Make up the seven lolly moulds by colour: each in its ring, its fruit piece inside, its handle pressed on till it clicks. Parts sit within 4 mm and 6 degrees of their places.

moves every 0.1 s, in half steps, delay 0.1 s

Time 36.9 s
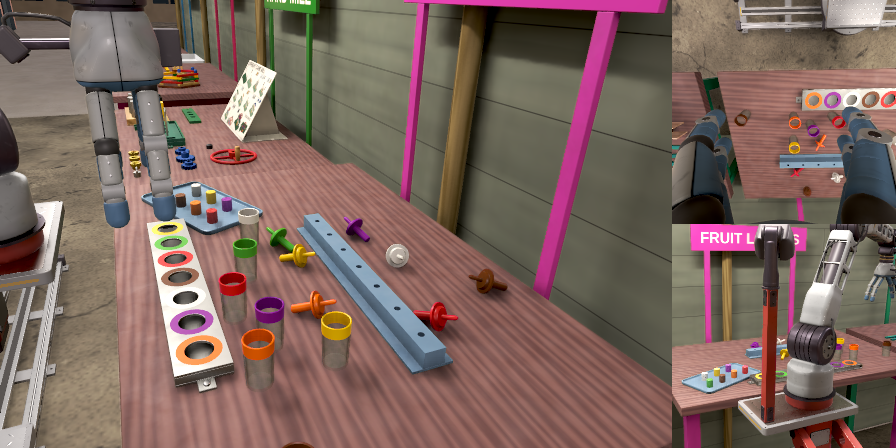C524 R451540359500600499460500592126t518426647i518574647m482574647r482426647e380467422

hold
B500496500
B500486500
B500472500
B500458499
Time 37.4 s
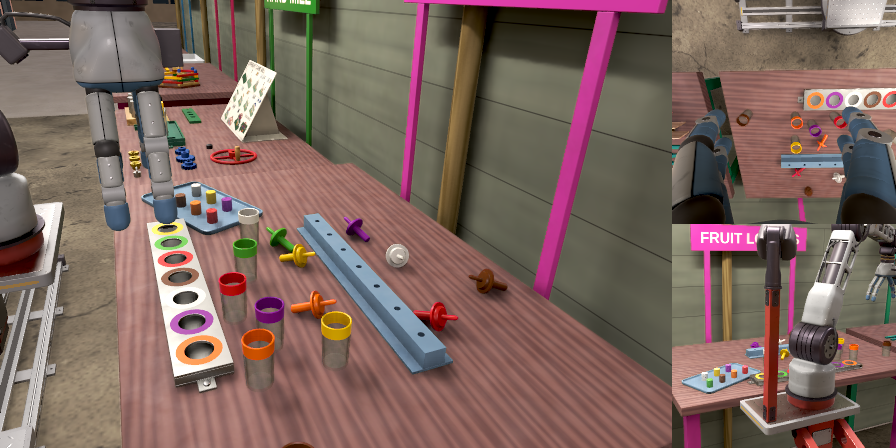C524 R453540356500600499460501592126t518426647i518574647m482574647r482426647e381467420

B499446499
B499438499
B500434500
B500435500
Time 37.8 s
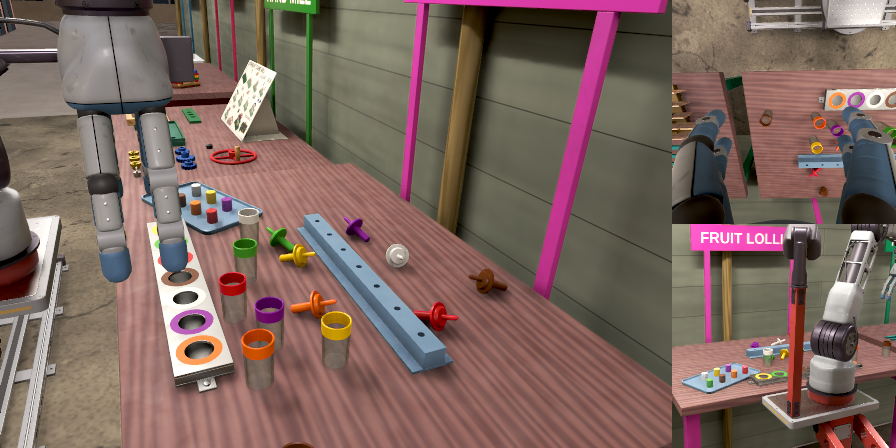C524 R463540332500600499461501592126t518426647i518574647m482574647r482426647e392467395

B499438499
B499445499
B500454499
B500466500
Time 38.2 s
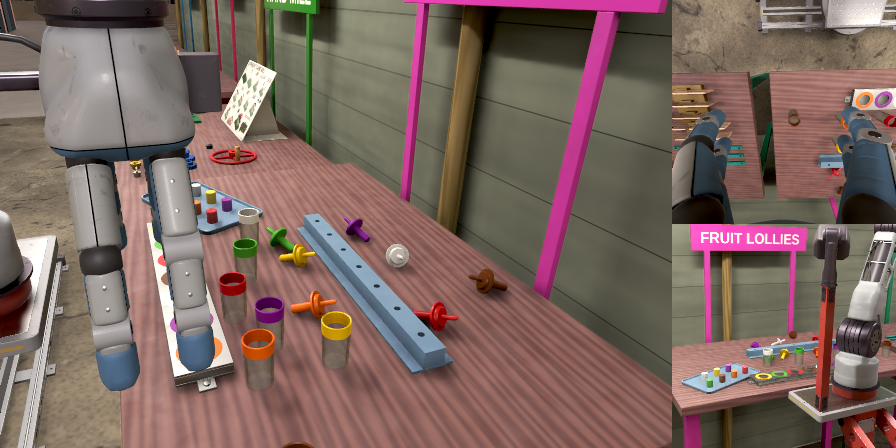C524 R471540310500600499461500592126t518426647i518574647m482574647r482426647e401467373

B500481500
hold
hold
hold
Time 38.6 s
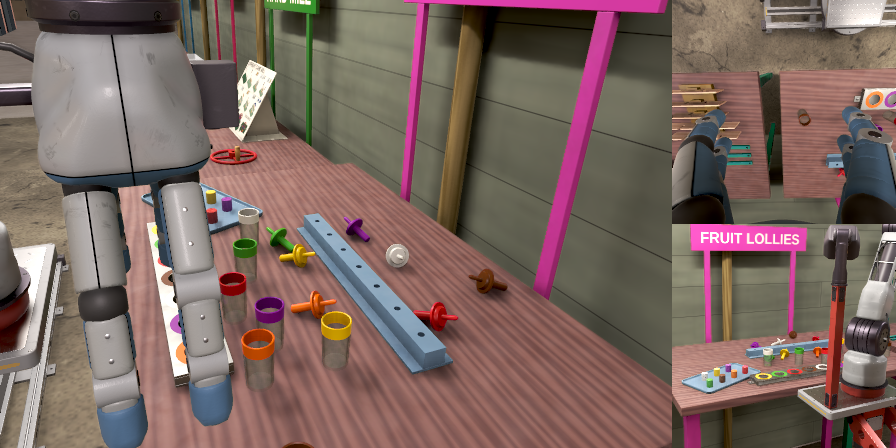C524 R473540306500600499461500592126t518426647i518574647m482574647r482426647e403467369

hold
hold
R514518520t500501500i500499500m500499500r500501500
R530536544t500505500i500495500m500495500r500505500
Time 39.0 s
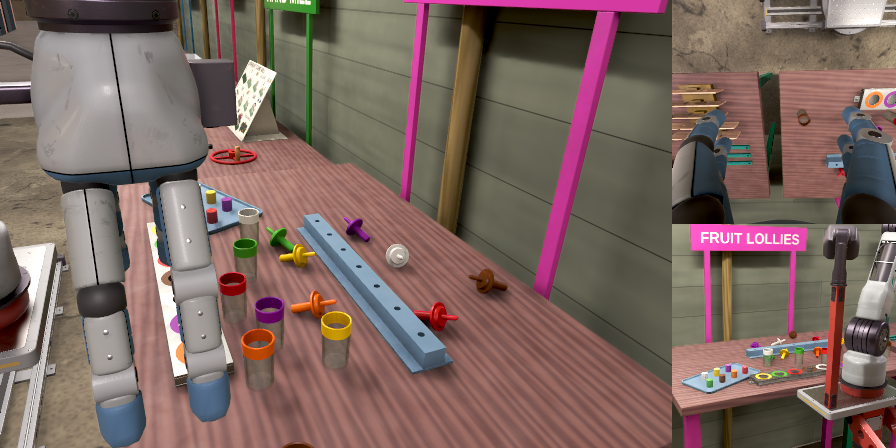C524 R474541307500600499461501592126t518426647i518573647m482573647r482426647e403467369

R545556567t500508500i500492500m500492500r500508500
R549564573t500510500i500490500m500490500r500510500
R552574578t500510500i500490500m500490500r500510500
R549580573t500508500i500490500m500490500r500510500
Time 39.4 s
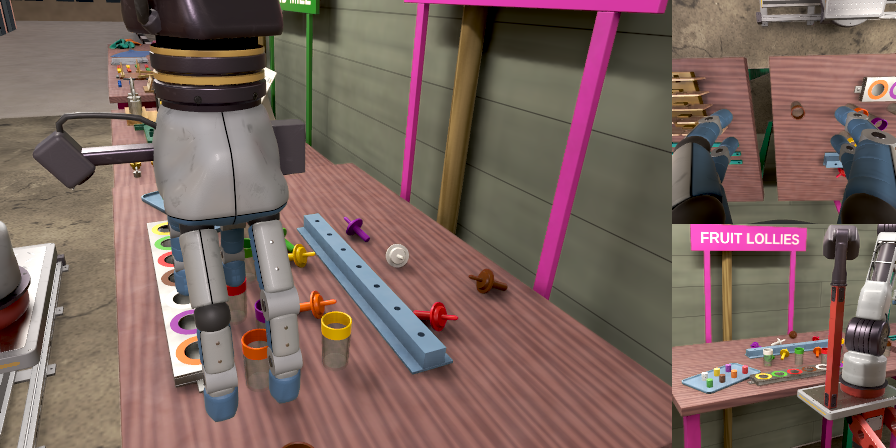C524 R483551319500600499461501592112t518436647i518564647m482564647r482436647e406468372

R541590561t500506500i500489500m500489500r500511500
R531594546t500505500i500489500m500489500r500511500
R517586528503500499500t500506500i500489500m500489500r500511500
R508568512t500507500i500489500m500489500r500511500
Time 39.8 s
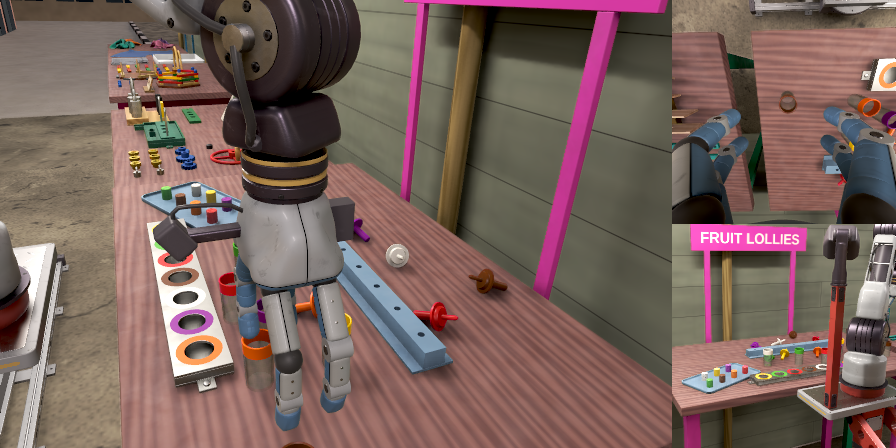C524 R491572331500600500461500592088t518445647i518550647m482550647r482450647e415472374

R501538503t500508500i500489500m500489500r500511500
R502514501t500508500i500489500m500489500r500511500
Rt500508500i500489500m500489500r500511500
Rt500508500i500495500m500495500r500505500
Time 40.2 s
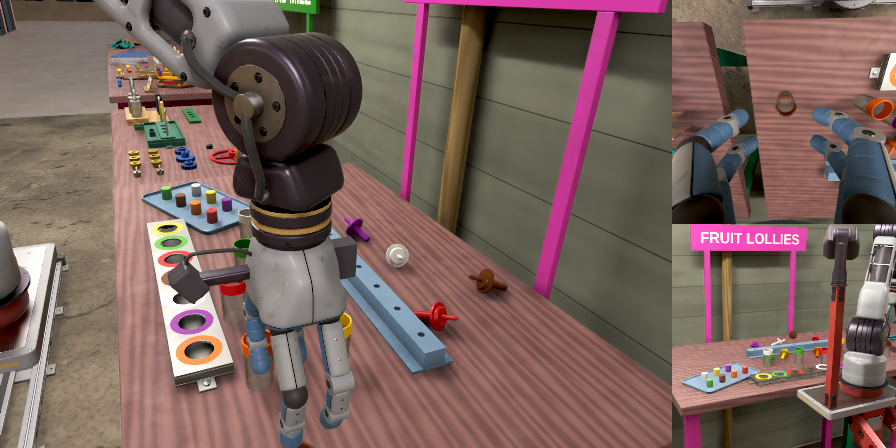C524 R491577332500600500461500592066t518455647i518537647m482537647r482463647e416473373

Rt500508500i500495500m500495500r500505500
Rt500509500
Rt500505500
Rt500505500
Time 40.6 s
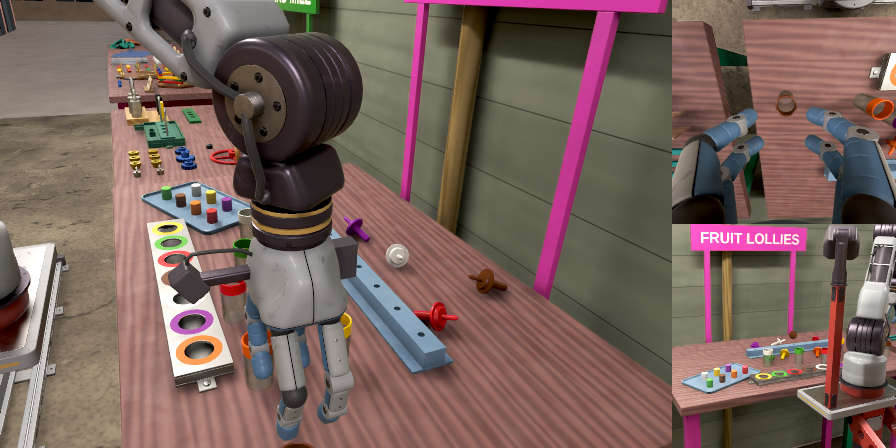C524 R491577332500600500461500592052t518465647i518533647m482533647r482467647e416473373

R500502500t500504499i500494499m500494499r500506499
R501520503t500501500i500499500m500499500r500501500
R502544505t500502500
R502566507t500501500i500502500m500502500r500498500
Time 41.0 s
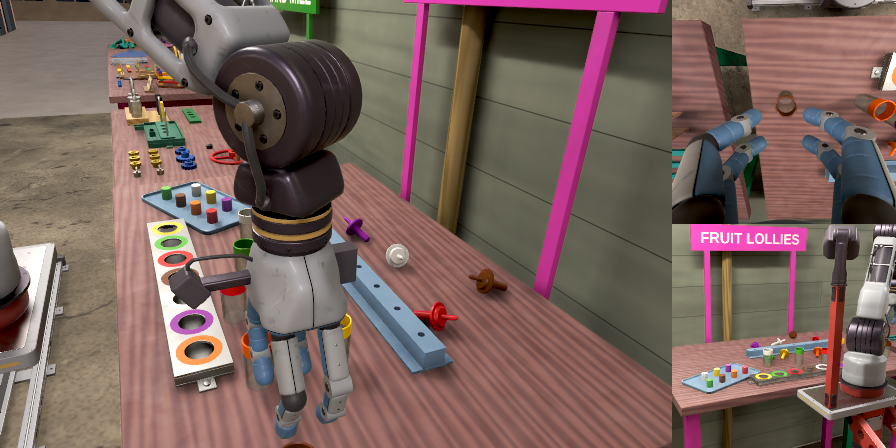C524 R492581332500600500461500592047t518467647i518530647m482530647r482470647e418474373

R500574504
R499568502
R500552500
R500530500
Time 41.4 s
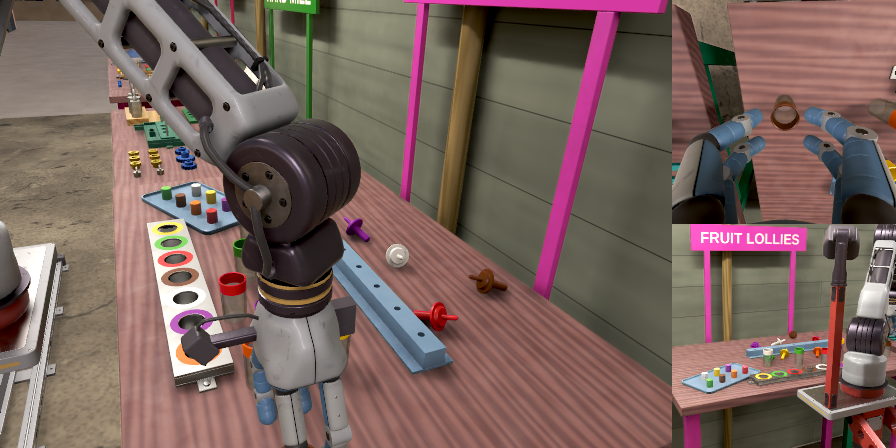C524 R492594333500600500461500592047t518469647i518531647m482531647r482469647e423478371

R500512500
hold
hold
hold
R500514500t500501500i500498500m500498500r500502500
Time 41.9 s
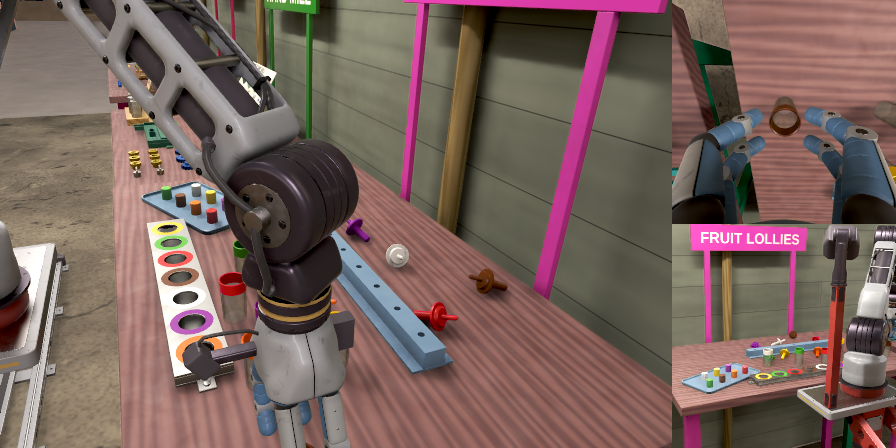C524 R492595333500600500461500592047t518469647i518531647m482531647r482469647e423478370

R499528502t500505500i500495500m500495500r500505500
R499534502t500508500i500492500m500492500r500508500
R499528502t500511500i500489500m500489500r500511500
R500518500t500511500i500488500m500488500r500512500
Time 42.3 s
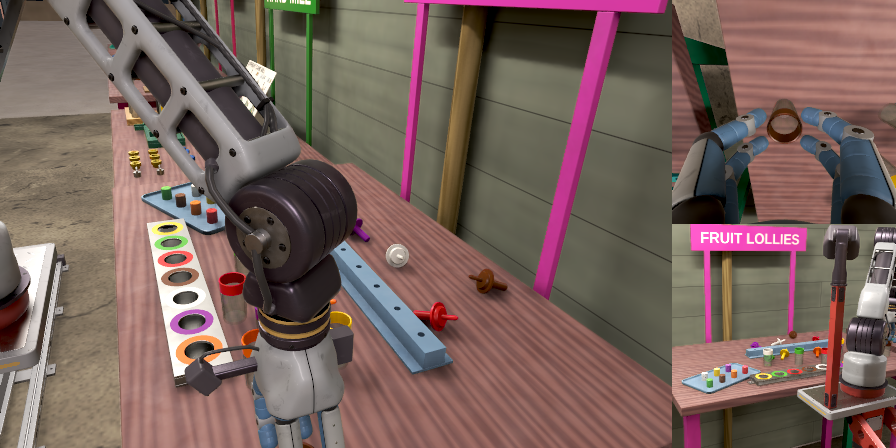C524 R492600333500600500461500592035t518475647i518526647m482526647r482474647e425480370

Rt500501499i500498499m500497499r500502499
Rt500503499i500494498m500493498r500506498
R500502500t500507497i500490496m500488495r500511495
Rt500507498i500492497m500490497r500510497
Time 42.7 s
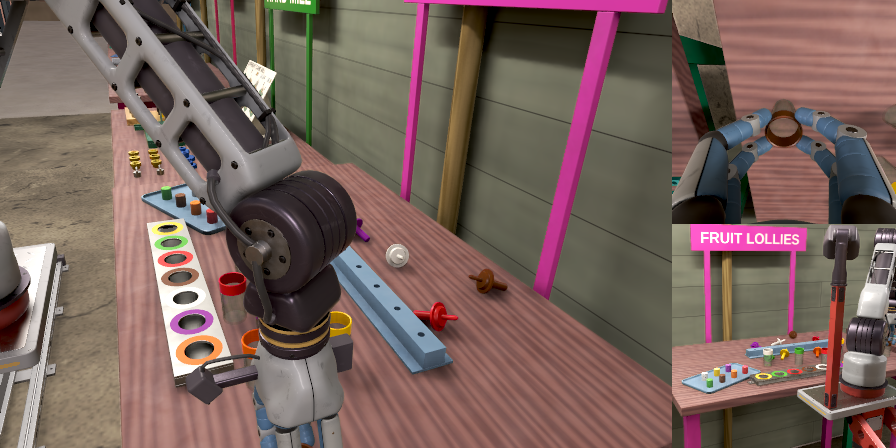C524 R492602333500600500461500592023t518480646i518519646m482521646r482479646e426481369

Rt500505498i500494498m500492497
hold
Rm500491497
R500494500i500493498
R499470502
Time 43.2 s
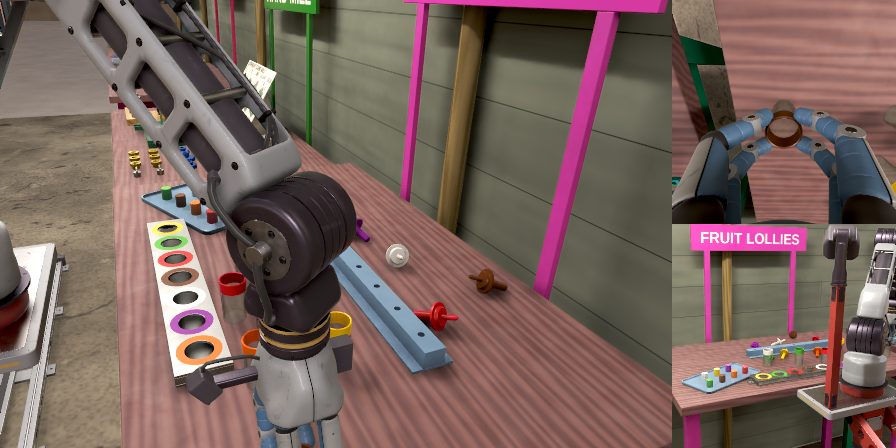C524 R492602333500600500461500592022t519481646i518519646m482521646r482479646e426481369

R498442506
R488418521t500505499m500490497r500510497
R476414540
R460428564i500492498r500511497
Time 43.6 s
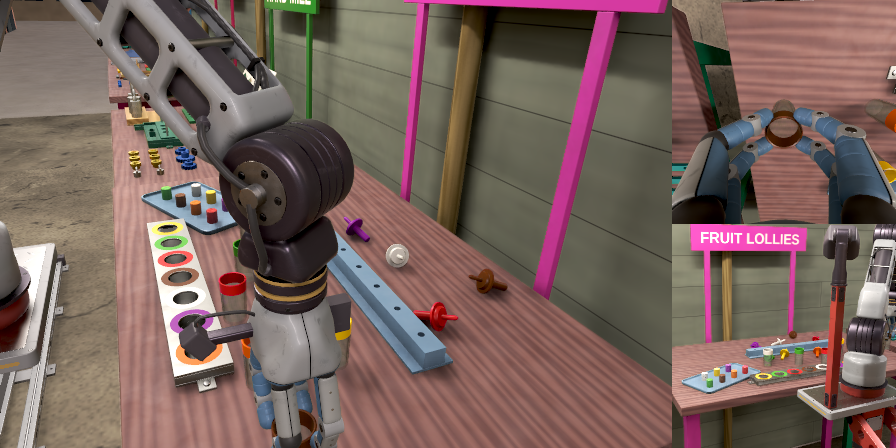C524 R489587337500600500461500592022t519481646i518519646m482520646r482479646e418473374

R451454582499500502500t500506498m500489497
R443478594t500507498i500490497m500488496r500512496
R441492597
R440498599
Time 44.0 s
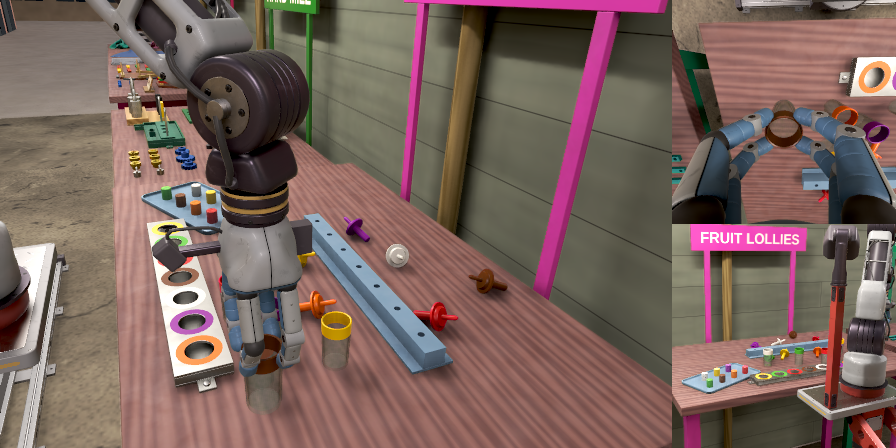C524 R480581353500600499461501592021t519481646i518519646m482520646r482480646e409466383

R440500599
R440500599
R441502597
R441500597
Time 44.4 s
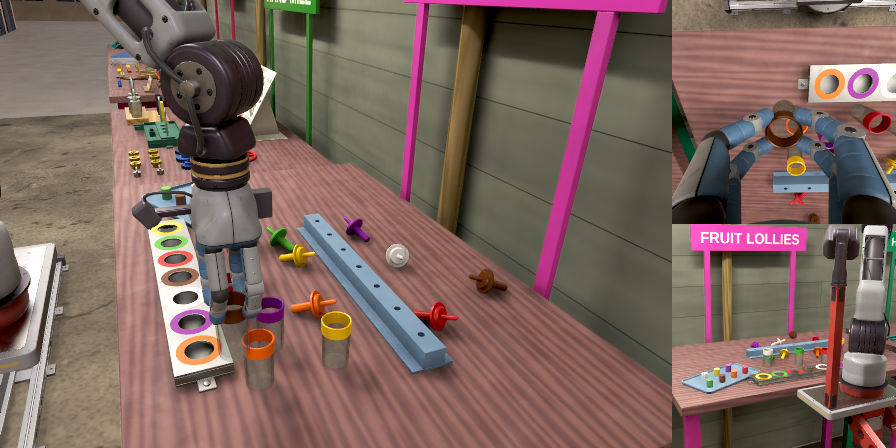C524 R468581373500600499461501592021t519482646i518519646m482520646r482480646e398460393

R441500597
R441500597
R441500597
R439500597
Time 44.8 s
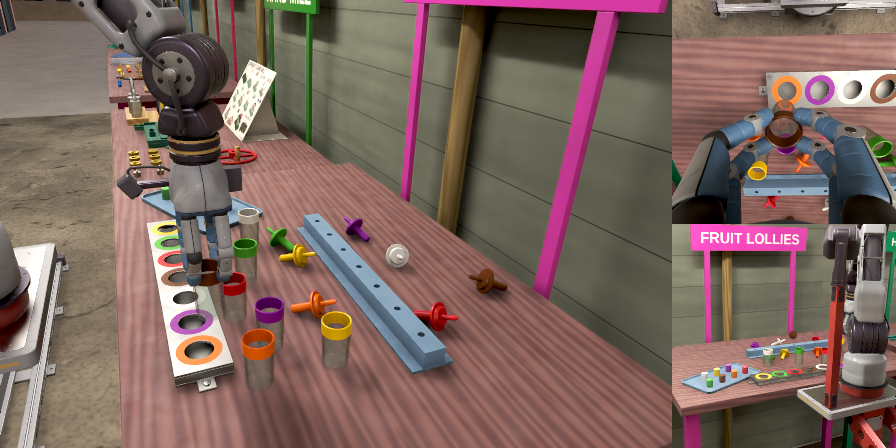C524 R455581396500600499461501592021t519482646i518519646m482520646r482480646e384456401

R439500597
R441500597
R441500597
R441504597
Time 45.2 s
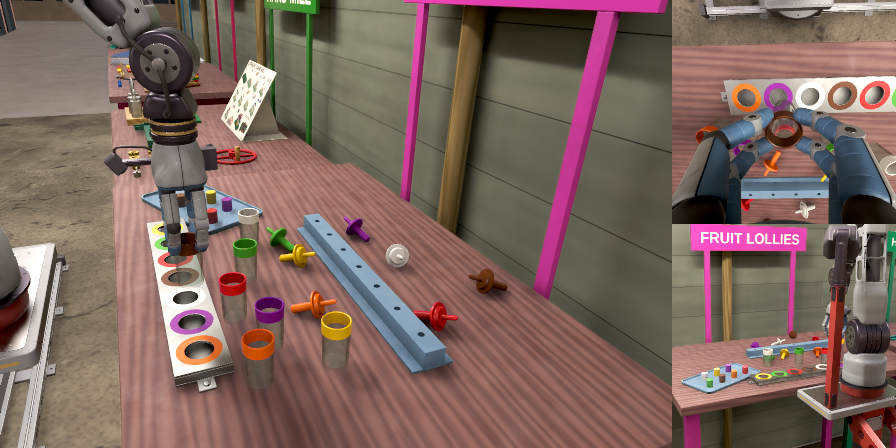C524 R443581416500600499461501592021t519482646i518519646m482520646r482480646e374454405

R444512594
R450534586
R457554573
R473562548
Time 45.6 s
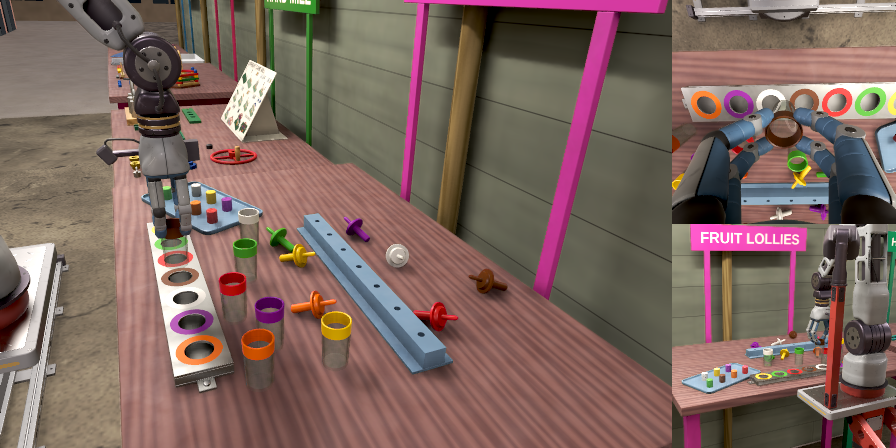C524 R433587434500600499460501592021t519482646i518519646m482520646r482480646e374455408

R488556521
R498536506
hold
R500502500500500500500
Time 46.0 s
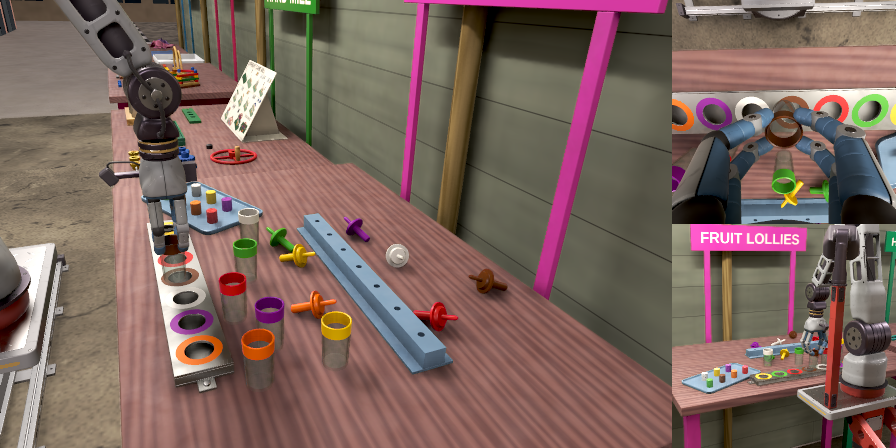C524 R431595437500600500460500592021t519482646i518519646m482520646r482480646e381456412

hold
hold
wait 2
R504500517
R506500530
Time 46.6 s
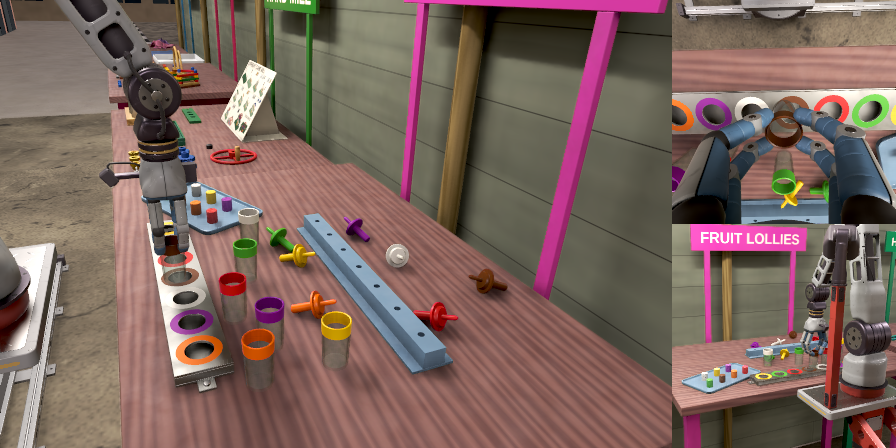C524 R431595437500600500460500592021t519482646i518519646m482520646r482480646e381456412

R505500526
hold
hold
hold
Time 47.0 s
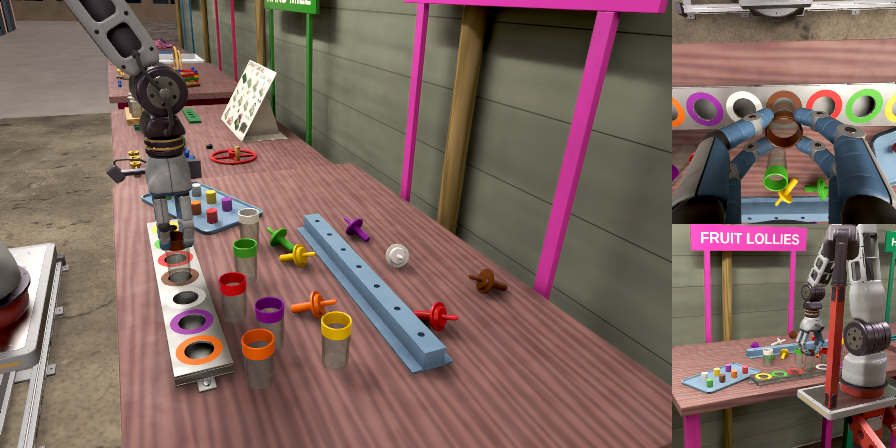C524 R432595441500600500460500592021t519482646i518519646m482520646r482480646e383456414

R500502500
R500506500
R500510500
R500512500t499506497i501491497m501488496r501512496
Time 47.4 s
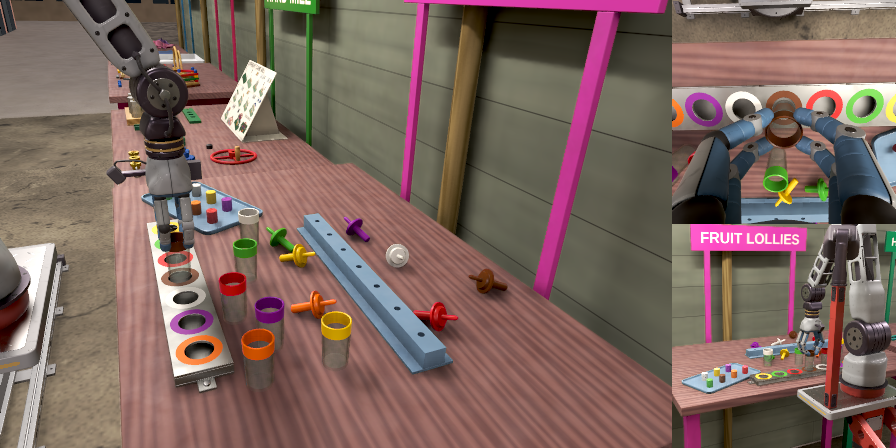C524 R432596441500600500460500592021t519482646i518519646m482520646r482480646e383456414

R500512500i501491497m501488496r501512496
R500512500i501491497m501488496r501512496
R500512500i501491497m501488496r501512496
R500512500i501491497m501488496r501512496
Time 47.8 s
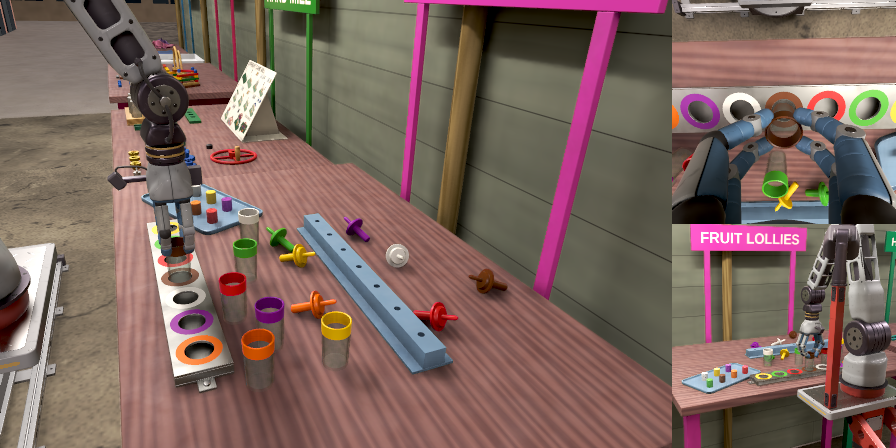C524 R432598441500600500460500592021t518481645i518519646m482520646r482480646e385457415

R500512500i501491497m501488496r501512496
R500510500i501491497m501488496r501512496
Ri501491497m501488496r501512496
R500502500i501491497m501488496r501512496
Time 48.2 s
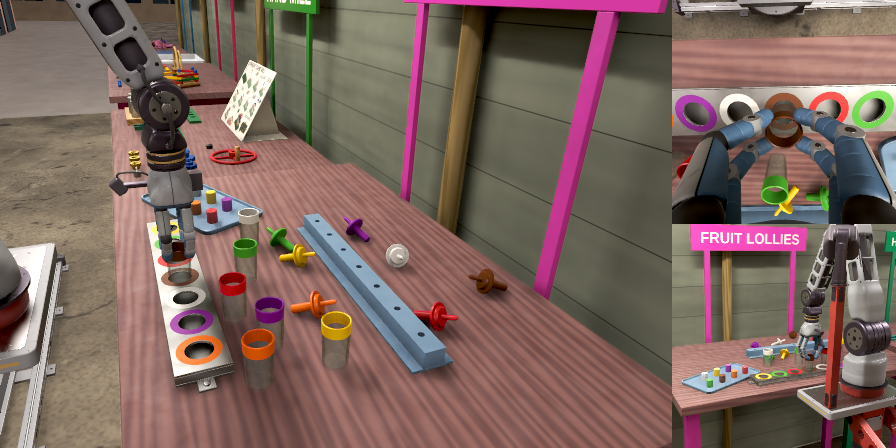C524 R432601441500600500460500592021t518481645i518519646m482520646r482480646e388458416

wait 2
Rt500504499i501494498m501492498r501508498
R500498500t500501500i500499500m500498500r500502500
Rt500499500i500501500m500501500r500499500
hold
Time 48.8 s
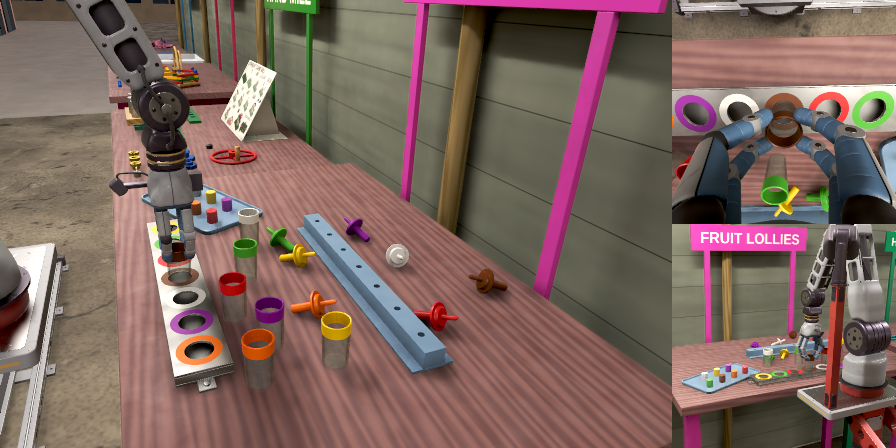C524 R432601441500600500460500592023t519480646i518520646m482521647r482479646e388458416

Rt500499500i500501500m500501500r500499500
Rt500499500
Rt500496500i500504500m500504500r500496500
R500494500t500491500i500510500m500508500r500491500
R500476500t500489500i500511500m500509500r500490500
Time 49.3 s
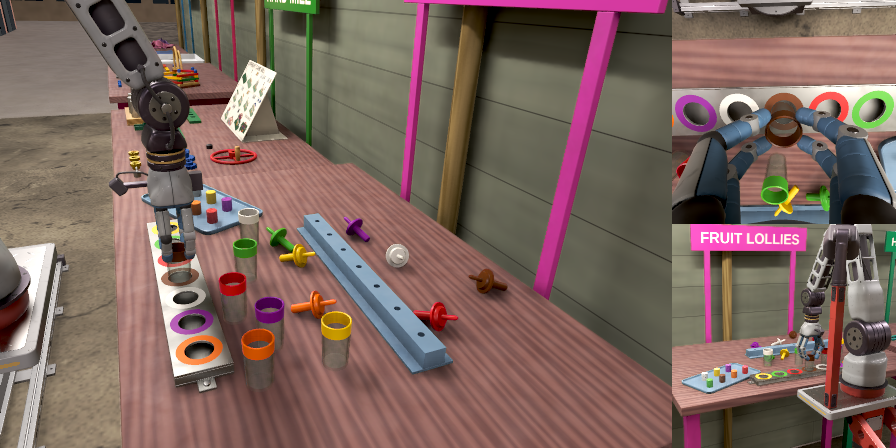C524 R432600441500600500460500592032t519476646i518524646m482525646r482475646e387458416

R501454498t500493500i500508500m500506500r500493500
R516440487r500497500
R536438473t500500501
R557454458
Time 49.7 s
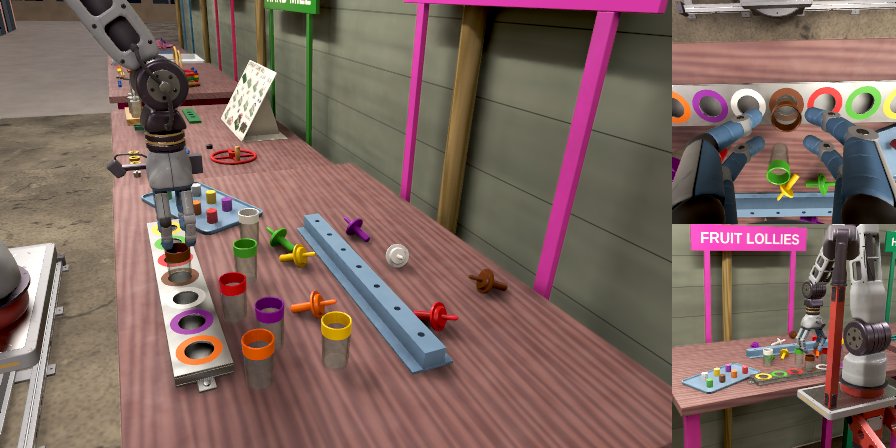C524 R436589438500600500460500592047t519469646i518532646m482531647r482468646e379455411

R572476446
R581494439
R579504438
R576518441
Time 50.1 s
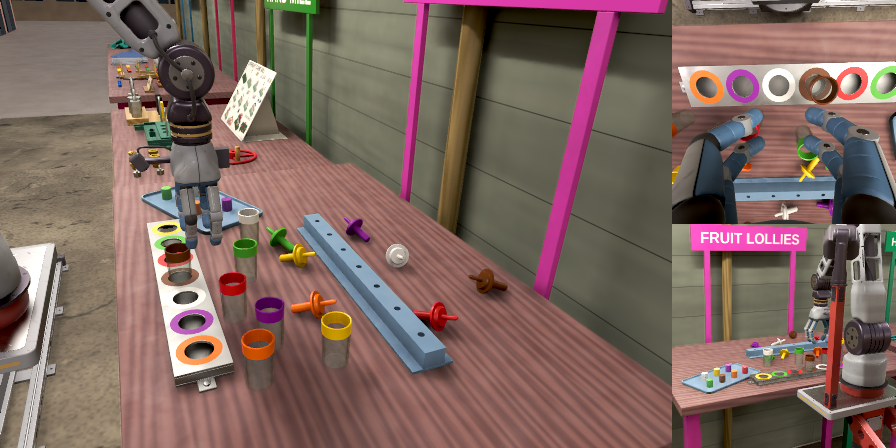C524 R451587426499600500461500592047t519469647i518532646m482531647r482468646e386457409

R567530449
R546540464
R524542481
R508528495
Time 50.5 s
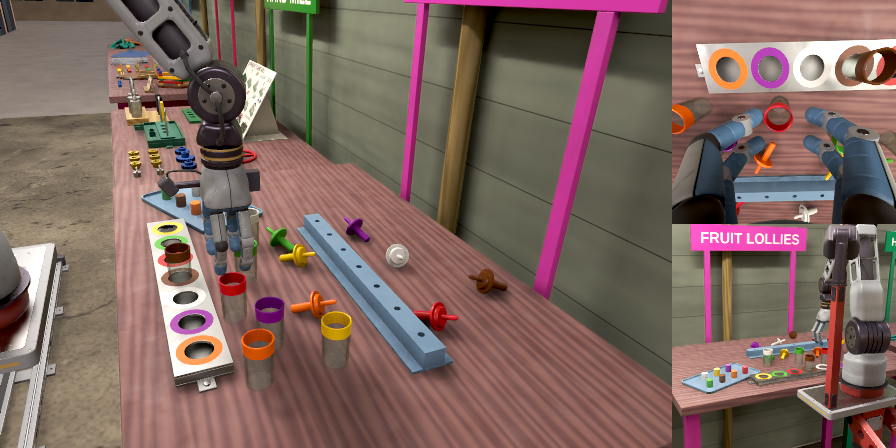C524 R460593418499600500461500592047t519469647i518532646m482531647r482468646e396459408

hold
hold
R500500500
R500502500t500502500i500499500m500498500r500502500
R501514496t500506500i500495500m500495500r500505500
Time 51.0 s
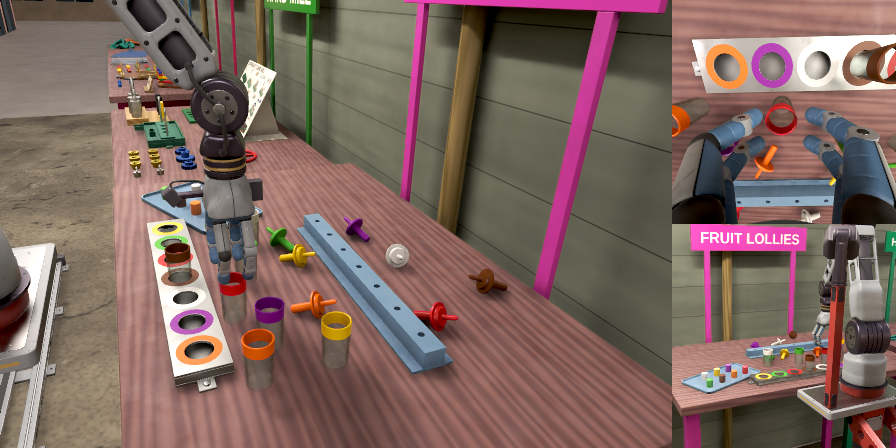C524 R461595418500600500460500592047t519469647i518532646m482531647r482468646e400460409

R502528494t500509500i500492500m500491500r500508500
R500534496t500511500i500489500m500489500r500511500
R499528497t500511500i500489500m500488500r500512500
R498516499t500506500i500489500m500495500r500511500
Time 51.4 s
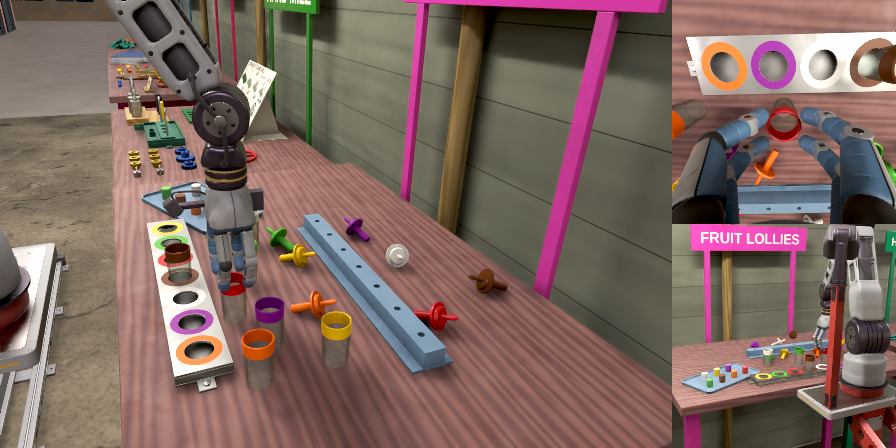C524 R461600417500600500460500592031t519478647i518525646m482524647r482475647e403462409

R500508500t500501500i500500501m500499500r500501500
Rt500504498i500495498m500493498r500504498
Rt500508497i500490496m500488496r500509496
Rt500510496i500486495m500485495r500513495
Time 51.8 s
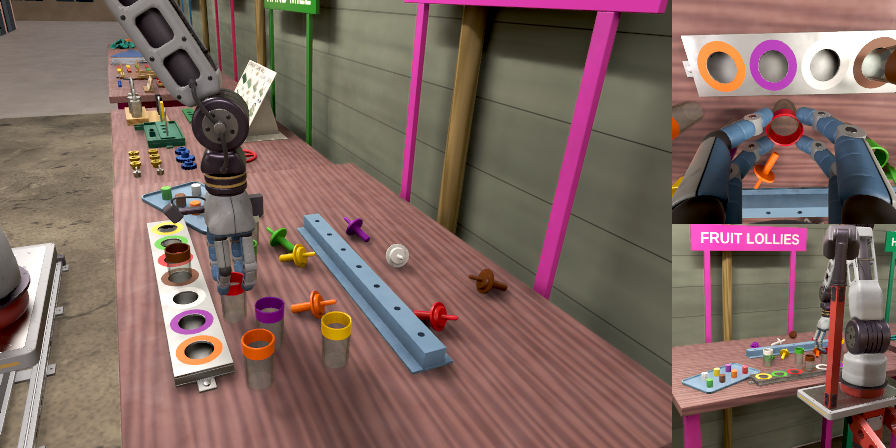C524 R461601417500600500460500592024t519481647i518521647m482521647r482480647e405462409

hold
hold
R500474500
R499442502
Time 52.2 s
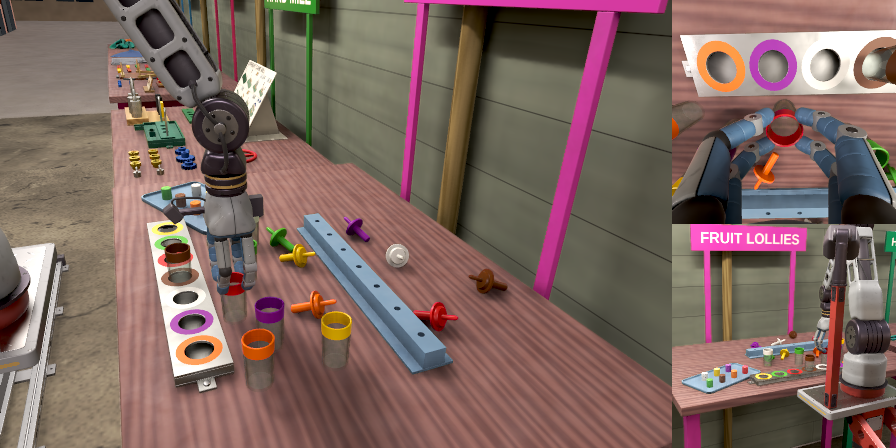C524 R461601417500600500460500592022t519482646i518520646m482520646r482481646e405462409

R493408506
R485396516
R467402536
R448424557
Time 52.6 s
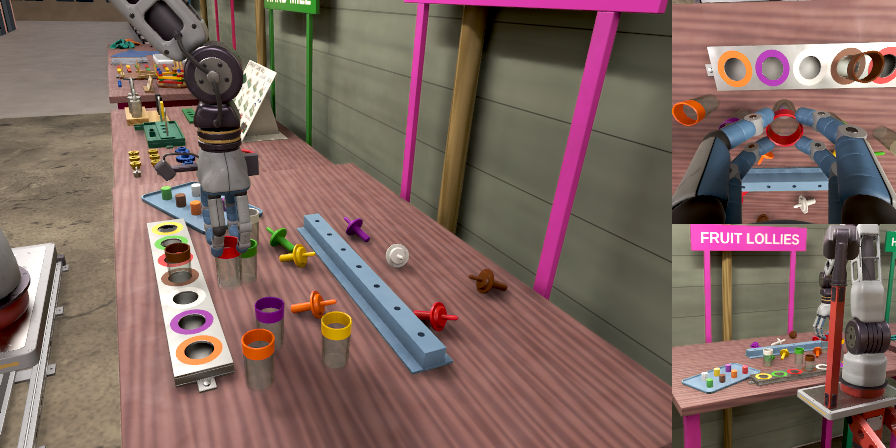C524 R458581421500600500461500592022t519482646i518520646m482520646r482481646e386456407

R431454574
R423478582
R420494585
R419500587
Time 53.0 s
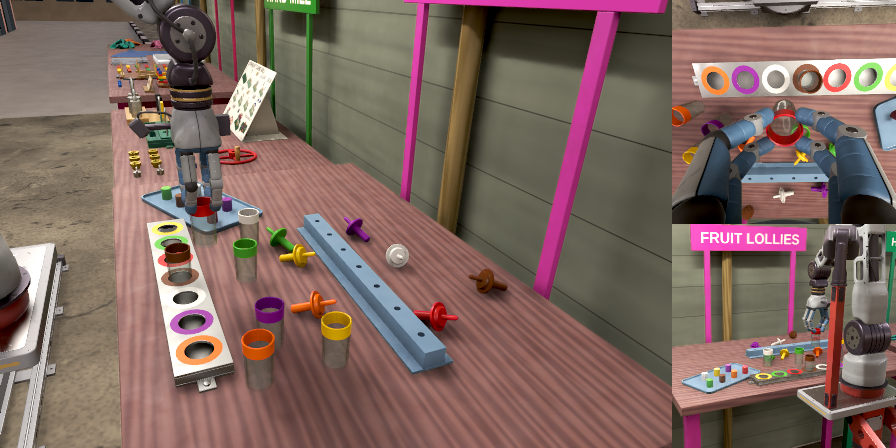C524 R443574437500600499461501592022t519482646i518520646m482520646r482481646e373454407

R422514586
R425530583
R440558567
R455580549
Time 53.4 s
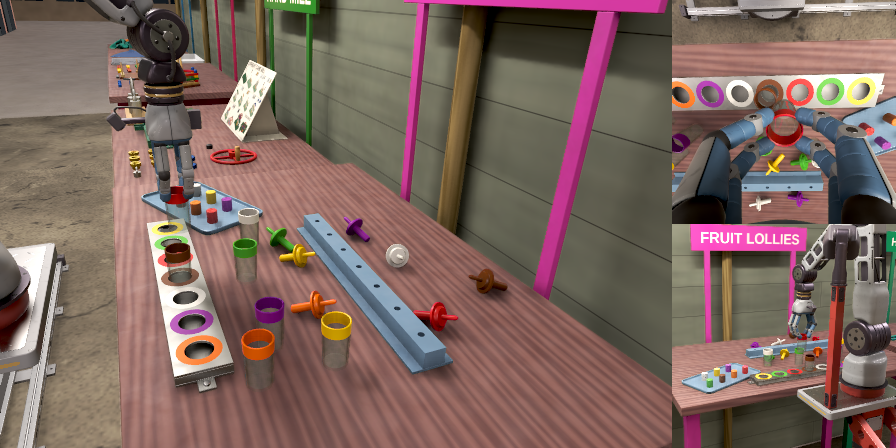C524 R430578452501600499461501592022t519482646i518520646m482520646r482481646e371454408

R475584527
R489568513
R497540503
R500516500
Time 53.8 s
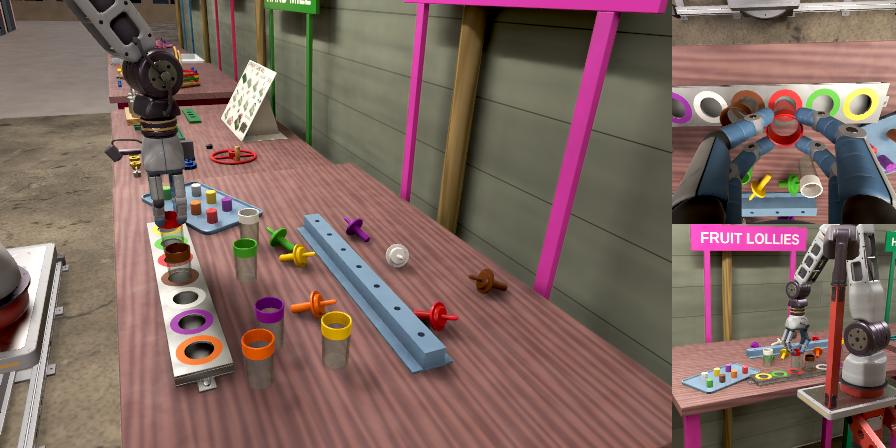C524 R425594457500600500460500592022t519482646i518520646m482520646r482481646e381457418

hold
hold
R500500500
R500504500
R499510502
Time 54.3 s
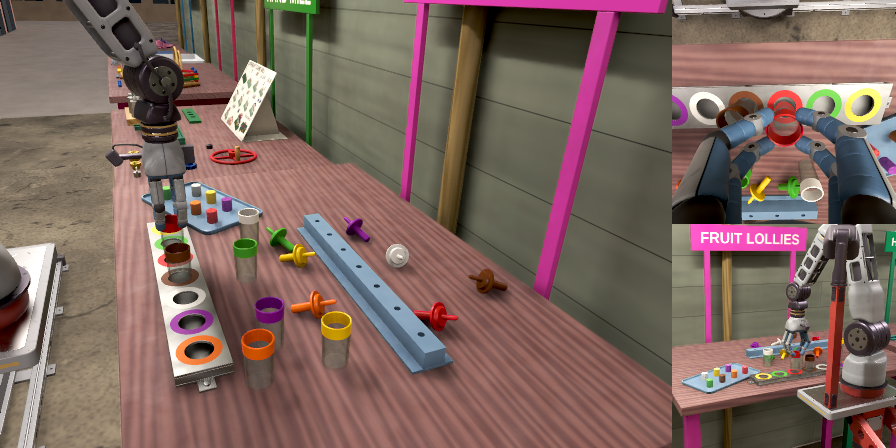C524 R425594457500600500461500592022t519482646i518520646m482520646r482481646e381457419

R499512502
R500512500
R500512500
R500512500
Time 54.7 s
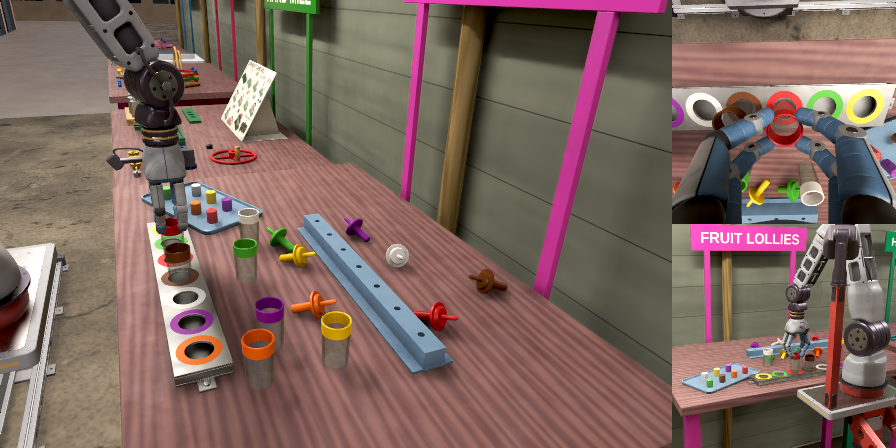C524 R425596457500600500460500592022t519482646i518520646m482520646r482481646e383457420

R500512500
R500512500
R500512500
R500512500
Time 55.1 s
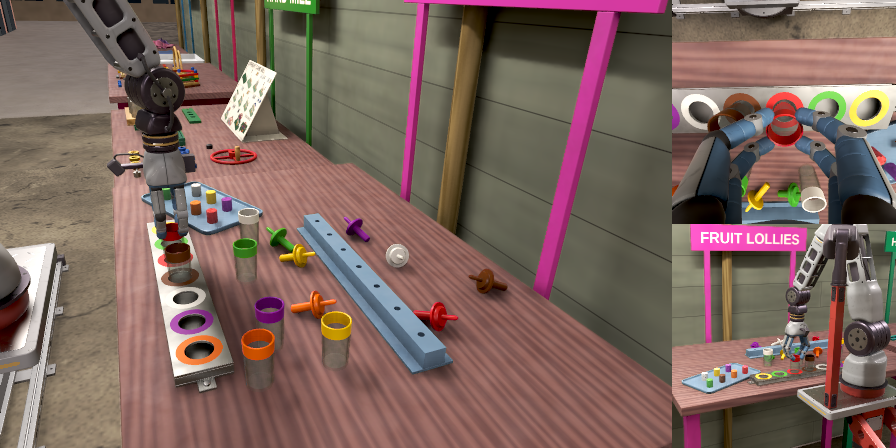C524 R425599457500600500460500592022t519482646i518520646m482520646r482481646e385458422

hold
hold
R500500500
Rt499508497i501487495m501487496r501512496
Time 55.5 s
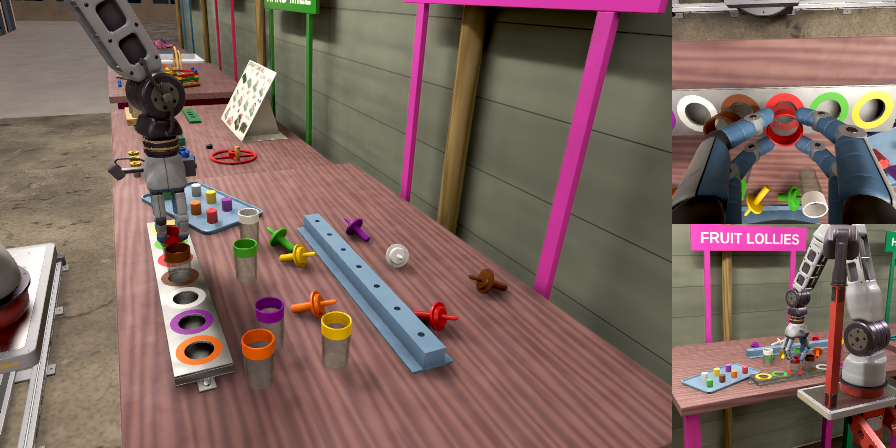C524 R425600457500600500460500592022t519482646i518520646m482520646r482481646e386458423

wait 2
Rt499505499i501492498m501492498r501507498
R500498500t500501500i500499500m500499500r500501500
Rt501500500i500501500m500501500r500499500
Rt500500499i500501500
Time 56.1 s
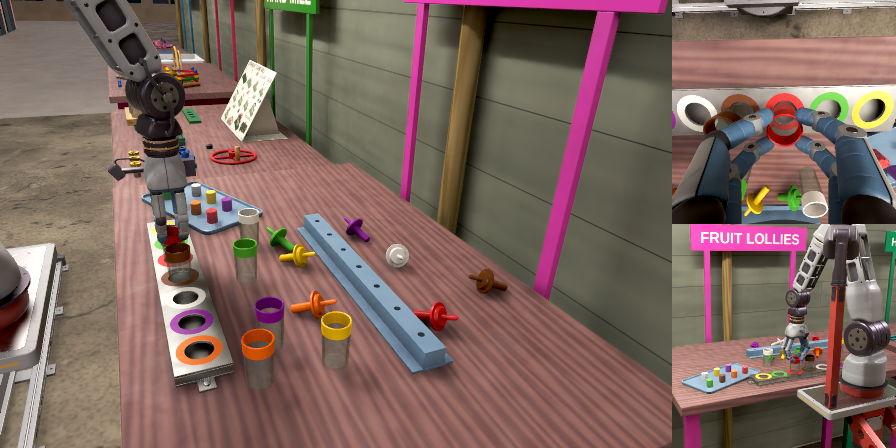C524 R425600457500600500460500592024t519481647i518521646m482521647r482480647e386458423

Rt500499500i500501500m500501500
Rt500499500r500499500
R500498500t500496500i500504500m500504500r500496500
R500494500t500490500i500509500m500509500r500491500
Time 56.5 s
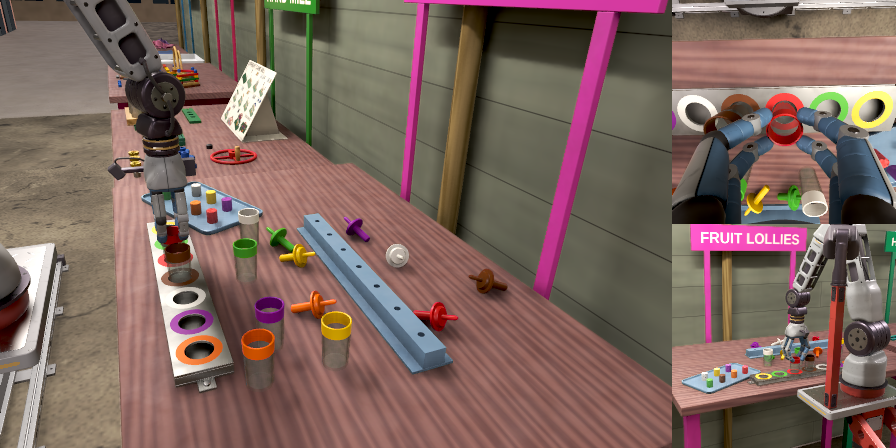C524 R425600457500600500460500592027t519480647i518523646m482522647r482478646e386458422

R500472500t499489500i500511500m500511500r500490500
R507450498i500506500m500507500r500493500
R538444491t499497500m500502500
R575456484
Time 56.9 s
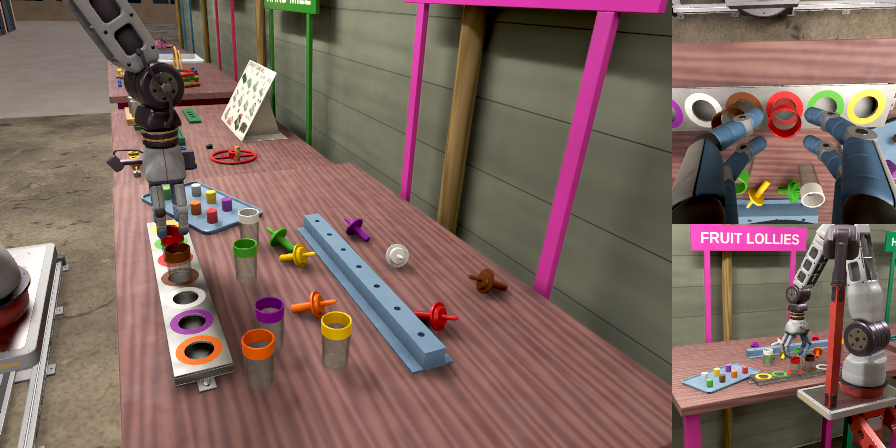C524 R426593457500600500460500592047t518468647i518532647m482532647r482469647e381456417

R599474476
R607490473
R609506473
R604516476
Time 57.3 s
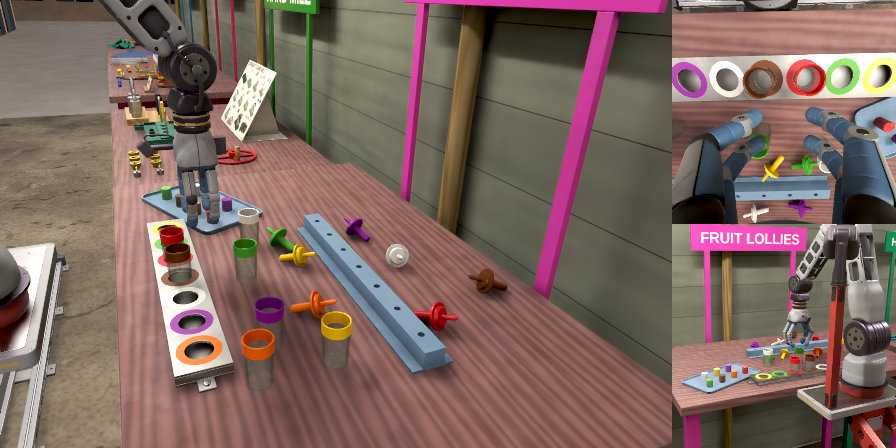C524 R446588452499600500461500592047t518468647i518532647m482531647r482469647e391459418

R576530482
R545538489
R519528496
R507510498
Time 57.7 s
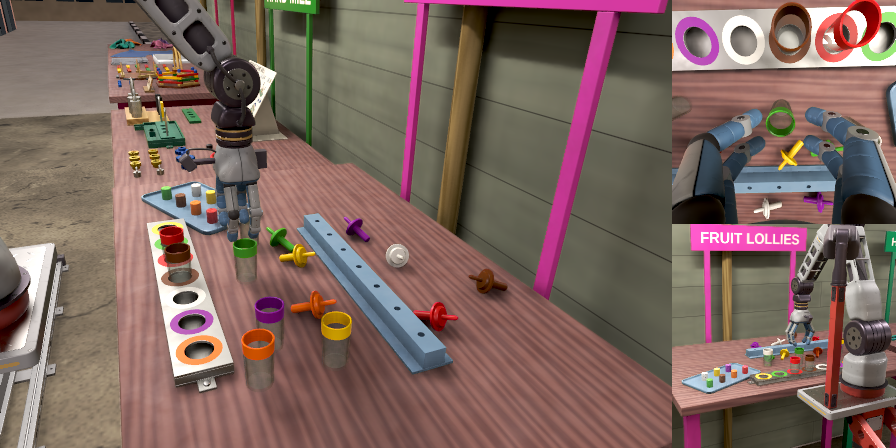C524 R460595448499600500460500592047t518468647i518532647m482531647r482469647e402463421

hold
hold
R500500500
hold
R502508501t500504500i500497500m500496500r500503500
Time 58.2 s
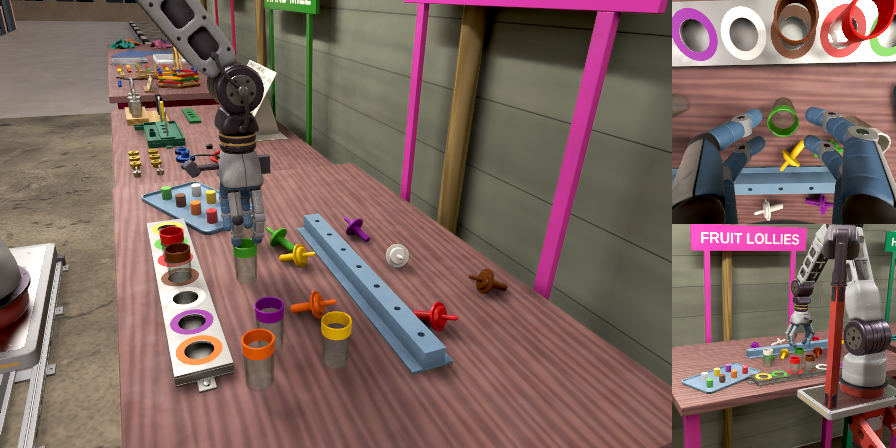C524 R460595448500600500460500592047t518468647i518532647m482531647r482469647e402463421

R504524500t500507500i500493500m500493500r500507500
R504534500t500510500i500490500m500490500r500510500
R503534499t500511500i500488500m500489500r500512500
R502524501t500511500i500488500m500489500r500512500
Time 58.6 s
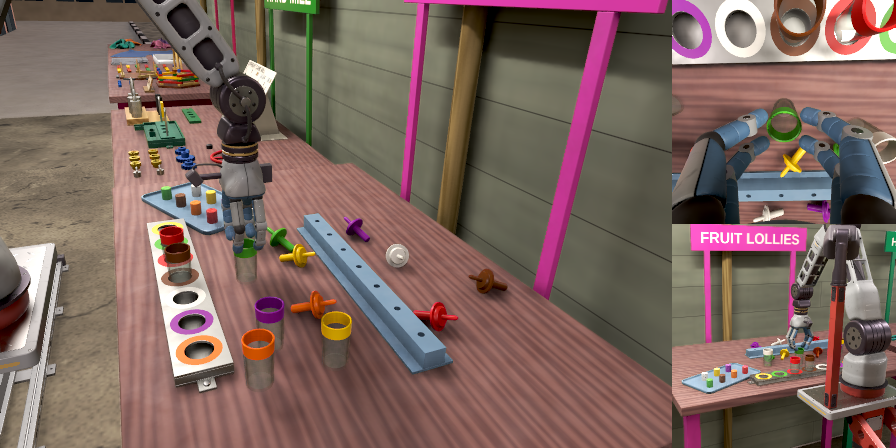C524 R461600448500600500460500592029t518478647i518523647m482522647r482477647e406465423

R500514500t500503499i500495499m500495499r500505499
Rt500505498i500492497m500491497r500507497
Rt500508496i500488495m500487495r500511495
hold
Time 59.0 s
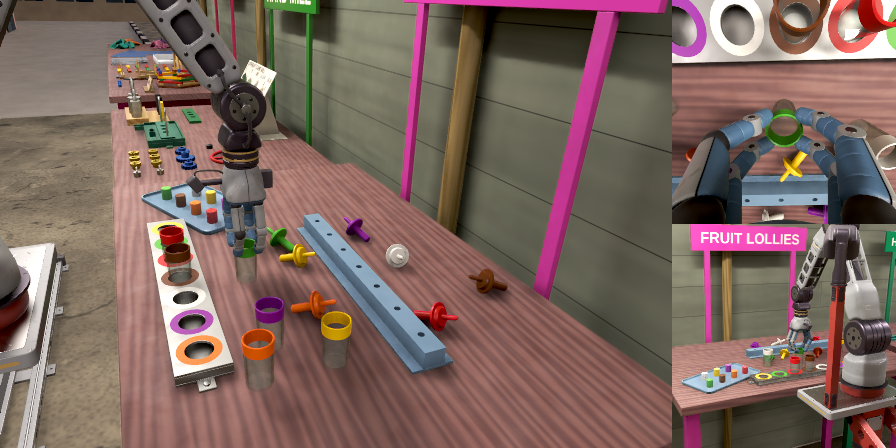C524 R461602448500600500460500592022t518481646i518519646m482519646r482481646e407465423

Rm500489496
hold
Ri500490497
hold
R500488500
R500462500
R497430501
R494406504t500504499i500494498m500493498r500506498
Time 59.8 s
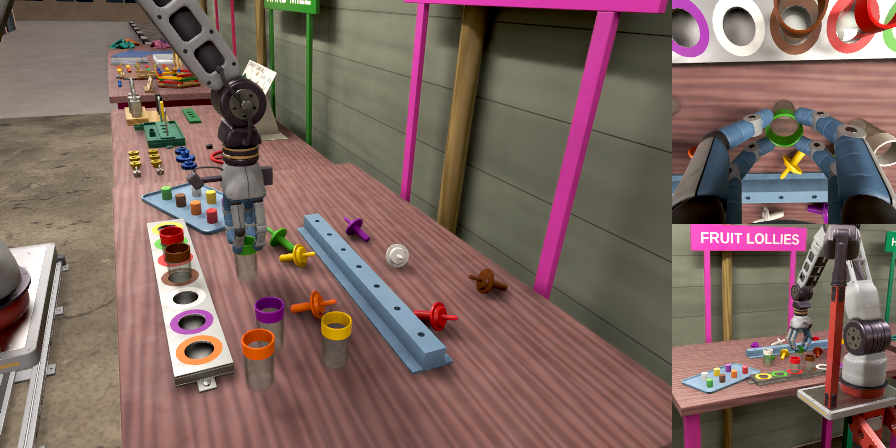C524 R461599448500600500460500592022t518481646i518519646m482519646r482481646e405464422

R478406513
R451424528i500493498
R425452544t500506498i500491497m500491497r500508497
R410478551t500505498i500493498m500493498r500506498
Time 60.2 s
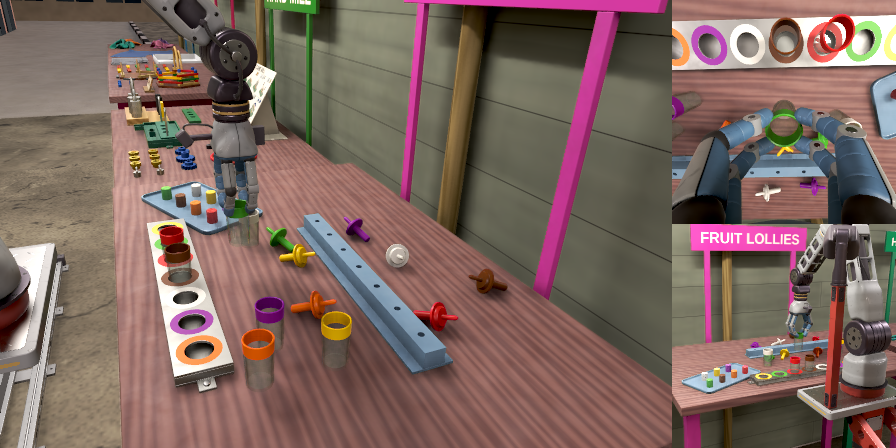C524 R456581451500600500461500592023t519481646i518520646m482519646r482481646e391458417

R404496553t500506498i500492497m500492497r500508498
R404500555i500491497m500490497r500509497
R406502556t500507497i500489496m500489496r500511496
R404506555
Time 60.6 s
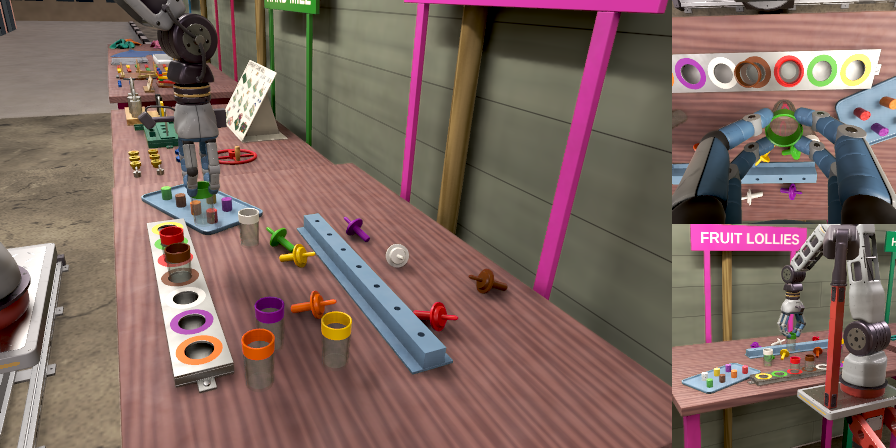C524 R435578464501600499461501592022t519481646i518519646m482519646r482481646e378456416

R415526549
R434556539t499507498r500510497
R461574524
R481568510
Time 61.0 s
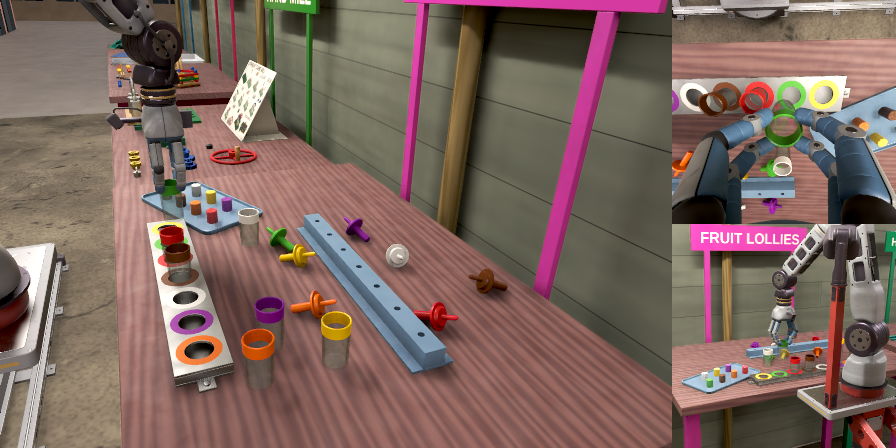C524 R420586473500600499461501592022t519481646i518519646m482519646r482481646e378457422

R497548503
R500524500t500506498i501492498m501492498r501508498
Rt500505498i501494498m501494498r501506498
Ri501494498m501494498r501506498
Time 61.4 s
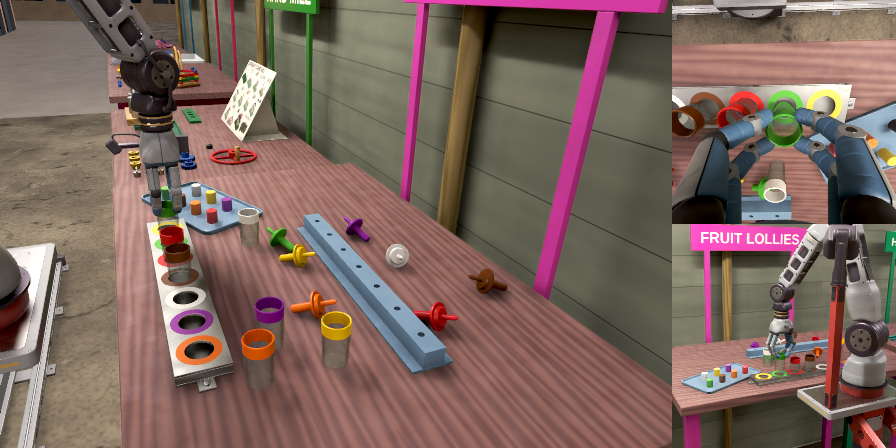C524 R418594474500600500461500592022t518481646i518519646m482519646r482481646e381458426

Ri501494498r501507498
Ri501494498m501493498r501507498
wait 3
R499502502
R500506504
R500510504
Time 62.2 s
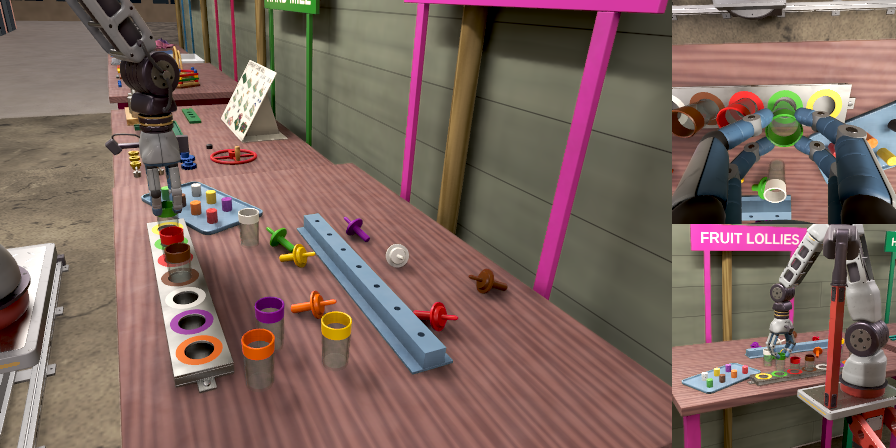C524 R418594474500600500461500592023t519481646i518520646m482519646r482481646e381458426

R499512502
R499512502
R500512500
R500512500
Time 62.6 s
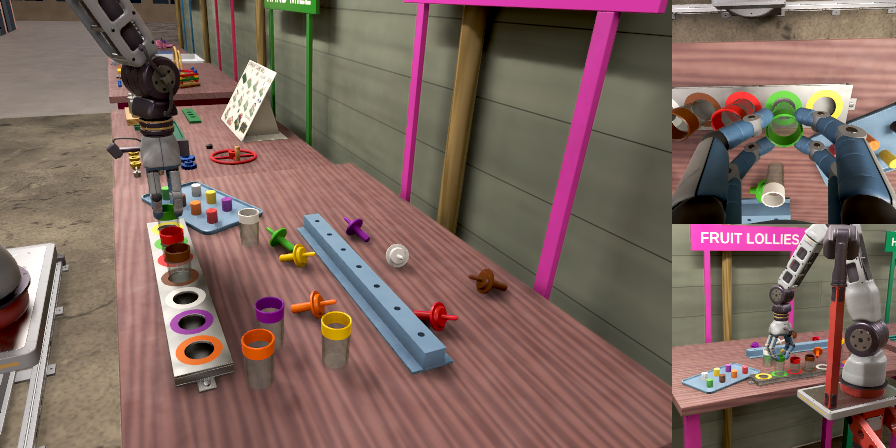C524 R418596475500600500460500592023t519481646i518520646m482519646r482481646e383459428

R500512500
R500512500
R500512500
R500512500
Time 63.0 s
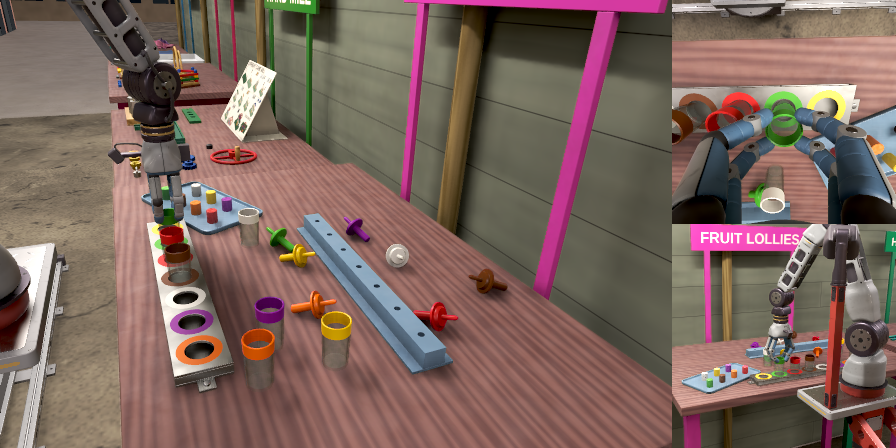C524 R418599475500600500460500592023t519481646i518520646m482519646r482481646e384459430

hold
Rt499504499i501493498m501493498r501506498
hold
hold
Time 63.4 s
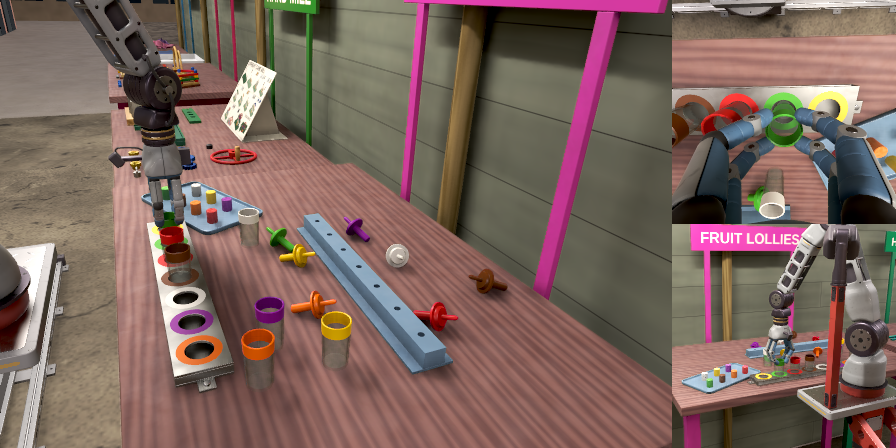C524 R418600475500600500460500592023t518481646i518520646m482519646r482481646e385460431

Rt500502499i501497499m501496499r501503499
R500498500t501500500i500501500m500499500r500501500
Rm500501500r500499500
Rt500499500i500501500
Ri500501500m500501500r500499500
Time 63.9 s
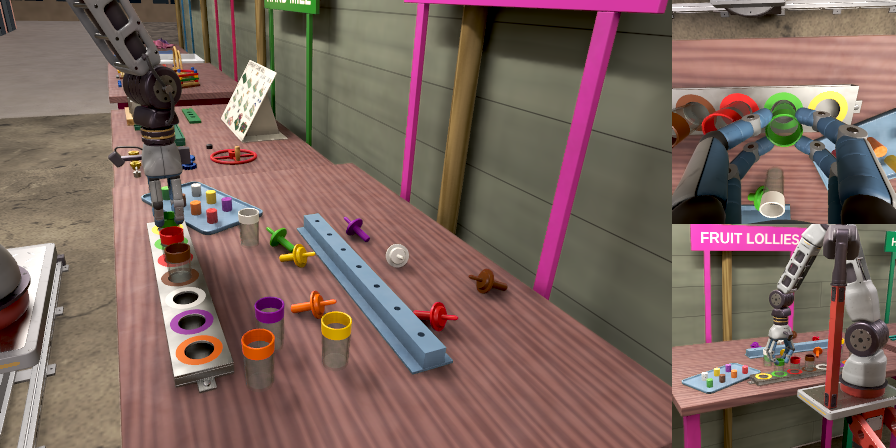C524 R418600475500600500460500592025t519480646i518521646m482520646r482479646e385460431

Rt499498500i500501500m500501500r500499500
Rt500495500i500505500m500506500r500495500
R500492500t500489500i500511500m500511500r500489500
R500468500i500513500m500513500
R506446502t500494500i500511500m500512500r500494500
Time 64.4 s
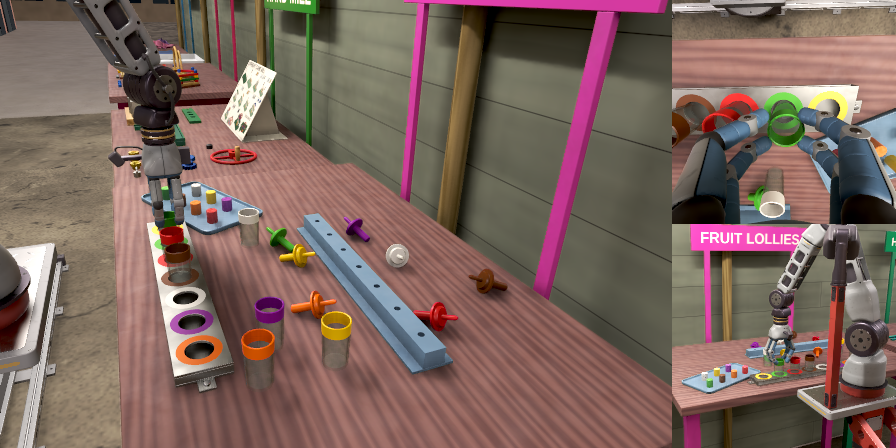C524 R418600475500600500460500592035t518474646i518526646m482525646r482475646e385460431

R541442511m500507500
R579456522i500499500m500499500
R607476528
R613490531i500496500m500496500
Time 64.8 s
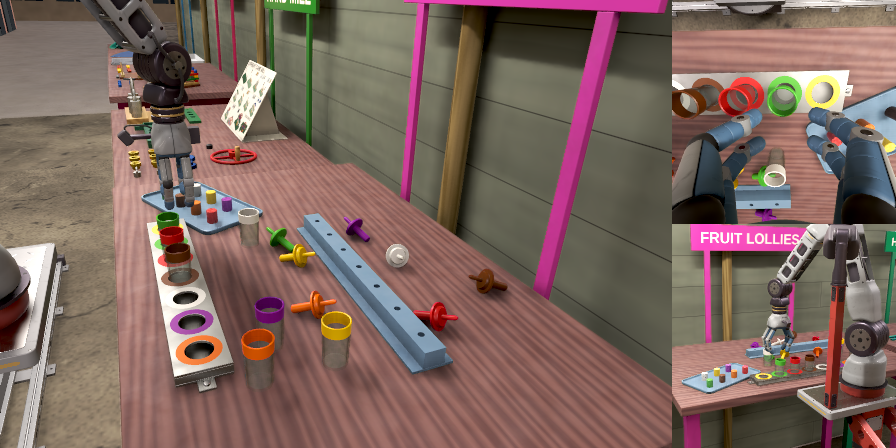C524 R429589477500600500461500592050t518468646i518535646m482535646r482469646e386459428

R614504531
R606514530
R581530523
R551538513
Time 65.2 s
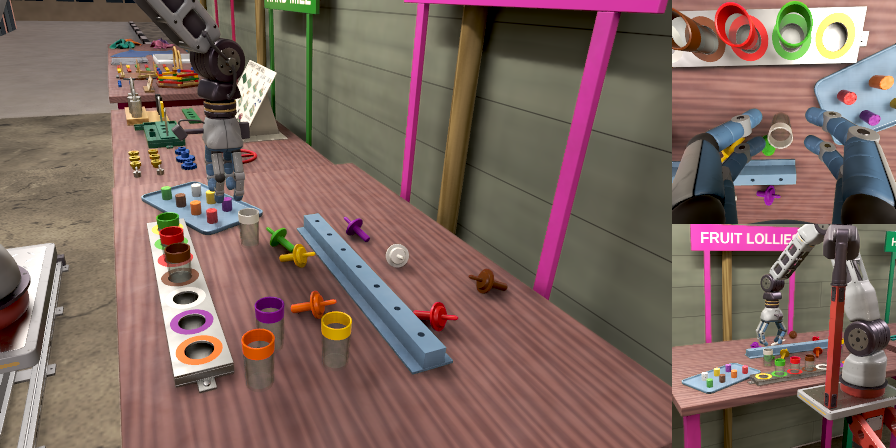C524 R451590483499600500461500592047t518468646i518532646m482532646r482469646e400466436

R523528507
hold
hold
hold
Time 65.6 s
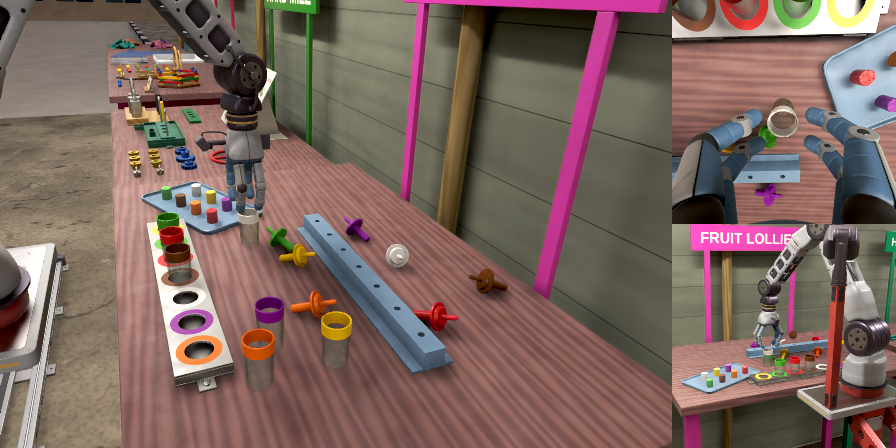C524 R456595484500600500461500592047t518468646i518532646m482532646r482469646e403468438

R504516501t500501500i500499500m500499500r500501500
R508532501t500504500i500495500m500495500r500505500
R508540501t500508500i500492500m500492500r500508500
R504532500t500510500i500489500m500489500r500510500
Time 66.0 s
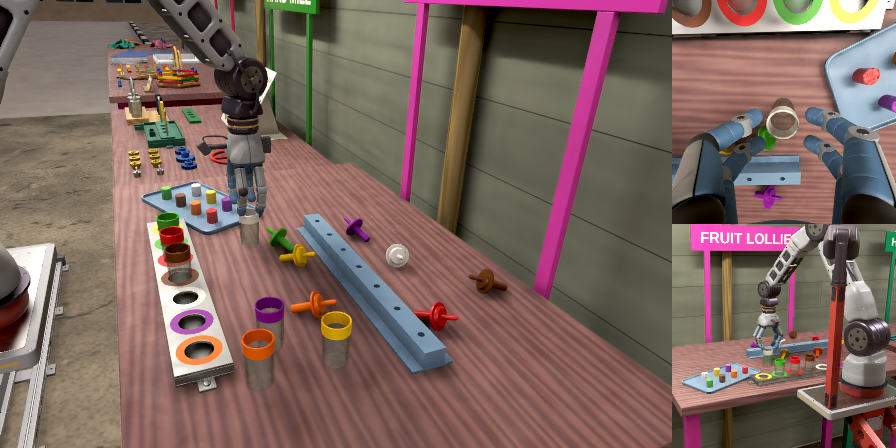C524 R457599484500600500460500592043t518471646i518529646m482530646r482471646e406470440

R500520500t500511500i500489500m500488500r500511500
Rm500492500r500507500
Rt500502500i500496499m500496499r500504499
Rt500504498i500491497m500493497r500508497
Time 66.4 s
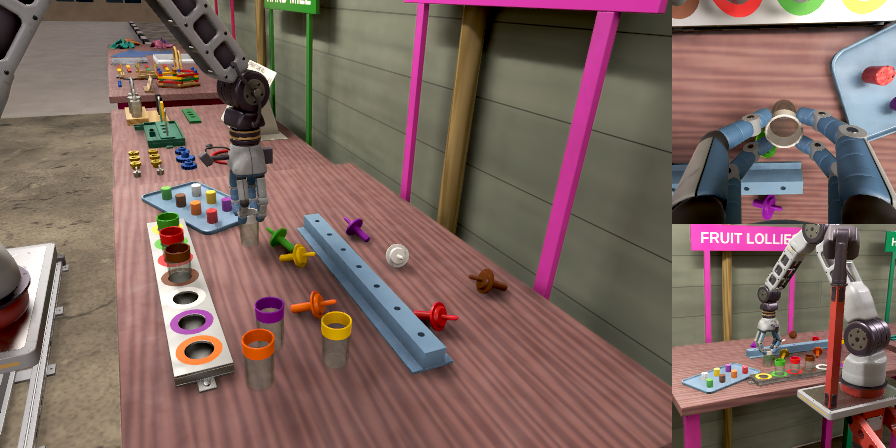C524 R457602484500600500461500592025t519480647i518521647m482520647r482480647e407471441

Rt500507497i500488495m500489495r500512495
Rm500490496r500511496
Rt500504498i500494498m500495498r500506498
hold
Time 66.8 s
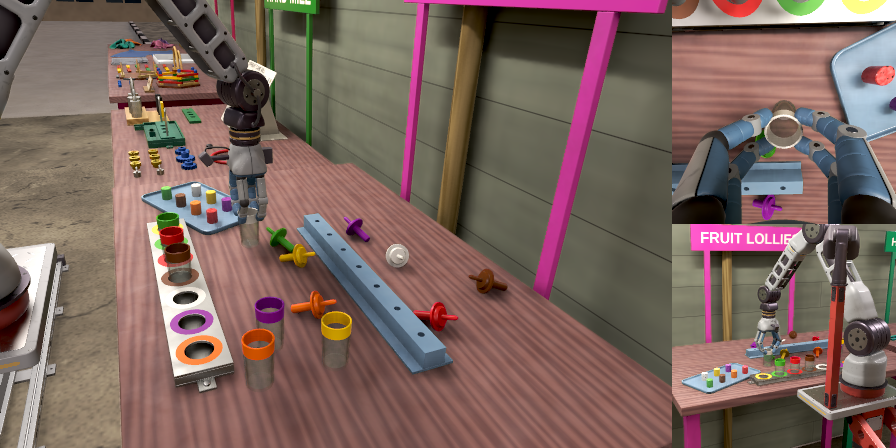C524 R457602484500600500461500592023t519480646i518520646m482518646r482481646e407471441

R500496500
R500474500
R501446498
R498420489
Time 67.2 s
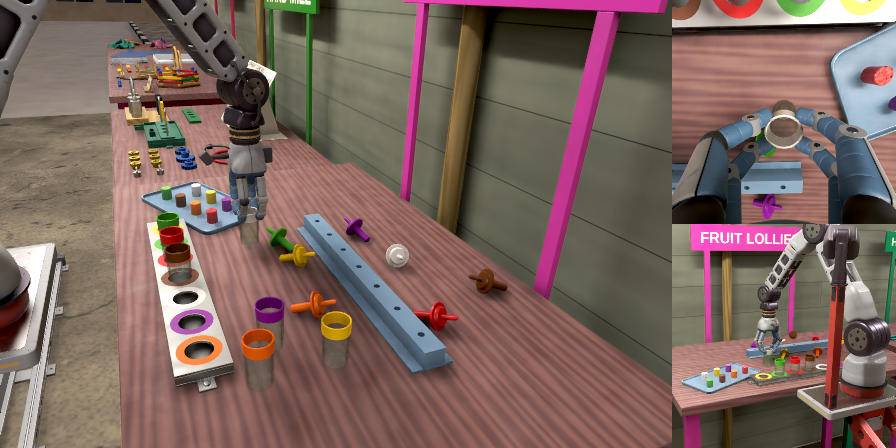C524 R457599484500600500461500592024t519480646i518520646m482519646r482480646e404469439

R493410474
R485416449
R479436427
R473462408i500492498m500494498r500508498
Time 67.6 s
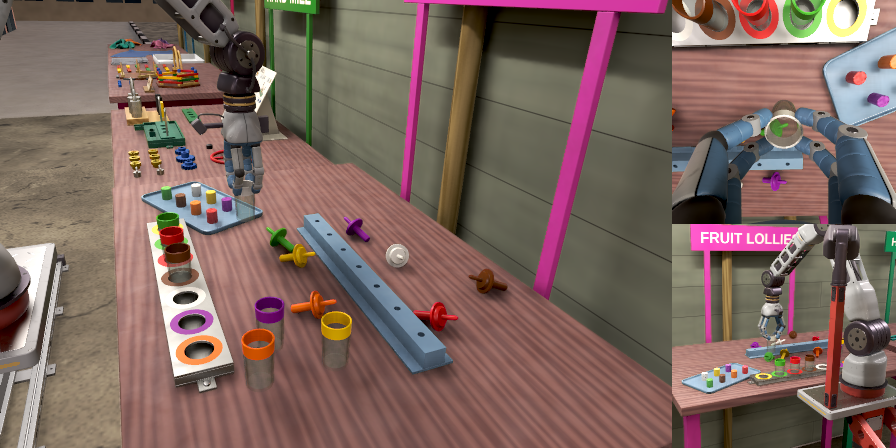C524 R455584479500600500461500592024t519480646i518520646m482519646r482480646e397463431

R470482400t500505498m500493498r500508497
R470496399i500491497r500509497
R471500397t500506498i500489496m500491497r500510496
R471500397t500505499i500491497m500493498r500508498
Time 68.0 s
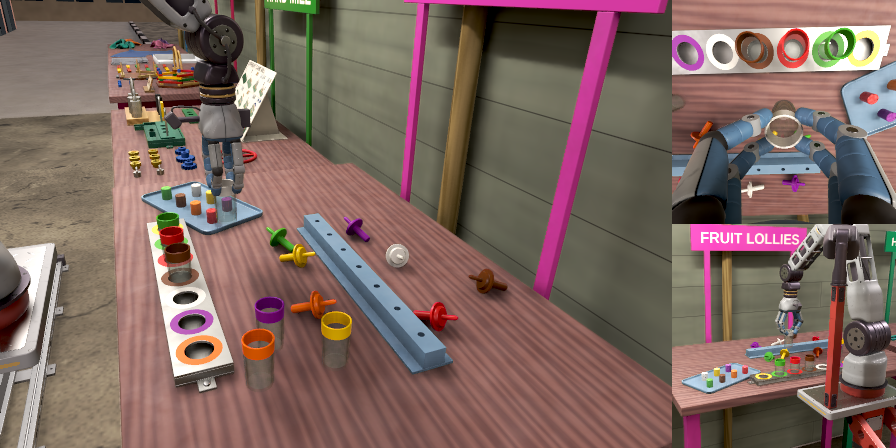C524 R450578460500600500461500592024t519480645i518520646m482519646r482481646e386458418

R471502397i500490497m500492497r500509497
R470510399t499506498m500491497r500510497
R471522403
R476544418
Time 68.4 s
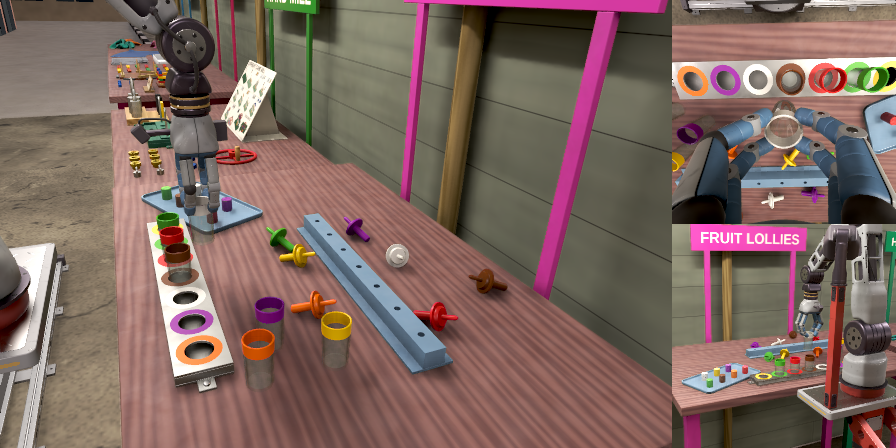C524 R443579439500600500461500592023t519480646i518520646m482519645r482481646e377455409

R481564437
R490568464
R496556483
R500534496
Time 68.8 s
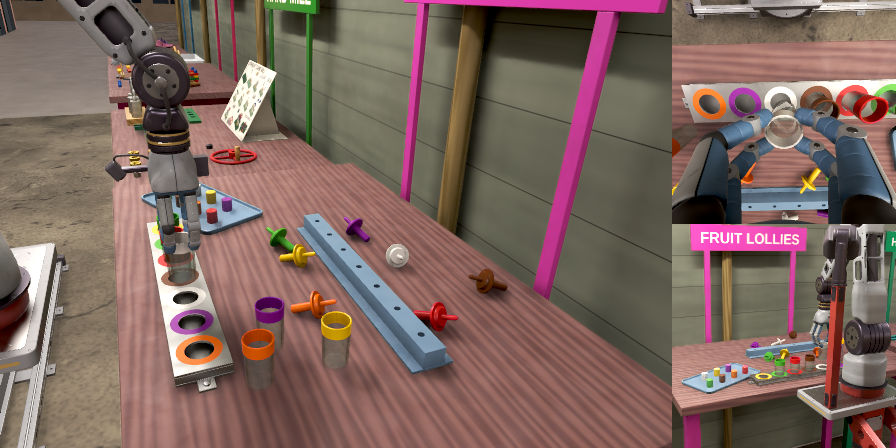C524 R439592425500600500460500592023t518480646i518520646m482519645r482481646e382456408

Rt500503499i500494498m500496499r500506498
hold
hold
R502502501
R503506499
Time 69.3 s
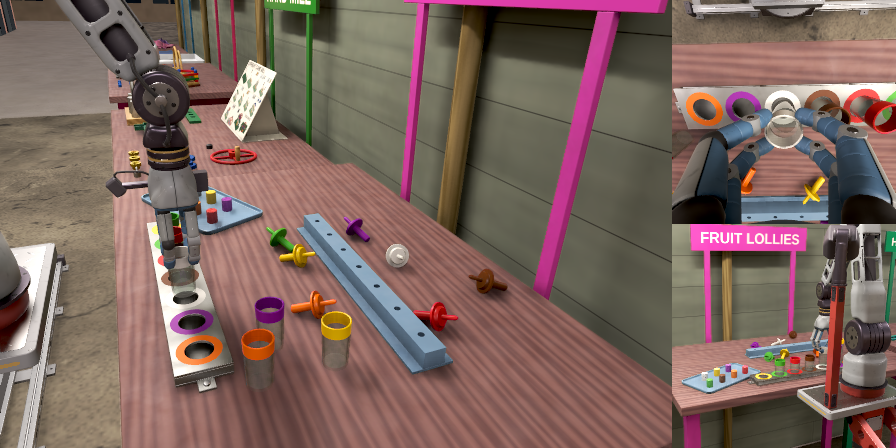C524 R439594425500600500460500592024t518480646i518520646m482519646r482481646e384456409

R501510498
R500512496
R499512497
R501512498
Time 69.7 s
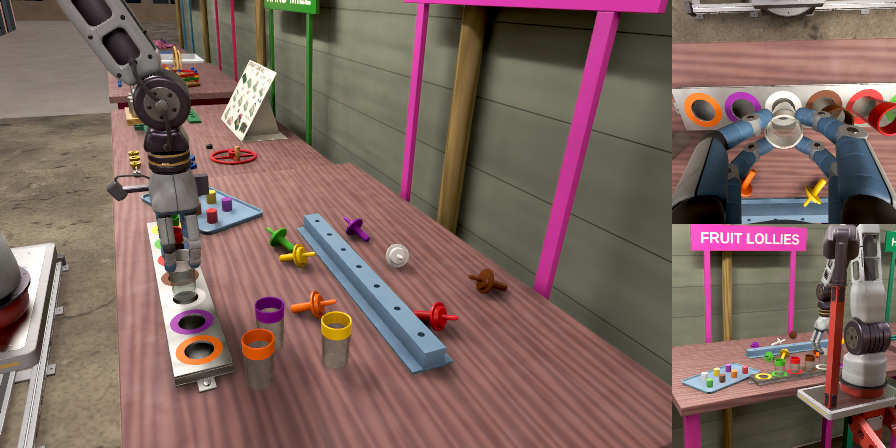C524 R439597424500600500460500592024t518480646i518520646m482519646r482481646e386457409

R500512500
R500512500
R500512500
R500512500
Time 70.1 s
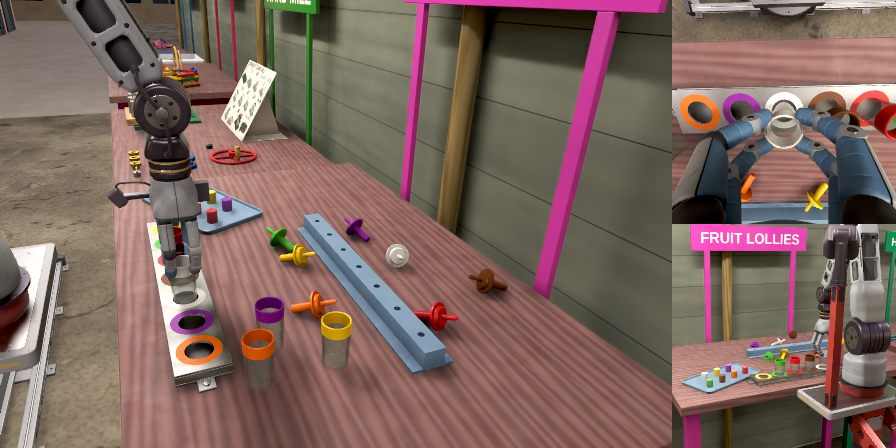C524 R439599424500600500460500592024t518480646i518520646m482519646r482481646e389457410

R500512500
R500508500
R500504500
hold
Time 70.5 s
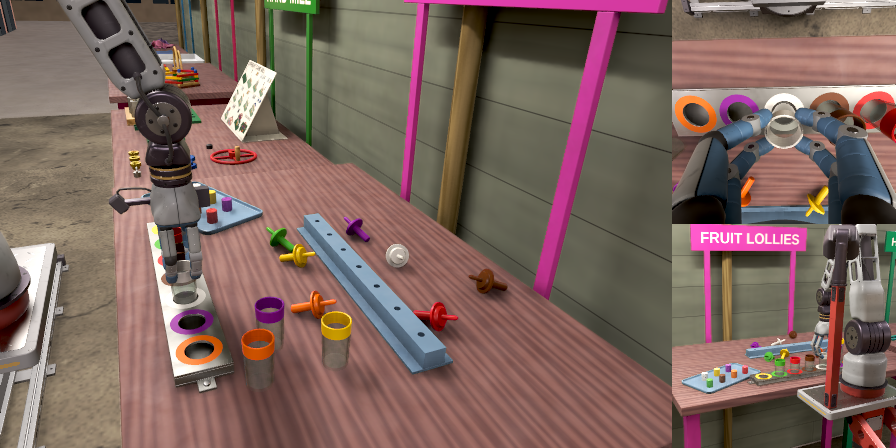C524 R439601424500600500460500592024t518480646i518520646m482519646r482481646e391458411

hold
Rt500502499i500497499m500498499r500503499
Rt500499500i500499500m500499500r500501500
R500498500i500501500m500501500r500499500
Rt500499500
Rt500499500i500501500m500501500r500499500
Ri500501500m500502500r500499500
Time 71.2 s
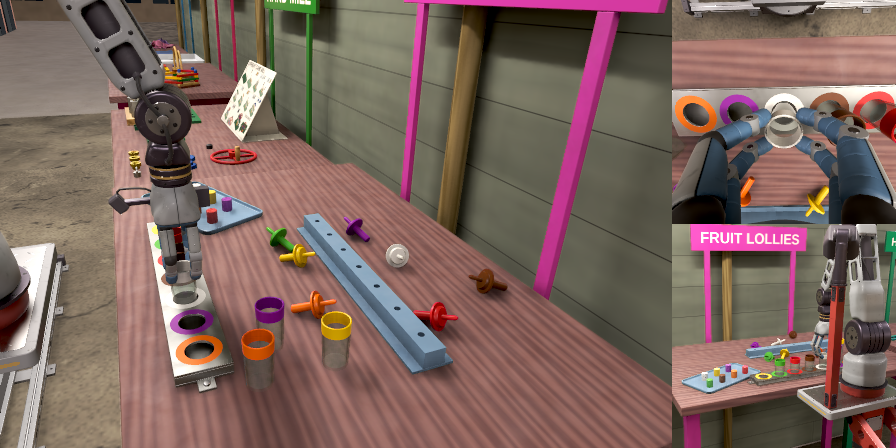C524 R439601424500600500460500592027t519478646i518522646m482521646r482479646e391458410

Rt500495500i500505500m500506500r500494500
R500494500t500491500i500511500m500510500r500489500
R500476500i500509500
R503454499t500495501r500494501
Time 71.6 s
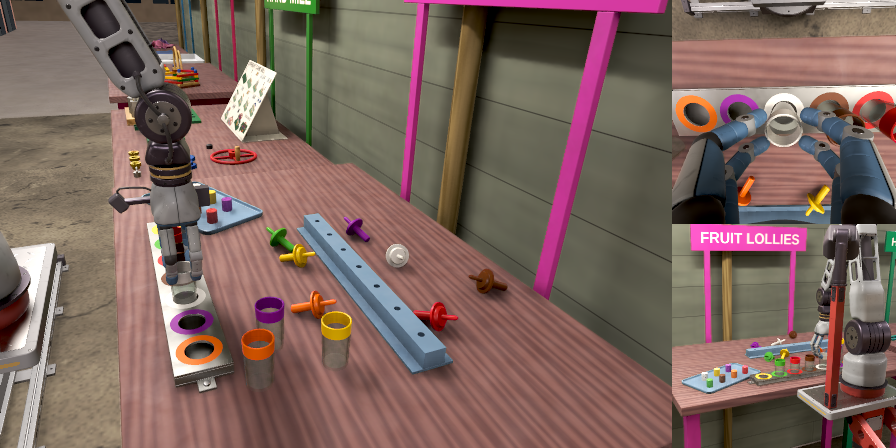C524 R439599424500600500460500592043t519471646i518530646m482529646r482470646e389457410

R516436491i500501501m500503501
R533430481
R557450464
R576476452
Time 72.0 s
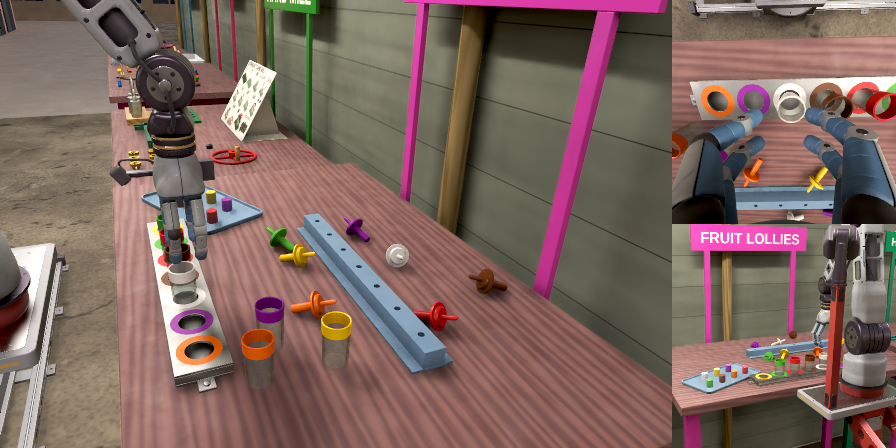C524 R444587421500600500460500592046t519469647i518531647m482532647r482468647e381455407

R587496446
R587498446
R587502446
R587504446
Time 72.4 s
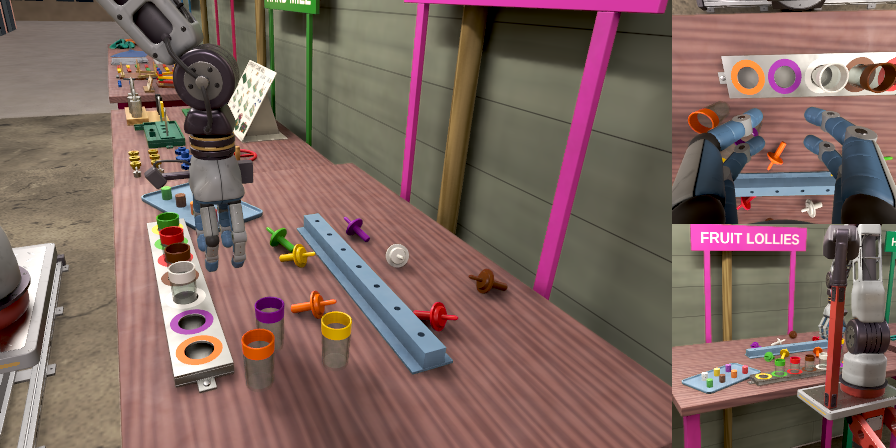C524 R461586410499600500461500592046t519469647i518531647m482532647r482468647e390457405

R581518450
R570532456
R546544470
R523544485
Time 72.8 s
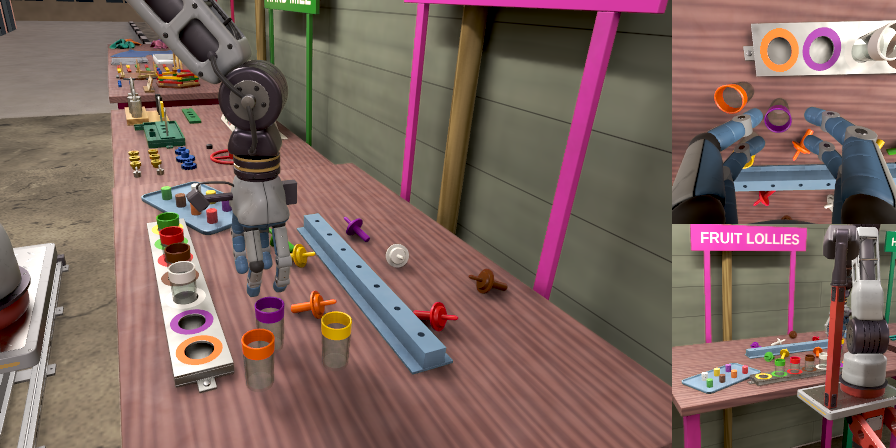C524 R477592399499600500461500592046t519469647i518531647m482532647r482468647e408464402

R506530496
hold
hold
hold
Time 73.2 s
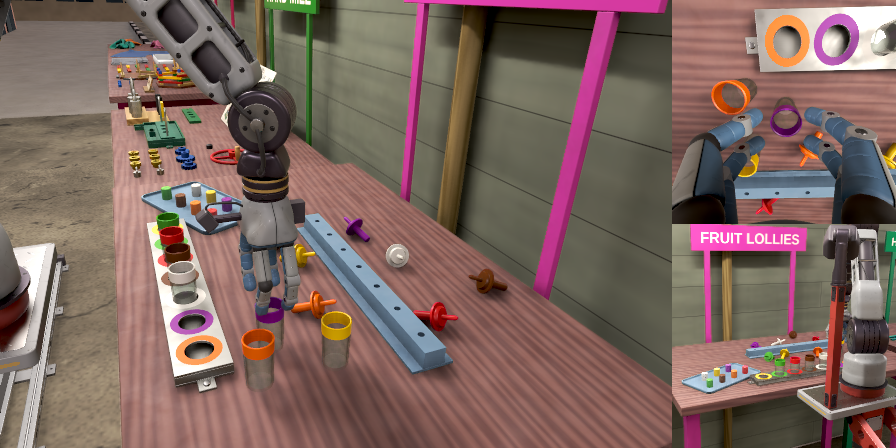C524 R478595399500600500460500592046t519469647i518531647m482532647r482468647e411465401

R500514504t500502500i500498500m500498500r500502500
R500530504t500506500i500494500m500494500r500506500
R500536504t500509500i500491500m500491500r500509500
R499530502t500510500i500489500m500489500r500511500
R501518503t500511500i500488500m500488500r500512500
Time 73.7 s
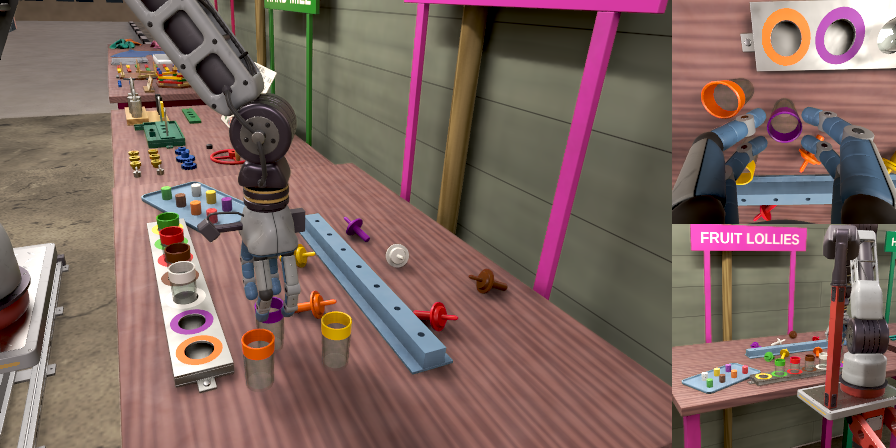C524 R478600400500600500460500592036t519474647i518526647m482527647r482473647e414467402

Rt500503499i500496499m500496499r500504499
R500500500t500505498i500492497m500492497r500508497
Rt500508497i500487495m500488495r500512495
Rt500509497i500487495m500487495r500513495
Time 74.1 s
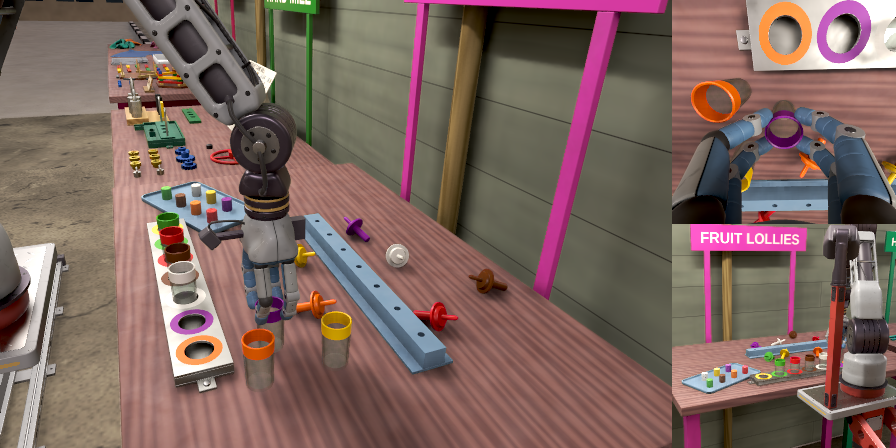C524 R478602400500600500460500592022t519481646i518519646m482520646r482480646e416468402

hold
Rm500489496
Ri500489496
R500496500
R496476500
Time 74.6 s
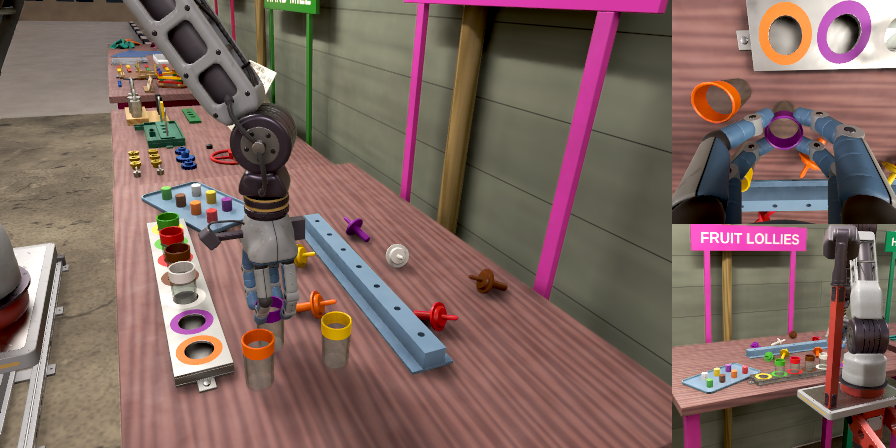C524 R478602400500600500460500592021t519482646i518518646m482519646r482481646e416468402

R488456504
R462446509
R436452516
R413466520
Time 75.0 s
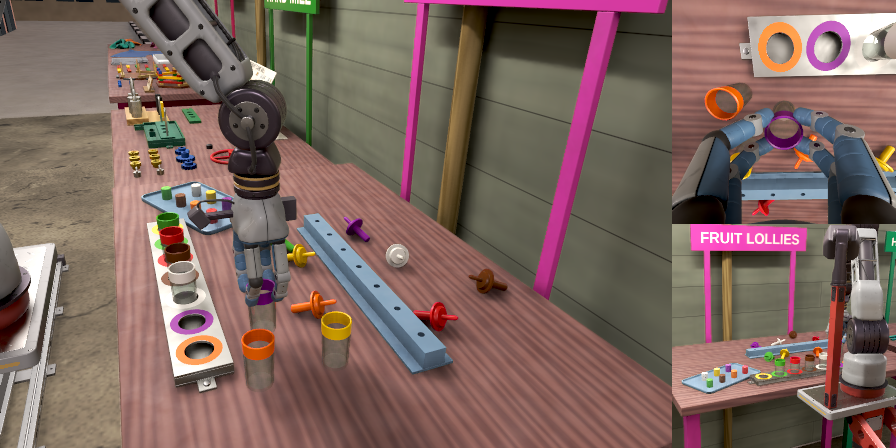C524 R473594401500600500461500592021t519482646i518518646m482519646r482481646e409464402

R406486522
R406500522
R413508520
R431518516
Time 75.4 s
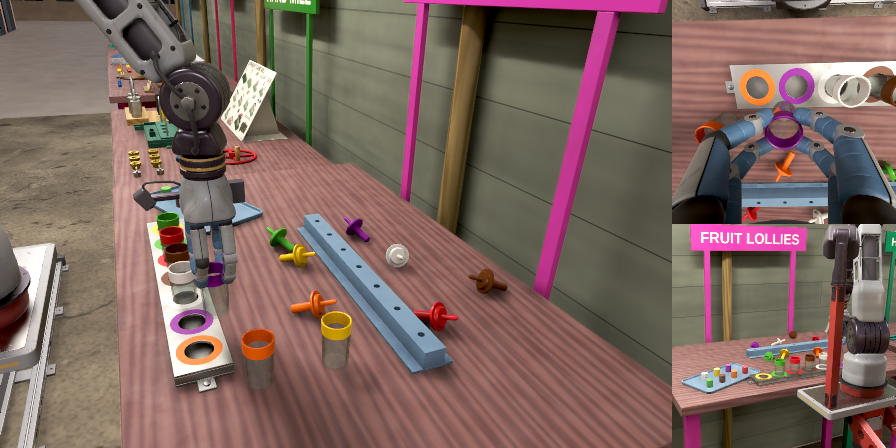C524 R452591406500600500460501592021t519482646i518518646m482519646r482481646e390457404

R455522511
R479518505
hold
hold
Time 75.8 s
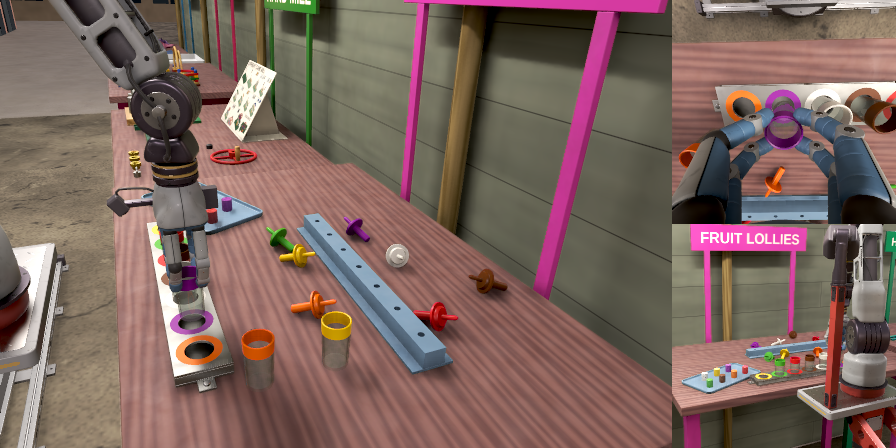C524 R446595408500600500460500592021t519482646i518518646m482519646r482481646e388457404

hold
R500500500
R498504499
R499508497
R499512497
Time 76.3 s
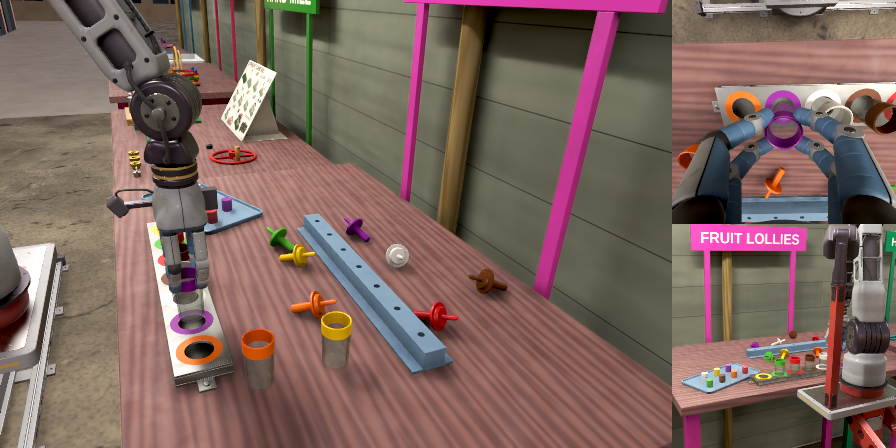C524 R446596408500600500460500592021t519482646i518518646m482519646r482481646e389457404

R499512497
R499512497
R501512498
R500512500
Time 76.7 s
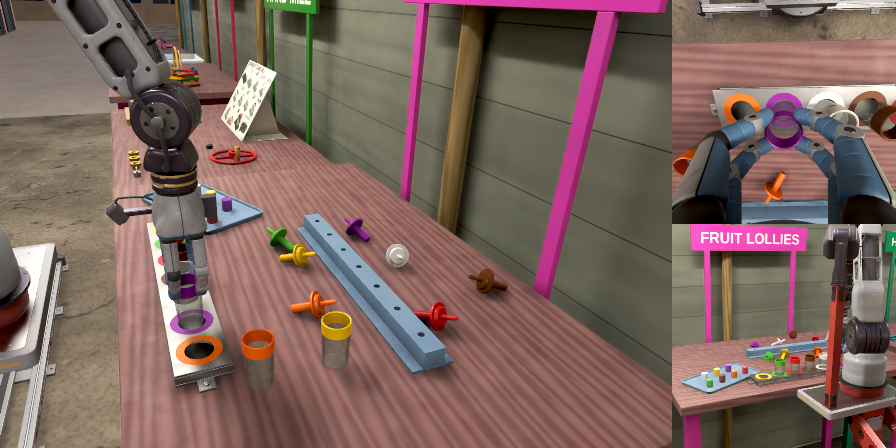C524 R446598407500600500460500592021t519482646i518518646m482519646r482481646e391458404

R500512500
R500512500
R502512501
R500510500
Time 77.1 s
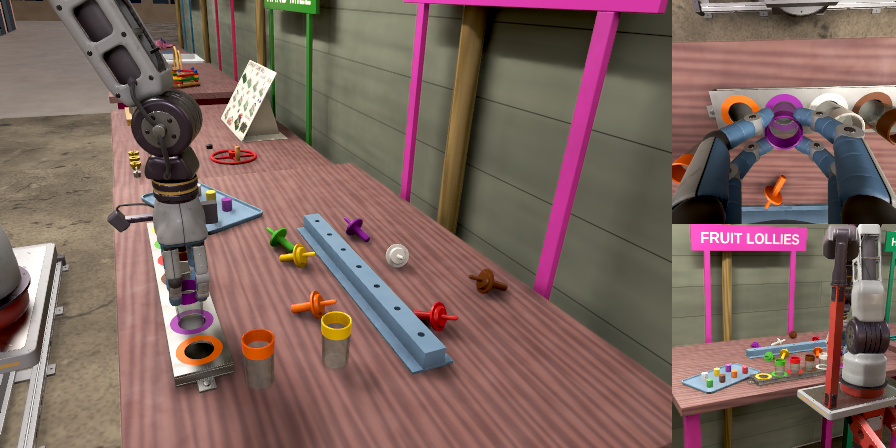C524 R446601407500600500460500592021t519482646i518518646m482519646r482481646e394458405

R500506500
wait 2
Rt500506498i500492498m500492498r500509498
R500498500t500502499i500497499m500497499r500503499
Rt500499500i500501500m500501500r500499500
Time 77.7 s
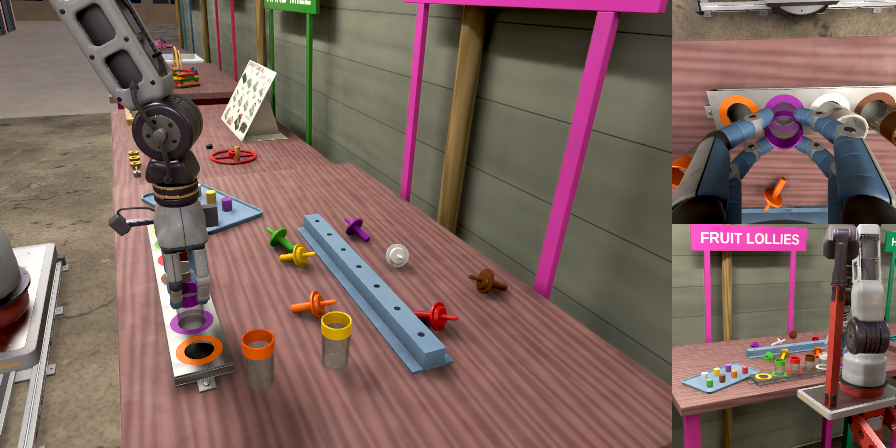C524 R446601407500600500460500592021t519482646i518518646m482519646r482481646e395459405

hold
Rt500499500m500501500r500499500
Rt500499500i500501500
Rt500497500i500503500m500503500r500497500
R500494500t500492500i500508500m500508500r500493500
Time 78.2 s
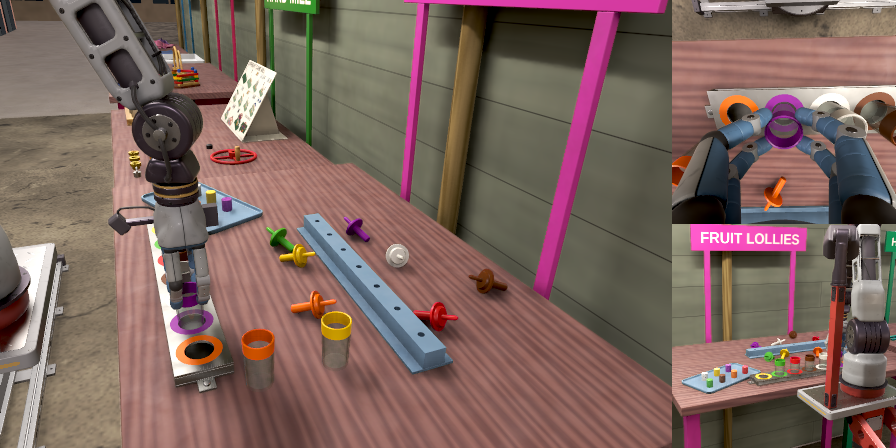C524 R446601407500600500460500592025t519479646i518521646m482521646r482478646e395459405

R500472500t500489500i500513500m500513500r500489500
R503448499i500509500m500509500r500492500
R518432486m500504500
R540432468i500501500r500499500
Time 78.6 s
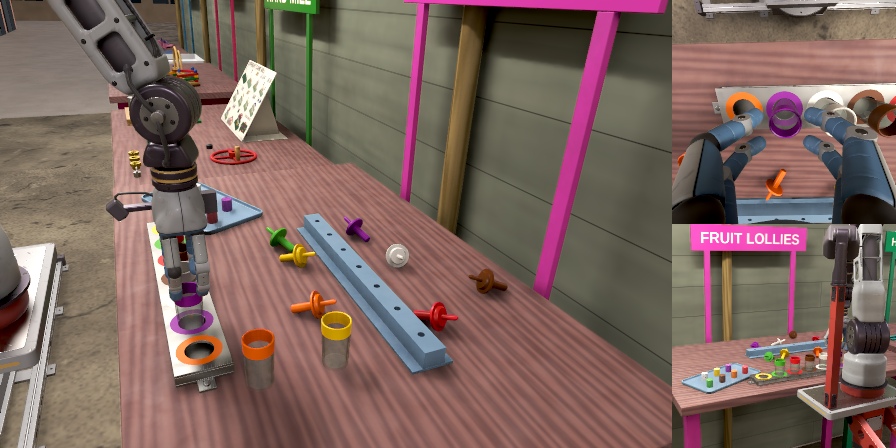C524 R447592406500600500460500592047t519468646i518532647m482532646r482469646e387456404

R563454447
R577480433
R586498428
R586500428
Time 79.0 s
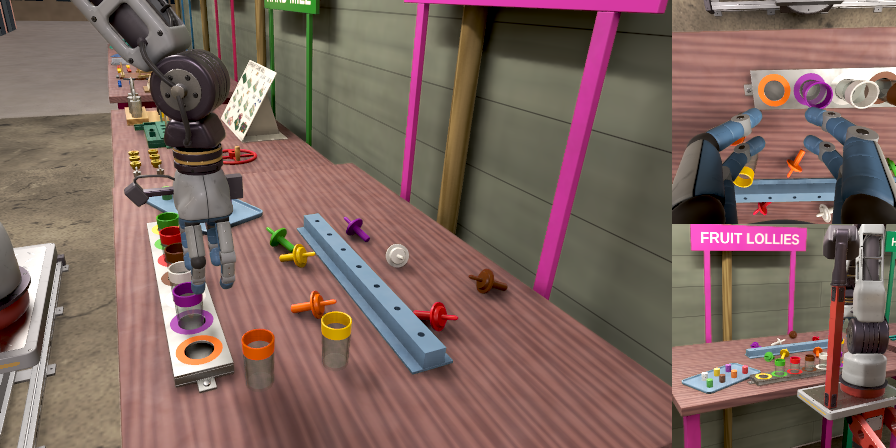C524 R461586393500600500461500592048t519468646i518532647m482532646r482469646e393458400

R582514431
R572528436
R549544457
R525546480
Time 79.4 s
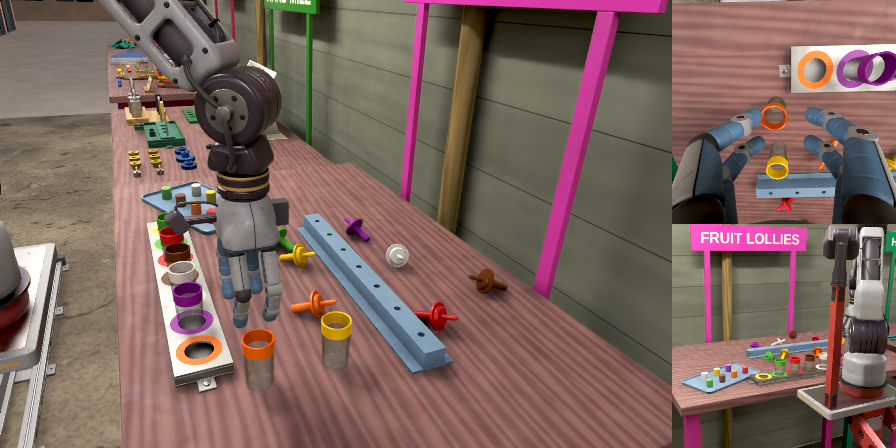C524 R475590381499600500461500592048t519468646i518532647m482531646r482469646e404462396

R508532495
R503512499501500498500
hold
R499500502
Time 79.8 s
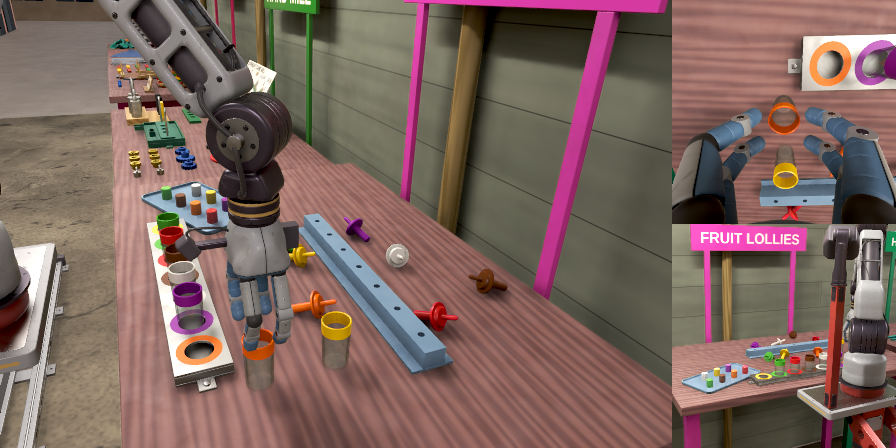C524 R477595380500600500461500592048t519468646i518532647m482531646r482469646e411465393

R497504501t499501500i500498500m500499500r500501500
R498516499t499505500i500495500m500495500r500505500
R498528499t500508500i500492500m500492500r500508500
R500534500t500511500i500489500m500489500r500511500
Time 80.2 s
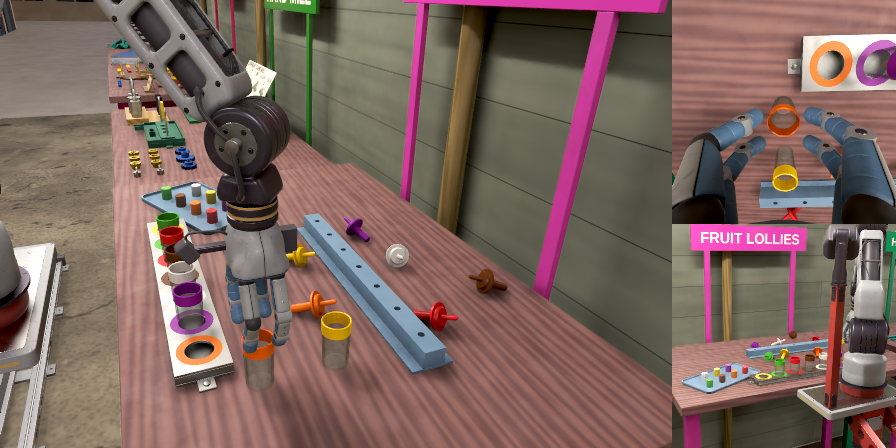C524 R476597380500600500460500592042t518471646i518529647m482529646r482471646e411466393

R500530500t500511500i500488500m500489500r500512500
R500520500t500505500i500495500m500495500r500505500
Rt500502499i500495498m500496498r500505498
Rt500505498i500490496m500491497r500508497
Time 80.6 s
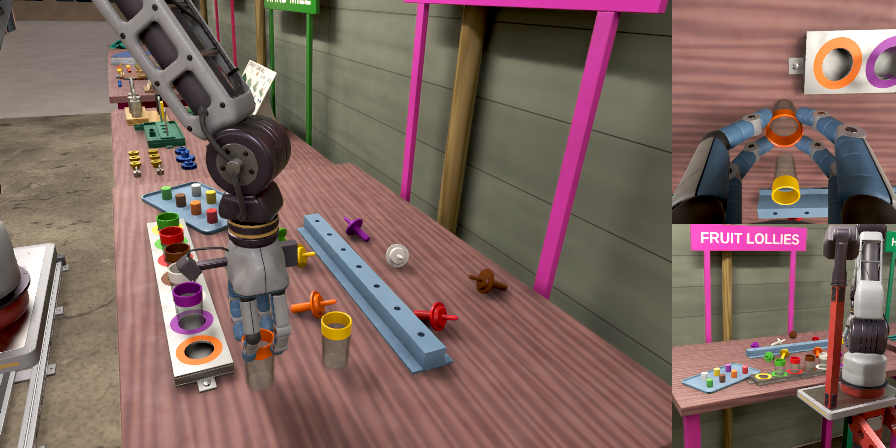C524 R476602380500600500460500592025t518480646i518521646m482520646r482480646e415468393

Rt500507497i500487495m500489496r500512496
Ri500488496r500511496
Ri500489497
hold
Rr500510497
R499498502
R495476502
R487452506t500505499i500491498m500493498r500508498
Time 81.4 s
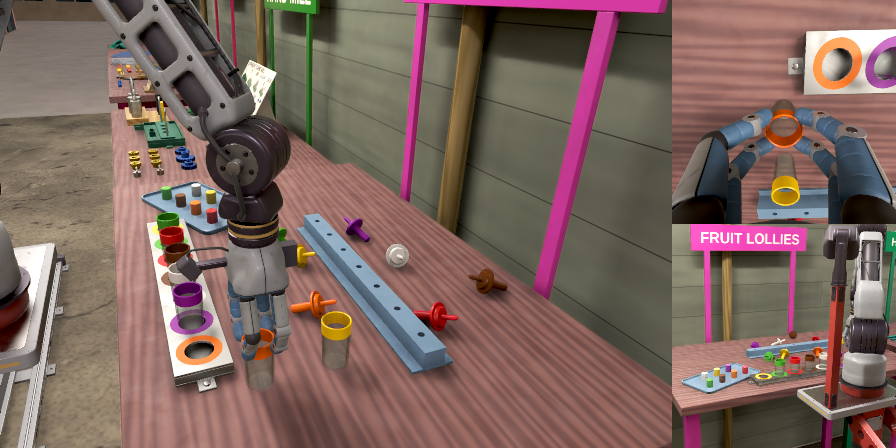C524 R476601380500600500460500592023t519481646i518520646m482519645r482481646e414467393

R459442516t500503499i500493498m500495499r500506498
R432450532
R412470539
R411494541t500504499
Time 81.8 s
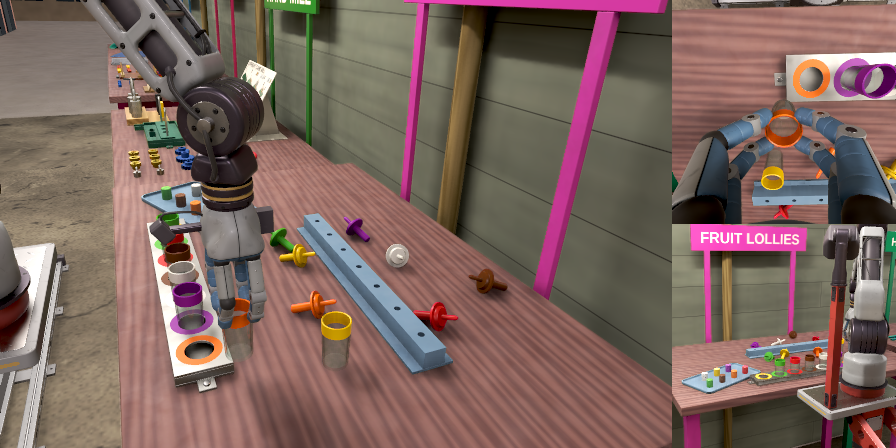C524 R464591386500600500460500592024t519480646i518520646m482519646r482480646e398460397

R428516532
R451524522
R477518510
R492506503
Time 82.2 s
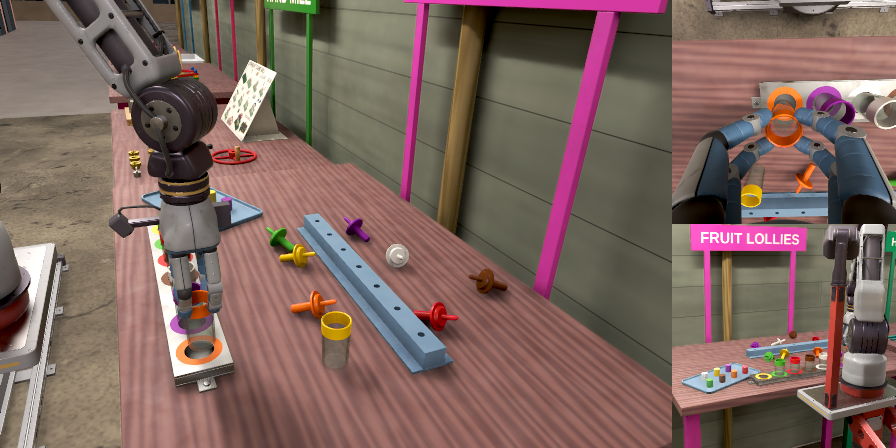C524 R453594391500600500460500592024t519480646i518520646m482519646r482480646e393458399

hold
hold
R500502500
R498508499
R498512499
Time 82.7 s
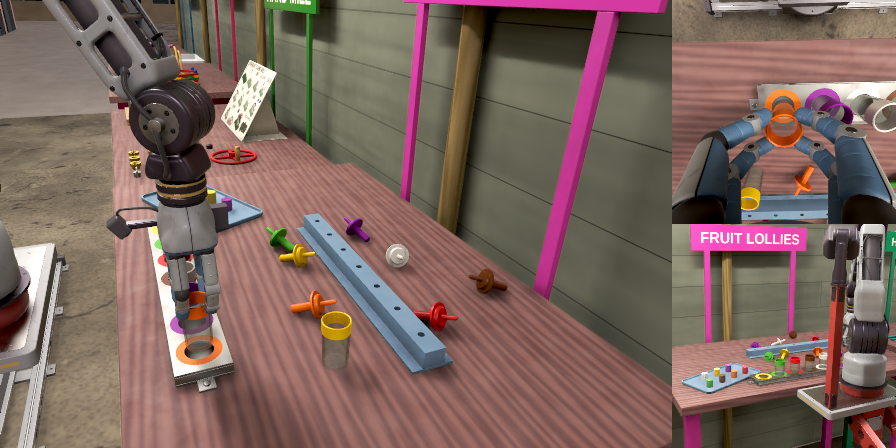C524 R453595391500600500460500592024t519480646i518520646m482519646r482480646e394458399

R498512499
R498512499
R498512499
R500512500
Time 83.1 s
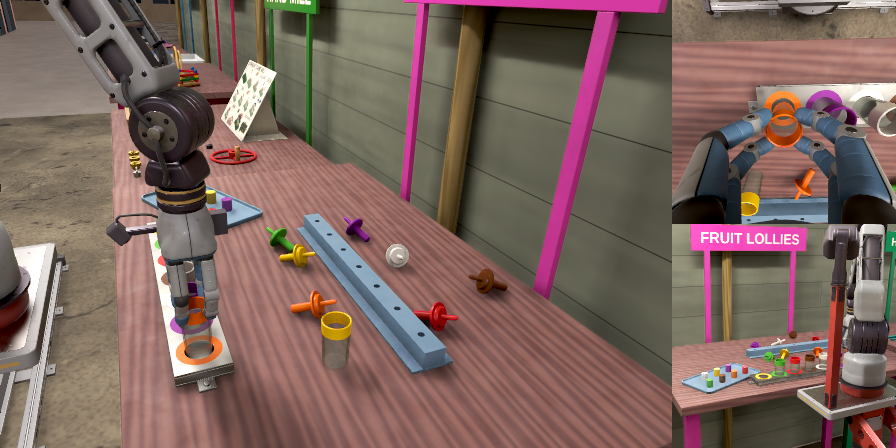C524 R453597391500600500460500592024t519480646i518520646m482519646r482480646e396459398

R500512500
R500512500
R500512500
R500512500
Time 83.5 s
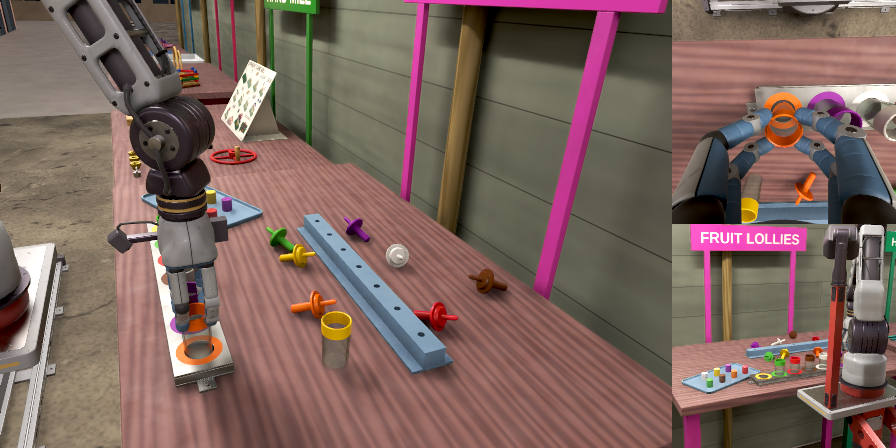C524 R453599391500600500460500592024t519480646i518520646m482519646r482480646e398460398

hold
hold
hold
Rt500502499i500497499m500497499r500503499
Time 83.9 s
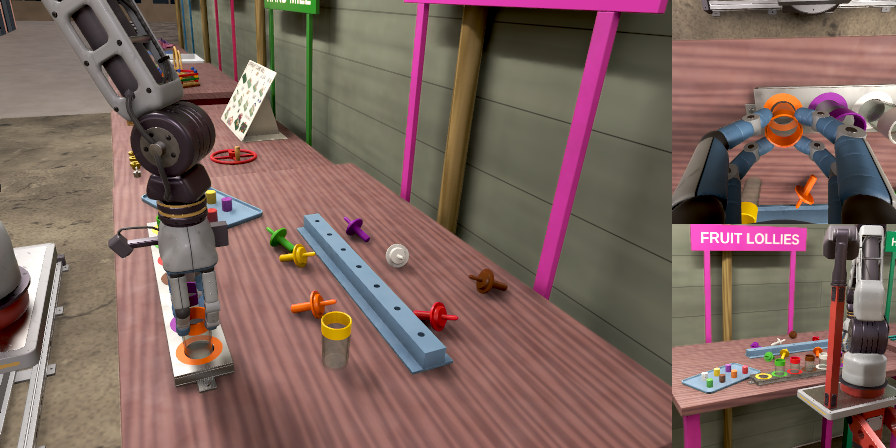C524 R453601391500600500460500592024t519480646i518520646m482519646r482480646e399460398

R500498500t500499500i500500501m500501500r500500501
Ri500501500r500499500
Rt500499500m500501500
Rt500499500i500501499m500501500r500499499
Rt500498500i500502500m500502500r500498500
R500498500t500494500i500506500m500506500r500494500
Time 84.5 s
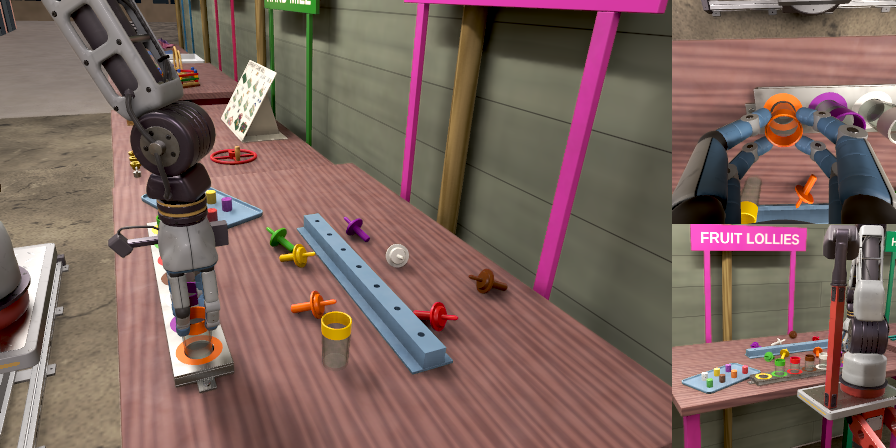C524 R453600391500600500460500592027t519478646i518522646m482521646r482479646e399460398

R500492500t500491500i500510500m500510500r500490500
R500470500t500492500m500509500
R506448500r500494500
R540442501
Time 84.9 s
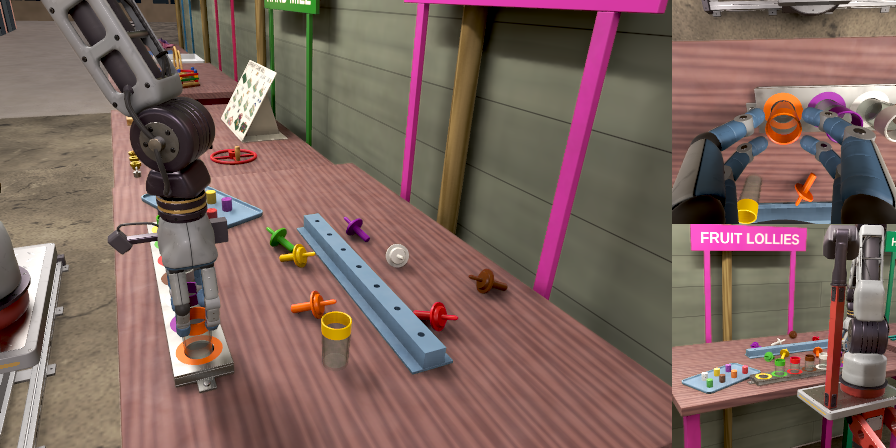C524 R453597391500600500460500592045t519469646i518531646m482530646r482469646e394458399

R580454503
R606474502
R614488503
R619498503
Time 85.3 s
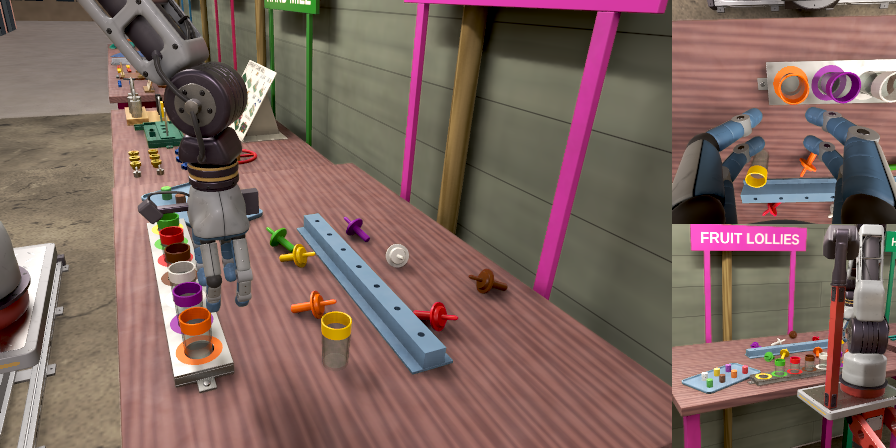C524 R469588391500600500460500592047t519469646i518532646m482531646r482468646e402461399

R619502503
R617508502
R608518503
R580530503
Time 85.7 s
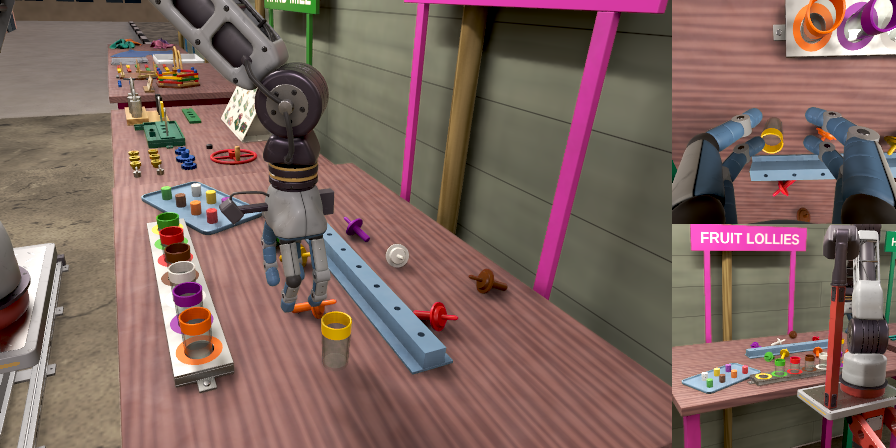C524 R490589391499600500461500592047t519469646i518532646m482531646r482468646e416468398

R549538502
R522528500
hold
hold
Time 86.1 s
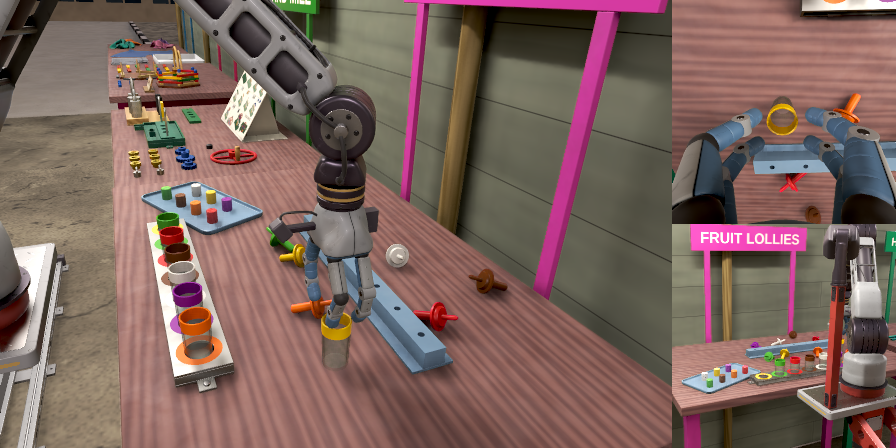C524 R502595391499600500461500592047t519469646i518532646m482531646r482468646e427475398

hold
R501516498t500501500i500499500m500499500r500501500
R501530498t500505500i500495500m500495500r500504500
R501538498t500508500i500492500m500492500r500508500
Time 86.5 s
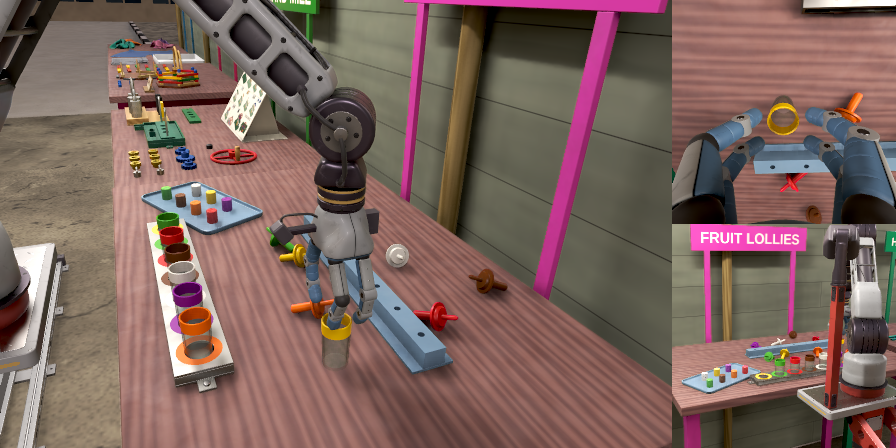C524 R502597391500600500461500592047t519469646i518532646m482531646r482468646e428476397

R501530498t500510500i500489500m500489500r500511500
R500520500t500511500i500489500m500489500r500511500
Rt500510500i500489500m500490500r500511500
R500500500t500501499i500497499m500497499r500502499
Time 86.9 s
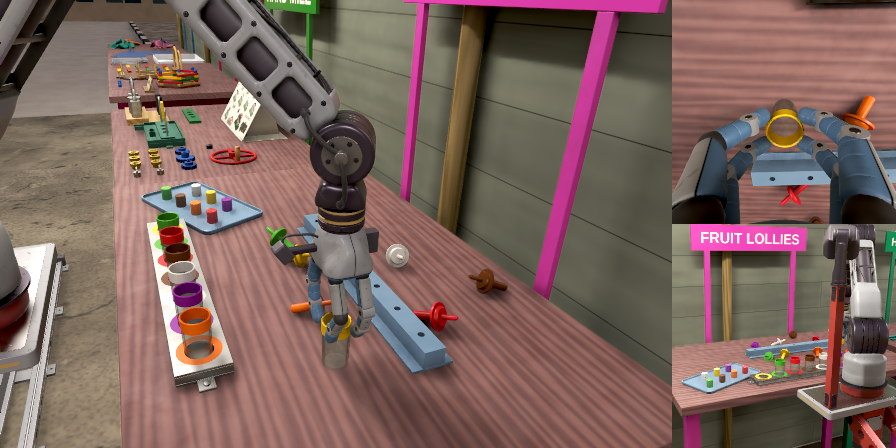C524 R502602391500600500461500592027t519479646i518522646m482521646r482478646e430478397

Rt499504498i500493497m500493497r500505498
Rr500506497
hold
Rt500505498m500495498
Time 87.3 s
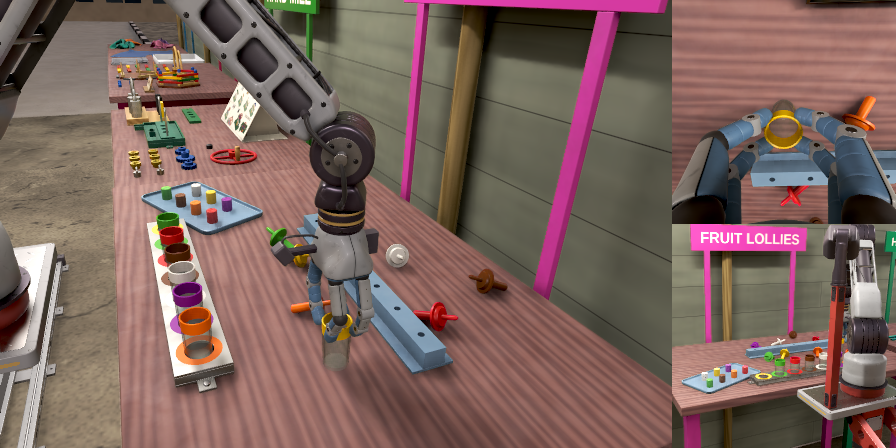C524 R502602391500600500461500592023t518480646i518519646m482519646r482480646e430478397

hold
R500494500
R500470500
R500438500
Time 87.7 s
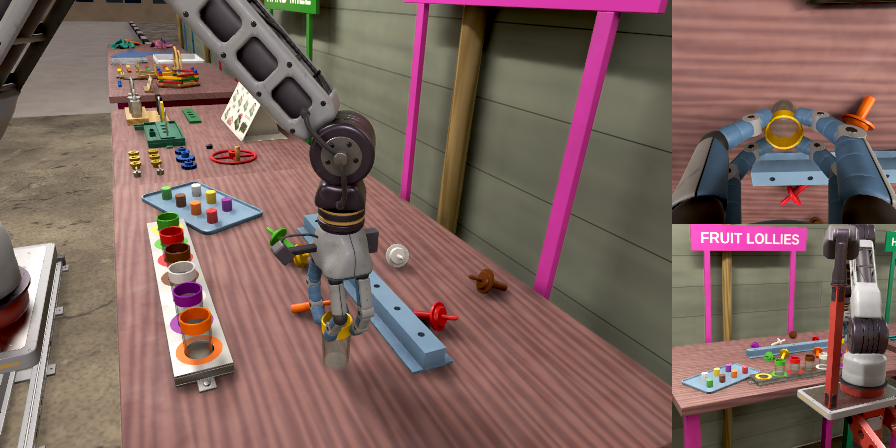C524 R502600391500600500461500592023t519481646i518519646m482519645r482481645e429477397

R497410503
R492396510
R471408532
R449434555
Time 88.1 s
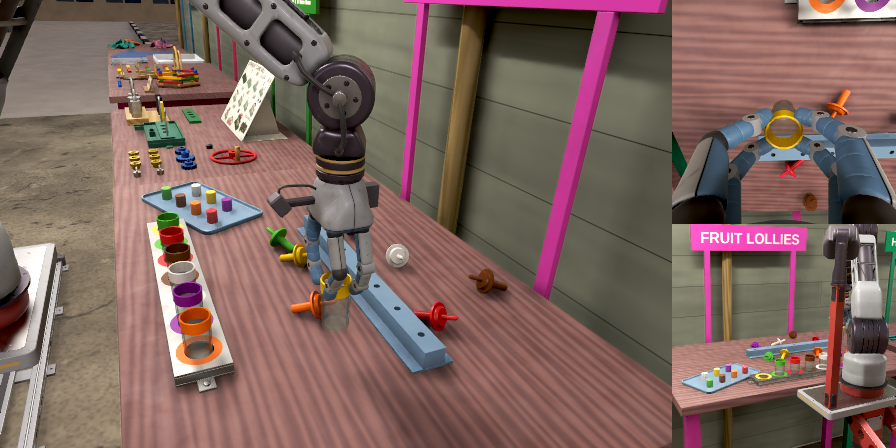C524 R500581393500600500461500592023t519481646i518519646m482519645r482481645e419469399

R430466576
R423488582
R418500584
R418500584
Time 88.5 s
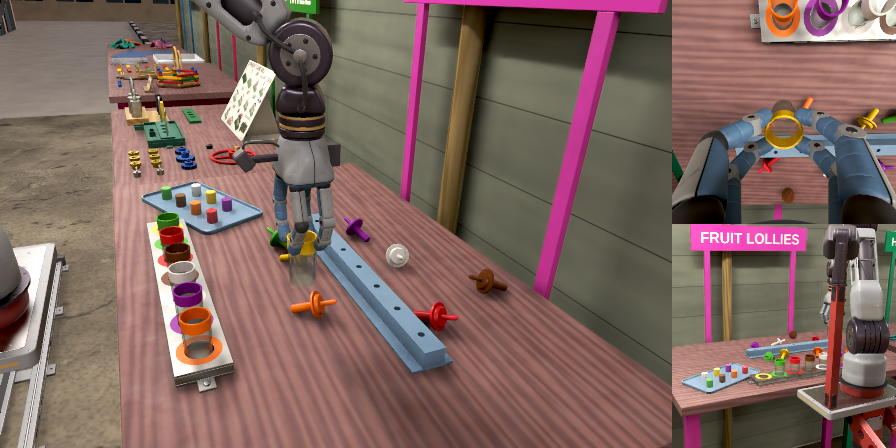C524 R487577407500600500461500592023t519481646i518519646m482519645r482481645e408464404

R420500585
R420500585t500506498i500492498m500492498r500507498
R420500585t500505498i500494498m500494498r500506498
R418500584t500506498i500492498m500492498r500507498
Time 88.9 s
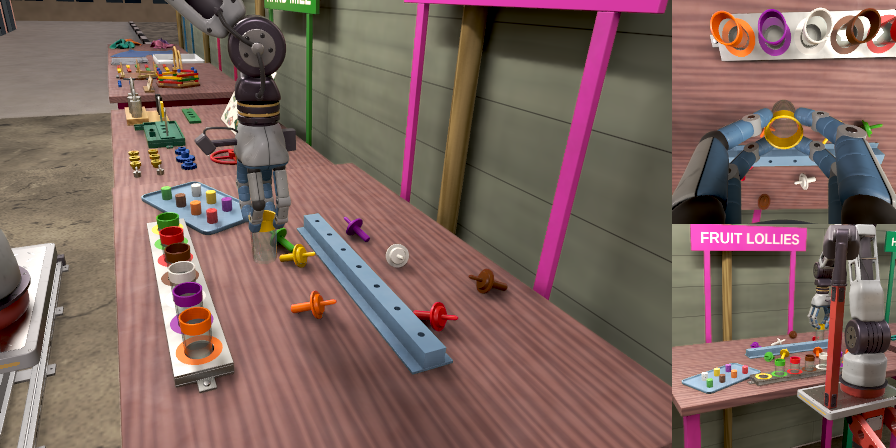C524 R471577425501600500461500592023t519481646i518519646m482519645r482481645e396459409

R420500585t500507498i500491497m500491497r500509497
R420500585i500490497
R420500585
R420500585
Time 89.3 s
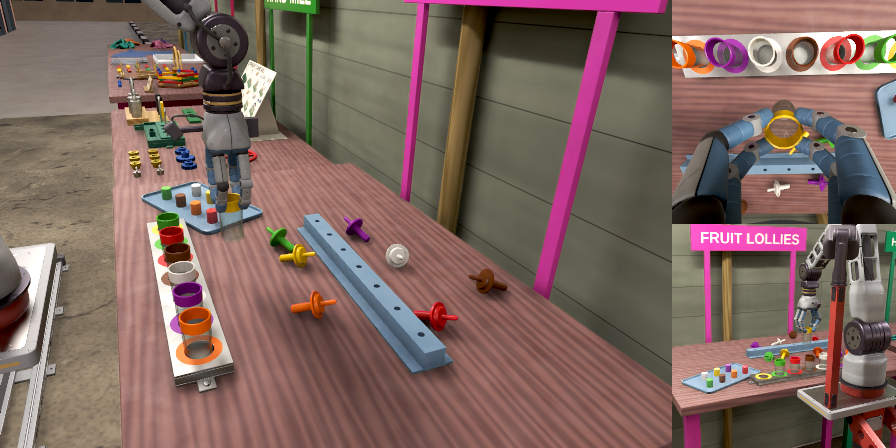C524 R453577445501600500461500592022t519481646i518519646m482518645r482481645e384456413

R420500585
R420500585
R420500585
R422500586
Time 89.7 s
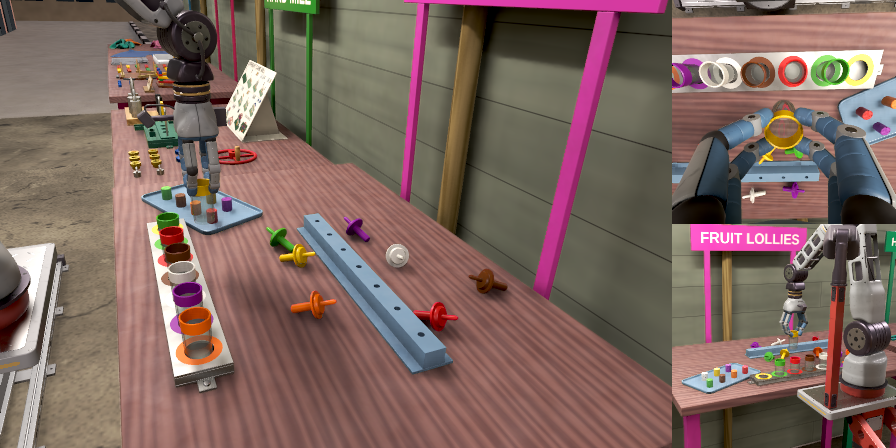C524 R437577463501600500461500592022t519481646i518519646m482518645r482481645e378456415

R422500586499500502500
R422500586
R422504586
R425514583
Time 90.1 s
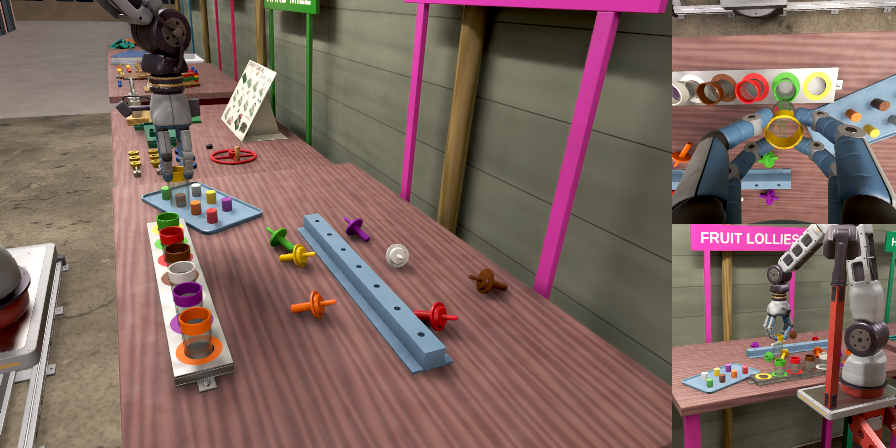C524 R423577478501600499461501592022t519481646i518519646m482518645r482481645e377456419

R440544567
R458572548
R480580524
R493566508
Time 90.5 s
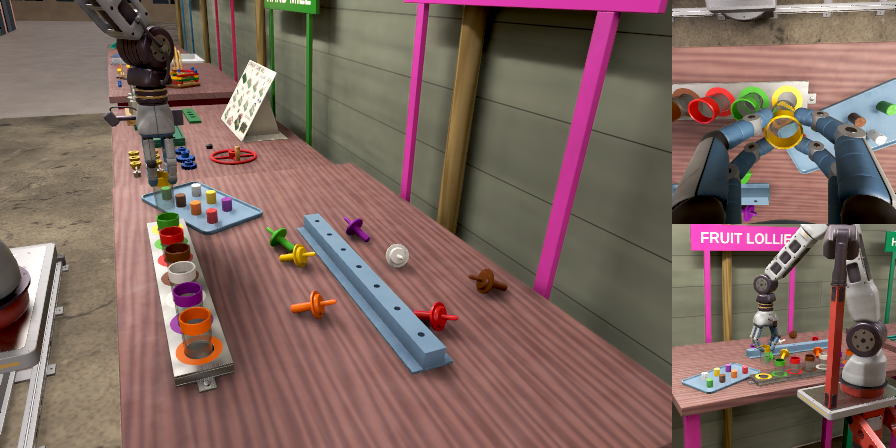C524 R411587491500600499460501592022t519481646i518519646m482518645r482481645e378458429

R500538500
Rt500506498i500493497m500493498r500507498
Rt500504499i500495498m500495499r500505499
hold
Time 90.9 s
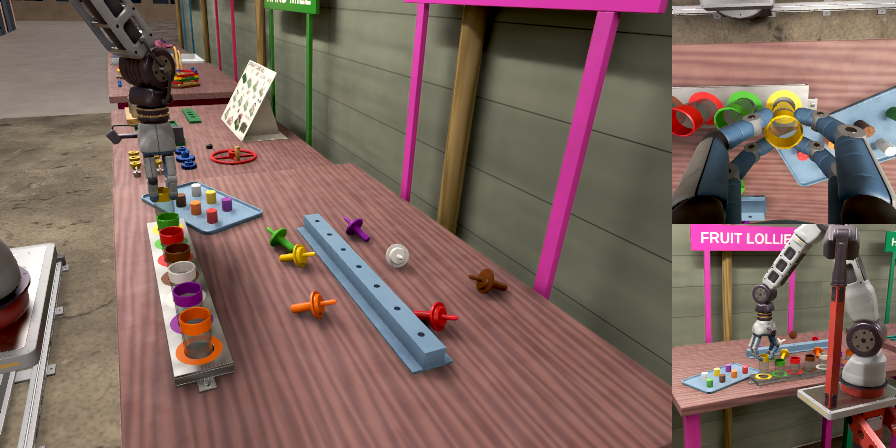C524 R411594491500600500461500592022t519481646i518519646m482519645r482481645e381461436

R500502500
R500506500
R500510500
R500512500
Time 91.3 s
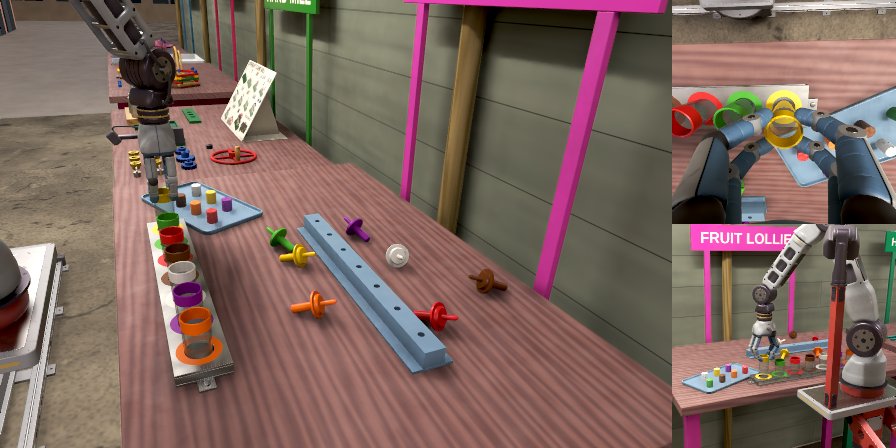C524 R411595491500600500461500592023t519481646i518519646m482519646r482481646e381461436

R500512500
R500512500
R500512500
R500512500
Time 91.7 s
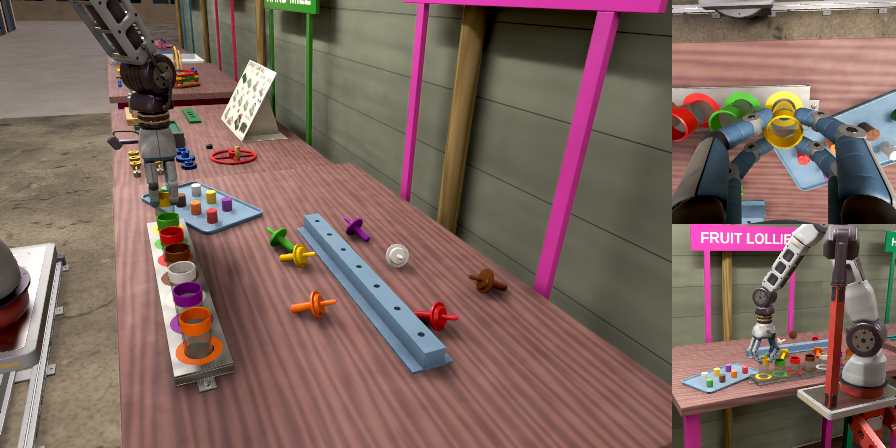C524 R411597491500600500461500592023t519481646i518519646m482519646r482481646e382462438

R500512500
R500512500
R500512500
R500510500
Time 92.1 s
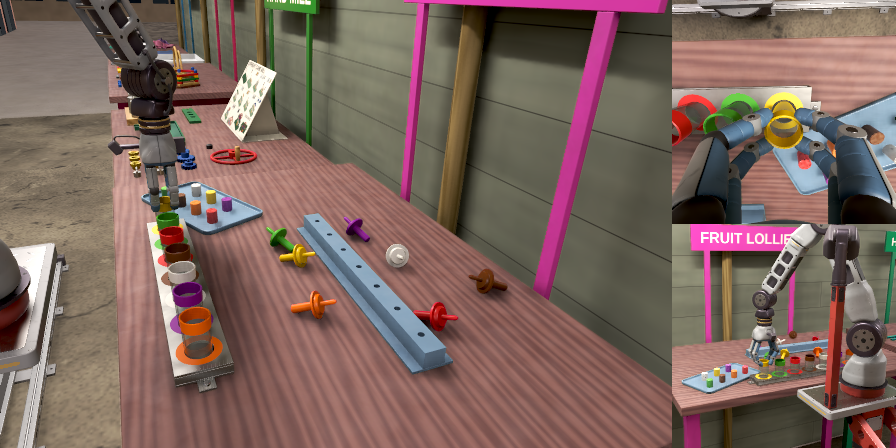C524 R411600491500600500461500592023t519481646i518519646m482519646r482481646e383462439

R500508500
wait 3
Rt500503499i500496499m500496499r500504499
R500498500t500501500i500499500m500499500r500501500
Rt500499500i500501500m500501500r500499500
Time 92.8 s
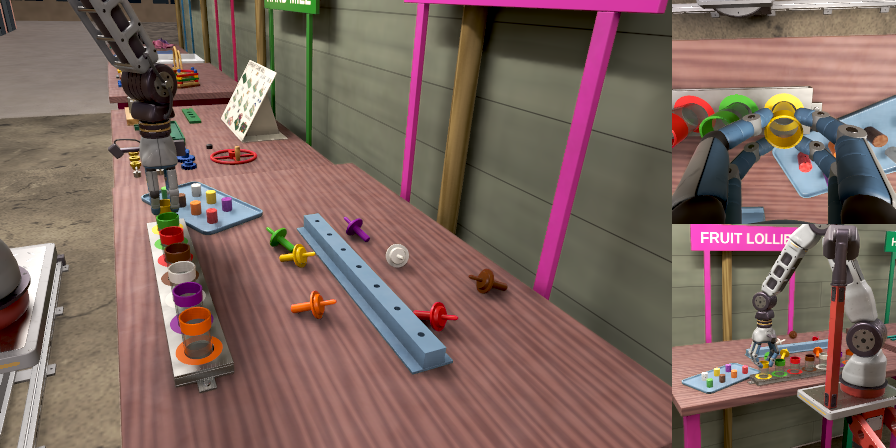C524 R411601491500600500460500592023t519481646i518520646m482519646r482481646e384463441

hold
Rt500499500i500501500m500501500r500499500
Rt500499500i500501500m500501500r500499500
R500498500t500496500i500504500m500504500r500496500
R500494500t500492500i500508500m500509500r500492500
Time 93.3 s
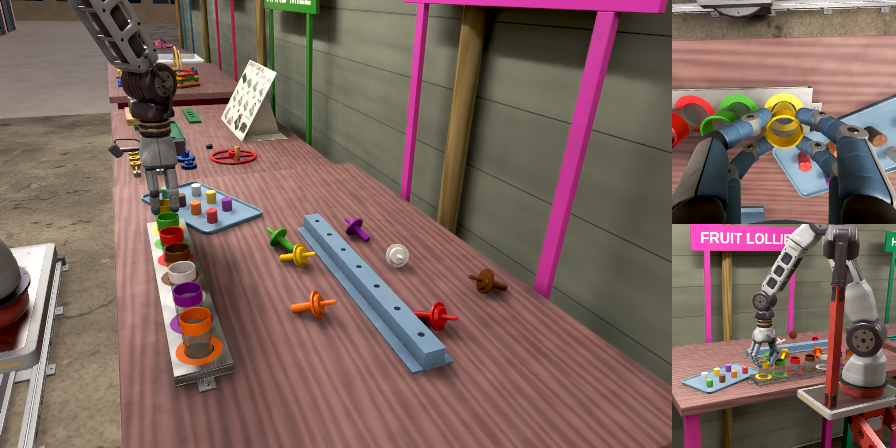C524 R411601491500600500460500592026t519479646i518521646m482521646r482479646e384463440

R499474502t499493500i500510500m500510500
R500452506i500509500m500509500
R498438527i500507500m500506500
R499440553
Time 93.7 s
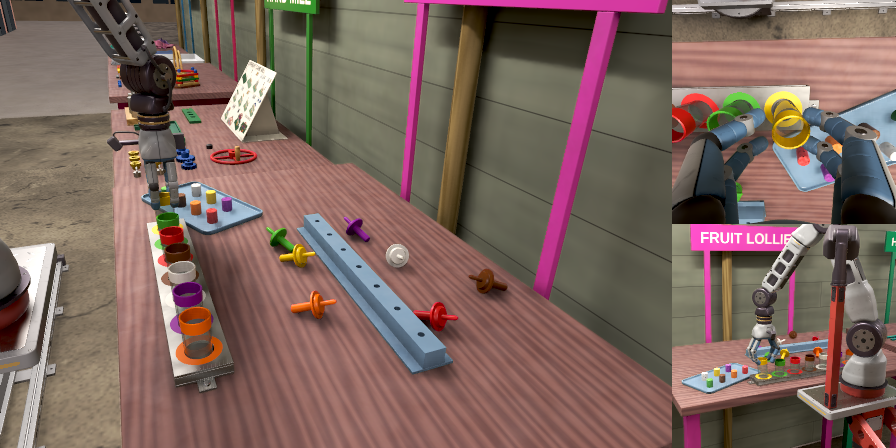C524 R411594492500600500461500592044t518471646i518531646m482531646r482472646e381461436

R499460581i500499500m500499500
R499484598i500496501m500497501
R499500609
R499502609
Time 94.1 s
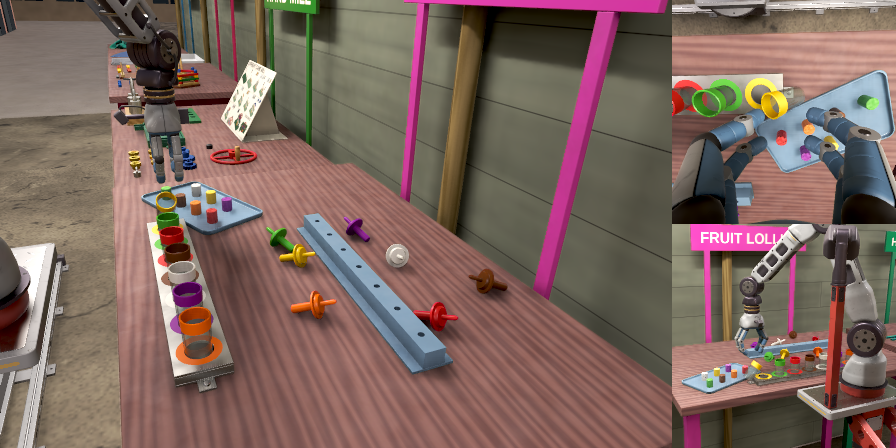C524 R411588509500600499461501592044t518471646i518531646m482531647r482471646e382464445

R498510606
R499526598i500499500
R498554572
R499578542
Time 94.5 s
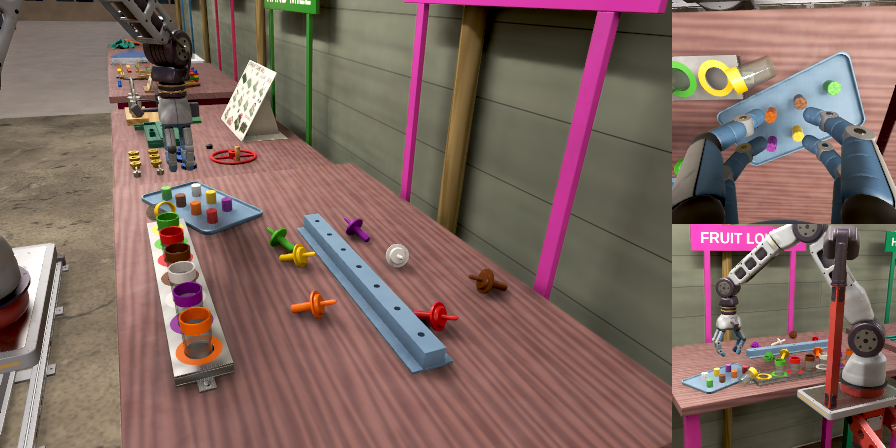C524 R411590528500600499461501592042t518471646i518529647m482530647r482471646e384471457

R499576519
R502562507
R500534500
hold
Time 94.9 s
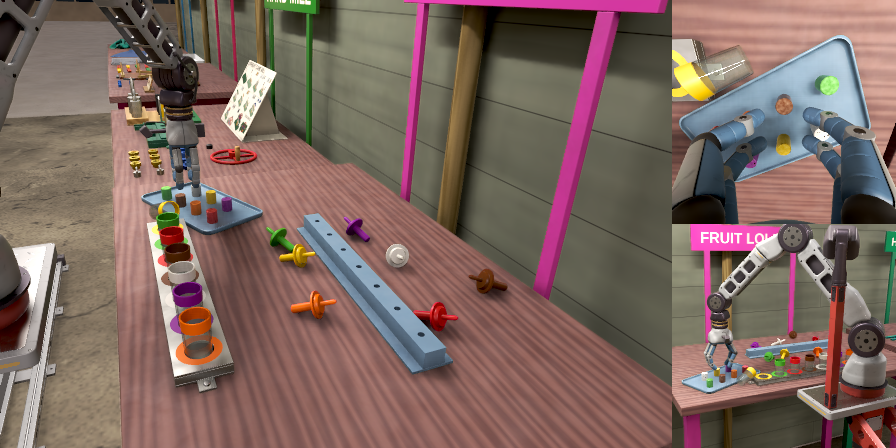C524 R411604534500600499461501592042t518471646i518529647m482530647r482471646e386479467

hold
hold
hold
hold
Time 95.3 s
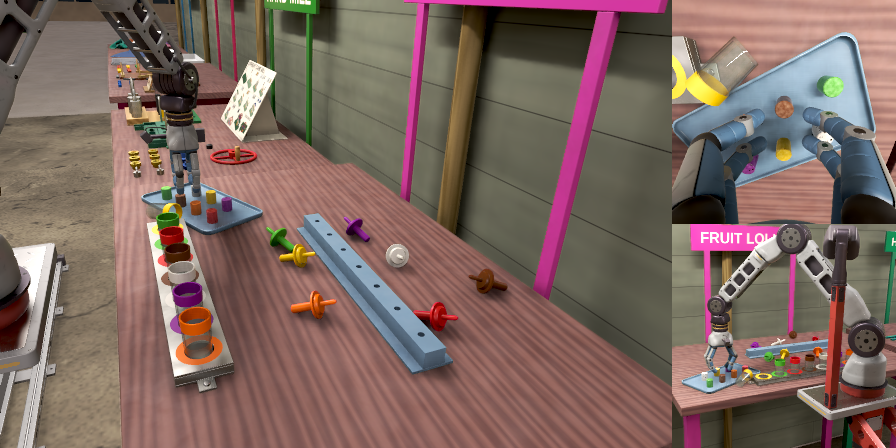C524 R411606534500600500461500592042t518471646i518529647m482530647r482471646e387479467

hold
hold
R502514501i500498500m500498500
R501528503t500504501i500495500m500494500r500504501
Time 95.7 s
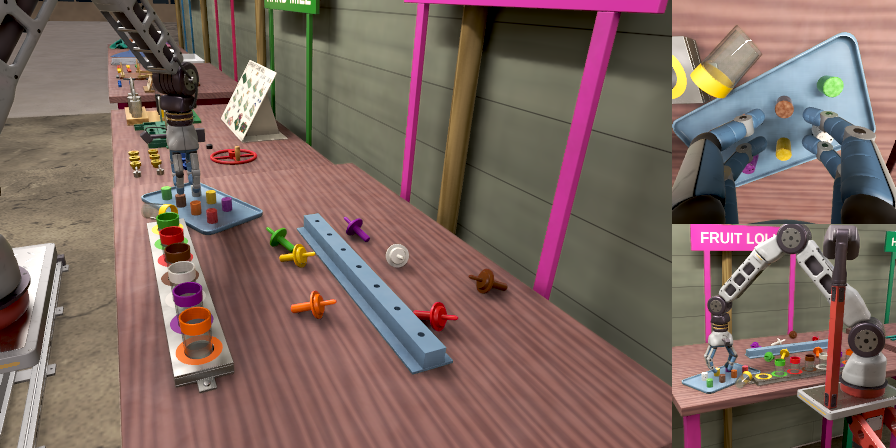C524 R411606534500600500461500592042t518471646i518529647m482530647r482471646e387479468

R501534503t500507501i500491500m500491500r500507501
R499526502t500510500i500489499m500489499r500511500
R500514500t500511500i500489500m500494500r500512500
R500506500t500506500i500495500m500494500r500506500
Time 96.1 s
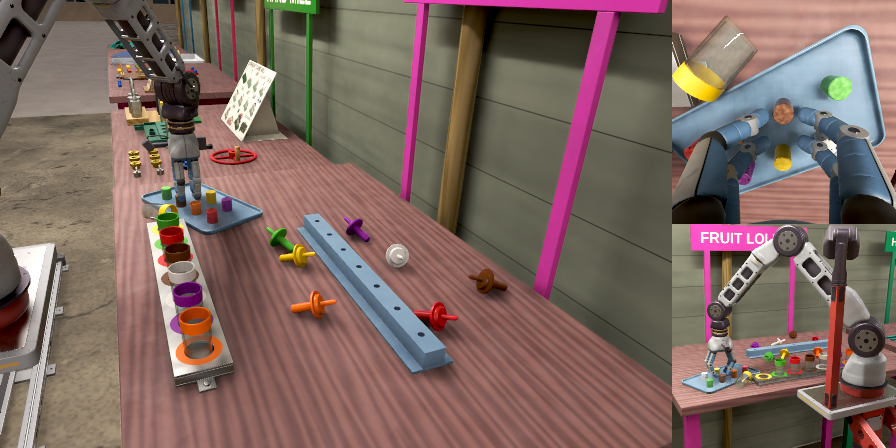C524 R411611534500600500461500592028t518478647i518522647m482522647r482477647e388482470

Rt500500499i500501500m500495500r500505500
Rt500504498i500494497m500495498r500503498
Rr500503498
Rt500505499i500493498m500497498r500503498
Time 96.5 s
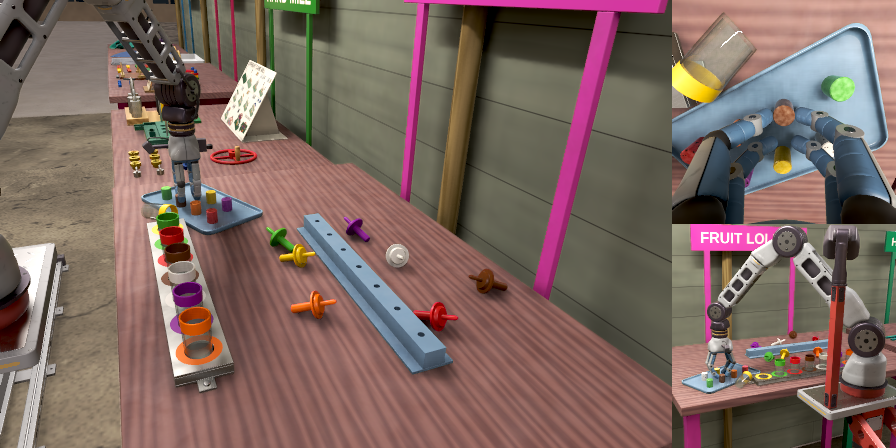C524 R411612534500600500461500592022t518481647i518519647m482515646r482485647e388482471

hold
Rm500499500r500501500
R500494500
R501470498
R502440494
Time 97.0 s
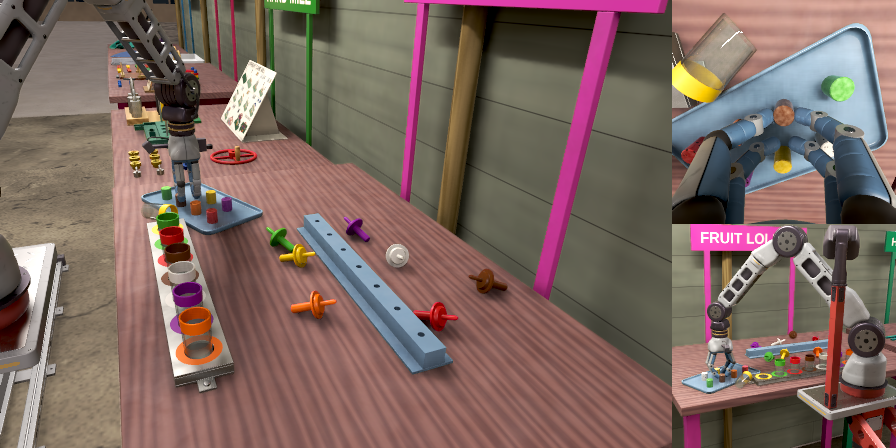C524 R411610534500600500461500592020t518482647i518518646m482513645r482487645e388481470

R506414479
R512406458
R521422429
R528448406
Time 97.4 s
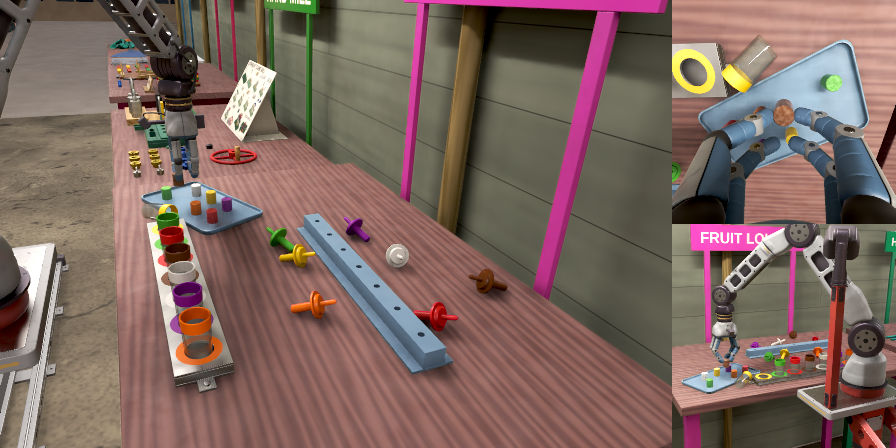C524 R413593526500600500461500592020t518482647i518518646m482512645r482488645e385471457

R531472392
R532488388
R533496386
R533496386
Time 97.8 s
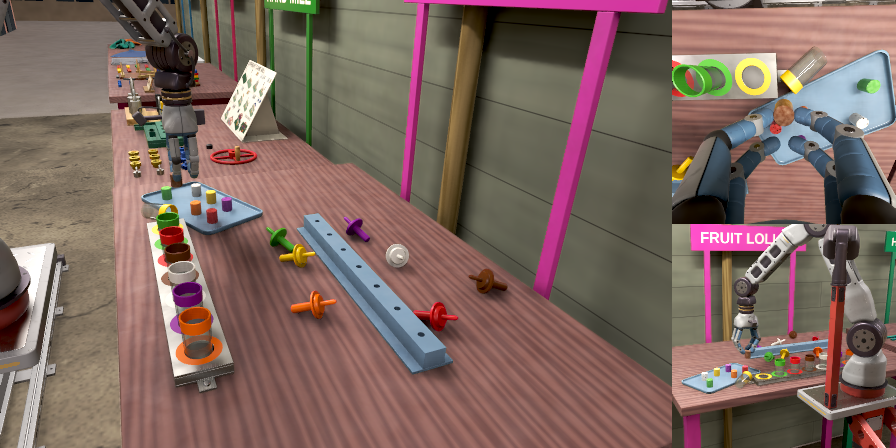C524 R419589506500600500461500592020t518482647i518518646m482512645r482488645e385465444

R533496386
R533498386
R533496386
R533496386
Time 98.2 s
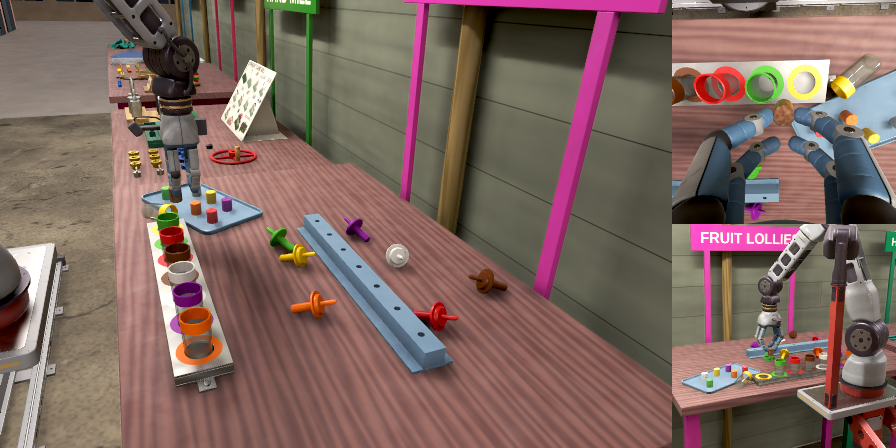C524 R425588483500600500461500592020t518482647i518518646m482512645r482488645e384460430

R533496386
R532498388
R534498391
R532502394
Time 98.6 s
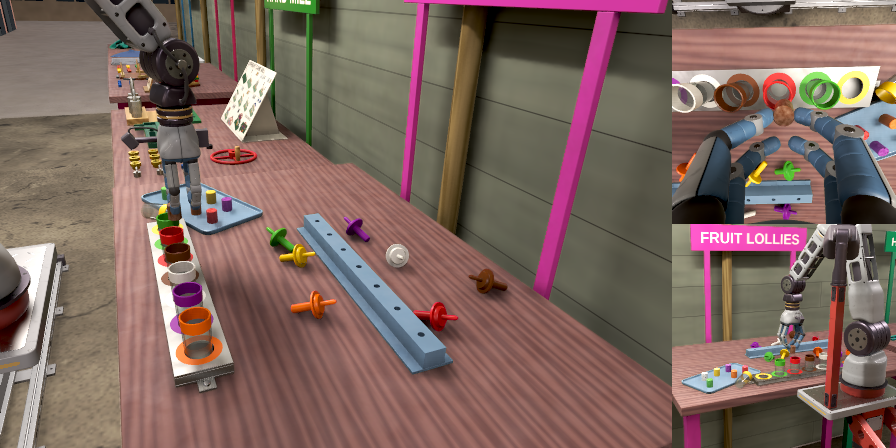C524 R433588457500600500461500592020t518482647i518518646m482512645r482488645e381456416

R525510413
R518516436
R512512468
hold
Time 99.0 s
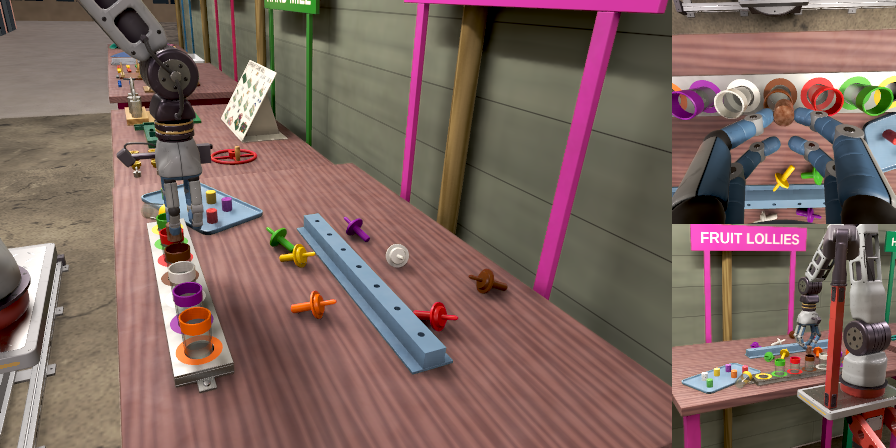C524 R436590443500600500461500592020t518482647i518518646m482512645r482488645e381456413

hold
R500500500
R500502500
R503512499
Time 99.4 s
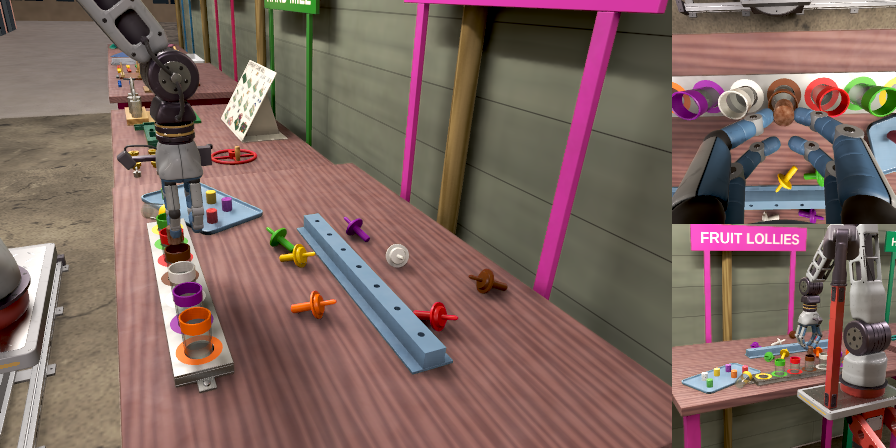C524 R437590442500600500460500592020t518482647i518518646m482512645r482488645e381456413

R504524500
R504530500
R500528500
R500518500
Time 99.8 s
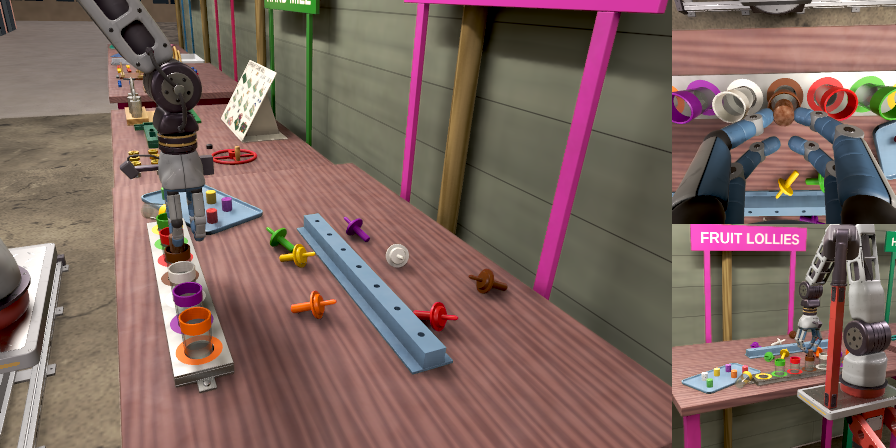C524 R437595442500600500460500592020t518482647i518518646m482512645r482488645e385457415

hold
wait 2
R500498500t500502499i500497499
Rt500499500i500499500
Ri500501500m500501500r500499500
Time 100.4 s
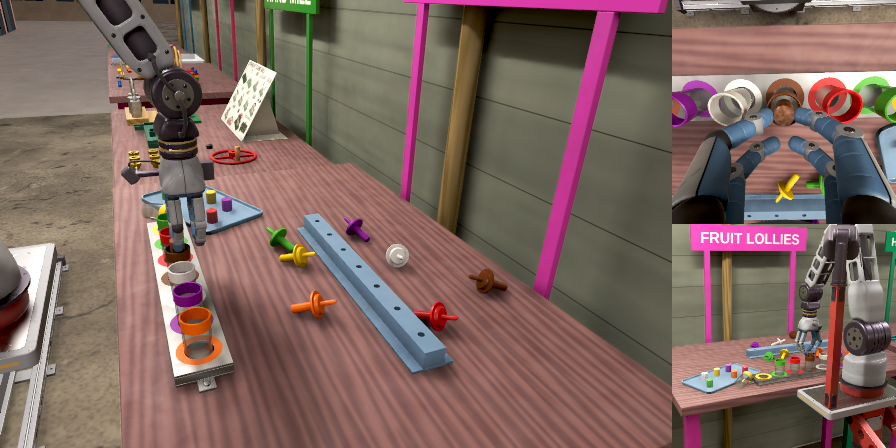C524 R437596442500600500460500592021t518482647i518518646m482512645r482488645e387457416

hold
Rt500499500i500502500m500502500r500498500
Rm500502500r500498500
R500498500t500495500i500505500m500506500r500494500
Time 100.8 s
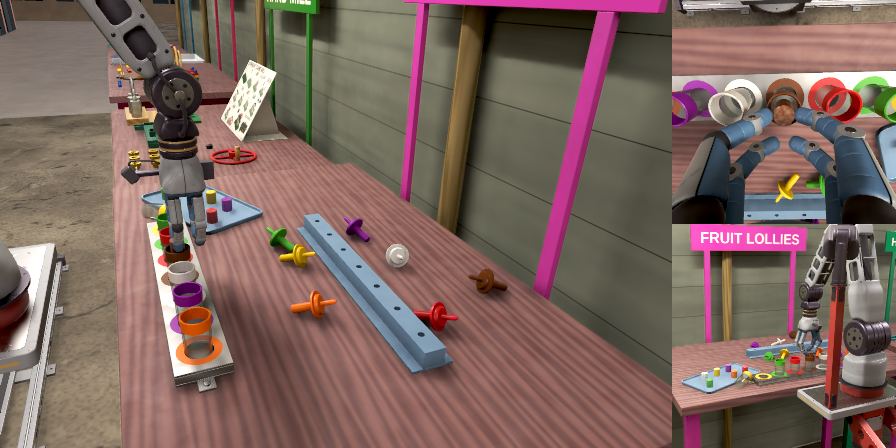C524 R437596442500600500460500592024t518480647i518520647m482514645r482486645e387457416

R499494502t500493500i500508500m500511501r500489501
R498478510t500492500i500509500m500513502r500487502
R497464525i500505500m500510501r500490501
R494466555
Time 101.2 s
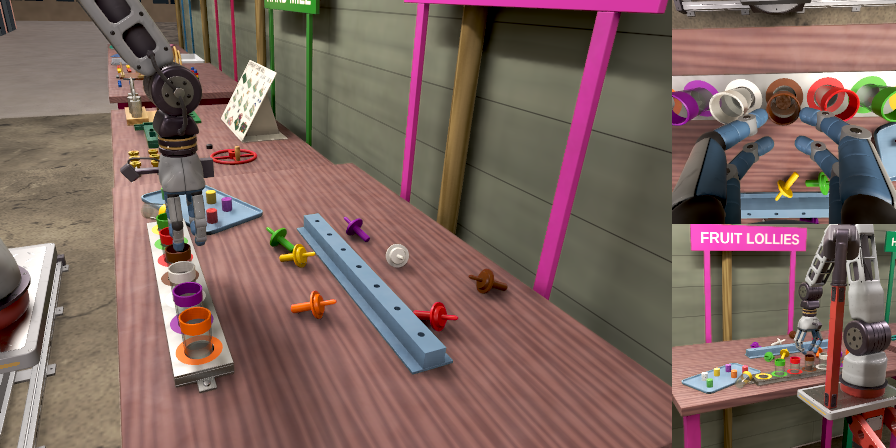C524 R437594443500600500460500592037t518474647i518527647m482523646r482477646e385457415

R492482587m500503500r500497500
R489494605
R488498609
R488500609502500501500
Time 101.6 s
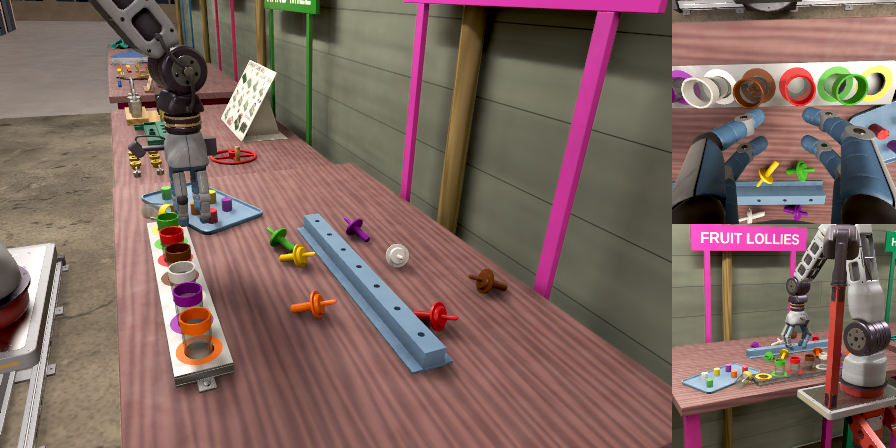C524 R436589458500600499461501592042t518471647i518529647m482528646r482472646e384457419

R490500610
R490500610
R488500609
R488500609
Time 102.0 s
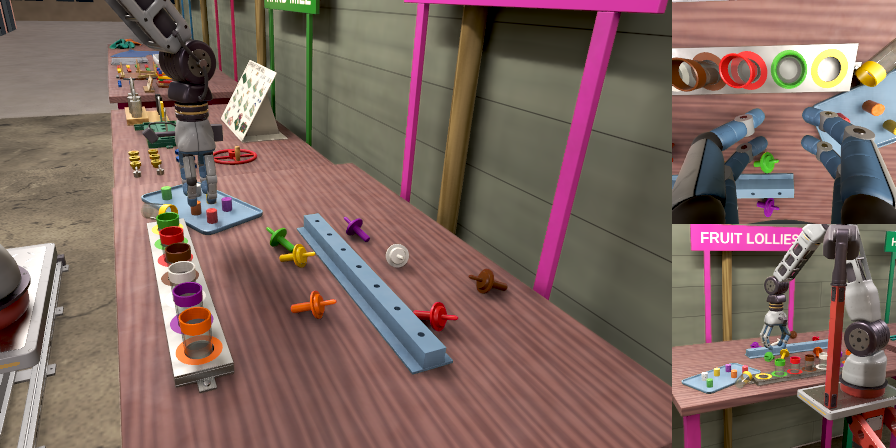C524 R433589484500600499461501592042t518471647i518529647m482528646r482471646e389462434

R488500609
R490500610
R489500607
R490500610
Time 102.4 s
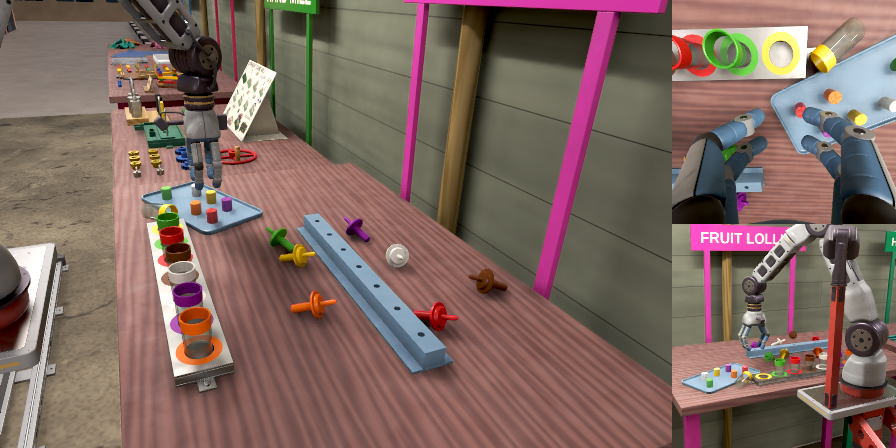C524 R431589506500600499461501592042t518471647i518529647m482529646r482471646e391467447

R488502609
R489510607
R488520603
R491544589
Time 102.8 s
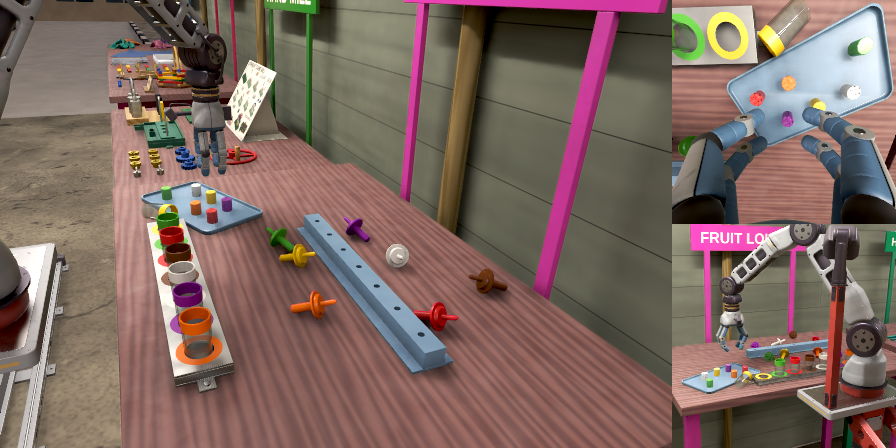C524 R429591528500600500461500592042t518471647i518529647m482529646r482471646e393476461

R493566568
R498570540
R498558516
R501534503
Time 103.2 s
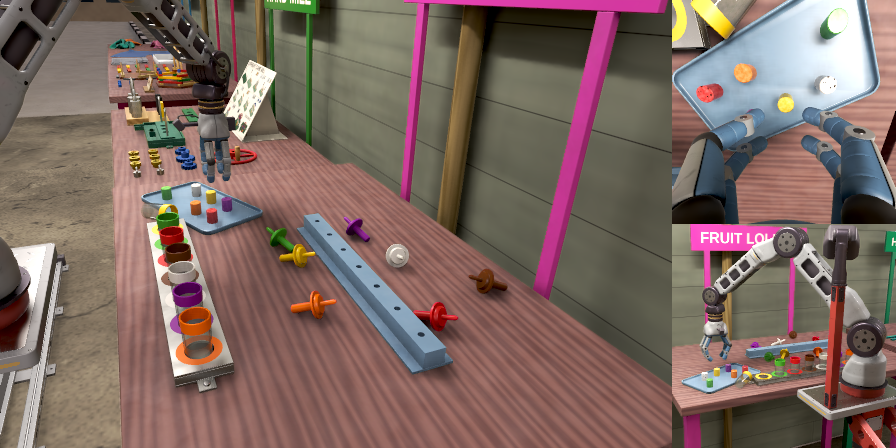C524 R428603540500600500461500592042t518471647i518529647m482529646r482471646e395485471

hold
hold
hold
R502514501t500504500i500496500m500497500r500503500
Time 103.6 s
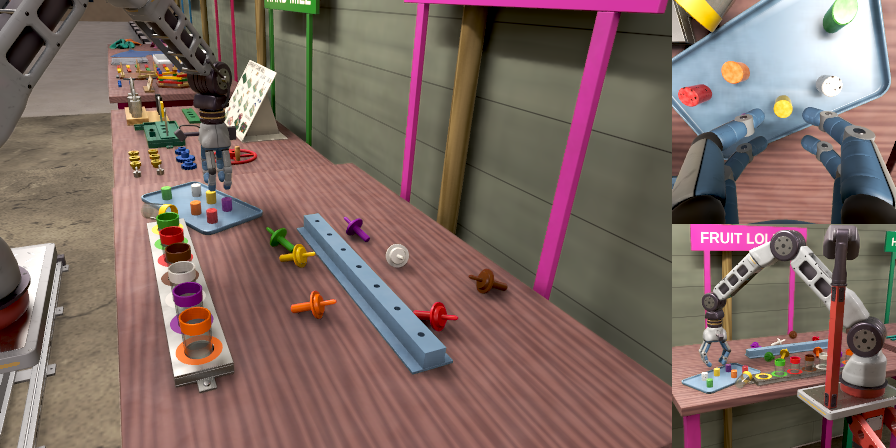C524 R428606540500600500461500592042t518471647i518529647m482529646r482471646e396486472

R503528499t500508500i500493500m500494500r500507500
R503534499t500511500i500490500m500490500r500510500
R501526498t500511500i500489500m500489500r500511500
R500516500t500506500i500495500m500494500r500505500
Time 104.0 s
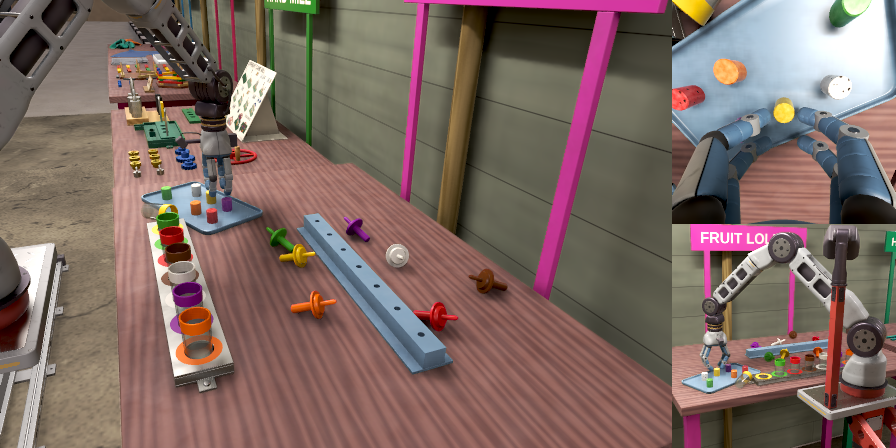C524 R429611540500600500461500592023t518482647i518520647m482520646r482480646e397488474

Rt500501500i500499500m500495500r500505500
Rt500503499i500496499m500498500r500502500
Rt500505498i500493498m500496499r500504499
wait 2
R498474495
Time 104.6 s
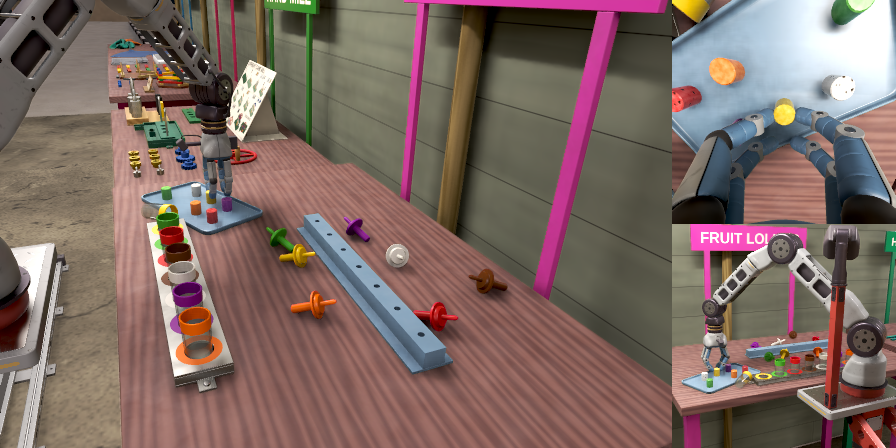C524 R429612540500600500461500592020t518483647i518519647m482514646r482486646e397489474

R496446488
R491422467
R486422441
R479432415
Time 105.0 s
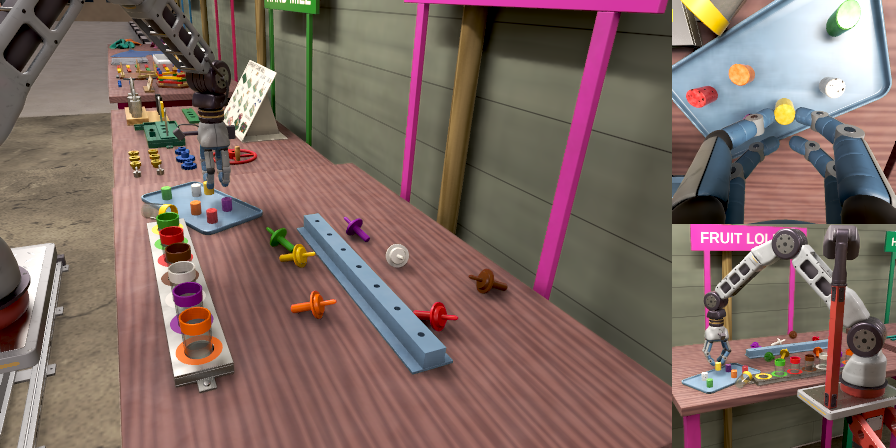C524 R427601536500600500461500592020t518483647i518519647m482514646r482486646e393479465

R476454401
R474470394
R473476391
R473478391
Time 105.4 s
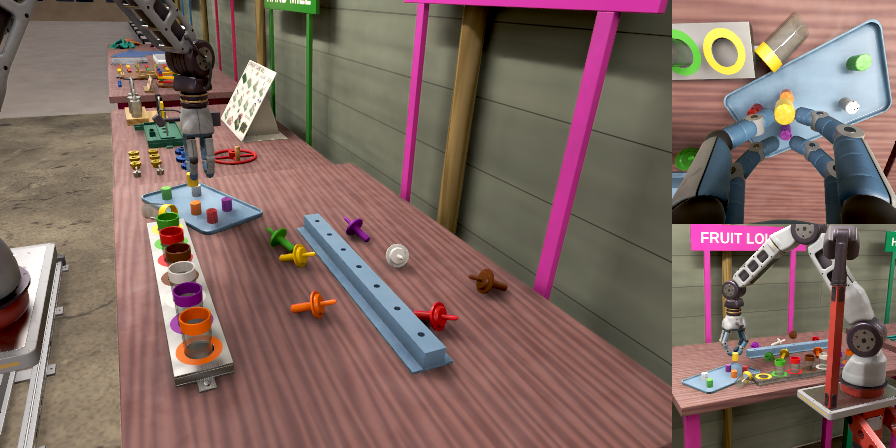C524 R422592516500600501461499592020t518483647i518519647m482514646r482486646e387467448

R474482396
R479494410
R484508430
R490520460
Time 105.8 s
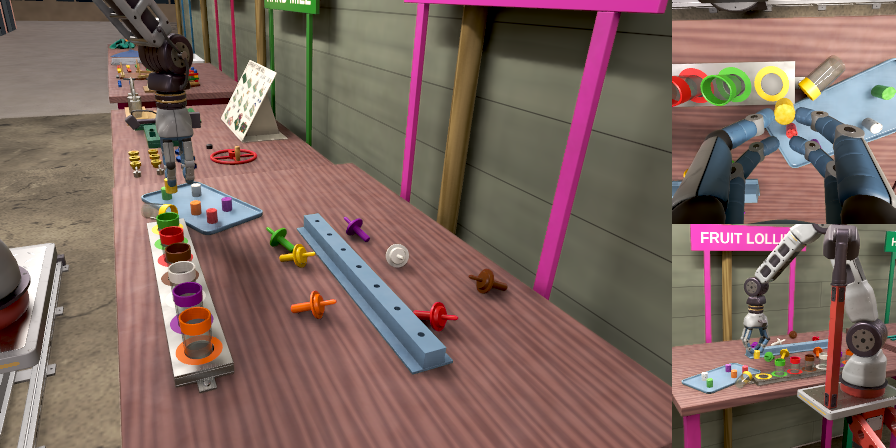C524 R417589496500600501461499592020t518483647i518519647m482513646r482486646e382461435

R495526485
R500530500
R502528501
R502518501
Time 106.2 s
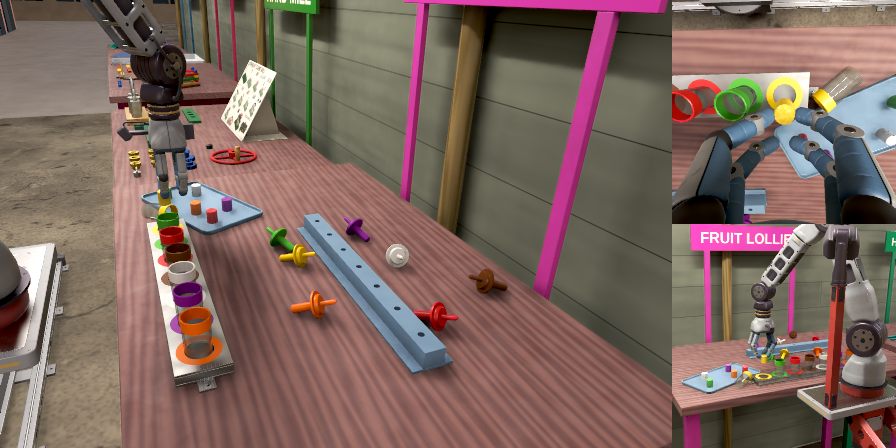C524 R416594493500600500461500592020t518483647i518519647m482513646r482486646e383461437

hold
hold
hold
R500498500t500502499i500497499
Rt500501500i500499500
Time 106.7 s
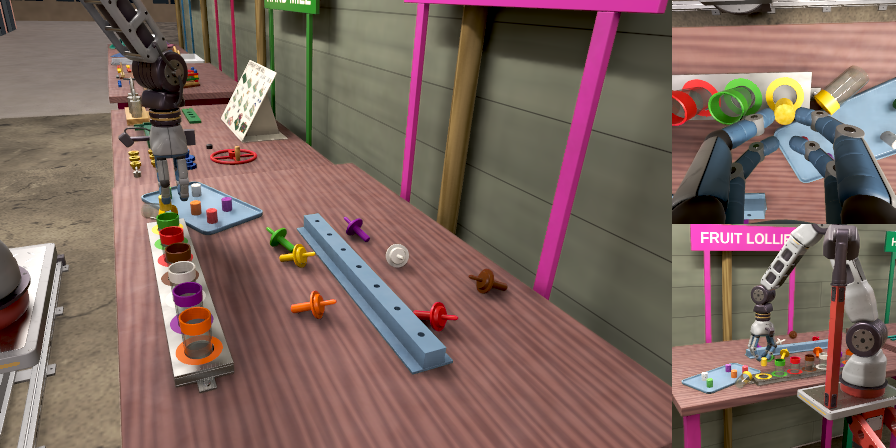C524 R416596493500600500461500592021t518483647i518519647m482513646r482486646e384462438

R500498500t500499500i500501500m500501500r500499500
Ri500501500
Rt500499500i500501500m500502500r500498500
Rt500499500i500501500m500502500r500498500
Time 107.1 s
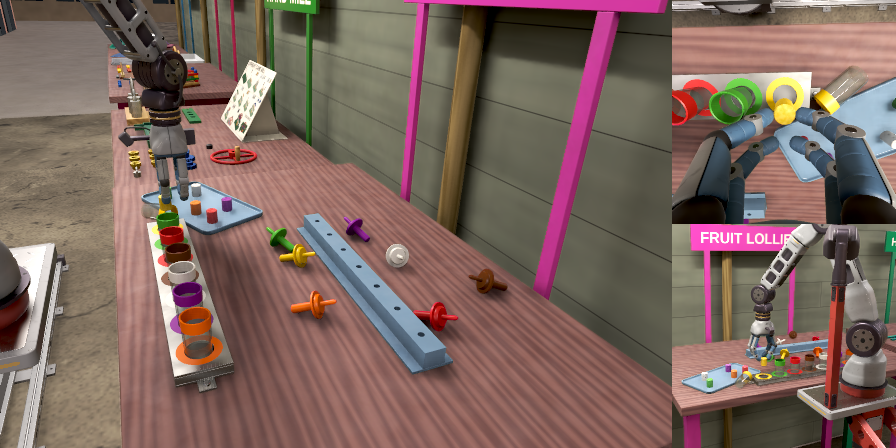C524 R416596493500600500461500592024t518481647i518521647m482514646r482485646e384462438

R500498500t500495500i500505500m500506500r500494500
R499494502t500492500i500508500m500510501r500490501
R495482513t500491500i500509500m500512501r500488501
R489472528i500505500
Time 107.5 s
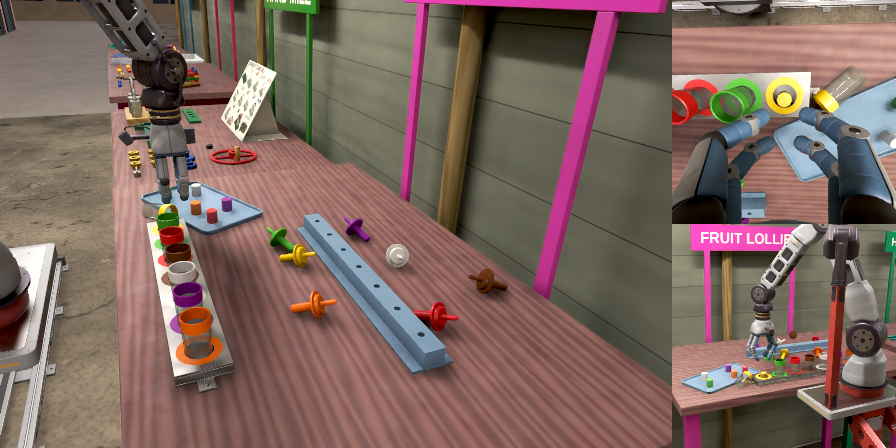C524 R416594494500600500461500592038t518474647i518528647m482523646r482477646e383462437

R480474559i500501499m500506500r500494500
R471486585m500503500
R465496602
R464498604
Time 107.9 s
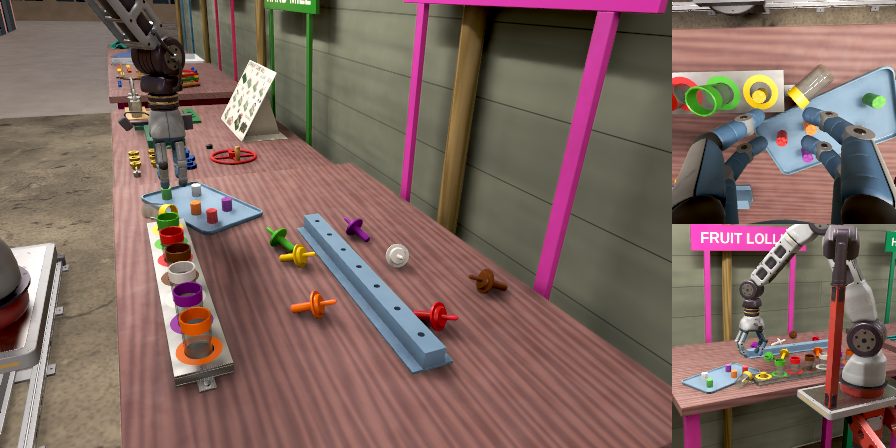C524 R412590506500600500461500592042t518471647i518529646m482528646r482471646e382463441

R462500603
R462502603
R465508602
R466518598
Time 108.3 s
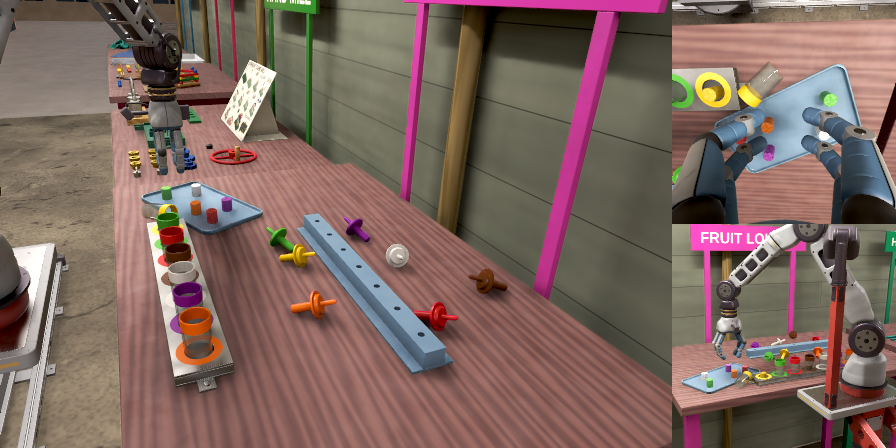C524 R404591530500600500461500592041t518471647i518529646m482529646r482471646e381471458

R471542585
R476562568
R487568540
R494556517
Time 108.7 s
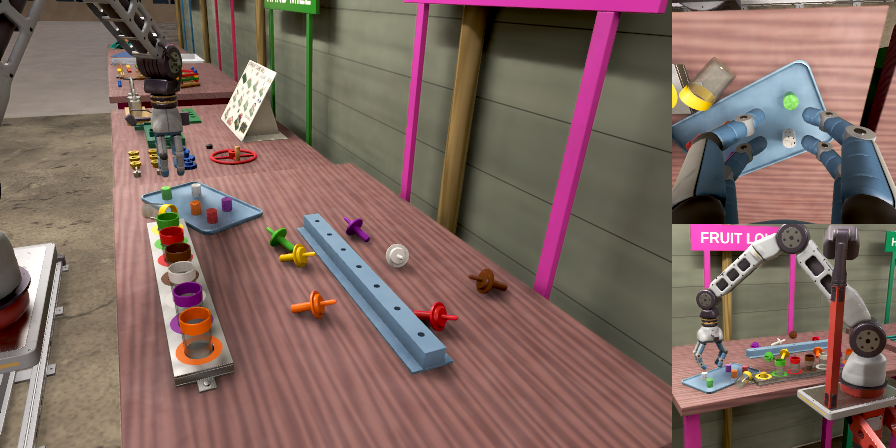C524 R399600544500600499461501592041t518471647i518529646m482529646r482471646e380479469

R500534504
hold
hold
hold
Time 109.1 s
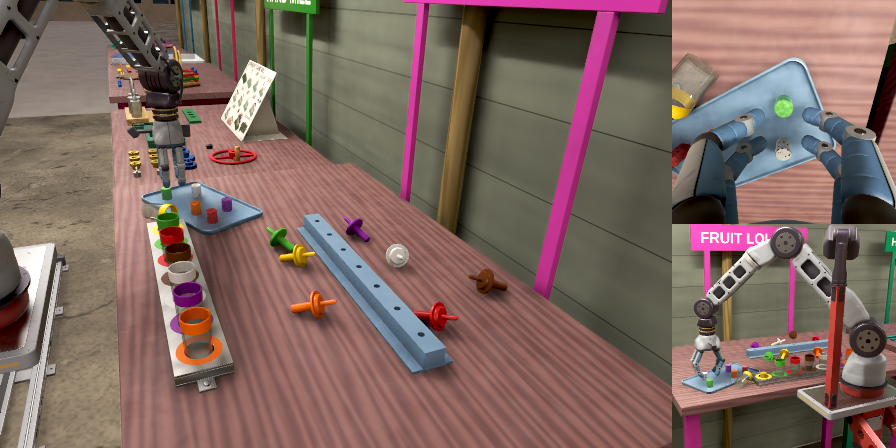C524 R399606545500600500461500592041t518471647i518529646m482529646r482471646e381483474

R500514500t500503499i500499500m500499500r500501500
R500526500t500506499i500495500m500495500r500505500
R500532500t500509499i500492500m500492500r500508500
R500526500t500511500i500489500m500489500r500511500
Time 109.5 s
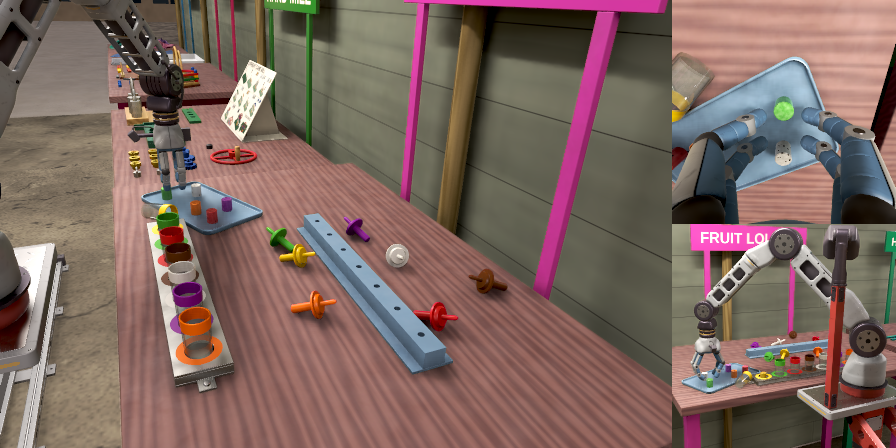C524 R399610545500600500461500592032t518476646i518525646m482525646r482475646e381485475

R500516500t500509500i500489500m500489500r500511500
Rt500502500i500495499m500495499r500505499
Rt500501499i500496499m500497499r500502499
Ri500497498r500500499
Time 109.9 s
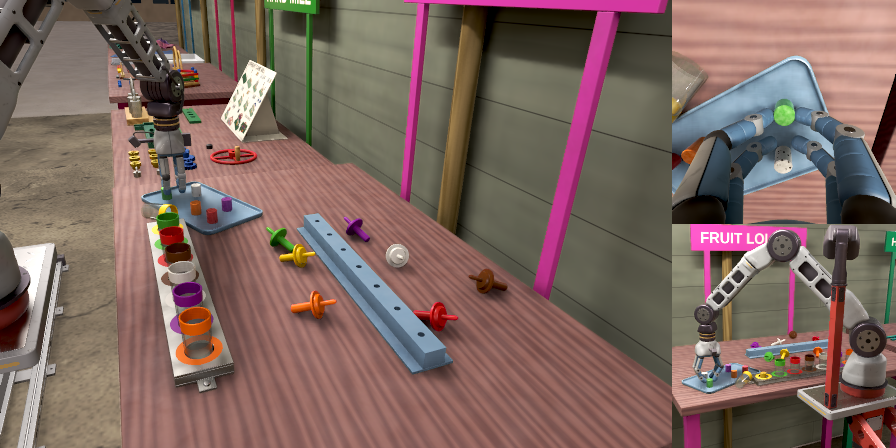C524 R399612545500600500461500592022t518482647i518519647m482516646r482484646e382486476

Rt500506498i500494498m500497499r500503499
Rt500506499i500494499
hold
hold
R501472498
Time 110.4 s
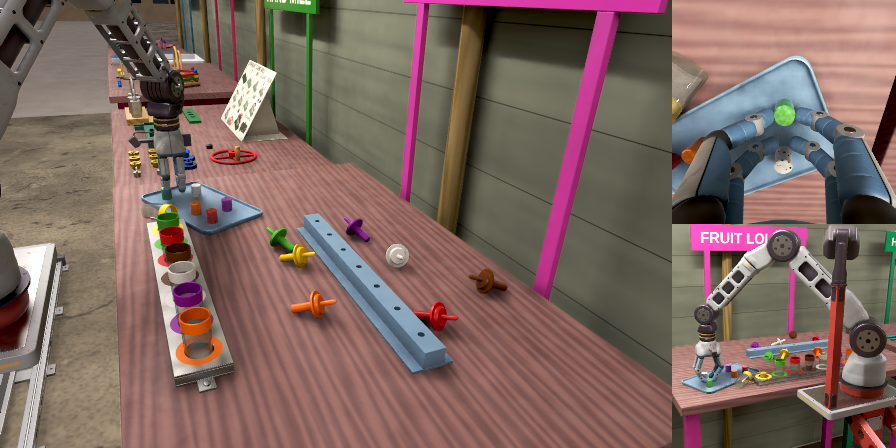C524 R399612545500600500461500592020t518483646i518519647m482514645r482486645e382486476

R504444491
R513422466
R522424442
R530438417
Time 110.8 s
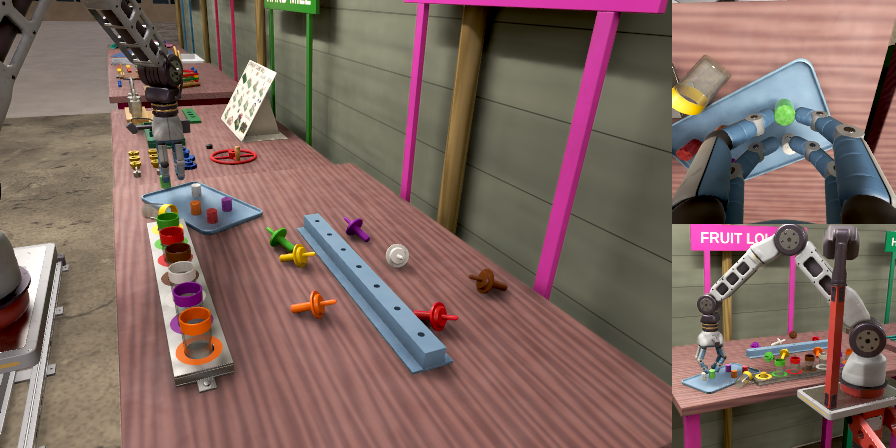C524 R401599539500600501461500592020t518483647i518519647m482513645r482486645e381477467

R535460404
R538476395
R537482392
R537486392
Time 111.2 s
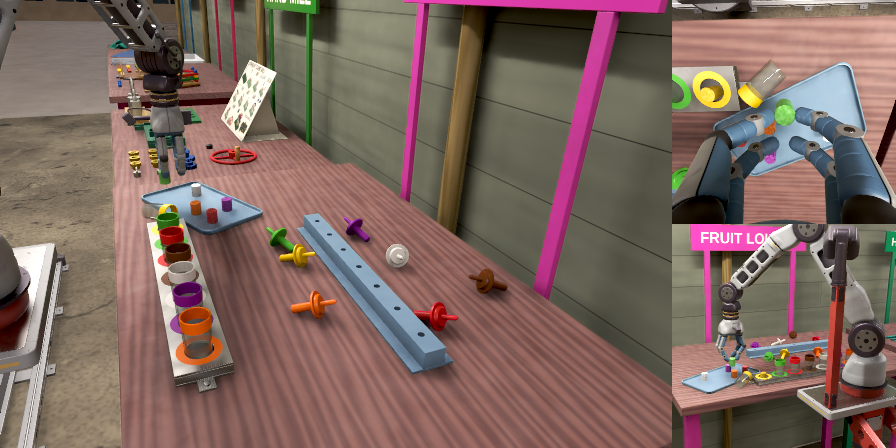C524 R408592518500600501461499592020t518483647i518519647m482513645r482486645e382467451

R540488391
R539488393
R539486393
R539488393
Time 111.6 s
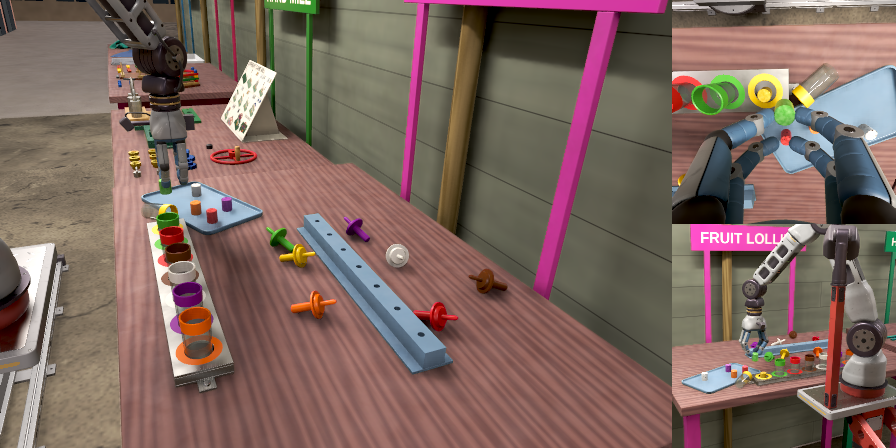C524 R416589496500600501461499592020t518483647i518519647m482513645r482486645e382461436

R538492397
R531502413
R523512434
R514522463
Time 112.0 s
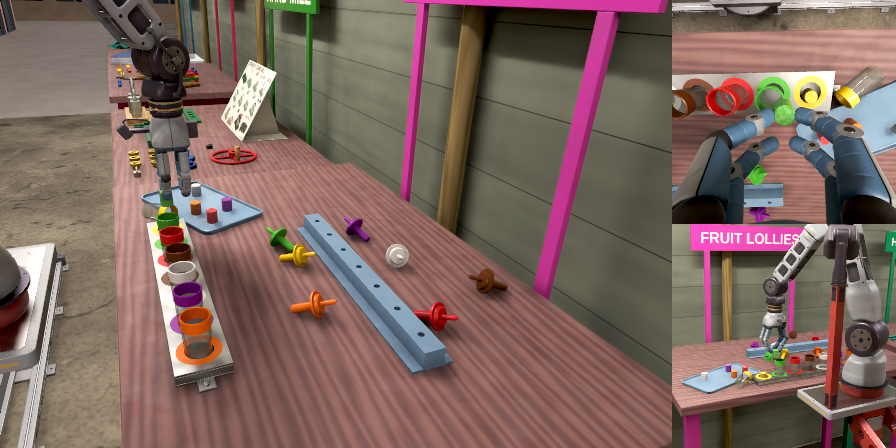C524 R422589479500600501461499592020t518483647i518519647m482513645r482486645e381458427

R506526485
R502528501
R500526500
R500518500
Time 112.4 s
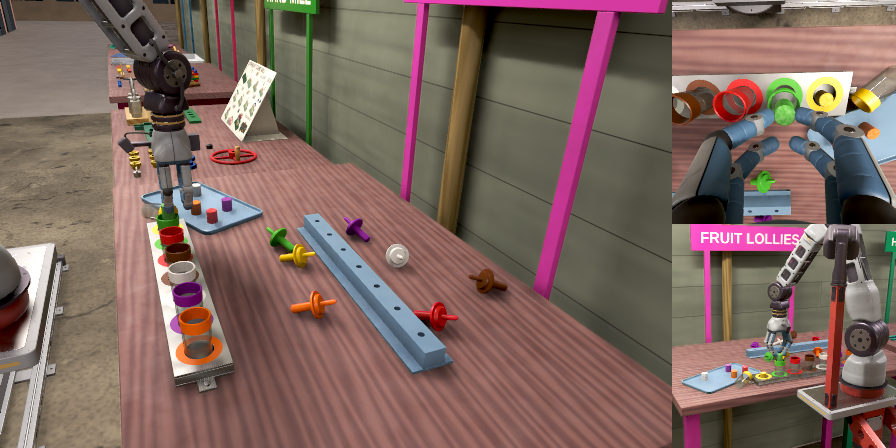C524 R423595476500600500460500592020t518483647i518519647m482513645r482486645e385459429

hold
hold
hold
R500498500t500502500i500496499
Rt500501500i500499500
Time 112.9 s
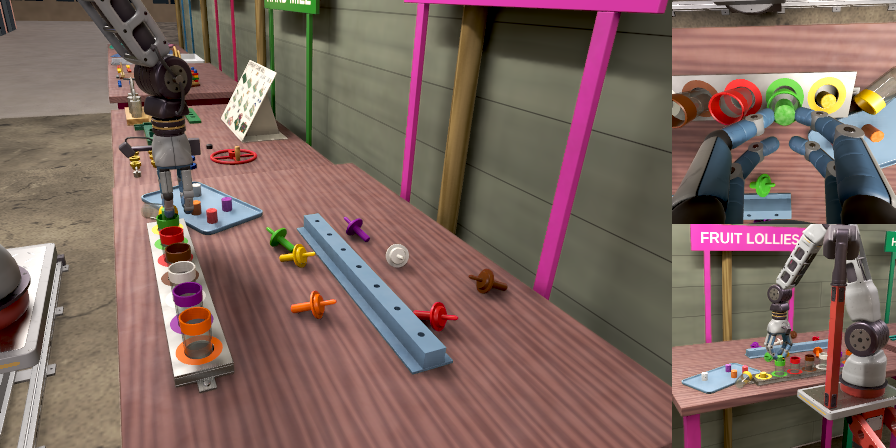C524 R423596476500600500461500592020t518483647i518519647m482513645r482486645e385460429

R500498500t500499500i500501500m500501500r500499500
Ri500501500
Rt500499499i500501499m500502500r500498500
Rt500499500i500501500m500502500r500498500
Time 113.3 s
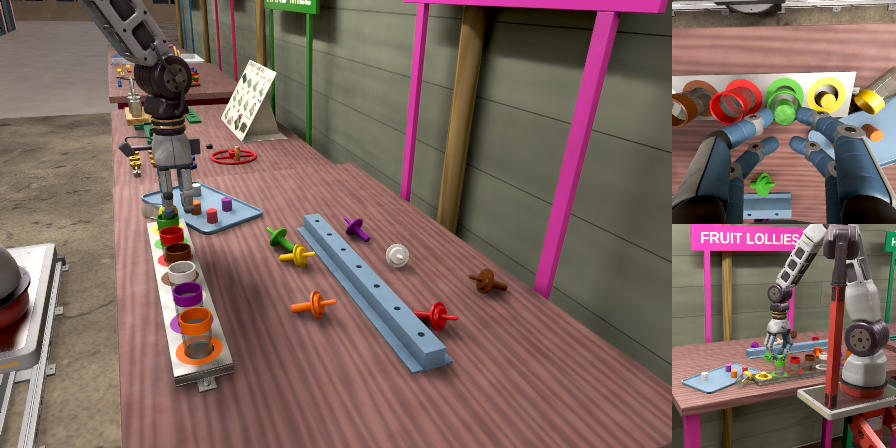C524 R423596476500600500461500592023t518482647i518521647m482514645r482486645e385459429

R500498500t500495500i500505500m500506501r500494501
R499496502t500492500i500507500m500510501r500490501
R498486506500490500500t500491500i500508500m500512501r500489501
R494478510500478500500i500505500r500491501
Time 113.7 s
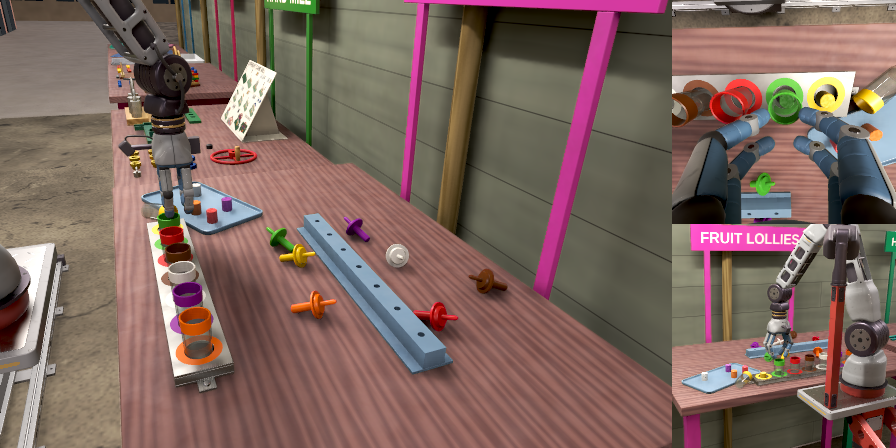C524 R423594476500600500459500591037t518474647i518527647m482523646r482477646e384459429

R490480522500462500500m500506501
R485490533500452500500
R484496535500444500500
R483498532500442500500r500499500
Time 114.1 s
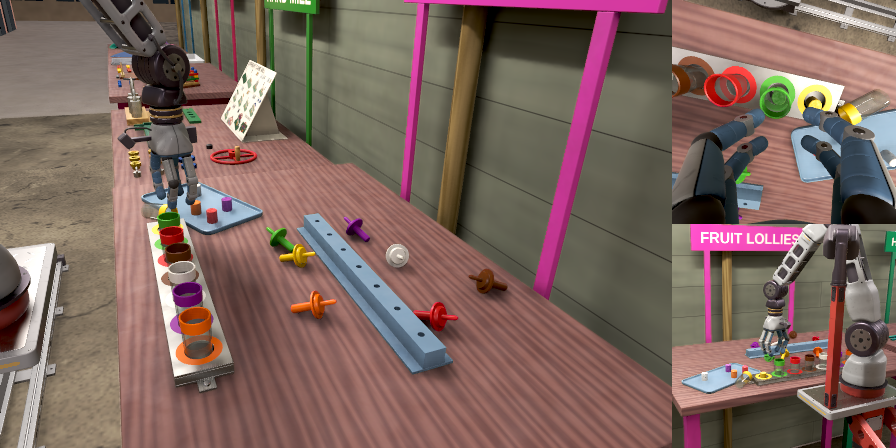C524 R420592482500600500432500574042t518471647i518529647m482528647r482472646e383459430

R484500530500442500500
R483500528500442500500
R484502526502442501500
R484502526502442501500
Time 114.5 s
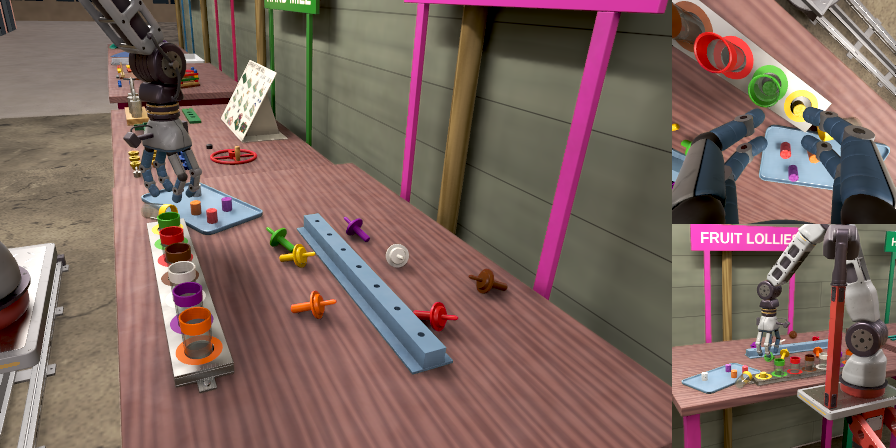C524 R417592488500600500408500540042t518471647i518529647m482528647r482471646e382460433

R484506524500444500500
R482508523500442500500
R483516521500442500500
R483520517500444500500
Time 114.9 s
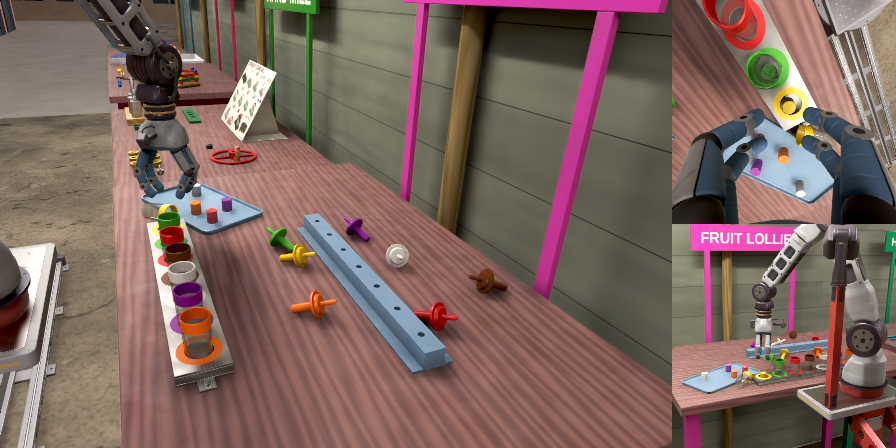C524 R414593492500600500400500505042t518471647i518529647m482528647r482471646e382461435

R485530516500446500500
R487538512502452501500
R492548510502470501500
R496548505
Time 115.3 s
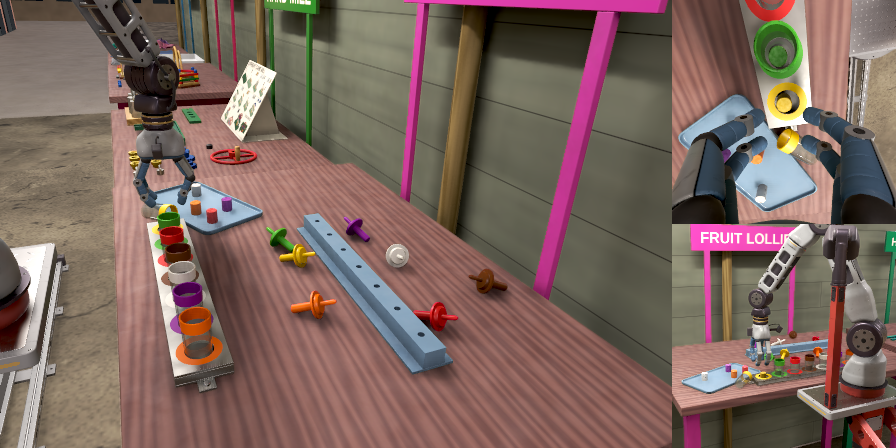C524 R411600495500600500405500470042t518471647i518529647m482528647r482471646e383463441

R499534502
hold
hold
hold
R500514500t500504500i500495499m500496500r500503500
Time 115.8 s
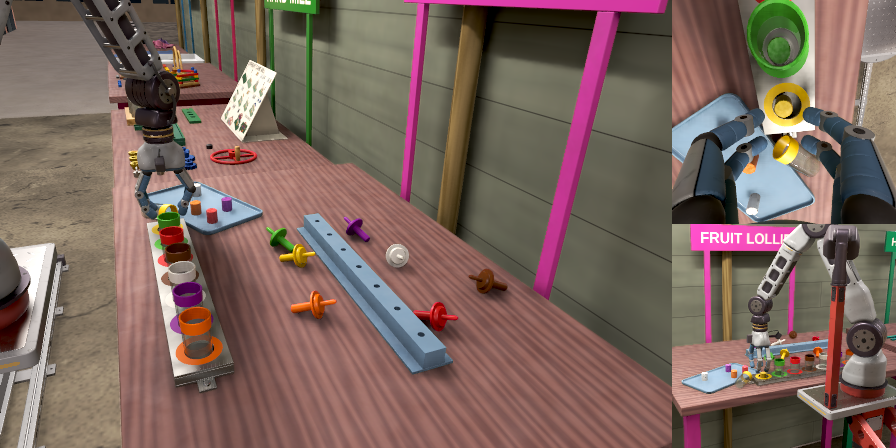C524 R411605496500600500405500468042t518471647i518529647m482528647r482471646e385465446

R500528500t500507500i500492499m500493500r500507500
R500534500t500510500i500489500m500490500r500510500
R500526500t500511500i500488500m500489500r500511500
R500516500t500503499i500497499m500496499r500503499
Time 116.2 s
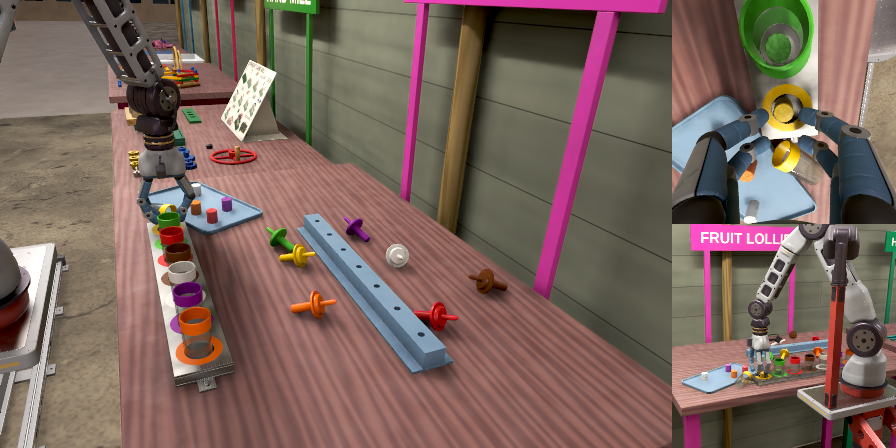C524 R411610496500600500405500468026t518479647i518521647m482521647r482478646e387468450

Rt500504499i500495498m500494498r500505499
R500504500
Rt500505499i500494499m500495499r500504499
hold
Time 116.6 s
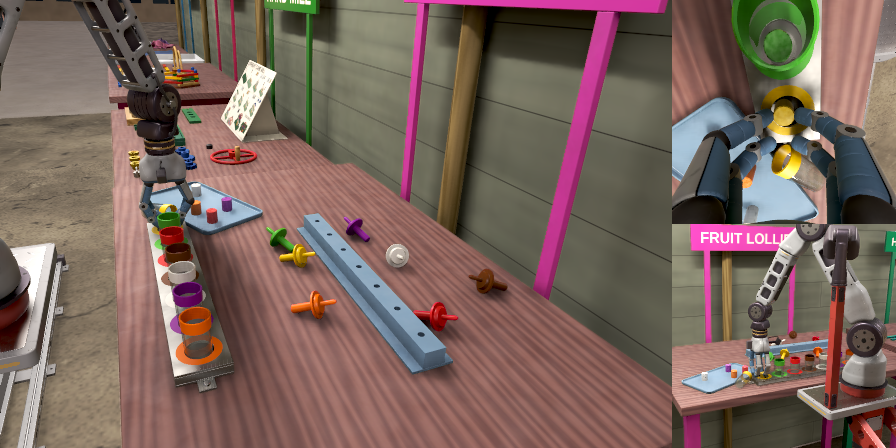C524 R411611496500600500405500468021t518482646i518519646m482515645r482484646e388468450

hold
hold
R500476500
R499452504
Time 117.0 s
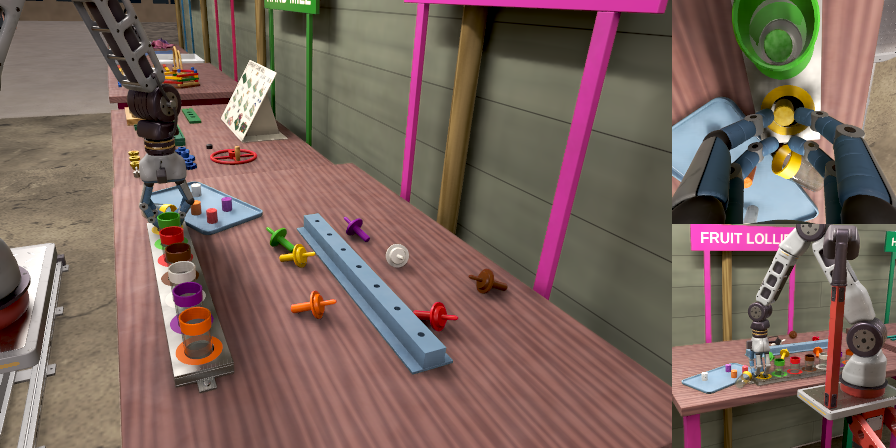C524 R411611496500600500405500468020t518482646i518519646m482512645r482486645e388468450

R496434522500498500500
R495438547500496500500
R490458571500488500500
R486482591499480502500
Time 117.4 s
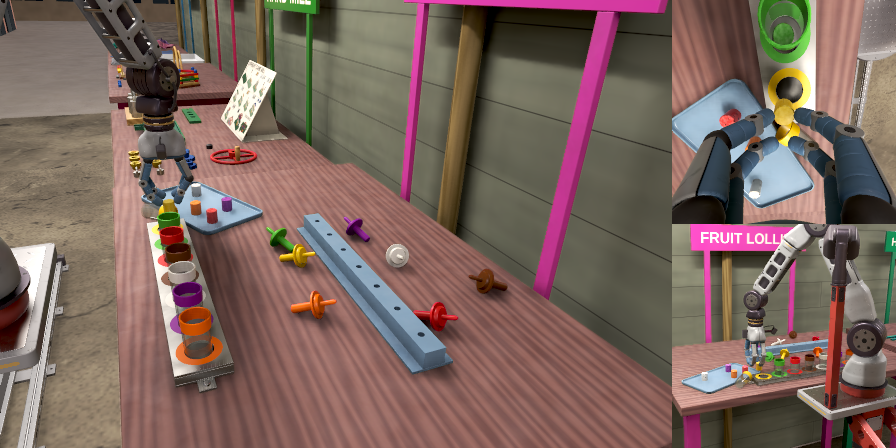C524 R410598504500600501406501465020t518482646i518519647m482512645r482486645e383465446

R485498601497476501500
R485500601500474500500
R483508599502476501500
R486518593502480501500
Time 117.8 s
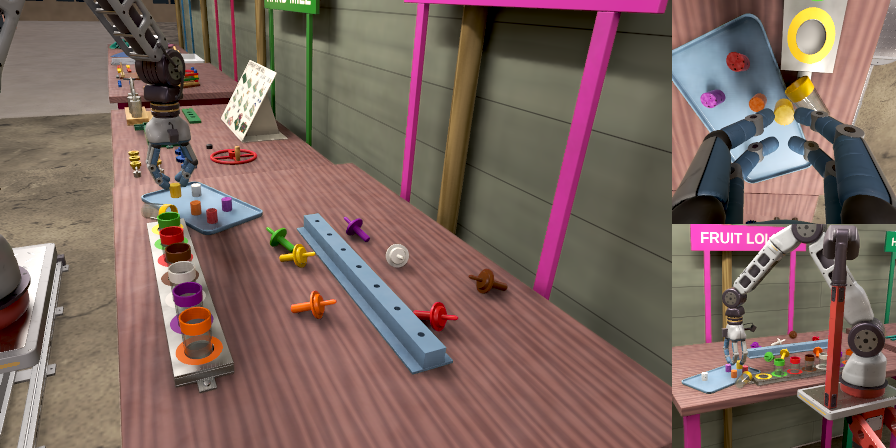C524 R407598524500600500414500449021t518482646i518519647m482512645r482486645e383472458

R490540576
R494558549
R497558525
R499544508
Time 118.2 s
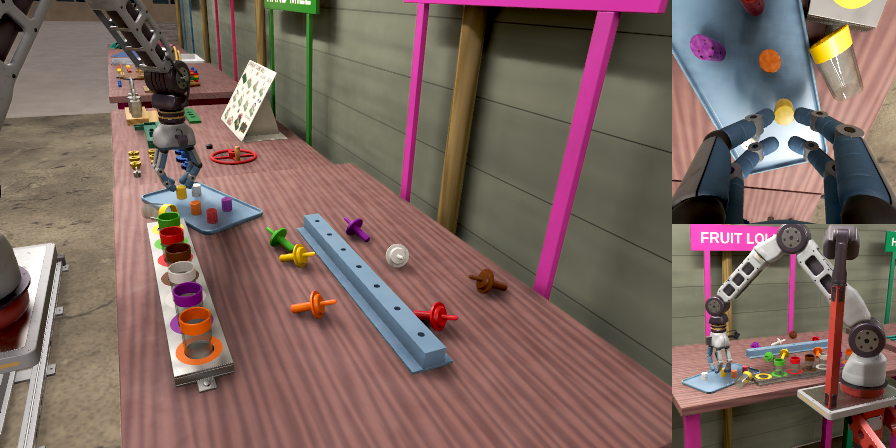C524 R406608536500600500416500445021t518482646i518519647m482512645r482486645e384480470

R500524500
hold
R500500500
R500500500500498500500
hold
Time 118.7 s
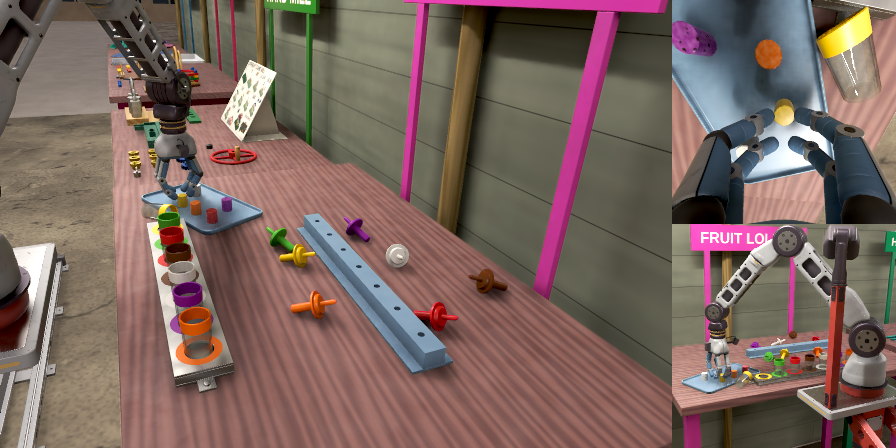C524 R406611536500600500416500446020t518482646i518519647m482512645r482486645e385482471

hold
Rt500503499i500496499
R500498500t500501500i500499500
Rt500499500i500501500
Rm500501500r500499500
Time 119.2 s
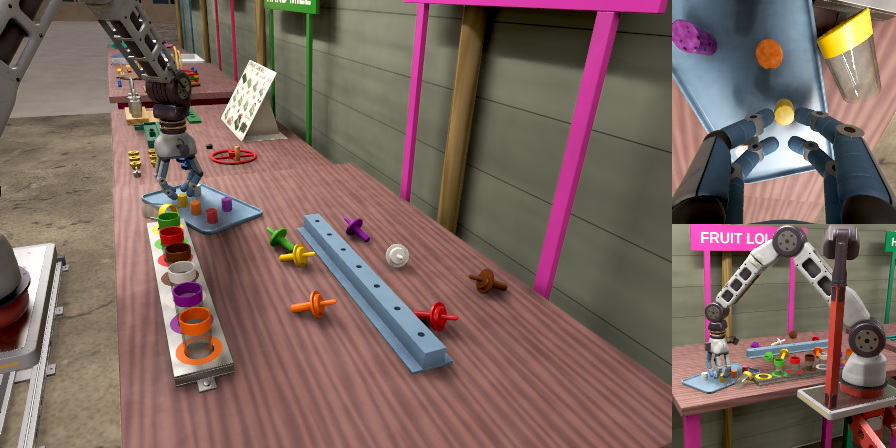C524 R406611536500600500417500445021t518482647i518519647m482512645r482486645e385482471

Rt500499500i500501500m500502500r500498500
Rt500499500i500501500
Rt500497500i500503500m500504500r500496500
R500494500t500494500i500506500m500510501r500492501
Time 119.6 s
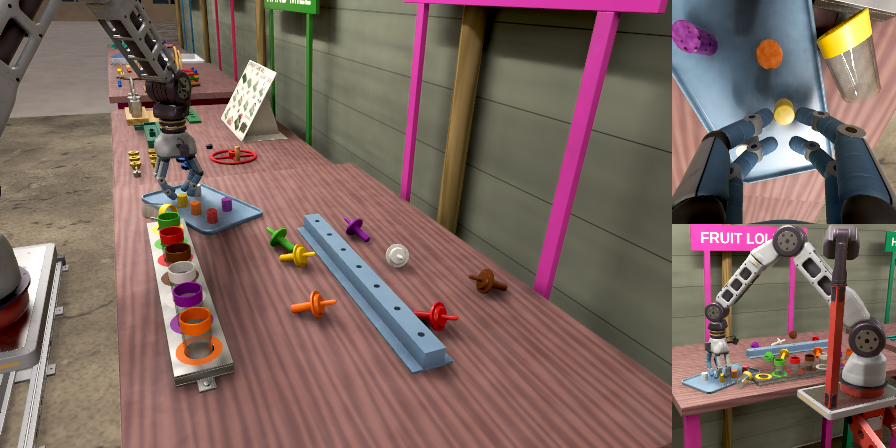C524 R406611536500600500417500445025t518480647i518521647m482514645r482484645e385482471

R500474500t500491500i500509500m500514501r500488501
R501454496498496499500t500489500i500511500m500516501r500486501
R506444474494482498500t500490500i500510500m500514501r500487501
R509448448490466498500i500506500
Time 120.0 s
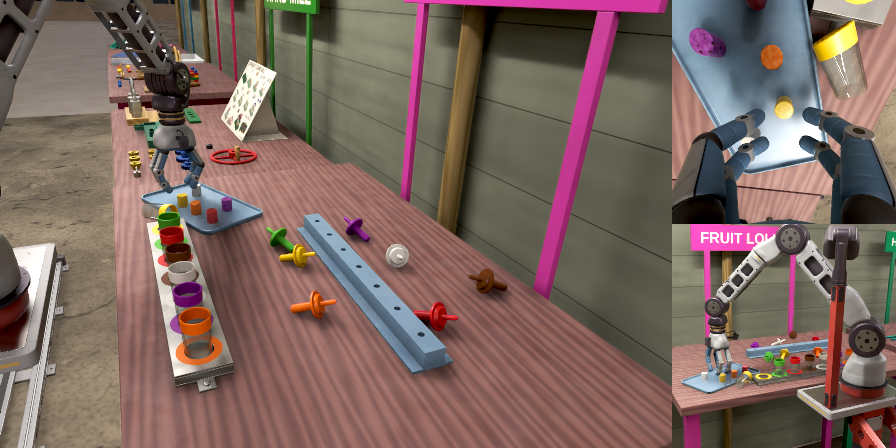C524 R406603534501600498419499441048t518468647i518532647m482530646r482470646e384478467

R512464430485454499500
R514484424483450500500
R514500420482450502500
R513508421482454502500
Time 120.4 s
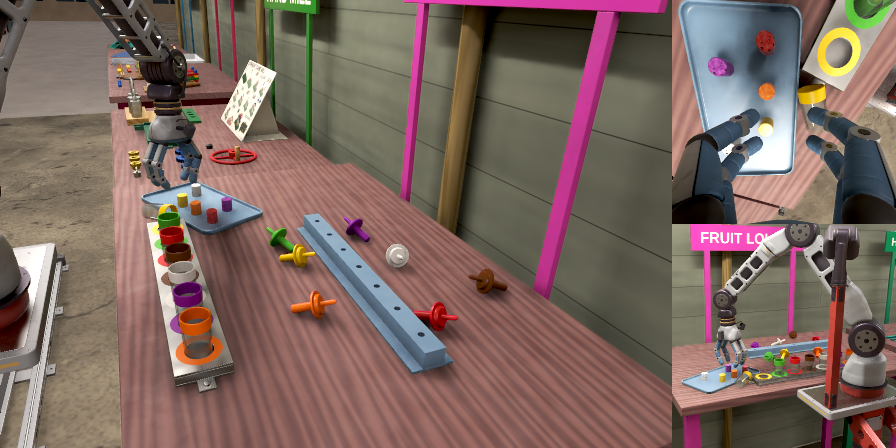C524 R409599519503599489443492418053t518465647i518535647m482535647r482465647e383472459

R510516435487468501500
R506522455494482500500
R503518475497492501500
hold
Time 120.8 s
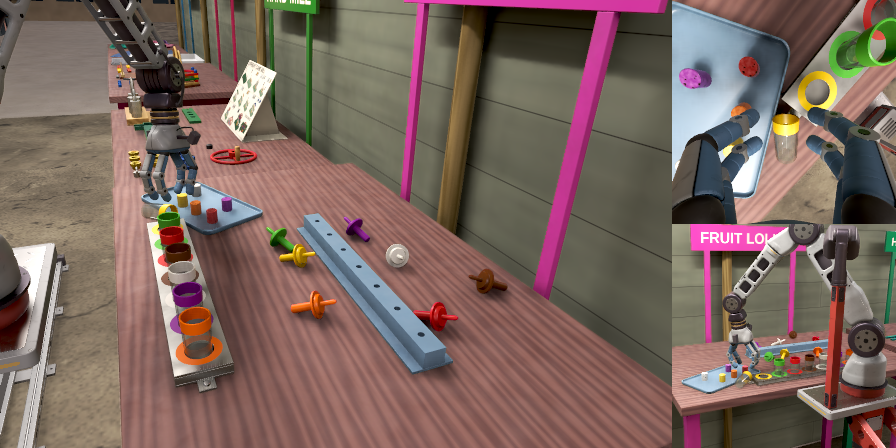C524 R410602508504598483458487410053t518465647i518535647m482535647r482465647e384471458

R500500500498500499500
hold
hold
R501520498501502498500
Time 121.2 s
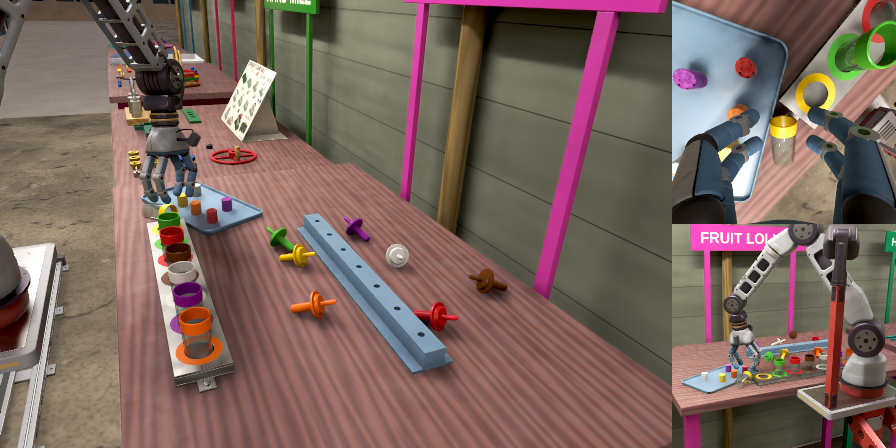C524 R410602508504598482458486411053t518465647i518535647m482535647r482465647e384472458

R501540496499504497500
R502550494
R502542494
R501524496
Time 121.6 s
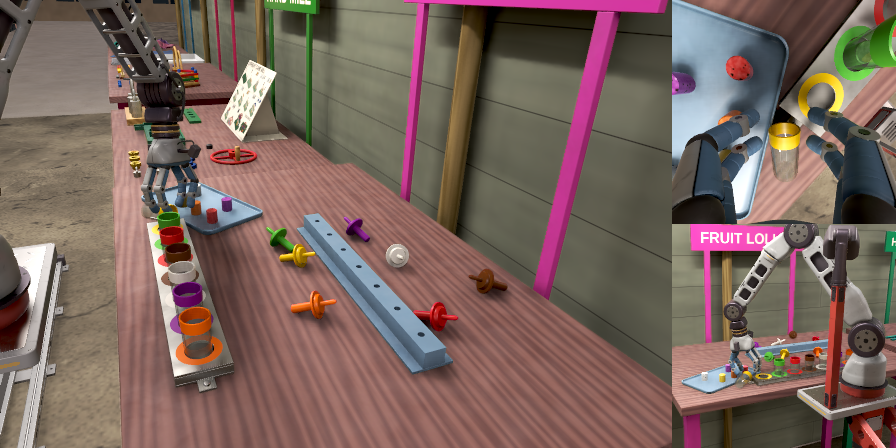C524 R410611507505598482456486411053t518465647i518535647m482535647r482465647e386475463

R501510498
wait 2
Rt500502500i500498500m500498500r500502500
R499502497t500506500i500494500m500495500r500505500
Rt500509500i500491500m500491500r500509500
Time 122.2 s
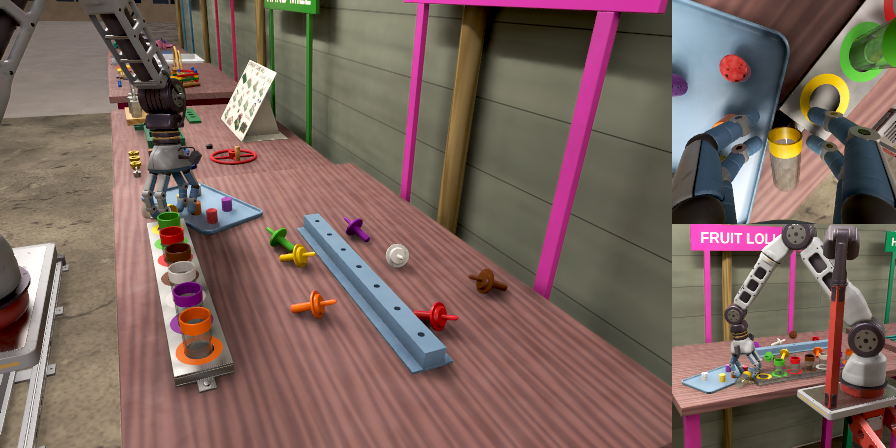C524 R410612507505598482456486411052t518466647i518534647m482534647r482466647e386476463

Rt500511500i500489500m500489500r500511500
Rt500506500i500494500m500495500r500505500
Rt500502500m500499500r500501500
Rt500502499i500496498m500494498r500506498
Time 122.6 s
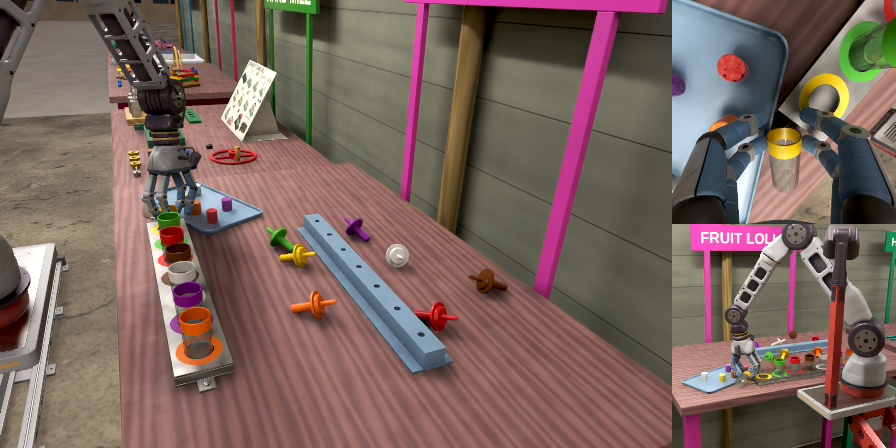C524 R410612507505598482456486411032t518477647i518524647m482527647r482473647e386476463

Rt500506498i500491497m500488497r500511497
Rt500508497i500488496m500485496r500515496
Rr500514496
R500496500
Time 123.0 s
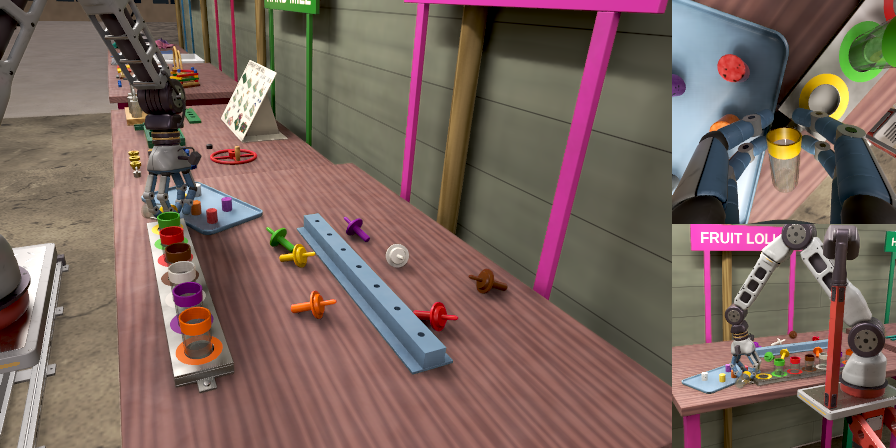C524 R410612507505598482456486411014t518484644i518514643m482526647r482474646e386476463

R500472500
R499448502500500496500
R497436501493498480500
R494442500486496465500
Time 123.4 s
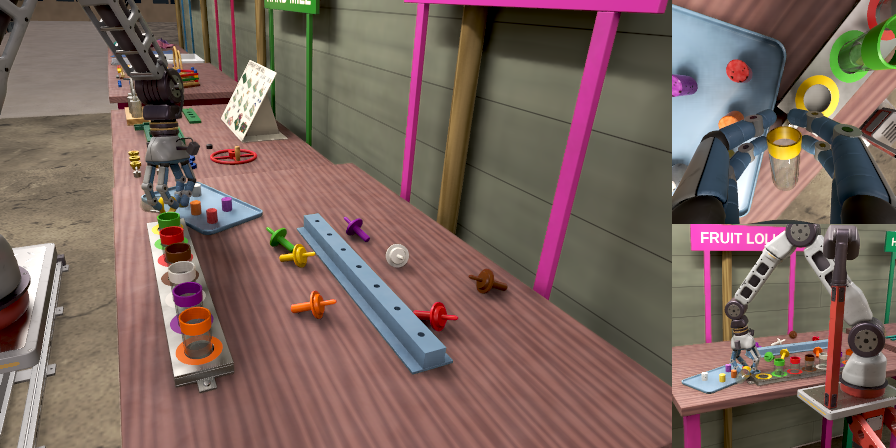C524 R410605507508598482456487411011t518484644i518512643m482526647r482474646e385473460

R490452498482496452500
R491462495480496447500
R492470493478496445500
R495476490477496444500
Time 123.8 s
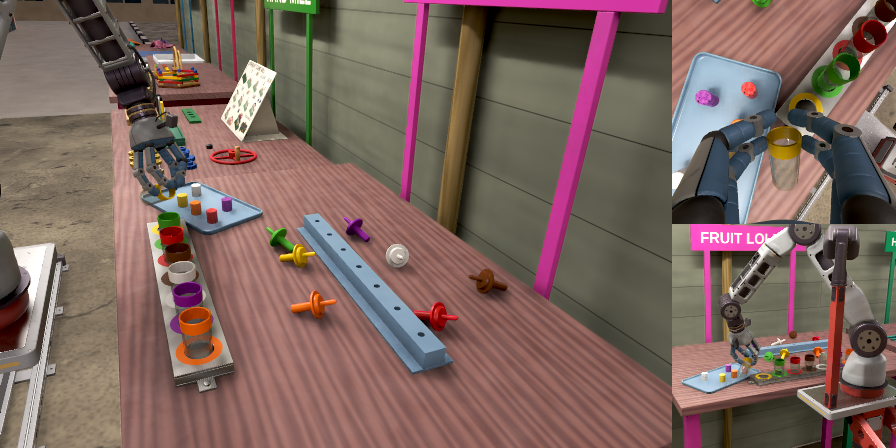C524 R409595506543584468454490412011t518484644i518512643m482526647r482474646e372472462

R494480487477498444500
R495484485478498445500
R495488481478496445500
R495492479477496444500
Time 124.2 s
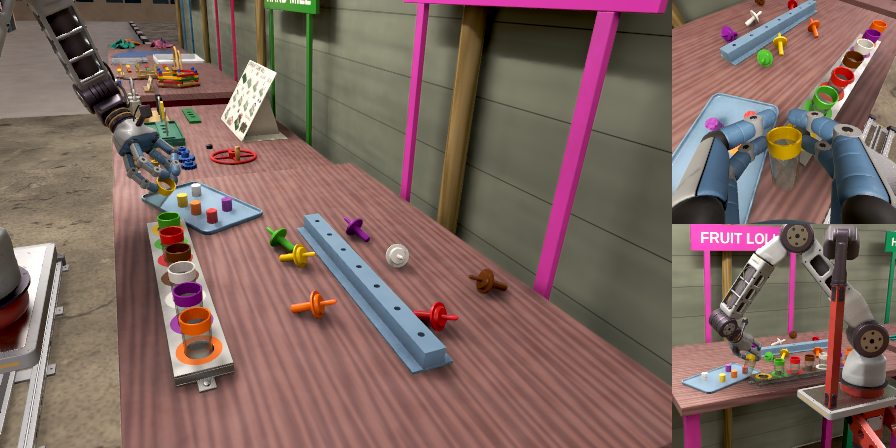C524 R409591503569560459453494412011t518484644i518512643m482526647r482474646e366477469

R496494477477496444500
R499496474478496446500
R501498470478496446500
R501502468479496449500
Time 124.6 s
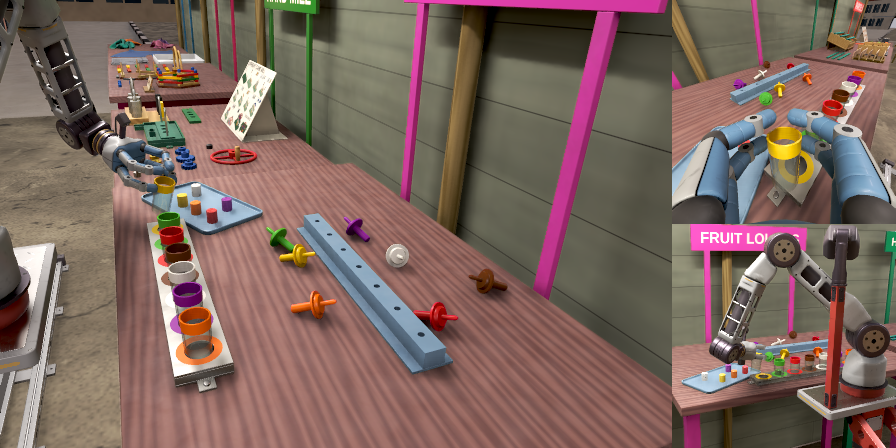C524 R409588497587518455454498411011t518484644i518512643m482526647r482474646e357491484

R501514470485498462500
R503524475490498477500
R503520486495500490500
hold
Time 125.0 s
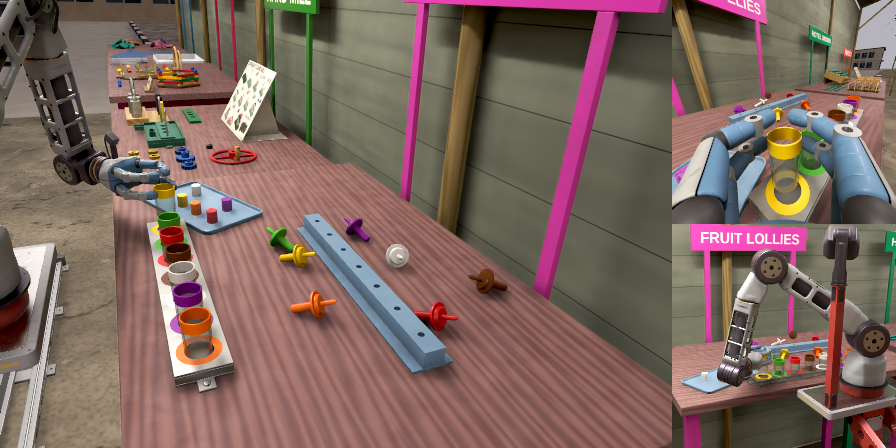C524 R410591492590497456455500410011t518484644i518512643m482526647r482474646e355502492

hold
R500500500500500500500
hold
R497506501
R497510501
R497512501
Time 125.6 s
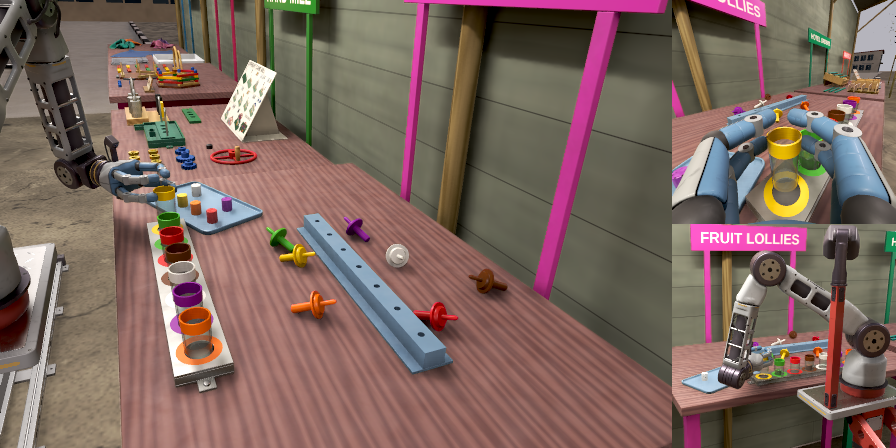C524 R409592492589497455455500411011t518484644i518512643m482526647r482474646e355503492

R498512499
R498512499
R500512500
R499512502
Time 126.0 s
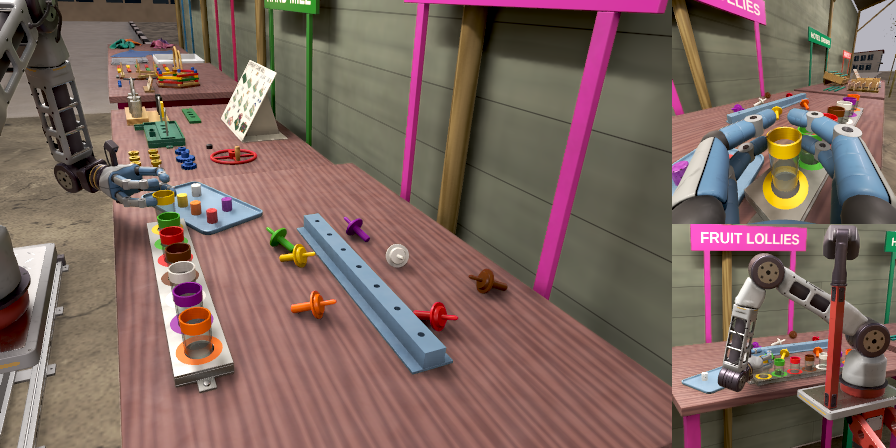C524 R409594492589497455455500411011t518484644i518512643m482526647r482474646e355505493

R499512502
R500512500
R500512500
R500512500
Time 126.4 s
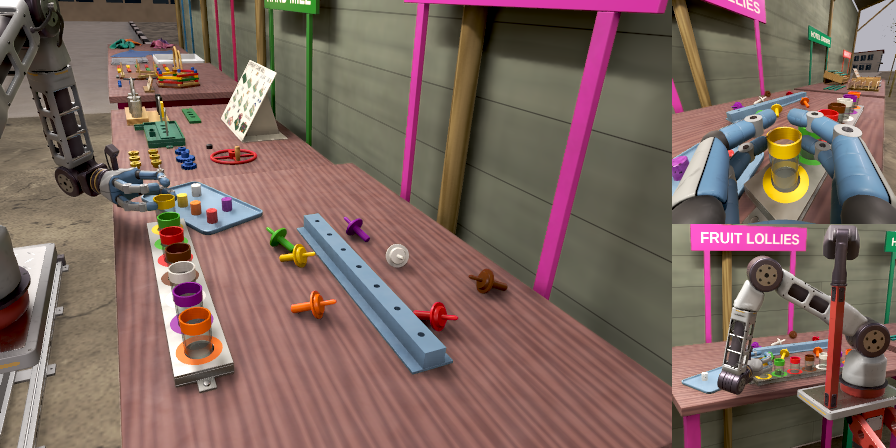C524 R409596492589497455455500411011t518484644i518512643m482526647r482474646e355507494

R500512500
R500512500
R500508500
hold
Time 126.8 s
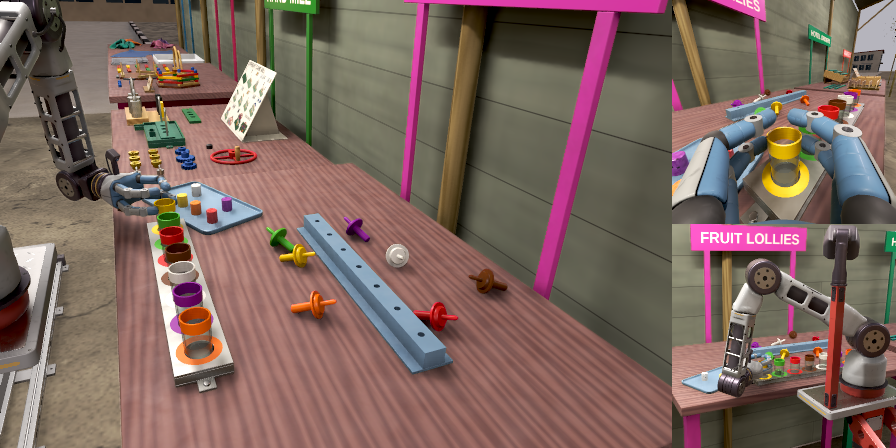C524 R409599492589497455455500411011t518484644i518512643m482526647r482474646e355509496

hold
Rt500499500i500501500m500487496r500512496
Rt500493501i500508502m500494498r500506498
Rt500485503i500518504m500504500r500496500
Rt500483502i500521503m500508500r500492500
Ri500516502m500509500r500492501
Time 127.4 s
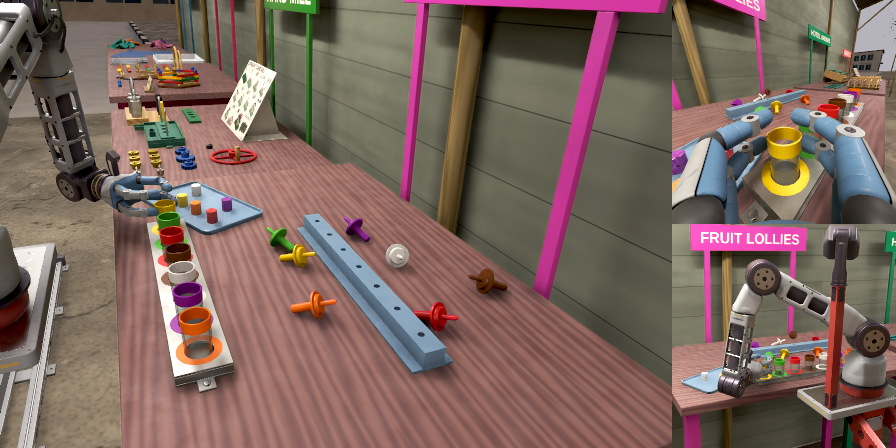C524 R409599492589497455455500411025t518478645i518519645m482527646r482473646e355509496

Rt500494500m500506500r500494500
Rr500498500
hold
R500490500
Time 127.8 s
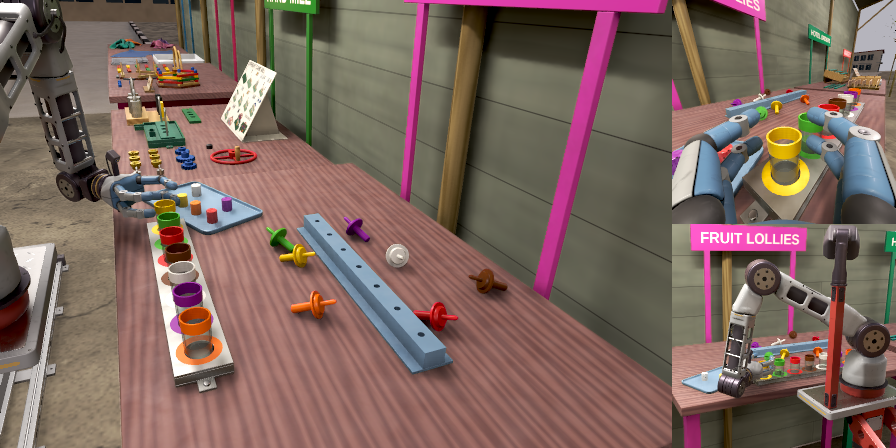C524 R409599492589497455455500411052t518466646i518534647m482535647r482465646e355509496

R500462500
R498434506504500506500
R496418522515500521500
R492422542528502534500
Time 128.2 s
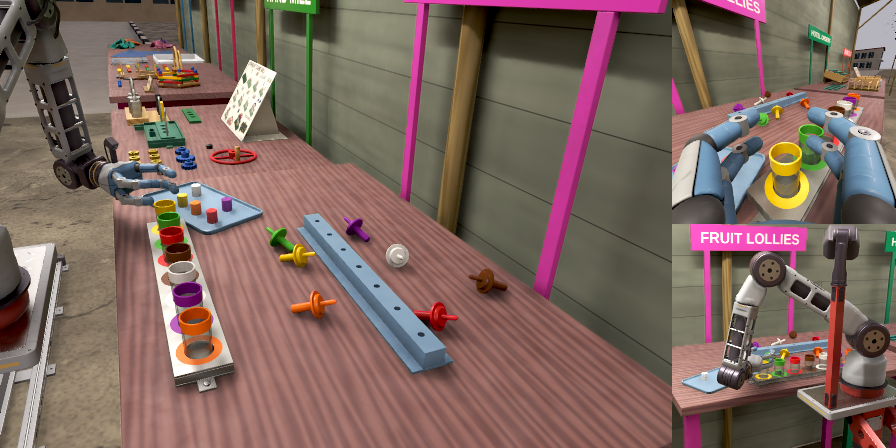C524 R408589494589504455455501411052t518466646i518534647m482535647r482465646e355497488

R491442563535502543500
R491466574538504547500
R490480576537504549500
R494484573537506549500
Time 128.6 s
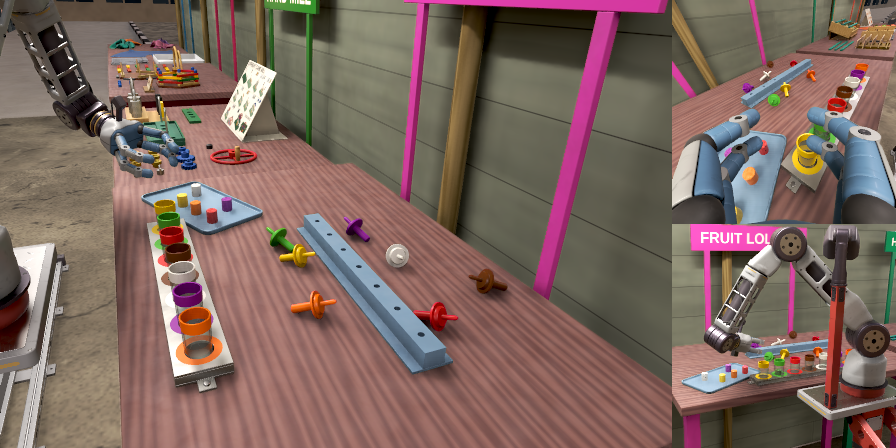C524 R407581508581542459451509413052t518466646i518534647m482535647r482465646e359481473

R495488569536506550500
R496490567536508550500
R496496565536508550500
R498506561534510550500
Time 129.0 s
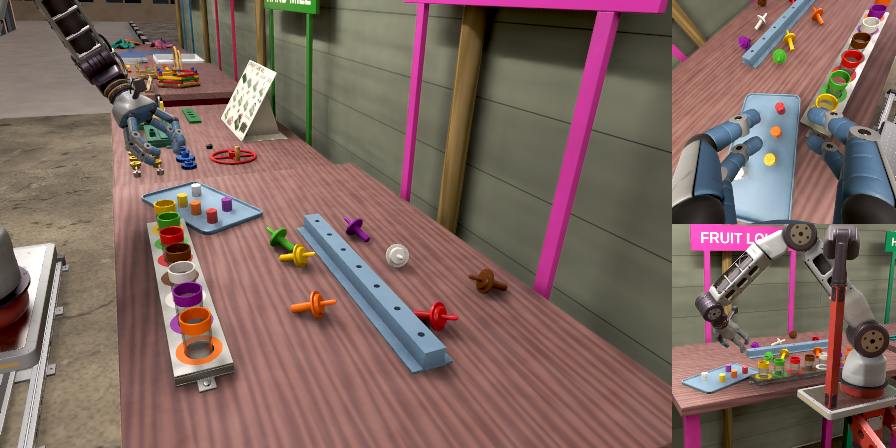C524 R405579521561572469444512418052t518466646i518534647m482535647r482465646e364475467

R500516556534512552500
R502530550533512553500
R504546540531512553500
R506562530528512549500
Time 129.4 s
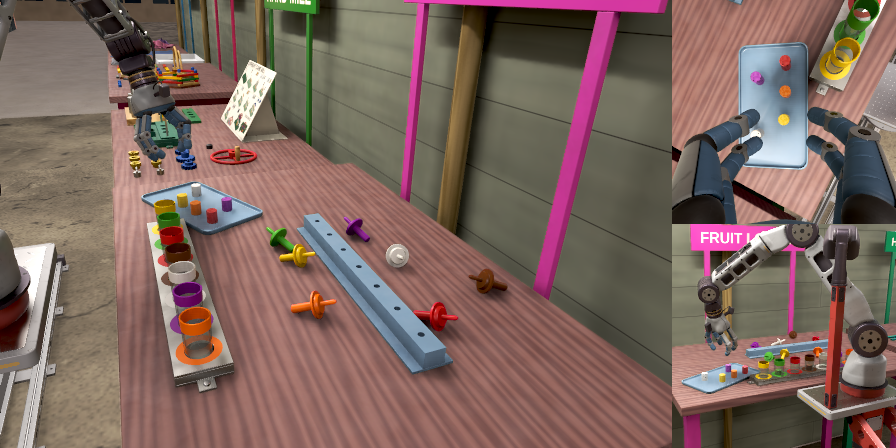C524 R405586533525596487432508427052t518466646i518534647m482535647r482465646e374473463

R507582516525510546500
R507588505521508536500
R503580499510506519500
R499560497
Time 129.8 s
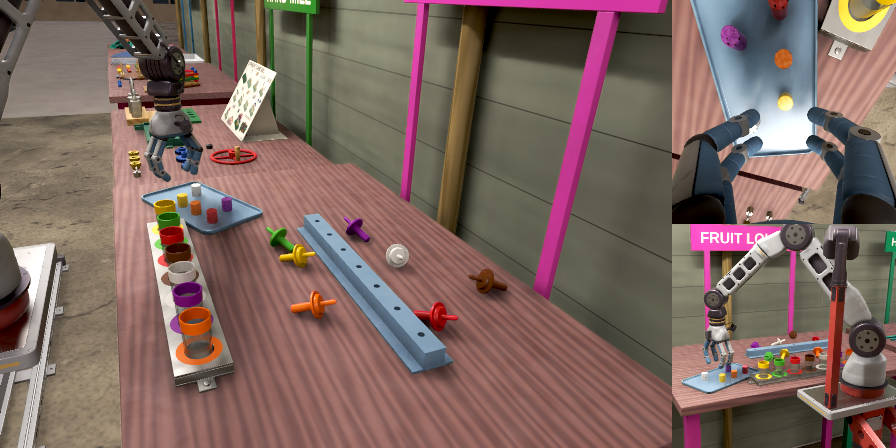C524 R405602536501600500427501431052t518466646i518534647m482535647r482465646e383477467

R497532497499500502500
R499510497
hold
hold
R500514500t500502500i500497500m500497500r500503500
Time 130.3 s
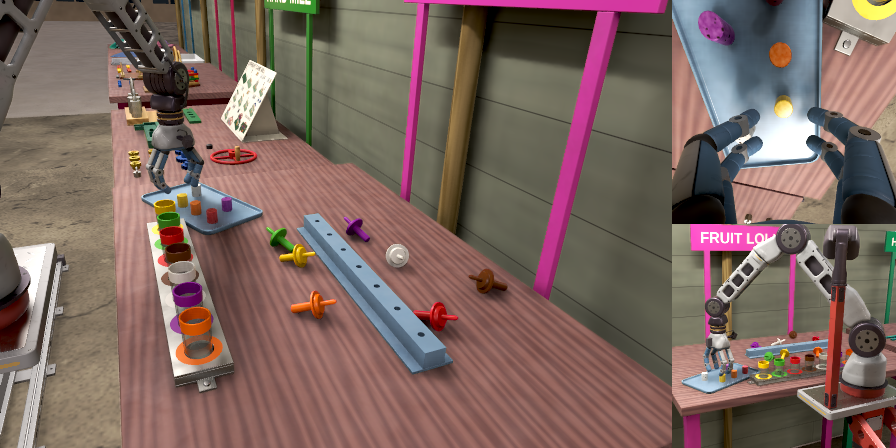C524 R405606535500600500427500432052t518466646i518534647m482535647r482465646e384479468

R500528500t500506500i500494500m500494500r500506500
R500532500t500509500i500490500m500491500r500509500
R500526500t500511500i500489500m500489500r500511500
Rt500511500i500488500m500488500r500512500
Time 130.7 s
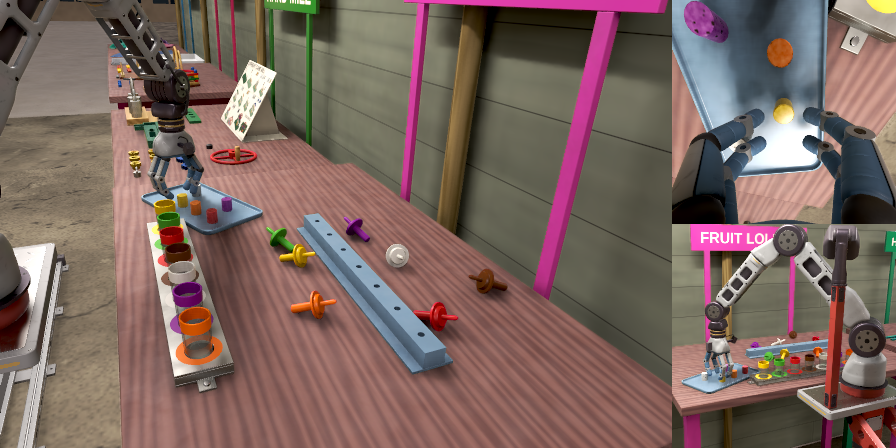C524 R405611536500600500427500431035t518474646i518526647m482527647r482473647e385482471

R500506500t500511500i500488500m500488500r500512500
R500500500t500502500i500496499m500496499r500504499
Rt500502499i500495498m500496498r500504498
Rt500504499i500492498m500495499r500505499
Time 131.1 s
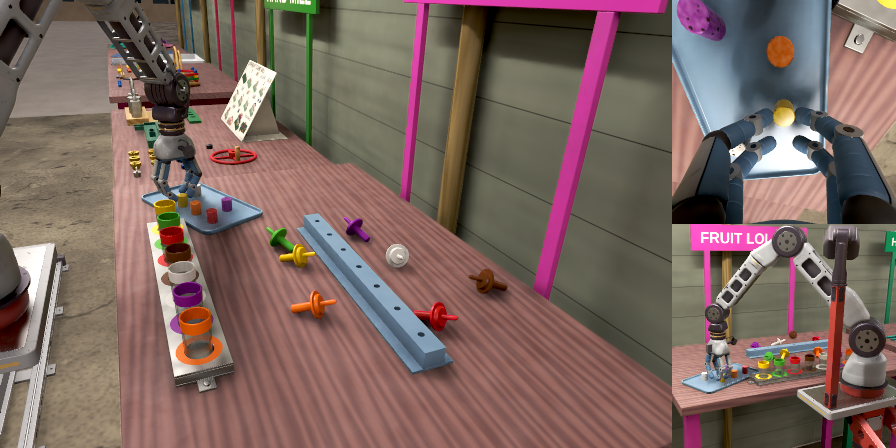C524 R405612536500600500427500431022t518481647i518519647m482518646r482483646e385482472

Rt500506499i500493498
Ri500494499m500497500r500503500
Rt500504499
hold
Ri500493498
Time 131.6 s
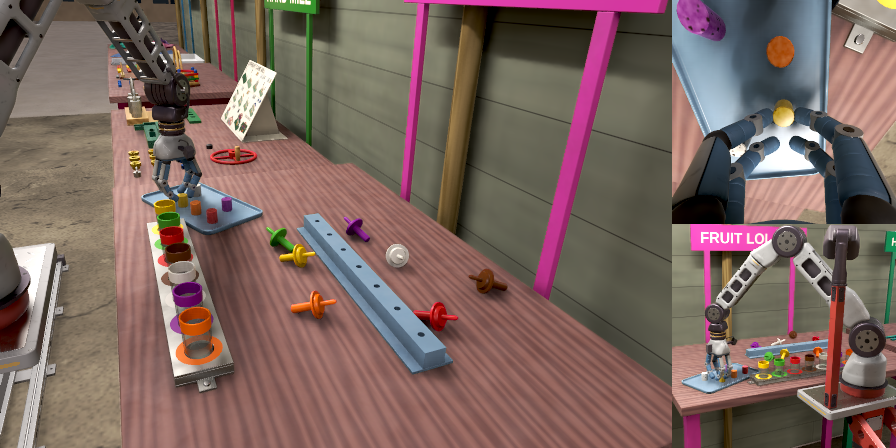C524 R405612536500600500427500431021t518482647i518518647m482513645r482487645e385482472

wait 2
R501476498
R501450492
R501428475
R505426455
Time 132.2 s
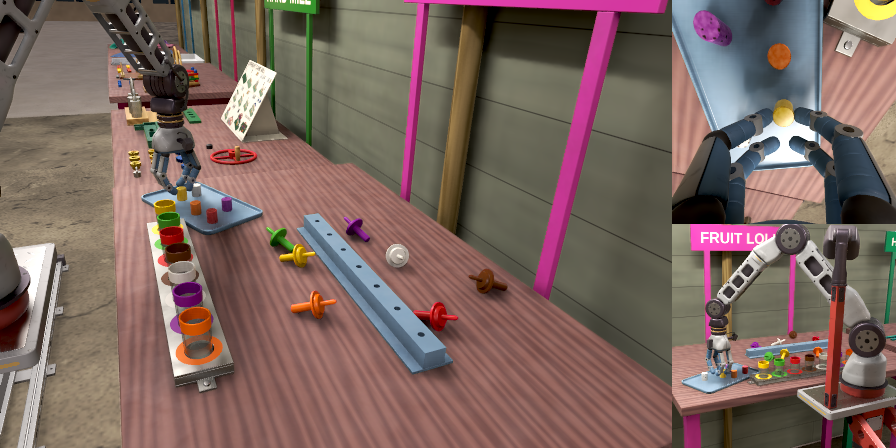C524 R405604533500600500427500431021t518482647i518518647m482513645r482487645e383477466

R507434432
R509450416500500500500
R509466405
R510474403
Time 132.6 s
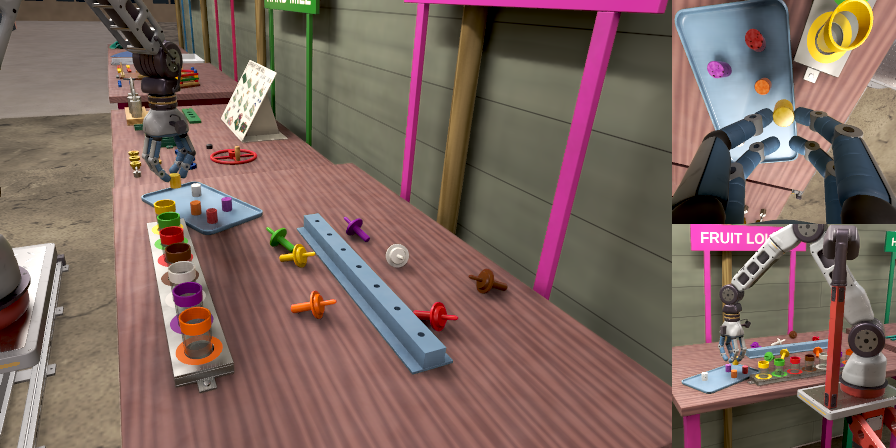C524 R406593517500600500427500431021t518482647i518518647m482513645r482487645e381467451

R510480403
R509484405
R508494419
R506506440
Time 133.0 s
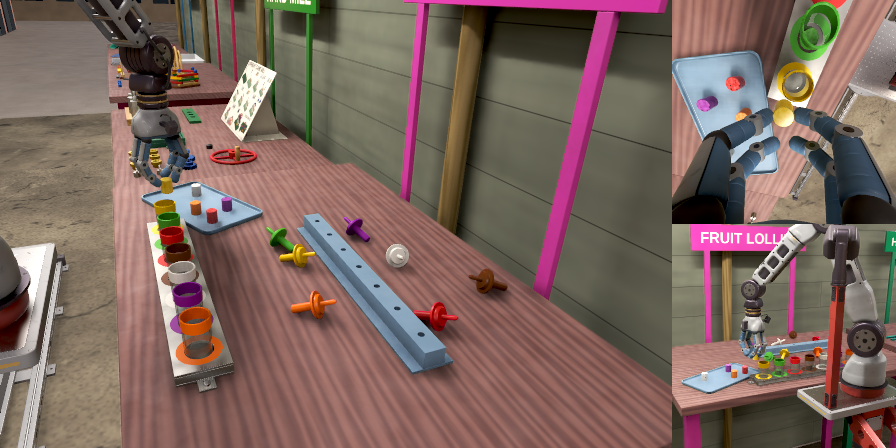C524 R408589499500600501427500432021t518482647i518518647m482513645r482487645e379461436

R502518467
R501526487
R500528500
R500526500
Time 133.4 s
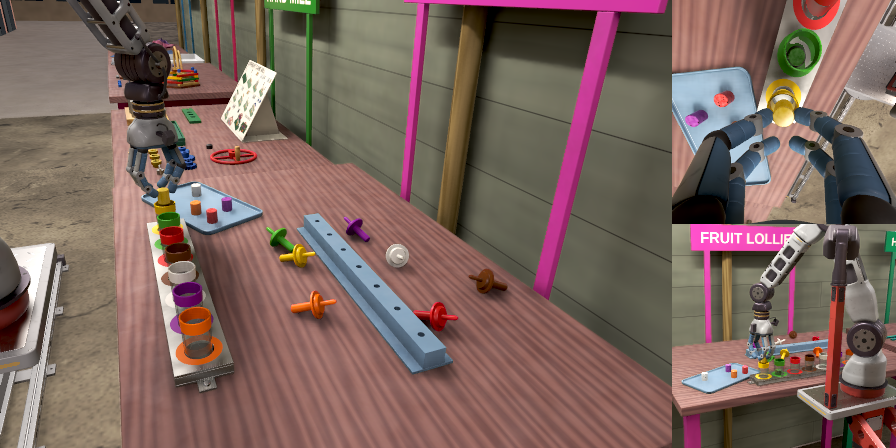C524 R408593494500600500427500431021t518482647i518518647m482513645r482487645e380460436

R500516500
hold
hold
R500502504
R500506506
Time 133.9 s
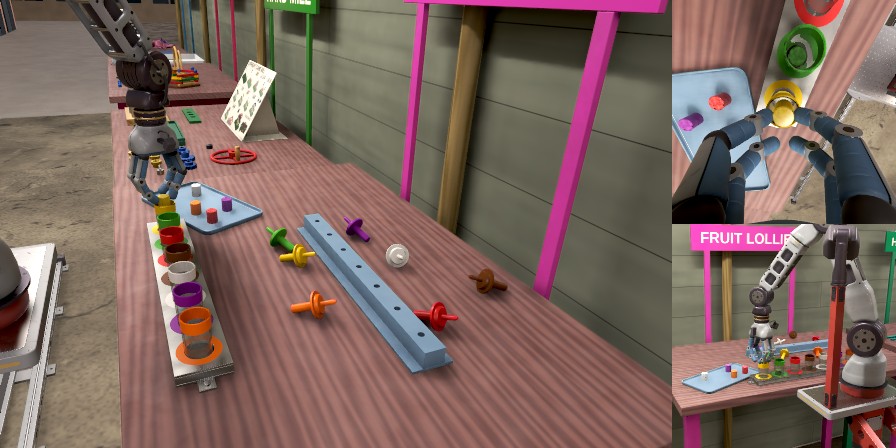C524 R408596494500600500427500431021t518482647i518518647m482513645r482487645e381462439

hold
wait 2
Rt500502499i500497499
R500498500t500499500i500499500
Ri500501500m500501500r500499500
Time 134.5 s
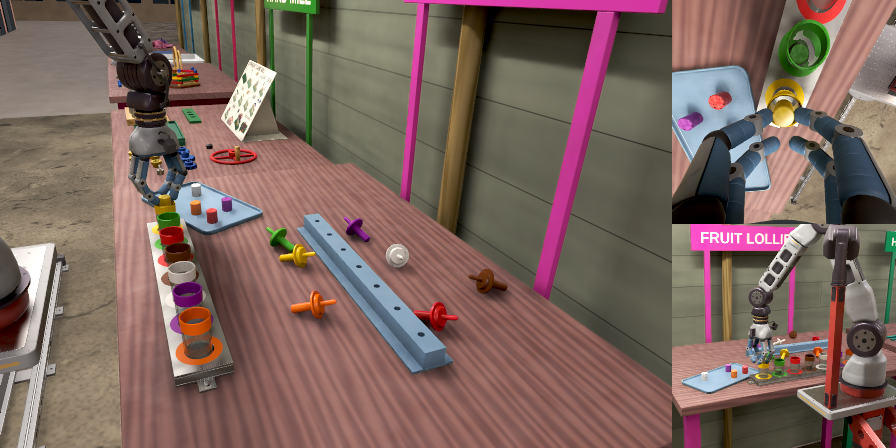C524 R408597495500600500427500431022t518481647i518519647m482513645r482487645e381462439

Ri500501500
Rt500499500i500502500m500502500r500498500
Rm500502500r500498500
R500498500t500495500i500505500m500506500r500494500
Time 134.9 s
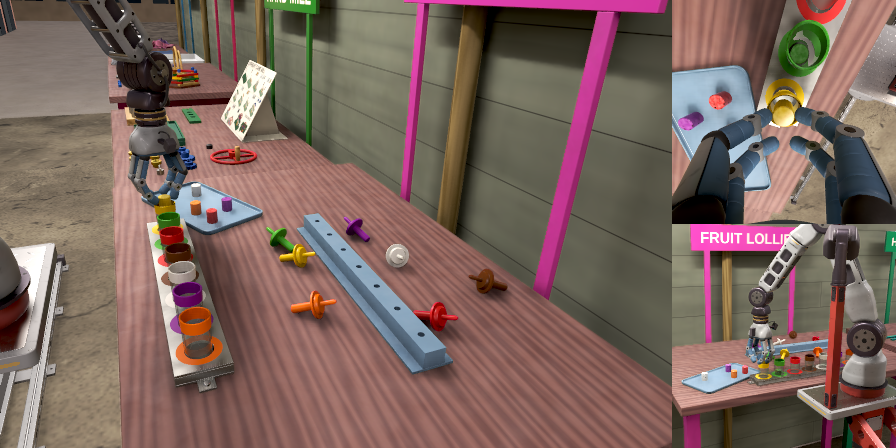C524 R408597495500600500427500431025t518479647i518520647m482515645r482485645e381462439

R499494502t500492500i500507500m500511501r500489501
R499482513t500492500i500508500m500512501r500488501
R500470532m500509501r500490501
R501474565m500506501
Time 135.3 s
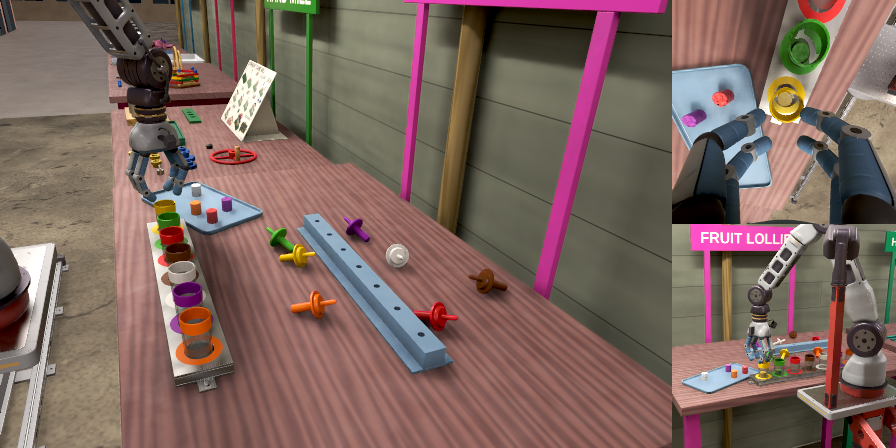C524 R408594497500600500427500431039t518472647i518527647m482525646r482475646e381462439

R500486594i500501499
R500496611
R499498615
R499500615
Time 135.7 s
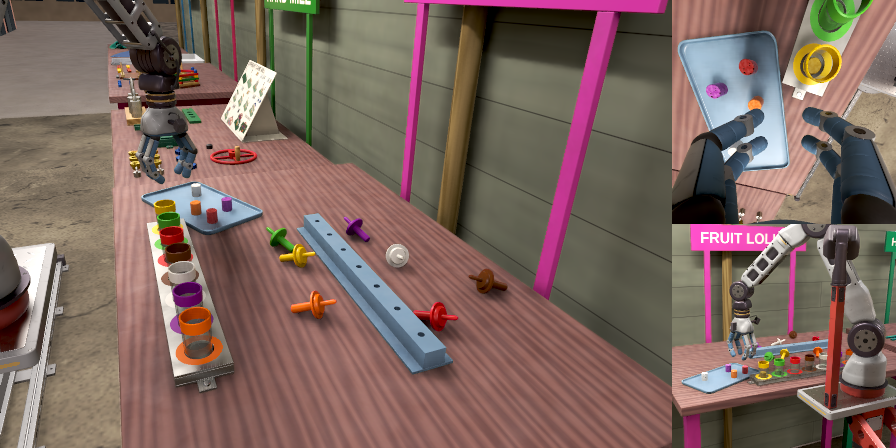C524 R409591519500600499427500431042t518471647i518529646m482529647r482472646e382467451

R499502613
R499506613
R500514611
R498534600
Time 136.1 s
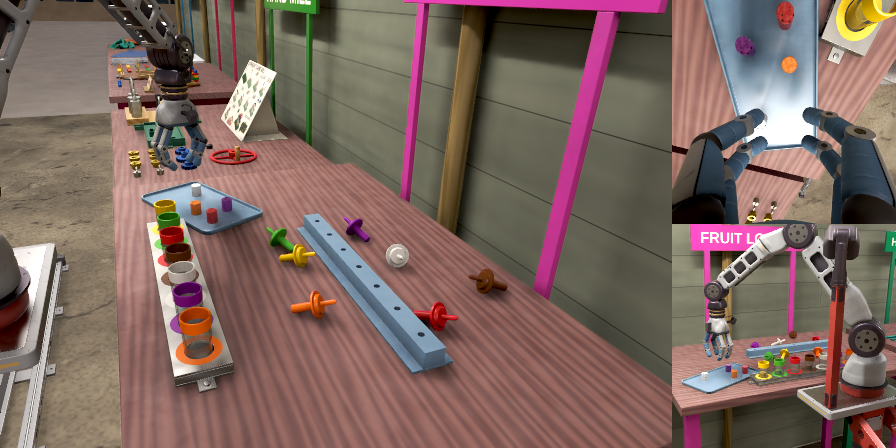C524 R409593542500600499427500432042t518471647i518529646m482529647r482471646e384478467

R501556582
R500566549
R500558523
R498534506
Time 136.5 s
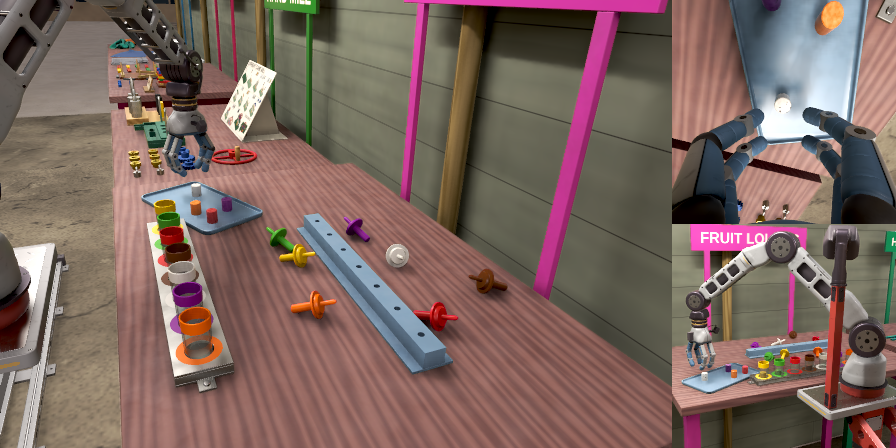C524 R409604553500600499427500431042t518471647i518529646m482529647r482471646e386488478

hold
R501500498
hold
R501502498t500503499i500499500m500498499r500501500
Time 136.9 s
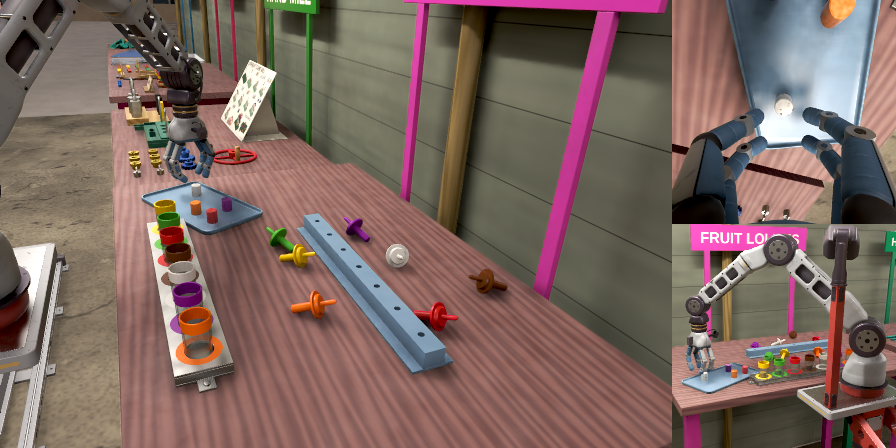C524 R409606553500600500427500431042t518471647i518529646m482529647r482471646e386489479

R500514500t500506499i500495500m500494499r500505500
R501526498t500509500i500492500m500491500r500508500
R503532499t500510500i500489500m500489500r500511500
R501526498m500493500r500508500
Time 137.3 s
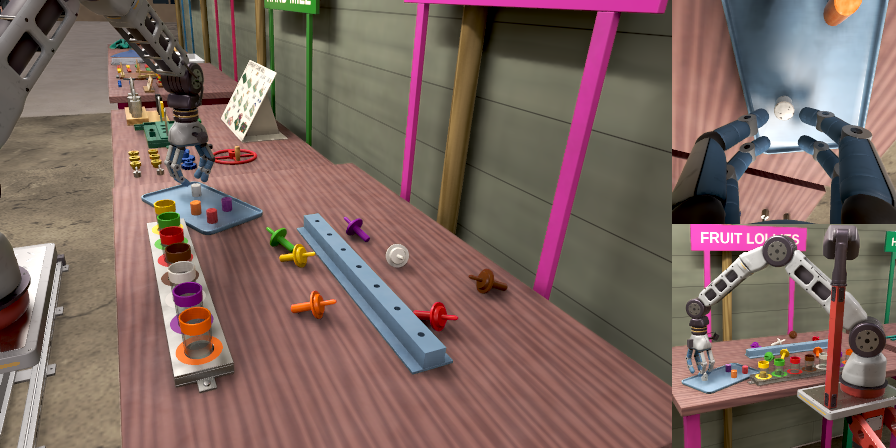C524 R409609553500600500427500431030t518478646i518524646m482523647r482477646e386490479

R500516500t500503499i500494499m500495499r500506499
Rt500502499i500495499m500496499r500504499
R500506500i500496499
Rr500502499
hold
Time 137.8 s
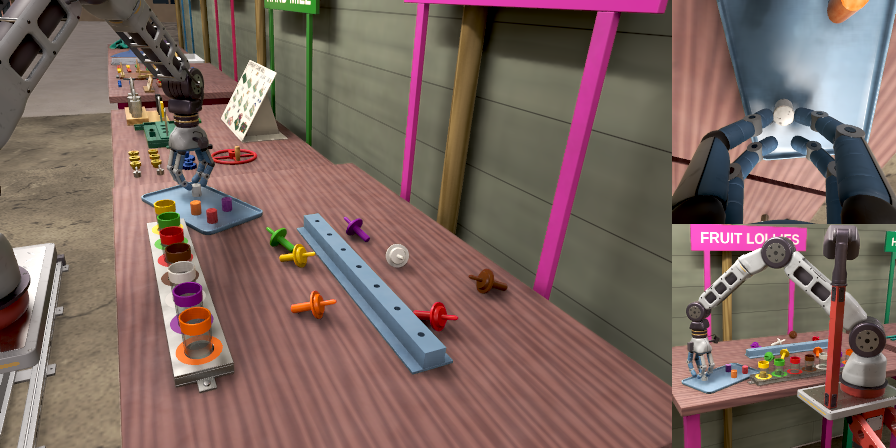C524 R409612553500600500427500432021t518482646i518519646m482515646r482485645e387492481

hold
R501476498
R502446490
R508422469500506500500
R515422444500514500500t500504499i500496499m500499499r500501500
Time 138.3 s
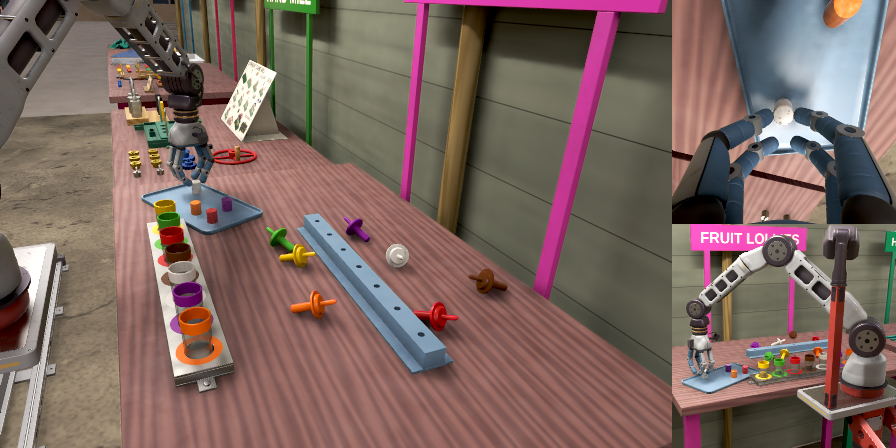C524 R409605552500600500427500432021t518481646i518519646m482515646r482486645e386486476

R523438419500520500500
R527462403500524500500
R528480395500526500500
R528488393500530500500
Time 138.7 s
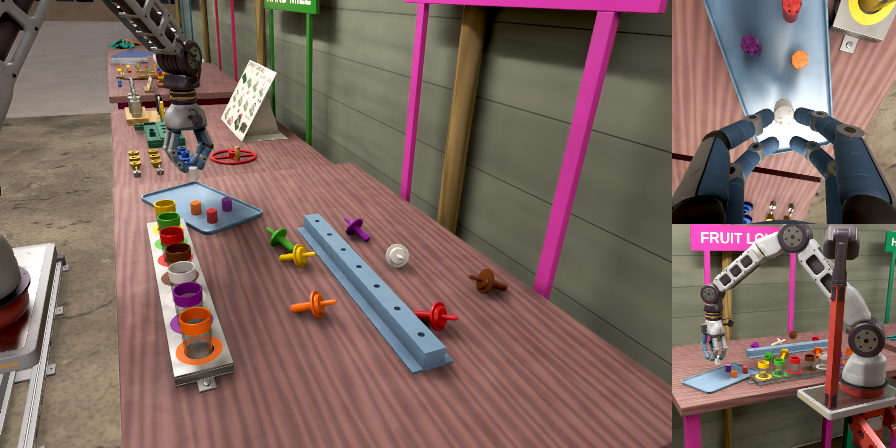C524 R413594538500600500419500441021t518482646i518519646m482514645r482486645e386477465

R531494392497532501500
R531494392497534501500
R531494392498534499500
R531492392498536499500
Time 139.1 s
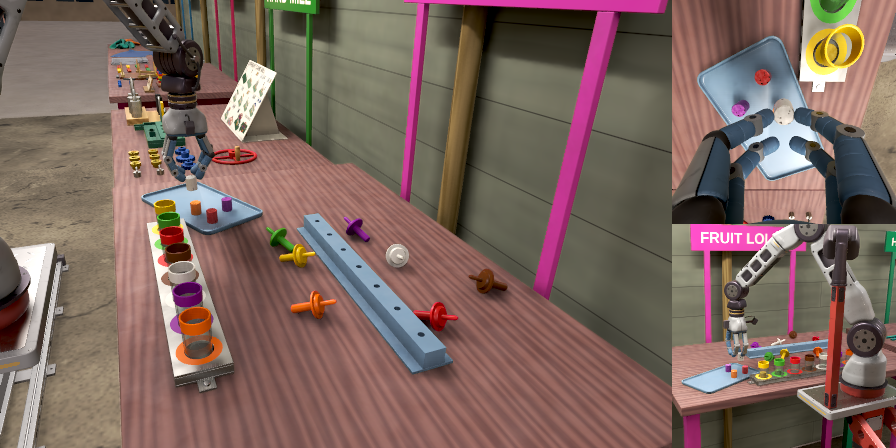C524 R419592513500600500407500463021t518482646i518519646m482514645r482486645e387466447

R531494392498536499500
R531492392500538500500
R531492392500538500500
R531494392498538499500
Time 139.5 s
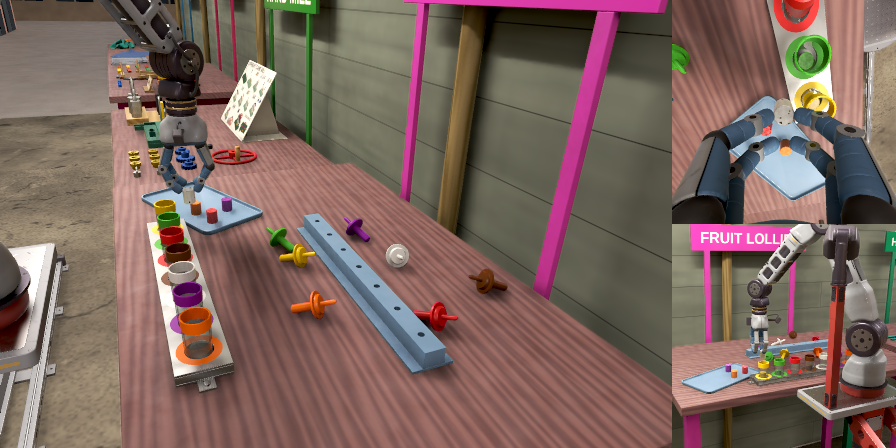C524 R425591493500600501401500485021t518482646i518519646m482514645r482486645e386462437

R531494392498536499500
R531494392498534499500
R531492392498534499500
R529494391498532499500
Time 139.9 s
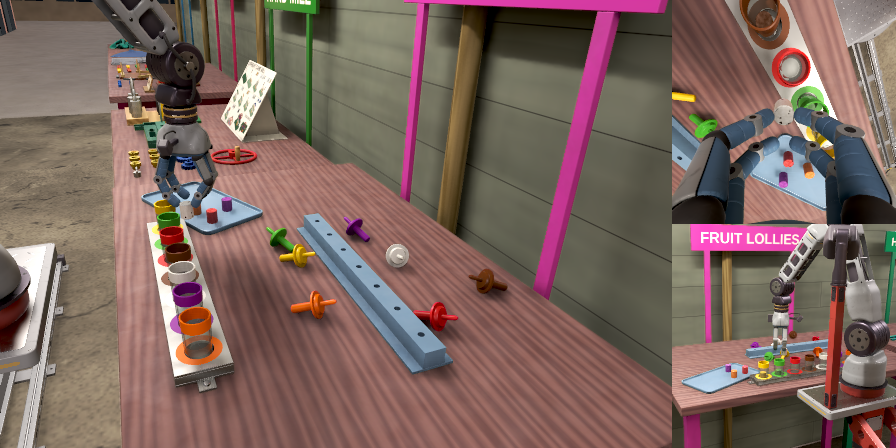C524 R431590471500600501401500511021t518482646i518519646m482514645r482486645e384458424

R529494391498530499500
R531494392498528499500
R530494394498526499500
R528498395498522499500
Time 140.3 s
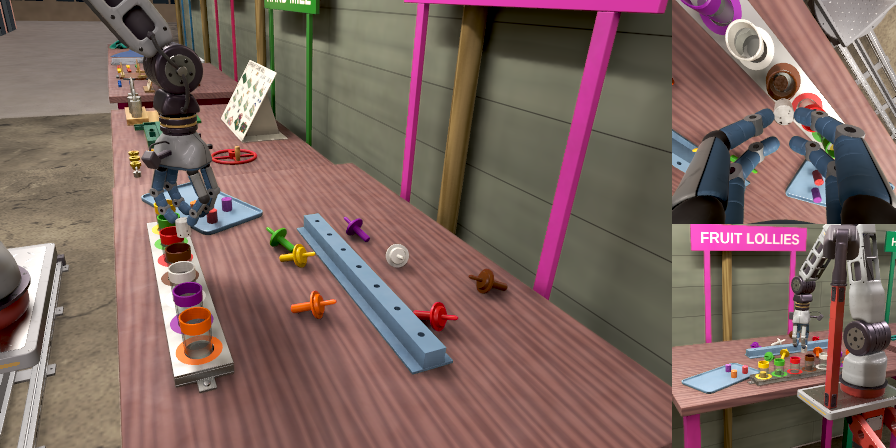C524 R437588446500600501406500535021t518482646i518519646m482514645r482486645e381456412

R524506411498516499500
R518516432498510499500
R512526464498506499500
R505530487
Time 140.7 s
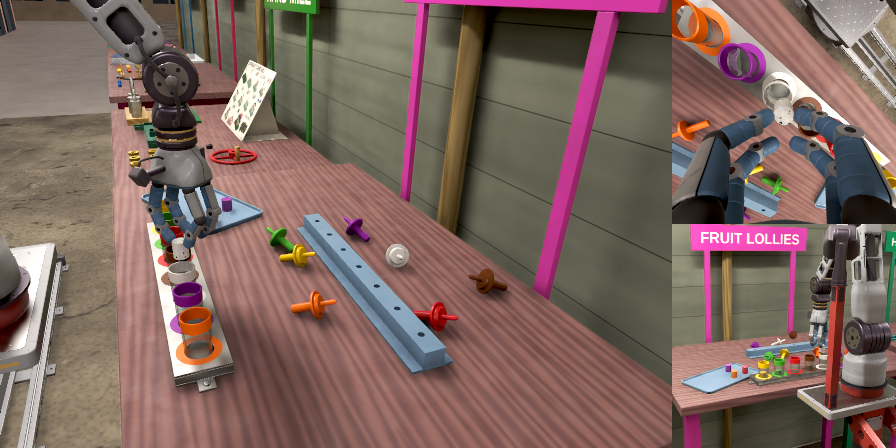C524 R441590429500600500410500545021t518482646i518519646m482514645r482486645e383456409

R501530498
R500526500
R499516502
hold
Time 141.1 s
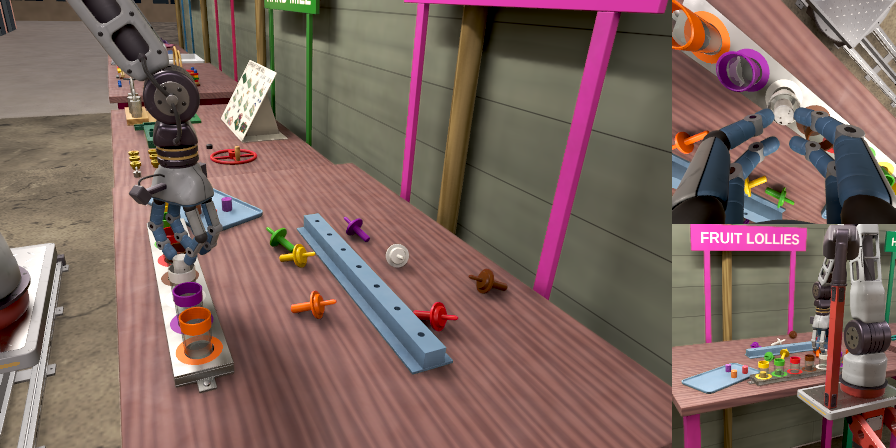C524 R441595428500600500411500545021t518482646i518519646m482514645r482486645e387457410

R500500500
hold
Rt500502500
Rt500501500i500499500
Rt500499500i500501500
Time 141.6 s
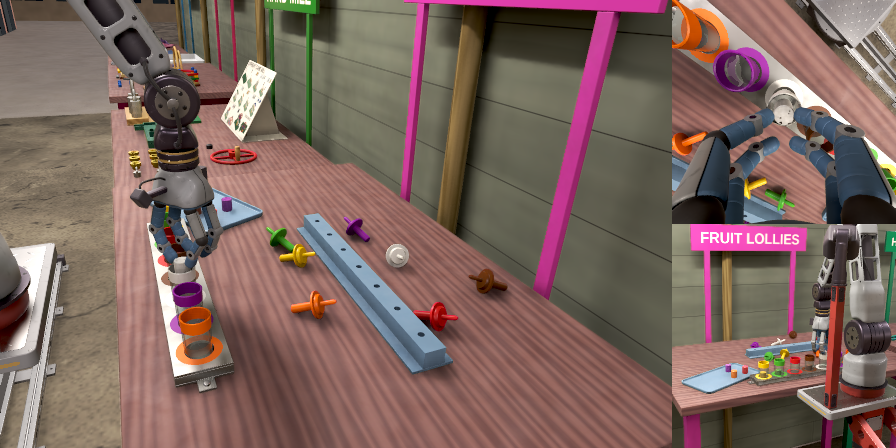C524 R442596428500600500411501545021t518482646i518519646m482514645r482486645e387457411

Rm500501500r500499500
R500498500i500501500m500502500r500498500
Rt500499500i500501500
Rt500497500i500503500m500504500r500496500
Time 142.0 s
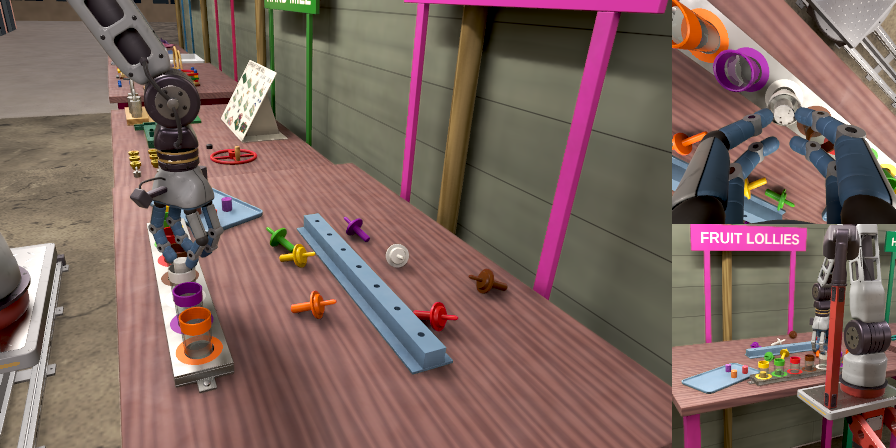C524 R442596428500600500411501545023t518481646i518520647m482514645r482486645e387457411

Rt500493500i500507500m500509501r500491501
R499494502t500492500i500508500m500512501r500488501
R500478511m500510501r500490501
R498464527t500496500m500507501r500493501
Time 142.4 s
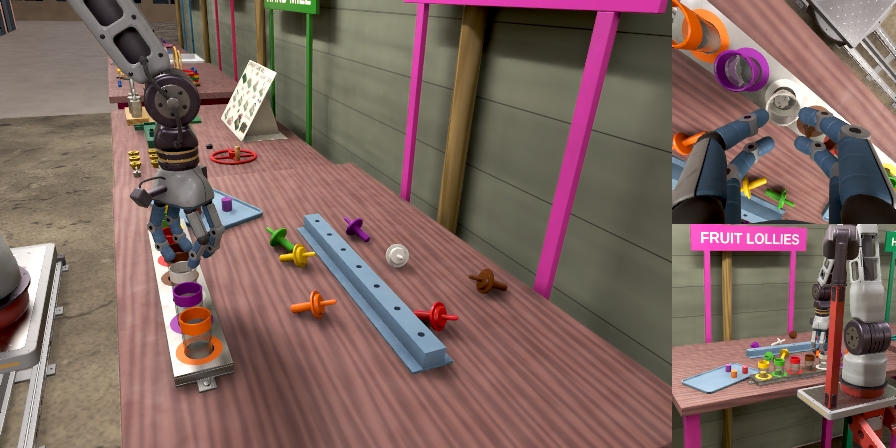C524 R442595428500600500411500545035t518475646i518526647m482522645r482478646e387457411

R498468561
R496482593
R495494612
R495498614
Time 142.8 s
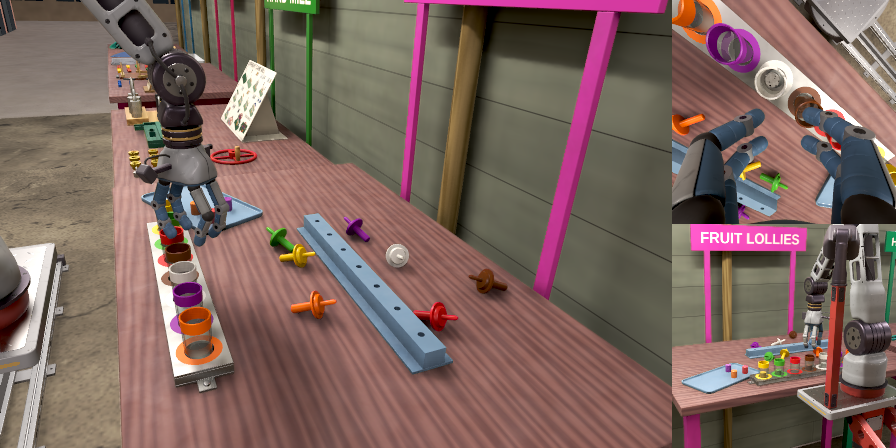C524 R441590442501600499411501545042t518471646i518529647m482528646r482472647e384457415

R495500614
R495500614
R495500614
R497500614
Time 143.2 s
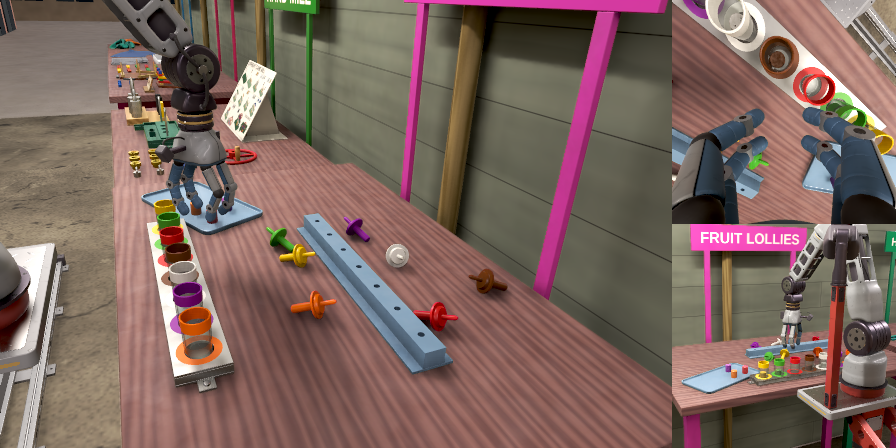C524 R440589463501600499411501545042t518471646i518529647m482528646r482472647e388459422

R496500616
R494500616
R495500614
R495500614
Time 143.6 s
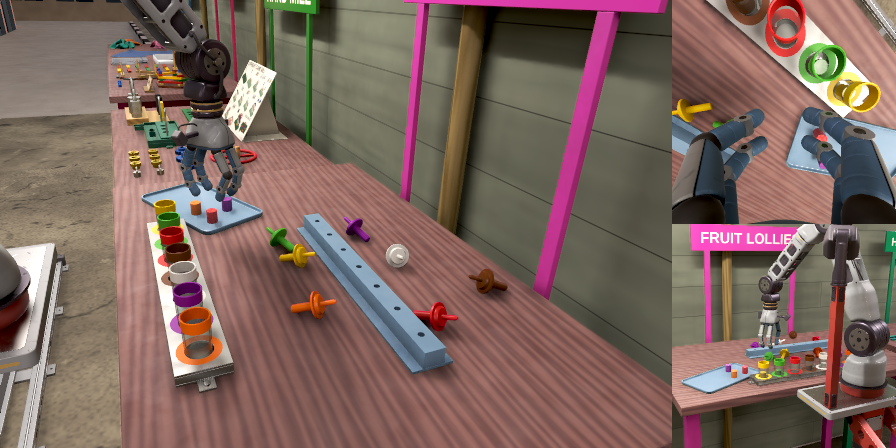C524 R440589489501600499411501545042t518471646i518529647m482528646r482472647e393464438

R495500614
R495502614
R495508614
R496518610
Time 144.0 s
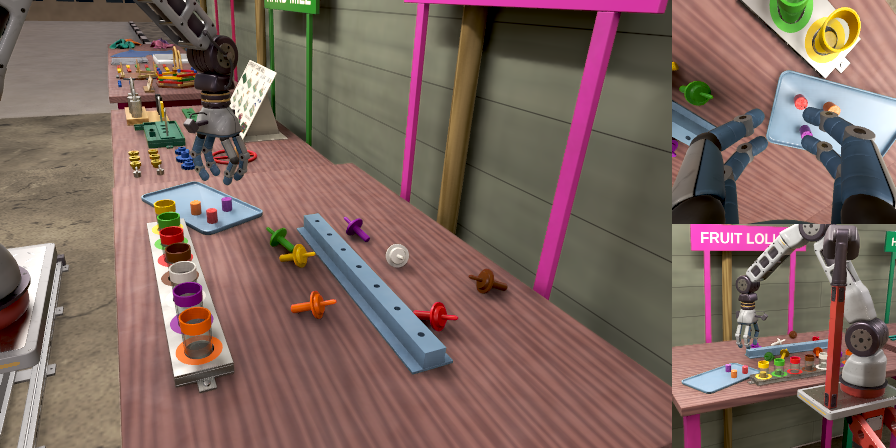C524 R439590513501600499411501545042t518471646i518529647m482528646r482472647e396472452

R496542595
R497564574502500501500
R498572544
R501562520
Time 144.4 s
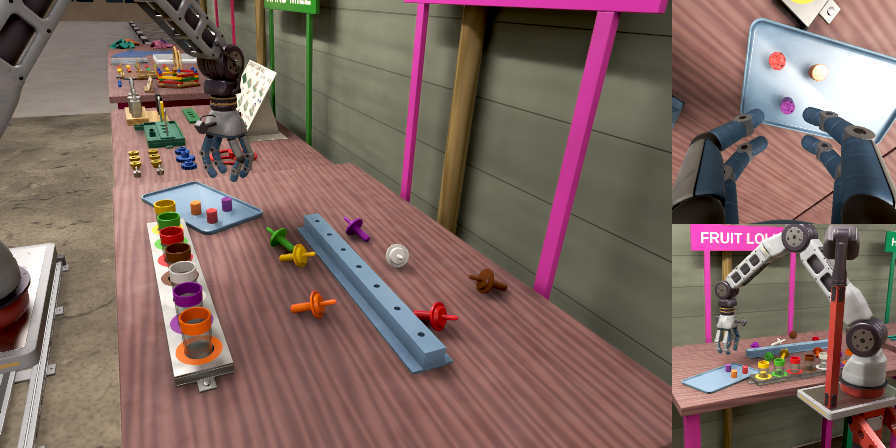C524 R438597529500600499411501545042t518471646i518529647m482528646r482472647e398480463

R500536504
hold
hold
hold
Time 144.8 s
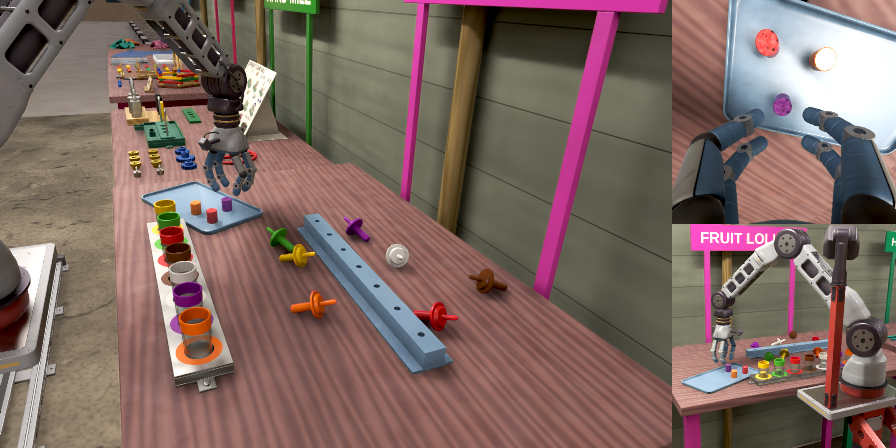C524 R438606532500600500411500545042t518471646i518529647m482528646r482472647e400484467

R501514498t500501500i500498500m500499500r500502500
R501528496t500505500i500495500m500495500r500505500
R501534496t500508500i500491500m500492500r500508500
R501526498t500510500i500489500m500490500r500511500
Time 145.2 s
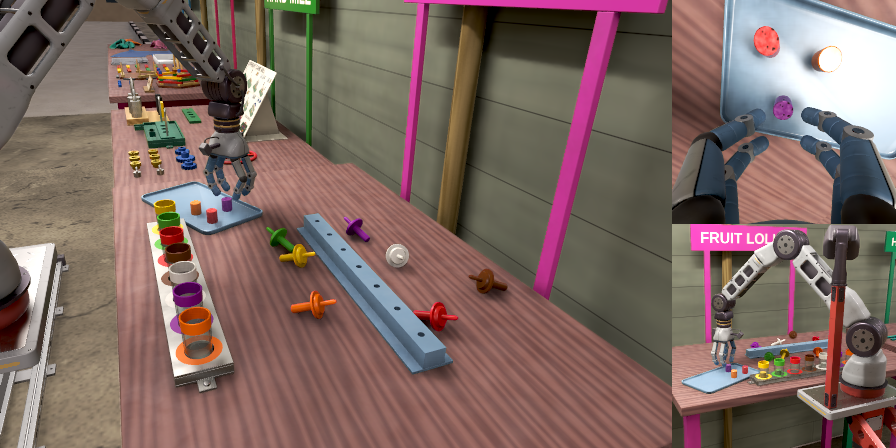C524 R438609532500600500411500545037t518474646i518526647m482526646r482474647e401485468

R500518500t500511500i500489500m500489500r500510500
Rt500503499i500495498m500495499r500505498
Rt500502499i500495498m500497499r500504498
hold
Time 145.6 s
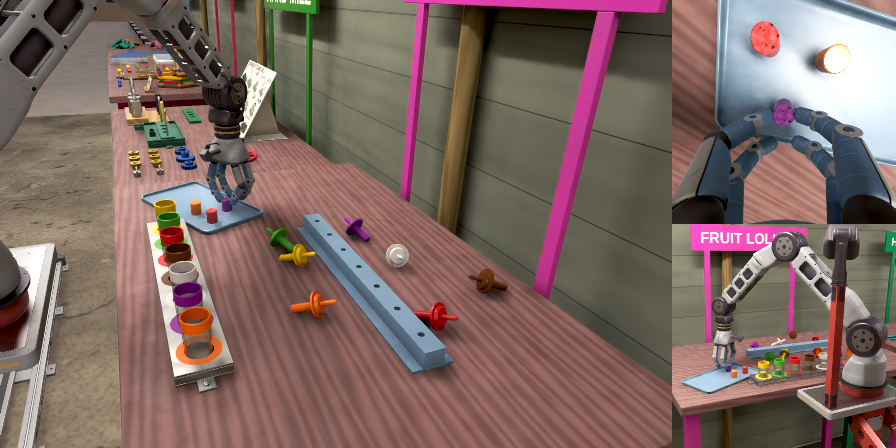C524 R439612532500600500411500545022t518481646i518519647m482516646r482484646e402487469

Rt500505499i500494499m500497499r500503500
hold
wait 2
R501472496
R502442490
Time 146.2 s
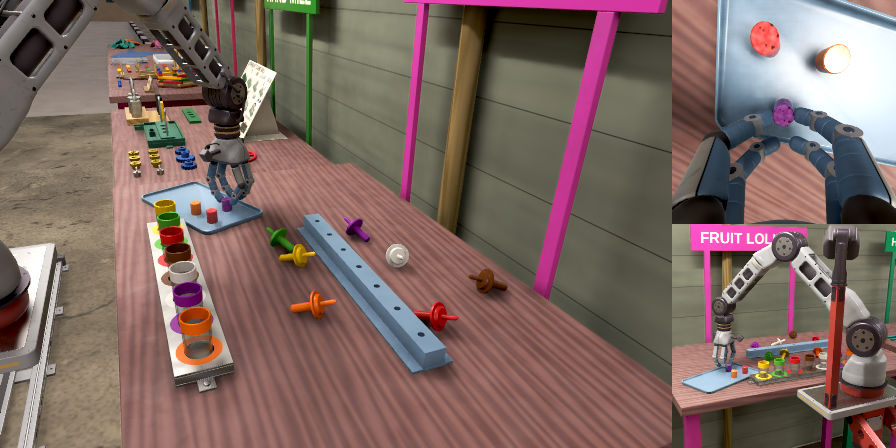C524 R438612531500600500411500545021t518482646i518518647m482513645r482487645e402487469

R502420467
R506422440
R509438411
R510464397
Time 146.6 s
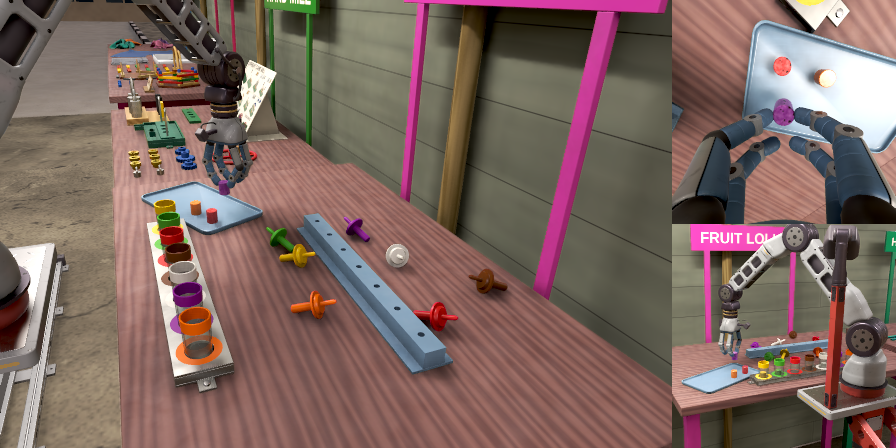C524 R439596520500600501411500545021t518482646i518518647m482513645r482487645e398475457

R511482388
R512490387
R510492384
R510494384
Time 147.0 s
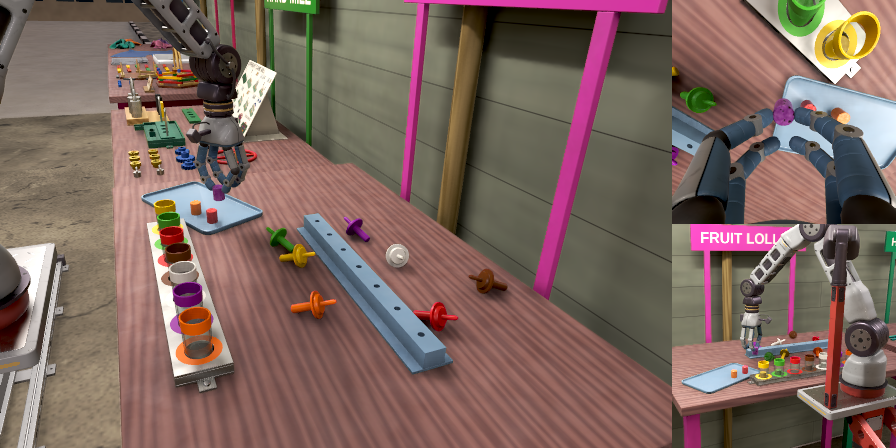C524 R441593500500600501411500545021t518482646i518518647m482513645r482487645e396469446

R512492387
R512494387
R512492387
R512494387
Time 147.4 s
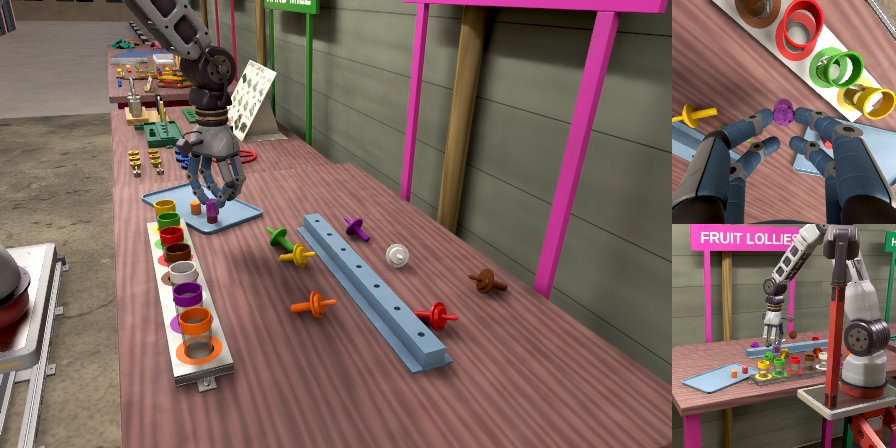C524 R443591474500600501411500545021t518482646i518518647m482513645r482487645e393461429

R512492387
R512494387
R510492386
R512494387
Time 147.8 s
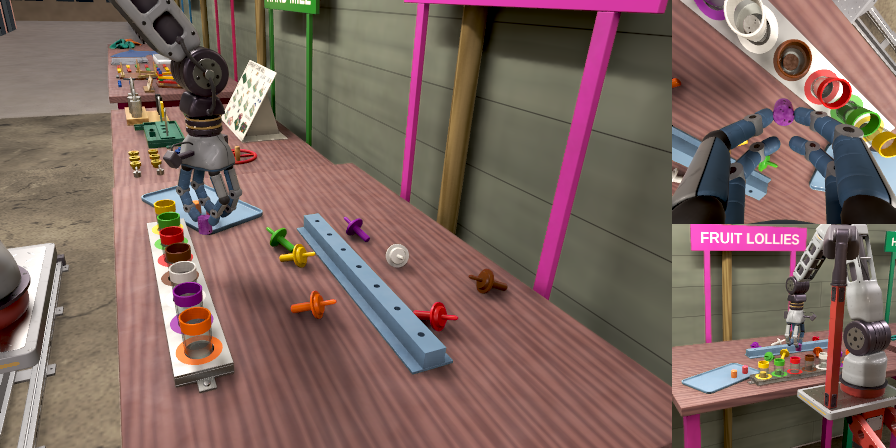C524 R445590453500600501411500545021t518482646i518518647m482513645r482487645e390459420

R512492387
R512494387
R512494387
R512498391
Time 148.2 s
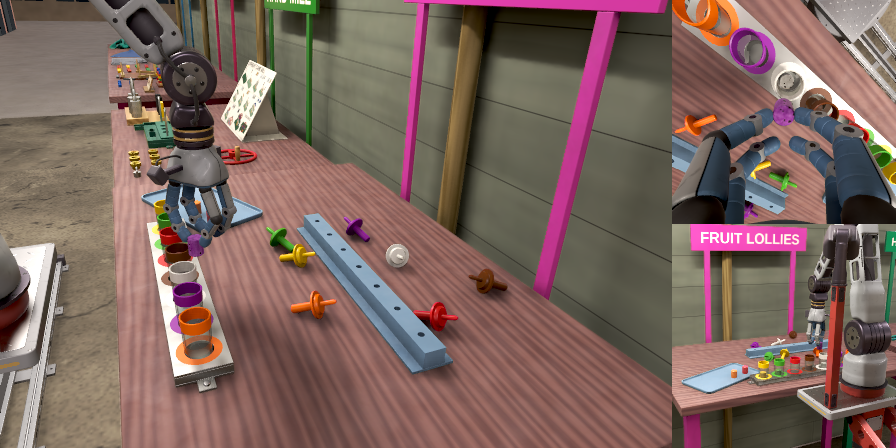C524 R447589430500600501411500545021t518482646i518518647m482513645r482487645e386457411

R510506407
R508516430
R504524461
R501528485
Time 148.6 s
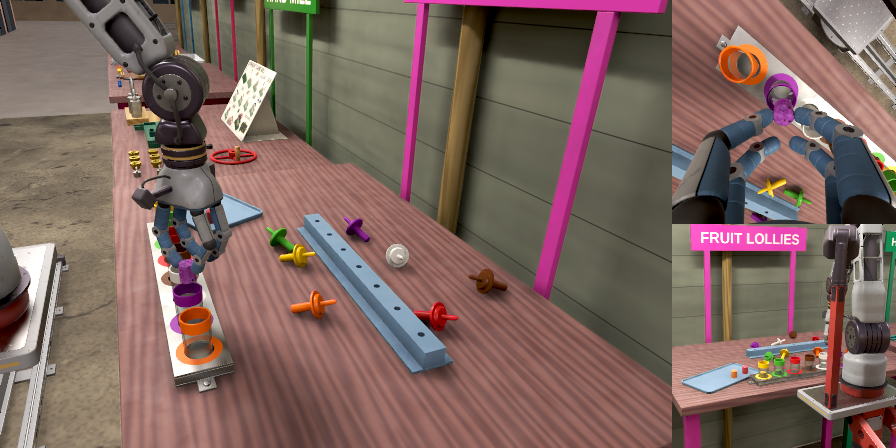C524 R448591412500600500411500545021t518482646i518518647m482513645r482487645e387456405

R501528498
R500526500
R500516500
hold
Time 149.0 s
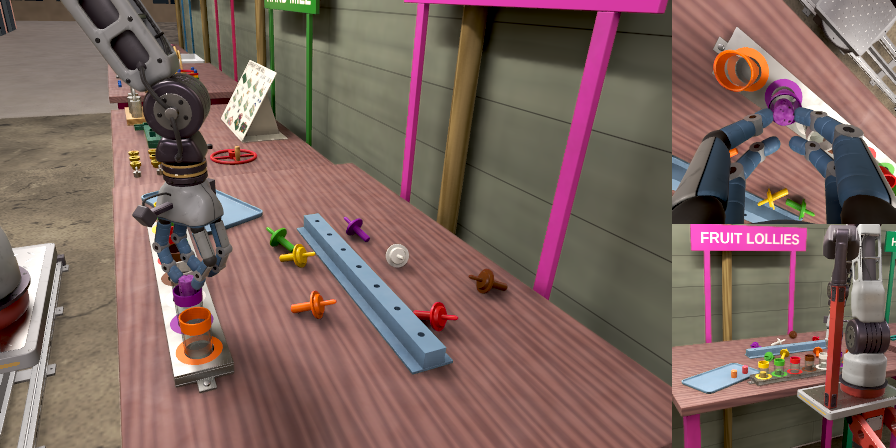C524 R448596411500600500411500545021t518482646i518518647m482513645r482487645e391458406

hold
Rt500503499i500495499
R502498501t500501500i500498500
Rt500499500i500501500
Rm500501500r500499500
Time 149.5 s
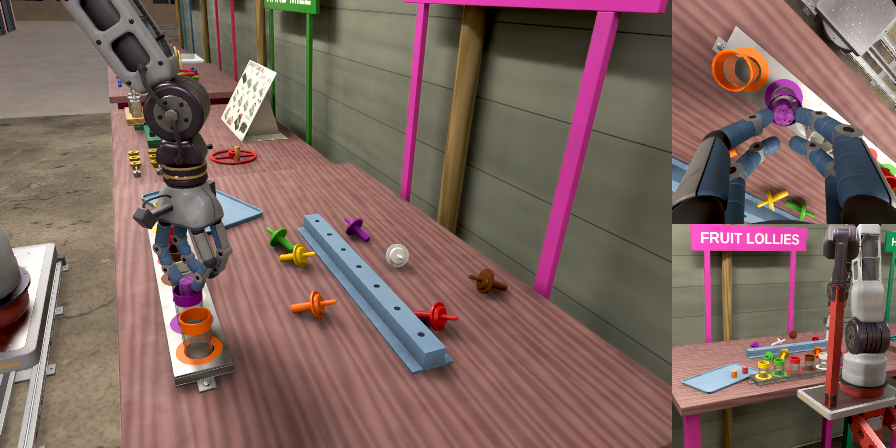C524 R448596412500600500411500545021t518482646i518519647m482513645r482487645e391458406

Rt500499500m500502500r500498500
Rt500499500i500501500
R500498500t500497500i500503500m500504500r500496500
R499494502t500494500i500506500m500508501r500490501
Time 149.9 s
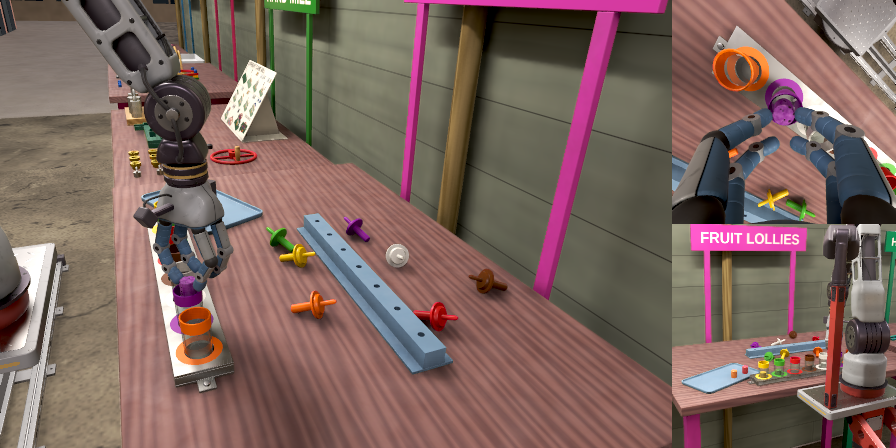C524 R449596412500600500411500545024t518480647i518520647m482515645r482486645e391458406

R498478512t500491500i500509499m500512501r500487501
R494464526t500494500m500511501r500489501
R490466560i500504500r500493501
R484482590m500504501
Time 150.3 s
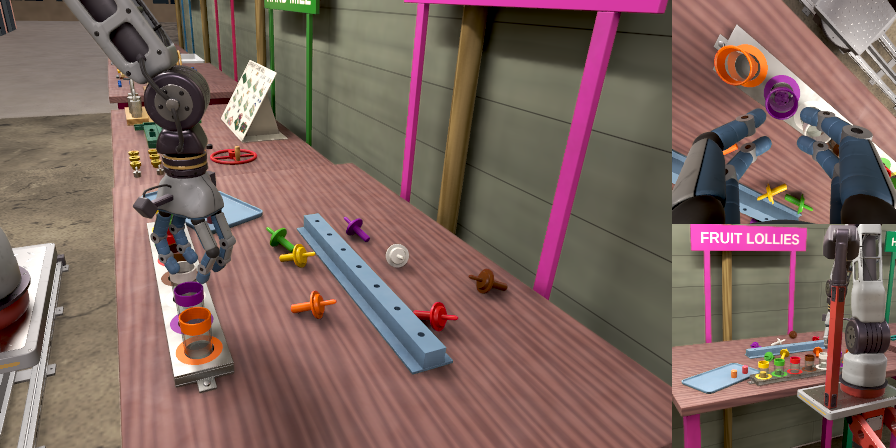C524 R448591415500600500411500545041t518471647i518528646m482526646r482474646e386456407

R484494609r500498500
R483498611
R482500613
R480500612
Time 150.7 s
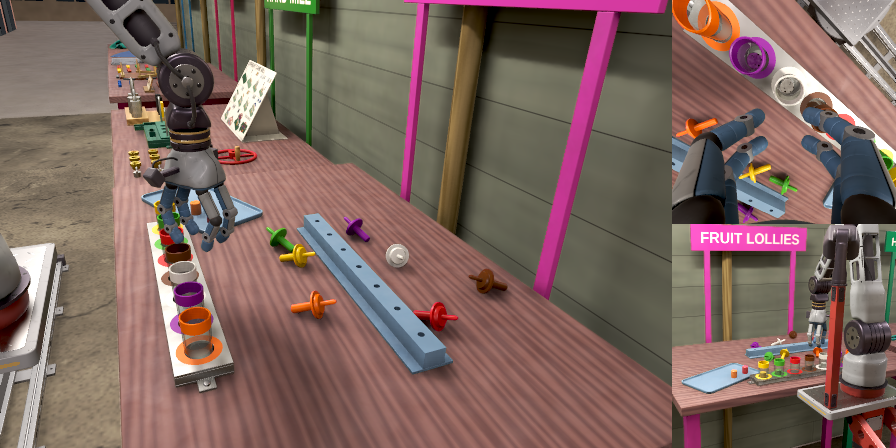C524 R445589437500600499411501545041t518471647i518529647m482529647r482471646e386457413

R482500613
R482502613
R482502613
R482500613
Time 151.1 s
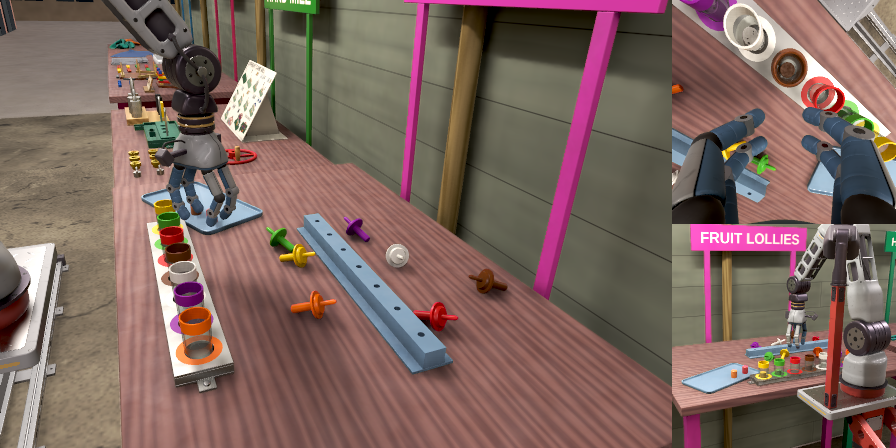C524 R441589460500600499411501545041t518471647i518529647m482529647r482471646e388459423

R482500613
R482500613
R482500613
R482500613
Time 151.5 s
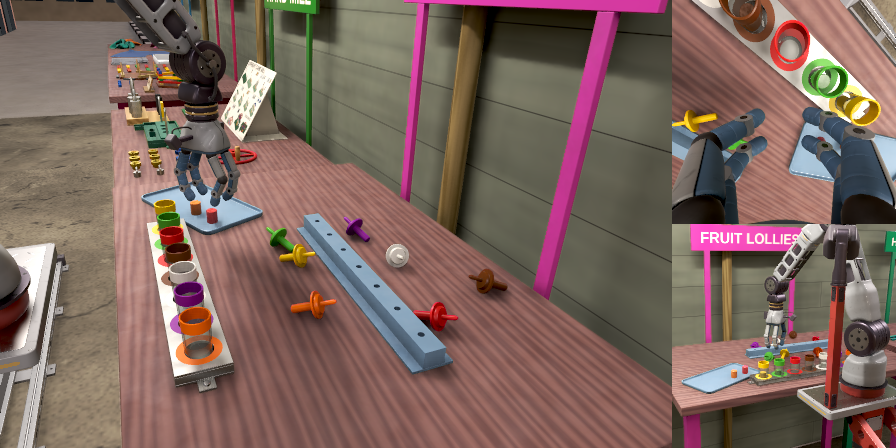C524 R438589484500600499411501545041t518471647i518529647m482529647r482471646e391462434

R483508611
R482520607
R486544593
R489564573
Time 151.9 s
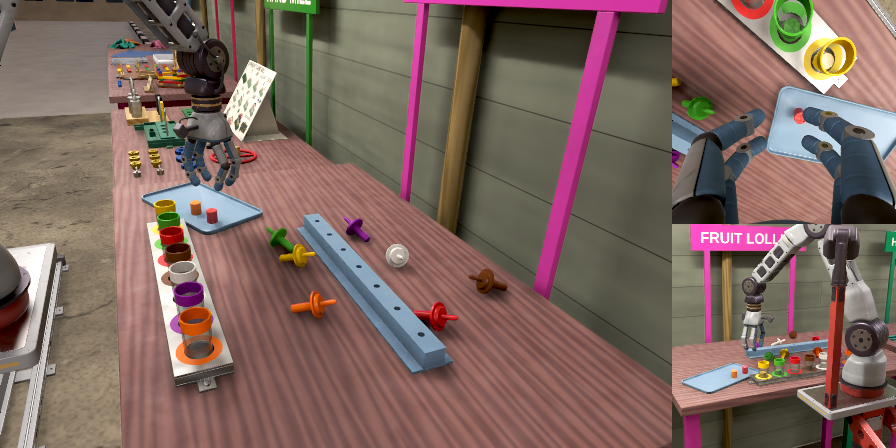C524 R435591503500600499411501545041t518471647i518529647m482529647r482471646e393467445

R494570543
R497560518
R500536504
hold
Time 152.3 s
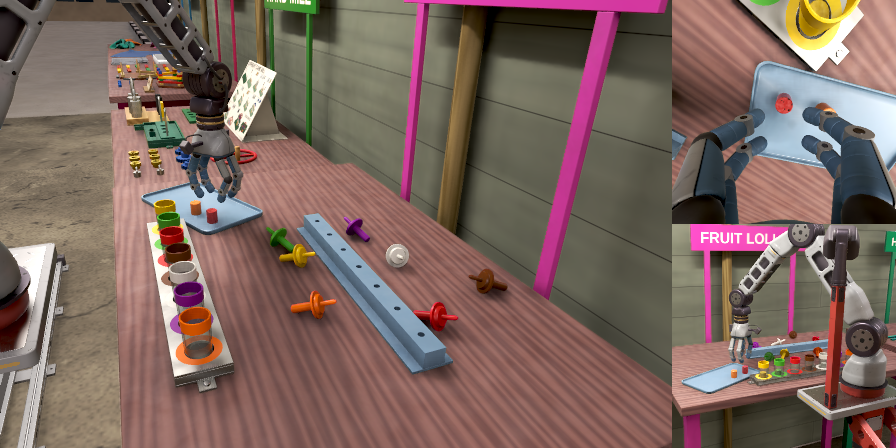C524 R434605514500600500411500545041t518471647i518529647m482529647r482471646e397476457

hold
hold
R498514499t500502500i500498500m500498500r500501500
R498528499t500505500i500494500m500495500r500505500
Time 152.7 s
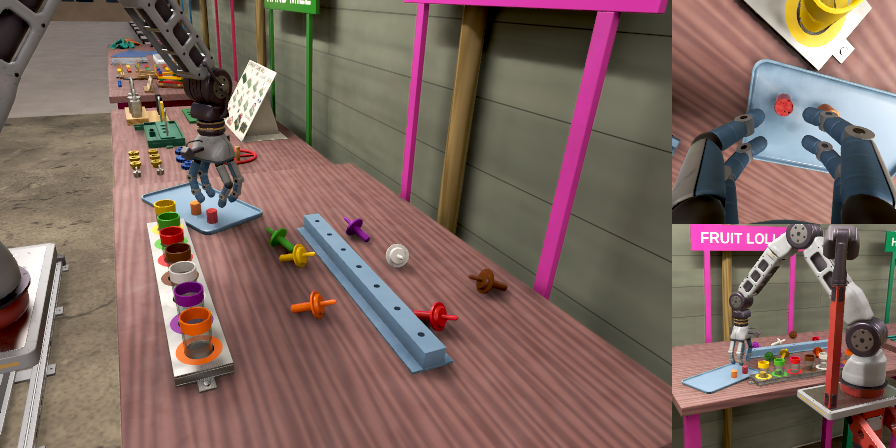C524 R434606514500600500411500545041t518471647i518529647m482529647r482471646e397475457

R498534499t500509500i500491500m500491500r500508500
R501526498t500511500i500489500m500489500r500511500
R500516500t500505500i500494500m500489500r500511500
R500506500t500505500i500494500m500495500r500505500
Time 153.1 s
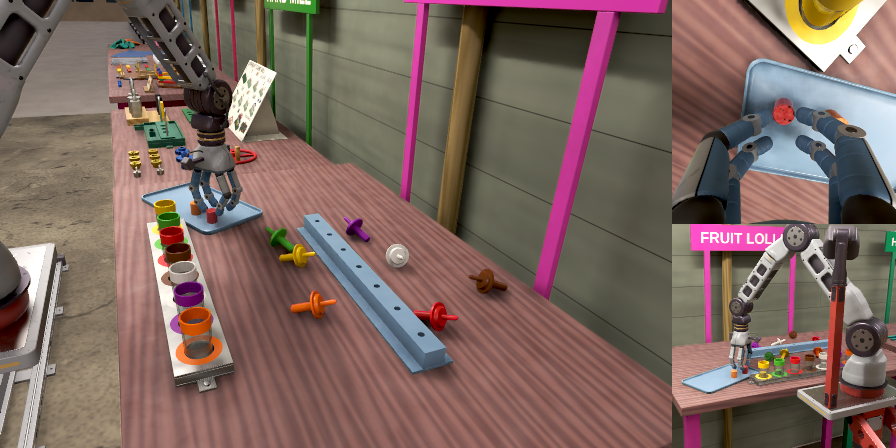C524 R433612514500600500411500545022t518482647i518520647m482518647r482481647e399478460

Rt500500499i500499499m500496500r500504500
Rt500505499i500494498m500496499r500503499
Rm500496498
Ri500493498
hold
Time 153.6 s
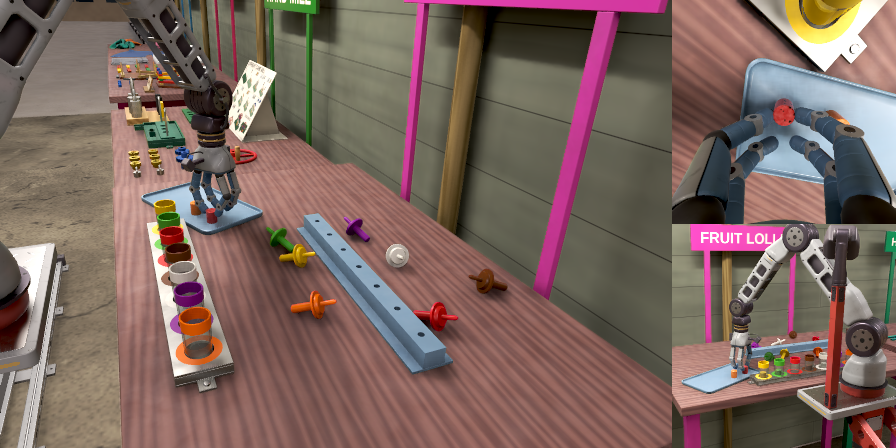C524 R433612514500600500411500545021t518482647i518519647m482513645r482486646e399478460

Rr500501499
R500498500
R500476500
R500450496
R499426480
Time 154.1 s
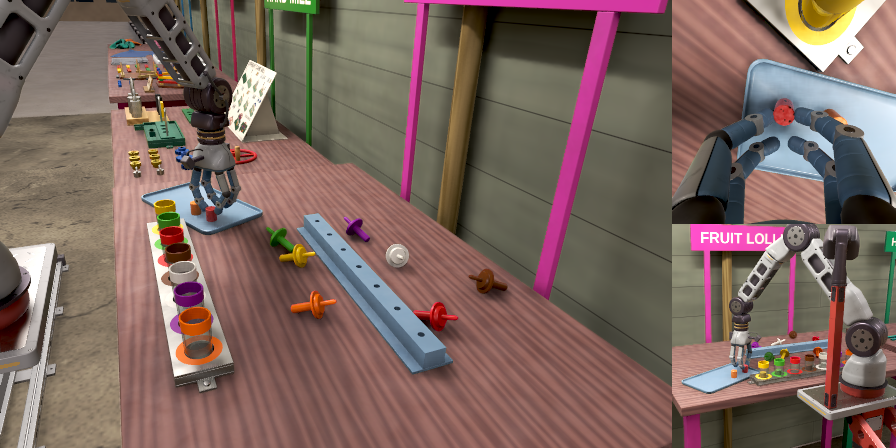C524 R433607514500600500411500545020t518482647i518519647m482512645r482487645e398476458

R496422460
R494436433
R491458413
R489474399
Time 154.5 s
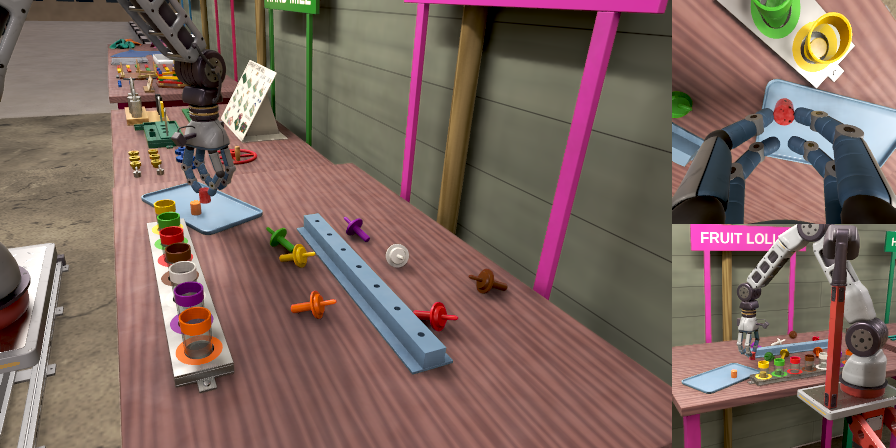C524 R432595504500600500411500545020t518482647i518519647m482512645r482487645e393469448

R490480398
R490484398
R490484398
R490484398
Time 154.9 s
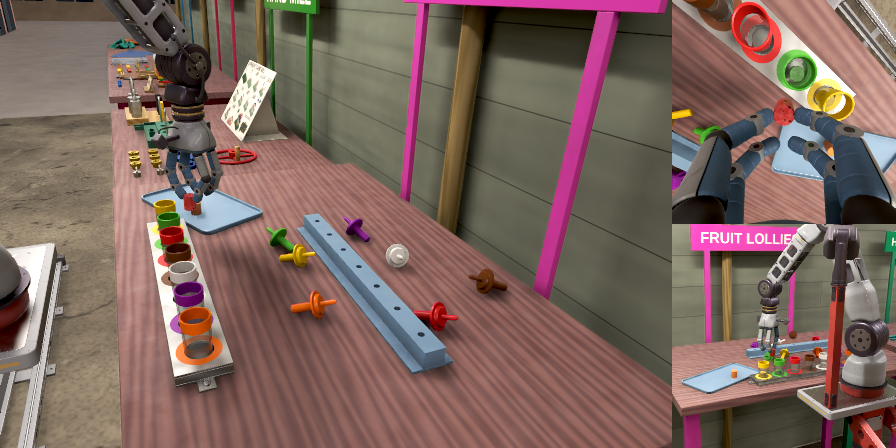C524 R430591483500600501411500545020t518482647i518519647m482512645r482487645e388461433

R491486402
R491498417
R493512440
R498524467
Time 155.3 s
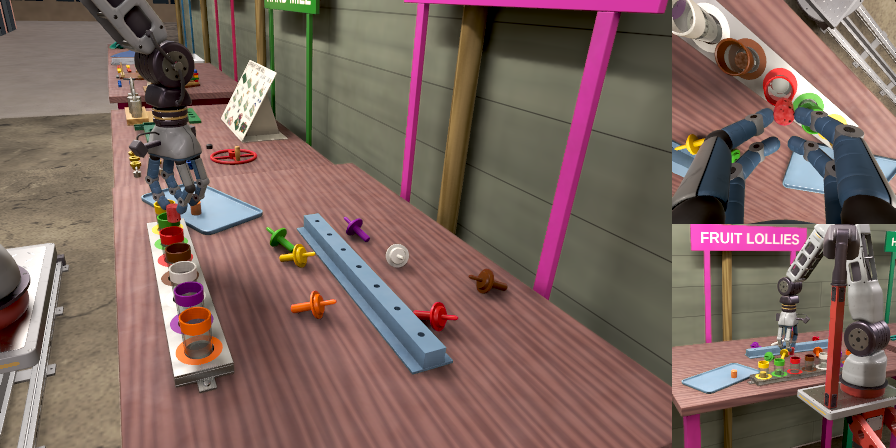C524 R428589465500600501411500545020t518482647i518519647m482512645r482487645e381457420

R500528489
R500530500
R500526500
R500516500
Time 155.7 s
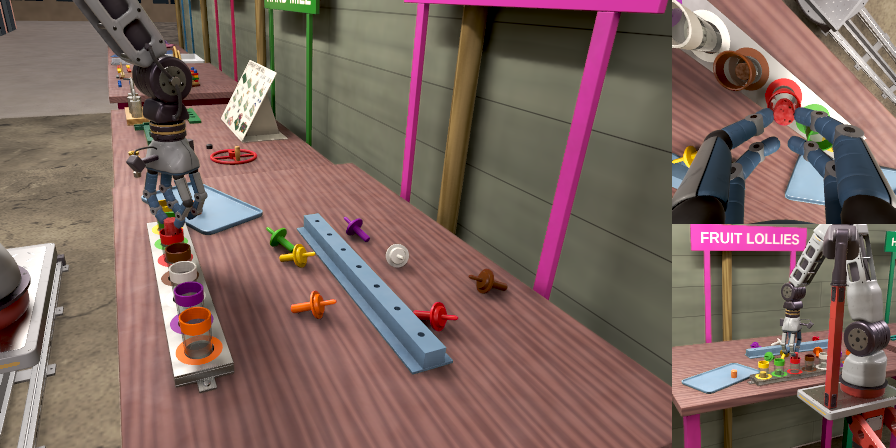C524 R428596462500600500411500545020t518482647i518519647m482512645r482487645e385458422

hold
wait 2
R500498500t500502499i500497499
Rt500501500i500499500
R500498500t500499500i500501500m500501500r500499500
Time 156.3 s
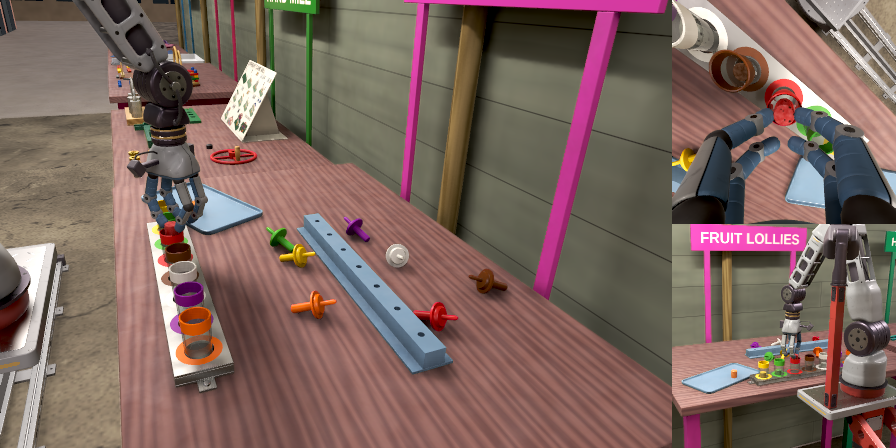C524 R428596462500600500411500545021t518482647i518519647m482512645r482487645e385458423

Rt500499500
Rt500499500i500501500m500502500r500498500
Rt500499500i500501500m500502500r500498500
R500498500t500495500i500505500m500506501r500494501
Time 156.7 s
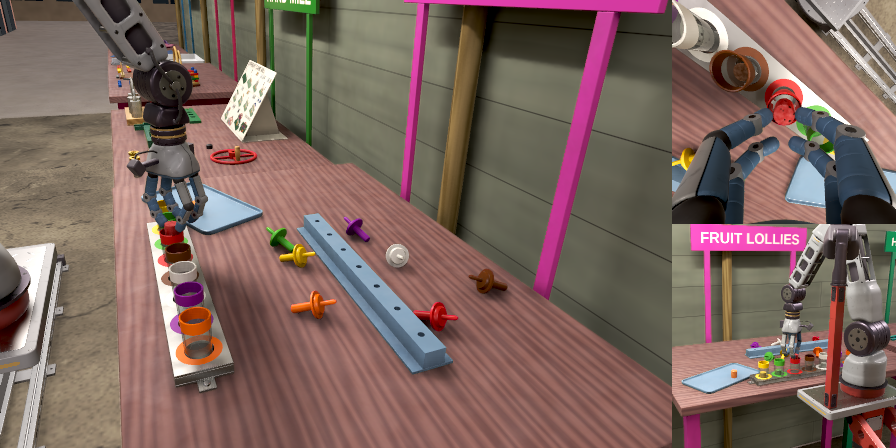C524 R428596462500600500411500545024t518480647i518520647m482513645r482486645e385458423

R501494503t500492499i500508499m500511501r500490501
R500482511t500491499i500509499m500513501r500488501
R497470525i500505500m500511501r500490501
R494472555t500498500
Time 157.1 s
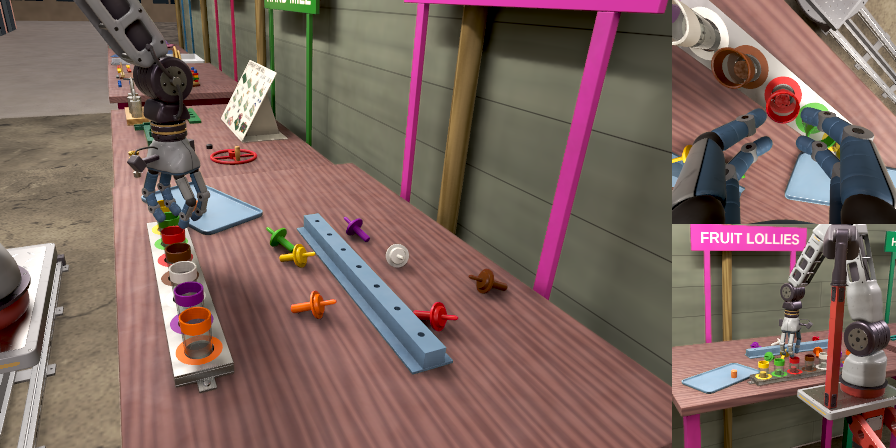C524 R428594463500600500411500545040t518472647i518528646m482524646r482476646e384458422

R490486586
R488496605
R488498605r500499500
R488500605m500501500
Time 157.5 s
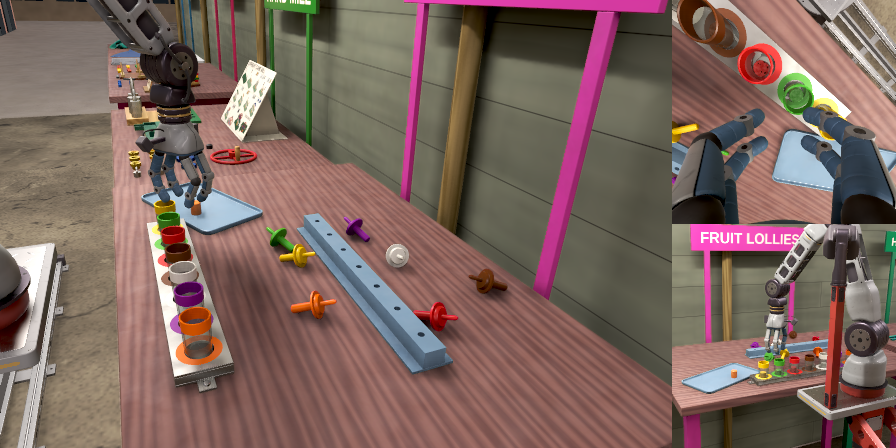C524 R426591481500600500411501545042t518471647i518529647m482528646r482472646e384459428

R489500605
R489500607
R489502605
R488510605
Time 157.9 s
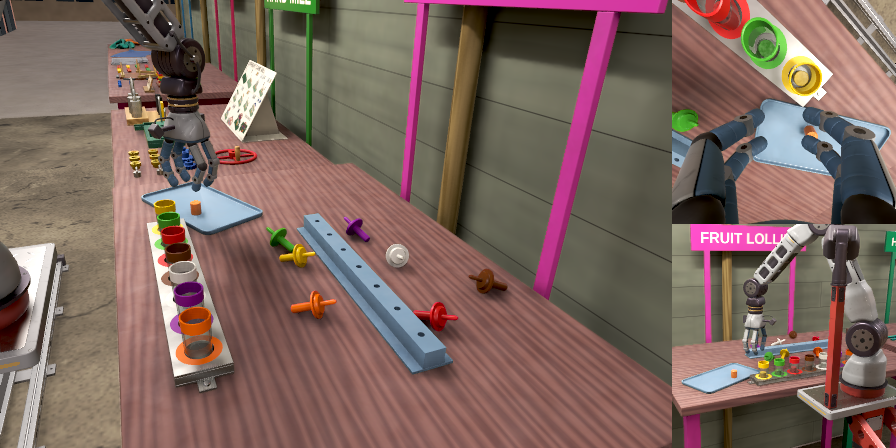C524 R423591505500600500411501545042t518471647i518529647m482529646r482471646e387465444

R489520601
R490542586
R492560565
R496564539
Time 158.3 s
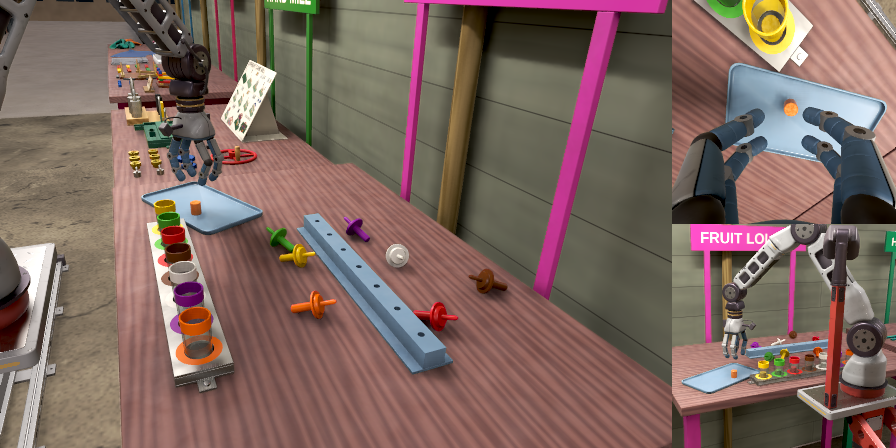C524 R422597521500600499411500545042t518471647i518529647m482529646r482471646e389471455

R498554516
R501532503
hold
hold
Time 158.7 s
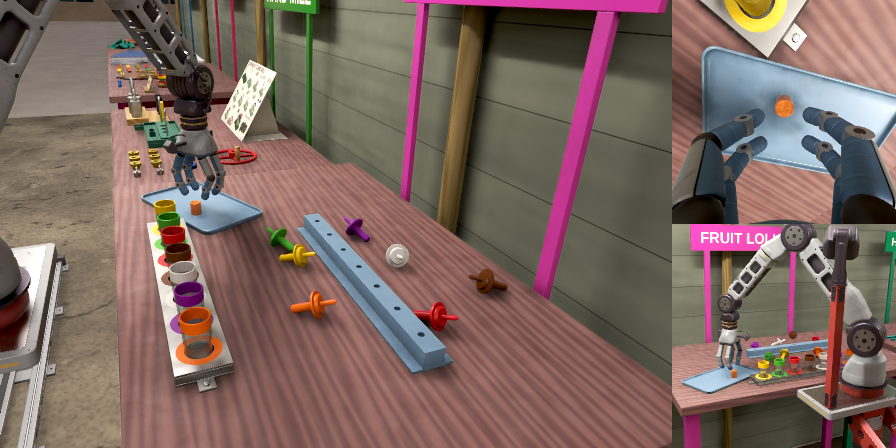C524 R421606525500600500411500545042t518471647i518529647m482529646r482471646e392477463

R500500500
R500502500t500502500i500498500m500499500r500501500
R498514499t500505500i500494500m500495500r500505500
R497526501t500508500i500491500m500492500r500508500
R499532502t500510500i500489500m500489500r500511500
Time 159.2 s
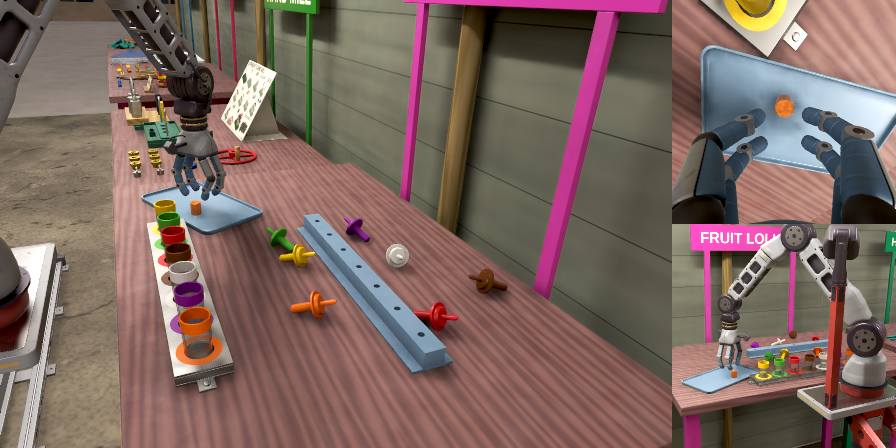C524 R421607525500600500411500545038t518473647i518527647m482528646r482472646e392478463

R499526502i500493500r500508500
R500516500t500504499i500494498m500495499r500505499
Rt500503499i500495498m500497499r500503499
Rm500498499
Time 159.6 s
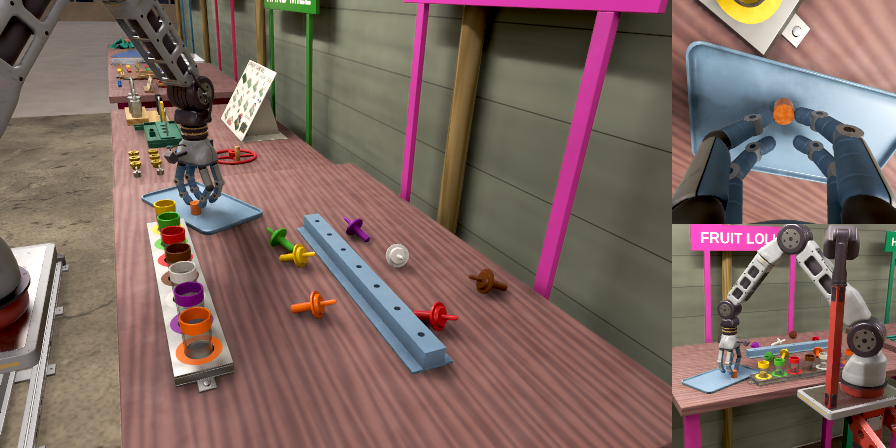C524 R421612525500600500411500545021t518481647i518519647m482518646r482482646e393480466

hold
hold
R501474496
R502442490
R507416471
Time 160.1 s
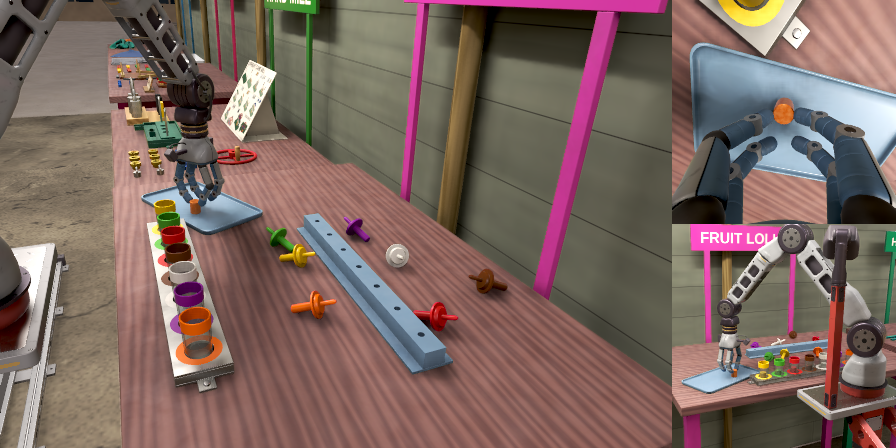C524 R421609525500600500411500545021t518482646i518518646m482516645r482484645e393479465

R514414447t500504499i500495499m500499500r500502500
R522430421
R527456401
R532480390
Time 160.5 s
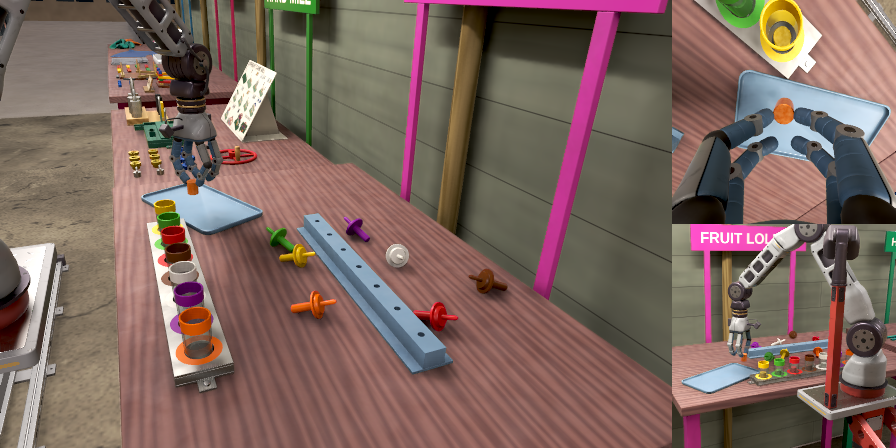C524 R425593510500600501411500545021t518482646i518519646m482515645r482485645e389467447

R531490386
R531496386
R531496386
R532496388
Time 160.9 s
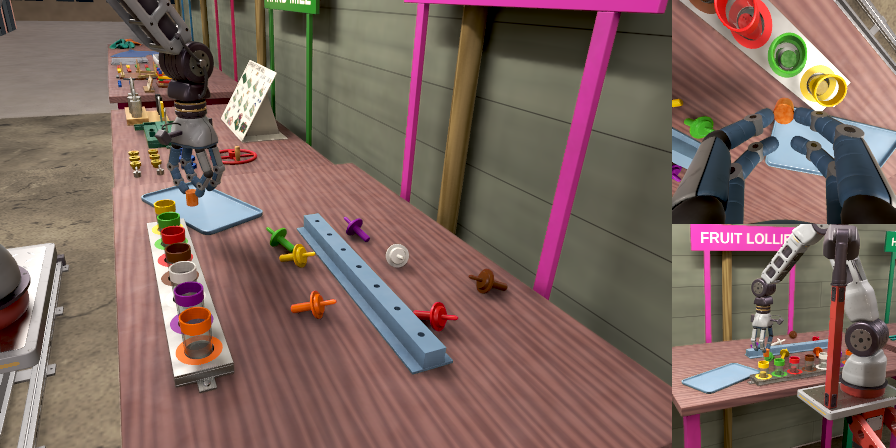C524 R431591489500600501411500545020t518482646i518518646m482515645r482486645e389463437

R531494387
R531496386
R531496386
R532496388
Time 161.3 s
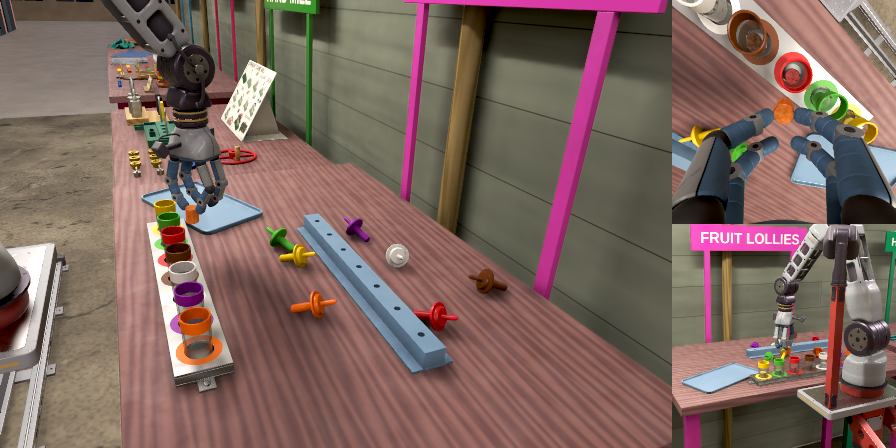C524 R437590466500600501411500545020t518482646i518518646m482515645r482486645e387459424

R532494388
R533496386
R533494386
R532496388
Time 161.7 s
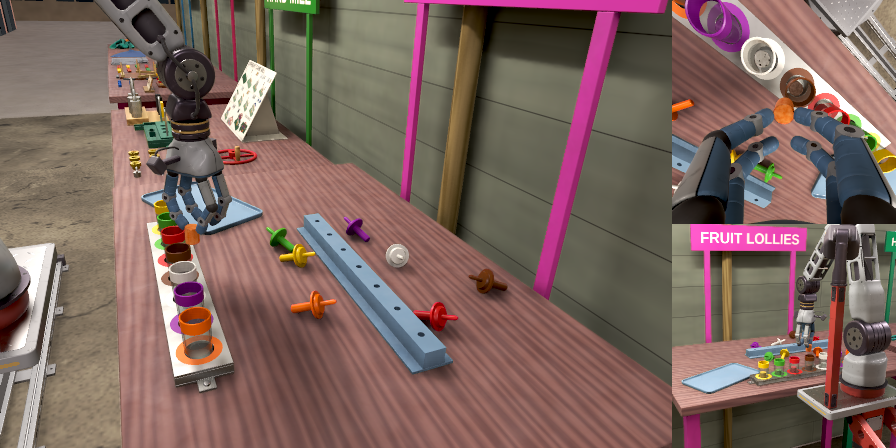C524 R444589440500600501411500545020t518482646i518518646m482515645r482486645e385457413

R532494388
R533496386
R533496386
R535498387
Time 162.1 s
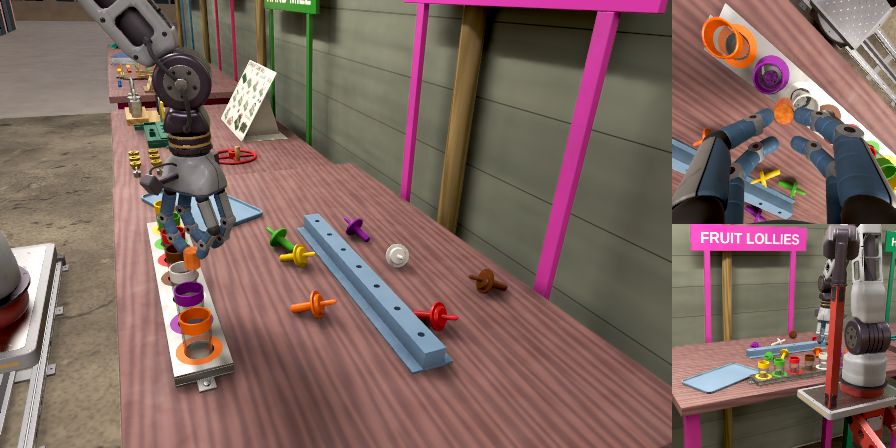C524 R450588416500600501411500545020t518482646i518518646m482515645r482486645e385456406

R534500391
R528508406
R521516429
R513526460
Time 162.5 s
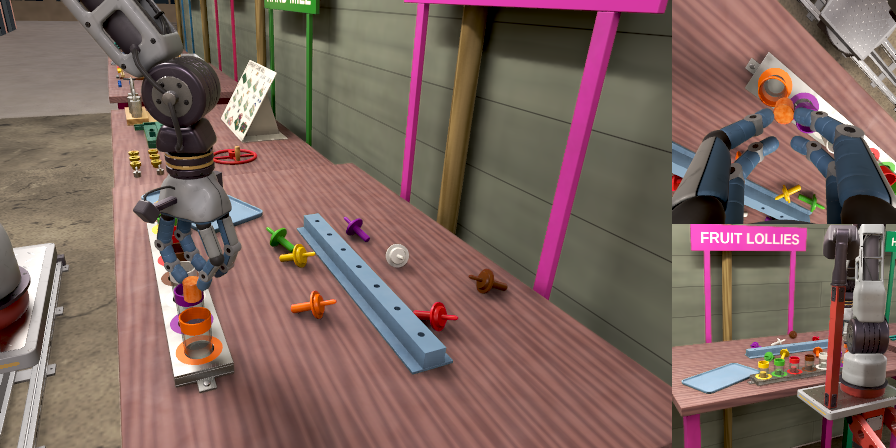C524 R455590397500600501411500545020t518482646i518518646m482515645r482486645e390457401

R508530486
R503530499
R500526500
R500518500
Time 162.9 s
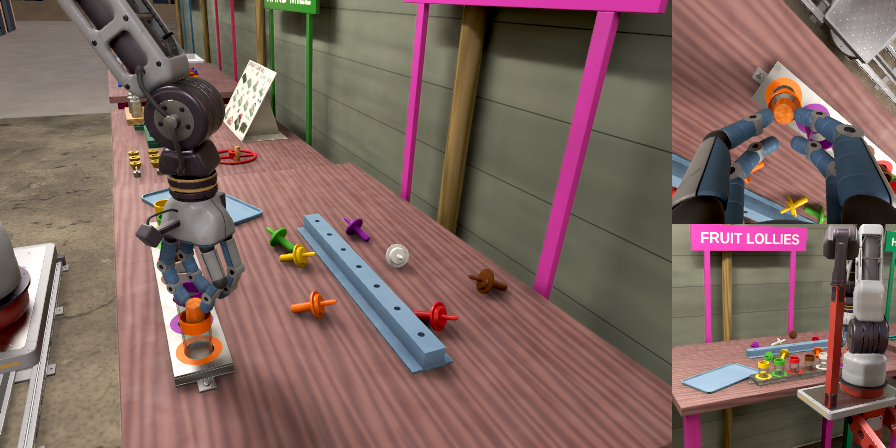C524 R455595395500600500411500545020t518482646i518518646m482515645r482486645e395459400

hold
hold
hold
R499498502t500502500i500497500
Rt500499500i500499500
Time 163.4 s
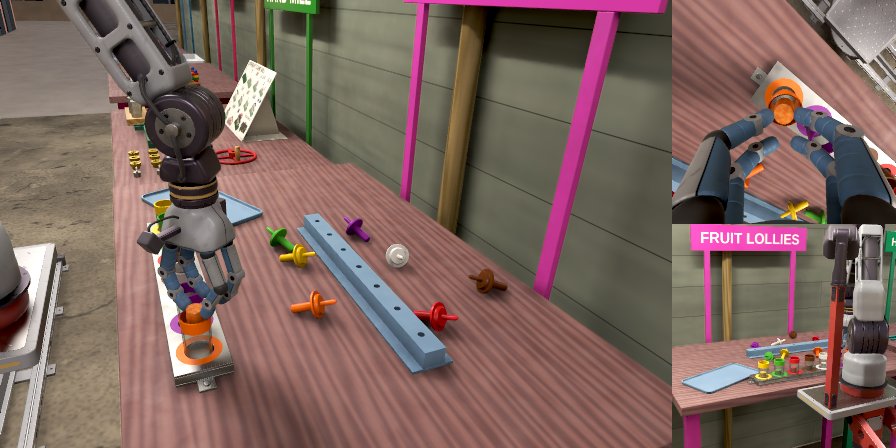C524 R456596395500600500411500545020t518482646i518518646m482515645r482486645e397459400

R500498500i500501500m500501500r500499500
hold
Rt500499500i500502500m500502500r500498500
hold
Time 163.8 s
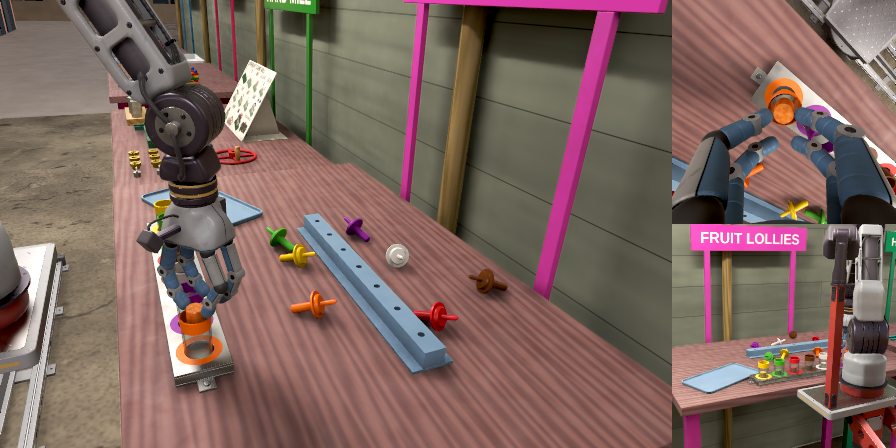C524 R456596395500600500411500545024t518480647i518520647m482516645r482485645e396459400

R500498500
R500494500i500500499m500502501r500497501
R506480507500508500500m500503501r500497501
R516468515500518500500r500497501
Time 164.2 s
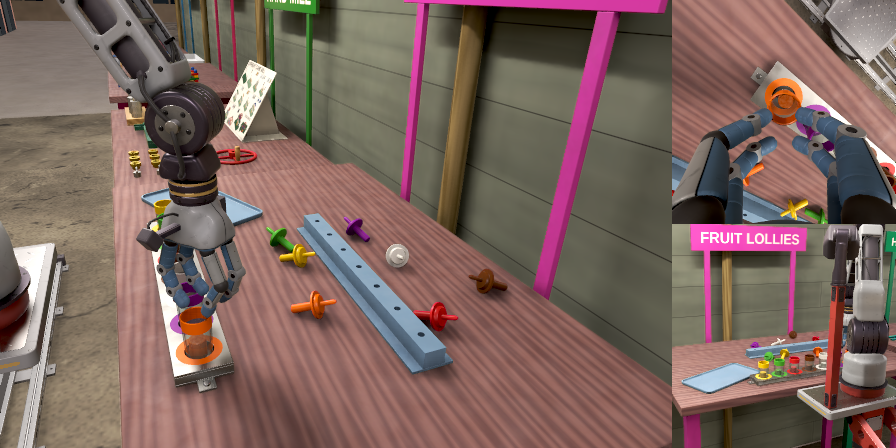C524 R456594395500600500412500547025t518480647i518520646m482518646r482482646e395459400

R532472529500536500500i500500501
R542486540500550500500i500500501r500498500
R547496544500560500500
R544498543500560500500
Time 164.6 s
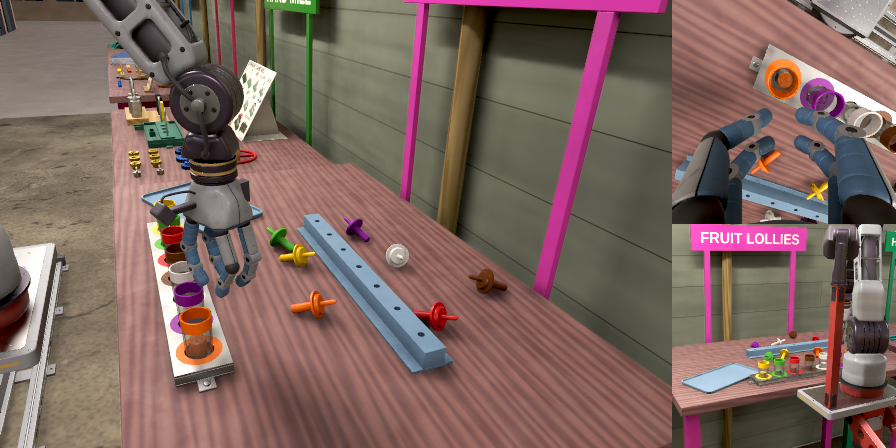C524 R462591401500600500427500568025t518480647i518521647m482520646r482480646e396459402

R540500541502560501500
R540502541502560501500m500501500
R541502539500562500500
R542506542500562500500
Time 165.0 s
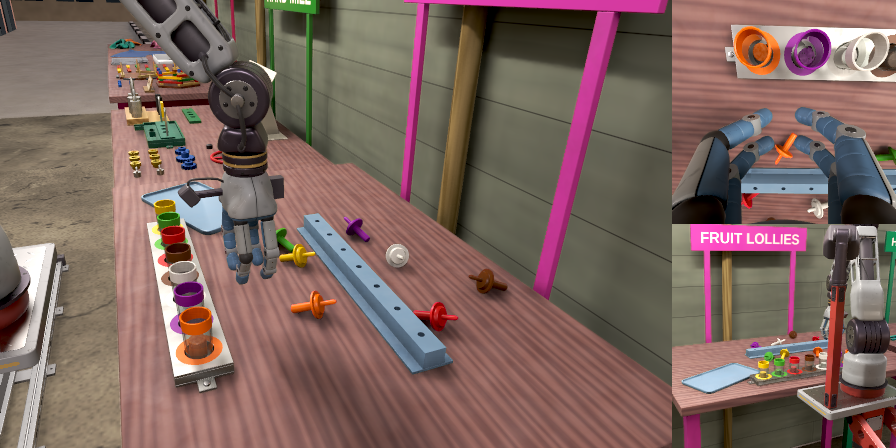C524 R472591411500600500467500594025t518480647i518520647m482520646r482480646e404462406

R544512543500560500500
R545522543500560500500
R546540541500556500500
R543556538501548498500
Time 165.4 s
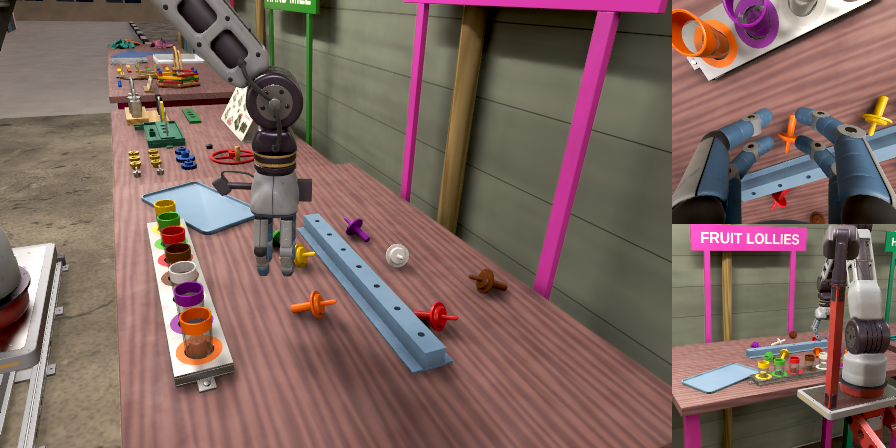C524 R481595419499600500508500600025t518480647i518520647m482521646r482480646e413467410

R529564524501530498500
R513556511
R504536501
hold
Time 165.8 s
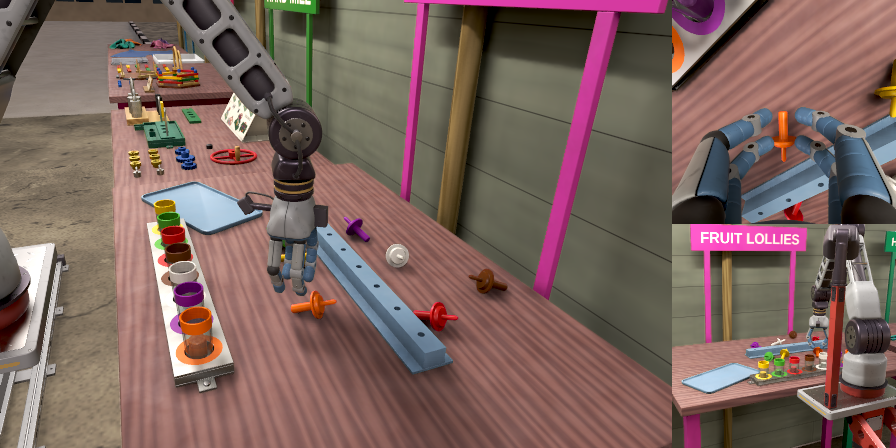C524 R485606423500600500521500598025t518480647i518520647m482521646r482480646e423472413

hold
hold
R499520497
R499540497
R499550497
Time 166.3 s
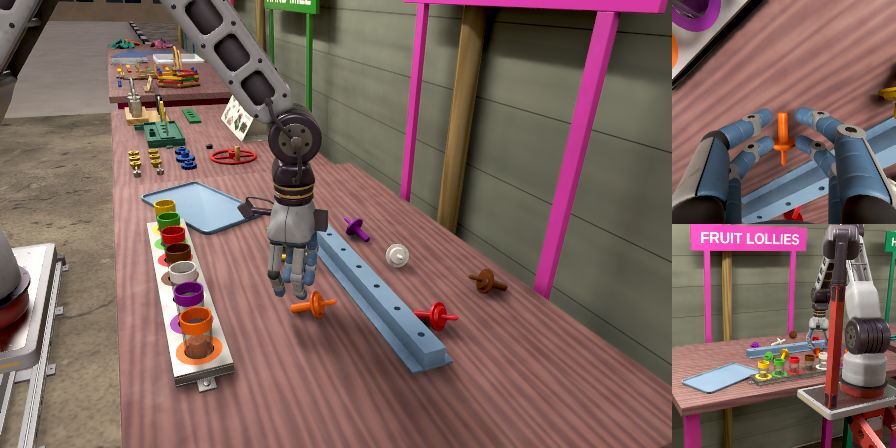C524 R485609422500600500521500598025t518480647i518520647m482521646r482480646e425474413

R498542499
R498526499
hold
hold
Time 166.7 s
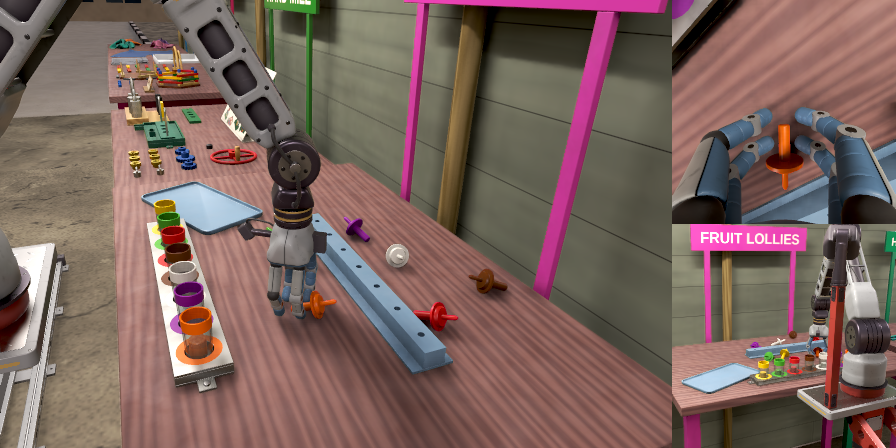C524 R485616422500600500521500598025t518480647i518520647m482521646r482480646e429477413

hold
Rt500502500i500498500m500499500r500501500
Rt500506500i500494500m500496500r500504500
hold
Rt500506500i500494500m500496500r500504500
Rt500505500i500494500m500496500r500505500
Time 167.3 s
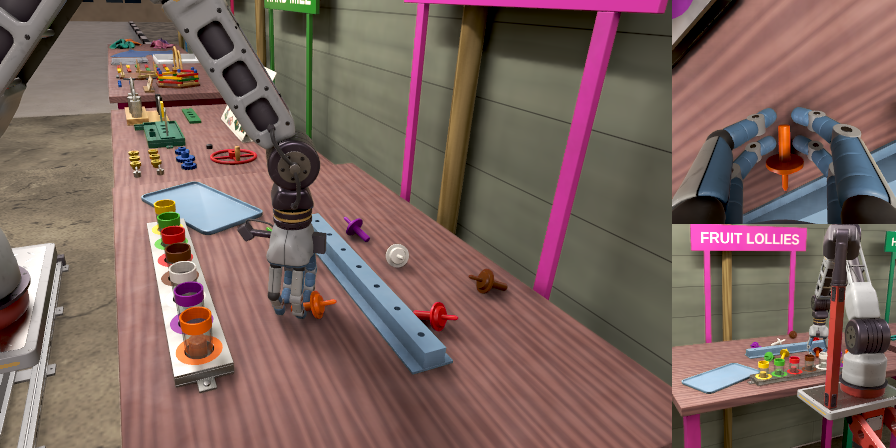C524 R485616422500600500521500598013t518486647i518515647m482517646r482483646e429477413

Rt500505500i500494500m500496500
Rt500505500i500494500m500496500r500505500
Rt500505500i500494500m500495500r500505500
Rt500505500i500494500m500501500r500499500
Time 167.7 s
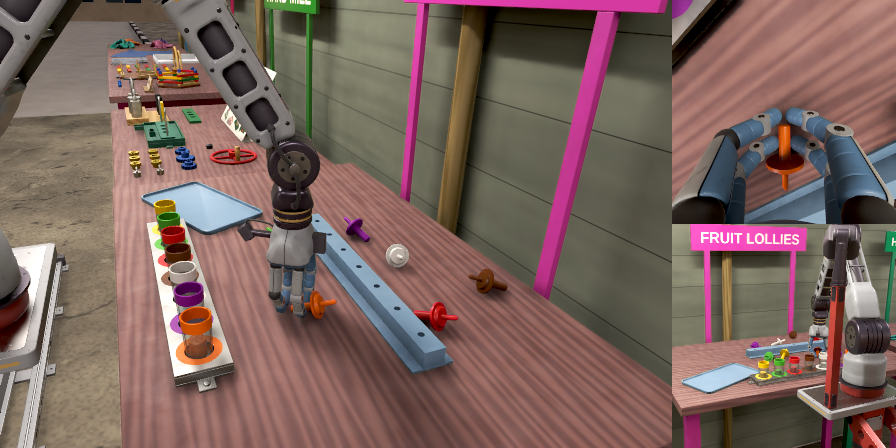C524 R485616422500600500521500598000t518492647i518508647m482514647r482486647e429477413

Rt500502499i500496498m500496498r500504498
R500496500t500505497i500492495m500490496r500510496
R501472498t500504497m500491497r500510497
R497444497497498501500t500502498i500497498m500495498r500505498
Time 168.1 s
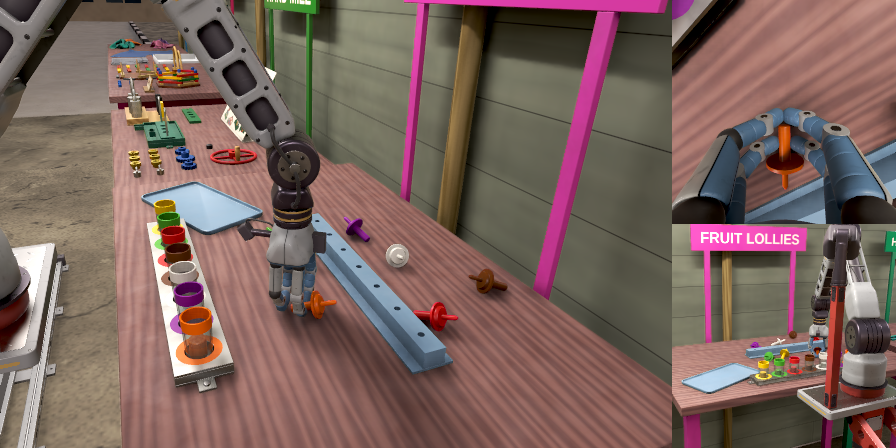C524 R485614422500600500521500598000t518494646i518506646m482513646r482487647e427476413

R491424490486486508500t500501499
R482422485473474515500
R478430479462466520500
R475444475459462523500
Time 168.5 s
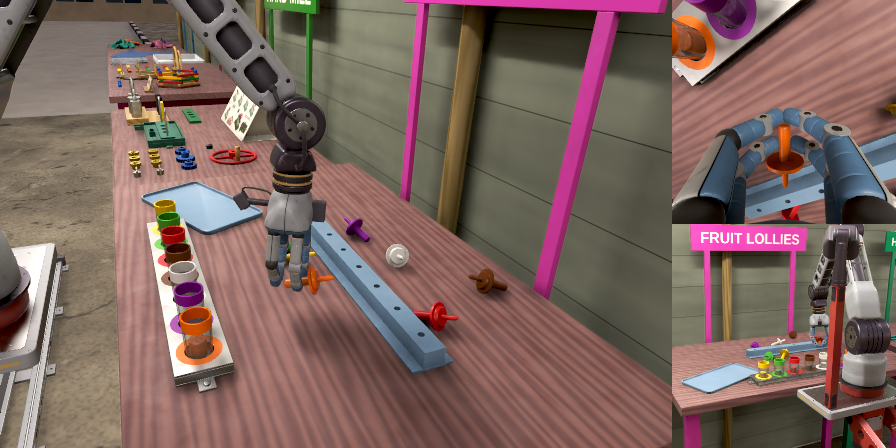C524 R481599419493598484505516599000t518493646i518506646m482514646r482487646e419471415

R474458473459462527500
R475464471460462532500
R474472473461464534500
R474476473462466537500
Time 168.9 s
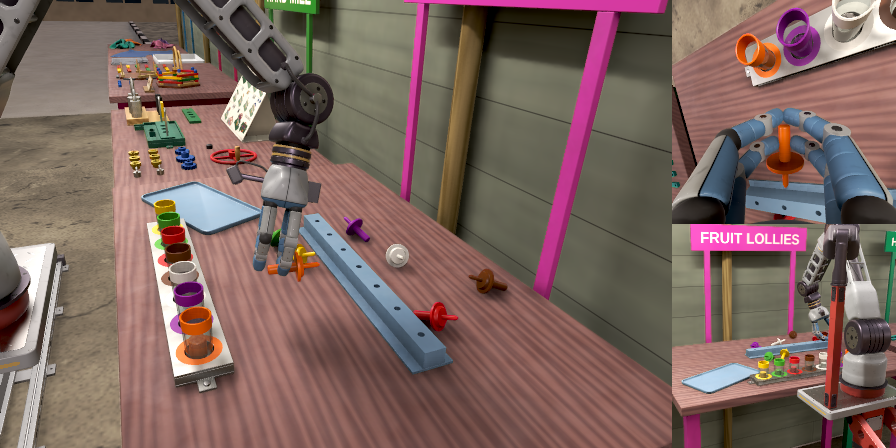C524 R476591412481587455474540588000t518493646i518506646m482514646r482487646e420472420

R472480472463468539500
R474482473465470540500
R476484474466472543500
R476486474468476545500
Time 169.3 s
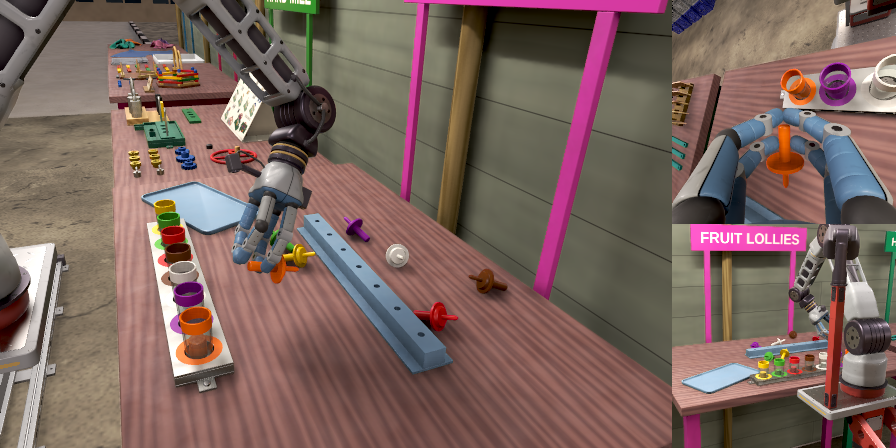C524 R471587407473570433448547571000t518493646i518506646m482514646r482487646e424475425

R476486474469478548500
R474486473469480548500
R474486473468482550500
R474486473470486551500
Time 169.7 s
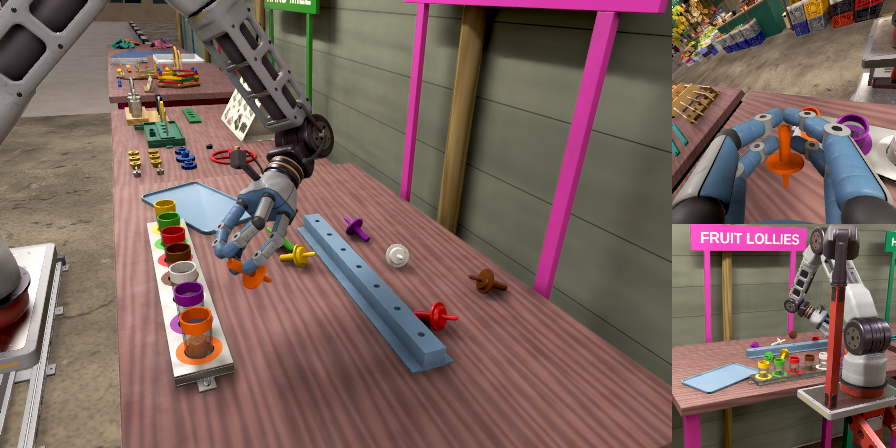C524 R465582400465539415421536549000t518493646i518506646m482514646r482487646e432484431

R473486470469490552500
R468488466471492553500
R463492462471494553500
R459498461473498548500
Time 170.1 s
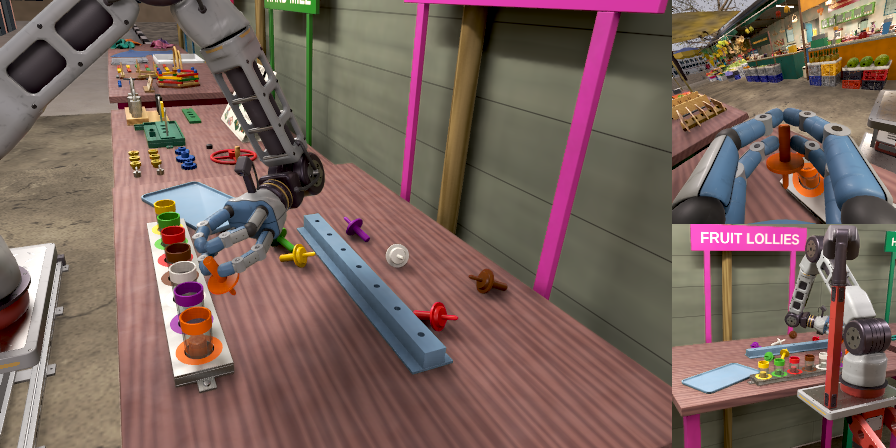C524 R458579393462507408409513539000t518493646i518506646m482514646r482487646e439492434

R467516470480500535500
R475528482488500521500
R488522493
R494510498499500502500
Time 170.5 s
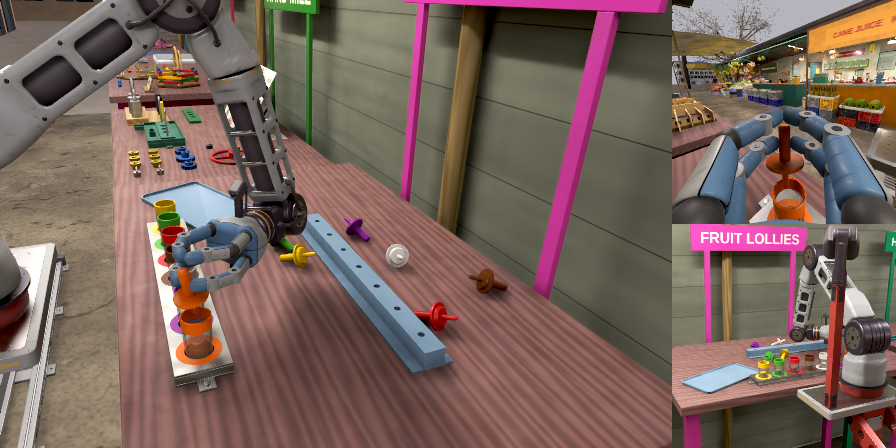C524 R453582389462490408407500538000t518493646i518506646m482514646r482487646e445499435

hold
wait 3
R501504503t500499500i500500499m500496499r500504499
R502508505t500497501i500504501m500498500r500502500
R502510505t500495501i500506501m500499500r500501500
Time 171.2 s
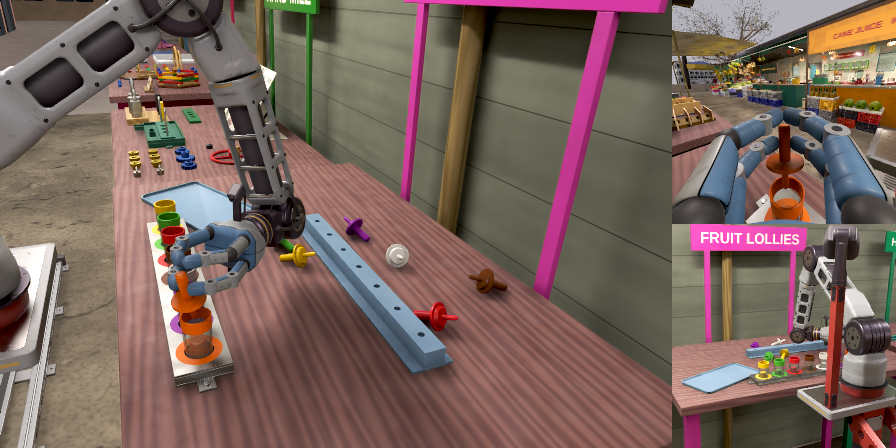C524 R453583389462491408407500538000t518492646i518507646m482514646r482487646e445500435

R502508505r500501500
R502508505m500498500
R502510507
R500510506i500501500m500497500
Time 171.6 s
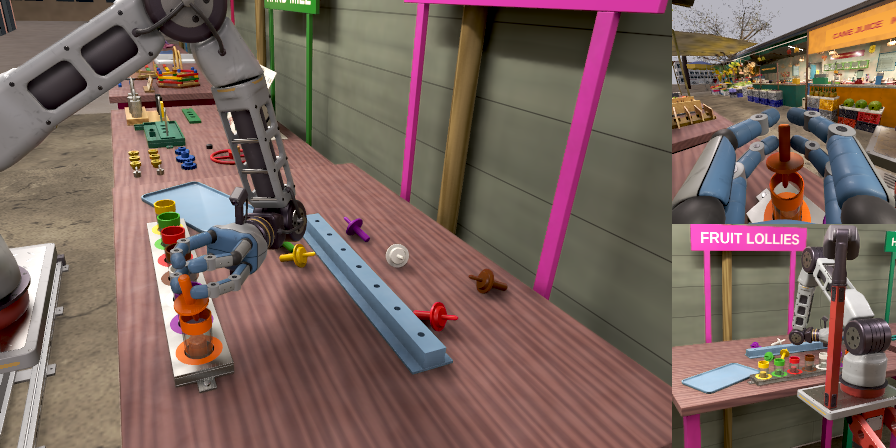C524 R453585390462491408407500538008t518488647i518512647m482514647r482486647e446502436

R500510504r500502499
R500510504m500497499
R502510505m500497499r500503499
R500510504m500496499
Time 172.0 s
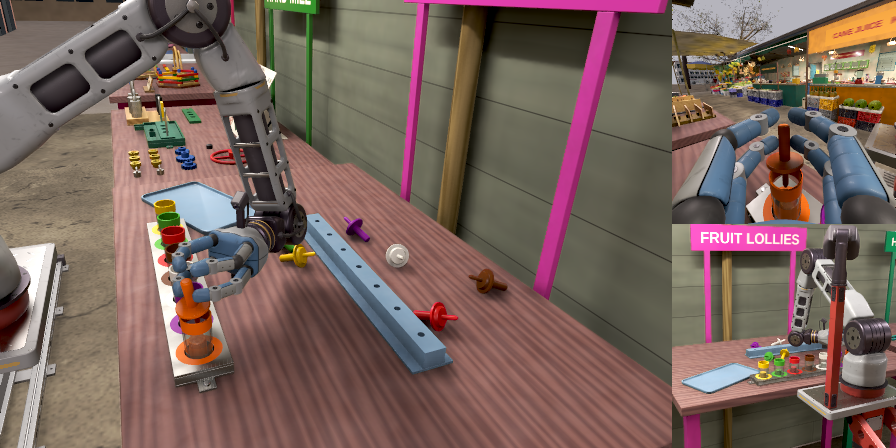C524 R453587391462491408407500538009t518488647i518513647m482514647r482486647e447503437

R501510503m500496499
R501510503r500504499
R501510503m500496498
R500508504
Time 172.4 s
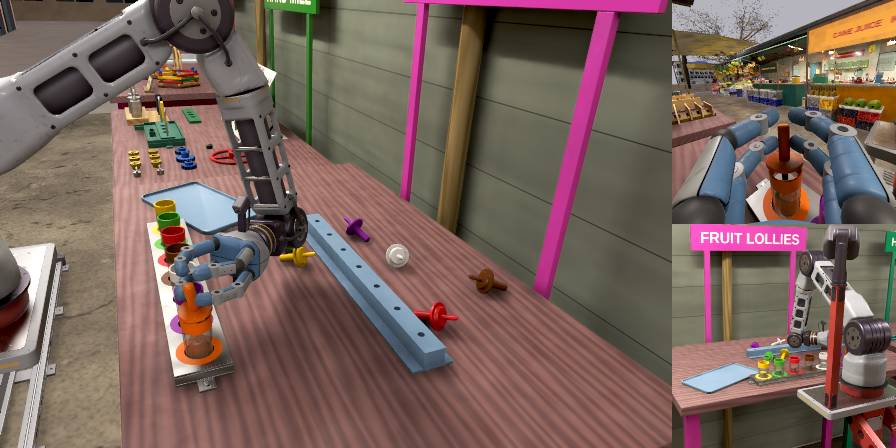C524 R453589392462491408407500538009t518488647i518513647m482513647r482486647e448505438

R502508507
R504508506r500505498
R503510503
R502510501
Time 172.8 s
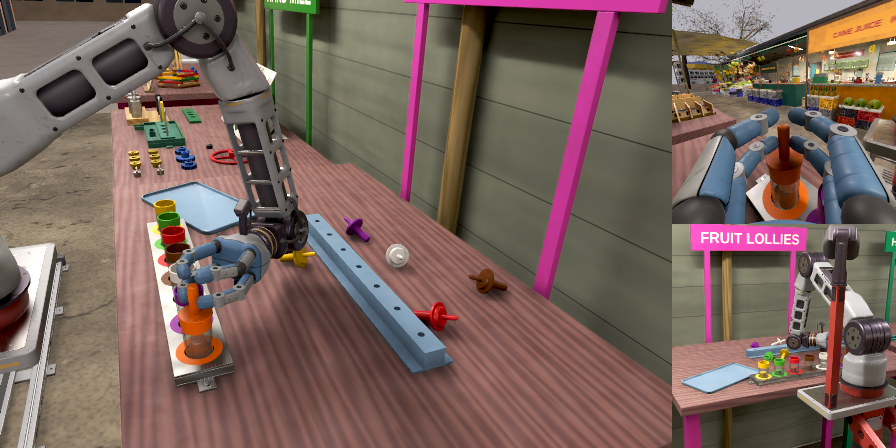C524 R454591393462491408407500538009t518488647i518513647m482513647r482486647e448507439

R499512502r500505498
R500514500r500506498
R500516500m500495498
R500514500
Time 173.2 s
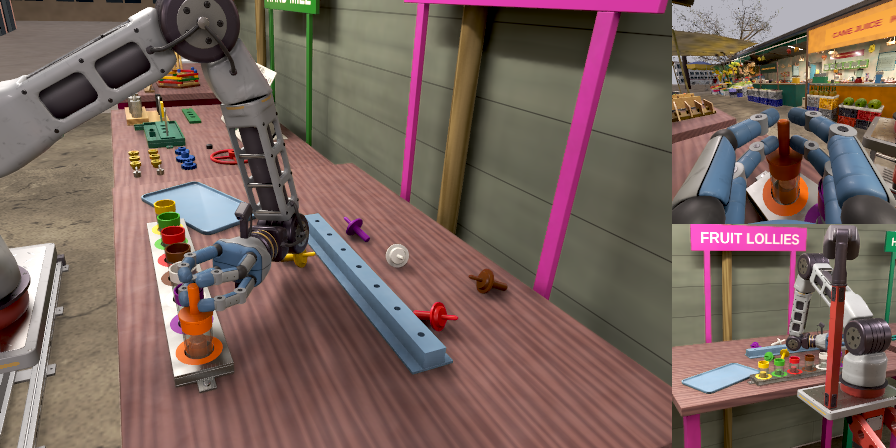C524 R454593393462491408407500538009t518488647i518513647m482513647r482487647e449509439

R500514500
R500516500
R500500500r500506498
hold
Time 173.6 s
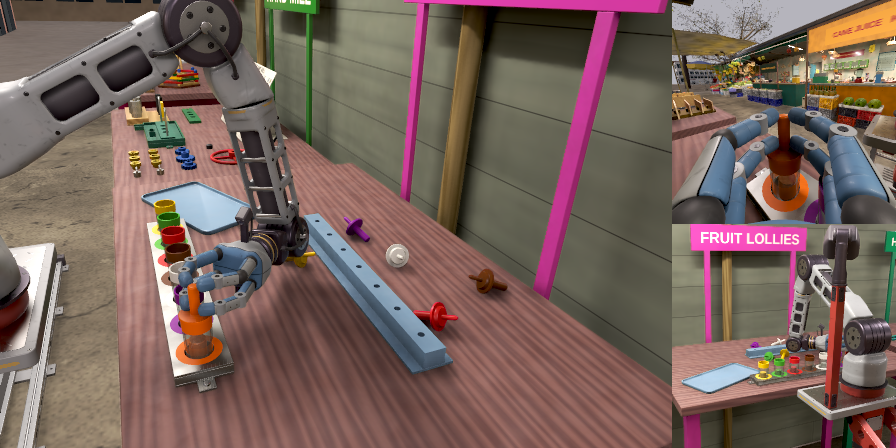C524 R454594393462491408408500538009t518488647i518513647m482513647r482487647e449509439

Rm500495498
hold
Rr500507498
hold
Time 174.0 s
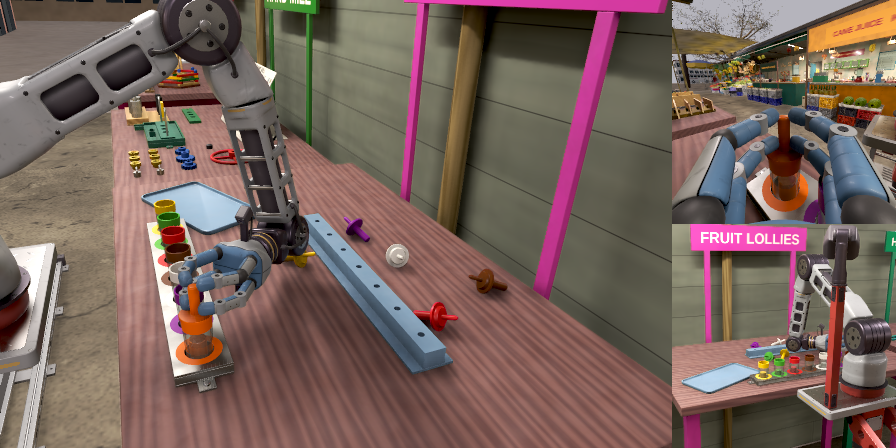C524 R454594393462491408407500538009t518488647i518513647m482513647r482487647e449509439

hold
R500498500m500494498
R500494500
R501494498
R501496496
R502502494r500507497
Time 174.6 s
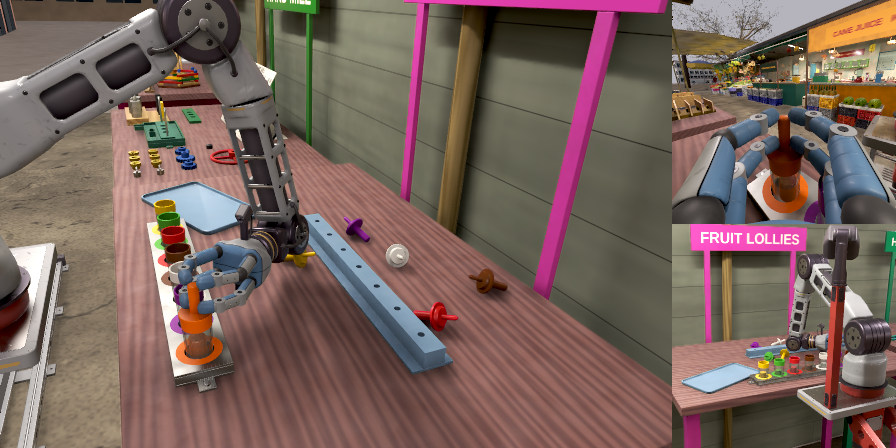C524 R454593393462491408407500538009t518488647i518513647m482513647r482487647e449508439

R501504496
R502506501
Rm500493498
hold
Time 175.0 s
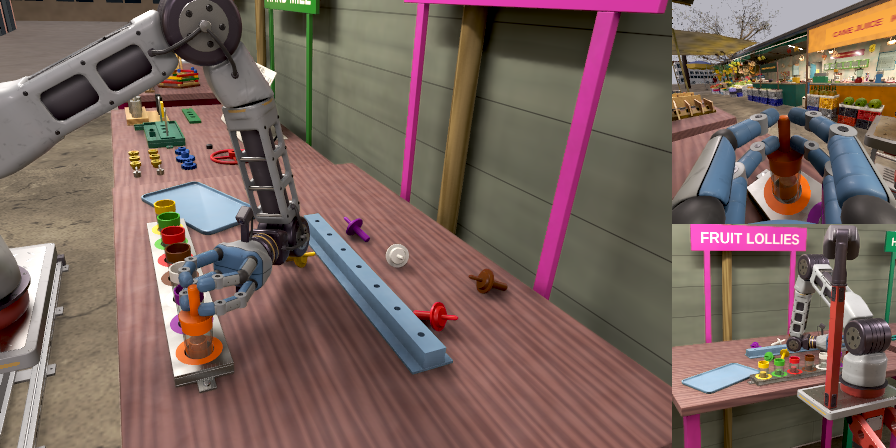C524 R454593393462491408407500538009t518488647i518513647m482513647r482487647e449509439

hold
hold
R500500500t500497500i500502500m500495498r500504498
Rt500494500i500506500m500499498r500500498
Rt500492500i500507500m500502498r500496498
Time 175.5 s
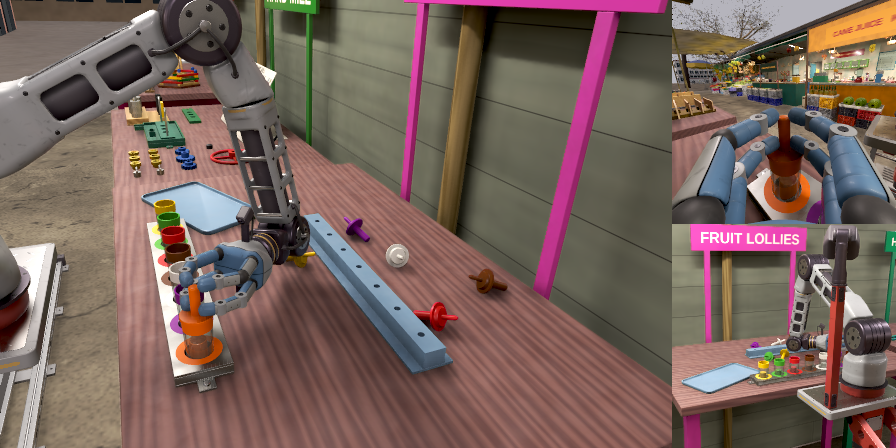C524 R454593393462491408408500538010t518487647i518513647m482513647r482487647e449509439

R500500500i500506500m500504498r500496498
Rm500505499r500495499
Rm500505500r500496501
R499492502501500498500m500505501r500496502
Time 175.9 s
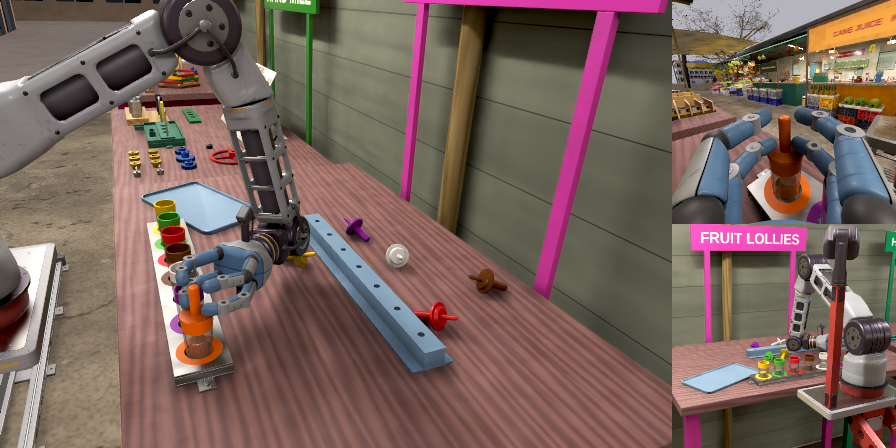C524 R454593393462491408408500538024t518479647i518520647m482516645r482483644e449509439

R501472509503500493500m500504501
R504458527507500481500m500503501r500499501
R513464554516500465500m500501501
R518480571521500452500m500500501
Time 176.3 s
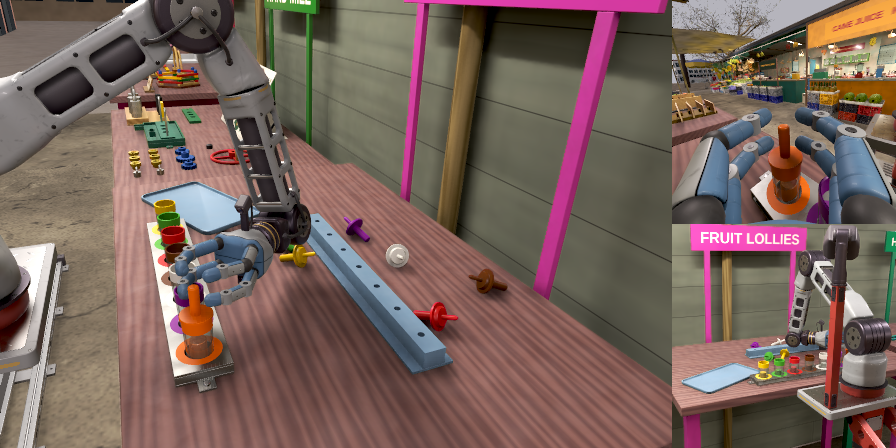C524 R455588396462498408408507538025t518479647i518520647m482521646r482479646e443500440

R519492574523502447500
R515496566525506445500
R513498561525510445500m500499500
R512498558526514448500
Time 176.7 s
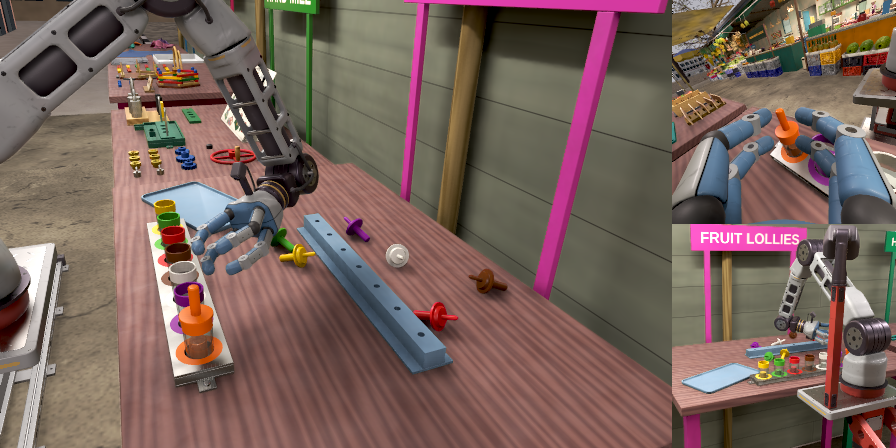C524 R458587409464523410415530542025t518479647i518520647m482521647r482479646e435492442

R513500556526516450500
R512500552528518451500
R512502552528520451500
R512502552529522453500
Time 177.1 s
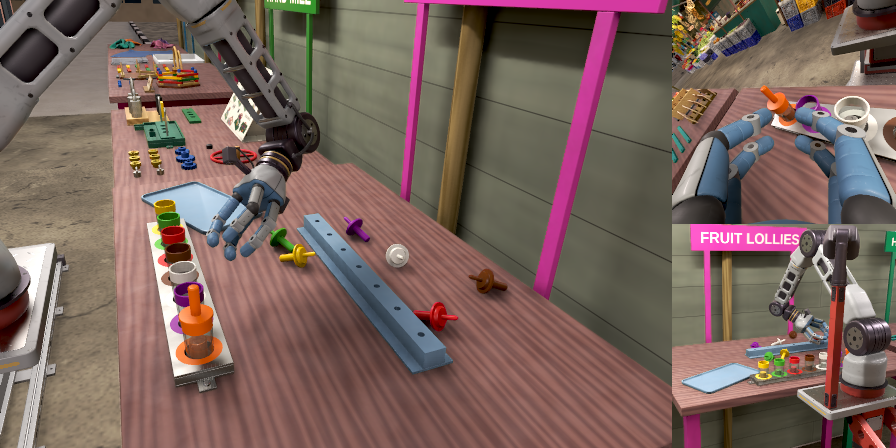C524 R462588422469554422438551560025t518479647i518520647m482521647r482479646e425481439

R511502554528526455500
R512502552530528456500
R514502553531530458500
R515502555532532461500
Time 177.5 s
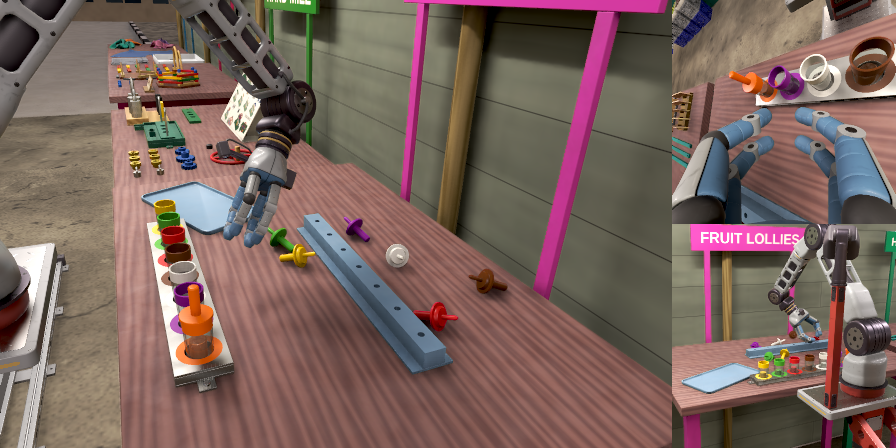C524 R465589434478577440468553579025t518479647i518520647m482520647r482480646e418475435

R516504558533534464500
R516504558535534464500
R517504560536536467500
R520506565535538471500
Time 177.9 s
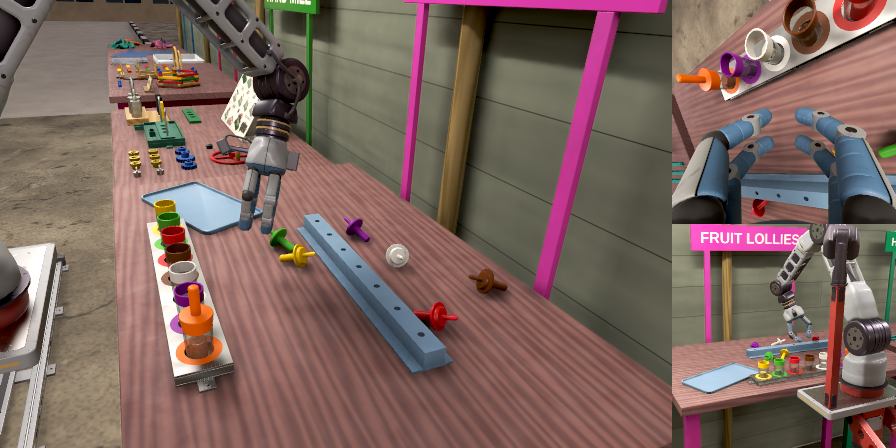C524 R468590445488591460497540592025t518479647i518520647m482520647r482480646e413471433

R522514571536538473500
R523530569537536476500
R523552562535532481500
R522570549527524487500
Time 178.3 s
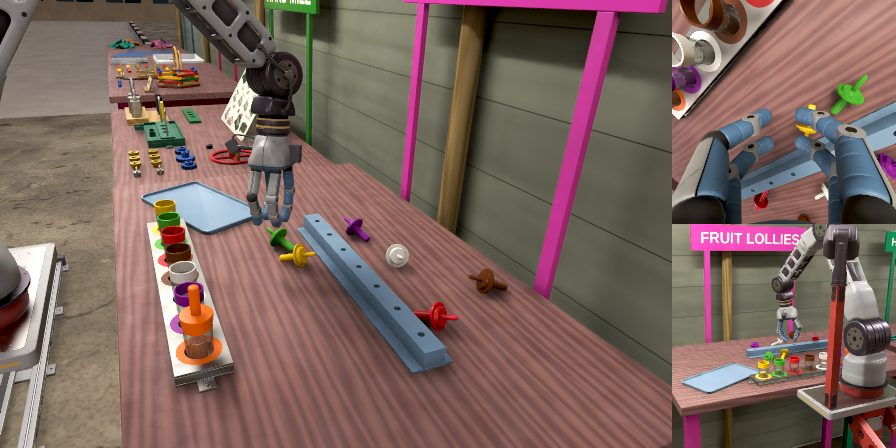C524 R473594461501599489530510595025t518479647i518520647m482520647r482480646e412470432

R513570527514512492500
R505554510505504498500
R502530501
hold
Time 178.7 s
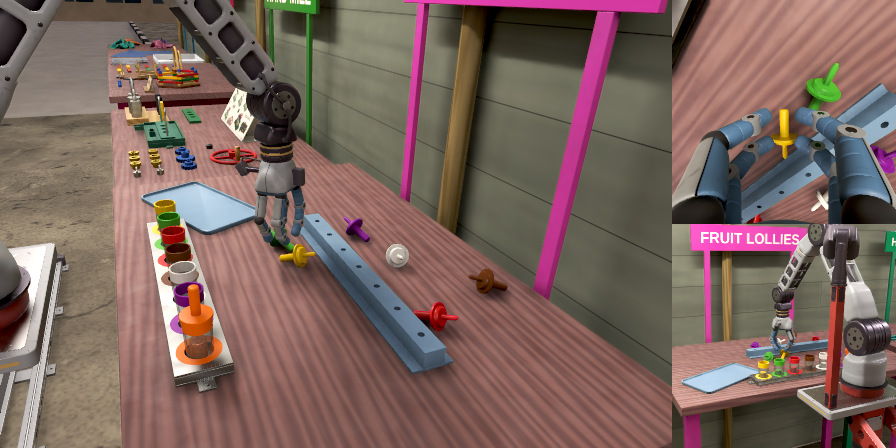C524 R476607466505600497538501592025t518479647i518520647m482520647r482480646e417474435

hold
hold
R501518498502500505500
R503536497505500508500
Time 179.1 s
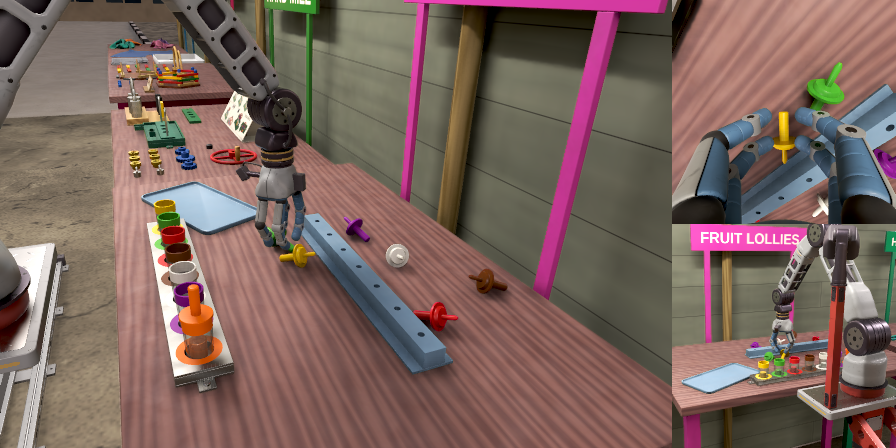C524 R476607466505600498538500592025t518479647i518520647m482520647r482480646e418475435

R503546497503498508500
R501538498
R498526499
hold
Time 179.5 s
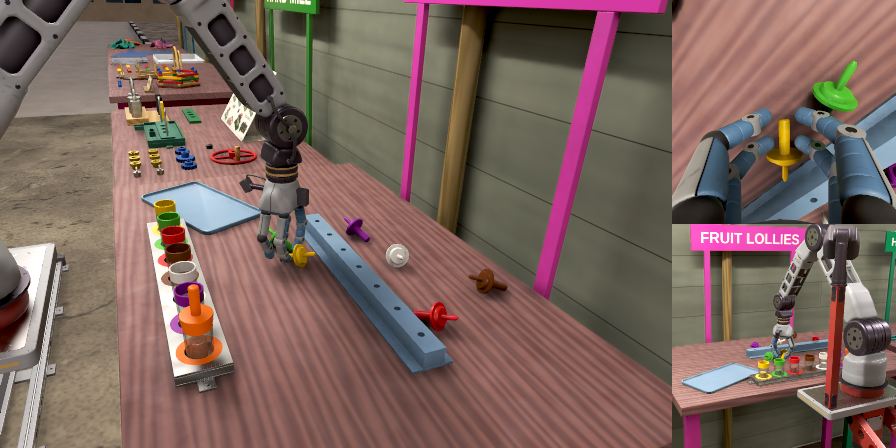C524 R477615466500600500537500593025t518479647i518520647m482520647r482480646e424479437

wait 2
Rt500504500i500496500m500497500r500503500
Rt500506500i500495500m500495500r500505500
Ri500495500
Rt500506500i500495500m500495500r500505500
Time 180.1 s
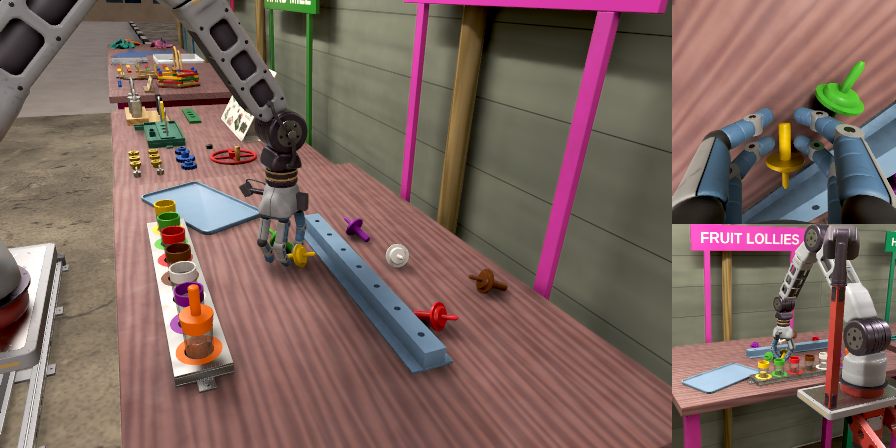C524 R476616466500600500538500593018t518483647i518517647m482517647r482482646e424479437

Rt500506500i500495500m500495500r500505500
Rt500506500i500495500m500495500r500505500
Rt500506500i500495500m500498500r500502500
Rt500506500i500494500m500500499r500500499
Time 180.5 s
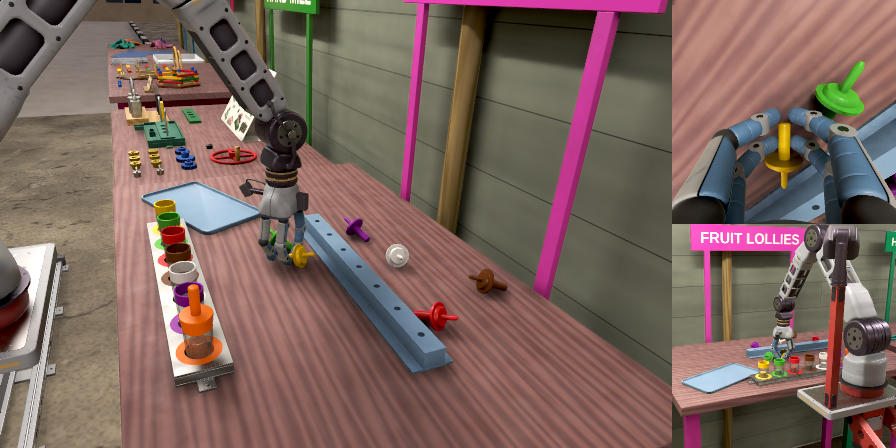C524 R476616466500600500538500593005t518490647i518512647m482514647r482486647e424479437

Ri500494500
Ri500494500
R500484500t500503498i500495497m500493498r500507498
R499456502
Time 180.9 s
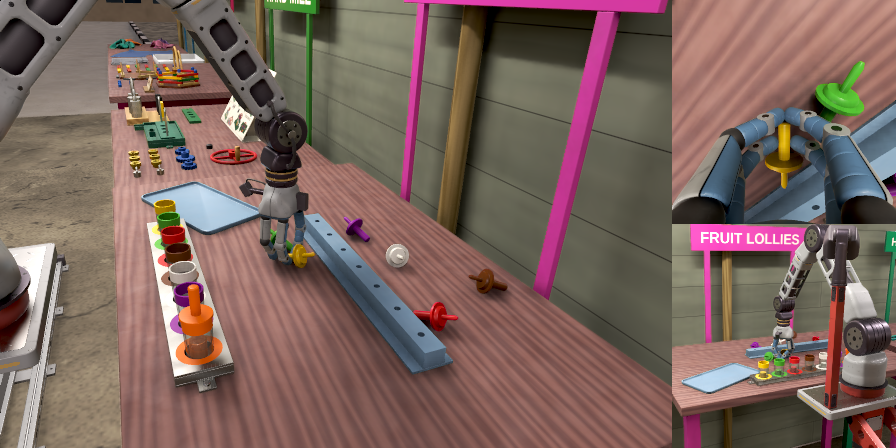C524 R476616466500600500538500593000t518494647i518507648m482514646r482485646e423479436

R490426505503500508500
R477408510507500520500
R457406516513500533500
R439418524518500543500
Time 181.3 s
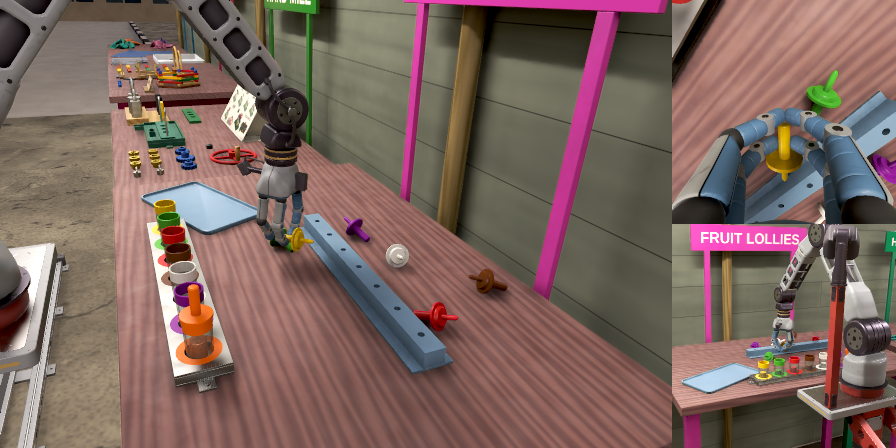C524 R474603467495600502538500593000t518495646i518507646m482513646r482486646e418474433

R425438529520500553500
R419458533523500558500
R419470531525500559500
R422478530525500559500
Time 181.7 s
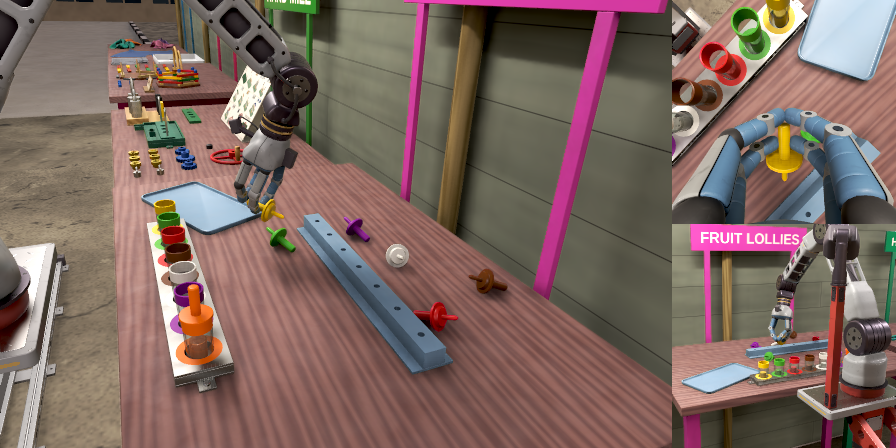C524 R457589473458589517538500593000t518495646i518508646m482513646r482486646e418473430

R425480529524500561500
R426484530524500561500
R425484529524500561500
R422486530524500561500
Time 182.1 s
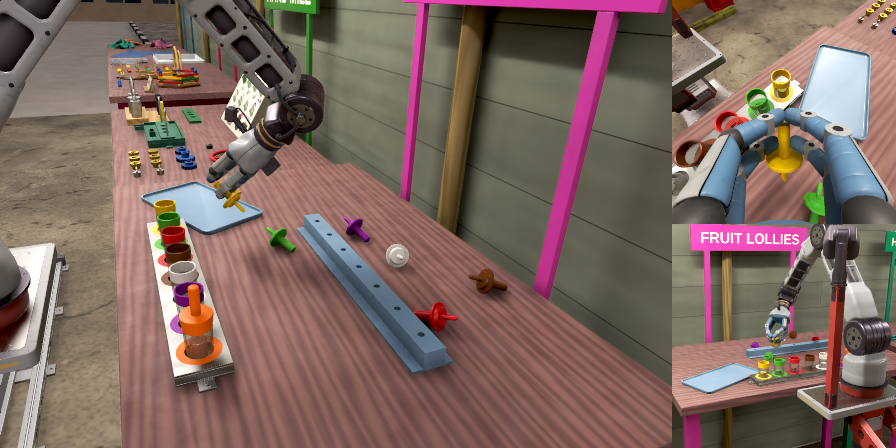C524 R441584480427562530538500593000t518495646i518508646m482513646r482486646e426479433

R419488531522500560500i500497498
R415486532523500558500
R408490533522500554500
R405496534520502548500t500502499i500496499
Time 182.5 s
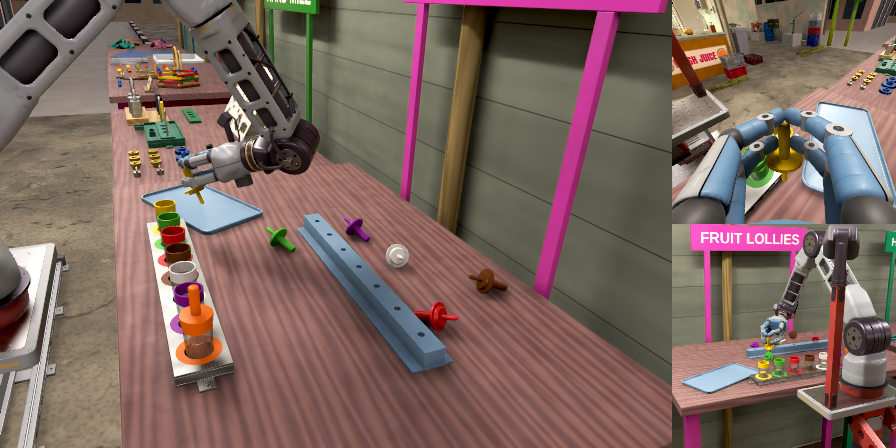C524 R423580487410522537538500593000t518495646i518508646m482513646r482486646e432488440

R422510530513500537500
R450526519508500523500
R477530508
R490518503501500503500
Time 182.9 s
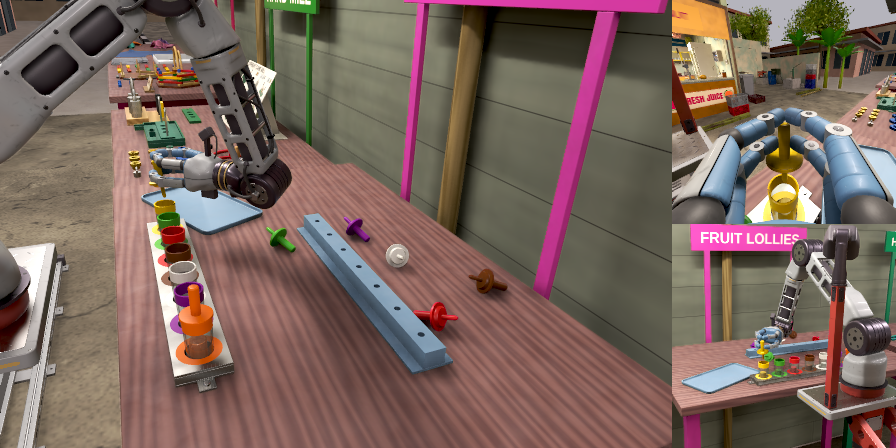C524 R409582492408498538538500592000t518495646i518508646m482513646r482486646e435496449

hold
R500502500
hold
R500490500
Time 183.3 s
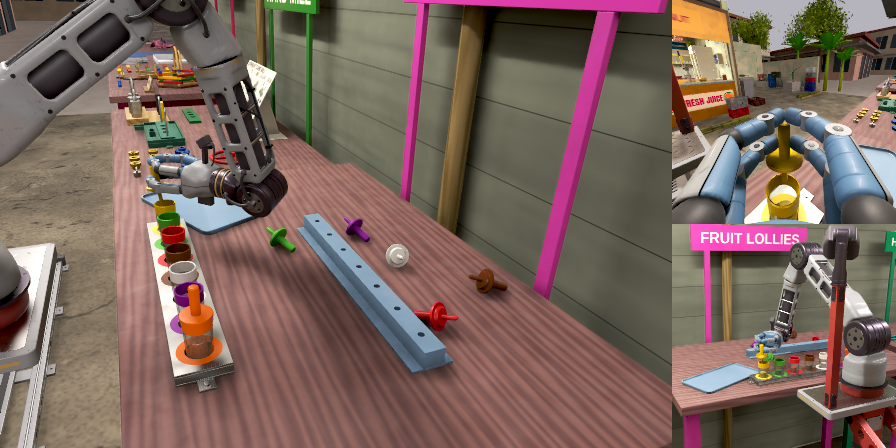C524 R409583492408498538538500592000t518495646i518508646m482513646r482486646e435497449

R500472500
R505470498
R512490496
R514512497
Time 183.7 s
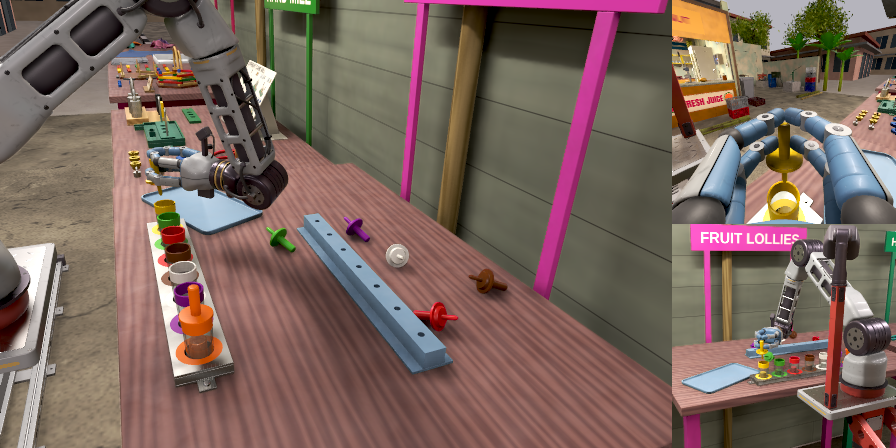C524 R410579492408498538538500592000t518495646i518508646m482513646r482486646e434494447

R510528497
R505526498
hold
hold
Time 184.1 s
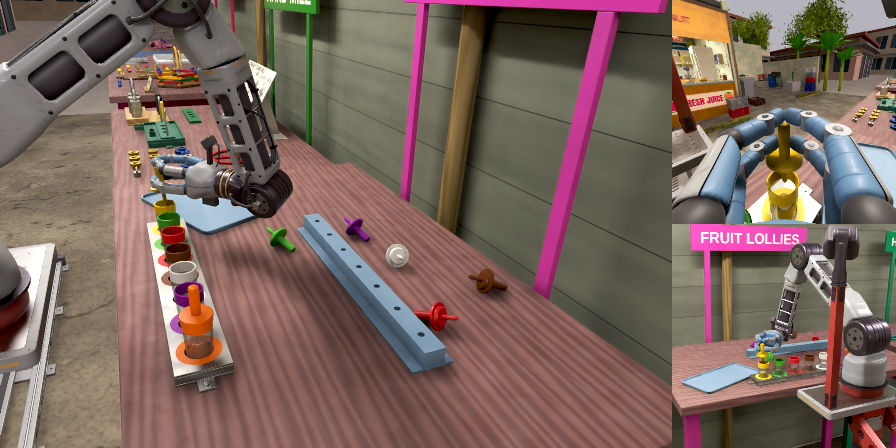C524 R411584491408498538538500593000t518495646i518508646m482513646r482486646e436497448

hold
R500502500t500501499i500497498r500505498
R500508500t500498499i500500499m500497499r500504499
R501510498t500494500i500504500m500499500r500502500
R503510497t500493501i500505501r500501500
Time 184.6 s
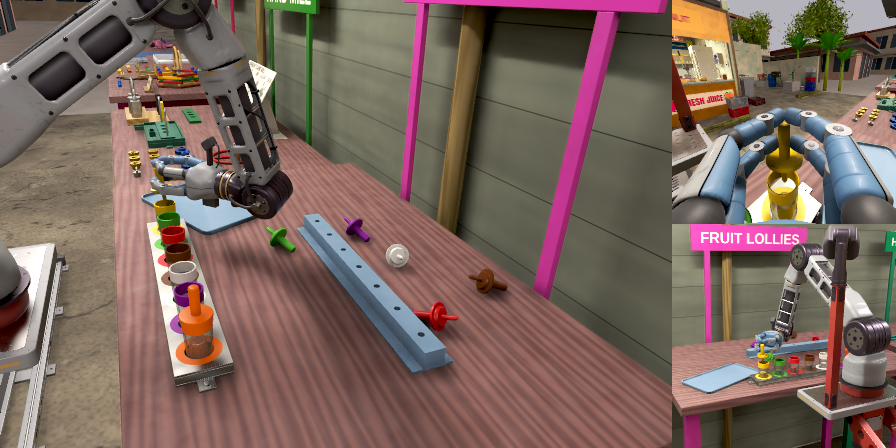C524 R411585491408498538538500593000t518493646i518508646m482513646r482486647e437498448

R503510497t500495501m500499500
R503512499
R501512498r500502499
R501512496r500503499
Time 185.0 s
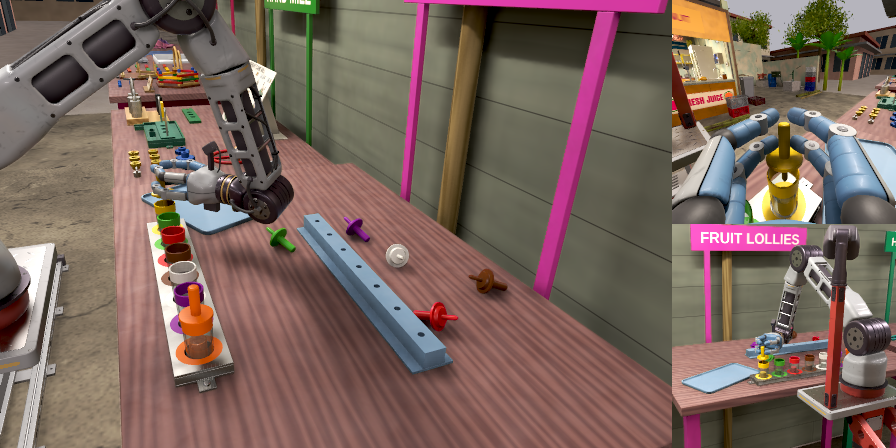C524 R412587491408498538538500592009t518488647i518512647m482514647r482486647e439500449

R501510496m500498499
R503510499m500497499
R503512499r500503499
R501512498r500504499
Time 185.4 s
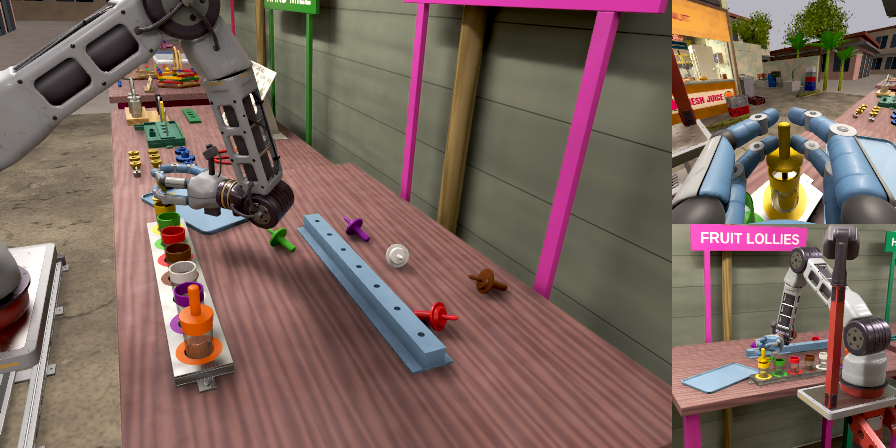C524 R412589491408498538538500592009t518487647i518512647m482514647r482486647e439502449

R501510498m500497499
R503510499m500496499
R504510500r500504499
R504510500
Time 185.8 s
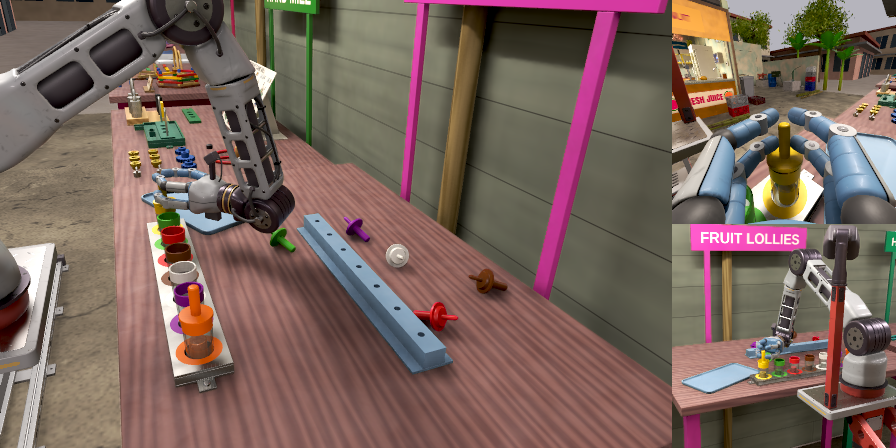C524 R412591490408498538538500593009t518487647i518512647m482514647r482486647e441503449

R503512499m500496499
R502514501
R500514500m500496499r500505498
R500514500
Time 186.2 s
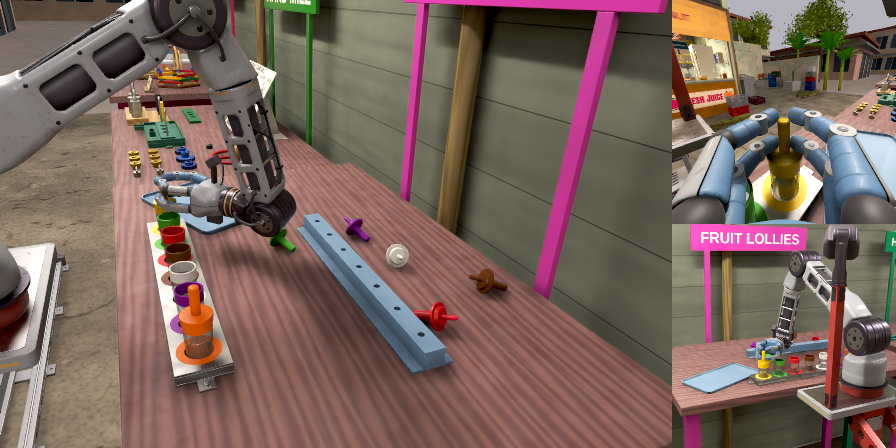C524 R413593490407498538538500593009t518487647i518512647m482513647r482486647e442506450

R500516500m500496499
R500516500r500505498
R499518502m500495498
R500500500r500506498
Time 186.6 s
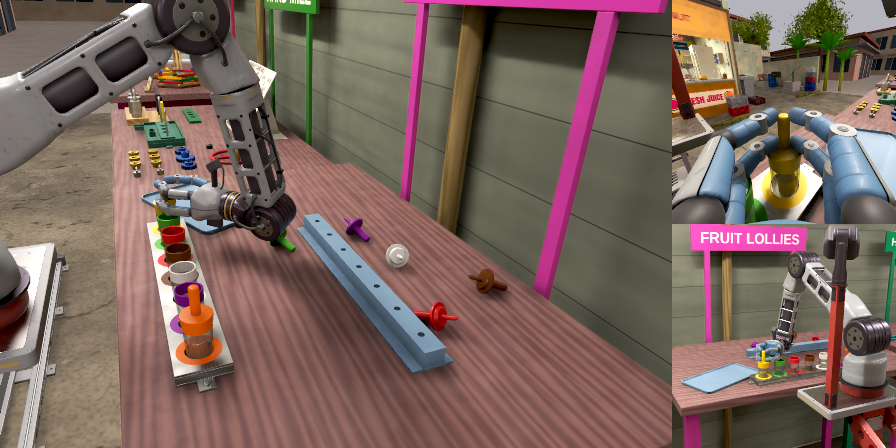C524 R413594490408497538538500593010t519487647i518513647m482513647r482487647e443507450

hold
hold
hold
hold
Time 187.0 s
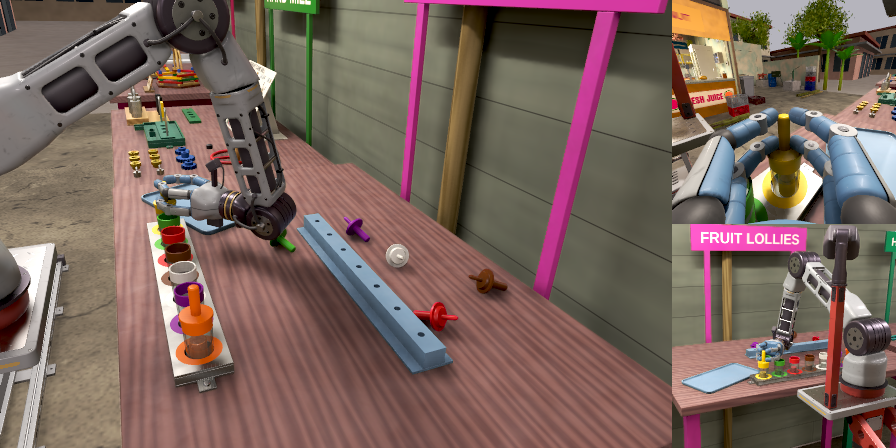C524 R413594490408498538538500593010t519487647i518513647m482513647r482487647e442506450

Rt499501500i500499500r500506498
R499500502m500494498
R499496502
R498494499i500498499
R497496497t500501499m500494497
R497500497
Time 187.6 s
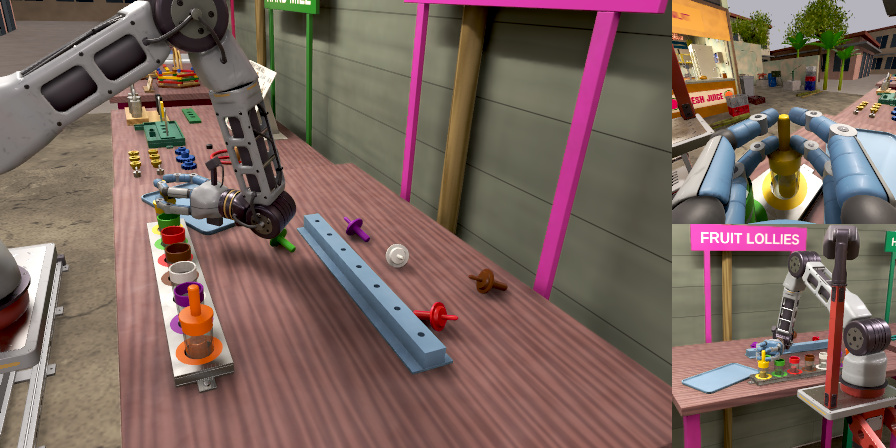C524 R413593490408498538538500593010t518487647i518513647m482513647r482487647e442506450

R499504497i500498499
R500504500r500507497
R500504500
Rt500502500
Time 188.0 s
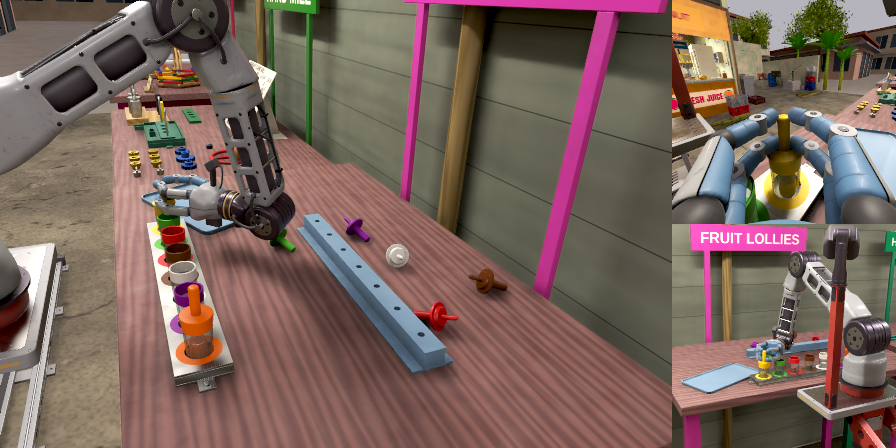C524 R412594490408498538538500593010t518487646i518513646m482513646r482487646e442506450

Rm500493498
hold
R500500500t500498500i500502500m500497498r500503498
Rt500493499i500506499m500501498r500498498
Rt500491499i500508499m500503498r500496498
Rt500493500i500507500m500504499r500495499
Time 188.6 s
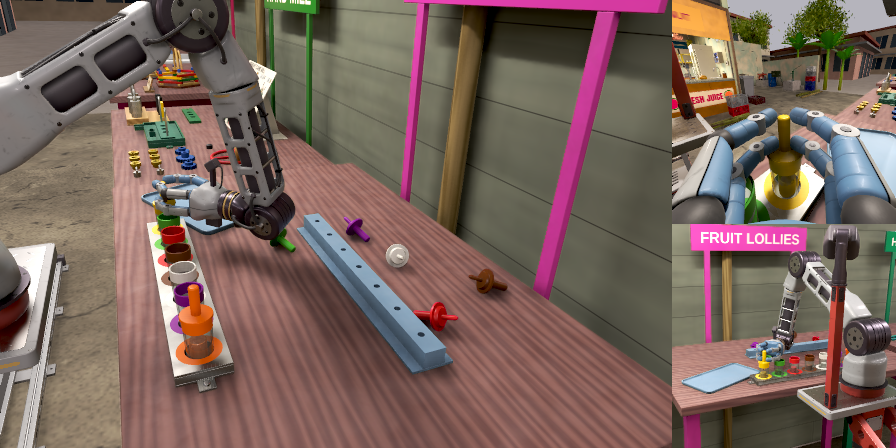C524 R412594490408498538538500593016t518484646i518516646m482514645r482486645e442506449

Rt500497500i500504501m500505500r500495500
Rt500500501i500501501m500505501r500495502
R503490499
R509468499498500499500m500502501
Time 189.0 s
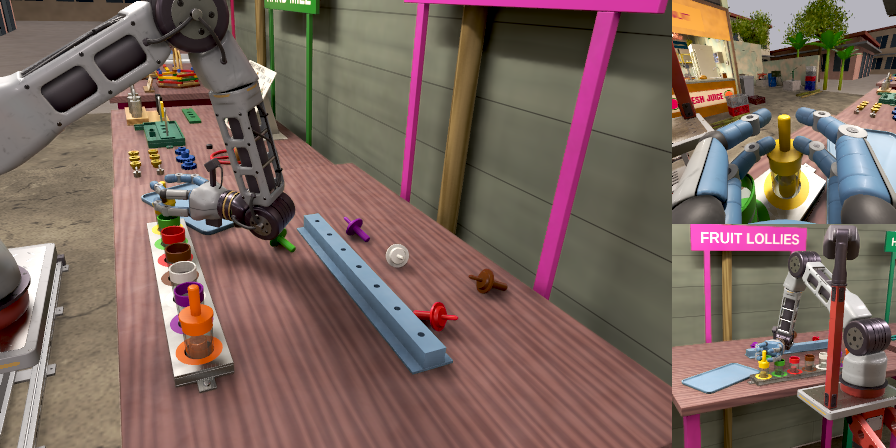C524 R412593489408498538538500593026t518479647i518521647m482519645r482480646e442505449

R522456498490500498500m500501501
R537466499468502499500
R547482501449502498500
R544492502439504496500
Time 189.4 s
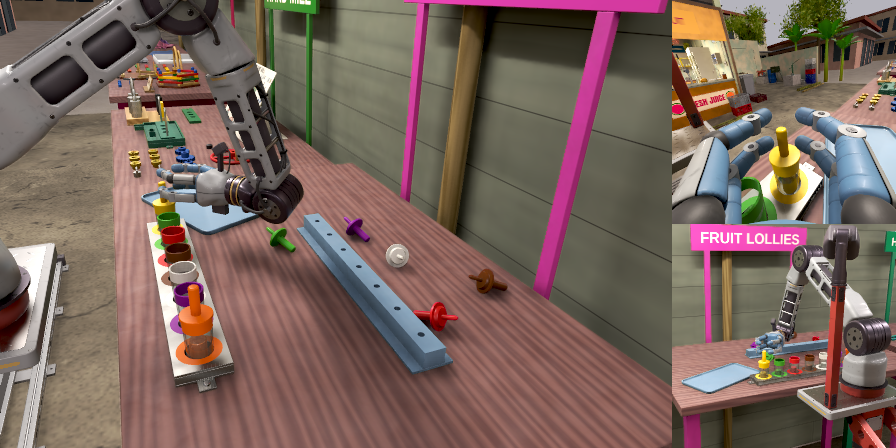C524 R419587489408506538539517590025t518479647i518521647m482521646r482480646e439498445

R542498503438506495500
R538500502439510496500
R535500503439512496500
R533500502441516497500
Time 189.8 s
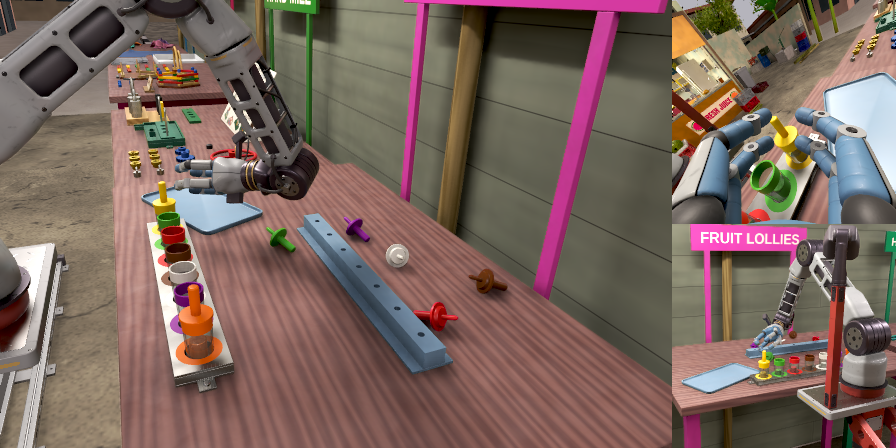C524 R427587489411525537545552573025t518479647i518521647m482520646r482480646e436493442

R533502504441518497500
R532504501441520497500
R530504501442522495500
R530504499445524494500
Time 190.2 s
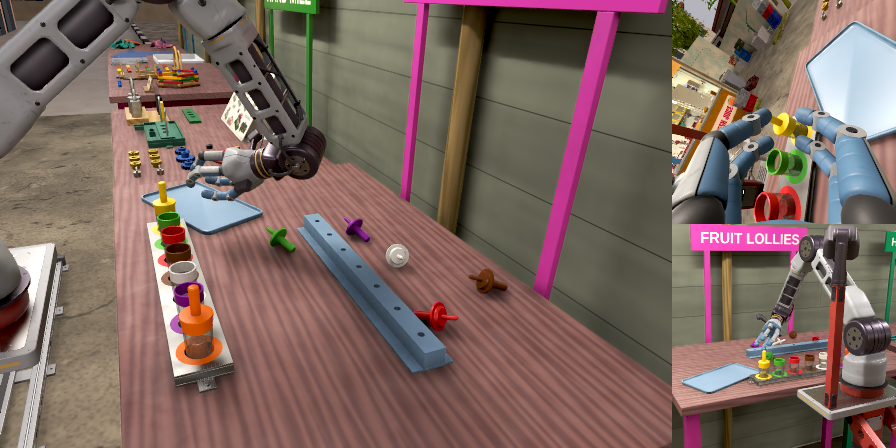C524 R434588490416542535554575539025t518479647i518521647m482520646r482480646e433488440

R530504499445526494500
R530504499445528494500
R529504496447530493500
R529504496449532493500
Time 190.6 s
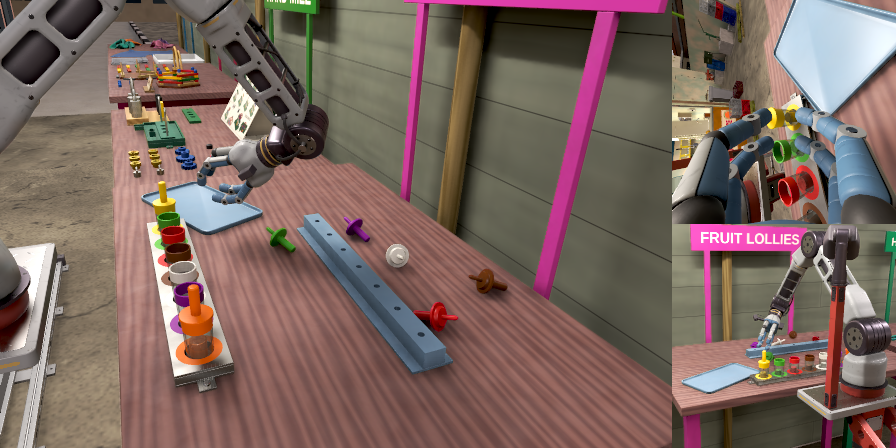C524 R440590489425558531561579497025t518479647i518521647m482520646r482480646e429485438

R530504494450536491500
R530504494450538491500
R531502493452538490500
R531502493455540489500
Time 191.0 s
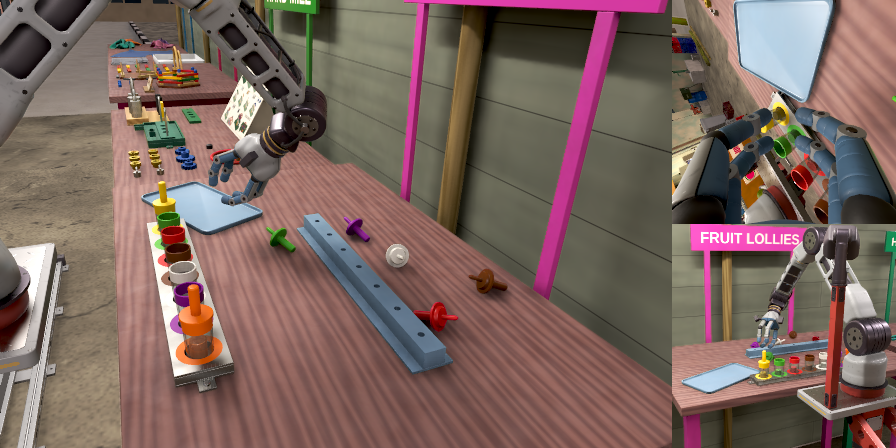C524 R446591488435571527559570460025t518479647i518521647m482520646r482480646e426482438

R529502492458542488500
R530502490459544489500
R530502490459546489500
R530500490462548487500
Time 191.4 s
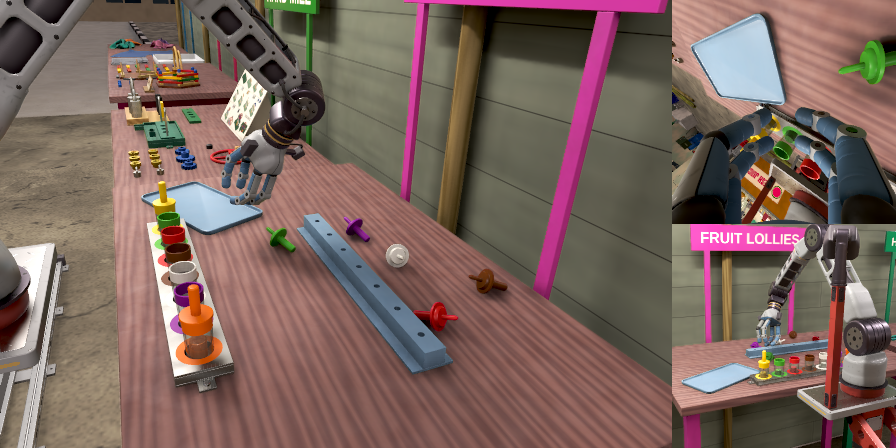C524 R454592485449584521544546423025t518479647i518521647m482520646r482480646e422478436

R530498490465548486500
R530498488467550485500
R530498488468550483500
R528498487470552482500
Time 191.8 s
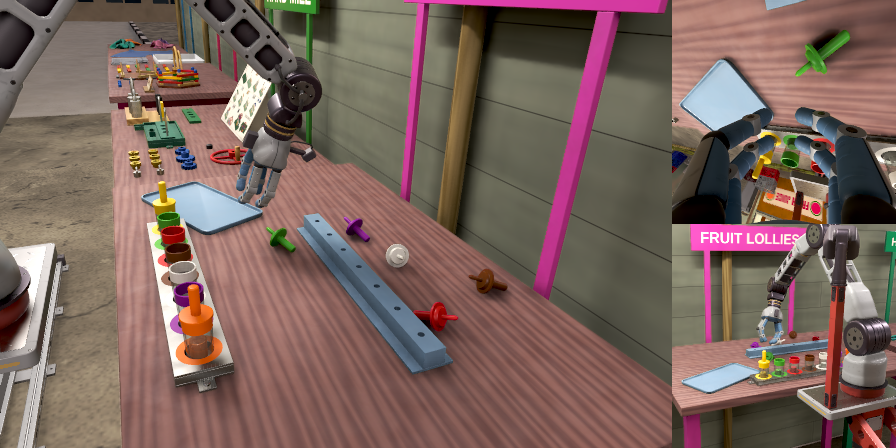C524 R460591483463591516520525405025t518479647i518521647m482520646r482480646e419476436

R530498488472552483500
R531494486475554482500
R533496487477554481500
R533496487480554479500
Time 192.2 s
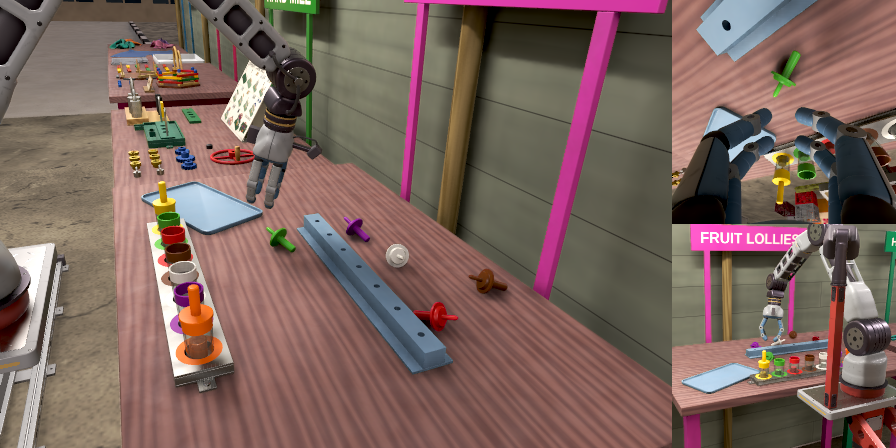C524 R467591480481598508481504402025t518479647i518521647m482520646r482480646e414472435

R535498486483554478500
R538502485485556477500
R542518486488550480500
R547548490492532488500
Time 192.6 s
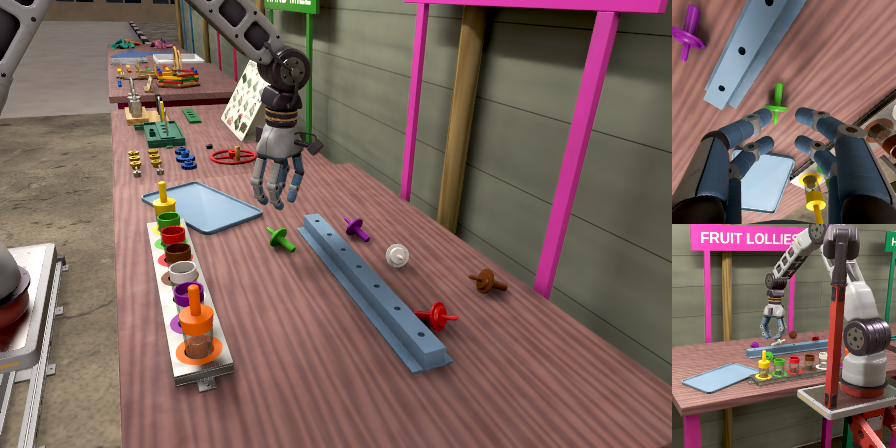C524 R475591477497600502446500416025t518479647i518521647m482520646r482480646e413472435

R542572492496514494500
R524574494
R507554498
R502528501
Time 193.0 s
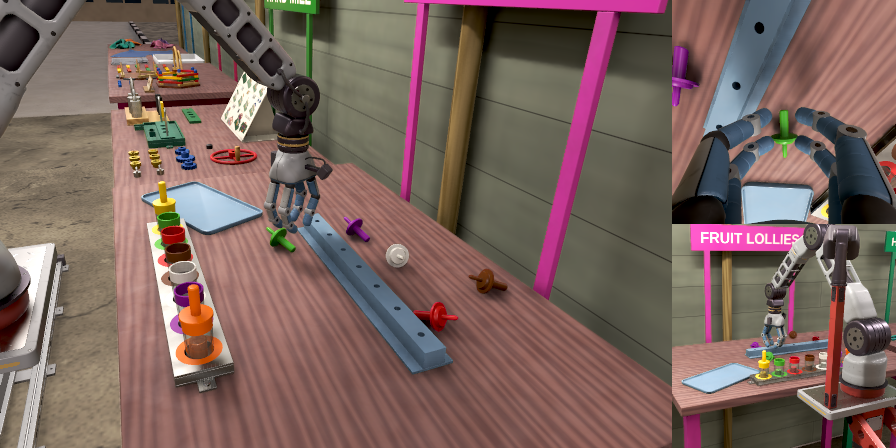C524 R481604476500600500441500419025t518479647i518521647m482520646r482480646e420477438

hold
R500500500
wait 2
R497522501
R496542500
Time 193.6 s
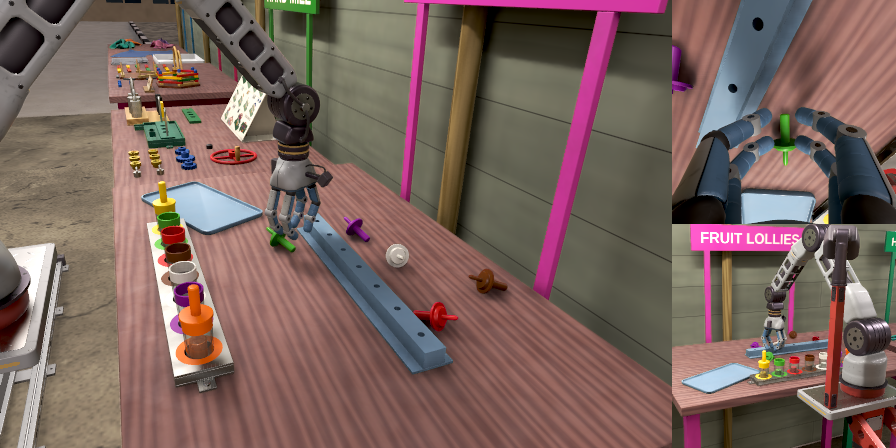C524 R481606476500600500441500419025t518479647i518521647m482520646r482480646e422479439

R497552501
R498544499
R500528500
hold
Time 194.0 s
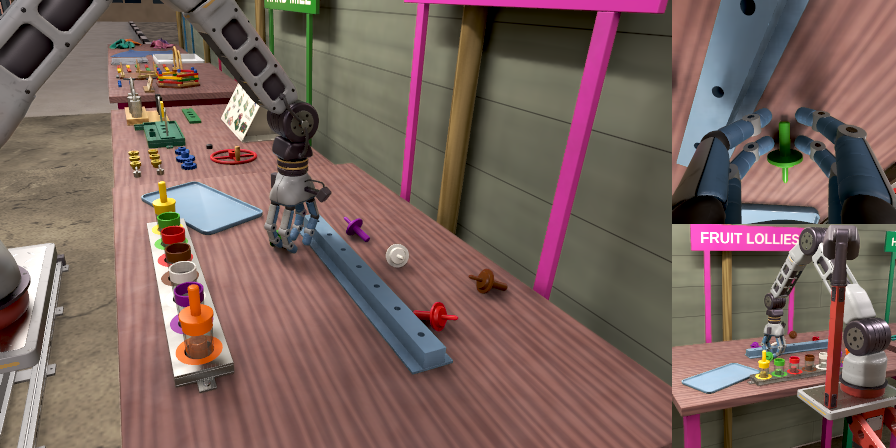C524 R481615476500600500441500419025t518479647i518521647m482520646r482480646e425483442

R500500500
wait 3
Rt500505499i500497500m500497500r500503500
Rt500506499i500495500m500496500r500504500
Rt500506500m500496500r500504500
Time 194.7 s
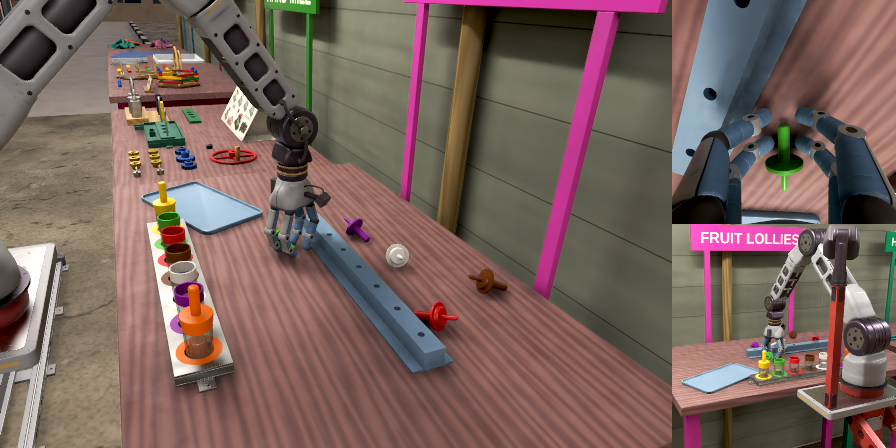C524 R480616476500600500441500419024t518480647i518520647m482520646r482480646e426483442

Rt500504500i500495500m500496500r500505500
Rt500504500i500495500m500496500r500504500
Rt500505500i500495500m500496500r500505500
Ri500495500m500496500r500505500
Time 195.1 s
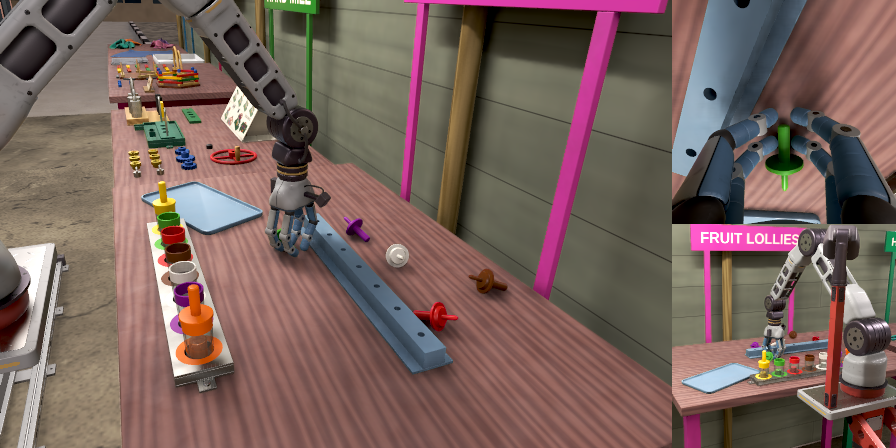C524 R480616476500600500441500419012t518487646i518515647m482515646r482485646e426483442

Rt500504500i500495500m500501500r500499500
Rt500505500i500495500m500501500r500499500
Rt500505500i500495500
Rt500500499i500499499m500498499r500503499
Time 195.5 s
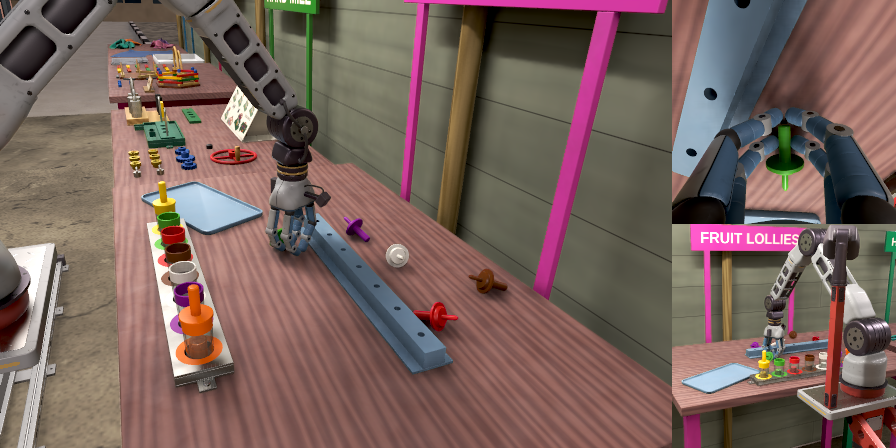C524 R480616476500600500441500419000t518493647i518508647m482515647r482485647e426483442

Rt500504498i500493497m500491497r500509497
R500484500t500508496i500487494m500485495r500515495
R497456501t500511495i500483492m500481493r500519492
R493434502502490505500t500504498i500493497m500491497r500509497
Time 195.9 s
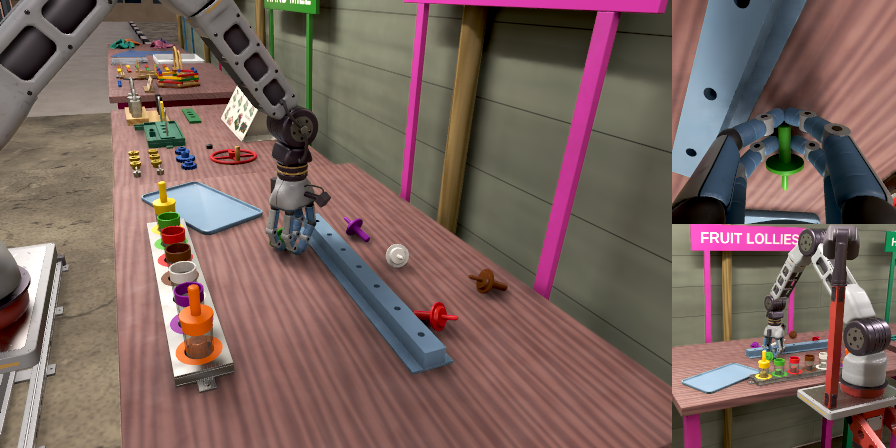C524 R480616476500600500441500419000t518494646i518506646m482513646r482487646e425483442

R489432502506470513500t500502499i500496498m500494498r500506498
R486444503512454520500i500497499
R481456505515446523500t500502499m500494498
R478464507517446524500
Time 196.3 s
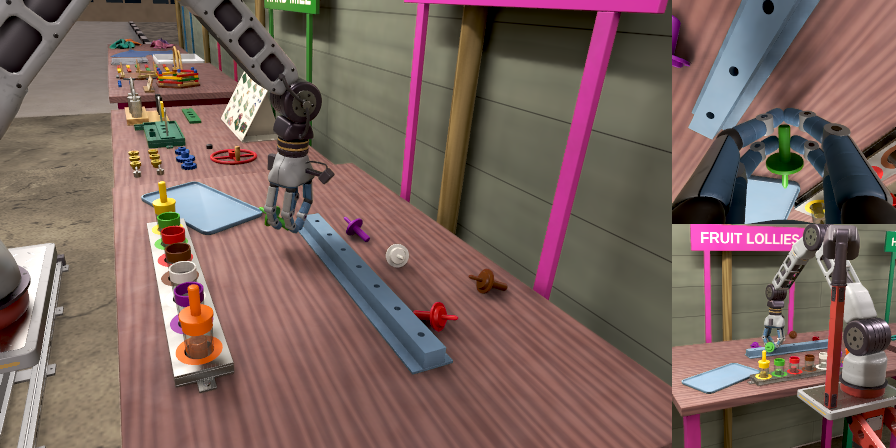C524 R478602477490599505461500408000t518494646i518507646m482513647r482487647e421478437

R474472505519446522500
R474478507524446520500
R472484506527446519500
R470486506529446520500
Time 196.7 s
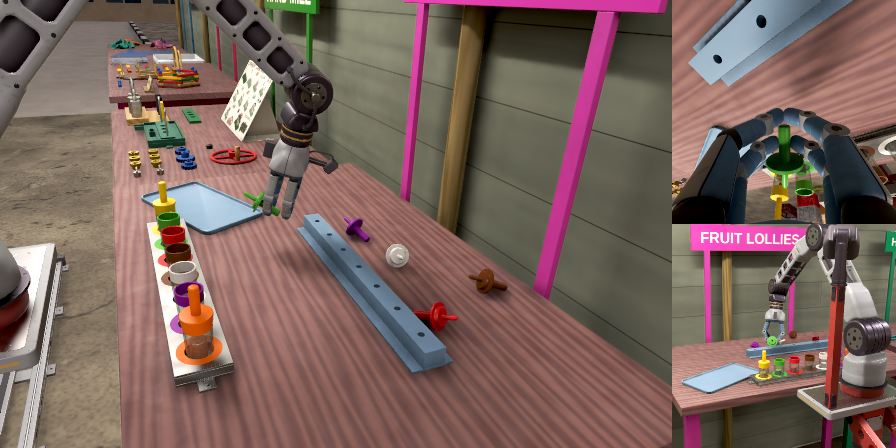C524 R473597478475596511493509401000t518494646i518507646m482513647r482487647e422478435

R468488505530448518500
R467488507532450517500
R468490505535450516500
R468492505537452516500
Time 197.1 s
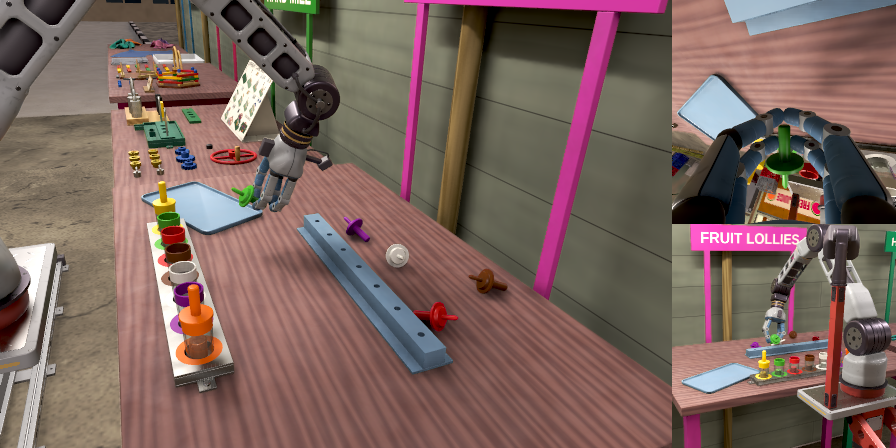C524 R465593480456588518530533411000t518494646i518507646m482513647r482487647e426480434

R466492504539454515500
R466492504540454513500
R467492502542456512500
R467492502545458511500
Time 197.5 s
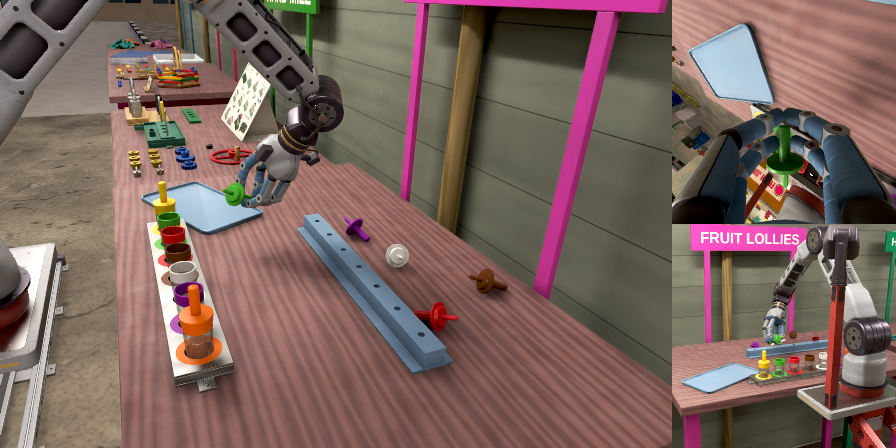C524 R458592481443579524549556433000t518494646i518507646m482513647r482487647e428482434

R466490500547460512500
R466488500548462510500
R466488500550464511500
R466488500552466509500
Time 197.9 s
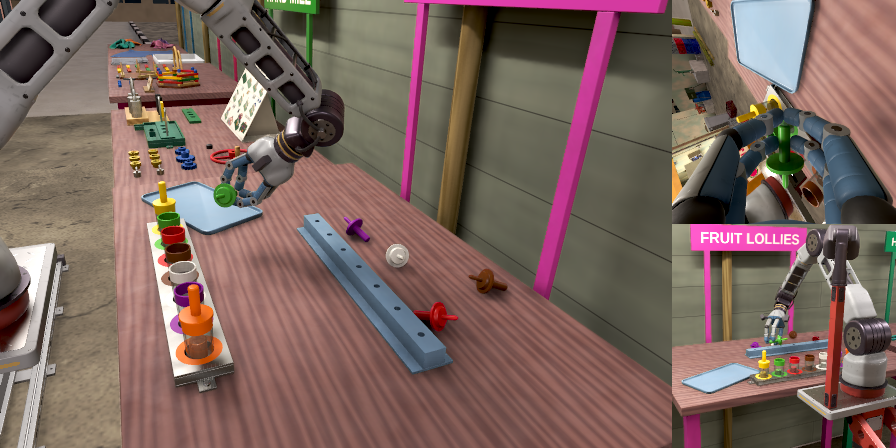C524 R451589481430566529559575470000t518494646i518507646m482513647r482487647e431484434

R467490498552468509500
R467488496555472508500t500502499
R467488496555474506500
R466488493557476507500
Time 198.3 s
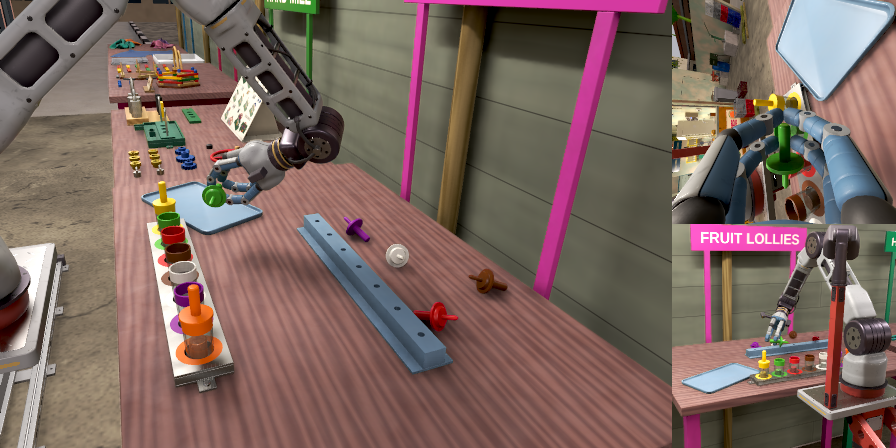C524 R443586481419548534555581518000t518493646i518507646m482513647r482487647e434487434

R466488493557476507500
R466488493560480506500
R464488493560482506500
R463488490560486506500
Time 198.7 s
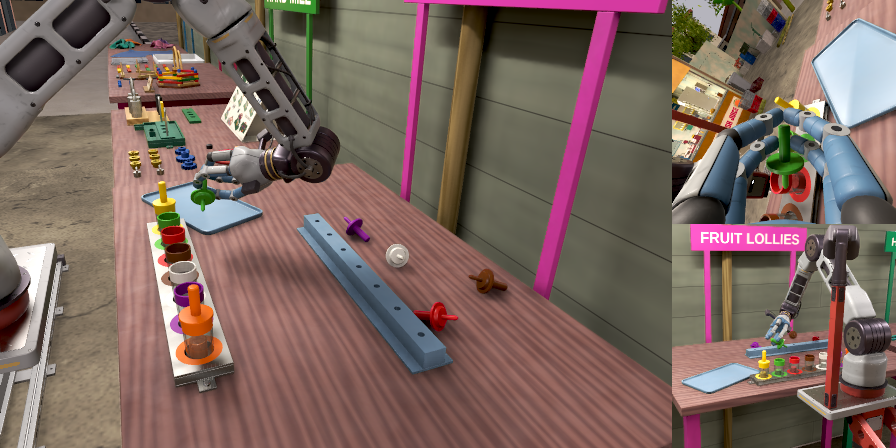C524 R436583480412530537547567557000t518493646i518506646m482513647r482487647e437490434

R463490490561488504500
R461490489561490504500
R459494489561492504500
R454496486561496504500
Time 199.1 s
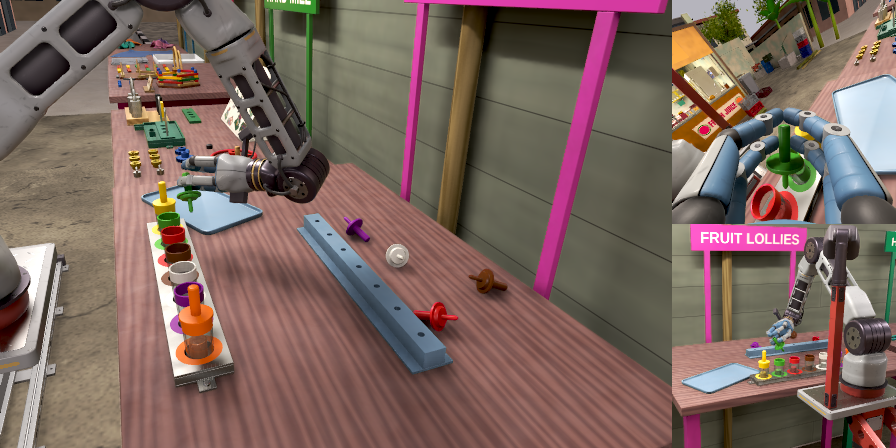C524 R429581478409514538540542581000t518493646i518506646m482513647r482487647e439492435

R449500487561498504500
R454512486550500504500
R468526490533500502500
R482528491517500500500
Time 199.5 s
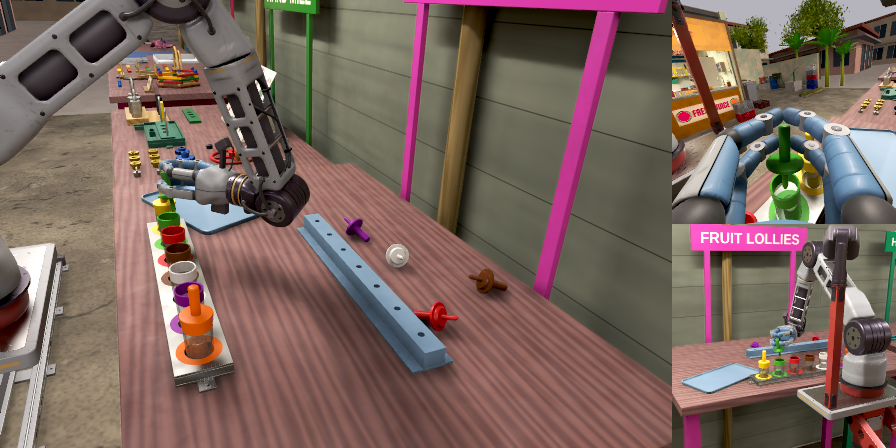C524 R418581475408494538538505592000t518493646i518506646m482513647r482487647e442498437

R493518497506500500500
hold
hold
hold
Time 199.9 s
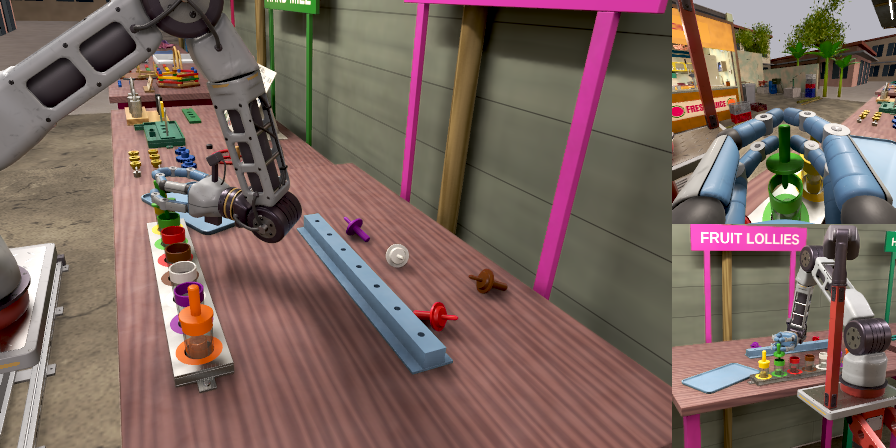C524 R417584475408492538538500592000t518493646i518506646m482513647r482487647e444500438

R501502498t500501499i500498499m500494498r500506498
R503506499t500498500i500501500m500496499r500504499
R505510498t500494500i500506500m500498499r500501499
R505510498t500494501i500507501m500499500
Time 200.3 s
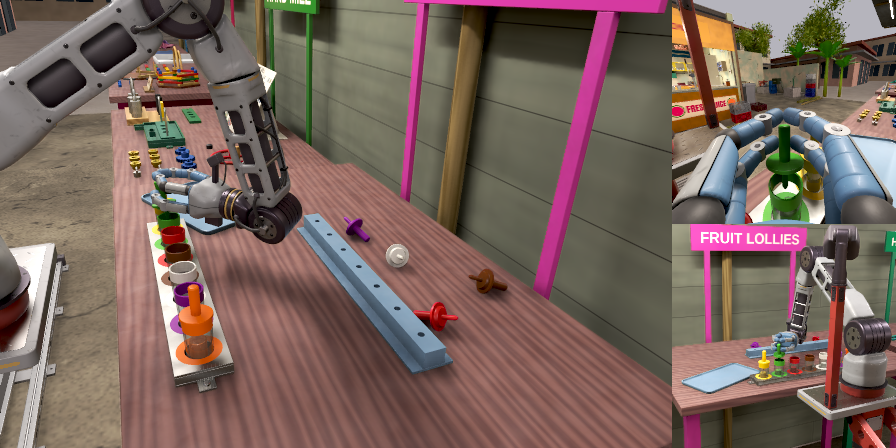C524 R417585475408492538538500592000t518492646i518507646m482514647r482487647e444500438

R505510498
R504510500i500503500
R504510500t500501500i500501500m500498499r500502500
R504510500t500501500m500497499
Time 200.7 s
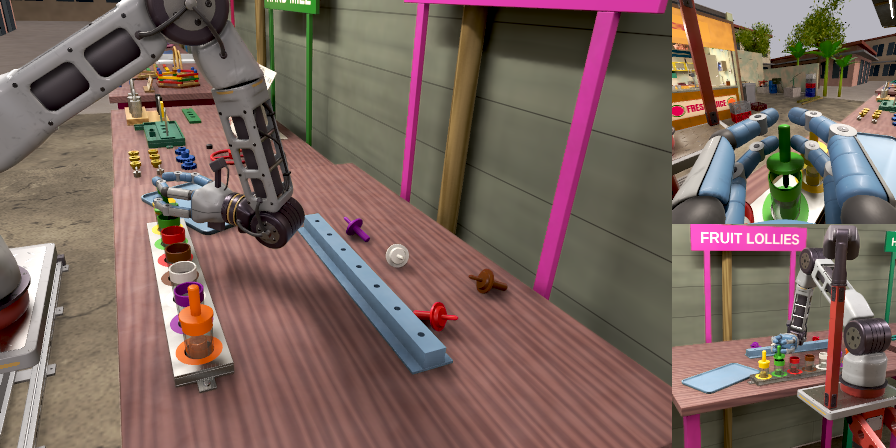C524 R418587474408492538538500592010t518487647i518513647m482514647r482486647e446503438

R503512499
R503512499i500499500m500497499r500503499
R503510499
R505510498m500497499
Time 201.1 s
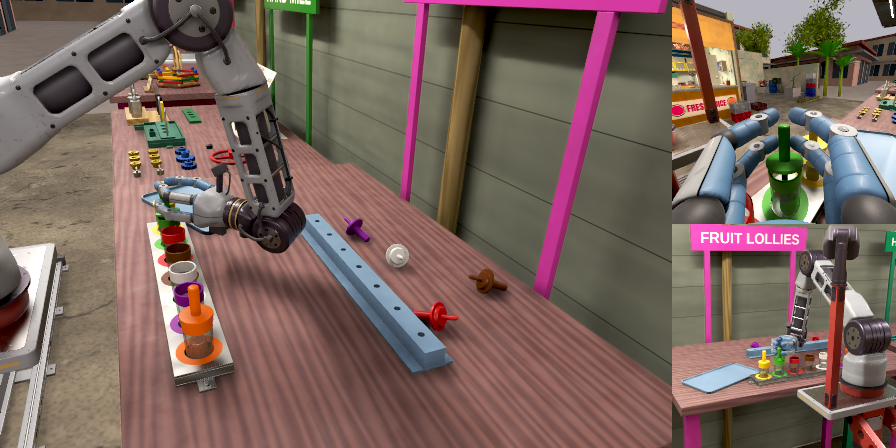C524 R419590474408492538538500592009t518488647i518513647m482514647r482486647e447505438

R505510498m500496499r500503499
R507508498r500504499
R504508500
R503512499
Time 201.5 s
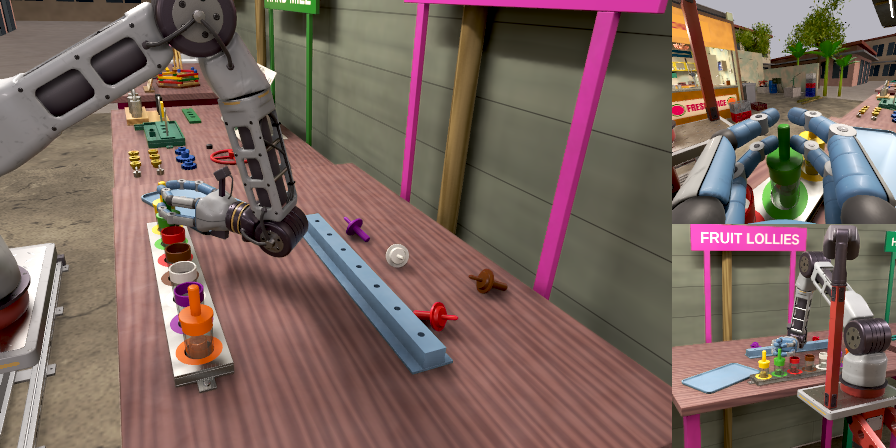C524 R420591473408492538538500592008t518488647i518512647m482513647r482486647e448506438

R500514500
R502514501m500496498r500505498
R502514501
R500516500
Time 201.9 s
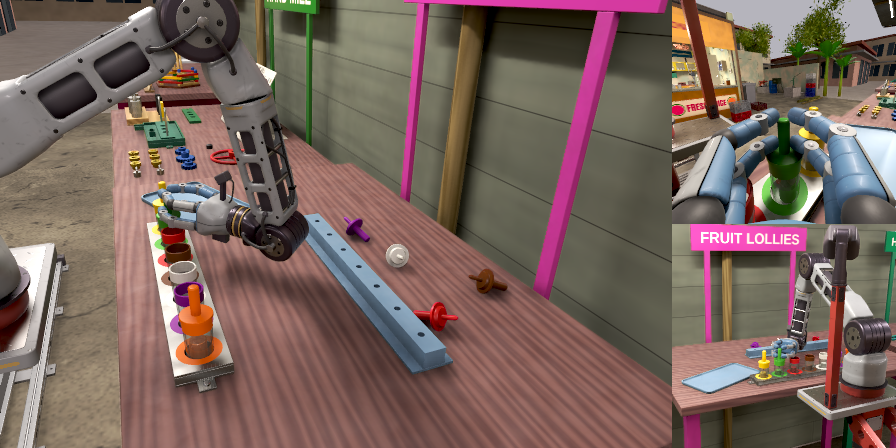C524 R420593473408492538538500592008t518488647i518512647m482513647r482486647e449508438

R500516500
R500516500m500495499r500505498
R500500500t500499500
hold
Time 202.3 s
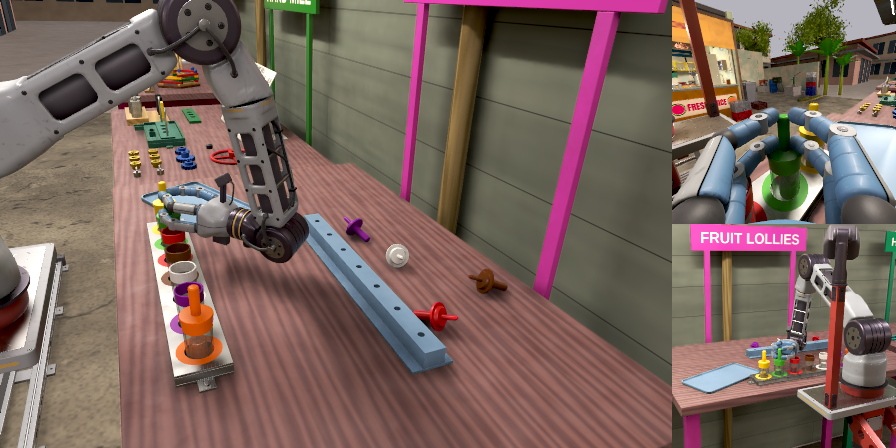C524 R420594473408493538538501592009t519488647i518512647m482513647r482487647e449509438

Rm500495498r500506497
hold
hold
Rt499501500
R500500500t499501499
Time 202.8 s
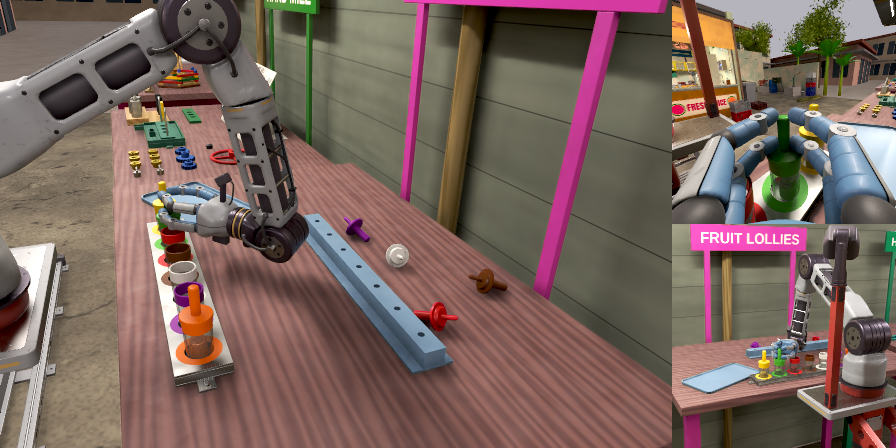C524 R420594473408492538538501592009t518487647i518512647m482513647r482486646e449508438

R500496500m500495498
R501494498r500507498
R500494496
R500498494
R500504496
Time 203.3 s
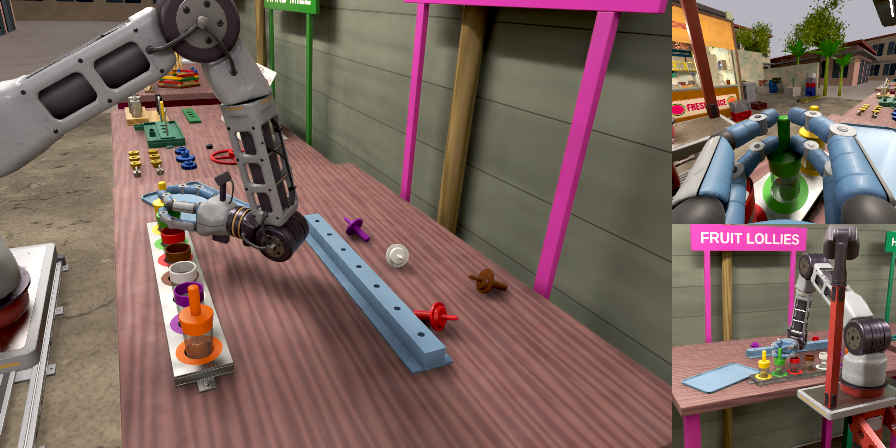C524 R420593473408492538538500592009t518487646i518512647m482513647r482487647e449507438

R500506500m500494498
R500504500
Rt501500501
hold
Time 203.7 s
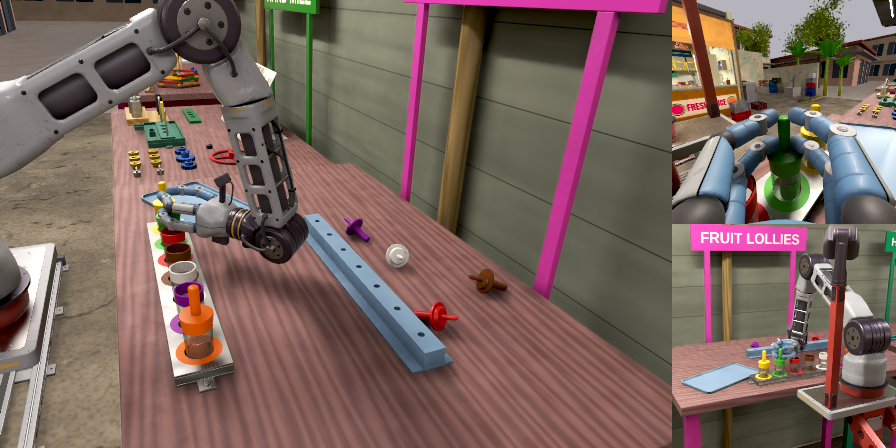C524 R420594472408492538538500592009t518487646i518512647m482514647r482487647e449508438

Rm500493498
hold
hold
Rm500493497
Rr500507498
R501502498
Rm500493497
Rm500492497
R500500500
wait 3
Rm500491497r500507497
Rt500497500i500504500m500495497r500503497
R500500500t500493499i500508499m500499497r500498497
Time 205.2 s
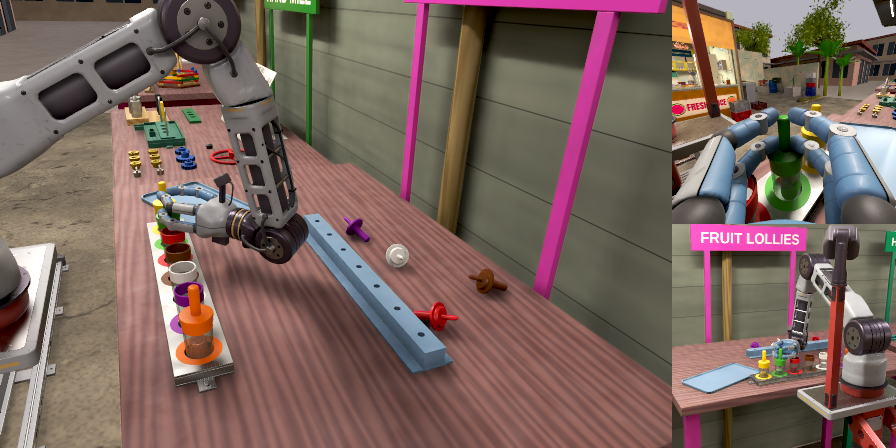C524 R420594472408492538538500592009t519487647i518512647m482514647r482487647e450508437

Rt500493500i500509500m500501498r500496498
Ri500506500m500503498r500495499
Ri500502500m500504499r500495500
Rm500504500r500496500
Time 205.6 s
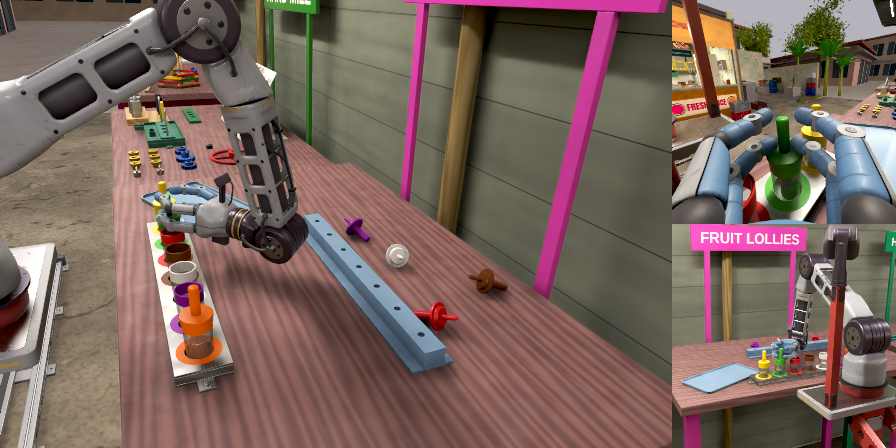C524 R420594472408492538538500592024t519480647i518520646m482515645r482484645e449508437

R504484500498500499500m500504502r500496501
R513458501495500496500m500503502
R540450502487500491500r500499502
R580462505477500482500m500501501
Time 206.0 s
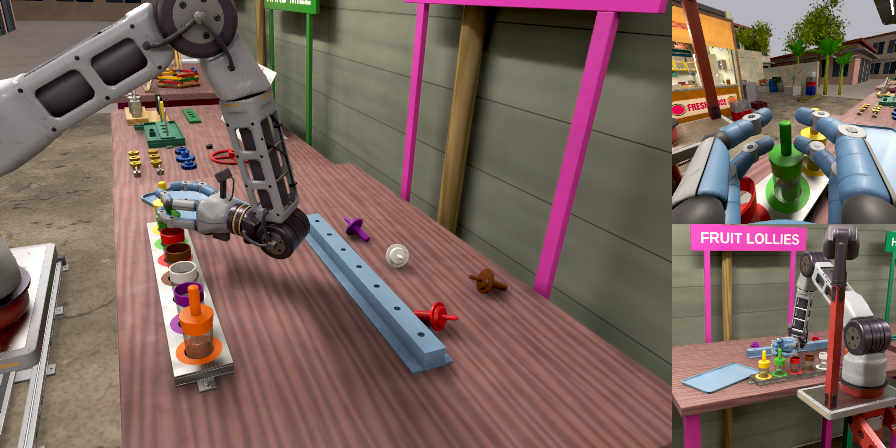C524 R422588472408495538538502592024t519480647i518520646m482520646r482479645e446502435

R607480507466500476500
R615488508460502472500
R612494509455504468500
R612496509453508465500
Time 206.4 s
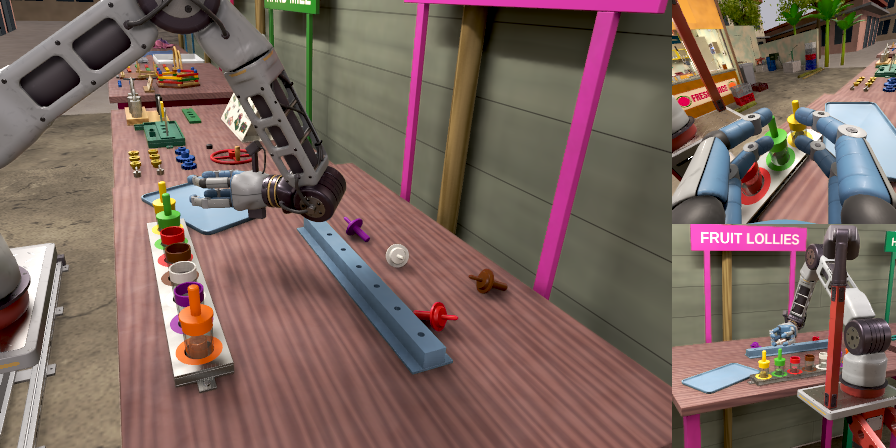C524 R443585473409521537541518590024t519480647i518520646m482521647r482479647e444497431

R608498509452512462500
R605500511450514462500
R601498511451516460500
R599500510454518459500
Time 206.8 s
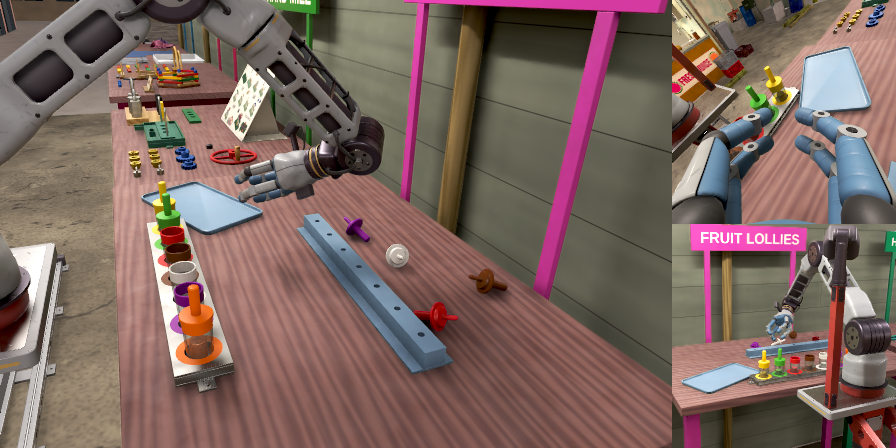C524 R465586475422554530554535576024t519480647i518520646m482521647r482479647e442494431

R600502508456522457500
R602504509459524456500
R602506507461526457500
R604506508462528455500
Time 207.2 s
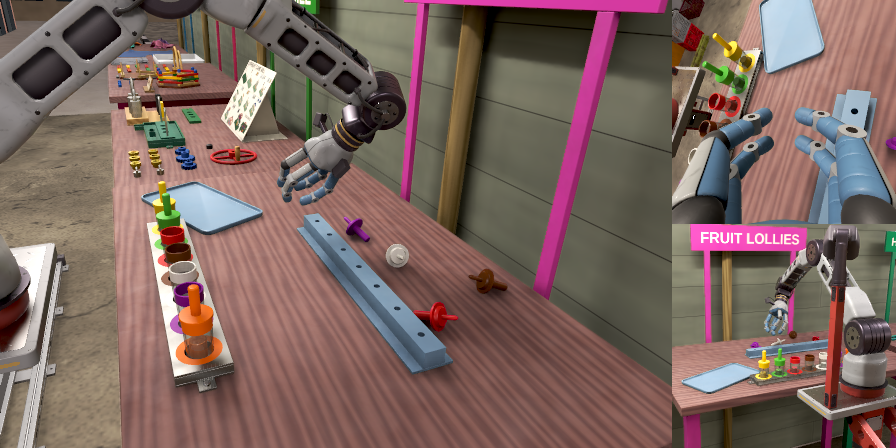C524 R484586476442579521573537558024t519480647i518520646m482521647r482479647e441494432

R609508508464528454500
R612506509469528454500
R613512507473526458500
R612520505477524459500
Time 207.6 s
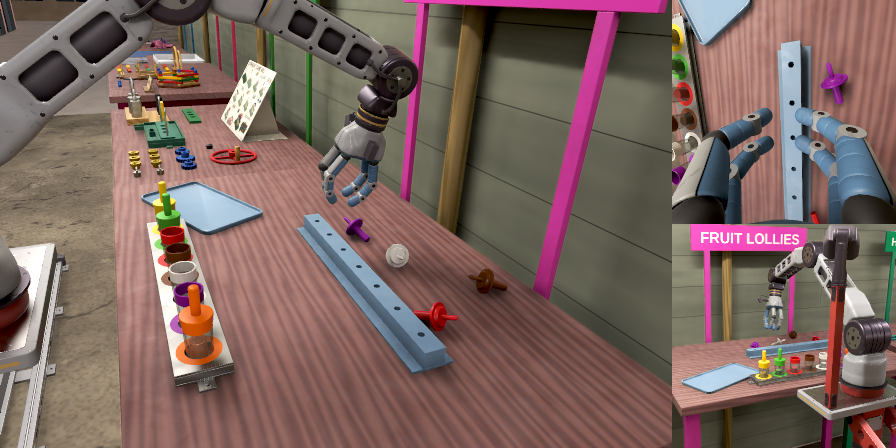C524 R510588476476597506593521531024t519480647i518520646m482521647r482479647e443498438

R603542501481522465500
R585566501486518471500
R558582499490510481500
R529578498495504490500
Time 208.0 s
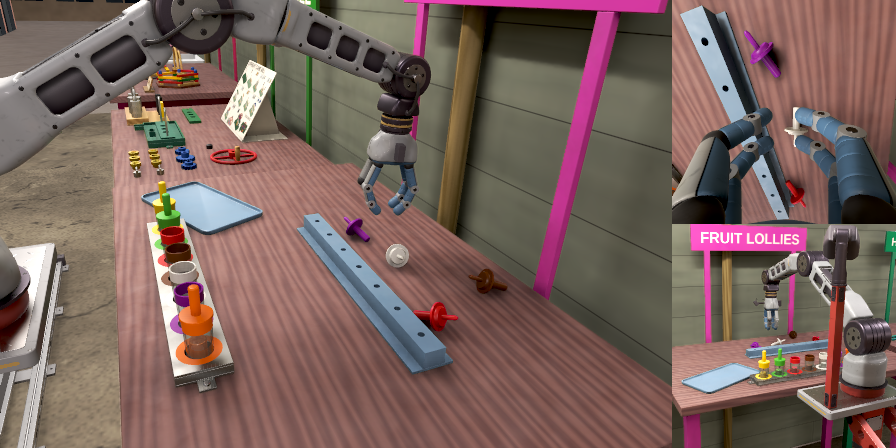C524 R529595476497600497599504516024t519480647i518520646m482521647r482479647e447507441

R508556497
hold
hold
hold
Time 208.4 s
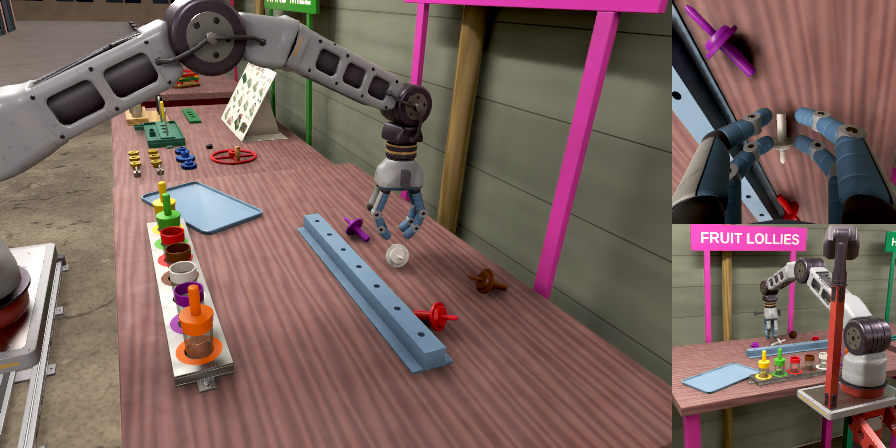C524 R533606475501600495599500514024t519480647i518520646m482521647r482479647e450513442

R500504500
R499514497
R496526494
R495536492502498501500
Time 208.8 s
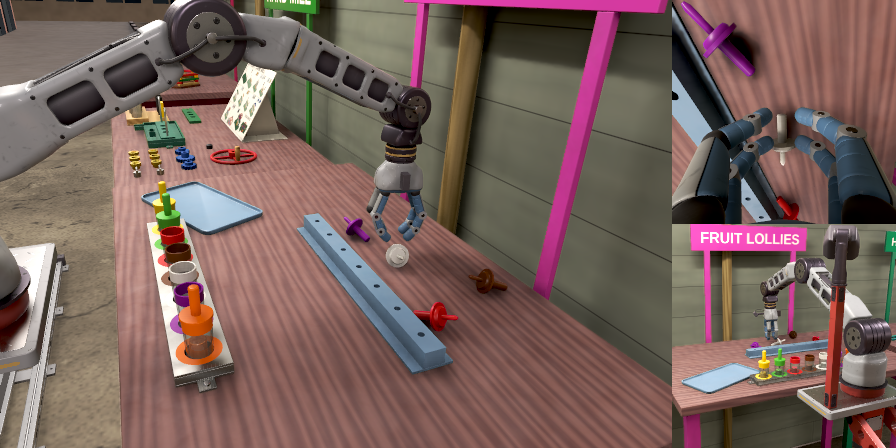C524 R533608475501600494599500514024t519480647i518520646m482521647r482479647e450513442

R497540492
R500536496
R499528497
R499516497
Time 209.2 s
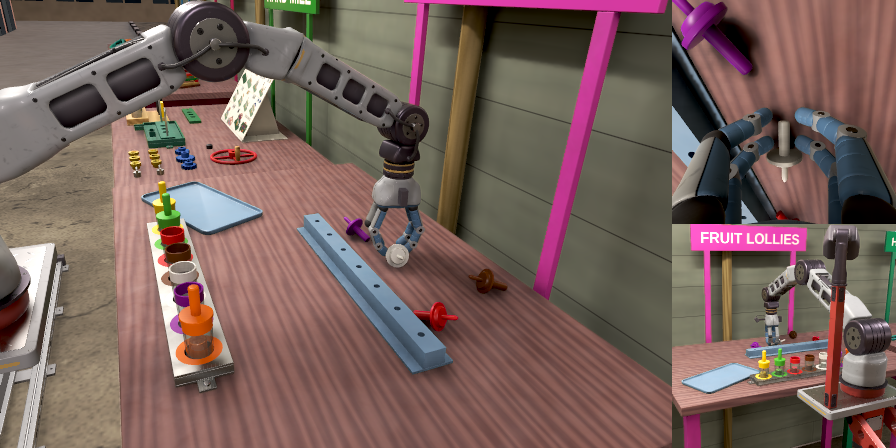C524 R532616474501600495599500515024t519480647i518520646m482521647r482479647e452515442

hold
R500500500
hold
Rt500503500i500499501m500498500r500502500
Rt500506500i500496501m500495500r500505500
Ri500496500m500495500r500505500
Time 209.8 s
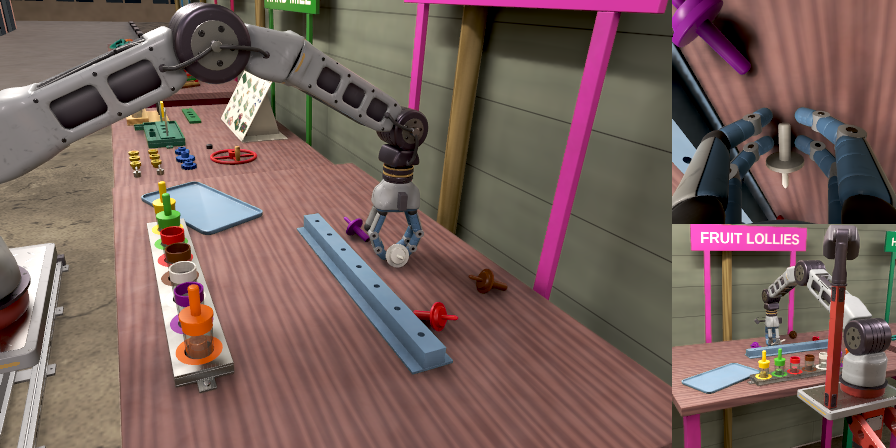C524 R532616474501600495599500515023t519481647i518520647m482520647r482480647e452515442

Rt500506500i500494500m500495500r500505500
Rt500506500i500494500m500495500r500505500
Rt500506500i500495500m500495500r500505500
Rt500506500i500494500m500495500r500506500
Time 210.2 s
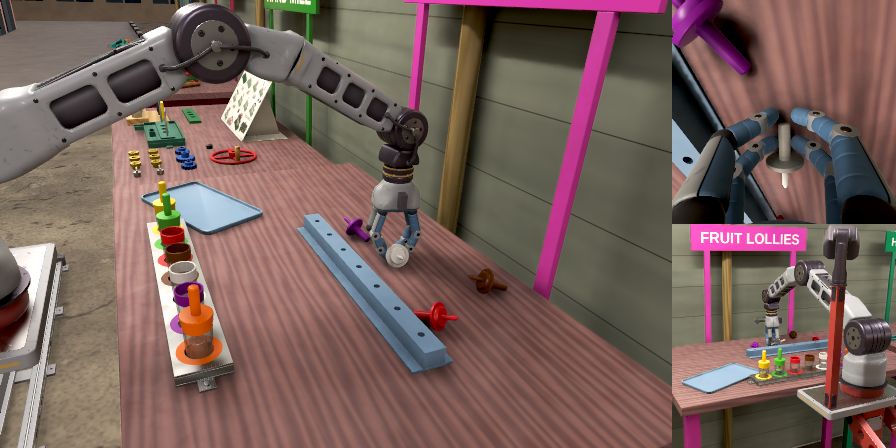C524 R532616474501600495599500515009t519489647i518514647m482514647r482486647e452515442

Rt500506500i500494500m500500499r500501500
R500496500i500494499m500500499r500500499
R500472500i500494499
R496442499499500502500t499504498i500495498m500492498r500509497
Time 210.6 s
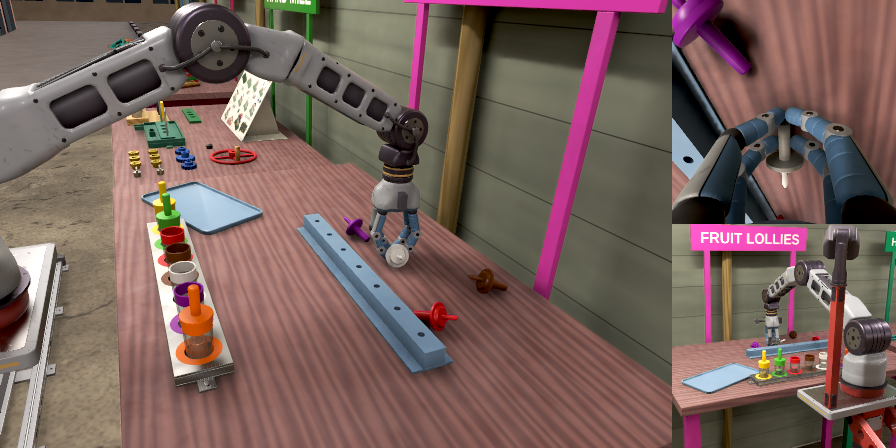C524 R532616474501600495599500515000t519495647i518509647m482515647r482486648e452515442

R482414491503494510500
R466408483508488518500m500492498
R442414471514482525500t500503498i500496498
R424434464516478532500
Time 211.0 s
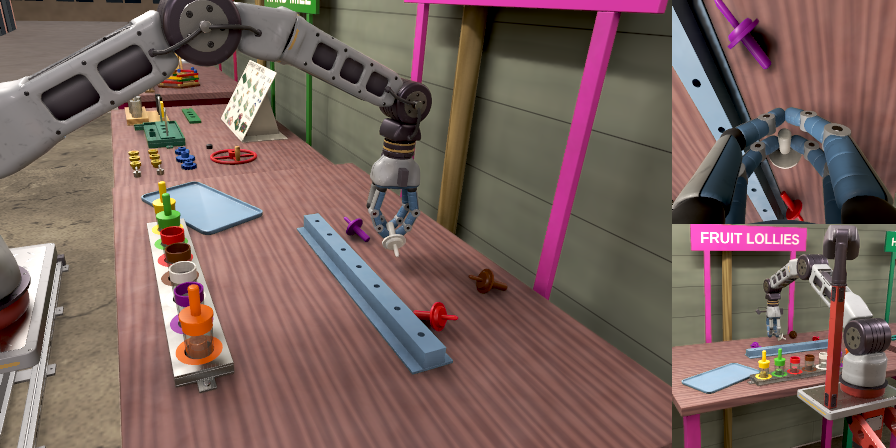C524 R528601472495600498598505519000t518495647i518508647m482514647r482487647e449508439

R410456457521474536500
R405474453524472539500
R402480449527472541500
R402482449531472542500
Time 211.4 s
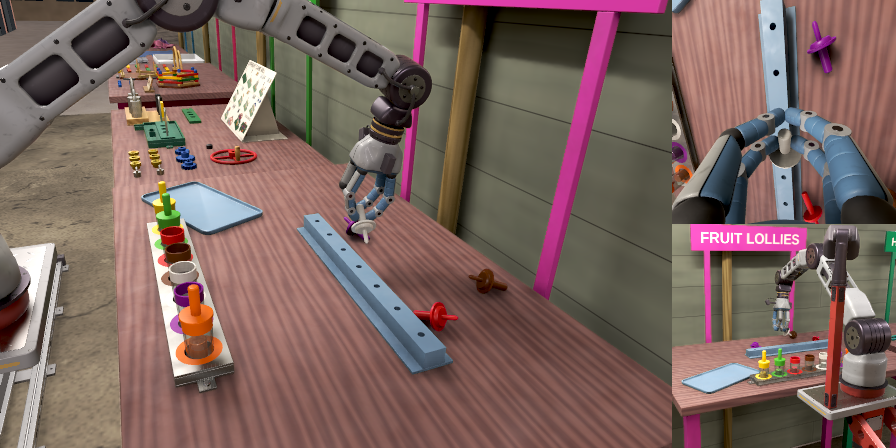C524 R508590463469594510588525540000t518495646i518508647m482514647r482487647e443495429

R402482447535472542500
R404486448537472542500
R406486449540472541500
R408486450542474540500i500496498
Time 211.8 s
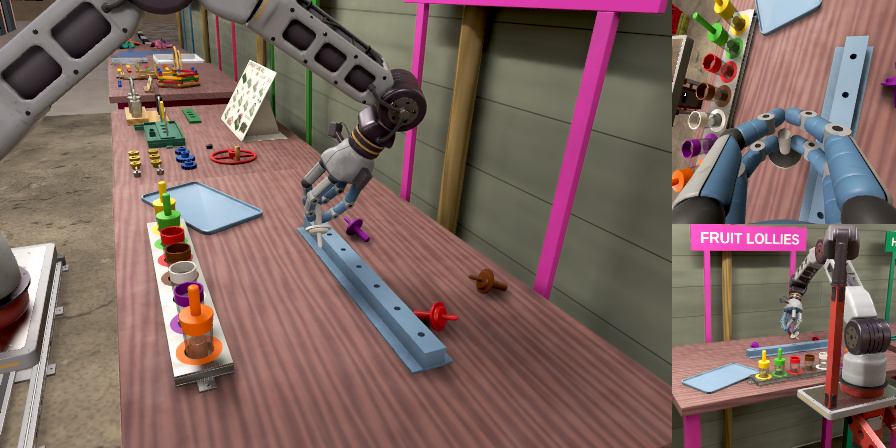C524 R487586454441578523569534563000t518495646i518508647m482514647r482487647e443492420

R406486449545478539500
R405488446545480539500
R403490446546482537500
R403490446545484534500
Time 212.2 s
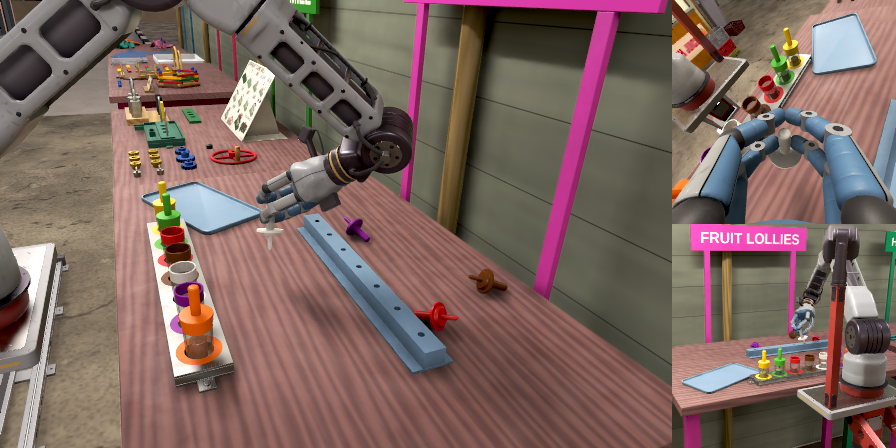C524 R470583445423555532552528581000t518495646i518508646m482514647r482487647e443491415

R401490445543488532500t500502498
R401492447540492530500
R401498445537494527500
R409506448530496522500t500503499i500497498
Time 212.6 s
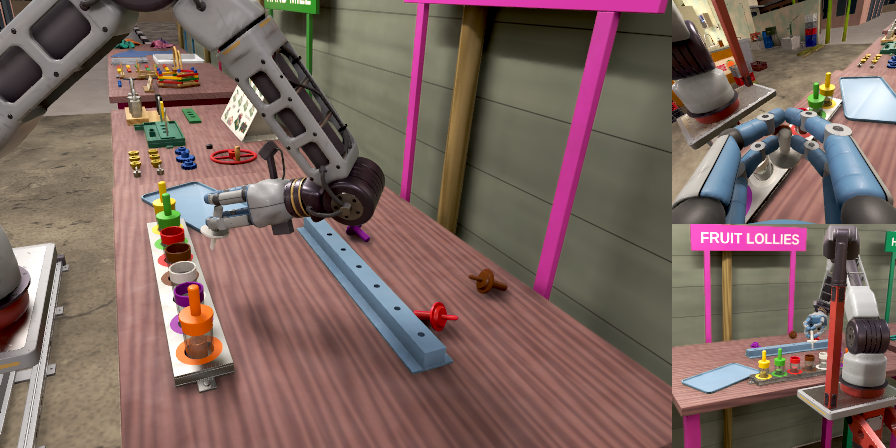C524 R447580433410523538540509591000t518495646i518508646m482514647r482487647e444491406

R436522456520496514500
R467534470510498508500
R489528483i500497499
R496512494502498501500t500502499
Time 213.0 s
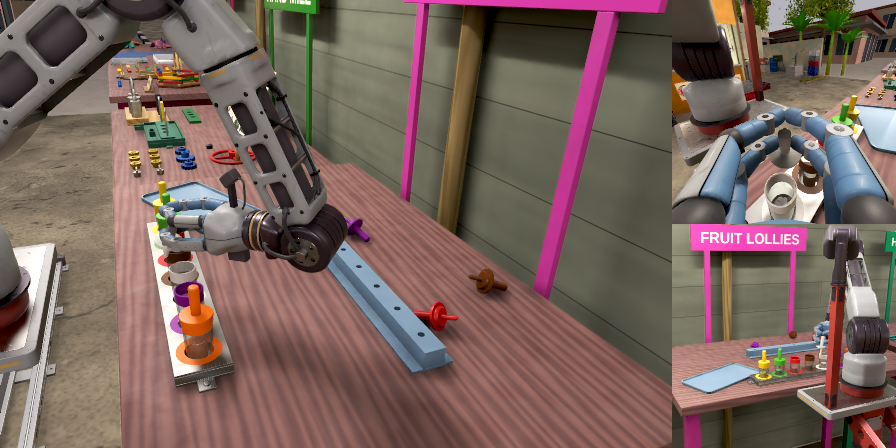C524 R435584426408509539539501592000t518495646i518508646m482514647r482487647e447495402

hold
hold
hold
R503484499496500494500
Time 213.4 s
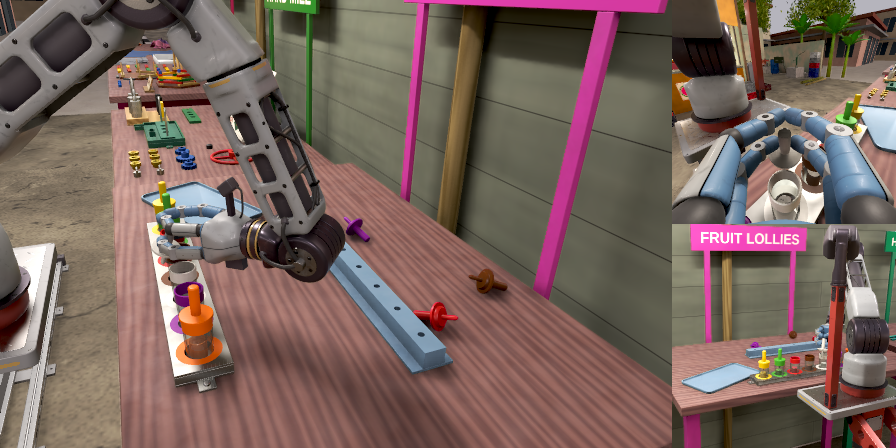C524 R435584425408509538538500593000t518495646i518508646m482514647r482487647e448495402

R505468498494500487500
R508468497489500472500
R512484496487500463500
R508500495484500457500
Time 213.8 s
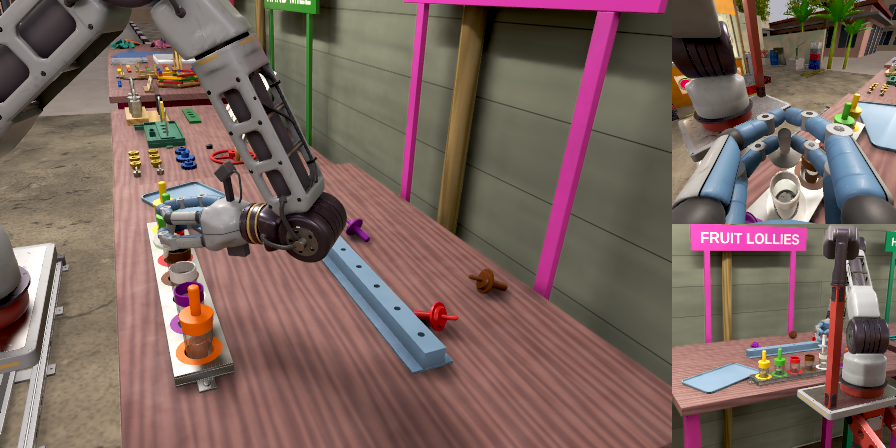C524 R437580425410523537538500593000t518495646i518508646m482514647r482487647e438485402

R507518498484500459500
R503532499489500472500i500496499
R503536499
R501526498499500497500
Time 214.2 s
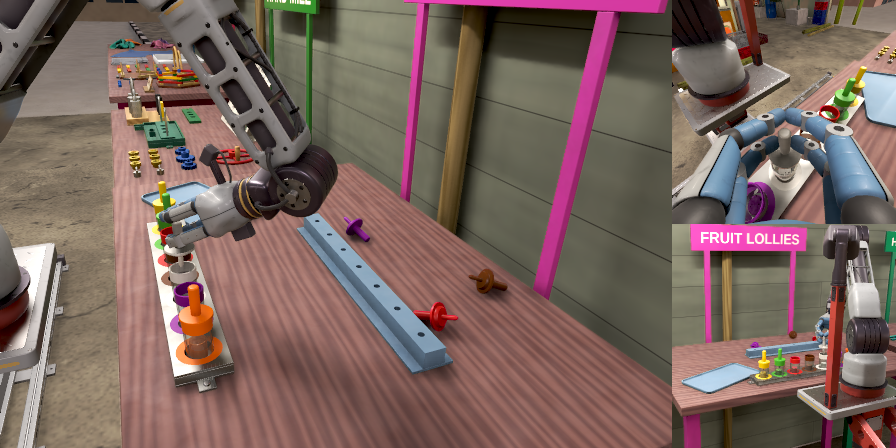C524 R438585424418546534538500593000t518495646i518508646m482514647r482487647e433480403

R500510500t500503499
hold
hold
hold
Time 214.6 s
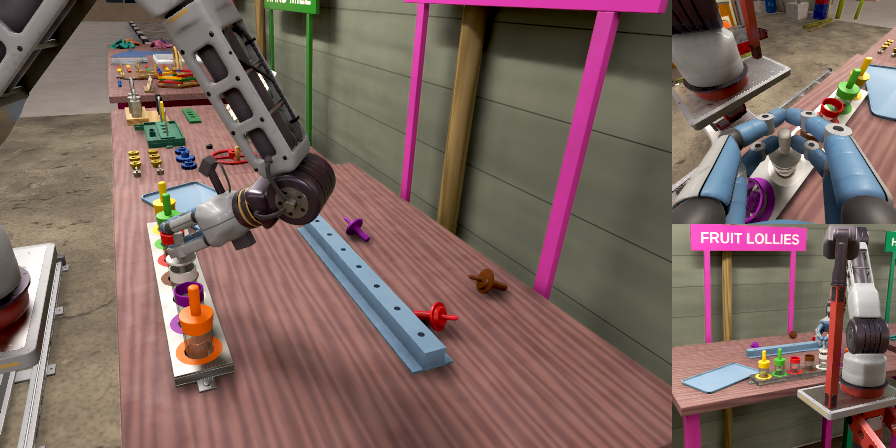C524 R438587424418547533538500593000t518495646i518508646m482514647r482487647e434480403

R500502500
R501506498
R501510498
R503510499
R502510501
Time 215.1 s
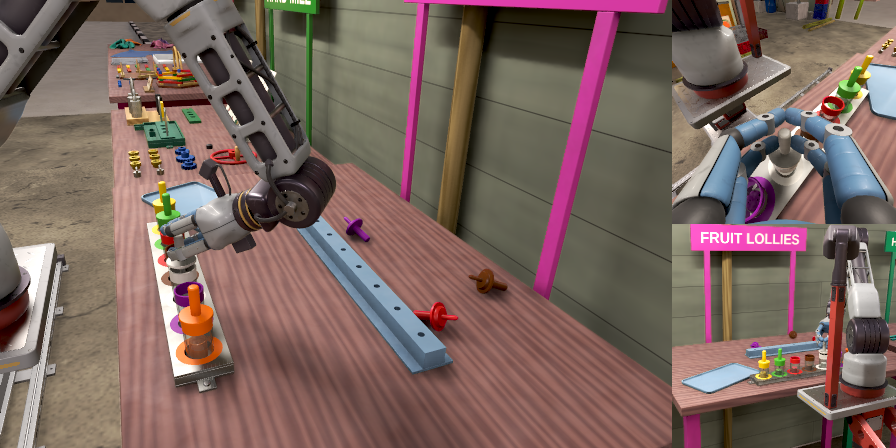C524 R438588424418547533538500593000t518495646i518508646m482514647r482487647e434481403

R500510500
R500512500t500502499
R501512498
R500510500
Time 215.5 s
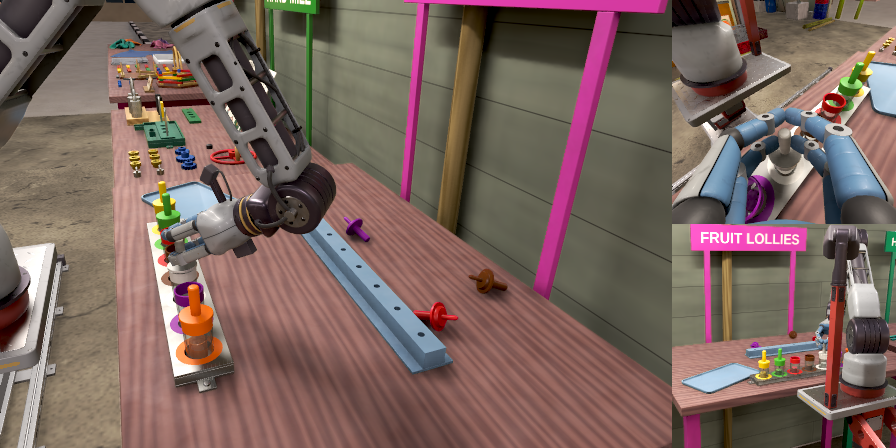C524 R438591424418547533538500593000t518495646i518508646m482514647r482487647e436482403

R500510500
R500514500
R500516500
R500518500
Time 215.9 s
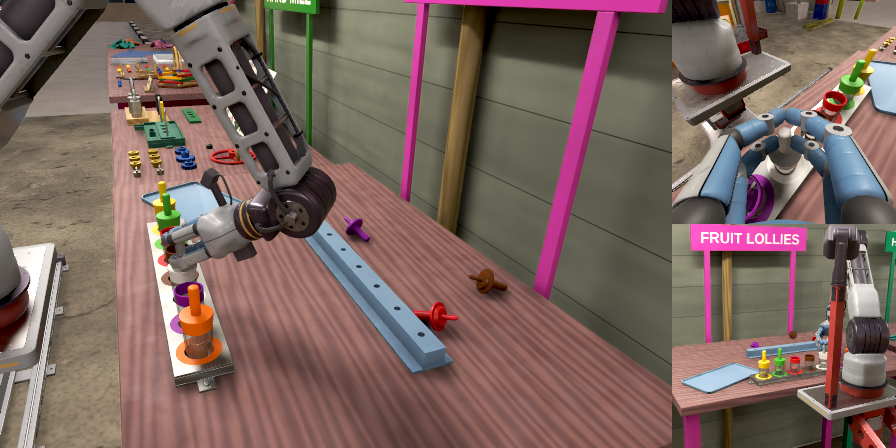C524 R438592424418547534538500593000t518495646i518508646m482513647r482488647e437483403

R500518500
R500518500
R500518500
R500498500
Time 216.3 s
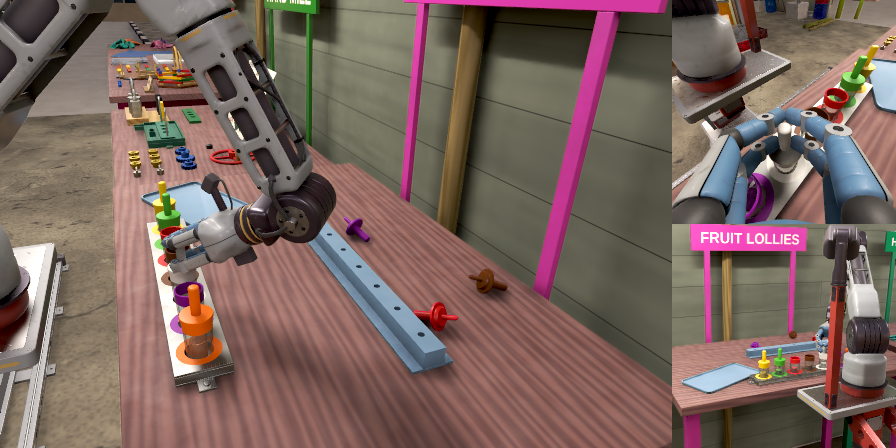C524 R438594424418547534538500593000t518495646i518508646m482513647r482488647e438484403

hold
hold
hold
hold
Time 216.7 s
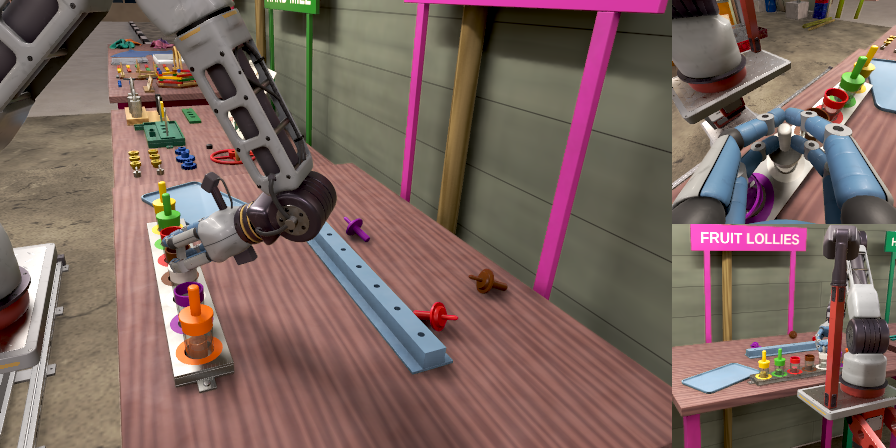C524 R438593424418547534538500593000t518495646i518508646m482514647r482488647e438484403

hold
R499496502
R499492502
hold
hold
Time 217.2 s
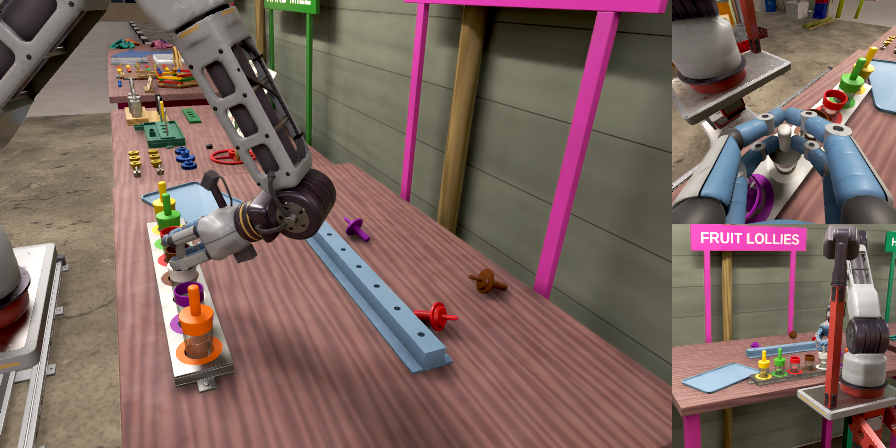C524 R438592424418547533538500593000t518495646i518508646m482514647r482488647e437483403

R500502500
R500506500
hold
hold
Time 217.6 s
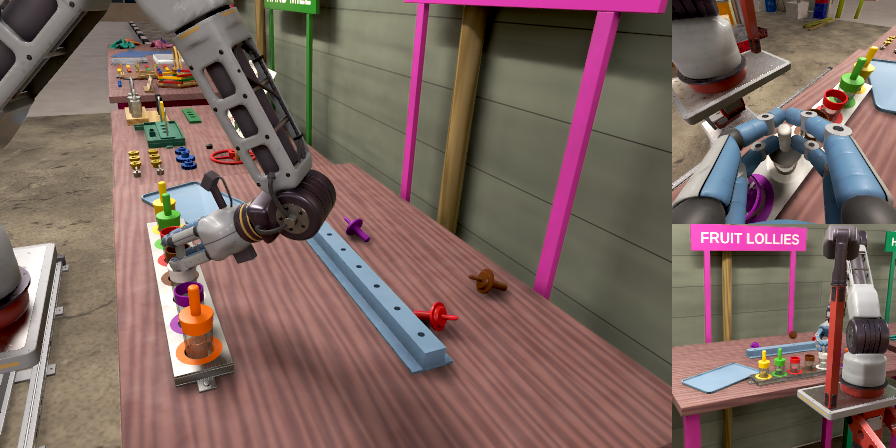C524 R438593424418547533538500593000t518495646i518508646m482514647r482488647e437484403

hold
Rt500501499i500498499m500494498r500506498
Rt500494500i500504500m500499499r500500499
Rt500487500i500511500m500505499r500494499
Rt500485500i500513500m500507499r500492499
Ri500510501m500507500r500492500
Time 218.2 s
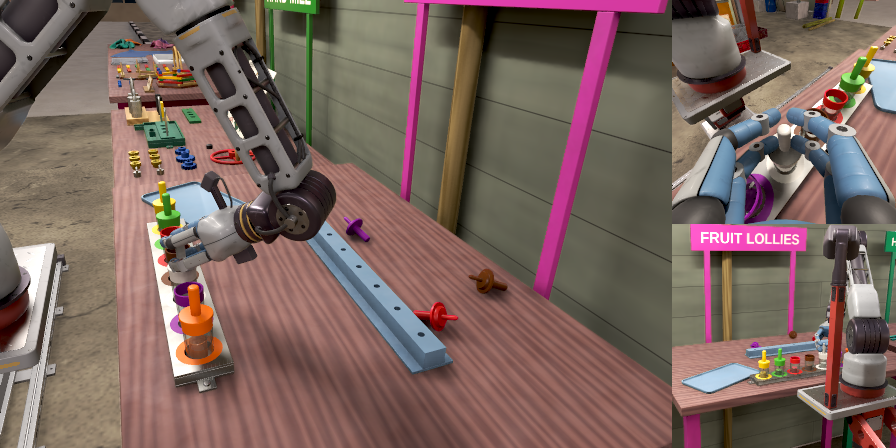C524 R438593424418547533538500593011t518486646i518513646m482516646r482485646e437484403

Rt500495500m500504500r500496500
Rt500499500
hold
R500484500
R500454500
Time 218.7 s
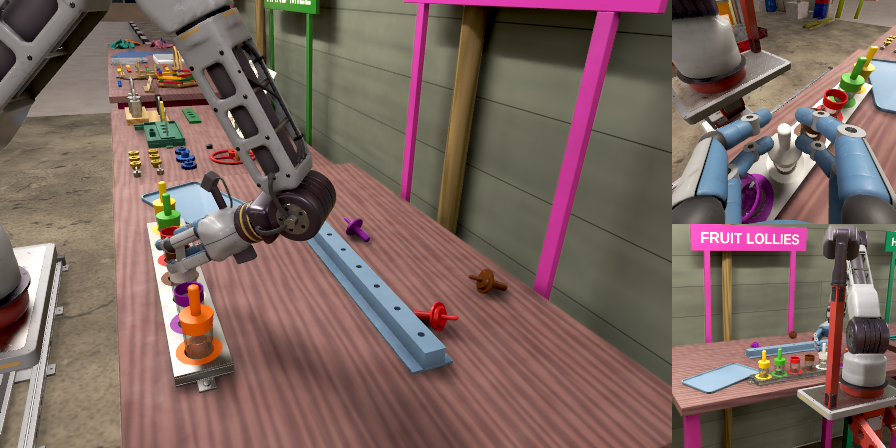C524 R438593424418547533538500593026t518479646i518521647m482521646r482480646e437484403

R501422503491506501500
R505400508474514501500
R517400522460522504500
R538416540451528505500
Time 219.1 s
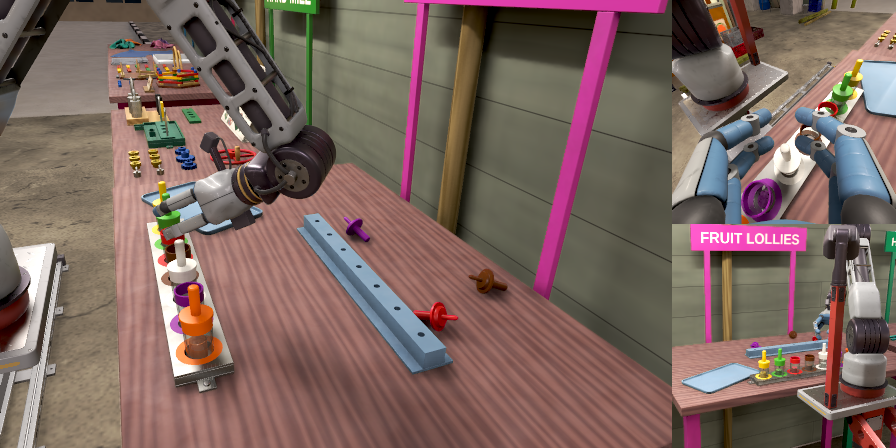C524 R440574426421552533546514588026t518479646i518521647m482521646r482480646e424473404

R556446556448534506500
R565468564447536503500
R568490563449536504500
R567500560450538502500
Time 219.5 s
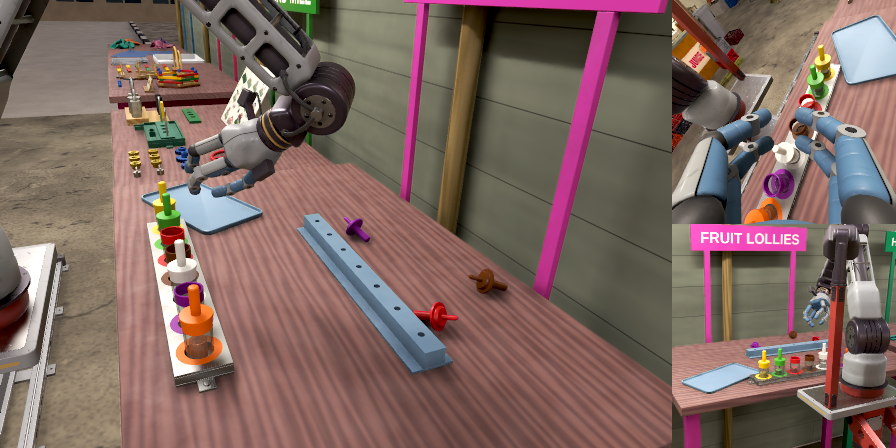C524 R451566436426560531561541567026t518479646i518521647m482521646r482480646e421471408

R564504557452540503500
R563504554452542501500
R562506552454544502500
R558504550455544500500
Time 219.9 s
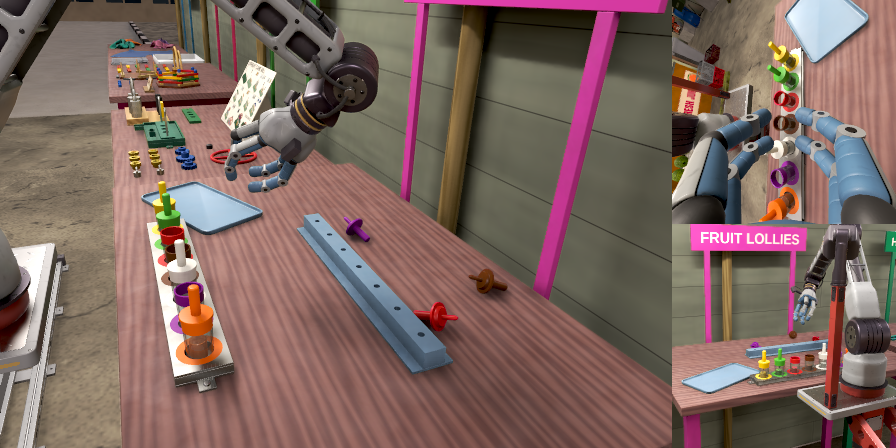C524 R466567448434570528575561525026t518479646i518521647m482521646r482480646e427476415

R557506548455544500500
R557506546457546501500
R559506542460548499500
R557504541460550498500
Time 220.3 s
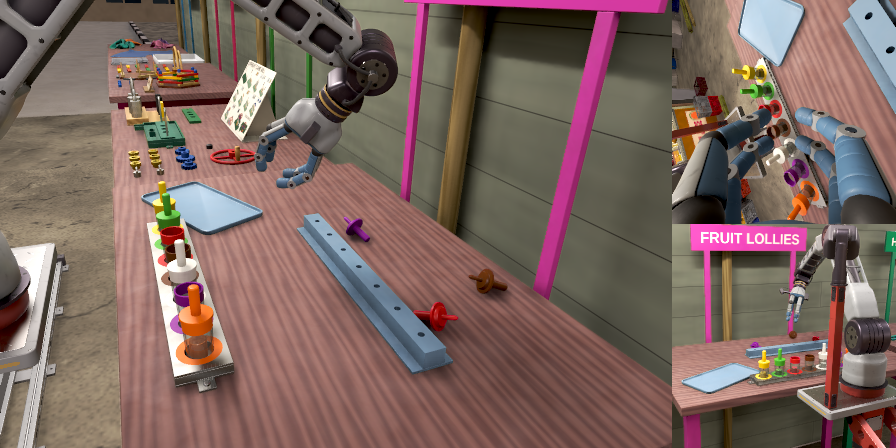C524 R478569458442578525576562481026t518479646i518521647m482521646r482480646e431480420

R557504541460550498500
R557504541462550498500
R556504539465552497500
R554502538465554497500
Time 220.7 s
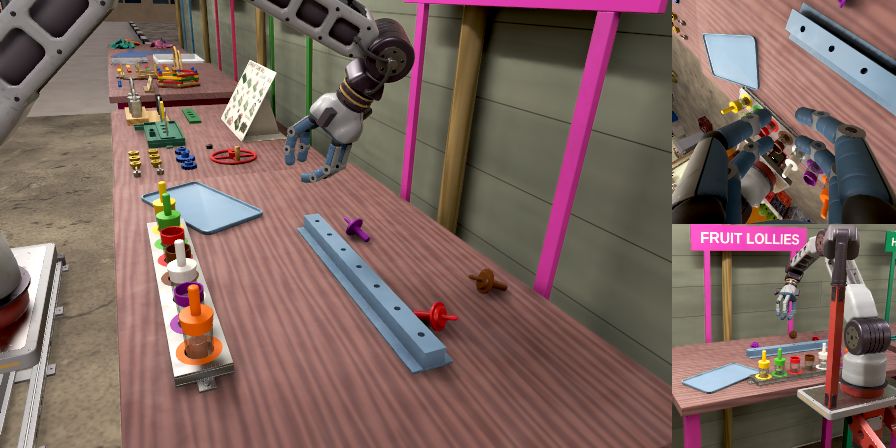C524 R489570465450584522565553446026t518479646i518521647m482521646r482480646e434483424

R554502538467554496500
R556502539469554497500
R557500537470554495500
R557502537470556495500
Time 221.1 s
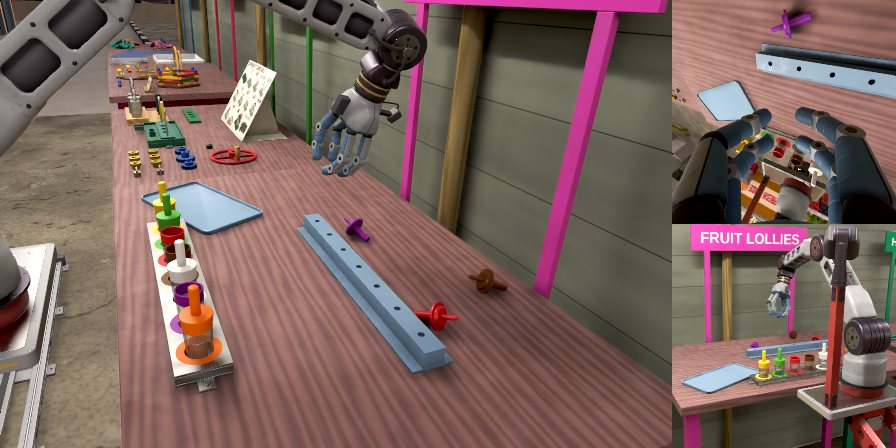C524 R501570472460590519539535415026t518479646i518521647m482521646r482480646e438489429

R555500536472558494500
R557500537475558493500
R555504541477558493500
R556510543477558493500
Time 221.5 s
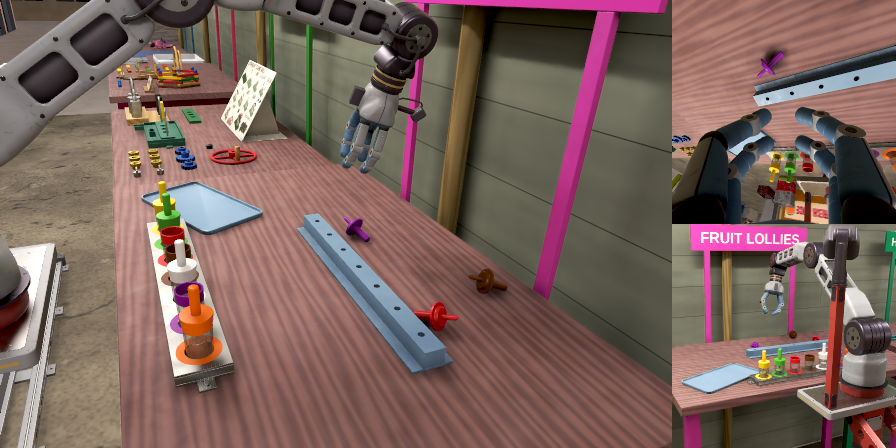C524 R512570479471595515503517401026t518479646i518521647m482521646r482480646e443496434

R553526542479560492500
R545544539482560491500
R531564531482560491500
R515584523485560490500
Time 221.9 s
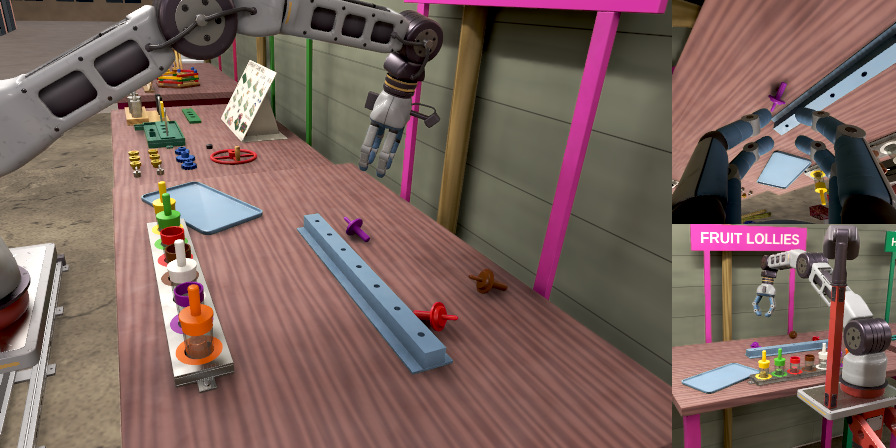C524 R523577487482598512462504407026t518479646i518521647m482521646r482480646e448507441

R499600515487556491500
R492606505491548490500
R490602503494534493500
R490582503497516497500
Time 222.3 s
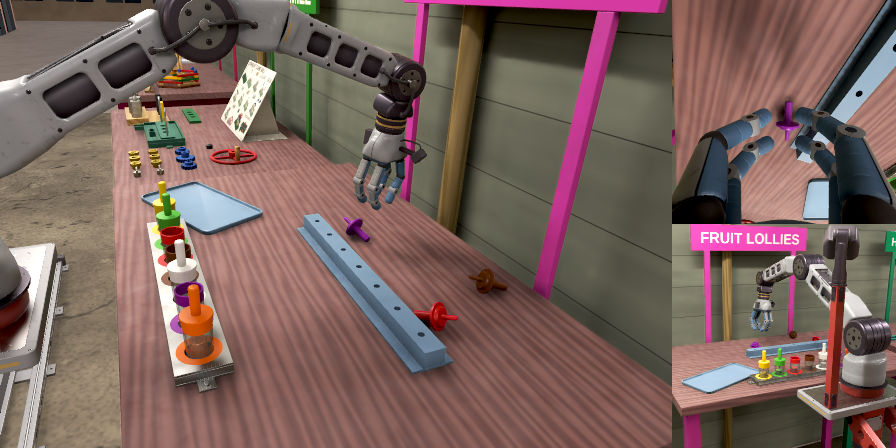C524 R523597490491599508432500427026t518479646i518521647m482521646r482480646e447509444

R494554504
R497524503
hold
R500500500
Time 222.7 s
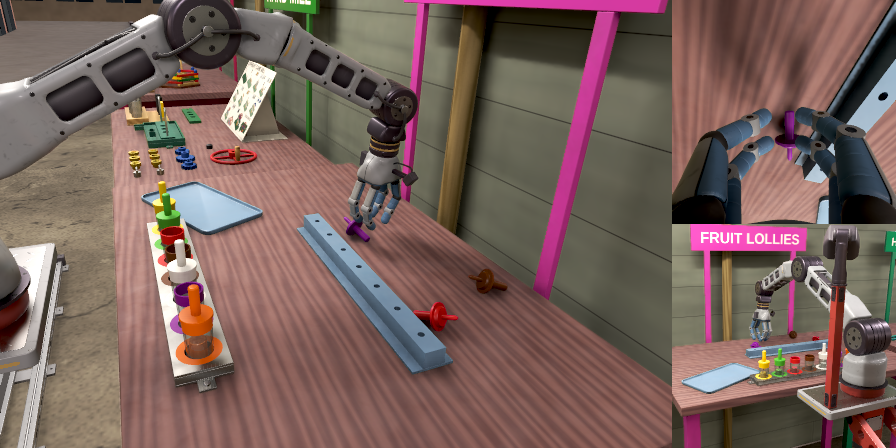C524 R522606490492599508429500430026t518479646i518521647m482521646r482480646e447511446

hold
R499508497
R493520495500502500500
R491532495
R491536496
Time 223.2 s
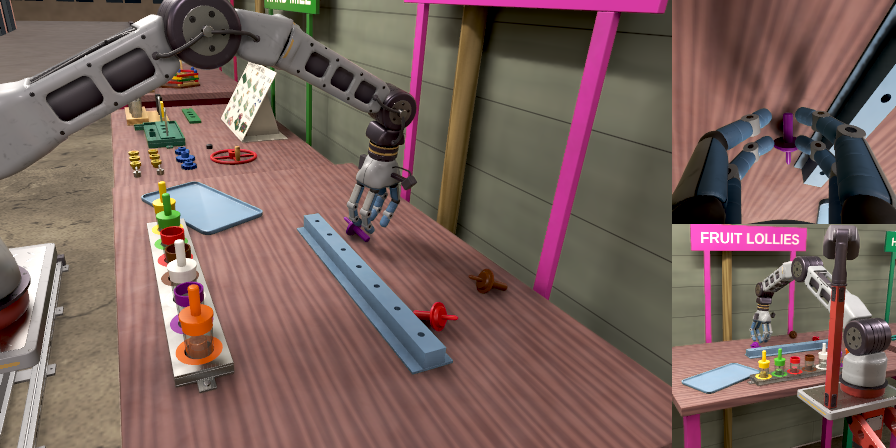C524 R521610490492599508428500430026t518479646i518521647m482521646r482480646e448511446

R492536499
R494532500
R497522501
hold
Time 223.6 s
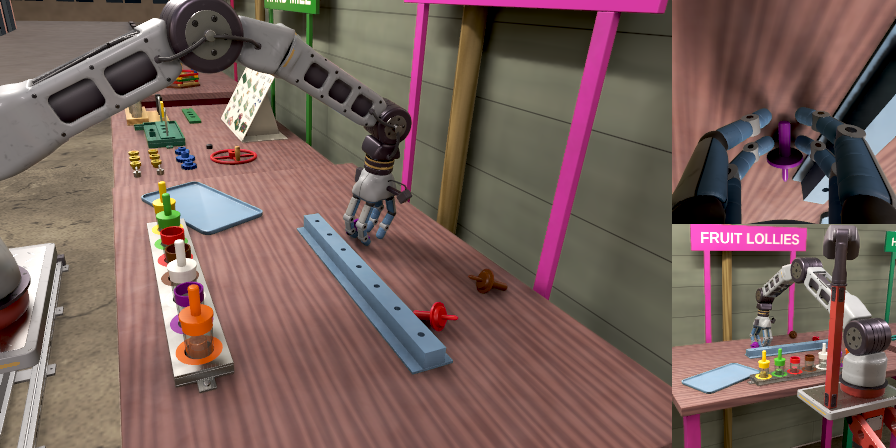C524 R520616490492599508428500430026t518479646i518521647m482521646r482480646e448512446

hold
R500500500
hold
Rt500502500i500496499m500497500r500503500
Rt500504500i500494499m500496500r500504500
Rm500496500
Rt500504500i500496500m500496500r500504500
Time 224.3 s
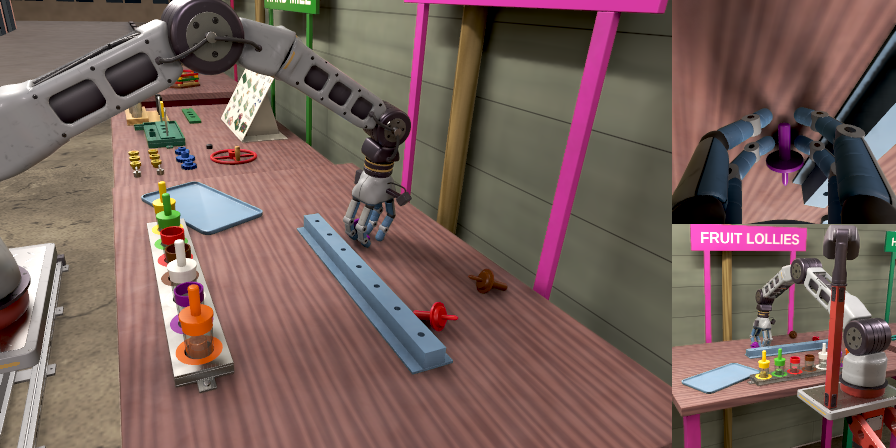C524 R520617490492599508428500430019t518482646i518517646m482518646r482482646e448513446

Rt500504500i500496500m500496500r500504500
Rt500504500m500496500r500504500
Rt500504500i500496500m500496500r500504500
Rt500504500i500496500m500495500r500501500
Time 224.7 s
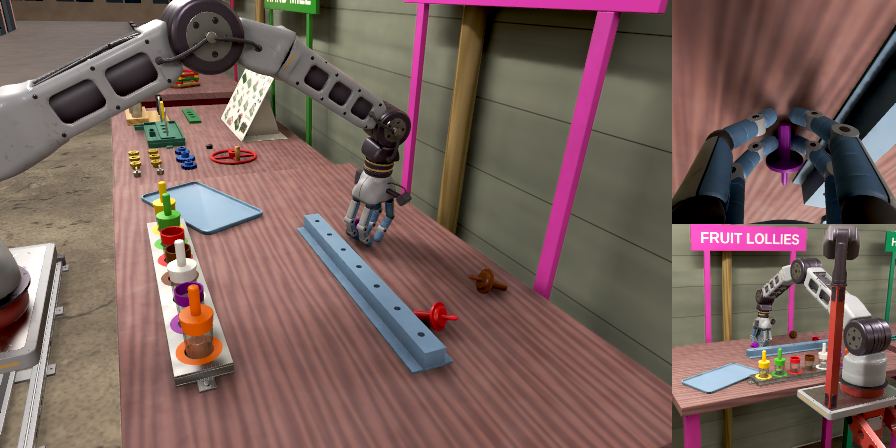C524 R520617490492599508428500430010t518486646i518513646m482514647r482486646e448513446

Rt500504500i500496500m500501500r500499500
Rt500504501i500496501m500501500
Rt500504501i500496501
Rt500504500i500495500
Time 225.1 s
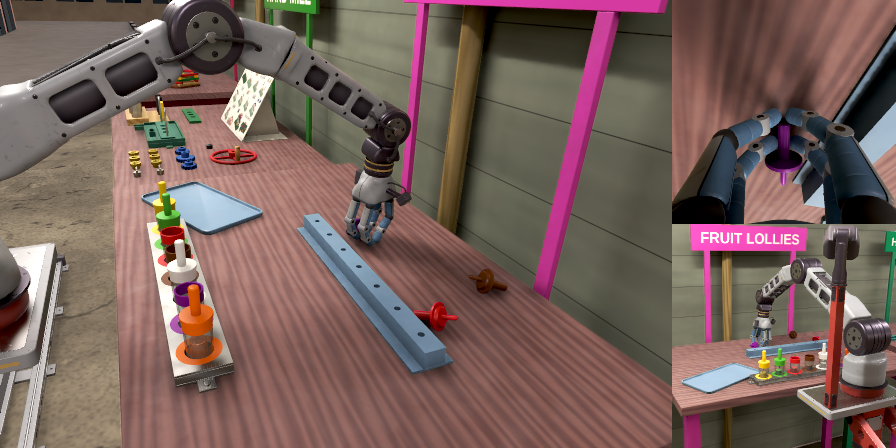C524 R520617490492599508428500430002t518491646i518509646m482514647r482485647e448513446

Rt500502499i500497499m500496499r500504499
Rt500506497i500491496m500490497r500510497
R500484500t500505498i500492496r500509497
R499454497t500503499i500495498m500494498r500506498
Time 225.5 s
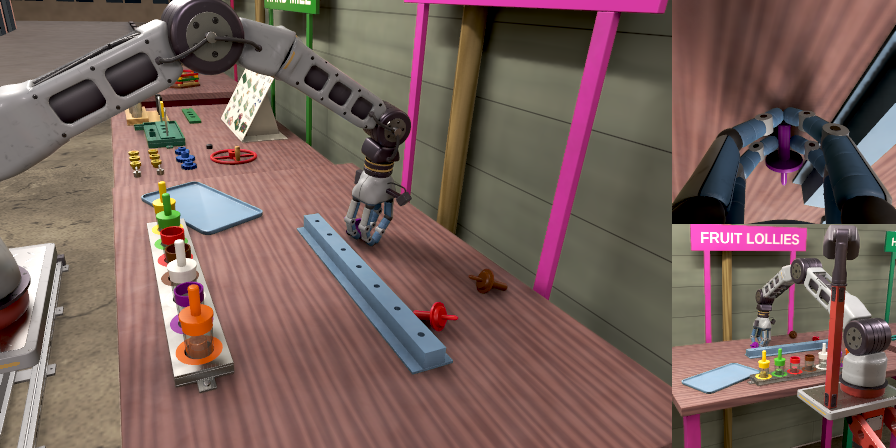C524 R520617490492599508428500430000t518493646i518506647m482513647r482486646e448513446

R494426493497488501500t500503499i500495498m500494498
R490416488496466505500
R484424481495448509500
R477438472496440511500
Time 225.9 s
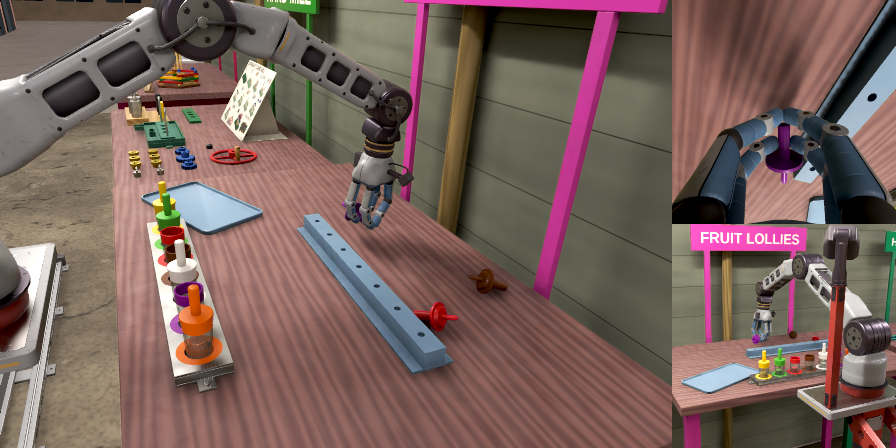C524 R518602488489599504440497420000t518493647i518506647m482513647r482486646e445506445

R470456467497440514500
R466472466498438516500i500496498
R466484466500438517500t500503498
R465490467502440518500
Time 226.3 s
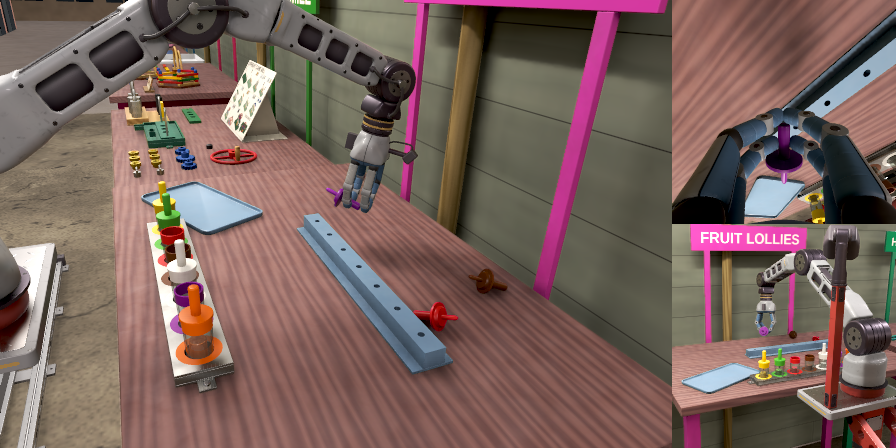C524 R513594482481598497473492404000t518493647i518506647m482513647r482486646e444504444

R465494467502440518500t500502499
R465498469503440520500t500502499
R465498469504440523500
R466498472506442524500
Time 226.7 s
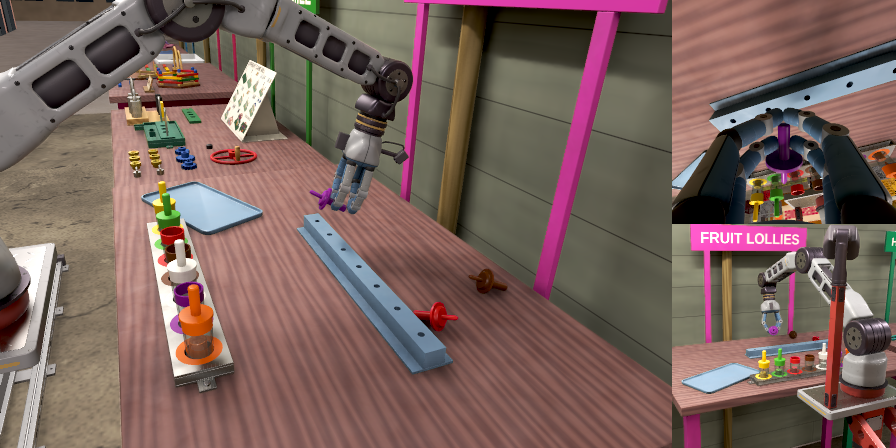C524 R505593475472595488517493402000t518493646i518506646m482513647r482486646e443501443

R466498472508442524500
R464498471510442525500
R464498471511444528500
R464496471513446528500
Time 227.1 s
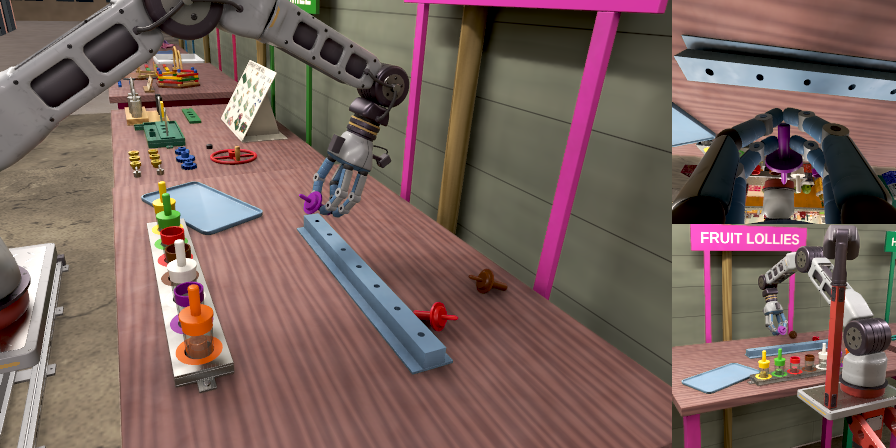C524 R498592469463590480555504417000t518493646i518506646m482513647r482486646e442501443

R466496472514446529500
R462496470516446532500
R464498471516448532500
R462496470518448532500
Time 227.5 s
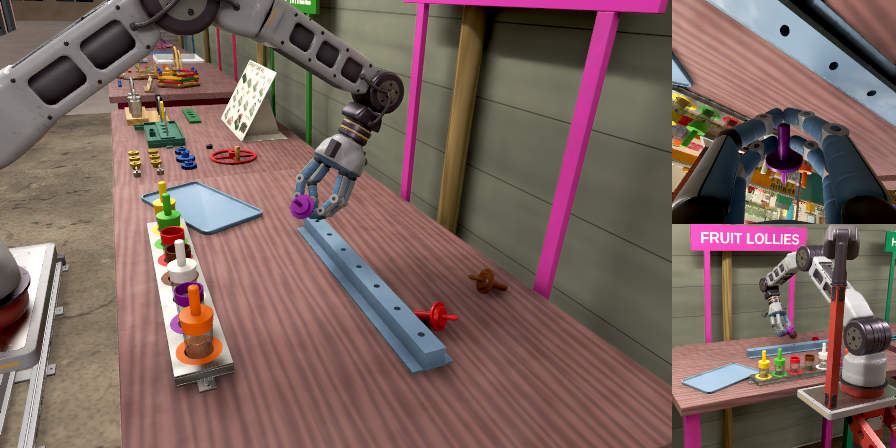C524 R489591462453583471581528449000t518493646i518506646m482513647r482486646e441499442

R463494469519450535500
R463494469519450535500
R465492467521452536500
R464490467522454536500
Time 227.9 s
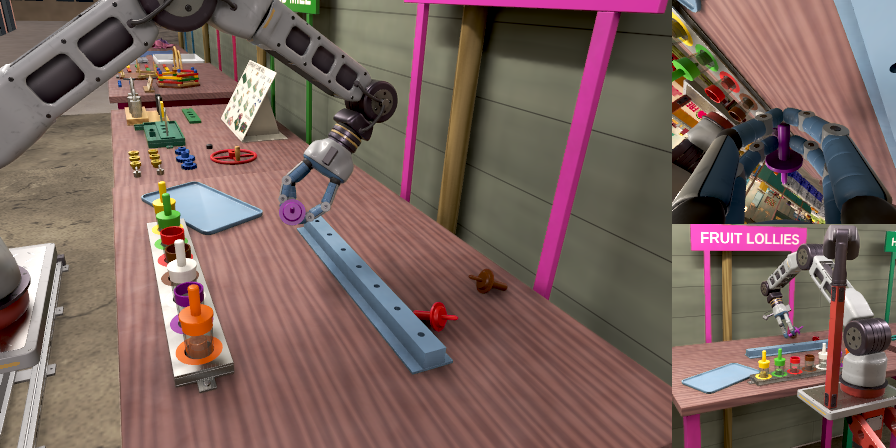C524 R482590456446576465584550479000t518493646i518506646m482513647r482486646e441498441

R464492465522456538500
R464492465524456539500
R466492466525458542500
R465490463527460542500
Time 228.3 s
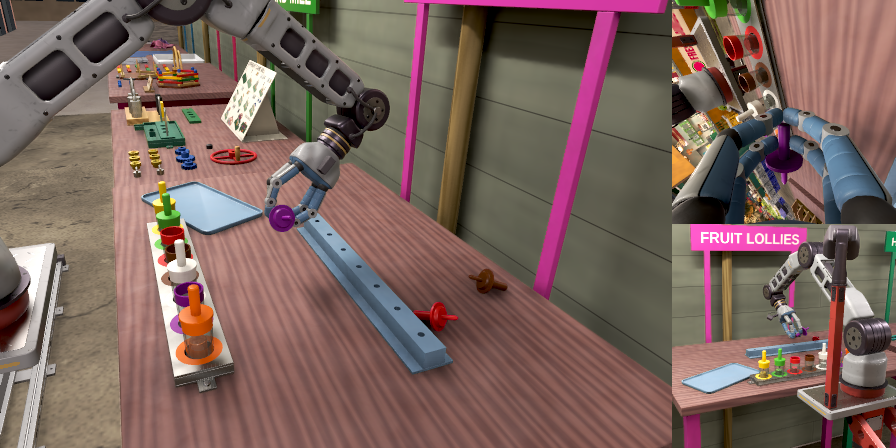C524 R474588450440568458569571514000t518493646i518506646m482513647r482486646e439496440

R466490461527462542500
R466488461527462542500
R468488460528464545500i500497498
R469488458530466546500
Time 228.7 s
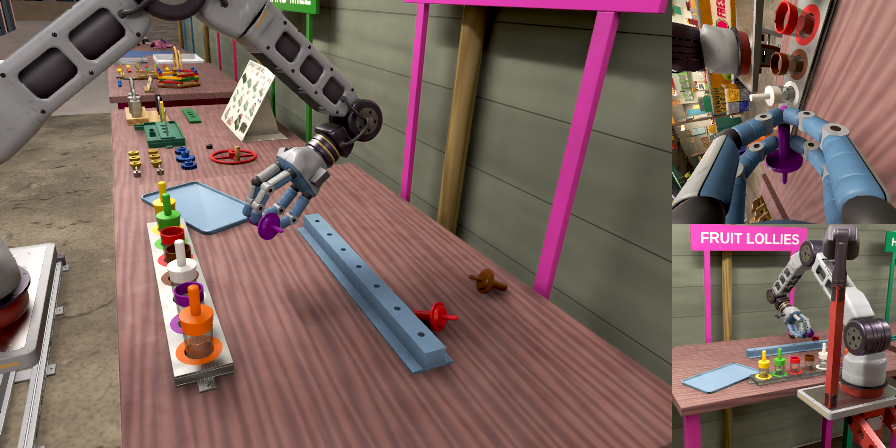C524 R467586442433557452538581544000t518493646i518506646m482513647r482486646e439494439

R469490458530468546500t500502499
R467488457530470546500
R468488455531472546500
R469488454533474547500
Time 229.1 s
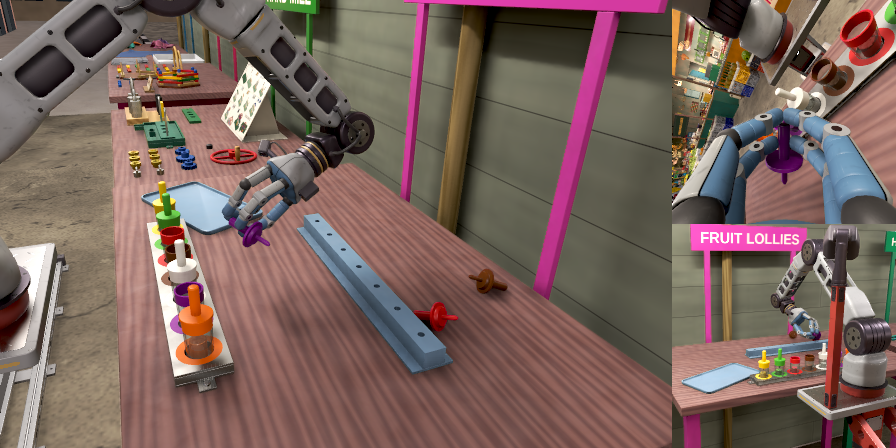C524 R459583432428544447495573568000t518493646i518506646m482513647r482486646e439493436

R469490452533474549500
R468490449533476549500
R467490447533478549500
R464490443534482550500
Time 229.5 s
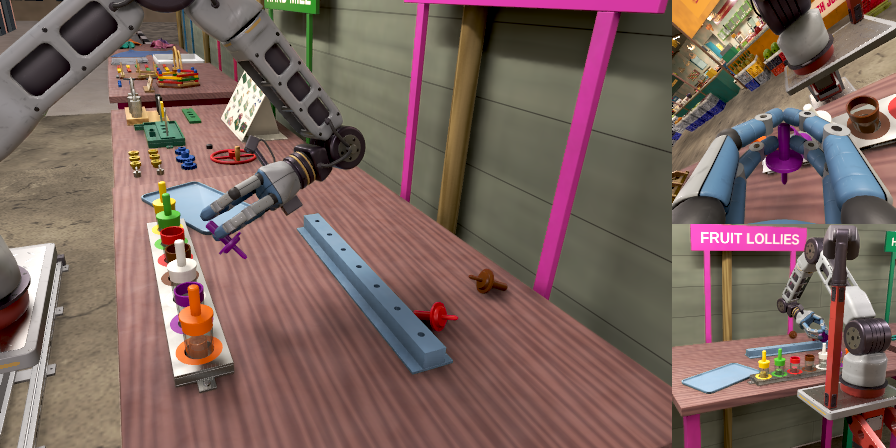C524 R454581423425534444465552578000t518493646i518506646m482513647r482486646e439492434

R463494441534484550500
R458500437534484550500
R464512443529488541500
R477528459519492529500
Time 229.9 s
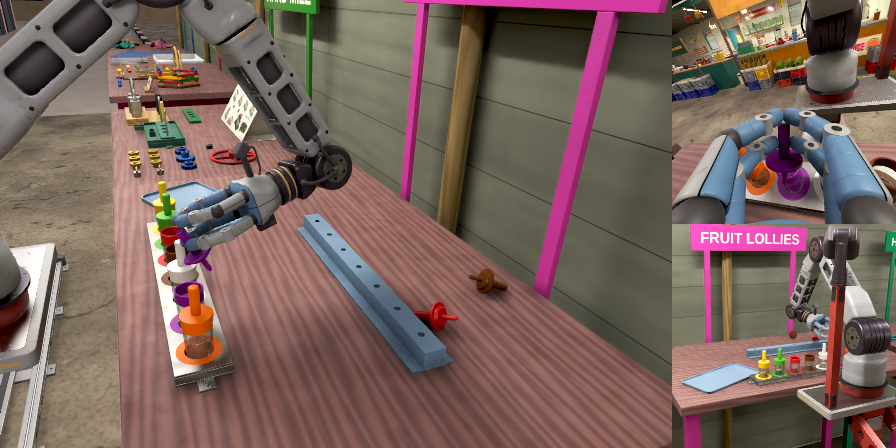C524 R444579409422520441442511580000t518493646i518506646m482513647r482486646e440491428

R491532479509496514500
R498520493
hold
Ri500496499
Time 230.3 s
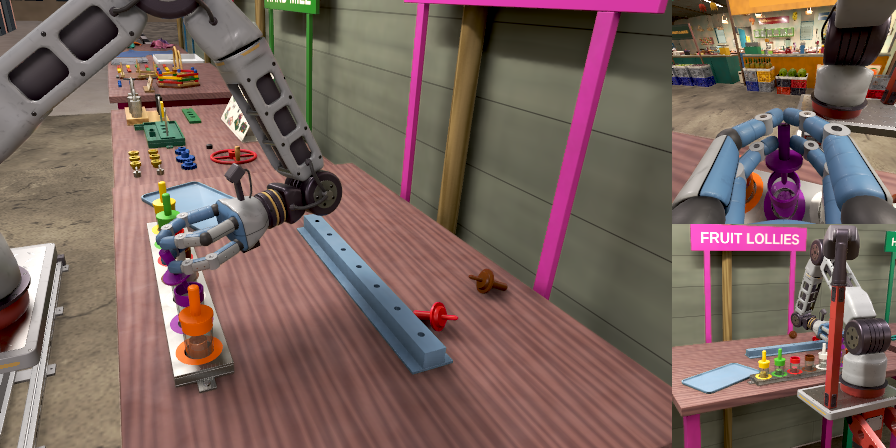C524 R442584405422516440439500579000t518493646i518506646m482513647r482486646e442493428

hold
R502502501t500501499i500497499
R503506503t500498500i500501499m500497499r500504499
R505508504t500495500i500506500m500499500r500502500
R507508505t500494501i500507501m500499500r500501500
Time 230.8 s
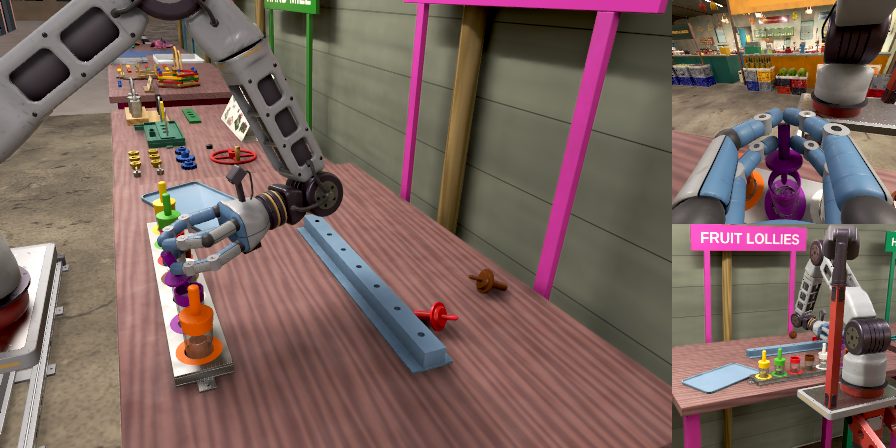C524 R443585406422516440439500579000t518491646i518507646m482513647r482486647e443494428

R507508505i500506501m500499500
R507508505t500498500r500502499
R505508504i500501500r500503499
R506508502t500501500m500498499
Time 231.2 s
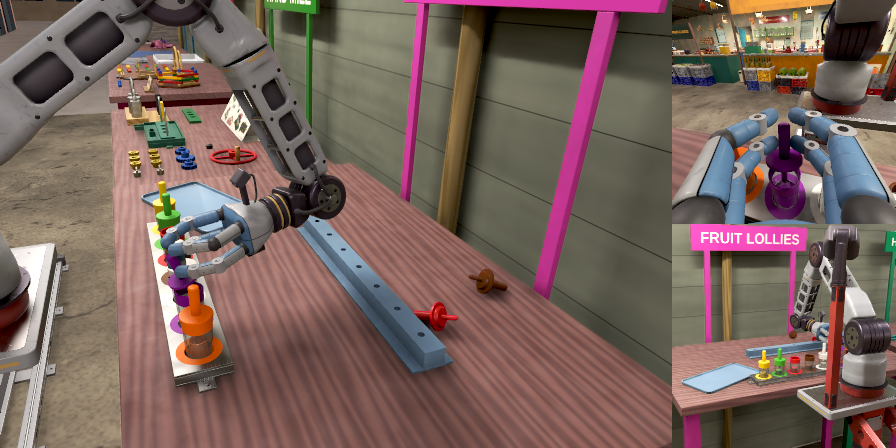C524 R444586406422517440439500579010t518487647i518513647m482514647r482486647e444496429

R506510502
R504512501r500503499
R501512503m500497499
R501510503r500504499
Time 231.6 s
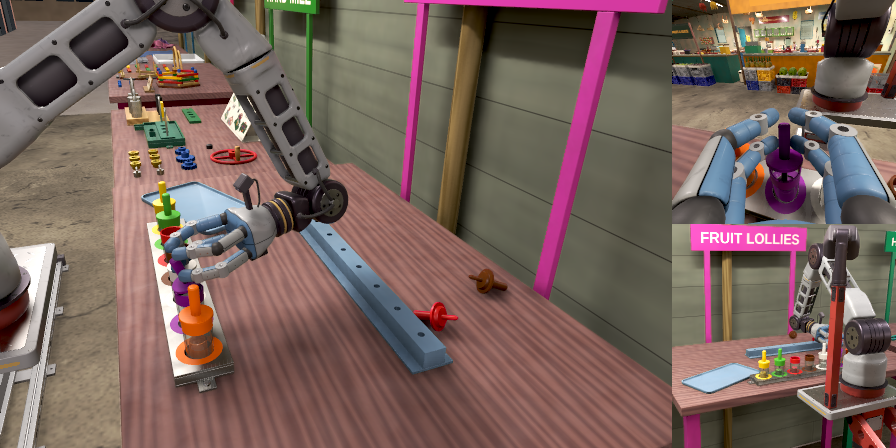C524 R445588407422516440439500579009t518488647i518513647m482514647r482486647e445498429

R505508504
R507506505m500497498
R507506505m500496498r500504499
R507508505
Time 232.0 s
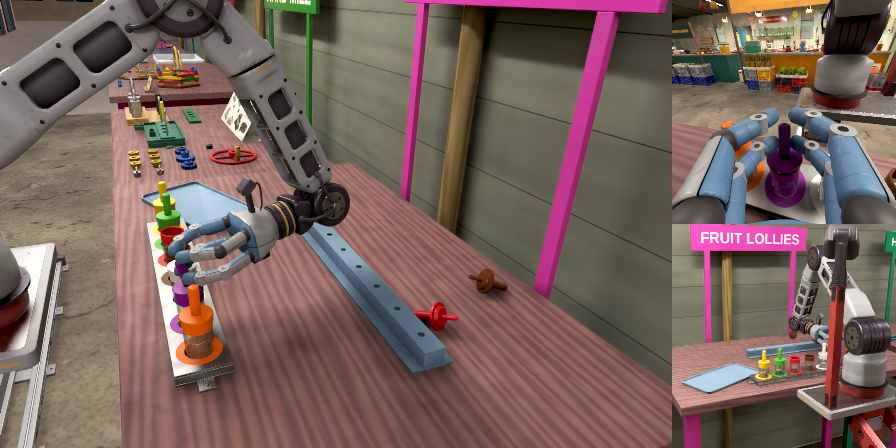C524 R446590408422517440439500579009t518488647i518513647m482514646r482486647e446499430

R505508504
R503510503m500496499r500505499
R502512501
R500514500m500496499r500505498
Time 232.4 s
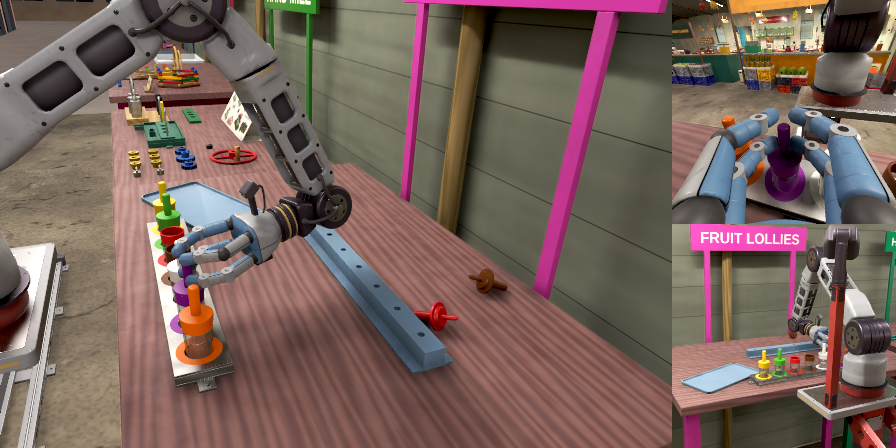C524 R447592408422516440439501579009t518488647i518513647m482513646r482486647e448501431

R500514500
R500514500m500495499r500505498
R500516500
R500516500
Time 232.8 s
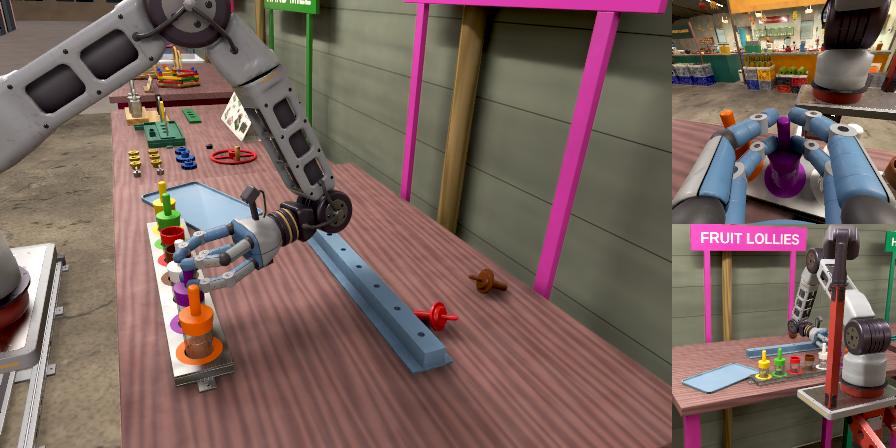C524 R447593408422516440439501579009t518488647i518513647m482513647r482487647e448502431

R500518500
R500500500500500500500r500506498
Ri500499500
hold
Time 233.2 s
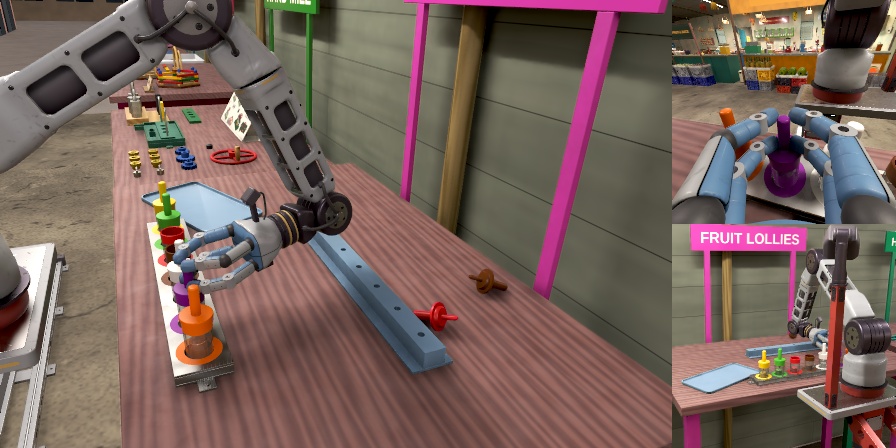C524 R447594408422516440439501579010t519487647i518513647m482513647r482487647e449503431

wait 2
Rm500495498
Rt500501499
R500498500
R499494497r500507497
R497496497
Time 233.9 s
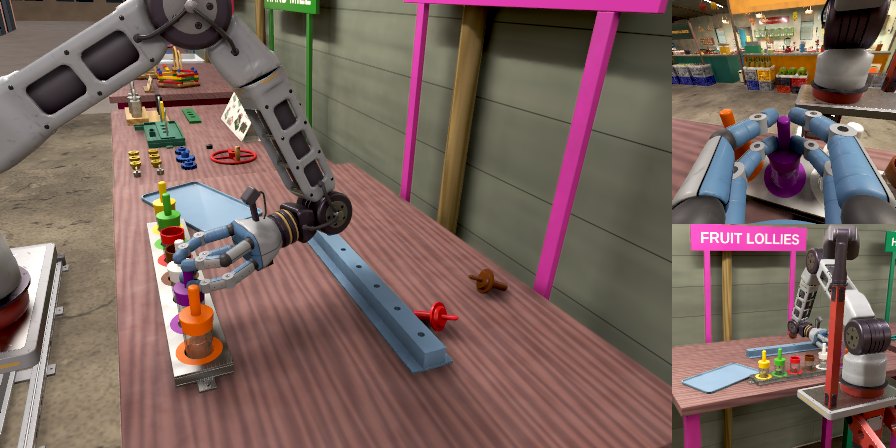C524 R447593408422516440439500579010t519487646i518513647m482513647r482487647e448502431

R496498494m500494498
R497502497
R499504497t499500500
R500506500
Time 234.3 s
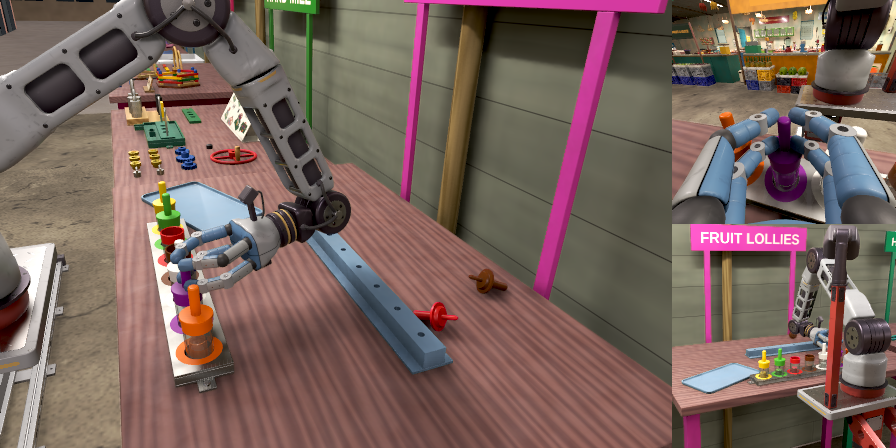C524 R446594408422516440439500579010t518487646i518513647m482513647r482487646e448502430

hold
Rm500493498
Rt500501500i500499499
Rt500499500i500501499m500495498r500505498
Rt501495500i500505499m500499498r500501498
R500500500t501491500i500509499m500503498r500497498
Ri500507500m500504498r500495499
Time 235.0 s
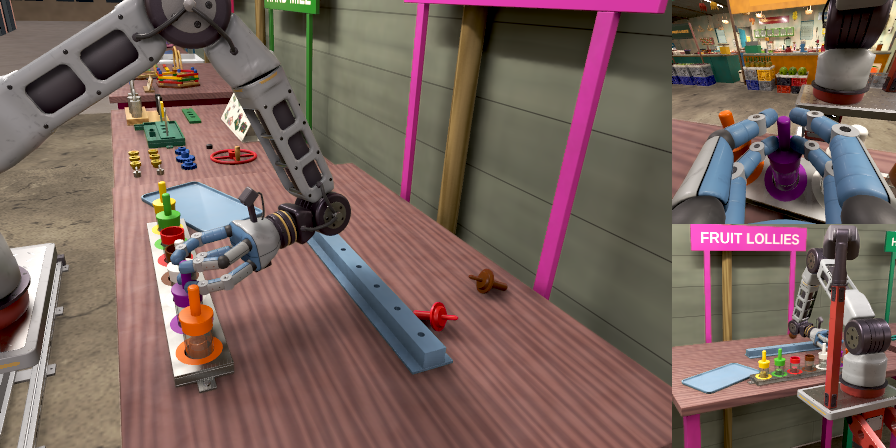C524 R446594408422516440439501579015t518484646i518515646m482514646r482487646e448502430

Rt500497500m500505499r500494500
Ri500501501m500505500
R500498500m500504501r500496501
R500476500m500503502r500498501
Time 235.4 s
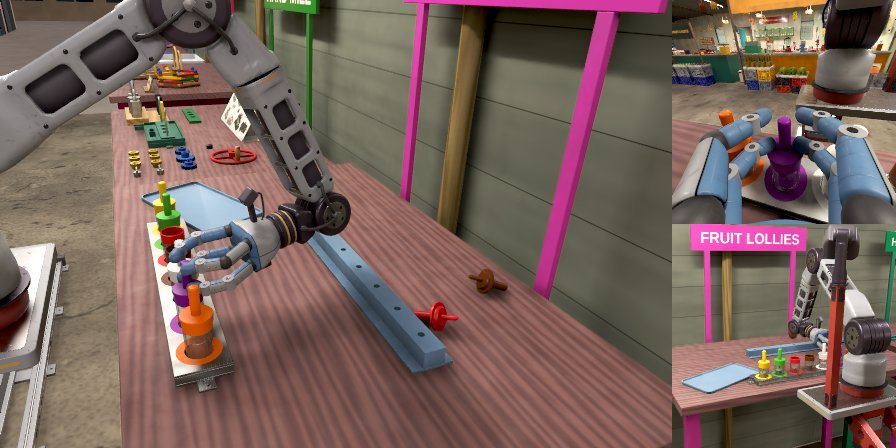C524 R446594408422516440439500579025t519479646i518521646m482518645r482482645e448502430

R500448500
R500416500501500496500r500499501
R504398501500500494500
R521394502499504480500
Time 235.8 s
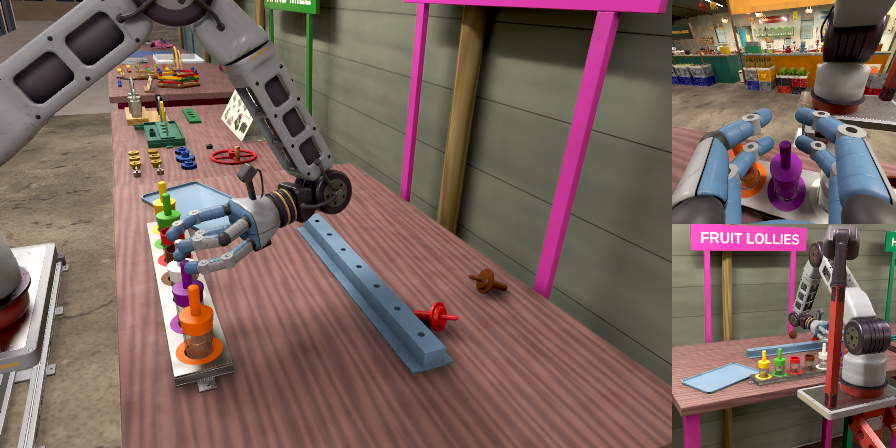C524 R446582408422518440439501579025t519479646i518521647m482521647r482479646e444496429

R547404501497506464500
R573428500496510449500
R590460500496514443500
R596482501496518443500
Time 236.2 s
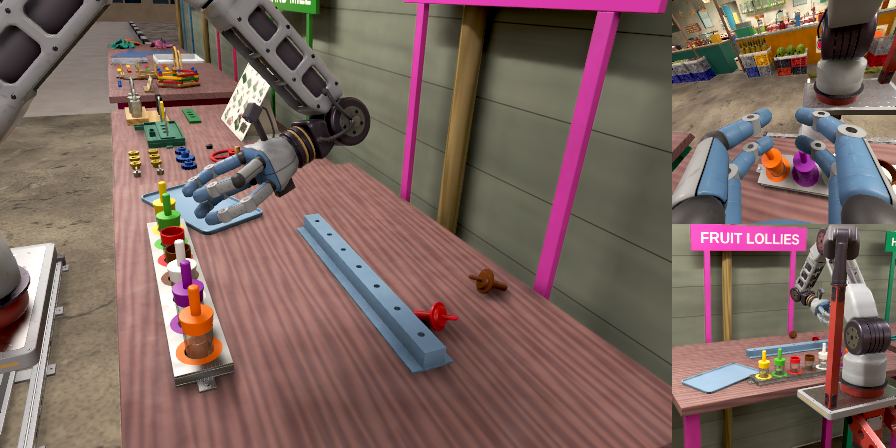C524 R460564408428541445449522583025t519480646i518521647m482521647r482479647e432481422

R592488501496522443500
R585490501498524444500
R582488497503526443500
R578488498504528446500
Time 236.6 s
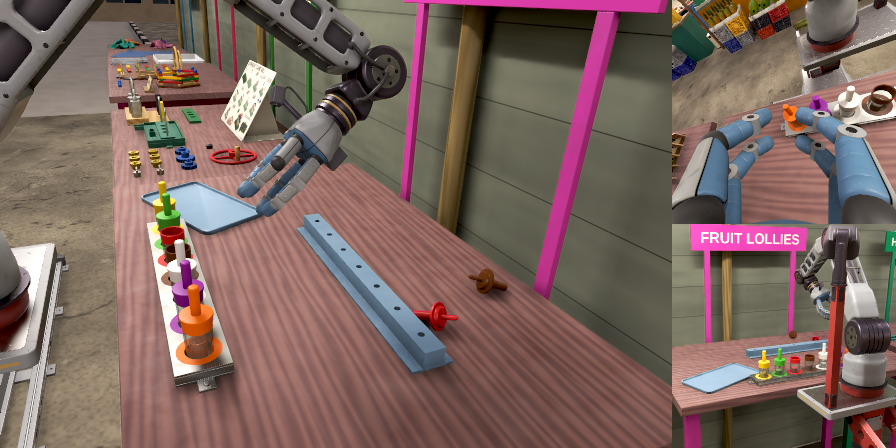C524 R478563408441567455476538589025t519480646i518521647m482521647r482479647e431480418

R576488497506532446500
R576492497507534449500
R575490495509536450500
R576490497511536450500
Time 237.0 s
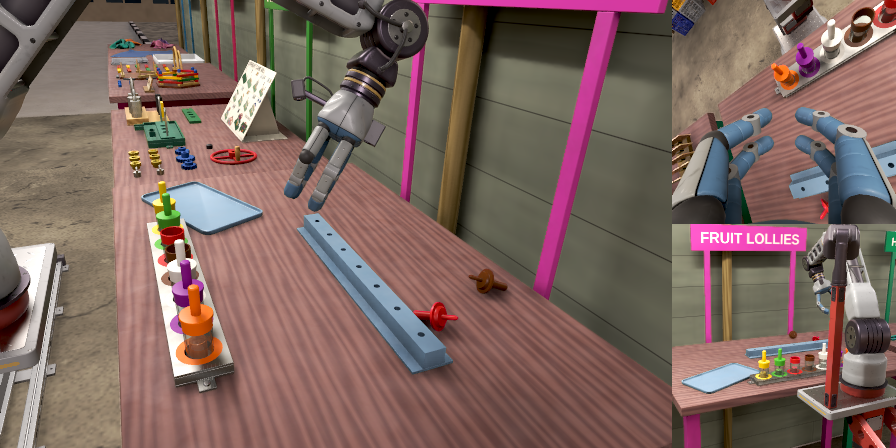C524 R493561407457585468507538592025t519480646i518521647m482521647r482479647e430478414

R577490495514538452500
R581494497517540455500
R586494494520540459500
R594496495521540461500
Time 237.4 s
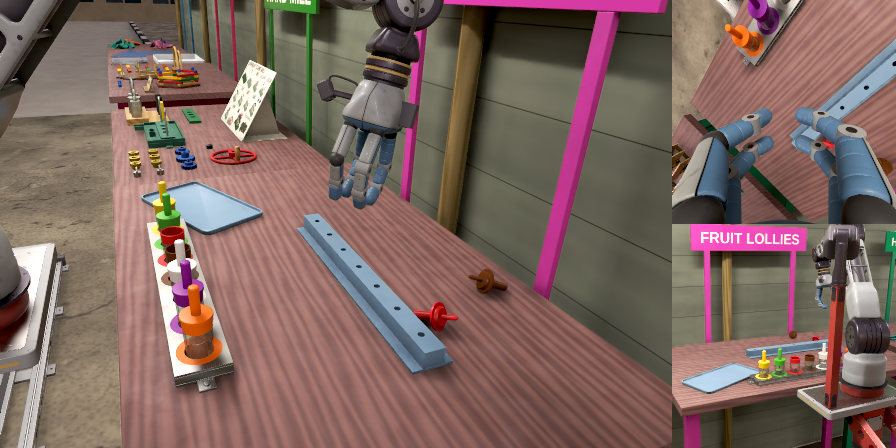C524 R512560407484598488546518587025t519480646i518521647m482521647r482479647e429477408

R604496497520538465500
R611500502516526476500
R614500505
R609510506
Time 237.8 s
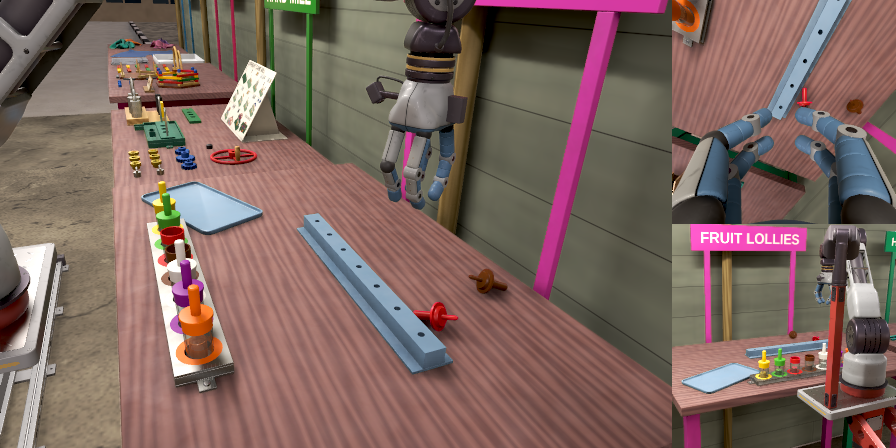C524 R534559407500600500563500577025t519480646i518521647m482521647r482479647e440486405

R600516507501500498500
R582538504
R557574503
R532602501
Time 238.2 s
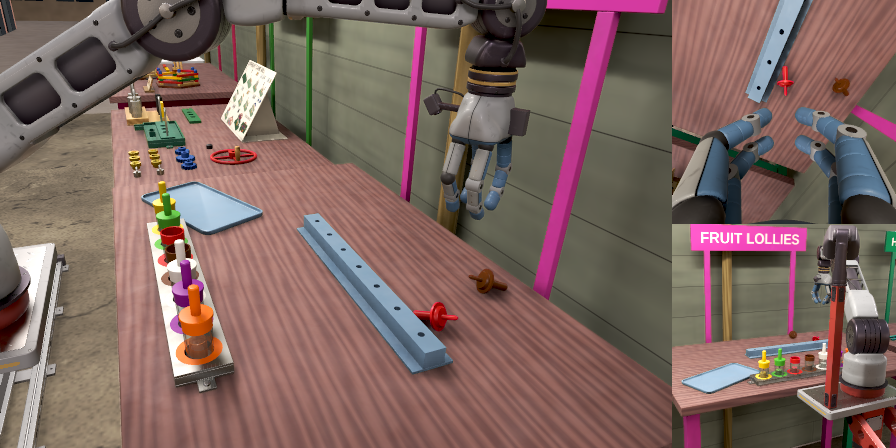C524 R551567407500600500564500577025t519480646i518521647m482521647r482479647e456507405

R512612502
R502614501
R498614499
R500604500
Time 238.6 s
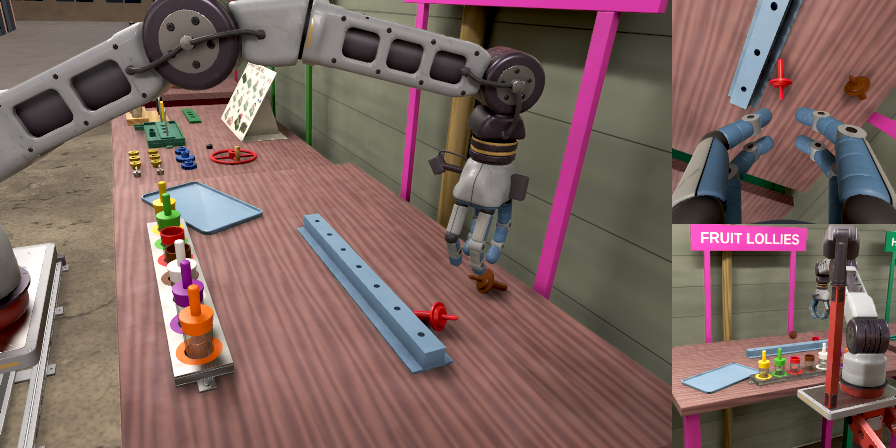C524 R552590407500600500563500577025t519480646i518521647m482521647r482479647e459512405

R500584500
R500558500
R500528500
hold
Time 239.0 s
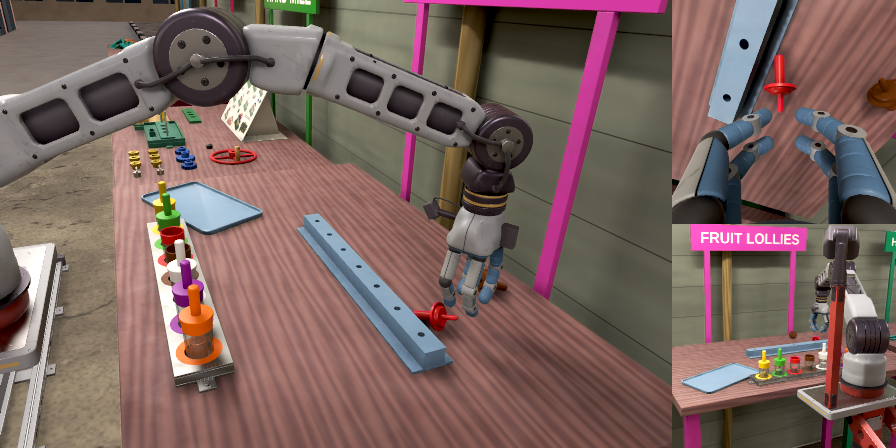C524 R552603407500600500563500578025t519480646i518521647m482521647r482479647e460516405

hold
R497520497
R495538496
R495548496499500502500
R496540499
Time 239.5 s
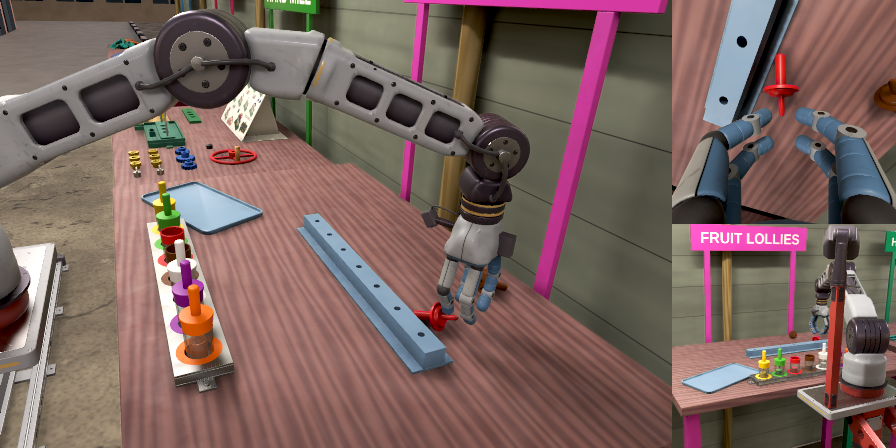C524 R552608407500600500563500578025t519480646i518521647m482521647r482479647e461518405

R498526499
R500510500
hold
hold
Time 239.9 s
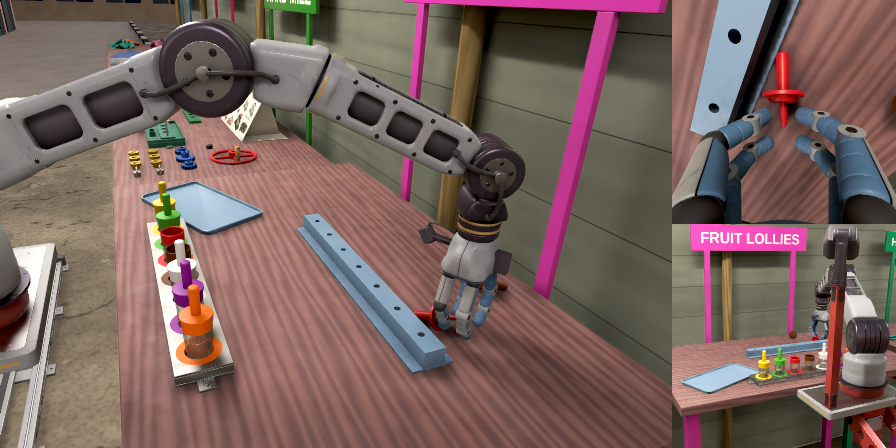C524 R552612407500600500563500578025t519480646i518521647m482521647r482479647e462519405

Rt500501500i500498500m500498500r500502500
Rt500505500i500495500m500495500r500505500
Ri500495500
Rt500505500i500495500m500495500r500505500
Rt500505500i500495500m500495500r500505500
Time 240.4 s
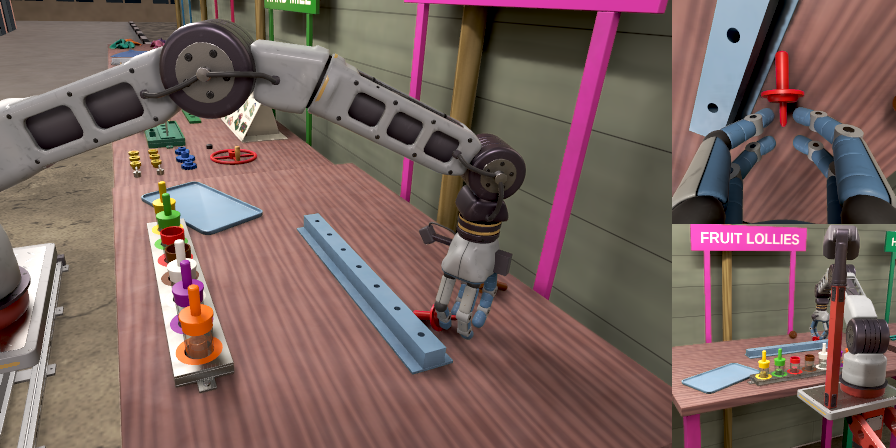C524 R552612407500600500563500578018t519483646i518517647m482517647r482483647e462519405

Rt500505500i500495500m500495500r500505500
Rt500505500i500495500m500495500r500505500
Rt500505500i500495500m500495500r500505500
Rt500505500i500494500m500495500r500505500
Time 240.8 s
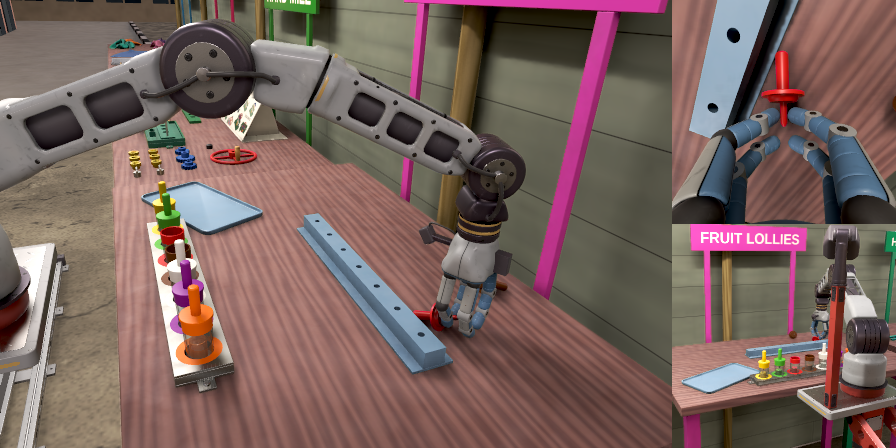C524 R552612407500600500563500578006t519489647i518512647m482511647r482489647e462519405

Rt500499500i500499500m500495500r500505500
Rm500495500r500505500
Rt500506497i500491496m500495497r500505497
Rt500512495i500485493m500489494r500511494
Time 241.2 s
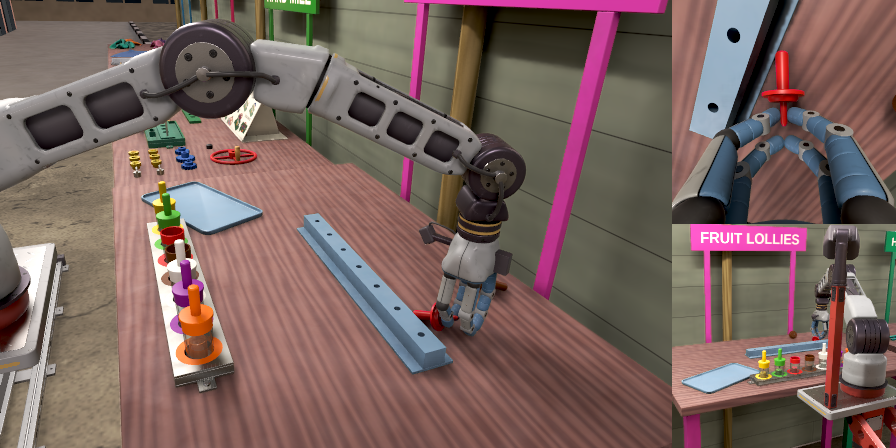C524 R552612407500600500563500578006t519489647i518511648m482507647r482493647e462519405

Rt500515494i500481491m500485491r500515491
R500494500
R500468500t500512495r500514493
R496438500m500487493
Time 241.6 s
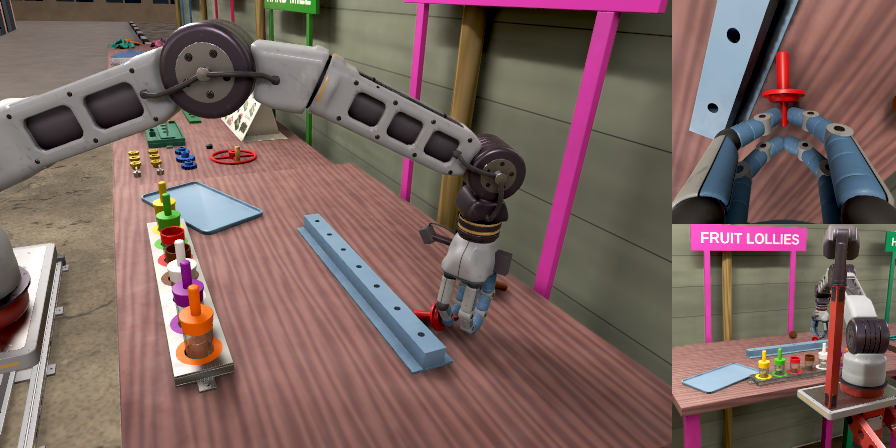C524 R551612407500600500563500578002t519492646i518510647m482505645r482495645e462519405

R478414502
R453412505
R420436508
R396470509
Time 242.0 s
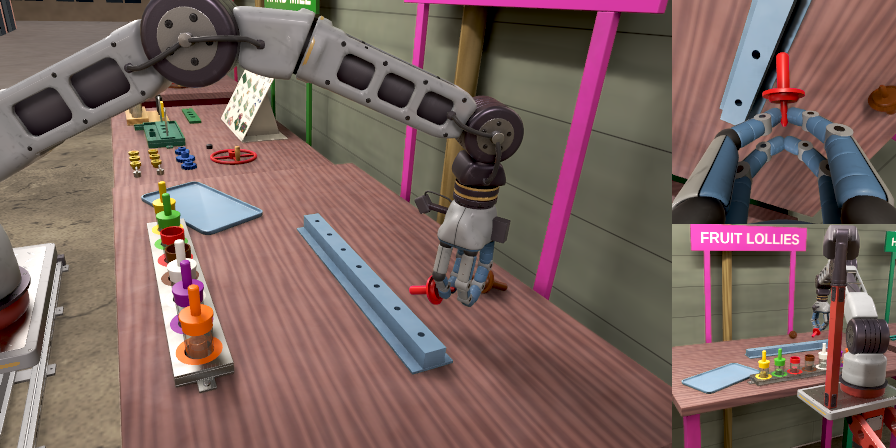C524 R547597407500600500563500578002t519492647i518510647m482506645r482495645e456508405

R381492510
R380500512
R382512510
R391528511
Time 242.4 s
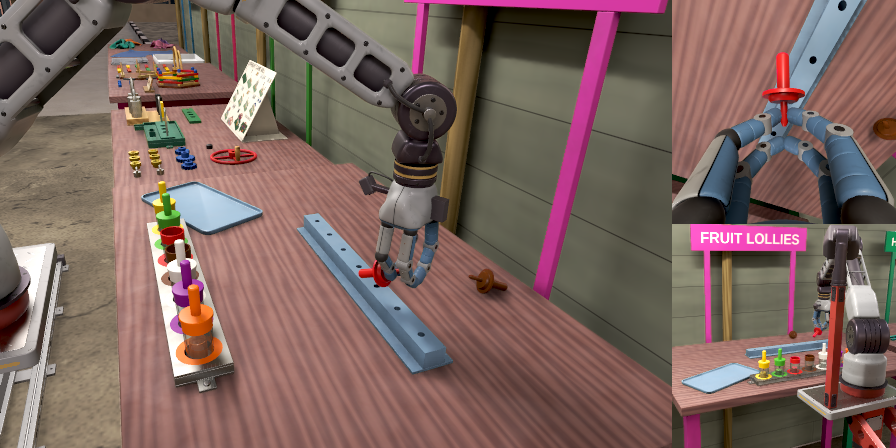C524 R525593410501600500563500578002t519492647i518510647m482506645r482495645e440487406

R420558508
R454582504
R483582500
R494558500
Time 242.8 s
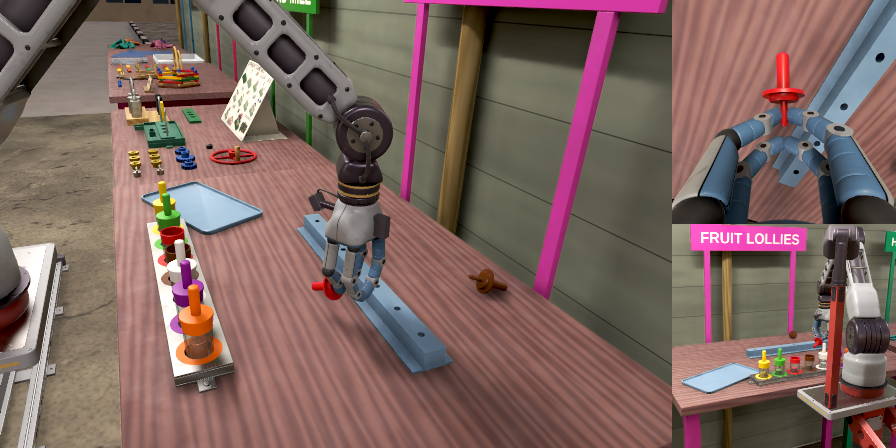C524 R508606412500600500563500578002t519492647i518510647m482506645r482495645e436483407

R500530500
R500510500
hold
hold
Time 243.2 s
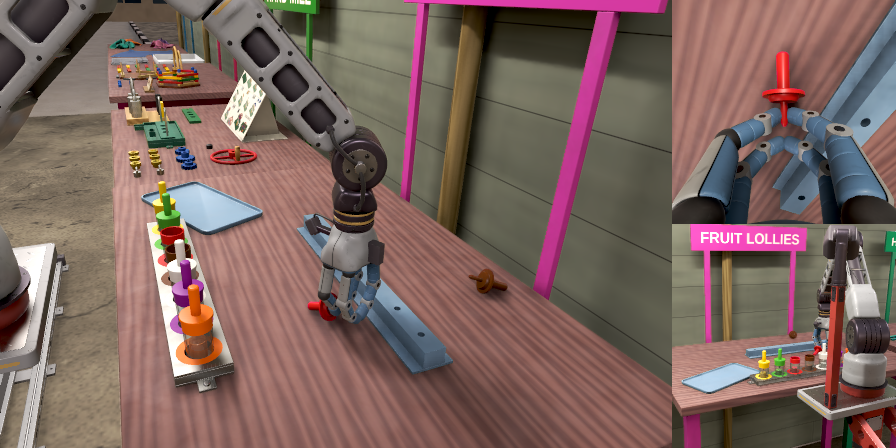C524 R507612412500600500563500578002t519492647i518510647m482506645r482495645e438484408

Rt500506497i500491496m500493497r500507497
Rt499500500i500499500m500499500r500501500
Rt500499500i500501500m500501500r500499500
hold
Rt500499499i500501499m500501499r500499499
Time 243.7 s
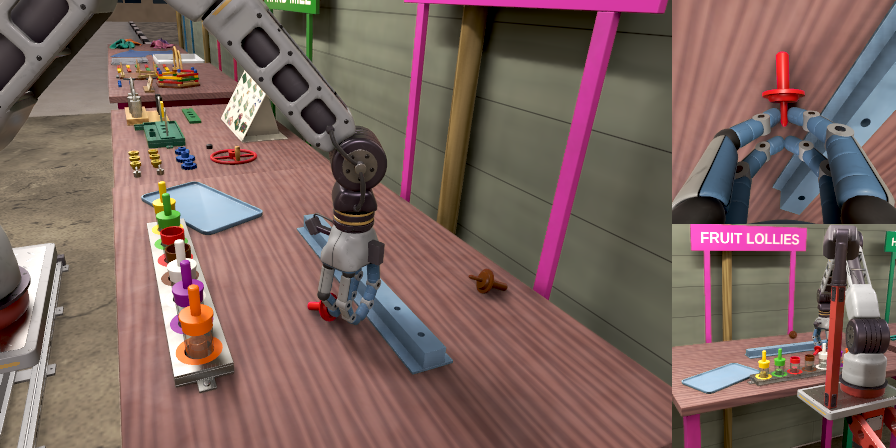C524 R507612412500600500563500578006t518490647i518512647m482507646r482493646e438484408

hold
Rt500495500i500505500m500504500r500495500
Rt500492500i500507500m500509501r500491501
Rt500491500i500508500m500511501r500488501
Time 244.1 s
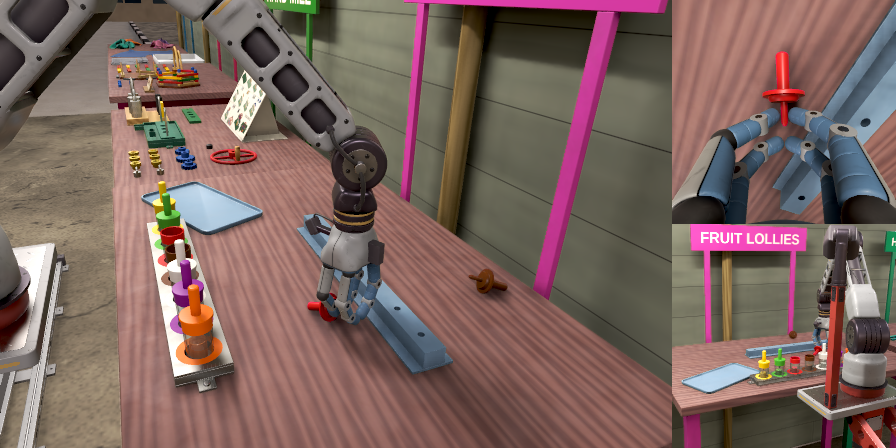C524 R507612412500600500563500578014t518485647i518515647m482511645r482489646e438484408

Rm500509501
hold
Ri500501500
R500488500m500502500
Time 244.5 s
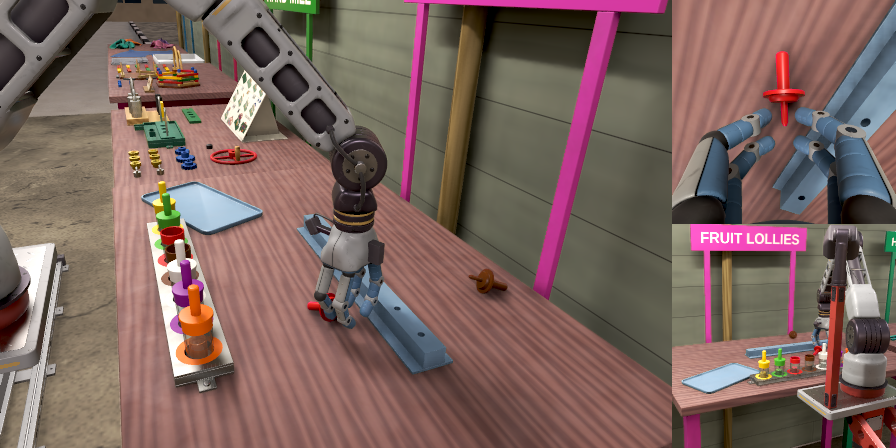C524 R507612412500600500563500578025t518479646i518521647m482519646r482480646e438484408

R500466500
R487454512
R463460531
R440476545
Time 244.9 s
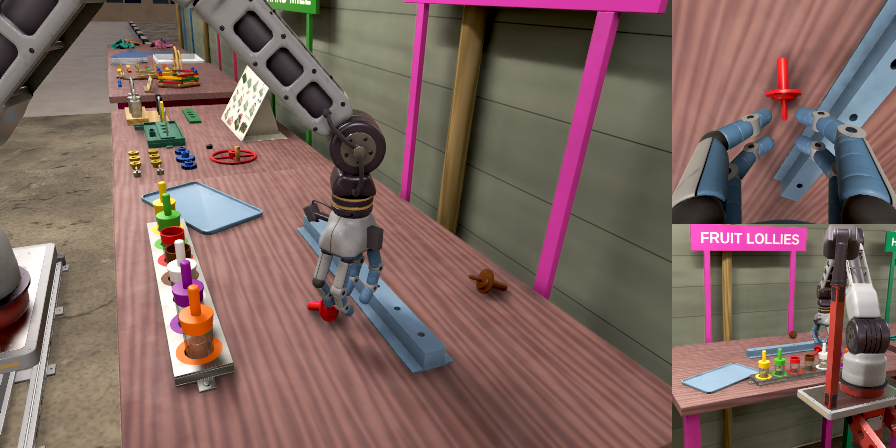C524 R504604414500600500563500578025t518479646i518521647m482521646r482480646e433480409

R433492551
R442508546
R457520533
R476522517
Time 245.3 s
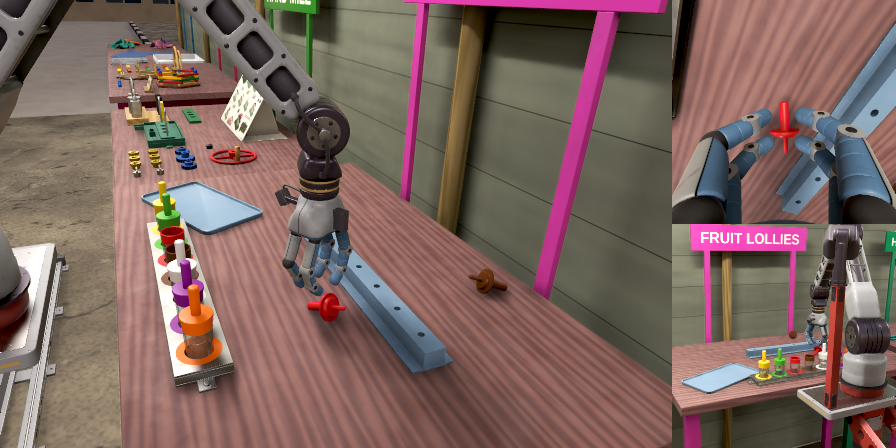C524 R493605424500600500563500578025t518479646i518521647m482521646r482480646e426475413

R491514507500500500500
hold
hold
hold
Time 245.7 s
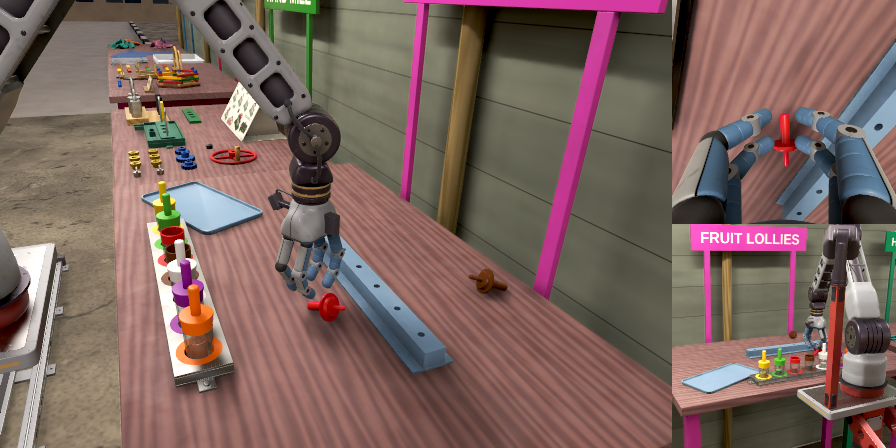C524 R492607424500600500563500578025t518479646i518521647m482521646r482480646e427475414

R500520500500498500500
R502538501500496500500
R502548501
R502540501
R500526500
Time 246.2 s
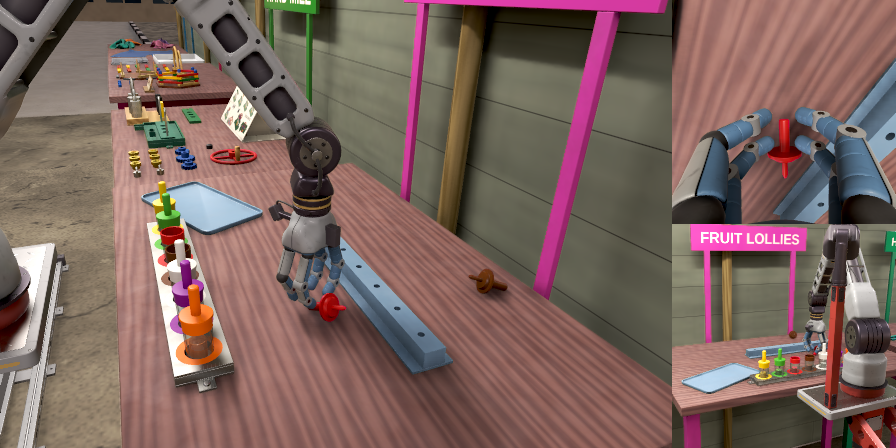C524 R492614425500600500561500579025t518479646i518521647m482521646r482480646e432479415

R500510500
hold
hold
Rt500503500i500496500m500497500r500503500
Rt500504500i500495500m500496500r500504500
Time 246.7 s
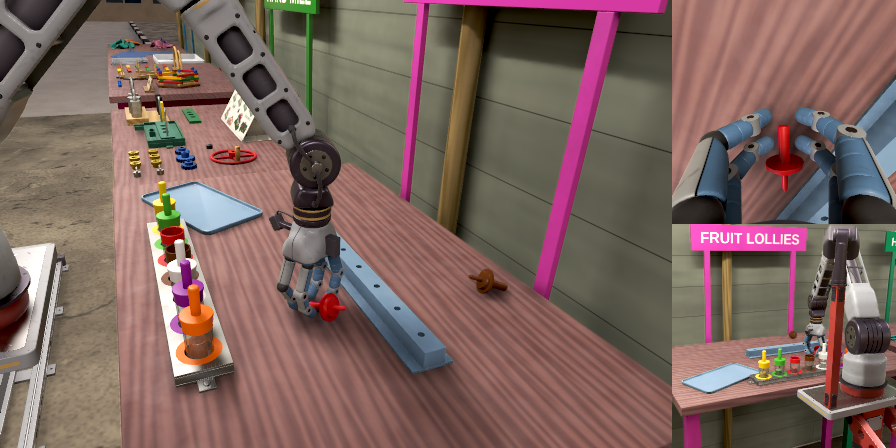C524 R492616425500600500562500579024t518480646i518520647m482520646r482480646e432480415

Rt500504500i500495500m500496500
Rt500504500i500495500m500496500r500504500
Rt500504500i500495500m500496500r500504500
Rt500504500i500495500m500496500r500504500
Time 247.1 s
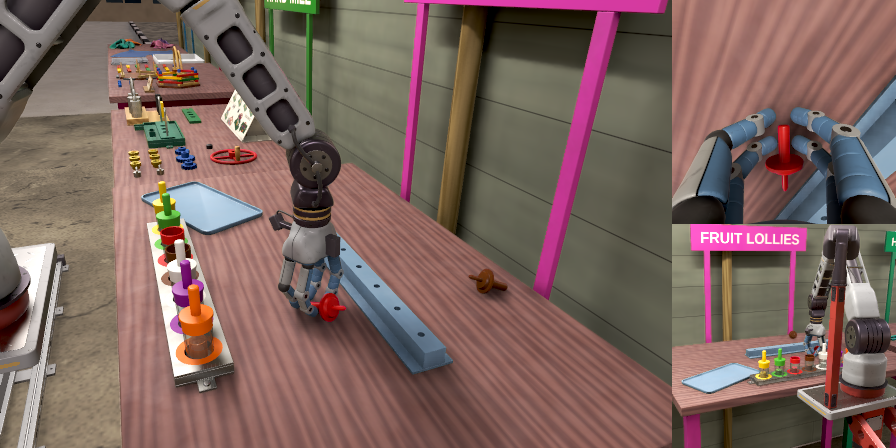C524 R492616425500600500562500579014t518484646i518515647m482516646r482484646e432480415

Rt500504500i500494500m500496500r500504500
Rt500504500i500494500m500500501r500499500
Rt500504500i500494500m500501500r500499500
Rt500504501i500495500
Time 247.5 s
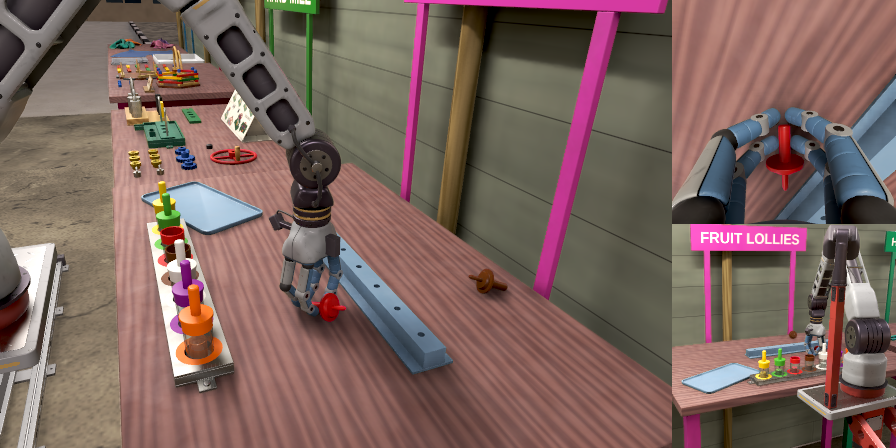C524 R492616425500600500562500579001t518490646i518508647m482515647r482485647e432480415

Rt500504500m500500499
Rt500505500
Rt500504498i500493497m500494498r500506498
Rm500493498r500507498
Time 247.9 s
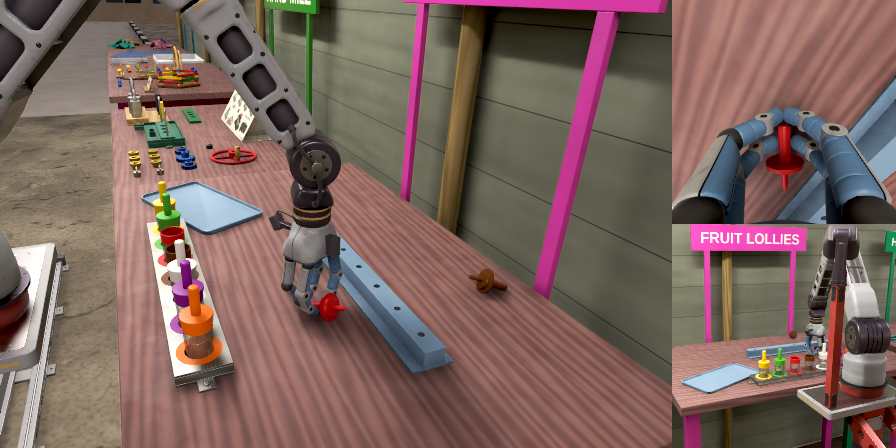C524 R492616425500600500562500579000t518493647i518506648m482515646r482485647e432480415

R499484502t500503498i500492496
R497456501i500493497
R489424506503498508500
R476406512507496520500
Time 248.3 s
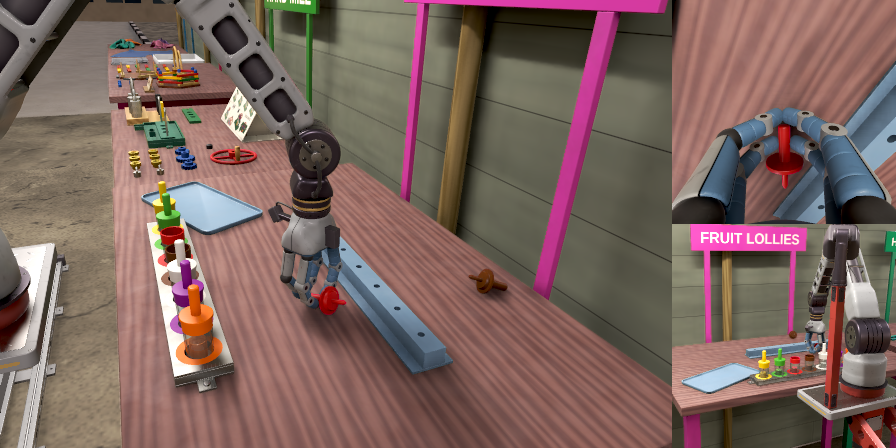C524 R491608425499600501561500579000t518493647i518505647m482513646r482487646e428476414

R456406520513494533500
R435420529518492543500
R422440536524490550500
R416460540526490555500t500503498
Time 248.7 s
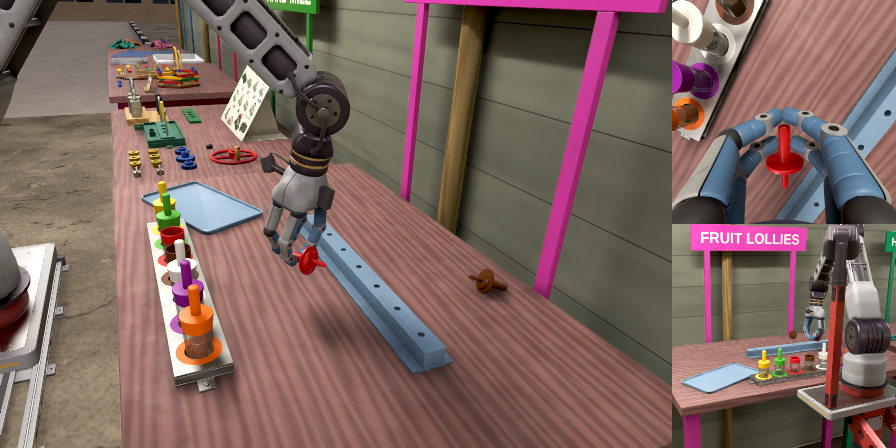C524 R479592431472595511556507582000t518493647i518505647m482513646r482487646e423472412

R416472540529490558500i500494497
R418480539529492558500
R420482536531492559500
R422484536532492557500t500503499i500495498
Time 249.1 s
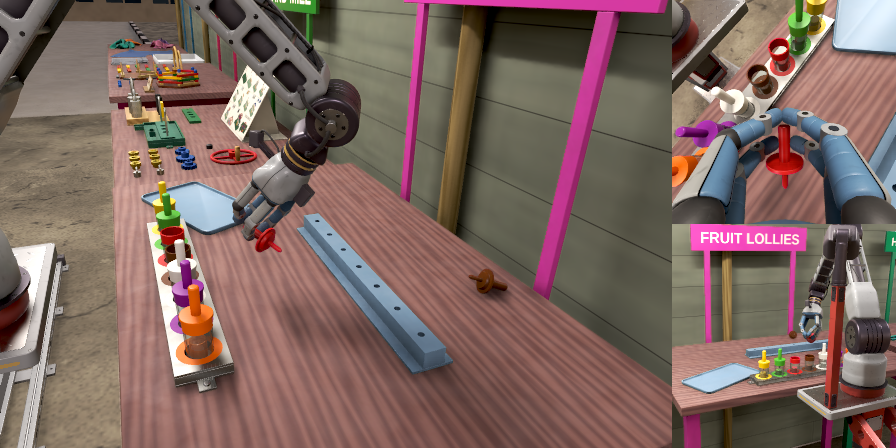C524 R461586439438574526548510587000t518492646i518505646m482513646r482487646e429477413

R424486537532492557500
R419486537532494557500
R417488539532496557500
R411486541532498555500
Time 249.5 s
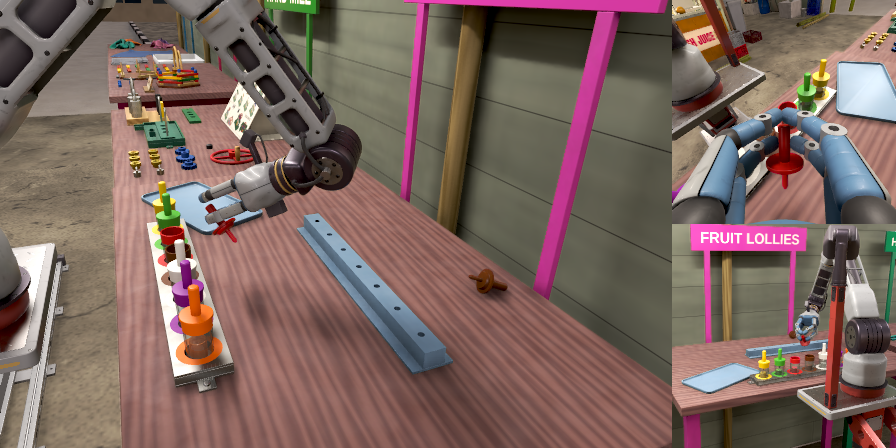C524 R444582448414537535540507591000t518492646i518505647m482513646r482487646e438485416

R408490544530498550500
R405496545526498544500
R421510538519500533500i500496498
R449530526512500520500t500502499
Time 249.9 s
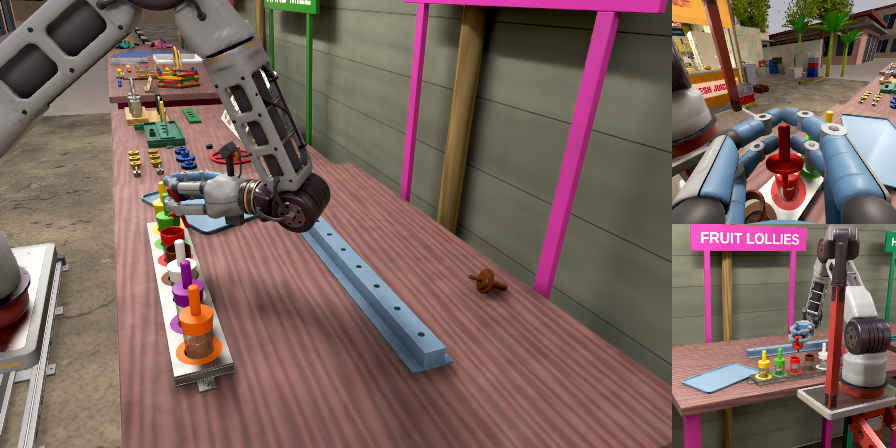C524 R426580457408503538538501593000t518492646i518505647m482513646r482487646e443493423

R477532510507500509500
R492520503
hold
R500500500
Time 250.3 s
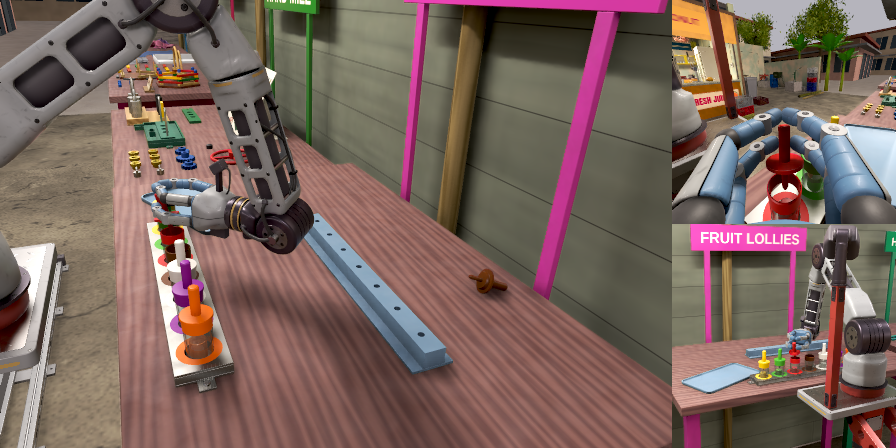C524 R422584458408498538538500593000t518492646i518505646m482513646r482487646e446497426

hold
R501502498t500502499i500497499
R503506499t500498499i500502499m500496499r500503499
R505508498t500495500i500508500m500498500r500501500
R507508498t500494500i500510500m500499500
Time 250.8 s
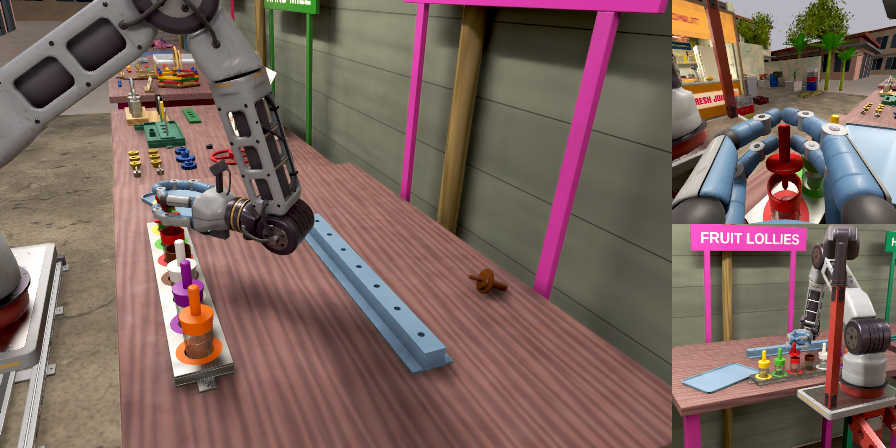C524 R423585458407498538538500593000t518491646i518506646m482514646r482487646e447498426

R506508496i500508501
R505510498m500498500
R505510498t500500501i500501500
R505510498r500502500
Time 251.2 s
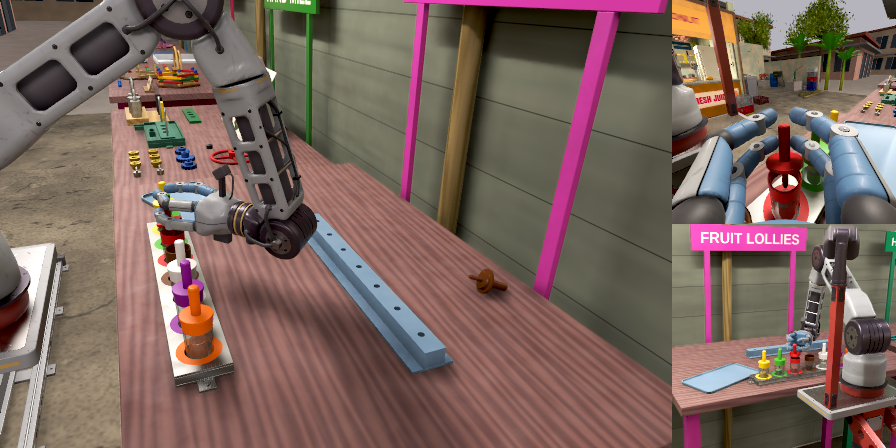C524 R424587458407498538538500593013t518485646i518514647m482514647r482486647e448500425

R503510497t500501500i500499500m500497499r500503499
R503512499
R502510501t500501500i500499500m500497499
R504508500t500501500r500503499
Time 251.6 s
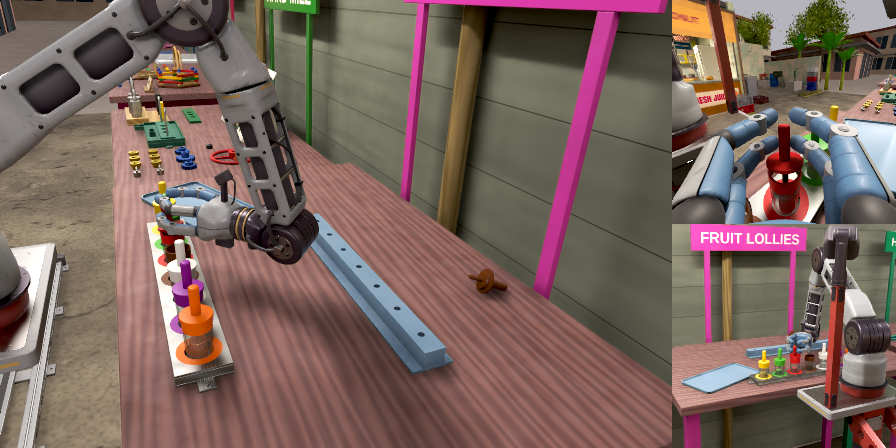C524 R425589457407498538538500593011t518486647i518513647m482514647r482486647e450502425

R505508498m500496499
R508508497r500504499
R508508497
R507508498
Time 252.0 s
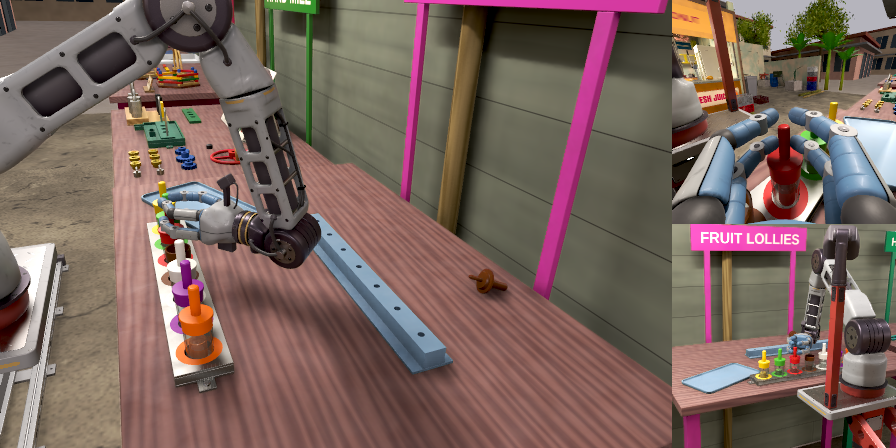C524 R426591457407498538538500593010t518487647i518513647m482514647r482486647e451503425

R504510500m500496498
R502512501
R500514500m500495498r500505498
R500514500
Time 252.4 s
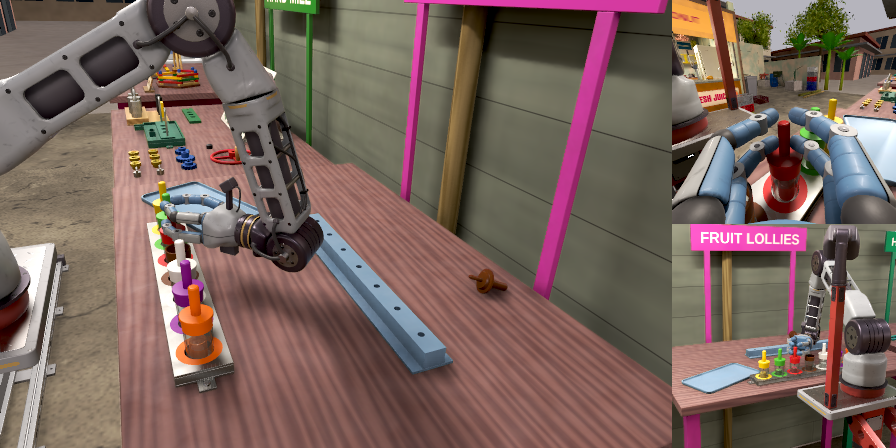C524 R427592457407498538538500593010t518487647i518513647m482513647r482486647e451505425

R500514500
R500514500
R500516500
R500516500m500495498
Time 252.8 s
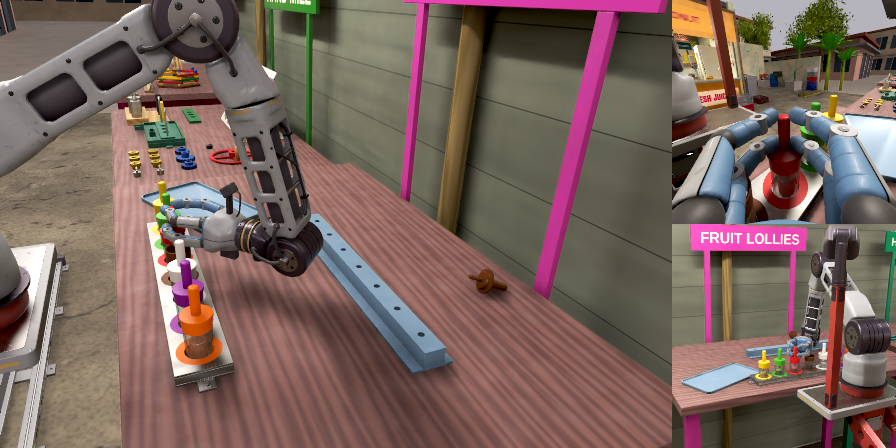C524 R427594456408497538538500593010t518487647i518513647m482513647r482487647e452506425

R500500500500500500500i500499500r500505498
hold
Rm500494498
hold
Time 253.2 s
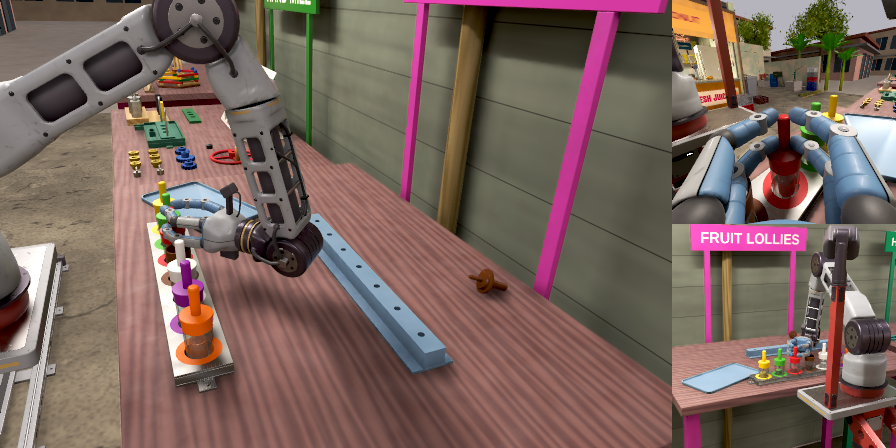C524 R427594456408497538538500593010t519487647i518513647m482513647r482487647e453507425

Ri500498499
Rr500506498
Rt500501499
R500500500498500499500m500494498
R500496500
R498494499t500502500
hold
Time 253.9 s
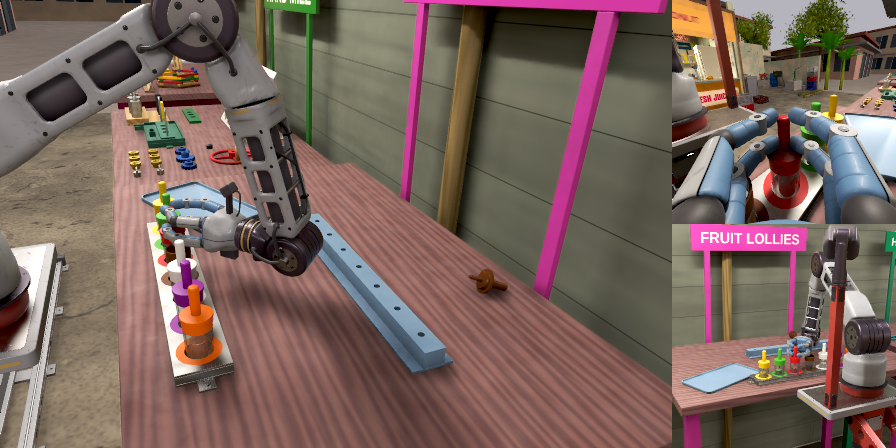C524 R427593456408498538538500593010t519487646i518513646m482513647r482487647e452506425

R498500499i500498500m500493498
R498506499
hold
R500502500
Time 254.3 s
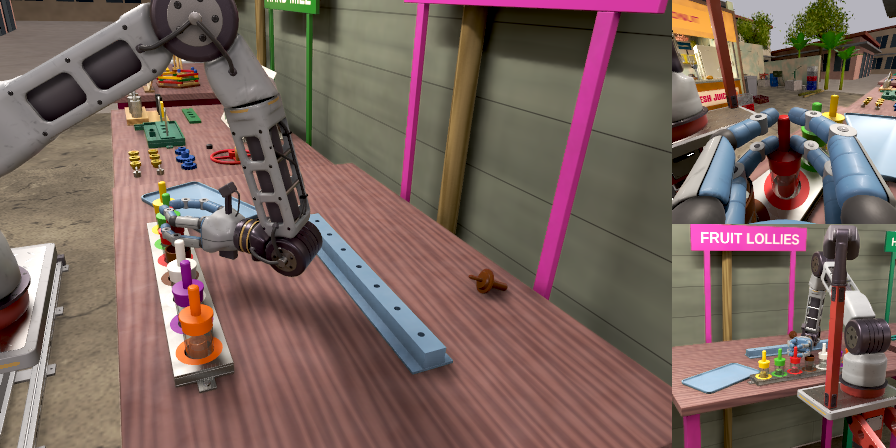C524 R426594456408498538538500593010t519487647i518513647m482513647r482487647e452506425

Rr500507498
Ri500498499
Rt499502499
Rt499498500i500502499m500497498r500503498
R500500500t499493499i500506499m500501498r500499498
Rt500491499i500508499m500504498r500497498
Ri500507500m500505498r500496498
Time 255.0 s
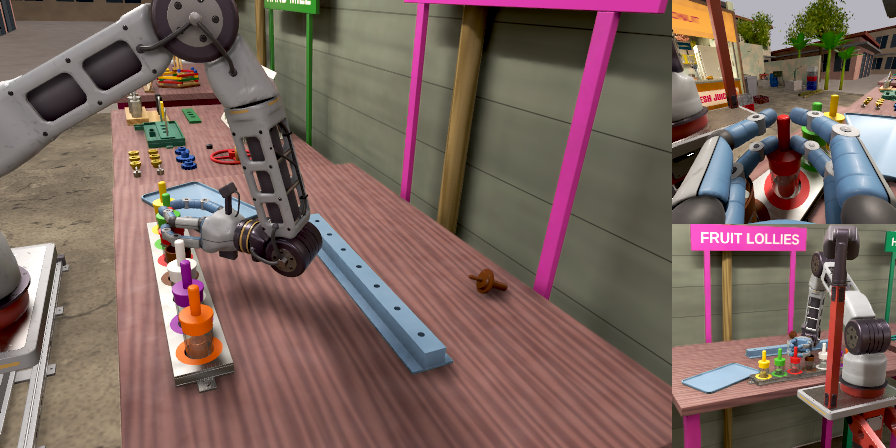C524 R426594456408498538538500593016t518483646i518516646m482514646r482486646e452506425

Rt501497500m500505499r500495499
Rt500500501i500501501m500505501r500495501
R503482499498500499500m500504502r500496502
R507456498494500498500
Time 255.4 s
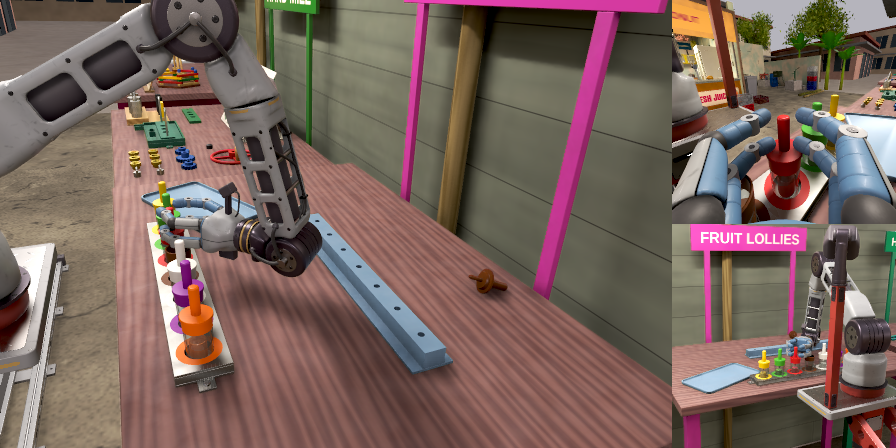C524 R426594456408498538538500593026t518479646i518521646m482519645r482481645e452506425

R533446493484500496500t500501500
R573458488471502493500
R603474482457504490500
R610484480449506489500
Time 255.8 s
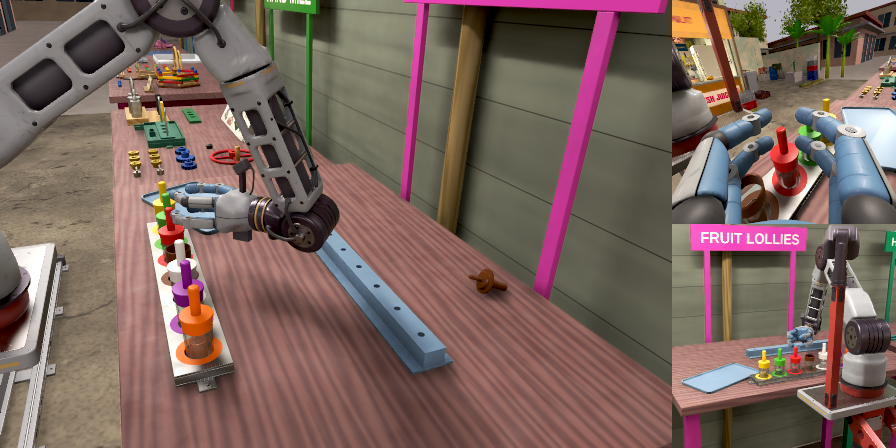C524 R439585454408510538540516590025t518480647i518521647m482521646r482479646e448497420

R610490482444510489500
R606492481444512489500
R602490481443516487500
R594490483443518487500
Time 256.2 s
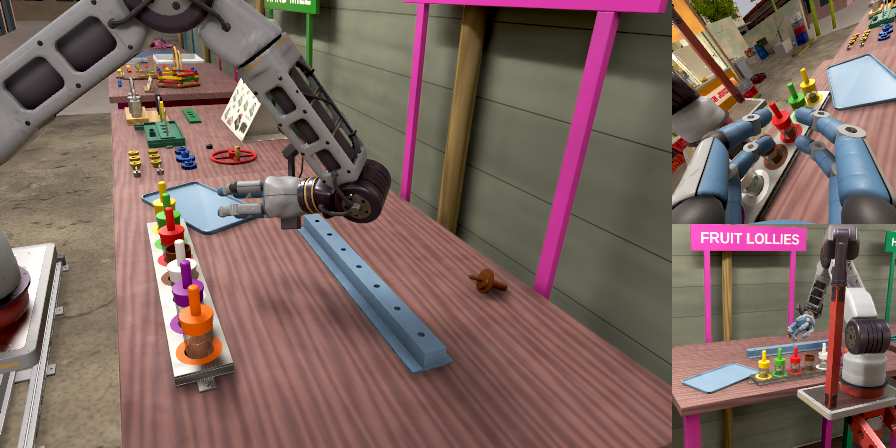C524 R461583449413532537549546574025t518480647i518521647m482521646r482479646e448497416

R589490485444522485500
R585492486446524485500
R580488486447528486500
R580490488448530484500
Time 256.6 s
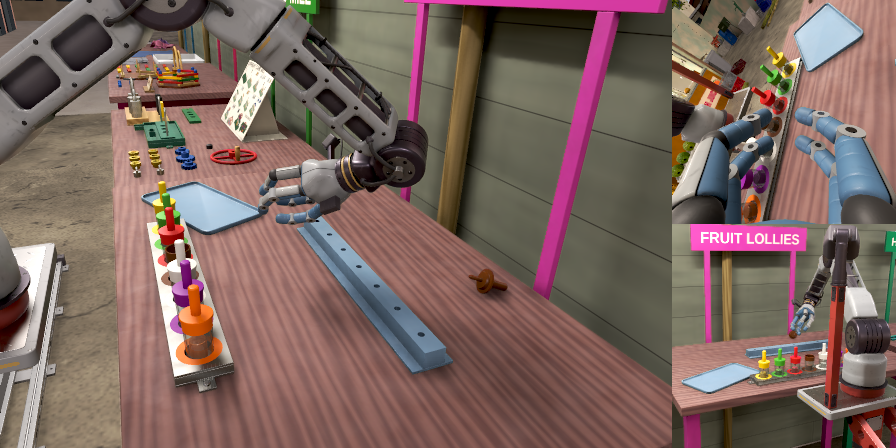C524 R477582446422552535562562547025t518480647i518521647m482521646r482479646e448496415

R577490489451534483500
R575490490453536484500
R575490490455538483500
R574490492456540481500
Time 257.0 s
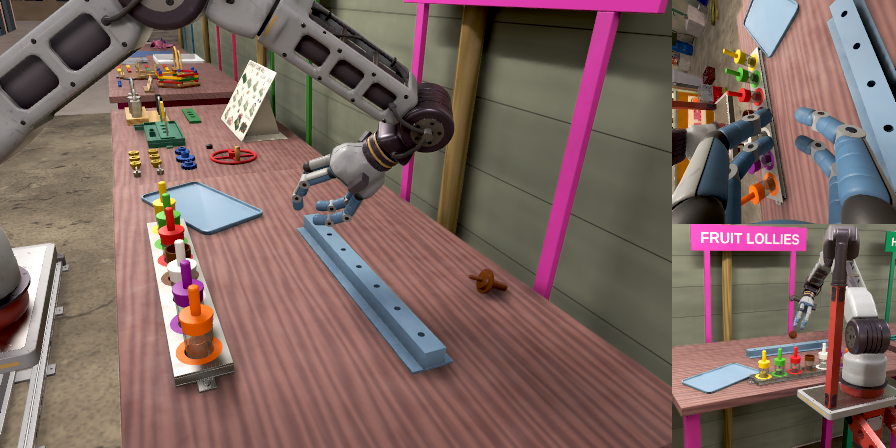C524 R493580444436571531576565508025t518480647i518521647m482521646r482479646e447496414

R571492493459542480500
R571492495460544480500
R572494496465546480500
R574494496467548479500
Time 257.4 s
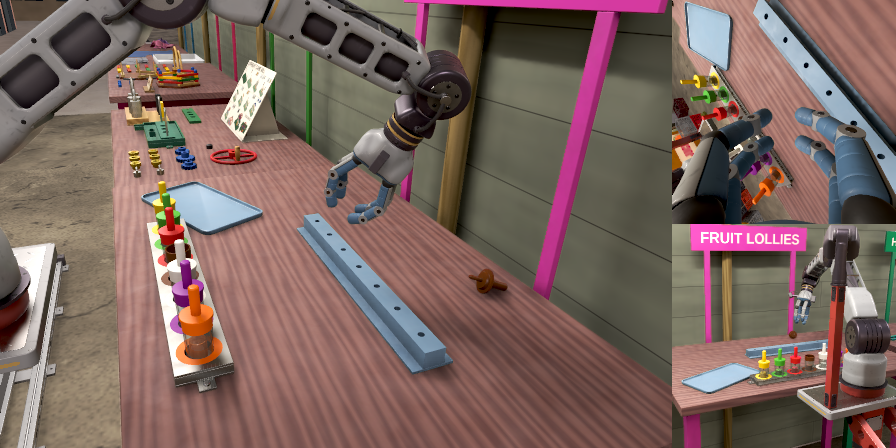C524 R508579442455586524579551467025t518480647i518521647m482521646r482479646e447495414

R576496497470550478500
R578498498473550477500
R581500497475550475500
R582500497478552474500
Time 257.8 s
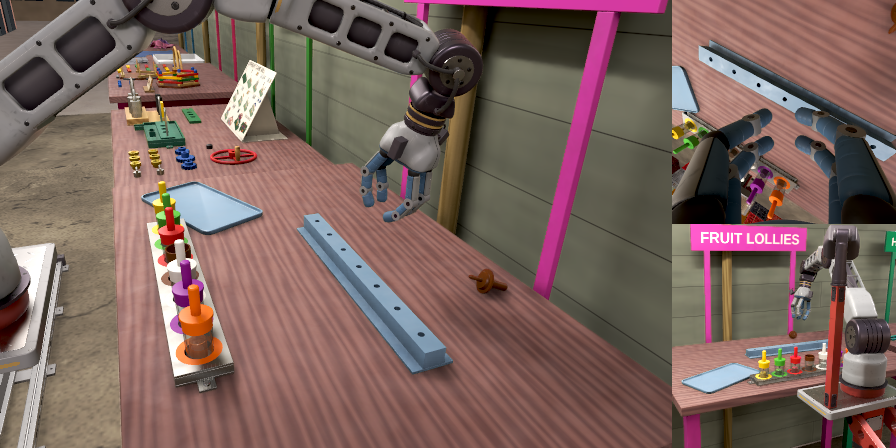C524 R527578440479596516565526429025t518480647i518521647m482521646r482479646e449498416

R589504498480554473500
R595510498483554472500
R595532498487550473500
R590552500491548473500
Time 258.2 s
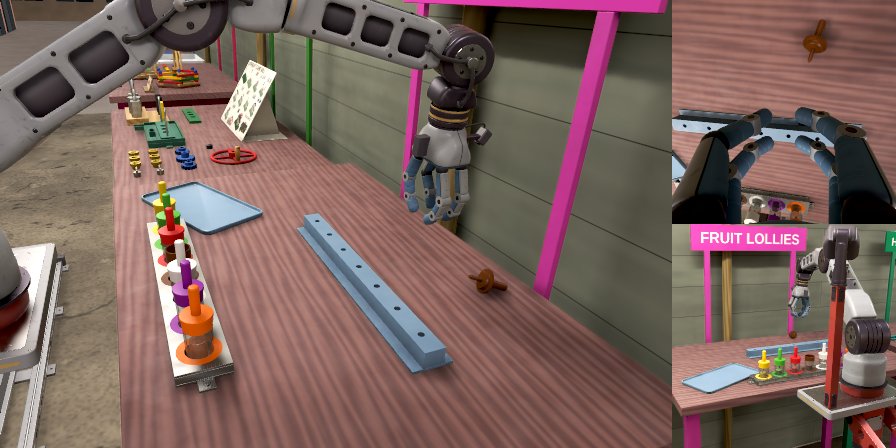C524 R544580440499600509541508409025t518480647i518521647m482521646r482479646e451502418

R574578503494542476500
R552594505497534480500
R532596506499522487500
R518580503
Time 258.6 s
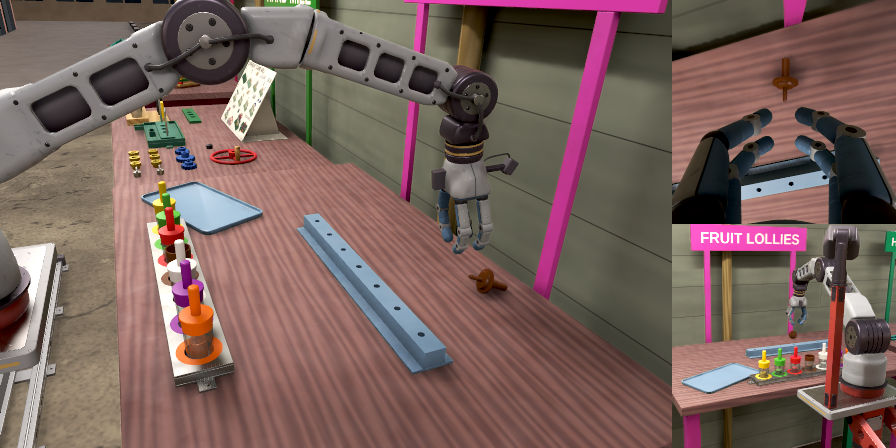C524 R559598440516599503514500401025t518480647i518521647m482521646r482479646e458514421

R508552501499502497500
R503522499
R500506500
hold
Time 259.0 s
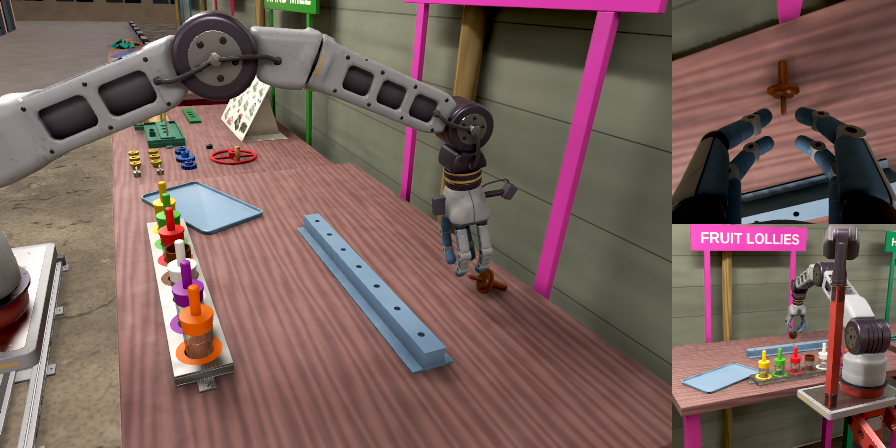C524 R560604440517598502513500401025t518480647i518521647m482521646r482479646e459517422

hold
R502510501
R504528501
R506542502
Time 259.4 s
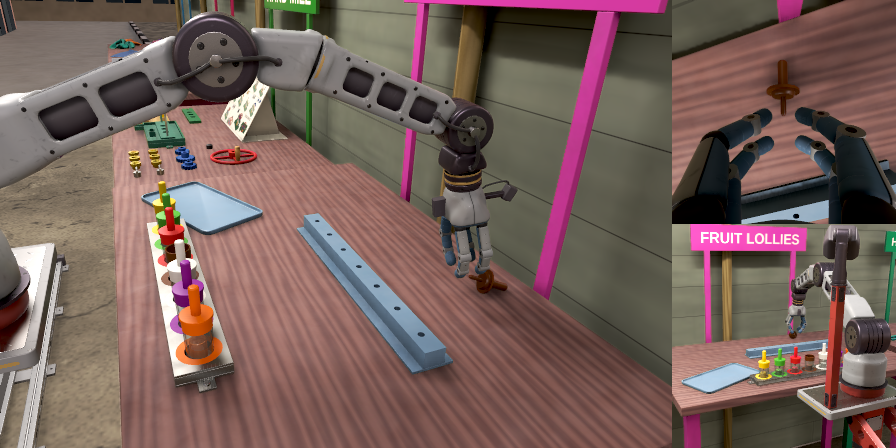C524 R560606440517598502513500401025t518480647i518521647m482521646r482479646e459518422

R506542500
R504532500
hold
hold
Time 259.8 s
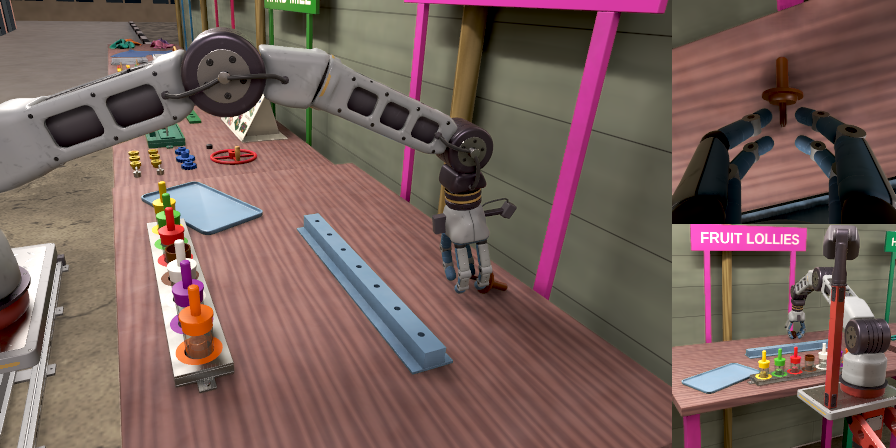C524 R561613440517598502513500401025t518480647i518521647m482521646r482479646e461523422

hold
Rt500502500i500498500m500499500r500502500
Rt500505500i500495500m500496500r500504500
Rt500505500i500495500r500504500
Rt500505500i500495500m500496500r500504500
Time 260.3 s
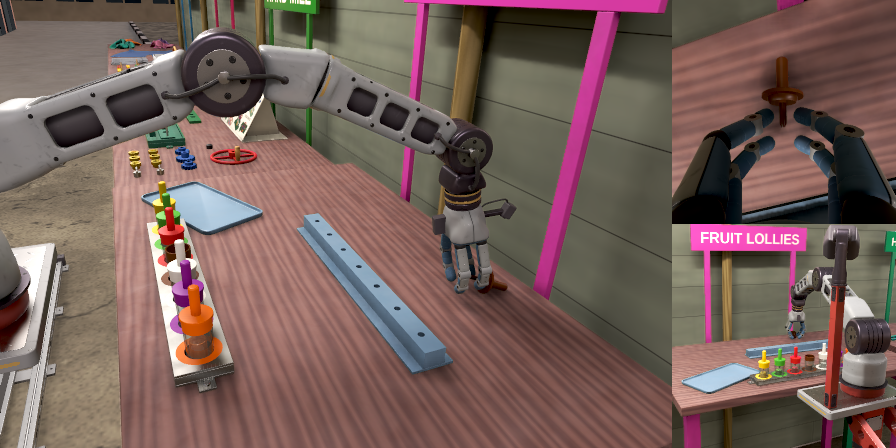C524 R561613440517598502513500401017t518484647i518517647m482518646r482482646e461523422

Rt500505500i500494500m500496500r500504500
Rt500505500i500495500m500496500r500504500
Rt500505500i500494500m500496500r500505500
Rt500505500i500494500m500496500r500505500
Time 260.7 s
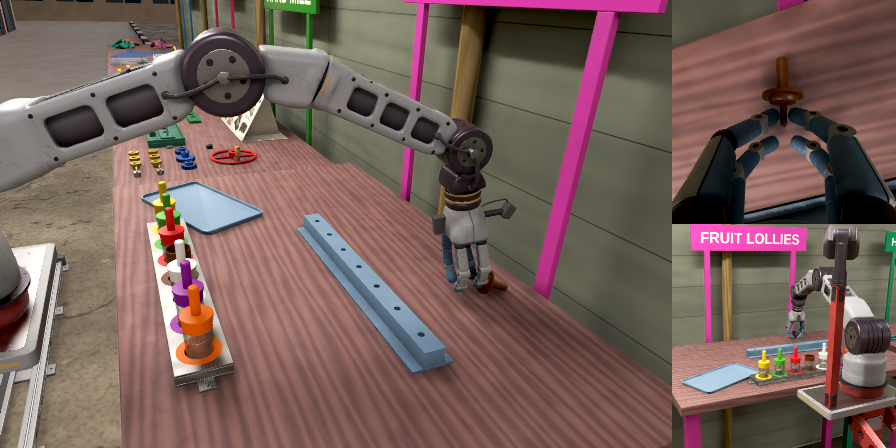C524 R561613440517598502513500401007t518489647i518512647m482514646r482486646e461523422

Rt500501500i500499500m500496500r500505500
Rm500496500r500505500
Rt500500499m500496500r500505500
Ri500499499m500496500r500505500
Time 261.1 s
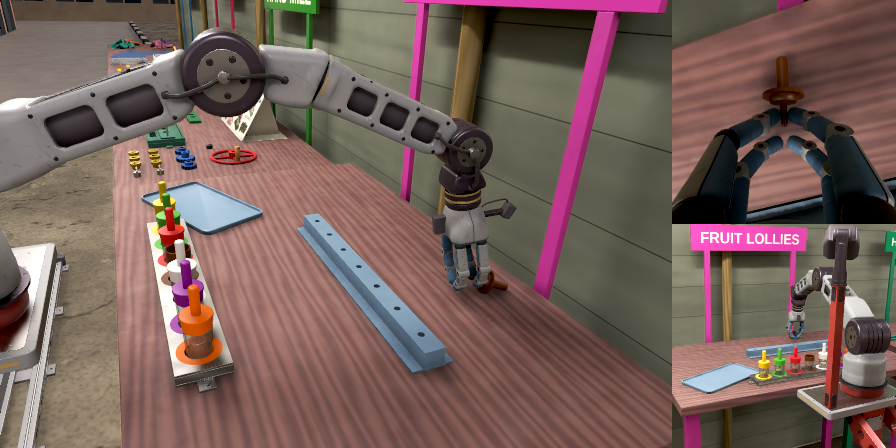C524 R561613440517598502513500401006t518489647i518512647m482510646r482492647e461523422

Rm500496500
Ri500498499m500498500r500501500
Rt500505498i500491497m500494497r500506497
Rt500510496i500485494m500488494r500513493
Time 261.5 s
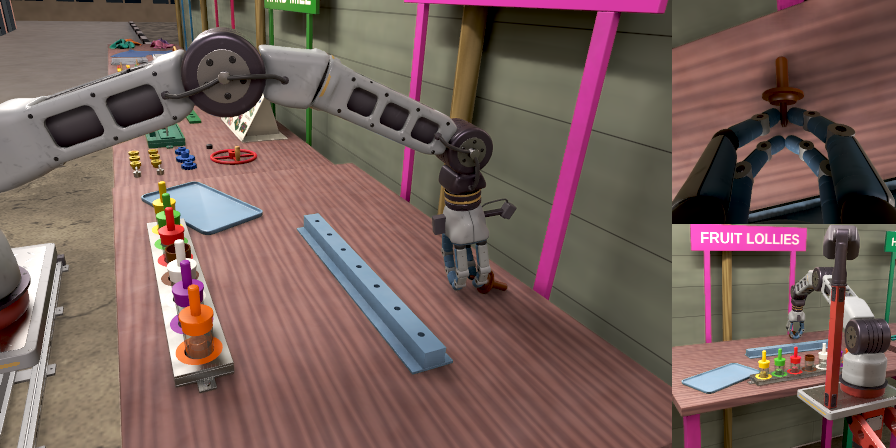C524 R561613440517598502513500401006t518489647i518511647m482508647r482494647e461523422

R497496501500498500500t500512495i500482492m500484492r500516491
R489478502499492502500
R480462501499480502500r500515492
R472464500499462504500t500512495
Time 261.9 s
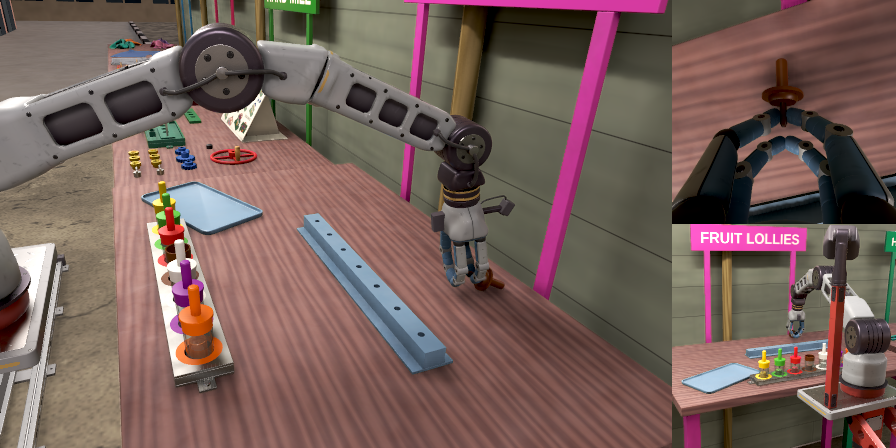C524 R560611440517599502517500401002t518491646i518509646m482506646r482496646e461521422

R467476498499448504500
R467486496499442504500
R472490496499440504500
R478498496499438504500
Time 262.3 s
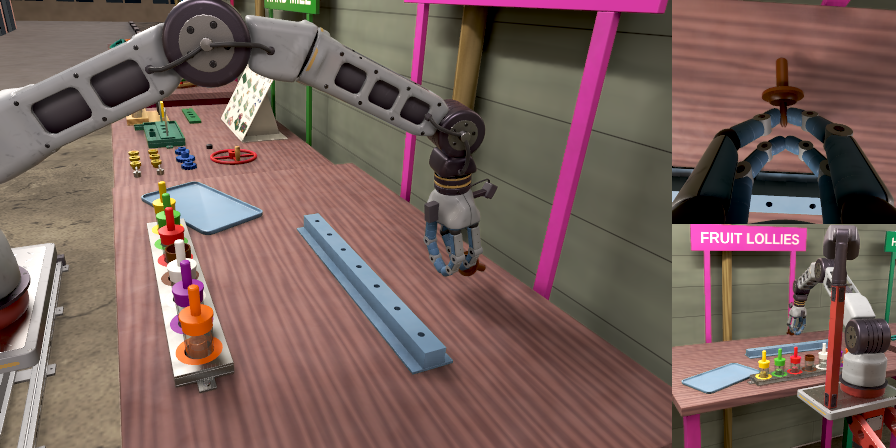C524 R553606440512599507555499417002t518491646i518509646m482506646r482496646e457512420

R482498497499438504500
R484498498501440503500
R485500501502440501500
R485500501502438501500t500510495i500486494m500488494r500513494
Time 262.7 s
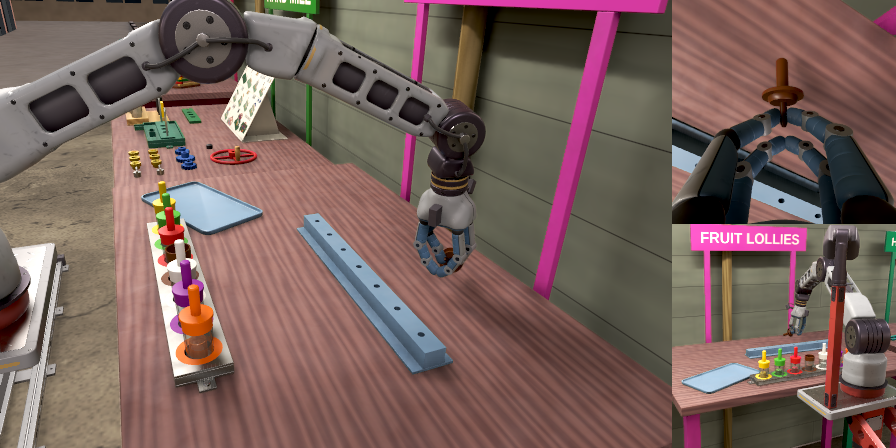C524 R549606440506599511585500447002t518491646i518509646m482506646r482496646e457511419

R486502503504438501500t500511495i500485493m500486493r500514493
R484506507504440500500i500484493m500485493r500515493
R483510511505440498500t500510496i500486494m500488494r500513494
R480514514505442498500t500506498i500491497m500493497r500508497
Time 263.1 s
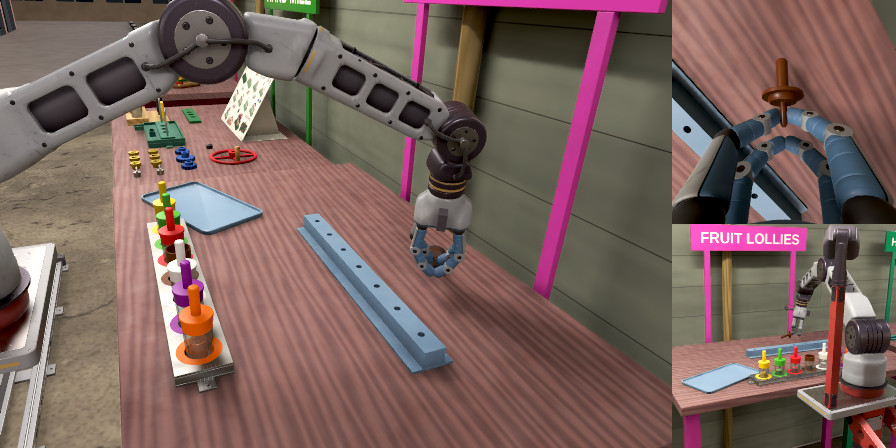C524 R545607441501599515599501488002t518491646i518509647m482506646r482495646e457511418

R480522514504448500500t500507497i500490496m500491496r500510496
R480528512504468500500t500506497i500492497m500493497r500507497
R486532508503486499500
R493520502
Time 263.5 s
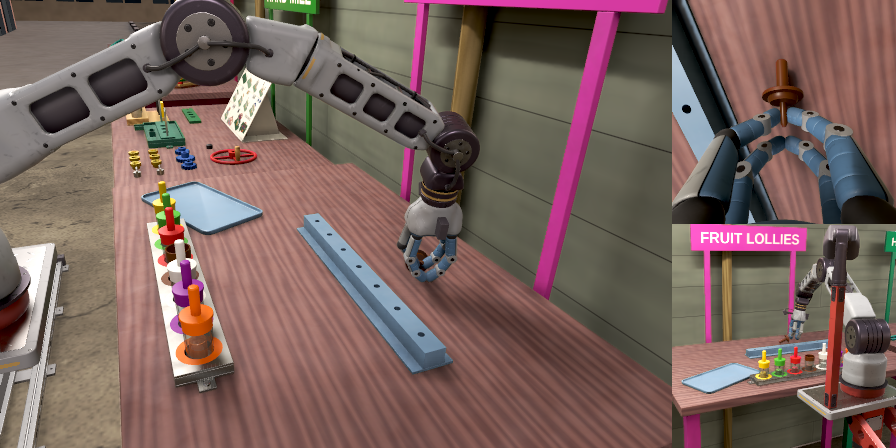C524 R542612444498598517599500513003t518491647i518510647m482507646r482495646e457512419

R497508501500498500500
hold
hold
Rt500504498i500494498m500495498r500505498
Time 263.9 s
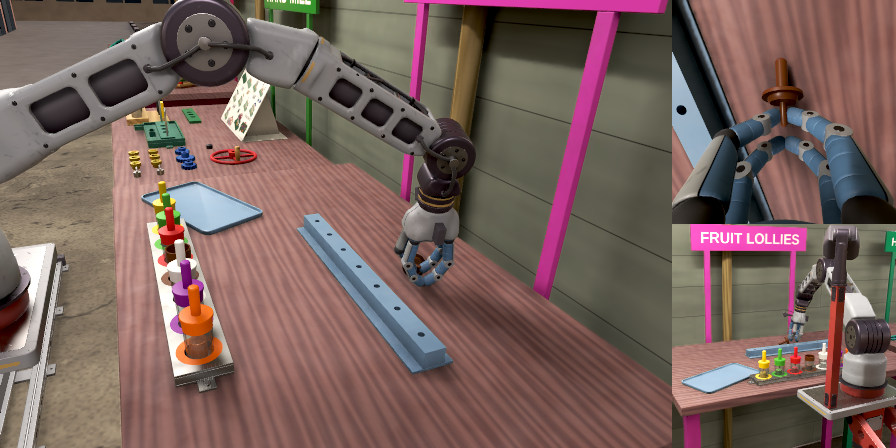C524 R541613444498598517599500514003t518490646i518510647m482507646r482495646e457512419

Rt500501499i500498499m500499499r500502499
Rt500499500i500501500m500501500r500499500
hold
Rt500499500i500501500r500499500
Ri500501500m500501500r500499500
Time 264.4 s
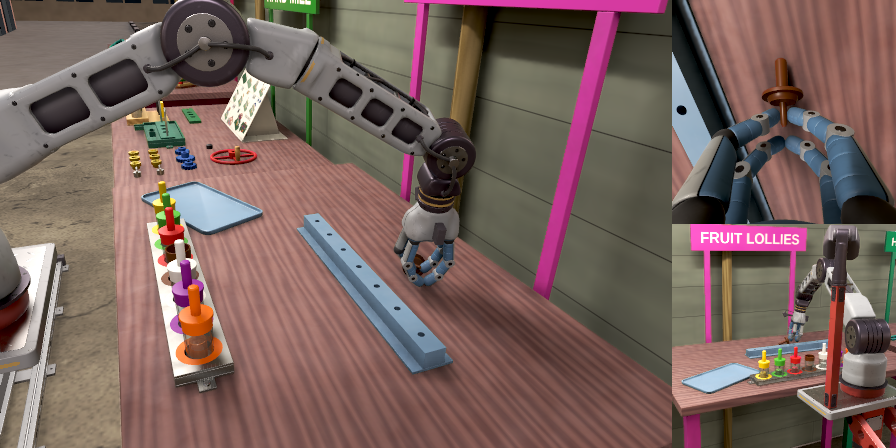C524 R541613444498598517599500514007t518489647i518511647m482509646r482493647e457512419

Rt500497500i500503500m500503500r500497500
Rt500494500i500506500m500507500r500491500
Rt500491500i500509499m500511500r500487500
hold
Rt500497500
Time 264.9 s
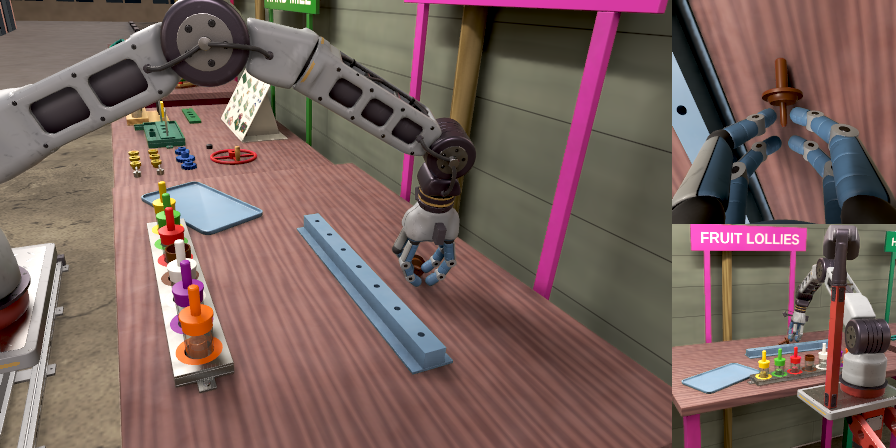C524 R541613444498598517599500514020t518481647i518518647m482516646r482484647e457512419

Rt500499500i500502500
R500496500
R500474500
R500454506496500499500
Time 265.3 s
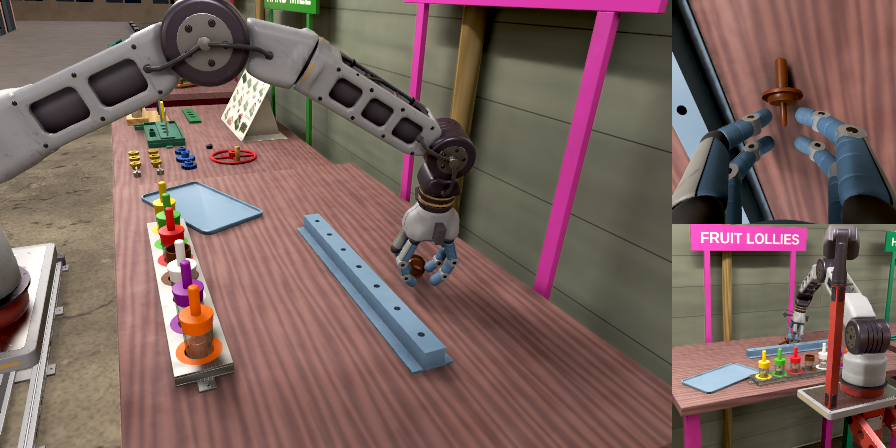C524 R541612444498598517599500514025t518479647i518521646m482520646r482480647e457512419

R493448534486498497500
R488462564477496498500
R484482586474496496500
R485502584474496496500
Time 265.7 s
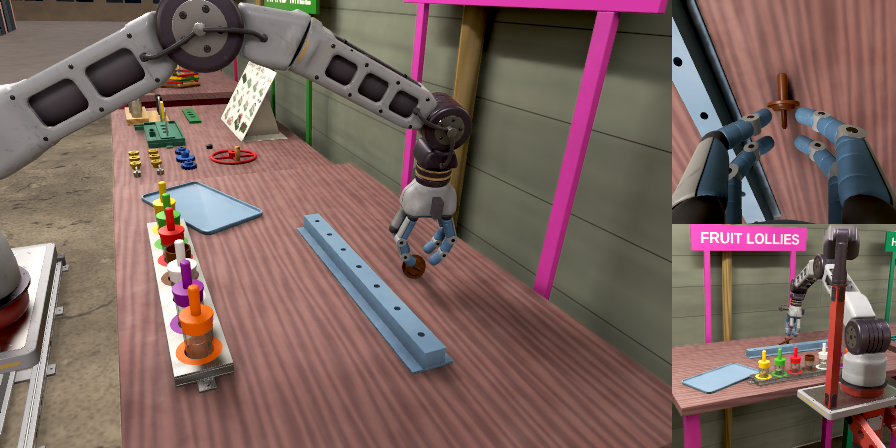C524 R540604450499600509599500515025t518479647i518521646m482520646r482480647e454509424

R487520566480498497500
R493524540488498498500
R497518518
hold
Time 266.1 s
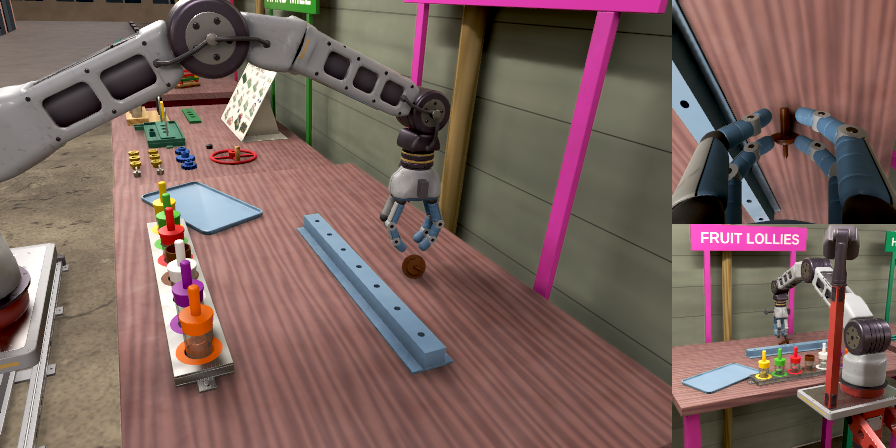C524 R538606463501600495599500517025t518479647i518521646m482520646r482480647e453513436

hold
hold
R501520496
R502540494
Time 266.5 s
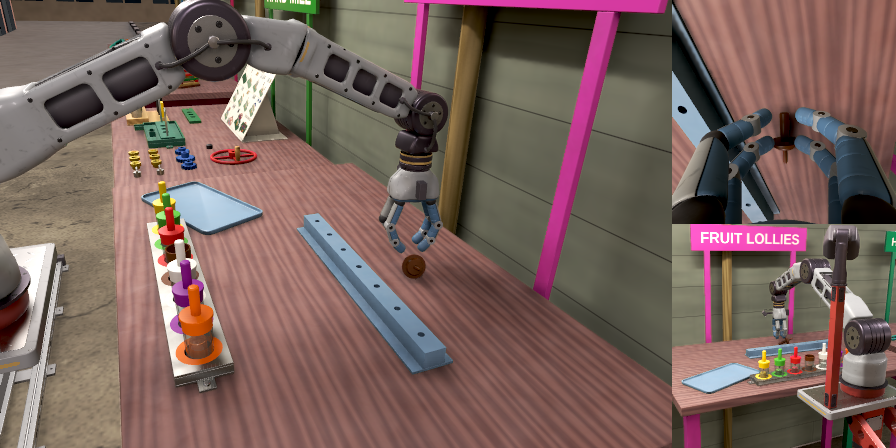C524 R538608464501600495599500517025t518479647i518521646m482520646r482480647e453514436

R502550494
R501540496
R501526498
hold
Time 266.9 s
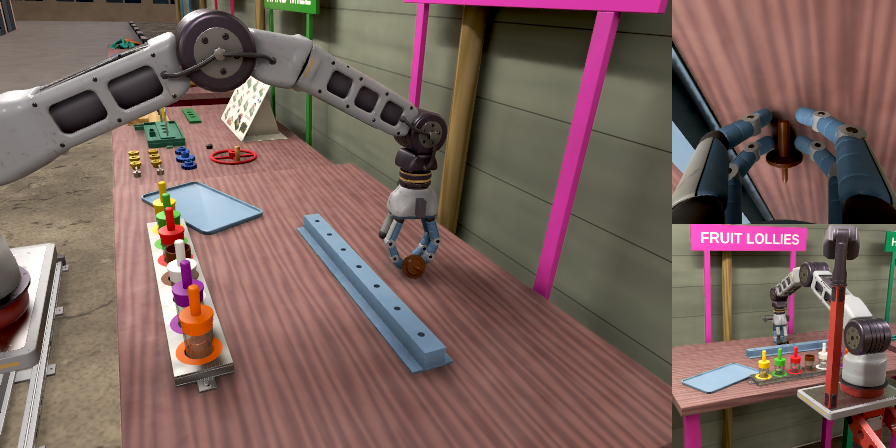C524 R539616463501600495599500517025t518479647i518521646m482520646r482480647e455517436

R500500500
hold
Rt500502500i500499500m500499500r500502500
Rt500505500i500495500m500496500r500505500
Rt500505500
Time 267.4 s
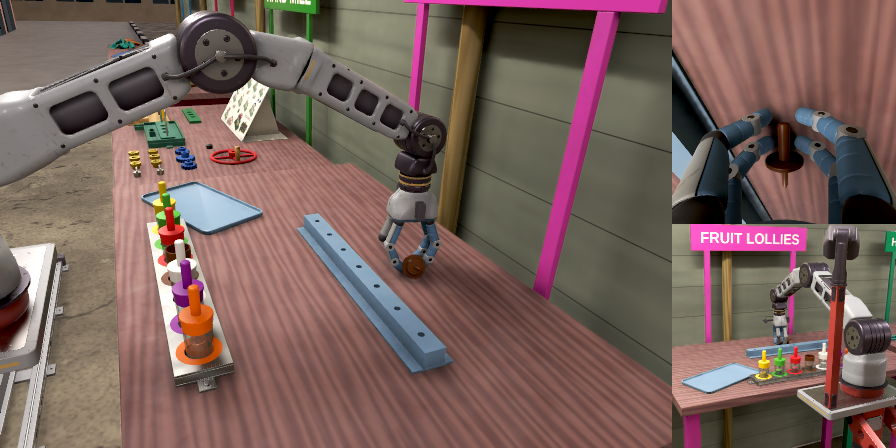C524 R539617463501600495599500517022t518481647i518520646m482519646r482481647e455518436

Rt500505500i500495500m500496500r500505500
Rt500505500i500495500m500496500r500505500
Rt500505500i500495500m500496500r500505500
Rt500505500i500495500m500496500r500505500
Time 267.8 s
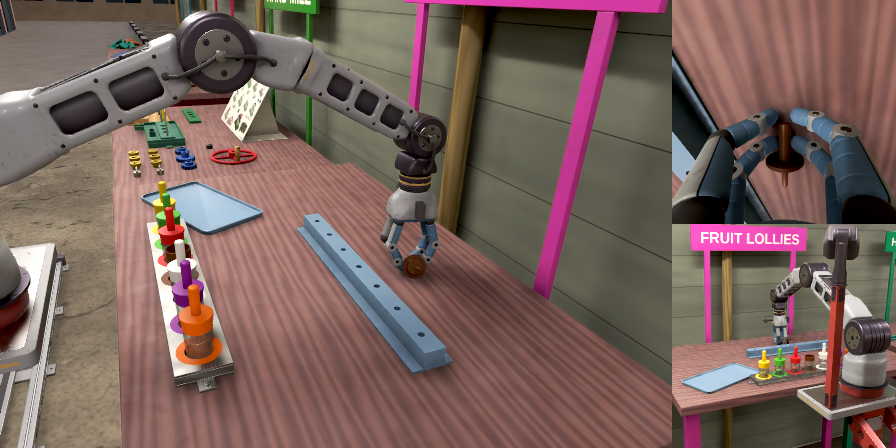C524 R539617463501600495599500517010t518488647i518514647m482515647r482487647e455518436

Rt500505500i500495500m500501500r500501500
Rt500505500i500495500m500501500r500500499
Rt500505500i500495500r500500499
Ri500495500
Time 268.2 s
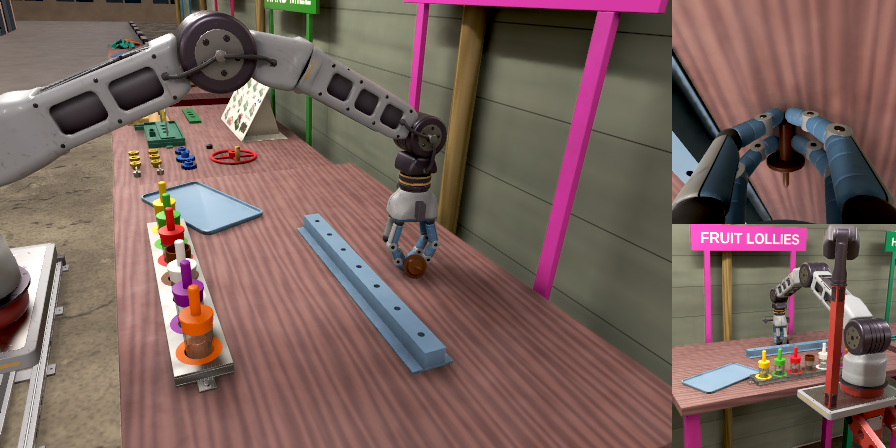C524 R539617463501600495599500517000t518493647i518509647m482516647r482487647e455518436

Rt500502499i500497499m500496499r500504499
R500496500t500505497i500492496m500491497r500510497
R500472500t500503498i500496497m500494498r500506498
R496442499501498503500
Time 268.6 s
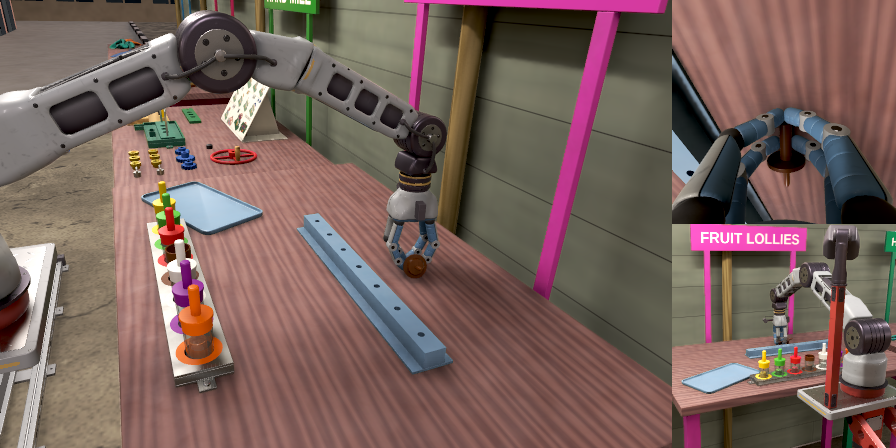C524 R538616463501600495599500517000t518495646i518507646m482515647r482489646e455518436

R482416495501494509500
R466410493502486516500
R440418490506480524500
R420436486507476531500
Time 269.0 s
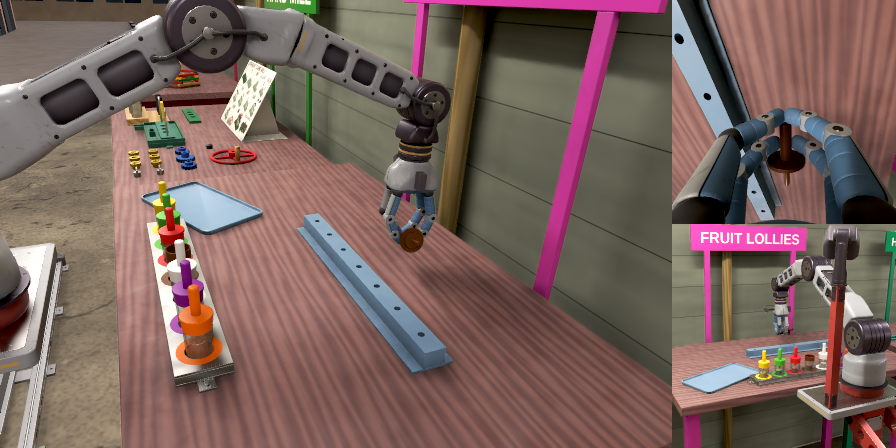C524 R532598462492600497596509525000t518495646i518508646m482515647r482489646e451508434

R406456483510472536500
R399474483513470539500
R395482479516468541500
R395486479518466543500
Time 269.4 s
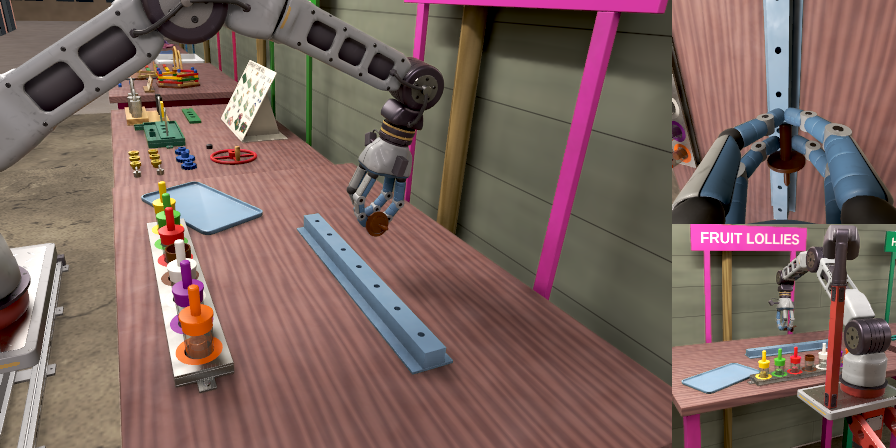C524 R511591459467595501584528546000t518495646i518508646m482515647r482489646e446499430

R397484478521466545500
R399488478525468546500
R400486476528470545500
R404488478530470544500
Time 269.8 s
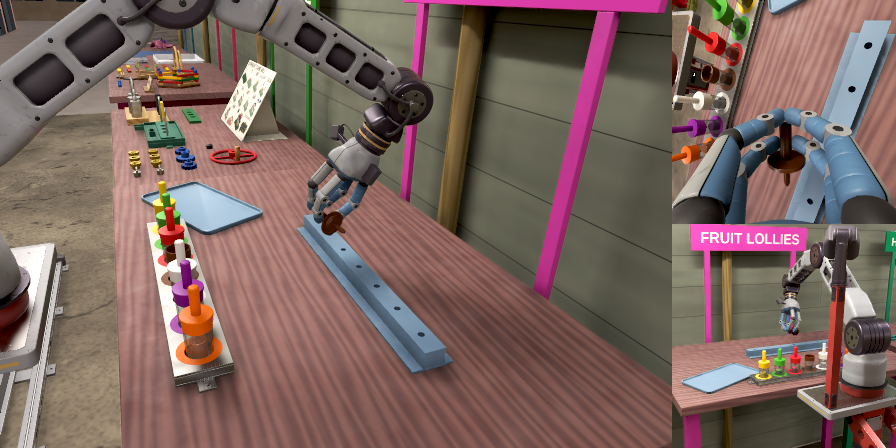C524 R492588455443582505564540566000t518495646i518508646m482515647r482489646e445496428

R404488478533472543500
R404488478535474543500
R402488477537476544500
R400488476537480542500
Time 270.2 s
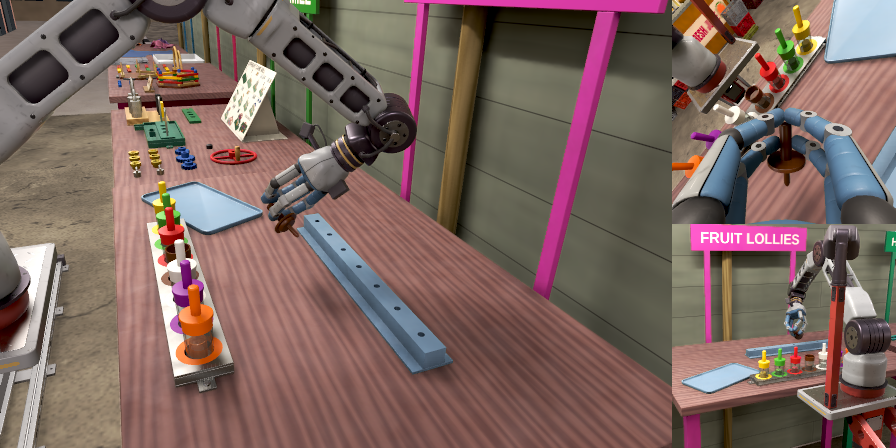C524 R472584451421561509538537585000t518495646i518508646m482515647r482489646e444495425

R398490476538484540500
R398490476538486540500
R398492476537488538500t500502499
R396492475535490533500
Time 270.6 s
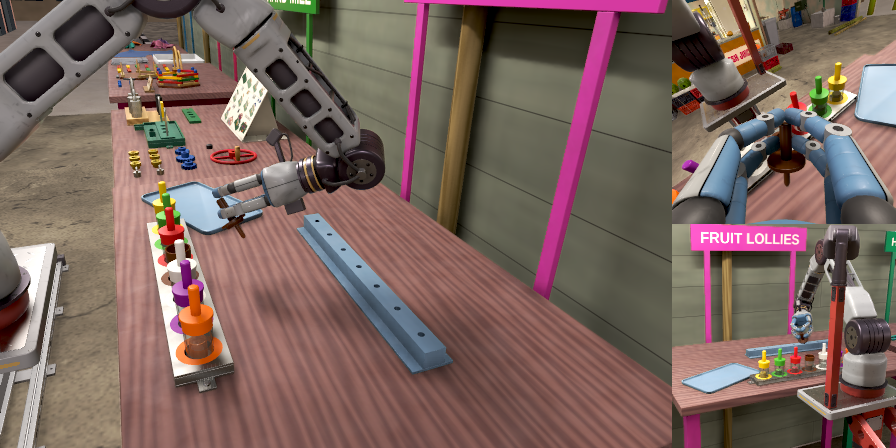C524 R448581446406530512518517597000t518495646i518508646m482515647r482489646e443493423

R398498476532494529500
R404506478527496525500
R432522482517498517500i500497499
R464534488508498507500
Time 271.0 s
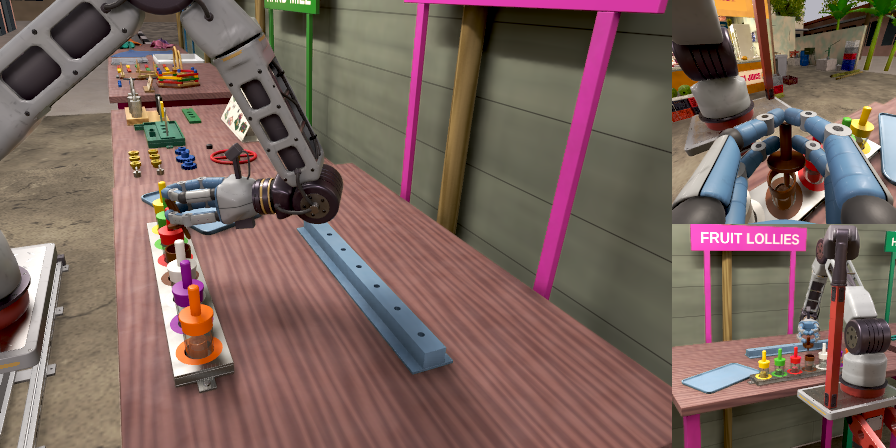C524 R429581442402512513514501599000t518494646i518507646m482515647r482489646e443493422

R490528494
hold
R500502500500500500500
hold
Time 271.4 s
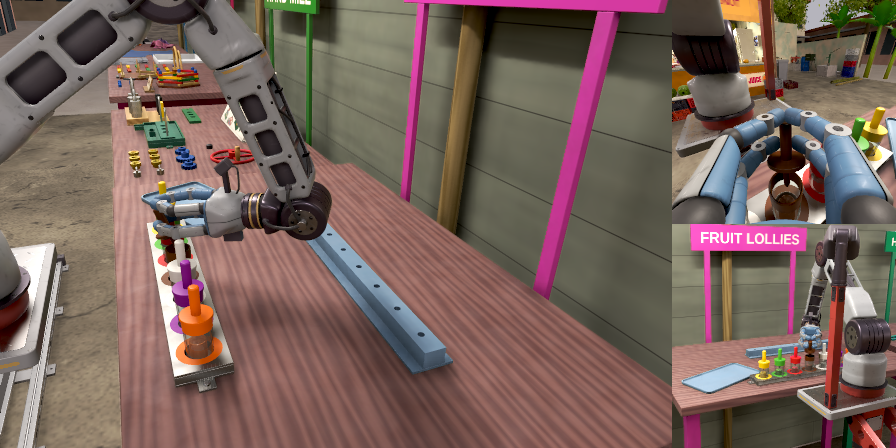C524 R428585441401510513513500599000t518495646i518508646m482515647r482489646e445495423

hold
Ri500496498
R503500499
R504504500t500499500i500499499m500496499r500503499
R507506498t500495500i500503500m500497499r500501500
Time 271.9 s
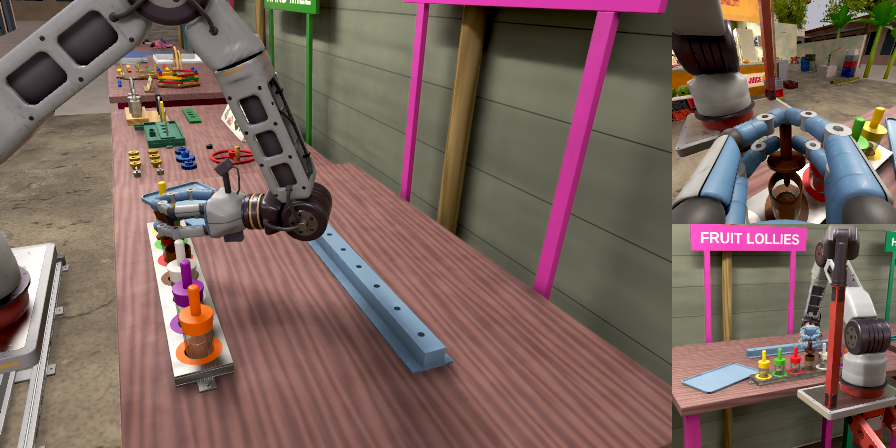C524 R428585441401510513513500599000t518494646i518507646m482515647r482489646e445495423

R509506499t500493500i500505501m500498500r500499500
R510506497m500497500
R510508497
R508508497m500497499
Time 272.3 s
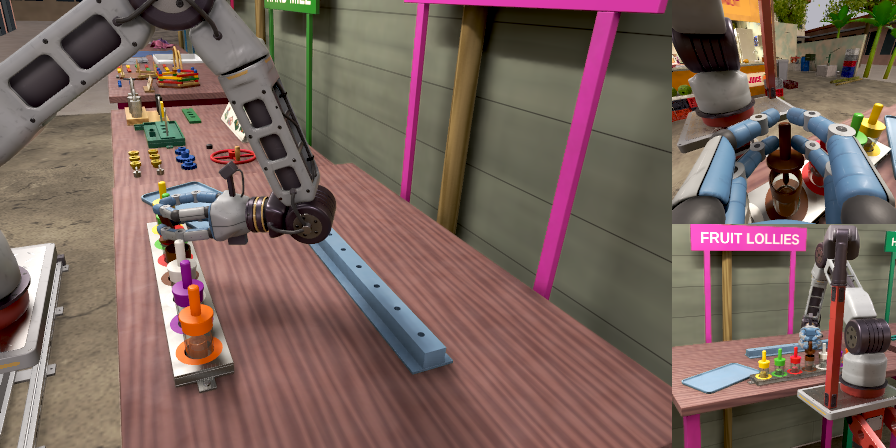C524 R430587440401510513513500599008t518487646i518512647m482514647r482486647e447497422

R507506498m500497499
R507506498m500497499
R504510500m500497499
R503510499m500496499
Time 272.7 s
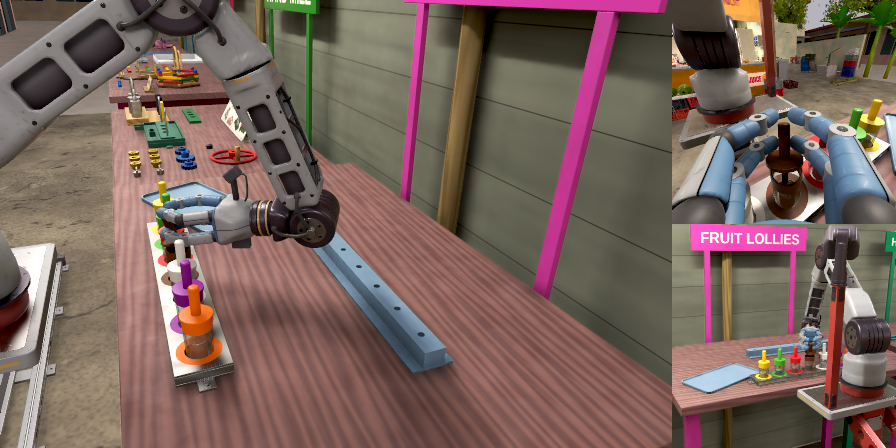C524 R431588440401510513513500599009t518487646i518512647m482514647r482486647e448499422

R502510501r500502499
R504510500r500503499
R507508498
R509506499r500504499
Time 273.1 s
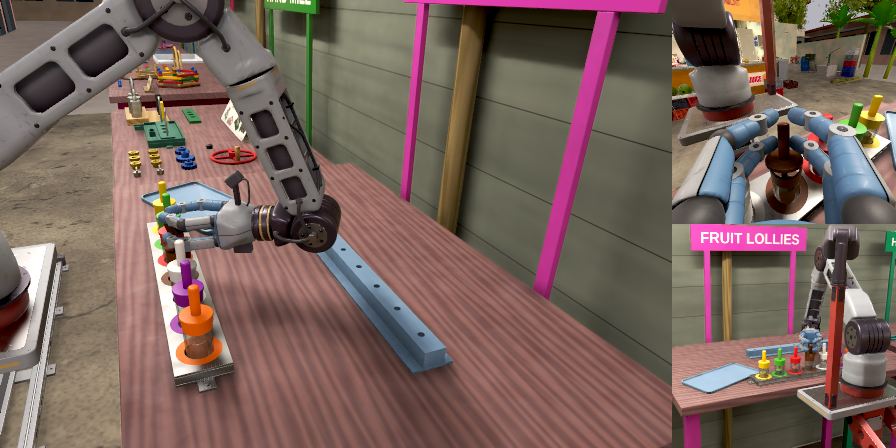C524 R432590440401510513513500599009t518487646i518512647m482513647r482486647e449500422

R509506499
R509508499r500504499
R504510500r500504499
R502512501m500496498
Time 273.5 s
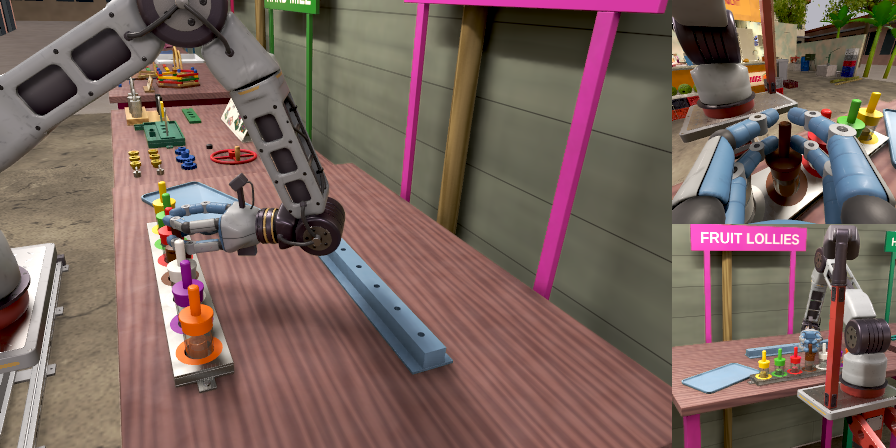C524 R433591440401510513513500599009t518487646i518512647m482513647r482486647e450501422

R500514500
R501514498r500504499
R501514498r500505499
R502516501
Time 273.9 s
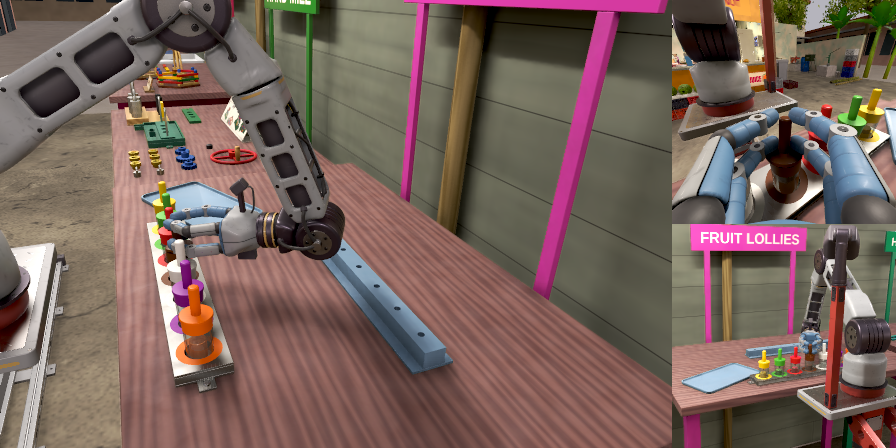C524 R433593440401510513513500599010t518487646i518514647m482513647r482487647e451503422

R500500500500500500500m500495498
Ri500498499
Rr500505498
R502502501i500498499
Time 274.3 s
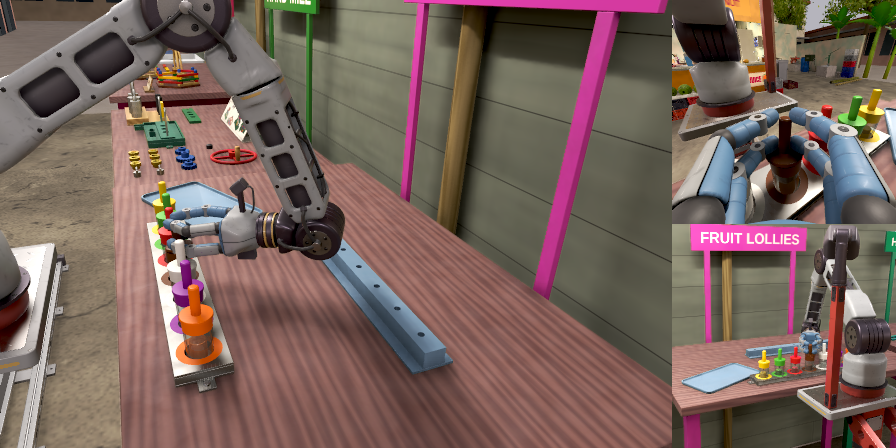C524 R433593440401509513513500599010t518487646i518514647m482513646r482487647e451503422

hold
hold
R500498500501500498500i500498499m500495499
R500494500
R496494499i500497499r500505498
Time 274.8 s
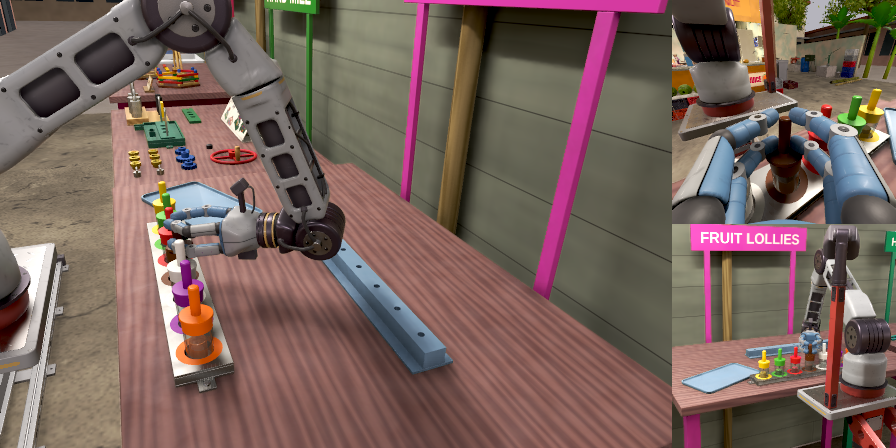C524 R433593440401510513513500599010t518487646i518513647m482513646r482487647e451503422

R494498500r500505497
R494502500m500495498
R498506499r500506497
Rm500495498
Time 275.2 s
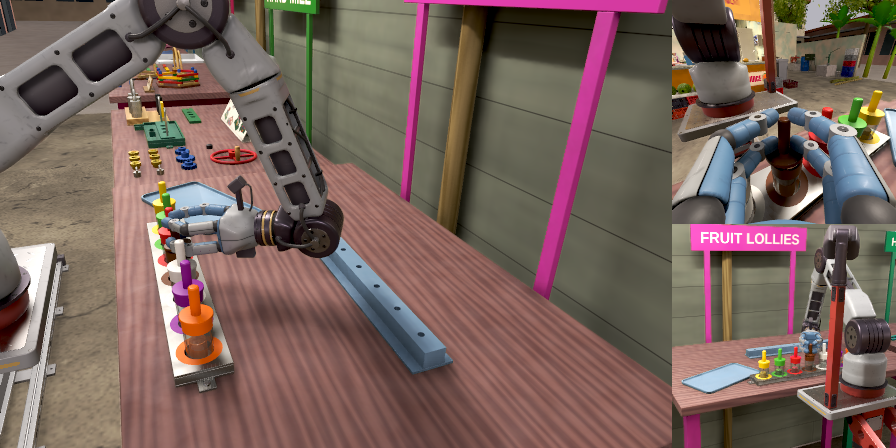C524 R433592440401510513513500599009t518487646i518512646m482513647r482487646e450502422

Ri500499500r500506498
hold
hold
R502494501
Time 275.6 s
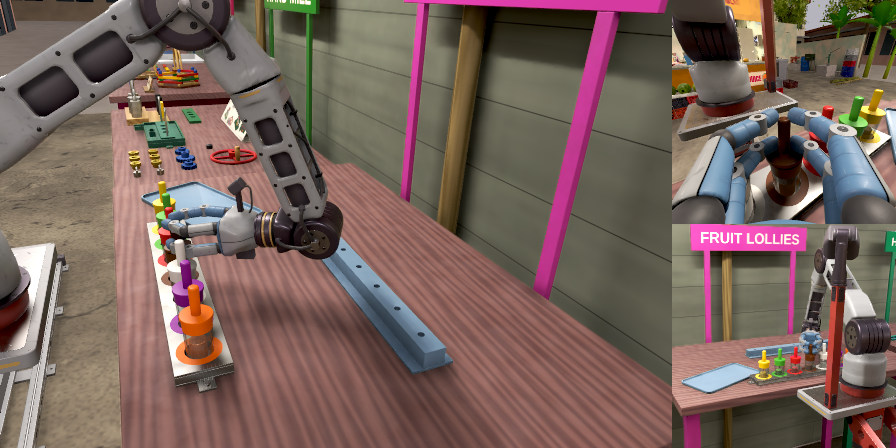C524 R433593440401510513513500599009t518487646i518512646m482513647r482487646e451502422

R502486501
R504482501
R504482500r500507498
R504488500i500499500r500507499
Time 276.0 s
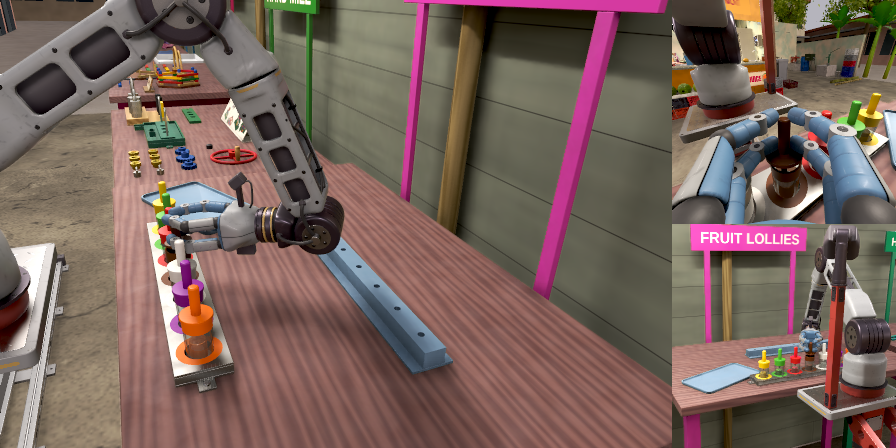C524 R433590440401510513513500599009t518487646i518512647m482513647r482487646e449500422

hold
hold
hold
Rt500498500i500502500m500498500r500502499
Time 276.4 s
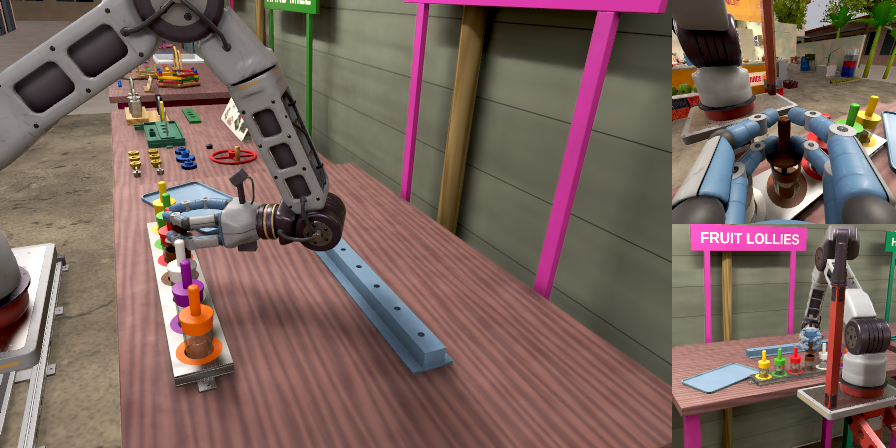C524 R434589440401510513513500599009t518487646i518512647m482513647r482487647e449500422

Rm500499500r500501500
hold
Rt500498500i500502500
Rt500497500
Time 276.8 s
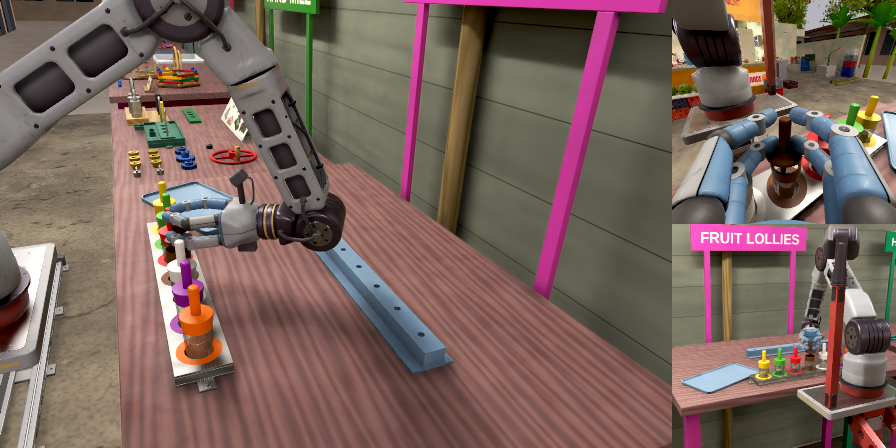C524 R434589440401510513513500599013t518485646i518514647m482514647r482486648e449500422

hold
Rt500497500i500502499
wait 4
R499502502
R499506502503500499500
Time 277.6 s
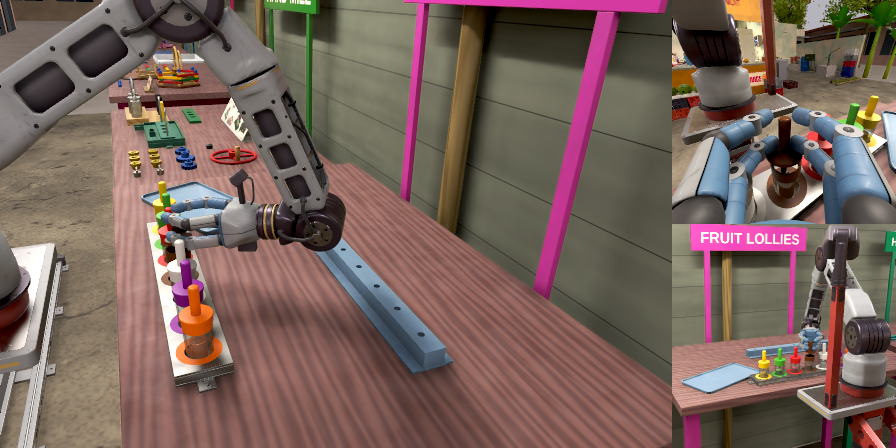C524 R434589440401510513513500599020t518481646i518517646m482514647r482486648e449500422

R497508501
R496510500504500500500
R496510500504500500500
R497510501
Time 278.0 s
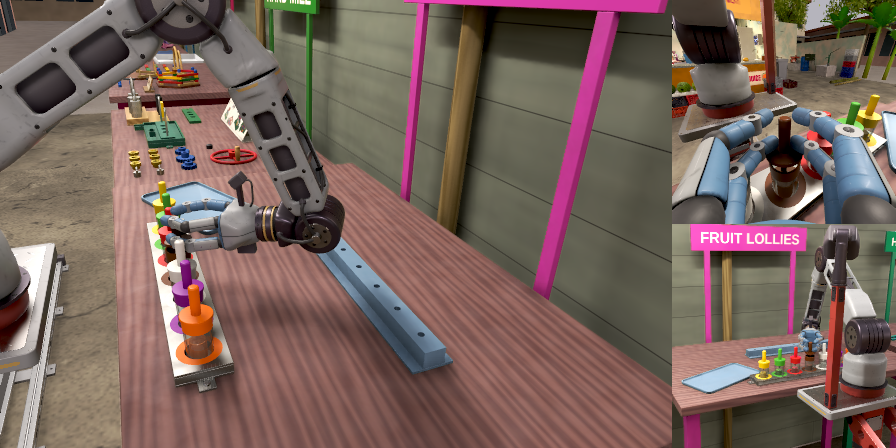C524 R433591440401510513513497599020t518481646i518517646m482514647r482486648e450501422

R499510502
R500510500
R502510501
R503510499
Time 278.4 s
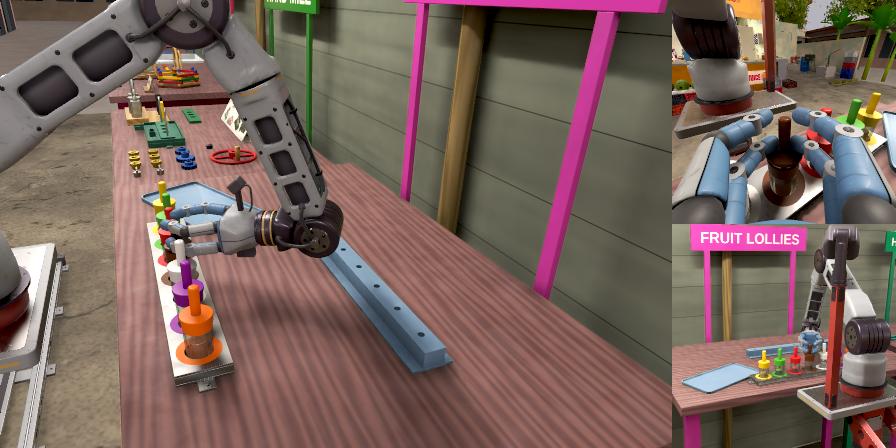C524 R433593440401510513513497599020t518481646i518517646m482514647r482486648e451502422

R502510501
R502510501
R502512501t500498500i500503501
R502514501r500501500
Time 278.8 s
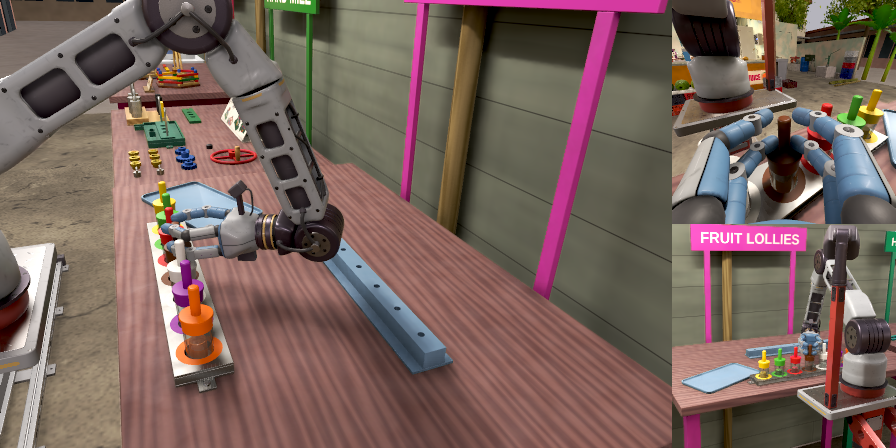C524 R433594440401510513513497599020t518481646i518517646m482514647r482486648e452504423

R500516500t501497501i500503501m500499500
R500500500t501496501
hold
Rt500499500
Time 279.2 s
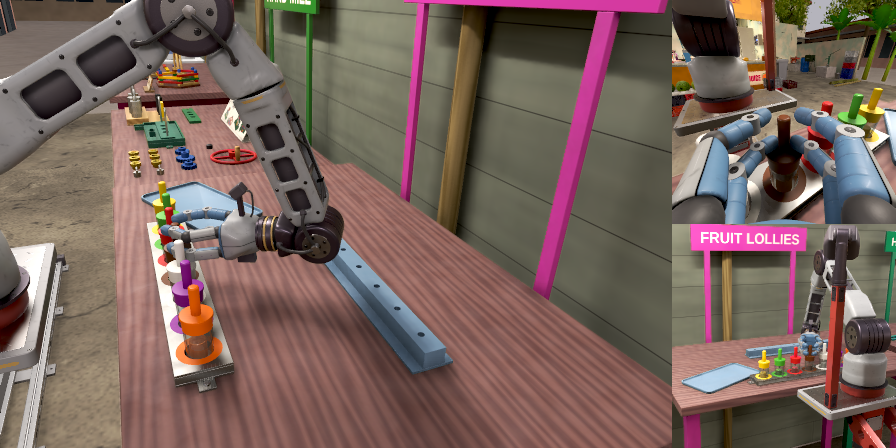C524 R433594440401510513513497599026t519477647i518520647m482514647r482486648e451503423

hold
Rt499502499
hold
R500500500
R500496500t500501500
R497494501r500501500
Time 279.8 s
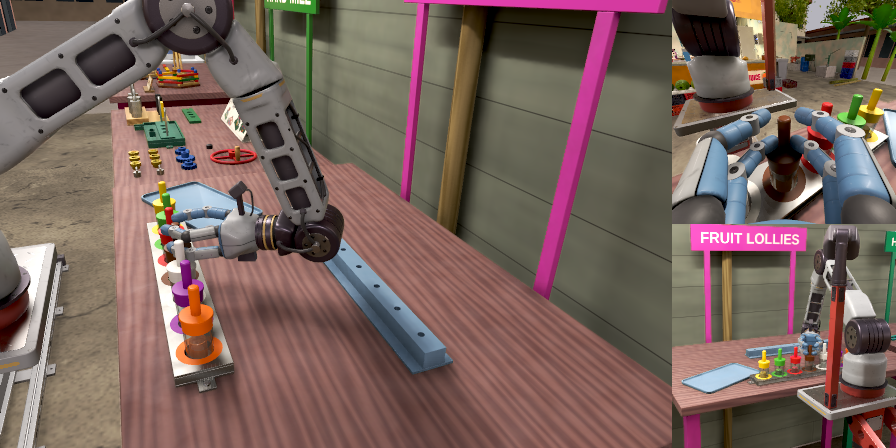C524 R433594440401510513513497599026t518478646i518520647m482514647r482486648e451503422

R496496500
R494500500
R496504500
R497506501
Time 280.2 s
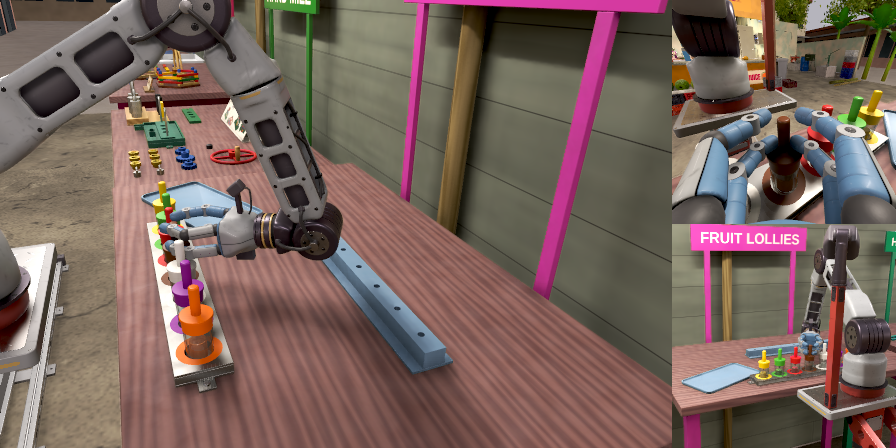C524 R432594440401511513513497599025t518479647i518520647m482514648r482486648e451503423

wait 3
Rr500501500
R500500500m500501500r500499500
Rt500499500i500501500
Rt500498500i500502500m500501500r500498500
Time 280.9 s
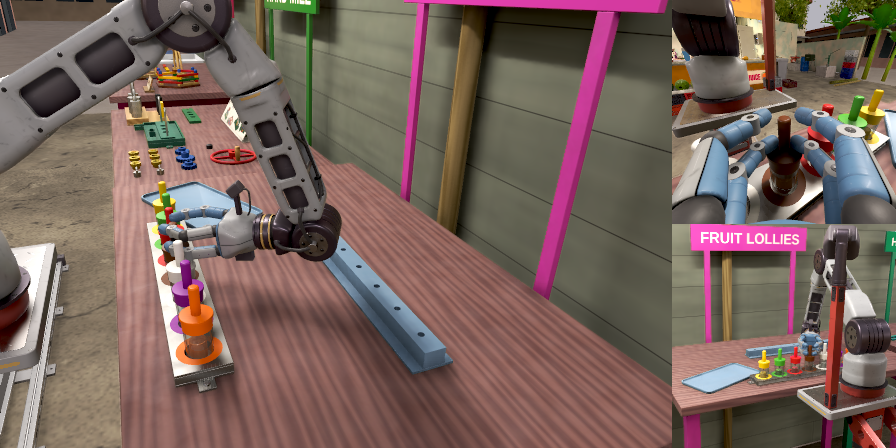C524 R432594440401510513513497599025t518479647i518520647m482514648r482486648e451503423

Rm500502500r500498500
Rt500497500i500503500m500503500r500496500
Ri500502500m500504500r500495500
Rt500498500i500501500m500505500
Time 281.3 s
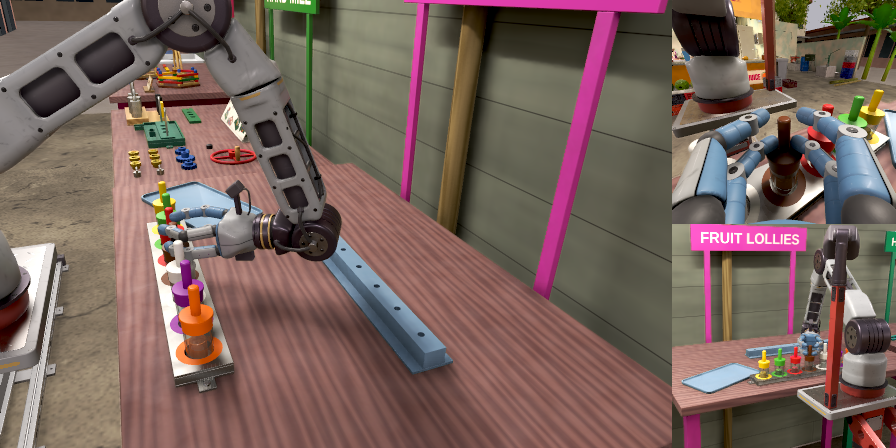C524 R432594440401510513513497599031t518476647i518523647m482515647r482485647e451503423

Rr500495501
R501498498i500499500m500505501r500495501
R501480498r500494501
R500454500
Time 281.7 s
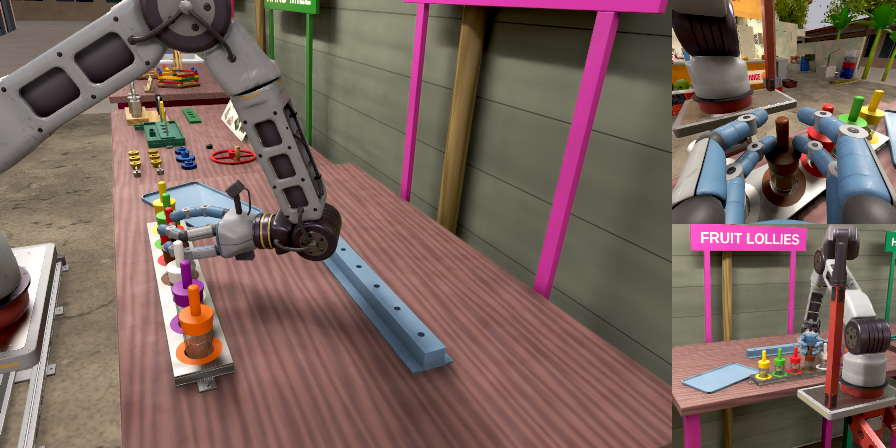C524 R432594440401511513513497599032t518475647i518523647m482518647r482482648e451503423

R501424503503496493500m500499500r500499500
R507404505503490482500t500501500m500501499r500500499
R527404513504484472500t500502500m500502499r500498499
R555422525505478465500t500503500r500499499
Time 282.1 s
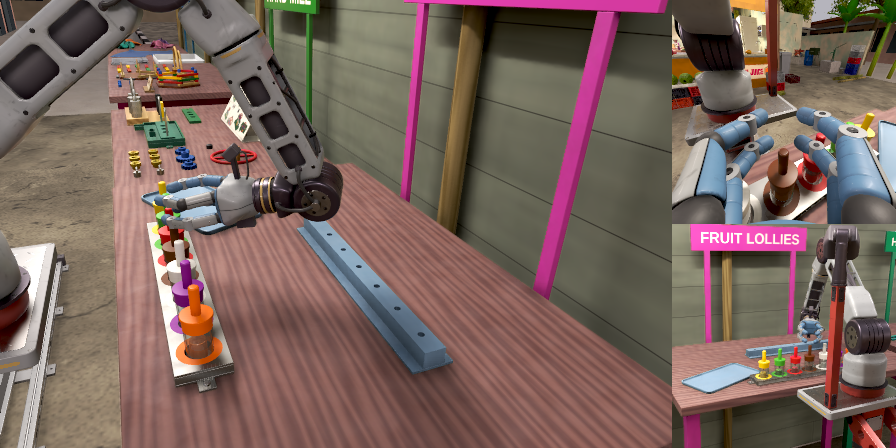C524 R433578441402519509508494599031t518475647i518522647m482520647r482479648e442491422

R579448539504472461500t500503500
R590470543503466458500
R596490546501464460500
R596500546499464463500
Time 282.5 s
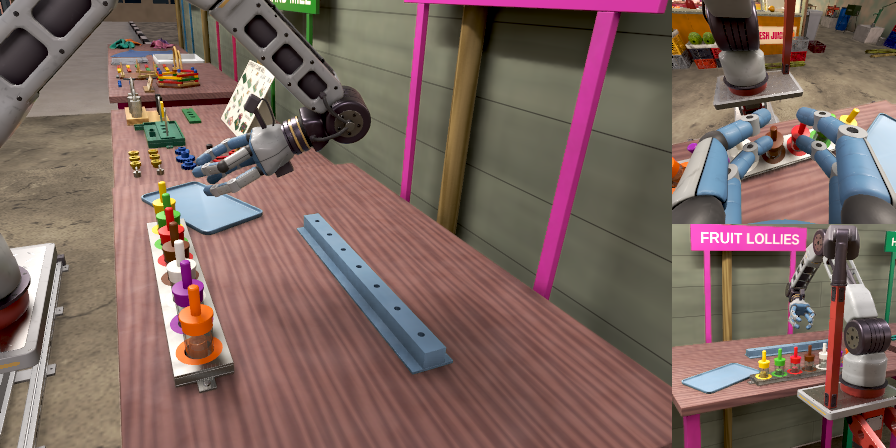C524 R452569448413548488482493598027t518479647i518522647m482522647r482478647e433484429

R592514546499466470500
R587526542499470476500
R563540531499480485500m500499500
R537548516
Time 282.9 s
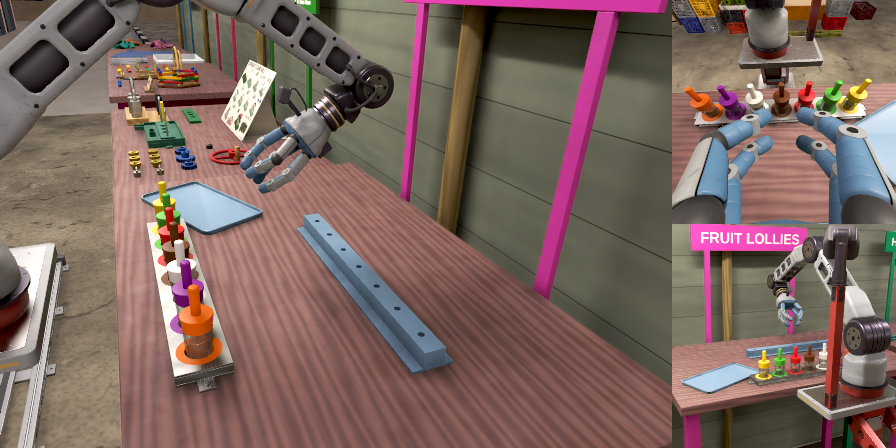C524 R469572456427562472463499593027t518479647i518522647m482522647r482478647e436490436

R513538505499498497500
R504520500
hold
hold
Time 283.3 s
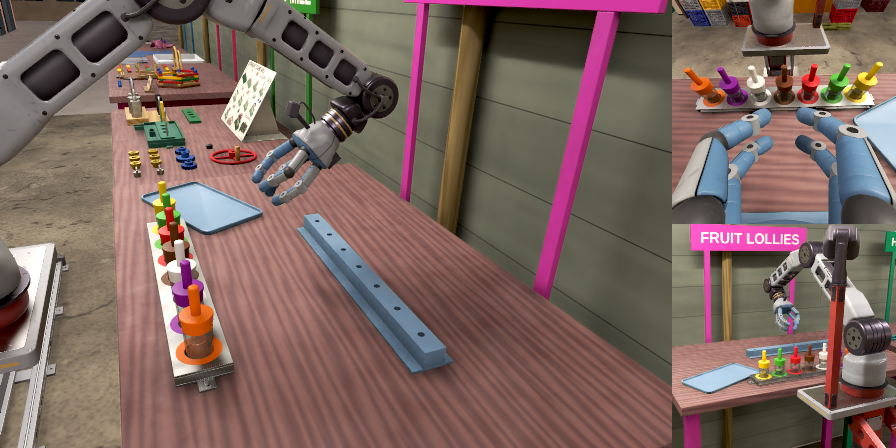C524 R472578457428563470461500592027t518479647i518522647m482521647r482478647e440496439

R497496473t500501500i500498500m500499500r500501500
R495490447499500504500
R493490418498500506500
R492496405496500509500
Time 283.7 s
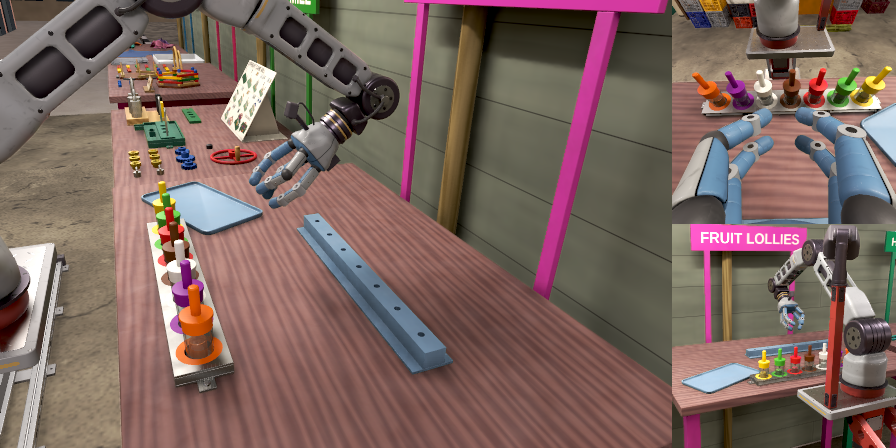C524 R471577447427561469461500592025t518480646i518521647m482520647r482479647e439493435

R490500393496500511500
R487504394496500511500
R478512397496500511500
R466520403494500510500
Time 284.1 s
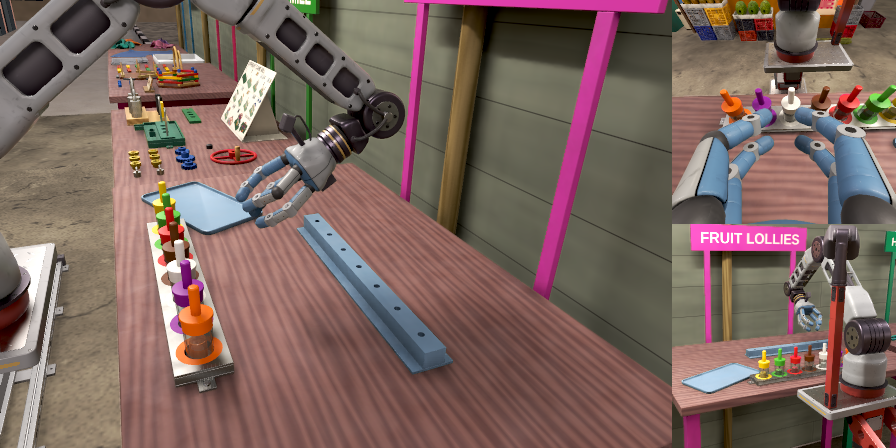C524 R468577428423555469462499592024t518480646i518520647m482520647r482479647e440490427

R453534416495498509500
R445542432495498507500
R445542453
R457534473499500502500
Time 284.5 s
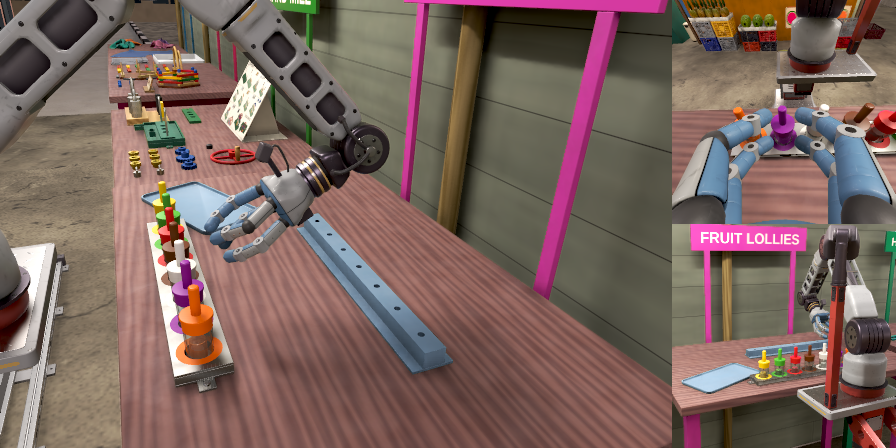C524 R458584412420550467462500592024t518480646i518520647m482520647r482479647e440488420

R475518488
hold
hold
hold
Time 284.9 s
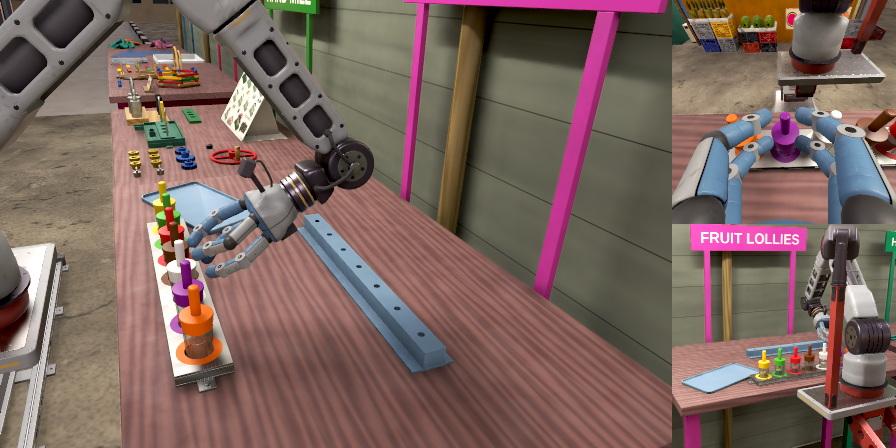C524 R453587410420549467462500592024t518480646i518520647m482520647r482479647e439487418

R489508496
R476516491
R468520488
R470520488
R474520490
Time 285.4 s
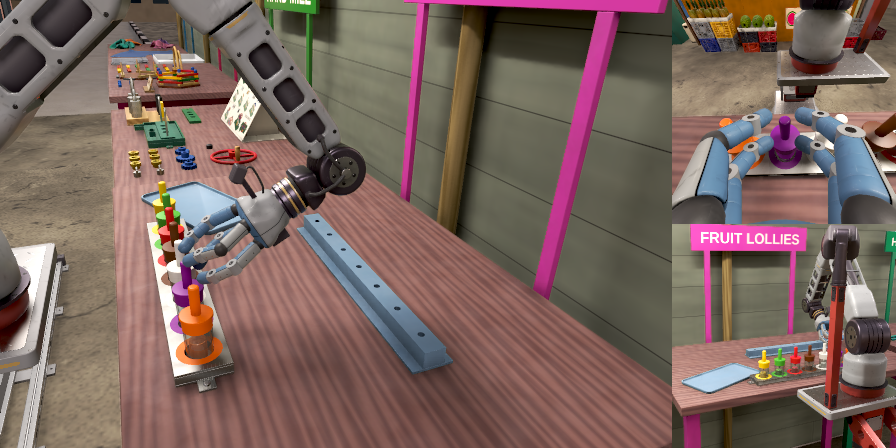C524 R449590408420549467461500592024t518480646i518520647m482520647r482479647e439487418

R478516491
R485510494
hold
R500500500
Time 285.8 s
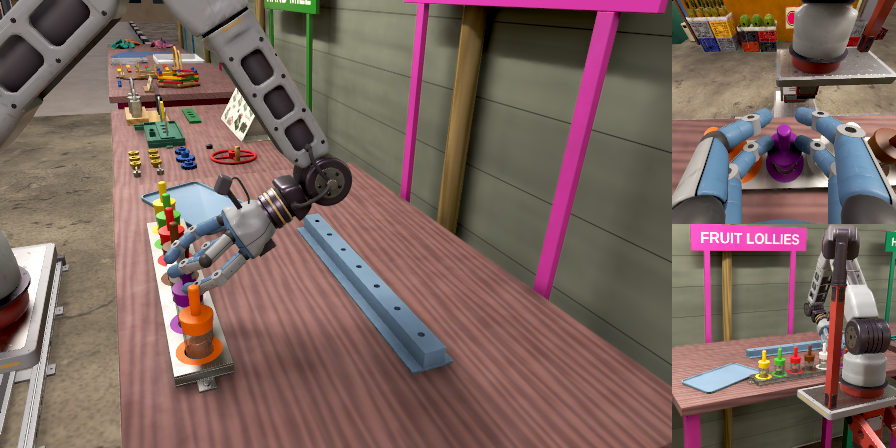C524 R445593407420549467461500592024t518480646i518520647m482520647r482479647e439486417

hold
Rt500501500i500498500m500498500r500503500
Rt500505500i500494500m500495500r500506500
Rm500495500
Rt500505500i500494500m500495500r500506500
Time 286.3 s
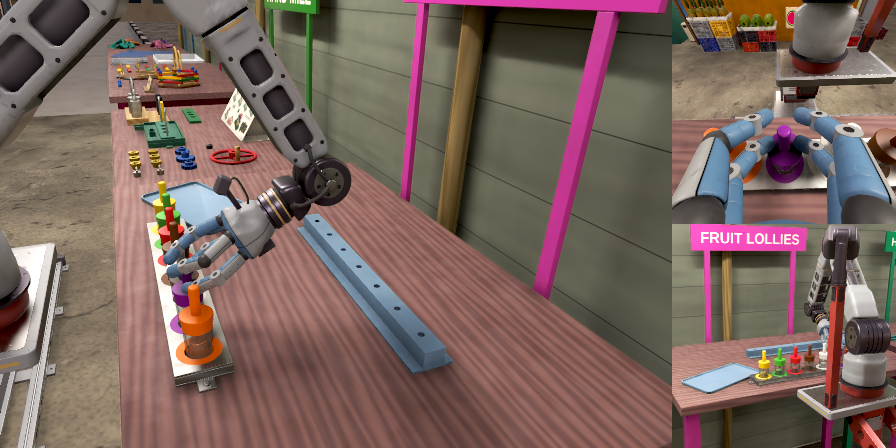C524 R445593407420549467461500592019t518482646i518517647m482518647r482483647e439486417

Rt500505500i500494500m500495500r500506500
Rt500505500i500494500m500495500r500506500
Rt500505500i500494499m500499499r500501499
Rt500505500i500494499m500500499
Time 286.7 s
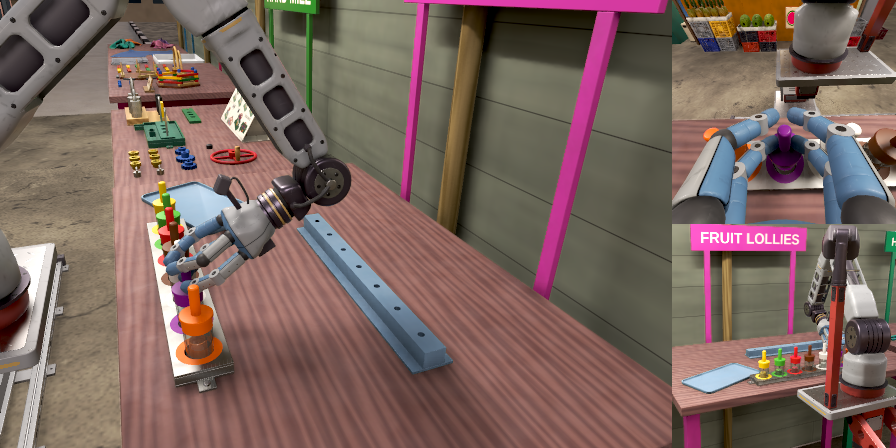C524 R445593407420549467461500592004t518489646i518510647m482514647r482487648e439486417

Rt500505500i500494500
Rt500505500i500496500
Rt500501499i500498499m500497499r500504499
Rt500502498i500496497m500494498r500506498
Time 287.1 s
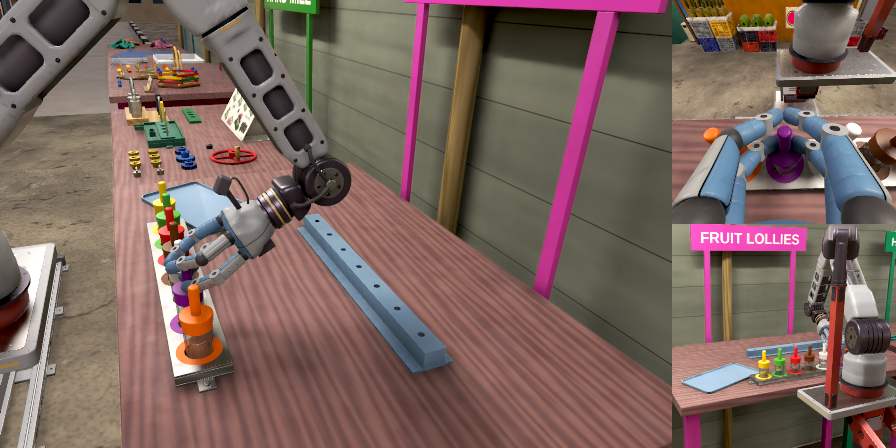C524 R445593407420549467461500592000t518493647i518506647m482515646r482487647e439486417

hold
Rt500504499i500495498m500493498r500507498
hold
R500496500
R501494498r500506498
R499496497
R498500495
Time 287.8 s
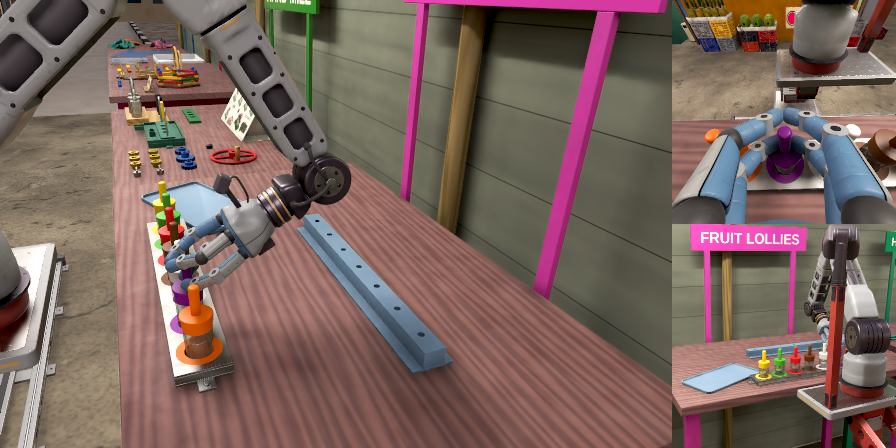C524 R445592407420549467461500592000t518493647i518506646m482514646r482488647e438486417

R497504497
R499506497
hold
hold
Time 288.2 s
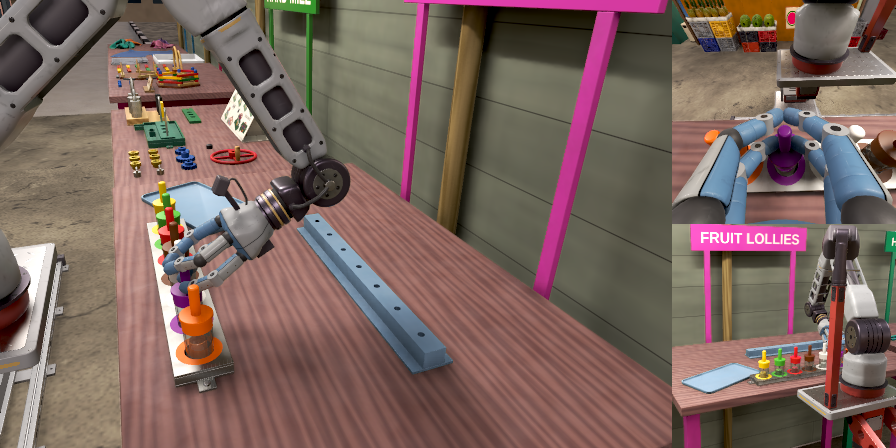C524 R444593406420549467461500592000t518493647i518506646m482514646r482488647e438486417

hold
Rt500501499i500497499m500495499r500505499
Rt500494499i500505499m500500499r500499499
Rt500487500i500513500m500506500r500493500
Rt500487500i500515500m500507500r500491500
Ri500512501m500507501r500492500
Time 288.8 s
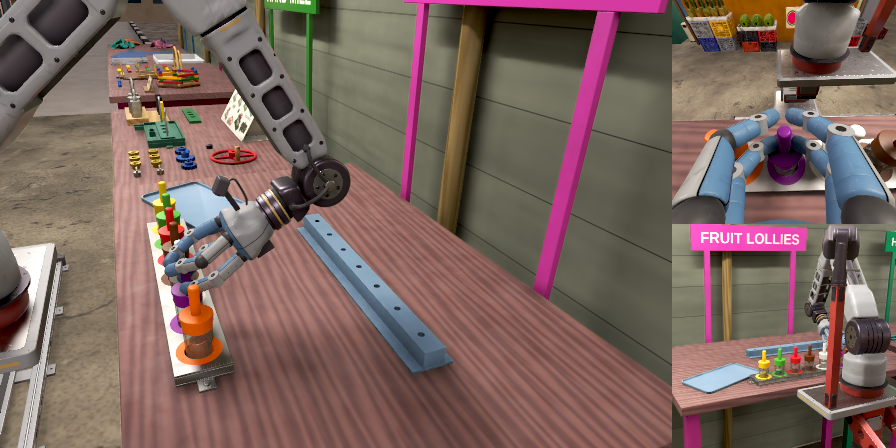C524 R444593406420549467461500592012t518485646i518513646m482516646r482484646e438486417

Rt500496500m500504500
Rr500498500
hold
R500484500
R500460500
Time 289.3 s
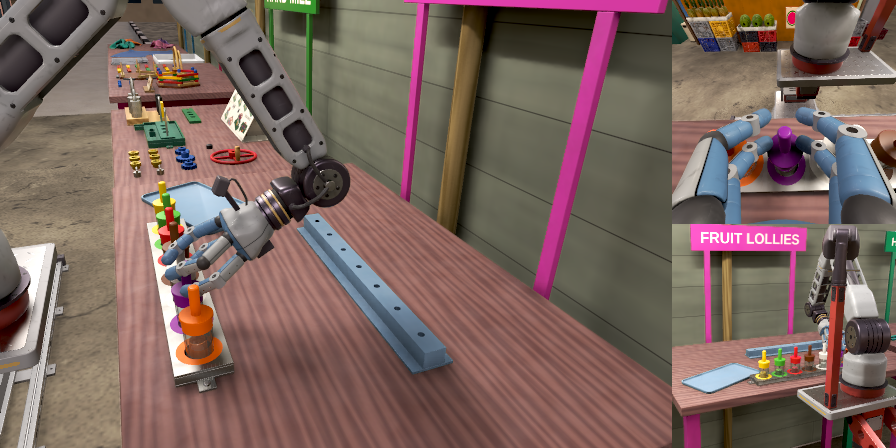C524 R444593406420549467461500592026t518479646i518521647m482522646r482478647e438486417

R501432503
R505412508
R514412529501500498500
R529434558501500496500
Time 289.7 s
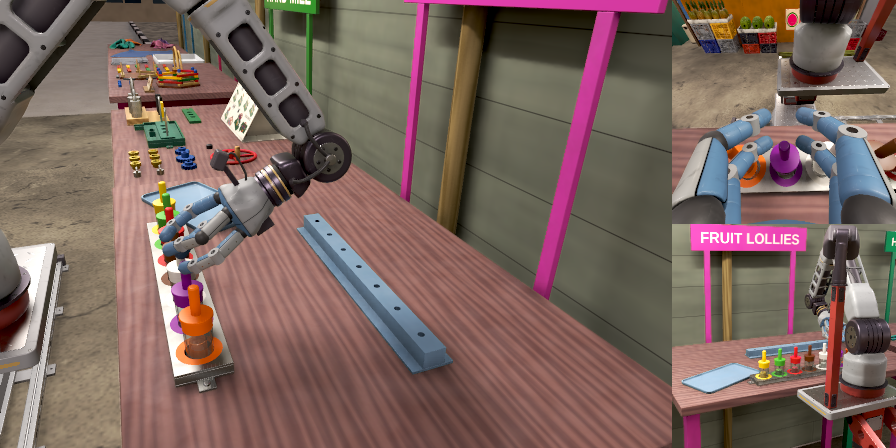C524 R445579407420550467461500592027t518479646i518521647m482522646r482478647e430478416

R541464582504500495500
R548486593505500493500
R549496596504500491500
R549500596504500491500
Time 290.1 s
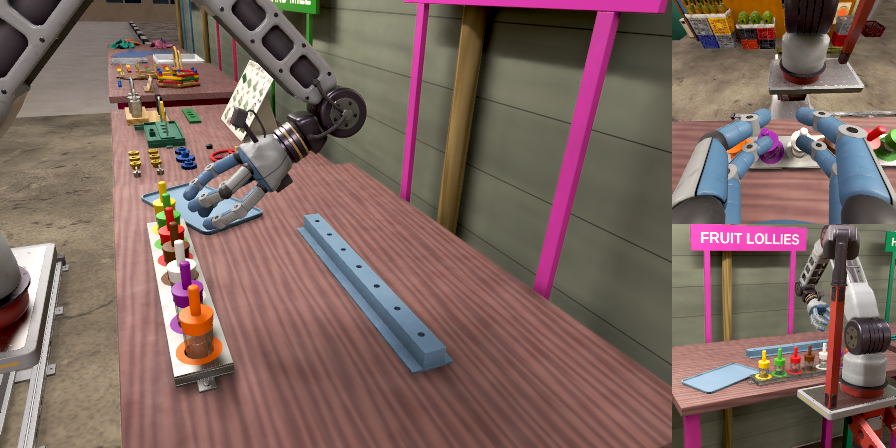C524 R452572421422554468461500592027t518479646i518521647m482522646r482478647e430479422

R549500596504502491500
R549500596505502491500
R549504594505500491500
R546512591503500493500
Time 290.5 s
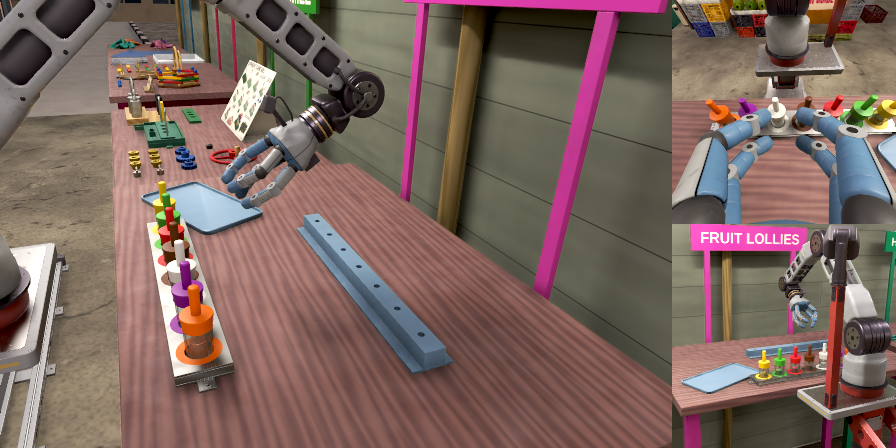C524 R464572443426560469461500592027t518479646i518521647m482522646r482478647e435487433

R538524575
R523536547
R511536521
R504520506
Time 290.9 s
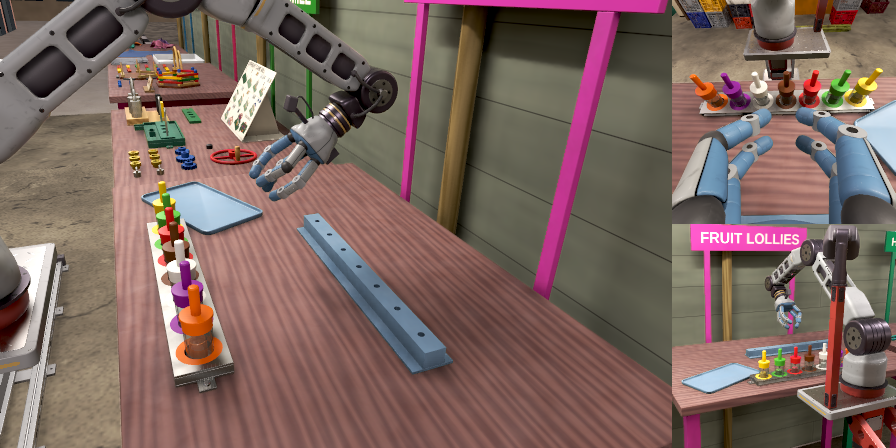C524 R471577456428562470461500592027t518479646i518521647m482522646r482478647e440496439

hold
hold
hold
hold
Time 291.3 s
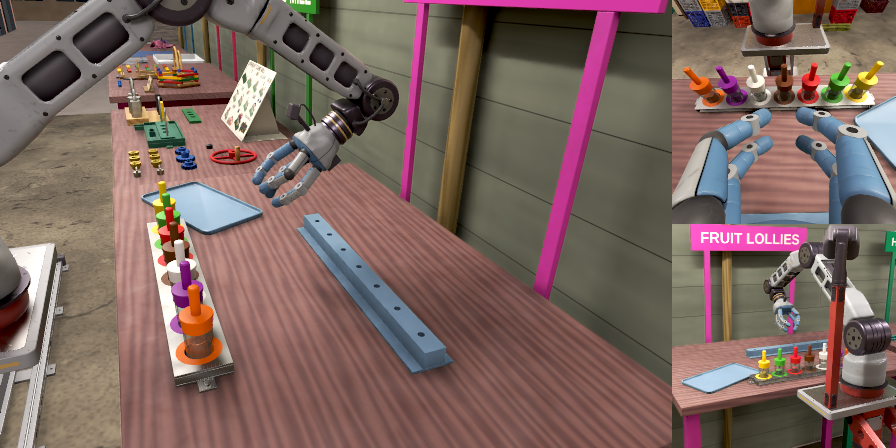C524 R471579457428562470462500592027t518479646i518521647m482522646r482478647e440496440

R500500500
hold
hold
hold
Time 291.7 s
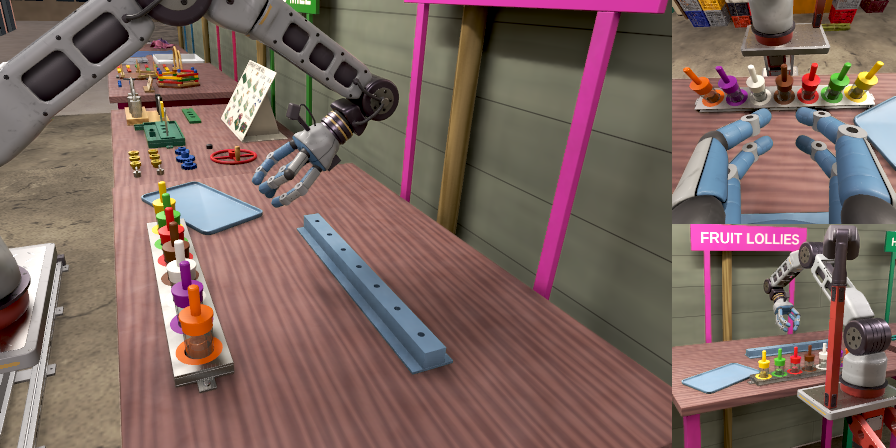C524 R471579457428562470462500592027t518479646i518521647m482522646r482478647e440496439

hold
hold
hold
hold
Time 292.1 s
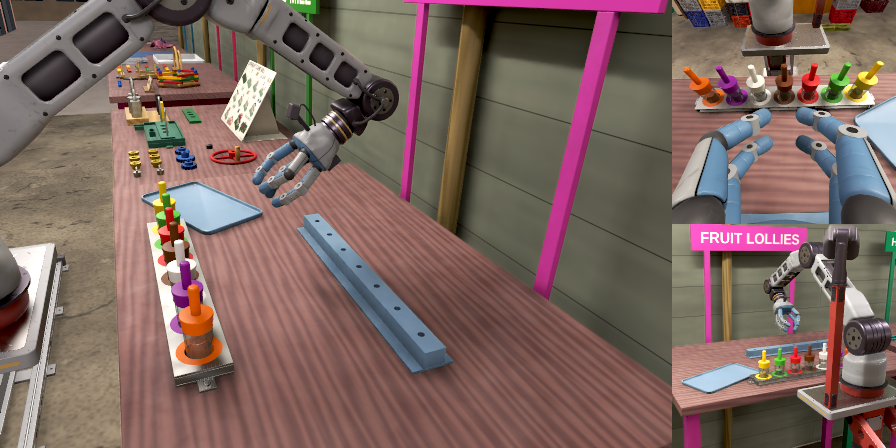C524 R471579457428562470462500592027t518479646i518521647m482522646r482478647e440496439

done
